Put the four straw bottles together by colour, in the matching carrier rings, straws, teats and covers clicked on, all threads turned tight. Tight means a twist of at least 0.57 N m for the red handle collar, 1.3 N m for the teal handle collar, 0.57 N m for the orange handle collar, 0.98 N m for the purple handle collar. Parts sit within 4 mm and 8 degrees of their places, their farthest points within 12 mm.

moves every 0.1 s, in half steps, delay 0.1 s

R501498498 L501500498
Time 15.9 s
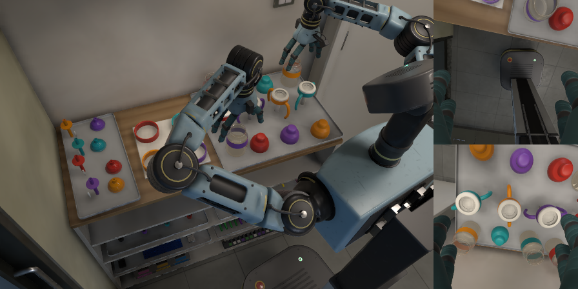C553 R575704492500600500415500448112t519434631i519566631m481566631r481434631e645661463 L518698412500600500585500552111t519566631i519434631m481434631r481566631e480656346

L503500499
L511508504501494494500
R502500497 L530522513504484486500
L551540523505472475500
L577556531503458463500
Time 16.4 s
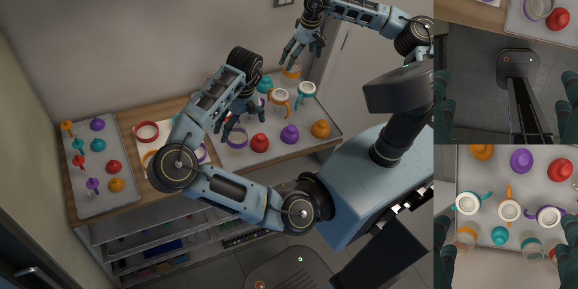C553 R575704492500600500415500448112t519434631i519566631m481566631r481434631e645661463 L521701413506600501582495557111t519566631i519434631m481434631r481566631e480657348

L602568539500444449500
L628576543494428436500
L652576545484410421500e490564541
L671570545471396407500e490578541
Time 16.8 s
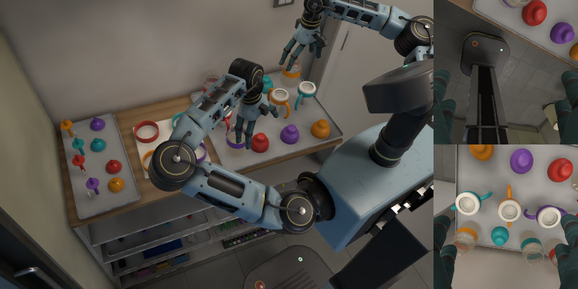C553 R575704492500600500415500448112t519434631i519566631m481566631r481434631e645661463 L539712420533594506554476581111t519566631i519434631m481434631r481566631e479663353

L682558542453384394500e491590539
L686540539433374382500e495598536
L677522539411370371500e499610534
L660504540391368362500e502620524
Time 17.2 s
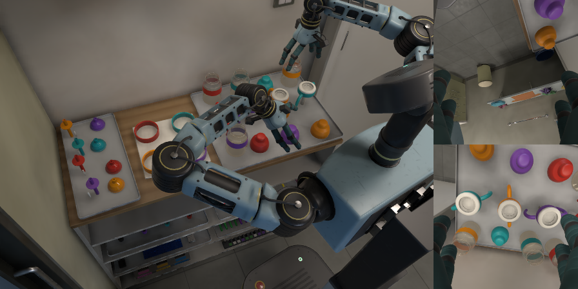C553 R575704492500600500415500448112t519434631i519566631m481566631r481434631e645661463 L565719427569571515492487599111t519566631i519434631m481434631r481566631e478673358

L632492543373372353500e509626519
L598488546359378345500e516630509
L563492546351386338500e522632502
L529504545349394335500e528634491
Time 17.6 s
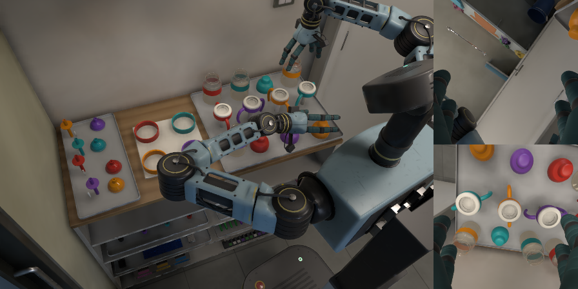C553 R575704492500600500415500448112t519434631i519566631m481566631r481434631e645661463 L587717435588520544459578547111t519566631i519434631m481434631r481566631e480694363

L498522538353402332500e535630484
L477540528363408334500e539626474
L460558513375414341500e542614469
L452572499390418352500e543600467
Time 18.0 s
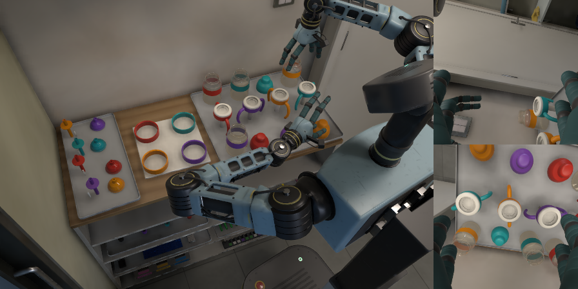C553 R575704492500600500415500448112t519434631i519566631m481566631r481434631e645661463 L585721442562499579536589473111t519566631i519434631m481434631r481566631e485713360

L449580484403422364500e541586466
L451580473418428382500e539572469
L456574467435436401500e535560472
L465564465449446421500e529546475
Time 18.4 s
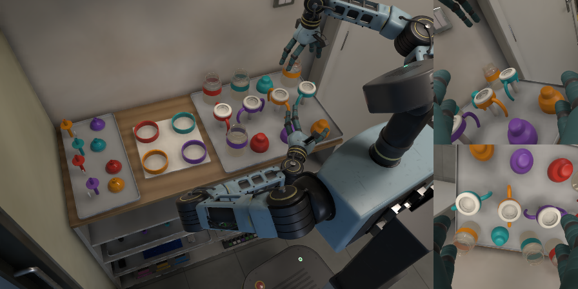C553 R575704492500600500415500448112t519434631i519566631m481566631r481434631e645661463 L577731440533508594587536466111t519566631i519434631m481434631r481566631e490722356

L474550469463458444500e523534481
L484534476476472462500e516522489
hold
hold
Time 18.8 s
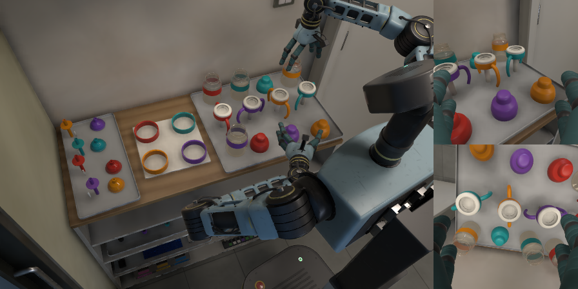C553 R575704492500600500415500448112t519434631i519566631m481566631r481434631e645661463 L573739436516520597599501483111t519566631i519434631m481434631r481566631e494729353

hold
hold
hold
hold
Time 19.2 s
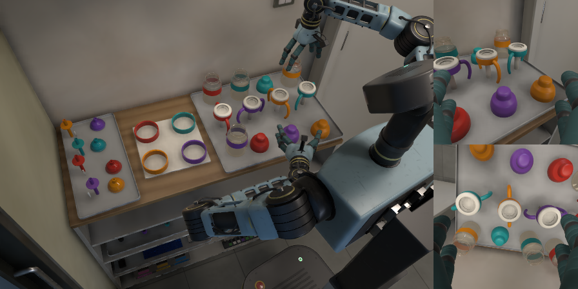C553 R575704492500600500415500448112t519434631i519566631m481566631r481434631e645661463 L573740436515521597599500484111t519566631i519434631m481434631r481566631e494729353

hold
L500498496
hold
hold
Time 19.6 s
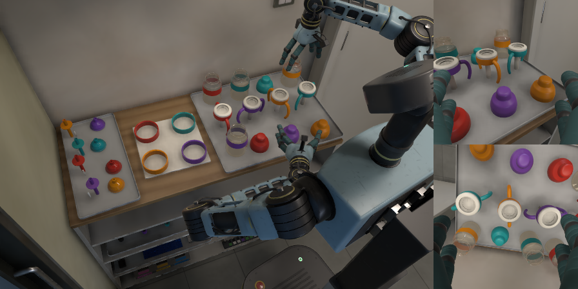C553 R575704492500600500415500448112t519434631i519566631m481566631r481434631e645661463 L573739436515521597599500484111t519566631i519434631m481434631r481566631e494729353

hold
hold
B502503502
B506510508
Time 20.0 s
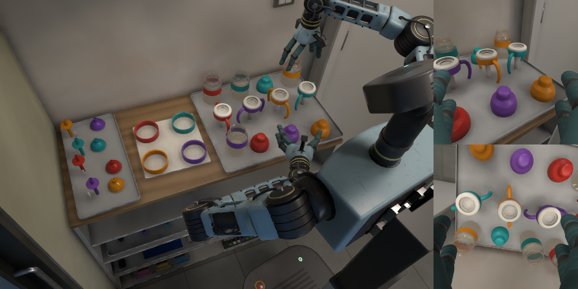C553 R575704492500600500415500448112t519434631i519566631m481566631r481434631e645661463 L573739436515521597599500484111t519566631i519434631m481434631r481566631e494729352

B511521517
B516531526
B521541533
B525549539
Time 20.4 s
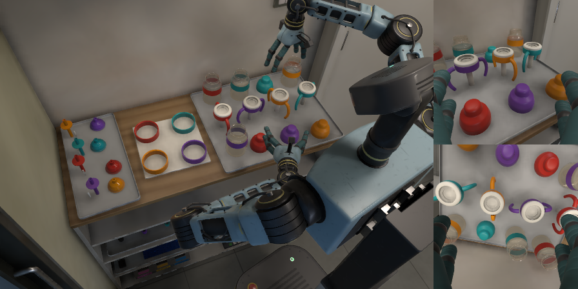C553 R552704489500600500418500442112t519434631i519566631m481566631r481434631e623661465 L554739433509521597600500491111t519566631i519434631m481434631r481566631e480729344

B528555544
L502498497 B530559547
B531561549
B530561549
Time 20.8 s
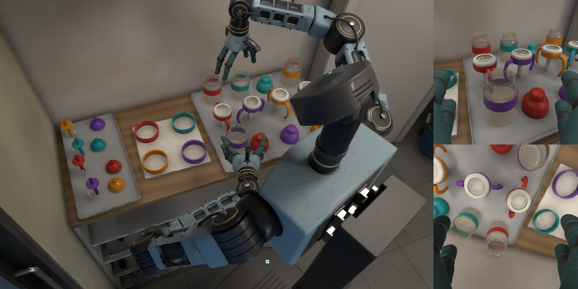C553 R513705480500600500426500433112t519434631i519566631m481566631r481434631e593661465 L521739424498521598600500503111t519566631i519434631m481434631r481566631e462729330

B529559548
B528555544
B525549539
B521541533
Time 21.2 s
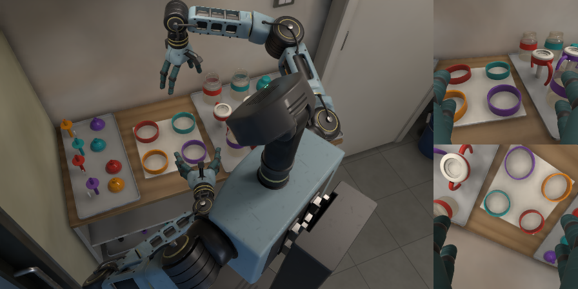C553 R466704462500600500436501423112t519434631i519566631m481566631r481434631e542661458 L482739408483521596599500517111t519566631i519434631m481434631r481566631e435729304

B517532527
R510498502 B512522519
B507512509
hold
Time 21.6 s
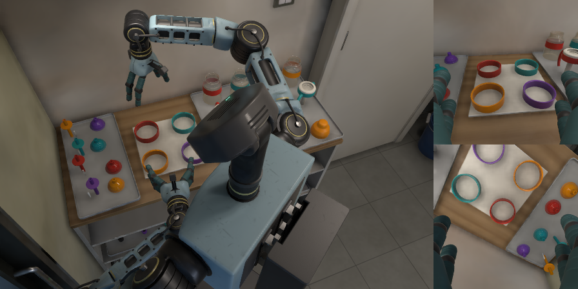C553 R448704453500600501441501419112t519434631i519566631m481566631r481434631e526661454 L468739400478521595597500523111t519566631i519434631m481434631r481566631e428729295

hold
hold
hold
hold
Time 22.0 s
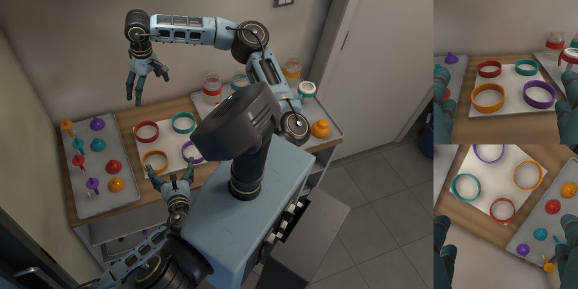C553 R449704454500600500441500419112t519434631i519566631m481566631r481434631e525661453 L469739401478521595597500523111t519566631i519434631m481434631r481566631e427729294

hold
hold
hold
hold
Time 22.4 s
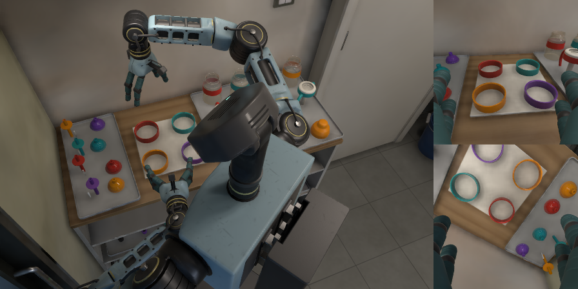C553 R448704454500600500441500419112t519434631i519566631m481566631r481434631e525661453 L468739400478521595597500523111t519566631i519434631m481434631r481566631e427729294

R502504499 L502504499
R500518497e497520500 L500518497e500518500
R500538497e497538500 L500538497e500536500
R500552497e497554500 L500554497e500552500
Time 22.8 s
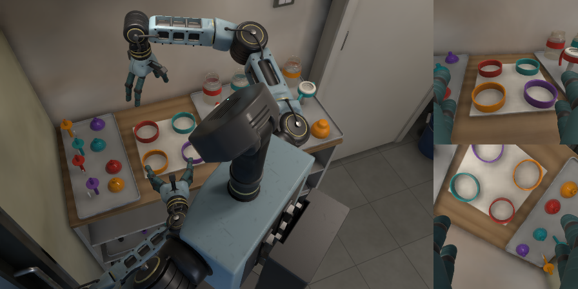C553 R449706454500600500441500419112t519434631i519566631m481566631r481434631e525661453 L468741400478521595597500523111t519566631i519434631m481434631r481566631e427730294

R502556499e497558500 L502556499e498558501
R502546499e496552498 L502548499e498552501
R503530498
hold
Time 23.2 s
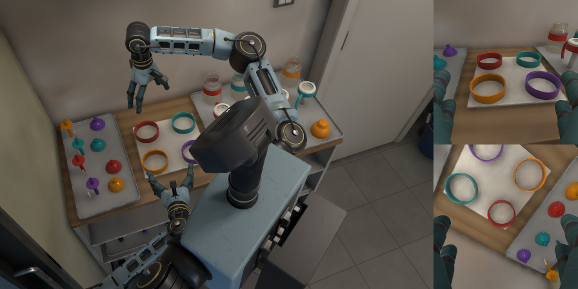C553 R449715454500600500441500419112t519434631i519566631m481566631r481434631e525671453 L468749401478521595597500523111t519566631i519434631m481434631r481566631e427739294

hold
hold
hold
hold
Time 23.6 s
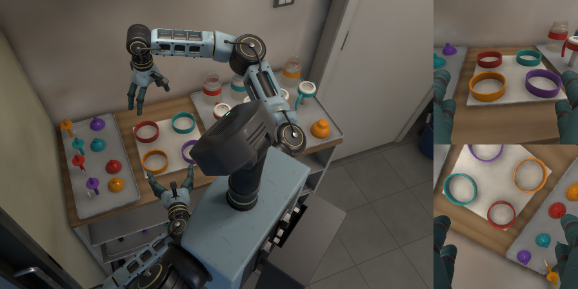C553 R449715454500600500441500419112t519434631i519566631m481566631r481434631e525671453 L468750400478521595597500523111t519566631i519434631m481434631r481566631e427740294

E491499
E468495
E436491
E409487
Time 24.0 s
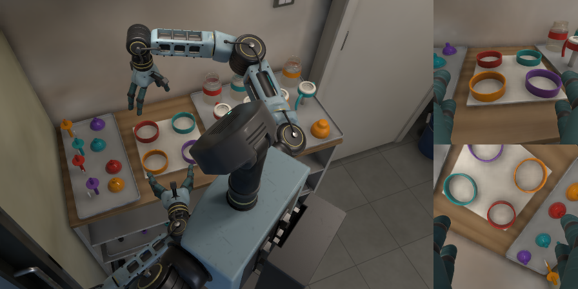C553 R449715454500600500441500419112t519434631i519566631m481566631r481434631e525671453 L468750400478521595597500523111t519566631i519434631m481434631r481566631e427740294

E399486
E411487
E441492
hold
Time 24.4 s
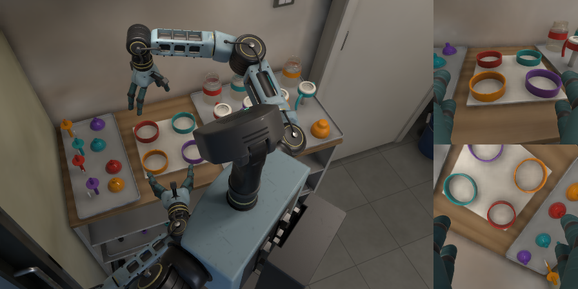C553 R449715454500600500441500419112t519434631i519566631m481566631r481434631e525671453 L468750400478521595597500523111t519566631i519434631m481434631r481566631e427740294

hold
hold
hold
hold
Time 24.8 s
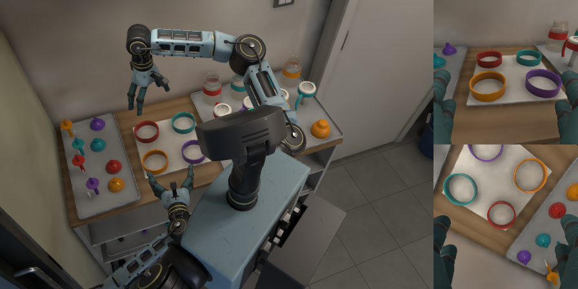C553 R449715454500600500441500419112t519434631i519566631m481566631r481434631e525671453 L468750400478521595597500523111t519566631i519434631m481434631r481566631e427740294

hold
R514506513502504501500t500506500i500494500m500494500r500506500
R527512529501510503500t500512500i500488500m500488500r500512500
R545522552503516503500t500511500i500489500m500489500r500511500
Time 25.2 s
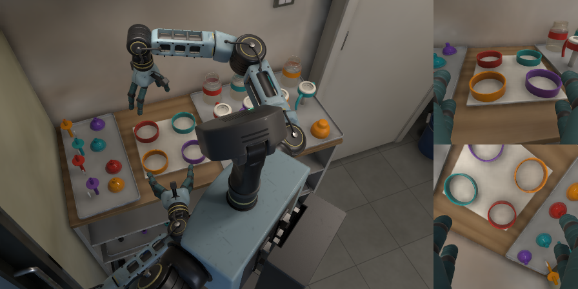C553 R449716454500600501440500420109t519438631i519563631m481563631r481437631e525672453 L468750400478521595597500523111t519566631i519434631m481434631r481566631e427740294

R560530569503520503500t500511500i500489500m500489500r500511500
R572536582505522504500t500511500i500489500m500489500r500511500
R578540592505524504500t500511500i500489500m500489500r500511500
R583542596505526504500t500505500i500495500m500495500r500505500
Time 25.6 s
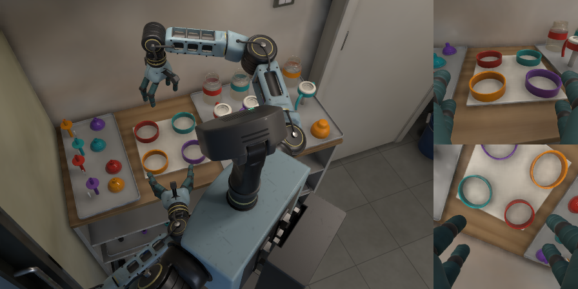C553 R459721467497600502431500428076t519455631i519547632m481547632r481453632e537675458 L468750400478521595597500523111t519566631i519434631m481434631r481566631e427740294

R586542599505526504500t500508500i500487500m500487500r500513500
R586542599505526504500t500503500i500497500m500497500r500503500
R588544600507524503500t500501500
R586544599507524503500i500501499m500501499r500499499
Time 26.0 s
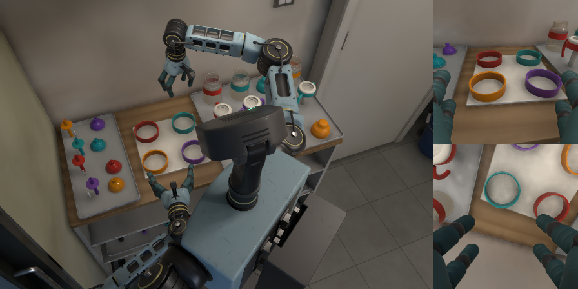C553 R471727481495600505423499436064t519460631i519540632m481540632r481460632e546679460 L468750401478521595597500523111t519566631i519434631m481434631r481566631e427740294

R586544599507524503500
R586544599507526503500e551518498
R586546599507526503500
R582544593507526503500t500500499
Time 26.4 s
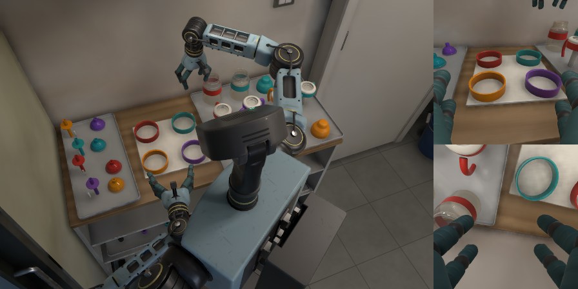C553 R484734497494599508415500447065t519459632i519541631m481541631r481459631e556684460 L468750401478521595597500523111t519566631i519434631m481434631r481566631e427740294

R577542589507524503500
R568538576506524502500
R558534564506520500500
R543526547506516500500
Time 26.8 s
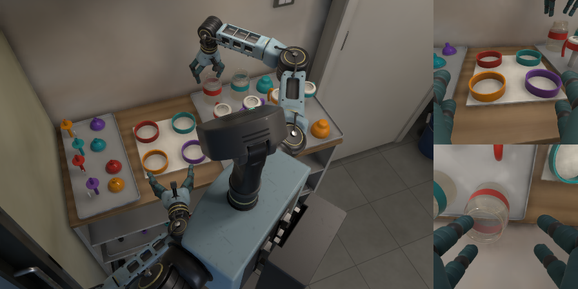C553 R496742512494599512409499460065t519459631i519541631m481541631r481459631e561687460 L468750401478521595597500523111t519566631i519434631m481434631r481566631e427740294

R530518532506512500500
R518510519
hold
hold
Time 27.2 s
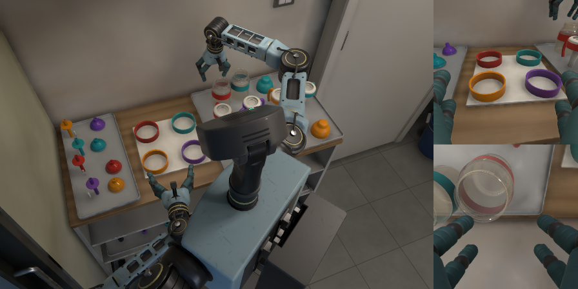C553 R500744516495599514407500464065t519459631i519541631m481541631r481459631e562688459 L468750401478521595597500523111t519566631i519434631m481434631r481566631e427740294

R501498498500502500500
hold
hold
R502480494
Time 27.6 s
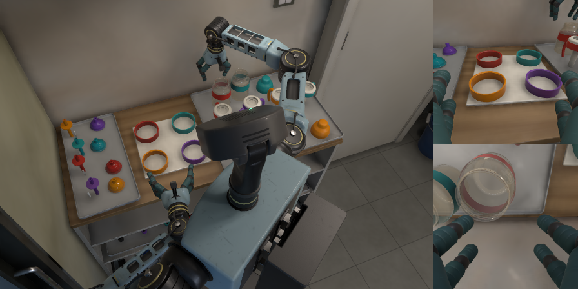C553 R500744517495599514406500465065t519459631i519541631m481541631r481459631e562688459 L468750401478521595597500523111t519566631i519434631m481434631r481566631e427740294

R505464493500496500500
R508458491500480500500
R514464487496460498500
R520474484494436498500
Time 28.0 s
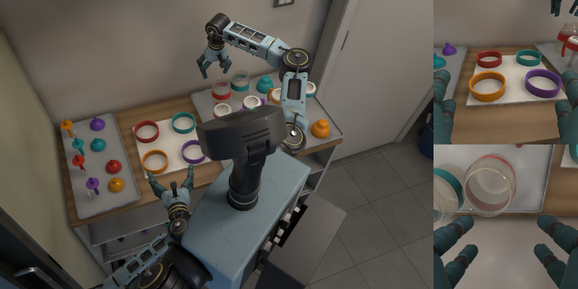C553 R501739516494599514409500458065t519459631i519541631m481541631r481459631e564687459 L468750401478521595597500523111t519566631i519434631m481434631r481566631e427740294

R525482482493418495500
R528490479493406495500
R528498479494400493500
R526508479495396491500
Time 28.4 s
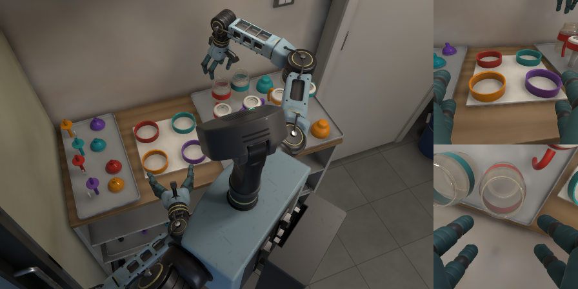C553 R505737514492599508432500426065t519459631i519541631m481541631r481459631e566688459 L468750401478521595597500523111t519566631i519434631m481434631r481566631e427740294

R523516481495396491500
R518520484496394490500e496496500
R514524487498396490500
R511522489499404491500
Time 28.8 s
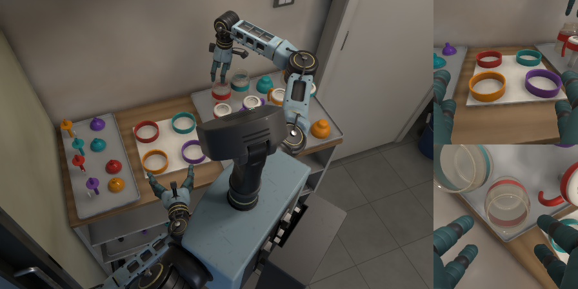C553 R508741511495600501488500401065t519459631i519541631m481541631r481459631e567688458 L468750401478521595597500523111t519566631i519434631m481434631r481566631e427740294

R508520492501416492500
R505514493501432492500
R504510495502448494500
R502504496502468496500
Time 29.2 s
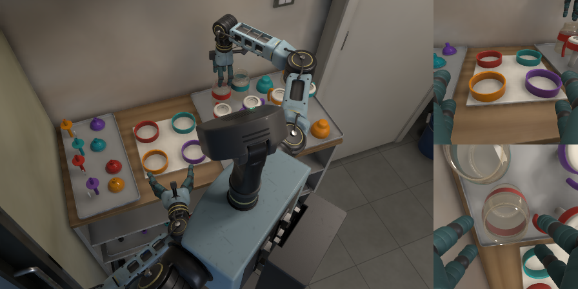C553 R509743510499600500525500403065t519459631i519541631m481541631r481459631e567688458 L468750401478521595597500523111t519566631i519434631m481434631r481566631e427740294

R502502496
hold
R502498496500498500500
hold
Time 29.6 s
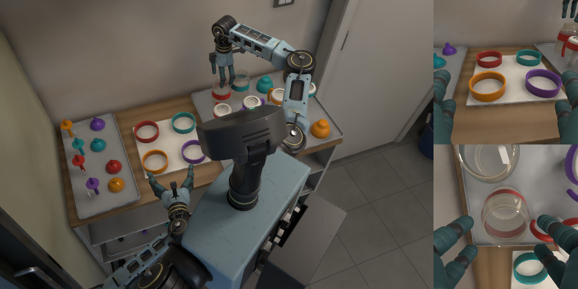C553 R509744510500600500535500406065t519459631i519541631m481541631r481459631e566689459 L468750401478521595597500523111t519566631i519434631m481434631r481566631e427740294

hold
R499510497t500506500i500495500m500495500r500505500
R499524497
R499536497t500506500i500495500m500495500r500505500
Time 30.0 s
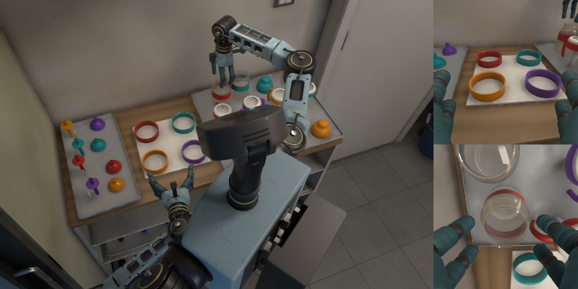C553 R509745510500600500535500406060t519462631i519539631m481539631r481461631e566689459 L468750401478521595597500523111t519566631i519434631m481434631r481566631e427740294

R499538497t500505500i500495500m500495500r500505500
R499534497t500505500i500495500m500495500r500505500
R501526498t500505500i500495500m500495500r500505500
R502516496t500505500i500495500m500495500r500505500
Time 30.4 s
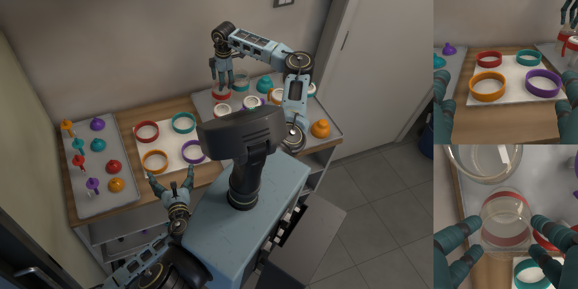C553 R509750510500600500535500406048t519468631i519533631m481533631r481467631e566690459 L468750401478521595597500523111t519566631i519434631m481434631r481566631e427740294

Rt500504500i500495500m500495500r500505500
Rt500499500i500495500m500501500r500505500
Rt500511498i500483496m500482496r500518496
Rt500524493i500466487m500464487r500535487
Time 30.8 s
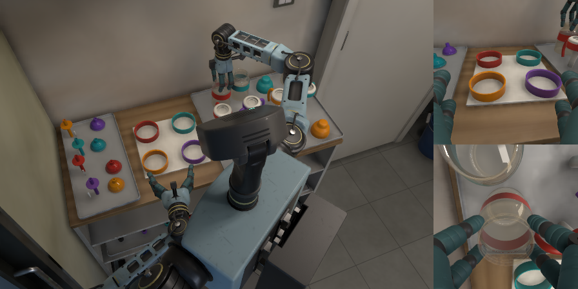C553 R509752510500600500535500406043t519470631i519530631m481531631r481470631e566690459 L468750400478521595597500523111t519566631i519434631m481434631r481566631e427740294

R501500498t500533486i500454475m500453475r500547475
hold
Rt499530487
R501494498t499529487
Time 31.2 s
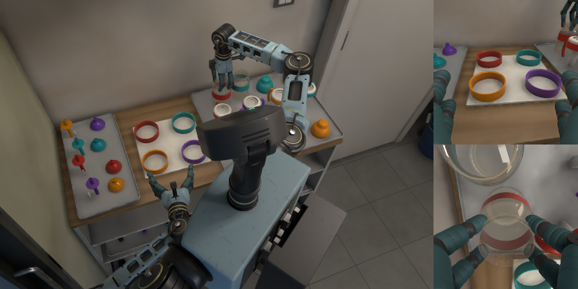C553 R509752510500600500535500406037t520474630i519527631m481528631r481473631e566690459 L468750401478521595597500523111t519566631i519434631m481434631r481566631e427740294

R501476498
R499450497
R500418496
R498392495500498500500
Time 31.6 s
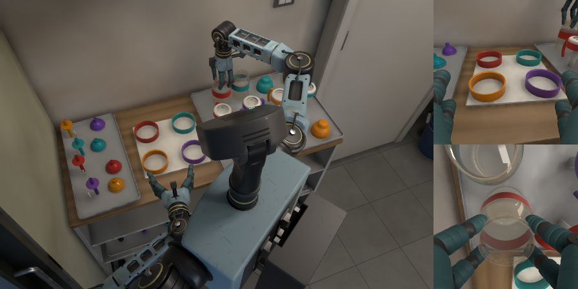C553 R509747510500600500535500406037t520475630i519527631m481528631r481473631e566689459 L468750401478521595597500523111t519566631i519434631m481434631r481566631e427740294

R484378487500486500500
R464380476500470500500
R430412455500452500500e456466505
R401450436500438500500e445470507
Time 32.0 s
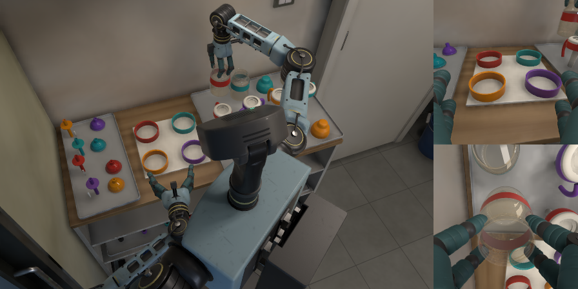C553 R506731509500600500543500410037t520475630i519527631m481528631r481473631e565686459 L468750401478521595597500523111t519566631i519434631m481434631r481566631e427740294

R379484423500430500500e434474507
R370504417500426500500
R369516414500424500500
R369524414500424500500
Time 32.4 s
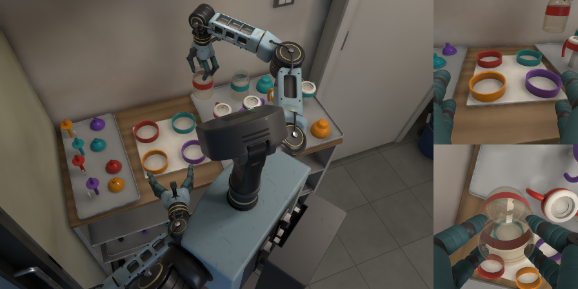C553 R486728497501600500576500435037t520475630i519527631m481528631r481473631e553682460 L468750401478521595597500523111t519566631i519434631m481434631r481566631e427740294

R367528414499422502500
R366532415499422502500
R366534415499422502500
R368536416499424502500
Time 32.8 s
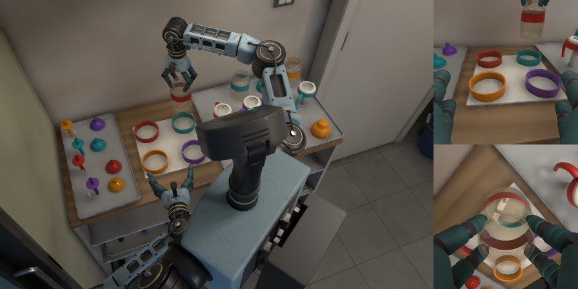C553 R468732486501600500594499466037t520475630i519527631m481528631r481473631e542681460 L468750401478521595597500523111t519566631i519434631m481434631r481566631e427740294

R374534418499424502500
R381534422499424502500
R396530432499430502500
R412526441501438503500
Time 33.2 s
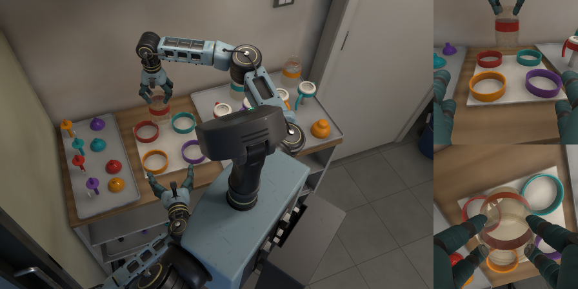C553 R447738473501600500599499510037t520475630i519527631m481528631r481473631e521684455 L468750401478521595597500523111t519566631i519434631m481434631r481566631e427740294

R434520457501450503500
R453514467501462503500
R474508480499476502500t498528488i501455475m501455475r501544475
Ri501455475m501455475r501544475
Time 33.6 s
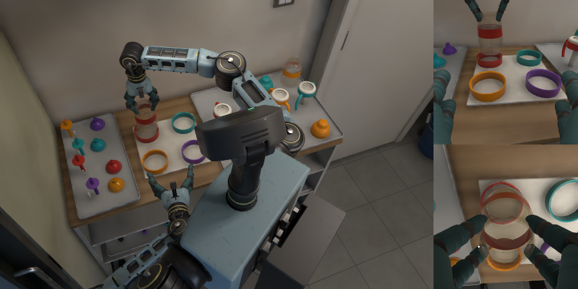C553 R437741467501600500594499533037t520475630i519527631m481528631r481473631e513685451 L468750400478521595597500523111t519566631i519434631m481434631r481566631e427740294

Ri501455475m501455475r501544475
R501498498i501455475m501455475r501544475
Ri501455475m501455475r501544475
Ri501455475m501455475r501544475
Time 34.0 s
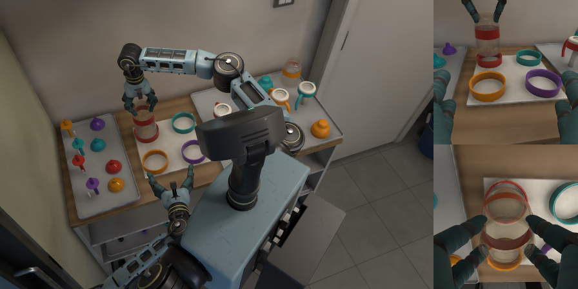C553 R437741466500600500594500535037t519474630i519527631m481528631r481473631e512686451 L468750400478521595597500523111t519566631i519434631m481434631r481566631e427740294

Ri501455475m501455475r501544475
Ri501455475m501455475r501544475
Ri501455475m501455475r501544475
R503496497i501455475m501455475r501544475
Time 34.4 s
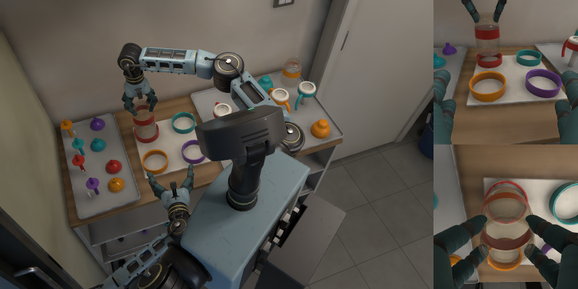C553 R437741467500600500594500535037t519474630i519527631m481528631r481473631e512686451 L468750400478521595597500523111t519566631i519434631m481434631r481566631e427740294

Ri501455475m501455475r501544475
Ri501455475m501455475r501544475
Ri501455475m501455475r501544475
Ri502455475m502455475r502544475
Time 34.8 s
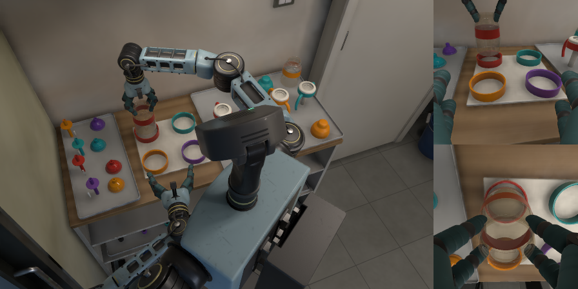C553 R437741466500600500594500535037t519474630i519527631m481528631r481473631e512685451 L468750400478521595597500523111t519566631i519434631m481434631r481566631e427740294

Ri502455475m502455475r502544475
Ri502455475m502455475r502544475
R501504498i502455475m502455475r502544475
R503514499502500501500i502455475m502455475r502544475
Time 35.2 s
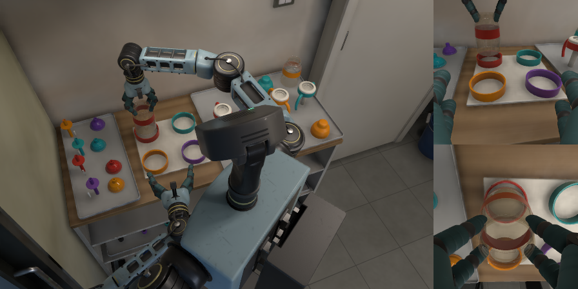C553 R437741466500600500594500535037t519474630i519527631m481528631r481473631e512685451 L468750400478521595597500523111t519566631i519434631m481434631r481566631e427740294

R503528499i502455475m502455475r502544475
R503538499i502455475m502455475r502544475
R503544499i502455475m502455475r502544475
R501542498i502455475m502455475r502544475
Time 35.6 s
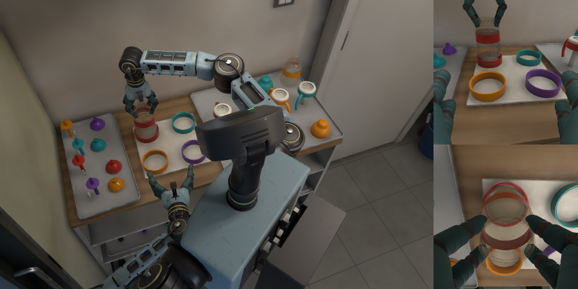C553 R437745467500600500594500535037t519474630i519527631m481528631r481473631e512687451 L468750400478521595597500523111t519566631i519434631m481434631r481566631e427740294

R501536498i502455475m502455475r502544475
R502526496i502455475m502455475r502544475
Ri502455475m502455475r502544475
R503508497t499528489i502455475m502455475r502544475
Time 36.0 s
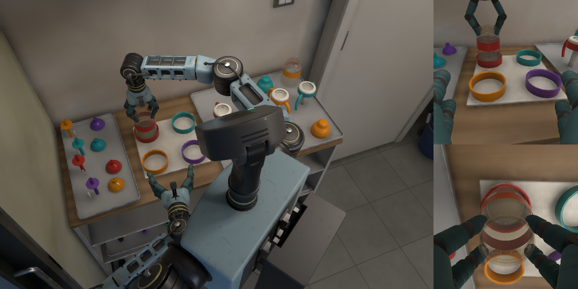C553 R437751467500600500594500535037t519474630i519527631m481528631r481473631e512690451 L468750400478521595597500523111t519566631i519434631m481434631r481566631e427740294

Ri502455475m502455475r502544475
Ri502456475m502455475r502544475
Ri502456475m502455475r502544475 L500500500
Ri502456475m502455475r502544475
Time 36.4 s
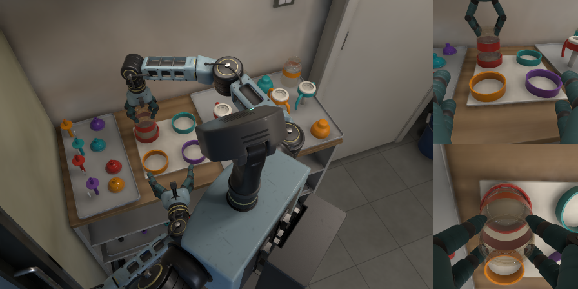C553 R437751466500600500594500535037t519474630i519527630m481528631r481473631e512690451 L468750400478521595597500523111t519566631i519434631m481434631r481566631e427740294

Ri502456475m502455475r502544475
R501502498t499515495i501475491m501475491r501525491
R501498498t500501500i500501500m500501500r500501500
Rt500498500i500502500m500502500r500498500
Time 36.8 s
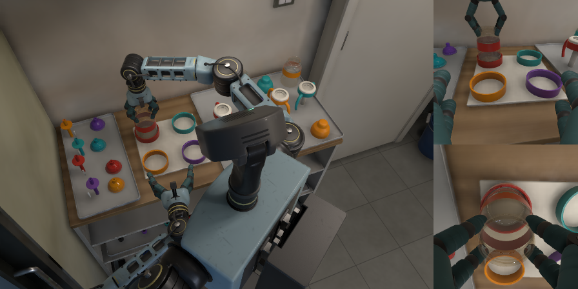C553 R437751466500600500594500535038t519474630i519528630m481529631r481472631e512690451 L468750400478521595597500523111t519566631i519434631m481434631r481566631e427740294

Rt500496500i500503500m500503500r500496500
R503498499t500489500i500509500m500509500r500490500
Rt499478501i500520500m500519500r500480500
R503486499t499483501i500517500m500516500e499488497
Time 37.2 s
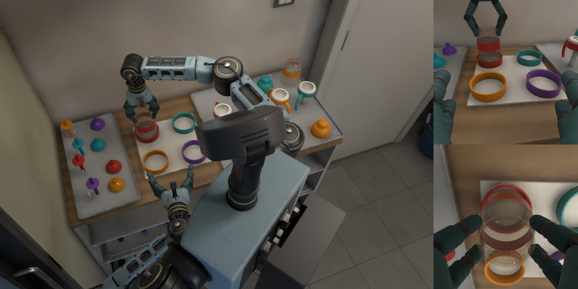C553 R437751467500600500594500535061t519461631i519538631m481539631r481462631e512690451 L468750401478521595597500523111t519566631i519434631m481434631r481566631e427740294

R503466499t499491500i500510500m500509500r500490500
R509444499500498500500t500499500i500502500m500502500r500498500
R520424500500494500500
R546426504500488500500
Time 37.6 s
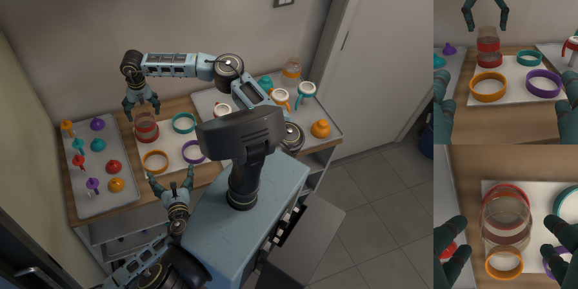C553 R438745467500600500593500536079t519453631i519547631m481548631r481452631e513686452 L468750401478521595597500523111t519566631i519434631m481434631r481566631e427740294

R582442511500482500500
R612470517500480500500
R633492519498478499500
R639506522498478499500
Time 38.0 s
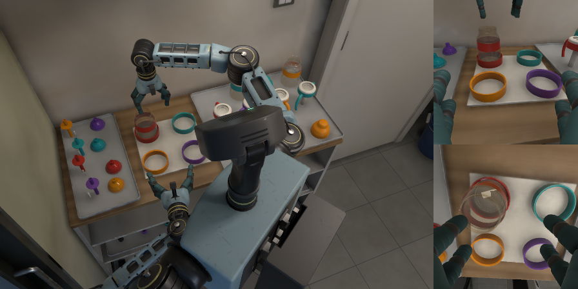C553 R449738469499600501590500543078t519453631i519547631m481548631r481453631e523683456 L468750400478521595597500523111t519566631i519434631m481434631r481566631e427740294

R641516521498476499500
R639520520498476499500
R640524518499476497500
R639526520501476498500
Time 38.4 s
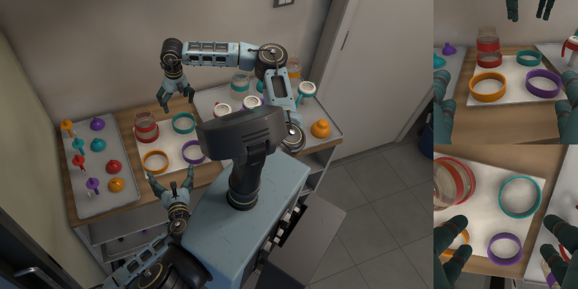C553 R470740472499600500584501554078t519453631i519547631m481548631r481453631e544685461 L468750401478521595597500523111t519566631i519434631m481434631r481566631e427740294

R639530520501478498500
R637532519501478498500
R631532518499478497500
R619528516499478497500
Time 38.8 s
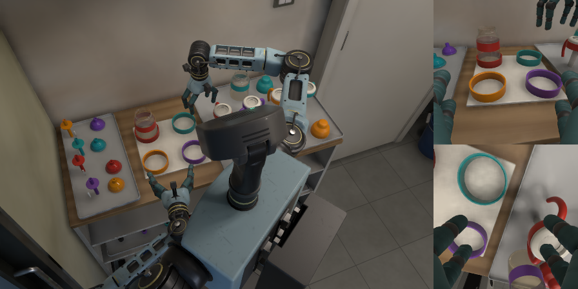C553 R491745476499600501577500564078t519453631i519547631m481548631r481453631e564689459 L468750401478521595597500523111t519566631i519434631m481434631r481566631e427740294

R601524512499480497500
R581518508498482499500
R560514506500486500500
R540510504500490500500
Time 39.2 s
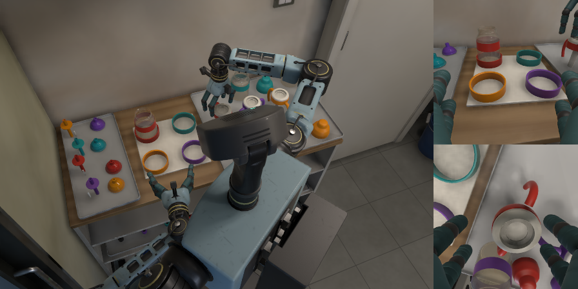C553 R506748478499600500570500572078t519453631i519547631m481548631r481453631e578693454 L468750401478521595597500523111t519566631i519434631m481434631r481566631e427740294

hold
hold
R503498497
hold
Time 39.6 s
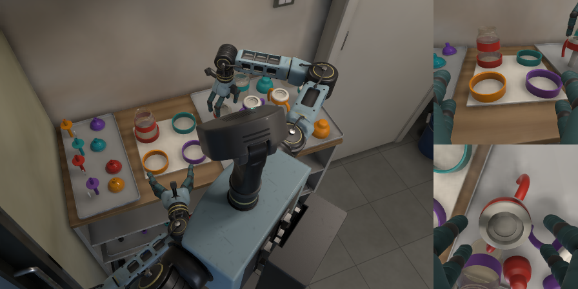C553 R510750479499600500567500574078t519453631i519547631m481548631r481453631e582694452 L468750401478521595597500523111t519566631i519434631m481434631r481566631e427740294

hold
hold
hold
hold
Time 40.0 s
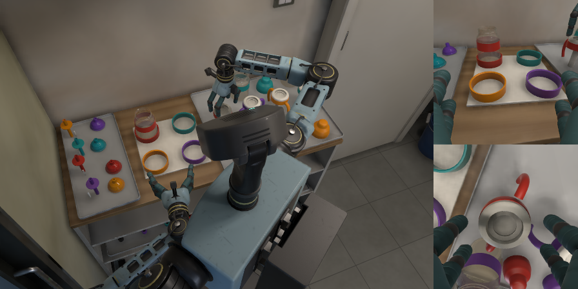C553 R510749479499600500567500574078t519453631i519547631m481548631r481453631e582694452 L468750401478521595597500523111t519566631i519434631m481434631r481566631e427740294

R499498497
hold
hold
R499516497501500498500t500505500i500495500m500495500r500505500
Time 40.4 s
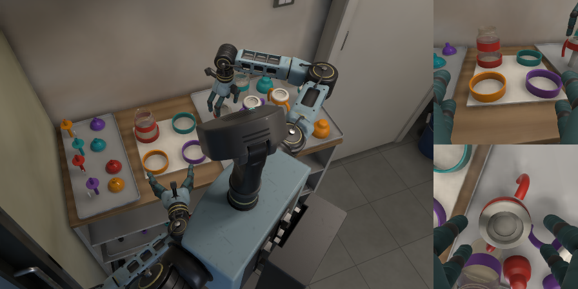C553 R510749479499600500567500574078t519453631i519547631m481548631r481453631e582694452 L468750401478521595597500523111t519566631i519434631m481434631r481566631e427740294

R498532495
R498544495t500505500i500495500m500495500r500505500
R499544497t500505500i500495500m500495500r500505500
R501538498t500505500i500495500m500495500r500505500
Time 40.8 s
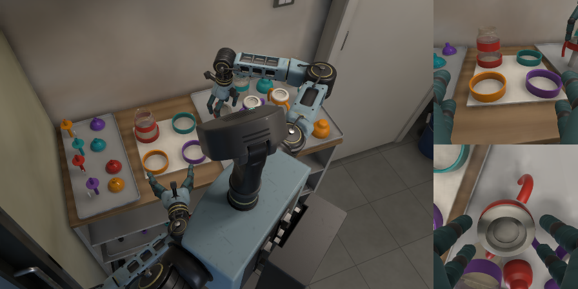C553 R510754478500600500567500574068t519458631i519543631m481543631r481457631e582694452 L468750401478521595597500523111t519566631i519434631m481434631r481566631e427740294

R501528498t500505500i500495500m500495500r500505500
Rt500505500i500495500m500495500r500505500
Rt500505500i500495500m500495500r500505500
Rt499500500i500495500m500500501r500505500
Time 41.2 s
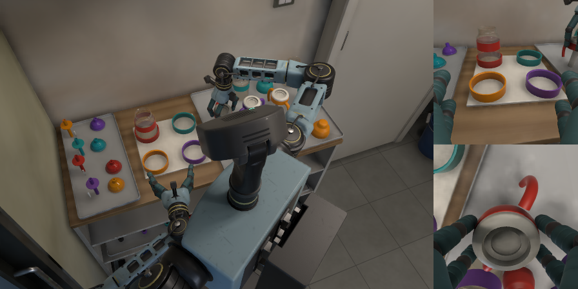C553 R510758479500600500567500574058t519463631i519538631m481539631r481463631e581695453 L468750401478521595597500523111t519566631i519434631m481434631r481566631e427740294

Rt500506499i500490499m500490499r500510499
Rt500520496i500470493m500469493r500529493
Rt500532490i500455482m500453482r500545482
Rt500533489i500451478m500450478r500549478
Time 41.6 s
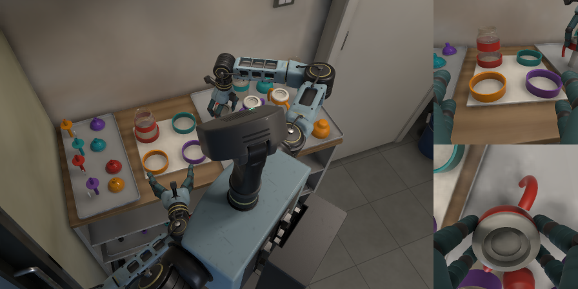C553 R510759479500600500567500574053t519466631i519535631m481537631r481465631e581695453 L468750401478521595597500523111t519566631i519434631m481434631r481566631e427740294

hold
R501496498
R501478498
R501452498
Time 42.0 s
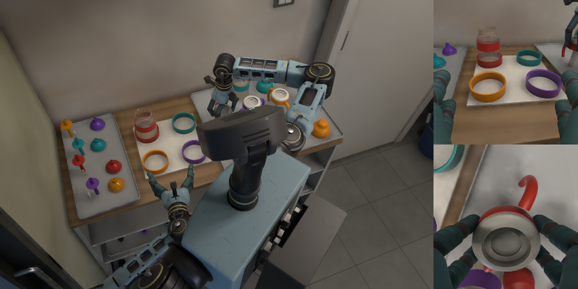C553 R510759479500600500567500574051t520467630i519535631m481536631r481466631e581695453 L468750401478521595597500523111t519566631i519434631m481434631r481566631e427740294

R500420496
R493396495500498500500
R465392490500482500500
R428396485498464499500e434468528
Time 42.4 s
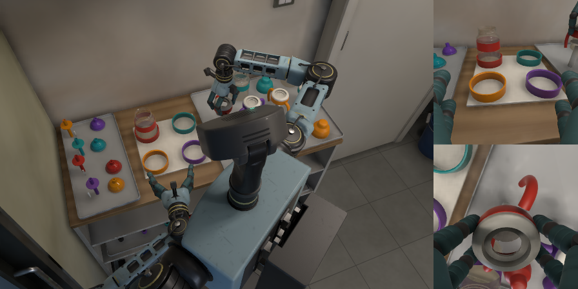C553 R509745478500600500566500575051t520467630i519535631m481536631r481466631e581693453 L468750401478521595597500523111t519566631i519434631m481434631r481566631e427740294

R393412481500440500500e403456539
R373424477500424500500
R363436475500412500500
R360444471500406500500
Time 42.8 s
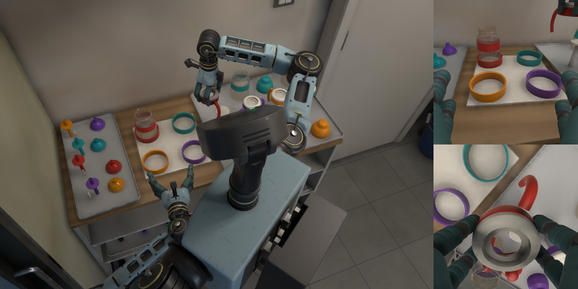C553 R494734476500600500541500591051t520467630i519535631m481536631r481466631e570688457 L468750401478521595597500523111t519566631i519434631m481434631r481566631e427740294

R356450472500404500500
R354456471501404503500
R352464470499404502500e355468489
R350470469499404502500e354474475
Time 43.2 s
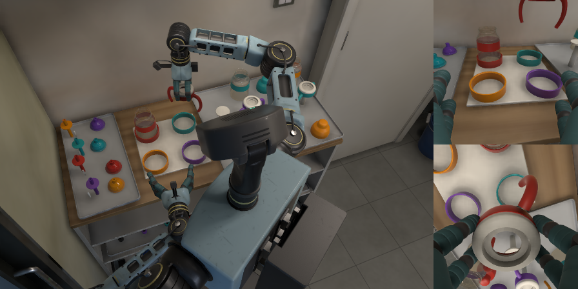C553 R469725472501600500486501599051t520467630i519535631m481536631r481466631e543681460 L468750401478521595597500523111t519566631i519434631m481434631r481566631e427740294

R356480472501404503500e356478465
R362490472501404503500
R379502477501412503500
R400510480501422503500
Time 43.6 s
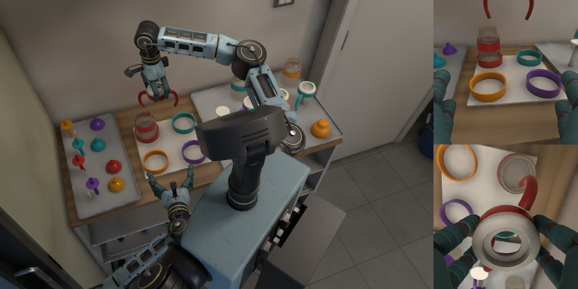C553 R447723468501600500440501580051t520467630i519535631m481536631r481466631e522678454 L468750401478521595597500523111t519566631i519434631m481434631r481566631e427740294

R427516487501438503500
R452518491501452503500
R474514495501470503500
R488508497
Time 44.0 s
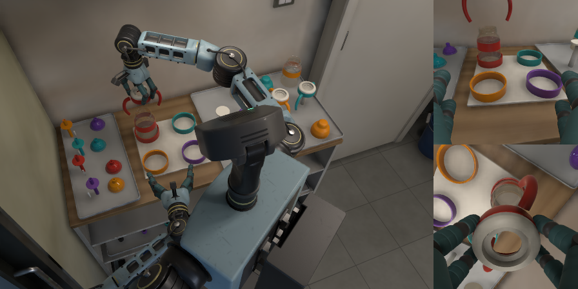C553 R438726467501600500419501559051t520467630i519535631m481536631r481466631e512680449 L468750400478521595597500523111t519566631i519434631m481434631r481566631e427740294

hold
hold
hold
hold
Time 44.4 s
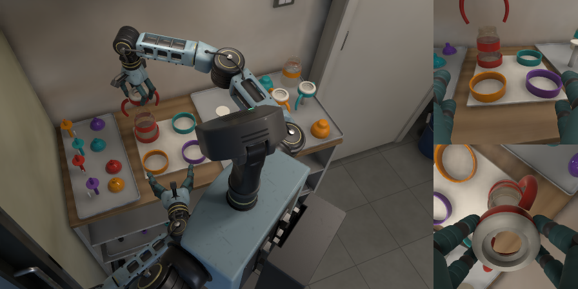C553 R437726466500600500417500557051t520467630i519535631m481536631r481466631e511680449 L468750401478521595597500523111t519566631i519434631m481434631r481566631e427740294

hold
hold
hold
hold
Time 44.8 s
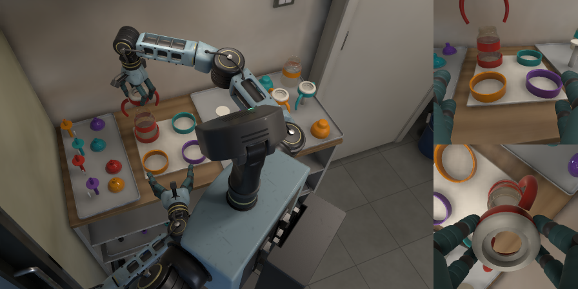C553 R437726467500600500418500557051t520467630i519535631m481536631r481466631e511680449 L468750401478521595597500523111t519566631i519434631m481434631r481566631e427740294

R505536498
R505572498
R505594498
R503592497
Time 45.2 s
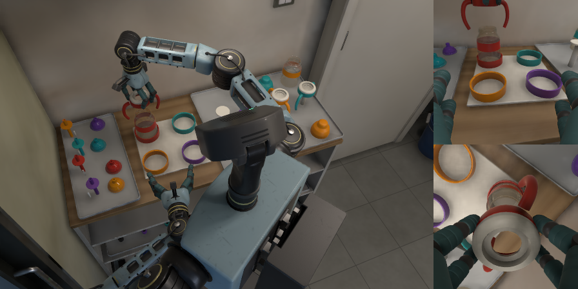C553 R437734467500600500418500557051t520467630i519535631m481536631r481466631e512683450 L468750400478521595597500523111t519566631i519434631m481434631r481566631e427740294

R503576497i501452478m501451478r501548478
R503560497i501452478m501451478r501548478
R503544497i501452478m501451478r501548478
R503534497i501452478m501451478r501548478
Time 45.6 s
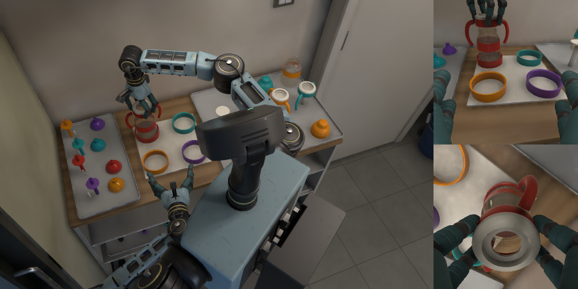C553 R437744467500600500418500557051t520467630i519535631m481536631r481466631e512687451 L468750401478521595597500523111t519566631i519434631m481434631r481566631e427740294

R502522496i501452478m501451478r501548478
Ri501452477m501450477r501548477
Ri500452478m500451478r500548478
hold
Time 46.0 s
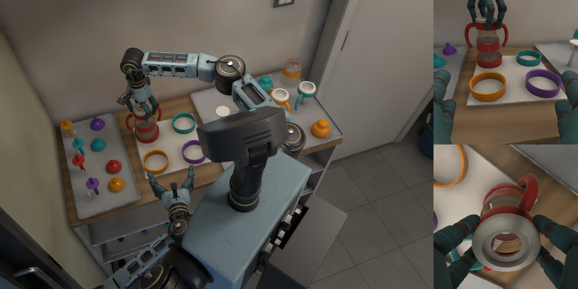C553 R437745466499600500418499557051t520467630i519535631m481536631r481466631e513689451 L468750400478521595597500523111t519566631i519434631m481434631r481566631e427740294

R502518501
hold
hold
R503510499
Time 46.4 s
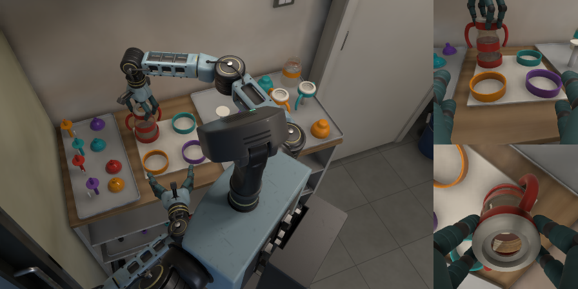C553 R437745466499600499418500557051t520467630i519535631m481536631r481466631e512689451 L468750400478521595597500523111t519566631i519434631m481434631r481566631e427740294

R503504497
hold
R503504497
hold
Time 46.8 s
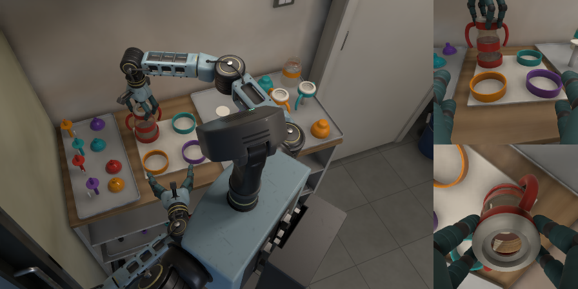C553 R437745466499600499418500557051t520467630i519535631m481536631r481466631e513688452 L468750400478521595597500523111t519566631i519434631m481434631r481566631e427740294

hold
hold
R503506499
R503504499
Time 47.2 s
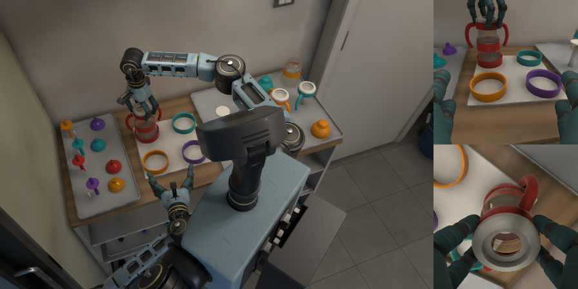C553 R437745466499600500418499557051t520467630i519535631m481536631r481466631e513688452 L468750400478521595597500523111t519566631i519434631m481434631r481566631e427740294

R503502499
hold
R503500497
R504498495
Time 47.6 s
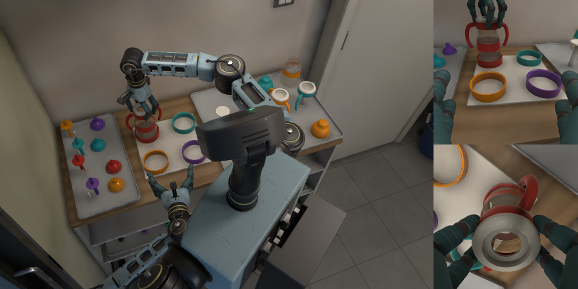C553 R437745466499600500418500557051t520467630i519535631m481536631r481466631e513688452 L468750400478521595597500523111t519566631i519434631m481434631r481566631e427740294

hold
R500498494
R497498497
R499500497
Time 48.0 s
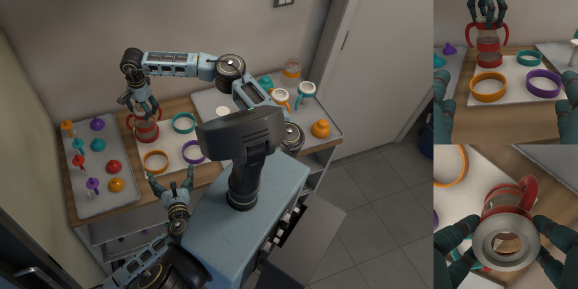C553 R437745466500600500418500557051t520467630i519535631m481536631r481466631e513688452 L468750401478521595597500523111t519566631i519434631m481434631r481566631e427740294

R502502496
R503504497
hold
R501504498
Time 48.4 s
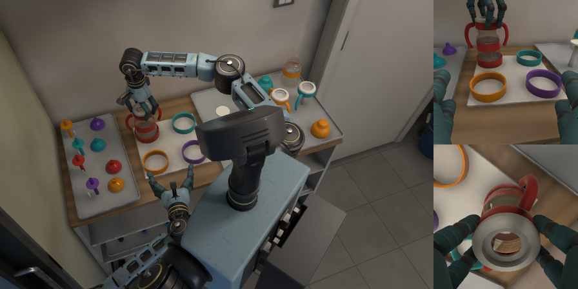C553 R437745466500600500418500557051t520467630i519535631m481536631r481466631e513688452 L468750400478521595597500523111t519566631i519434631m481434631r481566631e427740294

hold
R500502500
R501500503
hold
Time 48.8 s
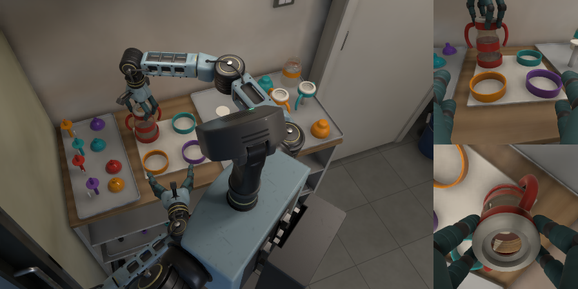C553 R437745466500600500418500557051t520467630i519535631m481536631r481466631e513688451 L468750400478521595597500523111t519566631i519434631m481434631r481566631e427740294

hold
R504498500
R504500500
R503502499
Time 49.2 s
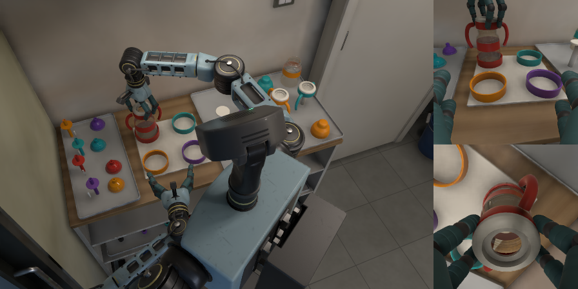C553 R437745466500600500418500557051t520467630i519535631m481536631r481466631e513688451 L468750400478521595597500523111t519566631i519434631m481434631r481566631e427740294

R501504498
R501504498
hold
R503506499
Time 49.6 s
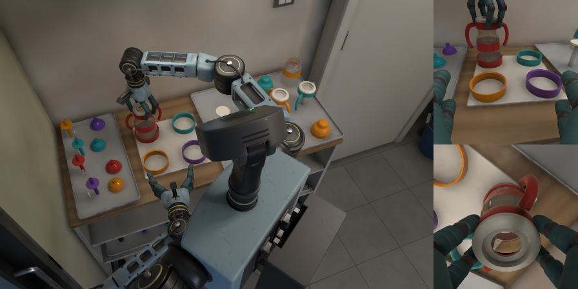C553 R437745466500600500418500557051t520467630i519535631m481536631r481466631e513688451 L468750400478521595597500523111t519566631i519434631m481434631r481566631e427740294

R503504499
R504502500
R506502500
R505500498
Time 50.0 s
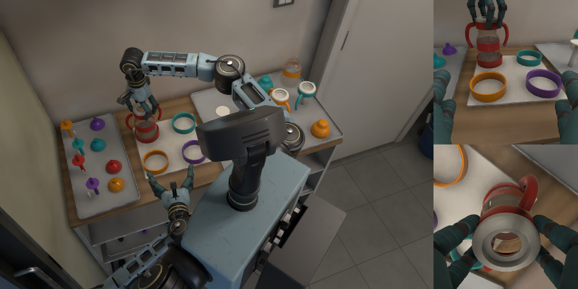C553 R437745466500600500418500557051t520467630i519535631m481536631r481466631e513688452 L468750400478521595597500523111t519566631i519434631m481434631r481566631e427740294

R506498496
R503500497
R504498495
hold
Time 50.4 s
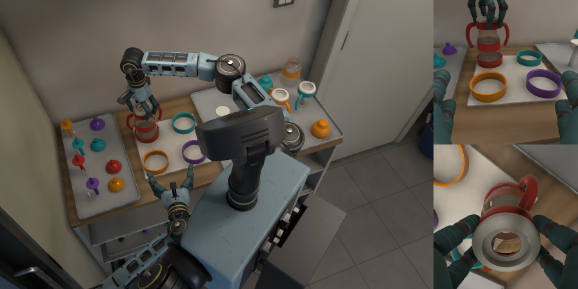C553 R438745466500600500418500557051t520467630i519535631m481536631r481466631e513688452 L468750401478521595597500523111t519566631i519434631m481434631r481566631e427740294

R505500493
R502502494
R502504496
hold
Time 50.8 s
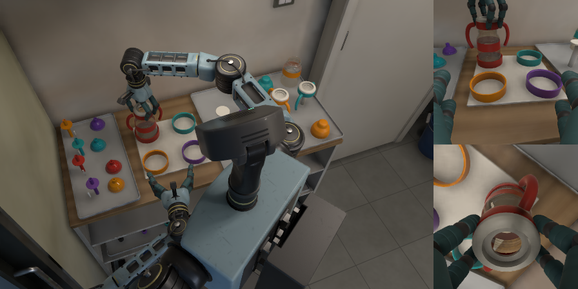C553 R438745466500600500418500557051t520467630i519535631m481536631r481466631e514688452 L468750400478521595597500523111t519566631i519434631m481434631r481566631e427740294

hold
R503504499
hold
R500500496
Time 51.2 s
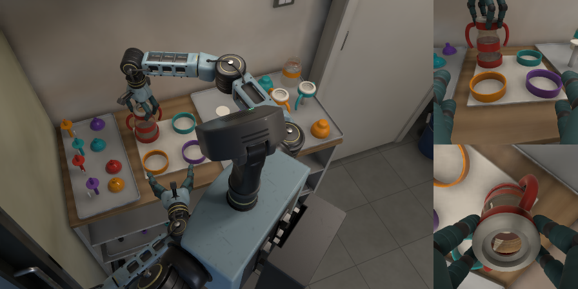C553 R438745466500600500418500557051t520467630i519535631m481536631r481466631e514688452 L468750400478521595597500523111t519566631i519434631m481434631r481566631e427740294

hold
hold
R500498496
R499500497
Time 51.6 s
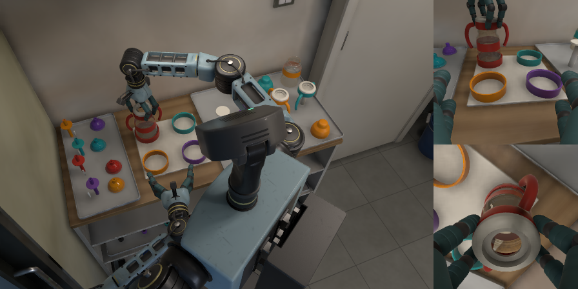C553 R437745465500600500418500557051t520467630i519535631m481536631r481466631e513688452 L468750400478521595597500523111t519566631i519434631m481434631r481566631e427740294

R499502497
R501504498
hold
hold
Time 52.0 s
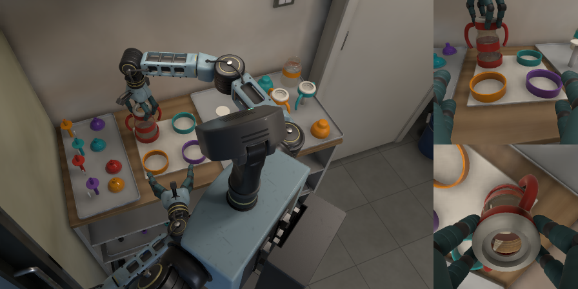C553 R437745465500600500418500557051t520467630i519535631m481536631r481466631e513688452 L468750400478521595597500523111t519566631i519434631m481434631r481566631e427740294

R503506499
R501504498
R500502500
R498502499
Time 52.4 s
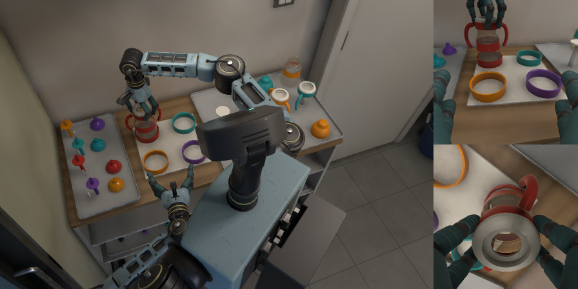C553 R437745466500600500418500557051t520467630i519535631m481536631r481466631e513688452 L468750400478521595597500523111t519566631i519434631m481434631r481566631e427740294

R500500500
R499498502
R502500501
R502498501
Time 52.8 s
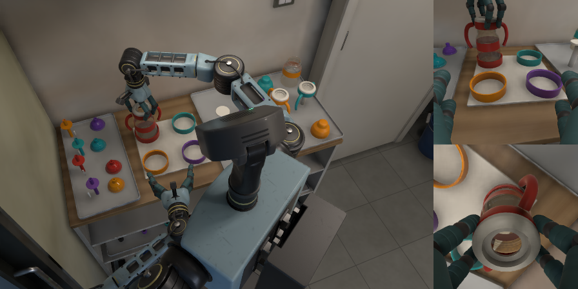C553 R437745466500600500418500557051t520467630i519535631m481536631r481466631e512688451 L468750400478521595597500523111t519566631i519434631m481434631r481566631e427740294

R501498503
R503498499
R502500496
R502504494
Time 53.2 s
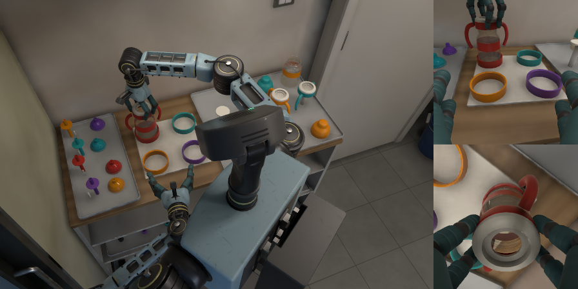C553 R437745466500600500418500557051t520467630i519535631m481536631r481466631e512688451 L468750400478521595597500523111t519566631i519434631m481434631r481566631e427740294

R502506496
R502508496
R502510496501498498500
R502510496504498495500
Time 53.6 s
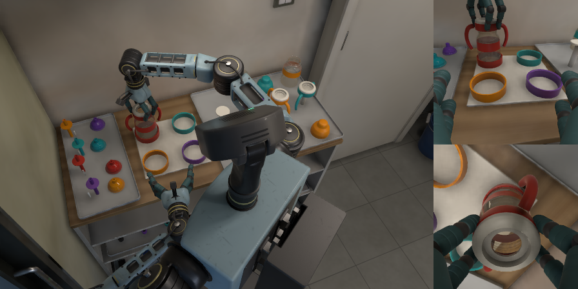C553 R437746466500600500418500557051t520467630i519535631m481536631r481466631e512689451 L468750401478521595597500523111t519566631i519434631m481434631r481566631e427740294

R501510498505498493500
R501510498506500492500
R501510498506500492500
R503510497507500490500
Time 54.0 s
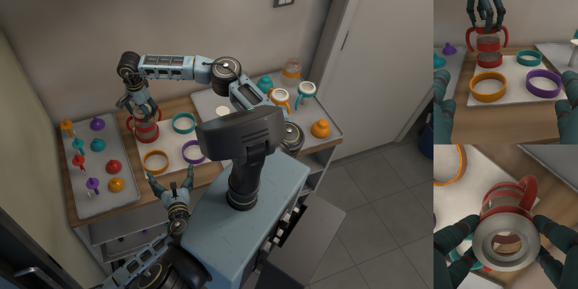C553 R437748466504600502417502556051t520467630i519535631m481536631r481466631e511689450 L468750401478521595597500523111t519566631i519434631m481434631r481566631e427740294

R503510499507500490500
R503510499507498490500
R503512499
R504514500
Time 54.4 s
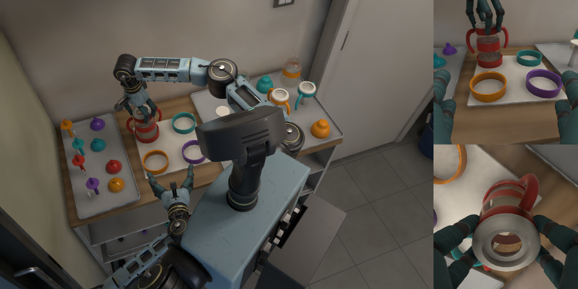C553 R437748466508600505417504556051t520467630i519535631m481536631r481466631e508689448 L468750400478521595597500523111t519566631i519434631m481434631r481566631e427740294

R506514500500500500500
R506510500498500504500
R506508502499500508500
R504508502499500513500
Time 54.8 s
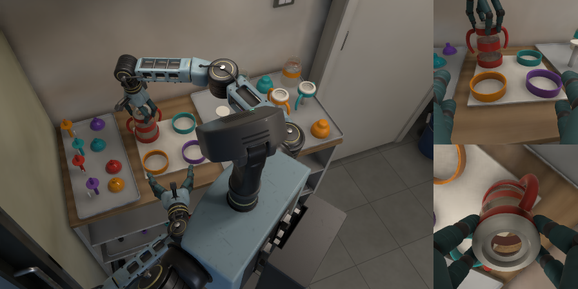C553 R437749466506600505417502555051t520467630i519535630m481536631r481466631e508690449 L468750400478521595597500523111t519566631i519434631m481434631r481566631e427740294

R504508502501500513500
R502508501502500512500
hold
R497506501501498498500
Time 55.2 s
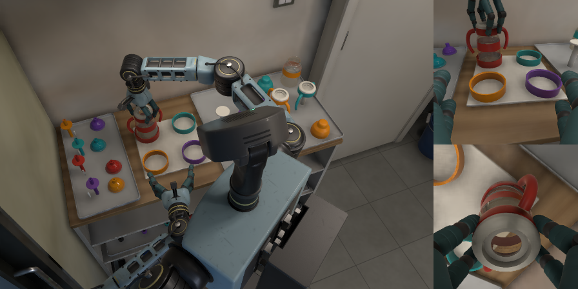C553 R437749466500600505417497555051t520467630i519534631m481536631r481466631e512690451 L468750400478521595597500523111t519566631i519434631m481434631r481566631e427740294

R498506499499496491500
R498506499498496488500
hold
hold
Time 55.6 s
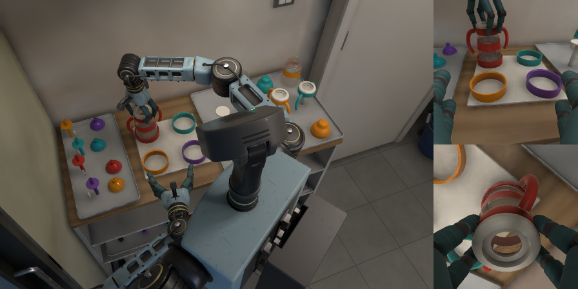C553 R437749466504600504416501554051t520467630i519535631m481536631r481466631e511690450 L468750400478521595597500523111t519566631i519434631m481434631r481566631e427740294

hold
R505506498
hold
hold
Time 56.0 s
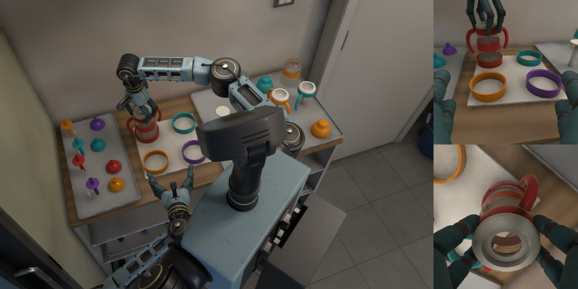C553 R437749466504600504416501554051t520467630i519535630m481536631r481466631e510690450 L468750400478521595597500523111t519566631i519434631m481434631r481566631e427740294

R503504499
hold
R503506499501500498500
R503500499500500500500
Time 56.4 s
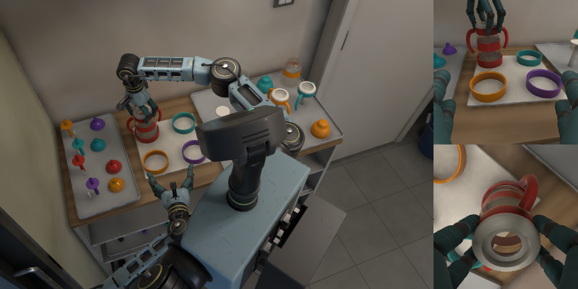C553 R437749466504600504416501554051t520467630i519535631m481536631r481466631e510690450 L468750400478521595597500523111t519566631i519434631m481434631r481566631e427740294

hold
hold
hold
hold
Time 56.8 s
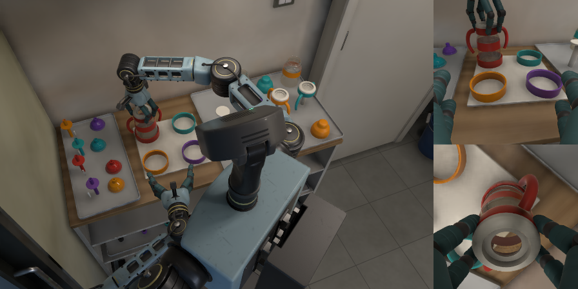C553 R437749466504600504416501554051t520467630i519535631m481536631r481466631e510690450 L468750400478521595597500523111t519566631i519434631m481434631r481566631e427740294

R503500499497504503500
R503500499492508508500
R503504499
R503510499
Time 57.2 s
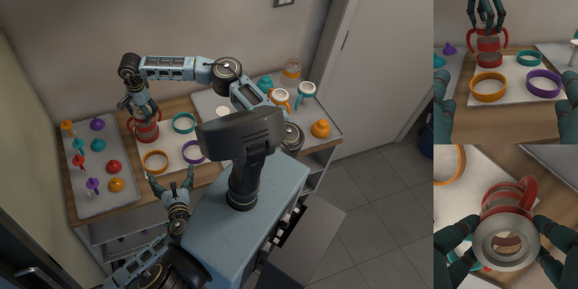C553 R437749466501600501417500556051t520467630i519535631m481536631r481466631e512690451 L468750400478521595597500523111t519566631i519434631m481434631r481566631e427740294

R501514498
R501516498499504502500
R500516500498526499500
R500516500498554499500
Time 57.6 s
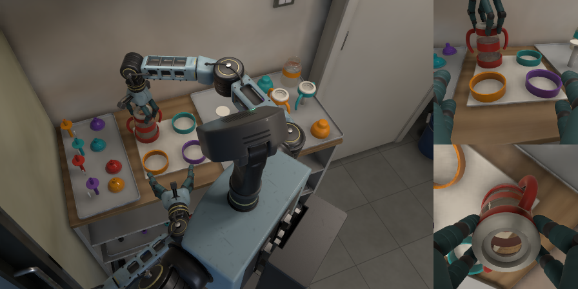C553 R437749466500600501418499557051t520467630i519535631m481536631r481466631e512690451 L468750400478521595597500523111t519566631i519434631m481434631r481566631e427740294

R498516499498588499500
R498516499500616500500
R500516500500634500500
R499516502500642500500
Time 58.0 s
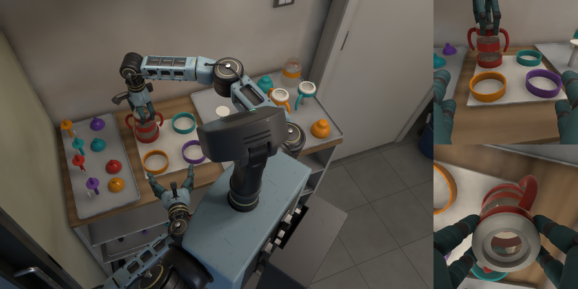C553 R437749466500600501459499591051t520467630i519535631m481536631r481466631e511690451 L468750400478521595597500523111t519566631i519434631m481434631r481566631e427740294

R499516502500646500500
R499516502499646502500
R499516502499646502500
R499516502499646502500
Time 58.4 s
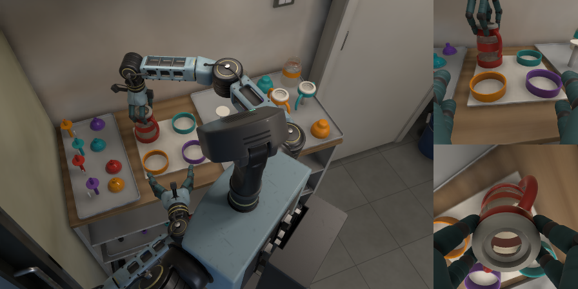C553 R437749466501600501524499597051t520467630i519535631m481536631r481466631e511690451 L468750400478521595597500523111t519566631i519434631m481434631r481566631e427740294

R499516502500646500500
R500516500500646500500e498496499
R500516500500646500500
R502516501502648501500
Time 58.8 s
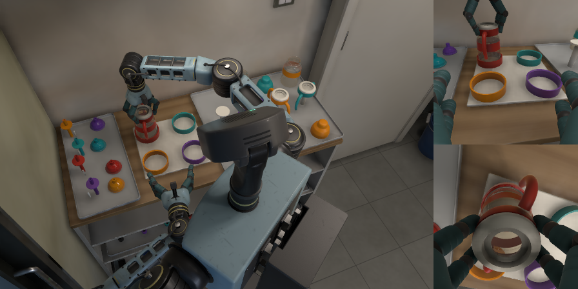C553 R437749466501600500590499545051t520467630i519535631m481536631r481466631e511690450 L468750400478521595597500523111t519566631i519434631m481434631r481566631e427740294

R502516501502648501500
R502516501502648501500
R502516501500646500500
R502516501500646500500
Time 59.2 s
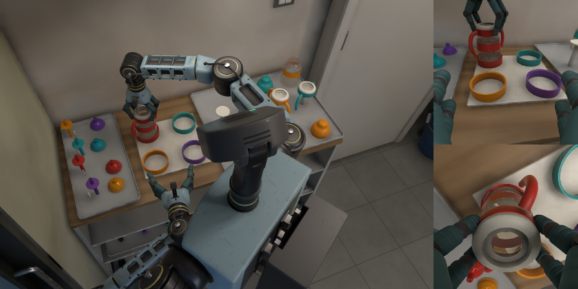C553 R437749466500600500598500478051t520467630i519535631m481536631r481466631e511689451 L468750400478521595597500523111t519566631i519434631m481434631r481566631e427740294

R502516501500646500500
R500516500501646498500
R500516500501646498500
R501516498501648498500
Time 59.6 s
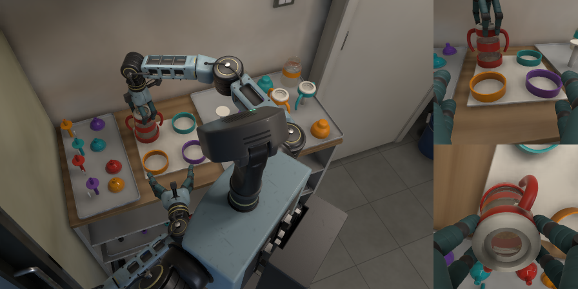C553 R437750466500600500547500412051t520467630i519535631m481536631r481466631e512689451 L468750400478521595597500523111t519566631i519434631m481434631r481566631e427740294

R503516499501648498500
R503516499501648498500
R501516498501646498500
R501516498501646498500e497492497
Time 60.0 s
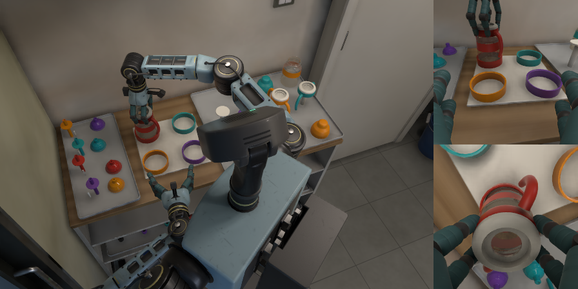C553 R437750466500600500481500402051t520467630i519535631m481536631r481466631e512688451 L468750400478521595597500523111t519566631i519434631m481434631r481566631e427740294

R500516500501646498500e495494496
R500516500501644498500
R500516500499628497500
R500516500499604497500
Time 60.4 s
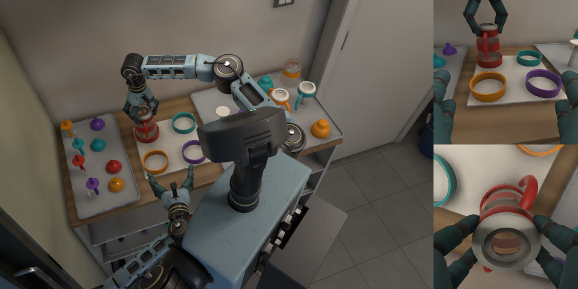C553 R437750466500600501419500442051t520467630i519535631m481536631r481466631e512687451 L468750400478521595597500523111t519566631i519434631m481434631r481566631e427740294

R502516501498570499500
hold
hold
hold
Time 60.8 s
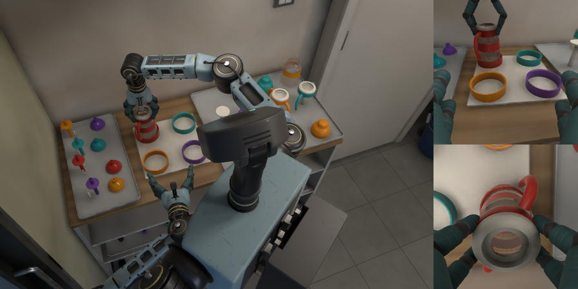C553 R437750466499600500403499476051t520467630i519535631m481536631r481466631e512686451 L468750400478521595597500523111t519566631i519434631m481434631r481566631e427740294

hold
hold
R502506501t499524494i500462487m500461487r500538487 L487506505t500495500i500505500m500505500r500495500e505504489
R502500501t500508499i500486498m500486498r500514498 L472512510500498500500e511510479
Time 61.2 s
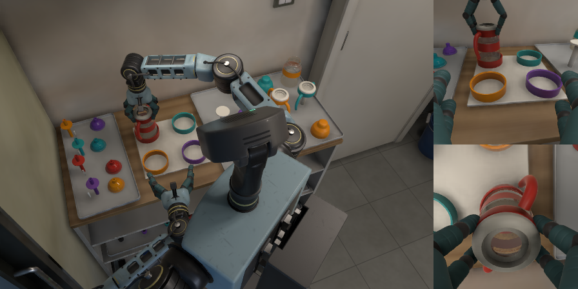C553 R437750466499600500403500476051t520467630i519535631m481536631r481466631e512686451 L468750400478521595597500523111t519565631i519435631m481435631r481565631e427740293

R502498501t500499500i500501500m500501500r500499500 L452520517500496500500t500495500i500505500m500505500r500495500e517514466
R502496501t500497500i500503500m500503500r500497500 L440526518500494500500t500493502i500512503m500511503r500488503e523516462
R503478499t500496500i500504500m500504500r500495500 L436526518500494500500t500499500i500501500m500501500r500499500e524516464
R503460497501496498500t499488500i500511500m500511500r500489500 L439526520500494500500e524518473
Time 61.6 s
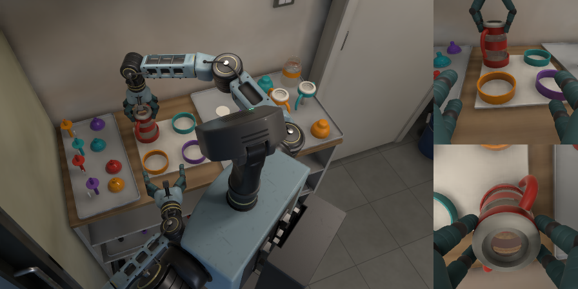C553 R437749466500600500403500477058t520464630i519538631m481540631r481462631e512686451 L459753403476521595597500525097t519558632i519444633m481443633r481556633e430742288

R502454496500474500500t499488500 L450524542e530526502
R501460498500444500500t499493501i500506500m500504500r500494500 L460520568e536538533
R500476500500406500500 L463520597e548548561
R500488500500378500500 L464520615e558550579
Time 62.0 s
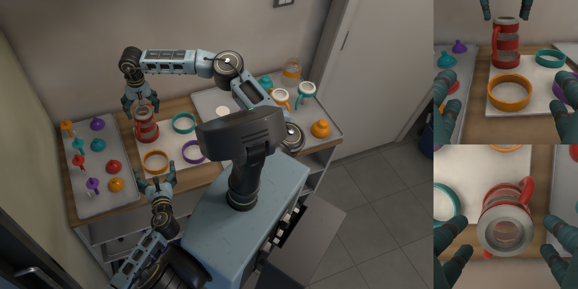C553 R437743466500600500408500461077t519453631i519546631m481547631r481454631e512684450 L453757410474521594596500526103t519560631i519440631m481440631r481560631e433745288

R500496500500360500500t500501500 L466520620e563546587
R503498499500352500500 L469518615e552530592
R503498497500348500500 L474516602e534514588
R503498497500346500500 L479512587
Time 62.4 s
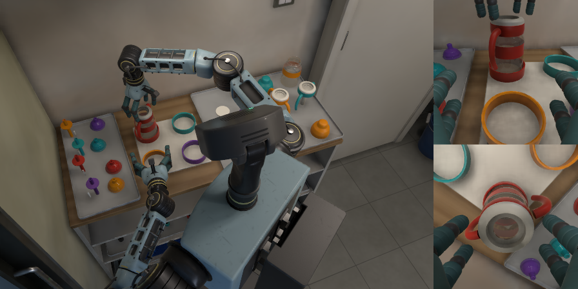C553 R437743467500600500466500406076t519454631i519546631m481547631r481454631e512684450 L447760430474521594596500527103t519560631i519440631m481440631r481560631e443753304

R502500496500346500500 L484508565
R502500496500346500500 L489504547e515500546
R502498496500346500500 L494502526e512500527
R502498496500346500500 L497500512
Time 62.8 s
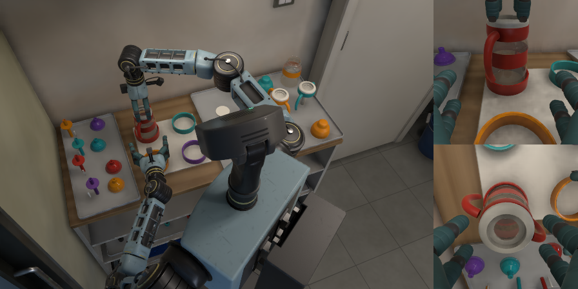C553 R437743466500600500545500411076t519454631i519546631m481547631r481454631e512685451 L444762439474521594596500527103t519560631i519440631m481440631r481560631e445753312

R502498496500346500500
R502500496500350500500
R501500498500370500500
R501498498500394500500
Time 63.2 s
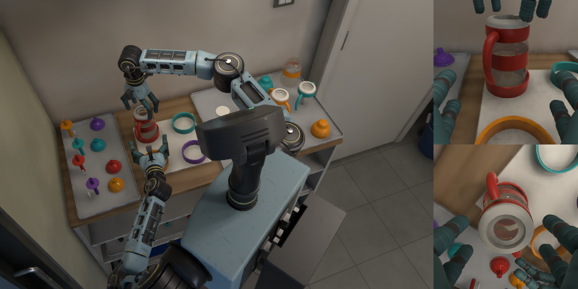C553 R437743466501600501595500469076t519454631i519546631m481547631r481454631e512686451 L444762440474521594596500527103t519560631i519440631m481440631r481560631e445753313

R501498498499432502500
R502498496500462500500
hold
hold
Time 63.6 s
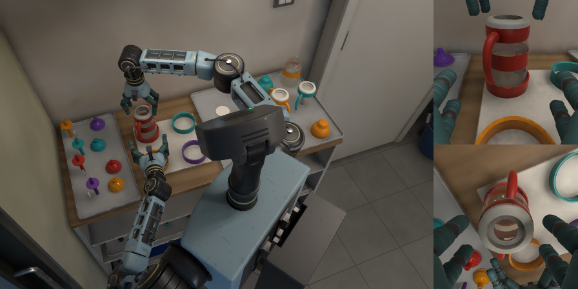C553 R437743466500600500600500498076t519454631i519546631m481547631r481454631e512687451 L444762440474521594596500527103t519560631i519440631m481440631r481560631e445753313

hold
hold
R501506498t500505500i500494500m500495500r500505500
R502514496499500502500
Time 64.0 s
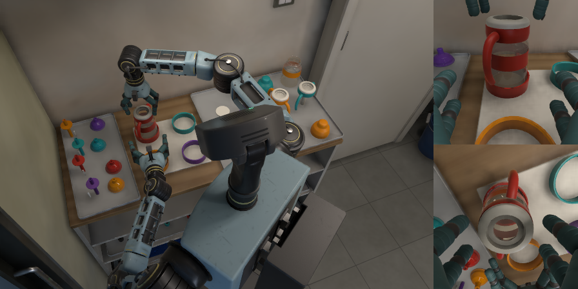C553 R437743466501600501600499499074t519455631i519546631m481546631r481454631e512687451 L444762440474521594596500527103t519560631i519440631m481440631r481560631e445753313

R502526496t500505500i500494500m500495500r500505500
R502534496t500505500i500494500m500495500r500505500
R503532497t500505500i500494500m500495500r500505500
R501526498t500505500i500495500m500495500r500505500
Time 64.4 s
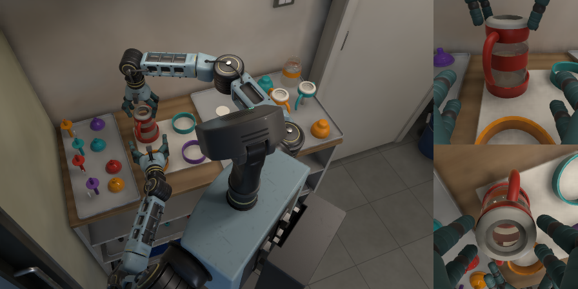C553 R437747466500600500600500499060t519462631i519538631m481540631r481461631e512689451 L444762440474521594596500527103t519560631i519440631m481440631r481560631e445753313

Rt500505500i500495500m500495500r500505500
R502508496t500505500i500500501m500495500r500505500
Rt500506499i500491499m500491499r500509499
Rt500518496i500470493m500471493r500528493 L501500498
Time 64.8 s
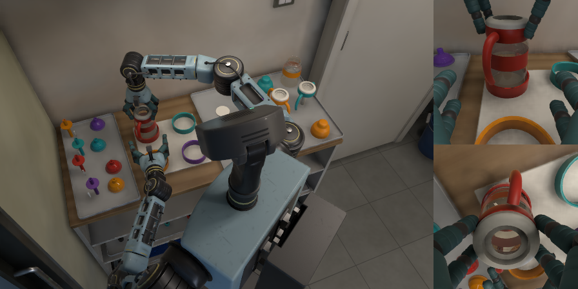C553 R437749466500600500600500499055t519466631i519537631m481537631r481464631e512689451 L444762440474521594596500527103t519560631i519440631m481440631r481560631e445753313

R501506498t500529491i500454482m500455483r500544483
R501510498t499533488i500450477m500451478r500548478
R502512496
R502514496500506500500t499531489r500547479
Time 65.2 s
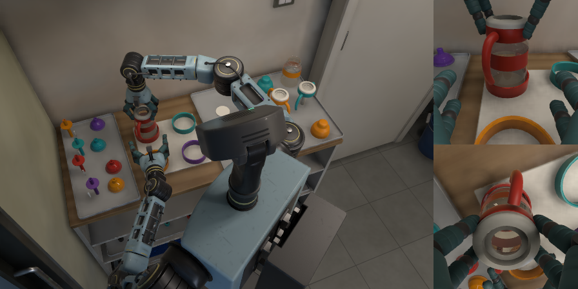C553 R437749466500600500600500499050t519468630i519534631m481535631r481466630e512690451 L444762440474521594596500527103t519560631i519440631m481440631r481560631e446753313

R501516498500528500500
R501516498498556499500
R501516498500592500500
R500516500500620500500e496498498
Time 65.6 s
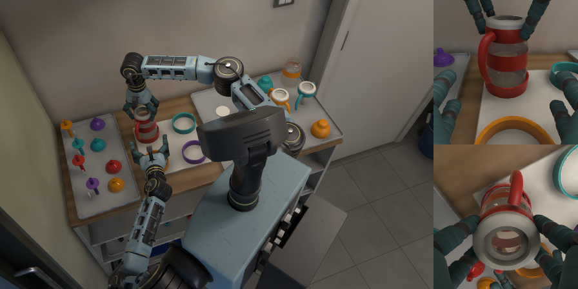C553 R437749466500600500597500477050t519468630i519534631m481535631r481466630e512690451 L444761440474521594596500527103t519560631i519440631m481440631r481560631e446753313

R500514500500640500500
R500516500500648500500
R502516501500652500500
R502516501501654498500
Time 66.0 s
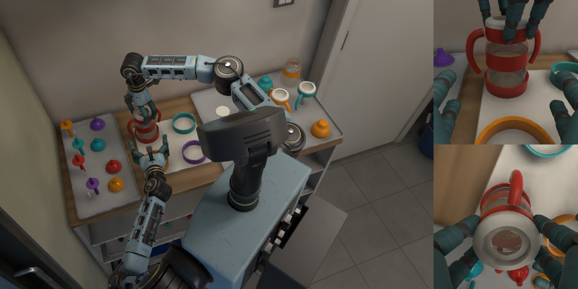C553 R437749466499600500557500418050t519468630i519534631m481535631r481466630e512689451 L444761440474521594596500527103t519560631i519440631m481440631r481560631e446753313

R500516500501654498500
R500516500499654497500
R500516500501654498500
R499516502501652498500
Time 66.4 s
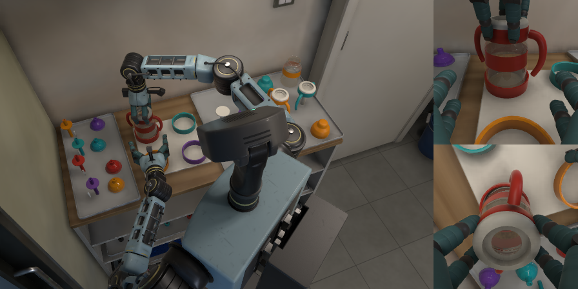C553 R437749466500600500481500402050t519468630i519534631m481535631r481466630e512688451 L444761440474521594596500527103t519560631i519440631m481440631r481560631e446753313

R499516502501636498500
R500516500500612500500
R501516503500576500500
hold
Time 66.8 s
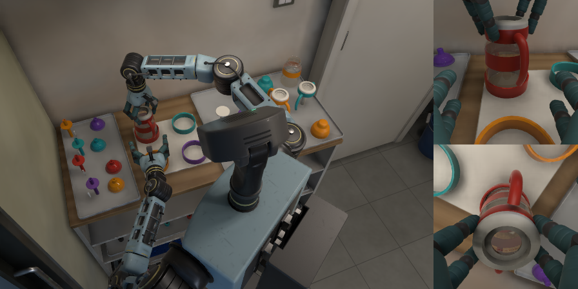C553 R437749466499600500427500431050t519468630i519534631m481535631r481466630e512688451 L444761440474521594596500527103t519560631i519440631m481440631r481560631e446753313

hold
R502516501
hold
hold
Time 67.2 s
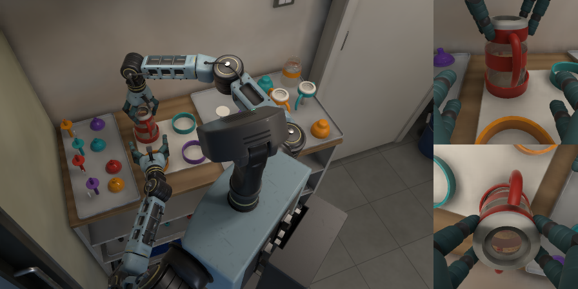C553 R437749466499600500423500437050t519468630i519534631m481535631r481466630e512688451 L444761440474521594596500527103t519560631i519440631m481440631r481560631e446753313

L495502522t500495500i500504500m500504500r500496500
L488506545
L479508576t500496500i500504500m500504500r500496500
L473510595t500496500i500504500m500504500r500496500e528482588
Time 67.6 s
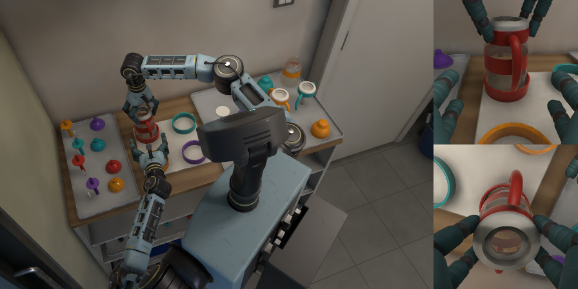C553 R437749466499600500422500437050t519468630i519534631m481535631r481466630e512688451 L443762443474521594596500527095t519555631i519443631m481443631r481557631e446752315

Re494500498 L473510599t500496500i500504500m500504500r500496500
L477510590t500496500i500504500m500504500r500496500
L481508570t500496500i500504500m500504500r500496500
L485506550t500496500i500504500m500504500r500496500
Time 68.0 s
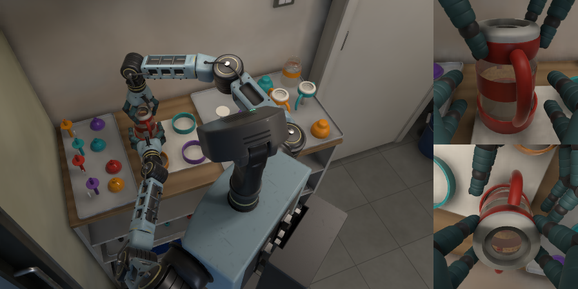C553 R437749466499600500422499437050t519468630i519534631m481535631r481466630e512687451 L439763458474521594596500527087t519551631i519448631m481448631r481552631e450749328

L491504531t500496500i500504500m500504500r500496500
Lt500496500i500504500m500504500r500496500
Lt500496500i500504500m500504500r500496500
Lt500496500i500504500m500504500r500496500
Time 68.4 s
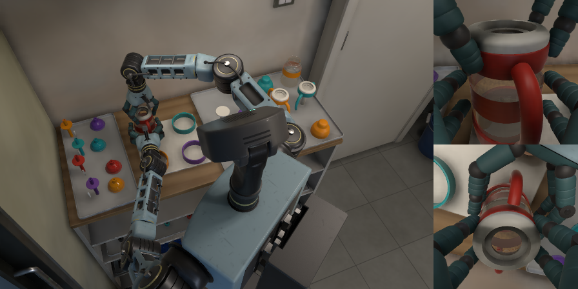C553 R437749466499600500422499437050t519468630i519534631m481535631r481466630e512687451 L438764463474521594596500527078t519546631i519452631m481452631r481548631e452746335

L499502502t500501500i500504500m500504500r500496500
Lt500501500i500504500m500504500r500496500
Li500504500m500499500r500501500
Lt500493500i500509500m500509500r500491500
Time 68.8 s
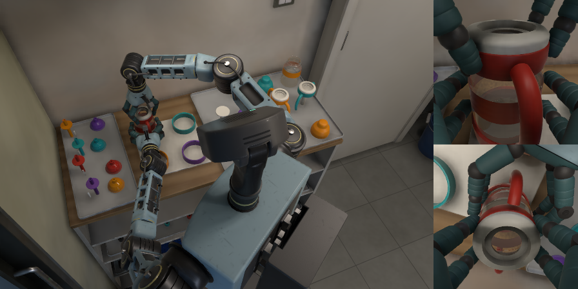C553 R437749466499600500422499437050t519468630i519534631m481535631r481466630e512687451 L438764463474521594596500527074t519546631i519455631m481455631r481546631e453746335

Lt500479498i500530496m500530496r500469496
Lt500467494i500547487m500548487r500451487
Lt500464492i500552482m500552483r500448483
Lt500466492m500552482
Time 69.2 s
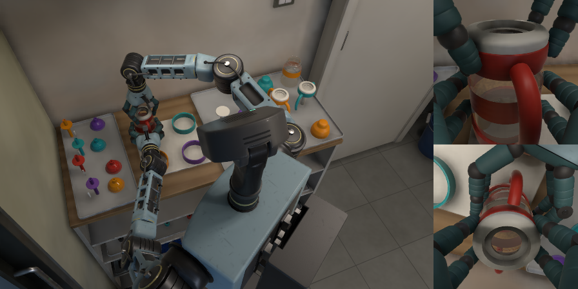C553 R437749466499600500422499437050t519468630i519534631m481535631r481466630e512687451 L438764463474521594596500527069t519543631i519457631m481456631r481543631e453746335

R502516501499508497500 Li500552481
R502516501499518497500
R502516501499526497500
R502516501501532498500
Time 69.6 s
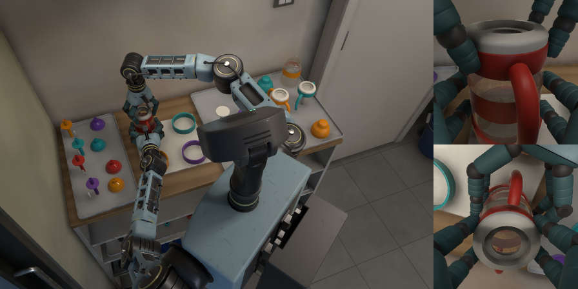C553 R437749466500600500419500441050t519468630i519534631m481535631r481466630e511687451 L438764463474521594596500526068t519542631i519457631m481457631r481542631e452746335

R502516501501536498500
R502516501501538498500
R501516503498538499500
R501516503498538499500
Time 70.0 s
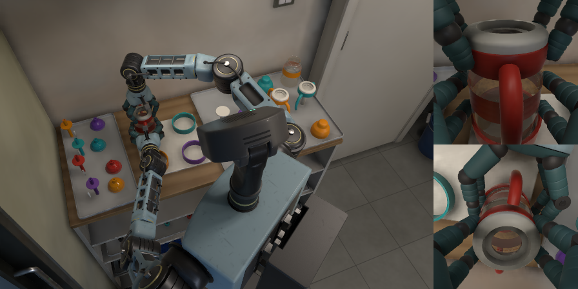C553 R437750466499600500410500456050t519468630i519534631m481535631r481466630e512687451 L438764463475521594597500526068t519542631i519457631m481456631r481542631e452746335

R501516503498536499500
R502516501499530497500
R502516501501524498500
R501516503501520498500
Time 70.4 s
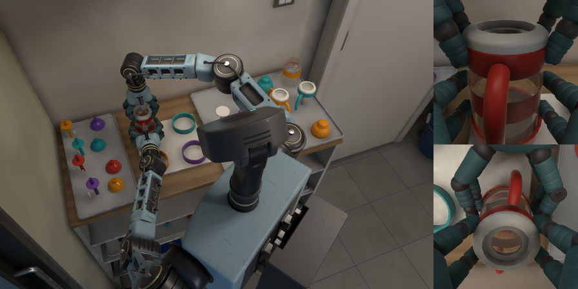C553 R437750466499600500406499467050t519468630i519534631m481535631r481466630e512687451 L438764463475521595597500525068t519542630i519457631m481456631r481542631e452746335

R501516503501518498500
R501516503498520499500
R499502502500498500500 L499500502500500500500
hold
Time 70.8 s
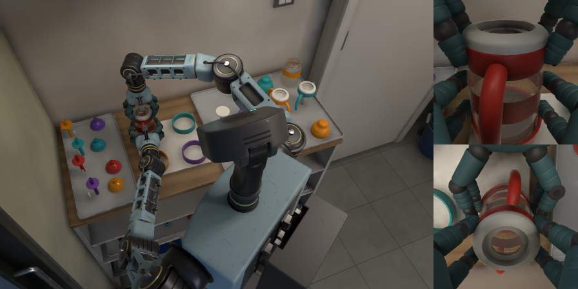C553 R437750466499600500404499471051t519467630i519534631m481535631r481466630e512686451 L438764463477521595597500524068t519542630i519457631m481456631r481542631e451745335

hold
R500502500 L500502500
hold
L501500498500500500500
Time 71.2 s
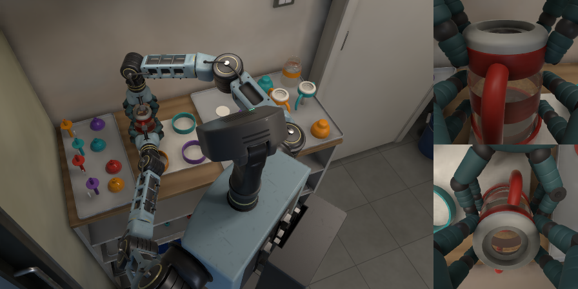C553 R437749466499600500405499468050t519467630i519534631m481535631r481466630e512686451 L438764463477521595597500524068t519542630i519457631m481456631r481542631e451745335

hold
hold
hold
L501500498500500500500
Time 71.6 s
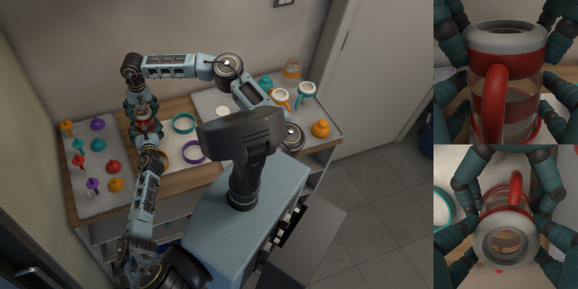C553 R437749466499600500405500469050t519467630i519534631m481535631r481466630e512686451 L438764463478521595597500523068t519542630i519457631m481456631r481542631e450745334

hold
hold
hold
R501500498t499529491i500456481m500456482r500543482 L501500498500494500500t500470495i500548485m500548486r500454486
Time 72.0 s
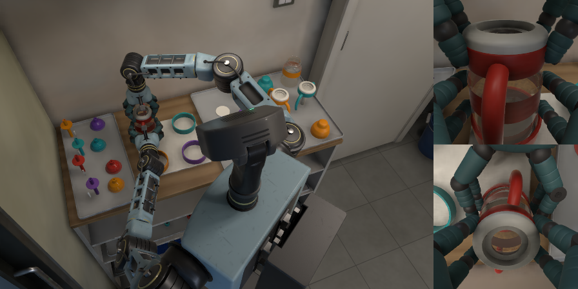C553 R437749466499600500405500469050t519467630i519534631m481535631r481466630e512686451 L438764463478521595597500523068t519542630i519457631m481456631r481542631e450745334

R501498498498500499500t500513497i500478495m500478495r500521495 L500502500500490500500t500486499i500523497m500523497r500478497
R501496498t500499500i500501500m500501500r500499500 Lt500501500i500499500m500499500r500501500
R501494498t500498500i500503500m500502500r500497500 L500502496t500502500i500497500m500498500r500503500
R501476498t500496500i500504500m500504500r500496500 L504498476t500504500i500496500m500496500r500504500
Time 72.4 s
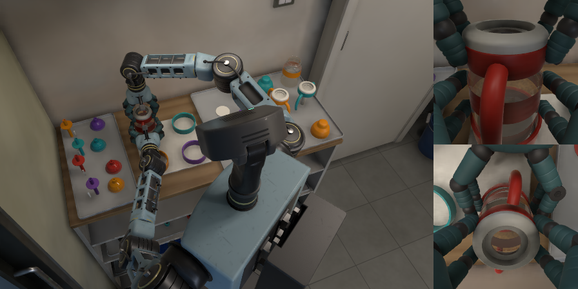C553 R437749466500600500405500468055t519465630i519537631m481537631r481464630e512686451 L438764463475521594597500526073t519544630i519455631m481454631r481545631e452746335

R502452496501498498500t500490500i500509500m500509500r500491500 L511494455t500513500i500488500m500488500r500512500
R505422493501488498500t499489501i500509500m500509500r500491500 L521486424t500519500i500485500m500484500r500517500
R515400485500476500500t499494501i500505500m500505500r500495500 L527482401t500513500i500489500m500489500r500512500
R541396470500462500500m500501500 L534480380t500504500e479538391
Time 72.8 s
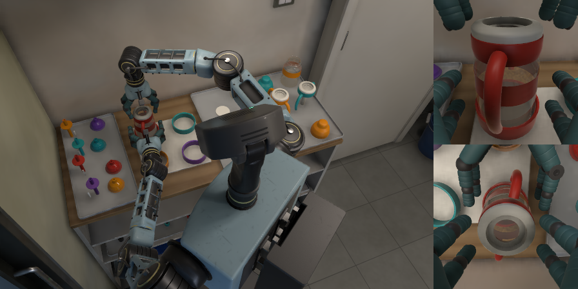C553 R437740466500600500407500464074t519455631i519545631m481545631r481456631e513682451 L440763455474522594596500527103t519562631i519442631m481440631r481559631e450751326

R570402453500450500500t500501500 L538478368502500501500e481534381
R596420438500440500500 L541478361e486528375
R611436427500436500500 L543476357e493520373
R620452422500436500500i500499500 L542476355e498512371
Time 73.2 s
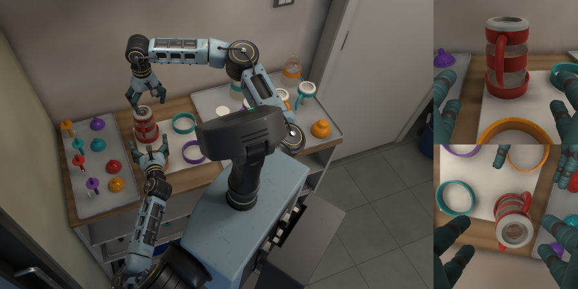C553 R449727458499600500421500439073t519456631i519545631m481545631r481456631e526676455 L446760434474521594596500527104t519561631i519440631m481440631r481560631e448755307

R624462418499436497500 L541476357e502504371
R626472417499436497500 L538478368e505496380
R626478417499436497500 L538480384e509492395
R623482420499434497500 L552476407500502500500
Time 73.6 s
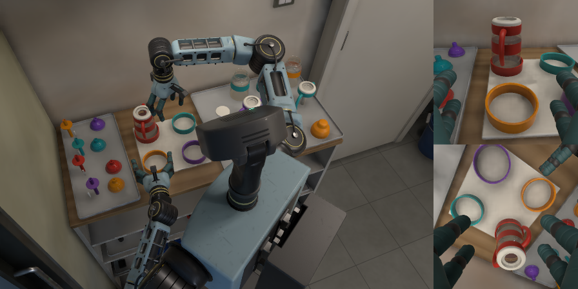C553 R465722448499600501442500419072t519456631i519544631m481545631r481456631e539675458 L451757416474521594596500527104t519561631i519440631m481439631r481560631e448756292

R619488424499436497500 L569472429500506500500
R604490433499440497500 L578470448502508501500
R590494442497448497500 L575474462502508501500
R566496456497458497500 L560478471e519504486
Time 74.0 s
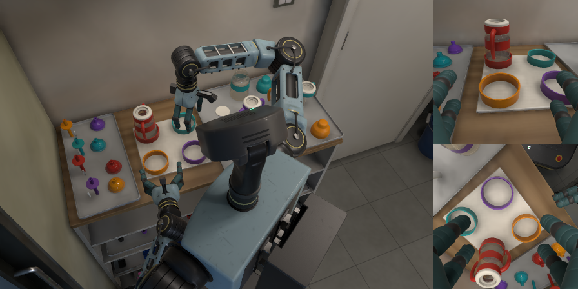C553 R483720437499600501471501404072t519456631i519544631m481545631r481456631e554677459 L461753405476521595597500524104t519561631i519440631m481439631r481560631e451755281

R546498467499468497500 L543484479500504500500
R528500479499480497500 L525490487
hold
hold
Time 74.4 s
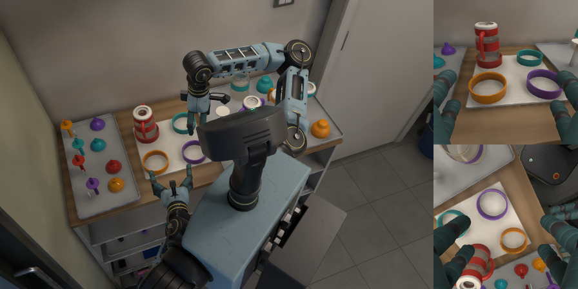C553 R490719432500600500488500401072t519456631i519544631m481545631r481456631e560679458 L468751402478521595597500522104t519561631i519440631m481439631r481560631e454756280

hold
R502498496500498500500
hold
hold
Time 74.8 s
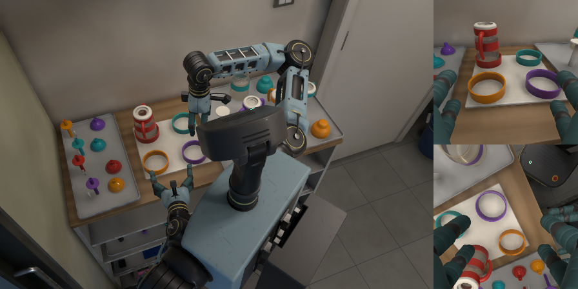C553 R491719432500600500489500401072t519456631i519544631m481545631r481456631e560679458 L468751402478521595598500522104t519561631i519440631m481439631r481560631e454756280

B499499500
R499500497 B495493501
R501500498 B488481503
L507498499 B479468505
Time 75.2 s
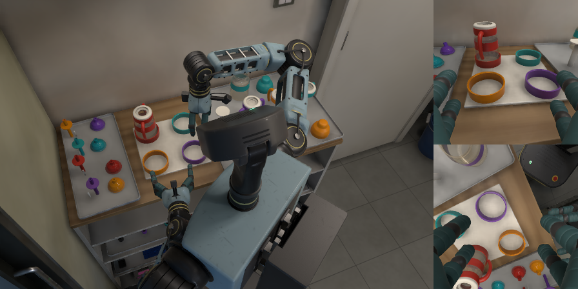C553 R492719432501600500490500401072t519456631i519544631m481545631r481456631e563679460 L470751402478521595597499522104t519561631i519440631m481439631r481560631e457756281

B472458506
B468452506
B468451507
B471456507
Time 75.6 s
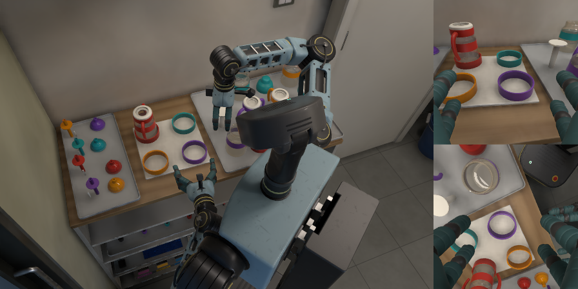C553 R511719439500600500491500400072t519456631i519544631m481545631r481456631e578679466 L489750409477521595597500524104t519561631i519440631m481439631r481560631e474756285

B477465505
B485478503
hold
hold
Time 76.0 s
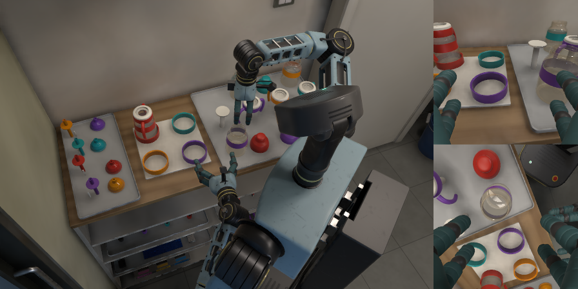C553 R525720445500600500492500400072t519456631i519544631m481545631r481456631e592679473 L503750414475521595597501525104t519561631i519440631m481439631r481560631e491756290

hold
hold
hold
hold
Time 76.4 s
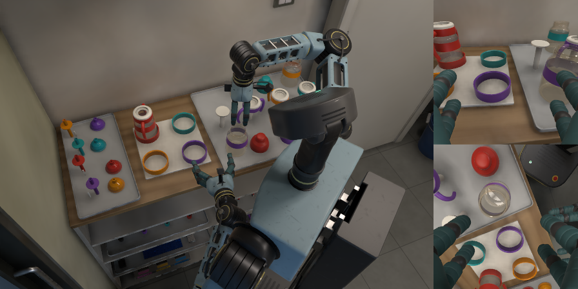C553 R522720444501600500493500400072t519456631i519544631m481545631r481456631e592679473 L501751413475521595597500525104t519561631i519440631m481439631r481560631e491756291

hold
hold
L497500497
hold
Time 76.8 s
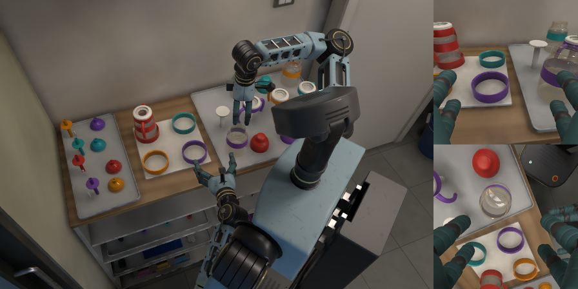C553 R523720444500600500492500400072t519456631i519544631m481545631r481456631e592679473 L502751413475521595597500525104t519561631i519440631m481439631r481560631e491756291

hold
R502500501500502500500t500502500i500499500m500498500r500502500
R502506519500510500500t500504500i500494500m500494500r500506500
R503514541501518503500t500512500i500482499m500481499r500519499
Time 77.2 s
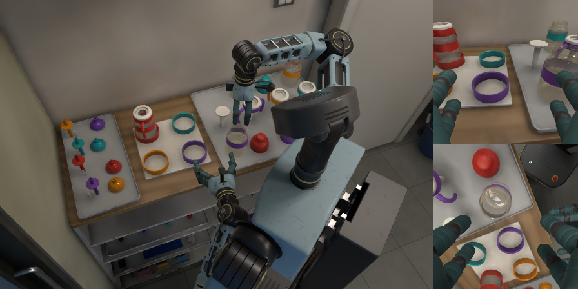C553 R523720444500600500492500400071t519457631i519544631m481544631r481456631e592679473 L502751413475521595597500525104t519561631i519440631m481439631r481560631e491756291

R507522571501530503500t500505500i500493500m500493500r500508500
R509530595503540503500t500499500i500502500m500502500r500497500
R513538616503548503500
R512544631503550503500
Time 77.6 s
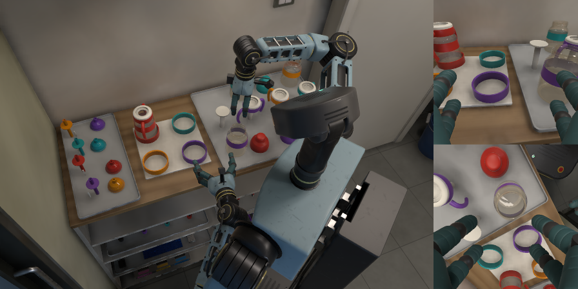C553 R524723455499600500477500403058t519462631i519536631m481537631r481464631e596682473 L502751413475521595597500525104t519561631i519440631m481439631r481560631e491756291

R513546638503552503500i500503500
R513548643503552503500
R513548645505552504500
R513548645505552504500
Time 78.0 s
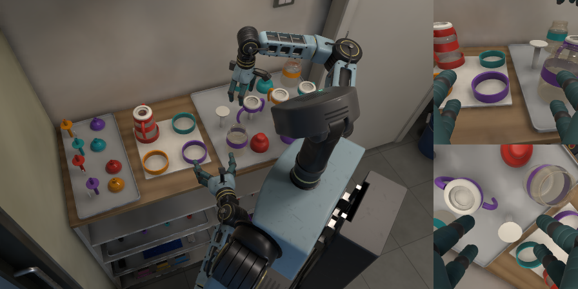C553 R526731479497600500448499414064t519460631i519540631m481540631r481460631e602688472 L502751413475521595597500525104t519561631i519440631m481439631r481560631e491756291

R514546645507552503500
R513546645507552503500
R512542640507552503500e475496506
R511538633507552503500
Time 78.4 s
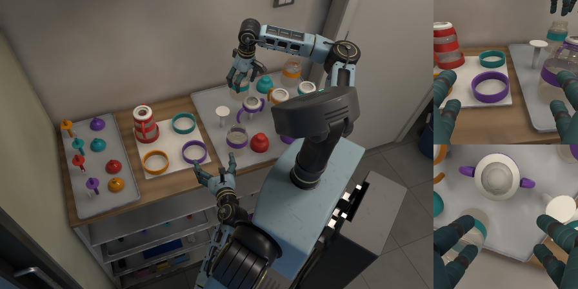C553 R527738499496600503430499429064t519460631i519540631m481540631r481460631e602689472 L502751413475521595597500525104t519561631i519440631m481439631r481560631e491756291

R510530617505548503500
R509522599506542501500
R508516574506534501500
R505510551506526501500
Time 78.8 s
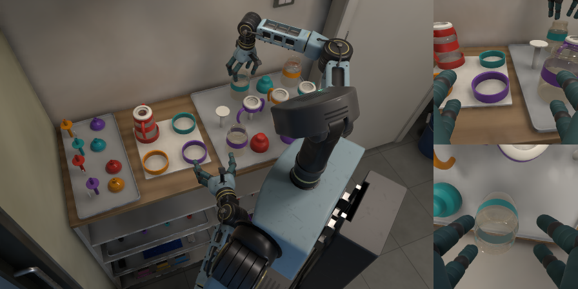C553 R529743517496600505414499448064t519460631i519540631m481540631r481460631e597688474 L502751413475521595597500525104t519561631i519440631m481439631r481560631e491756291

R502504529
hold
R501498503502504501500
hold
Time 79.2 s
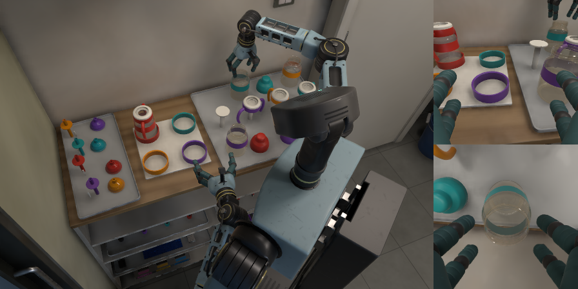C553 R529744522496600507410500456064t519460631i519540631m481540631r481460631e594688474 L502751413475521595597500525104t519561631i519440631m481439631r481560631e491756291

hold
hold
R499498497
R499500497t500505500i500495500m500495500r500505500
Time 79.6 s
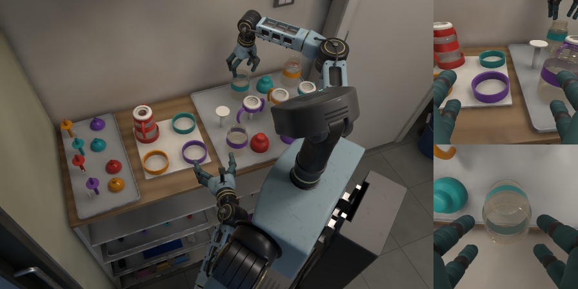C553 R529744523496600508410500457064t519460631i519540631m481540631r481460631e594688474 L502751413475521595597500525104t519561631i519440631m481439631r481560631e491756291

R499510497
R497522497t500505500i500495500m500495500r500505500
R499534497t500505500i500495500m500495500r500505500
R499538497t500505500i500495500m500495500r500505500
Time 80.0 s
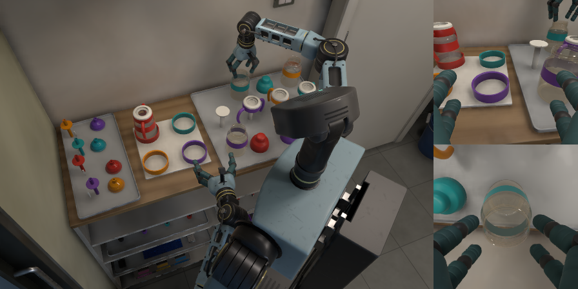C553 R529747523496600508410500457053t519466631i519535631m481535631r481465631e594689474 L502751413475521595597500525104t519561631i519440631m481439631r481560631e491756291

R499534497t500505500i500495500m500495500r500505500
R499526497t500505500i500495500m500495500r500505500
R501516498t500505500i500495500m500495500r500505500
Rt500499500i500499500m500500501r500504500
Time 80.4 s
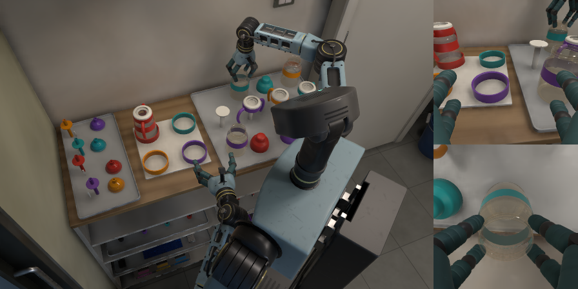C553 R528751523496600508410500457043t519471631i519530631m481530631r481470631e593690474 L502751413475521595597500525104t519561631i519440631m481439631r481560631e491756291

Rt500506499i500490498m500491498r500509499
Rt500519494i500471490m500471490r500527491
Rt500530488i500456479m500456479r500542480
Rt500531486i500453475m500454475r500545475
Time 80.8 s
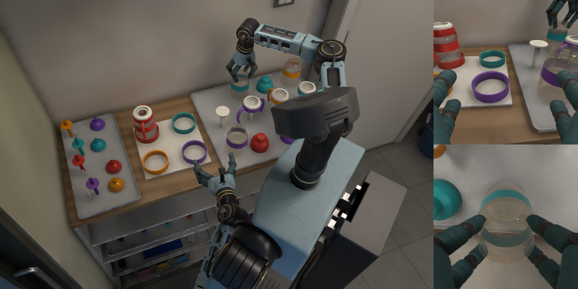C553 R529752523496600508410500457038t519474630i519528631m481528631r481472630e593690474 L502751413475521595597500525104t519561631i519440631m481439631r481560631e491756291

Rt499530487
hold
R500496496
R500478496r500544476
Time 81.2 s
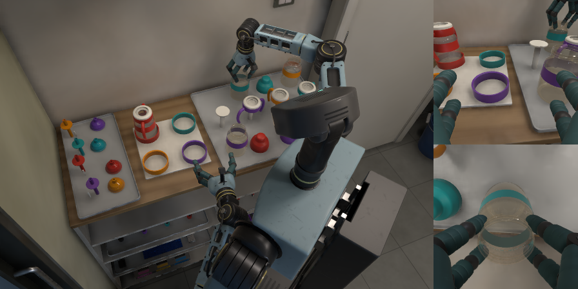C553 R529752523496600508410500457037t519474630i519528631m481527631r481473630e593690474 L502751413475521595597500525104t519561631i519440631m481439631r481560631e491756291

R496458494500496500500
R481444480500482500500
R459442464500462500500
R434454443500438500500
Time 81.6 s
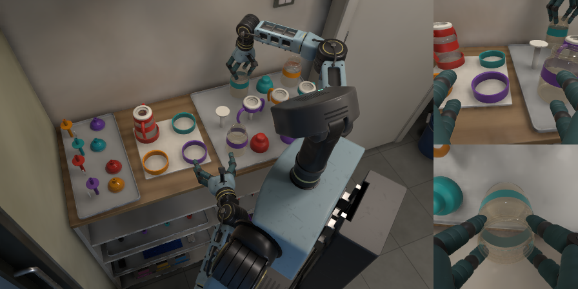C553 R526745521495600507413500450037t519474630i519528631m481527631r481473630e593689474 L502751413475521595597500525104t519561631i519440631m481439631r481560631e491756291

R417468431500418500500
R405480423500406500500
R403488420500400500500
R401492419500398500500e438488500
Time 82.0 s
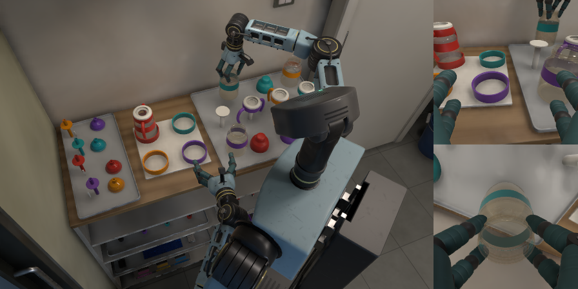C553 R515742512494600505439500421037t519474630i519528631m481527631r481473630e588688475 L502751413475521595597500525104t519561631i519440631m481439631r481560631e491756291

R401492419499396502500e430488499
R401494419499396502500e425490496
R401496419499398502500e420492492
R402498417499398502500
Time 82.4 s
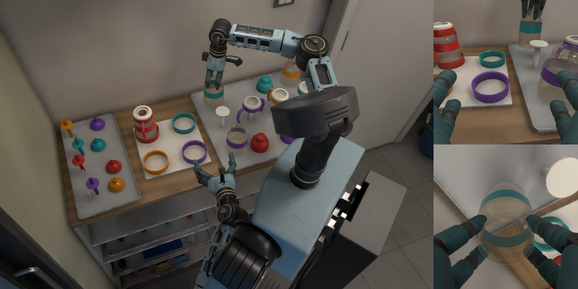C553 R497741498492600500496500400037t519474630i519528631m481527631r481473630e575686475 L502751413475521595597500525104t519561631i519440631m481439631r481560631e492756291

R402498417499398502500
R404498421501398503500
R409498425501398503500
R422500435501406503500
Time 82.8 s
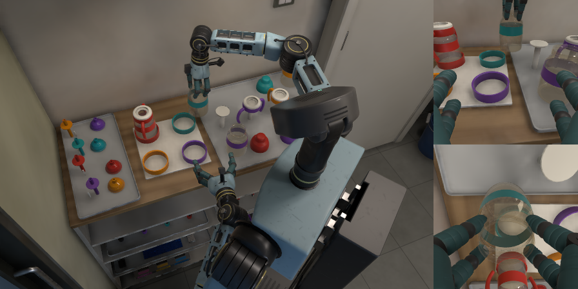C553 R484741488492600496542500409037t519474630i519528631m481527631r481473630e565686473 L502751413475521595597500525104t519561631i519440631m481439631r481560631e492756291

R436500444500416500500
R451498458500434500500
R466500469500450500500
R480498482499468502500
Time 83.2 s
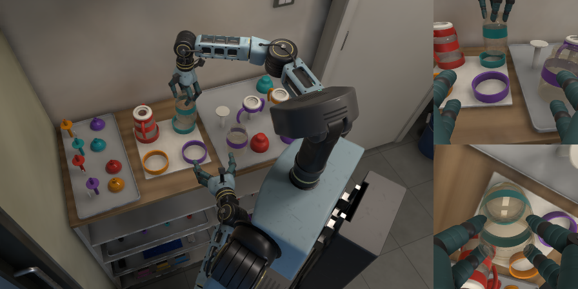C553 R474741480495600493576499435037t519474630i519528631m481527631r481473630e553686469 L502751413475521595597500525104t519561631i519440631m481439631r481560631e492756291

R490498489
hold
hold
hold
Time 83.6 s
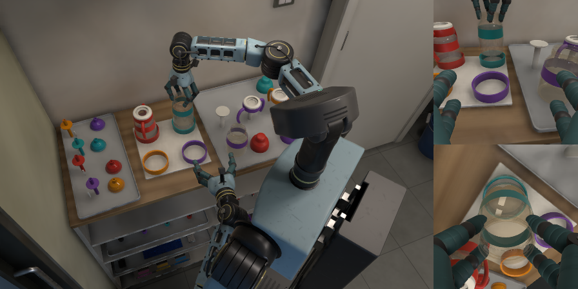C553 R472741478495600492583500444037t519474630i519528631m481527631r481473630e550687467 L502751413475521595597500525104t519561631i519440631m481439631r481560631e492756291

hold
R503506499
R504514500502502501500
R504528500
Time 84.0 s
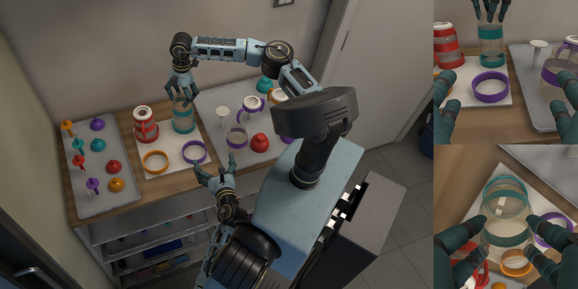C553 R472742478495600492583500444037t519474630i519528631m481527631r481473630e550687467 L502751413475521595597500525104t519561631i519440631m481439631r481560631e491756291

R503538499
R503542499
R501540498
R501530498
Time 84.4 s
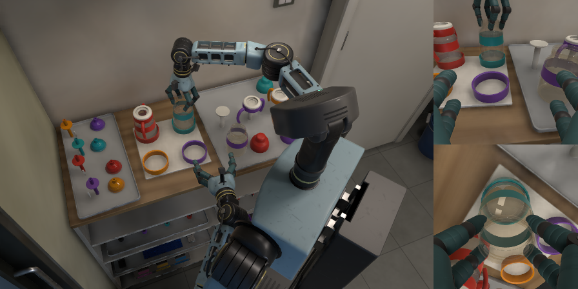C553 R472748479495600493582500443037t519474630i519528631m481527631r481473630e550690468 L502751413475521595597500525104t519561631i519440631m481439631r481560631e491756291

R501522498
hold
hold
hold
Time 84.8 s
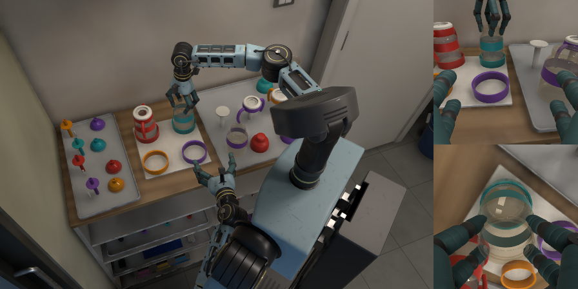C553 R472751479495600493582500443037t519474630i519528631m481527631r481473630e550691468 L502751413475521595597500525104t519561631i519440631m481439631r481560631e491756291

Rt499522492i501463483m501464483r501535484
Rt500508498i500486497m500487497r500513497
R502498496t500499500i500501500m500501500r500499500
Rt500497500i500503500m500503500r500497500
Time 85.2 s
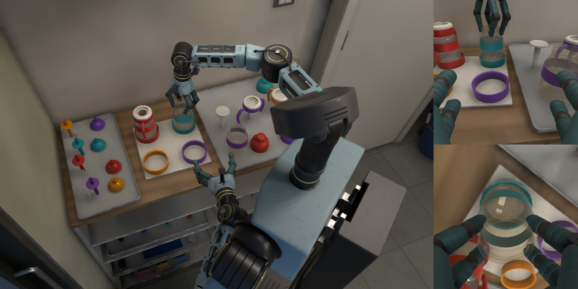C553 R472751479495600493582500443039t519473630i519529631m481528631r481472630e550691468 L502751413475521595597500525104t519561631i519440631m481439631r481560631e491756291

Rt500496500i500505500m500505500r500496500
R503496499t499483501i500517500m500517500r500483500
R503476499t499480501i500518500m500520500r500481500
R504454500500498500500t499486500i500513500m500513500r500487500
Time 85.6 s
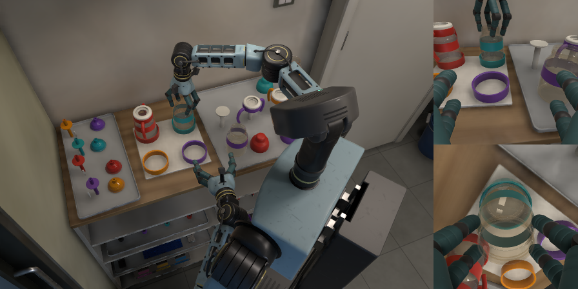C553 R472751478495600493582500443061t519461631i519539631m481538631r481462631e550691468 L502751413475521595597500525104t519561631i519440631m481439631r481560631e491756291

R519432502t500495500i500505500
R541422508501494498500
R576434517503492499500
R609454526503490499500
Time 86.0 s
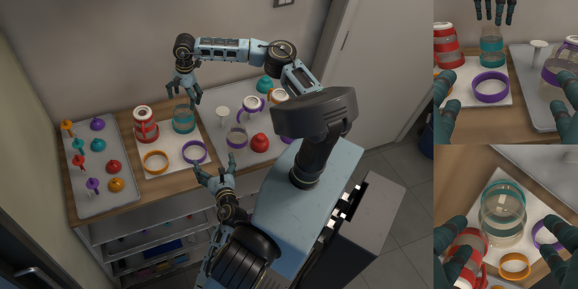C553 R477740480495600493584500445079t519452631i519547631m481547631r481453631e555686470 L502751413475521595597500525104t519561631i519440631m481439631r481560631e491756291

R633476532501488498500e621488534
R644492536501488498500
R649502536502488496500
R649506536502488496500
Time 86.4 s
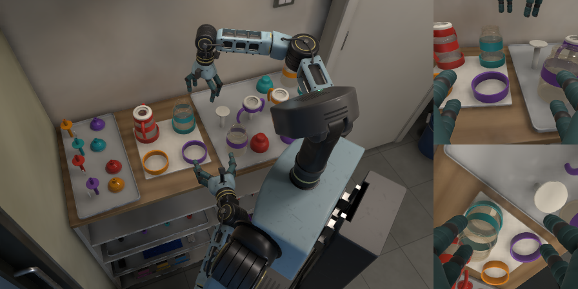C553 R494737485495600495586501450079t519452631i519547631m481547631r481453631e570685474 L502751413475521595597500525104t519561631i519440631m481439631r481560631e491756291

R650510534502488496500
R650510534502488496500
R650512534502488496500
R649514536502486496500
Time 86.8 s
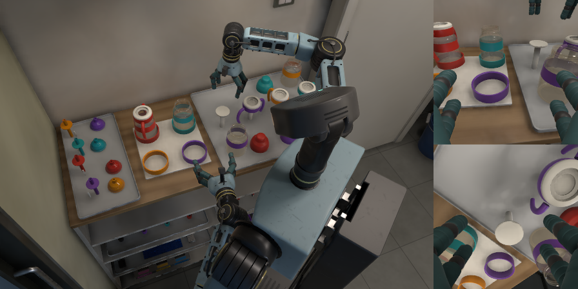C553 R520739491497600496590501456079t519452631i519547631m481547631r481453631e596689474 L502751413475521595597500525104t519561631i519440631m481439631r481560631e491756291

R647516535502486496500
R647516535502486496500
R649518536503488497500
R650518534503488497500
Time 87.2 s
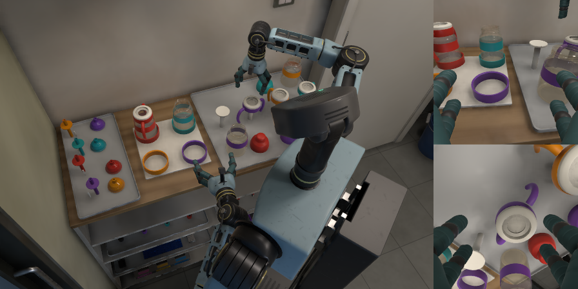C553 R542741497498600497593501462079t519452631i519547631m481547631r481453631e613693468 L502751413475521595597500525104t519561631i519440631m481439631r481560631e491756291

R650518534503488497500
R647518535503488497500
R647520535503488497500e572526439
R645520534503488497500e563528441
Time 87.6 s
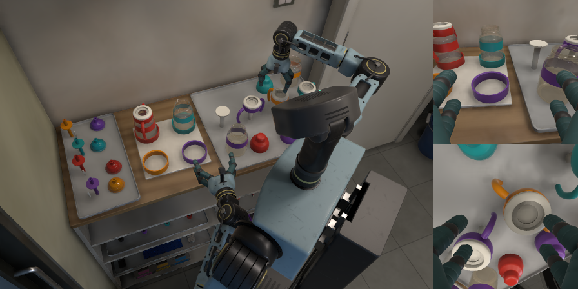C553 R565744503498600498595501468079t519452631i519547631m481547631r481453631e627697459 L502751413475521595597500525104t519561631i519440631m481439631r481560631e491756291

R642520532503488499500e555526442
R633518531503488499500e547522447
R618516526503488499500
R600514522503490497500
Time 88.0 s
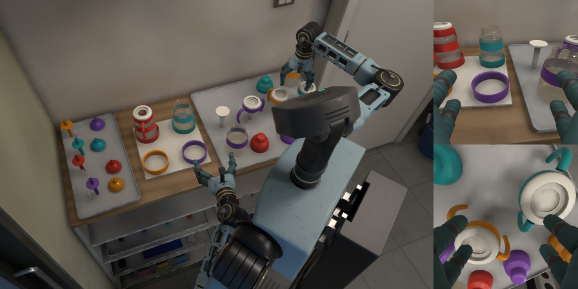C553 R585747508498600499597501475079t519452631i519547631m481547631r481453631e635701450 L502751413475521595597500525104t519561631i519440631m481439631r481560631e491756291

R574510516502492496500
R552506511
R531502505501496498500
hold
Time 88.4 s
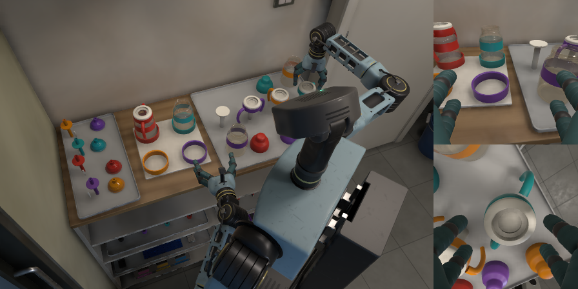C553 R595749511500600500598500478079t519452631i519547631m481547631r481453631e637701447 L502751413475521595597500525104t519561631i519440631m481439631r481560631e491756291

hold
hold
hold
hold
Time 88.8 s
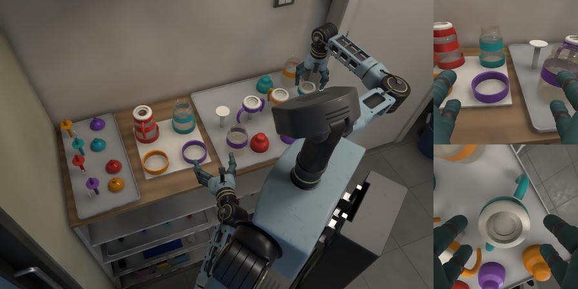C553 R596749511500600500598500479079t519452631i519547631m481547631r481453631e637701447 L502751413475521595597500525104t519561631i519440631m481439631r481560631e491756291

hold
hold
R496498498
hold
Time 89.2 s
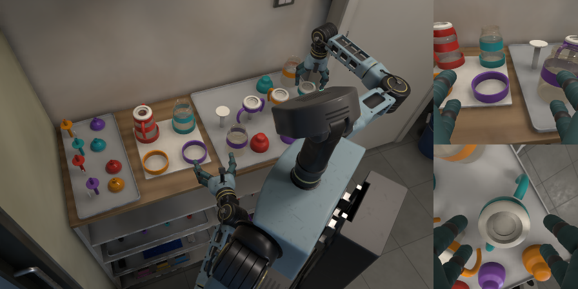C553 R596749511500600500598500479079t519452631i519547631m481547631r481453631e637701447 L502751413475521595597500525104t519561631i519440631m481439631r481560631e491756291

hold
hold
hold
R500516496t500505500i500495500m500495500r500506500
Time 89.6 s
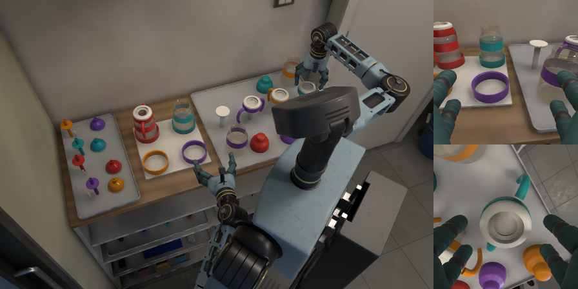C553 R596749511500600500598500479079t519452631i519547631m481547631r481453631e637701447 L502751413475521595597500525104t519561631i519440631m481439631r481560631e491756291

R499534497
R499546497t500505500i500495500m500495500r500506500
R501546498t500505500i500495500m500495500r500506500e502506496
R501538498t500505500i500495500m500495500r500506500e502506496
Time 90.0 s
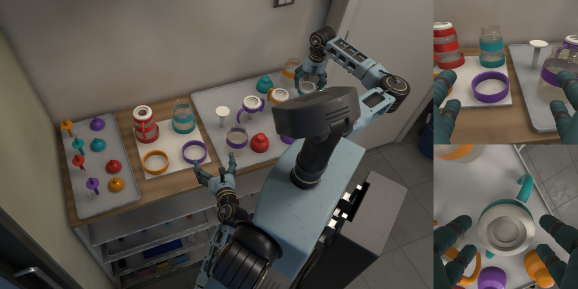C553 R595754511500600500598500479069t519458631i519543631m481543631r481459631e637701447 L502751413475521595597500525104t519561631i519440631m481439631r481560631e491756291

R502528496t500505500i500495500m500495500r500505500e502506496
Rt500505500i500495500m500495500r500505500e501504498
Rt500505500i500495500m500495500r500505500
Rt500501500i500498500m500498500r500502500
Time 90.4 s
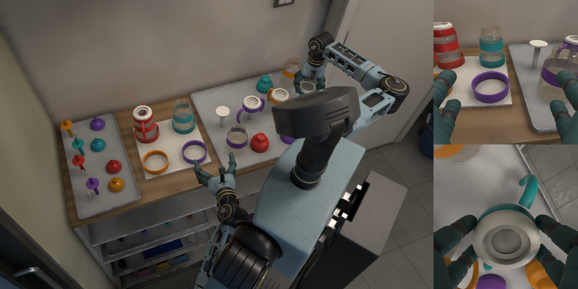C553 R596758511500600500598500479058t519463631i519538631m481538631r481464631e637702447 L502751413475521595597500525104t519561631i519440631m481439631r481560631e491756291

Rt500513498i500479497m500479497r500520497
Rt500526493i500461488m500460488r500538488
Rt500534488i500450478m500450478r500549477
hold
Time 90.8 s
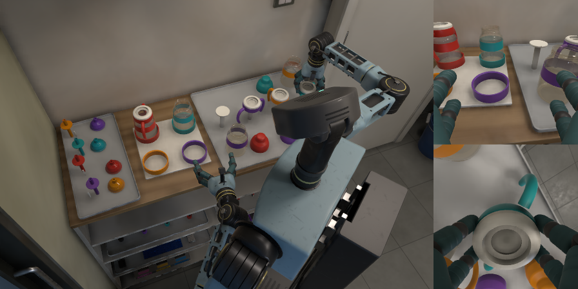C553 R596758511500600500598500479053t519466630i519536631m481536631r481467631e637702447 L502751413475521595597500525104t519561631i519440631m481439631r481560631e491756291

hold
R501478498t499531490m500451478r500547478
R498454499500498500500
R494420499500486500500
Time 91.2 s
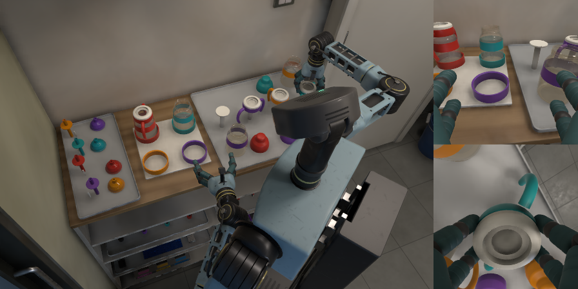C553 R596756511500600500598500479053t520467630i519536631m481536631r481467631e637702447 L502751413475521595597500525104t519561631i519440631m481439631r481560631e491756291

R485396500500470500500
R463382498500450500500e477490531
R440378501500434500500
R412386499500424500500
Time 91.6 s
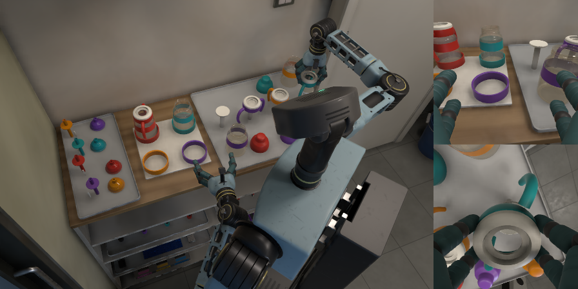C553 R593742511500600500600500495053t520467630i519536631m481536631r481467631e636700448 L502751413475521595597500525104t519561631i519440631m481439631r481560631e491756291

R391398498500420500500
R374414492500418500500
R364428488500418500500
R358442483500418500500
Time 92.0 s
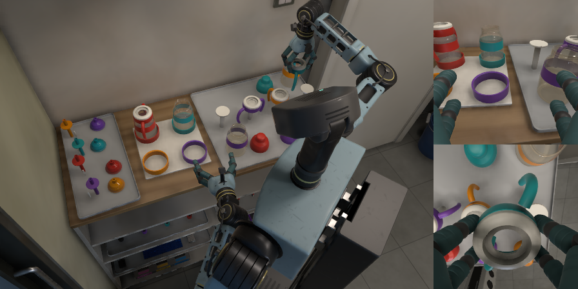C553 R574726511500600500591500541053t520467630i519536631m481536631r481467631e625695460 L502751413475521595597500525104t519561631i519440631m481439631r481560631e491756291

R356454478500418500500
R354462472500418500500
R354468468499418502500
R354476463499420502500
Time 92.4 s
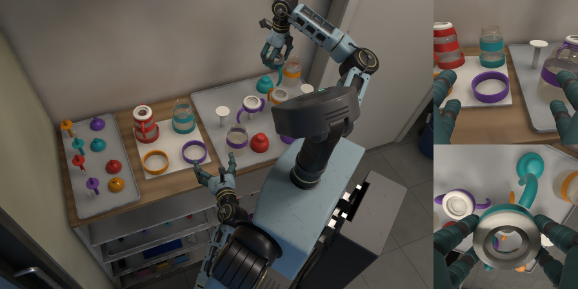C553 R554720509501600500569499572053t520467630i519536631m481536631r481467631e615692467 L502751413475521595597500525104t519561631i519440631m481439631r481560631e491756291

R352482458499420502500e402466532
R353488456501420503500e397468527
R354490453501418503500
R356494449501418503500
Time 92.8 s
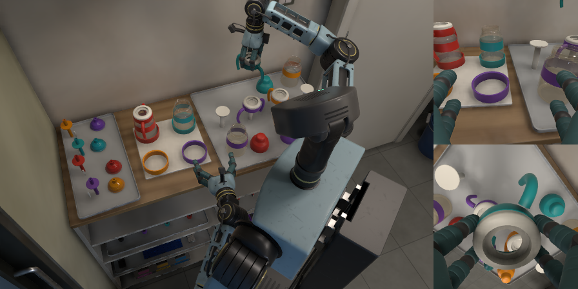C553 R529717502501600500527500596053t520467630i519536631m481536631r481467631e595686474 L502751413475521595597500525104t519561631i519440631m481439631r481560631e491756291

R356500445501418503500
R358504441499420502500
R359508437499420502500
R360514436499420502500
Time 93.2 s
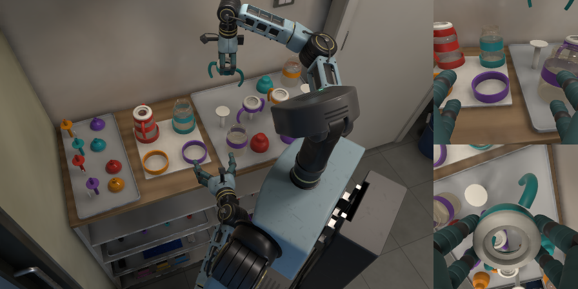C553 R507718494501600500484500599053t520467630i519536631m481536631r481467631e577683474 L502751413475521595597500525104t519561631i519440631m481439631r481560631e492756291

R363518435501418503500
R369522435501418503500
R376526439501420503500
R395528447501426503500
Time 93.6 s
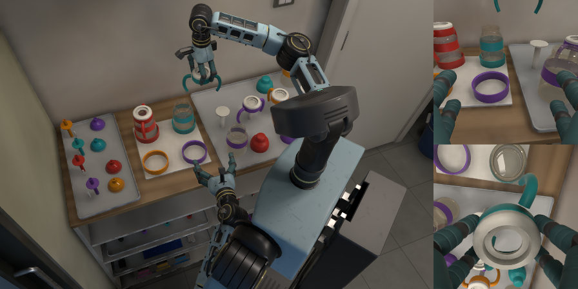C553 R488720486501600500449501586053t520467630i519536631m481536631r481467631e563683472 L502751413475521595597500525104t519561631i519440631m481439631r481560631e492756291

R412528457502434501500i501451478m501451478r501547478
R435524470502448501500i501451478m501451478r501547478
R455520479502460501500i501451478m501451478r501547478
R473512487501476503500i501451477m501451477r501547477
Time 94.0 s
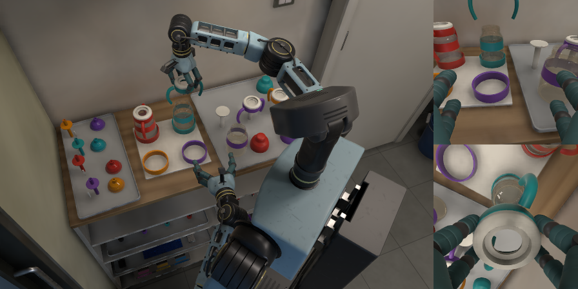C553 R474724479501600500423501563053t520467630i519536631m481536631r481467631e549684466 L502751413475521595597500525104t519561631i519440631m481439631r481560631e492756291

Ri501451477m501451477r501547477
Ri501451478m501451478r501547478
R501500498500498500500i501451478m501451478r501547478
Ri501451478m501451478r501547478
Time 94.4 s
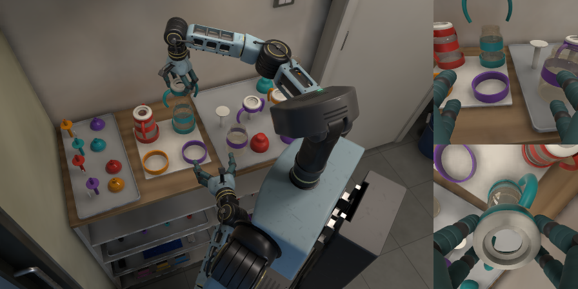C553 R472726478500600500418500557053t520467630i519536631m481536631r481467631e546684465 L502751413475521595597500525104t519561631i519440631m481439631r481560631e492756290

Ri501451478m501451478r501547478
Ri501451478m501451478r501547478
Ri501451478m501451478r501547478
Ri502451478m502451478r502547478
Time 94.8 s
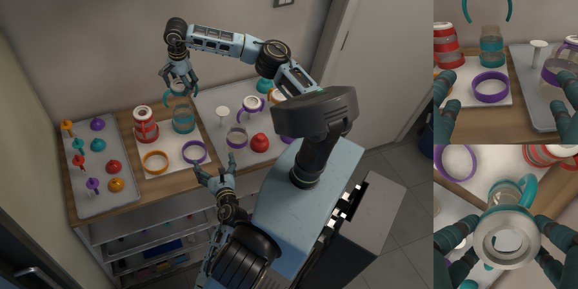C553 R472726478500600500418500557053t520467630i519536631m481536631r481467631e546684465 L502751413475521595597500525104t519561631i519440631m481439631r481560631e492756290

R503498497i502451478m502451478r502547478
R505498498i502451477m502451477r502547477
Ri502451477m502451477r502547477
Ri502451478m502451478r502547478
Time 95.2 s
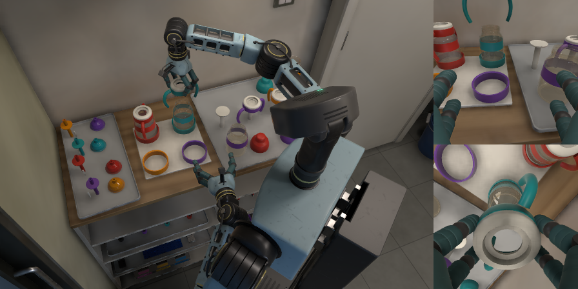C553 R472726478500600500418500557053t520467630i519536631m481536631r481467631e546684465 L502751413475521595597500525104t519561631i519440631m481439631r481560631e492756290

Ri502451478m502451478r502547478
Ri502451478m502451478r502547478
Ri502451477m502451477r502547477
Ri502451477m502451477r502547477
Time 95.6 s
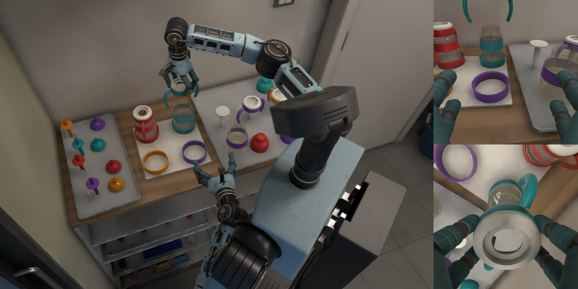C553 R472726478500600500418500557053t520467630i519536631m481536631r481467631e546684465 L502751413475521595597500525104t519561631i519440631m481439631r481560631e492756290

R501518498t498530491i502451478m502451478r502547478
R501552498i502451478m502451478r502547478
R503580499i502451477m502451477r502547477
R503592499i502451477m502451477r502547477e507536508
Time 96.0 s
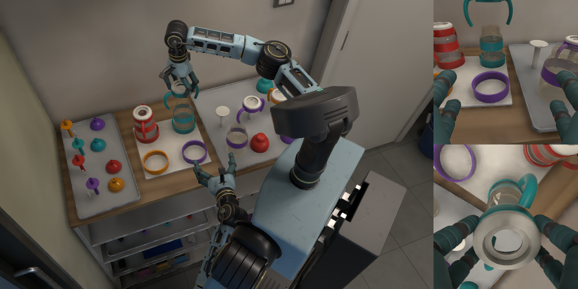C553 R472732478500600500418500557053t519466630i519536631m481536631r481467631e547687466 L502751413475521595597500525104t519561631i519440631m481439631r481560631e492756290

R503582499i502451478m502451478r502547478e508532506
R503568497i502451478m502451478r502547478e503522503
R503550497499500502500i502451478m502451478r502547478
R502540496i502451478m502451478r502547478
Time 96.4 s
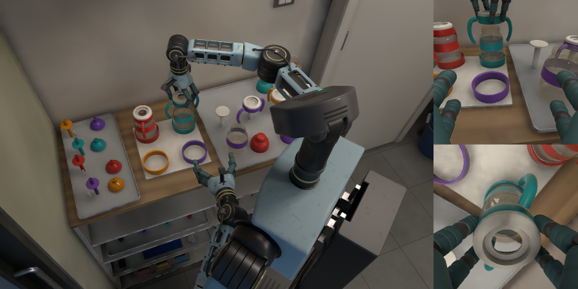C553 R472743479500600500418500557053t519466630i519535631m481536631r481467631e548690466 L502751413475521595597500525104t519561631i519440631m481439631r481560631e492756291

R502526496i502451478m502451478r502547478
R501516498i502451477m502451477r502547477
Ri502451477m502451477r502547477
Ri502451478m502451478r502547478
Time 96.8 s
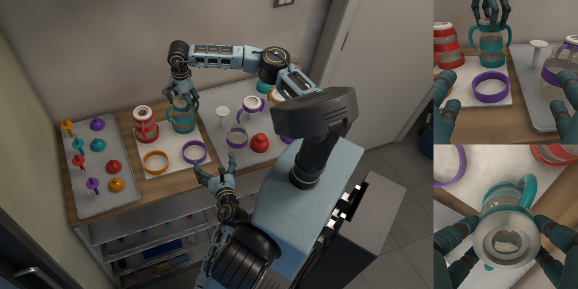C553 R472747478500600500418500557053t519466630i519535631m481536631r481467631e548692467 L502751413475521595597500525104t519561631i519440631m481439631r481560631e491756291

Ri502451478m502451478r502547478
Ri502451478m502451478r502547478
Ri502451477m502451477r502547477
R502500496i502451477m502451477r502547477
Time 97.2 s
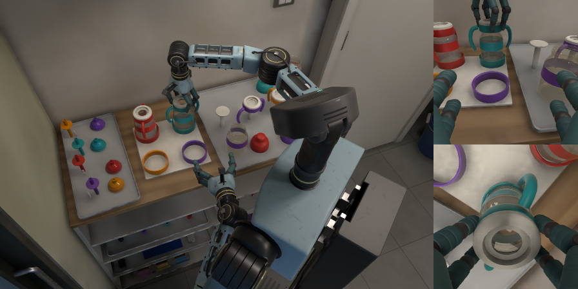C553 R472747479500600500418500557053t519466630i519535631m481536631r481467631e548692467 L502751413475521595597500525104t519561631i519440631m481439631r481560631e491756291

R502506496i502451478m502451478r502547478
R502510496i502451478m502451478r502547478
R503514499i502451478m502451478r502547478
R503514499i502451477m502451477r502547477
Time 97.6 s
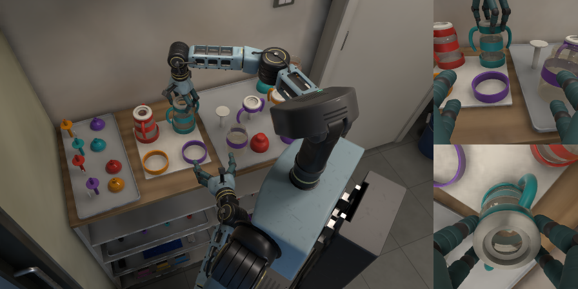C553 R472748478500600500418500557053t519466630i519535631m481536631r481467631e548693467 L502751413475521595597500525104t519561631i519440631m481439631r481560631e491756291

R503514499i502451477m502451477r502547477
R503514499500514500500i502451478m502451478r502547478
R502514501500538500500i502452478m502451478r502547478
R502514501498570499500i502452478m502451478r502547478
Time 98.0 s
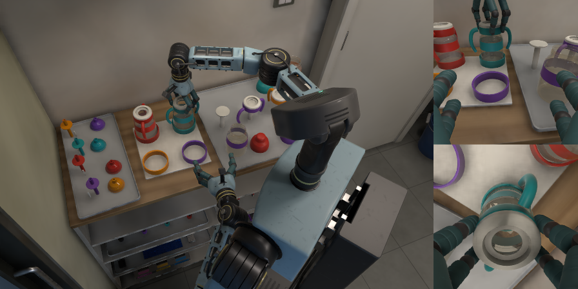C553 R472749478499600501419499559053t519466630i519535631m481536631r481467631e548693467 L502751413475521595597500525104t519561631i519440631m481439631r481560631e491756291

R500514500498602499500i502452478m502451478r502547478
R500514500498624499500i502452478m502451478r502547478
R500514500498638499500i502452478m502451478r502547478
R500514500498644499500i502452478m502451478r502547478
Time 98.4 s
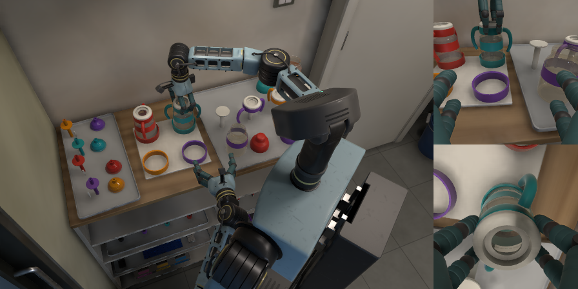C553 R472749478500600500467499594053t519466630i519535631m481536631r481467631e548693466 L502751413475521595597500525104t519561631i519440631m481439631r481560631e491756291

R500514500498646499500i502452478m502451478r502547478
R500514500500646500500i502452478m502451478r502547478
R500514500500646500500i502452478m502451478r502547478
R502514501500646500500i502452478m502451478r502547478
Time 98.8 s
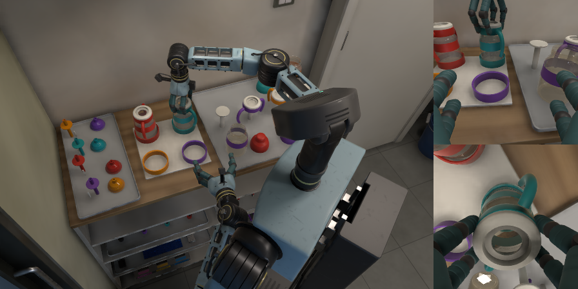C553 R472749478500600500532500595053t519466630i519535631m481536631r481467631e547693466 L502751413475521595597500525104t519561631i519440631m481439631r481560631e491756291

R501514503498646499500i502452478m502451478r502547478
R501514503498646499500i502452478m502451478r502547478
R501514503500646500500i502452478m502451478r502547478
R501514503500646500500i502452478m502451477r502547477
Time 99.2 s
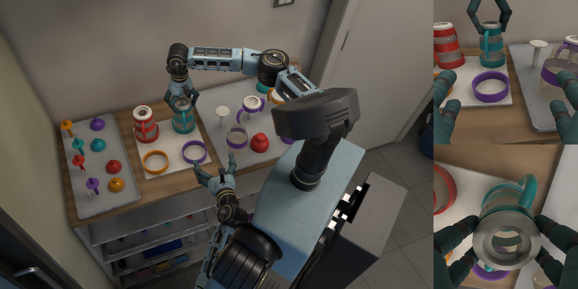C553 R472749478500600500588500547053t519466630i519535631m481536631r481467631e547694466 L502751413475521595597500525104t519561631i519440631m481439631r481560631e491756291

R501514503500646500500i502452478m502451477r502547477
R501514503500646500500i502452477m502451477r502547477
R501514503500646500500i502452477m502451477r502547477
R503514503500646500500i502452478m502451478r502547477e501500503
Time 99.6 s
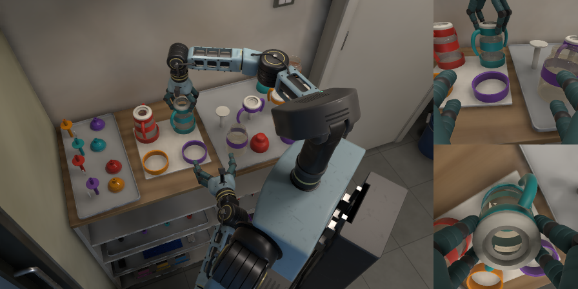C553 R472749478500600500596500473053t519466630i519535631m481536631r481467631e547694466 L502751413475521595597500525104t519561631i519440631m481439631r481560631e491756291

R503514503500646500500i502452478m502451478r502547477e501500503
R503514503501646498500i502452478m502451477r502547477e502500501
R504514502501646498500i502452478m502451477r502547477
R504514502501646498500i502452478m502451477r502547477
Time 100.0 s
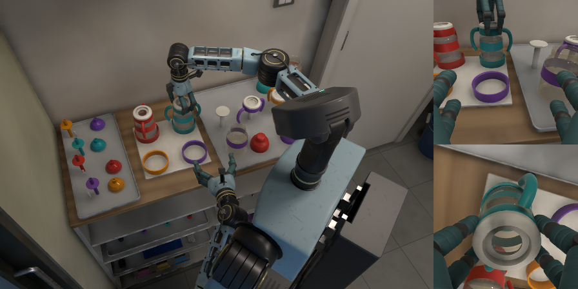C553 R472749478500600500551500414053t519466630i519535631m481536631r481467631e547693466 L502751413475521595597500525104t519561631i519440631m481439631r481560631e491756291

R504514502501646498500i502452478m502451478r502547477
R504514502500646500500i502452478m502452478r502547477
R504514502500646500500i502452478m502451477r502547477
R504514502500646500500i502452478m502451477r502547477
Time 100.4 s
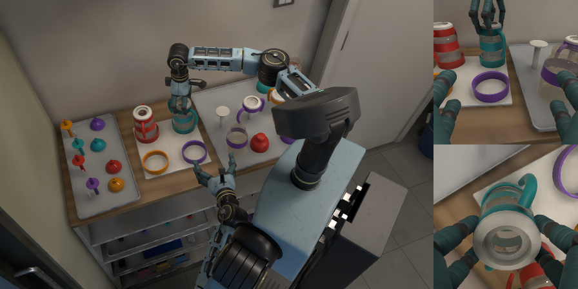C553 R472749478499600500468500405053t519466630i519535631m481536631r481467631e548693466 L502751413475521595597500525104t519561631i519440631m481439631r481560631e491756291

R504514502499646497500i502452477m502451477r502547477
R504514500499636497500i502452477m502451477r502547477
R504514500499618497500i502452477m502451477r502547477
R504514502500588500500i502452477m502451477r502547477e500498500 Le500502500
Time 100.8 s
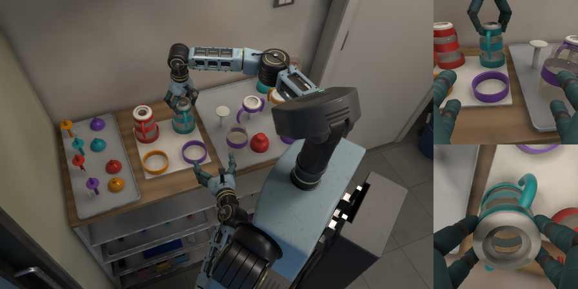C553 R472750478500600500418500443053t519466630i519535631m481536631r481467631e548694466 L502751413475521595597500525104t519561631i519440631m481439631r481560631e491756291

R504514502500554500500i502452478m502452477r502547477
Ri502452478m502452477r502547477
Ri502452477m502451477r502547477
Ri502452478m502451478r502547478
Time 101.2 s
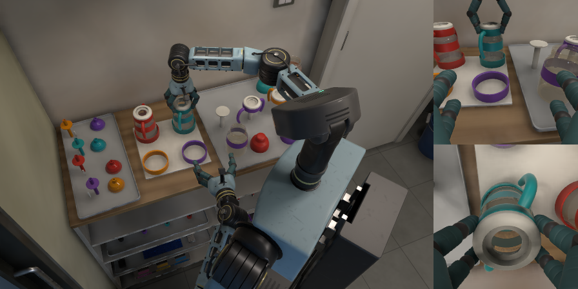C553 R472750478499600501405499470053t519466630i519535631m481536631r481467631e548693467 L502751413475521595597500525104t519561631i519440631m481439631r481560631e491756291

Ri502452478m502452478r502547478
Ri502452477m502452477r502547477
R502510501t500516497i501473493m501473493r501526493 L494502504
R502502501t500499500i500500501m500500501r500499500 L481508507
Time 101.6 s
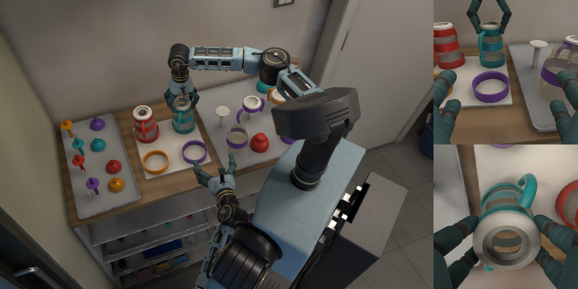C553 R472750478499600501405499470053t519466630i519536631m481536631r481467631e548693467 L502751413475521595597500525104t519561631i519440631m481439631r481560631e491756291

R502498501t500498500i500502500m500502500r500498500 L465514515500498500500
Rt500496500i500504500m500503500r500496500 L450520519
R503488499t500490500i500509499m500509499r500489500 L442522522
R503468497t499488501i500511500m500511500r500487501 L442522520500498500500e472490509
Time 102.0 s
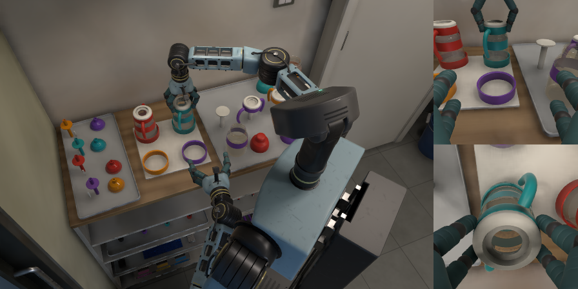C553 R472750479500600500404500471064t519460630i519541631m481541631r481462631e548692467 L495753416475521594597500526104t519561631i519440631m481439631r481560631e489755291

R502454496500486500500t499492500i500506500m500506500r500492500 L448520531e474496523
R502456496500458500500t500498500i500502500r500497500 L458520553e479502550
R499468497500424500500t500501500i500499500m500499500 L462518582e484508578
R501482498500388500500 L467518606e488510602
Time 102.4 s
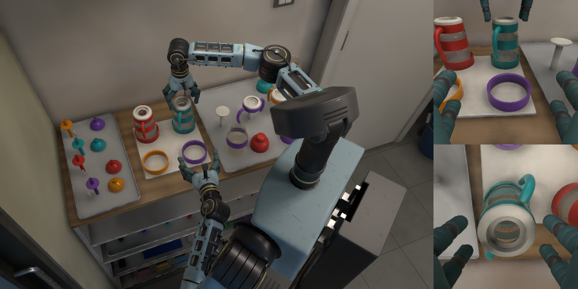C553 R472744479500600500408500461078t519453631i519547631m481547631r481454631e548690467 L488756421474521594596500526104t519561631i519440631m481439631r481560631e486755294

R501492498500364500500 L468518617e491506610
R501496498500352500500 L470518618e495500612
R502498496500346500500 L473516606e497494602
R502498496500344500500 L476514590e498490590
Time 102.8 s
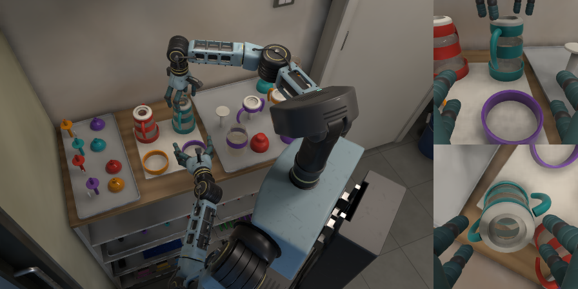C553 R472742479500600500464500407076t519454631i519546631m481546631r481454631e548690467 L482760441474521594596500527104t519561631i519440631m481439631r481560631e485756314

R502498496500342500500 L483512571e500490572
R502498496500342500500 L486508553e502490554
R502500496500342500500 L493504534e500494538
R502500496502344501500 L496502518e499496522
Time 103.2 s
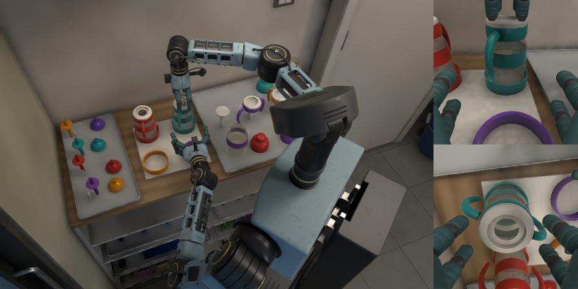C553 R472742479500600500545500411076t519454631i519546631m481546631r481454631e548690466 L480761451474521594596500527104t519561631i519440631m481439631r481560631e485755323

R502500496502344501500 Le499498511
R501498498500342500500
R501498498500354500500
R501498498500376500500
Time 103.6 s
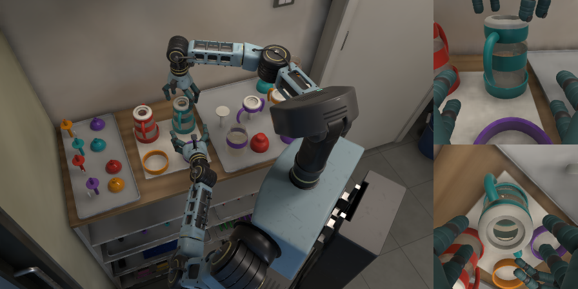C553 R472743479500600500593500463076t519454631i519546631m481546631r481454631e548690466 L479762452474521594596500527104t519561631i519440631m481439631r481560631e485754324

R502498496499412502500
R502498496499448502500
hold
hold
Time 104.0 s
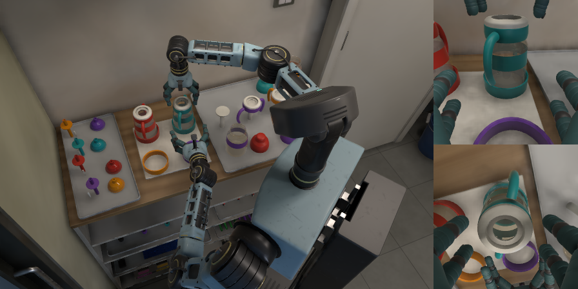C553 R472742479500600500599500510076t519454631i519546631m481546631r481454631e548691467 L479762452474521594596500527104t519561631i519440631m481439631r481560631e485754324

hold
hold
hold
R502506496t500506500i500495500m500494500r500505500
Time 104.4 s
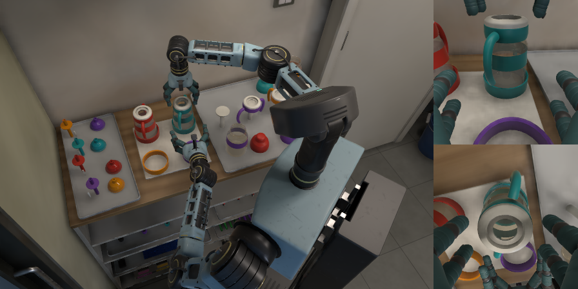C553 R472742479500600500599500511076t519454631i519546631m481546631r481454631e548691467 L479762452474521594596500527104t519561631i519440631m481439631r481560631e485754324

R500516496
R500528496503500499500t500506500i500495500r500505500
R500534496t500505500i500495500m500495500r500505500
R502532496t500505500i500495500m500495500r500505500
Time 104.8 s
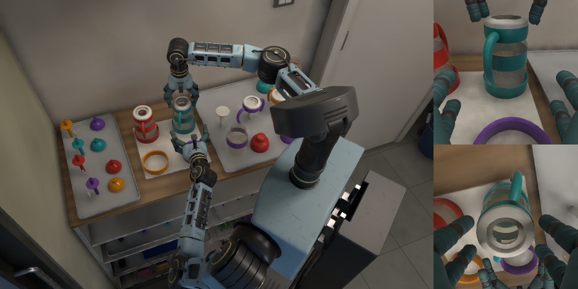C553 R472746478500600500599500511064t519461631i519541631m481541631r481459631e548692466 L479762452474521594596500527104t519561631i519440631m481439631r481560631e485754324

R502526496500500500500t500505500i500495500m500495500r500505500
R502516496t500505500i500495500m500495500r500505500
Rt500500501i500495500m500495500r500505500
Rt500501500i500499500m500499500r500501500
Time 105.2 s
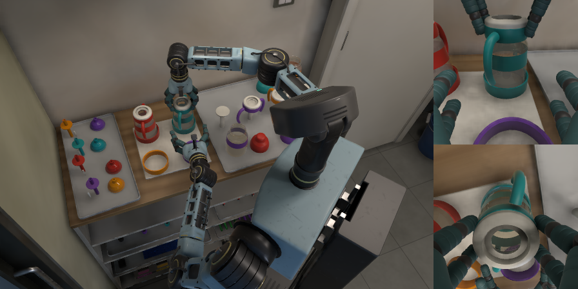C553 R472749478500600500599500511056t519464631i519537631m481537631r481463631e548693467 L479762452474521594596500527104t519561631i519440631m481439631r481560631e485754324

R501504498t500513498i500481497m500481497r500519497
R501506498t500527492i500463488m500463488r500538488
R501510498t500535488i500451478m500451478r500549478
R501512498
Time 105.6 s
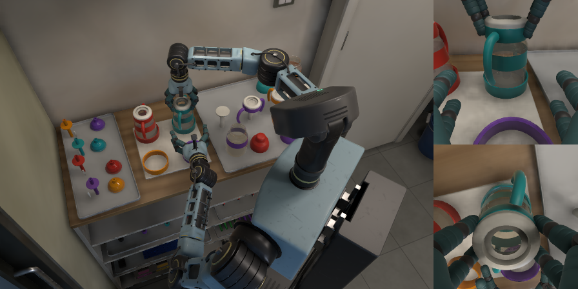C553 R472749478500600500599500511052t519467630i519535631m481535631r481466631e548693466 L479762452474521594596500527104t519561631i519440631m481439631r481560631e485754324

R503514499500504500500t499532489
R503514499500524500500
R503514499500548500500m500452478
R501514498500580500500
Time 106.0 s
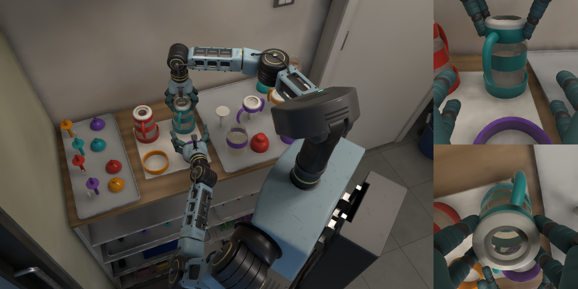C553 R472749478500600500600500502051t519467630i519534631m481534631r481467631e547694466 L480761452474521594596500527104t519561631i519440631m481439631r481560631e485754324

R501514498500606500500
R501514498500624500500
R500514500500632500500
R500514500500634500500
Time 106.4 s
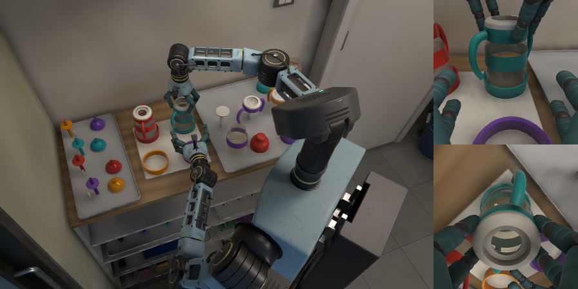C553 R472750478500600500589500455051t519467630i519535631m481535631r481467631e548694466 L480761452474521594596500527104t519561631i519440631m481439631r481560631e485754324

R500514500501634498500
R502516501501636498500
R502516501501636498500
R502516501501636498500
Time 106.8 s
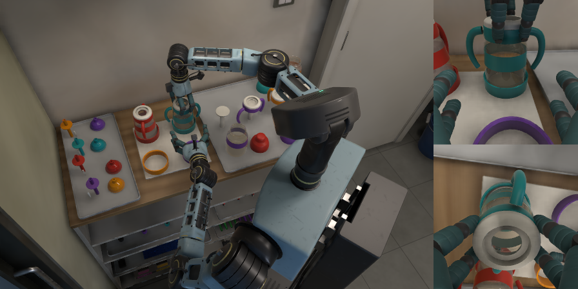C553 R472750478500600500531500405051t519467630i519535631m481535631r481467631e547694466 L479761452474521594596500527104t519561631i519440631m481439631r481560631e485754324

R502516501501636498500e500500500
R501516503501636498500
R501516503501634498500
R501516503501620498500
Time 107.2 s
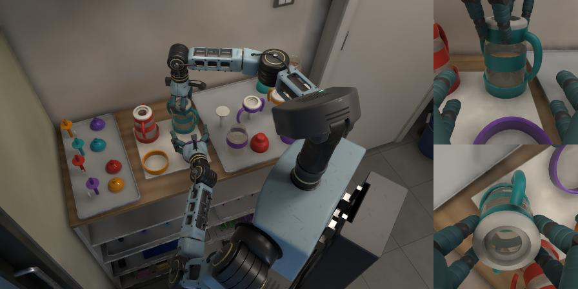C553 R472750478500600500471500404051t519467630i519535631m481535631r481467631e547694466 L480761452474521594596500527104t519561631i519440631m481439631r481560631e485754324

R502516501501598498500
R502516501501566498500
hold
hold
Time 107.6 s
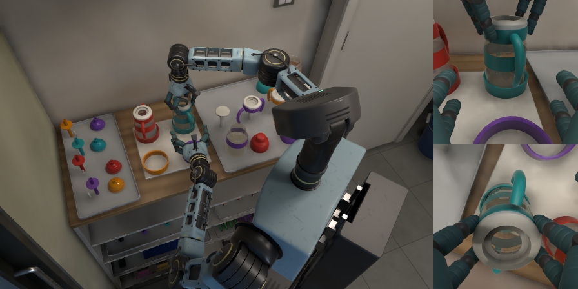C553 R472750478500600500430500429051t519467630i519534631m481535631r481467631e547693466 L480761452474521594596500527104t519561631i519440631m481439631r481560631e485754324

hold
hold
hold
L493502521t500494501i500504500m500505500r500495500
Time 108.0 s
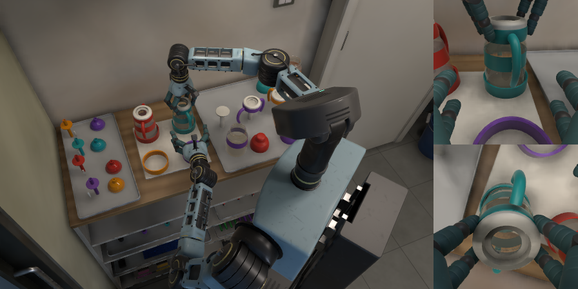C553 R472750478499600500427500432051t519467630i519534631m481535631r481467631e548693466 L480761452474521594596500527104t519561631i519440631m481439631r481560631e485754324

L486504544
L476508575t500495500i500504500
L473510593t500496500i500504500m500504500r500496500e509472590
L473512598t500496500i500504500m500504500r500496500e512466594
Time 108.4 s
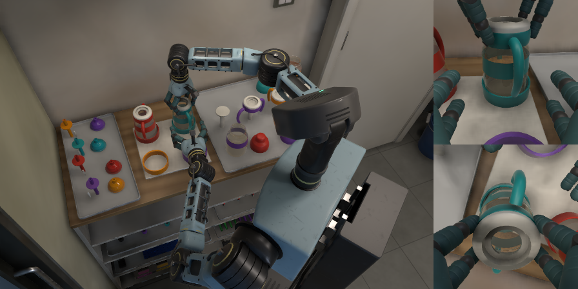C553 R472750478499600500427500432051t519467630i519534631m481535631r481467631e548693466 L477762461474521594596500527092t519554631i519445631m481445631r481555631e486752333

L474510589t500496500i500504500m500504500r500496500e514464588
L479508570t500496500i500504500m500504500r500496500e516466571
L485504551t500496500i500504500m500504500r500496500e515472553
L491502529t500496500i500504500m500504500r500496500e509482533
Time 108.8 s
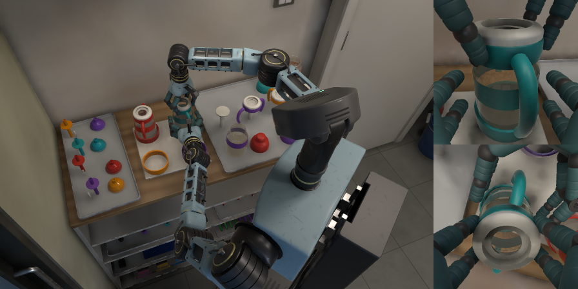C553 R472750478499600500427500432051t519467630i519535631m481535631r481467631e548694466 L473764473474521594596500527083t519549631i519450631m481449631r481550631e489747345

L495502515t500496500i500504500m500504500r500496500e505490518
Lt500496500i500504500m500504500r500495500e501496507
Lt500496500i500504500m500504500
Lt500496500i500504500m500504500r500495500
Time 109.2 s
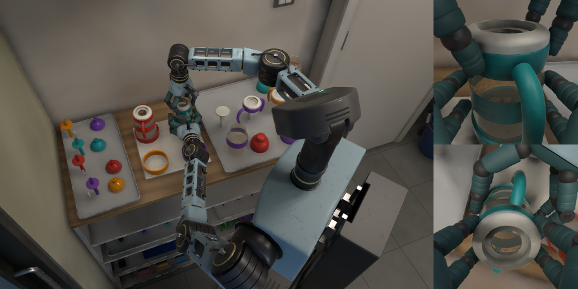C553 R472750478499600500427500432051t519467630i519534631m481535631r481467631e548694466 L473764475474521594596500527075t519545631i519453631m481453631r481546631e489746347

Lt500501500i500504500m500505500r500501500
Lt500495500i500509500m500509500r500491500
Lt500480498i500529497m500530497r500470497
L500500500t500467493i500546488m500547488r500451487
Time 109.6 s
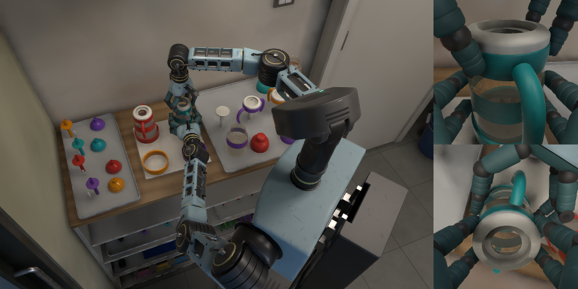C553 R472750478499600500427500432051t519467630i519534631m481535631r481467631e548694466 L473764475474521594596500527071t519544631i519456631m481456631r481545631e489746347

Lt500464491i500552483m500552483r500447482
R502516501501504498500
R501516503501512498500 Li500552482
R501516503501522498500
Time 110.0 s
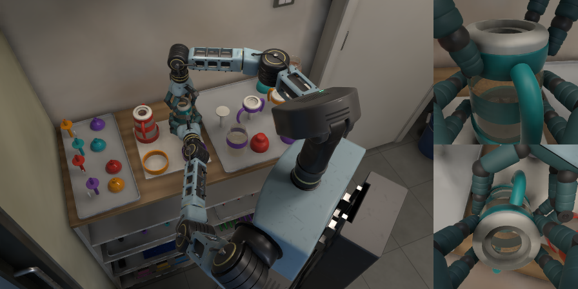C553 R472750478499600500426500433051t519467630i519535631m481535631r481467631e548694466 L473764475474522594596500526068t519541631i519457631m481456631r481543631e489746347

R501516503501532498500 Lm500552482
R502516501501536498500
R501516503501538498500
R501516503499540497500
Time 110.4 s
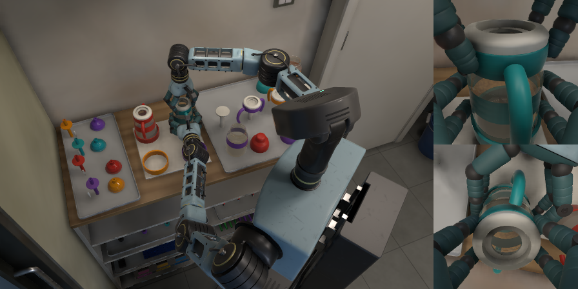C553 R472750478499600500417500444051t519467630i519534631m481535631r481467631e548694466 L473764475475522594597500526068t519541631i519456631m481456631r481542631e488745347

R501516503499540497500
R501516503501542498500
R501516503501542498500
R501516503501542498500
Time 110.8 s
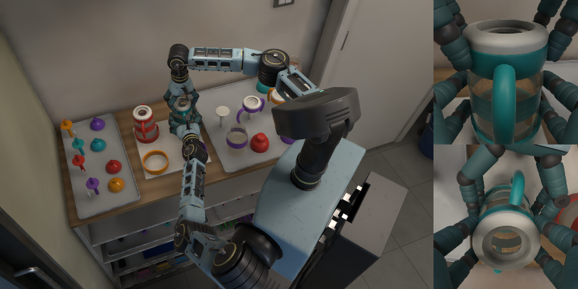C553 R472750478499600500410500457051t519467630i519534631m481535631r481467631e548694466 L473764475476521595597500525068t519541630i519456631m481456631r481542631e488745347

R501516503501536498500
R501516503499530497500
R501516503499526497500
R502516501499524497500
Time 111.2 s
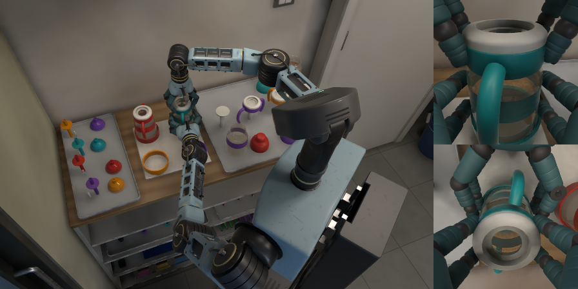C553 R472750478499600500405500470051t519467630i519534631m481535631r481467631e548694466 L473764475477521595597500524068t519541630i519456632m481456631r481541631e487745346

R502516501501524498500 Lt500467493m500553482r500451483
R502516501501524498500
R501516503501524498500
R501516503499524497500
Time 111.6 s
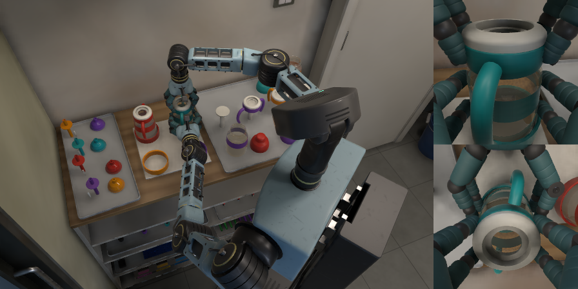C553 R472750478499600501403500476051t518467630i519534631m481535631r481467631e548694466 L473764474477521595597500523068t519540630i519456632m481456631r481541631e487745346

R501516503498524499500
R502516501498524499500
R502516501499524497500
R502516501499522497500
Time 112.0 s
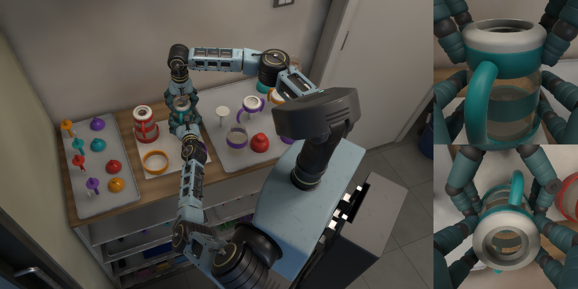C553 R472750478499600500402499482051t518467630i519534631m481535631r481467631e548694466 L473764474478521595597500523067t519540630i519456632m481456631r481541631e487745346

R501516503501520498500
hold
hold
hold
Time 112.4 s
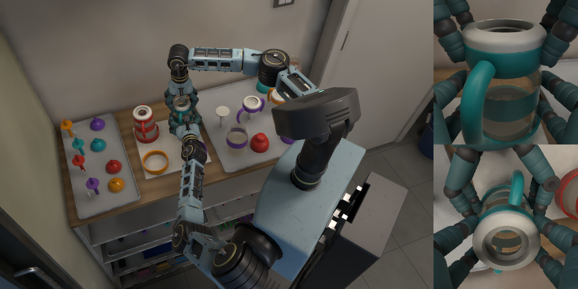C553 R472750478499600501401499486051t518467630i519534631m481535631r481467631e548694466 L473764474478521595597500523067t519540630i519456632m481456631r481541631e487745346

hold
L499502502500500500500
hold
hold
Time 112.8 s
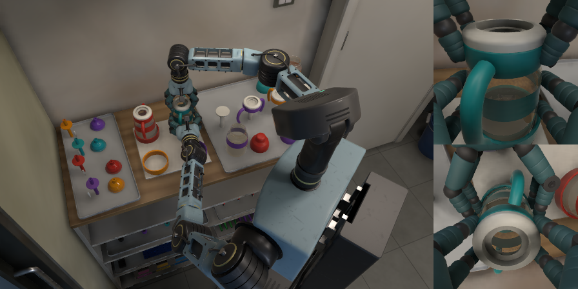C553 R472750478499600501401499486051t518467630i519534631m481535631r481467631e548694466 L473764474479521595598500521067t519540630i519456632m481456631r481541631e486745346

hold
R501508503499502497500t500520495i500469491m500468491r500531491 Lt500480498i500534494m500534494r500469494
R501500503499494497500t500504499i500494499m500494499r500505499 Lt500497500i500506500m500506500r500495500
Rt500498500i500502500m500502500r500498500 Lt500502500i500498500m500498500r500502500
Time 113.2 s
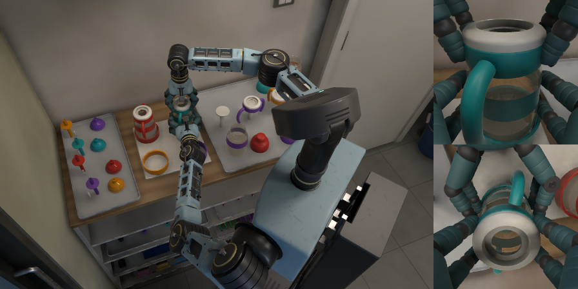C553 R472750478500600501401500485053t519466630i519535631m481535631r481466631e547694466 L473764474480521596598500521069t519541630i519456632m481456631r481542631e485744346

R502496501t500497500i500503500m500504500r500497500 L501500498500494500500t500503500i500496500m500496500r500503500
R503476499t500492500i500507500m500507500r500492500 L506498483500488500500t500509500i500493500m500493500r500508500
R503450499500502500500t500490500i500509500m500509500r500490500 L510492463t500520500i500481500m500481500r500519500
R507416499500500500500t500493500m500506500 L518486433t500517500i500486500m500487500r500516500
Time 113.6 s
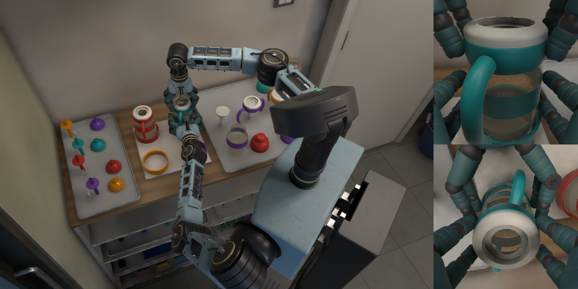C553 R472749479500600500401500484063t519460630i519540631m481541631r481461631e547693466 L473764474477521595597500524081t519548631i519450632m481450631r481547631e487746346

R517396501502498501500t500497501i500503501m500502501r500497501 L525482408t499509500i500493499m500493499r500510500
R548408520502496501500 L531482391t499501500r500503500e486538401
R586432544503494499500i500499500r500501500 L536482380e487534390
R618462565503494499500i500499500 L538482374e489528385
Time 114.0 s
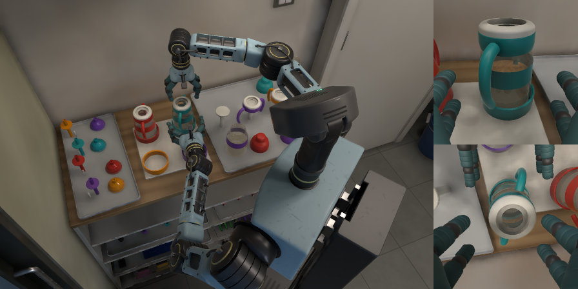C553 R475735480500600501402500483073t519455631i519545631m481544631r481456631e550688467 L476762461474521594596500526105t518561631i519440631m481440631r481561631e486751334

R633482575502494501500 L540482371t500499500e493522382
R640496578502494501500 L538482370e497516382
R640504578503494499500 L539482368e502510382
R641508576503494499500 L536480369e506502382
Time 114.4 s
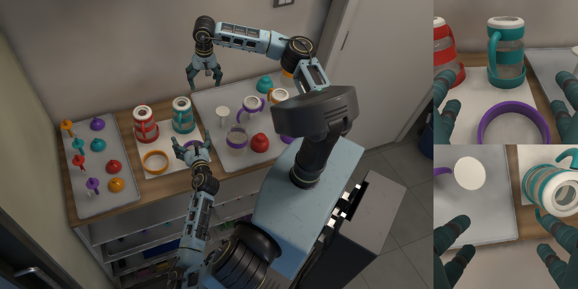C553 R495731492499600502402499479073t519455631i519544631m481544631r481456631e567687474 L482759441474521594596500526104t518560631i519440631m481440631r481561631e485755316

R639510575503494499500 L536480369e509494381
R639512575503494499500 L534482379e512488389
R641514576503494499500 L528484392e509482399
R640516578503494499500 L508486407e496472408
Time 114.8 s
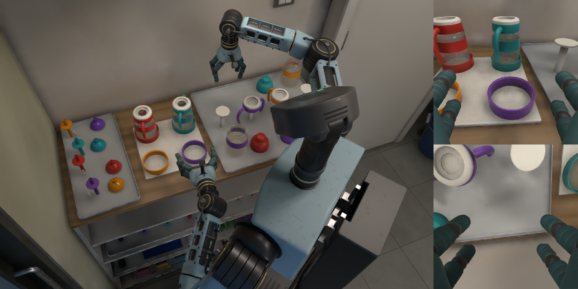C553 R519733506499600503403499476073t519455631i519544631m481544631r481456631e590690475 L488756420474521594596500526104t518560631i519440631m481440631r481561631e486755294

R640516578504494500500 L483488417502502501500e482460415
R638518577504494500500 L463488423502504501500
R637518576504494500500 L453488425502506501500
R639518575503494499500 L455490431500506500500
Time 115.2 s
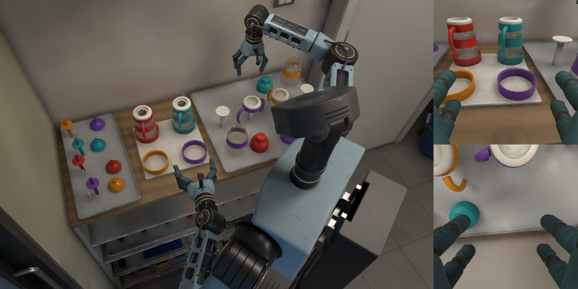C553 R540736518498600505404499472073t519455631i519544631m481544631r481456631e603692472 L484754408476521595597500525104t518560631i519440631m481440631r481561631e483748281

R639518575503494499500 L461492440500506500500
R639520575503494499500 L473492454
R638520577504494500500 L480494467
R633520575504494500500
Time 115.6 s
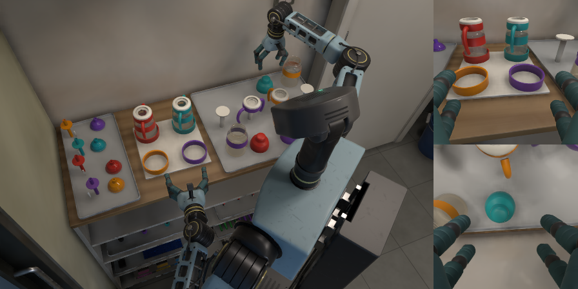C553 R558739529498600505405499469073t519455631i519544631m481544631r481456631e610693469 L479753401478521595598500522104t518560631i519440631m481440631r481561631e480741273

R627518569504494500500
R611516560504494500500
R594514550
R571510537504496500500
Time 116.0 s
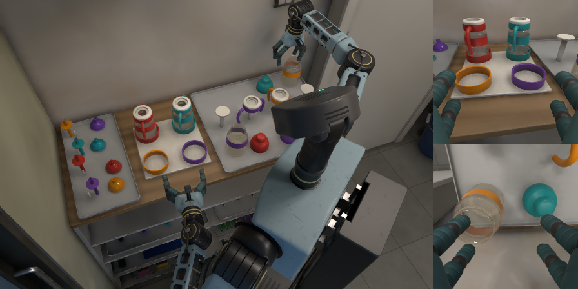C553 R579743541497600507406499466073t519455631i519544631m481544632r481456631e614693468 L478753399478521595598500522104t518560631i519440631m481440631r481561631e480739271

R549506527
R528502515
hold
hold
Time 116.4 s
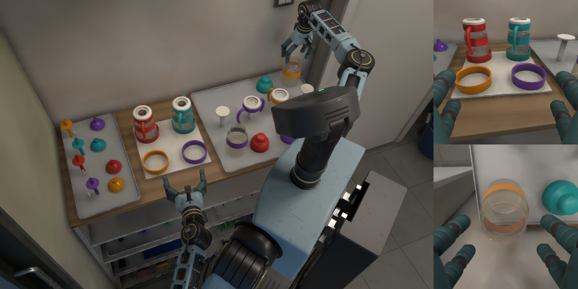C553 R585743544496600508406499465073t519455631i519544631m481544632r481456631e613694468 L478753399478521595598500522104t518560631i519440631m481440631r481561631e480739271

hold
hold
hold
hold
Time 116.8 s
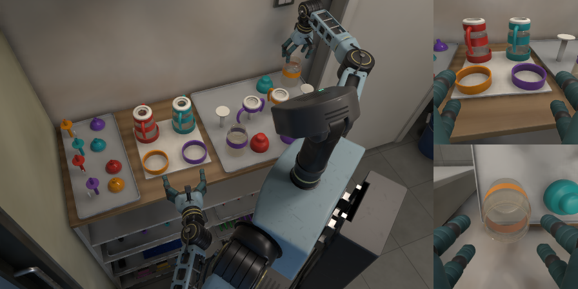C553 R586744544497600508406500465073t519455631i519544631m481544632r481456631e613694468 L478753399478521595598500522104t518560631i519440631m481440631r481561631e480739271

L500500496
R500498496 L498500495
hold
hold
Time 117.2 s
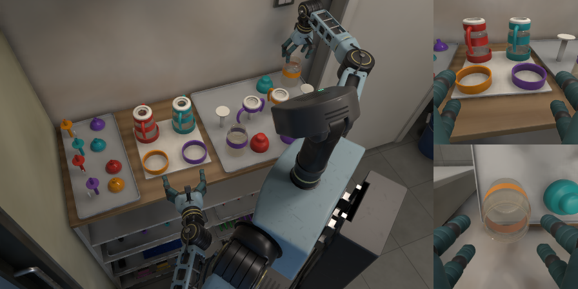C553 R585744544497600508406500465073t519455631i519544631m481544631r481456631e613694468 L478753399478521595598500522104t518560631i519440631m481440631r481561631e480739271

R499498497
hold
hold
hold
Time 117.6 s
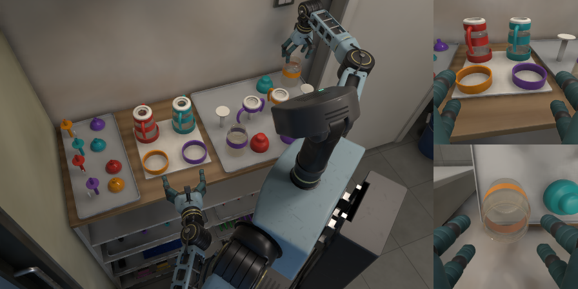C553 R585744544497600508406500465073t519455631i519544631m481544632r481456631e613694468 L478753399478521595598500522104t518560631i519440631m481440631r481561631e480739270

R500510496t500505500i500495500m500496500r500505500
R501524494
R501536494t500505500i500495500r500505500
R502540496t500505500i500495500m500496500r500505500
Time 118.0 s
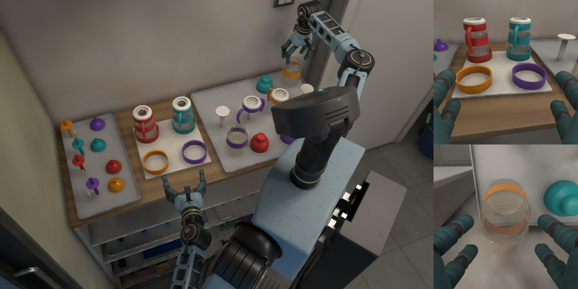C553 R585747544497600508406500465064t519460631i519540631m481541632r481461631e614694468 L478753399478521595598500522104t518560631i519440631m481440631r481561631e480739270

R501534498t500505500i500495500m500496500r500505500
R502526496t500505500i500495500m500496500r500505500
R499514497t500505500i500495500m500495500r500505500
R500506496t500505500i500495500r500505500
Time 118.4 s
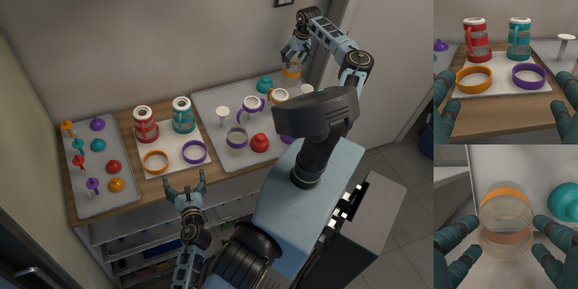C553 R585752544497600508406500465052t519466631i519535631m481537632r481466631e614694468 L478753399478521595598500522104t518560631i519440631m481440631r481561631e480739270

Rt500505500i500495500m500495500r500505500
Rt500505500i500495500m500495500r500505500
Rt500505500i500495500m500495500r500505500
Rt499500500i500499500m500495500r500505500
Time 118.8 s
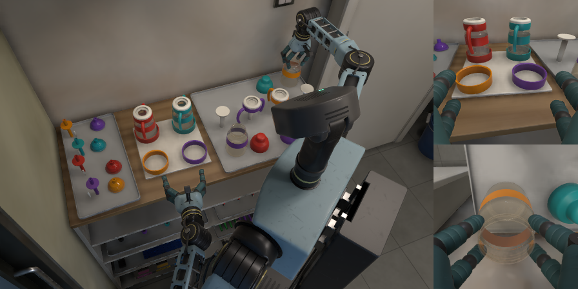C553 R585752544497600508406500465043t519471631i519531631m481531632r481471631e614694468 L478753399478521595598500522104t518560631i519440631m481440631r481561631e480739270

Rt500499500m500494500r500499500
Rt500508498i500489498m500489498r500510498
Rt500521493i500470490m500472490r500529490
Rt500532487i500456478m500457478r500545477
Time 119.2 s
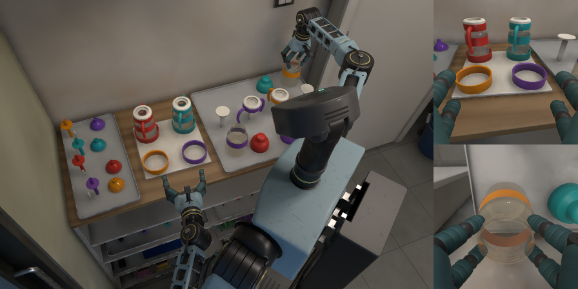C553 R585752544497600508406500465041t519472631i519529631m481529632r481472631e614694468 L478753399478521595598500522104t518560631i519440631m481440631r481561631e480739270

Rt500532485i500453474m500454474r500546473
Rt500531486r500545474
R502494496t499530487
R502476496
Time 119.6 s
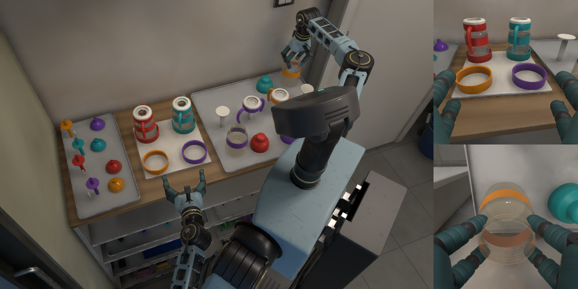C553 R585752544497600508406500465038t520475630i519529631m481528631r481474631e614694468 L478753399478521595598500522104t518560631i519440631m481440631r481561631e480739270

R500452496500498500500
R495420491500492500500
R488400483500482500500
R470392460500472500500
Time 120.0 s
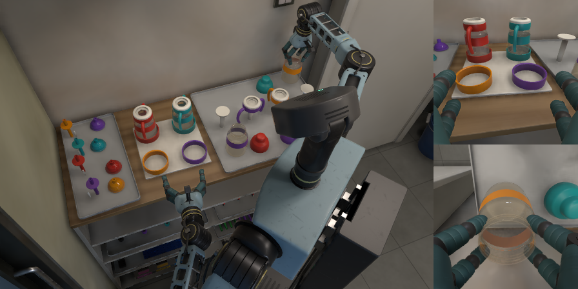C553 R585743543496600508408500462038t519475630i519529631m481528631r481474631e614693467 L478753399478521595598500522104t518560631i519440631m481440631r481561631e480739270

R451396435500462500500
R431412411501456498500
R418426396500454500500
R406442388500452500500
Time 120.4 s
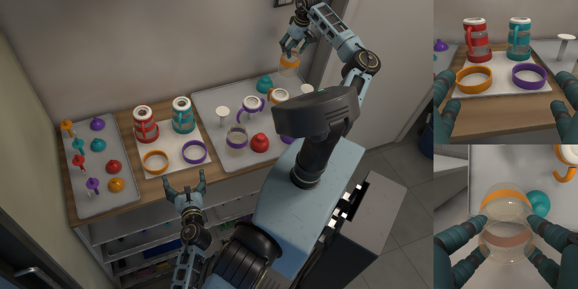C553 R576728533495600508418501443038t519475630i519529631m481528631r481474631e618693465 L478753399478521595598500522104t518560631i519440631m481440631r481561631e480739270

R401454386498452499500
R397464384498452499500
R394472385498452499500
R393476384497452501500
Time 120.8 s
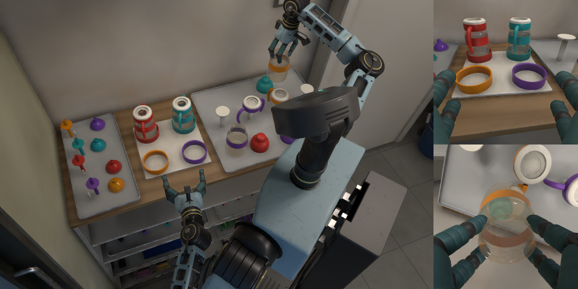C553 R562722518494600507432501427038t519475630i519529631m481528631r481474631e619692465 L478753399478521595598500522104t518560631i519440631m481440631r481561631e480739270

R390480385497452501500
R387484386497452501500
R386488388497452501500e448488527 Le499500502
R386492390497452501500e438484529
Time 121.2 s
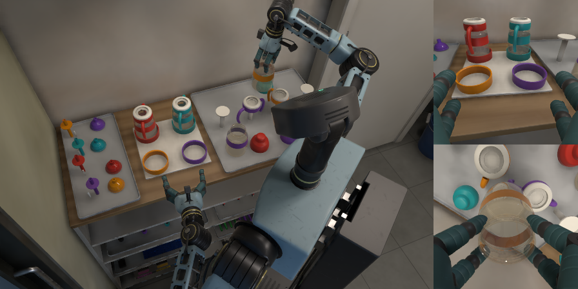C553 R543719499493600505455501411038t519475630i519529631m481528631r481474631e613691468 L478753399478521595598500522104t518560631i519440631m481440631r481561631e480739270

R383492391497452501500e430476527
R382496393497452501500e419476529
R379498394497452501500
R381500395498452499500
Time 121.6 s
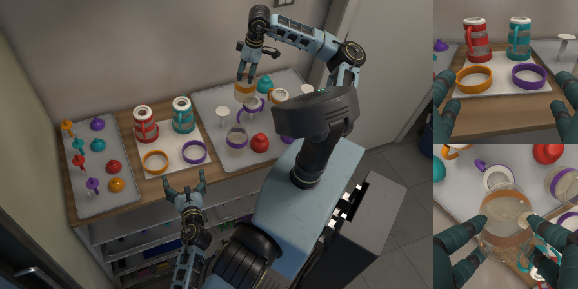C553 R525719484492600503478501402038t519475630i519529631m481528631r481474631e602688472 L478753399478521595598500522104t518560631i519440631m481440631r481561631e480739270

R379504396497452501500
R378506397499452502500
R377508399499452502500
R374512400499452502500
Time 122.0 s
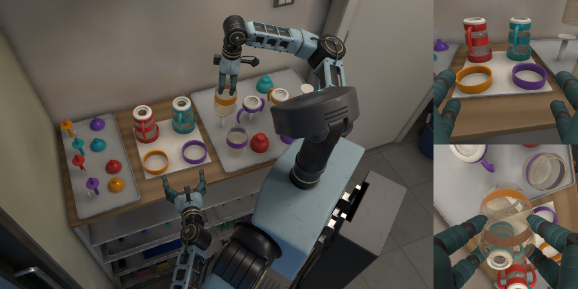C553 R507719469492600500503501400038t519475630i519529631m481528631r481474631e584685475 L478753399478521595598500522104t518560631i519440631m481440631r481561631e480739270

R373516402497452501500
R373518404497452501500e365490477
R372522406499452502500e366492467
R373526408499452502500e368496457
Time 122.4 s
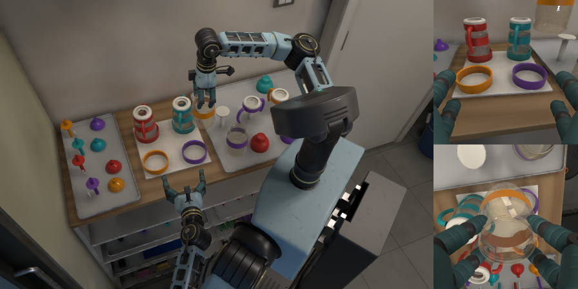C553 R487722455493600498528500404038t519475630i519529631m481528631r481474631e564684472 L478753399478521595597500522104t518560631i519440631m481440631r481561631e480739270

R372530410499452502500e369502446
R373536413499452502500e371508436
R373542417499452502500e374514424
R379552424499452502500e386516417
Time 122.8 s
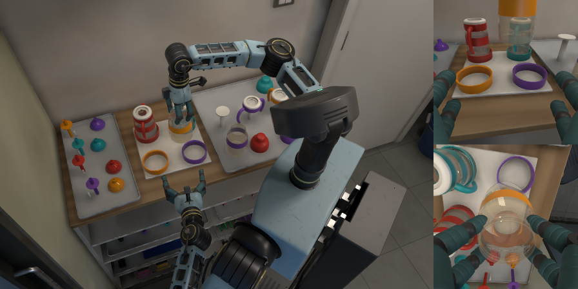C553 R470726443494600496549499413038t519475630i519529631m481528631r481474631e549684466 L478753399478521595597500522104t518560631i519440631m481440631r481561631e480738270

R390558432499454502500e394526414
R409562445500456504500e414530423
R432562457500462504500e434530437
R457556474500468504500t499529488i501453473m501455474r501545474
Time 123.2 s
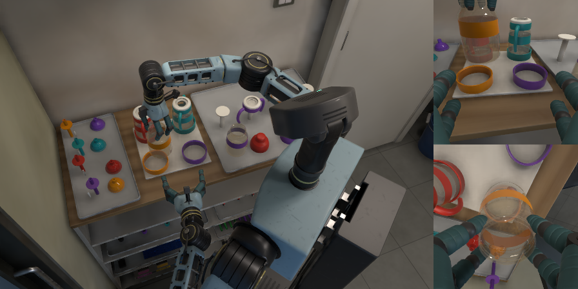C553 R453734434495600494568499427038t519475630i519529631m481528631r481474631e532687454 L477753399478521595598500522104t518560631i519440631m481440631r481561631e480739270

R476546485501476503500
R490530493
R497516497
hold
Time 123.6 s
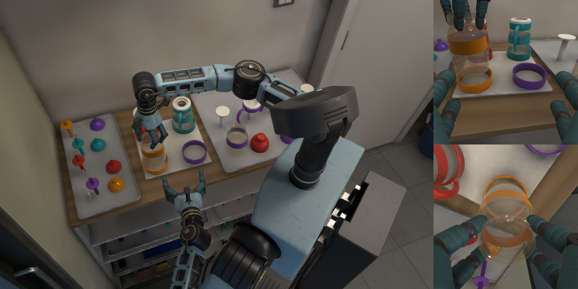C553 R449741431495600494577500436038t519475630i519529631m481528631r481474631e527690448 L478753399478521595598500522104t518560631i519440631m481440631r481561631e480738270

hold
hold
hold
hold
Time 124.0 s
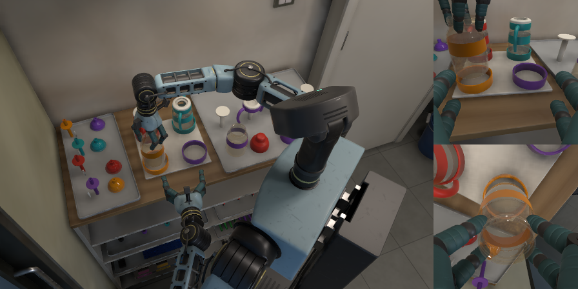C553 R449741431495600494577500436038t519475630i519529631m481528631r481474631e527690448 L478753399478521595598500522104t518560631i519440631m481440631r481561631e480738270

hold
R505500503
hold
hold
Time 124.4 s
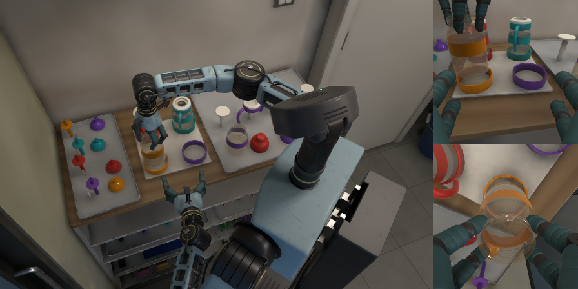C553 R449742431495600494577500436038t519475630i519529631m481528631r481474631e527691449 L478753399478521595598500522104t518560631i519440631m481440631r481561631e480738270

hold
hold
R504520500
R505542503497498501500
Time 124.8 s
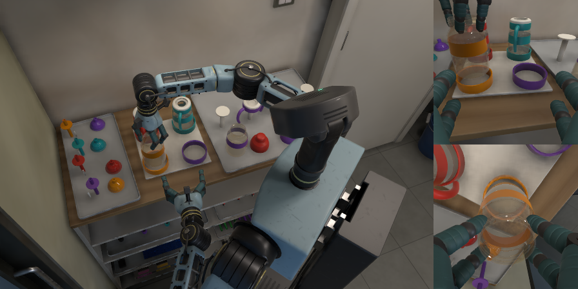C553 R449742431495600494577500436038t519475630i519529631m481528631r481474631e527691449 L478753399478521595598500522104t518560631i519440631m481440631r481561631e480738270

R505552503
R505546503
R504532502
R504522500
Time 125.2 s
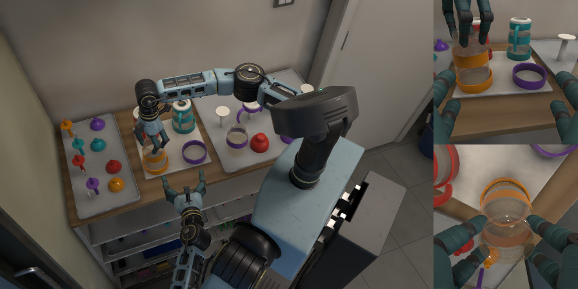C553 R449749431495600493578499437038t519475630i519529631m481528631r481474631e528694449 L478753399478521595598500522104t518560631i519440631m481440631r481561631e480738270

hold
hold
hold
R502500501
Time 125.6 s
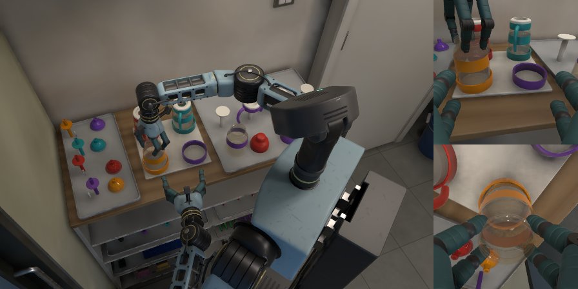C553 R449751431495600493578500437038t519475630i519529631m481528631r481474631e528695450 L478753399478521595598500522104t518560631i519440631m481440631r481561631e480738270

hold
Rt499515496i501473491m501474491r501526491
Rt500499500i500500501m500500501r500501500
Rt500498500i500502500m500502500r500498500
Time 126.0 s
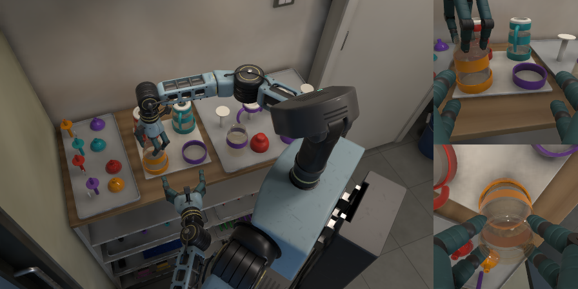C553 R449751431495600493578499437039t519474630i519529631m481528631r481473631e528695449 L478753399478521595598500522104t518560631i519440631m481440631r481561631e480738270

Rt500497500i500504500m500504500r500496500
Rt500490500i500510499m500510499r500489499
Rt500479500i500520499m500520499r500479499
R503486499t499483501i500514500m500516499r500484500
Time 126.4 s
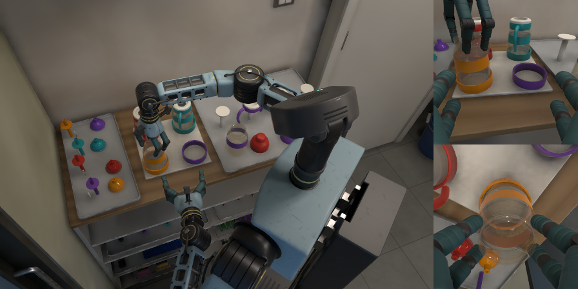C553 R449751432495600493578500437062t519462630i519540631m481539631r481462631e528695449 L478753399478521595598500522104t518560631i519440631m481440631r481561631e480738270

R503464499t499491501i500508500m500509500
R511442505500496500500m500502500
R525424514502488501500r500499500
R551428528503476499500
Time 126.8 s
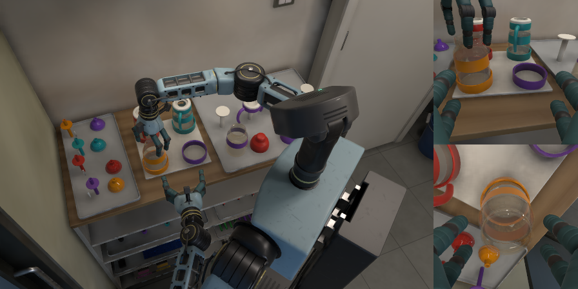C553 R450744432495600493579500438078t518453631i519547631m481548631r481453631e529692450 L478753398478521595598500522104t518560631i519440631m481440631r481561631e480738270

R582444547503464499500
R608466561501456498500
R623484572501450498500
R630494576501448498500
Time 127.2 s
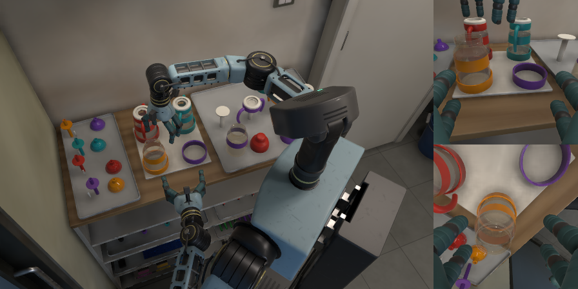C553 R463737440496600493590501455078t518453631i519547631m481548631r481453631e540689461 L478753399479521595598500522104t518560631i519440631m481440631r481561631e480738270

R633502575502448496500
R634506573502448496500
R632508572502448496500
R631510574503448499500
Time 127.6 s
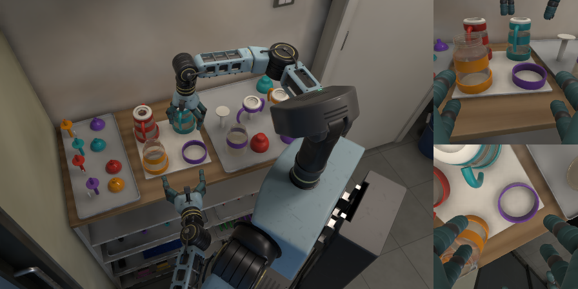C553 R481738450498600494598501478078t518453631i519547631m481548631r481453631e554690470 L478753399479521595598500522104t518560631i519440631m481440631r481561631e480738270

R631512574503450499500
R633514575503450499500
R634516573503448497500
R632516572503448497500
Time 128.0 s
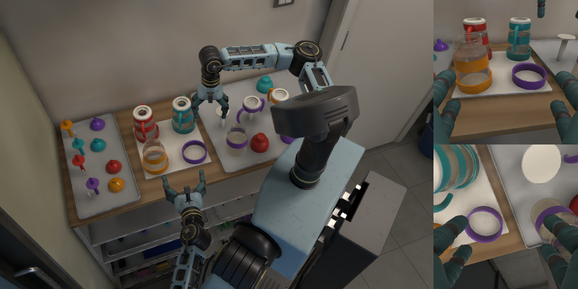C553 R503740463499600495600501508078t518453631i519547631m481548631r481453631e579692475 L478753399479521595598500522104t518560631i519440631m481440631r481561631e480738270

R632516572503448499500
R631516574503448499500
R631518574503448499500
R629518573503450499500
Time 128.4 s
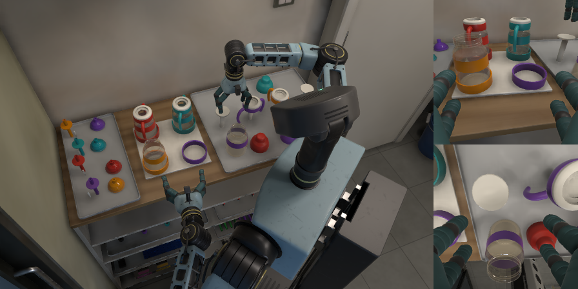C553 R523742475500600497594501535078t518453631i519547631m481548631r481453631e599693473 L478753399479521595598500522104t518560631i519440631m481440631r481561631e480738270

R630518571503450499500
R628518570503450499500
R628516570502448501500e596502450
R627518569502448501500e587502450
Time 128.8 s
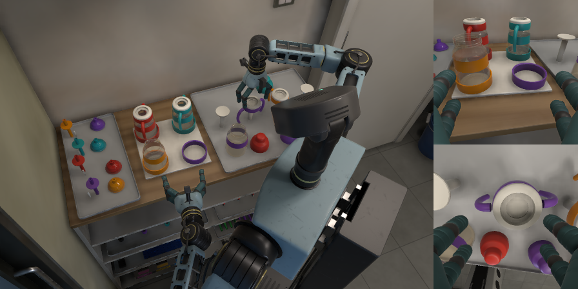C553 R540745485501600498583501556078t518453631i519547631m481548631r481453631e612693469 L478753399478521595598500522104t518560631i519440631m481440631r481561631e480738270

R621516567502448501500e576504449
R610514562504452502500e562502456
R595512552504456502500e551500462
R576510540502464501500e536502470
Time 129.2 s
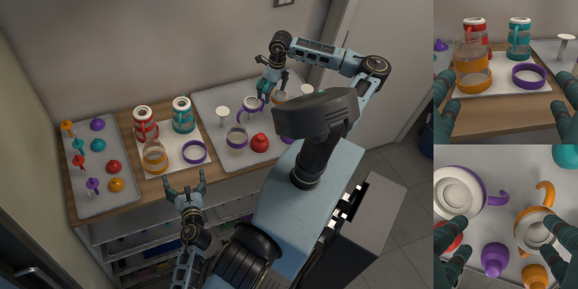C553 R560748497500600499563501577078t518453631i519547631m481548631r481453631e626694459 L478753399478521595598500522104t518560631i519440631m481440631r481561631e479739271

R555508528503470499500
R538504518503480499500
R520502509
R510500502500494500500
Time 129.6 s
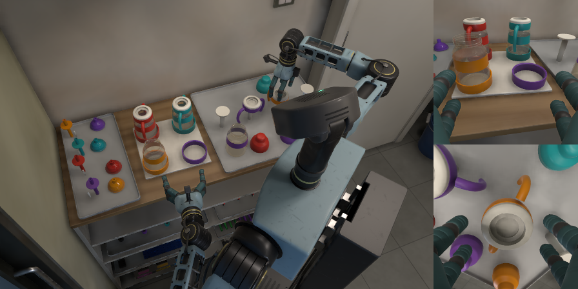C553 R567749500500600500553500585078t518453631i519547631m481548631r481453631e629694457 L478753399478521595598500522104t518560631i519440631m481440631r481561631e479739271

hold
hold
hold
hold
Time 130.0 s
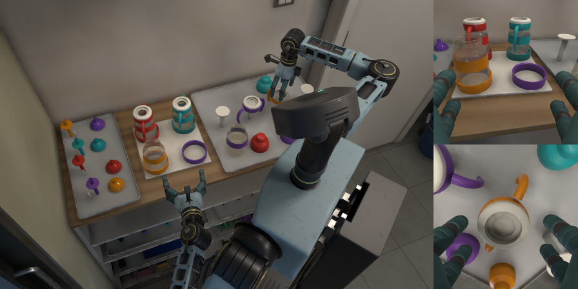C553 R567749501500600499552501586078t518453631i519547631m481548631r481453631e629694456 L478753399478521595598500522104t518560631i519440631m481440631r481561631e479739271

hold
hold
R498498495
hold
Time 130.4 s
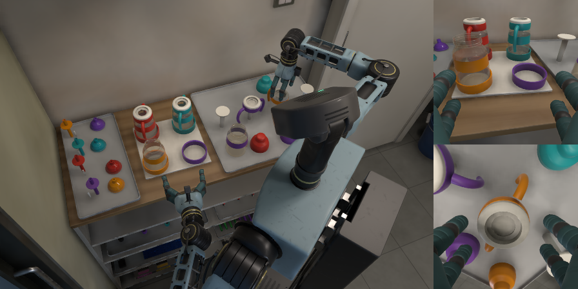C553 R567749501500600499552501586078t518453631i519547631m481548631r481453631e629694456 L478753399478521595598500522104t518560631i519440631m481440631r481561631e479739271

hold
hold
hold
R500514496t500504500i500495500m500495500r500506500
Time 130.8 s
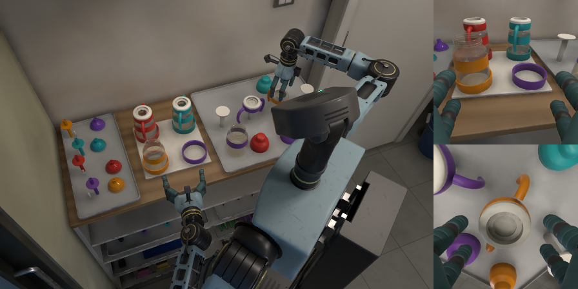C553 R567749501500600499552501586078t518453631i519547631m481548631r481453631e629694456 L478753399478521595598500522104t518560631i519440631m481440631r481561631e479739271

R500530496
R500542496t500504500i500495500m500495500r500506500
R500544496502502501500t500504500i500495500m500495500r500506500
R500538496t500504500i500495500m500495500r500505500
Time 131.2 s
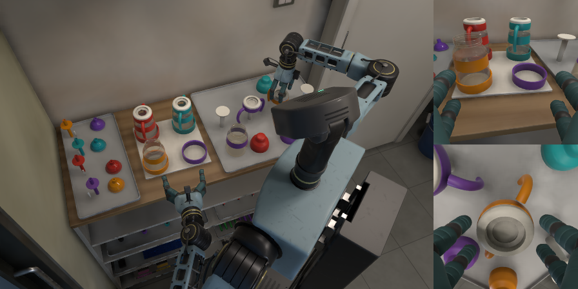C553 R567755500500600499552500586068t518458631i519542631m481542631r481459631e629694456 L478753399478521595598500522104t518560631i519440631m481440631r481561631e479739271

R500528496t500504500i500495500m500495500r500505500
R501516498t500504500i500495500m500495500r500505500
Rt500504500i500495500m500495500r500505500
R501502498t500505500i500495500m500500501r500500501
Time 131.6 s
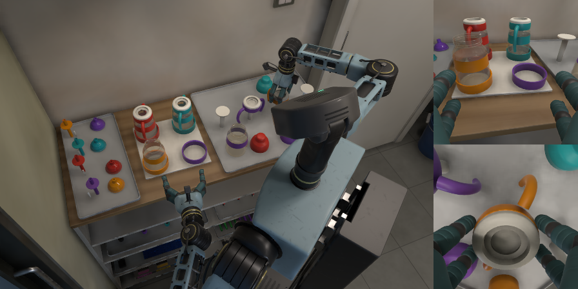C553 R567758500500600500552500585059t518462631i519537631m481538631r481463631e629694457 L478753399478521595598500522104t518560631i519440631m481440631r481561631e479739271

Rt500506499i500491499m500490499r500510499
Rt500519496i500471493m500470493r500530493
Rt500530491i500454482m500453482r500546481
Rt500533489i500451477m500450477r500549477
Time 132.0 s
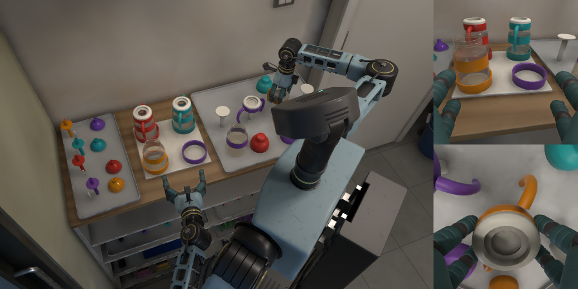C553 R567759500500600500552500585053t519465631i519535631m481536631r481466631e629694457 L478753399478521595598500522104t518560631i519440631m481440631r481561631e479739271

Ri500451478
Rt500531490
Rm500451478
R501496498
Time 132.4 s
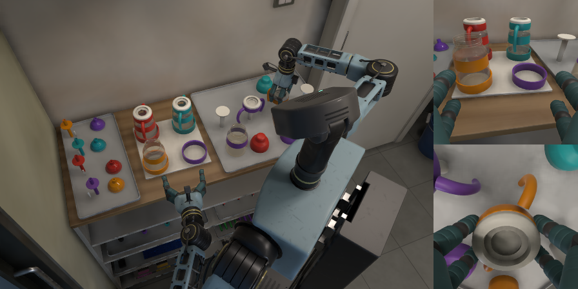C553 R567759500500600500552500585052t520466630i519535631m481535631r481466631e629694457 L478753399478521595598500522104t518560631i519440631m481440631r481561631e479739271

R501476498
R499450497500498500500
R494418493500490500500
R486392487500482500500
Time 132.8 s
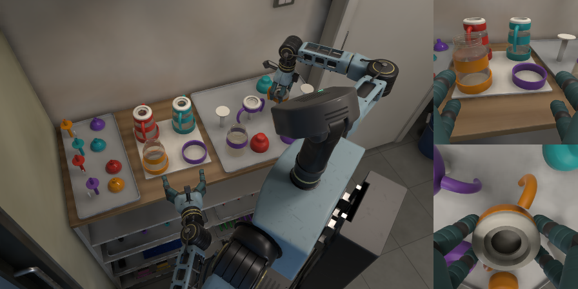C553 R567755500500600500552500585052t520466630i519535631m481535631r481466631e629694456 L478753399478521595598500522104t518560631i519440631m481440631r481561631e479739271

R465378475500470500500
R444376463501462498500
R418386449500456500500
R399400438500454500500
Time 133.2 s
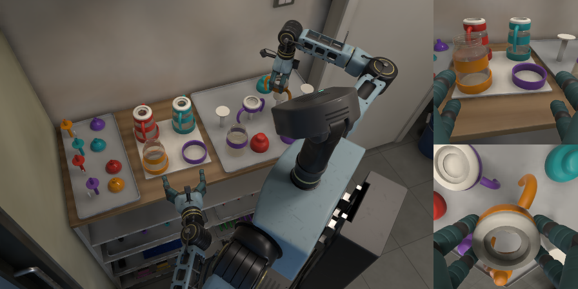C553 R561737497500600500539500592052t520466630i519535631m481535631r481466631e628693458 L478753399478521595598500522104t518560631i519440631m481440631r481561631e480739271

R385418429498452499500
R377432423498452499500
R371446421498452499500e392484554
R369454417500452500500e385480548
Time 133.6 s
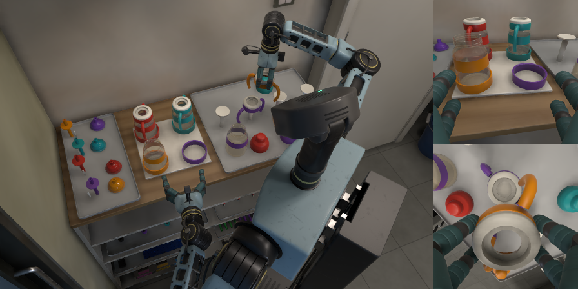C553 R541724486500600500511500599052t520466630i519535631m481535631r481466631e612692468 L478753399478521595598500522104t518560631i519440631m481440631r481561631e480739271

R367464417500452500500e380476541
R365470416500452500500
R363478415499452502500
R363484415499452502500
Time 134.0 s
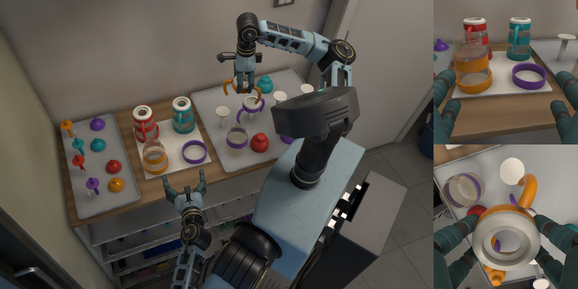C553 R523719475501600500489500599052t520466630i519535631m481535631r481466631e598689473 L478753399478521595597500522104t518560631i519440631m481440631r481561631e480739270

R363488415499452502500
R363492415499452502500e364474490
R363498415499452502500t499530490i501451477m501451477r501548477e365466477
R363502415501452503500i501451477m501451477r501548477
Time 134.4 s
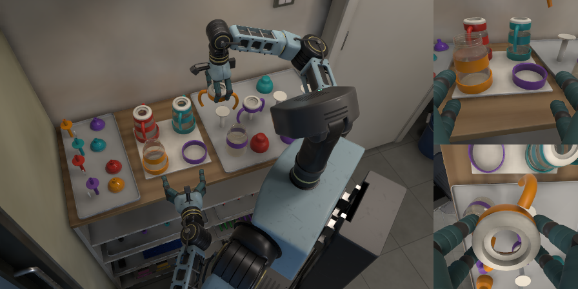C553 R502717462501600500464501593052t520466630i519535631m481535631r481466631e576686475 L478753399478521595597500522104t518560631i519440631m481440631r481561631e480739270

R363506415501454503500i501451477m501451477r501548477
R364510417501454503500i501451477m501451477r501548477
R364514417498452504500i501451477m501451477r501548477
R364520417498452504500i501451477m501451477r501548477
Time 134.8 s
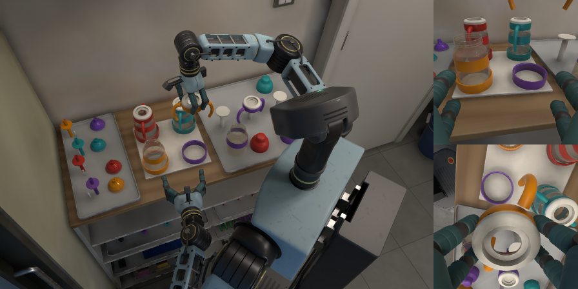C553 R478718448501600500439501580052t520466630i519535631m481535631r481466631e550682466 L478753399478521595597500522104t518560631i519440631m481440631r481561631e480739270

R370524420498452504500i501451477m501451477r501548477
R378528426501454503500i501451477m502451477r501548477
R395530436501456503500i502451477m502451477r502548477
R414530447501462503500i502451477m502451477r502548477
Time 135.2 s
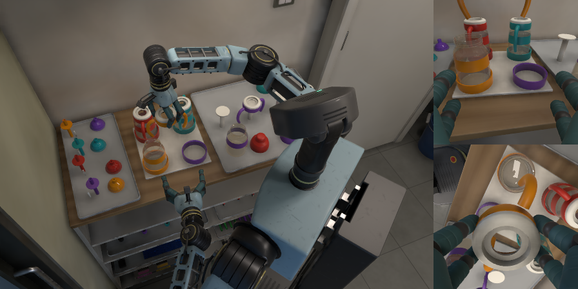C553 R461721438502600500423502564052t520466630i519535631m481535631r481466631e535682456 L478753399478521595597500522104t518560631i519440631m481440631r481561631e480739270

R436526462500468504500i502451478m502451478r502548477
R457520474500476504500t499530491i502451478m502451478r502548477
R475514486i502451477m502451477r502548477
Ri502451477m502451477r502548477
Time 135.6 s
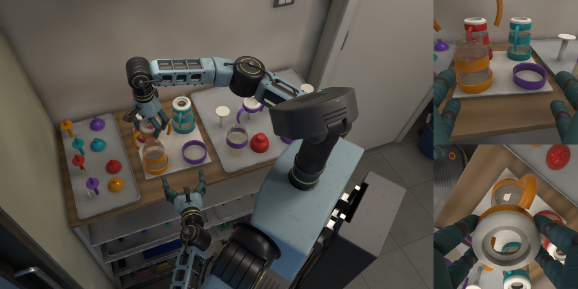C553 R450725431501600500414501551052t520466630i519535631m481535631r481466631e525683444 L478753398478521595598500522104t518560631i519440631m481440631r481561631e480739270

Ri502451478m502451478r502548477
Ri502451478m502451478r502548477
Ri502451477m502451477r502548477
Ri502451477m502451477r502548477
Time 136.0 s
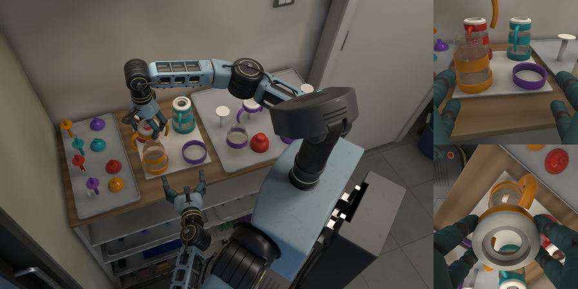C553 R449726431500600500413500549052t519466630i519535631m481535631r481466631e524684443 L478753399478521595598500522104t518560631i519440631m481440631r481561631e480739270

Ri502451477m502451477r502548477
Ri502451477m502451477r502548477
R504498502i502451477m502451477r502548477
R505498504i502451477m502451477r502548477
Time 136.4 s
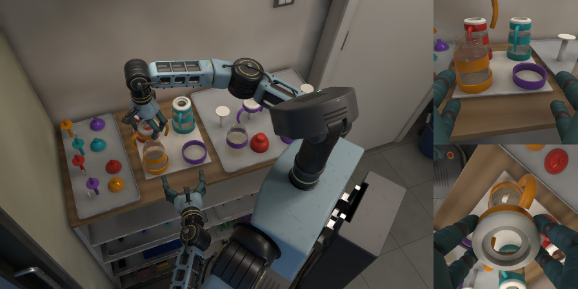C553 R449726431500600500413500549052t519466630i519535631m481535631r481466631e524684443 L478753399478521595598500522104t518560631i519440631m481440631r481561631e480739270

Ri502451477m502451477r502548477
Ri502451477m502451477r502548477
Ri502451477m502451477r502548477
R504500500i502451477m502451477r502548477
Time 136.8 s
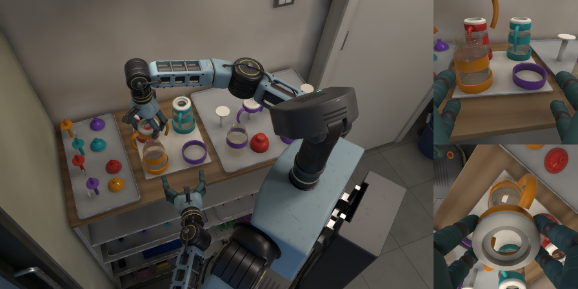C553 R449726431500600500413500549052t519466630i519535631m481535631r481466631e524684443 L478753399478521595598500522104t518560631i519440631m481440631r481561631e480739270

Ri502451477m502451477r502548477
Ri502451477m502451477r502548477
R504514500i502451477m502451477r502548477
R504548500i502451477m502451477r502548477
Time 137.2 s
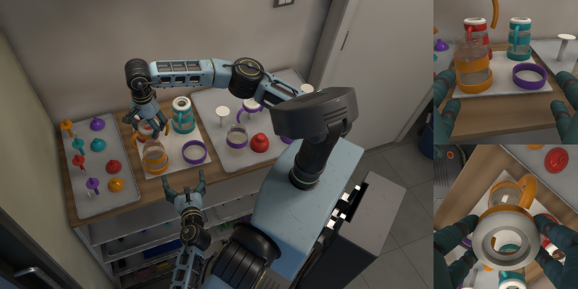C553 R449726431500600500413500549052t519466630i519535631m481535631r481466631e524684443 L478753399478521595598500522104t518560631i519440631m481440631r481561631e480739270

R504578500500498500500i503451477m503451477r503548477
R505590503i503451477m503451477r503548477
R504584502i503451477m503451477r503548477
R504568502i503451477m503451477r503548477
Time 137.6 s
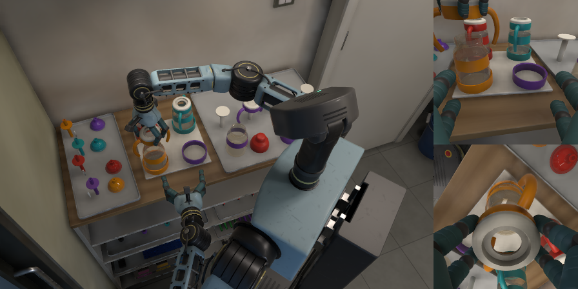C553 R449737431500600500413500549052t519466630i519535631m481535631r481466631e525688445 L478753399478521595598500522104t518560631i519440631m481440631r481561631e480739270

R504554500i503451477m503451477r503548477
R504540500i503451477m503451477r503548477
R504530500i503451477m503451477r503548477
Ri503451477m503451477r503548477
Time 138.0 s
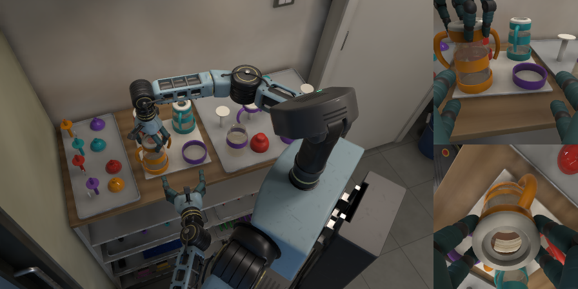C553 R450746431500600500412500548052t519466630i519535631m481535631r481466631e525692446 L478753399478521595598500522104t518560631i519440631m481440631r481561631e480739270

Rt498530491i503451477m503451477r503548477
Ri503451477m503451477r503548477
Rt499530491i503451477m503451477r503548477
Ri503451477m503451477r503548477
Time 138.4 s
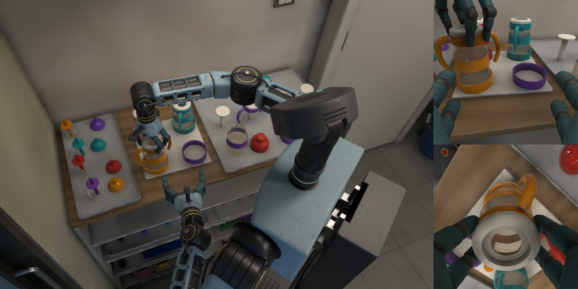C553 R450747431500600500412500548052t519466630i519535631m481536631r481466631e525694446 L478753399478521595598500522104t518560631i519440631m481440631r481561631e480739270

Ri503451477m503451477r503548477
R503502499i503451477m503451477r503548477
R503506499i503451477m503451477r503548477
R503510499i503451477m503451477r503548477
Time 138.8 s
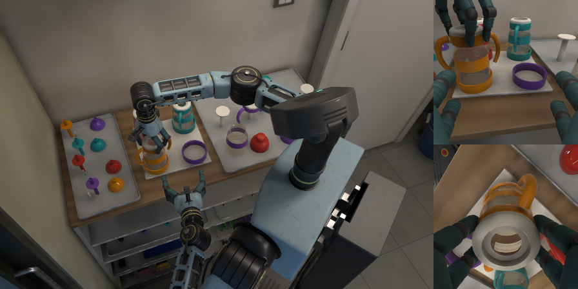C553 R450748431500600500412500548052t519466630i519535631m481535631r481466631e525694446 L478753399478521595598500522104t518560631i519440631m481440631r481561631e480739270

R504514502i503451477m503451477r503548477
R504514502i503451477m503451477r503548477
R504514502i503451477m503451477r503548477
R502516501500512500500i503452477m503451477r503548476
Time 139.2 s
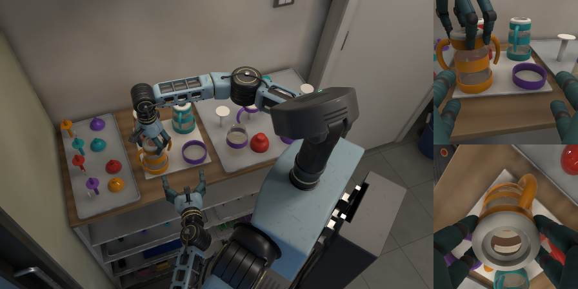C553 R450749431500600500412500548052t519466630i519535631m481535631r481466631e525694446 L478753398478521595598500522104t518560631i519440631m481440631r481561631e480739270

R502516501498536499500i503452478m503451477r503548477
R502516501499570497500i503452478m503451477r503547477
R502516501499602497500t500531490m500451478r500547478
R502516501501626498500
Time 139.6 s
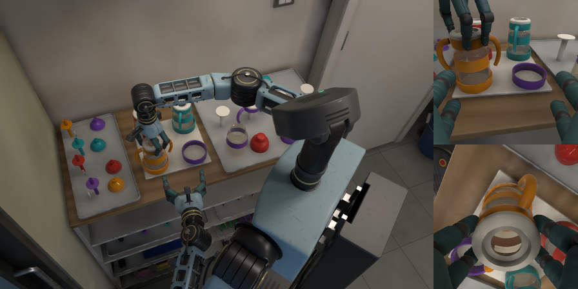C553 R450749431500600500424500565052t519466630i519535631m481535631r481466631e525694446 L478753398478521595598500522104t518560631i519440631m481440631r481561631e480739270

R502516501501640498500
R502516501500646500500
R502516501500648500500
R502516501500650500500
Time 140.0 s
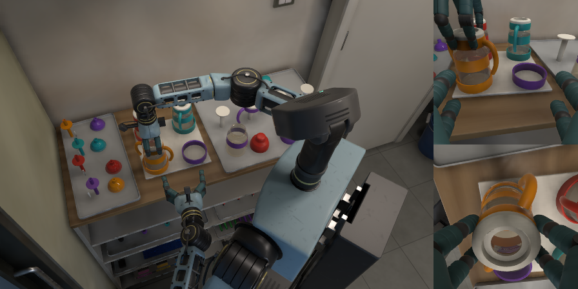C553 R450749431500600500495499600052t520466630i519535631m481535631r481466631e525695445 L478753398478521595598500522104t518560631i519440631m481440631r481561631e480739271

R502514501498650499500
R501514503498650499500
R501514503500648500500
R502514501501648498500
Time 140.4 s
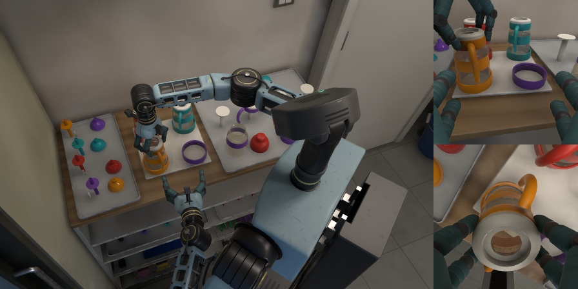C553 R450749431500600500567500574052t520466630i519535631m481535631r481466631e525695445 L478753398478521595598500522104t518560631i519440631m481440631r481561631e480739271

R502516501501648498500
R501516503500650500500
R503514503500650500500
R503514503500650500500
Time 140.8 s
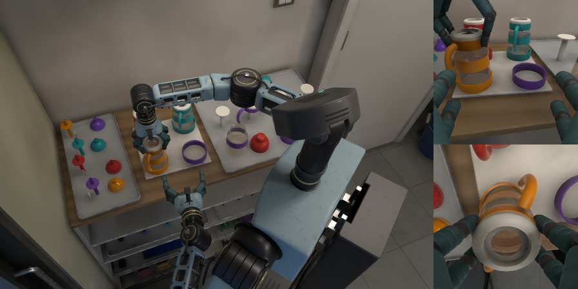C553 R449749431500600500600500505052t520466630i519535631m481535631r481466631e525695445 L478753398478521595598500522104t518560631i519440631m481440631r481561631e480739271

R504514502501650498500
R504514502501648498500
R504514502501648498500
R504514502501648498500
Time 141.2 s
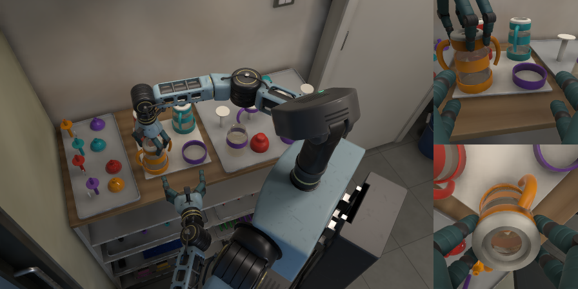C553 R449749431500600500581500441052t520466630i519535631m481535631r481466631e525695445 L478753398478521595598500522104t518560631i519440631m481440631r481561631e480739271

R504514502501650498500
R504514502501650498500
R504514502501650498500
R504514502501648498500
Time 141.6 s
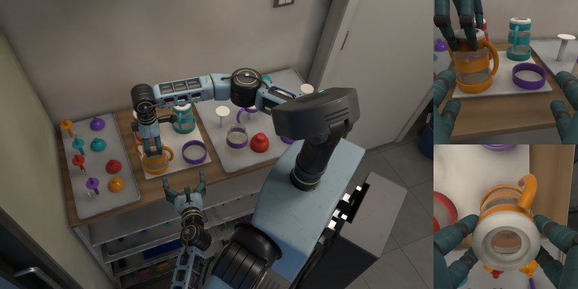C553 R450750431500600500506500400052t520466630i519535631m481535631r481466631e525695445 L478753398478521595598500522104t518560631i519440631m481440631r481561631e480739270

R504514502501648498500
R504514502501640498500
R502514501500622500500
R502514501500594500500
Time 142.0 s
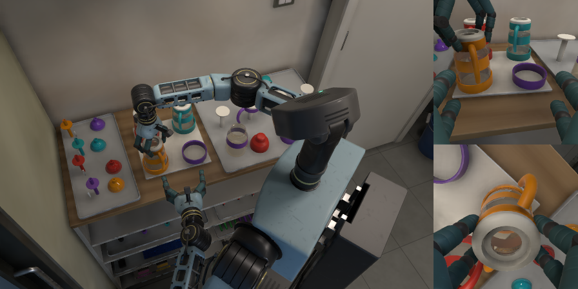C553 R450750431500600500443500418052t520466630i519535631m481535631r481466631e525695445 L478753398478521595598500522104t518560631i519440631m481440631r481561631e480739270

R504514502500558500500
hold
hold
hold
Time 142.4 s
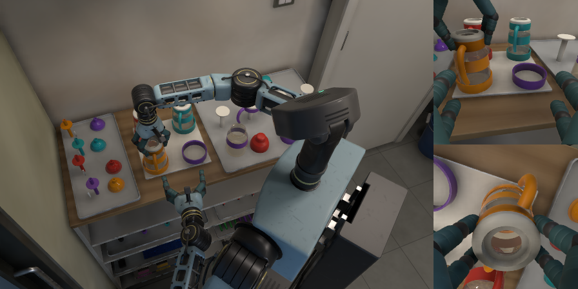C553 R450750431499600500420500440052t520466630i519535631m481535631r481466631e525695446 L478753398478521595598500522104t518560631i519440631m481440631r481561631e480739270

hold
hold
R502506501t499518496i500471492m500471492r500529492 L485508509500498500500
R502500501t500502500i500497500m500497500r500503500 L466516515500494500500
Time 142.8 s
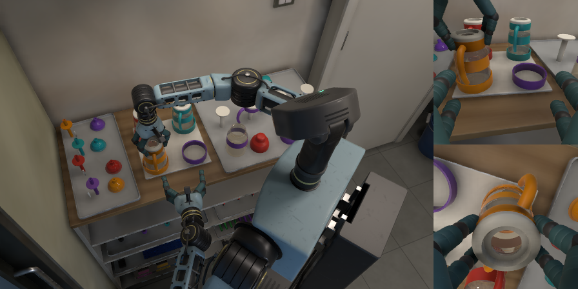C553 R450750431499600500420500440052t520466630i519535631m481535631r481466631e525695446 L478753398478521595598500522104t518560631i519440631m481440631r481561631e480739270

R502498501t500498500i500502500m500502500r500498500 L442528526500488500500
R502494501t500496500i500503500m500503500r500496500 L427534530500484500500
R502478501t500491500i500508500m500508500r500491500 L424536531500482500500
R504460500500496500500t499489500i500511500m500511500r500488500 L430532527500484500500
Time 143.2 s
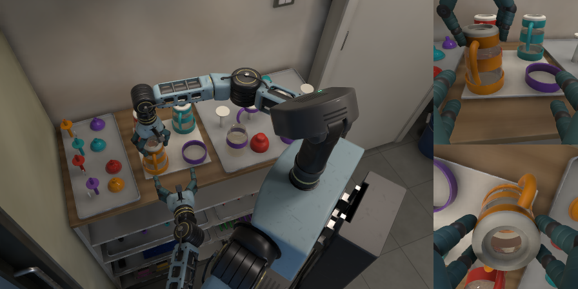C553 R449749432500600500420500440062t520461630i519539631m481540631r481461631e525695446 L467758403472521594596500529104t518560631i519440631m481440631r481561631e480743275

R504454500500474500500i500508500m500507500r500492500 L446524521500488500500
R504460500500446500500t499497501i500503500m500502500 L463518514500490500500
R503476499500410500500 L479510508
R503486499500382500500 L489506504
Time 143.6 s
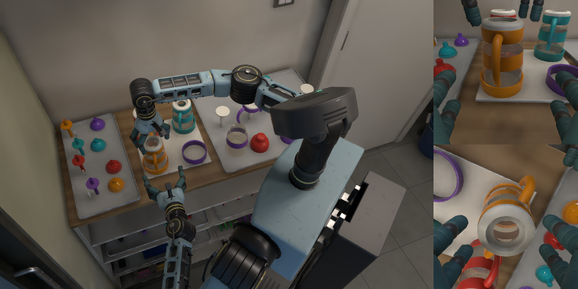C553 R450743432500600500435500424077t519453631i519546631m481546631r481454631e525692446 L460761406467521592594500534104t518560631i519440631m481440631r481561631e481745279

R503496499500362500500
R503498499500354500500
R503500499500350500500
R503500499500350500500
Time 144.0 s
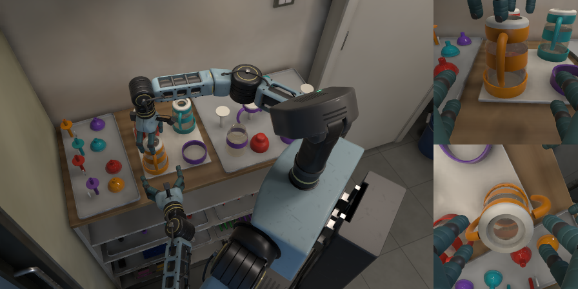C553 R449742431500600500493500400077t519454631i519546631m481546631r481454631e525692446 L459762406466521592594500535104t518560631i519440631m481440631r481561631e481746279

R503500499500350500500
R503498499498350499500
R503498499497350501500
R504498500499348502500
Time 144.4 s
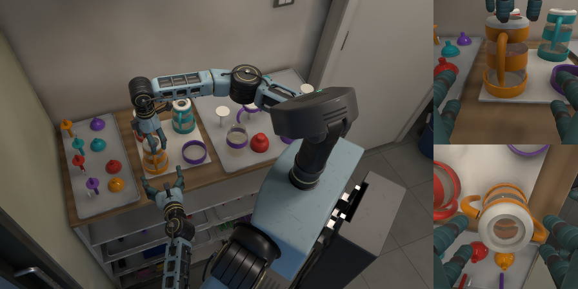C553 R449742431501600500573499432077t519454631i519546631m481546631r481454631e525692445 L459762406466521592594500535104t518560631i519440631m481440631r481561631e481746279

R504500500499348502500
R504500502499350502500
R502500501500350500500
R503500499500354500500
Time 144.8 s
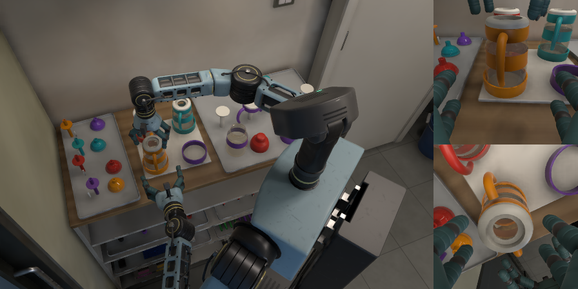C553 R450742432500600500600500505077t519454631i519546631m481546631r481454631e525692445 L459762406466521592594500535104t518560631i519440631m481440631r481561631e481746279

R503498499499372502500
R503498499499396502500
R504498500499432502500
hold
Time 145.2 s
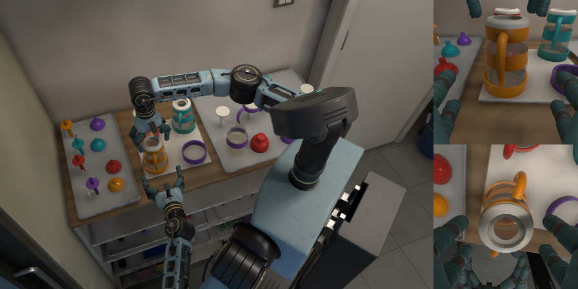C553 R449742431500600500581500558077t519454631i519546631m481546631r481454631e525692445 L459762406466521592594500535104t518560631i519440631m481440631r481561631e481746279

hold
hold
R502500501
hold
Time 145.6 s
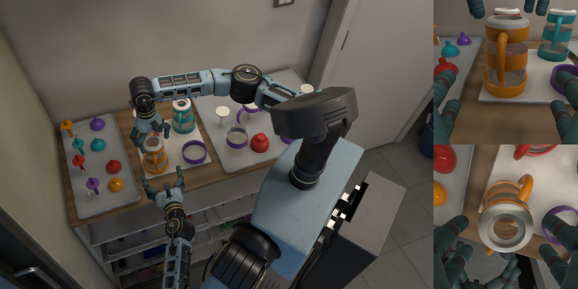C553 R450742431500600500575500566077t519454631i519546631m481546631r481454631e525692446 L459762406466521592594500535104t518560631i519440631m481440631r481561631e481746279

hold
hold
hold
L504498502
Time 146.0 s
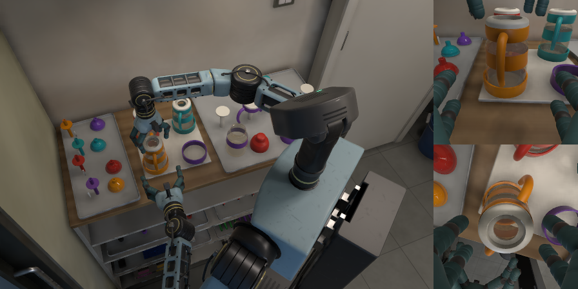C553 R449743431500600500575500566077t519454631i519546631m481546631r481454631e525692445 L459762406466521592594500535104t518560631i519440631m481440631r481561631e481746279

L505498503
hold
hold
hold
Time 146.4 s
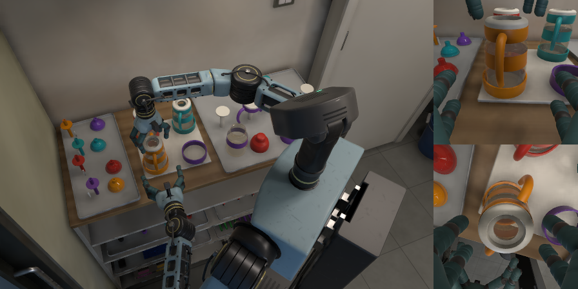C553 R449743431500600500575500566077t519454631i519546631m481546631r481454631e525692445 L459761406466521592594500535104t518560631i519440631m481440631r481561631e481746279

hold
R504506500t500504500i500494500m500495500r500506500
R504514500
R504526500t500504500m500495500r500506500
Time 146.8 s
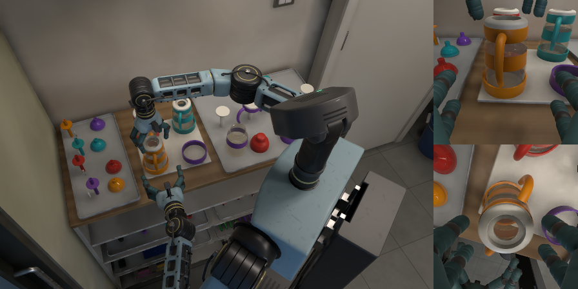C553 R449743431500600500575500566072t519456631i519544631m481544631r481456631e525692445 L459761406466521592594500535104t518560631i519440631m481440631r481561631e481746279

R504532500t500504500i500495500m500495500r500506500
R503532499t500504500i500495500m500495500r500505500
R503526499t500504500i500495500m500495500r500505500
Rt500505500i500495500m500495500r500505500
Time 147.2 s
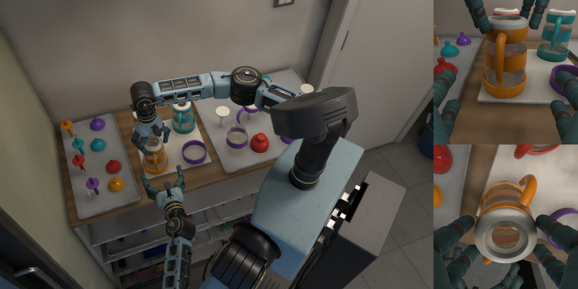C553 R450748431500600500575500566062t519460631i519538631m481539631r481462631e525694446 L459761406466521592594500535104t518560631i519440631m481440631r481561631e481746279

R504508502t500505500i500500501m500495500r500500501
Rt500501500i500498500m500498500r500502500
R502504501t500513498i500478496m500479496r500521496
R502506501t500525494i500460487m500461488r500540487 L502500501
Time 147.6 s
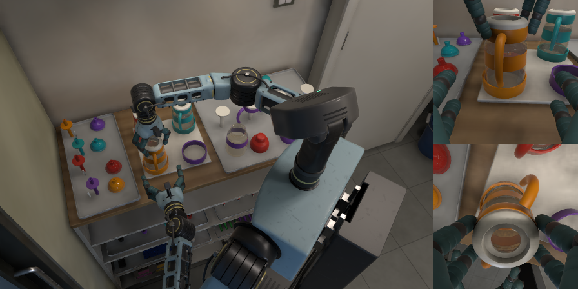C553 R450749431500600500575500566059t519463631i519537631m481537631r481463631e525695446 L459761406466521592594500535104t518560631i519440631m481440631r481561631e481746279

R502510501t500534488i500450477m500451478r500550477
R502512501t500533489
R502514501500504500500r500548478
R502514501500526500500i500451478m500452478
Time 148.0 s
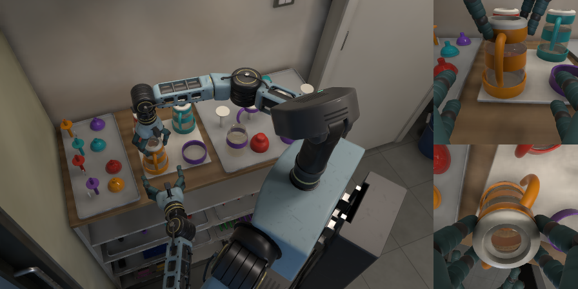C553 R450749431500600500575500566054t519465630i519536631m481535631r481466631e525695445 L460761406466521592594500535104t518560631i519440631m481440631r481561631e481746279

R504514502500554500500
R504514502500588500500
R504514502500616500500
R504514502500634500500
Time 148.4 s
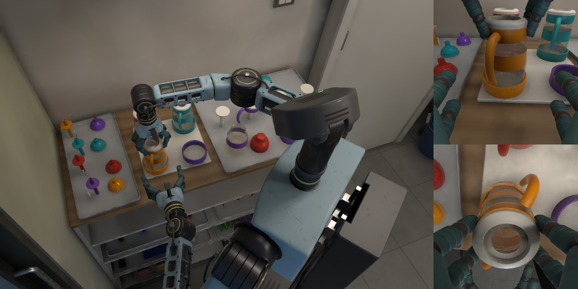C553 R450749431500600500594500535054t519465630i519536631m481535631r481466631e525695446 L459762406466521592594500535104t518560631i519440631m481440631r481561631e481746280

R504514502501644498500
R504514502501648498500
R504516502501650498500
R504516500500650500500
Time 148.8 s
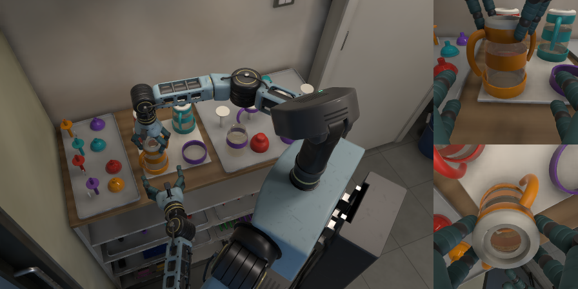C553 R449749431500600500592500462054t519465630i519535631m481534630r481466631e525695445 L459762406466521592594500535104t518560631i519440631m481440631r481561631e481746280

R506516501500650500500
R504516500500650500500
R504516500499650497500
R505516498499650497500
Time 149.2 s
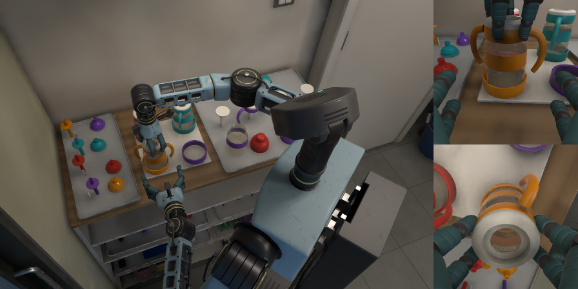C553 R449749431499600500548501412054t519465630i519535631m481534630r481466631e525695446 L459762406466521592594500535104t518560631i519440631m481440631r481561631e481746279

R504516500499646497500
R505516498501630498500
R504516500501608498500
R505516498499574497500
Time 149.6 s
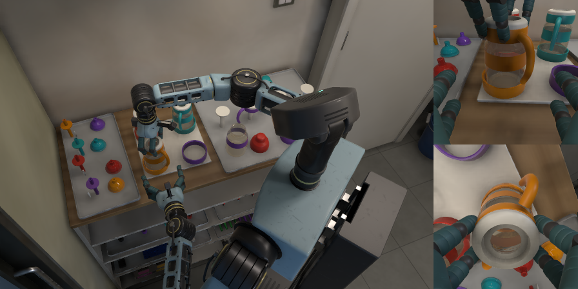C553 R449749432499600500477500403054t519465630i519535631m481534630r481466631e525695445 L459762406466521592594500535104t518560631i519440631m481440631r481561631e481746280

hold
hold
hold
hold
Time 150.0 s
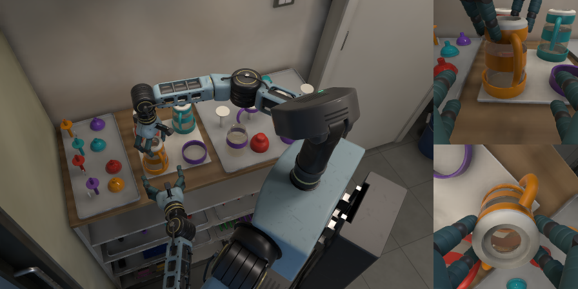C553 R449749432500600500456500410054t519465630i519535631m481534630r481466631e525696445 L459761406466521592594500535104t518560631i519440631m481440631r481561631e481746280

hold
L493502521t500494500i500505500m500506500r500495500
L484504545
L474508576t500494500i500505500m500505500
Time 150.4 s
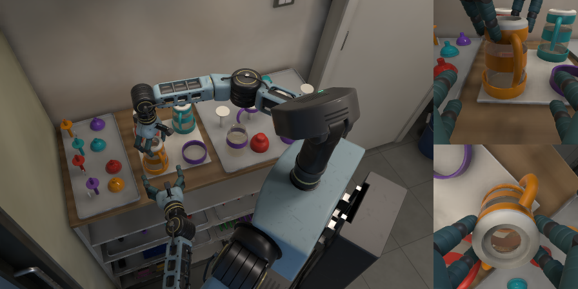C553 R449749432500600500455500411054t519465630i519535631m481534630r481466631e525696445 L458762408466521592594500535095t518555631i519443631m481444631r481557631e480747282

L467510595t500494500i500505500m500505500r500496500
L467510599t500494500i500505500m500505500r500496500
L469508591t500494500i500505500m500505500r500496500
L478506571t500494500i500505500m500505500r500496500
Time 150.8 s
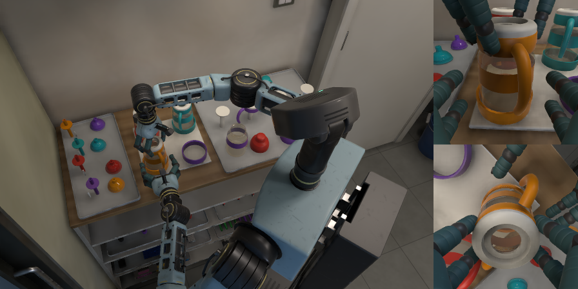C553 R449749432500600500455500411054t519465630i519535631m481534630r481466631e525696445 L453763423466520592594500535083t518548631i519449631m481449631r481553631e477750296

L483502552t500494500i500505500m500505500r500496500
L490502531t500494500i500505500m500505500r500496500
Lt500494500i500505500m500505500r500496500
Lt500499500i500505500m500501500r500496500
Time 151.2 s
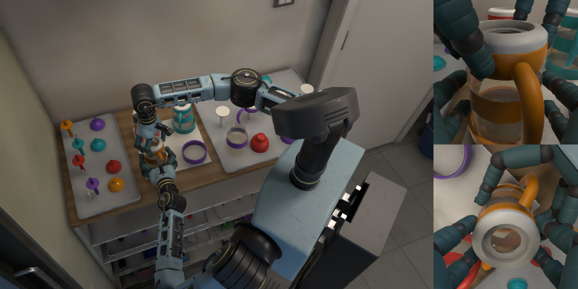C553 R449749432500600500455500411054t519465630i519535631m481534630r481466631e525696445 L451764429466520592594500535073t518543631i519453631m481453631r481549631e476751302

Li500500501r500495500
Li500499500r500495500
Lr500495500
Lr500499500
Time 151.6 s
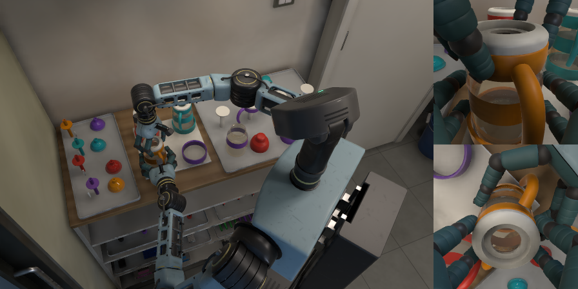C553 R449749432500600500455500411054t519465630i519535631m481534630r481466631e525696445 L451764429466521592594500535074t518543631i519453631m481453631r481545631e476751303

Lt500486499i500520499m500522499r500481498
Lt500472496i500541493m500542493r500461492
Lt500463491i500553484m500555483r500448483
hold
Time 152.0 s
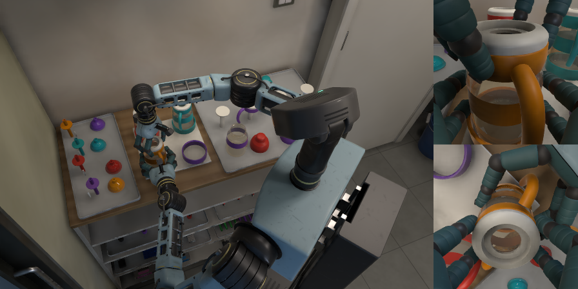C553 R449749432500600500455500411054t519465630i519535631m481534630r481466631e525696445 L451764429466521592594500535069t518541631i519456631m481455631r481542631e476751303

hold
R505516498501512498500 Lm500554482
R505516498501524498500 Lt500465491
R505516498499532497500
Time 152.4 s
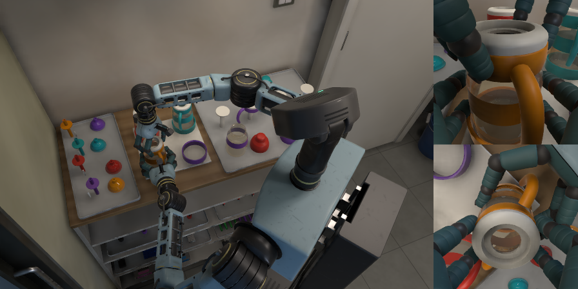C553 R449749432500600500452500412054t519465630i519535631m481534630r481466631e525696445 L451764429466521592594500535068t518541630i519456631m481455631r481542631e476750302

R505516498499538497500
R504516500498538499500
R503516497499540497500
R503516497499540497500
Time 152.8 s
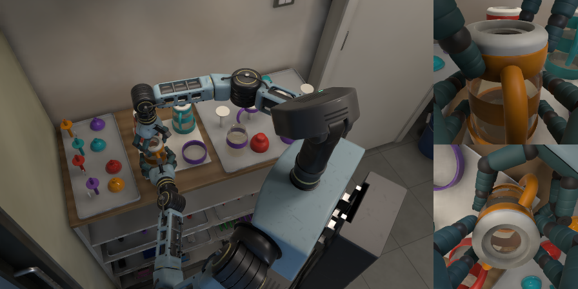C553 R449749432499600500437500422054t519465630i519535631m481534630r481466631e525696446 L451764429467521592594500534068t518541630i519456631m481455631r481542631e475750302

R503516497499540497500
R503516497501534498500
R503516497500528500500
R503516497498524499500
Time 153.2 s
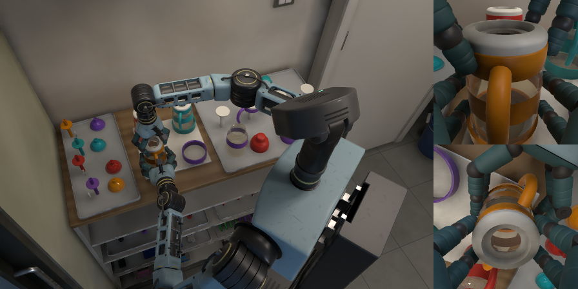C553 R450749432500600500427500432054t519465630i519535631m481535630r481466631e525696445 L451764429467521592594500533068t518540630i519456631m481455631r481542631e475750302

R500500500500498500500 L500500500500500500500
hold
hold
hold
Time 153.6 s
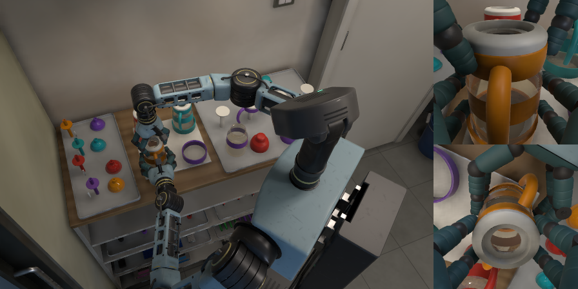C553 R449749432499600501428500431054t519465630i519535631m481534630r481466631e525696446 L451764429469521593595500531068t518540630i519455631m481455631r481541631e474749302

hold
R503500499498502499500t499525494i500461487m500462487r500538487 Lt500473495i500541491m500543490r500461490
R503498499498500499500t500509499i500486498m500486498r500514498 Lt500491499i500515499m500515499r500486499
Rt500499500i500501500m500501500r500499500 Lt500501500i500499500m500499500r500501500
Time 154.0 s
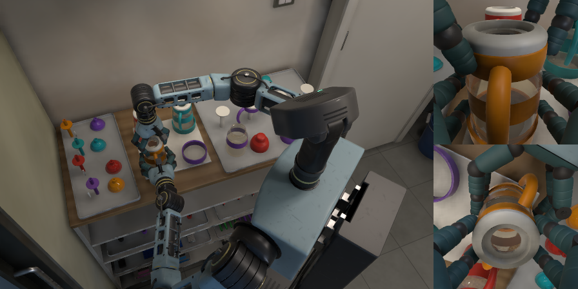C553 R449749432500600500428500431054t519465630i519535631m481535631r481466631e525695446 L451764429469521593595500532069t518540630i519455631m481455631r481542631e474749302

R503494499t500497500i500503500m500503500r500497500 L503500497t500503500i500497500m500497500r500503500
R503478499t500495500i500504500m500504500r500495500 L510498478t500504500i500495500m500495500r500505500
R503454499t500492500i500508500m500508500r500491500 L518494456t500518500i500483500m500484500r500517500
R504424500t499493500 L529490423t500518500i500483499r500517500
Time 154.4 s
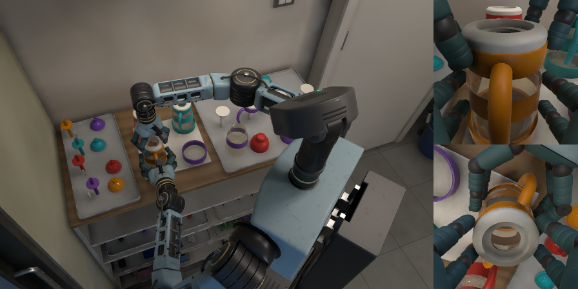C553 R449748432500600500428500431063t519460630i519539631m481539631r481462631e525695446 L451764428468521592594500533078t518545630i519451631m481450631r481546631e475750301

R515406500500496500500t499497500i500504500m500505500r500495500 L536488402t500512500i500491499m500492500r500511500
R550420510500482500500i500501500m500501500 L541488391i500499499m500499500e526480395
R592450520500462500500 L544486395i500502500
R625482529500438500500 L556480418500504500500
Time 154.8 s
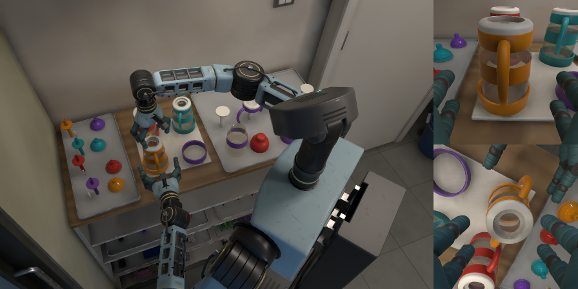C553 R452735432500600500431500428073t519455630i519544631m481544631r481456631e526690447 L456762413468521592594500533105t518561631i519439631m481439631r481560631e478749288

R642502535499418497500 L572476443500510500500m500501500
R649512536499406497500 L584470462500514500500
R650518534499400497500 L589468470502518501500
R650522532499396497500 L582470474502516501500e501480470
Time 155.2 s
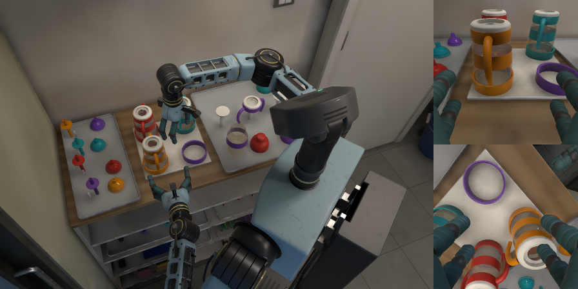C553 R475735438499600500472500404073t519455630i519544631m481544631r481456631e547691466 L468758403473522594596500528105t518561631i519439631m481440631r481560631e482744275

R650526532499396497500 L574474479502516501500e497482477
R650526532499396497500 L559480483500512500500
R649526531499396497500 L541486488
R642526530499396497500 L526490492
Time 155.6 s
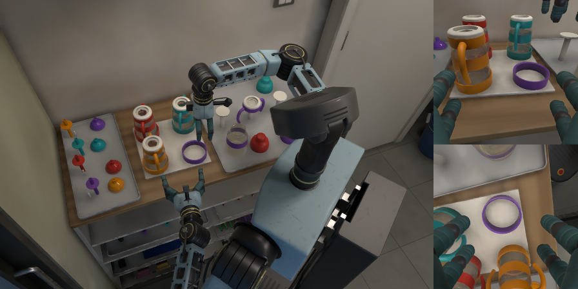C553 R498739443499600500526500403073t519455630i519544631m481544631r481456631e568694474 L478755401479521596598500521105t518561631i519439631m481440631r481560631e482742272

R635526527499398497500
R619524524499406497500
R599520519501416498500
R575514515501432498500
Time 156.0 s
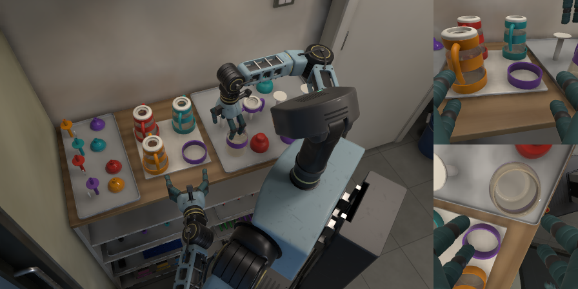C553 R517743448500600500570500428073t519455630i519544631m481544631r481456631e588696475 L480754400480521596598500520105t518561631i519439631m481440631r481560631e482741272

R555510510501448498500
R533506504499466497500
hold
hold
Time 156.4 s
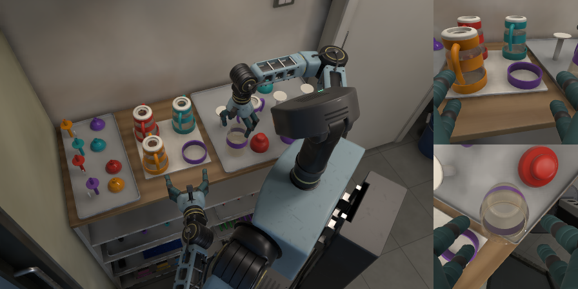C553 R523744449500600500584500446073t519455630i519544631m481544631r481456631e595696474 L480754400480521596598500520105t518561631i519439631m481440631r481560631e482741272

R503500499500498500500
hold
hold
hold
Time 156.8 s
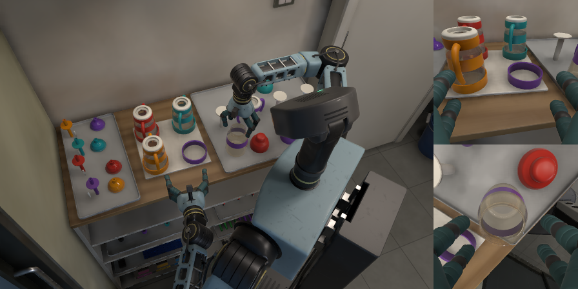C553 R524744449500600500585500447073t519455630i519544631m481544631r481456631e595696474 L480754400480521596598500520105t518561631i519439631m481440631r481560631e482741272

hold
hold
R499498497
hold
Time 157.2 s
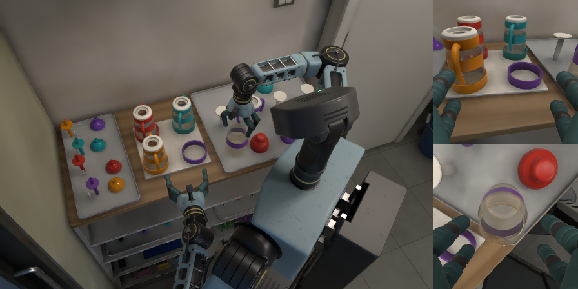C553 R524744449500600500585500447073t519455630i519544631m481544631r481456631e595696474 L480754400480521596598500520105t518561631i519439631m481440631r481560631e482741272

hold
R502500496
hold
hold
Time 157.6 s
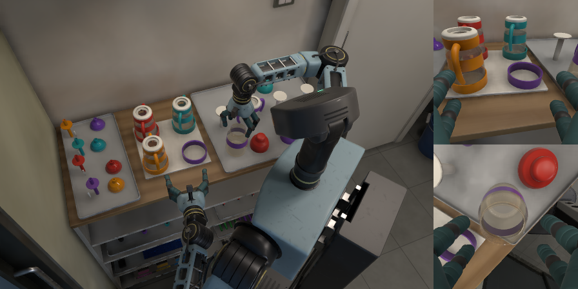C553 R523744449500600500585500447073t519455630i519544631m481544631r481456631e595696474 L480754400480521596598500520105t518561631i519439631m481440631r481560631e482741272

hold
R500502504500498500500t500506500i500495500m500494500r500506500
R498506508500496500500
R498514508t500506500i500495500m500494500
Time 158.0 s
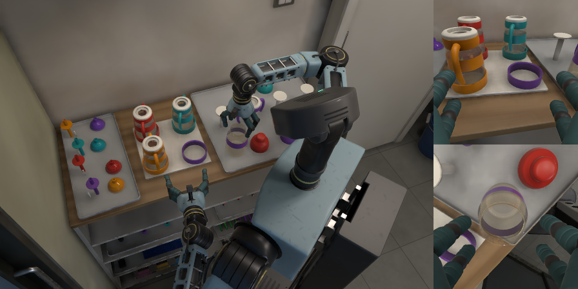C553 R523745449500600500585499448066t519460630i519541631m481540631r481459631e595696474 L480754400480521596598500520105t518561631i519439631m481440631r481560631e482741272

R498520504t500506500i500495500m500495500r500505500 L501500498
R500528500t500506500i500495500m500495500r500505500
R501534498t500505500i500495500m500495500r500505500
R501534498t500505500i500495500m500495500r500505500
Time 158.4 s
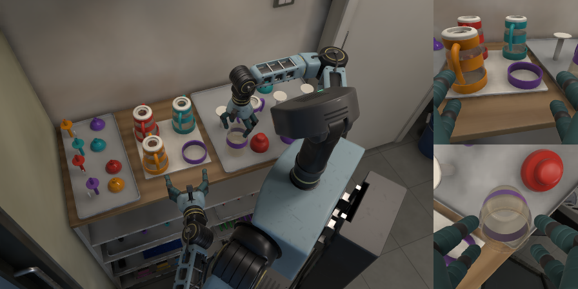C553 R523748450500600500586499449054t519466630i519536631m481535631r481464631e595697474 L480754400480521596598500520105t518561631i519439631m481440631r481560631e482741271

R503528499t500505500i500495500m500495500r500505500
Ri500495500m500495500r500505500
Rt500504500i500495500m500495500r500505500
R501502498t500499500i500495500m500501500r500505500
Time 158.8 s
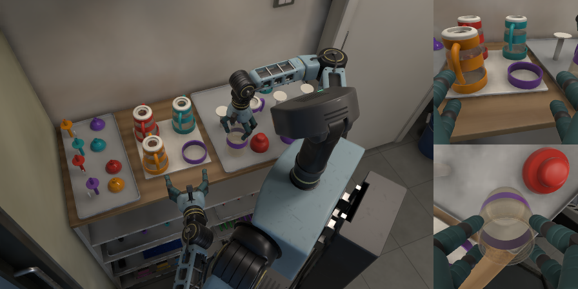C553 R523752450500600500586499449045t519470631i519532631m481531631r481469631e595698474 L480754400480521596598500520105t518561631i519439631m481440631r481560631e482741271

Rt500500501i500499500m500499500r500501500
Rt500513497i500481495m500480495r500519495
Rt500526491i500464485m500462485r500536485
Rt500532486i500454475m500453475r500546475
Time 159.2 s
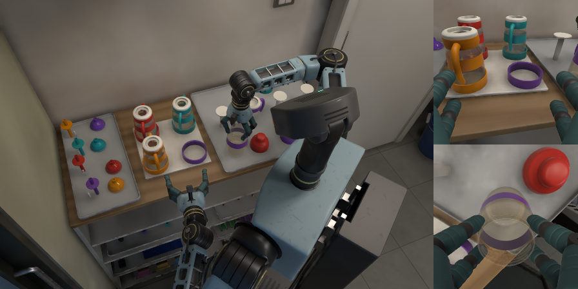C553 R523752450500600500586499449039t519473630i519528631m481529631r481472630e595698474 L480754400480521596598500520105t518561631i519439631m481440631r481560631e482741272

Ri500455476
Rt499529488r500544476
hold
R501496498
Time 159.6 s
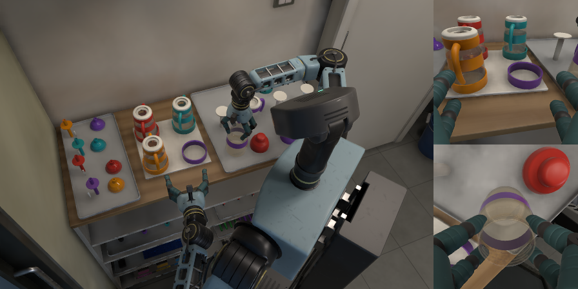C553 R523752450500600499586499449038t520474629i519528630m481528631r481473630e595698474 L480754400480521596598500520105t518561631i519439631m481440631r481560631e482741272

R501476498
R497454497502498501500
R478440494502482501500
R454440490500460500500e443482509 Le501500498
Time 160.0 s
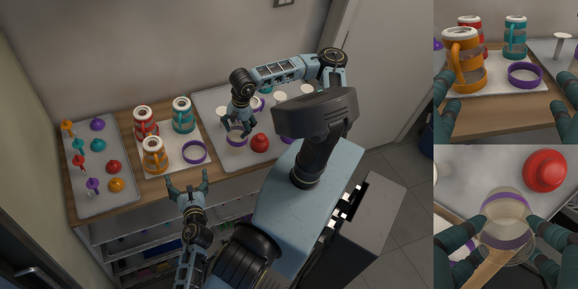C553 R523748450500600500586500449038t520474629i519528630m481528631r481473630e595697474 L480754400480521596598500520105t518561631i519439631m481440631r481560631e482741272

R423452485500434500500
R403468482500416500500 L499500497500502500500
R389482478499404502500
R386492476499398502500
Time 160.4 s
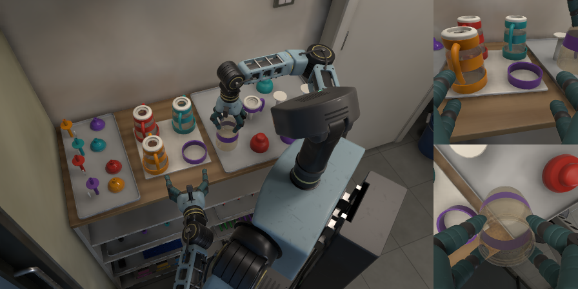C553 R511741448501600500598499480038t520474629i519528630m481528631r481473630e584695475 L480754400480521596598500520105t518561631i519439631m481440631r481560631e482741271

R387496477499394502500
R396500478501396503500
R407500481501404503500
R422502484501414503500
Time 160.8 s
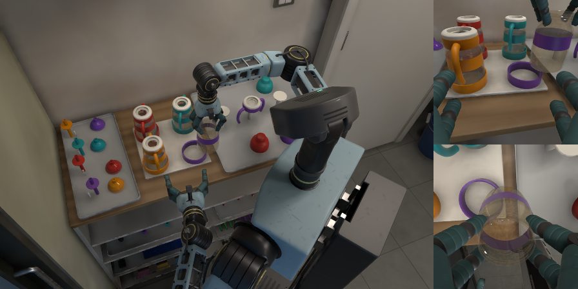C553 R494741445501600500594499534038t520474629i519528630m481528631r481473630e566696474 L480754400481521596598500520105t518561631i519439631m481440631r481560631e482741271

R441502488501430503500
R459502490499446502500
R477500494499466502500
hold
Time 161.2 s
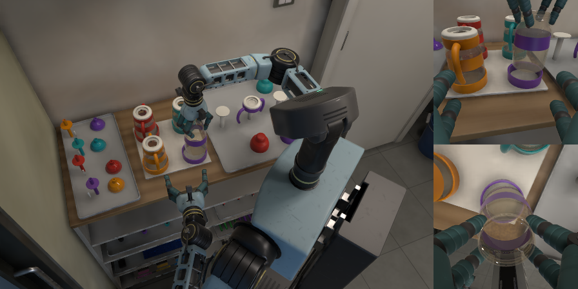C553 R485741443501600500575499566038t520474629i519528630m481528631r481473630e556696471 L480754400481521596598500520105t518561631i519439631m481440631r481560631e482741271

hold
hold
hold
hold
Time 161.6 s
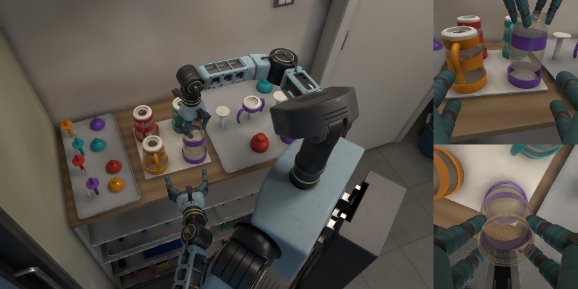C553 R484741443500600500572500570038t520474629i519528630m481528631r481473630e555696470 L480754400481521596598500520105t518561631i519439631m481440631r481560631e482741271

R503508499
R504518500i501455475m501454474r501543476
R504532500
R504542500e504508502
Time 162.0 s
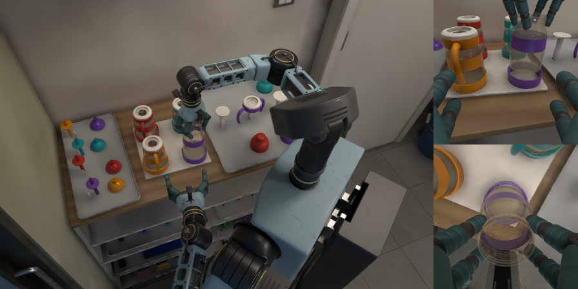C553 R484744443500600500572500570038t520474629i519528630m481528631r481473630e555697470 L480754400481521596598500520105t518561631i519439631m481440631r481560631e482741271

R503544499i501455475m501454474r501543476e502508501
R503538499i501455475m501454474r501543476e502508501
R503528499i501455475m501454474r501543476e503512499 L503498499
R503520499i501455475m501454474r501543476 Le504496502
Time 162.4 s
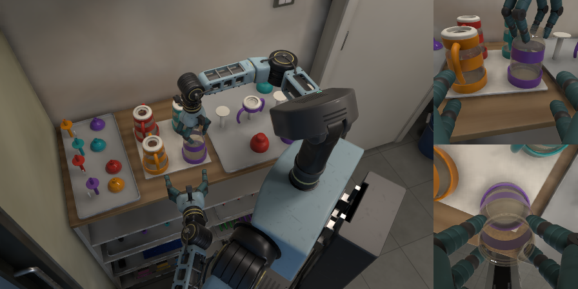C553 R484749443500600500572500570038t520474629i519528630m481528631r481473630e555698470 L480754400481521596598500520105t518561631i519439631m481440631r481560631e481741271

R503512499i501455475m501454474r501543476
R503508499501500503500i501455475m501454474r501543476
Ri501456476m501455475r501544476
Ri501456476m501455475r501544476
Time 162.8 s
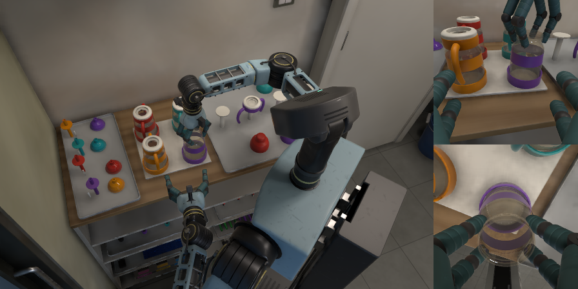C553 R484751443500600500572500570037t520474629i519528630m481528630r481473630e556700470 L480754400481521596598500520105t518561631i519439631m481440631r481560631e482741271

Ri501455476m501455475r501544476
Ri501455476m501455475r501543476
Rt499522493i501464485m501464484r501535485
R503500499t500508498i500487497m500487497r500513497
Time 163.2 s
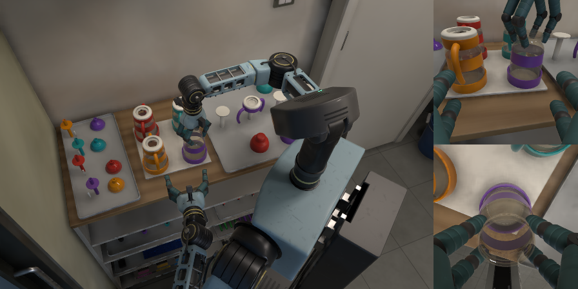C553 R484751443500600500572500570038t520474629i519528630m481528630r481473630e556700470 L480754400481521596598500520105t518561631i519439631m481440631r481560631e482741271

R503498499t500499500i500501500m500501500r500499500
Rt500497500i500503500m500503500r500497500
Rt500496500i500505500m500504500r500496500
R501498498500500500500t499483501i500517500m500517500r500483500
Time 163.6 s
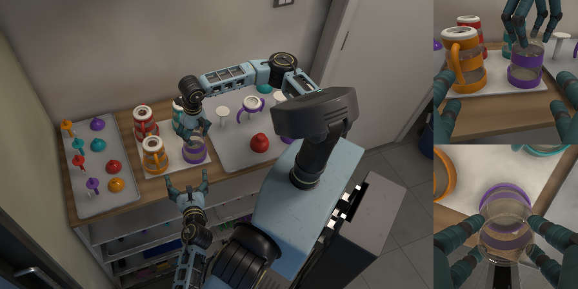C553 R484751443500600500572500570044t520471630i519531630m481531631r481470631e556700470 L480754400481521596598500520105t518561631i519439631m481440631r481560631e482741271

R501494498t499478501i500521500m500520500r500479500
R501474498t499486500i500513500m500513500r500486500
R504452502500502500500t499496500i500505500m500505500
R516430512500512500500r500499500e512464508
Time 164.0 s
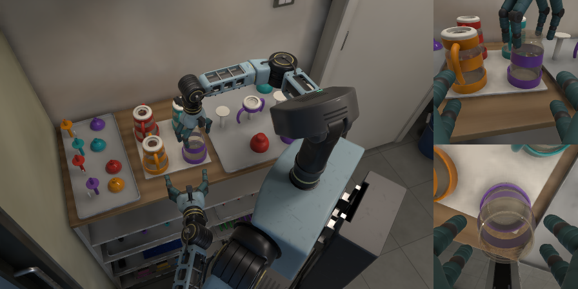C553 R484749443500600500572500569080t519451631i519548631m481548631r481453631e556699470 L480754400481521596598500520105t518561631i519439631m481440631r481560631e482741271

R535422525500526500500i500499500m500499500r500501500e527464513
R562438551500544500500e567470522
R590462572500556500500e598486527
R608490590498566499500
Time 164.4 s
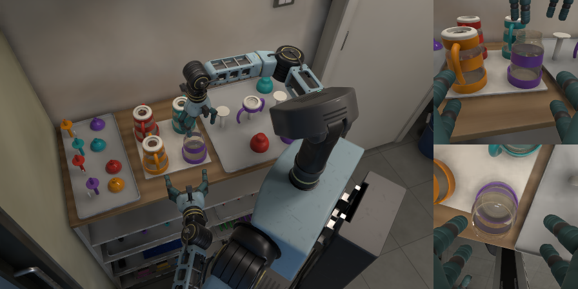C553 R489739448499600500581500559079t518453631i519547631m481547631r481453631e560694472 L480754400481521596598500520105t518561631i519439631m481440631r481560631e482741271

R617508596498568499500
R619520599499570497500
R620526597501570498500
R620530597501572498500
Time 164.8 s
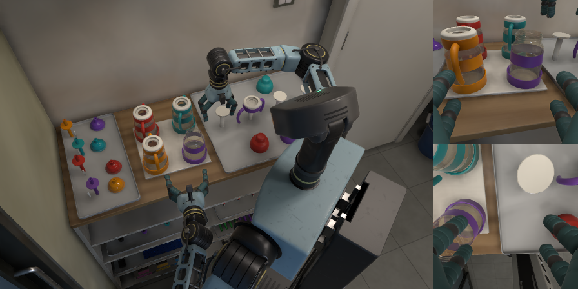C553 R509740465499600500598501522078t518453631i519547631m481547631r481453631e584695475 L480754400481521596598500519105t518561631i519439631m481440631r481560631e482741271

R618532596501572498500
R616532593501572498500
R609532588501570498500
R595528577501564498500
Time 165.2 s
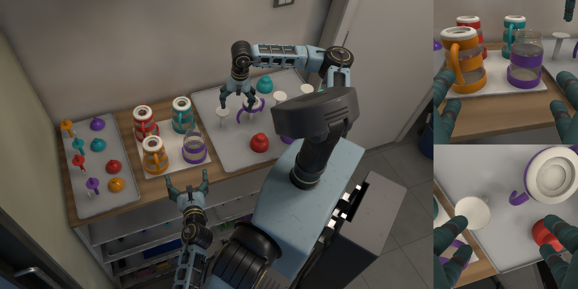C553 R524745478499600500599501488078t518453631i519547631m481547631r481453631e599695473 L480754400481521596598500519105t518561631i519439631m481440631r481560631e482741271

R579524563501556498500
R560518547501544498500
R542512533501534498500
R527506519501522498500
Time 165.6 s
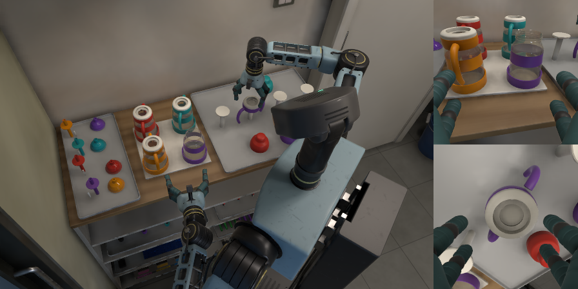C553 R536749488499600500592500460078t518453631i519547631m481547631r481453631e610695469 L480754400481521596598500520105t518561631i519439631m481440631r481560631e482741271

hold
hold
hold
hold
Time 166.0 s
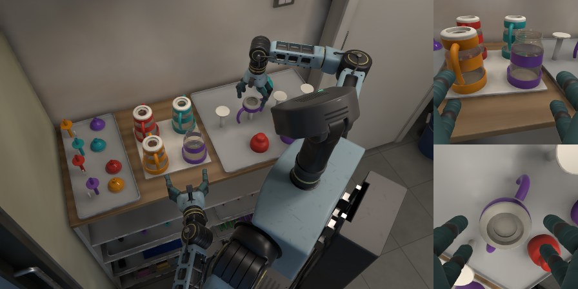C553 R539749490500600500589500454078t518453631i519547631m481547631r481453631e612695468 L480754400481521596598500520105t518561631i519439631m481440631r481560631e482741271

hold
hold
hold
R499498497
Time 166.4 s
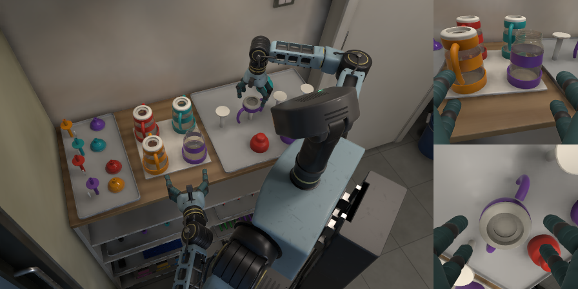C553 R539749490500600500589500454078t518453631i519547631m481547631r481453631e612695468 L480754400481521596598500520105t518561631i519439631m481440631r481560631e482741271

hold
hold
hold
R500516496t500505500i500494500m500494500r500506500
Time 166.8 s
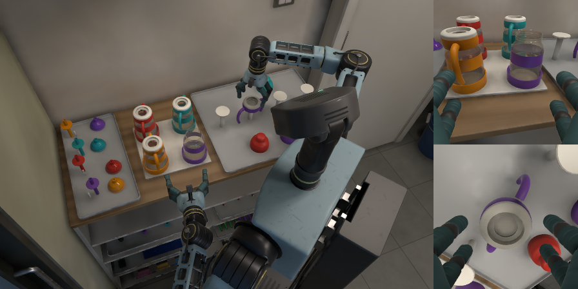C553 R538749490500600500589500454078t518453631i519547631m481547631r481453631e612695468 L480754400481521596598500520105t518561631i519439631m481440631r481560631e482741271

R500532496
R500544496t500505500i500494500r500506500
R502544496t500505500i500494500m500495500r500506500
R502538496t500505500i500494500m500495500r500505500
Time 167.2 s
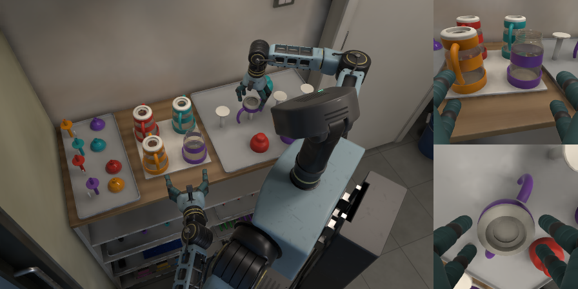C553 R538754489500600500589500454067t518458631i519541631m481542631r481459631e612695469 L480754400481521596598500520105t518561631i519439631m481440631r481560631e482741271

R502528496t500505500i500495500m500495500r500505500
Rt500505500i500495500m500495500r500505500
Rt501500500i500499500m500495500r500505500
Rt500507499i500489499m500489499r500510499
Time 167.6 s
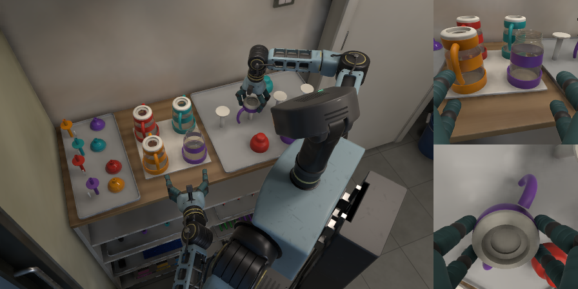C553 R538758489500600500589500454059t518462631i519537631m481538631r481463631e612696469 L480754400481521596598500520105t518561631i519439631m481440631r481560631e482741271

Rt500520496i500470493m500470493r500529493
Rt500532491i500454482m500454482r500546482
Rt500534489i500451478m500451478r500549478
hold
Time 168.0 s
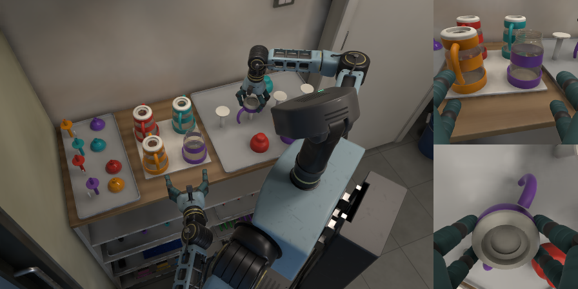C553 R538758489500600500589500454054t519465630i519535631m481535631r481466631e612696469 L480754400481521596598500520105t518561631i519439631m481440631r481560631e482741271

hold
R501480498
R501456498
R500424500
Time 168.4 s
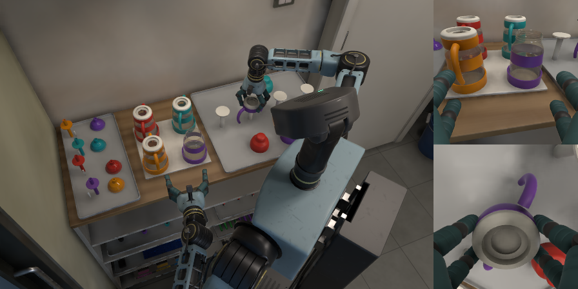C553 R538757489500600500589500454053t520466630i519535631m481535631r481466631e612696469 L480754400481521596598500520105t518561631i519439631m481440631r481560631e482741271

R501402498500496500500
R502396496500480500500
R498396495500460500500
R487402485500434500500
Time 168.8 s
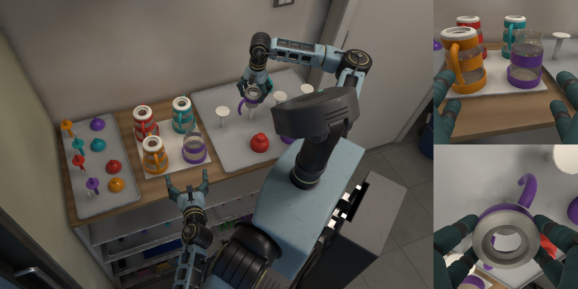C553 R538742489500600500592500461053t520466630i519535631m481535631r481466631e612694469 L480754400481521596598500520105t518561631i519439631m481440631r481560631e482741271

R474408475500416500500
R458420461500402500500e452490518
R446432451500396500500e445488519
R436444442500394500500e433486522
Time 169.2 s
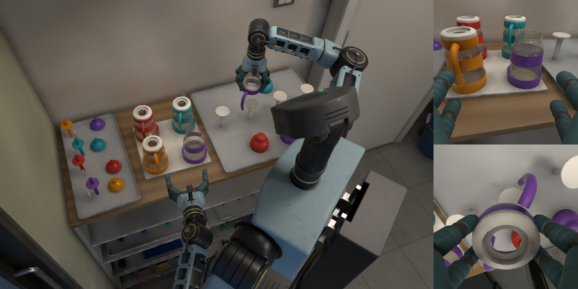C553 R533729485500600500600500507053t520466630i519535631m481535631r481466631e606693471 L480754400481521596598500520105t518561631i519439631m481440631r481560631e482741271

R430454437500394500500e426486521
R426464435500394500500
R425470433500394500500
R424478432500394500500
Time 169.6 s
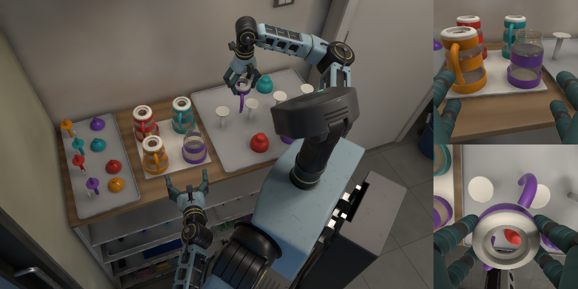C553 R522723475500600500580500559053t520466630i519535631m481535631r481466631e594691474 L480754400481521596598500520105t518561631i519439631m481440631r481560631e482741271

R422480431499394502500
R422486431499394502500
R420490430499394502500t499531490i501451477m501452478r501547478
R423494429499394502500e418480495
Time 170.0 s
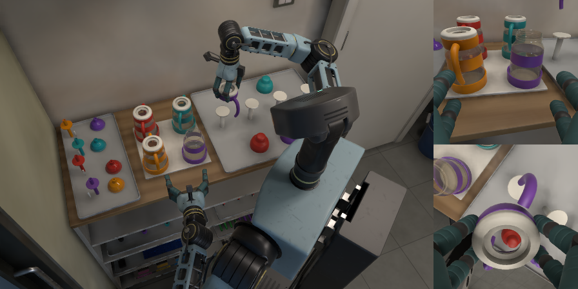C553 R510720465500600500536500593053t520466630i519535631m481535631r481466631e581690475 L480754400481521596598500520105t518561631i519439631m481440631r481560631e482741271

R423498429499394502500e418476491
R423502429499394502500e420478487
R424506432499394502500i501451477m501452478r501547478
R425512433499394502500i501451477m501452478r501547478
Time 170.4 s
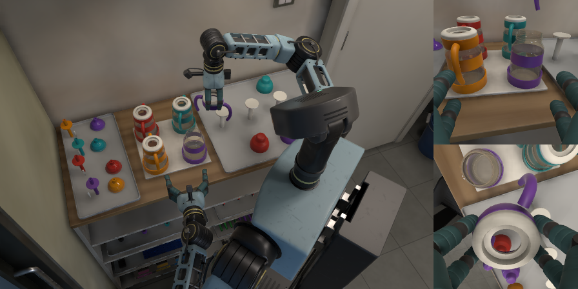C553 R499720456500600500487500599053t520466630i519535631m481535631r481466631e571687474 L480754400481521596598500520105t518561631i519439631m481440631r481560631e482741271

R432518438500396500500i501451477m501452478r501547478
R441522446500402500500i501451477m501452478r501547478
R452524456499414502500i501451477m501452478r501547478
R467520467499430502500i502451477m502452478r502547478
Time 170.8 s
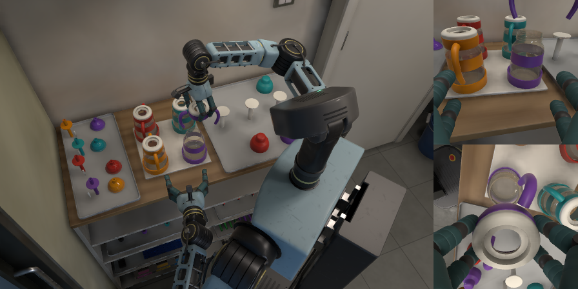C553 R487723446501600500433500574053t520466630i519535631m481535631r481466631e557688470 L480754400481521596598500520105t518561631i519439631m481440631r481560631e482741271

R477516478499448502500i502451477m502452478r502547478
R488510488499466502500i502451477m502452478r502547478
Ri502451477m502452478r502547478
Ri502451477m502452478r502547478
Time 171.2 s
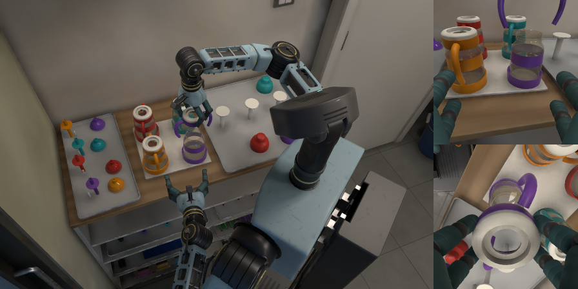C553 R484726443500600500418500557053t520466630i519535631m481535631r481466631e554689469 L480754400481521596598500520105t518561631i519439631m481440631r481560631e482741271

Ri502451477m502452478r502547478
Ri502451477m502452478r502547478
Ri502451477m502452478r502547478
Ri502451477m502452478r502547478
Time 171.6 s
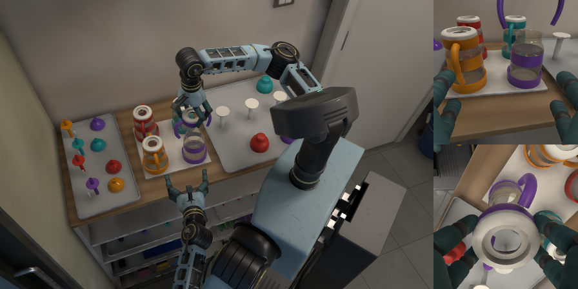C553 R484726443500600500417500556053t520466630i519535631m481535631r481466631e554689469 L480754400481521596598500520105t518561631i519439631m481440631r481560631e482741271

Ri502451477m502452478r502547478
Ri502451477m502452478r502547478
R504500500i502451477m502452478r502547478
Ri502451477m502452478r502547478
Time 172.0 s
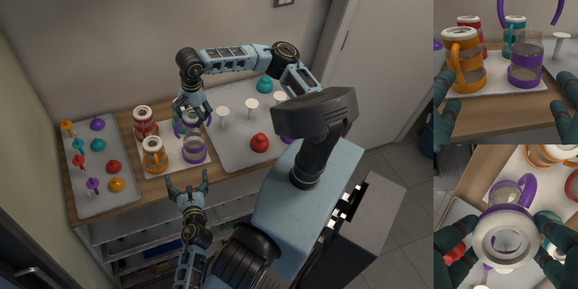C553 R484726443500600500417500556053t520466630i519535631m481535631r481466631e554689469 L480754400481521596598500520105t518561631i519439631m481440631r481560631e482741271

Ri502451477m502452478r502547478
Ri502451477m502452478r502547478
Ri502451477m502452478r502547478
Rt498531491i502451477m502452478r502547478
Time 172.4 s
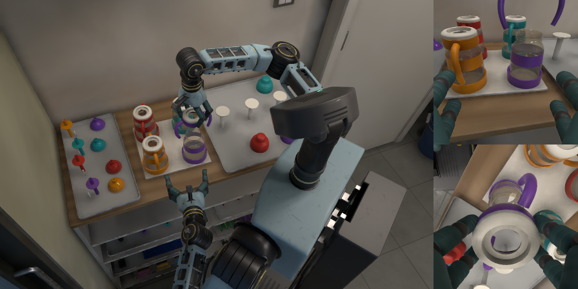C553 R484726443500600500417500556053t520466630i519535631m481535631r481466631e554689469 L480754400481521596598500520105t518561631i519439631m481440631r481560631e482741271

Ri502451477m502452478r502547478
R503516499i502451477m502452478r502547478
R502550501i502451477m503452478r502547478
R502578501i502451477m503452478r503547478
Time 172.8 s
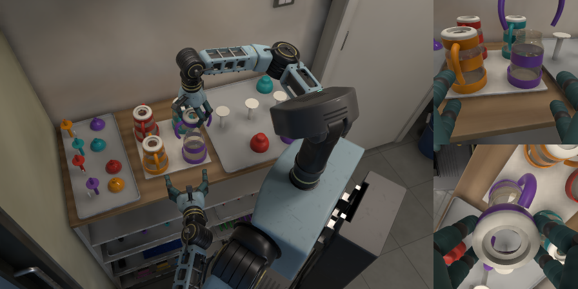C553 R484728443500600500417500556053t519465630i519535631m481535631r481466631e554690470 L480754400481521596598500520105t518561631i519439631m481440631r481560631e482741271

R502590501502500501500i503451477m503452478r503547478
R502582501i503451477m503452478r503547478
R503568499i503451477m503452478r503547478
R503550499i503451477m503452478r503547478
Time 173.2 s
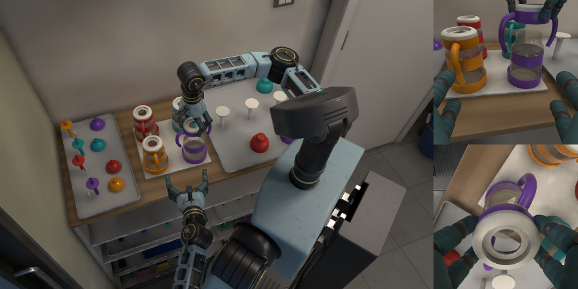C553 R484741444500600500417500556053t519465630i519535631m481535631r481466631e555695470 L480754400481521596598500520105t518561631i519439631m481440631r481560631e482741271

R503540499i503451477m503452478r503547478
R503528499i503451477m503452478r503547478
Ri503451477m503452478r503547478
Ri503452478m503452478r503547478
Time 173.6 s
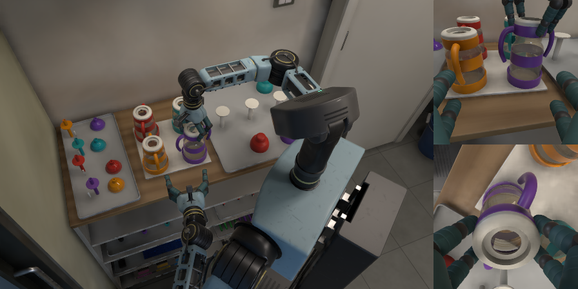C553 R484745443499600500417499556053t519465630i519535631m481535631r481466631e556697470 L480754400481521596598500520105t518561631i519439631m481440631r481560631e482741271

Ri503452478m503452478r503547478
R501514503i503452478m503452478r503547478
Ri503452478m503452478r503547478
Rt500532490
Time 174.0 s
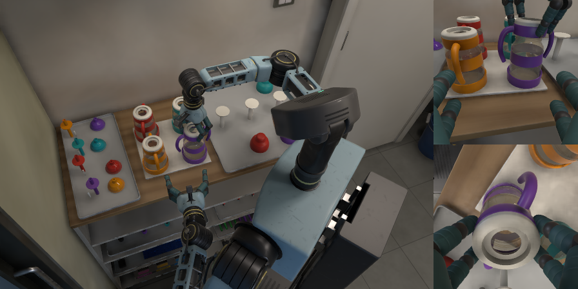C553 R484745444499600499417499556053t519465630i519535631m481535631r481466631e556697470 L480754400481521596598500520105t518561631i519439631m481440631r481560631e482741271

R502510501
R503504499
R503502499
hold
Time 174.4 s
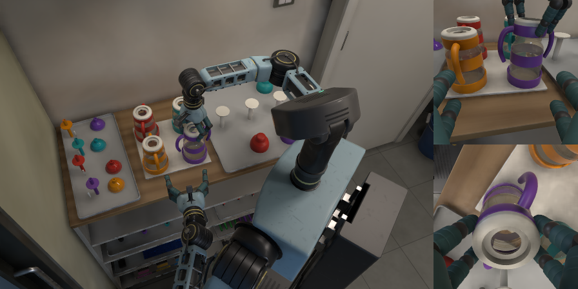C553 R484745444499600499417500556053t520466630i519535631m481535631r481466631e556697470 L480754400481521596598500520105t518561631i519439631m481440631r481560631e482741271

hold
hold
hold
hold
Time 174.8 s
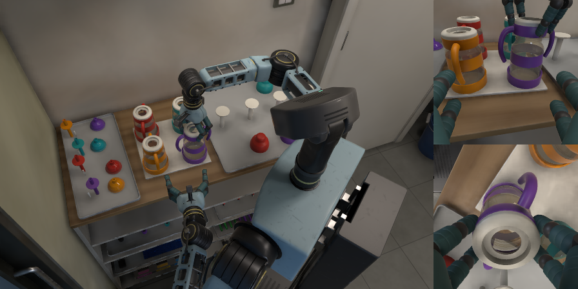C553 R484745443499600500417499556053t520466630i519535631m481535631r481466631e556697470 L480754400481521596598500520105t518561631i519439631m481440631r481560631e482741271

hold
R503502499
R503500499
R501498498
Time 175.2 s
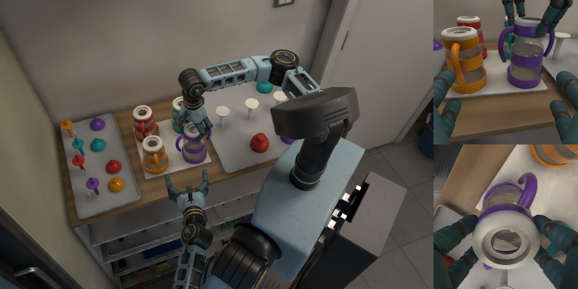C553 R484745443499600500417499556053t520466630i519535631m481535631r481466631e556697470 L480754400481521596598500520105t518561631i519439631m481440631r481560631e482741271

hold
hold
R499498502
hold
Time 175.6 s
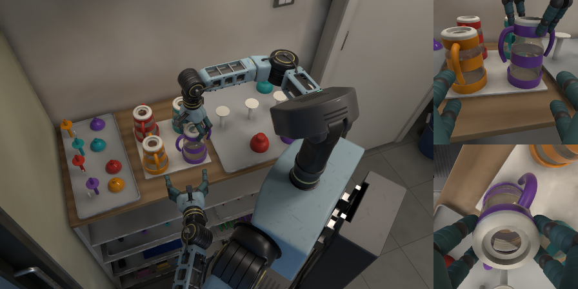C553 R484745443500600500417500556053t520466630i519535631m481535631r481466631e556697470 L480754400481521596598500520105t518561631i519439631m481440631r481560631e482741271

R502500501
R503502499
R503504497
hold
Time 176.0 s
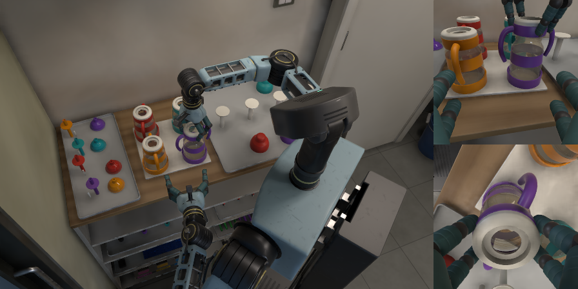C553 R484745444500600500417500556053t520466630i519535631m481535631r481466631e556697470 L480754400481521596598500520105t518561631i519439631m481440631r481560631e482741271

R503506499
hold
R499504502
R501502503
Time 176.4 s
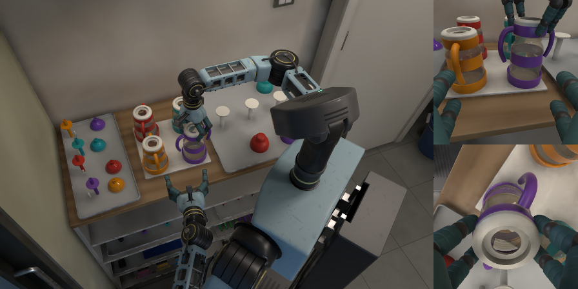C553 R484745444499600500417499556053t520466630i519535631m481535631r481466631e556697470 L480754400481521596598500520105t518561631i519439631m481440631r481560631e482741271

R505500503
hold
R505500498
R504498495
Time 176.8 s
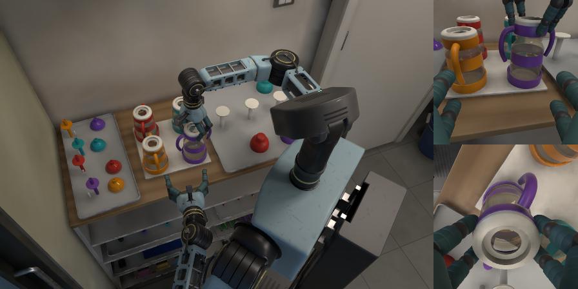C553 R484745444499600500417500556053t520466630i519535631m481535631r481466631e556697470 L480754400481521596598500520105t518561631i519439631m481440631r481560631e482741271

hold
R504496495
R503498495
R503502495
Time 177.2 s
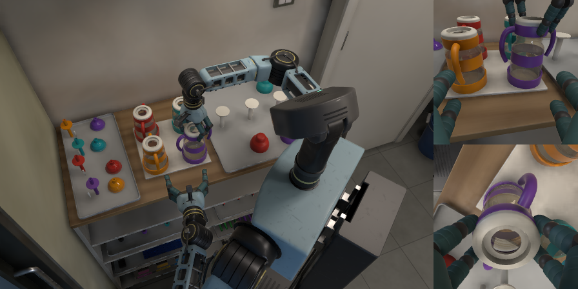C553 R485745443500600500417500556053t520466630i519535631m481535631r481466631e556697470 L480754400481521596598500520105t518561631i519439631m481440631r481560631e482741271

R502504496
R501506498
R503508499
R501508498
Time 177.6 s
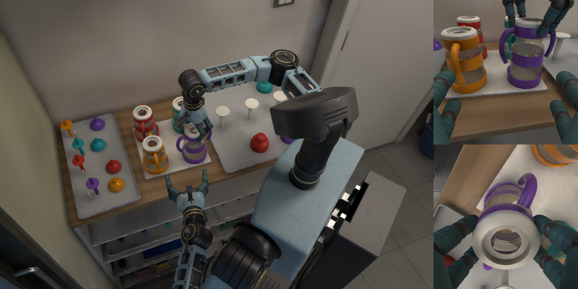C553 R484745443500600500417500556053t520466630i519535631m481535631r481466631e556697470 L480754400481521596598500520105t518561631i519439631m481440631r481560631e482741271

R503508499
R501508498503500499500
R501508498508500497500
R501510498511502494500
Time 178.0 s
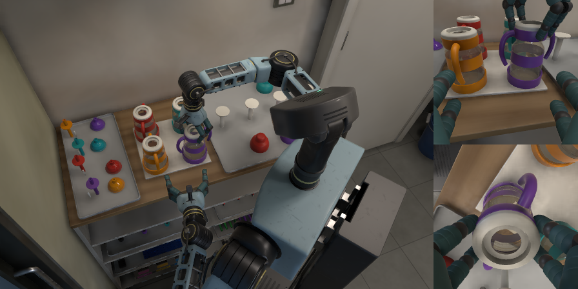C553 R484747443500600501417499556053t520466630i519535631m481535631r481466631e555698470 L480754400481521596598500520105t518561631i519439631m481440631r481560631e482741271

R503510499513502495500
R503510499513502495500
R503508499513500495500
R503510499511500494500
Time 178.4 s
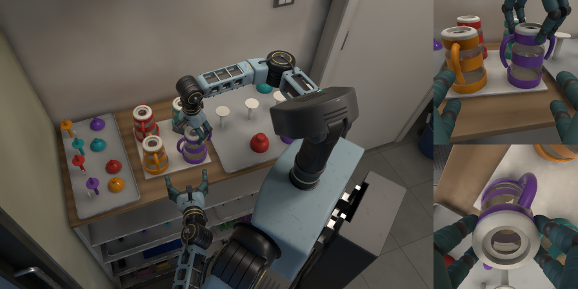C553 R484748443503600508418497557053t520466630i519535631m481535631r481466631e553697469 L480754400481521596598500520105t518561631i519439631m481440631r481560631e482741271

R503512499511502494500
hold
R504514502507502499500
R503512503503502503500
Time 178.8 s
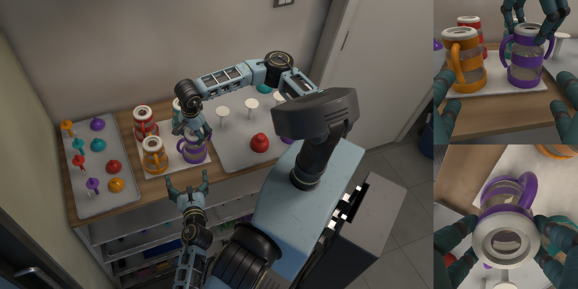C553 R484748443504599512418496557053t520466630i519535631m481535631r481466631e551697468 L480754400481521596598500520105t518561631i519439631m481440631r481560631e482741271

R505510504500502504500
R504508506496500505500
R503508503489500504500
R502500501500500500500
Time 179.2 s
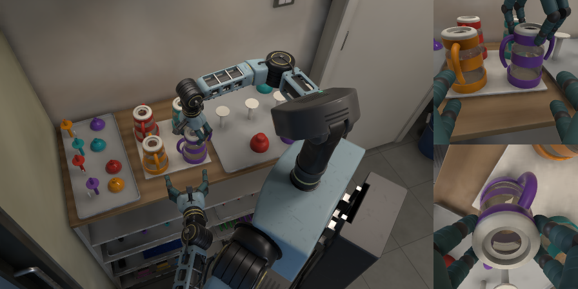C553 R484748443502600510418496557053t520466630i519535631m481535631r481466631e553697469 L480754400481521596598500520105t518561631i519439631m481440631r481560631e482741271

hold
hold
hold
hold
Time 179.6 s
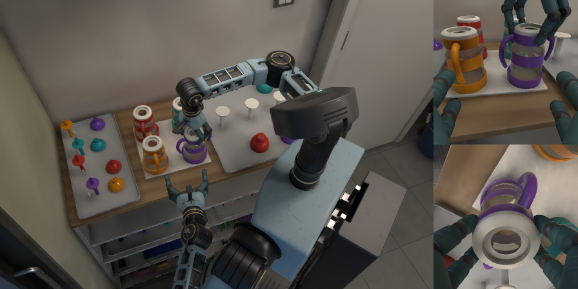C553 R484748443502600509418496558053t520466630i519535631m481535631r481466631e553698469 L480754400481521596598500520105t518561631i519439631m481440631r481560631e482741271

R503500503493498501500
R503500503486498502500
R503504503485498504500
R504508502490498502500
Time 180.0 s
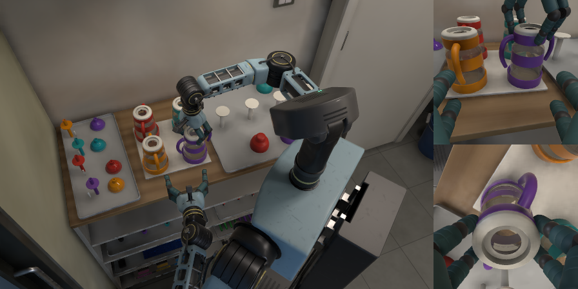C553 R484748443501600505418498557053t520466630i519535631m481535631r481466631e554698470 L480754400481521596598500520105t518561631i519439631m481440631r481560631e482741271

R503512499
R501514498498504499500
R502514496498526499500
R502514496498554499500
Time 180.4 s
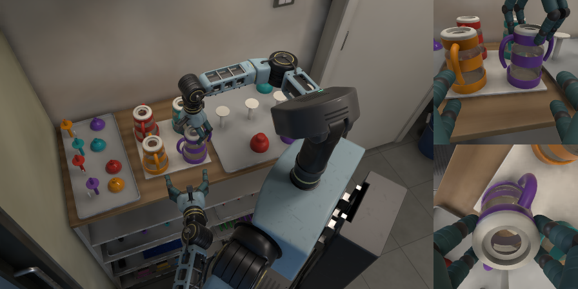C553 R484749443500600502419498559053t520466630i519535631m481535631r481466631e555699470 L480754400481521596598500520105t518561631i519439631m481440631r481560631e482741271

R502514496499590502500
R502514496499618502500
R502514496499638502500
R501514498499646502500
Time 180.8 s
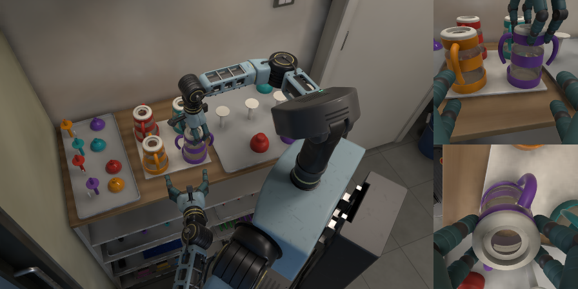C553 R484749443500600502460498592053t520466630i519535631m481535631r481466631e555699470 L480754400481521596598500520105t518561631i519439631m481440631r481560631e482741271

R501514498499650502500
R499514497501652503500
R499514497501652503500
R499514497501652503500
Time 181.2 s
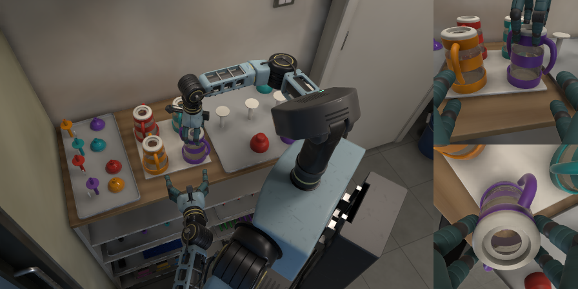C553 R484749443500600502527498596053t520466630i519535631m481535631r481466631e555700470 L480754400481521596598500520105t518561631i519439631m481440631r481560631e482741271

R501514498501652503500
R501514498501652503500
R500514500501652503500
R500514500501650503500e498504499
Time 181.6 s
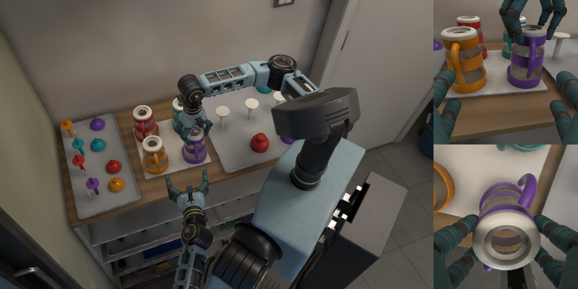C553 R484749443500600501592499539053t520466630i519535631m481535631r481466631e555702470 L480754400481521596598500520105t518561631i519439631m481440631r481560631e482741271

R500514500501650503500
R500514500503652503500
R500514500504652502500
R500514500504652502500
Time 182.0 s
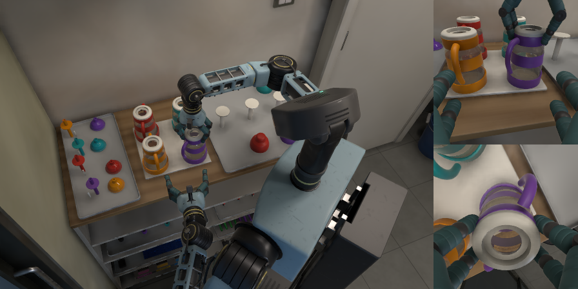C553 R484749443500600501593500463053t520466630i519535631m481535631r481466631e555702470 L480754400481521596598500520105t518561631i519439631m481440631r481560631e481741271

R500514500502652501500
R500514500502652501500
R502514501504652502500
R502514501504650502500
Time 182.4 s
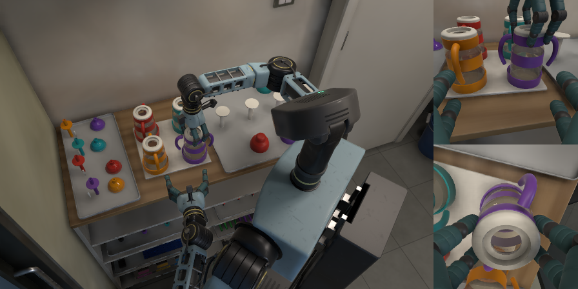C553 R484749443500600501539501408053t520466630i519535631m481535631r481466631e555703469 L480754400481521596598500520105t518561631i519439631m481440631r481560631e481741271

R502514501504650502500
R502514501502648501500
R502514501502632501500
R502514501502610501500
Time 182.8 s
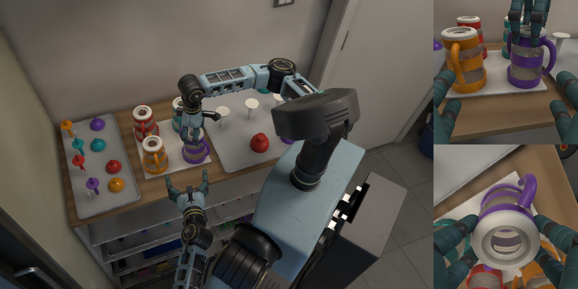C553 R484749443500600501472501404053t520466630i519535631m481535631r481466631e555704469 L480754400481521596598500520105t518561631i519439631m481440631r481560631e481741271

R503514499503574499500
hold
hold
hold
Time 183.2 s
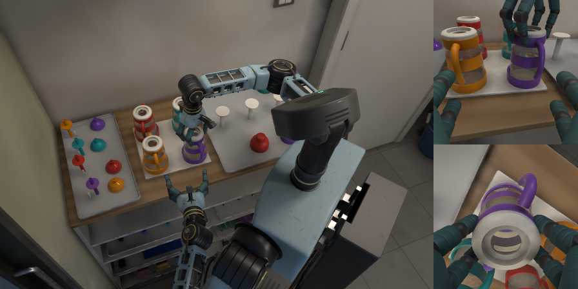C553 R484749443499600501437501422053t520466630i519535631m481535631r481466631e555705469 L480754400481521596598500520105t518561631i519439631m481440631r481560631e481741271

R502514501
hold
R502512501t499524494i500462487m500462487r500537487 L503502503
R502506501t500508499i500486498m500486498r500514498 L510508516500498500500
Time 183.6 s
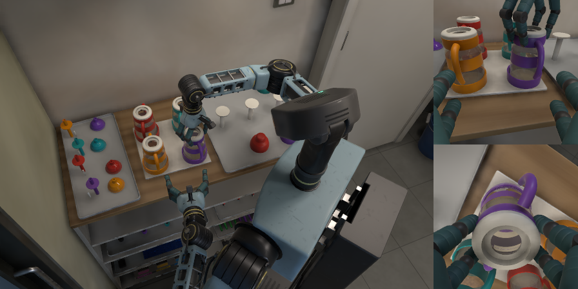C553 R484749443499600501437501423053t520466630i519535631m481535631r481466631e555705469 L480754400481521596598500520105t518561631i519439631m481440631r481560631e482741271

R502500501t500499500i500501500m500501500r500499500 L521514532500496500500
R503498499t500497500i500503500m500503500r500497500 L536524552500494500500
R503494499t500496500i500505500m500505500r500496500 L549528565500492500500
R503478497t499489500i500511500m500511500r500489500 L553530566500492500500e558564575
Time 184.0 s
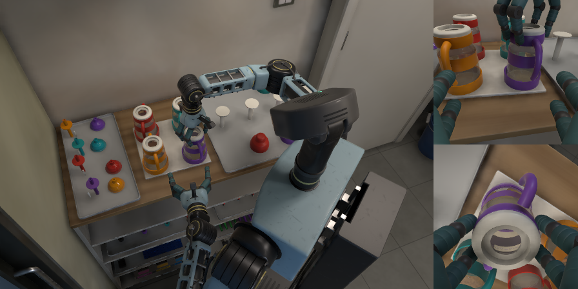C553 R484749443500600502436501423059t520463630i519538630m481538631r481463631e555705469 L483757405479521595598500522105t518561631i519439631m481440631r481560631e484746275

R503462497500496500500t499489501i500509500r500489500 L551526561500492500500e556554570
R502458496500470500500t499494501i500505500m500505500r500493500 L540520547e543538555
R502464496500440500500r500498500 L531516534500496500500e532526541
R500478496499400497500t499502500 L519510520
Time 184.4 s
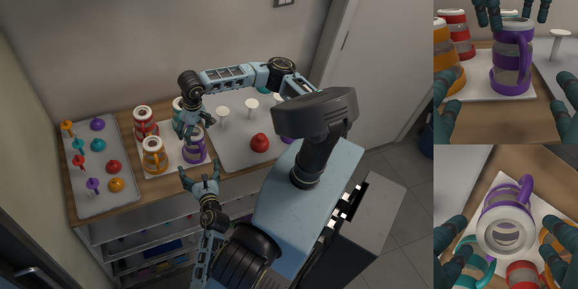C553 R484745443500600502442502419077t519452631i519546631m481546631r481454631e554703469 L490761414475521594597500526105t518561631i519439631m481440631r481560631e493755286

R501488498499370497500
R501496498499348497500
R501498498499340497500
R501500498499336497500
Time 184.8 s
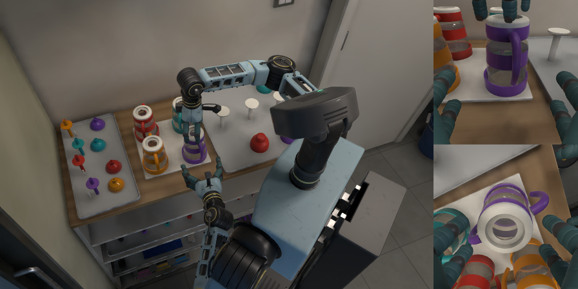C553 R484743443500600502505502400076t518454631i519546631m481546631r481454631e554702469 L491762416474521594596500526105t518561631i519439631m481440631r481560631e495757289

R501498498499336497500
R501498498499334497500
R503498499498334499500
R503500499498334499500
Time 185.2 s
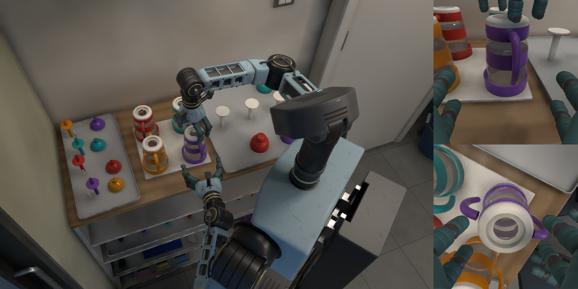C553 R484743443501600502579500439076t518454631i519546631m481546631r481454631e554701469 L492762416474521594596500526105t518561631i519439631m481440631r481560631e495757289

R503500499498334499500
R501500498499334497500
R501498498499334497500
R501498498499334497500
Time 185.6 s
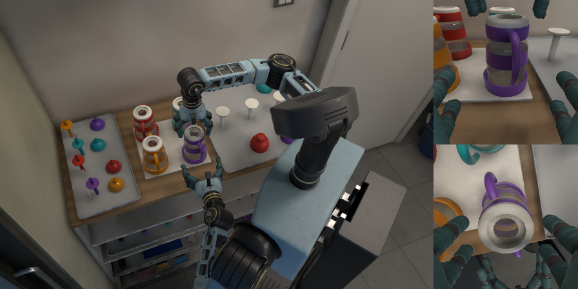C553 R484743443501600502594499533076t518454631i519546631m481546631r481454631e554700469 L492762416474521594596500526105t518561631i519439631m481440631r481560631e495757289

R501498498498336499500
R501500498498336499500
R503500499498336499500e504492502
R503500499499334497500
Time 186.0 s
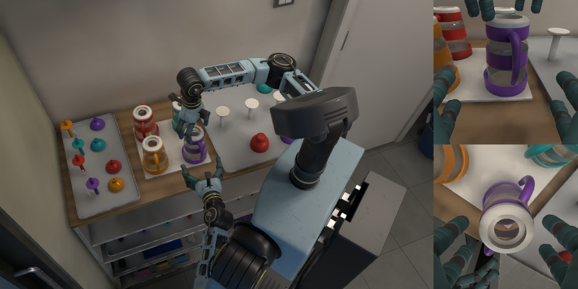C553 R484743443500600502535498593076t518454631i519546631m481546631r481454631e554700470 L492762416474521594596500526105t518561631i519439631m481440631r481560631e495757289

R503498499499334497500
R502500496499334497500
R501498498499334497500
R501498498498334499500
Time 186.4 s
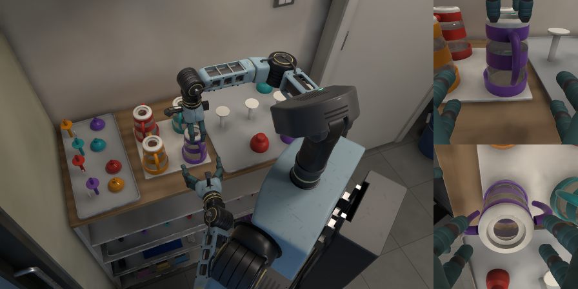C553 R484743443501600502460499592076t518454631i519546631m481546631r481454631e554698470 L492762416474521594596499526105t518561631i519439631m481440631r481560631e496756289

R501498498498338499500
R501498498499358497500
R501500498499386497500
R501500498501426498500
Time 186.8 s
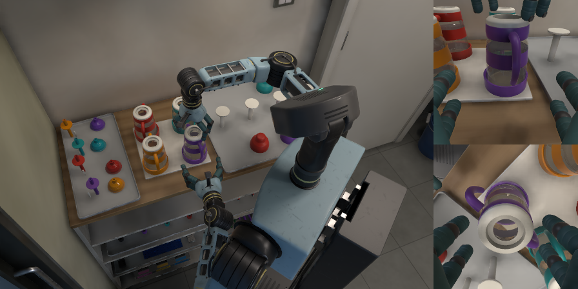C553 R484743443500600502404500527076t518454631i519546631m481546631r481454631e554698470 L492762416474521594596500526105t518561631i519439631m481440631r481560631e496756289

hold
R501498498500484500500
hold
R503498499
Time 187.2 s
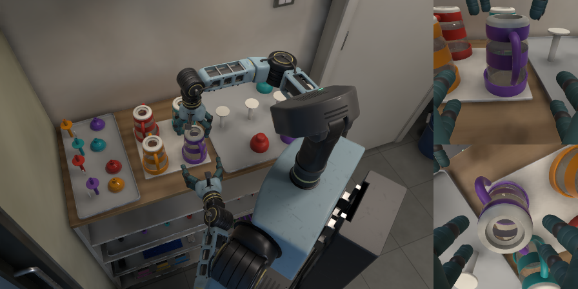C553 R484743443500600502400500510076t518454631i519546631m481546631r481454631e554698470 L492762416474521594596500526105t518561631i519439631m481440631r481560631e496756289

hold
R503500499t500506500i500494500m500494500r500506500
R503506499
R504514502497500501500t500506500i500494500m500494500r500506500
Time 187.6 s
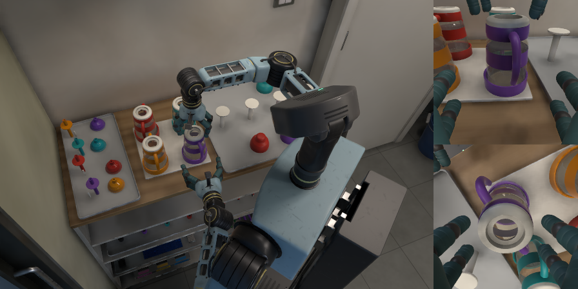C553 R484743443500600502400500510068t518458631i519542631m481543631r481457631e555698470 L492762416474521594596500526105t518561631i519439631m481440631r481560631e496756289

R504526502t500506500i500494500m500494500r500506500
R504534502t500505500i500494500m500495500r500505500
R503534499t500505500i500495500m500495500r500505500
R501528498t500505500i500495500m500495500r500505500
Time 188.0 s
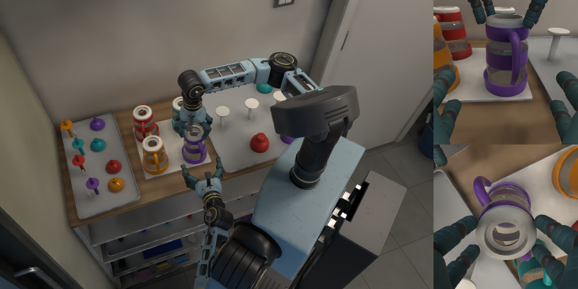C553 R484746443500600501400500509057t518464631i519537631m481538631r481463631e555699470 L492762416474521594596500526105t518561631i519439631m481440631r481560631e496756289

Rt500501500i500500501m500499500r500505500
Rt500513498i500481497m500481497r500518497
Rt500525494i500461489m500462489r500536489
R501506498t500535488i500449477m500449478r500549478 L500500500
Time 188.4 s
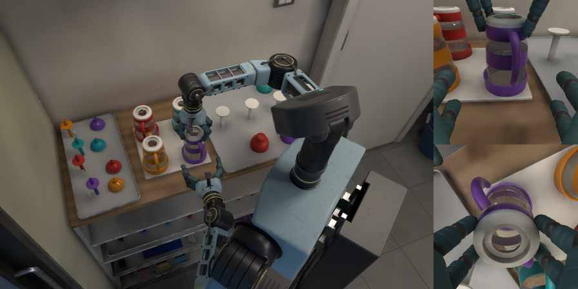C553 R484749443500600501400500509056t518464630i519536631m481537631r481465631e556701470 L492762416474521594596500526105t518561631i519439631m481440631r481560631e496756289

R503510499
R503512499
R501516498
R501518498500504500500
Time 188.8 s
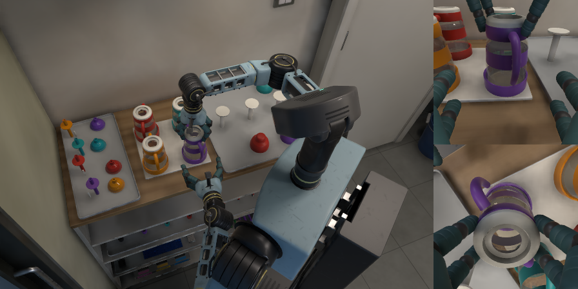C553 R484749443500600501400499510054t519466630i519536631m481536631r481466631e556701470 L492762416474521594596500526105t518561631i519439631m481440631r481560631e496756289

R500518500498526499500
R500518500498552499500
R500518500499588497500
R500520500501614498500
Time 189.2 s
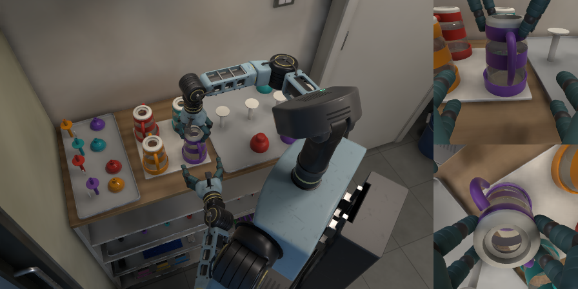C553 R485749443499600501405499530053t519466630i519536631m481536631r481467631e556701470 L492762416474521594596500526105t518561631i519439631m481440631r481560631e495756289

R500520500501632498500
R502520501500642500500
R502518501500644500500
R502520501500646500500
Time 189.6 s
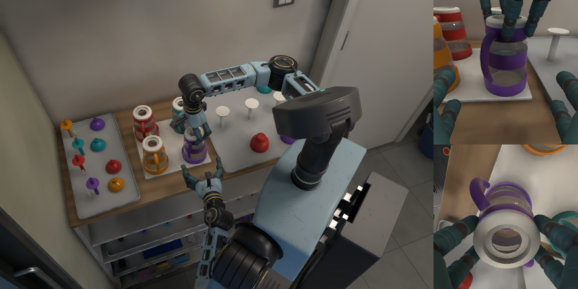C553 R484749443500600501439499579053t519466630i519536631m481536631r481467631e555702470 L492761416474521594596500526105t518561631i519439631m481440631r481560631e495756289

R502520501500646500500e502506501
R502520501500648500500
R502520501500648500500
R502520501500648500500
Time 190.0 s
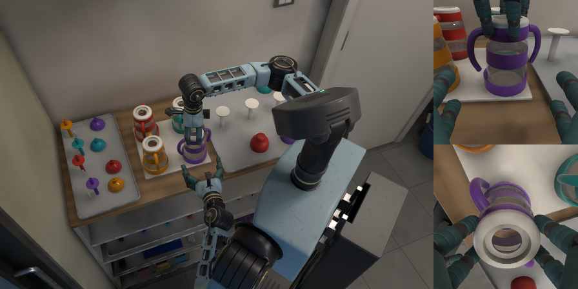C553 R484749443500600501519499598053t519466630i519536631m481536631r481467630e555702470 L492762416474521594596500526105t518561631i519439631m481440631r481560631e495757289

R502520501500648500500
R503520499500648500500
R503520499500648500500
R502520501500644500500
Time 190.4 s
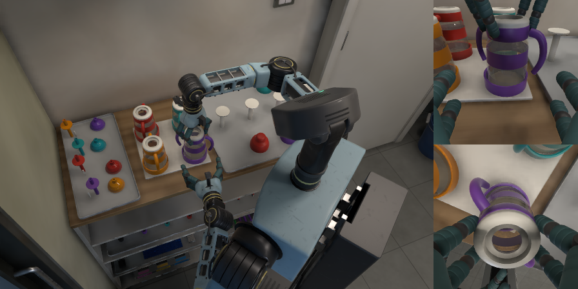C553 R484749443500600501576500565053t519466630i519536631m481536631r481467630e555703470 L492762416474521594596500526105t518561631i519439631m481440631r481560631e495757289

R503520499500628500500
R504520500500606500500
R503520499500572500500
hold
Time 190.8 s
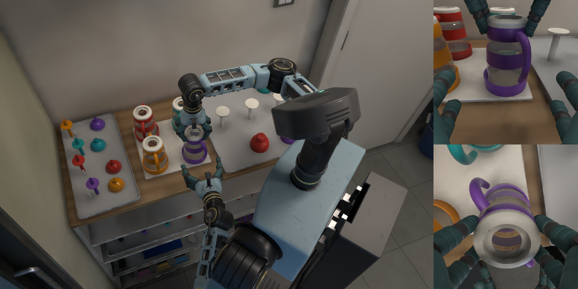C553 R484749443500600501600500503053t519466630i519535631m481536631r481467630e555704469 L491762416474521594596500526105t518561631i519439631m481440631r481560631e495757289

hold
hold
R504520500
hold
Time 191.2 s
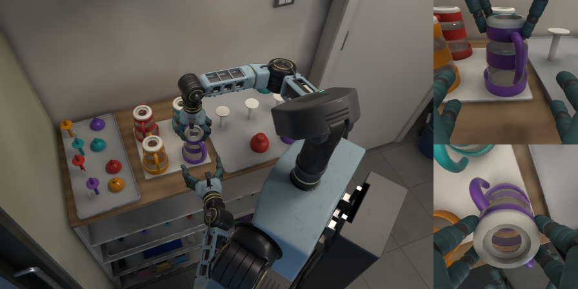C553 R484749443500600501600500495053t519466630i519536631m481536631r481467630e555705469 L492762416474521594596500526105t518561631i519439631m481440631r481560631e495757289

L498500504t500494501i500505500m500505500r500496500
L494502522
L487504547t500494500i500505500m500505500r500496500
L480508577t500496500i500505500m500505500r500496500
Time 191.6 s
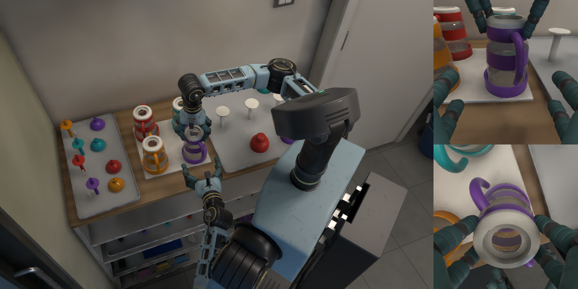C553 R484749443500600501600500495053t519466630i519536631m481536631r481467630e555705469 L491762417474521594596500526095t518556631i519444631m481444631r481557631e495757290

L474510598t500496500i500505500m500505500r500496500e484512596
L475510603t500495500i500505500m500505500r500496500e484508601
L478508596i500505500m500505500r500496500e485504594
L483506576t500496500i500505500m500505500r500496500e490500575
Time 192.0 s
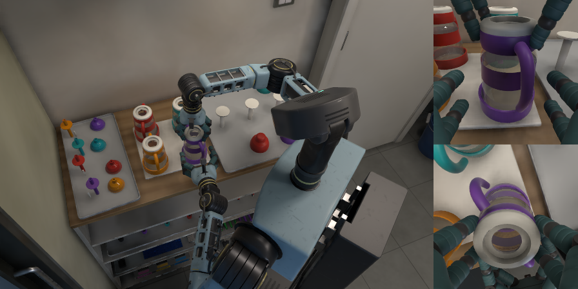C553 R484749443500600501600500495053t519466630i519536631m481536631r481467630e555705469 L487763433474521594596500527083t518549631i519450631m481450631r481552631e493759306

L488504554t500495500i500505500m500505500r500496500e493498554
L491502533t500495500i500505500m500505500r500496500e496498533
L497502516t500495500i500505500m500505500r500496500e497498516
Lt500501500i500505500m500505500r500496500e497498507
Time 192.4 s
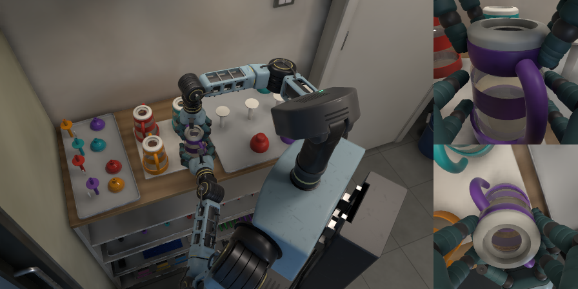C553 R484749443500600501600500495053t519466630i519535631m481536631r481467630e555705469 L485764440474521594596500526073t518545631i519455631m481455631r481548631e492759312

Lt500501500i500505500m500501500r500501500
Li500505500m500499500r500501500
Lt500486500i500518499m500519499r500480500
Lt500472496i500537492m500539492r500459493
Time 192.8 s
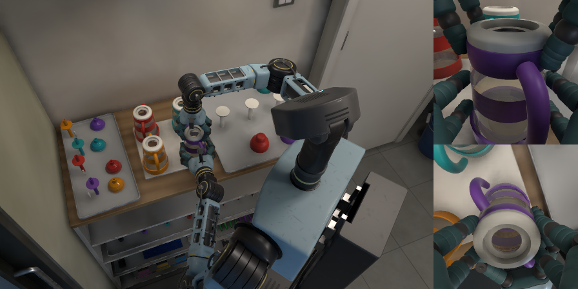C553 R484749443500600501600500495053t519466630i519536631m481536631r481467630e555704469 L485764440474521594596500526070t518545631i519459631m481456631r481547631e492759313

Lt500462491i500551481m500553481r500445483
hold
Lt500465492i500551481m500553481
R504520500501504498500
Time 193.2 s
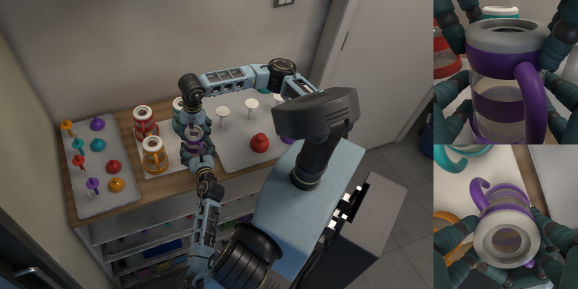C553 R484749443500600501600500495053t519466630i519535631m481536631r481467630e555705469 L485764440474521594596500527067t518543631i519459631m481457631r481545631e492759313

R504520500501512498500
R504520500500524500500
R505520498500532500500
R505520498500538500500
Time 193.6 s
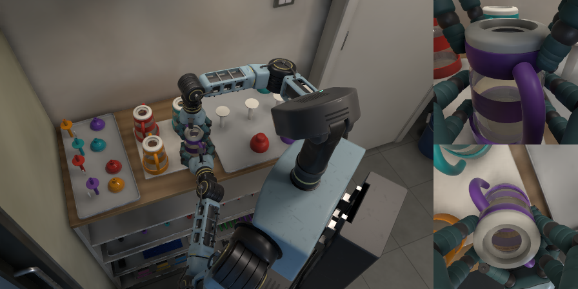C553 R484749443500600501599500489053t519466630i519535631m481536631r481467630e555705469 L485764440475521594597500526067t518543631i519459631m481457631r481544631e492759313

R505520498501540498500
R504520500501542498500
R504520500501542498500
R504520500500542500500
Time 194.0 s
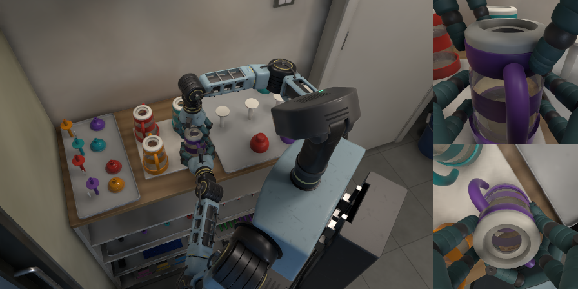C553 R484749443500600501595500470053t519466630i519535631m481536631r481467630e555705469 L485764440476521595597500524067t518542631i519459631m481457631r481544631e490758312

R505520498500538500500
R504520500500532500500
R503520499501528498500
R503520499499524497500
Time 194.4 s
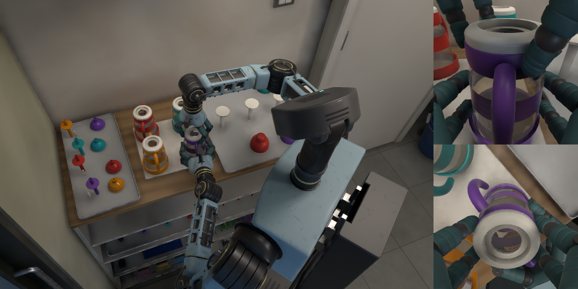C553 R484749443499600501591501459053t519466630i519535631m481535631r481467630e555705469 L485764440477521595597500523067t518542630i519458631m481457631r481544631e489758312

R503520499499524497500
R503520499500524500500
R500500500500498500500 L500500500500500500500
hold
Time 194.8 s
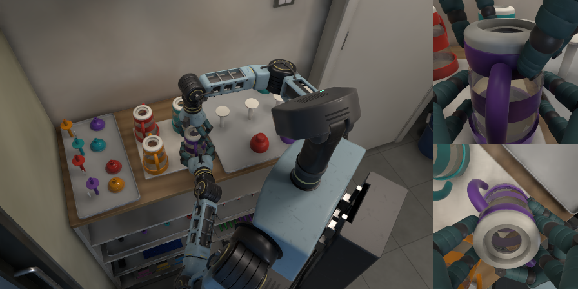C553 R484749443500600501588501453053t519466630i519535631m481535631r481467630e555705469 L485764440478522595598500522067t518542630i519458631m481457631r481543631e489758312

Li500552480r500450484
hold
hold
R503500499500500500500t500519496i500470492m500470492r500528492 L499500502504490502500t500481498i500532494m500532495r500470496
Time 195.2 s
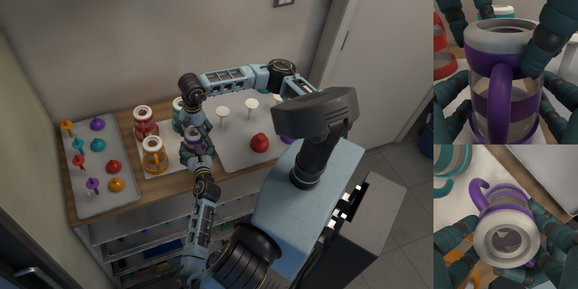C553 R484749443500600500590500457053t519466630i519535631m481535631r481467630e555705469 L485764440479522595598500521067t519542630i519458631m481457631r481543631e488757312

R503498499t500502500i500497500m500497500r500503500 L499500502504484502500t500498500i500503500m500503500r500497500
R503498499500498500500t500498500i500502500m500502500r500498500 Lt500502500i500498500m500498500r500502500
R503494499t500497500i500504500m500504500r500497500 L501500498t500503500i500496500m500496500r500503500
R501476498t500493500i500508500m500509500r500491500 L506498478t500509500i500491500m500491500r500508500
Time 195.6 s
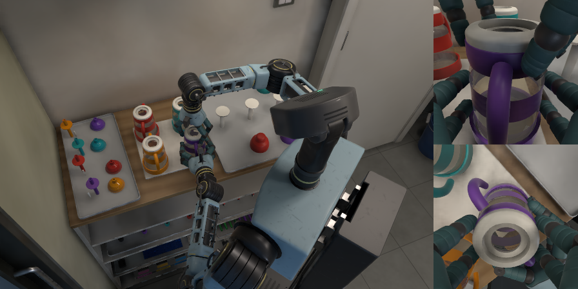C553 R484749444500600500591500458058t520463630i519537631m481537631r481464631e555705469 L485764440474521594596500526072t518545630i519456631m481455631r481546631e492759313

R501452498t499492501i500509500m500509500r500491500 L513496453t500518500i500482500m500483500r500518500
R503422497t499494501i500505500m500505500e495460502 L523492421i500486500m500487500r500514500
R513400495t499498500i500501500m500501500r500497500e501430507 L532490398t500507500r500507499e518498405
R541392497e526416514 L534488388i500498499e518492394
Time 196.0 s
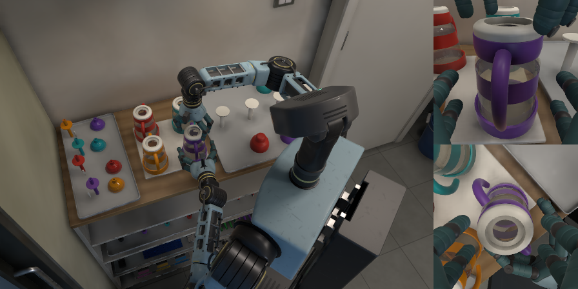C553 R484739444500600500591501458073t519455631i519545631m481545631r481456631e555700470 L487763431472521594596500528105t518562630i519441632m481440631r481561631e495759304

R573396499t500501500e556414521 L531488389t500498501r500499500e514488394
R607410501e585434526 L510482401e496476403
R627428501 L487476413502504501500e475464411
R636448501 L466470421e454454417
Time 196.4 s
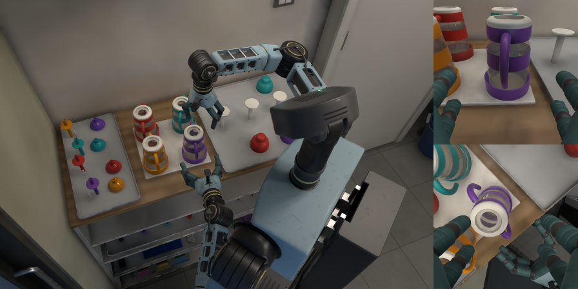C553 R497725444499600501591501458072t519456631i519544631m481545631r481455631e566689473 L490761415473521594596500528103t518560631i519440631m481440631r481561631e496757288

R633466502 L456468423502506501500e447444418
R621478501 L456468429500506500500e450442426
R603486501 L462472439500506500500e459444437
R580492499 L471478453
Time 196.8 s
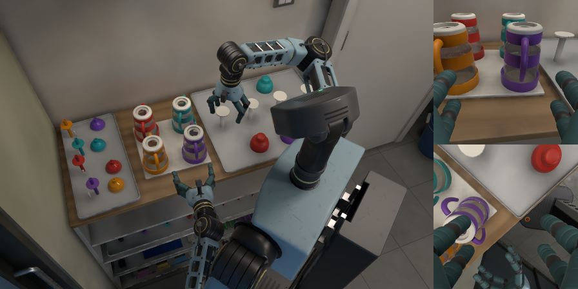C553 R516720444499600501591502458072t519456631i519544631m481545631r481455631e583688475 L483756404476521595597500525103t518560631i519440631m481440631r481561631e488748276

R557496500 L479486468
R536498499 L487492481
hold
hold
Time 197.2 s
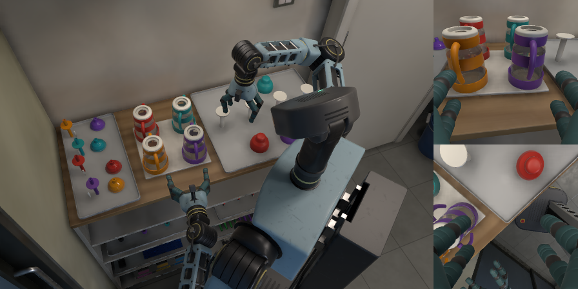C553 R523720444499600500591501458072t519456631i519544631m481545631r481455631e589688475 L481755401477521595597500524103t518560631i519440631m481440631r481561631e486744272

hold
hold
hold
L479496502492498503500t500488500i500512500m500512500r500488500
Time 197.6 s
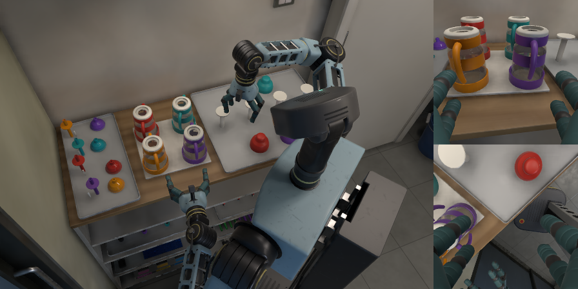C553 R524720444500600500591500458072t519456631i519544631m481545631r481455631e590688475 L481755400477520595597500524103t518560631i519440631m481440631r481561631e486744272

L454490505484494506500
L422482506469490510500t500489500i500512500m500511500r500488500
L400474502457488513500t500489500i500512500m500511500r500488500
L389462488442490515500t500489500i500512500m500511500r500488500
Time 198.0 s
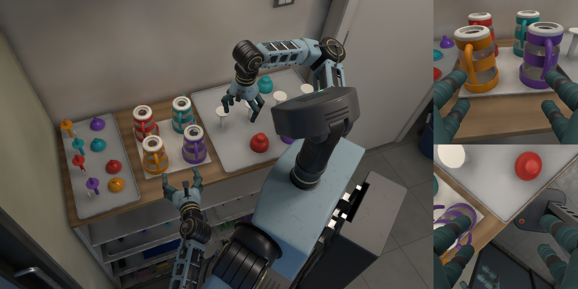C553 R524720444500600500591500458072t519456631i519544631m481545631r481455631e589688475 L471753401472531591596507527075t518546631i519454631m481453631r481547631e476740276

L390454471431494517500t500489500i500512500m500511500r500488500
L403444449420500516500t500489500i500512500m500511500r500488500
L419440432415506513500t500490500i500511500m500511500r500489500
L440434415413516508500t500495500i500505500m500505500r500495500
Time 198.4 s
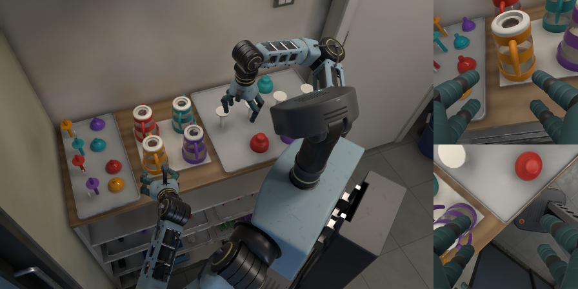C553 R523720444500600500591500458072t519456631i519544631m481545631r481455631e589688475 L456747397466556576594523525050t518533631i519466631m481464631r481534631e464730280

L458432406411524503500t500496500i500504500m500505500r500495500
L479430393413532497500t500497499i500504499m500504499r500496499
L496428384414540491500t500492498i500511498m500511498r500489498
L518428374421548486500t500500499i500501500m500502500r500499500
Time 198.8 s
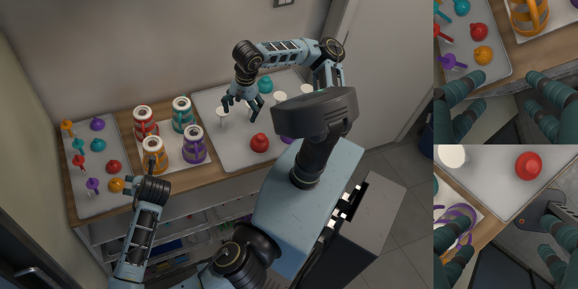C553 R524720444500600500591500458072t519456631i519544631m481545631r481455631e590688475 L449738382472584547595532500039t519527631i519472631m481471631r481528631e455716284

L533428372425554481500t500502500e482430501
L544434375435554479500e491420485
L548442386445552477500e498420475
L547452403457546478500e505434476
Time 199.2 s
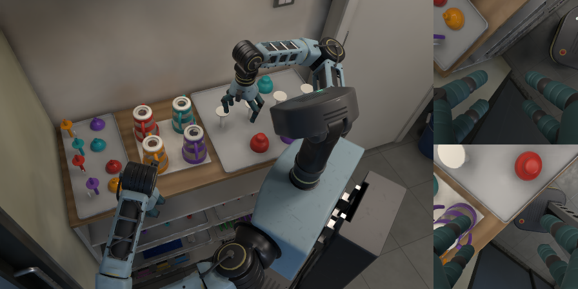C553 R524720444500600500591500458072t519456631i519544631m481545631r481455631e590688475 L454727360490598514591515461038t519528631i519473631m481472631r481527631e452702282

L542464423467538480500i500499500e506450477
L528476449480526486500e506468487
L517488473
hold
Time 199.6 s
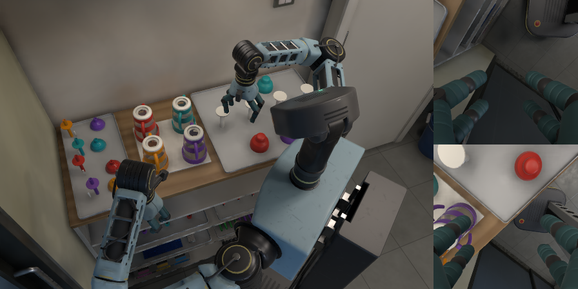C553 R524720444500600500591500458072t519456631i519544631m481545631r481455631e590688475 L459722350499600502583502445039t519528631i519472631m481472631r481528631e453695278

hold
hold
hold
B500500498
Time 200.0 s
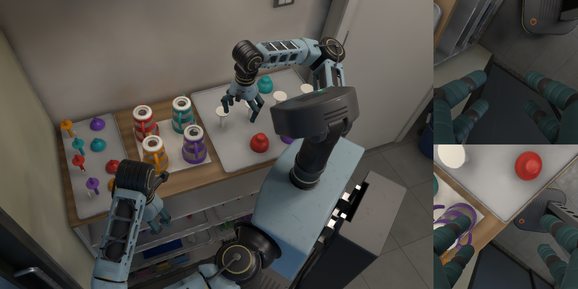C553 R523720444500600500591500458072t519456631i519544631m481545631r481455631e590688475 L460722350500600501583501444039t519528631i519472631m481472631r481528631e454695278

B500501492
B500503484
B500505475
B500507466
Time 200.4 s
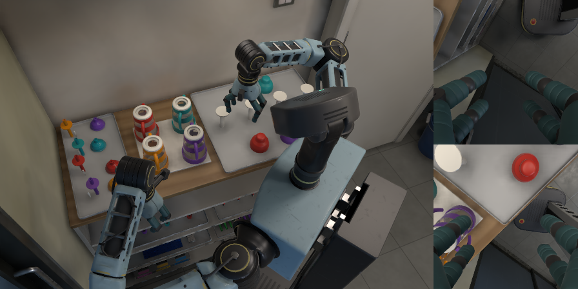C553 R526720445500600500589500455072t519456631i519544631m481545631r481455631e592688474 L459722352500600501581501442039t519528631i519472631m481472631r481528631e452695280

B500508458
B500510450
B500511443
B501512437
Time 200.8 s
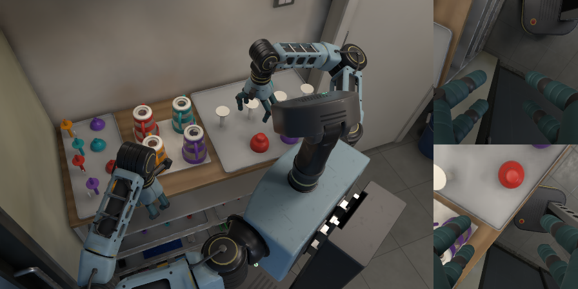C553 R538720446500600500581500442072t519456631i519544631m481545631r481455631e609688464 L459722364500600501572501430039t519528631i519472631m481472631r481528631e440695295

B501513432
B501514426
B501515421
B501515418
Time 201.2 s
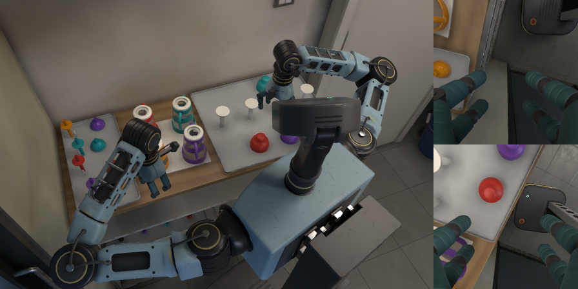C553 R556720445500600500568500426072t519456631i519544631m481545631r481455631e628688447 L461722382500600501556500417039t519528631i519472631m481472631r481528631e428695318

B501516416
B501516415
B501517414
B501516414
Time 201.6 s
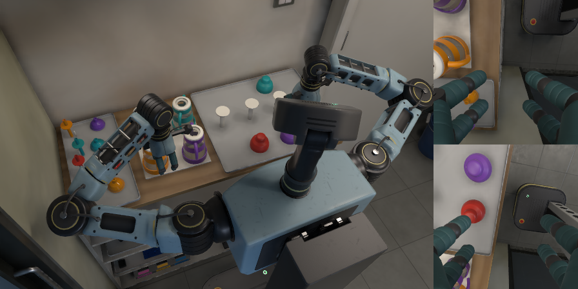C553 R573720439500600500550500414072t519456631i519544631m481545631r481455631e642688430 L466722398501600501537501407039t519528631i519472631m481472631r481528631e421695339

B501516415
B501516418
B501515421
B501514424
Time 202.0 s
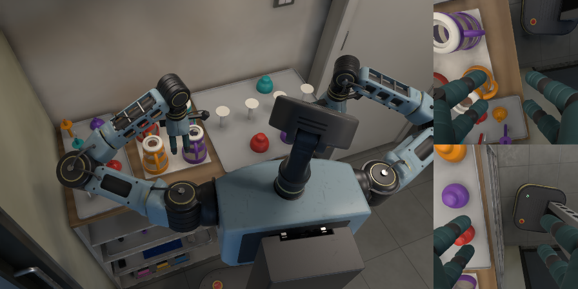C553 R592720428500600500525500403072t519456631i519544631m481545631r481455631e657688396 L478722417501600501510500401039t519528631i519472631m481472631r481528631e419695376

B500513429
B500513435
B500511442
B501510448
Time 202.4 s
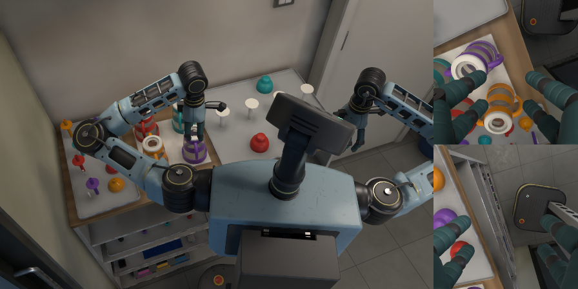C553 R603720416500600500506500400072t519456631i519544631m481545631r481455631e662688373 L490722427501600500491501400039t519528631i519472631m481472631r481528631e424695399

B500508455
B500507463
B500505472
B500504481
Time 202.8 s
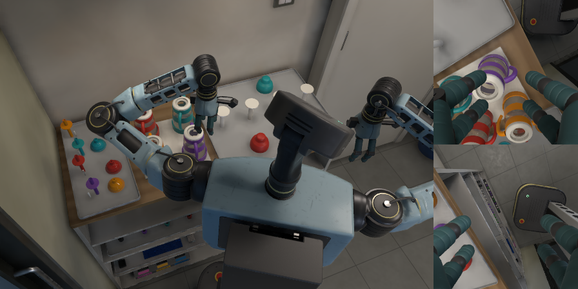C553 R609720409500600500495500400072t519456631i519544631m481545631r481455631e662688359 L497722433501600500480500402039t519528631i519472631m481472631r481528631e429695411

B500502490
hold
hold
hold
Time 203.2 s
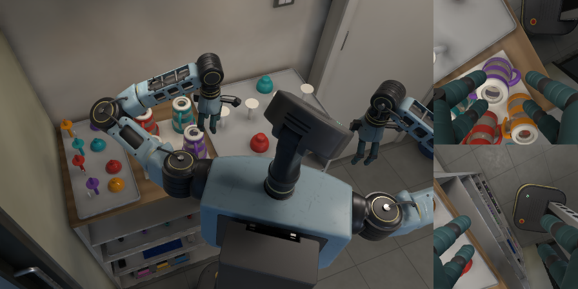C553 R610720408500600500493500400072t519456631i519544631m481545631r481455631e662688357 L498722433501600500478501402039t519528631i519472631m481472631r481528631e430695413

hold
hold
E507499
E528499
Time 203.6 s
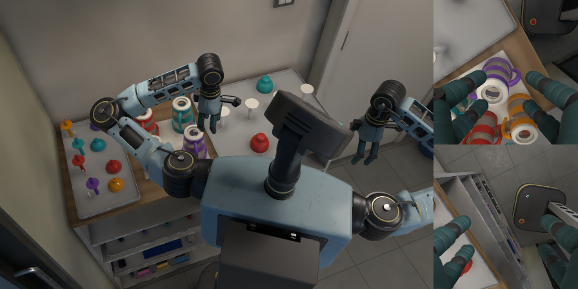C553 R610720408500600500493500400072t519456631i519544631m481545631r481455631e662688357 L498722433501600500478501402039t519528631i519472631m481472631r481528631e430695413

E559498
E594498
E623497
E643497
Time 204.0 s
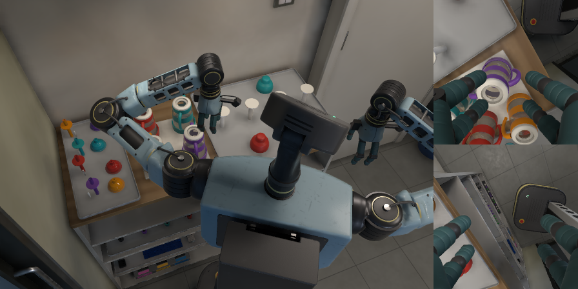C553 R610720408500600500493500400072t519456631i519544631m481545631r481455631e662688357 L498722433501600500478501402039t519528631i519472631m481472631r481528631e430695413

E651497
E645497
E627497
E597498
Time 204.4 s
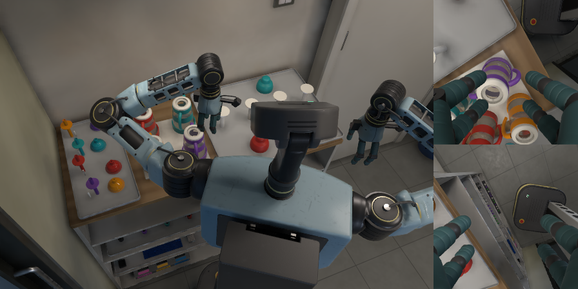C553 R610720408500600500493500400072t519456631i519544631m481545631r481455631e662688357 L498722433501600500478501402039t519528631i519472631m481472631r481528631e430695413

E561498
hold
hold
hold
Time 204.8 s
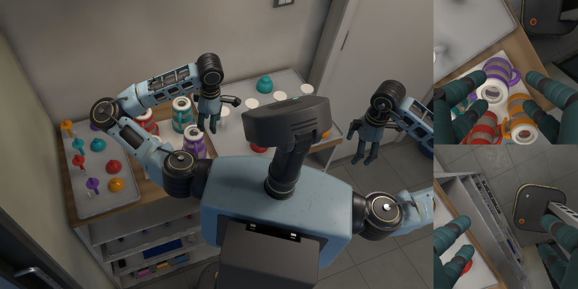C553 R610720408500600500493500400072t519456631i519544631m481545631r481455631e662688357 L498722433501600500478501402039t519528631i519472631m481472631r481528631e430695413

hold
hold
hold
L479504498500498500500t500496501i500505500m500505500r500495500
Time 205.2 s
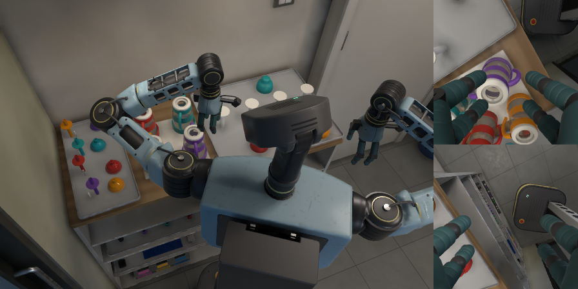C553 R610720408500600500493500400072t519456631i519544631m481545631r481455631e662688357 L498722433501600500478501402039t519528631i519472631m481472631r481528631e430695413

L455508500501496503500
L424516502500494504500t500496500
L400520504502494507500t500494499i500510498m500510498r500490498
L379524506502492507500t500499500i500501500m500501500r500499500
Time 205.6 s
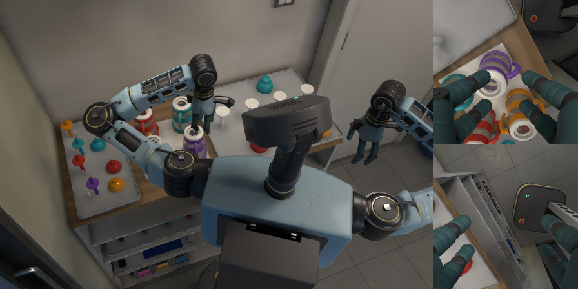C553 R610720408500600500493500400072t519456631i519544631m481545631r481455631e662688357 L492724434500600501480501402030t519524631i519477631m481477631r481523631e426695409

L366526508502492507500
L358528506502492507500
L356528506501492509500
L353528507501492509500
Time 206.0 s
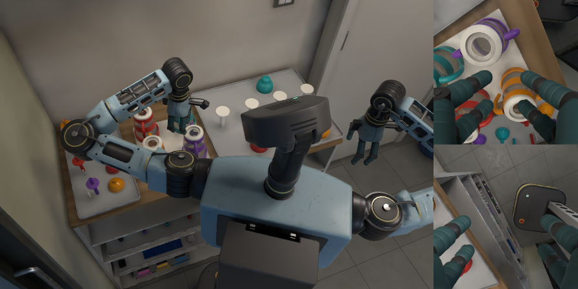C553 R610720408500600500493500400072t519456631i519544631m481545631r481455631e662688357 L469729435497600501485501401029t519523631i519478631m481478631r481522631e415691386

L353528507501492509500r500501500e484472397
L351528506501492509500e491478408
L351530506501492509500
L353530507501490509500
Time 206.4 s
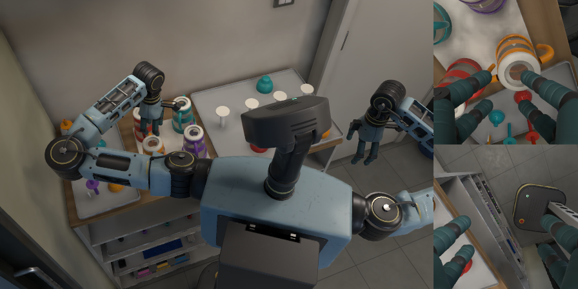C553 R610719408500600500493500400072t519456631i519544631m481545631r481455631e662688357 L446733437493600501489500401029t519523631i519478631m481478631r481523631e412687370

L353530507501490509500
L353530507501490509500
L353530507503492510500
L353530507503492510500
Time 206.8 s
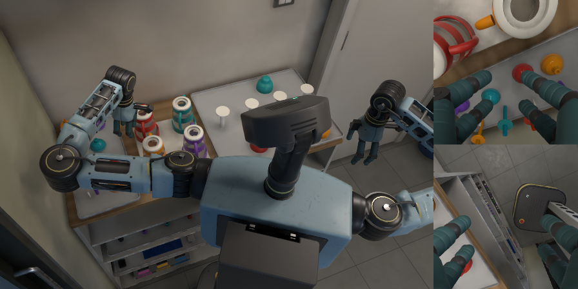C553 R610720408500600500493500400072t519456631i519544631m481545631r481455631e662688357 L424738438489599500494500400029t519523631i519478631m481478631r481523631e413684363

L353530507501492509500e500502494
L353532507501492509500
L354532509501492509500
L361532510501492509500
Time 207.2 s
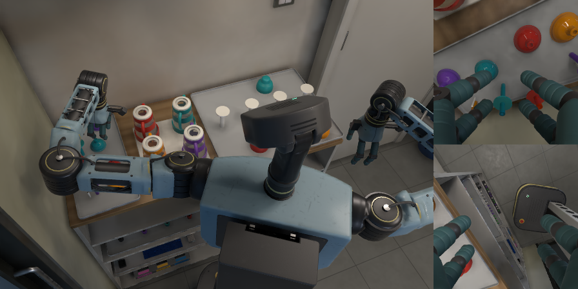C553 R610720408500600500493500400072t519456631i519544631m481545631r481455631e662688357 L404742440486599500497500400029t519523631i519478631m481478631r481523631e413684363

L370532509501492509500
L388530507501492509500
L405526506501492509500
L430520503
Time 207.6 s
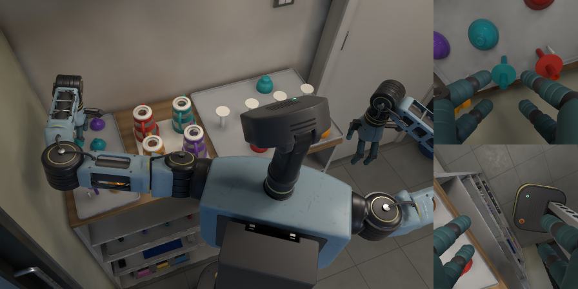C553 R609719408500600500493500400072t519456631i519544631m481545631r481455631e662688357 L384747441482598499502500400029t519523631i519478631m481478631r481523631e413685367

L450514502500496506500
L471508502
hold
hold
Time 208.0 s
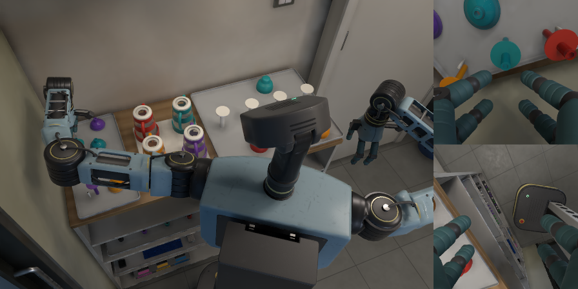C553 R609720408500600500493500400072t519456631i519544631m481545631r481455631e662688357 L375749441480598499504499400029t519523631i519478631m481478631r481523631e412686370

hold
hold
hold
hold
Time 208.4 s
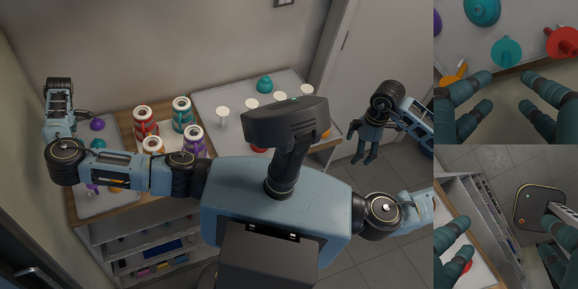C553 R609720408500600500493500400072t519456631i519544631m481545631r481455631e662688357 L375750442479598499504500400029t519523631i519478631m481478631r481523631e412687371

L505498498
L505496498
hold
hold
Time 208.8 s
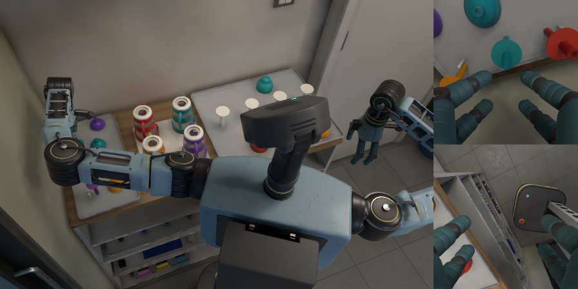C553 R609720408500600500493500400072t519456631i519544631m481545631r481455631e662688357 L375750442479598499504500400029t519523631i519478631m481478631r481523631e412687370

hold
L503514497t500495500i500505500m500505500r500495500
L505528498502498501500
L505540498t500494500i500505500m500505500r500495500
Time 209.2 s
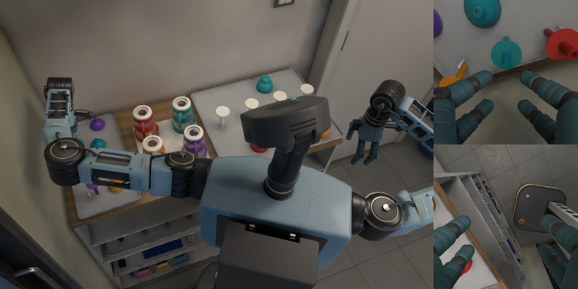C553 R609720408500600500493500400072t519456631i519544631m481545631r481455631e662688357 L376750442479598499504500400024t519521631i519480631m481480631r481521631e412687370

L505542498t500495500i500505500m500505500r500495500
L503536497t500495500i500505500m500505500r500495500
L503526497t500494500i500505500m500505500r500495500
L501516498t500494500i500505500m500505500r500495500
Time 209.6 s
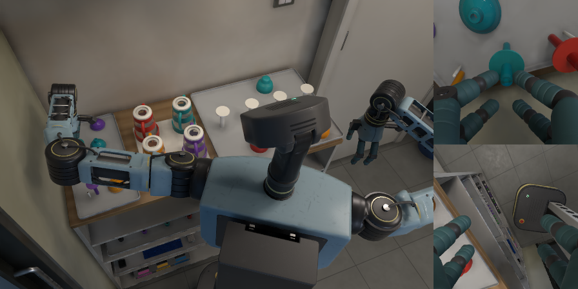C553 R609720408500600500493500400072t519456631i519544631m481545631r481455631e662688357 L376757442479598499505500400011t518513631i519486631m481486631r481514631e412687371

Lt500494500i500505500m500505500r500495500
L501502498t500500499i500499500m500505500r500495500
Lt500501499i500500499m500505500r500495500
Li500500499m500505500r500495500
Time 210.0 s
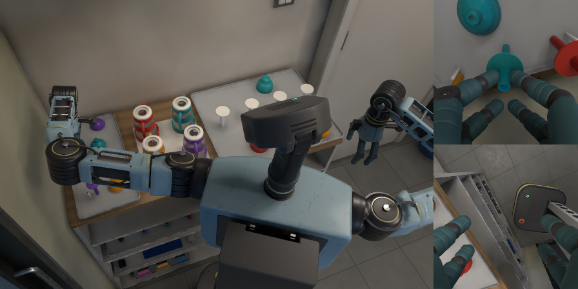C553 R610720408500600500493500400072t519456631i519544631m481545631r481455631e662688357 L376758442479598499505500400010t518512631i519486632m481492631r481509631e412687371

Lt500499500i500502500m500502500r500497500
Lt500495498i500508497m500506497r500495497
Lt500491497i500514495m500511494r500489494
Lt500489495i500517492m500515491r500486492
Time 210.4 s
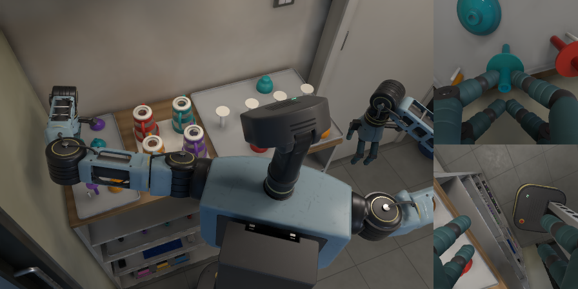C553 R609720408500600500493500400072t519456631i519544631m481545631r481455631e662688357 L376758442479598499505500400007t518511631i519487631m481494631r481506630e412687371

Li500516493m500514492
L501494496r500486493
L501476496
L503452497
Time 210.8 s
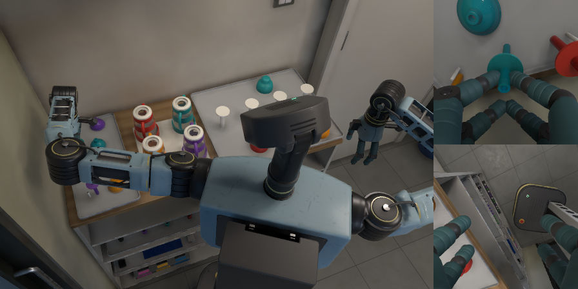C553 R609720408500600500493500400072t519456631i519544631m481545631r481455631e662688357 L376758442479598499505500400005t518510630i519488631m481495630r481506630e412687371

L516422498
L534404496e500494478
L563396497
L589398498
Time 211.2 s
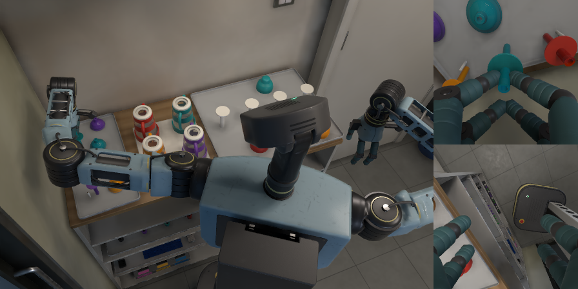C553 R609719408500600500493500400072t519456631i519544631m481545631r481455631e662688357 L380745442479598500505501400005t518510630i519488631m481495630r481506630e412686368

L614408506
L627418511
L636430521
L639436529
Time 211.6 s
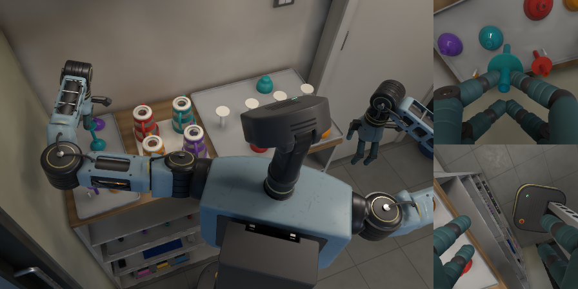C553 R609720408500600500493500400072t519456631i519544631m481545631r481455631e662688357 L398732443479598500505501400005t518510630i519488631m481495630r481506630e413685367

L641444536
L642450543
L642456549
L636460553499500497500
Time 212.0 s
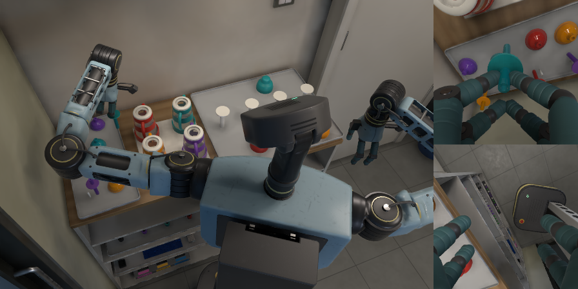C553 R609720408500600500493500400072t519456631i519544631m481545631r481455631e662688357 L419724450479598499505500400005t518510630i519488631m481495630r481506630e413688378

L614472549
L588480539e524524582
L566486530
L554486526
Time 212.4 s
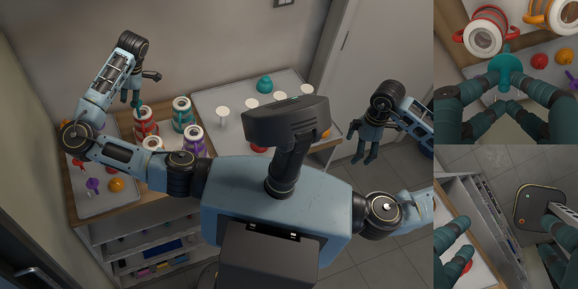C553 R610720408500600500493500400072t519456631i519544631m481545631r481455631e662688357 L433720457479598499505500400005t518510630i519488631m481495630r481506630e416691389

L551488524
Re497500501 L561486535e527472551
L585486553e541462570
L603488566
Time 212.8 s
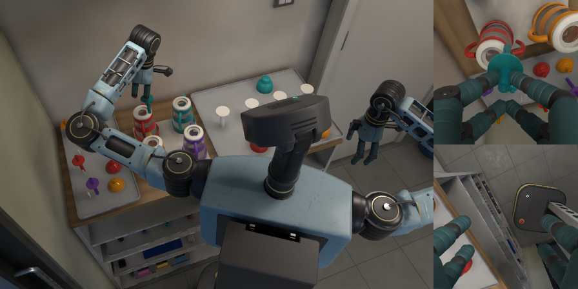C553 R609719408500600500493500400072t519456631i519544631m481545631r481455631e662688357 L442719461480598499504500400005t518510630i519488631m481495630r481506630e419691397

L611492574
L606500570
L592508560
L574514546
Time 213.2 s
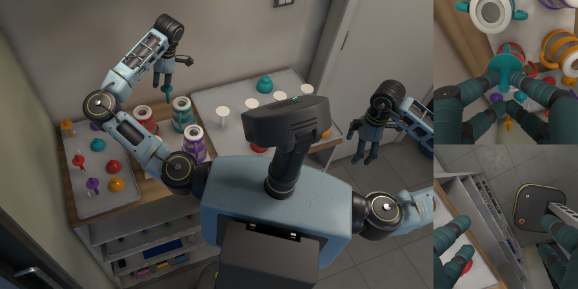C553 R610720408500600500493500400072t519456631i519544631m481545631r481455631e662688357 L460718474479598498505499400005t518510630i519488631m481495630r481506630e430685413

L554516532
L536514518
L520508508
hold
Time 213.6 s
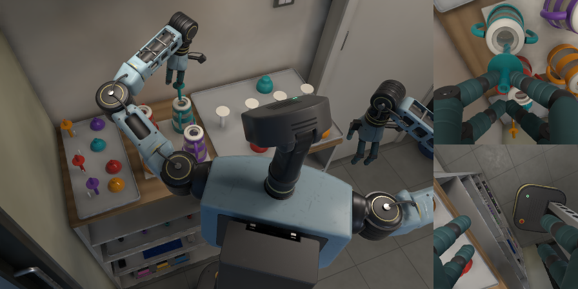C553 R610720408500600500493500400072t519456631i519544631m481545631r481455631e662688357 L467720478479598499505500400005t518510630i519488631m481495630r481506630e435684417

hold
hold
hold
hold
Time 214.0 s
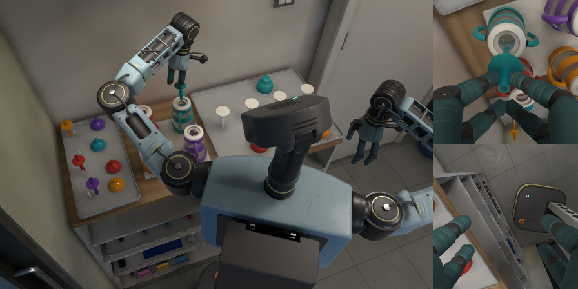C553 R610720408500600500493500400072t519456631i519544631m481545631r481455631e662688357 L467721478480598499505500400005t518510630i519488631m481495630r481506630e435684418

hold
L497498497
hold
hold
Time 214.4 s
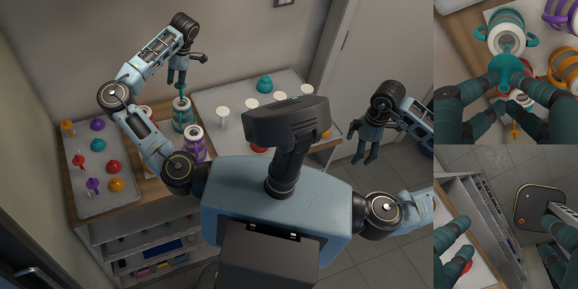C553 R610720408500600500493500400072t519456631i519544631m481545631r481455631e662688357 L467721478480598499505500400005t518510630i519488631m481495630r481506630e435684418

hold
hold
L501526496
L501550496
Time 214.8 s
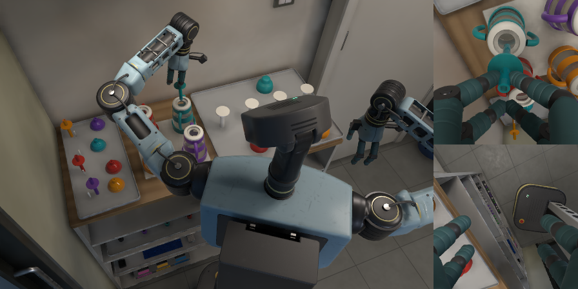C553 R610720408500600500493500400072t519456631i519544631m481545631r481455631e662688357 L467721478480598499505500400005t518510630i519488631m481495630r481506630e435684418

L500570496
L500576496500502500500
L499576497
L499572497e496516499
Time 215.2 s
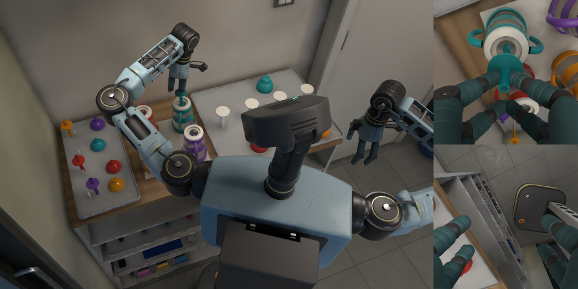C553 R610720408500600500493500400072t519456631i519544631m481545631r481455631e662688357 L467731478479598499504500400005t518510630i519488631m481495630r481506630e434687417

L501562498
L501550498
L501538496
L501528496
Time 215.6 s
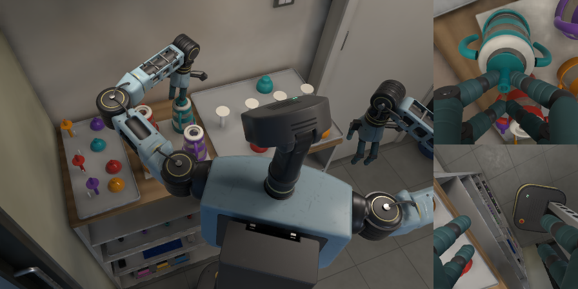C553 R610720408500600500493500400072t519456631i519544631m481545631r481455631e662688357 L467740478479598499504500400005t518510630i519488631m481495630r481506630e433690417

L499520497
L499518497
L496518499
L496516499
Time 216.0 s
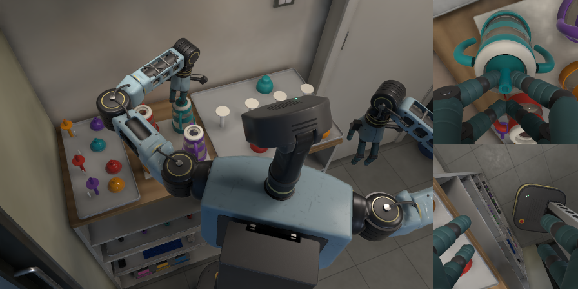C553 R610720408500600500493500400072t519456631i519544631m481545631r481455631e662688357 L467743478480598499504500400005t519510630i519488630m481495630r481506630e433691417

L496518499
L496516499499500502500
hold
hold
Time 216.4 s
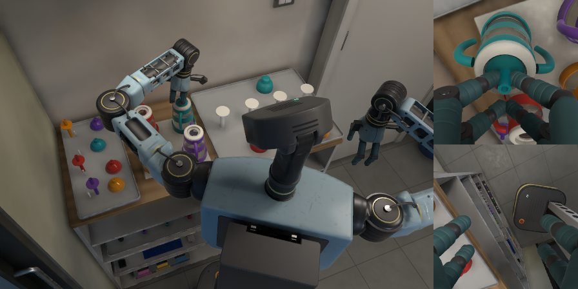C553 R610720407500600500493500400072t519456631i519544631m481545631r481455631e662688357 L467743478480598500504501400005t518510630i519488630m481495630r481506630e433691416

hold
L496506500t500495498i500508497m500507497r500493497
L496500499t500499500i500499500m500501500r500501500
L496498499t500502500i500498500m500498500r500502500
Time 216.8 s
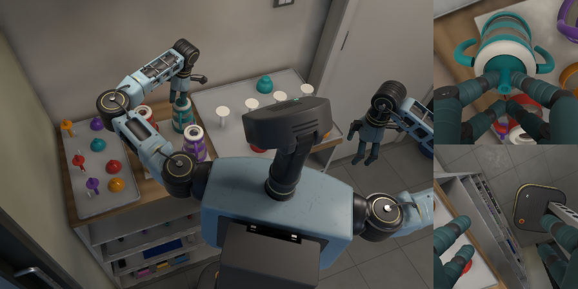C553 R610720407500600500493500400072t519456631i519544631m481545631r481455631e662688357 L467743478480598500504501400006t518510630i519488630m481494630r481506630e433691416

L496494499t500504500i500496500m500496500r500504500
L496476499t500512501i500489501m500486500r500513500
L497452497t500516501i500485501m500484501r500515501
L486426492500500500500t500510501i500491501
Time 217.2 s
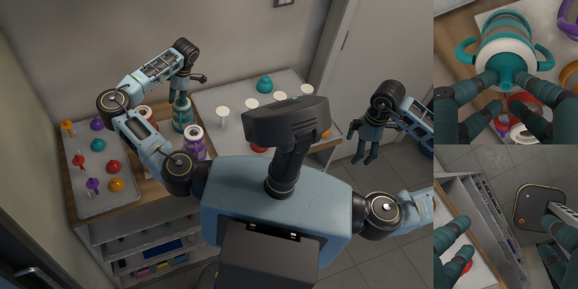C553 R610720408500600500493500400072t519456631i519544631m481545631r481455631e662689357 L467742478479598499504500400021t518518630i519481630m481486631r481514631e433691416

L467412485501500498500t500503500i500497500r500507500
L430424475500500494500t500499500i500501500m500496500
L396450464500500494500
L371484456499500491500r500501500
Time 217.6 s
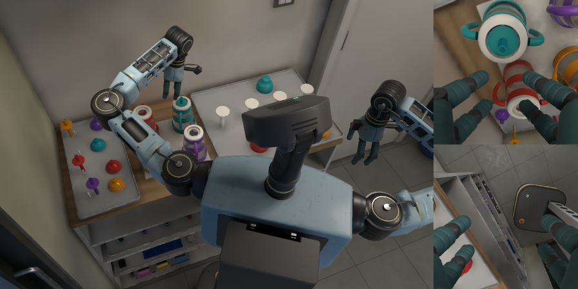C553 R610720408500600500493500400072t519456631i519544631m481545631r481455631e662688357 L461730476481598500504500400033t518525631i519475631m481476631r481524631e431688414

L362510452499500491500
L360530451499500491500
L364544453501500492500
L366554454500498494500
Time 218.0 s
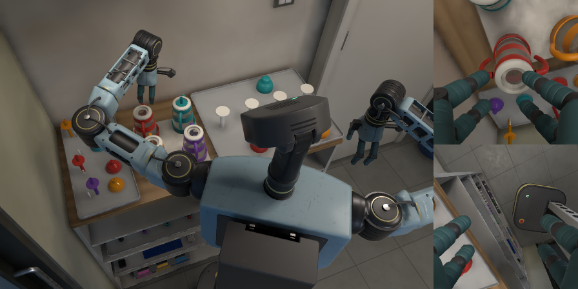C553 R609719408500600500493500400072t519456631i519544631m481545631r481455631e662688357 L438732469487599500504500400032t518524631i519476631m481475631r481524631e419692398

L367560454500498494500
L370564453500500494500
L372568454501500492500
L374572455501500492500
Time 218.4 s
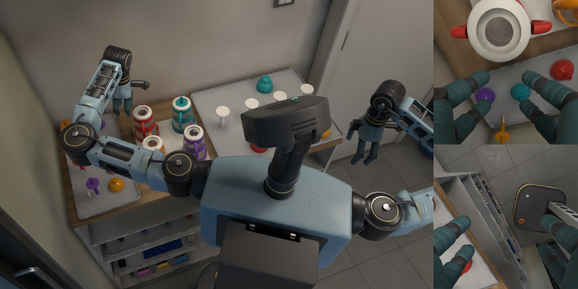C553 R609719408500600500493500400072t519456631i519544631m481545631r481455631e662688357 L420741463491600500504500400032t518524631i519476631m481475631r481524631e415693389

L376574455501500492500
Re501500503 L381576458501500492500e493512469
L389574461500500494500
L405568467500500494500
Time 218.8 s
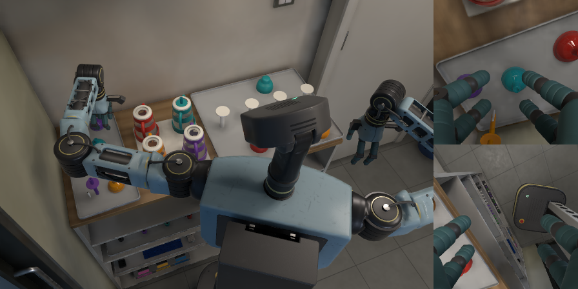C553 R609719408500600500493500400072t519456631i519544631m481545631r481455631e662688357 L401753457496600500504500400032t518524631i519476631m481475631r481524631e413695381

L423560472502500494500
L444546478501500496500
L462532483
L477518489
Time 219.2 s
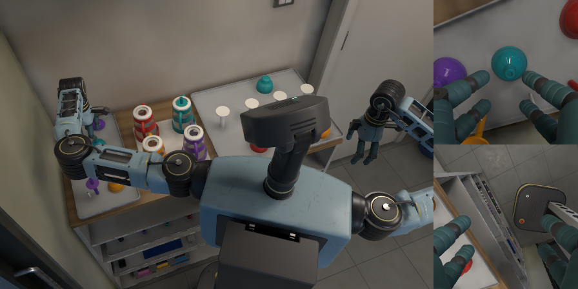C553 R609719408500600500493500400072t519456631i519544631m481545631r481455631e662688357 L389762453500600500504500400032t518524631i519476631m481475631r481524631e413696380

L490508494500500500500
hold
hold
hold
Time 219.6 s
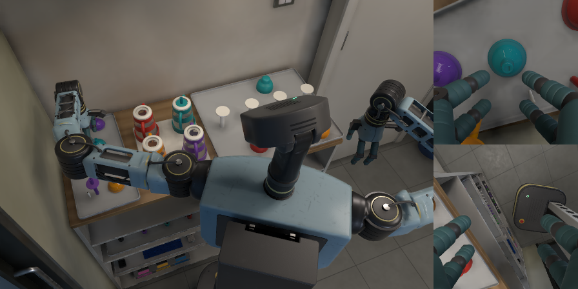C553 R609720408500600500493500400072t519456631i519544631m481545631r481455631e662688357 L387764452500600500504500400032t518524631i519476631m481475631r481524631e413696381

hold
hold
hold
L503498497
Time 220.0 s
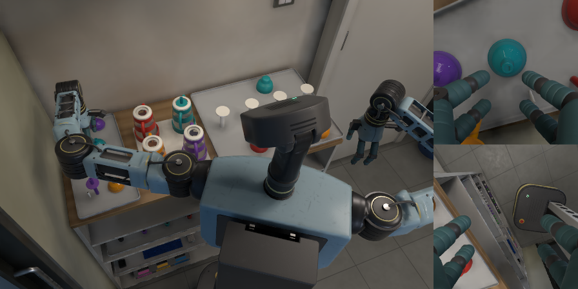C553 R609719408500600500493500400072t519456631i519544631m481545631r481455631e662688357 L387764452500600500504500400032t518524631i519476631m481475631r481524631e413696381

hold
hold
L503498499
hold
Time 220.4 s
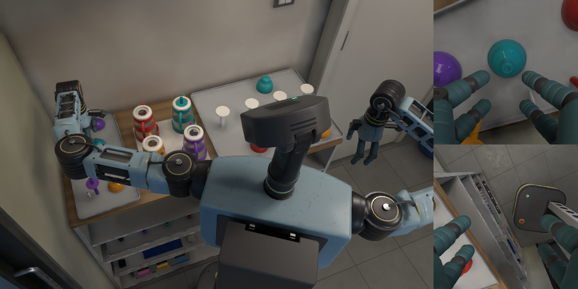C553 R609719408500600500493500400072t519456631i519544631m481545631r481455631e662688357 L387764452500600500504500400032t518524631i519476631m481475631r481524631e413696381

hold
hold
L503518497t500496500i500505500m500506500r500495500
L504536495
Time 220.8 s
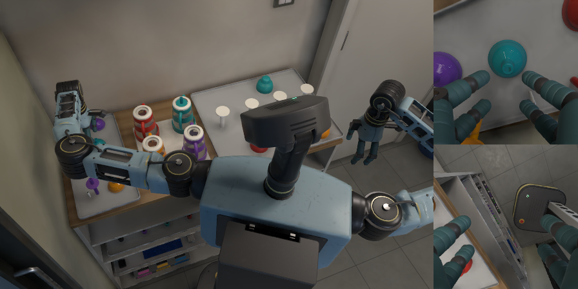C553 R609719408500600500493500400072t519456631i519544631m481545631r481455631e662688357 L387764452500600500504500400030t518523631i519477631m481476631r481523631e413696381

L504540495t500496500m500506500r500495500
L504532495t500496500i500505500m500506500r500495500
L501518496t500496500m500506500r500495500
L501508496t500496500i500504500m500506500r500495500
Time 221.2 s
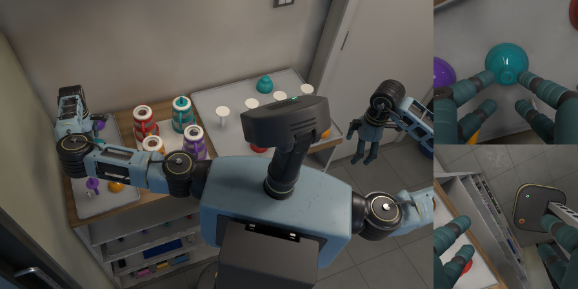C553 R609720408500600500493500400072t519456631i519544631m481545631r481455631e662688357 L388770452500600500504500400021t518519631i519482631m481483631r481518631e414696382

Lt500496500i500505500m500506500r500495500
Lt500496500m500506500r500495500
Lt500496500i500504500m500506500r500495500
Lt500501500i500499500m500506500r500495500
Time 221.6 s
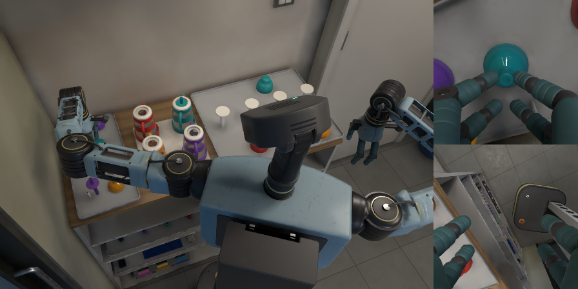C553 R609720408500600500493500400072t519456631i519544631m481545631r481455631e662688357 L388770452500600500504500400012t518514631i519486631m481491631r481511631e414696382

Lt500501500m500505500r500495500
Lr500495500
Lt500499500i500502500m500502499r500499500
Lt500495498i500508497m500508496r500494497
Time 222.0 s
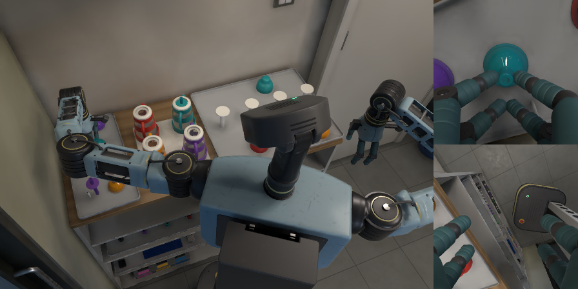C553 R609720408500600500493500400072t519456631i519544631m481545631r481455631e662688357 L388770452500600500504500400013t518515631i519485631m481494632r481508632e414696382

Lt500495500i500505500m500502499r500496499
Lt500499499i500502499m500504498
Lt500496498i500508497m500509496r500491496
Lt500492496i500514494m500515493r500486493
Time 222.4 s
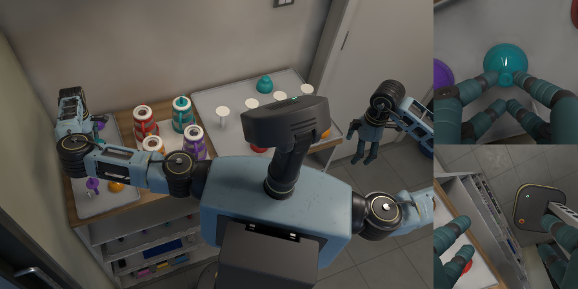C553 R609720408500600500493500400072t519456631i519544631m481545631r481455631e662688357 L388770452500600500504500400011t518514631i519486631m481494631r481507632e414696382

Lt500491497i500514494m500516492r500485492
hold
L501494498
L501476498
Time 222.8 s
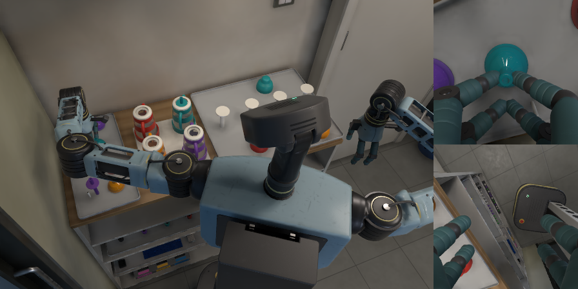C553 R609720408500600500493500400072t519456631i519544631m481545631r481455631e662688357 L388770452500600500504500400008t518512630i519488631m481495631r481506631e414696382

L503452499
L509420499
L516396502
L538380508
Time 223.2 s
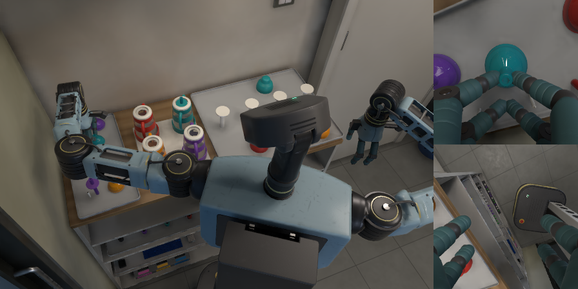C553 R609720408500600500493500400072t519456631i519544631m481545631r481455631e662688357 L388763452500600500504500400008t518512630i519488631m481495631r481506631e413696381

L558374516
L582380526
L602392531
L618406538
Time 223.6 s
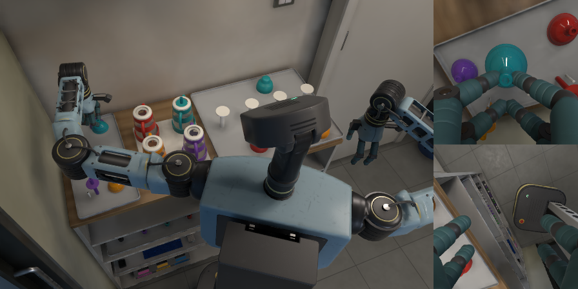C553 R609720408500600500493500400072t519456631i519544631m481545631r481455631e662688357 L399743456500600500504500400008t518512630i519488631m481495631r481506631e413694380

L628420540
L636434543
L640444542
L644454544
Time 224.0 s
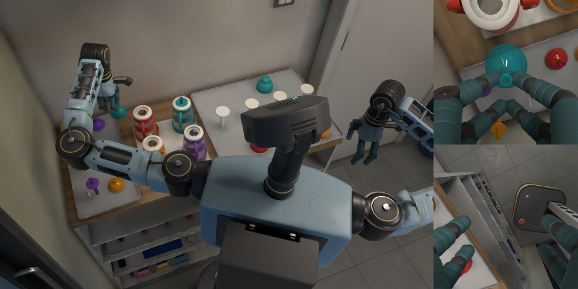C553 R609720408500600500493500400072t519456631i519544631m481545631r481455631e662688357 L418732462499600500504500400008t518512630i519488631m481495631r481506631e415693387

L646462544
L648470545501500498500e535482576
L648478545e540480578
L644484544e545478578
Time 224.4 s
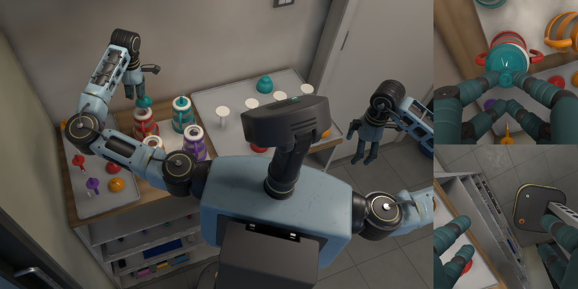C553 R609719408500600500493500400072t519456631i519544631m481545631r481455631e662688357 L438727469499600500504500400008t518512630i519488631m481495631r481506631e418691396

L636490543
L618496538
L600502531
L576506521
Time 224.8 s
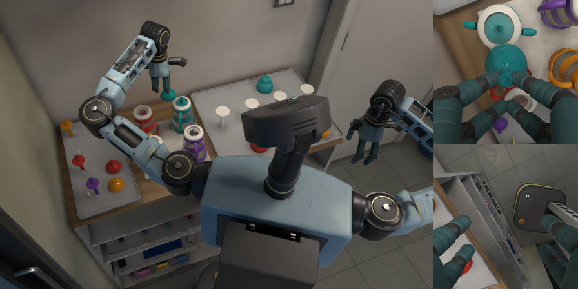C553 R610720408500600500493500400072t519456631i519544631m481545631r481455631e662689357 L458726476499600500504500400008t518512630i519488631m481495631r481506631e425688407

L552506514
L531504508
hold
hold
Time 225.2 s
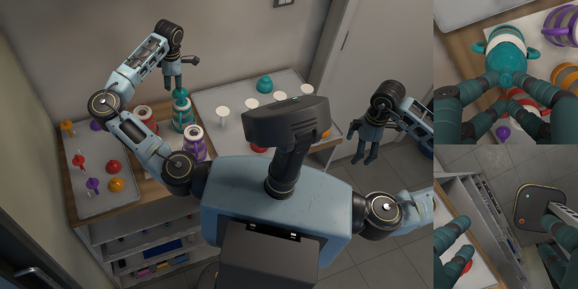C553 R610720408500600500493500400072t519456631i519544631m481545631r481455631e662689357 L467727478500600500504500400008t518512630i519488631m481495631r481506631e430688413

hold
hold
hold
hold
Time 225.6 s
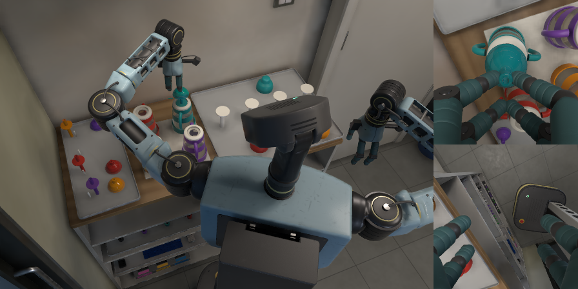C553 R610720408500600500493500400072t519456631i519544631m481545631r481455631e662689357 L467727478500600500504500400008t518512630i519488631m481495631r481506631e430688413

hold
L497498497
hold
hold
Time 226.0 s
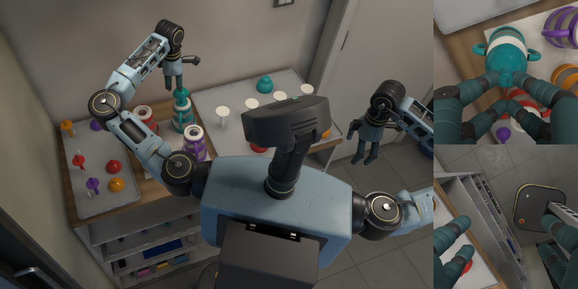C553 R610720408500600500493500400072t519456631i519544631m481545631r481455631e662689357 L467727478500600500504500400008t518512630i519488631m481495631r481506631e430688413

hold
hold
L501512496
L502524494
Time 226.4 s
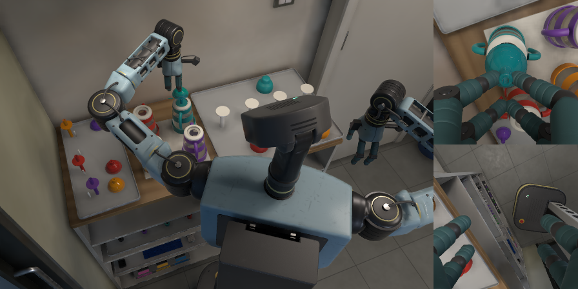C553 R610720408500600500493500400072t519456631i519544631m481545631r481455631e662689357 L467727478500600500504500400008t518512630i519488631m481495631r481506631e430688413

L502534494
L501538496
L501536498
L501532498
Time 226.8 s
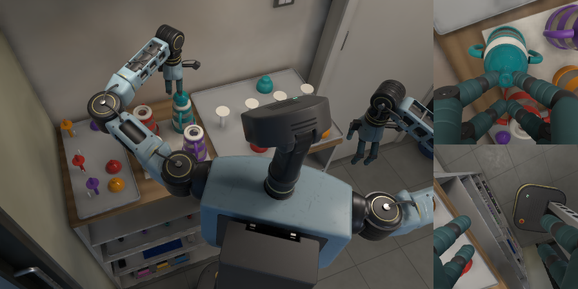C553 R610720408500600500493500400072t519456631i519544631m481545631r481455631e662689357 L467732478500600500504500400008t518512630i519488631m481495631r481506631e429689412

L501526498
L499522497
L499520497
L501516498
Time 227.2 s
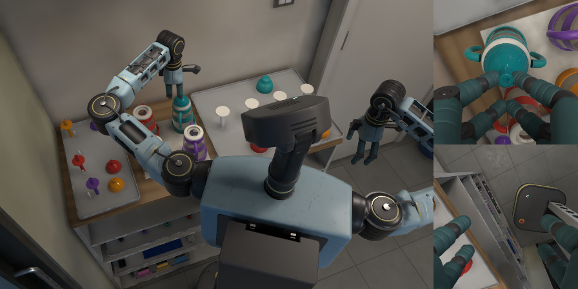C553 R610720408500600500493500400072t519456631i519544631m481545631r481455631e662689357 L467736478500600500504500400008t518512631i519488631m481495631r481506631e429690412

L501518498
L499520497
L498520499
hold
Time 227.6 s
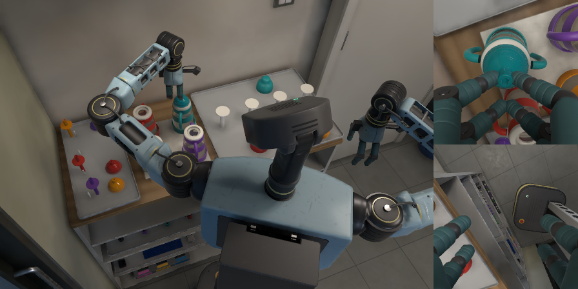C553 R610720407500600500493500400072t519456631i519544631m481545631r481455631e662689357 L467737478501600501504501400008t518512630i519487630m481495631r481506631e428691412

L498518499497500501500
hold
L498518499
hold
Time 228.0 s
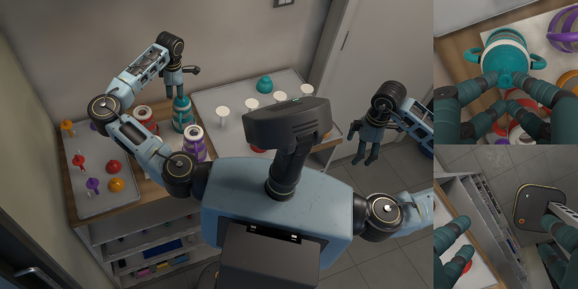C553 R610720407500600500493500400072t519456631i519544631m481545631r481455631e662689357 L467737478501600501504501400008t518512630i519487630m481495631r481506631e428691412

hold
L498522499
L498526499
L498528499t500494498i500512496m500513494r500487494
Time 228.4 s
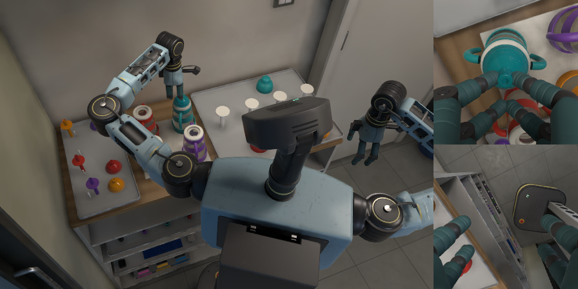C553 R610720407500600500493500400072t519456631i519544631m481545631r481455631e662689357 L467737478502600501504501400008t518512630i519487630m481495631r481506631e428691412

L497532501t500497499i500507498m500509496r500492496
L496532500
hold
hold
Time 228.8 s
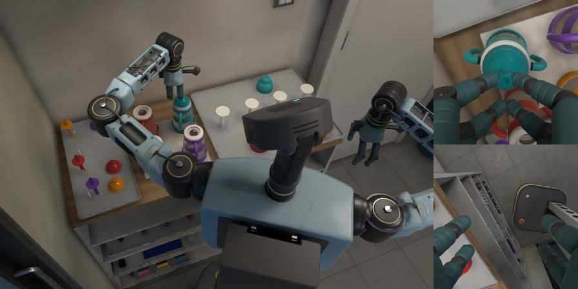C553 R610720407500600501493501400072t519456631i519544631m481545631r481455631e662689357 L467737478502600501504501400009t518512629i519486629m481495631r481507631e428691412

hold
L497514501t501499500i500506499m500506496r500494497
L497502501t501504502i500500501m500496499r500503499
L497498501t500509502i500493502m500485500r500513500
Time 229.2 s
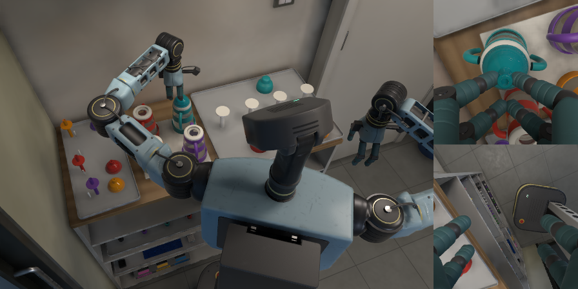C553 R610720407500600501493501400072t519456631i519544631m481545631r481455631e662689357 L467738478502600501504501400010t518513629i519486629m481495631r481507631e428691412

L498494499t500510502i500491502m500482501r500516501
L499474497t500509501i500490501
L498448493501498503500t500506500i500494500m500492500r500507500e505480504
L494422487501496503500t500502500i500498500e505474504
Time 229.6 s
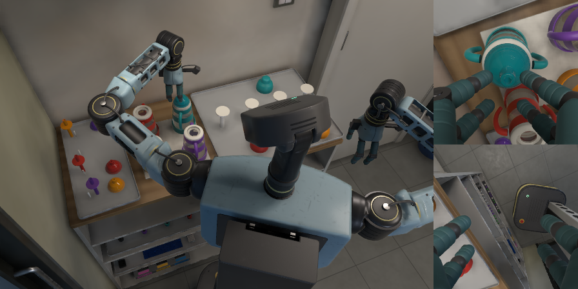C553 R610720408500600500493500400072t519456631i519544631m481545631r481455631e662689357 L467736478501600500504500400029t519523631i519478631m481478632r481522632e429691412

L485412479500492504500e497472492
L460436450500488504500t500499500
L433470420500484506500
L411504394497480507500
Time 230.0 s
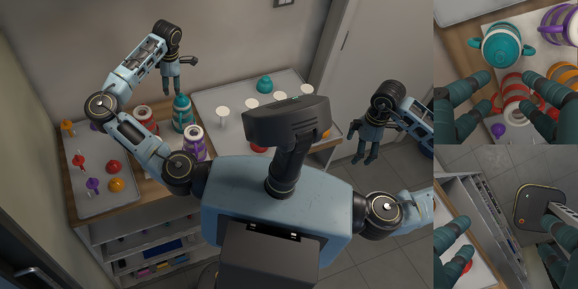C553 R610720408500600500493500400072t519456631i519544631m481545631r481455631e662688357 L462724473498600500509501400031t519524631i519477631m481476631r481523631e425688408

L400522383497480507500
L399532379497480507500
L399536379496480509500
L399540379496478509500e462534367
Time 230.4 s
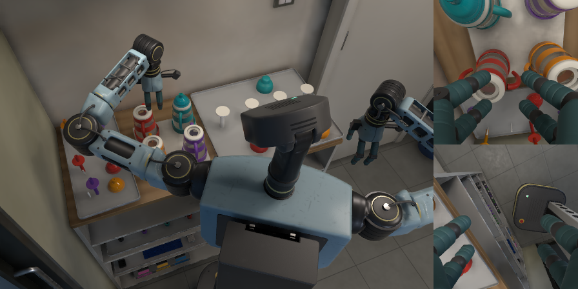C553 R609719408500600500493500400072t519456631i519544631m481545631r481455631e662688357 L447728455494600500520501402031t519524631i519477631m481476631r481523631e416692389

L399542379496478509500e474534365
L399542379495478507500e484534365
L399542379495480507500e495518360
L402544378495480507500e505492356
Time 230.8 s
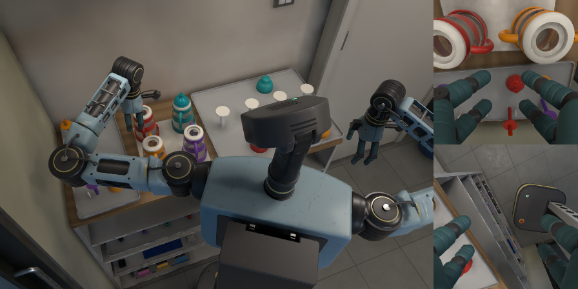C553 R609719408500600500493500400072t519456631i519544631m481545631r481455631e662689357 L431735437491600497531500405031t519524631i519477631m481476631r481523631e412697368

Re499500502 L402544378494480509500e518468357
L401542380496480509500e527466365
L400540381496480511500
L403540385496480509500
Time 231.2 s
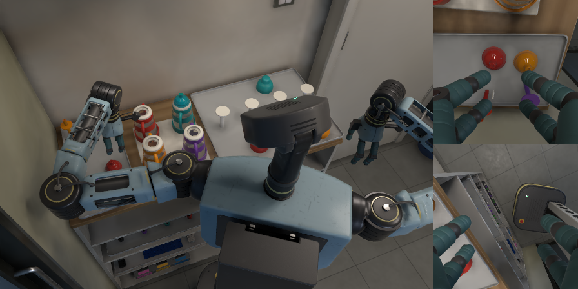C553 R610719408500600500493500400072t519456631i519544631m481545631r481455631e662689357 L416742419487599494541500409031t519524631i519477631m481476631r481523631e415693346

L409538391494480509500
L420534404495480507500
L433528418495482507500
L451522438496486505500e523502458
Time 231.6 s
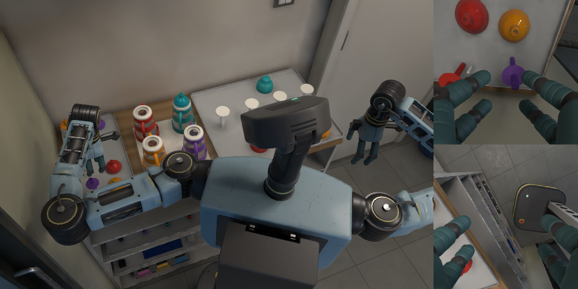C553 R609719408500600500493500400072t519456631i519544631m481545631r481455631e662689358 L404747405485598491549500413031t519524631i519477631m481476631r481523631e420692335

L466516456498490506500
L481510473
hold
hold
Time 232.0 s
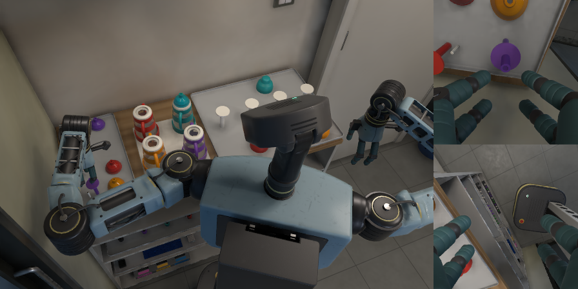C553 R609719408500600500493500400072t519456631i519544631m481545631r481455631e662688357 L398749398483598489554500416031t519524631i519477631m481476631r481523631e423692330

hold
hold
hold
hold
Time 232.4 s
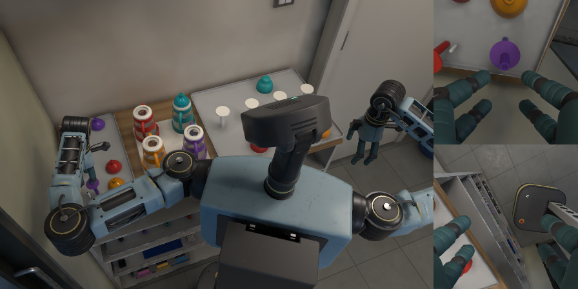C553 R610720408500600500493500400072t519456631i519544631m481545631r481455631e662688357 L398749398482598489554500416031t519524631i519477631m481476631r481523631e423692329

L500498500
hold
hold
hold
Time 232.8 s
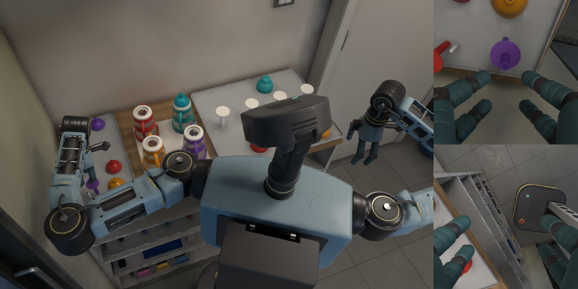C553 R610719408500600500493500400072t519456631i519544631m481545631r481455631e662688357 L398749398482598489554500416031t519524631i519477631m481476631r481523631e423692330

L502514501t500495500i500505500m500505500r500495500
L502530501
L502542501t500495500i500505500m500505500r500495500
L502544501t500495500i500505500m500505500r500495500
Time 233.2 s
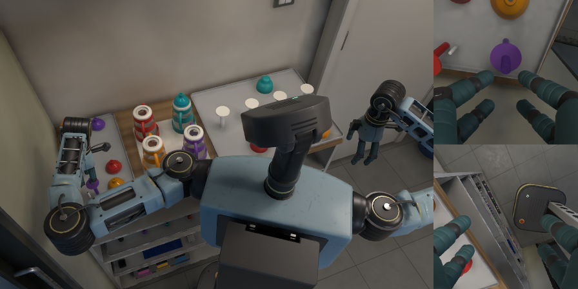C553 R610719408500600500493500400072t519456631i519544631m481545631r481455631e662688357 L398753399483598489554500416022t519519631i519481631m481481631r481519631e423692330

L501536498t500495500i500505500m500505500r500495500
L501528498t500495500i500505500m500505500r500495500
L501516498500500500500t500495500i500505500m500505500r500495500
L501508498t500495500i500505500m500505500r500495500
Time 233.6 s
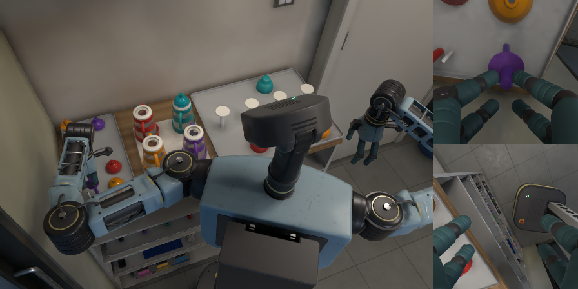C553 R609719408500600500493500400072t519456631i519544631m481545631r481455631e662688357 L398758399482598489554500416011t519514631i519486631m481486631r481514631e423692331

Lt500497500i500502500m500505500r500495500
Lt500501500i500499500m500505500r500495500
Lm500505500r500495500
Lm500505500r500495500
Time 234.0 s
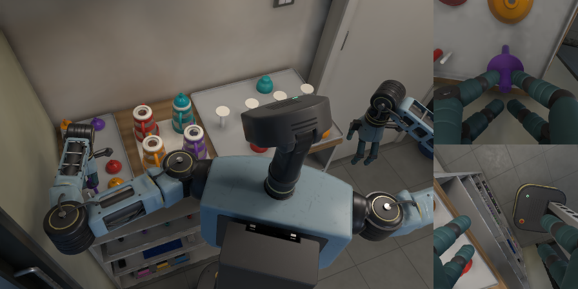C553 R610720408500600500493500400072t519456631i519544631m481545631r481455631e662688357 L398758399483598489554500416010t519512631i519486632m481491631r481508631e422692331

Lt500494498i500508497m500505497r500495497
Lt500490496i500514494m500510494r500490494
Lt500488495i500518492m500515491r500486491
Lm500514493r500486493
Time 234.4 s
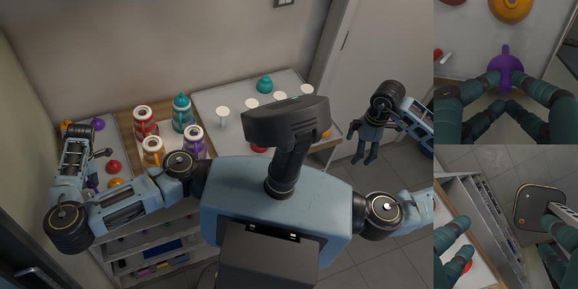C553 R609720408500600500493500400072t519456631i519544631m481545631r481455631e662688357 L398758399483598489554500416006t519511631i519488631m481494630r481506630e422692331

hold
hold
L501478498i500516493
L501452498e503500497
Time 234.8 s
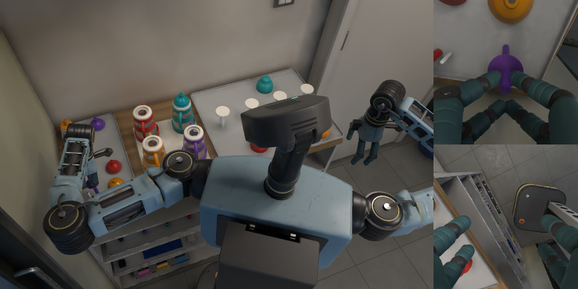C553 R609720408500600500493500400072t519456631i519544631m481545631r481455631e662688357 L398758399483598489554500416005t519510630i519489631m481494630r481505630e422692331

L503422499
L508400501
L530386512
L553384525
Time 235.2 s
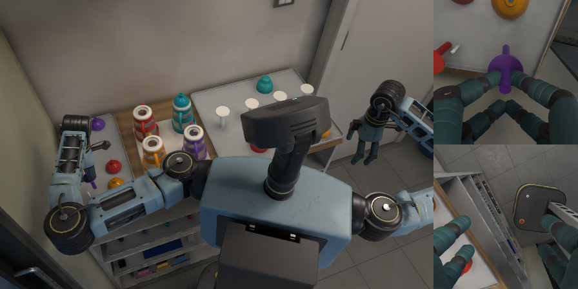C553 R609719408500600500493500400072t519456631i519544631m481545631r481455631e662689357 L399747399483598489554500416005t519510630i519489631m481494630r481505630e423692330

L579394540
L599410550e478452550
L613426557e476440561
L622440561e479426576
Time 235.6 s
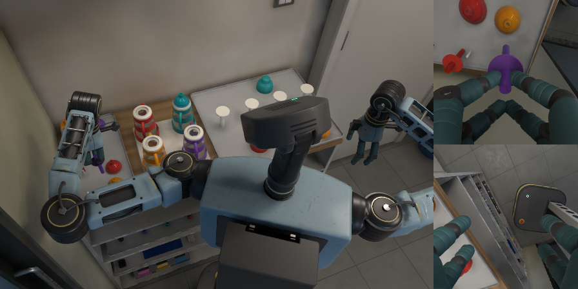C553 R609719408500600500493500400072t519456631i519544631m481545631r481455631e662689358 L412730406482598489554500416005t519510630i519489631m481494630r481505630e420685336

L628452563e482422583
L632460565e487422594
L633468565e491430606
L635474566e492448619
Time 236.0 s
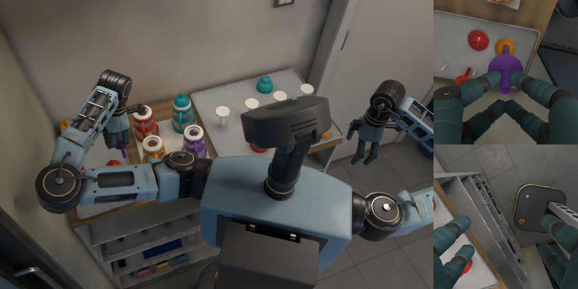C553 R610720408500600500493500400072t519456631i519544631m481545631r481455631e662689358 L429723415481598489554501416005t519510630i519489631m481494630r481505630e418676346

L637480567e496460630
L638486565e504466637
L638490565e519458637
L636494564e541444632
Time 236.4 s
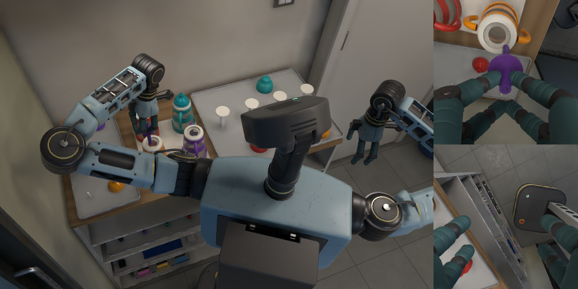C553 R610720408500600500493500400072t519456631i519544631m481545631r481455631e662689358 L449719426481597488554501416005t519510630i519489631m481494630r481505630e417668365

L632500563e559432622
L627504560e572430612
L614508554e571446599
L598510545
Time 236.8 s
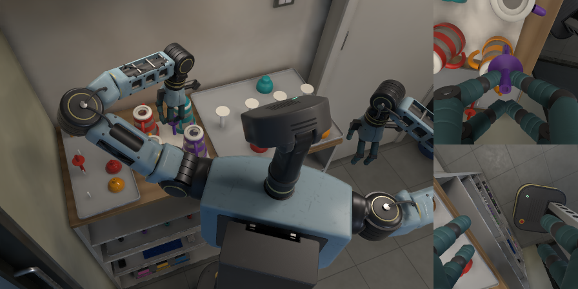C553 R610720408500600500493500400072t519456631i519544631m481545631r481455631e662689357 L470719437481597488554500416005t519510630i519489631m481494630r481505630e428655388

L573510533
L551508522
L530506512
hold
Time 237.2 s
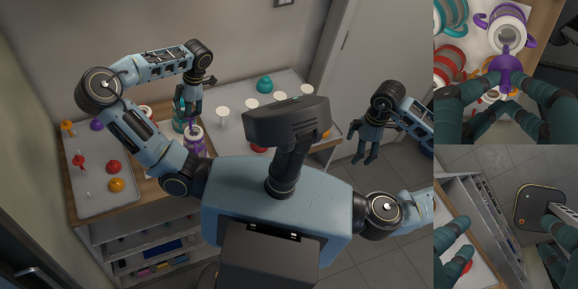C553 R610720408500600500493500400072t519456631i519544631m481545631r481455631e662689357 L479720441481598488554500416005t519510630i519489631m481494630r481505630e434652395

L506500500
L503500499501500498500
hold
hold
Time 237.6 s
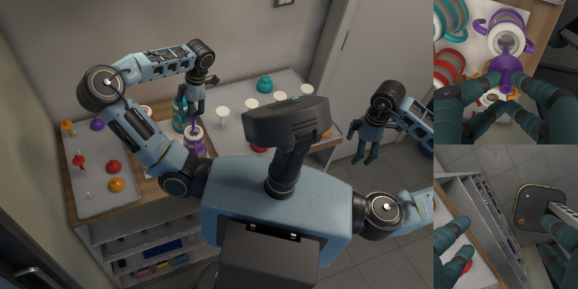C553 R610720408500600500493500400072t519456631i519544631m481545631r481455631e662689357 L481721442482598489554500416005t519510630i519489631m481494630r481505630e435651397

L501524498
L501548498
L501570498
L499576497
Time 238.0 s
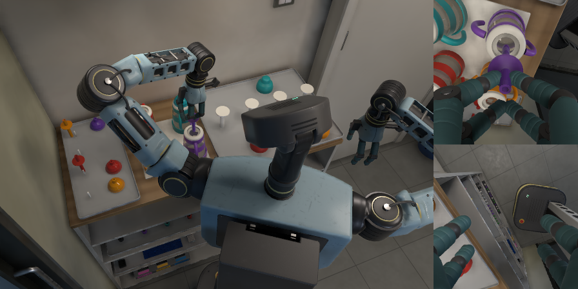C553 R610720408500600500493500400072t519456631i519544631m481545631r481455631e662689357 L481726442482598489554500416005t519510630i519489631m481494630r481505630e436652398

L499576497
L500572496
L500560496
L501550496
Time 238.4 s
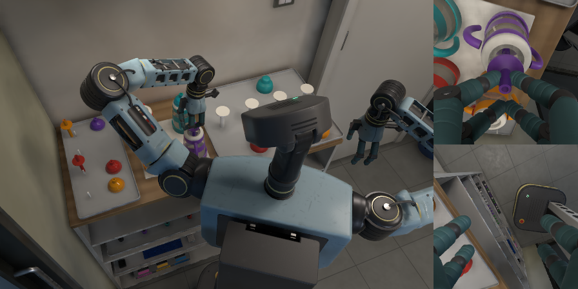C553 R610720408500600500493500400072t519456631i519544631m481545631r481455631e662689357 L481737442482598488554500416005t519510630i519489631m481494630r481505630e436654401

L501536498
L501528498
L499520497
L499518497
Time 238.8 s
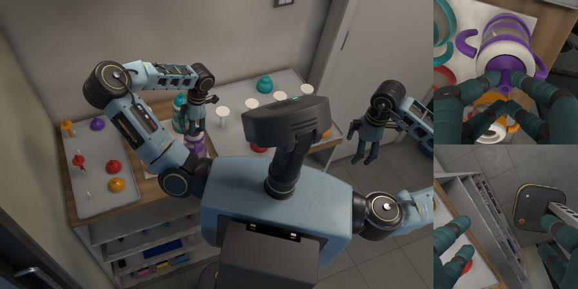C553 R610720408500600500493500400072t519456631i519544631m481545631r481455631e662689357 L481743442482598488554500416005t519510630i519488631m481494630r481505630e437655404

L497516497
L497518497
hold
hold
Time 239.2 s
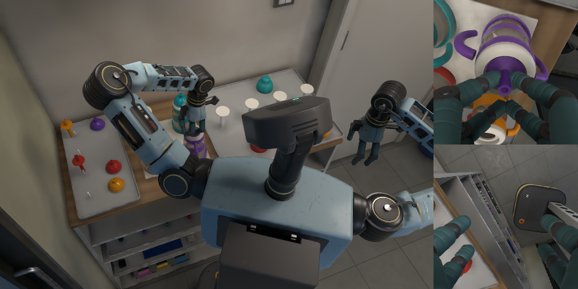C553 R610720407500600500493500400072t519456631i519544631m481545631r481455631e662689357 L481743441483598490554500416005t518510630i519488630m481494630r481505630e437656404

hold
L496506499t500493497i500513495m500510495r500490495
L496496499t500497500i500504499m500503499r500497499
L496494499t500501500i500499500m500499500r500501500
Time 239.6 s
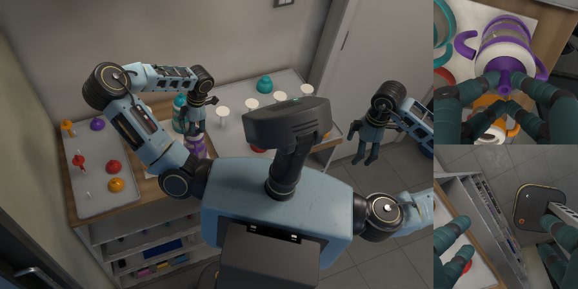C553 R610720408500600500493500400072t519456631i519544631m481545631r481455631e662689357 L481743442483598490554500416006t518510630i519488630m481494630r481506630e437656404

L496492499t500503500i500497500m500497500r500503500
L499474497t500505500i500495500m500495500r500505500
L497452497500502500500t500514500i500486500m500485500r500516500
L484430496500512500500i500489501m500485501r500515501
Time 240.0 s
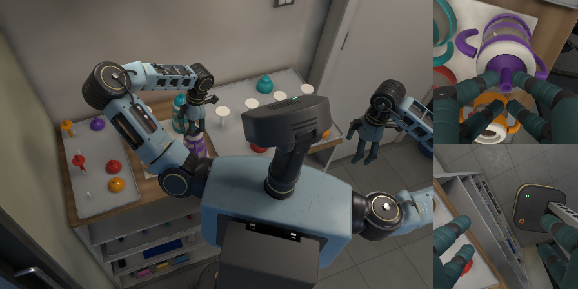C553 R610720408500600500493500400072t519456631i519544631m481545631r481455631e662689357 L481741442483598489554500416014t518515630i519484630m481490630r481510630e437656403

L464422499500524500500t500507500i500494500
L426436501499538502500i500499500r500506500
L392460507499550502500t500500501m500497500r500503500
L366484512499556502500
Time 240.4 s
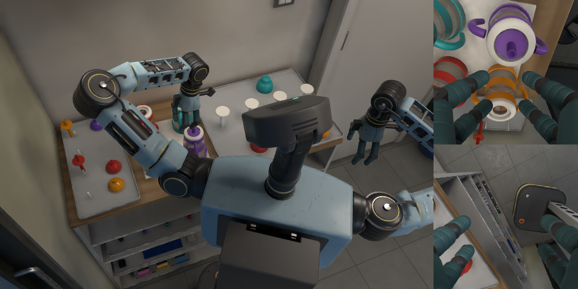C553 R610720408500600500493500400072t519456631i519544631m481545631r481455631e662689357 L475731442482598491542500409032t518524630i519476631m481477631r481523631e432656397

L357502519499560502500
L357514525499562502500e445572438
L359522531500564504500e467538442
L361526536500566504500
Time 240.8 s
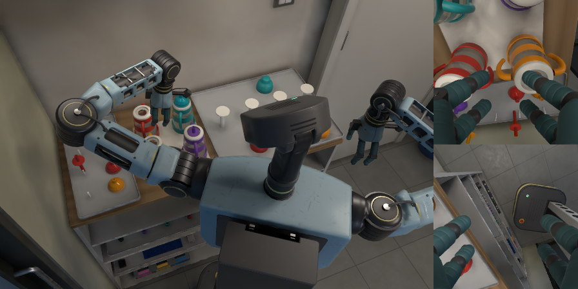C553 R609719408500600500493500400072t519456631i519544631m481545631r481455631e662689357 L453731446481598497513500401033t518525631i519476631m481476631r481524631e420669386

L362528540500564504500
L361532547500564504500
L362536551500564504500
L364540556502564505500
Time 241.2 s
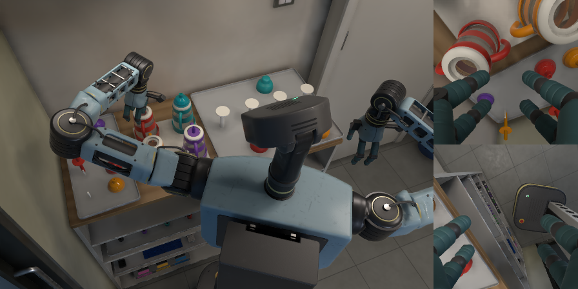C553 R610720408500600500493500400072t519456631i519544631m481545631r481455631e662689357 L432735453481598504479500402033t518525631i519476631m481476631r481524631e417670379

L369544560503564503500
L372548564503564503500
L377552568503564503500
L380558571502564505500
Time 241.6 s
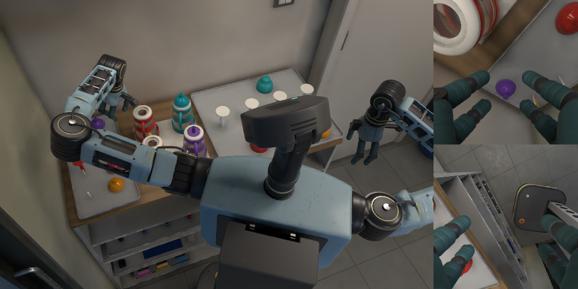C553 R610719408500600500493500400072t519456631i519544631m481545631r481455631e662689357 L410743464484598512444501417033t518525631i519476631m481476631r481524631e416677382

L385564573503564503500
L394570568503562503500
L403576561503560503500
L421576548503556503500
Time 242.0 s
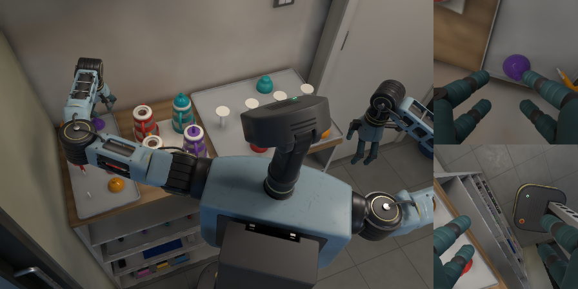C553 R609719408500600500493500400072t519456631i519544631m481545631r481455631e662689357 L396751474488598517423501437033t518525631i519476631m481476631r481524631e415690388

L440572537500550504500
L463560524500542504500
L478546513500532504500
L489528506
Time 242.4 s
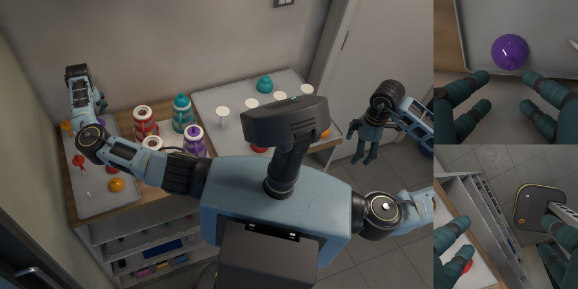C553 R609719408500600500493500400072t519456631i519544631m481545631r481455631e662689357 L386761481492598520409501459033t518525631i519476631m481476631r481524631e420706398

L496514500501510503500
L498504499
hold
hold
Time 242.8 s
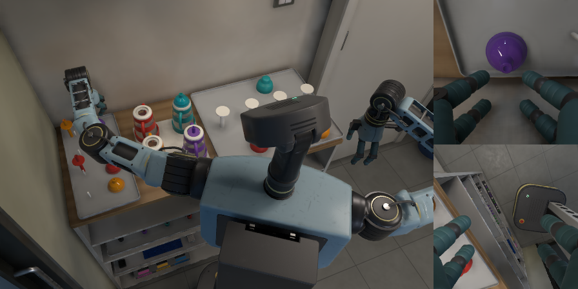C553 R609719408500600500493500400072t519456631i519544631m481545631r481455631e662689357 L385764481493598521406501465033t518525631i519476631m481476631r481524631e422708400

hold
hold
hold
hold
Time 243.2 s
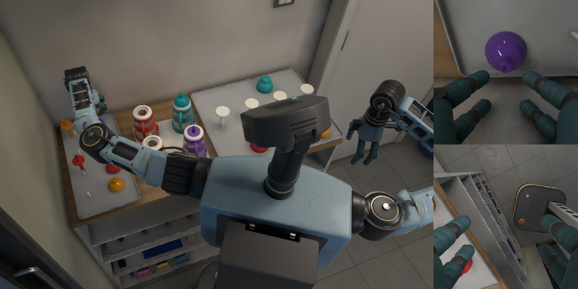C553 R609720408500600500493500400072t519456631i519544631m481545631r481455631e662689357 L385764481493597521406500465033t518525631i519476631m481476631r481524631e422708400

L502496494
hold
hold
hold
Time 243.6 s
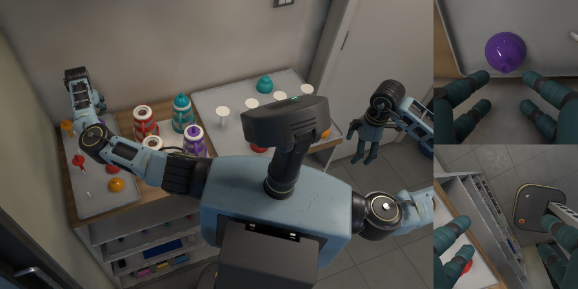C553 R609720408500600500493500400072t519456631i519544631m481545631r481455631e662689357 L385764481492597521406500465033t518525631i519476631m481476631r481524631e422708400

hold
L503514497t500494500i500504500m500505500r500495500
L503528497
L504534495t500494500i500504500m500505500r500495500
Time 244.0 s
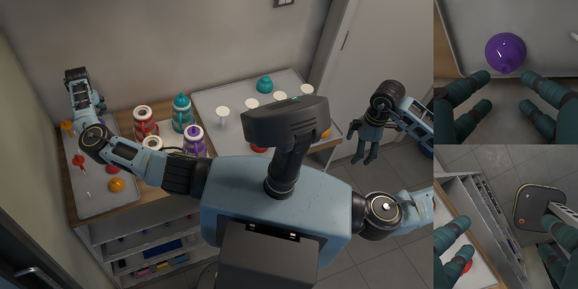C553 R609720408500600500493500400072t519456631i519544631m481545631r481455631e662689357 L385766481493597521406500465026t518520631i519478631m481479631r481521631e422709400

L503528497t500494500i500504500m500505500r500495500
L501516496t500494500i500504500m500505500r500495500
Lt500494500i500504500m500505500r500495500
Lt500494500i500504500m500505500r500495500
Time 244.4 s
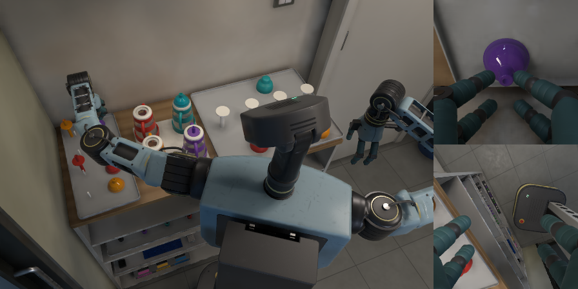C553 R609719408500600500493500400072t519456631i519544631m481545631r481455631e662689357 L385769481493597521406500465016t518514631i519482631m481483631r481516631e422710400

Lt500494500i500504500m500505500r500495500
Lt500499499i500499500m500505500r500495500
Lt500500499m500505500r500495500
Lm500505500r500495500
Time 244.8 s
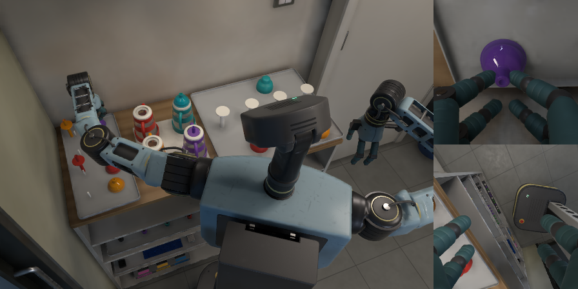C553 R609720408500600500493500400072t519456631i519544631m481545631r481455631e662689357 L385770481493597521406500465012t518511631i519482631m481490631r481510631e422710400

Lm500505500r500495500
Li500501500m500501500r500499500
Lt500495498i500507498m500506497r500495497
Lt500492497i500513496m500511494r500489494
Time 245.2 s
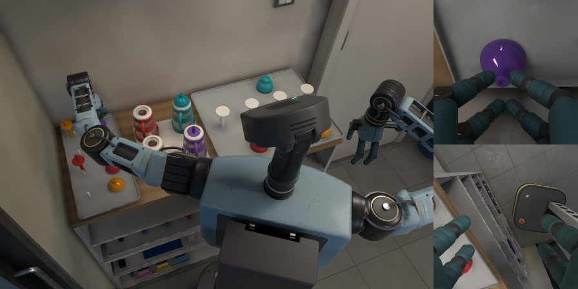C553 R609720408500600500493500400072t519456631i519544631m481545631r481455631e662689357 L385770481493597521406500465011t518510631i519483631m481493631r481507631e422710400

Lt500490496i500515494m500514493r500486493
hold
Lr500488494
L503494497
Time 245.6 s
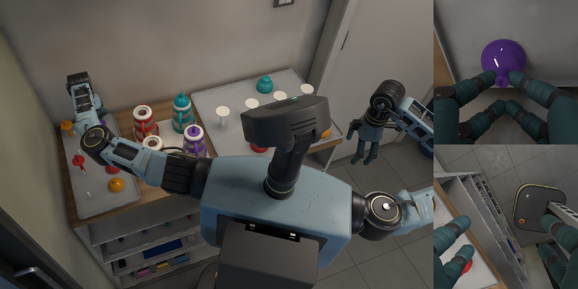C553 R609720408500600500493500400072t519456631i519544631m481545631r481455631e662689357 L385770481493597521406500465008t518509630i519484630m481494630r481505630e422710400

L503476497
L503452497
L507422494
L516400491
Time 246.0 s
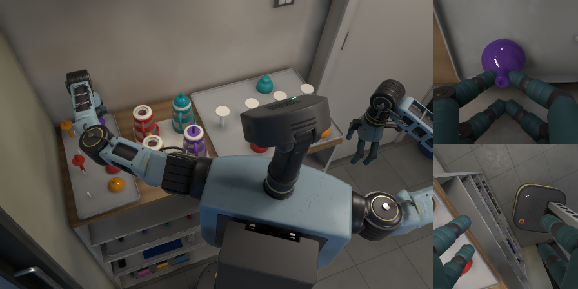C553 R609720408500600500493500400072t519456631i519544631m481545631r481455631e662689357 L385766481492597521406500465008t518509630i519484630m481494630r481505630e422709400

L536386484
L558382478
L583388470
L603400463
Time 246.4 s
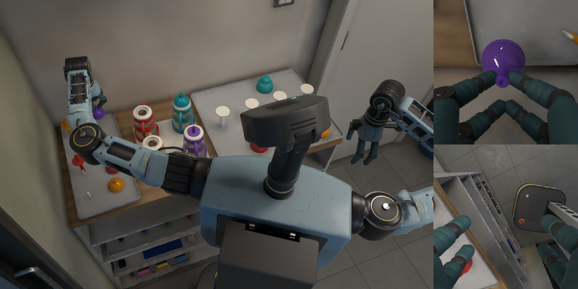C553 R609720408500600500493500400072t519456631i519544631m481545631r481455631e662689357 L392747479492597522406500465008t518509630i519485630m481494630r481505630e417699393

L618416456
L628430454e493402448
L634442449
L636450448
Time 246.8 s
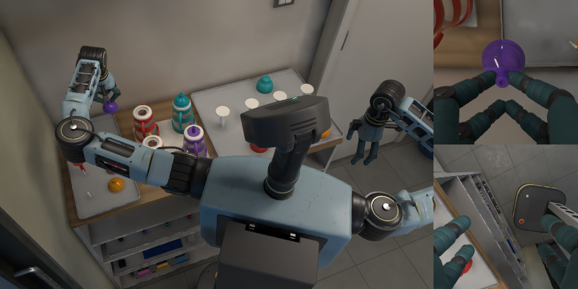C553 R610720408500600500493500400072t519456631i519544631m481545631r481455631e662689357 L410735473491597522406499465008t518509630i519485630m481494630r481505630e415682384

L636456448
L636462448
L638466449
L641472448
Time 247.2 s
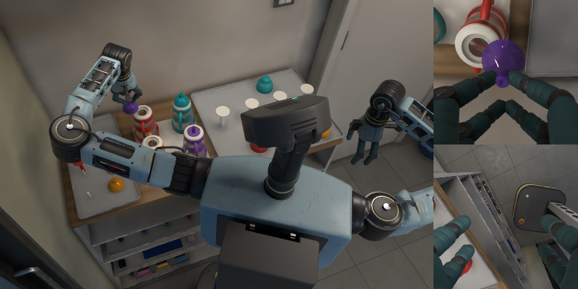C553 R609720408500600500493500400072t519456631i519544631m481545631r481455631e662689357 L428729467491597521406500465008t518509630i519485630m481494630r481505630e415677380

L642476450
L642480450e502522529
L642484450e502536544
L640488450e511512549
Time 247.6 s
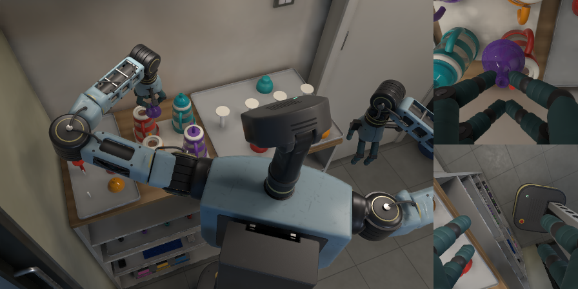C553 R610720408500600500493500400072t519456631i519544631m481545631r481455631e662689357 L453725458491597521406499465008t518509630i519485630m481494630r481505630e416678383

L633494451
L628498454
L616504457
L600506464
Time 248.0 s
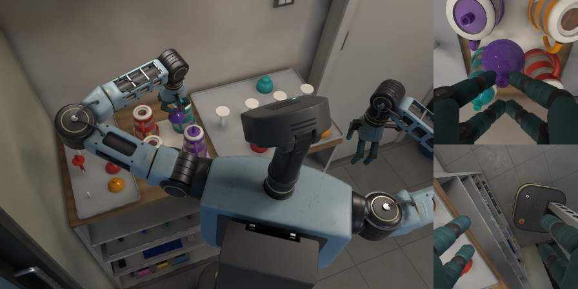C553 R609720408500600500493500400072t519456631i519544631m481545631r481455631e662689357 L470724452491597521407499464008t518509630i519485630m481494630r481505630e418674387

L577508472
L555508481
L533506487
hold
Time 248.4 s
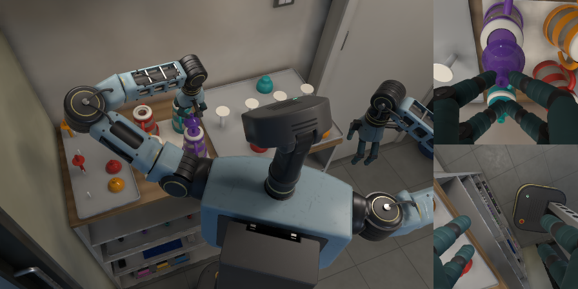C553 R610720408500600500493500400072t519456631i519544631m481545631r481455631e662689357 L481726448491597521406499465008t518509630i519485630m481494630r481505630e424664392

hold
hold
hold
hold
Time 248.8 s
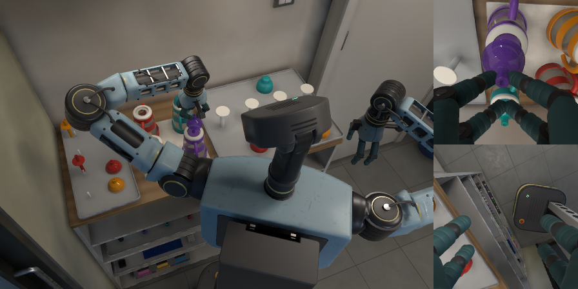C553 R610720408500600500493500400072t519456631i519544631m481545631r481455631e662689357 L483726448492597521406500465008t518509630i519485630m481494630r481505630e425663392

hold
L498500499
hold
hold
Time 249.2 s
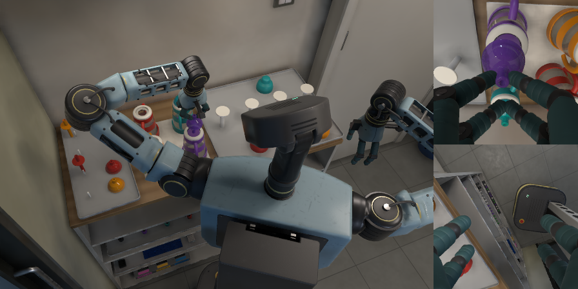C553 R610720408500600500493500400072t519456631i519544631m481545631r481455631e662689357 L483726448493597521406500465008t518509630i519485630m481494630r481505630e425663392

L495510496
L491522494499500502500
L491534494
L493538495
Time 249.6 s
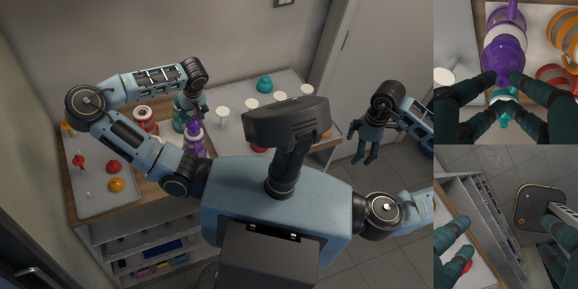C553 R610720408500600500493500400072t519456631i519544631m481545631r481455631e662689357 L482729448492597521406500465008t518509630i519484630m481494630r481505630e424664393

L497536497
L500532496
L500528496
L500524496
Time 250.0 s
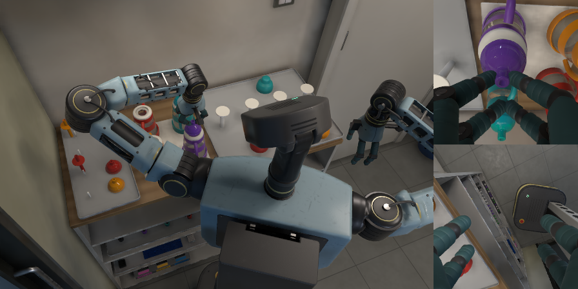C553 R610720408500600500493500400072t519456631i519544631m481545631r481455631e662689357 L482734448492598521406499465008t518509630i519484630m481494630r481505630e424665393

L499520497
L498520499
L497524501
L497528501
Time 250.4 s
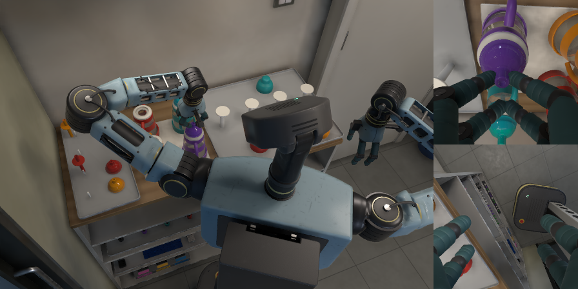C553 R610719407500600500493500400072t519456631i519544631m481545631r481455631e662689357 L482736447492597521406500465008t518509630i519484630m481494630r481505630e424665394

L497528503
Lt500496499i500508498m500506497r500494497
hold
hold
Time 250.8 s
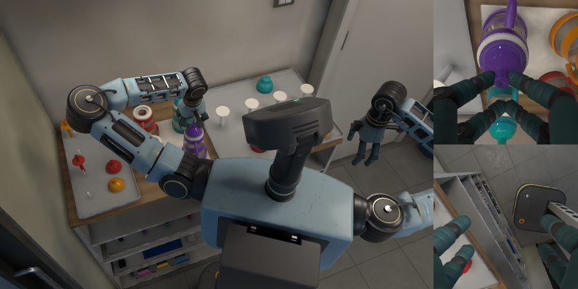C553 R610720407500600501493501400072t519456631i519544631m481545631r481455631e662689357 L482736447492598520406500465009t518509629i519483629m481494630r481506630e424665395

L497508503i500508499
L497496503t500501501i500504500m500501499r500500499
L497492503t500509501i500498501m500491500r500510500
L497488501t500513501i500494501m500484501r500516501
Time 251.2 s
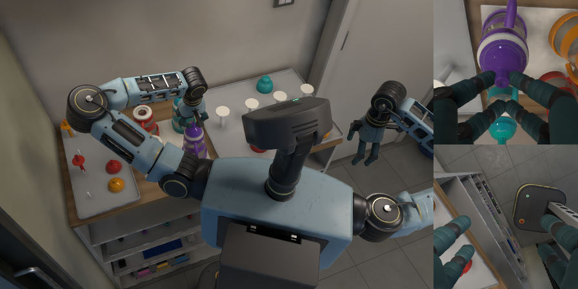C553 R610720408500600500493500400072t519456631i519544631m481545631r481455631e662689357 L482736448492598520406500465012t518512630i519483630m481492630r481508630e425665394

L499470497t500512501i500493501m500485501r500515501
L498448495
L492422493502490501500m500495500
L478414491500478500500
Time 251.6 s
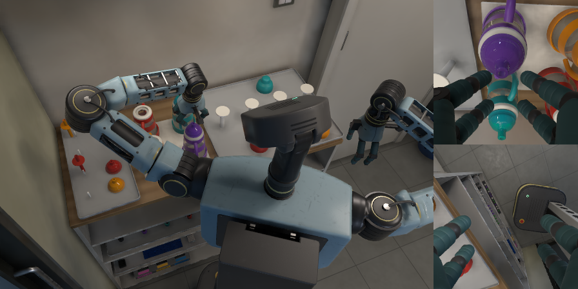C553 R610719408500600500493500400072t519456631i519544631m481545631r481455631e662689357 L481731448492598521406500465029t518523631i519477631m481478631r481522631e424665393

L438436484500462500500
L403472475500452500500
L390502469500452500500e459546428
L396518470498456499500e479500417
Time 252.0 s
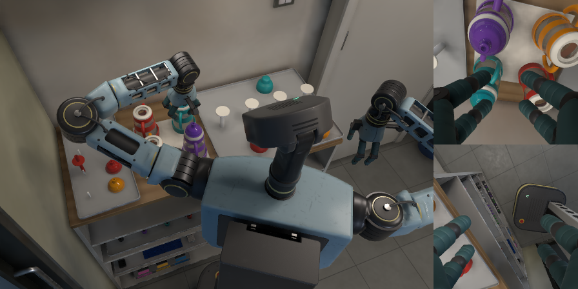C553 R610720408500600500493500400072t519456631i519544631m481545631r481455631e662689357 L472722446489597519415500448031t518524631i519477631m481477631r481523631e420669388

L404522471499460502500
L400524469499458502500
L384530467499452502500
L366536463500444500500
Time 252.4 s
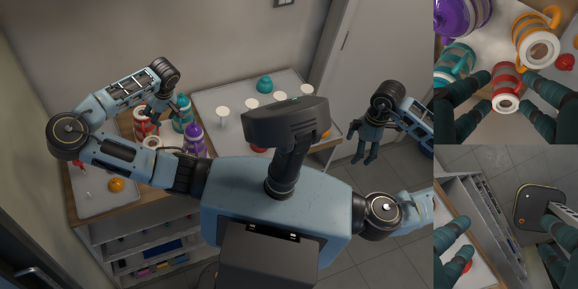C553 R610720408500600500493500400072t519456631i519544631m481545631r481455631e662689357 L455726441484598515430500429031t518524631i519477631m481477631r481523631e418666371

L353540459500440500500
L349542458500438500500
L349544458499438502500
L349544458499438502500
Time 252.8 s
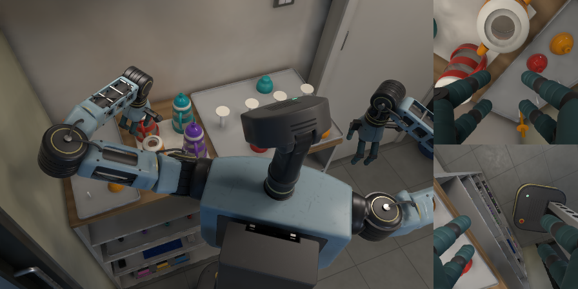C553 R609719408500600500493500400072t519456631i519544631m481545631r481455631e662689357 L435732436482598510452500412031t518524631i519477631m481477631r481523631e420662361

L348544460499438502500
L348546460499438502500
L347546457499438502500
L351546459499438502500
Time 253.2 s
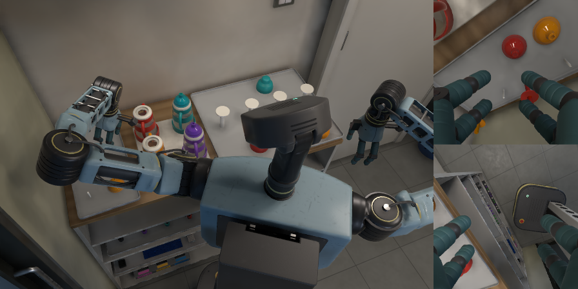C553 R610720408500600500493500400072t519456631i519544631m481545631r481455631e662689357 L413739431480598504483500402031t518524631i519477631m481477631r481523631e422661356

L357544459499438502500
L370540464499440502500
L388534469499446502500
L411526474500454504500
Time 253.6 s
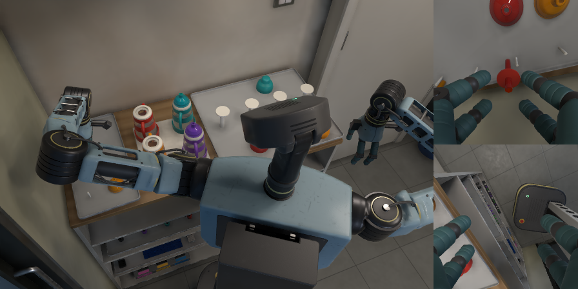C553 R609719408500600500493500400072t519456631i519544631m481545631r481455631e662689357 L389746425481598496518499402031t518524631i519477631m481477631r481523631e420663359

L435520479500464504500
L456514485500474504500
L476506490
hold
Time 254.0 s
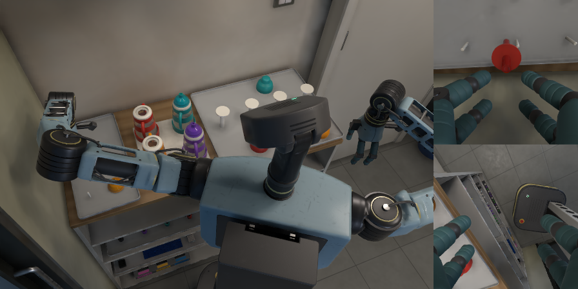C553 R609719408500600500493500400072t519456631i519544631m481545631r481455631e662689357 L381749422480598493534500406031t518524631i519477631m481477631r481523631e419665361

L497500497500498500500
hold
hold
L501498496
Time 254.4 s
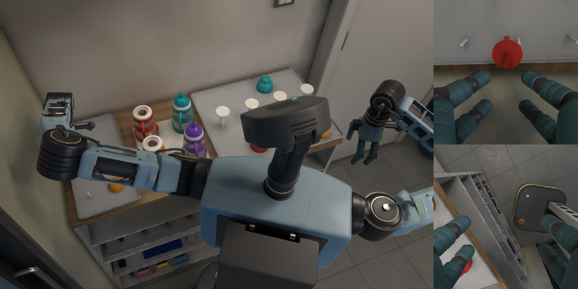C553 R609720408500600500493500400072t519456631i519544631m481545631r481455631e662689357 L380749422480598492535500406031t518524631i519477631m481477631r481523631e419665361

L503506497t500494500i500505500m500505500r500495500
L506520496
L506534496t500494500m500505500
L503542497t500494500i500505500m500505500r500495500
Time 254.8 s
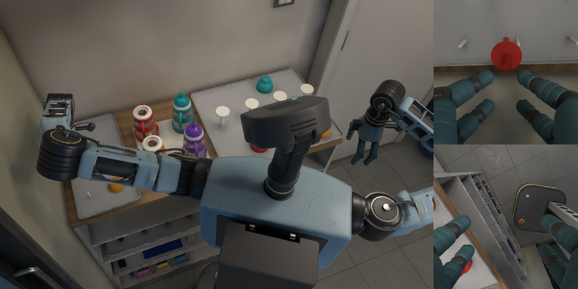C553 R609719408500600500493500400072t519456631i519544631m481545631r481455631e662689357 L380751422481598492535500406022t518519631i519480631m481480631r481519631e418666361

L501540496t500494500i500505500m500505500r500495500
L501532496t500494500m500505500r500495500
L503522499t500494500i500505500m500505500r500495500
Lt500494500i500505500m500505500r500495500
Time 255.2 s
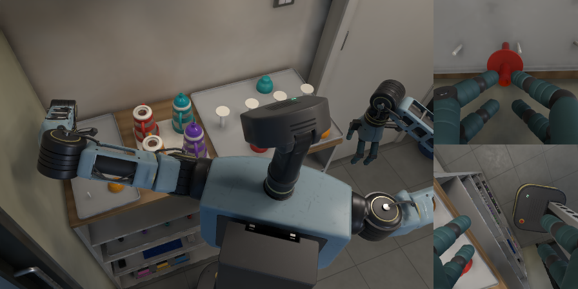C553 R609720408500600500493500400072t519456631i519544631m481545631r481455631e662689357 L381757422481598492535500406010t518512632i519485631m481486631r481514631e418667363

L501504498t500499499i500499500m500505500r500495500
Li500499500m500505500r500495500
Lm500505500r500495500
Lm500505500r500495500
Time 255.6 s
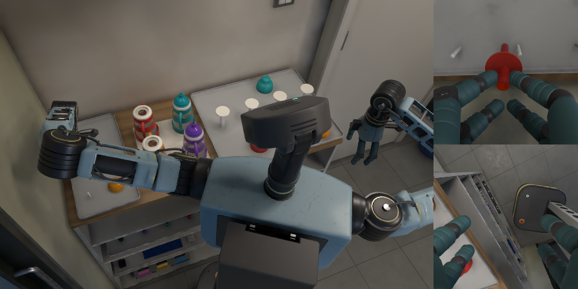C553 R610720408500600500493500400072t519456631i519544631m481545631r481455631e662689357 L381758422481598492535500406009t518510631i519484632m481491631r481509631e417668364

Lt500498499i500505498m500503498r500497498
Lt500494498i500511496m500508496r500492496
Lt500490496i500517493m500514492r500487492
Lt500490495r500486492
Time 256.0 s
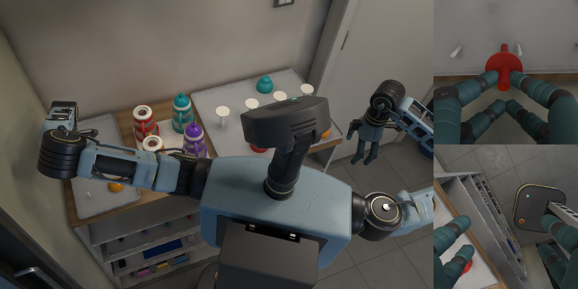C553 R609720408500600500493500400072t519456631i519544631m481545631r481455631e662689357 L381758422481598492535500406006t518509630i519487631m481494630r481506630e417668364

Lm500514493r500487493
Lt500491496
Li500516493
hold
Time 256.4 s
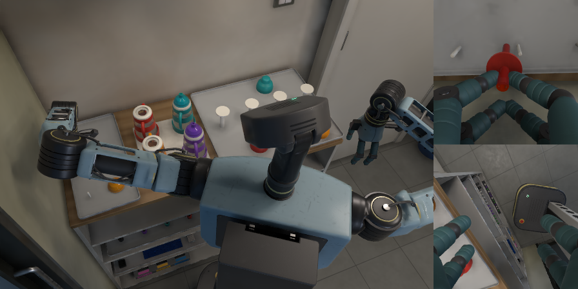C553 R609720408500600500493500400072t519456631i519544631m481545631r481455631e662689357 L381758422480598492535500406005t518508630i519487631m481494630r481505630e417668364

hold
L503498497
hold
hold
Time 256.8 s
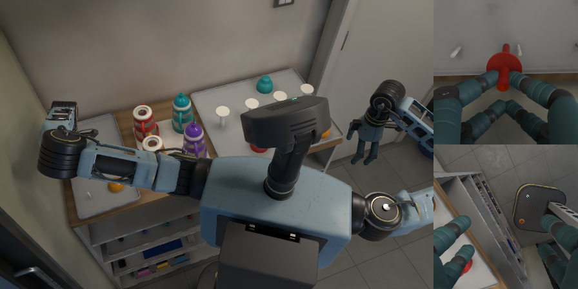C553 R609720408500600500493500400072t519456631i519544631m481545631r481455631e662689357 L381758422480598492535500406005t518508630i519487631m481494630r481505630e417668364

hold
L501478496
L503456499
L507428503
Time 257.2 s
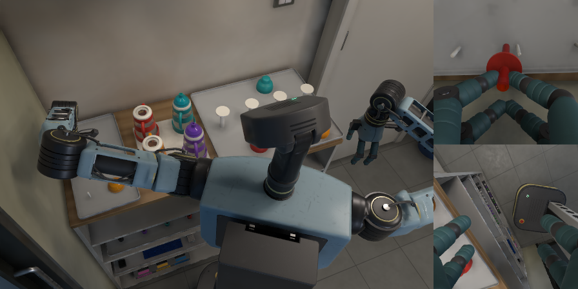C553 R609720408500600500493500400072t519456631i519544631m481545631r481455631e662689357 L381756422480598493535500406005t518508630i519487631m481494630r481505630e418667363

L518408509
L535398525
L555398541
L572406556
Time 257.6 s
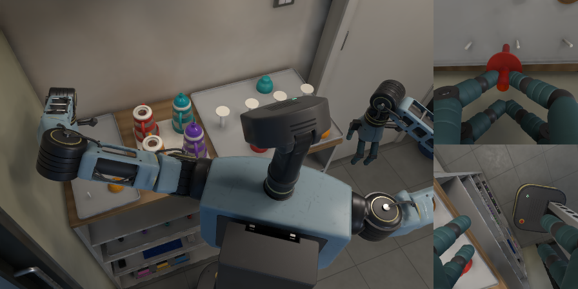C553 R609719408500600500493500400072t519456631i519544631m481545631r481455631e662689358 L385742425480598493535500406005t518508630i519487631m481494630r481505630e420663361

L585416568e505484530
L594426573
L599434577
L600442578
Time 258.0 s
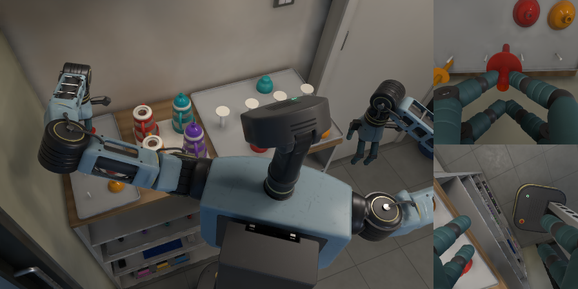C553 R609720408500600500493500400072t519456631i519544631m481545631r481455631e662689358 L396731435480598492535500406005t518508630i519487631m481494630r481505630e420662364

L602450579
L605458582
L605464582e501520584
L603472581e511514588
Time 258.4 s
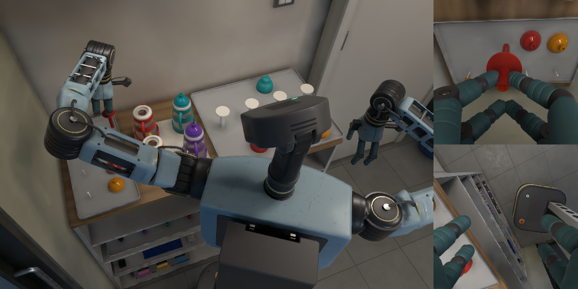C553 R609720408500600500493500400072t519456631i519544631m481545631r481455631e662689357 L412723447480598492535500406005t518508630i519487631m481494630r481505630e420663374

L597480577e521502588
L587490569
L574496557
L556502543
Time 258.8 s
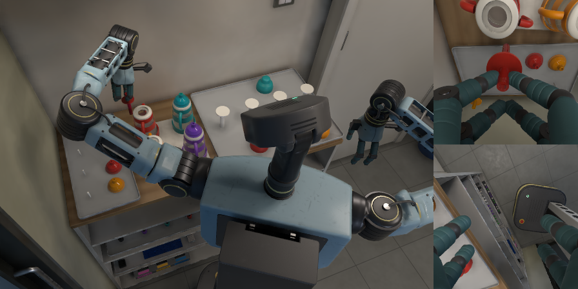C553 R610720408500600500493500400072t519456631i519544631m481545631r481455631e662689357 L427720460480598492535499406005t518508630i519487631m481494630r481505630e423663390

L542506529
hold
L512502507
hold
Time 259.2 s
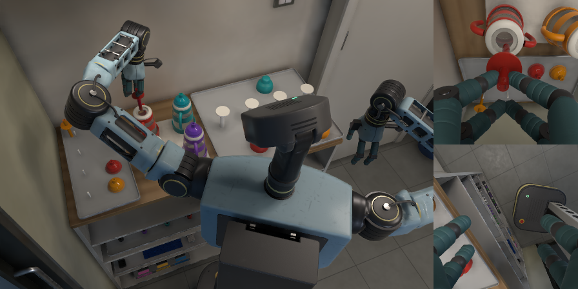C553 R610720408500600500493500400072t519456631i519544631m481545631r481455631e662689357 L433721464480598492535499406005t518508630i519487631m481494630r481505630e426662394

hold
hold
L501524498
L501548496
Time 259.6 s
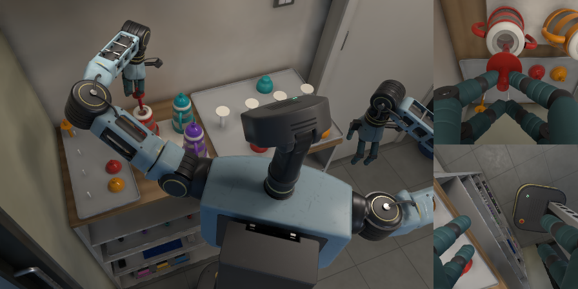C553 R610720408500600500493500400072t519456631i519544631m481545631r481455631e662689357 L433721465480598492535500406005t518508630i519487631m481494630r481505630e426662394

L500570496
L500576496
L500576496501500498500
L501572496
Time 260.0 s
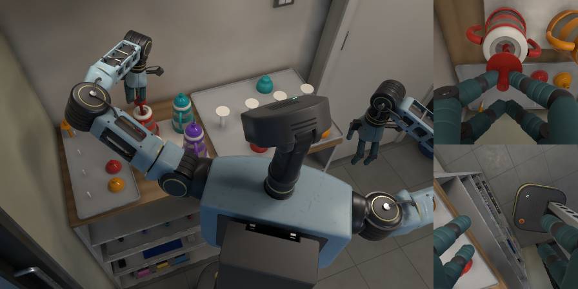C553 R610720408500600500493500400072t519456631i519544631m481545631r481455631e662689357 L433732465480598492535499406005t518508630i519487631m481494630r481505630e425666395

L501560496
L501548498
L501536498
L501528498
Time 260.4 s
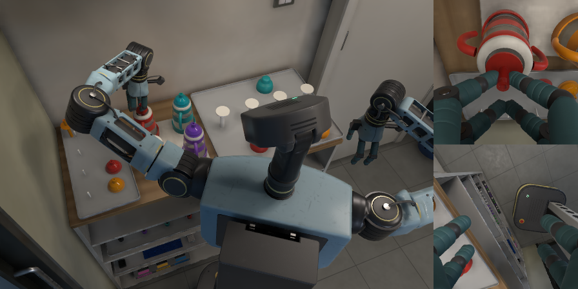C553 R610720408500600500493500400072t519456631i519544631m481545631r481455631e662689357 L433741465481598492535499406005t518509630i519487631m481494630r481505630e424669397

L501520498
L500518496
L499516497
L499516497
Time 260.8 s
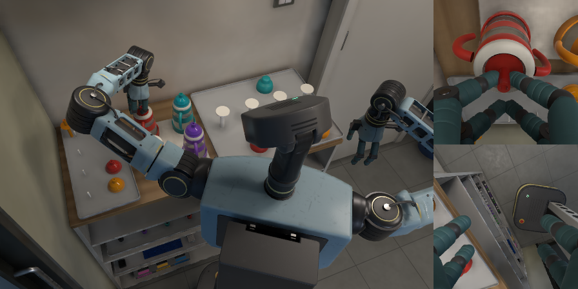C553 R610720408500600500493500400072t519456631i519544631m481545631r481455631e662689357 L433743464481598493535500406005t518509630i519487630m481494630r481505630e424669397

L499516497
hold
hold
L497506497t500493497i500512496m500510495r500490495
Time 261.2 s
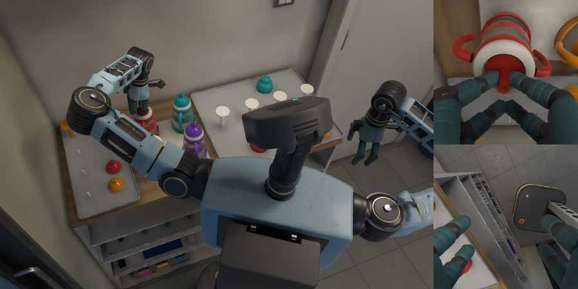C553 R610720407500600500493500400072t519456631i519544631m481545631r481455631e662689357 L433743464481598494535501406005t518509630i519487630m481494630r481505630e424670397

L497498497t500498500i500504499m500504499r500497499
Lt500501500i500499500m500499500r500501500
L499494497t500503500i500497500m500497500r500503500
L499476497t500505500i500495500m500495500r500505500
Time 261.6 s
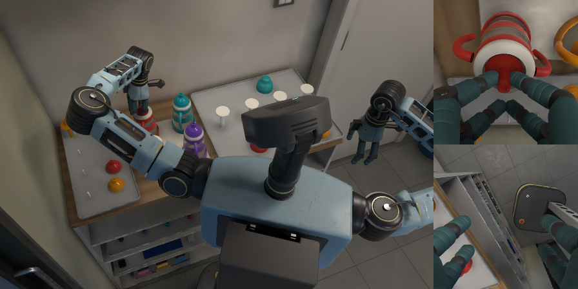C553 R610720408500600500493500400072t519456631i519544631m481545631r481455631e662689357 L433743465482598493535500406008t518510630i519486630m481493631r481507630e424670397

L498452495t500514500i500485500m500484500r500515500
L492424486501500498500i500489501r500515501e499478476
L483414472501500496500t501508501i500495501
L462448442502498494500m500494500e469506430
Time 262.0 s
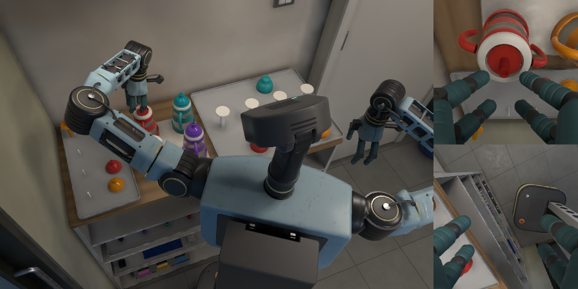C553 R610720408500600500493500400072t519456631i519544631m481545631r481455631e662689357 L432736464482598493535500406032t518523630i519475631m481480631r481520631e423668395

L445498416504500491500r500503500e464510406
L436548400504500489500i500501500e472498397
L432578394505500487500
L435594393503500486500
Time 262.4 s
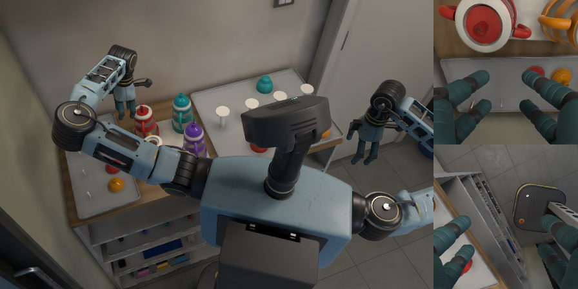C553 R609719408500600500493500400072t519456631i519544631m481545631r481455631e662689357 L423737451487599496535501406032t519524631i519475631m481476631r481524631e419667379

L436600395503498486500
L438600400503498486500
L441596408503500488500
L450584420504500489500
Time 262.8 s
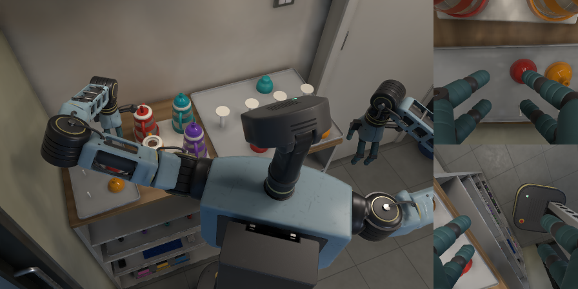C553 R610720408500600500493500400072t519456631i519544631m481545631r481455631e662689357 L414751438494600498535500406032t519524631i519475631m481476631r481524631e419665370

L458572432504500491500
L468554449503500493500
L478538463502500494500
L487522478
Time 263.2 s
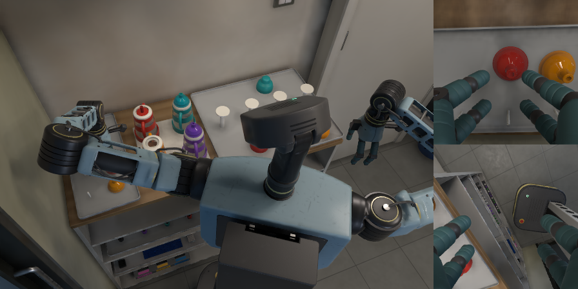C553 R609719408500600500493500400072t519456631i519544631m481545631r481455631e662689357 L408762427500600500535500406032t519524631i519475631m481476631r481524631e418665364

L494510487
hold
hold
hold
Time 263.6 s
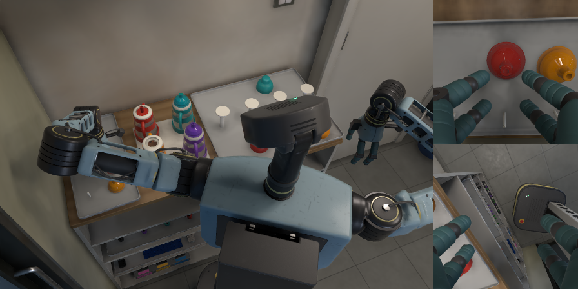C553 R609720408500600500493500400072t519456631i519544631m481545631r481455631e662689357 L407764426500600500535500406032t519524631i519475631m481476631r481524631e418665364

L501518498t500494500i500505500m500504500r500495500
L499536497
L499542497t500494500i500505500m500504500
L501534498t500494500i500505500m500504500r500495500
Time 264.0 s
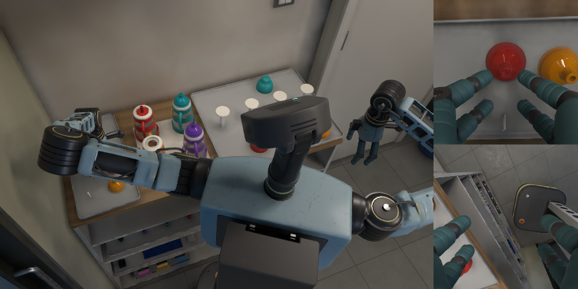C553 R610720408500600500493500400072t519456631i519544631m481545631r481455631e662689357 L407767426500600500535500406023t519519631i519479631m481479631r481521631e418666365

Lt500494500i500505500m500504500r500495500
Lt500494500i500505500m500504500r500495500
Lt500494500i500505500m500504500r500495500
L501500498t500499499i500501499m500504500r500495500
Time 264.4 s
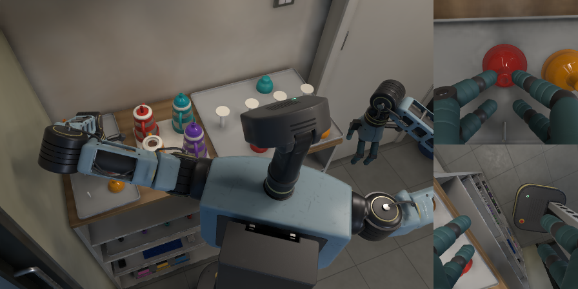C553 R609720408500600500493500400072t519456631i519544631m481545631r481455631e662689357 L407770426500600500535500406012t519512632i519484632m481484631r481515631e417668366

Lt500500499i500501499m500504500r500495500
Lm500504500r500495500
Li500501500m500504500r500495500
Lm500504500r500495500
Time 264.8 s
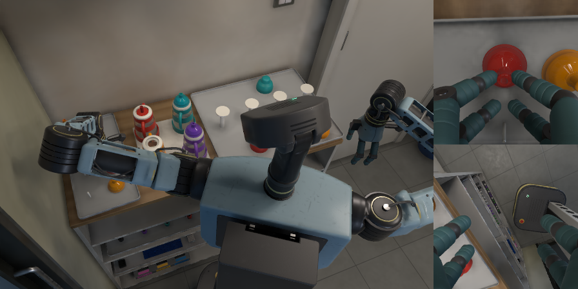C553 R609720408500600500493500400072t519456631i519544631m481545631r481455631e662689357 L407770426500600500535500406013t519513631i519484631m481488631r481510631e417668366

Lm500504500r500495500
Lm500504500
Lm500504500
Lm500505500
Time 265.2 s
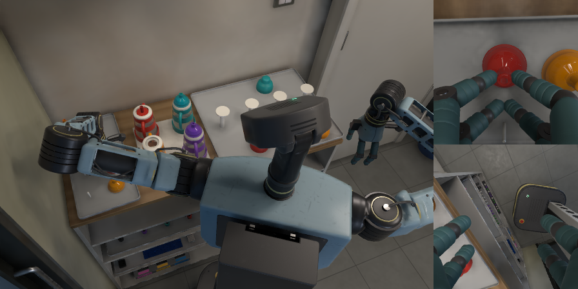C553 R609720408500600500493500400072t519456631i519544631m481545631r481455631e662689357 L407770426500600500535500406013t519513631i519484631m481492631r481506631e417668366

Lt500497499i500505498m500504498r500495498
Lt500494498i500511496m500509496r500490495
Lt500490496i500516494m500513493r500484492
Lm500513493
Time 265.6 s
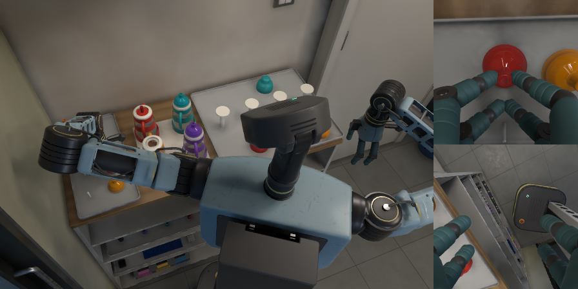C553 R609720408500600500493500400072t519456631i519544631m481545631r481455631e662689357 L407770426500600500535500406009t519512631i519486631m481493631r481504631e417668366

Lm500514493
hold
Lt500494498i500509497m500509496r500490495
Lt500497499i500505498m500505497r500493497
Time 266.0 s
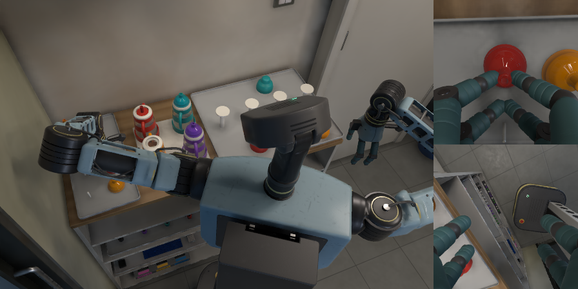C553 R609720408500600500493500400072t519456631i519544631m481545631r481455631e662689357 L407770426500600500535500406008t519511630i519486631m481493631r481504631e417668367

hold
hold
L503476499
L504452501
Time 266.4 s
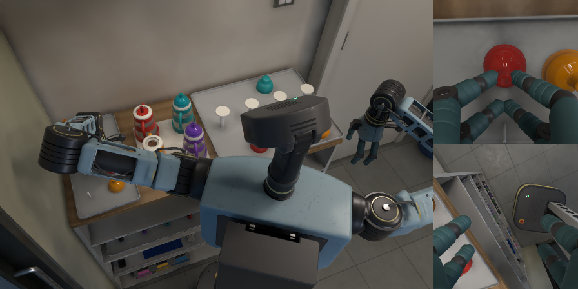C553 R609720408500600500493500400072t519456631i519544631m481545631r481455631e662689357 L407770426500600500535500406010t519511631i519485631m481492631r481504631e417668366

L512424513
L523404528
L535390548t500496499i500507498m500507498
L542384562t500495498i500509497m500509497r500491496
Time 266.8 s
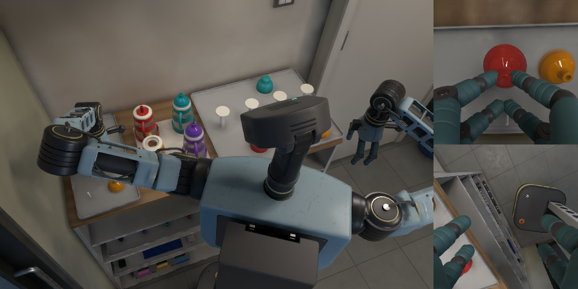C553 R609719408500600500493500400072t519456631i519544631m481545631r481455631e662689357 L408759429500600500535500406010t519511631i519485631m481492631r481504631e419665364

L551384574t500494498i500510497m500510496r500490495
L556386582t500493497i500511496m500512495r500488494
L560390588t500492496i500512495m500513494r500487493
L565396592t500491496i500514494m500514493r500486492e494520571
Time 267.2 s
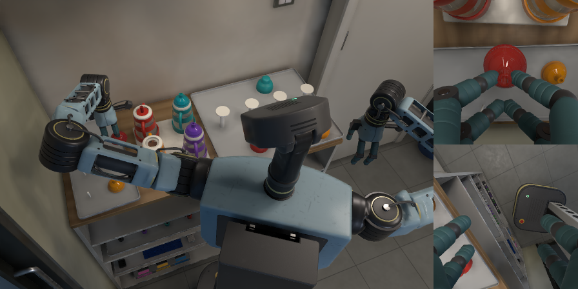C553 R609720408500600500493500400072t519456631i519544631m481545631r481455631e662689357 L417740442500600500535500406008t519511630i519486631m481493631r481504631e419664368

L566410595e494528581
L566424595r500486493e496536591
L560448588501498498500e500540588
L554472577
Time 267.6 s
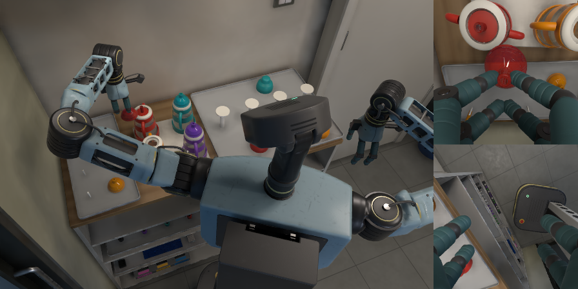C553 R610720408500600500493500400072t519456631i519544631m481545631r481455631e662689357 L426728455499600500534500406008t519511630i519486631m481493631r481504631e418667377

L540494557
L528508539
L517510522
Lt500493498i500512496m500512495r500488494
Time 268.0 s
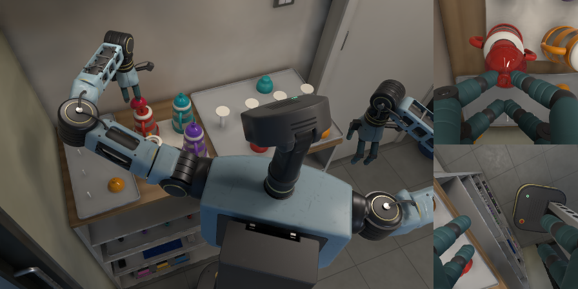C553 R610720408500600500493500400072t519456631i519544631m481545631r481455631e662689357 L432726464500600499535499406008t519511630i519486631m481493631r481504631e419671388

Lt500496499i500507498m500507497r500492497
Lt500497499i500506498m500506497r500494497
hold
hold
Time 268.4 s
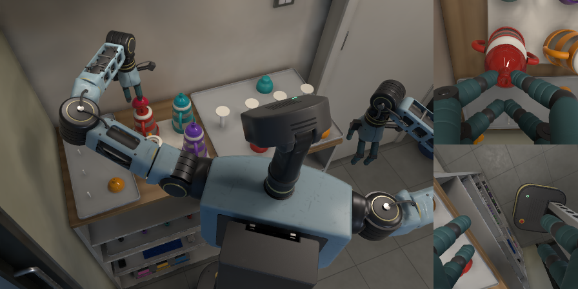C553 R609720408500600500493500400072t519456631i519544631m481545631r481455631e662689357 L432727465500600500535500406009t519511631i519486631m481492631r481504631e420671390

L502510494
L502522494
L502532494
L501536496
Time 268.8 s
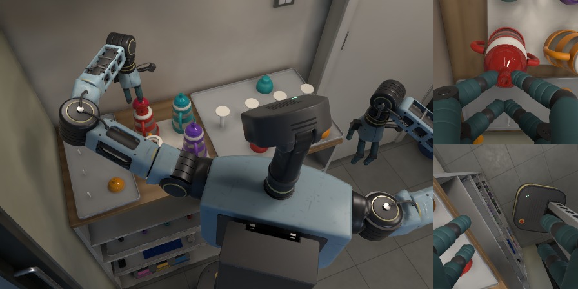C553 R610720408500600500493500400072t519456631i519544631m481545631r481455631e662689357 L433729465500600500535500406009t519512631i519486631m481492631r481504631e419672389

L501536496
L501532496
L501526496
L501522496
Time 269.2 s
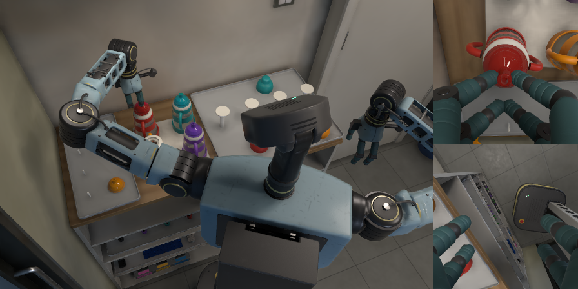C553 R609720408500600500493500400072t519456631i519544631m481545631r481455631e662689357 L433735465500600500535500406010t519512631i519486631m481492631r481504631e419675390

L501520496
L501520496
L499522497r500493497
L499526497t500495498i500508497m500509496r500491496
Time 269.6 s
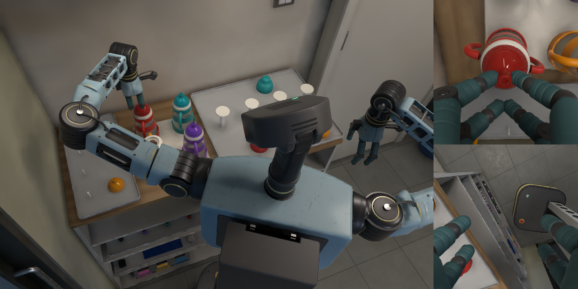C553 R610719408500600500493500400072t519456631i519544631m481545631r481455631e662689357 L433737465500600500535500406010t519512630i519485631m481492631r481504631e418676390

Lm500508497r500492496
L498526499t500496499
hold
hold
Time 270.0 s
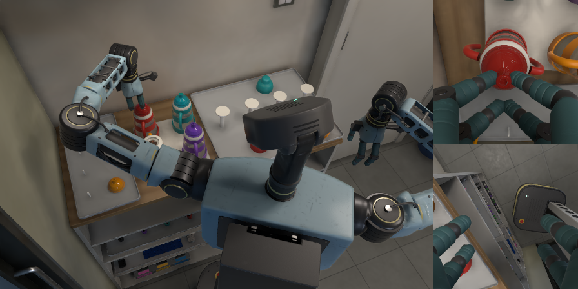C553 R610720407500600501493501400072t519456631i519544631m481545631r481455631e662689357 L433737465501600501535501407010t519511629i519485630m481492631r481504631e418676390

hold
L496510500
L496500500t500500501i500505499m500502498r500499498
L496498500t500507501i500498500m500492500r500510500
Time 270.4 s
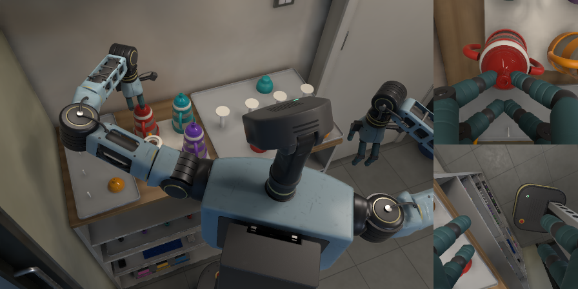C553 R610720407500600500493500400072t519456631i519544631m481545631r481455631e662689357 L433737465501600501535500406010t519511630i519485630m481492631r481504631e418676390

L498494499t500511501i500492501m500485500r500518500
L499478497t500511501i500491501r500517501
L500452494t500508501
L498424493t500503500i500497500
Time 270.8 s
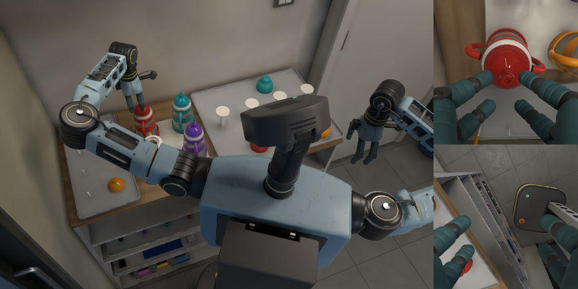C553 R609720408500600500493500400072t519456631i519544631m481545631r481455631e662689357 L433736465500600500535500406027t519522631i519478631m481479631r481520631e418676390

L491408490i500499500
L458422477t500499500e499480476
L422446459e491490458
L391474444
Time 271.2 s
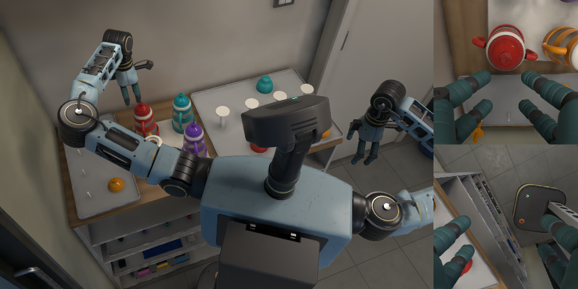C553 R610720408500600500493500400072t519456631i519544631m481545631r481455631e662689357 L428723463500600500535500406030t519523631i519477631m481477631r481523631e418672386

L375490436
L376498434
L380504438
L397504445
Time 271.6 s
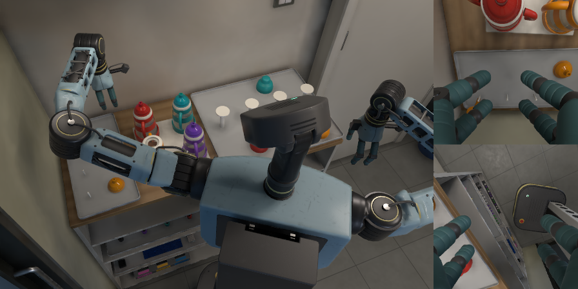C553 R609719408500600500493500400072t519456631i519544631m481545631r481455631e662689357 L411722455501600501535500406030t519523631i519477631m481477631r481523631e417671379

L411504452
L433504463
L453502473
L472500483
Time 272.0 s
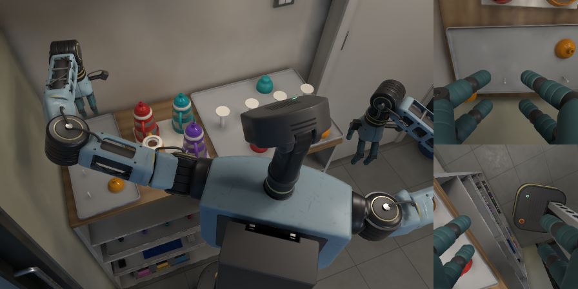C553 R609719408500600500493500400072t519456631i519544631m481545631r481455631e662689357 L397723448501600500535500406030t519523631i519477631m481477631r481523631e417670374

hold
hold
hold
hold
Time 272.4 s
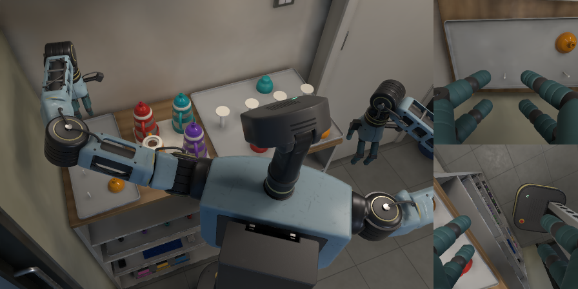C553 R609720408500600500493500400072t519456631i519544631m481545631r481455631e662689357 L395723447500600500535500406030t519523631i519477631m481477631r481523631e417670373

B500500499
B498504489
B495510471
B492516454
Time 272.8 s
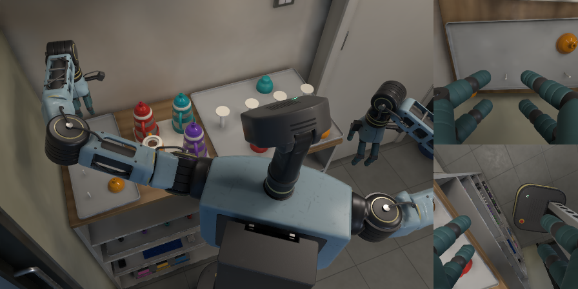C553 R611720405500600500490500401072t519456631i519544631m481545631r481455631e661689353 L398723451500600500532500405030t519523631i519477631m481477631r481523631e416670377

B491518446
B491517449
B493513462
B497507481
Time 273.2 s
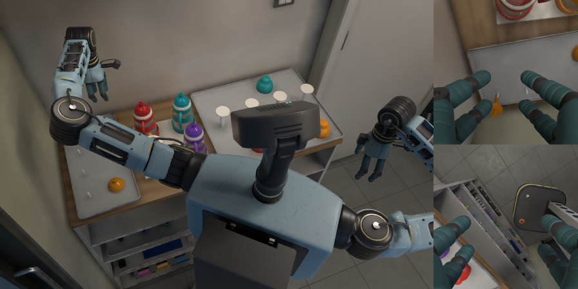C553 R611719392501600500476500403072t519456631i519544631m481545631r481455631e654689333 L407723467500600500518500402030t519523631i519477631m481477631r481523631e415670391

hold
hold
hold
hold
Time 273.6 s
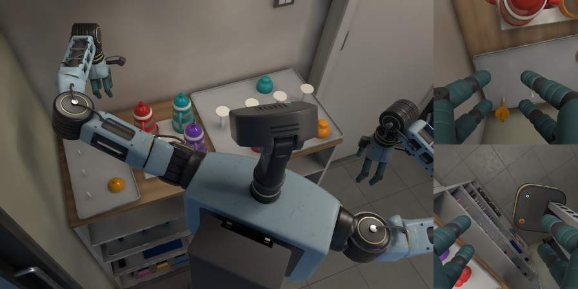C553 R612720391500600500475500403072t519456631i519544631m481545631r481455631e654689332 L408723469500600500518500402030t519523631i519477631m481477631r481523631e415670392

hold
hold
hold
hold
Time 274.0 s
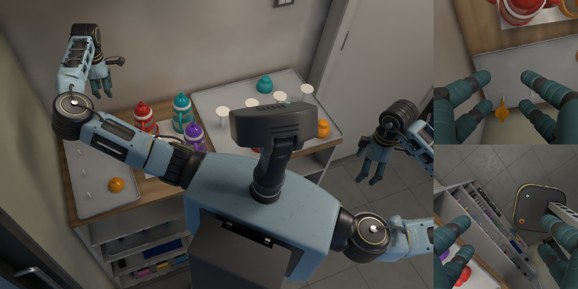C553 R611719391500600500475500403072t519456631i519544631m481545631r481455631e654689332 L408723469500600500518500402030t519523631i519477631m481477631r481523631e415670392

hold
hold
hold
L483508495500498502500
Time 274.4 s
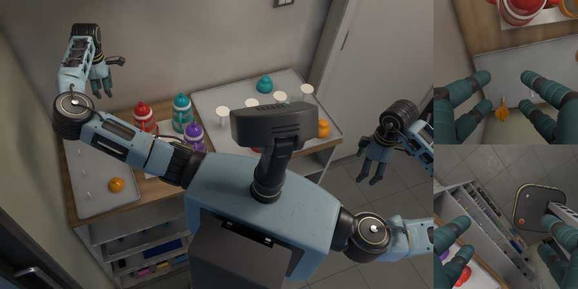C553 R611720391500600500475500403072t519456631i519544631m481545631r481455631e654689332 L408723469500600500518500402030t519523631i519477631m481477631r481523631e415670392

L463520491499496506500
L437534488498492508500
L416544484498490512500
L398552482497488514500
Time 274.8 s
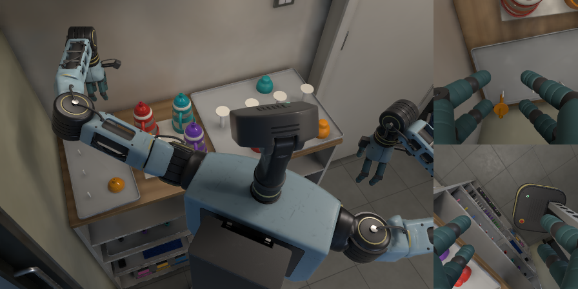C553 R611720391500600500475500403072t519456631i519544631m481545631r481455631e654689332 L400727468497600499521500402030t519523631i519477631m481477631r481523631e415671393

L386558480497488514500
L380562479497488516500
L376564478497488516500
L380562479497488516500
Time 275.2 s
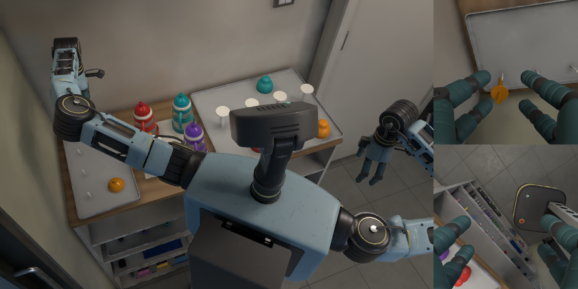C553 R611719391500600500475500403072t519456631i519544631m481545631r481455631e654689332 L385735465492600497526499404030t519523631i519477631m481477631r481523631e415673394

L388560480497490516500
L401554483497490516500
L419548484497490514500
L439538488498492512500
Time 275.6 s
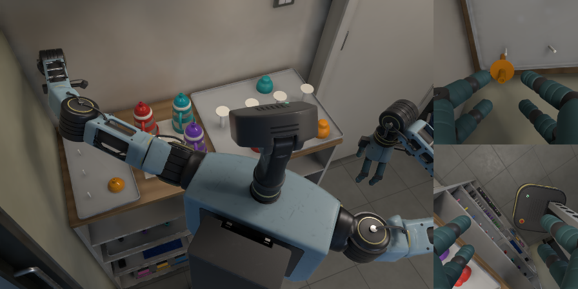C553 R611719391500600500475500403072t519456631i519544631m481545631r481455631e654689332 L368745463485599495532500405030t519523631i519477631m481477631r481523631e415680399

L457528490
L475516493499496506500
hold
hold
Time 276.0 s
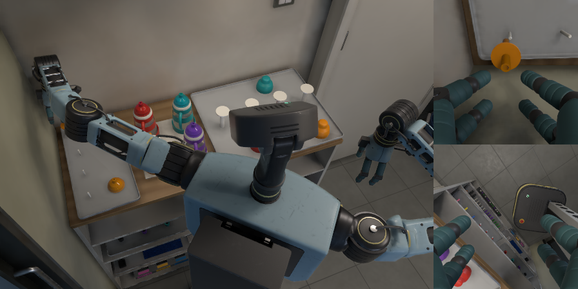C553 R611720391500600500475500403072t519456631i519544631m481545631r481455631e654689332 L360749462481598493535500406030t519523631i519477631m481477631r481523631e415686403

hold
hold
L503514496t500495500i500505500m500504500r500494500
L503528496
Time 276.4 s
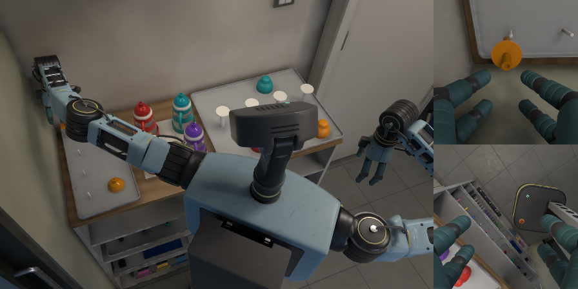C553 R611720391500600500475500403072t519456631i519544631m481545631r481455631e654689332 L360750462481598493535500406028t519522631i519477631m481478631r481522631e415687404

L503540496t500495500i500505500m500504500
L503542496t500495500i500505500m500504500r500494500
L503536496t500495500i500505500m500504500r500494500
L503526496t500495500i500505500m500504500r500494500
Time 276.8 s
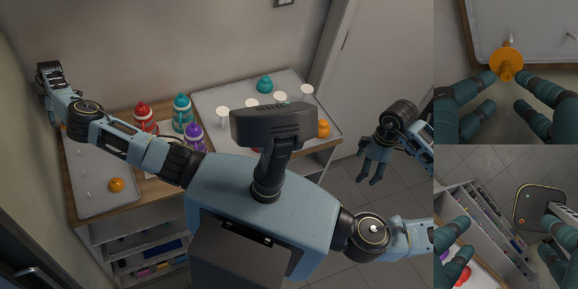C553 R611719391500600500475500403072t519456631i519544631m481545631r481455631e654689332 L360756461481598493535500406015t519515631i519484631m481483631r481515631e415689404

L502514498t500495500i500505500m500504500r500494500
Lt500495500i500505500m500504500r500494500
L501502496t500499500i500499500m500504500r500494500
Li500499500m500504501r500494500
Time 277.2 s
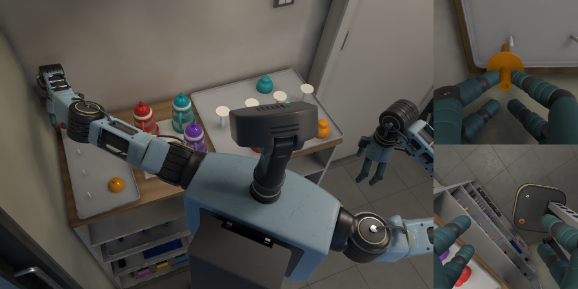C553 R611720391500600500475500403072t519456631i519544631m481545631r481455631e654689332 L361758462481598493535500406008t519511632i519487631m481487631r481509631e415689404

Lm500504500
Lm500505500
Lm500505500
Lm500505500
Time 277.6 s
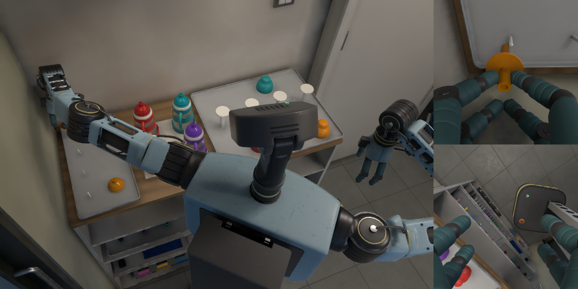C553 R611719391500600500475500403072t519456631i519544631m481545631r481455631e654689332 L360758461481598493535500406010t519512631i519485631m481491631r481505632e415689404

Lt500496499i500506498m500505498r500494497
Lt500492497i500512496m500510495r500488494
Lt500488495i500518492m500516491r500482490
hold
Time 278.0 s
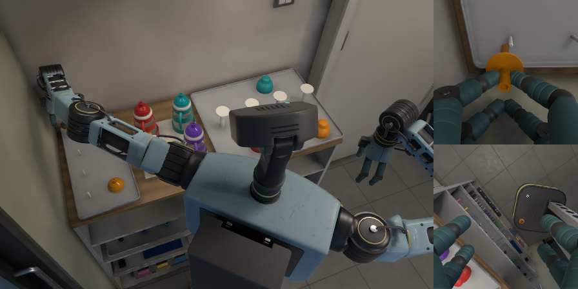C553 R611720391500600500475500403072t519456631i519544631m481545631r481455631e654689332 L361758461481598493535500406006t519510631i519487631m481493631r481504631e415689404

Lr500482491
Li500516493
Lr500483491
hold
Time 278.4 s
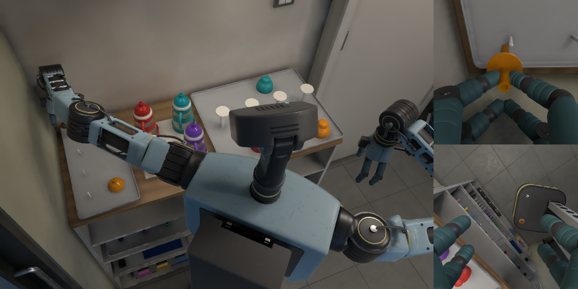C553 R611720391500600500475500403072t519456631i519544631m481545631r481455631e654689332 L361758461481598493535500406005t519509631i519488631m481492631r481503631e415689404

hold
L500474498
L503450496
L516420493500496500500
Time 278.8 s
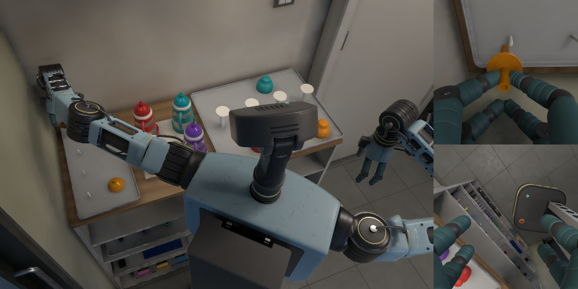C553 R611720391500600500475500403072t519456631i519544631m481545631r481455631e654689332 L360757462481598493535500406005t519509631i519488631m481492631r481503631e415689404

L533402486500492500500
L562396473500486500500
L591400463500482500500
L615412451500480500500e507394420
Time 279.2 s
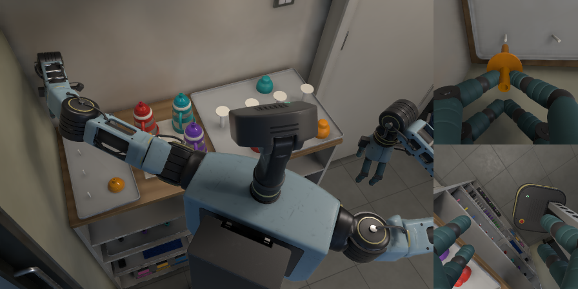C553 R611720391500600500475500403072t519456631i519544631m481545631r481455631e654689332 L368741459480598492540501408005t519509631i519488631m481492631r481503631e414677396

L629424443498478498500
L636436441498476498500
L640444439498476498500
L642450440498476498500
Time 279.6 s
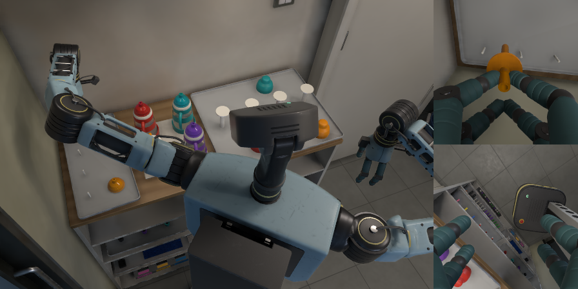C553 R611720391500600500475500403072t519456631i519544631m481545631r481455631e654689332 L385731453481598490549501413005t519509631i519488631m481492631r481503631e416665387

L644454438498476498500
L646460439499476496500e514474440
L646464439498476498500e499500443
L648470439498476498500e493514452
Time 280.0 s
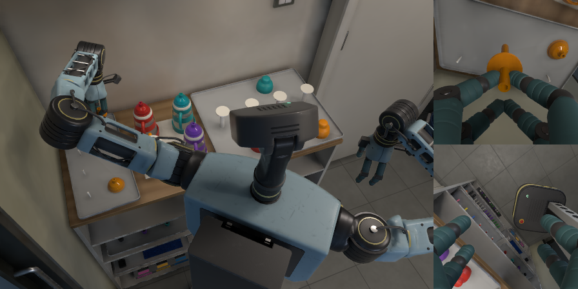C553 R611720391500600500475500403072t519456631i519544631m481545631r481455631e654689332 L409724443482598488561501421005t519509631i519488631m481492631r481503631e420657374

L646474441498476498500e486524465
L642480442498476498500e490520476
L633486444498478498500
L617494451498480498500
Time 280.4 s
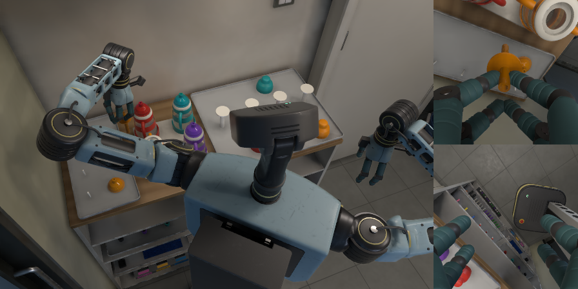C553 R611720391500600500475500403072t519456631i519544631m481545631r481455631e654689332 L429720435484598486569501427005t519509631i519488631m481492631r481503631e419659370

L600498458498482498500
L575502468498484498500
L554504476498488498500
L532504484500492498500
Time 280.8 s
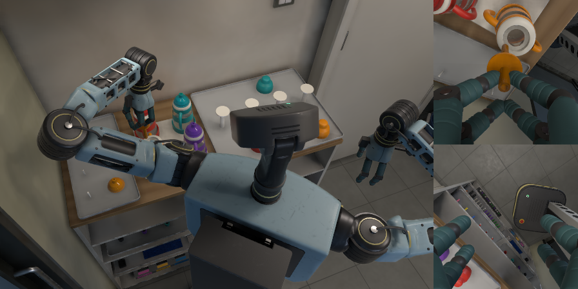C553 R612720391500600500475500403072t519456631i519544631m481545631r481455631e654689332 L444720429485598484575501434005t519509631i519488631m481492631r481503631e419659369

L516502491
L507500495500498498500
L503500496
hold
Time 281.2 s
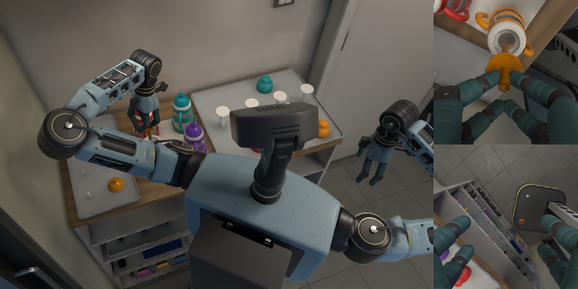C553 R611720391500600500475500403072t519456631i519544631m481545631r481455631e654689332 L447721428486598484577500436005t519509631i519488631m481492631r481503631e419658369

hold
hold
L501524496
L501548496
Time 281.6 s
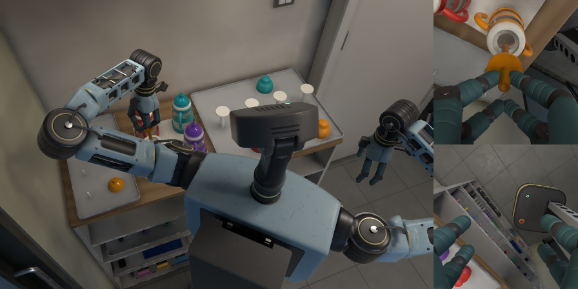C553 R611720391500600500475500403072t519456631i519544631m481545631r481455631e654689332 L447721428487598484577500436005t519509631i519488631m481492631r481503631e419658369

L501568496
L500574498
L500574498
L501570496
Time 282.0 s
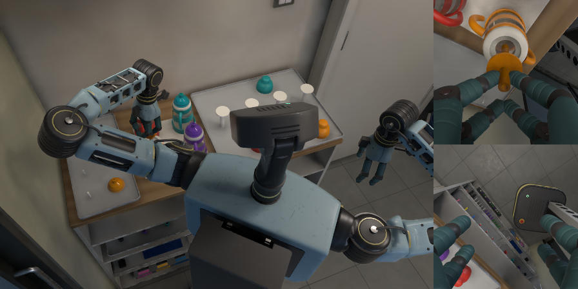C553 R612720391500600500475500403072t519456631i519544631m481545631r481455631e654689332 L447731428487598483577500436005t519509631i519488631m481492631r481503631e418659371

L501560496
L501548496
L500536498
L500528498
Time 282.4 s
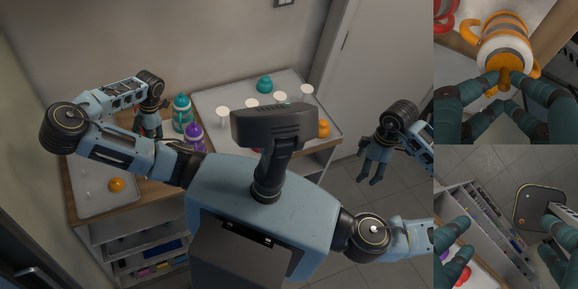C553 R611720391500600500475500403072t519456631i519544631m481545631r481455631e654689332 L447740428487598483577500436005t519509631i519488631m481492631r481503631e418660375

L500522498
L500518498
L499516496
L499516496
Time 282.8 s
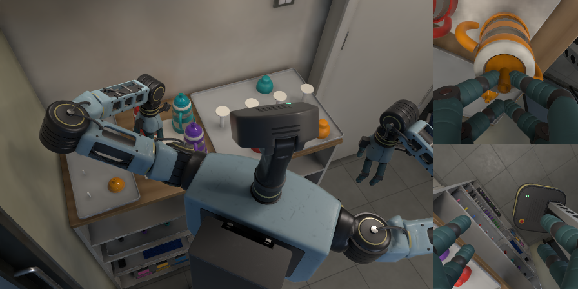C553 R612720391500600500475500403072t519456631i519544631m481545631r481455631e654689332 L447743428487598484577500436005t518509631i519488631m481492631r481503631e417660376

L496516497
L496516497
hold
hold
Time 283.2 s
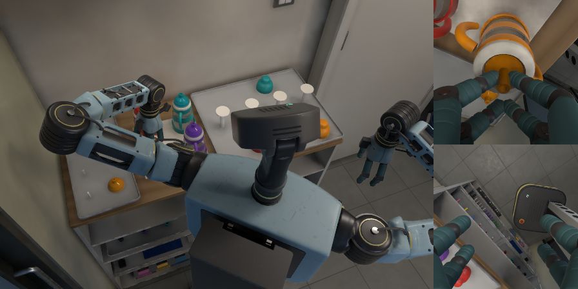C553 R612720391500600500475500403072t519456631i519544631m481545631r481455631e654689332 L447743428487598485577501436005t518509630i519487630m481492631r481503631e418660376

L496506499t500493497i500513495m500512494r500487493
L496496497t500498499i500504499m500504498r500496498
L496494497t500501500i500499500m500499500r500501500
L498492498t500503500i500497500m500497500r500503500
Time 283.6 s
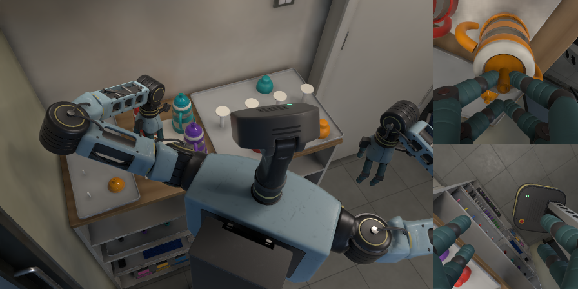C553 R612720391500600500475500403072t519456631i519544631m481545631r481455631e654689332 L447743428487598485577500436007t518510630i519486630m481491631r481504631e418660376

L498474498t500505500i500495500m500495500r500505500
L498454498500502500500t500515500i500485500m500485499r500519499
L499440496502518498500i500488501m500487500r500518500
L495440493505536495500t500508501i500495501m500490500
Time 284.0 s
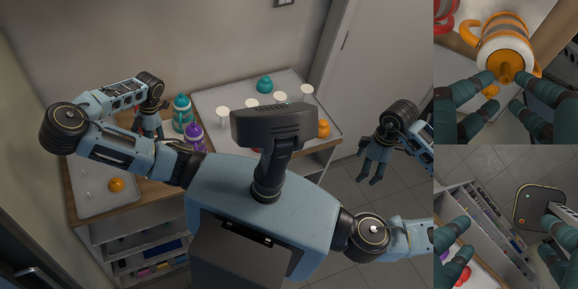C553 R611719391500600500475500403072t519456631i519544631m481545631r481455631e654689332 L447738428487598485576500435031t518523630i519475631m481480631r481518631e418660373

L480460486506562491500i500501500e492524435
L461484478506580489500e481556417
L450510474507594487500e479578408
L445524471507598485500e484594405
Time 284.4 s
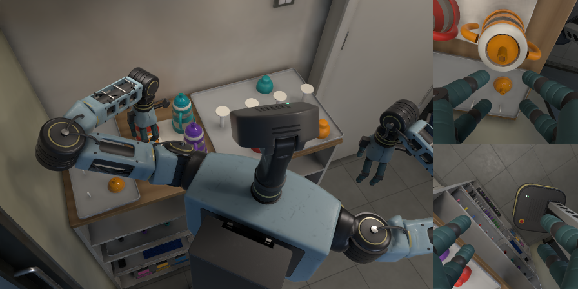C553 R612720391500600500475500403072t519456631i519544631m481545631r481455631e654689332 L443733426488599493547499412033t518525631i519475631m481476631r481524631e416665361

L445534471505602485500e497580412
L448540474503602484500e505564422
L450544474499602484500e510548439
L452544474497602485500e504572450
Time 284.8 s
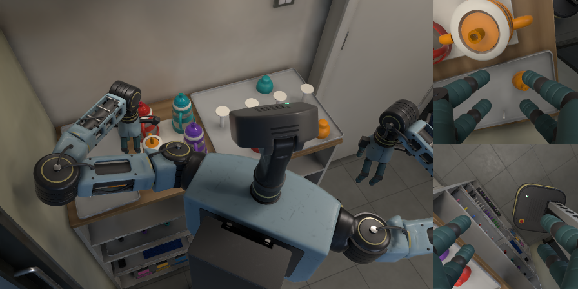C553 R611719391500600500475500403072t519456631i519544631m481545631r481455631e654689332 L435738422494600500502500400032t518525631i519476631m481476631r481524631e416675351

L452546476495602485500e497598461
Re500498500 L452548476495602485500e496642477
L455552479492604486500e498620489
L457554479490604488500e498568500
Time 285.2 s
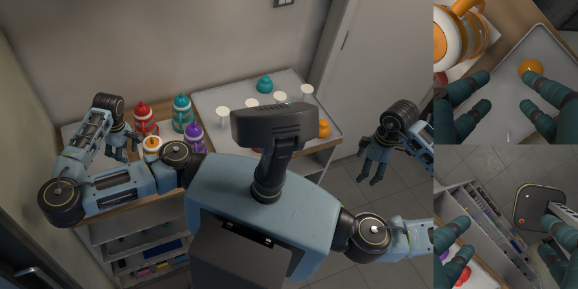C553 R611720391500600500475500403072t519456631i519544631m481545631r481455631e654689332 L427746418504600498445501417032t518525631i519476631m481476631r481524631e416694343

L461554482488604489500e494518511
L463554483485602491500e492496521
L469554484485602493500e488492528
L472552486485600495500e486488528
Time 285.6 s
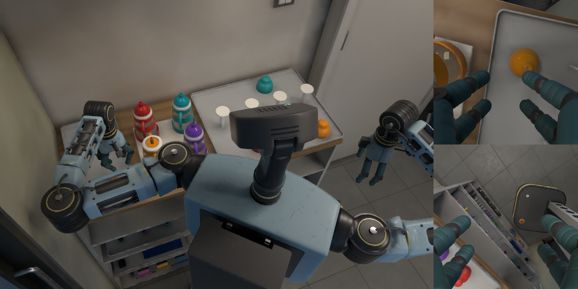C553 R611720391500600500475500403072t519456631i519544631m481545631r481455631e654689332 L422754416506599490413500451032t518525631i519476631m481476631r481524631e416696345

L476548487484594497500e486488530
L482542490486584499500e486490530
L489532492490566500500
L493522495492550500500
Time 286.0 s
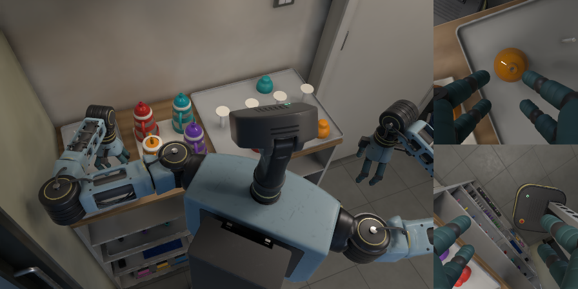C553 R611720391500600500475500403072t519456631i519544631m481545631r481455631e654689332 L418762414500598479400500503032t518525631i519476631m481476631r481524631e413695350

L496512497496532501500
hold
hold
hold
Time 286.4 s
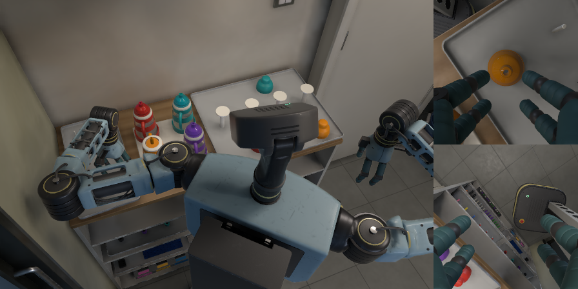C553 R611719391500600500475500403072t519456631i519544631m481545631r481455631e654689332 L417764414497597478401500516032t518525631i519476631m481476631r481524631e413694352

hold
L501510496t500494500i500505500m500506500r500494500
L501522496
L501534496t500494500i500505500r500494500
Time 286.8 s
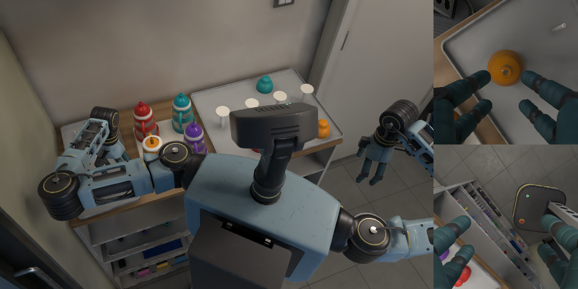C553 R611720391500600500475500403072t519456631i519544631m481545631r481455631e654689332 L417764414496597478401500517027t518522631i519478631m481478631r481522631e413694352

L500538498t500494500i500505500m500506500r500494500
L500536498t500494500i500505500m500506500r500494500e497510507
L500528498t500494500i500505500m500506500r500494500
Lt500494500i500505500m500506500r500494500
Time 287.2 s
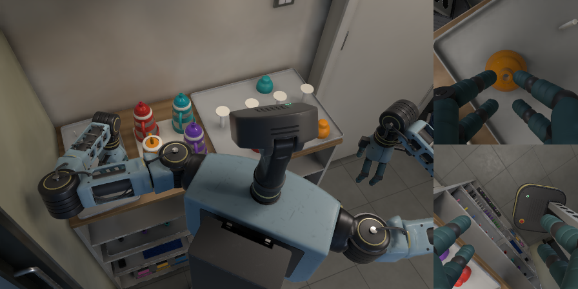C553 R611720391500600500475500403072t519456631i519544631m481545631r481455631e654689332 L417770414496597478401500516014t518514631i519484631m481485631r481515631e412694353

Lt500499500i500502500m500506500r500494500
Li500499500m500506500r500494500
Lm500506500r500494500
Lt500497499i500503499m500502499r500498499
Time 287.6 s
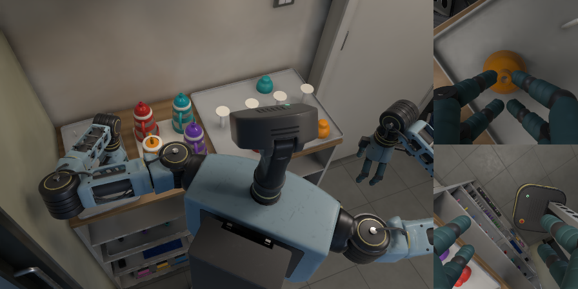C553 R611720391500600500475500403072t519456631i519544631m481545631r481455631e654689332 L417771413496597478401500517012t518513632i519484631m481492631r481508632e412695353

Lt500493498i500509497m500506497r500494497
Lt500490496i500514495m500511494r500489494
L500500498t500490495i500516493m500513493r500487493
hold
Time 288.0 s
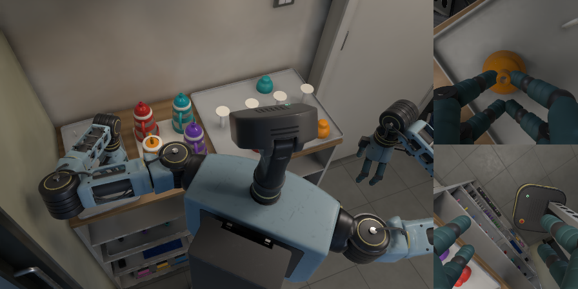C553 R611720391500600500475500403072t519456631i519544631m481545631r481455631e654689332 L417771413496597478401500517008t518510631i519485631m481494630r481506630e412695353

Li500517494r500487494
Lt500491497i500516494
hold
L500496498
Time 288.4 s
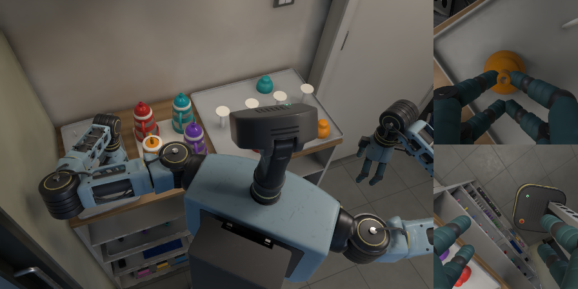C553 R611720391500600500475500403072t519456631i519544631m481545631r481455631e654689332 L417772413496597478401500516008t518510631i519486631m481494630r481505630e412695353

L500478498
L502454500
L504424501
L509398504
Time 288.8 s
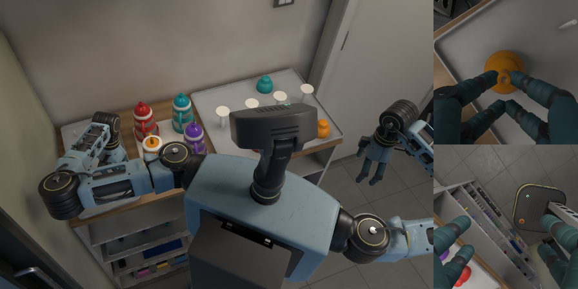C553 R611720391500600500475500403072t519456631i519544631m481545631r481455631e654689332 L417766414496597478401500516007t518510631i519486631m481494630r481505630e413694352

L518380512e500472498
L531368520e497462518
L547368531e492450533
L561374540e490442553
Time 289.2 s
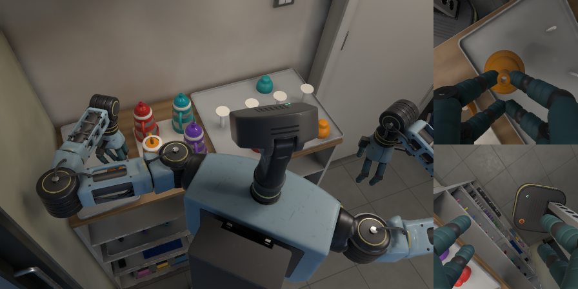C553 R611719391500600500475500403072t519456631i519544631m481545631r481455631e654689332 L420750416496598478401500516007t518510631i519486631m481494630r481505630e413691352

L580386552e490432571
L593402559e495426589
L602424564e497438601
L605444567e499456610
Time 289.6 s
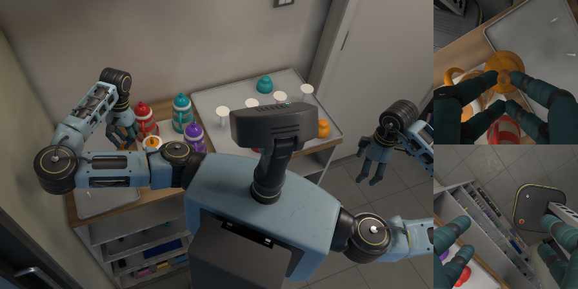C553 R611720391500600500475500403072t519456631i519544631m481545631r481455631e654689332 L431732424495597478401499516007t518510631i519486631m481494630r481505630e411681361

L596468561e502474606
L583486553e502492594
L564500539
L546506527
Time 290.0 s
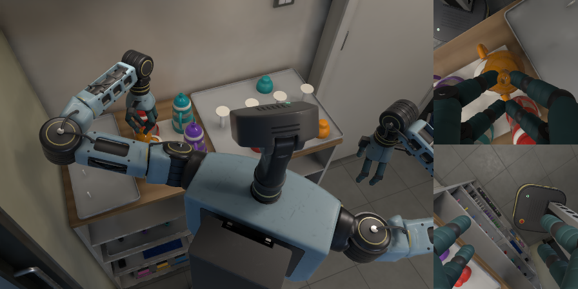C553 R612720391500600500475500403072t519456631i519544631m481545631r481455631e654688332 L447727434496597477401499517007t518510631i519486631m481494630r481505630e411675380

L528506516
hold
hold
hold
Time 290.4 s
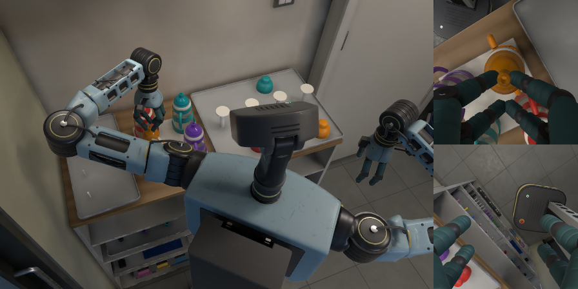C553 R611720391500600500475500403072t519456631i519544631m481545631r481455631e654688332 L450728436496597478401500516007t518510631i519486631m481494630r481505630e411677384

hold
L498510498
L498520498
L498532498
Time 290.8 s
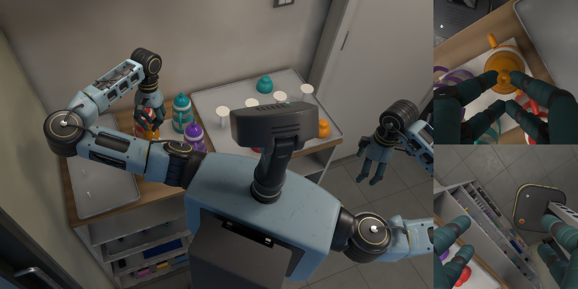C553 R611720391500600500475500403072t519456631i519544631m481545631r481455631e654688332 L450729437496597478401500516008t518510631i519486631m481494630r481505630e411677384

L498536498
L498536498
L498532498
L500526498
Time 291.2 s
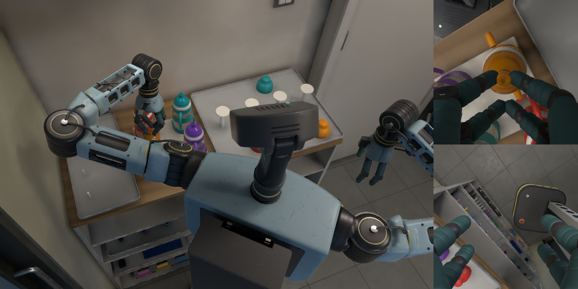C553 R611720391500600500475500403072t519456631i519544631m481545631r481455631e654688332 L450735437496597478401500517008t518510631i519486631m481494630r481505630e412676384

L500522498
L501520496
L501520496
L501524496
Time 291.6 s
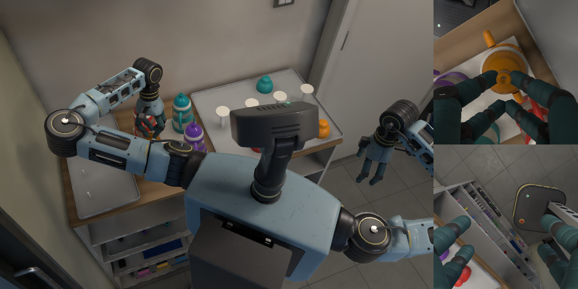C553 R612719391500600500475500403072t519456631i519544631m481545631r481455631e654688332 L450737436496597478401500516008t519510631i519486631m481494630r481505630e412676384

L498528498
L498528498t500492497i500512495m500509496r500491495
Lt500494498i500509497m500506497r500494497
hold
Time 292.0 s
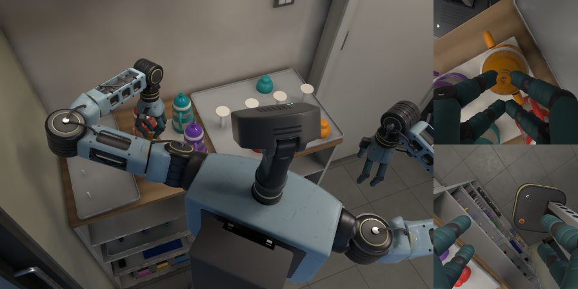C553 R612720391500600500475500403072t519456631i519544631m481545631r481455631e654688332 L450738436496597477401499517008t519510630i519486630m481494630r481506630e412676385

hold
L498510500i500509498
L498496500t500499500i500505499m500501499r500499499
L498494500t500507501i500497500m500491500r500510500
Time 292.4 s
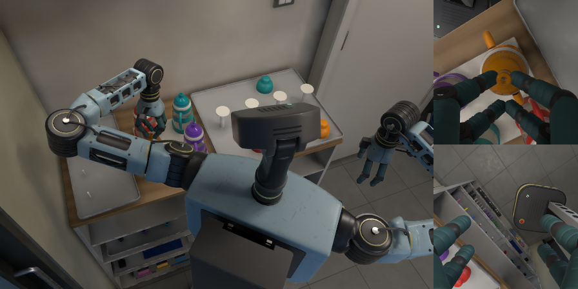C553 R612720391500600500475500403072t519456631i519544631m481545631r481455631e654689332 L450738436496597477401500517009t519511630i519485631m481493630r481506630e412677385

L498490498t500512501i500492501m500484501r500516501
L499472496t500511501i500491501m500485501r500516501
L503450494
L515426497504500499500t500502500i500497500r500505500
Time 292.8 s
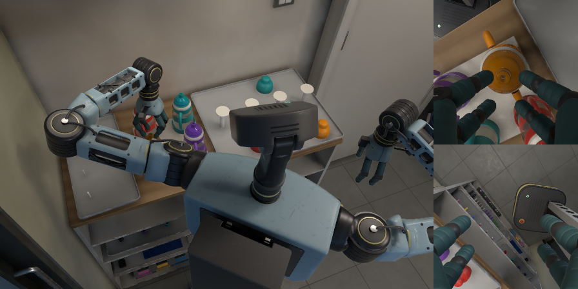C553 R611719391500600500475500403072t519456631i519544631m481545631r481455631e654688332 L450735436496597478401500516029t519523631i519478631m481479631r481522631e412676383

L533414498506500499500
L567422501509500498500
L602440501511500498500
L630460503513500498500
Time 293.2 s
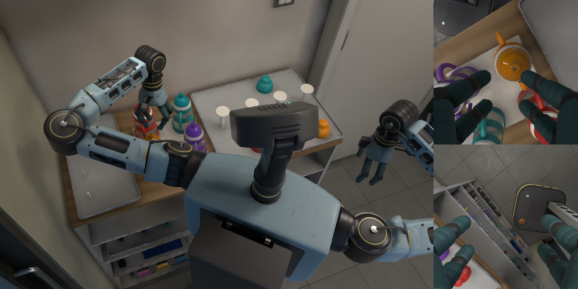C553 R611719391500600500475500403072t519456631i519544631m481545631r481455631e654688332 L458723437497598482401500517030t519523631i519477631m481477631r481523631e412678388

L644472501513500496500
L650482503515500495500
Re498500500 L650488503515500495500e579600658
L648492502515500495500e594576646
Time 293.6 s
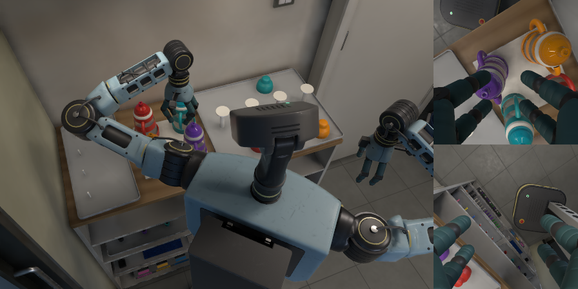C553 R611719391500600500475500403072t519456631i519544631m481545631r481455631e654688332 L480720438498599489401499517030t519523631i519477631m481477631r481523631e418692410

L640494501515500497500e600540625
L624494500515500497500e595518600
L604496498513500496500e581500575
L580496497511500496500e558490550
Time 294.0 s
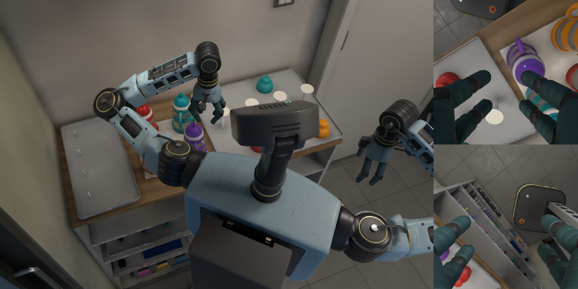C553 R612720391500600500475500403072t519456631i519544631m481545631r481455631e654689332 L500719439499600497401499517030t519523631i519477631m481477631r481523631e433697427

L555498498e543488533
L533500498e521486516
L515500499502500498500e511494508
hold
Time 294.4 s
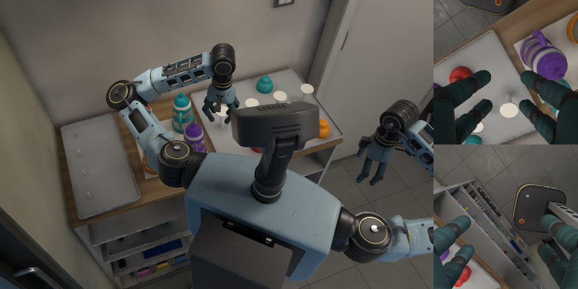C553 R612720391500600500475500403072t519456631i519544631m481545631r481455631e654689332 L507719439500600499401500517030t519523631i519477631m481477631r481523631e437696431

hold
hold
hold
hold
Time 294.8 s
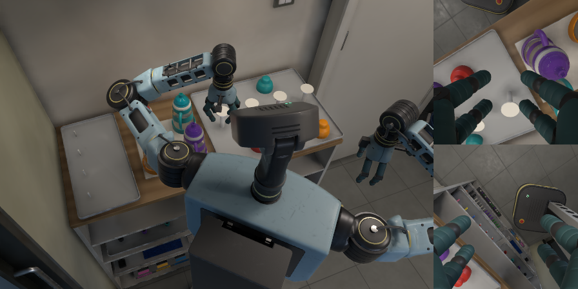C553 R612720391500600500475500403072t519456631i519544631m481545631r481455631e654689332 L507719439500600500401500517030t519523631i519477631m481477631r481523631e438695431

hold
L498500498
L496500497
hold
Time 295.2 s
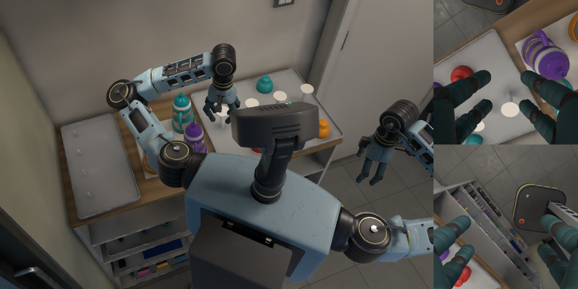C553 R612720391500600500475500403072t519456631i519544631m481545631r481455631e654689332 L507719439500600500401500517030t519523631i519477631m481477631r481523631e438695431

hold
L498500498
hold
hold
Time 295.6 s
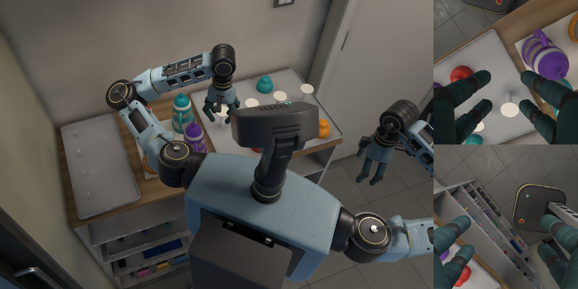C553 R612720391500600500475500403072t519456631i519544631m481545631r481455631e654689332 L507719439500600500401500517030t519523631i519477631m481477631r481523631e437695431

B501497504
B506490517
B512480534
B518471550
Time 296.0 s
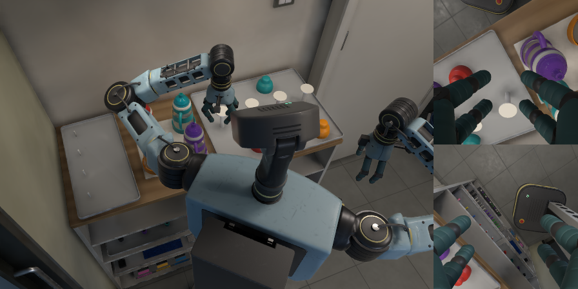C553 R612719394501600500478501402072t519456631i519544631m481545631r481455631e655689335 L506719438501600500401501513030t519523631i519477631m481477631r481523631e438695429

B522464561
B524461568
B524461568
B522465561
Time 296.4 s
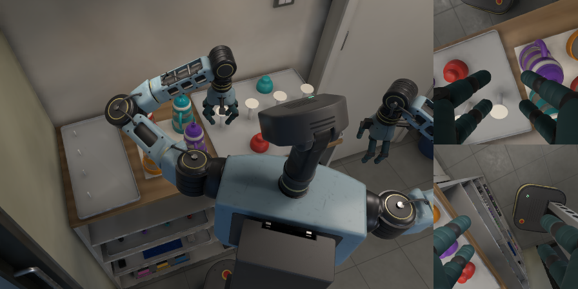C553 R619720414500600500498500400072t519456631i519544631m481545631r481455631e673689367 L506719436500600500400500493030t519523631i519477631m481477631r481523631e440695413

B517472549
B511481534
B505491517
B501498508
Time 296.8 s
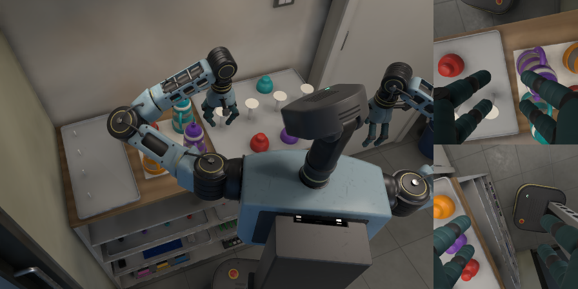C553 R620720426500600500509500400072t519456631i519544631m481545631r481455631e679689384 L506719435500600500402500483030t519523631i519477631m481477631r481523631e442695404

B499501511
B499501521
B500500532
B500500542
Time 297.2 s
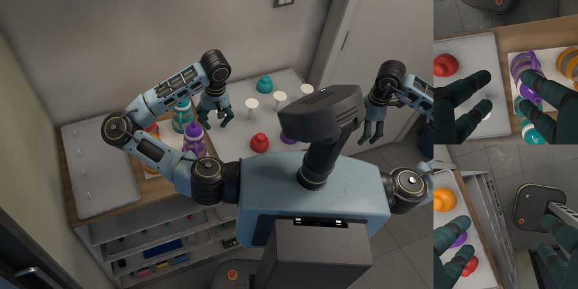C553 R616719427500600500513500401072t519456631i519544631m481545631r481455631e677689387 L501719432500600500402500479030t519523631i519477631m481477631r481523631e440695401

B499500551
B498500558
B498500565
B499500571
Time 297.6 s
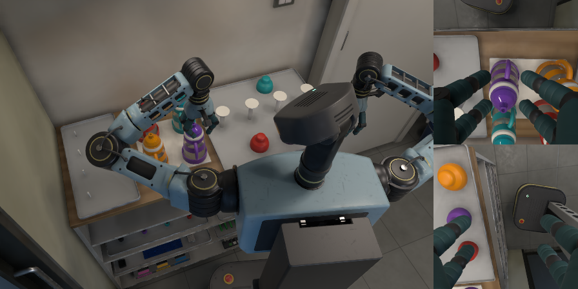C553 R600720436500600500530500405072t519456631i519544631m481545631r481455631e667689408 L486719421500600500408500462030t519523631i519477631m481477631r481523631e431695377

B499500576
B498500580
B498500583
B498500585
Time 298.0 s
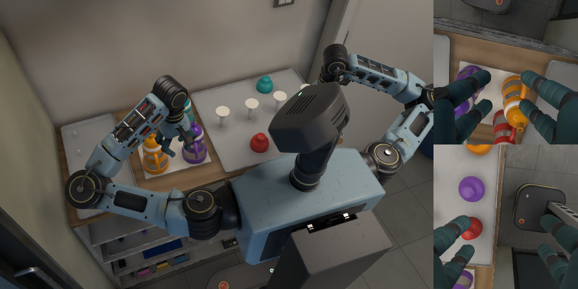C553 R577720443500600500551500414072t519456631i519544631m481545631r481455631e649689431 L470719403500600500419500442030t519523631i519477631m481477631r481523631e427695348

B498500585
B498500584
B498500582
B498500578
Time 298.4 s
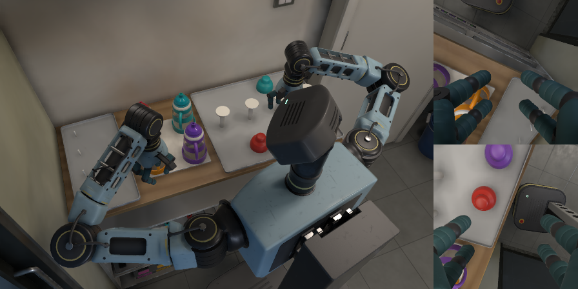C553 R555720445500600500568500427072t519456631i519544631m481545631r481455631e631689446 L459719382500600500433500426030t519523631i519477631m481477631r481523631e428695323

B498500574
B499500568
B499500562
B499500554
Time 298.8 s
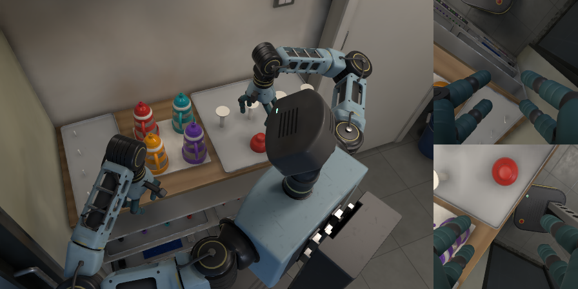C553 R534719442500600500582500443072t519456631i519544631m481545631r481455631e607689460 L453719360500600500450500413030t519523631i519477631m481477631r481523631e435695295

B499500546
B499500537
B499500528
B499500518
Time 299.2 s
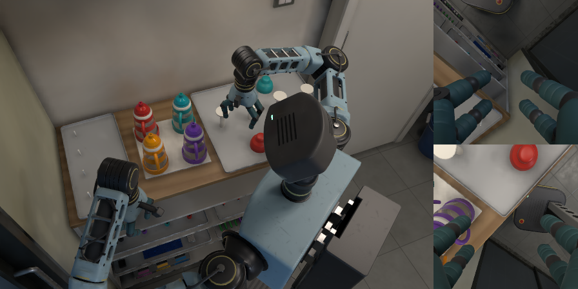C553 R522720438500600500589500454072t519456631i519544631m481545631r481455631e590689465 L452719347500600500461500408030t519523631i519477631m481477631r481523631e443695279

B500500508
hold
hold
E494501
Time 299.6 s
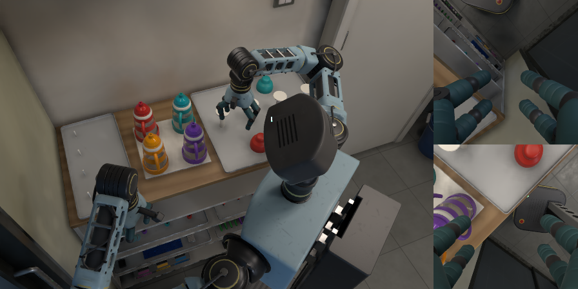C553 R520720437500600500590500456072t519456631i519544631m481545631r481455631e586689466 L452719344500600500464500407030t519523631i519477631m481477631r481523631e445695275

E474502
E442503
E407505
E378507
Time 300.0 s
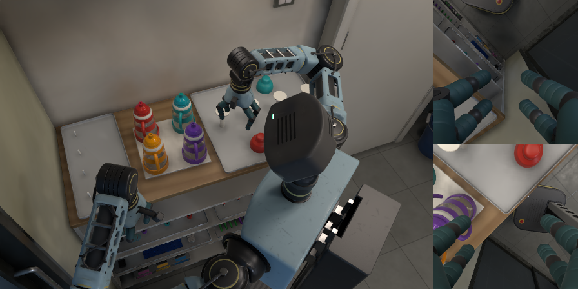C553 R520720437500600500590500456072t519456631i519544631m481545631r481455631e586689466 L452719344500600500463500407030t519523631i519477631m481477631r481523631e445695275

E360508
E356508
E366507
E389506
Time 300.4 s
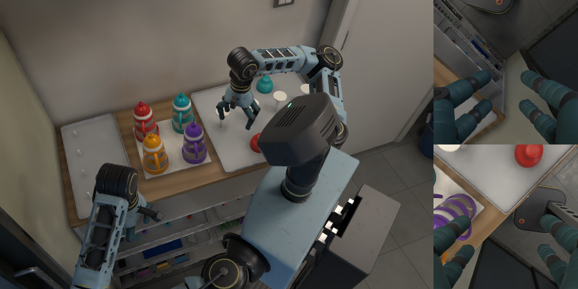C553 R520720437500600500590500456072t519456631i519544631m481545631r481455631e586689466 L452719345500600500463500407030t519523631i519477631m481477631r481523631e445695275

E423504
hold
hold
hold
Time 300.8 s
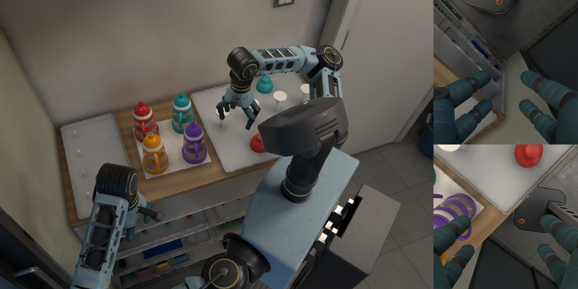C553 R520720437500600500590500456072t519456631i519544631m481545631r481455631e586689466 L452719345500600500463500407030t519523631i519477631m481477631r481523631e445695275

hold
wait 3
R521508507t500513500i500488500m500488500r500513500
R540516518
R565528535t500511500i500488500m500488500r500512500
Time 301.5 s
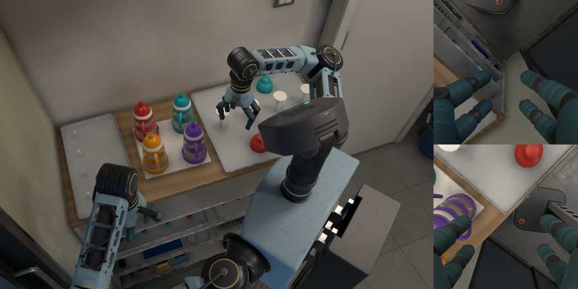C553 R520720437500600500590500456067t519459631i519542631m481543631r481458631e587689466 L452719345500600500463500407030t519523631i519477631m481477631r481523631e445695275

R582536549i500493499m500493499r500507499
R598544563t500514497i500478495m500478495r500522495
R608550573t500504499i500494499m500494499r500506499
R612552578t500498501i500503501m500502501r500497501
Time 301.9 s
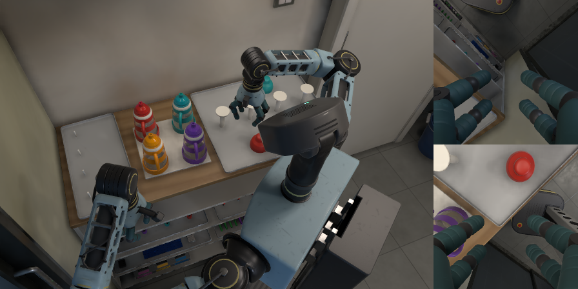C553 R533726445499600500590501456031t519476630i519523629m481523629r481477629e608692460 L452719345500600500463500407030t519523631i519477631m481477631r481523631e445695275

R617554578
R620554575t500496501e614500404
R623554570
R626554565
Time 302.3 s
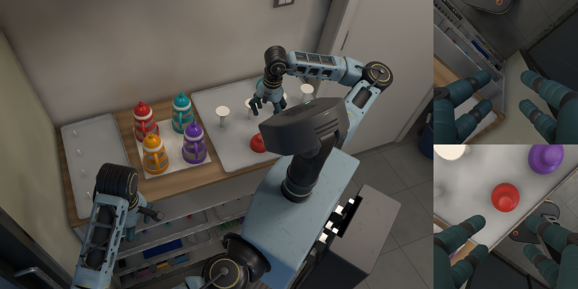C553 R550734458499600500590500456042t519471631i519529631m481529631r481471631e627692445 L452719345500600500463500407030t519523631i519477631m481477631r481523631e445695275

R629554557m500501500
R634554548e569496392
R637556539e555498395
R640556529e545498397
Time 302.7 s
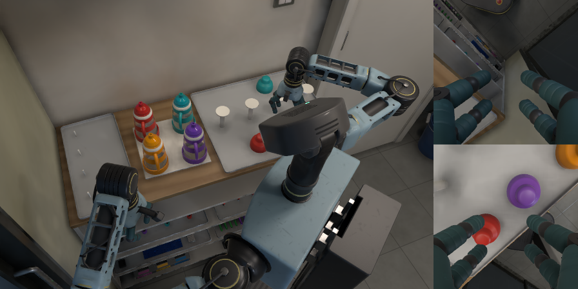C553 R567742466499600500590500456043t519470631i519530631m481529631r481470631e637691433 L452719345500600500463500407030t519523631i519477631m481477631r481523631e445695275

R639556522e540498398
R636554515
R628550513
R611546511
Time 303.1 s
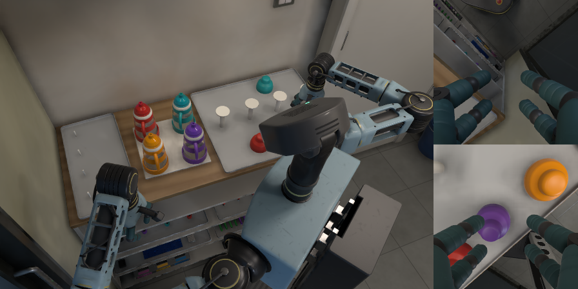C553 R591752471499600500590501456043t519470631i519530631m481530631r481470631e644691414 L452719345500600500463500407030t519523631i519477631m481477631r481523631e445695275

R593540511
R570530510
R551522508e502506485
R531512506
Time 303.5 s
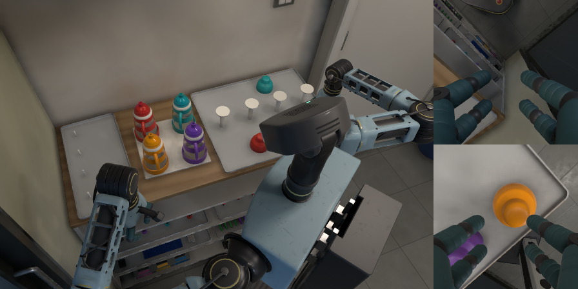C553 R604757473500600500590500456043t519470631i519530631m481530631r481470631e645690409 L452719345500600500463500407030t519523631i519477631m481477631r481523631e445695275

hold
hold
hold
hold
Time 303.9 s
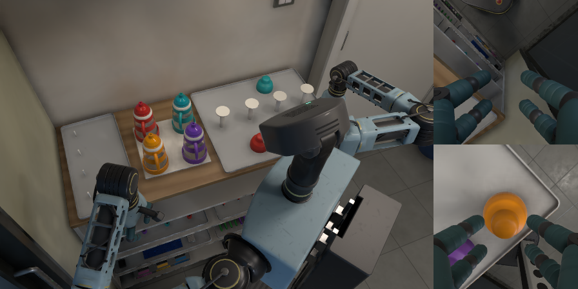C553 R608759474500600500590500456043t519470631i519530631m481530631r481470631e645691408 L452719345500600500463500407030t519523631i519477631m481477631r481523631e445695275

hold
hold
R499500497
R497500498
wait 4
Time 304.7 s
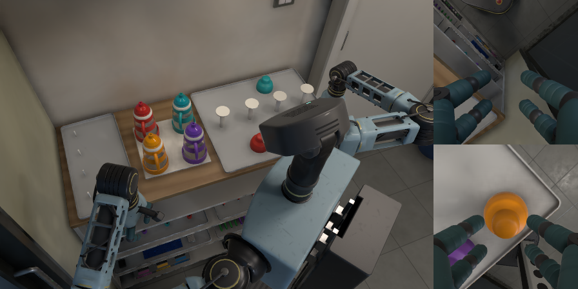C553 R607759474500600500590500456043t519470631i519530631m481530631r481470631e645691408 L452719345500600500463500407030t519523631i519477631m481477631r481523631e445695275

R501510498t500505500i500495500m500495500r500504500
R500522496
R500534496t500505500i500495500m500495500r500504500
R501538498t500505500i500495500m500495500r500504500
R501536498t500505500i500495500m500495500r500504500
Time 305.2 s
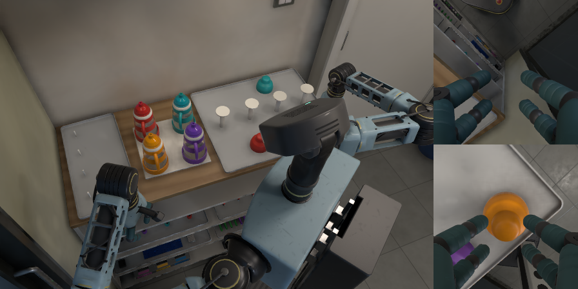C553 R607762473500600500590500456033t519476631i519525631m481525631r481474631e645691409 L452719345500600500463500407030t519523631i519477631m481477631r481523631e445695275

R501528498t500505500i500495500m500495500r500504500
R501516498500500500500t500505500i500495500m500495500r500504500
R501508498t500505500i500495500m500495500r500504500
Rt500505500i500495500m500495500r500504500
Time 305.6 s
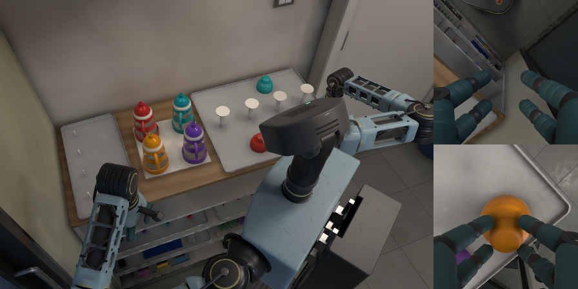C553 R607767473500600500590500456021t519482631i519519631m481519631r481479631e645691410 L452719345500600500463500407030t519523631i519477631m481477631r481523631e445695275

Rt500501500i500495500m500498500r500504500
Rt500501500i500499500r500501500
Rt500506498i500492497m500492497r500507498
Rt500511496i500486494m500485494r500513495
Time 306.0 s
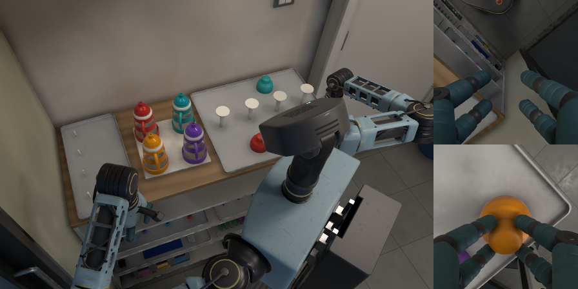C553 R607767473500600500590500456018t519483632i519517632m481518631r481480631e645691410 L452719345500600500463500407030t519523631i519477631m481477631r481523631e445695275

Rt500513494i500482492m500482492r500518493
Rt500511495i500484493
hold
R499494497t499509497m500484494
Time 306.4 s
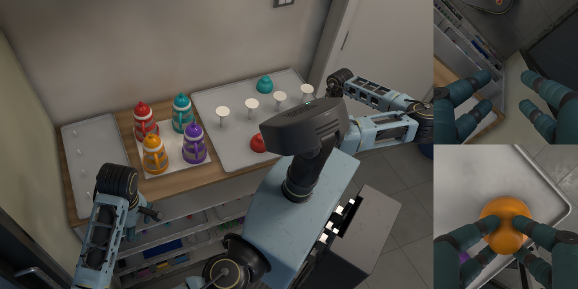C553 R607767473500600500590500456011t519487630i519514630m481515630r481484630e645691410 L452719345500600500463500407030t519523631i519477631m481477631r481523631e445695275

R499476497e500500496
R493452496t499507497i500488495m500487495r500512495e501500489
R477428492t499505498i500491497m500490497r500509497e501496494
R453412485t499506498i500490496m500489496r500510496e498494503 Le500500500
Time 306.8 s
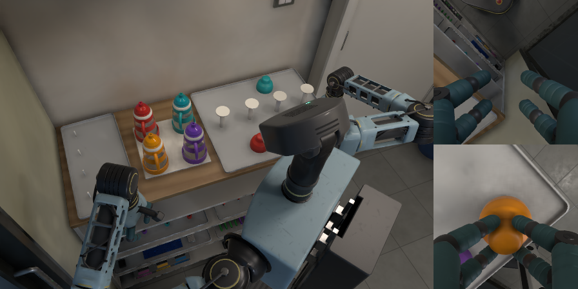C553 R607763473500600500590500456011t519487630i519514630m481514630r481484630e645691409 L452719345500600500463500407030t519523631i519477631m481477631r481523631e445695275

R425406478t499508497i500488495m500487495r500512495e497492517
R400408473t499509497i500486495m500485494r500514495
R383414468t499509496i500485494m500484493r500514494
R373422464497500501500
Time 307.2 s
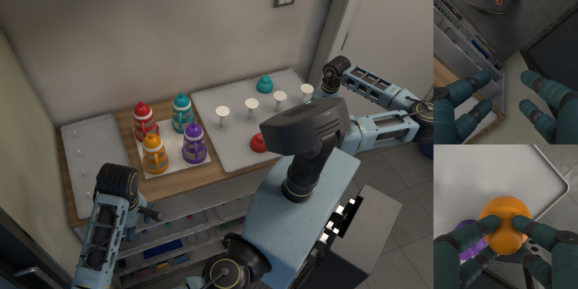C553 R596749470500600501590500456011t519487630i519514630m481514630r481484630e644690413 L452719345500600500463500407030t519523631i519477631m481477631r481523631e445695275

R365430462
R362436460e458506610
R360442459
R358446458
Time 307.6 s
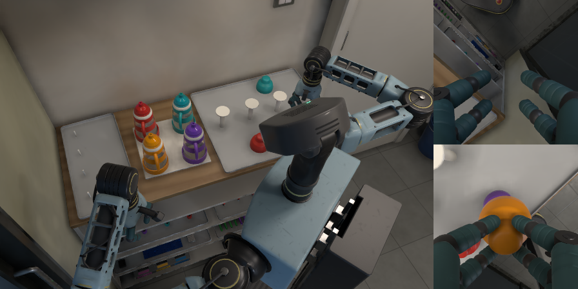C553 R578739466501600500590499456011t519487630i519514630m481514630r481484630e641689423 L452719345500600500463500407030t519523631i519477631m481477631r481523631e445695275

R357450460
R355452459
R354456458
R352458457
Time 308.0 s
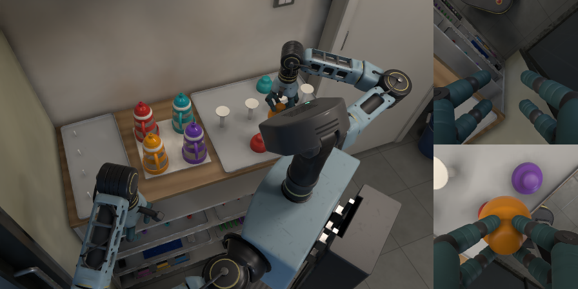C553 R556731460501600500590499456011t519487630i519514630m481514630r481484630e629690443 L452719345500600500463500407030t519523631i519477631m481477631r481523631e445695275

R352460457
R352462457
R353464455
R353468455e325500548 Le498500499
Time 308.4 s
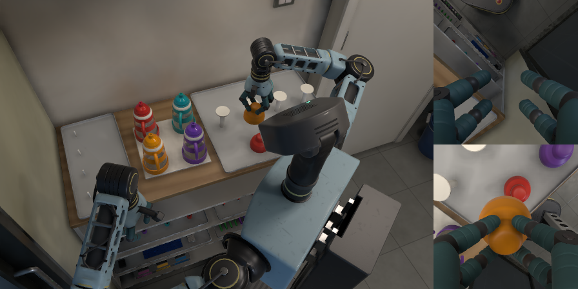C553 R533725455501600499590499456011t519487630i519514630m481514630r481484630e606692461 L452719345500600500463500407030t519523631i519477631m481477631r481523631e445695275

R353470455e330484528
R353472455e340462510
R352474457e353442495
R352478457e357440481
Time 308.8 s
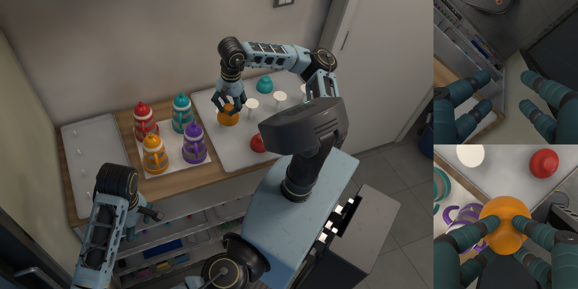C553 R508720447501600499590499456011t519487630i519514630m481514630r481484630e574689467 L452719345500600500463500407030t519523631i519477631m481477631r481523631e445695275

R351480459e359446468
R352484462
R350486461
R352492462
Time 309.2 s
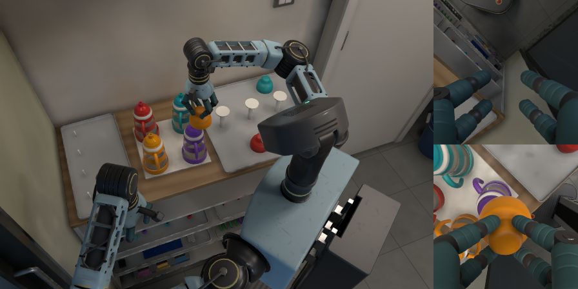C553 R487717442501600499590498456011t519487630i519514630m481514630r481484630e558683463 L452719344500600500463500407030t519523631i519477631m481477631r481523631e445695275

R357498460
R367502463
R383508468
R402510474
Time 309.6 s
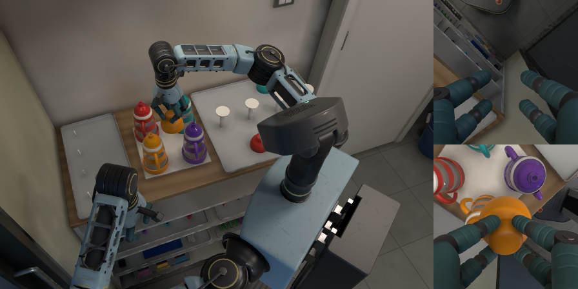C553 R465716436501600499590498456011t519487630i519514630m481514630r481484630e537680452 L451719344500600500463500407030t519523631i519477631m481477631r481523631e445695275

R428512482
R450512490
R472508496
hold
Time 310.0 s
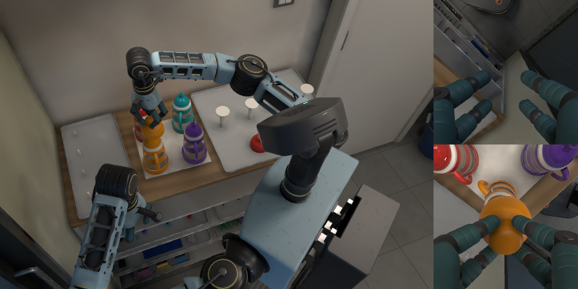C553 R451718432501600499590499456011t519487630i519514630m481514630r481484630e525680441 L451719344500600500463500407030t519523631i519477631m481477631r481523631e445695275

Rt499504499i501491497m501489496r501509497
Ri501491497m501489496r501509497
Ri501491497m501489496r501509497
Ri501491496m501490495r501510496
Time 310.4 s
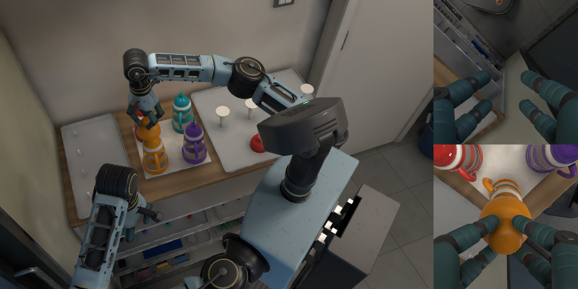C553 R449718432500600499590500456012t519486630i519514630m481514630r481483630e524680440 L452719344500600500463500407030t519523631i519477631m481477631r481523631e445695275

Rt499506498i501491496m501490495r501510496
Ri501491496m501490495r501510496
Ri501491497m501490496r501510496
R506500501i501491497m501490496r501510496
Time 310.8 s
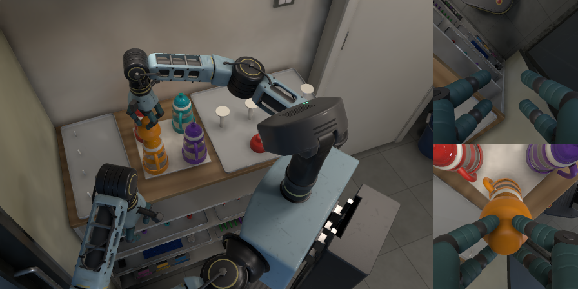C553 R449719432500600499590500456012t519486630i519514630m481514630r481483630e524680440 L451719344500600500463500407030t519523631i519477631m481477631r481523631e445695275

Ri501491497m501490496r501510496
Ri501491496m501490496r501510496
R506498501i501491496m501490496r501510496
Ri501491497m501490497r501510497
Ri501491497m501490497r501510497
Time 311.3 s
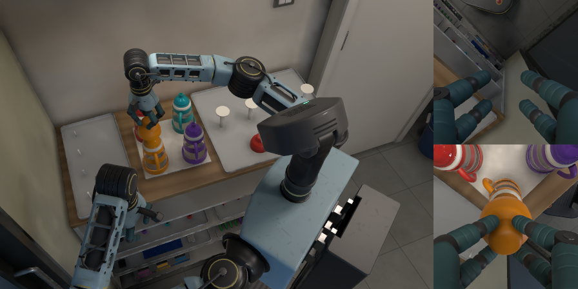C553 R450719432500600499590500456012t519486630i519514630m481514630r481483630e525680440 L451719344500600500463500407030t519523631i519477631m481477631r481523631e445695275

Ri501491497m501490496r501510497
R504504500i501491496m501489496r501510496
R504514500i501491496m501489496r501510496
R503530502i501491496m501489496r501510496
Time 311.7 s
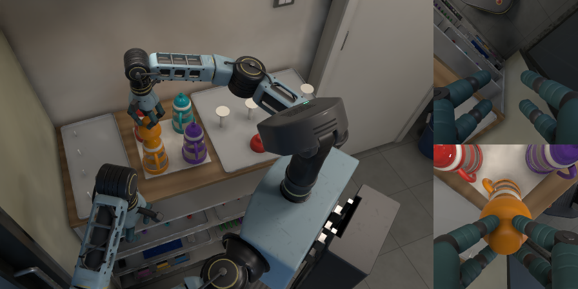C553 R450719432500600499590500456012t519486630i519514630m481515630r481483630e525680440 L451719344500600500463500407030t519523631i519477631m481477631r481523631e445695275

R503550502i501491497m501489496r501510496
R503562502i501491497m501489496r501510496
R504564500i502491497m501490496r501510496
R504556500i502491497m502489496r502510497
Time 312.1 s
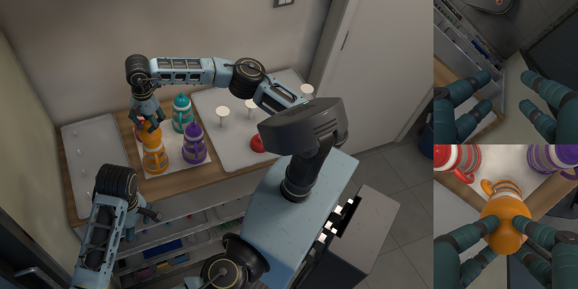C553 R450725432500600499590500456012t519486630i519514630m481515630r481483630e525683442 L451719344500600500463500407030t519523631i519477631m481477631r481523631e445695275

R504544500i502491497m502489496r502510497
R503534499i502491497m502489496r502510497
R503526499i502491497m502489496r502510496
R503524499i502491497m502489496r502510496
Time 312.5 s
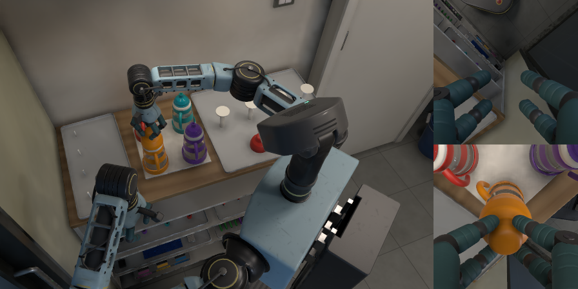C553 R450733432500600499590500456012t519486630i519514630m481515630r481483630e526687443 L452719344500600500463500407030t519523631i519477631m481477631r481523631e445695275

R504522500i502490496m502489496r502510496
R504520500i502490496m502489496r502510496
R503524502t499507498i502489496m502487495r502512496
R502526504501500498500t499508497i502487495m502486494r502514495
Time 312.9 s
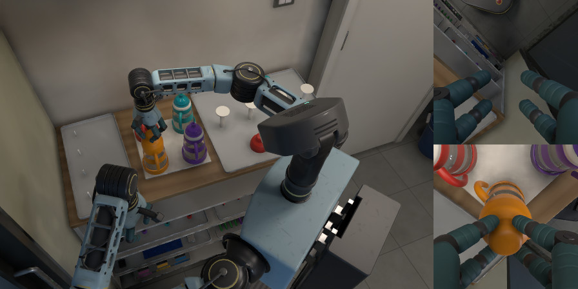C553 R450735432499600500590500456012t519486630i519514630m481515630r481483630e526688443 L452719344500600500463500407030t519523631i519477631m481477631r481523631e445695275

Rt499510496i500485494m500484494r500515495
Rm500485494
hold
hold
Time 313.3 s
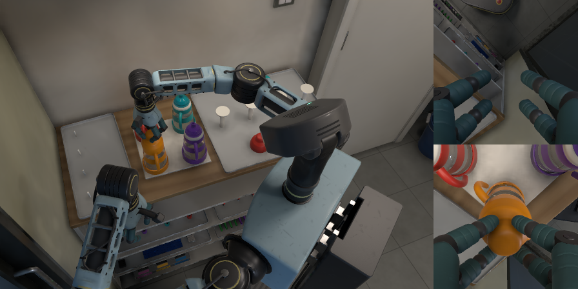C553 R450735432500600500590501456012t519486630i519514630m481514630r481483630e525688443 L452719344500600500463500407030t519523631i519477631m481477631r481523631e445695275

R502510504t500506498i500492497m500492497r500508497
R502498504t500501500i500499500m500499500r500501500
R501496503t500498500i500502500m500502500r500498500
Rt500496500i500504500m500504500r500496500
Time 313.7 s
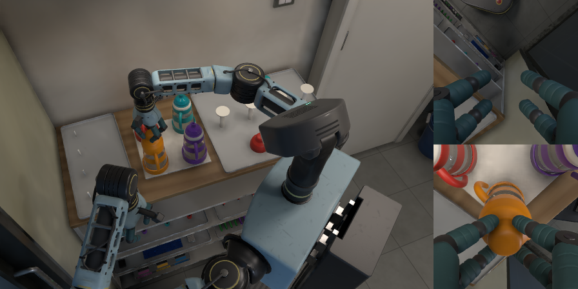C553 R450735432500600500590500456013t520485630i519515630m481515630r481482630e525688443 L452719344500600500463500407030t519523631i519477631m481477631r481523631e445695275

R504498500t499489500i500510500m500509500r500490500
Rt499484501i500516501m500515501r500484501
Rt499488501i500514501m500514501
Rt500495501i500507501m500508501r500495501
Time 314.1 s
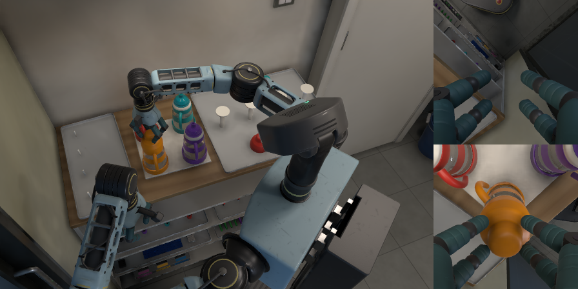C553 R450735432500600500590500456042t519470631i519528631m481528631r481469631e525688443 L451719344500600500463500407030t519523631i519477631m481477631r481523631e445695275

Rm500502500r500501500
Rr500502500
hold
R504490500
R504478500
R503458499
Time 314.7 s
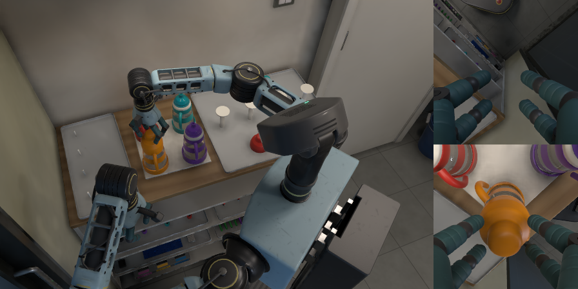C553 R450735432500600500590500456044t519470631i519531631m481530631r481469631e525688443 L451719344500600500463500407030t519523631i519477631m481477631r481523631e445695275

R505442503500502500500
R516430512500512500500
R533428528499524502500
R562448553499538502500
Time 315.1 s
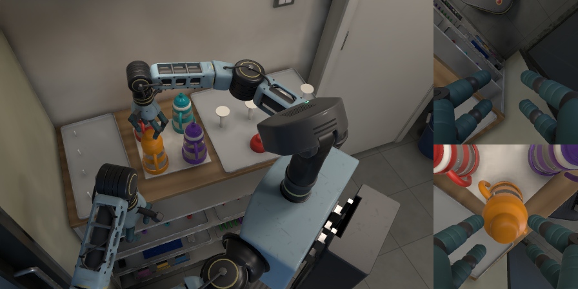C553 R450728432500600500589500454044t519470631i519531631m481530631r481469631e525684442 L451719344500600500463500407030t519523631i519477631m481477631r481523631e445695275

R586474579499550502500
R604502596497558501500
R610518602497562501500
R613528601497564501500
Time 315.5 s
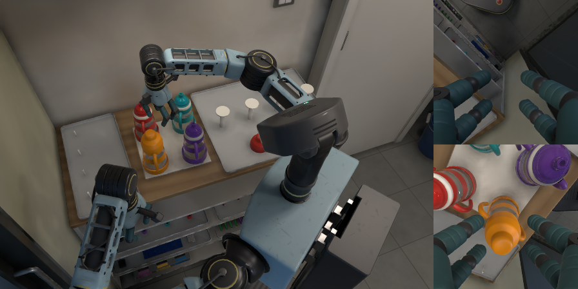C553 R460722442499600500576501435044t519470631i519531631m481530631r481469631e536682452 L451719344500600500463500407030t519523631i519477631m481477631r481523631e445695275

R613532601498564499500
R613534601498566499500
R613536601498564499500
R613538601499564502500
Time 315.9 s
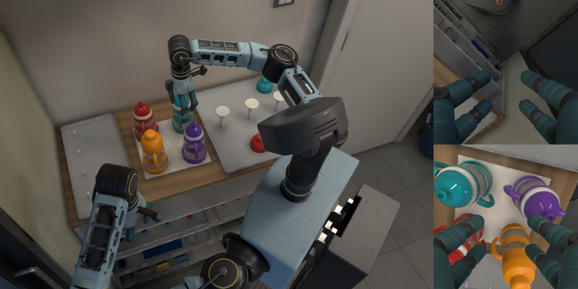C553 R479727460497600499547500412044t519470631i519531631m481530631r481469631e558687464 L452719344500600500463500407030t519523631i519477631m481477631r481523631e445695275

R613540601499564502500
R613540601500564500500
R611542600500564500500
R609542599500564500500
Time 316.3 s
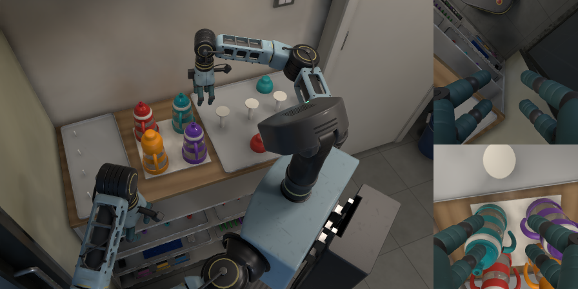C553 R494732474496600499518500402044t519470631i519531631m481530631r481469631e571690467 L452719345500600500463500407030t519523631i519477631m481477631r481523631e445695275

R609542599502564501500
R609542599502564501500
R610542597502564501500
R609542596502564501500
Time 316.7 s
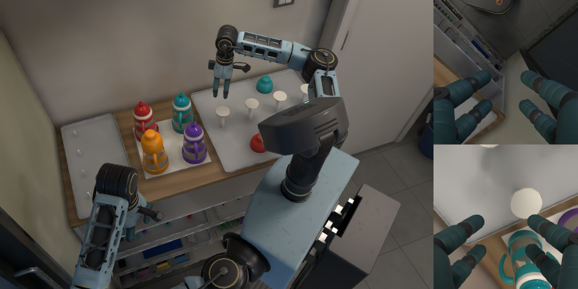C553 R510739489495600500484500401044t519470631i519531631m481530631r481469631e586692466 L452719345500600500463500407030t519523631i519477631m481477631r481523631e445695275

R609542596502564501500
R608542598502564501500
R608542598502564501500
R608544598503564502500
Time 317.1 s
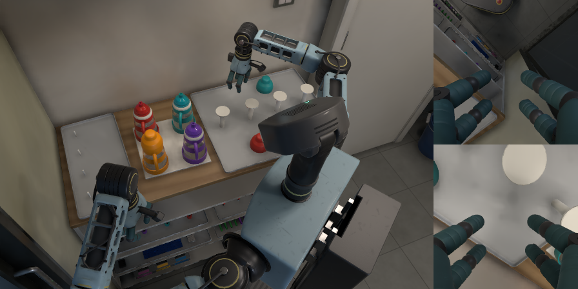C553 R529746507495600502448499414044t519470631i519531631m481530631r481469631e597695464 L452719345500600500463500407030t519523631i519477631m481477631r481523631e445695275

R608544598503564502500
R605542594504562500500
R599540589504562500500
R585534576504558500500
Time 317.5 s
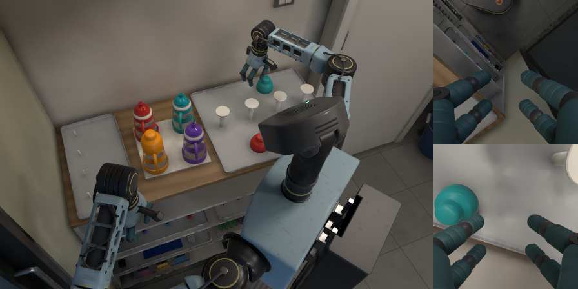C553 R543752520495600504426499433044t519470631i519531631m481530631r481469631e600696463 L452719345500600500463500407030t519523631i519477631m481477631r481523631e445695275

R572528564503552499500
R554520547503542499500e487500506
R537514532503532499500e486500504
R522508517e494496503
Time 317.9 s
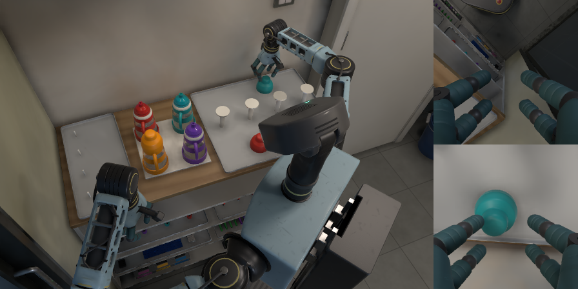C553 R556758532497600507409500459044t519470631i519531631m481530631r481469631e598696464 L452719345500600500463500407030t519523631i519477631m481477631r481523631e445695275

hold
hold
hold
hold
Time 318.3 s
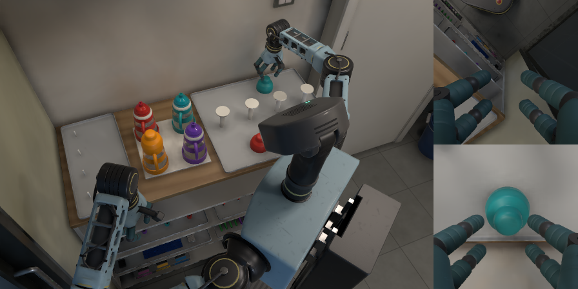C553 R558759534497600508406500465044t519470631i519531631m481530631r481469631e598696464 L452719345500600500463500407030t519523631i519477631m481477631r481523631e445695275

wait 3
R498496496
R496496495
hold
hold
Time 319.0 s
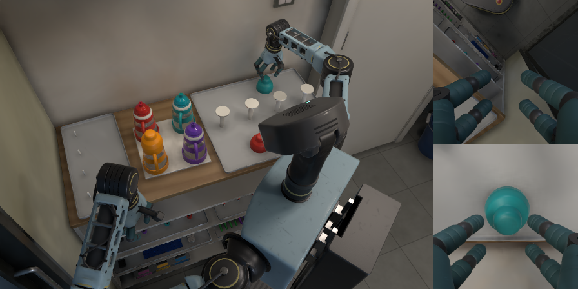C553 R557759534497600508406500465044t519470631i519531631m481530631r481469631e598696464 L452719345500600500463500407030t519523631i519477631m481477631r481523631e445695275

hold
hold
R499510497t500506500i500495500m500495501r500505501
R500524496
R500536496t500506500i500495500m500495500r500505500
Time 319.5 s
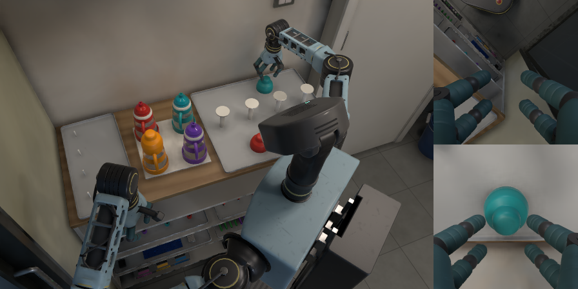C553 R557760534497600508406500465037t519474631i519528631m481527631r481472631e598696464 L452719345500600500463500407030t519523631i519477631m481477631r481523631e445695275

R500540496t500506500i500495500m500494500r500506500
R499534497t500506500i500495500m500494500r500506500
R499526497t500506500i500495500m500495500r500506500
R501516498t500506500i500495500m500494500r500506500
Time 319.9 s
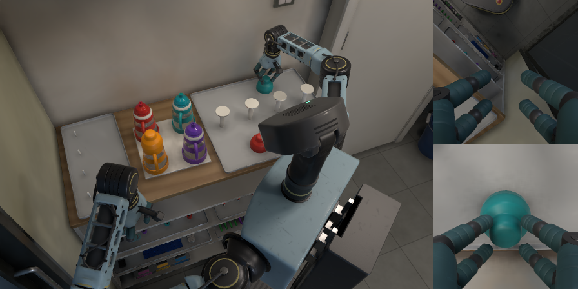C553 R557765534497600508406500465026t519480631i519523631m481522631r481478631e597697464 L452719345500600500463500407030t519523631i519477631m481477631r481523631e445695275

Rt500506500i500495500m500494500r500506500
Rt500501500i500495500m500499500r500506500
Ri500499500r500506500
Rt500504499i500496499m500495499r500503499
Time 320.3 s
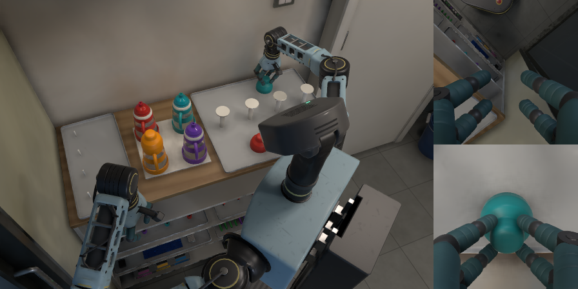C553 R557767534497600508406500465019t519484632i519519632m481519632r481484632e597698464 L452719345500600500463500407030t519523631i519477631m481477631r481523631e445695275

Rt500509497i500490496m500487496r500509496
Rt500513495i500483493m500481493r500515493
Rt499514494i500481492m500480491r500518492
Rt499513495m500480492
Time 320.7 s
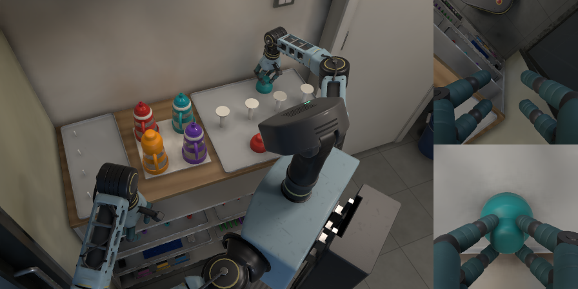C553 R557767534497600508406500465016t519486631i519518631m481517631r481486631e597698464 L452719345500600500463500407030t519523631i519477631m481477631r481523631e445695275

Rm500481492
R500494496
R500476496
R499452495
R485426487500498500500
R464410475500494500500
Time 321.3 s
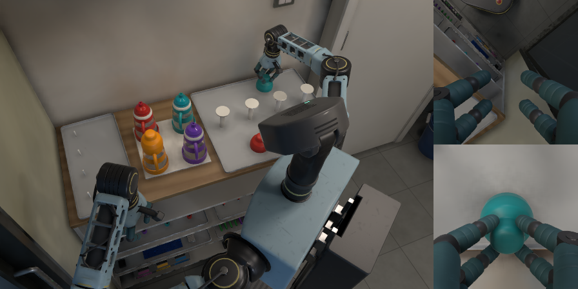C553 R557763534497600508406500465015t519486631i519518631m481517631r481485631e597697464 L452719345500600500463500407030t519523631i519477631m481477631r481523631e445695275

R435404456500488500500
R415406443500484500500
R401412432500480500500
R392416427500480500500
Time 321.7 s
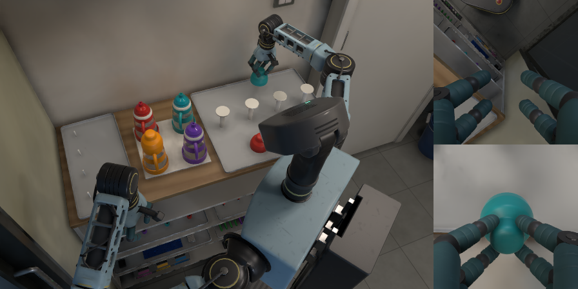C553 R545748526496600508409500458015t519486631i519518631m481517631r481485631e598694464 L452719345500600500463500407030t519523631i519477631m481477631r481523631e445695275

R385422423500480500500
R383426422500480500500
R383432419500480500500
R381434418499480502500e431474512
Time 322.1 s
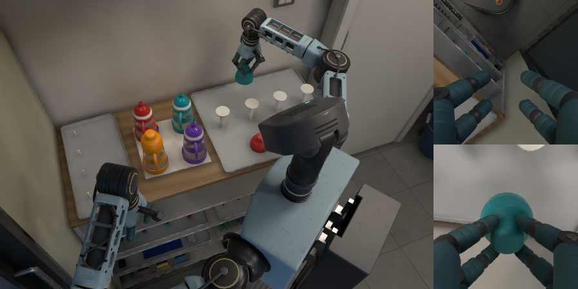C553 R530738516496600508413501450015t519486631i519518631m481517631r481485631e593693465 L452719345500600500463500407030t519523631i519477631m481477631r481523631e445695275

R381438418497480501500
R379442417498478499500
R379444417500478500500
R377448416500478500500
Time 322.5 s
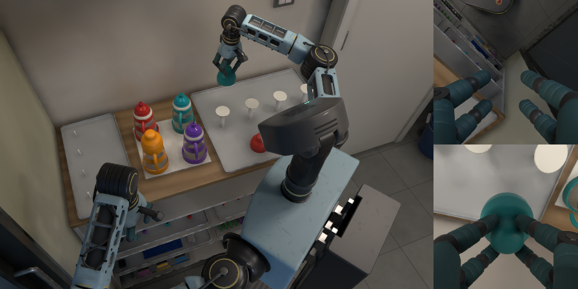C553 R511728504495600507419500441015t519486631i519518631m481517631r481486631e583689466 L452719345500600500463500407030t519523631i519477631m481477631r481523631e445695275

R376452415499480502500
R376458415499480502500
R379464417499480502500
R386472421500480500500
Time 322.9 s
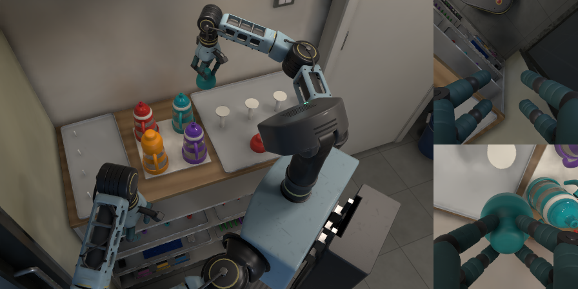C553 R492721492495600506426500432015t519486631i519518631m481517631r481486631e568685466 L452719345500600500463500407030t519523631i519477631m481477631r481523631e445695275

R399482431500482500500
R415490440502484501500
R436498454501486503500
R456500468501490503500
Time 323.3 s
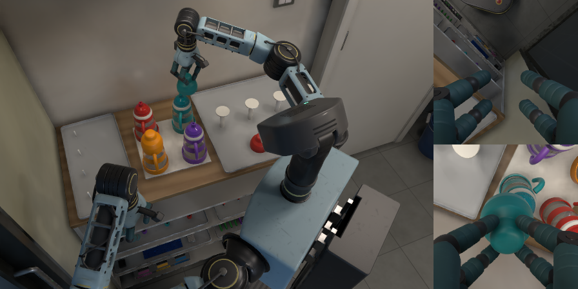C553 R476718481495600506433501426015t519486631i519518631m481517631r481486631e553683461 L451719344500600500463500407030t519523631i519477631m481477631r481523631e445695275

R476502482
hold
hold
hold
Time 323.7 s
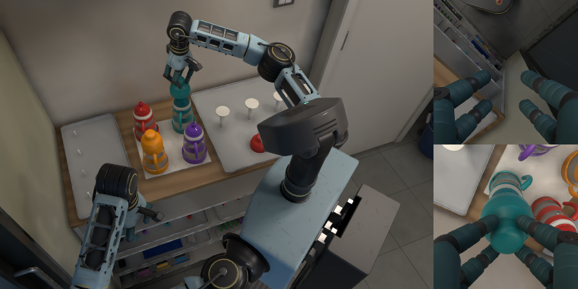C553 R471719478494600506436500423015t519486631i519518631m481517631r481486631e548682459 L452719344500600500463500407030t519523631i519477631m481477631r481523631e445695275

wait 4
R505500499
hold
hold
hold
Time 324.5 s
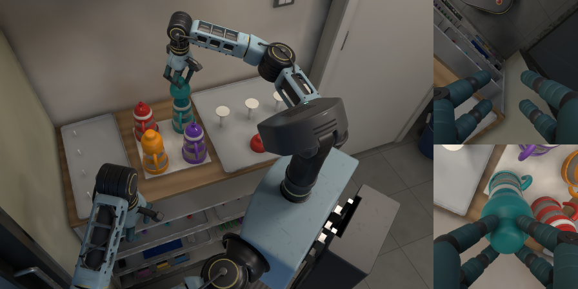C553 R472719478493600506436500423015t519486631i519518631m481517631r481486631e548683459 L452719344500600500463500407030t519523631i519477631m481477631r481523631e445695275

hold
R504508500500498500500
R504520500
R503542502
R503558502
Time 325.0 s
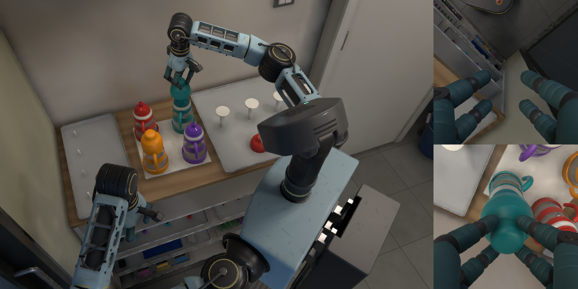C553 R472721478493600506436500423015t519486631i519518631m481517631r481486631e549684460 L452719344500600500463500407030t519523631i519477631m481477631r481523631e445695275

R503564502
R504562500
R503550499
R504540498
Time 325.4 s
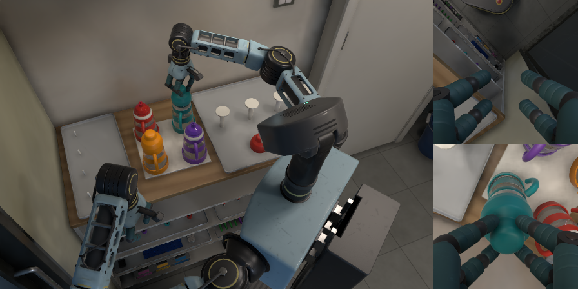C553 R472730479494600506437500423015t519486631i519518631m481517631r481486631e550687461 L452719345500600500463500407030t519523631i519477631m481477631r481523631e445695275

R504530498
R504524498
R503520499
R503520499
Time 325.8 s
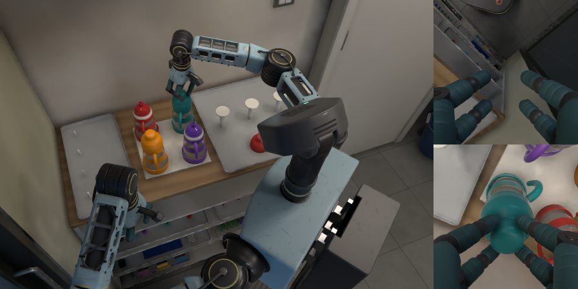C553 R472735479493600506436500423015t519486631i519518631m481517631r481486631e551689461 L452719344500600500463500407030t519523631i519477631m481477631r481523631e445695275

R500524500
R499528502
hold
R501528503
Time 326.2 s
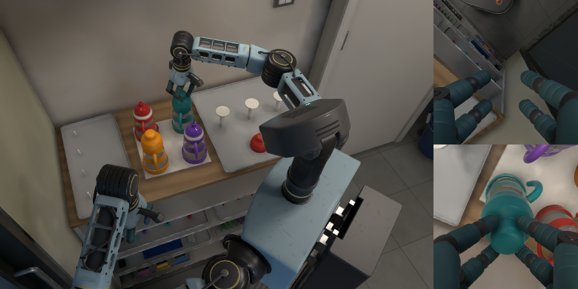C553 R472735478493600506436500423015t519486631i519518631m481517631r481486631e550690461 L452719344500600500463500407030t519523631i519477631m481477631r481523631e445695275

hold
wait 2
R501514503t500506498i500491497m500490497r500509497
R501502503t500499500i500500501m500499500r500499500
R501500503t500498500i500502500m500502500r500498500
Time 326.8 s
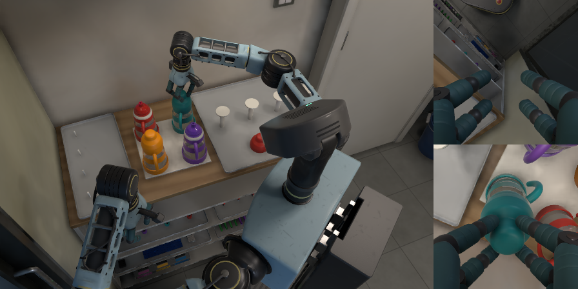C553 R472735478493600506436500423016t519486630i519518630m481517631r481485631e550690461 L452719344500600500463500407030t519523631i519477631m481477631r481523631e445695275

Rt500496500i500504500m500504500r500496500
Rt500489500i500511500m500511500r500489500
Rt499484500i500516500m500515500r500484500
Rt499488500m500509500r500489500
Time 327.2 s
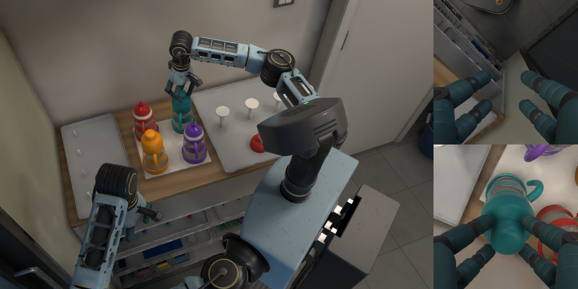C553 R472736479494600506436500423032t519477631i519525631m481525631r481478631e550690461 L451719345500600500463500407030t519523631i519477631m481477631r481523631e445695275

Rt500495500i500503500
Ri500498500m500499500r500499500
Rm500499500
R503496499
R503488499
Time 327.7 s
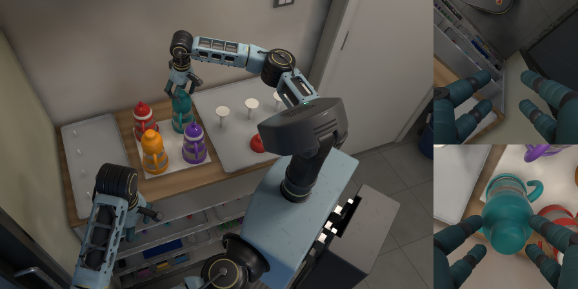C553 R472735479493600506436500423046t519469631i519531631m481530631r481470631e551690461 L452719344500600500463500407030t519523631i519477631m481477631r481523631e445695275

R503478499
R501460498
R504444498
R515430497
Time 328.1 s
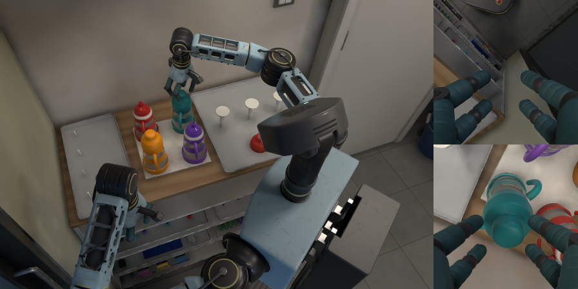C553 R472731479493600506436500423045t519469631i519531631m481530631r481470631e550688461 L452719345500600500463500407030t519523631i519477631m481477631r481523631e445695275

R537428496498500499500
R571450492
R606480487e593496530
R629510484498500496500e623510531
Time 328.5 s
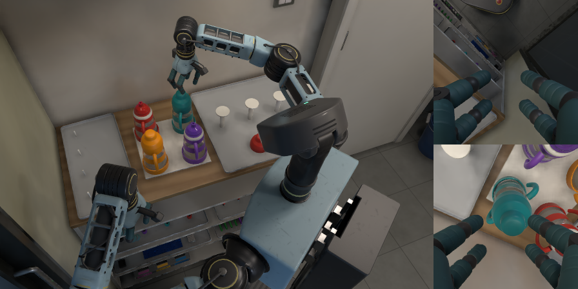C553 R480722478493600505436500423045t519469631i519531631m481530631r481470631e558685463 L451719344500600500463500407030t519523631i519477631m481477631r481523631e445695275

R641530483e636518524
R642542482496500495500
R642548482
R640550481496500495500
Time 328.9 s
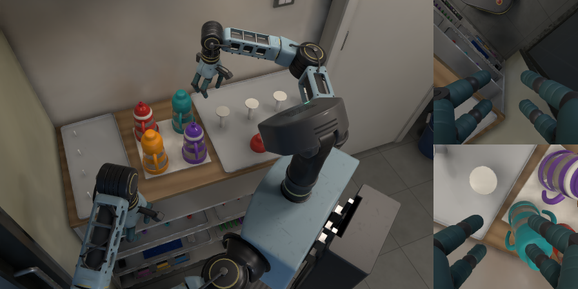C553 R498726476494600505436500423045t519469631i519531631m481530631r481470631e573687466 L452719345500600500463500407030t519523631i519477631m481477631r481523631e445695275

R640552481
R640554481496500495500
R640554481
R638556480496500495500
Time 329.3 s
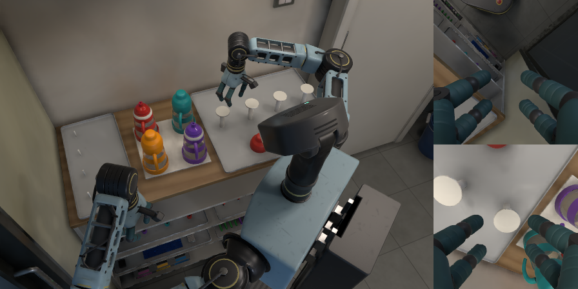C553 R519734474495600504436500423045t519469631i519531631m481530631r481470631e594691465 L452719345500600500463500407030t519523631i519477631m481477631r481523631e445695275

R638556480
R638558480496500495500
R637558481
R635558480e608506412
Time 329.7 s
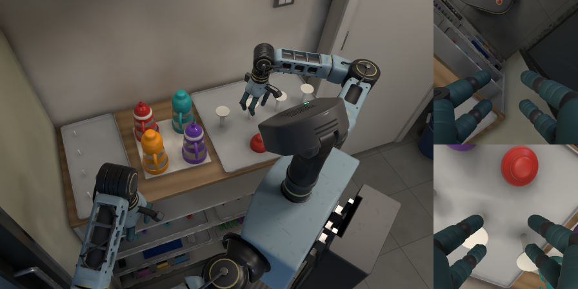C553 R540743471497600502436500423045t519469631i519531631m481530631r481470631e614694456 L452719345500600500463500407030t519523631i519477631m481477631r481523631e445695275

R634556479498500496500e601504403
R628554481498500496500e589502401
R621552481498500496500e574500402
R607546482498500496500
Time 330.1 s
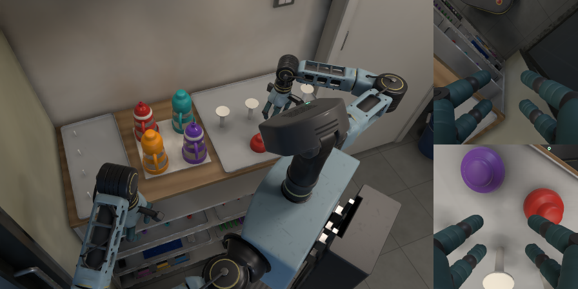C553 R560752469498600501436499423045t519469631i519531631m481530631r481470631e631694441 L452719345500600500463500407030t519523631i519477631m481477631r481523631e445696275

R590538484
R569528488
R551520492499500497500
R530512496
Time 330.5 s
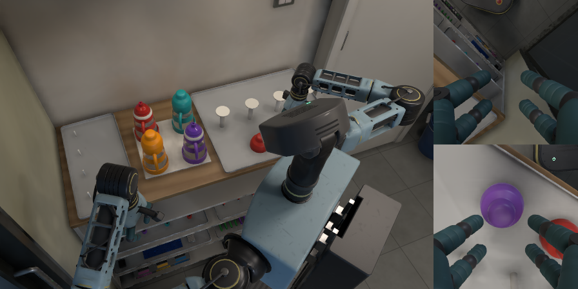C553 R575758467499600500436499423045t519469631i519531631m481530631r481470631e640693427 L452719345500600500463500407030t519523631i519477631m481477631r481523631e445695275

R515506497
hold
hold
hold
R500512496t500504500i500495500m500495500r500505500
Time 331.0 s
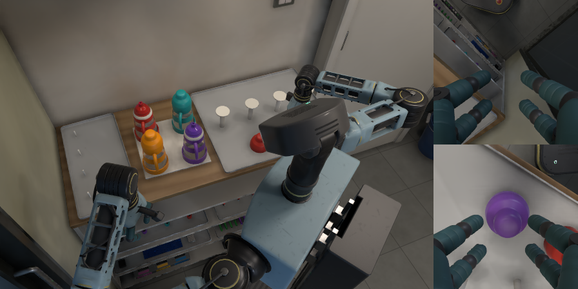C553 R577759466500600500436500423045t519469631i519531631m481530631r481470631e640693425 L452719345500600500463500407030t519523631i519477631m481477631r481523631e445695275

R499524495
R499536495t500505500i500495500m500495500r500505500
R498538496t500504500i500495500m500495500r500505500e493506512
R499534497t500504500i500495500m500495500r500505500
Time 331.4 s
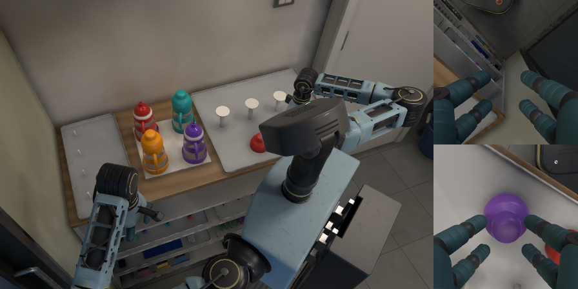C553 R576763466500600500436500423036t519474631i519526631m481526631r481474631e640693426 L452719345500600500463500407030t519523631i519477631m481477631r481523631e445695275

R501528498t500504500i500495500m500495500r500505500
R501516498501500498500t500504500i500495500m500495500r500505500
R502508497t500504500i500495500m500495500r500505500
Rt500504500i500495500m500495500r500505500
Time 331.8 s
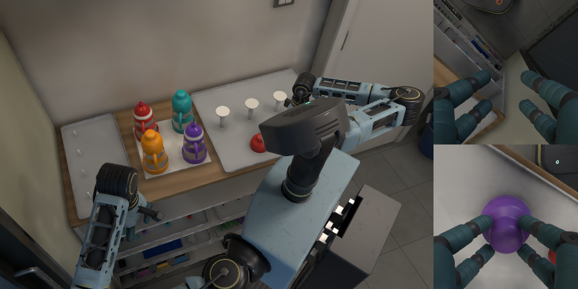C553 R576767466500600500437500423025t519479631i519520631m481520631r481480631e639693427 L452719345500600500463500407030t519523631i519477631m481477631r481523631e445695275

R502500497500500500500t500504500i500495500m500495500r500505500
Rt500504500i500501500m500494500r500499500
Rt499500500i500499499m500498499r500502499
Rt500504499i500491497m500492497r500510497
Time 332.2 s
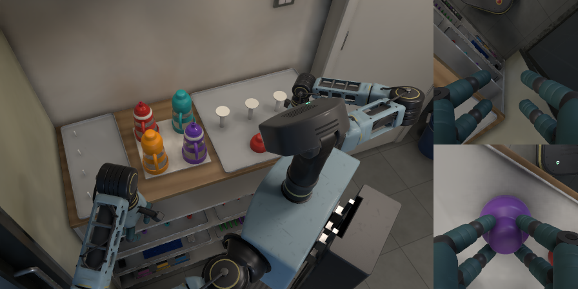C553 R576767466501600500437500423020t519482631i519519631m481516632r481481632e639693427 L452719345500600500463500407030t519523631i519477631m481477631r481523631e445695275

Rt500508497i500484494m500486494r500517494
Rt500511496i500481493m500482492r500520492
hold
R501496498
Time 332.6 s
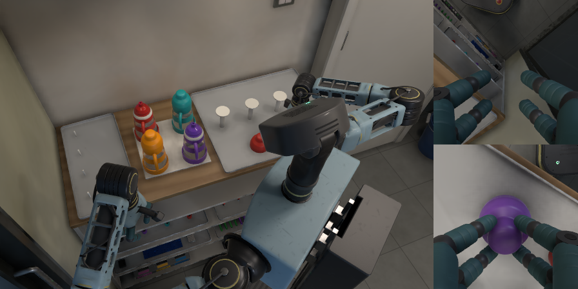C553 R576767466501600500437500423016t519484630i519516630m481514631r481484631e639693427 L452719345500600500463500407030t519523631i519477631m481477631r481523631e445695275

R501478498r500517493
R498456499
R482430495500498500500m500485494
R465414489500496500500e494508515
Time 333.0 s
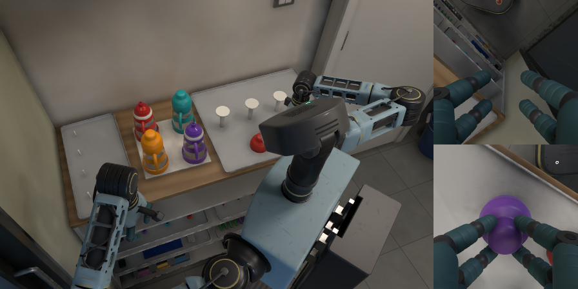C553 R576762466501600500437500423016t519484630i519516631m481514630r481484631e640693427 L452719345500600500463500407030t519523631i519477631m481477631r481523631e445695275

R435406481500494500500
R412408477500492500500
R393412474500490500500
R382418469500490500500
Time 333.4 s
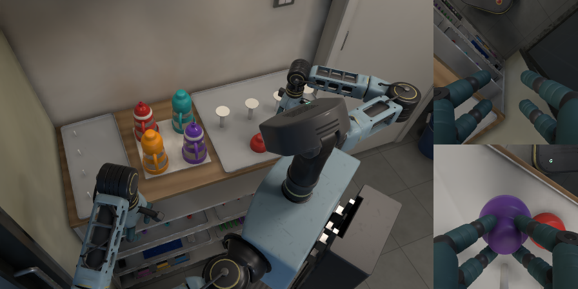C553 R566750464501600500439501421016t519484630i519516631m481514630r481484631e637694432 L452719345500600500463500407030t519523631i519477631m481477631r481523631e445695275

R375422468500490500500
R374428467499490502500
R372432466499488502500
R370434465499488502500
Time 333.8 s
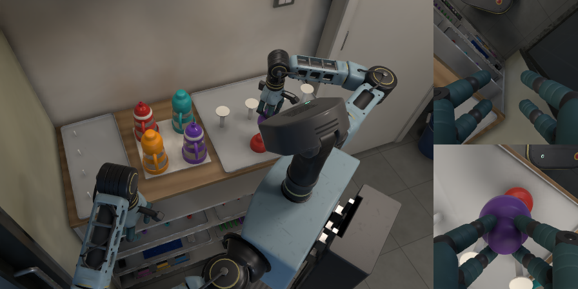C553 R545737459501600500443501418016t519484630i519516631m481514630r481484631e620693452 L452719345500600500463500407030t519523631i519477631m481477631r481523631e445695275

R368438464499488502500
R367440463499490502500
R367444463499490502500e349478552
R365448462500490500500e349474538
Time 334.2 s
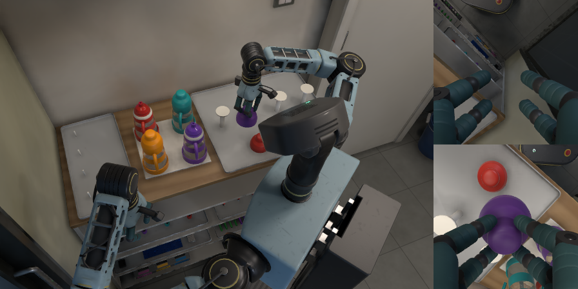C553 R527729455501600500448500415016t519484630i519516631m481514630r481484631e604692462 L452719345500600500463500407030t519523631i519477631m481477631r481523631e445695275

R365454462500490500500e351470523
R364458464502490501500
R366466465501490503500
R374472467501490503500
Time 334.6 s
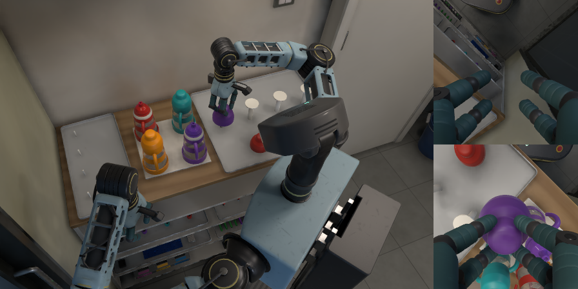C553 R504721449502600500453500412016t519484630i519516631m481514630r481484631e574686466 L452719345500600500463500407030t519523631i519477631m481477631r481523631e445695275

R390484472501490503500
R408492475501492503500
R430498481501494503500
R451502486501496503500
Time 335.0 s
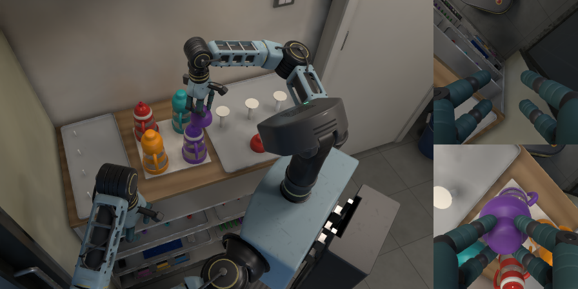C553 R489719445501600500457500410016t519484630i519516631m481514630r481484631e561685464 L451719344500600500463500407030t519523631i519477631m481477631r481523631e445695275

R472502493
hold
hold
hold
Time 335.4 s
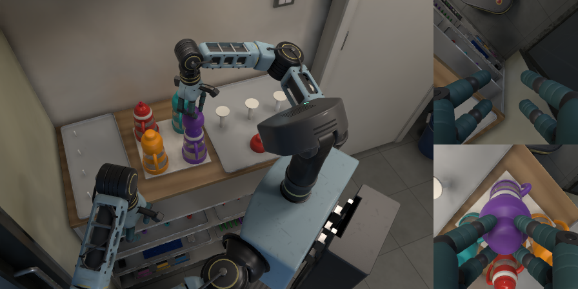C553 R484719444501600500458500409016t519484630i519516631m481514630r481484631e555684462 L452719344500600500463500407030t519523631i519477631m481477631r481523631e445695275

hold
R502510501
R502520501499498502500
R502542501
R503556502
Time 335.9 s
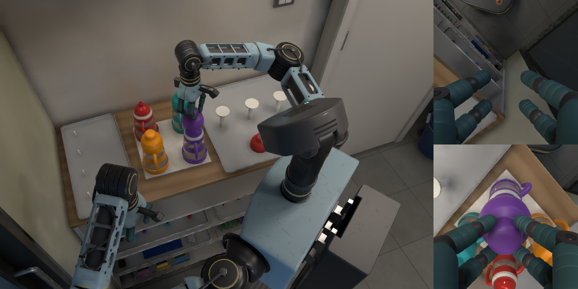C553 R484722444500600500459500409016t519484630i519516631m481514630r481484631e556685463 L452719344500600500463500407030t519523631i519477631m481477631r481523631e445695275

R504564500
R503560499
R503550499
R503540499
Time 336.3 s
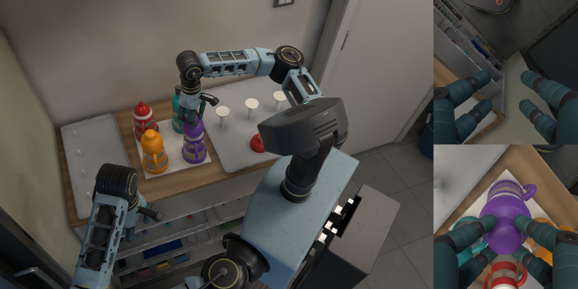C553 R484731444500600499459500409016t519484630i519516631m481514630r481484631e557689464 L452719344500600500463500407030t519523631i519477631m481477631r481523631e445695275

R503530499
R503524499
R503522499
R501520498
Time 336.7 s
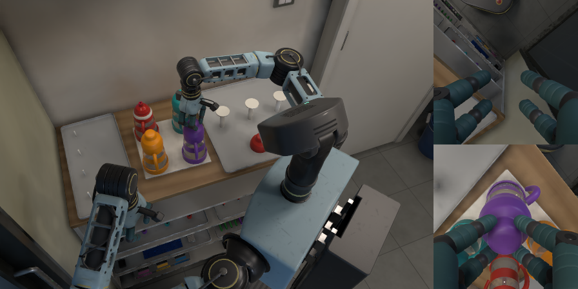C553 R484735444500600499459499409016t519484630i519516631m481514630r481484631e557691464 L452719344500600500463500407030t519523631i519477631m481477631r481523631e445695275

R503524499
R502528501
R502528501m500484493
hold
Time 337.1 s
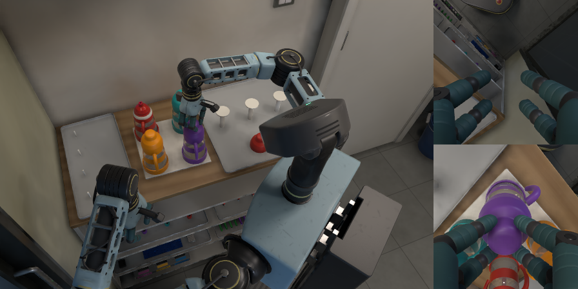C553 R484736444499600500459500409016t519484630i519516630m481513630r481484630e557691464 L452719344500600500463500407030t519523631i519477631m481477631r481523631e445695275

hold
R502512501t499507497i500487495m500488495r500513495
R502500501t500502500i500496499m500496499r500505499
R502498501t500499500i500501500m500501500r500499500
R502498501t500497500i500503500m500503500r500497500
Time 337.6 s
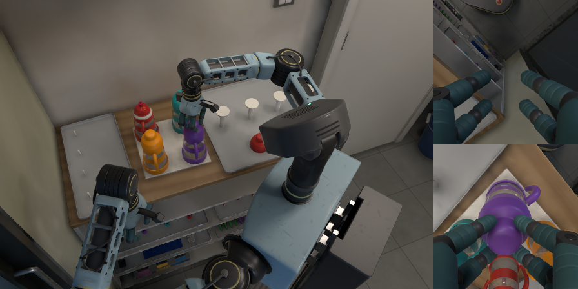C553 R484736444499600500459500409017t519483630i519516630m481514630r481484630e557691464 L452719344500600500463500407030t519523631i519477631m481477631r481523631e445695275

R504498500500500500500t500495500i500505500m500505500r500495500
Rt499487500i500513500m500516500r500486500
Rt499487500i500514500m500516500r500485500
Rt499493500i500509500m500510500r500491500
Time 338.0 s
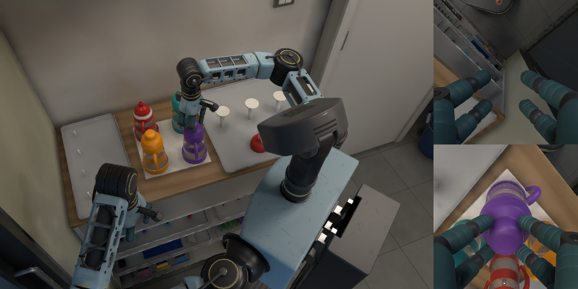C553 R484735444500600500459500409036t519474630i519526631m481524631r481475631e557691464 L452719345500600500463500407030t519523631i519477631m481477631r481523631e445695275

R501498498i500503500r500498500
Rt500501501
R501498498
R503490499i500499500
R503478499
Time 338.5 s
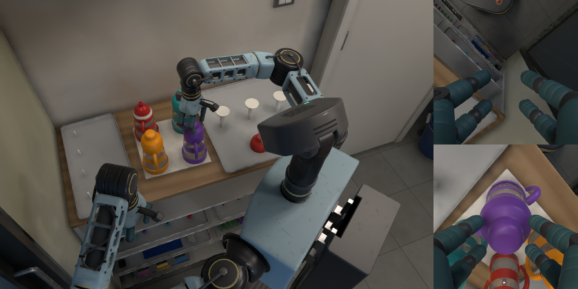C553 R484735444500600500459500409045t519470631i519531631m481530631r481470630e557691464 L452719344500600500463500407030t519523631i519477631m481477631r481523631e445695275

R503458499
R505442499
R521426496500494500500
R543420492500486500500e526464503
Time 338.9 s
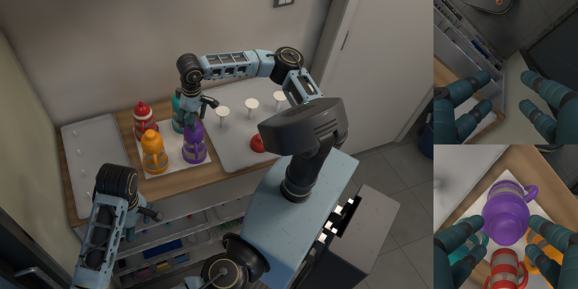C553 R484729444500600500459500409044t519470631i519531631m481530631r481470630e557688464 L452719344500600500463500407030t519523631i519477631m481477631r481523631e445695275

R581434486500478500500e556474511
R615454480500472500500
R635476478500468500500
R639490478500466500500
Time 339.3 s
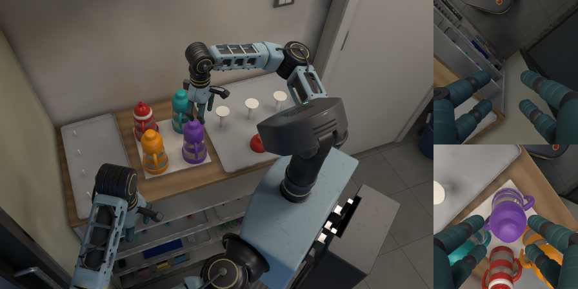C553 R495719442499600500469500405044t519470631i519531631m481530631r481470630e568685466 L451719344500600500463500407030t519523631i519477631m481477631r481523631e445695275

R625500479499468497500
R608504481499472497500
R581504484499476497500
R560504488499482497500
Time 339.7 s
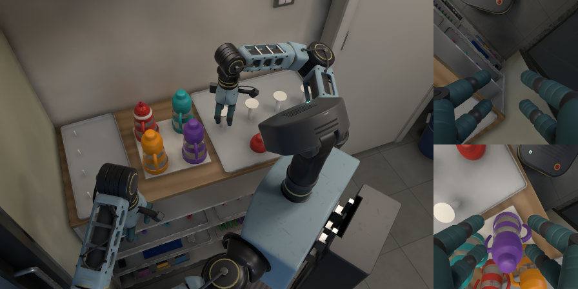C553 R514719439499600500485500401044t519470631i519531631m481530631r481470630e584687466 L452719345500600500463500407030t519523631i519477631m481477631r481523631e445695275

R536502493
R521502496499494497500
R508500498
hold
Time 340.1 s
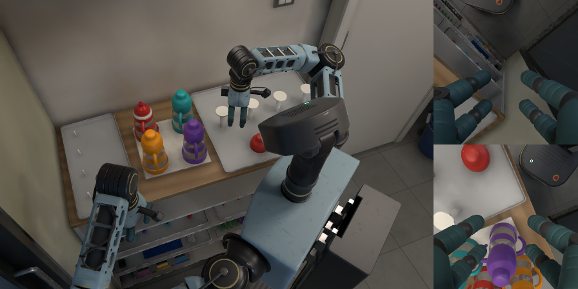C553 R520719438499600500491500400044t519470631i519531631m481530631r481470630e587687466 L452719345500600500463500407030t519523631i519477631m481477631r481523631e445695275

hold
B500500502
B501503510
B502507525
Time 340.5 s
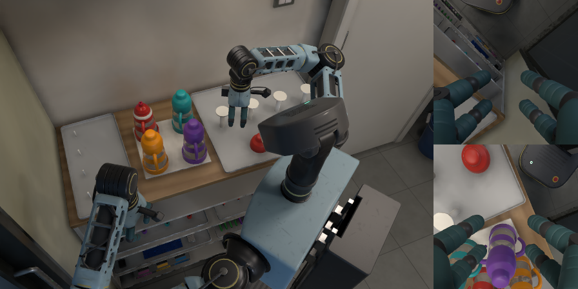C553 R519719438500600500492500400044t519470631i519531631m481530631r481470630e586688466 L452719344500600500464500407030t519523631i519477631m481477631r481523631e445695274

B503513543
B504517557
B505520566
B505520568
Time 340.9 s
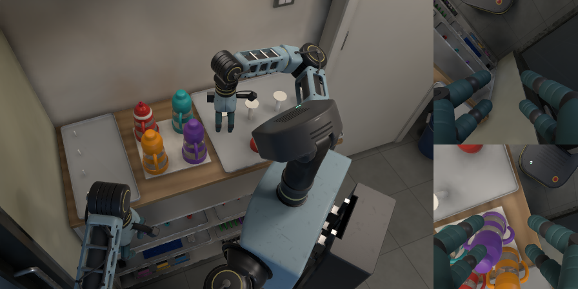C553 R506719431500600500503500400044t519470631i519531631m481530631r481470630e569687465 L449719330500600500474500403030t519523631i519477631m481477631r481523631e449695260

B504519564
B504515553
B503511539
B502506521
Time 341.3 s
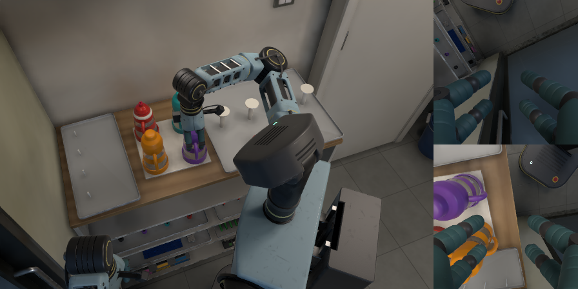C553 R484719413500600500521500402044t519470631i519531631m481530631r481470630e541687460 L446719304500600500492500400030t519523631i519477631m481477631r481523631e460695236

hold
hold
hold
hold
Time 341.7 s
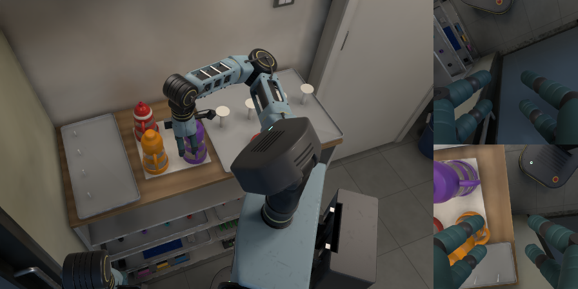C553 R480719410500600500525500403044t519470631i519531631m481530631r481470630e535688459 L446719300500600500496500400030t519523631i519477631m481477631r481523631e462695232

hold
R504500499
R516508510500504500500
R534520526501508499500
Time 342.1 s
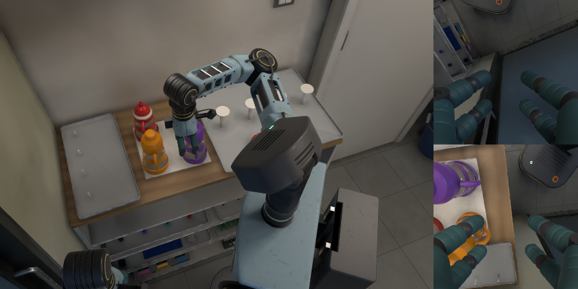C553 R480719410500600500525500403044t519470631i519531631m481530631r481470630e536688459 L446719300500600500496500400030t519523631i519477631m481477631r481523631e462695232

R550532547500514497500
R564542566500518497500
R574550581500522497500
R581556594502522496500
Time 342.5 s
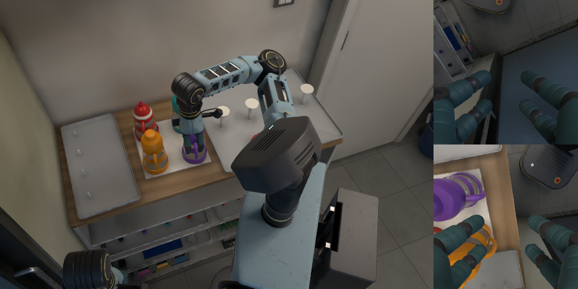C553 R486723416501600500519500402044t519470631i519531631m481530631r481470630e545690460 L446719300500600500496500400030t519523631i519477631m481477631r481523631e462695232

R586558597502522496500
R590560599502522496500
R595560592502522496500
R602562586502524496500e631506440
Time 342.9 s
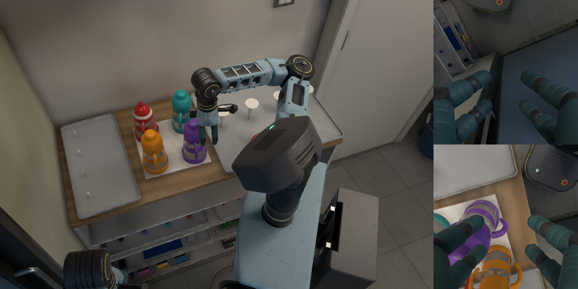C553 R498732431502600499507499400044t519470631i519530631m481530631r481470630e567692457 L446719300500600500496500400030t519523631i519477631m481477631r481523631e462695232

R609562578503524495500e623504431
R615562569502524496500e618504419
R621562559502522496500e612496409
R625562547502522496500e601492403
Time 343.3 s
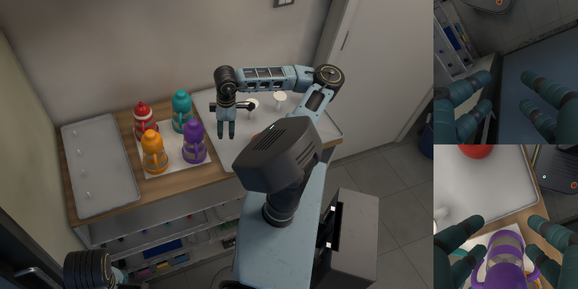C553 R514742444505600499495499400044t519470631i519530631m481530631r481470630e588693447 L446719300500600500496500400030t519523631i519477631m481477631r481523631e462695232

R622560539500522494500e587490405
R617558533500522494500e574490408
R603552529500522494500e554492423
R586544525502518496500
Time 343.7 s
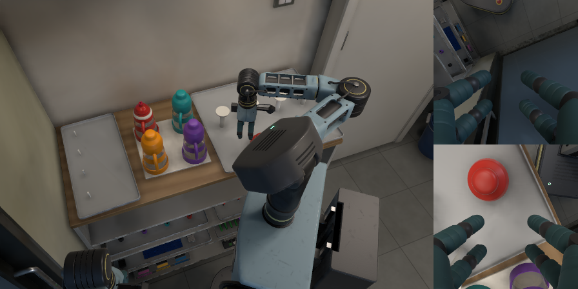C553 R533752451506600498483499401044t519470631i519530631m481530631r481470630e603692432 L446719300500600500496500400030t519523631i519477631m481477631r481523631e462695232

R564534521502514496500
R546524516500512497500
R528514510
hold
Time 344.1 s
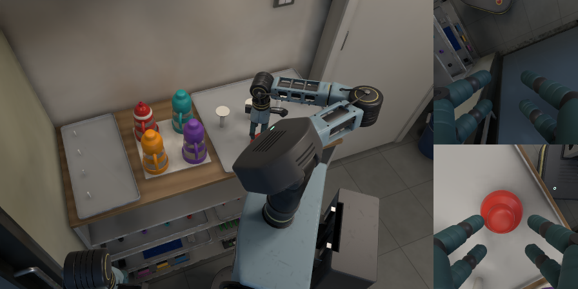C553 R545758455508600498474500403044t519470631i519530631m481530631r481470630e608691423 L446719300500600500496500400030t519523631i519477631m481477631r481523631e462696232

hold
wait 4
R499500499
hold
hold
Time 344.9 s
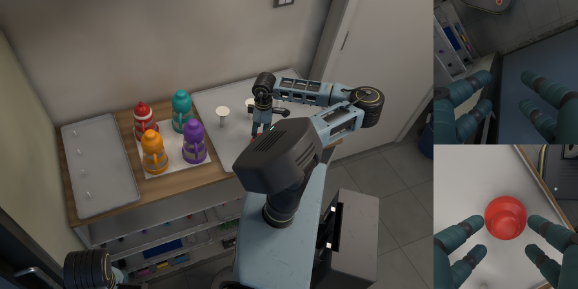C553 R546759455509600497473500404044t519470631i519530631m481530631r481470630e608691423 L446719300500600500496500400030t519523631i519477631m481477631r481523631e462696232

R500500500
hold
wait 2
R501510499t500505500i500495501m500496501r500504501
R503524497
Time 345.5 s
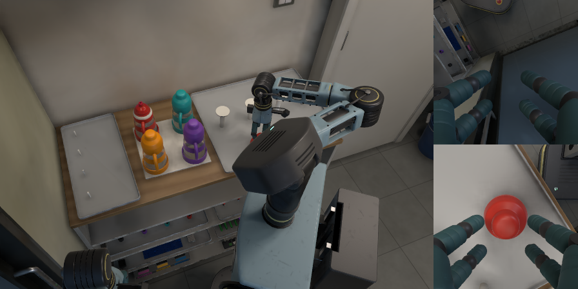C553 R545759455509600497473500404044t519470631i519530631m481530631r481470631e608691424 L446719300500600500496500400030t519523631i519477631m481477631r481523631e462696232

R503536497t500505500i500495500m500495500r500504500
R501540499t500505500i500494500m500495500r500505500e497506508
R501534499501500501500t500505500i500494500m500494500r500505500e497506505
R501526499t500505500i500494500m500495500r500505500e500506503
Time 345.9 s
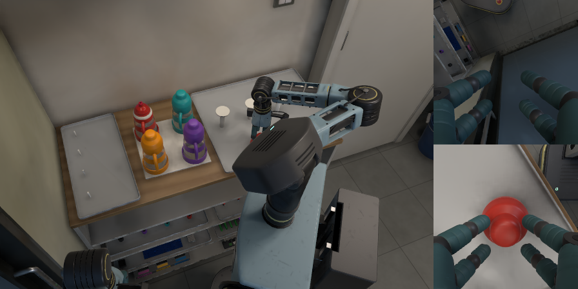C553 R545764455509600497473500404030t519477631i519524631m481524631r481475631e608691424 L446719300500600500496500400030t519523631i519477631m481477631r481523631e462696232

R501516499t500505500i500494500m500495500r500505500e499506501
Rt500505500i500494500m500494500r500505500
Rt500505500i500494500m500495500r500505500
Rt500501500i500494500m500499500r500505500
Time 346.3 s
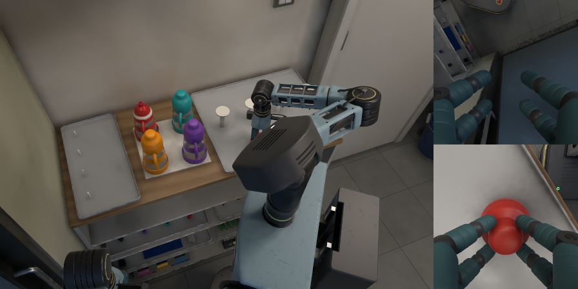C553 R545767455508600498473500404018t519483631i519517631m481519631r481481631e607692425 L446719300500600500496500400030t519523631i519477631m481477631r481523631e462695232

Rt500503498i500495498m500495498r500504498
Rt500508497i500489495m500488495r500510496
Rt500512495i500483492m500482492r500517493
Ri500483492m500482493r500517493
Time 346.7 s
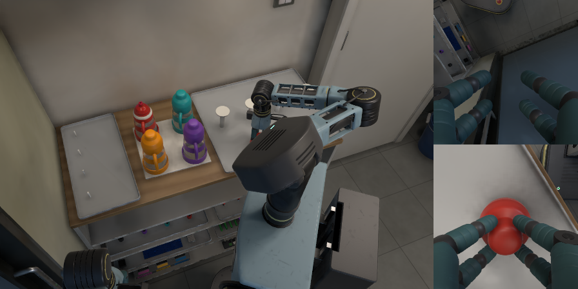C553 R545767455508600498473500404013t519485630i519514631m481516630r481483631e608692425 L446719300500600500496500400030t519523631i519477631m481477631r481523631e462695232

R501500499i500484493r500517493
hold
R501496499500498500500
R501478499500492500500
R497452500500484500500
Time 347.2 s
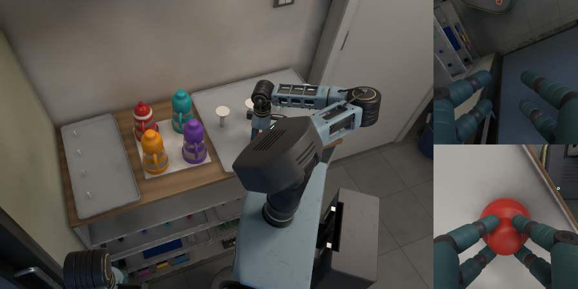C553 R545767455508600498473500404012t519486630i519514630m481516630r481483631e608692425 L446719300500600500496500400030t519523631i519477631m481477631r481523631e462695232

R484424500500474500500
R464402502500466500500e490498519
R439390503500460500500e470504548
R416386508500458500500e447506576
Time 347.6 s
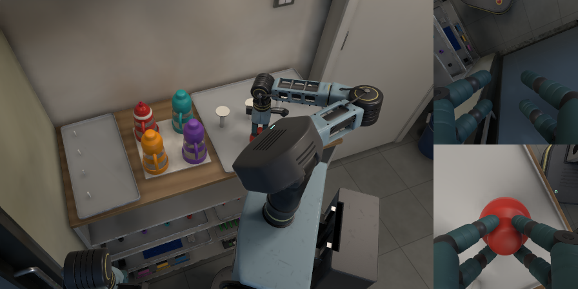C553 R544758456508600499483500401012t519486630i519514630m481515630r481483630e608690425 L446719300500600500496500400030t519523631i519477631m481477631r481523631e462695232

R396392509500458500500e427502596
R383398510500458500500e405504607
R373406511500458500500e384502610
R366414509500456500500e372504605
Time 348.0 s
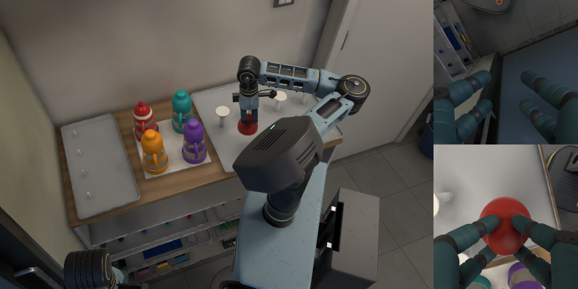C553 R530741457509600501505501400012t519486630i519514630m481515630r481483630e599691437 L446719300500600500496500400030t519523631i519477631m481477631r481523631e462695232

R362420510500456500500
R358426508499456501500
R356432510499458501500
R353438509500458503500
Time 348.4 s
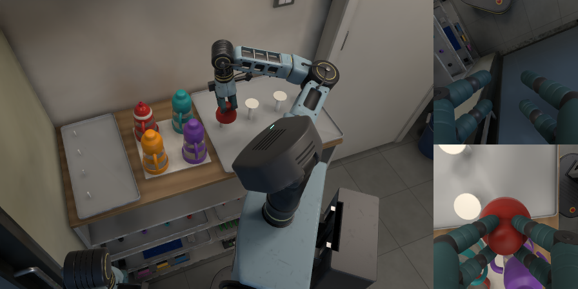C553 R509728459509600503528500404012t519486630i519514630m481515630r481483630e578691453 L446719300500600500496500400030t519523631i519477631m481477631r481523631e462695232

R351444509501458501500
R349450510501456501500e339486520 Le499500499
R346454510501456501500e341476504
R346460510501456501500e349464489
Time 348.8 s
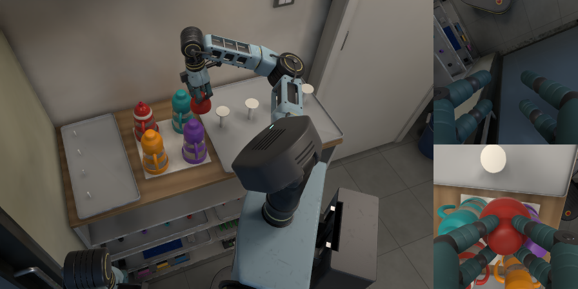C553 R484719462508600504551499414012t519486630i519514630m481515630r481483630e548691460 L446719300500600500496500400030t519523631i519477631m481477631r481523631e462695232

R345466512503458503500e351460477 Le496500501
R345474512503458503500e356450461
R350484512503458503500t499509497r501518493e363450450
R359496513503458503500e372456440
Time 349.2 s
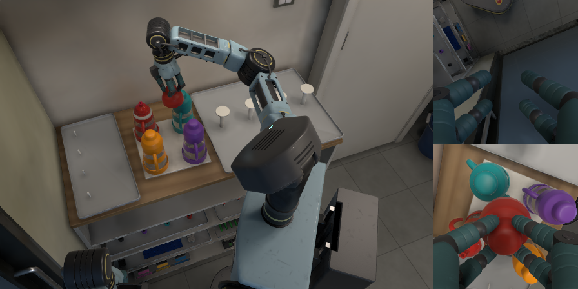C553 R463714464507600504567498425012t519486630i519514630m481515630r481483630e531686457 L446719300500600500496500400030t519523631i519477631m481477631r481523631e462695232

R379508511504462504500e387476442
R400520508504466504500e406486445
R430524506504472504500e432500459
R454526506504478502500
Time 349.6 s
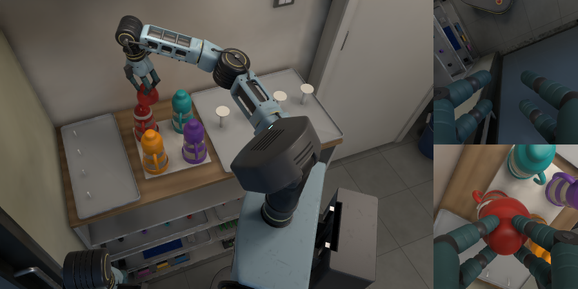C553 R443715466506600506580499441012t519486630i519514630m481515630r481483630e512681449 L446719300500600500496500400030t519523631i519477631m481477631r481523631e462695232

R476518503
hold
hold
R501500499501498501500
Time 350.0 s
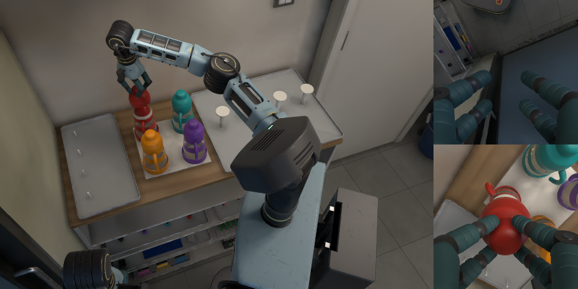C553 R437718466505600508586500448012t519486630i519514630m481515630r481483630e507681445 L446719300500600500496500400030t519523631i519477631m481477631r481523631e462695232

hold
hold
R501510499499500501500
R503524497
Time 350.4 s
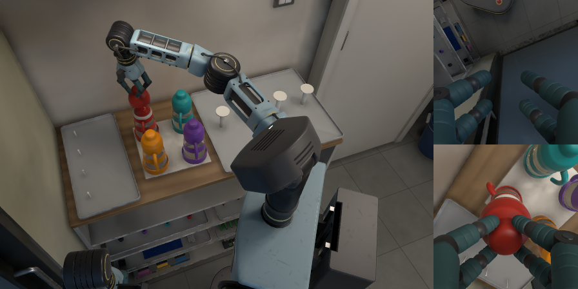C553 R436719466504600508586500449012t519486630i519514630m481515630r481483630e507681445 L446719300500600500496500400030t519523631i519477631m481477631r481523631e462695232

R504544499496500501500
R504560499496500501500
R504564502
R503560500
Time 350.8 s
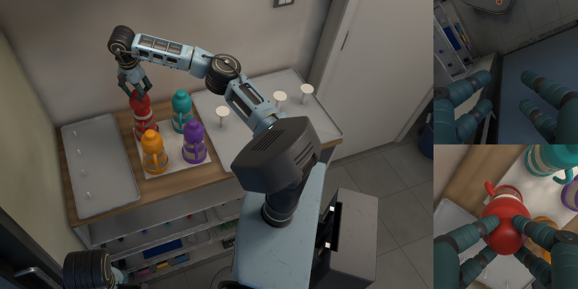C553 R436725466504600506586500449012t519486630i519514630m481515630r481483630e508685447 L446719300500600500496500400030t519523631i519477631m481477631r481523631e462695232

R504548499
R503538497
R503530497
R501524499i501485493m501484493r501518492
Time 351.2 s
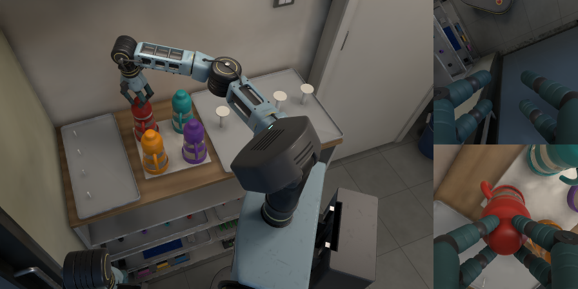C553 R437733466504600506586499449012t519486630i519514630m481515630r481483630e509688448 L446719300500600500496500400030t519523631i519477631m481477631r481523631e462695232

R501522499i501485493m501484493r501518492
R503520500i501485493m501484493r501517492
R503524500t499508497i501485494m501484493r501517493
R501528501
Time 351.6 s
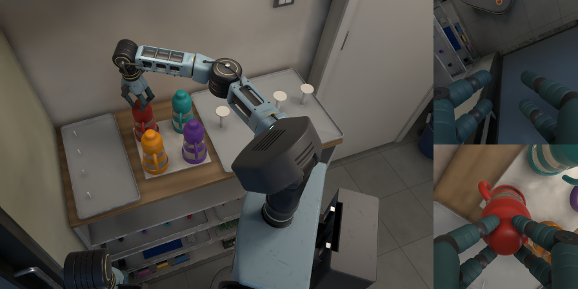C553 R437735466504600506586500449011t519486630i519514630m481515630r481484630e509689448 L446719300500600500496500400030t519523631i519477631m481477631r481523631e462695232

R501528501t499510497r500516494
hold
hold
hold
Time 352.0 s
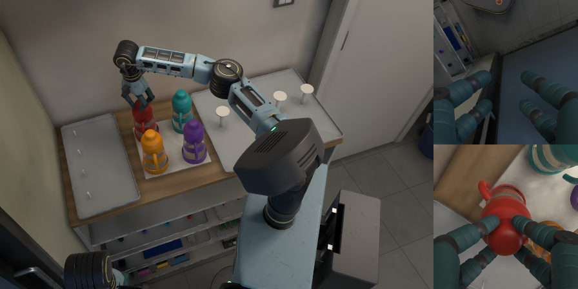C553 R437735466503600506586501449011t519486630i519513630m481515630r481483630e509689448 L447719299500600500496500400030t519523631i519477631m481477631r481523631e462695232

R501526504t499509497
R501514504t500504499i500493498m500493498r500507498
R501502504t500499500i500501500m500501500r500499500
R501500504t500498500i500502500m500503500r500498500
R501500501t500496500i500504500m500505500r500496500
Rt499487501i500513501m500512501r500487501
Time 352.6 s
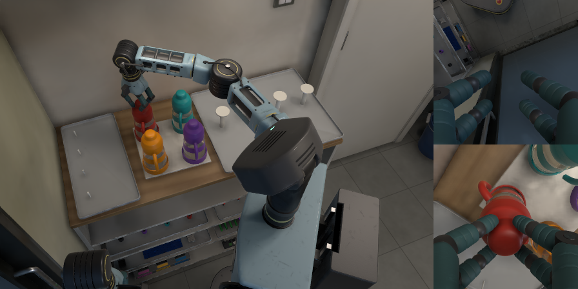C553 R437735466504600506586500449014t520485630i519515630m481517630r481482630e509689448 L446719300500600500496500400030t519523631i519477631m481477631r481523631e462696232

Rt499483500i500517500m500516501r500484501
Rt499489501i500516500m500515501r500490501
Rt500496500i500506500m500505500r500497500
Rm500499500
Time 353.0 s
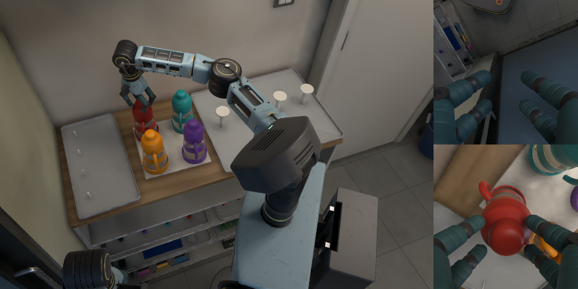C553 R437736466504600506586500449045t519470631i519530631m481531631r481469631e510689448 L446719300500600500496500400030t519523631i519477631m481477631r481523631e462695232

Ri500498500r500501500
hold
hold
hold
R504498499
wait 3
R504490499
R504478499
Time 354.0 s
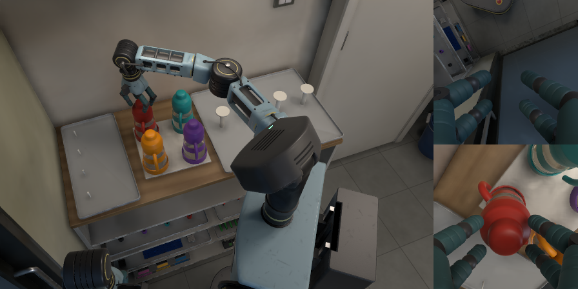C553 R437735466504600506586500449045t519470631i519531631m481530631r481470631e510689449 L446719300500600500496500400030t519523631i519477631m481477631r481523631e462695232

R504460499
R503442497
R506420495
R515406487499500501500
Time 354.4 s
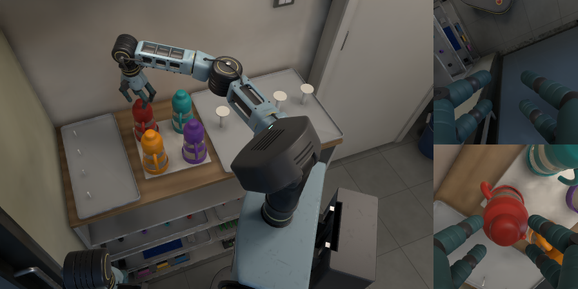C553 R437729467504600506586500449045t519470631i519531631m481530631r481470631e510687448 L446719300500600500496500400030t519523631i519477631m481477631r481523631e462695232

R540404467
R567414446497500503500
R591432428
R606450417496500501500
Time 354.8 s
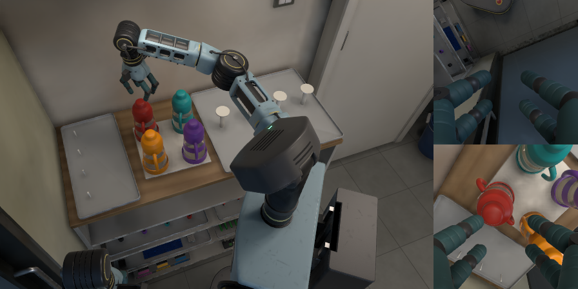C553 R444714460502600505586501449045t519470631i519531631m481530631r481470631e517682452 L446719300500600500496500400030t519523631i519477631m481477631r481523631e462695232

R613464411
R616476408494500500500
R616484405e586506525
R616490405494500500500
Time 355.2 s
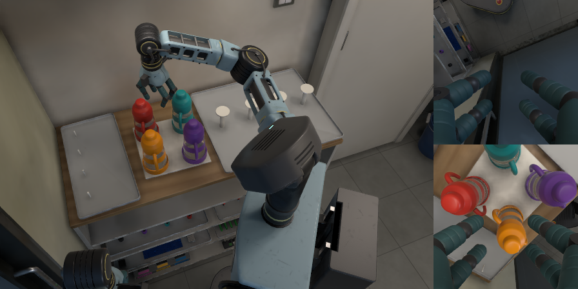C553 R461710447501600504586501449045t519470631i519531631m481530631r481470631e531683457 L446719300500600500496500400030t519523631i519477631m481477631r481523631e462695232

R613494408494500500500
R607498413
R594500425494500500500
R580502437
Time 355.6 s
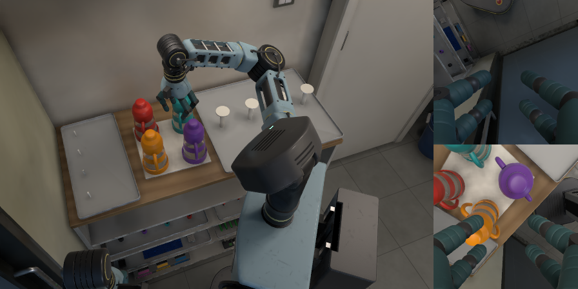C553 R475709435499600502586502449045t519470631i519531631m481530631r481470631e540684459 L446719300500600500496500400030t519523631i519477631m481477631r481523631e462695232

R561502451
R545502463496500498500
R528500478
hold
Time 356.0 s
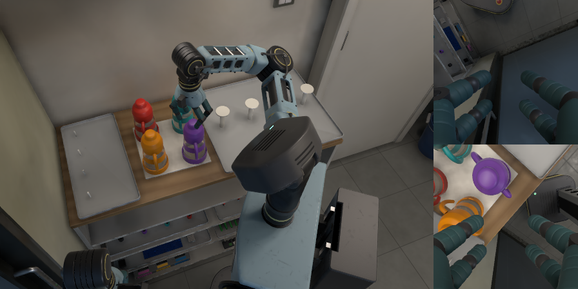C553 R485709427499600501586501449045t519470631i519531631m481530631r481470631e546686459 L446719300500600500496500400030t519523631i519477631m481477631r481523631e462695232

hold
hold
hold
hold
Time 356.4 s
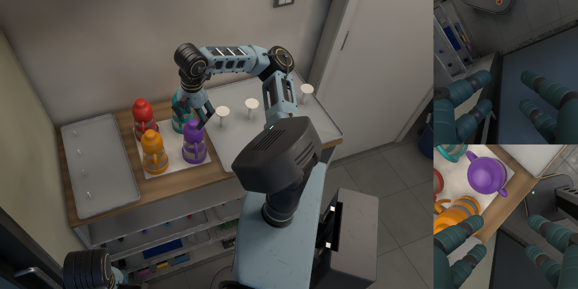C553 R486709426500600500586500449045t519470631i519531631m481530631r481470631e547686460 L446719300500600500496500400030t519523631i519477631m481477631r481523631e462695232

hold
hold
hold
hold
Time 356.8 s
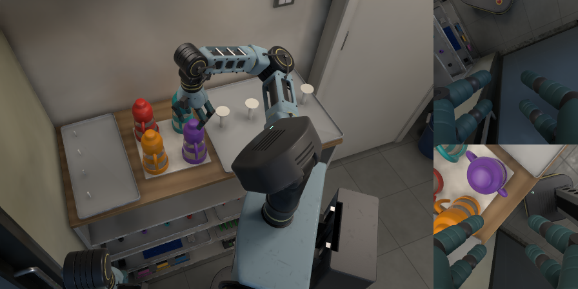C553 R486709426500600500586500449045t519470631i519531631m481530631r481470631e547686460 L446719300500600500496500400030t519523631i519477631m481477631r481523631e462695232

hold
hold
hold
hold
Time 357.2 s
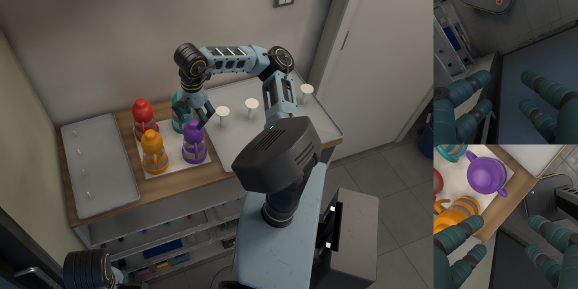C553 R486709426500600500586500449045t519470631i519531631m481530631r481470631e547686460 L446719300500600500496500400030t519523631i519477631m481477631r481523631e462695232

done
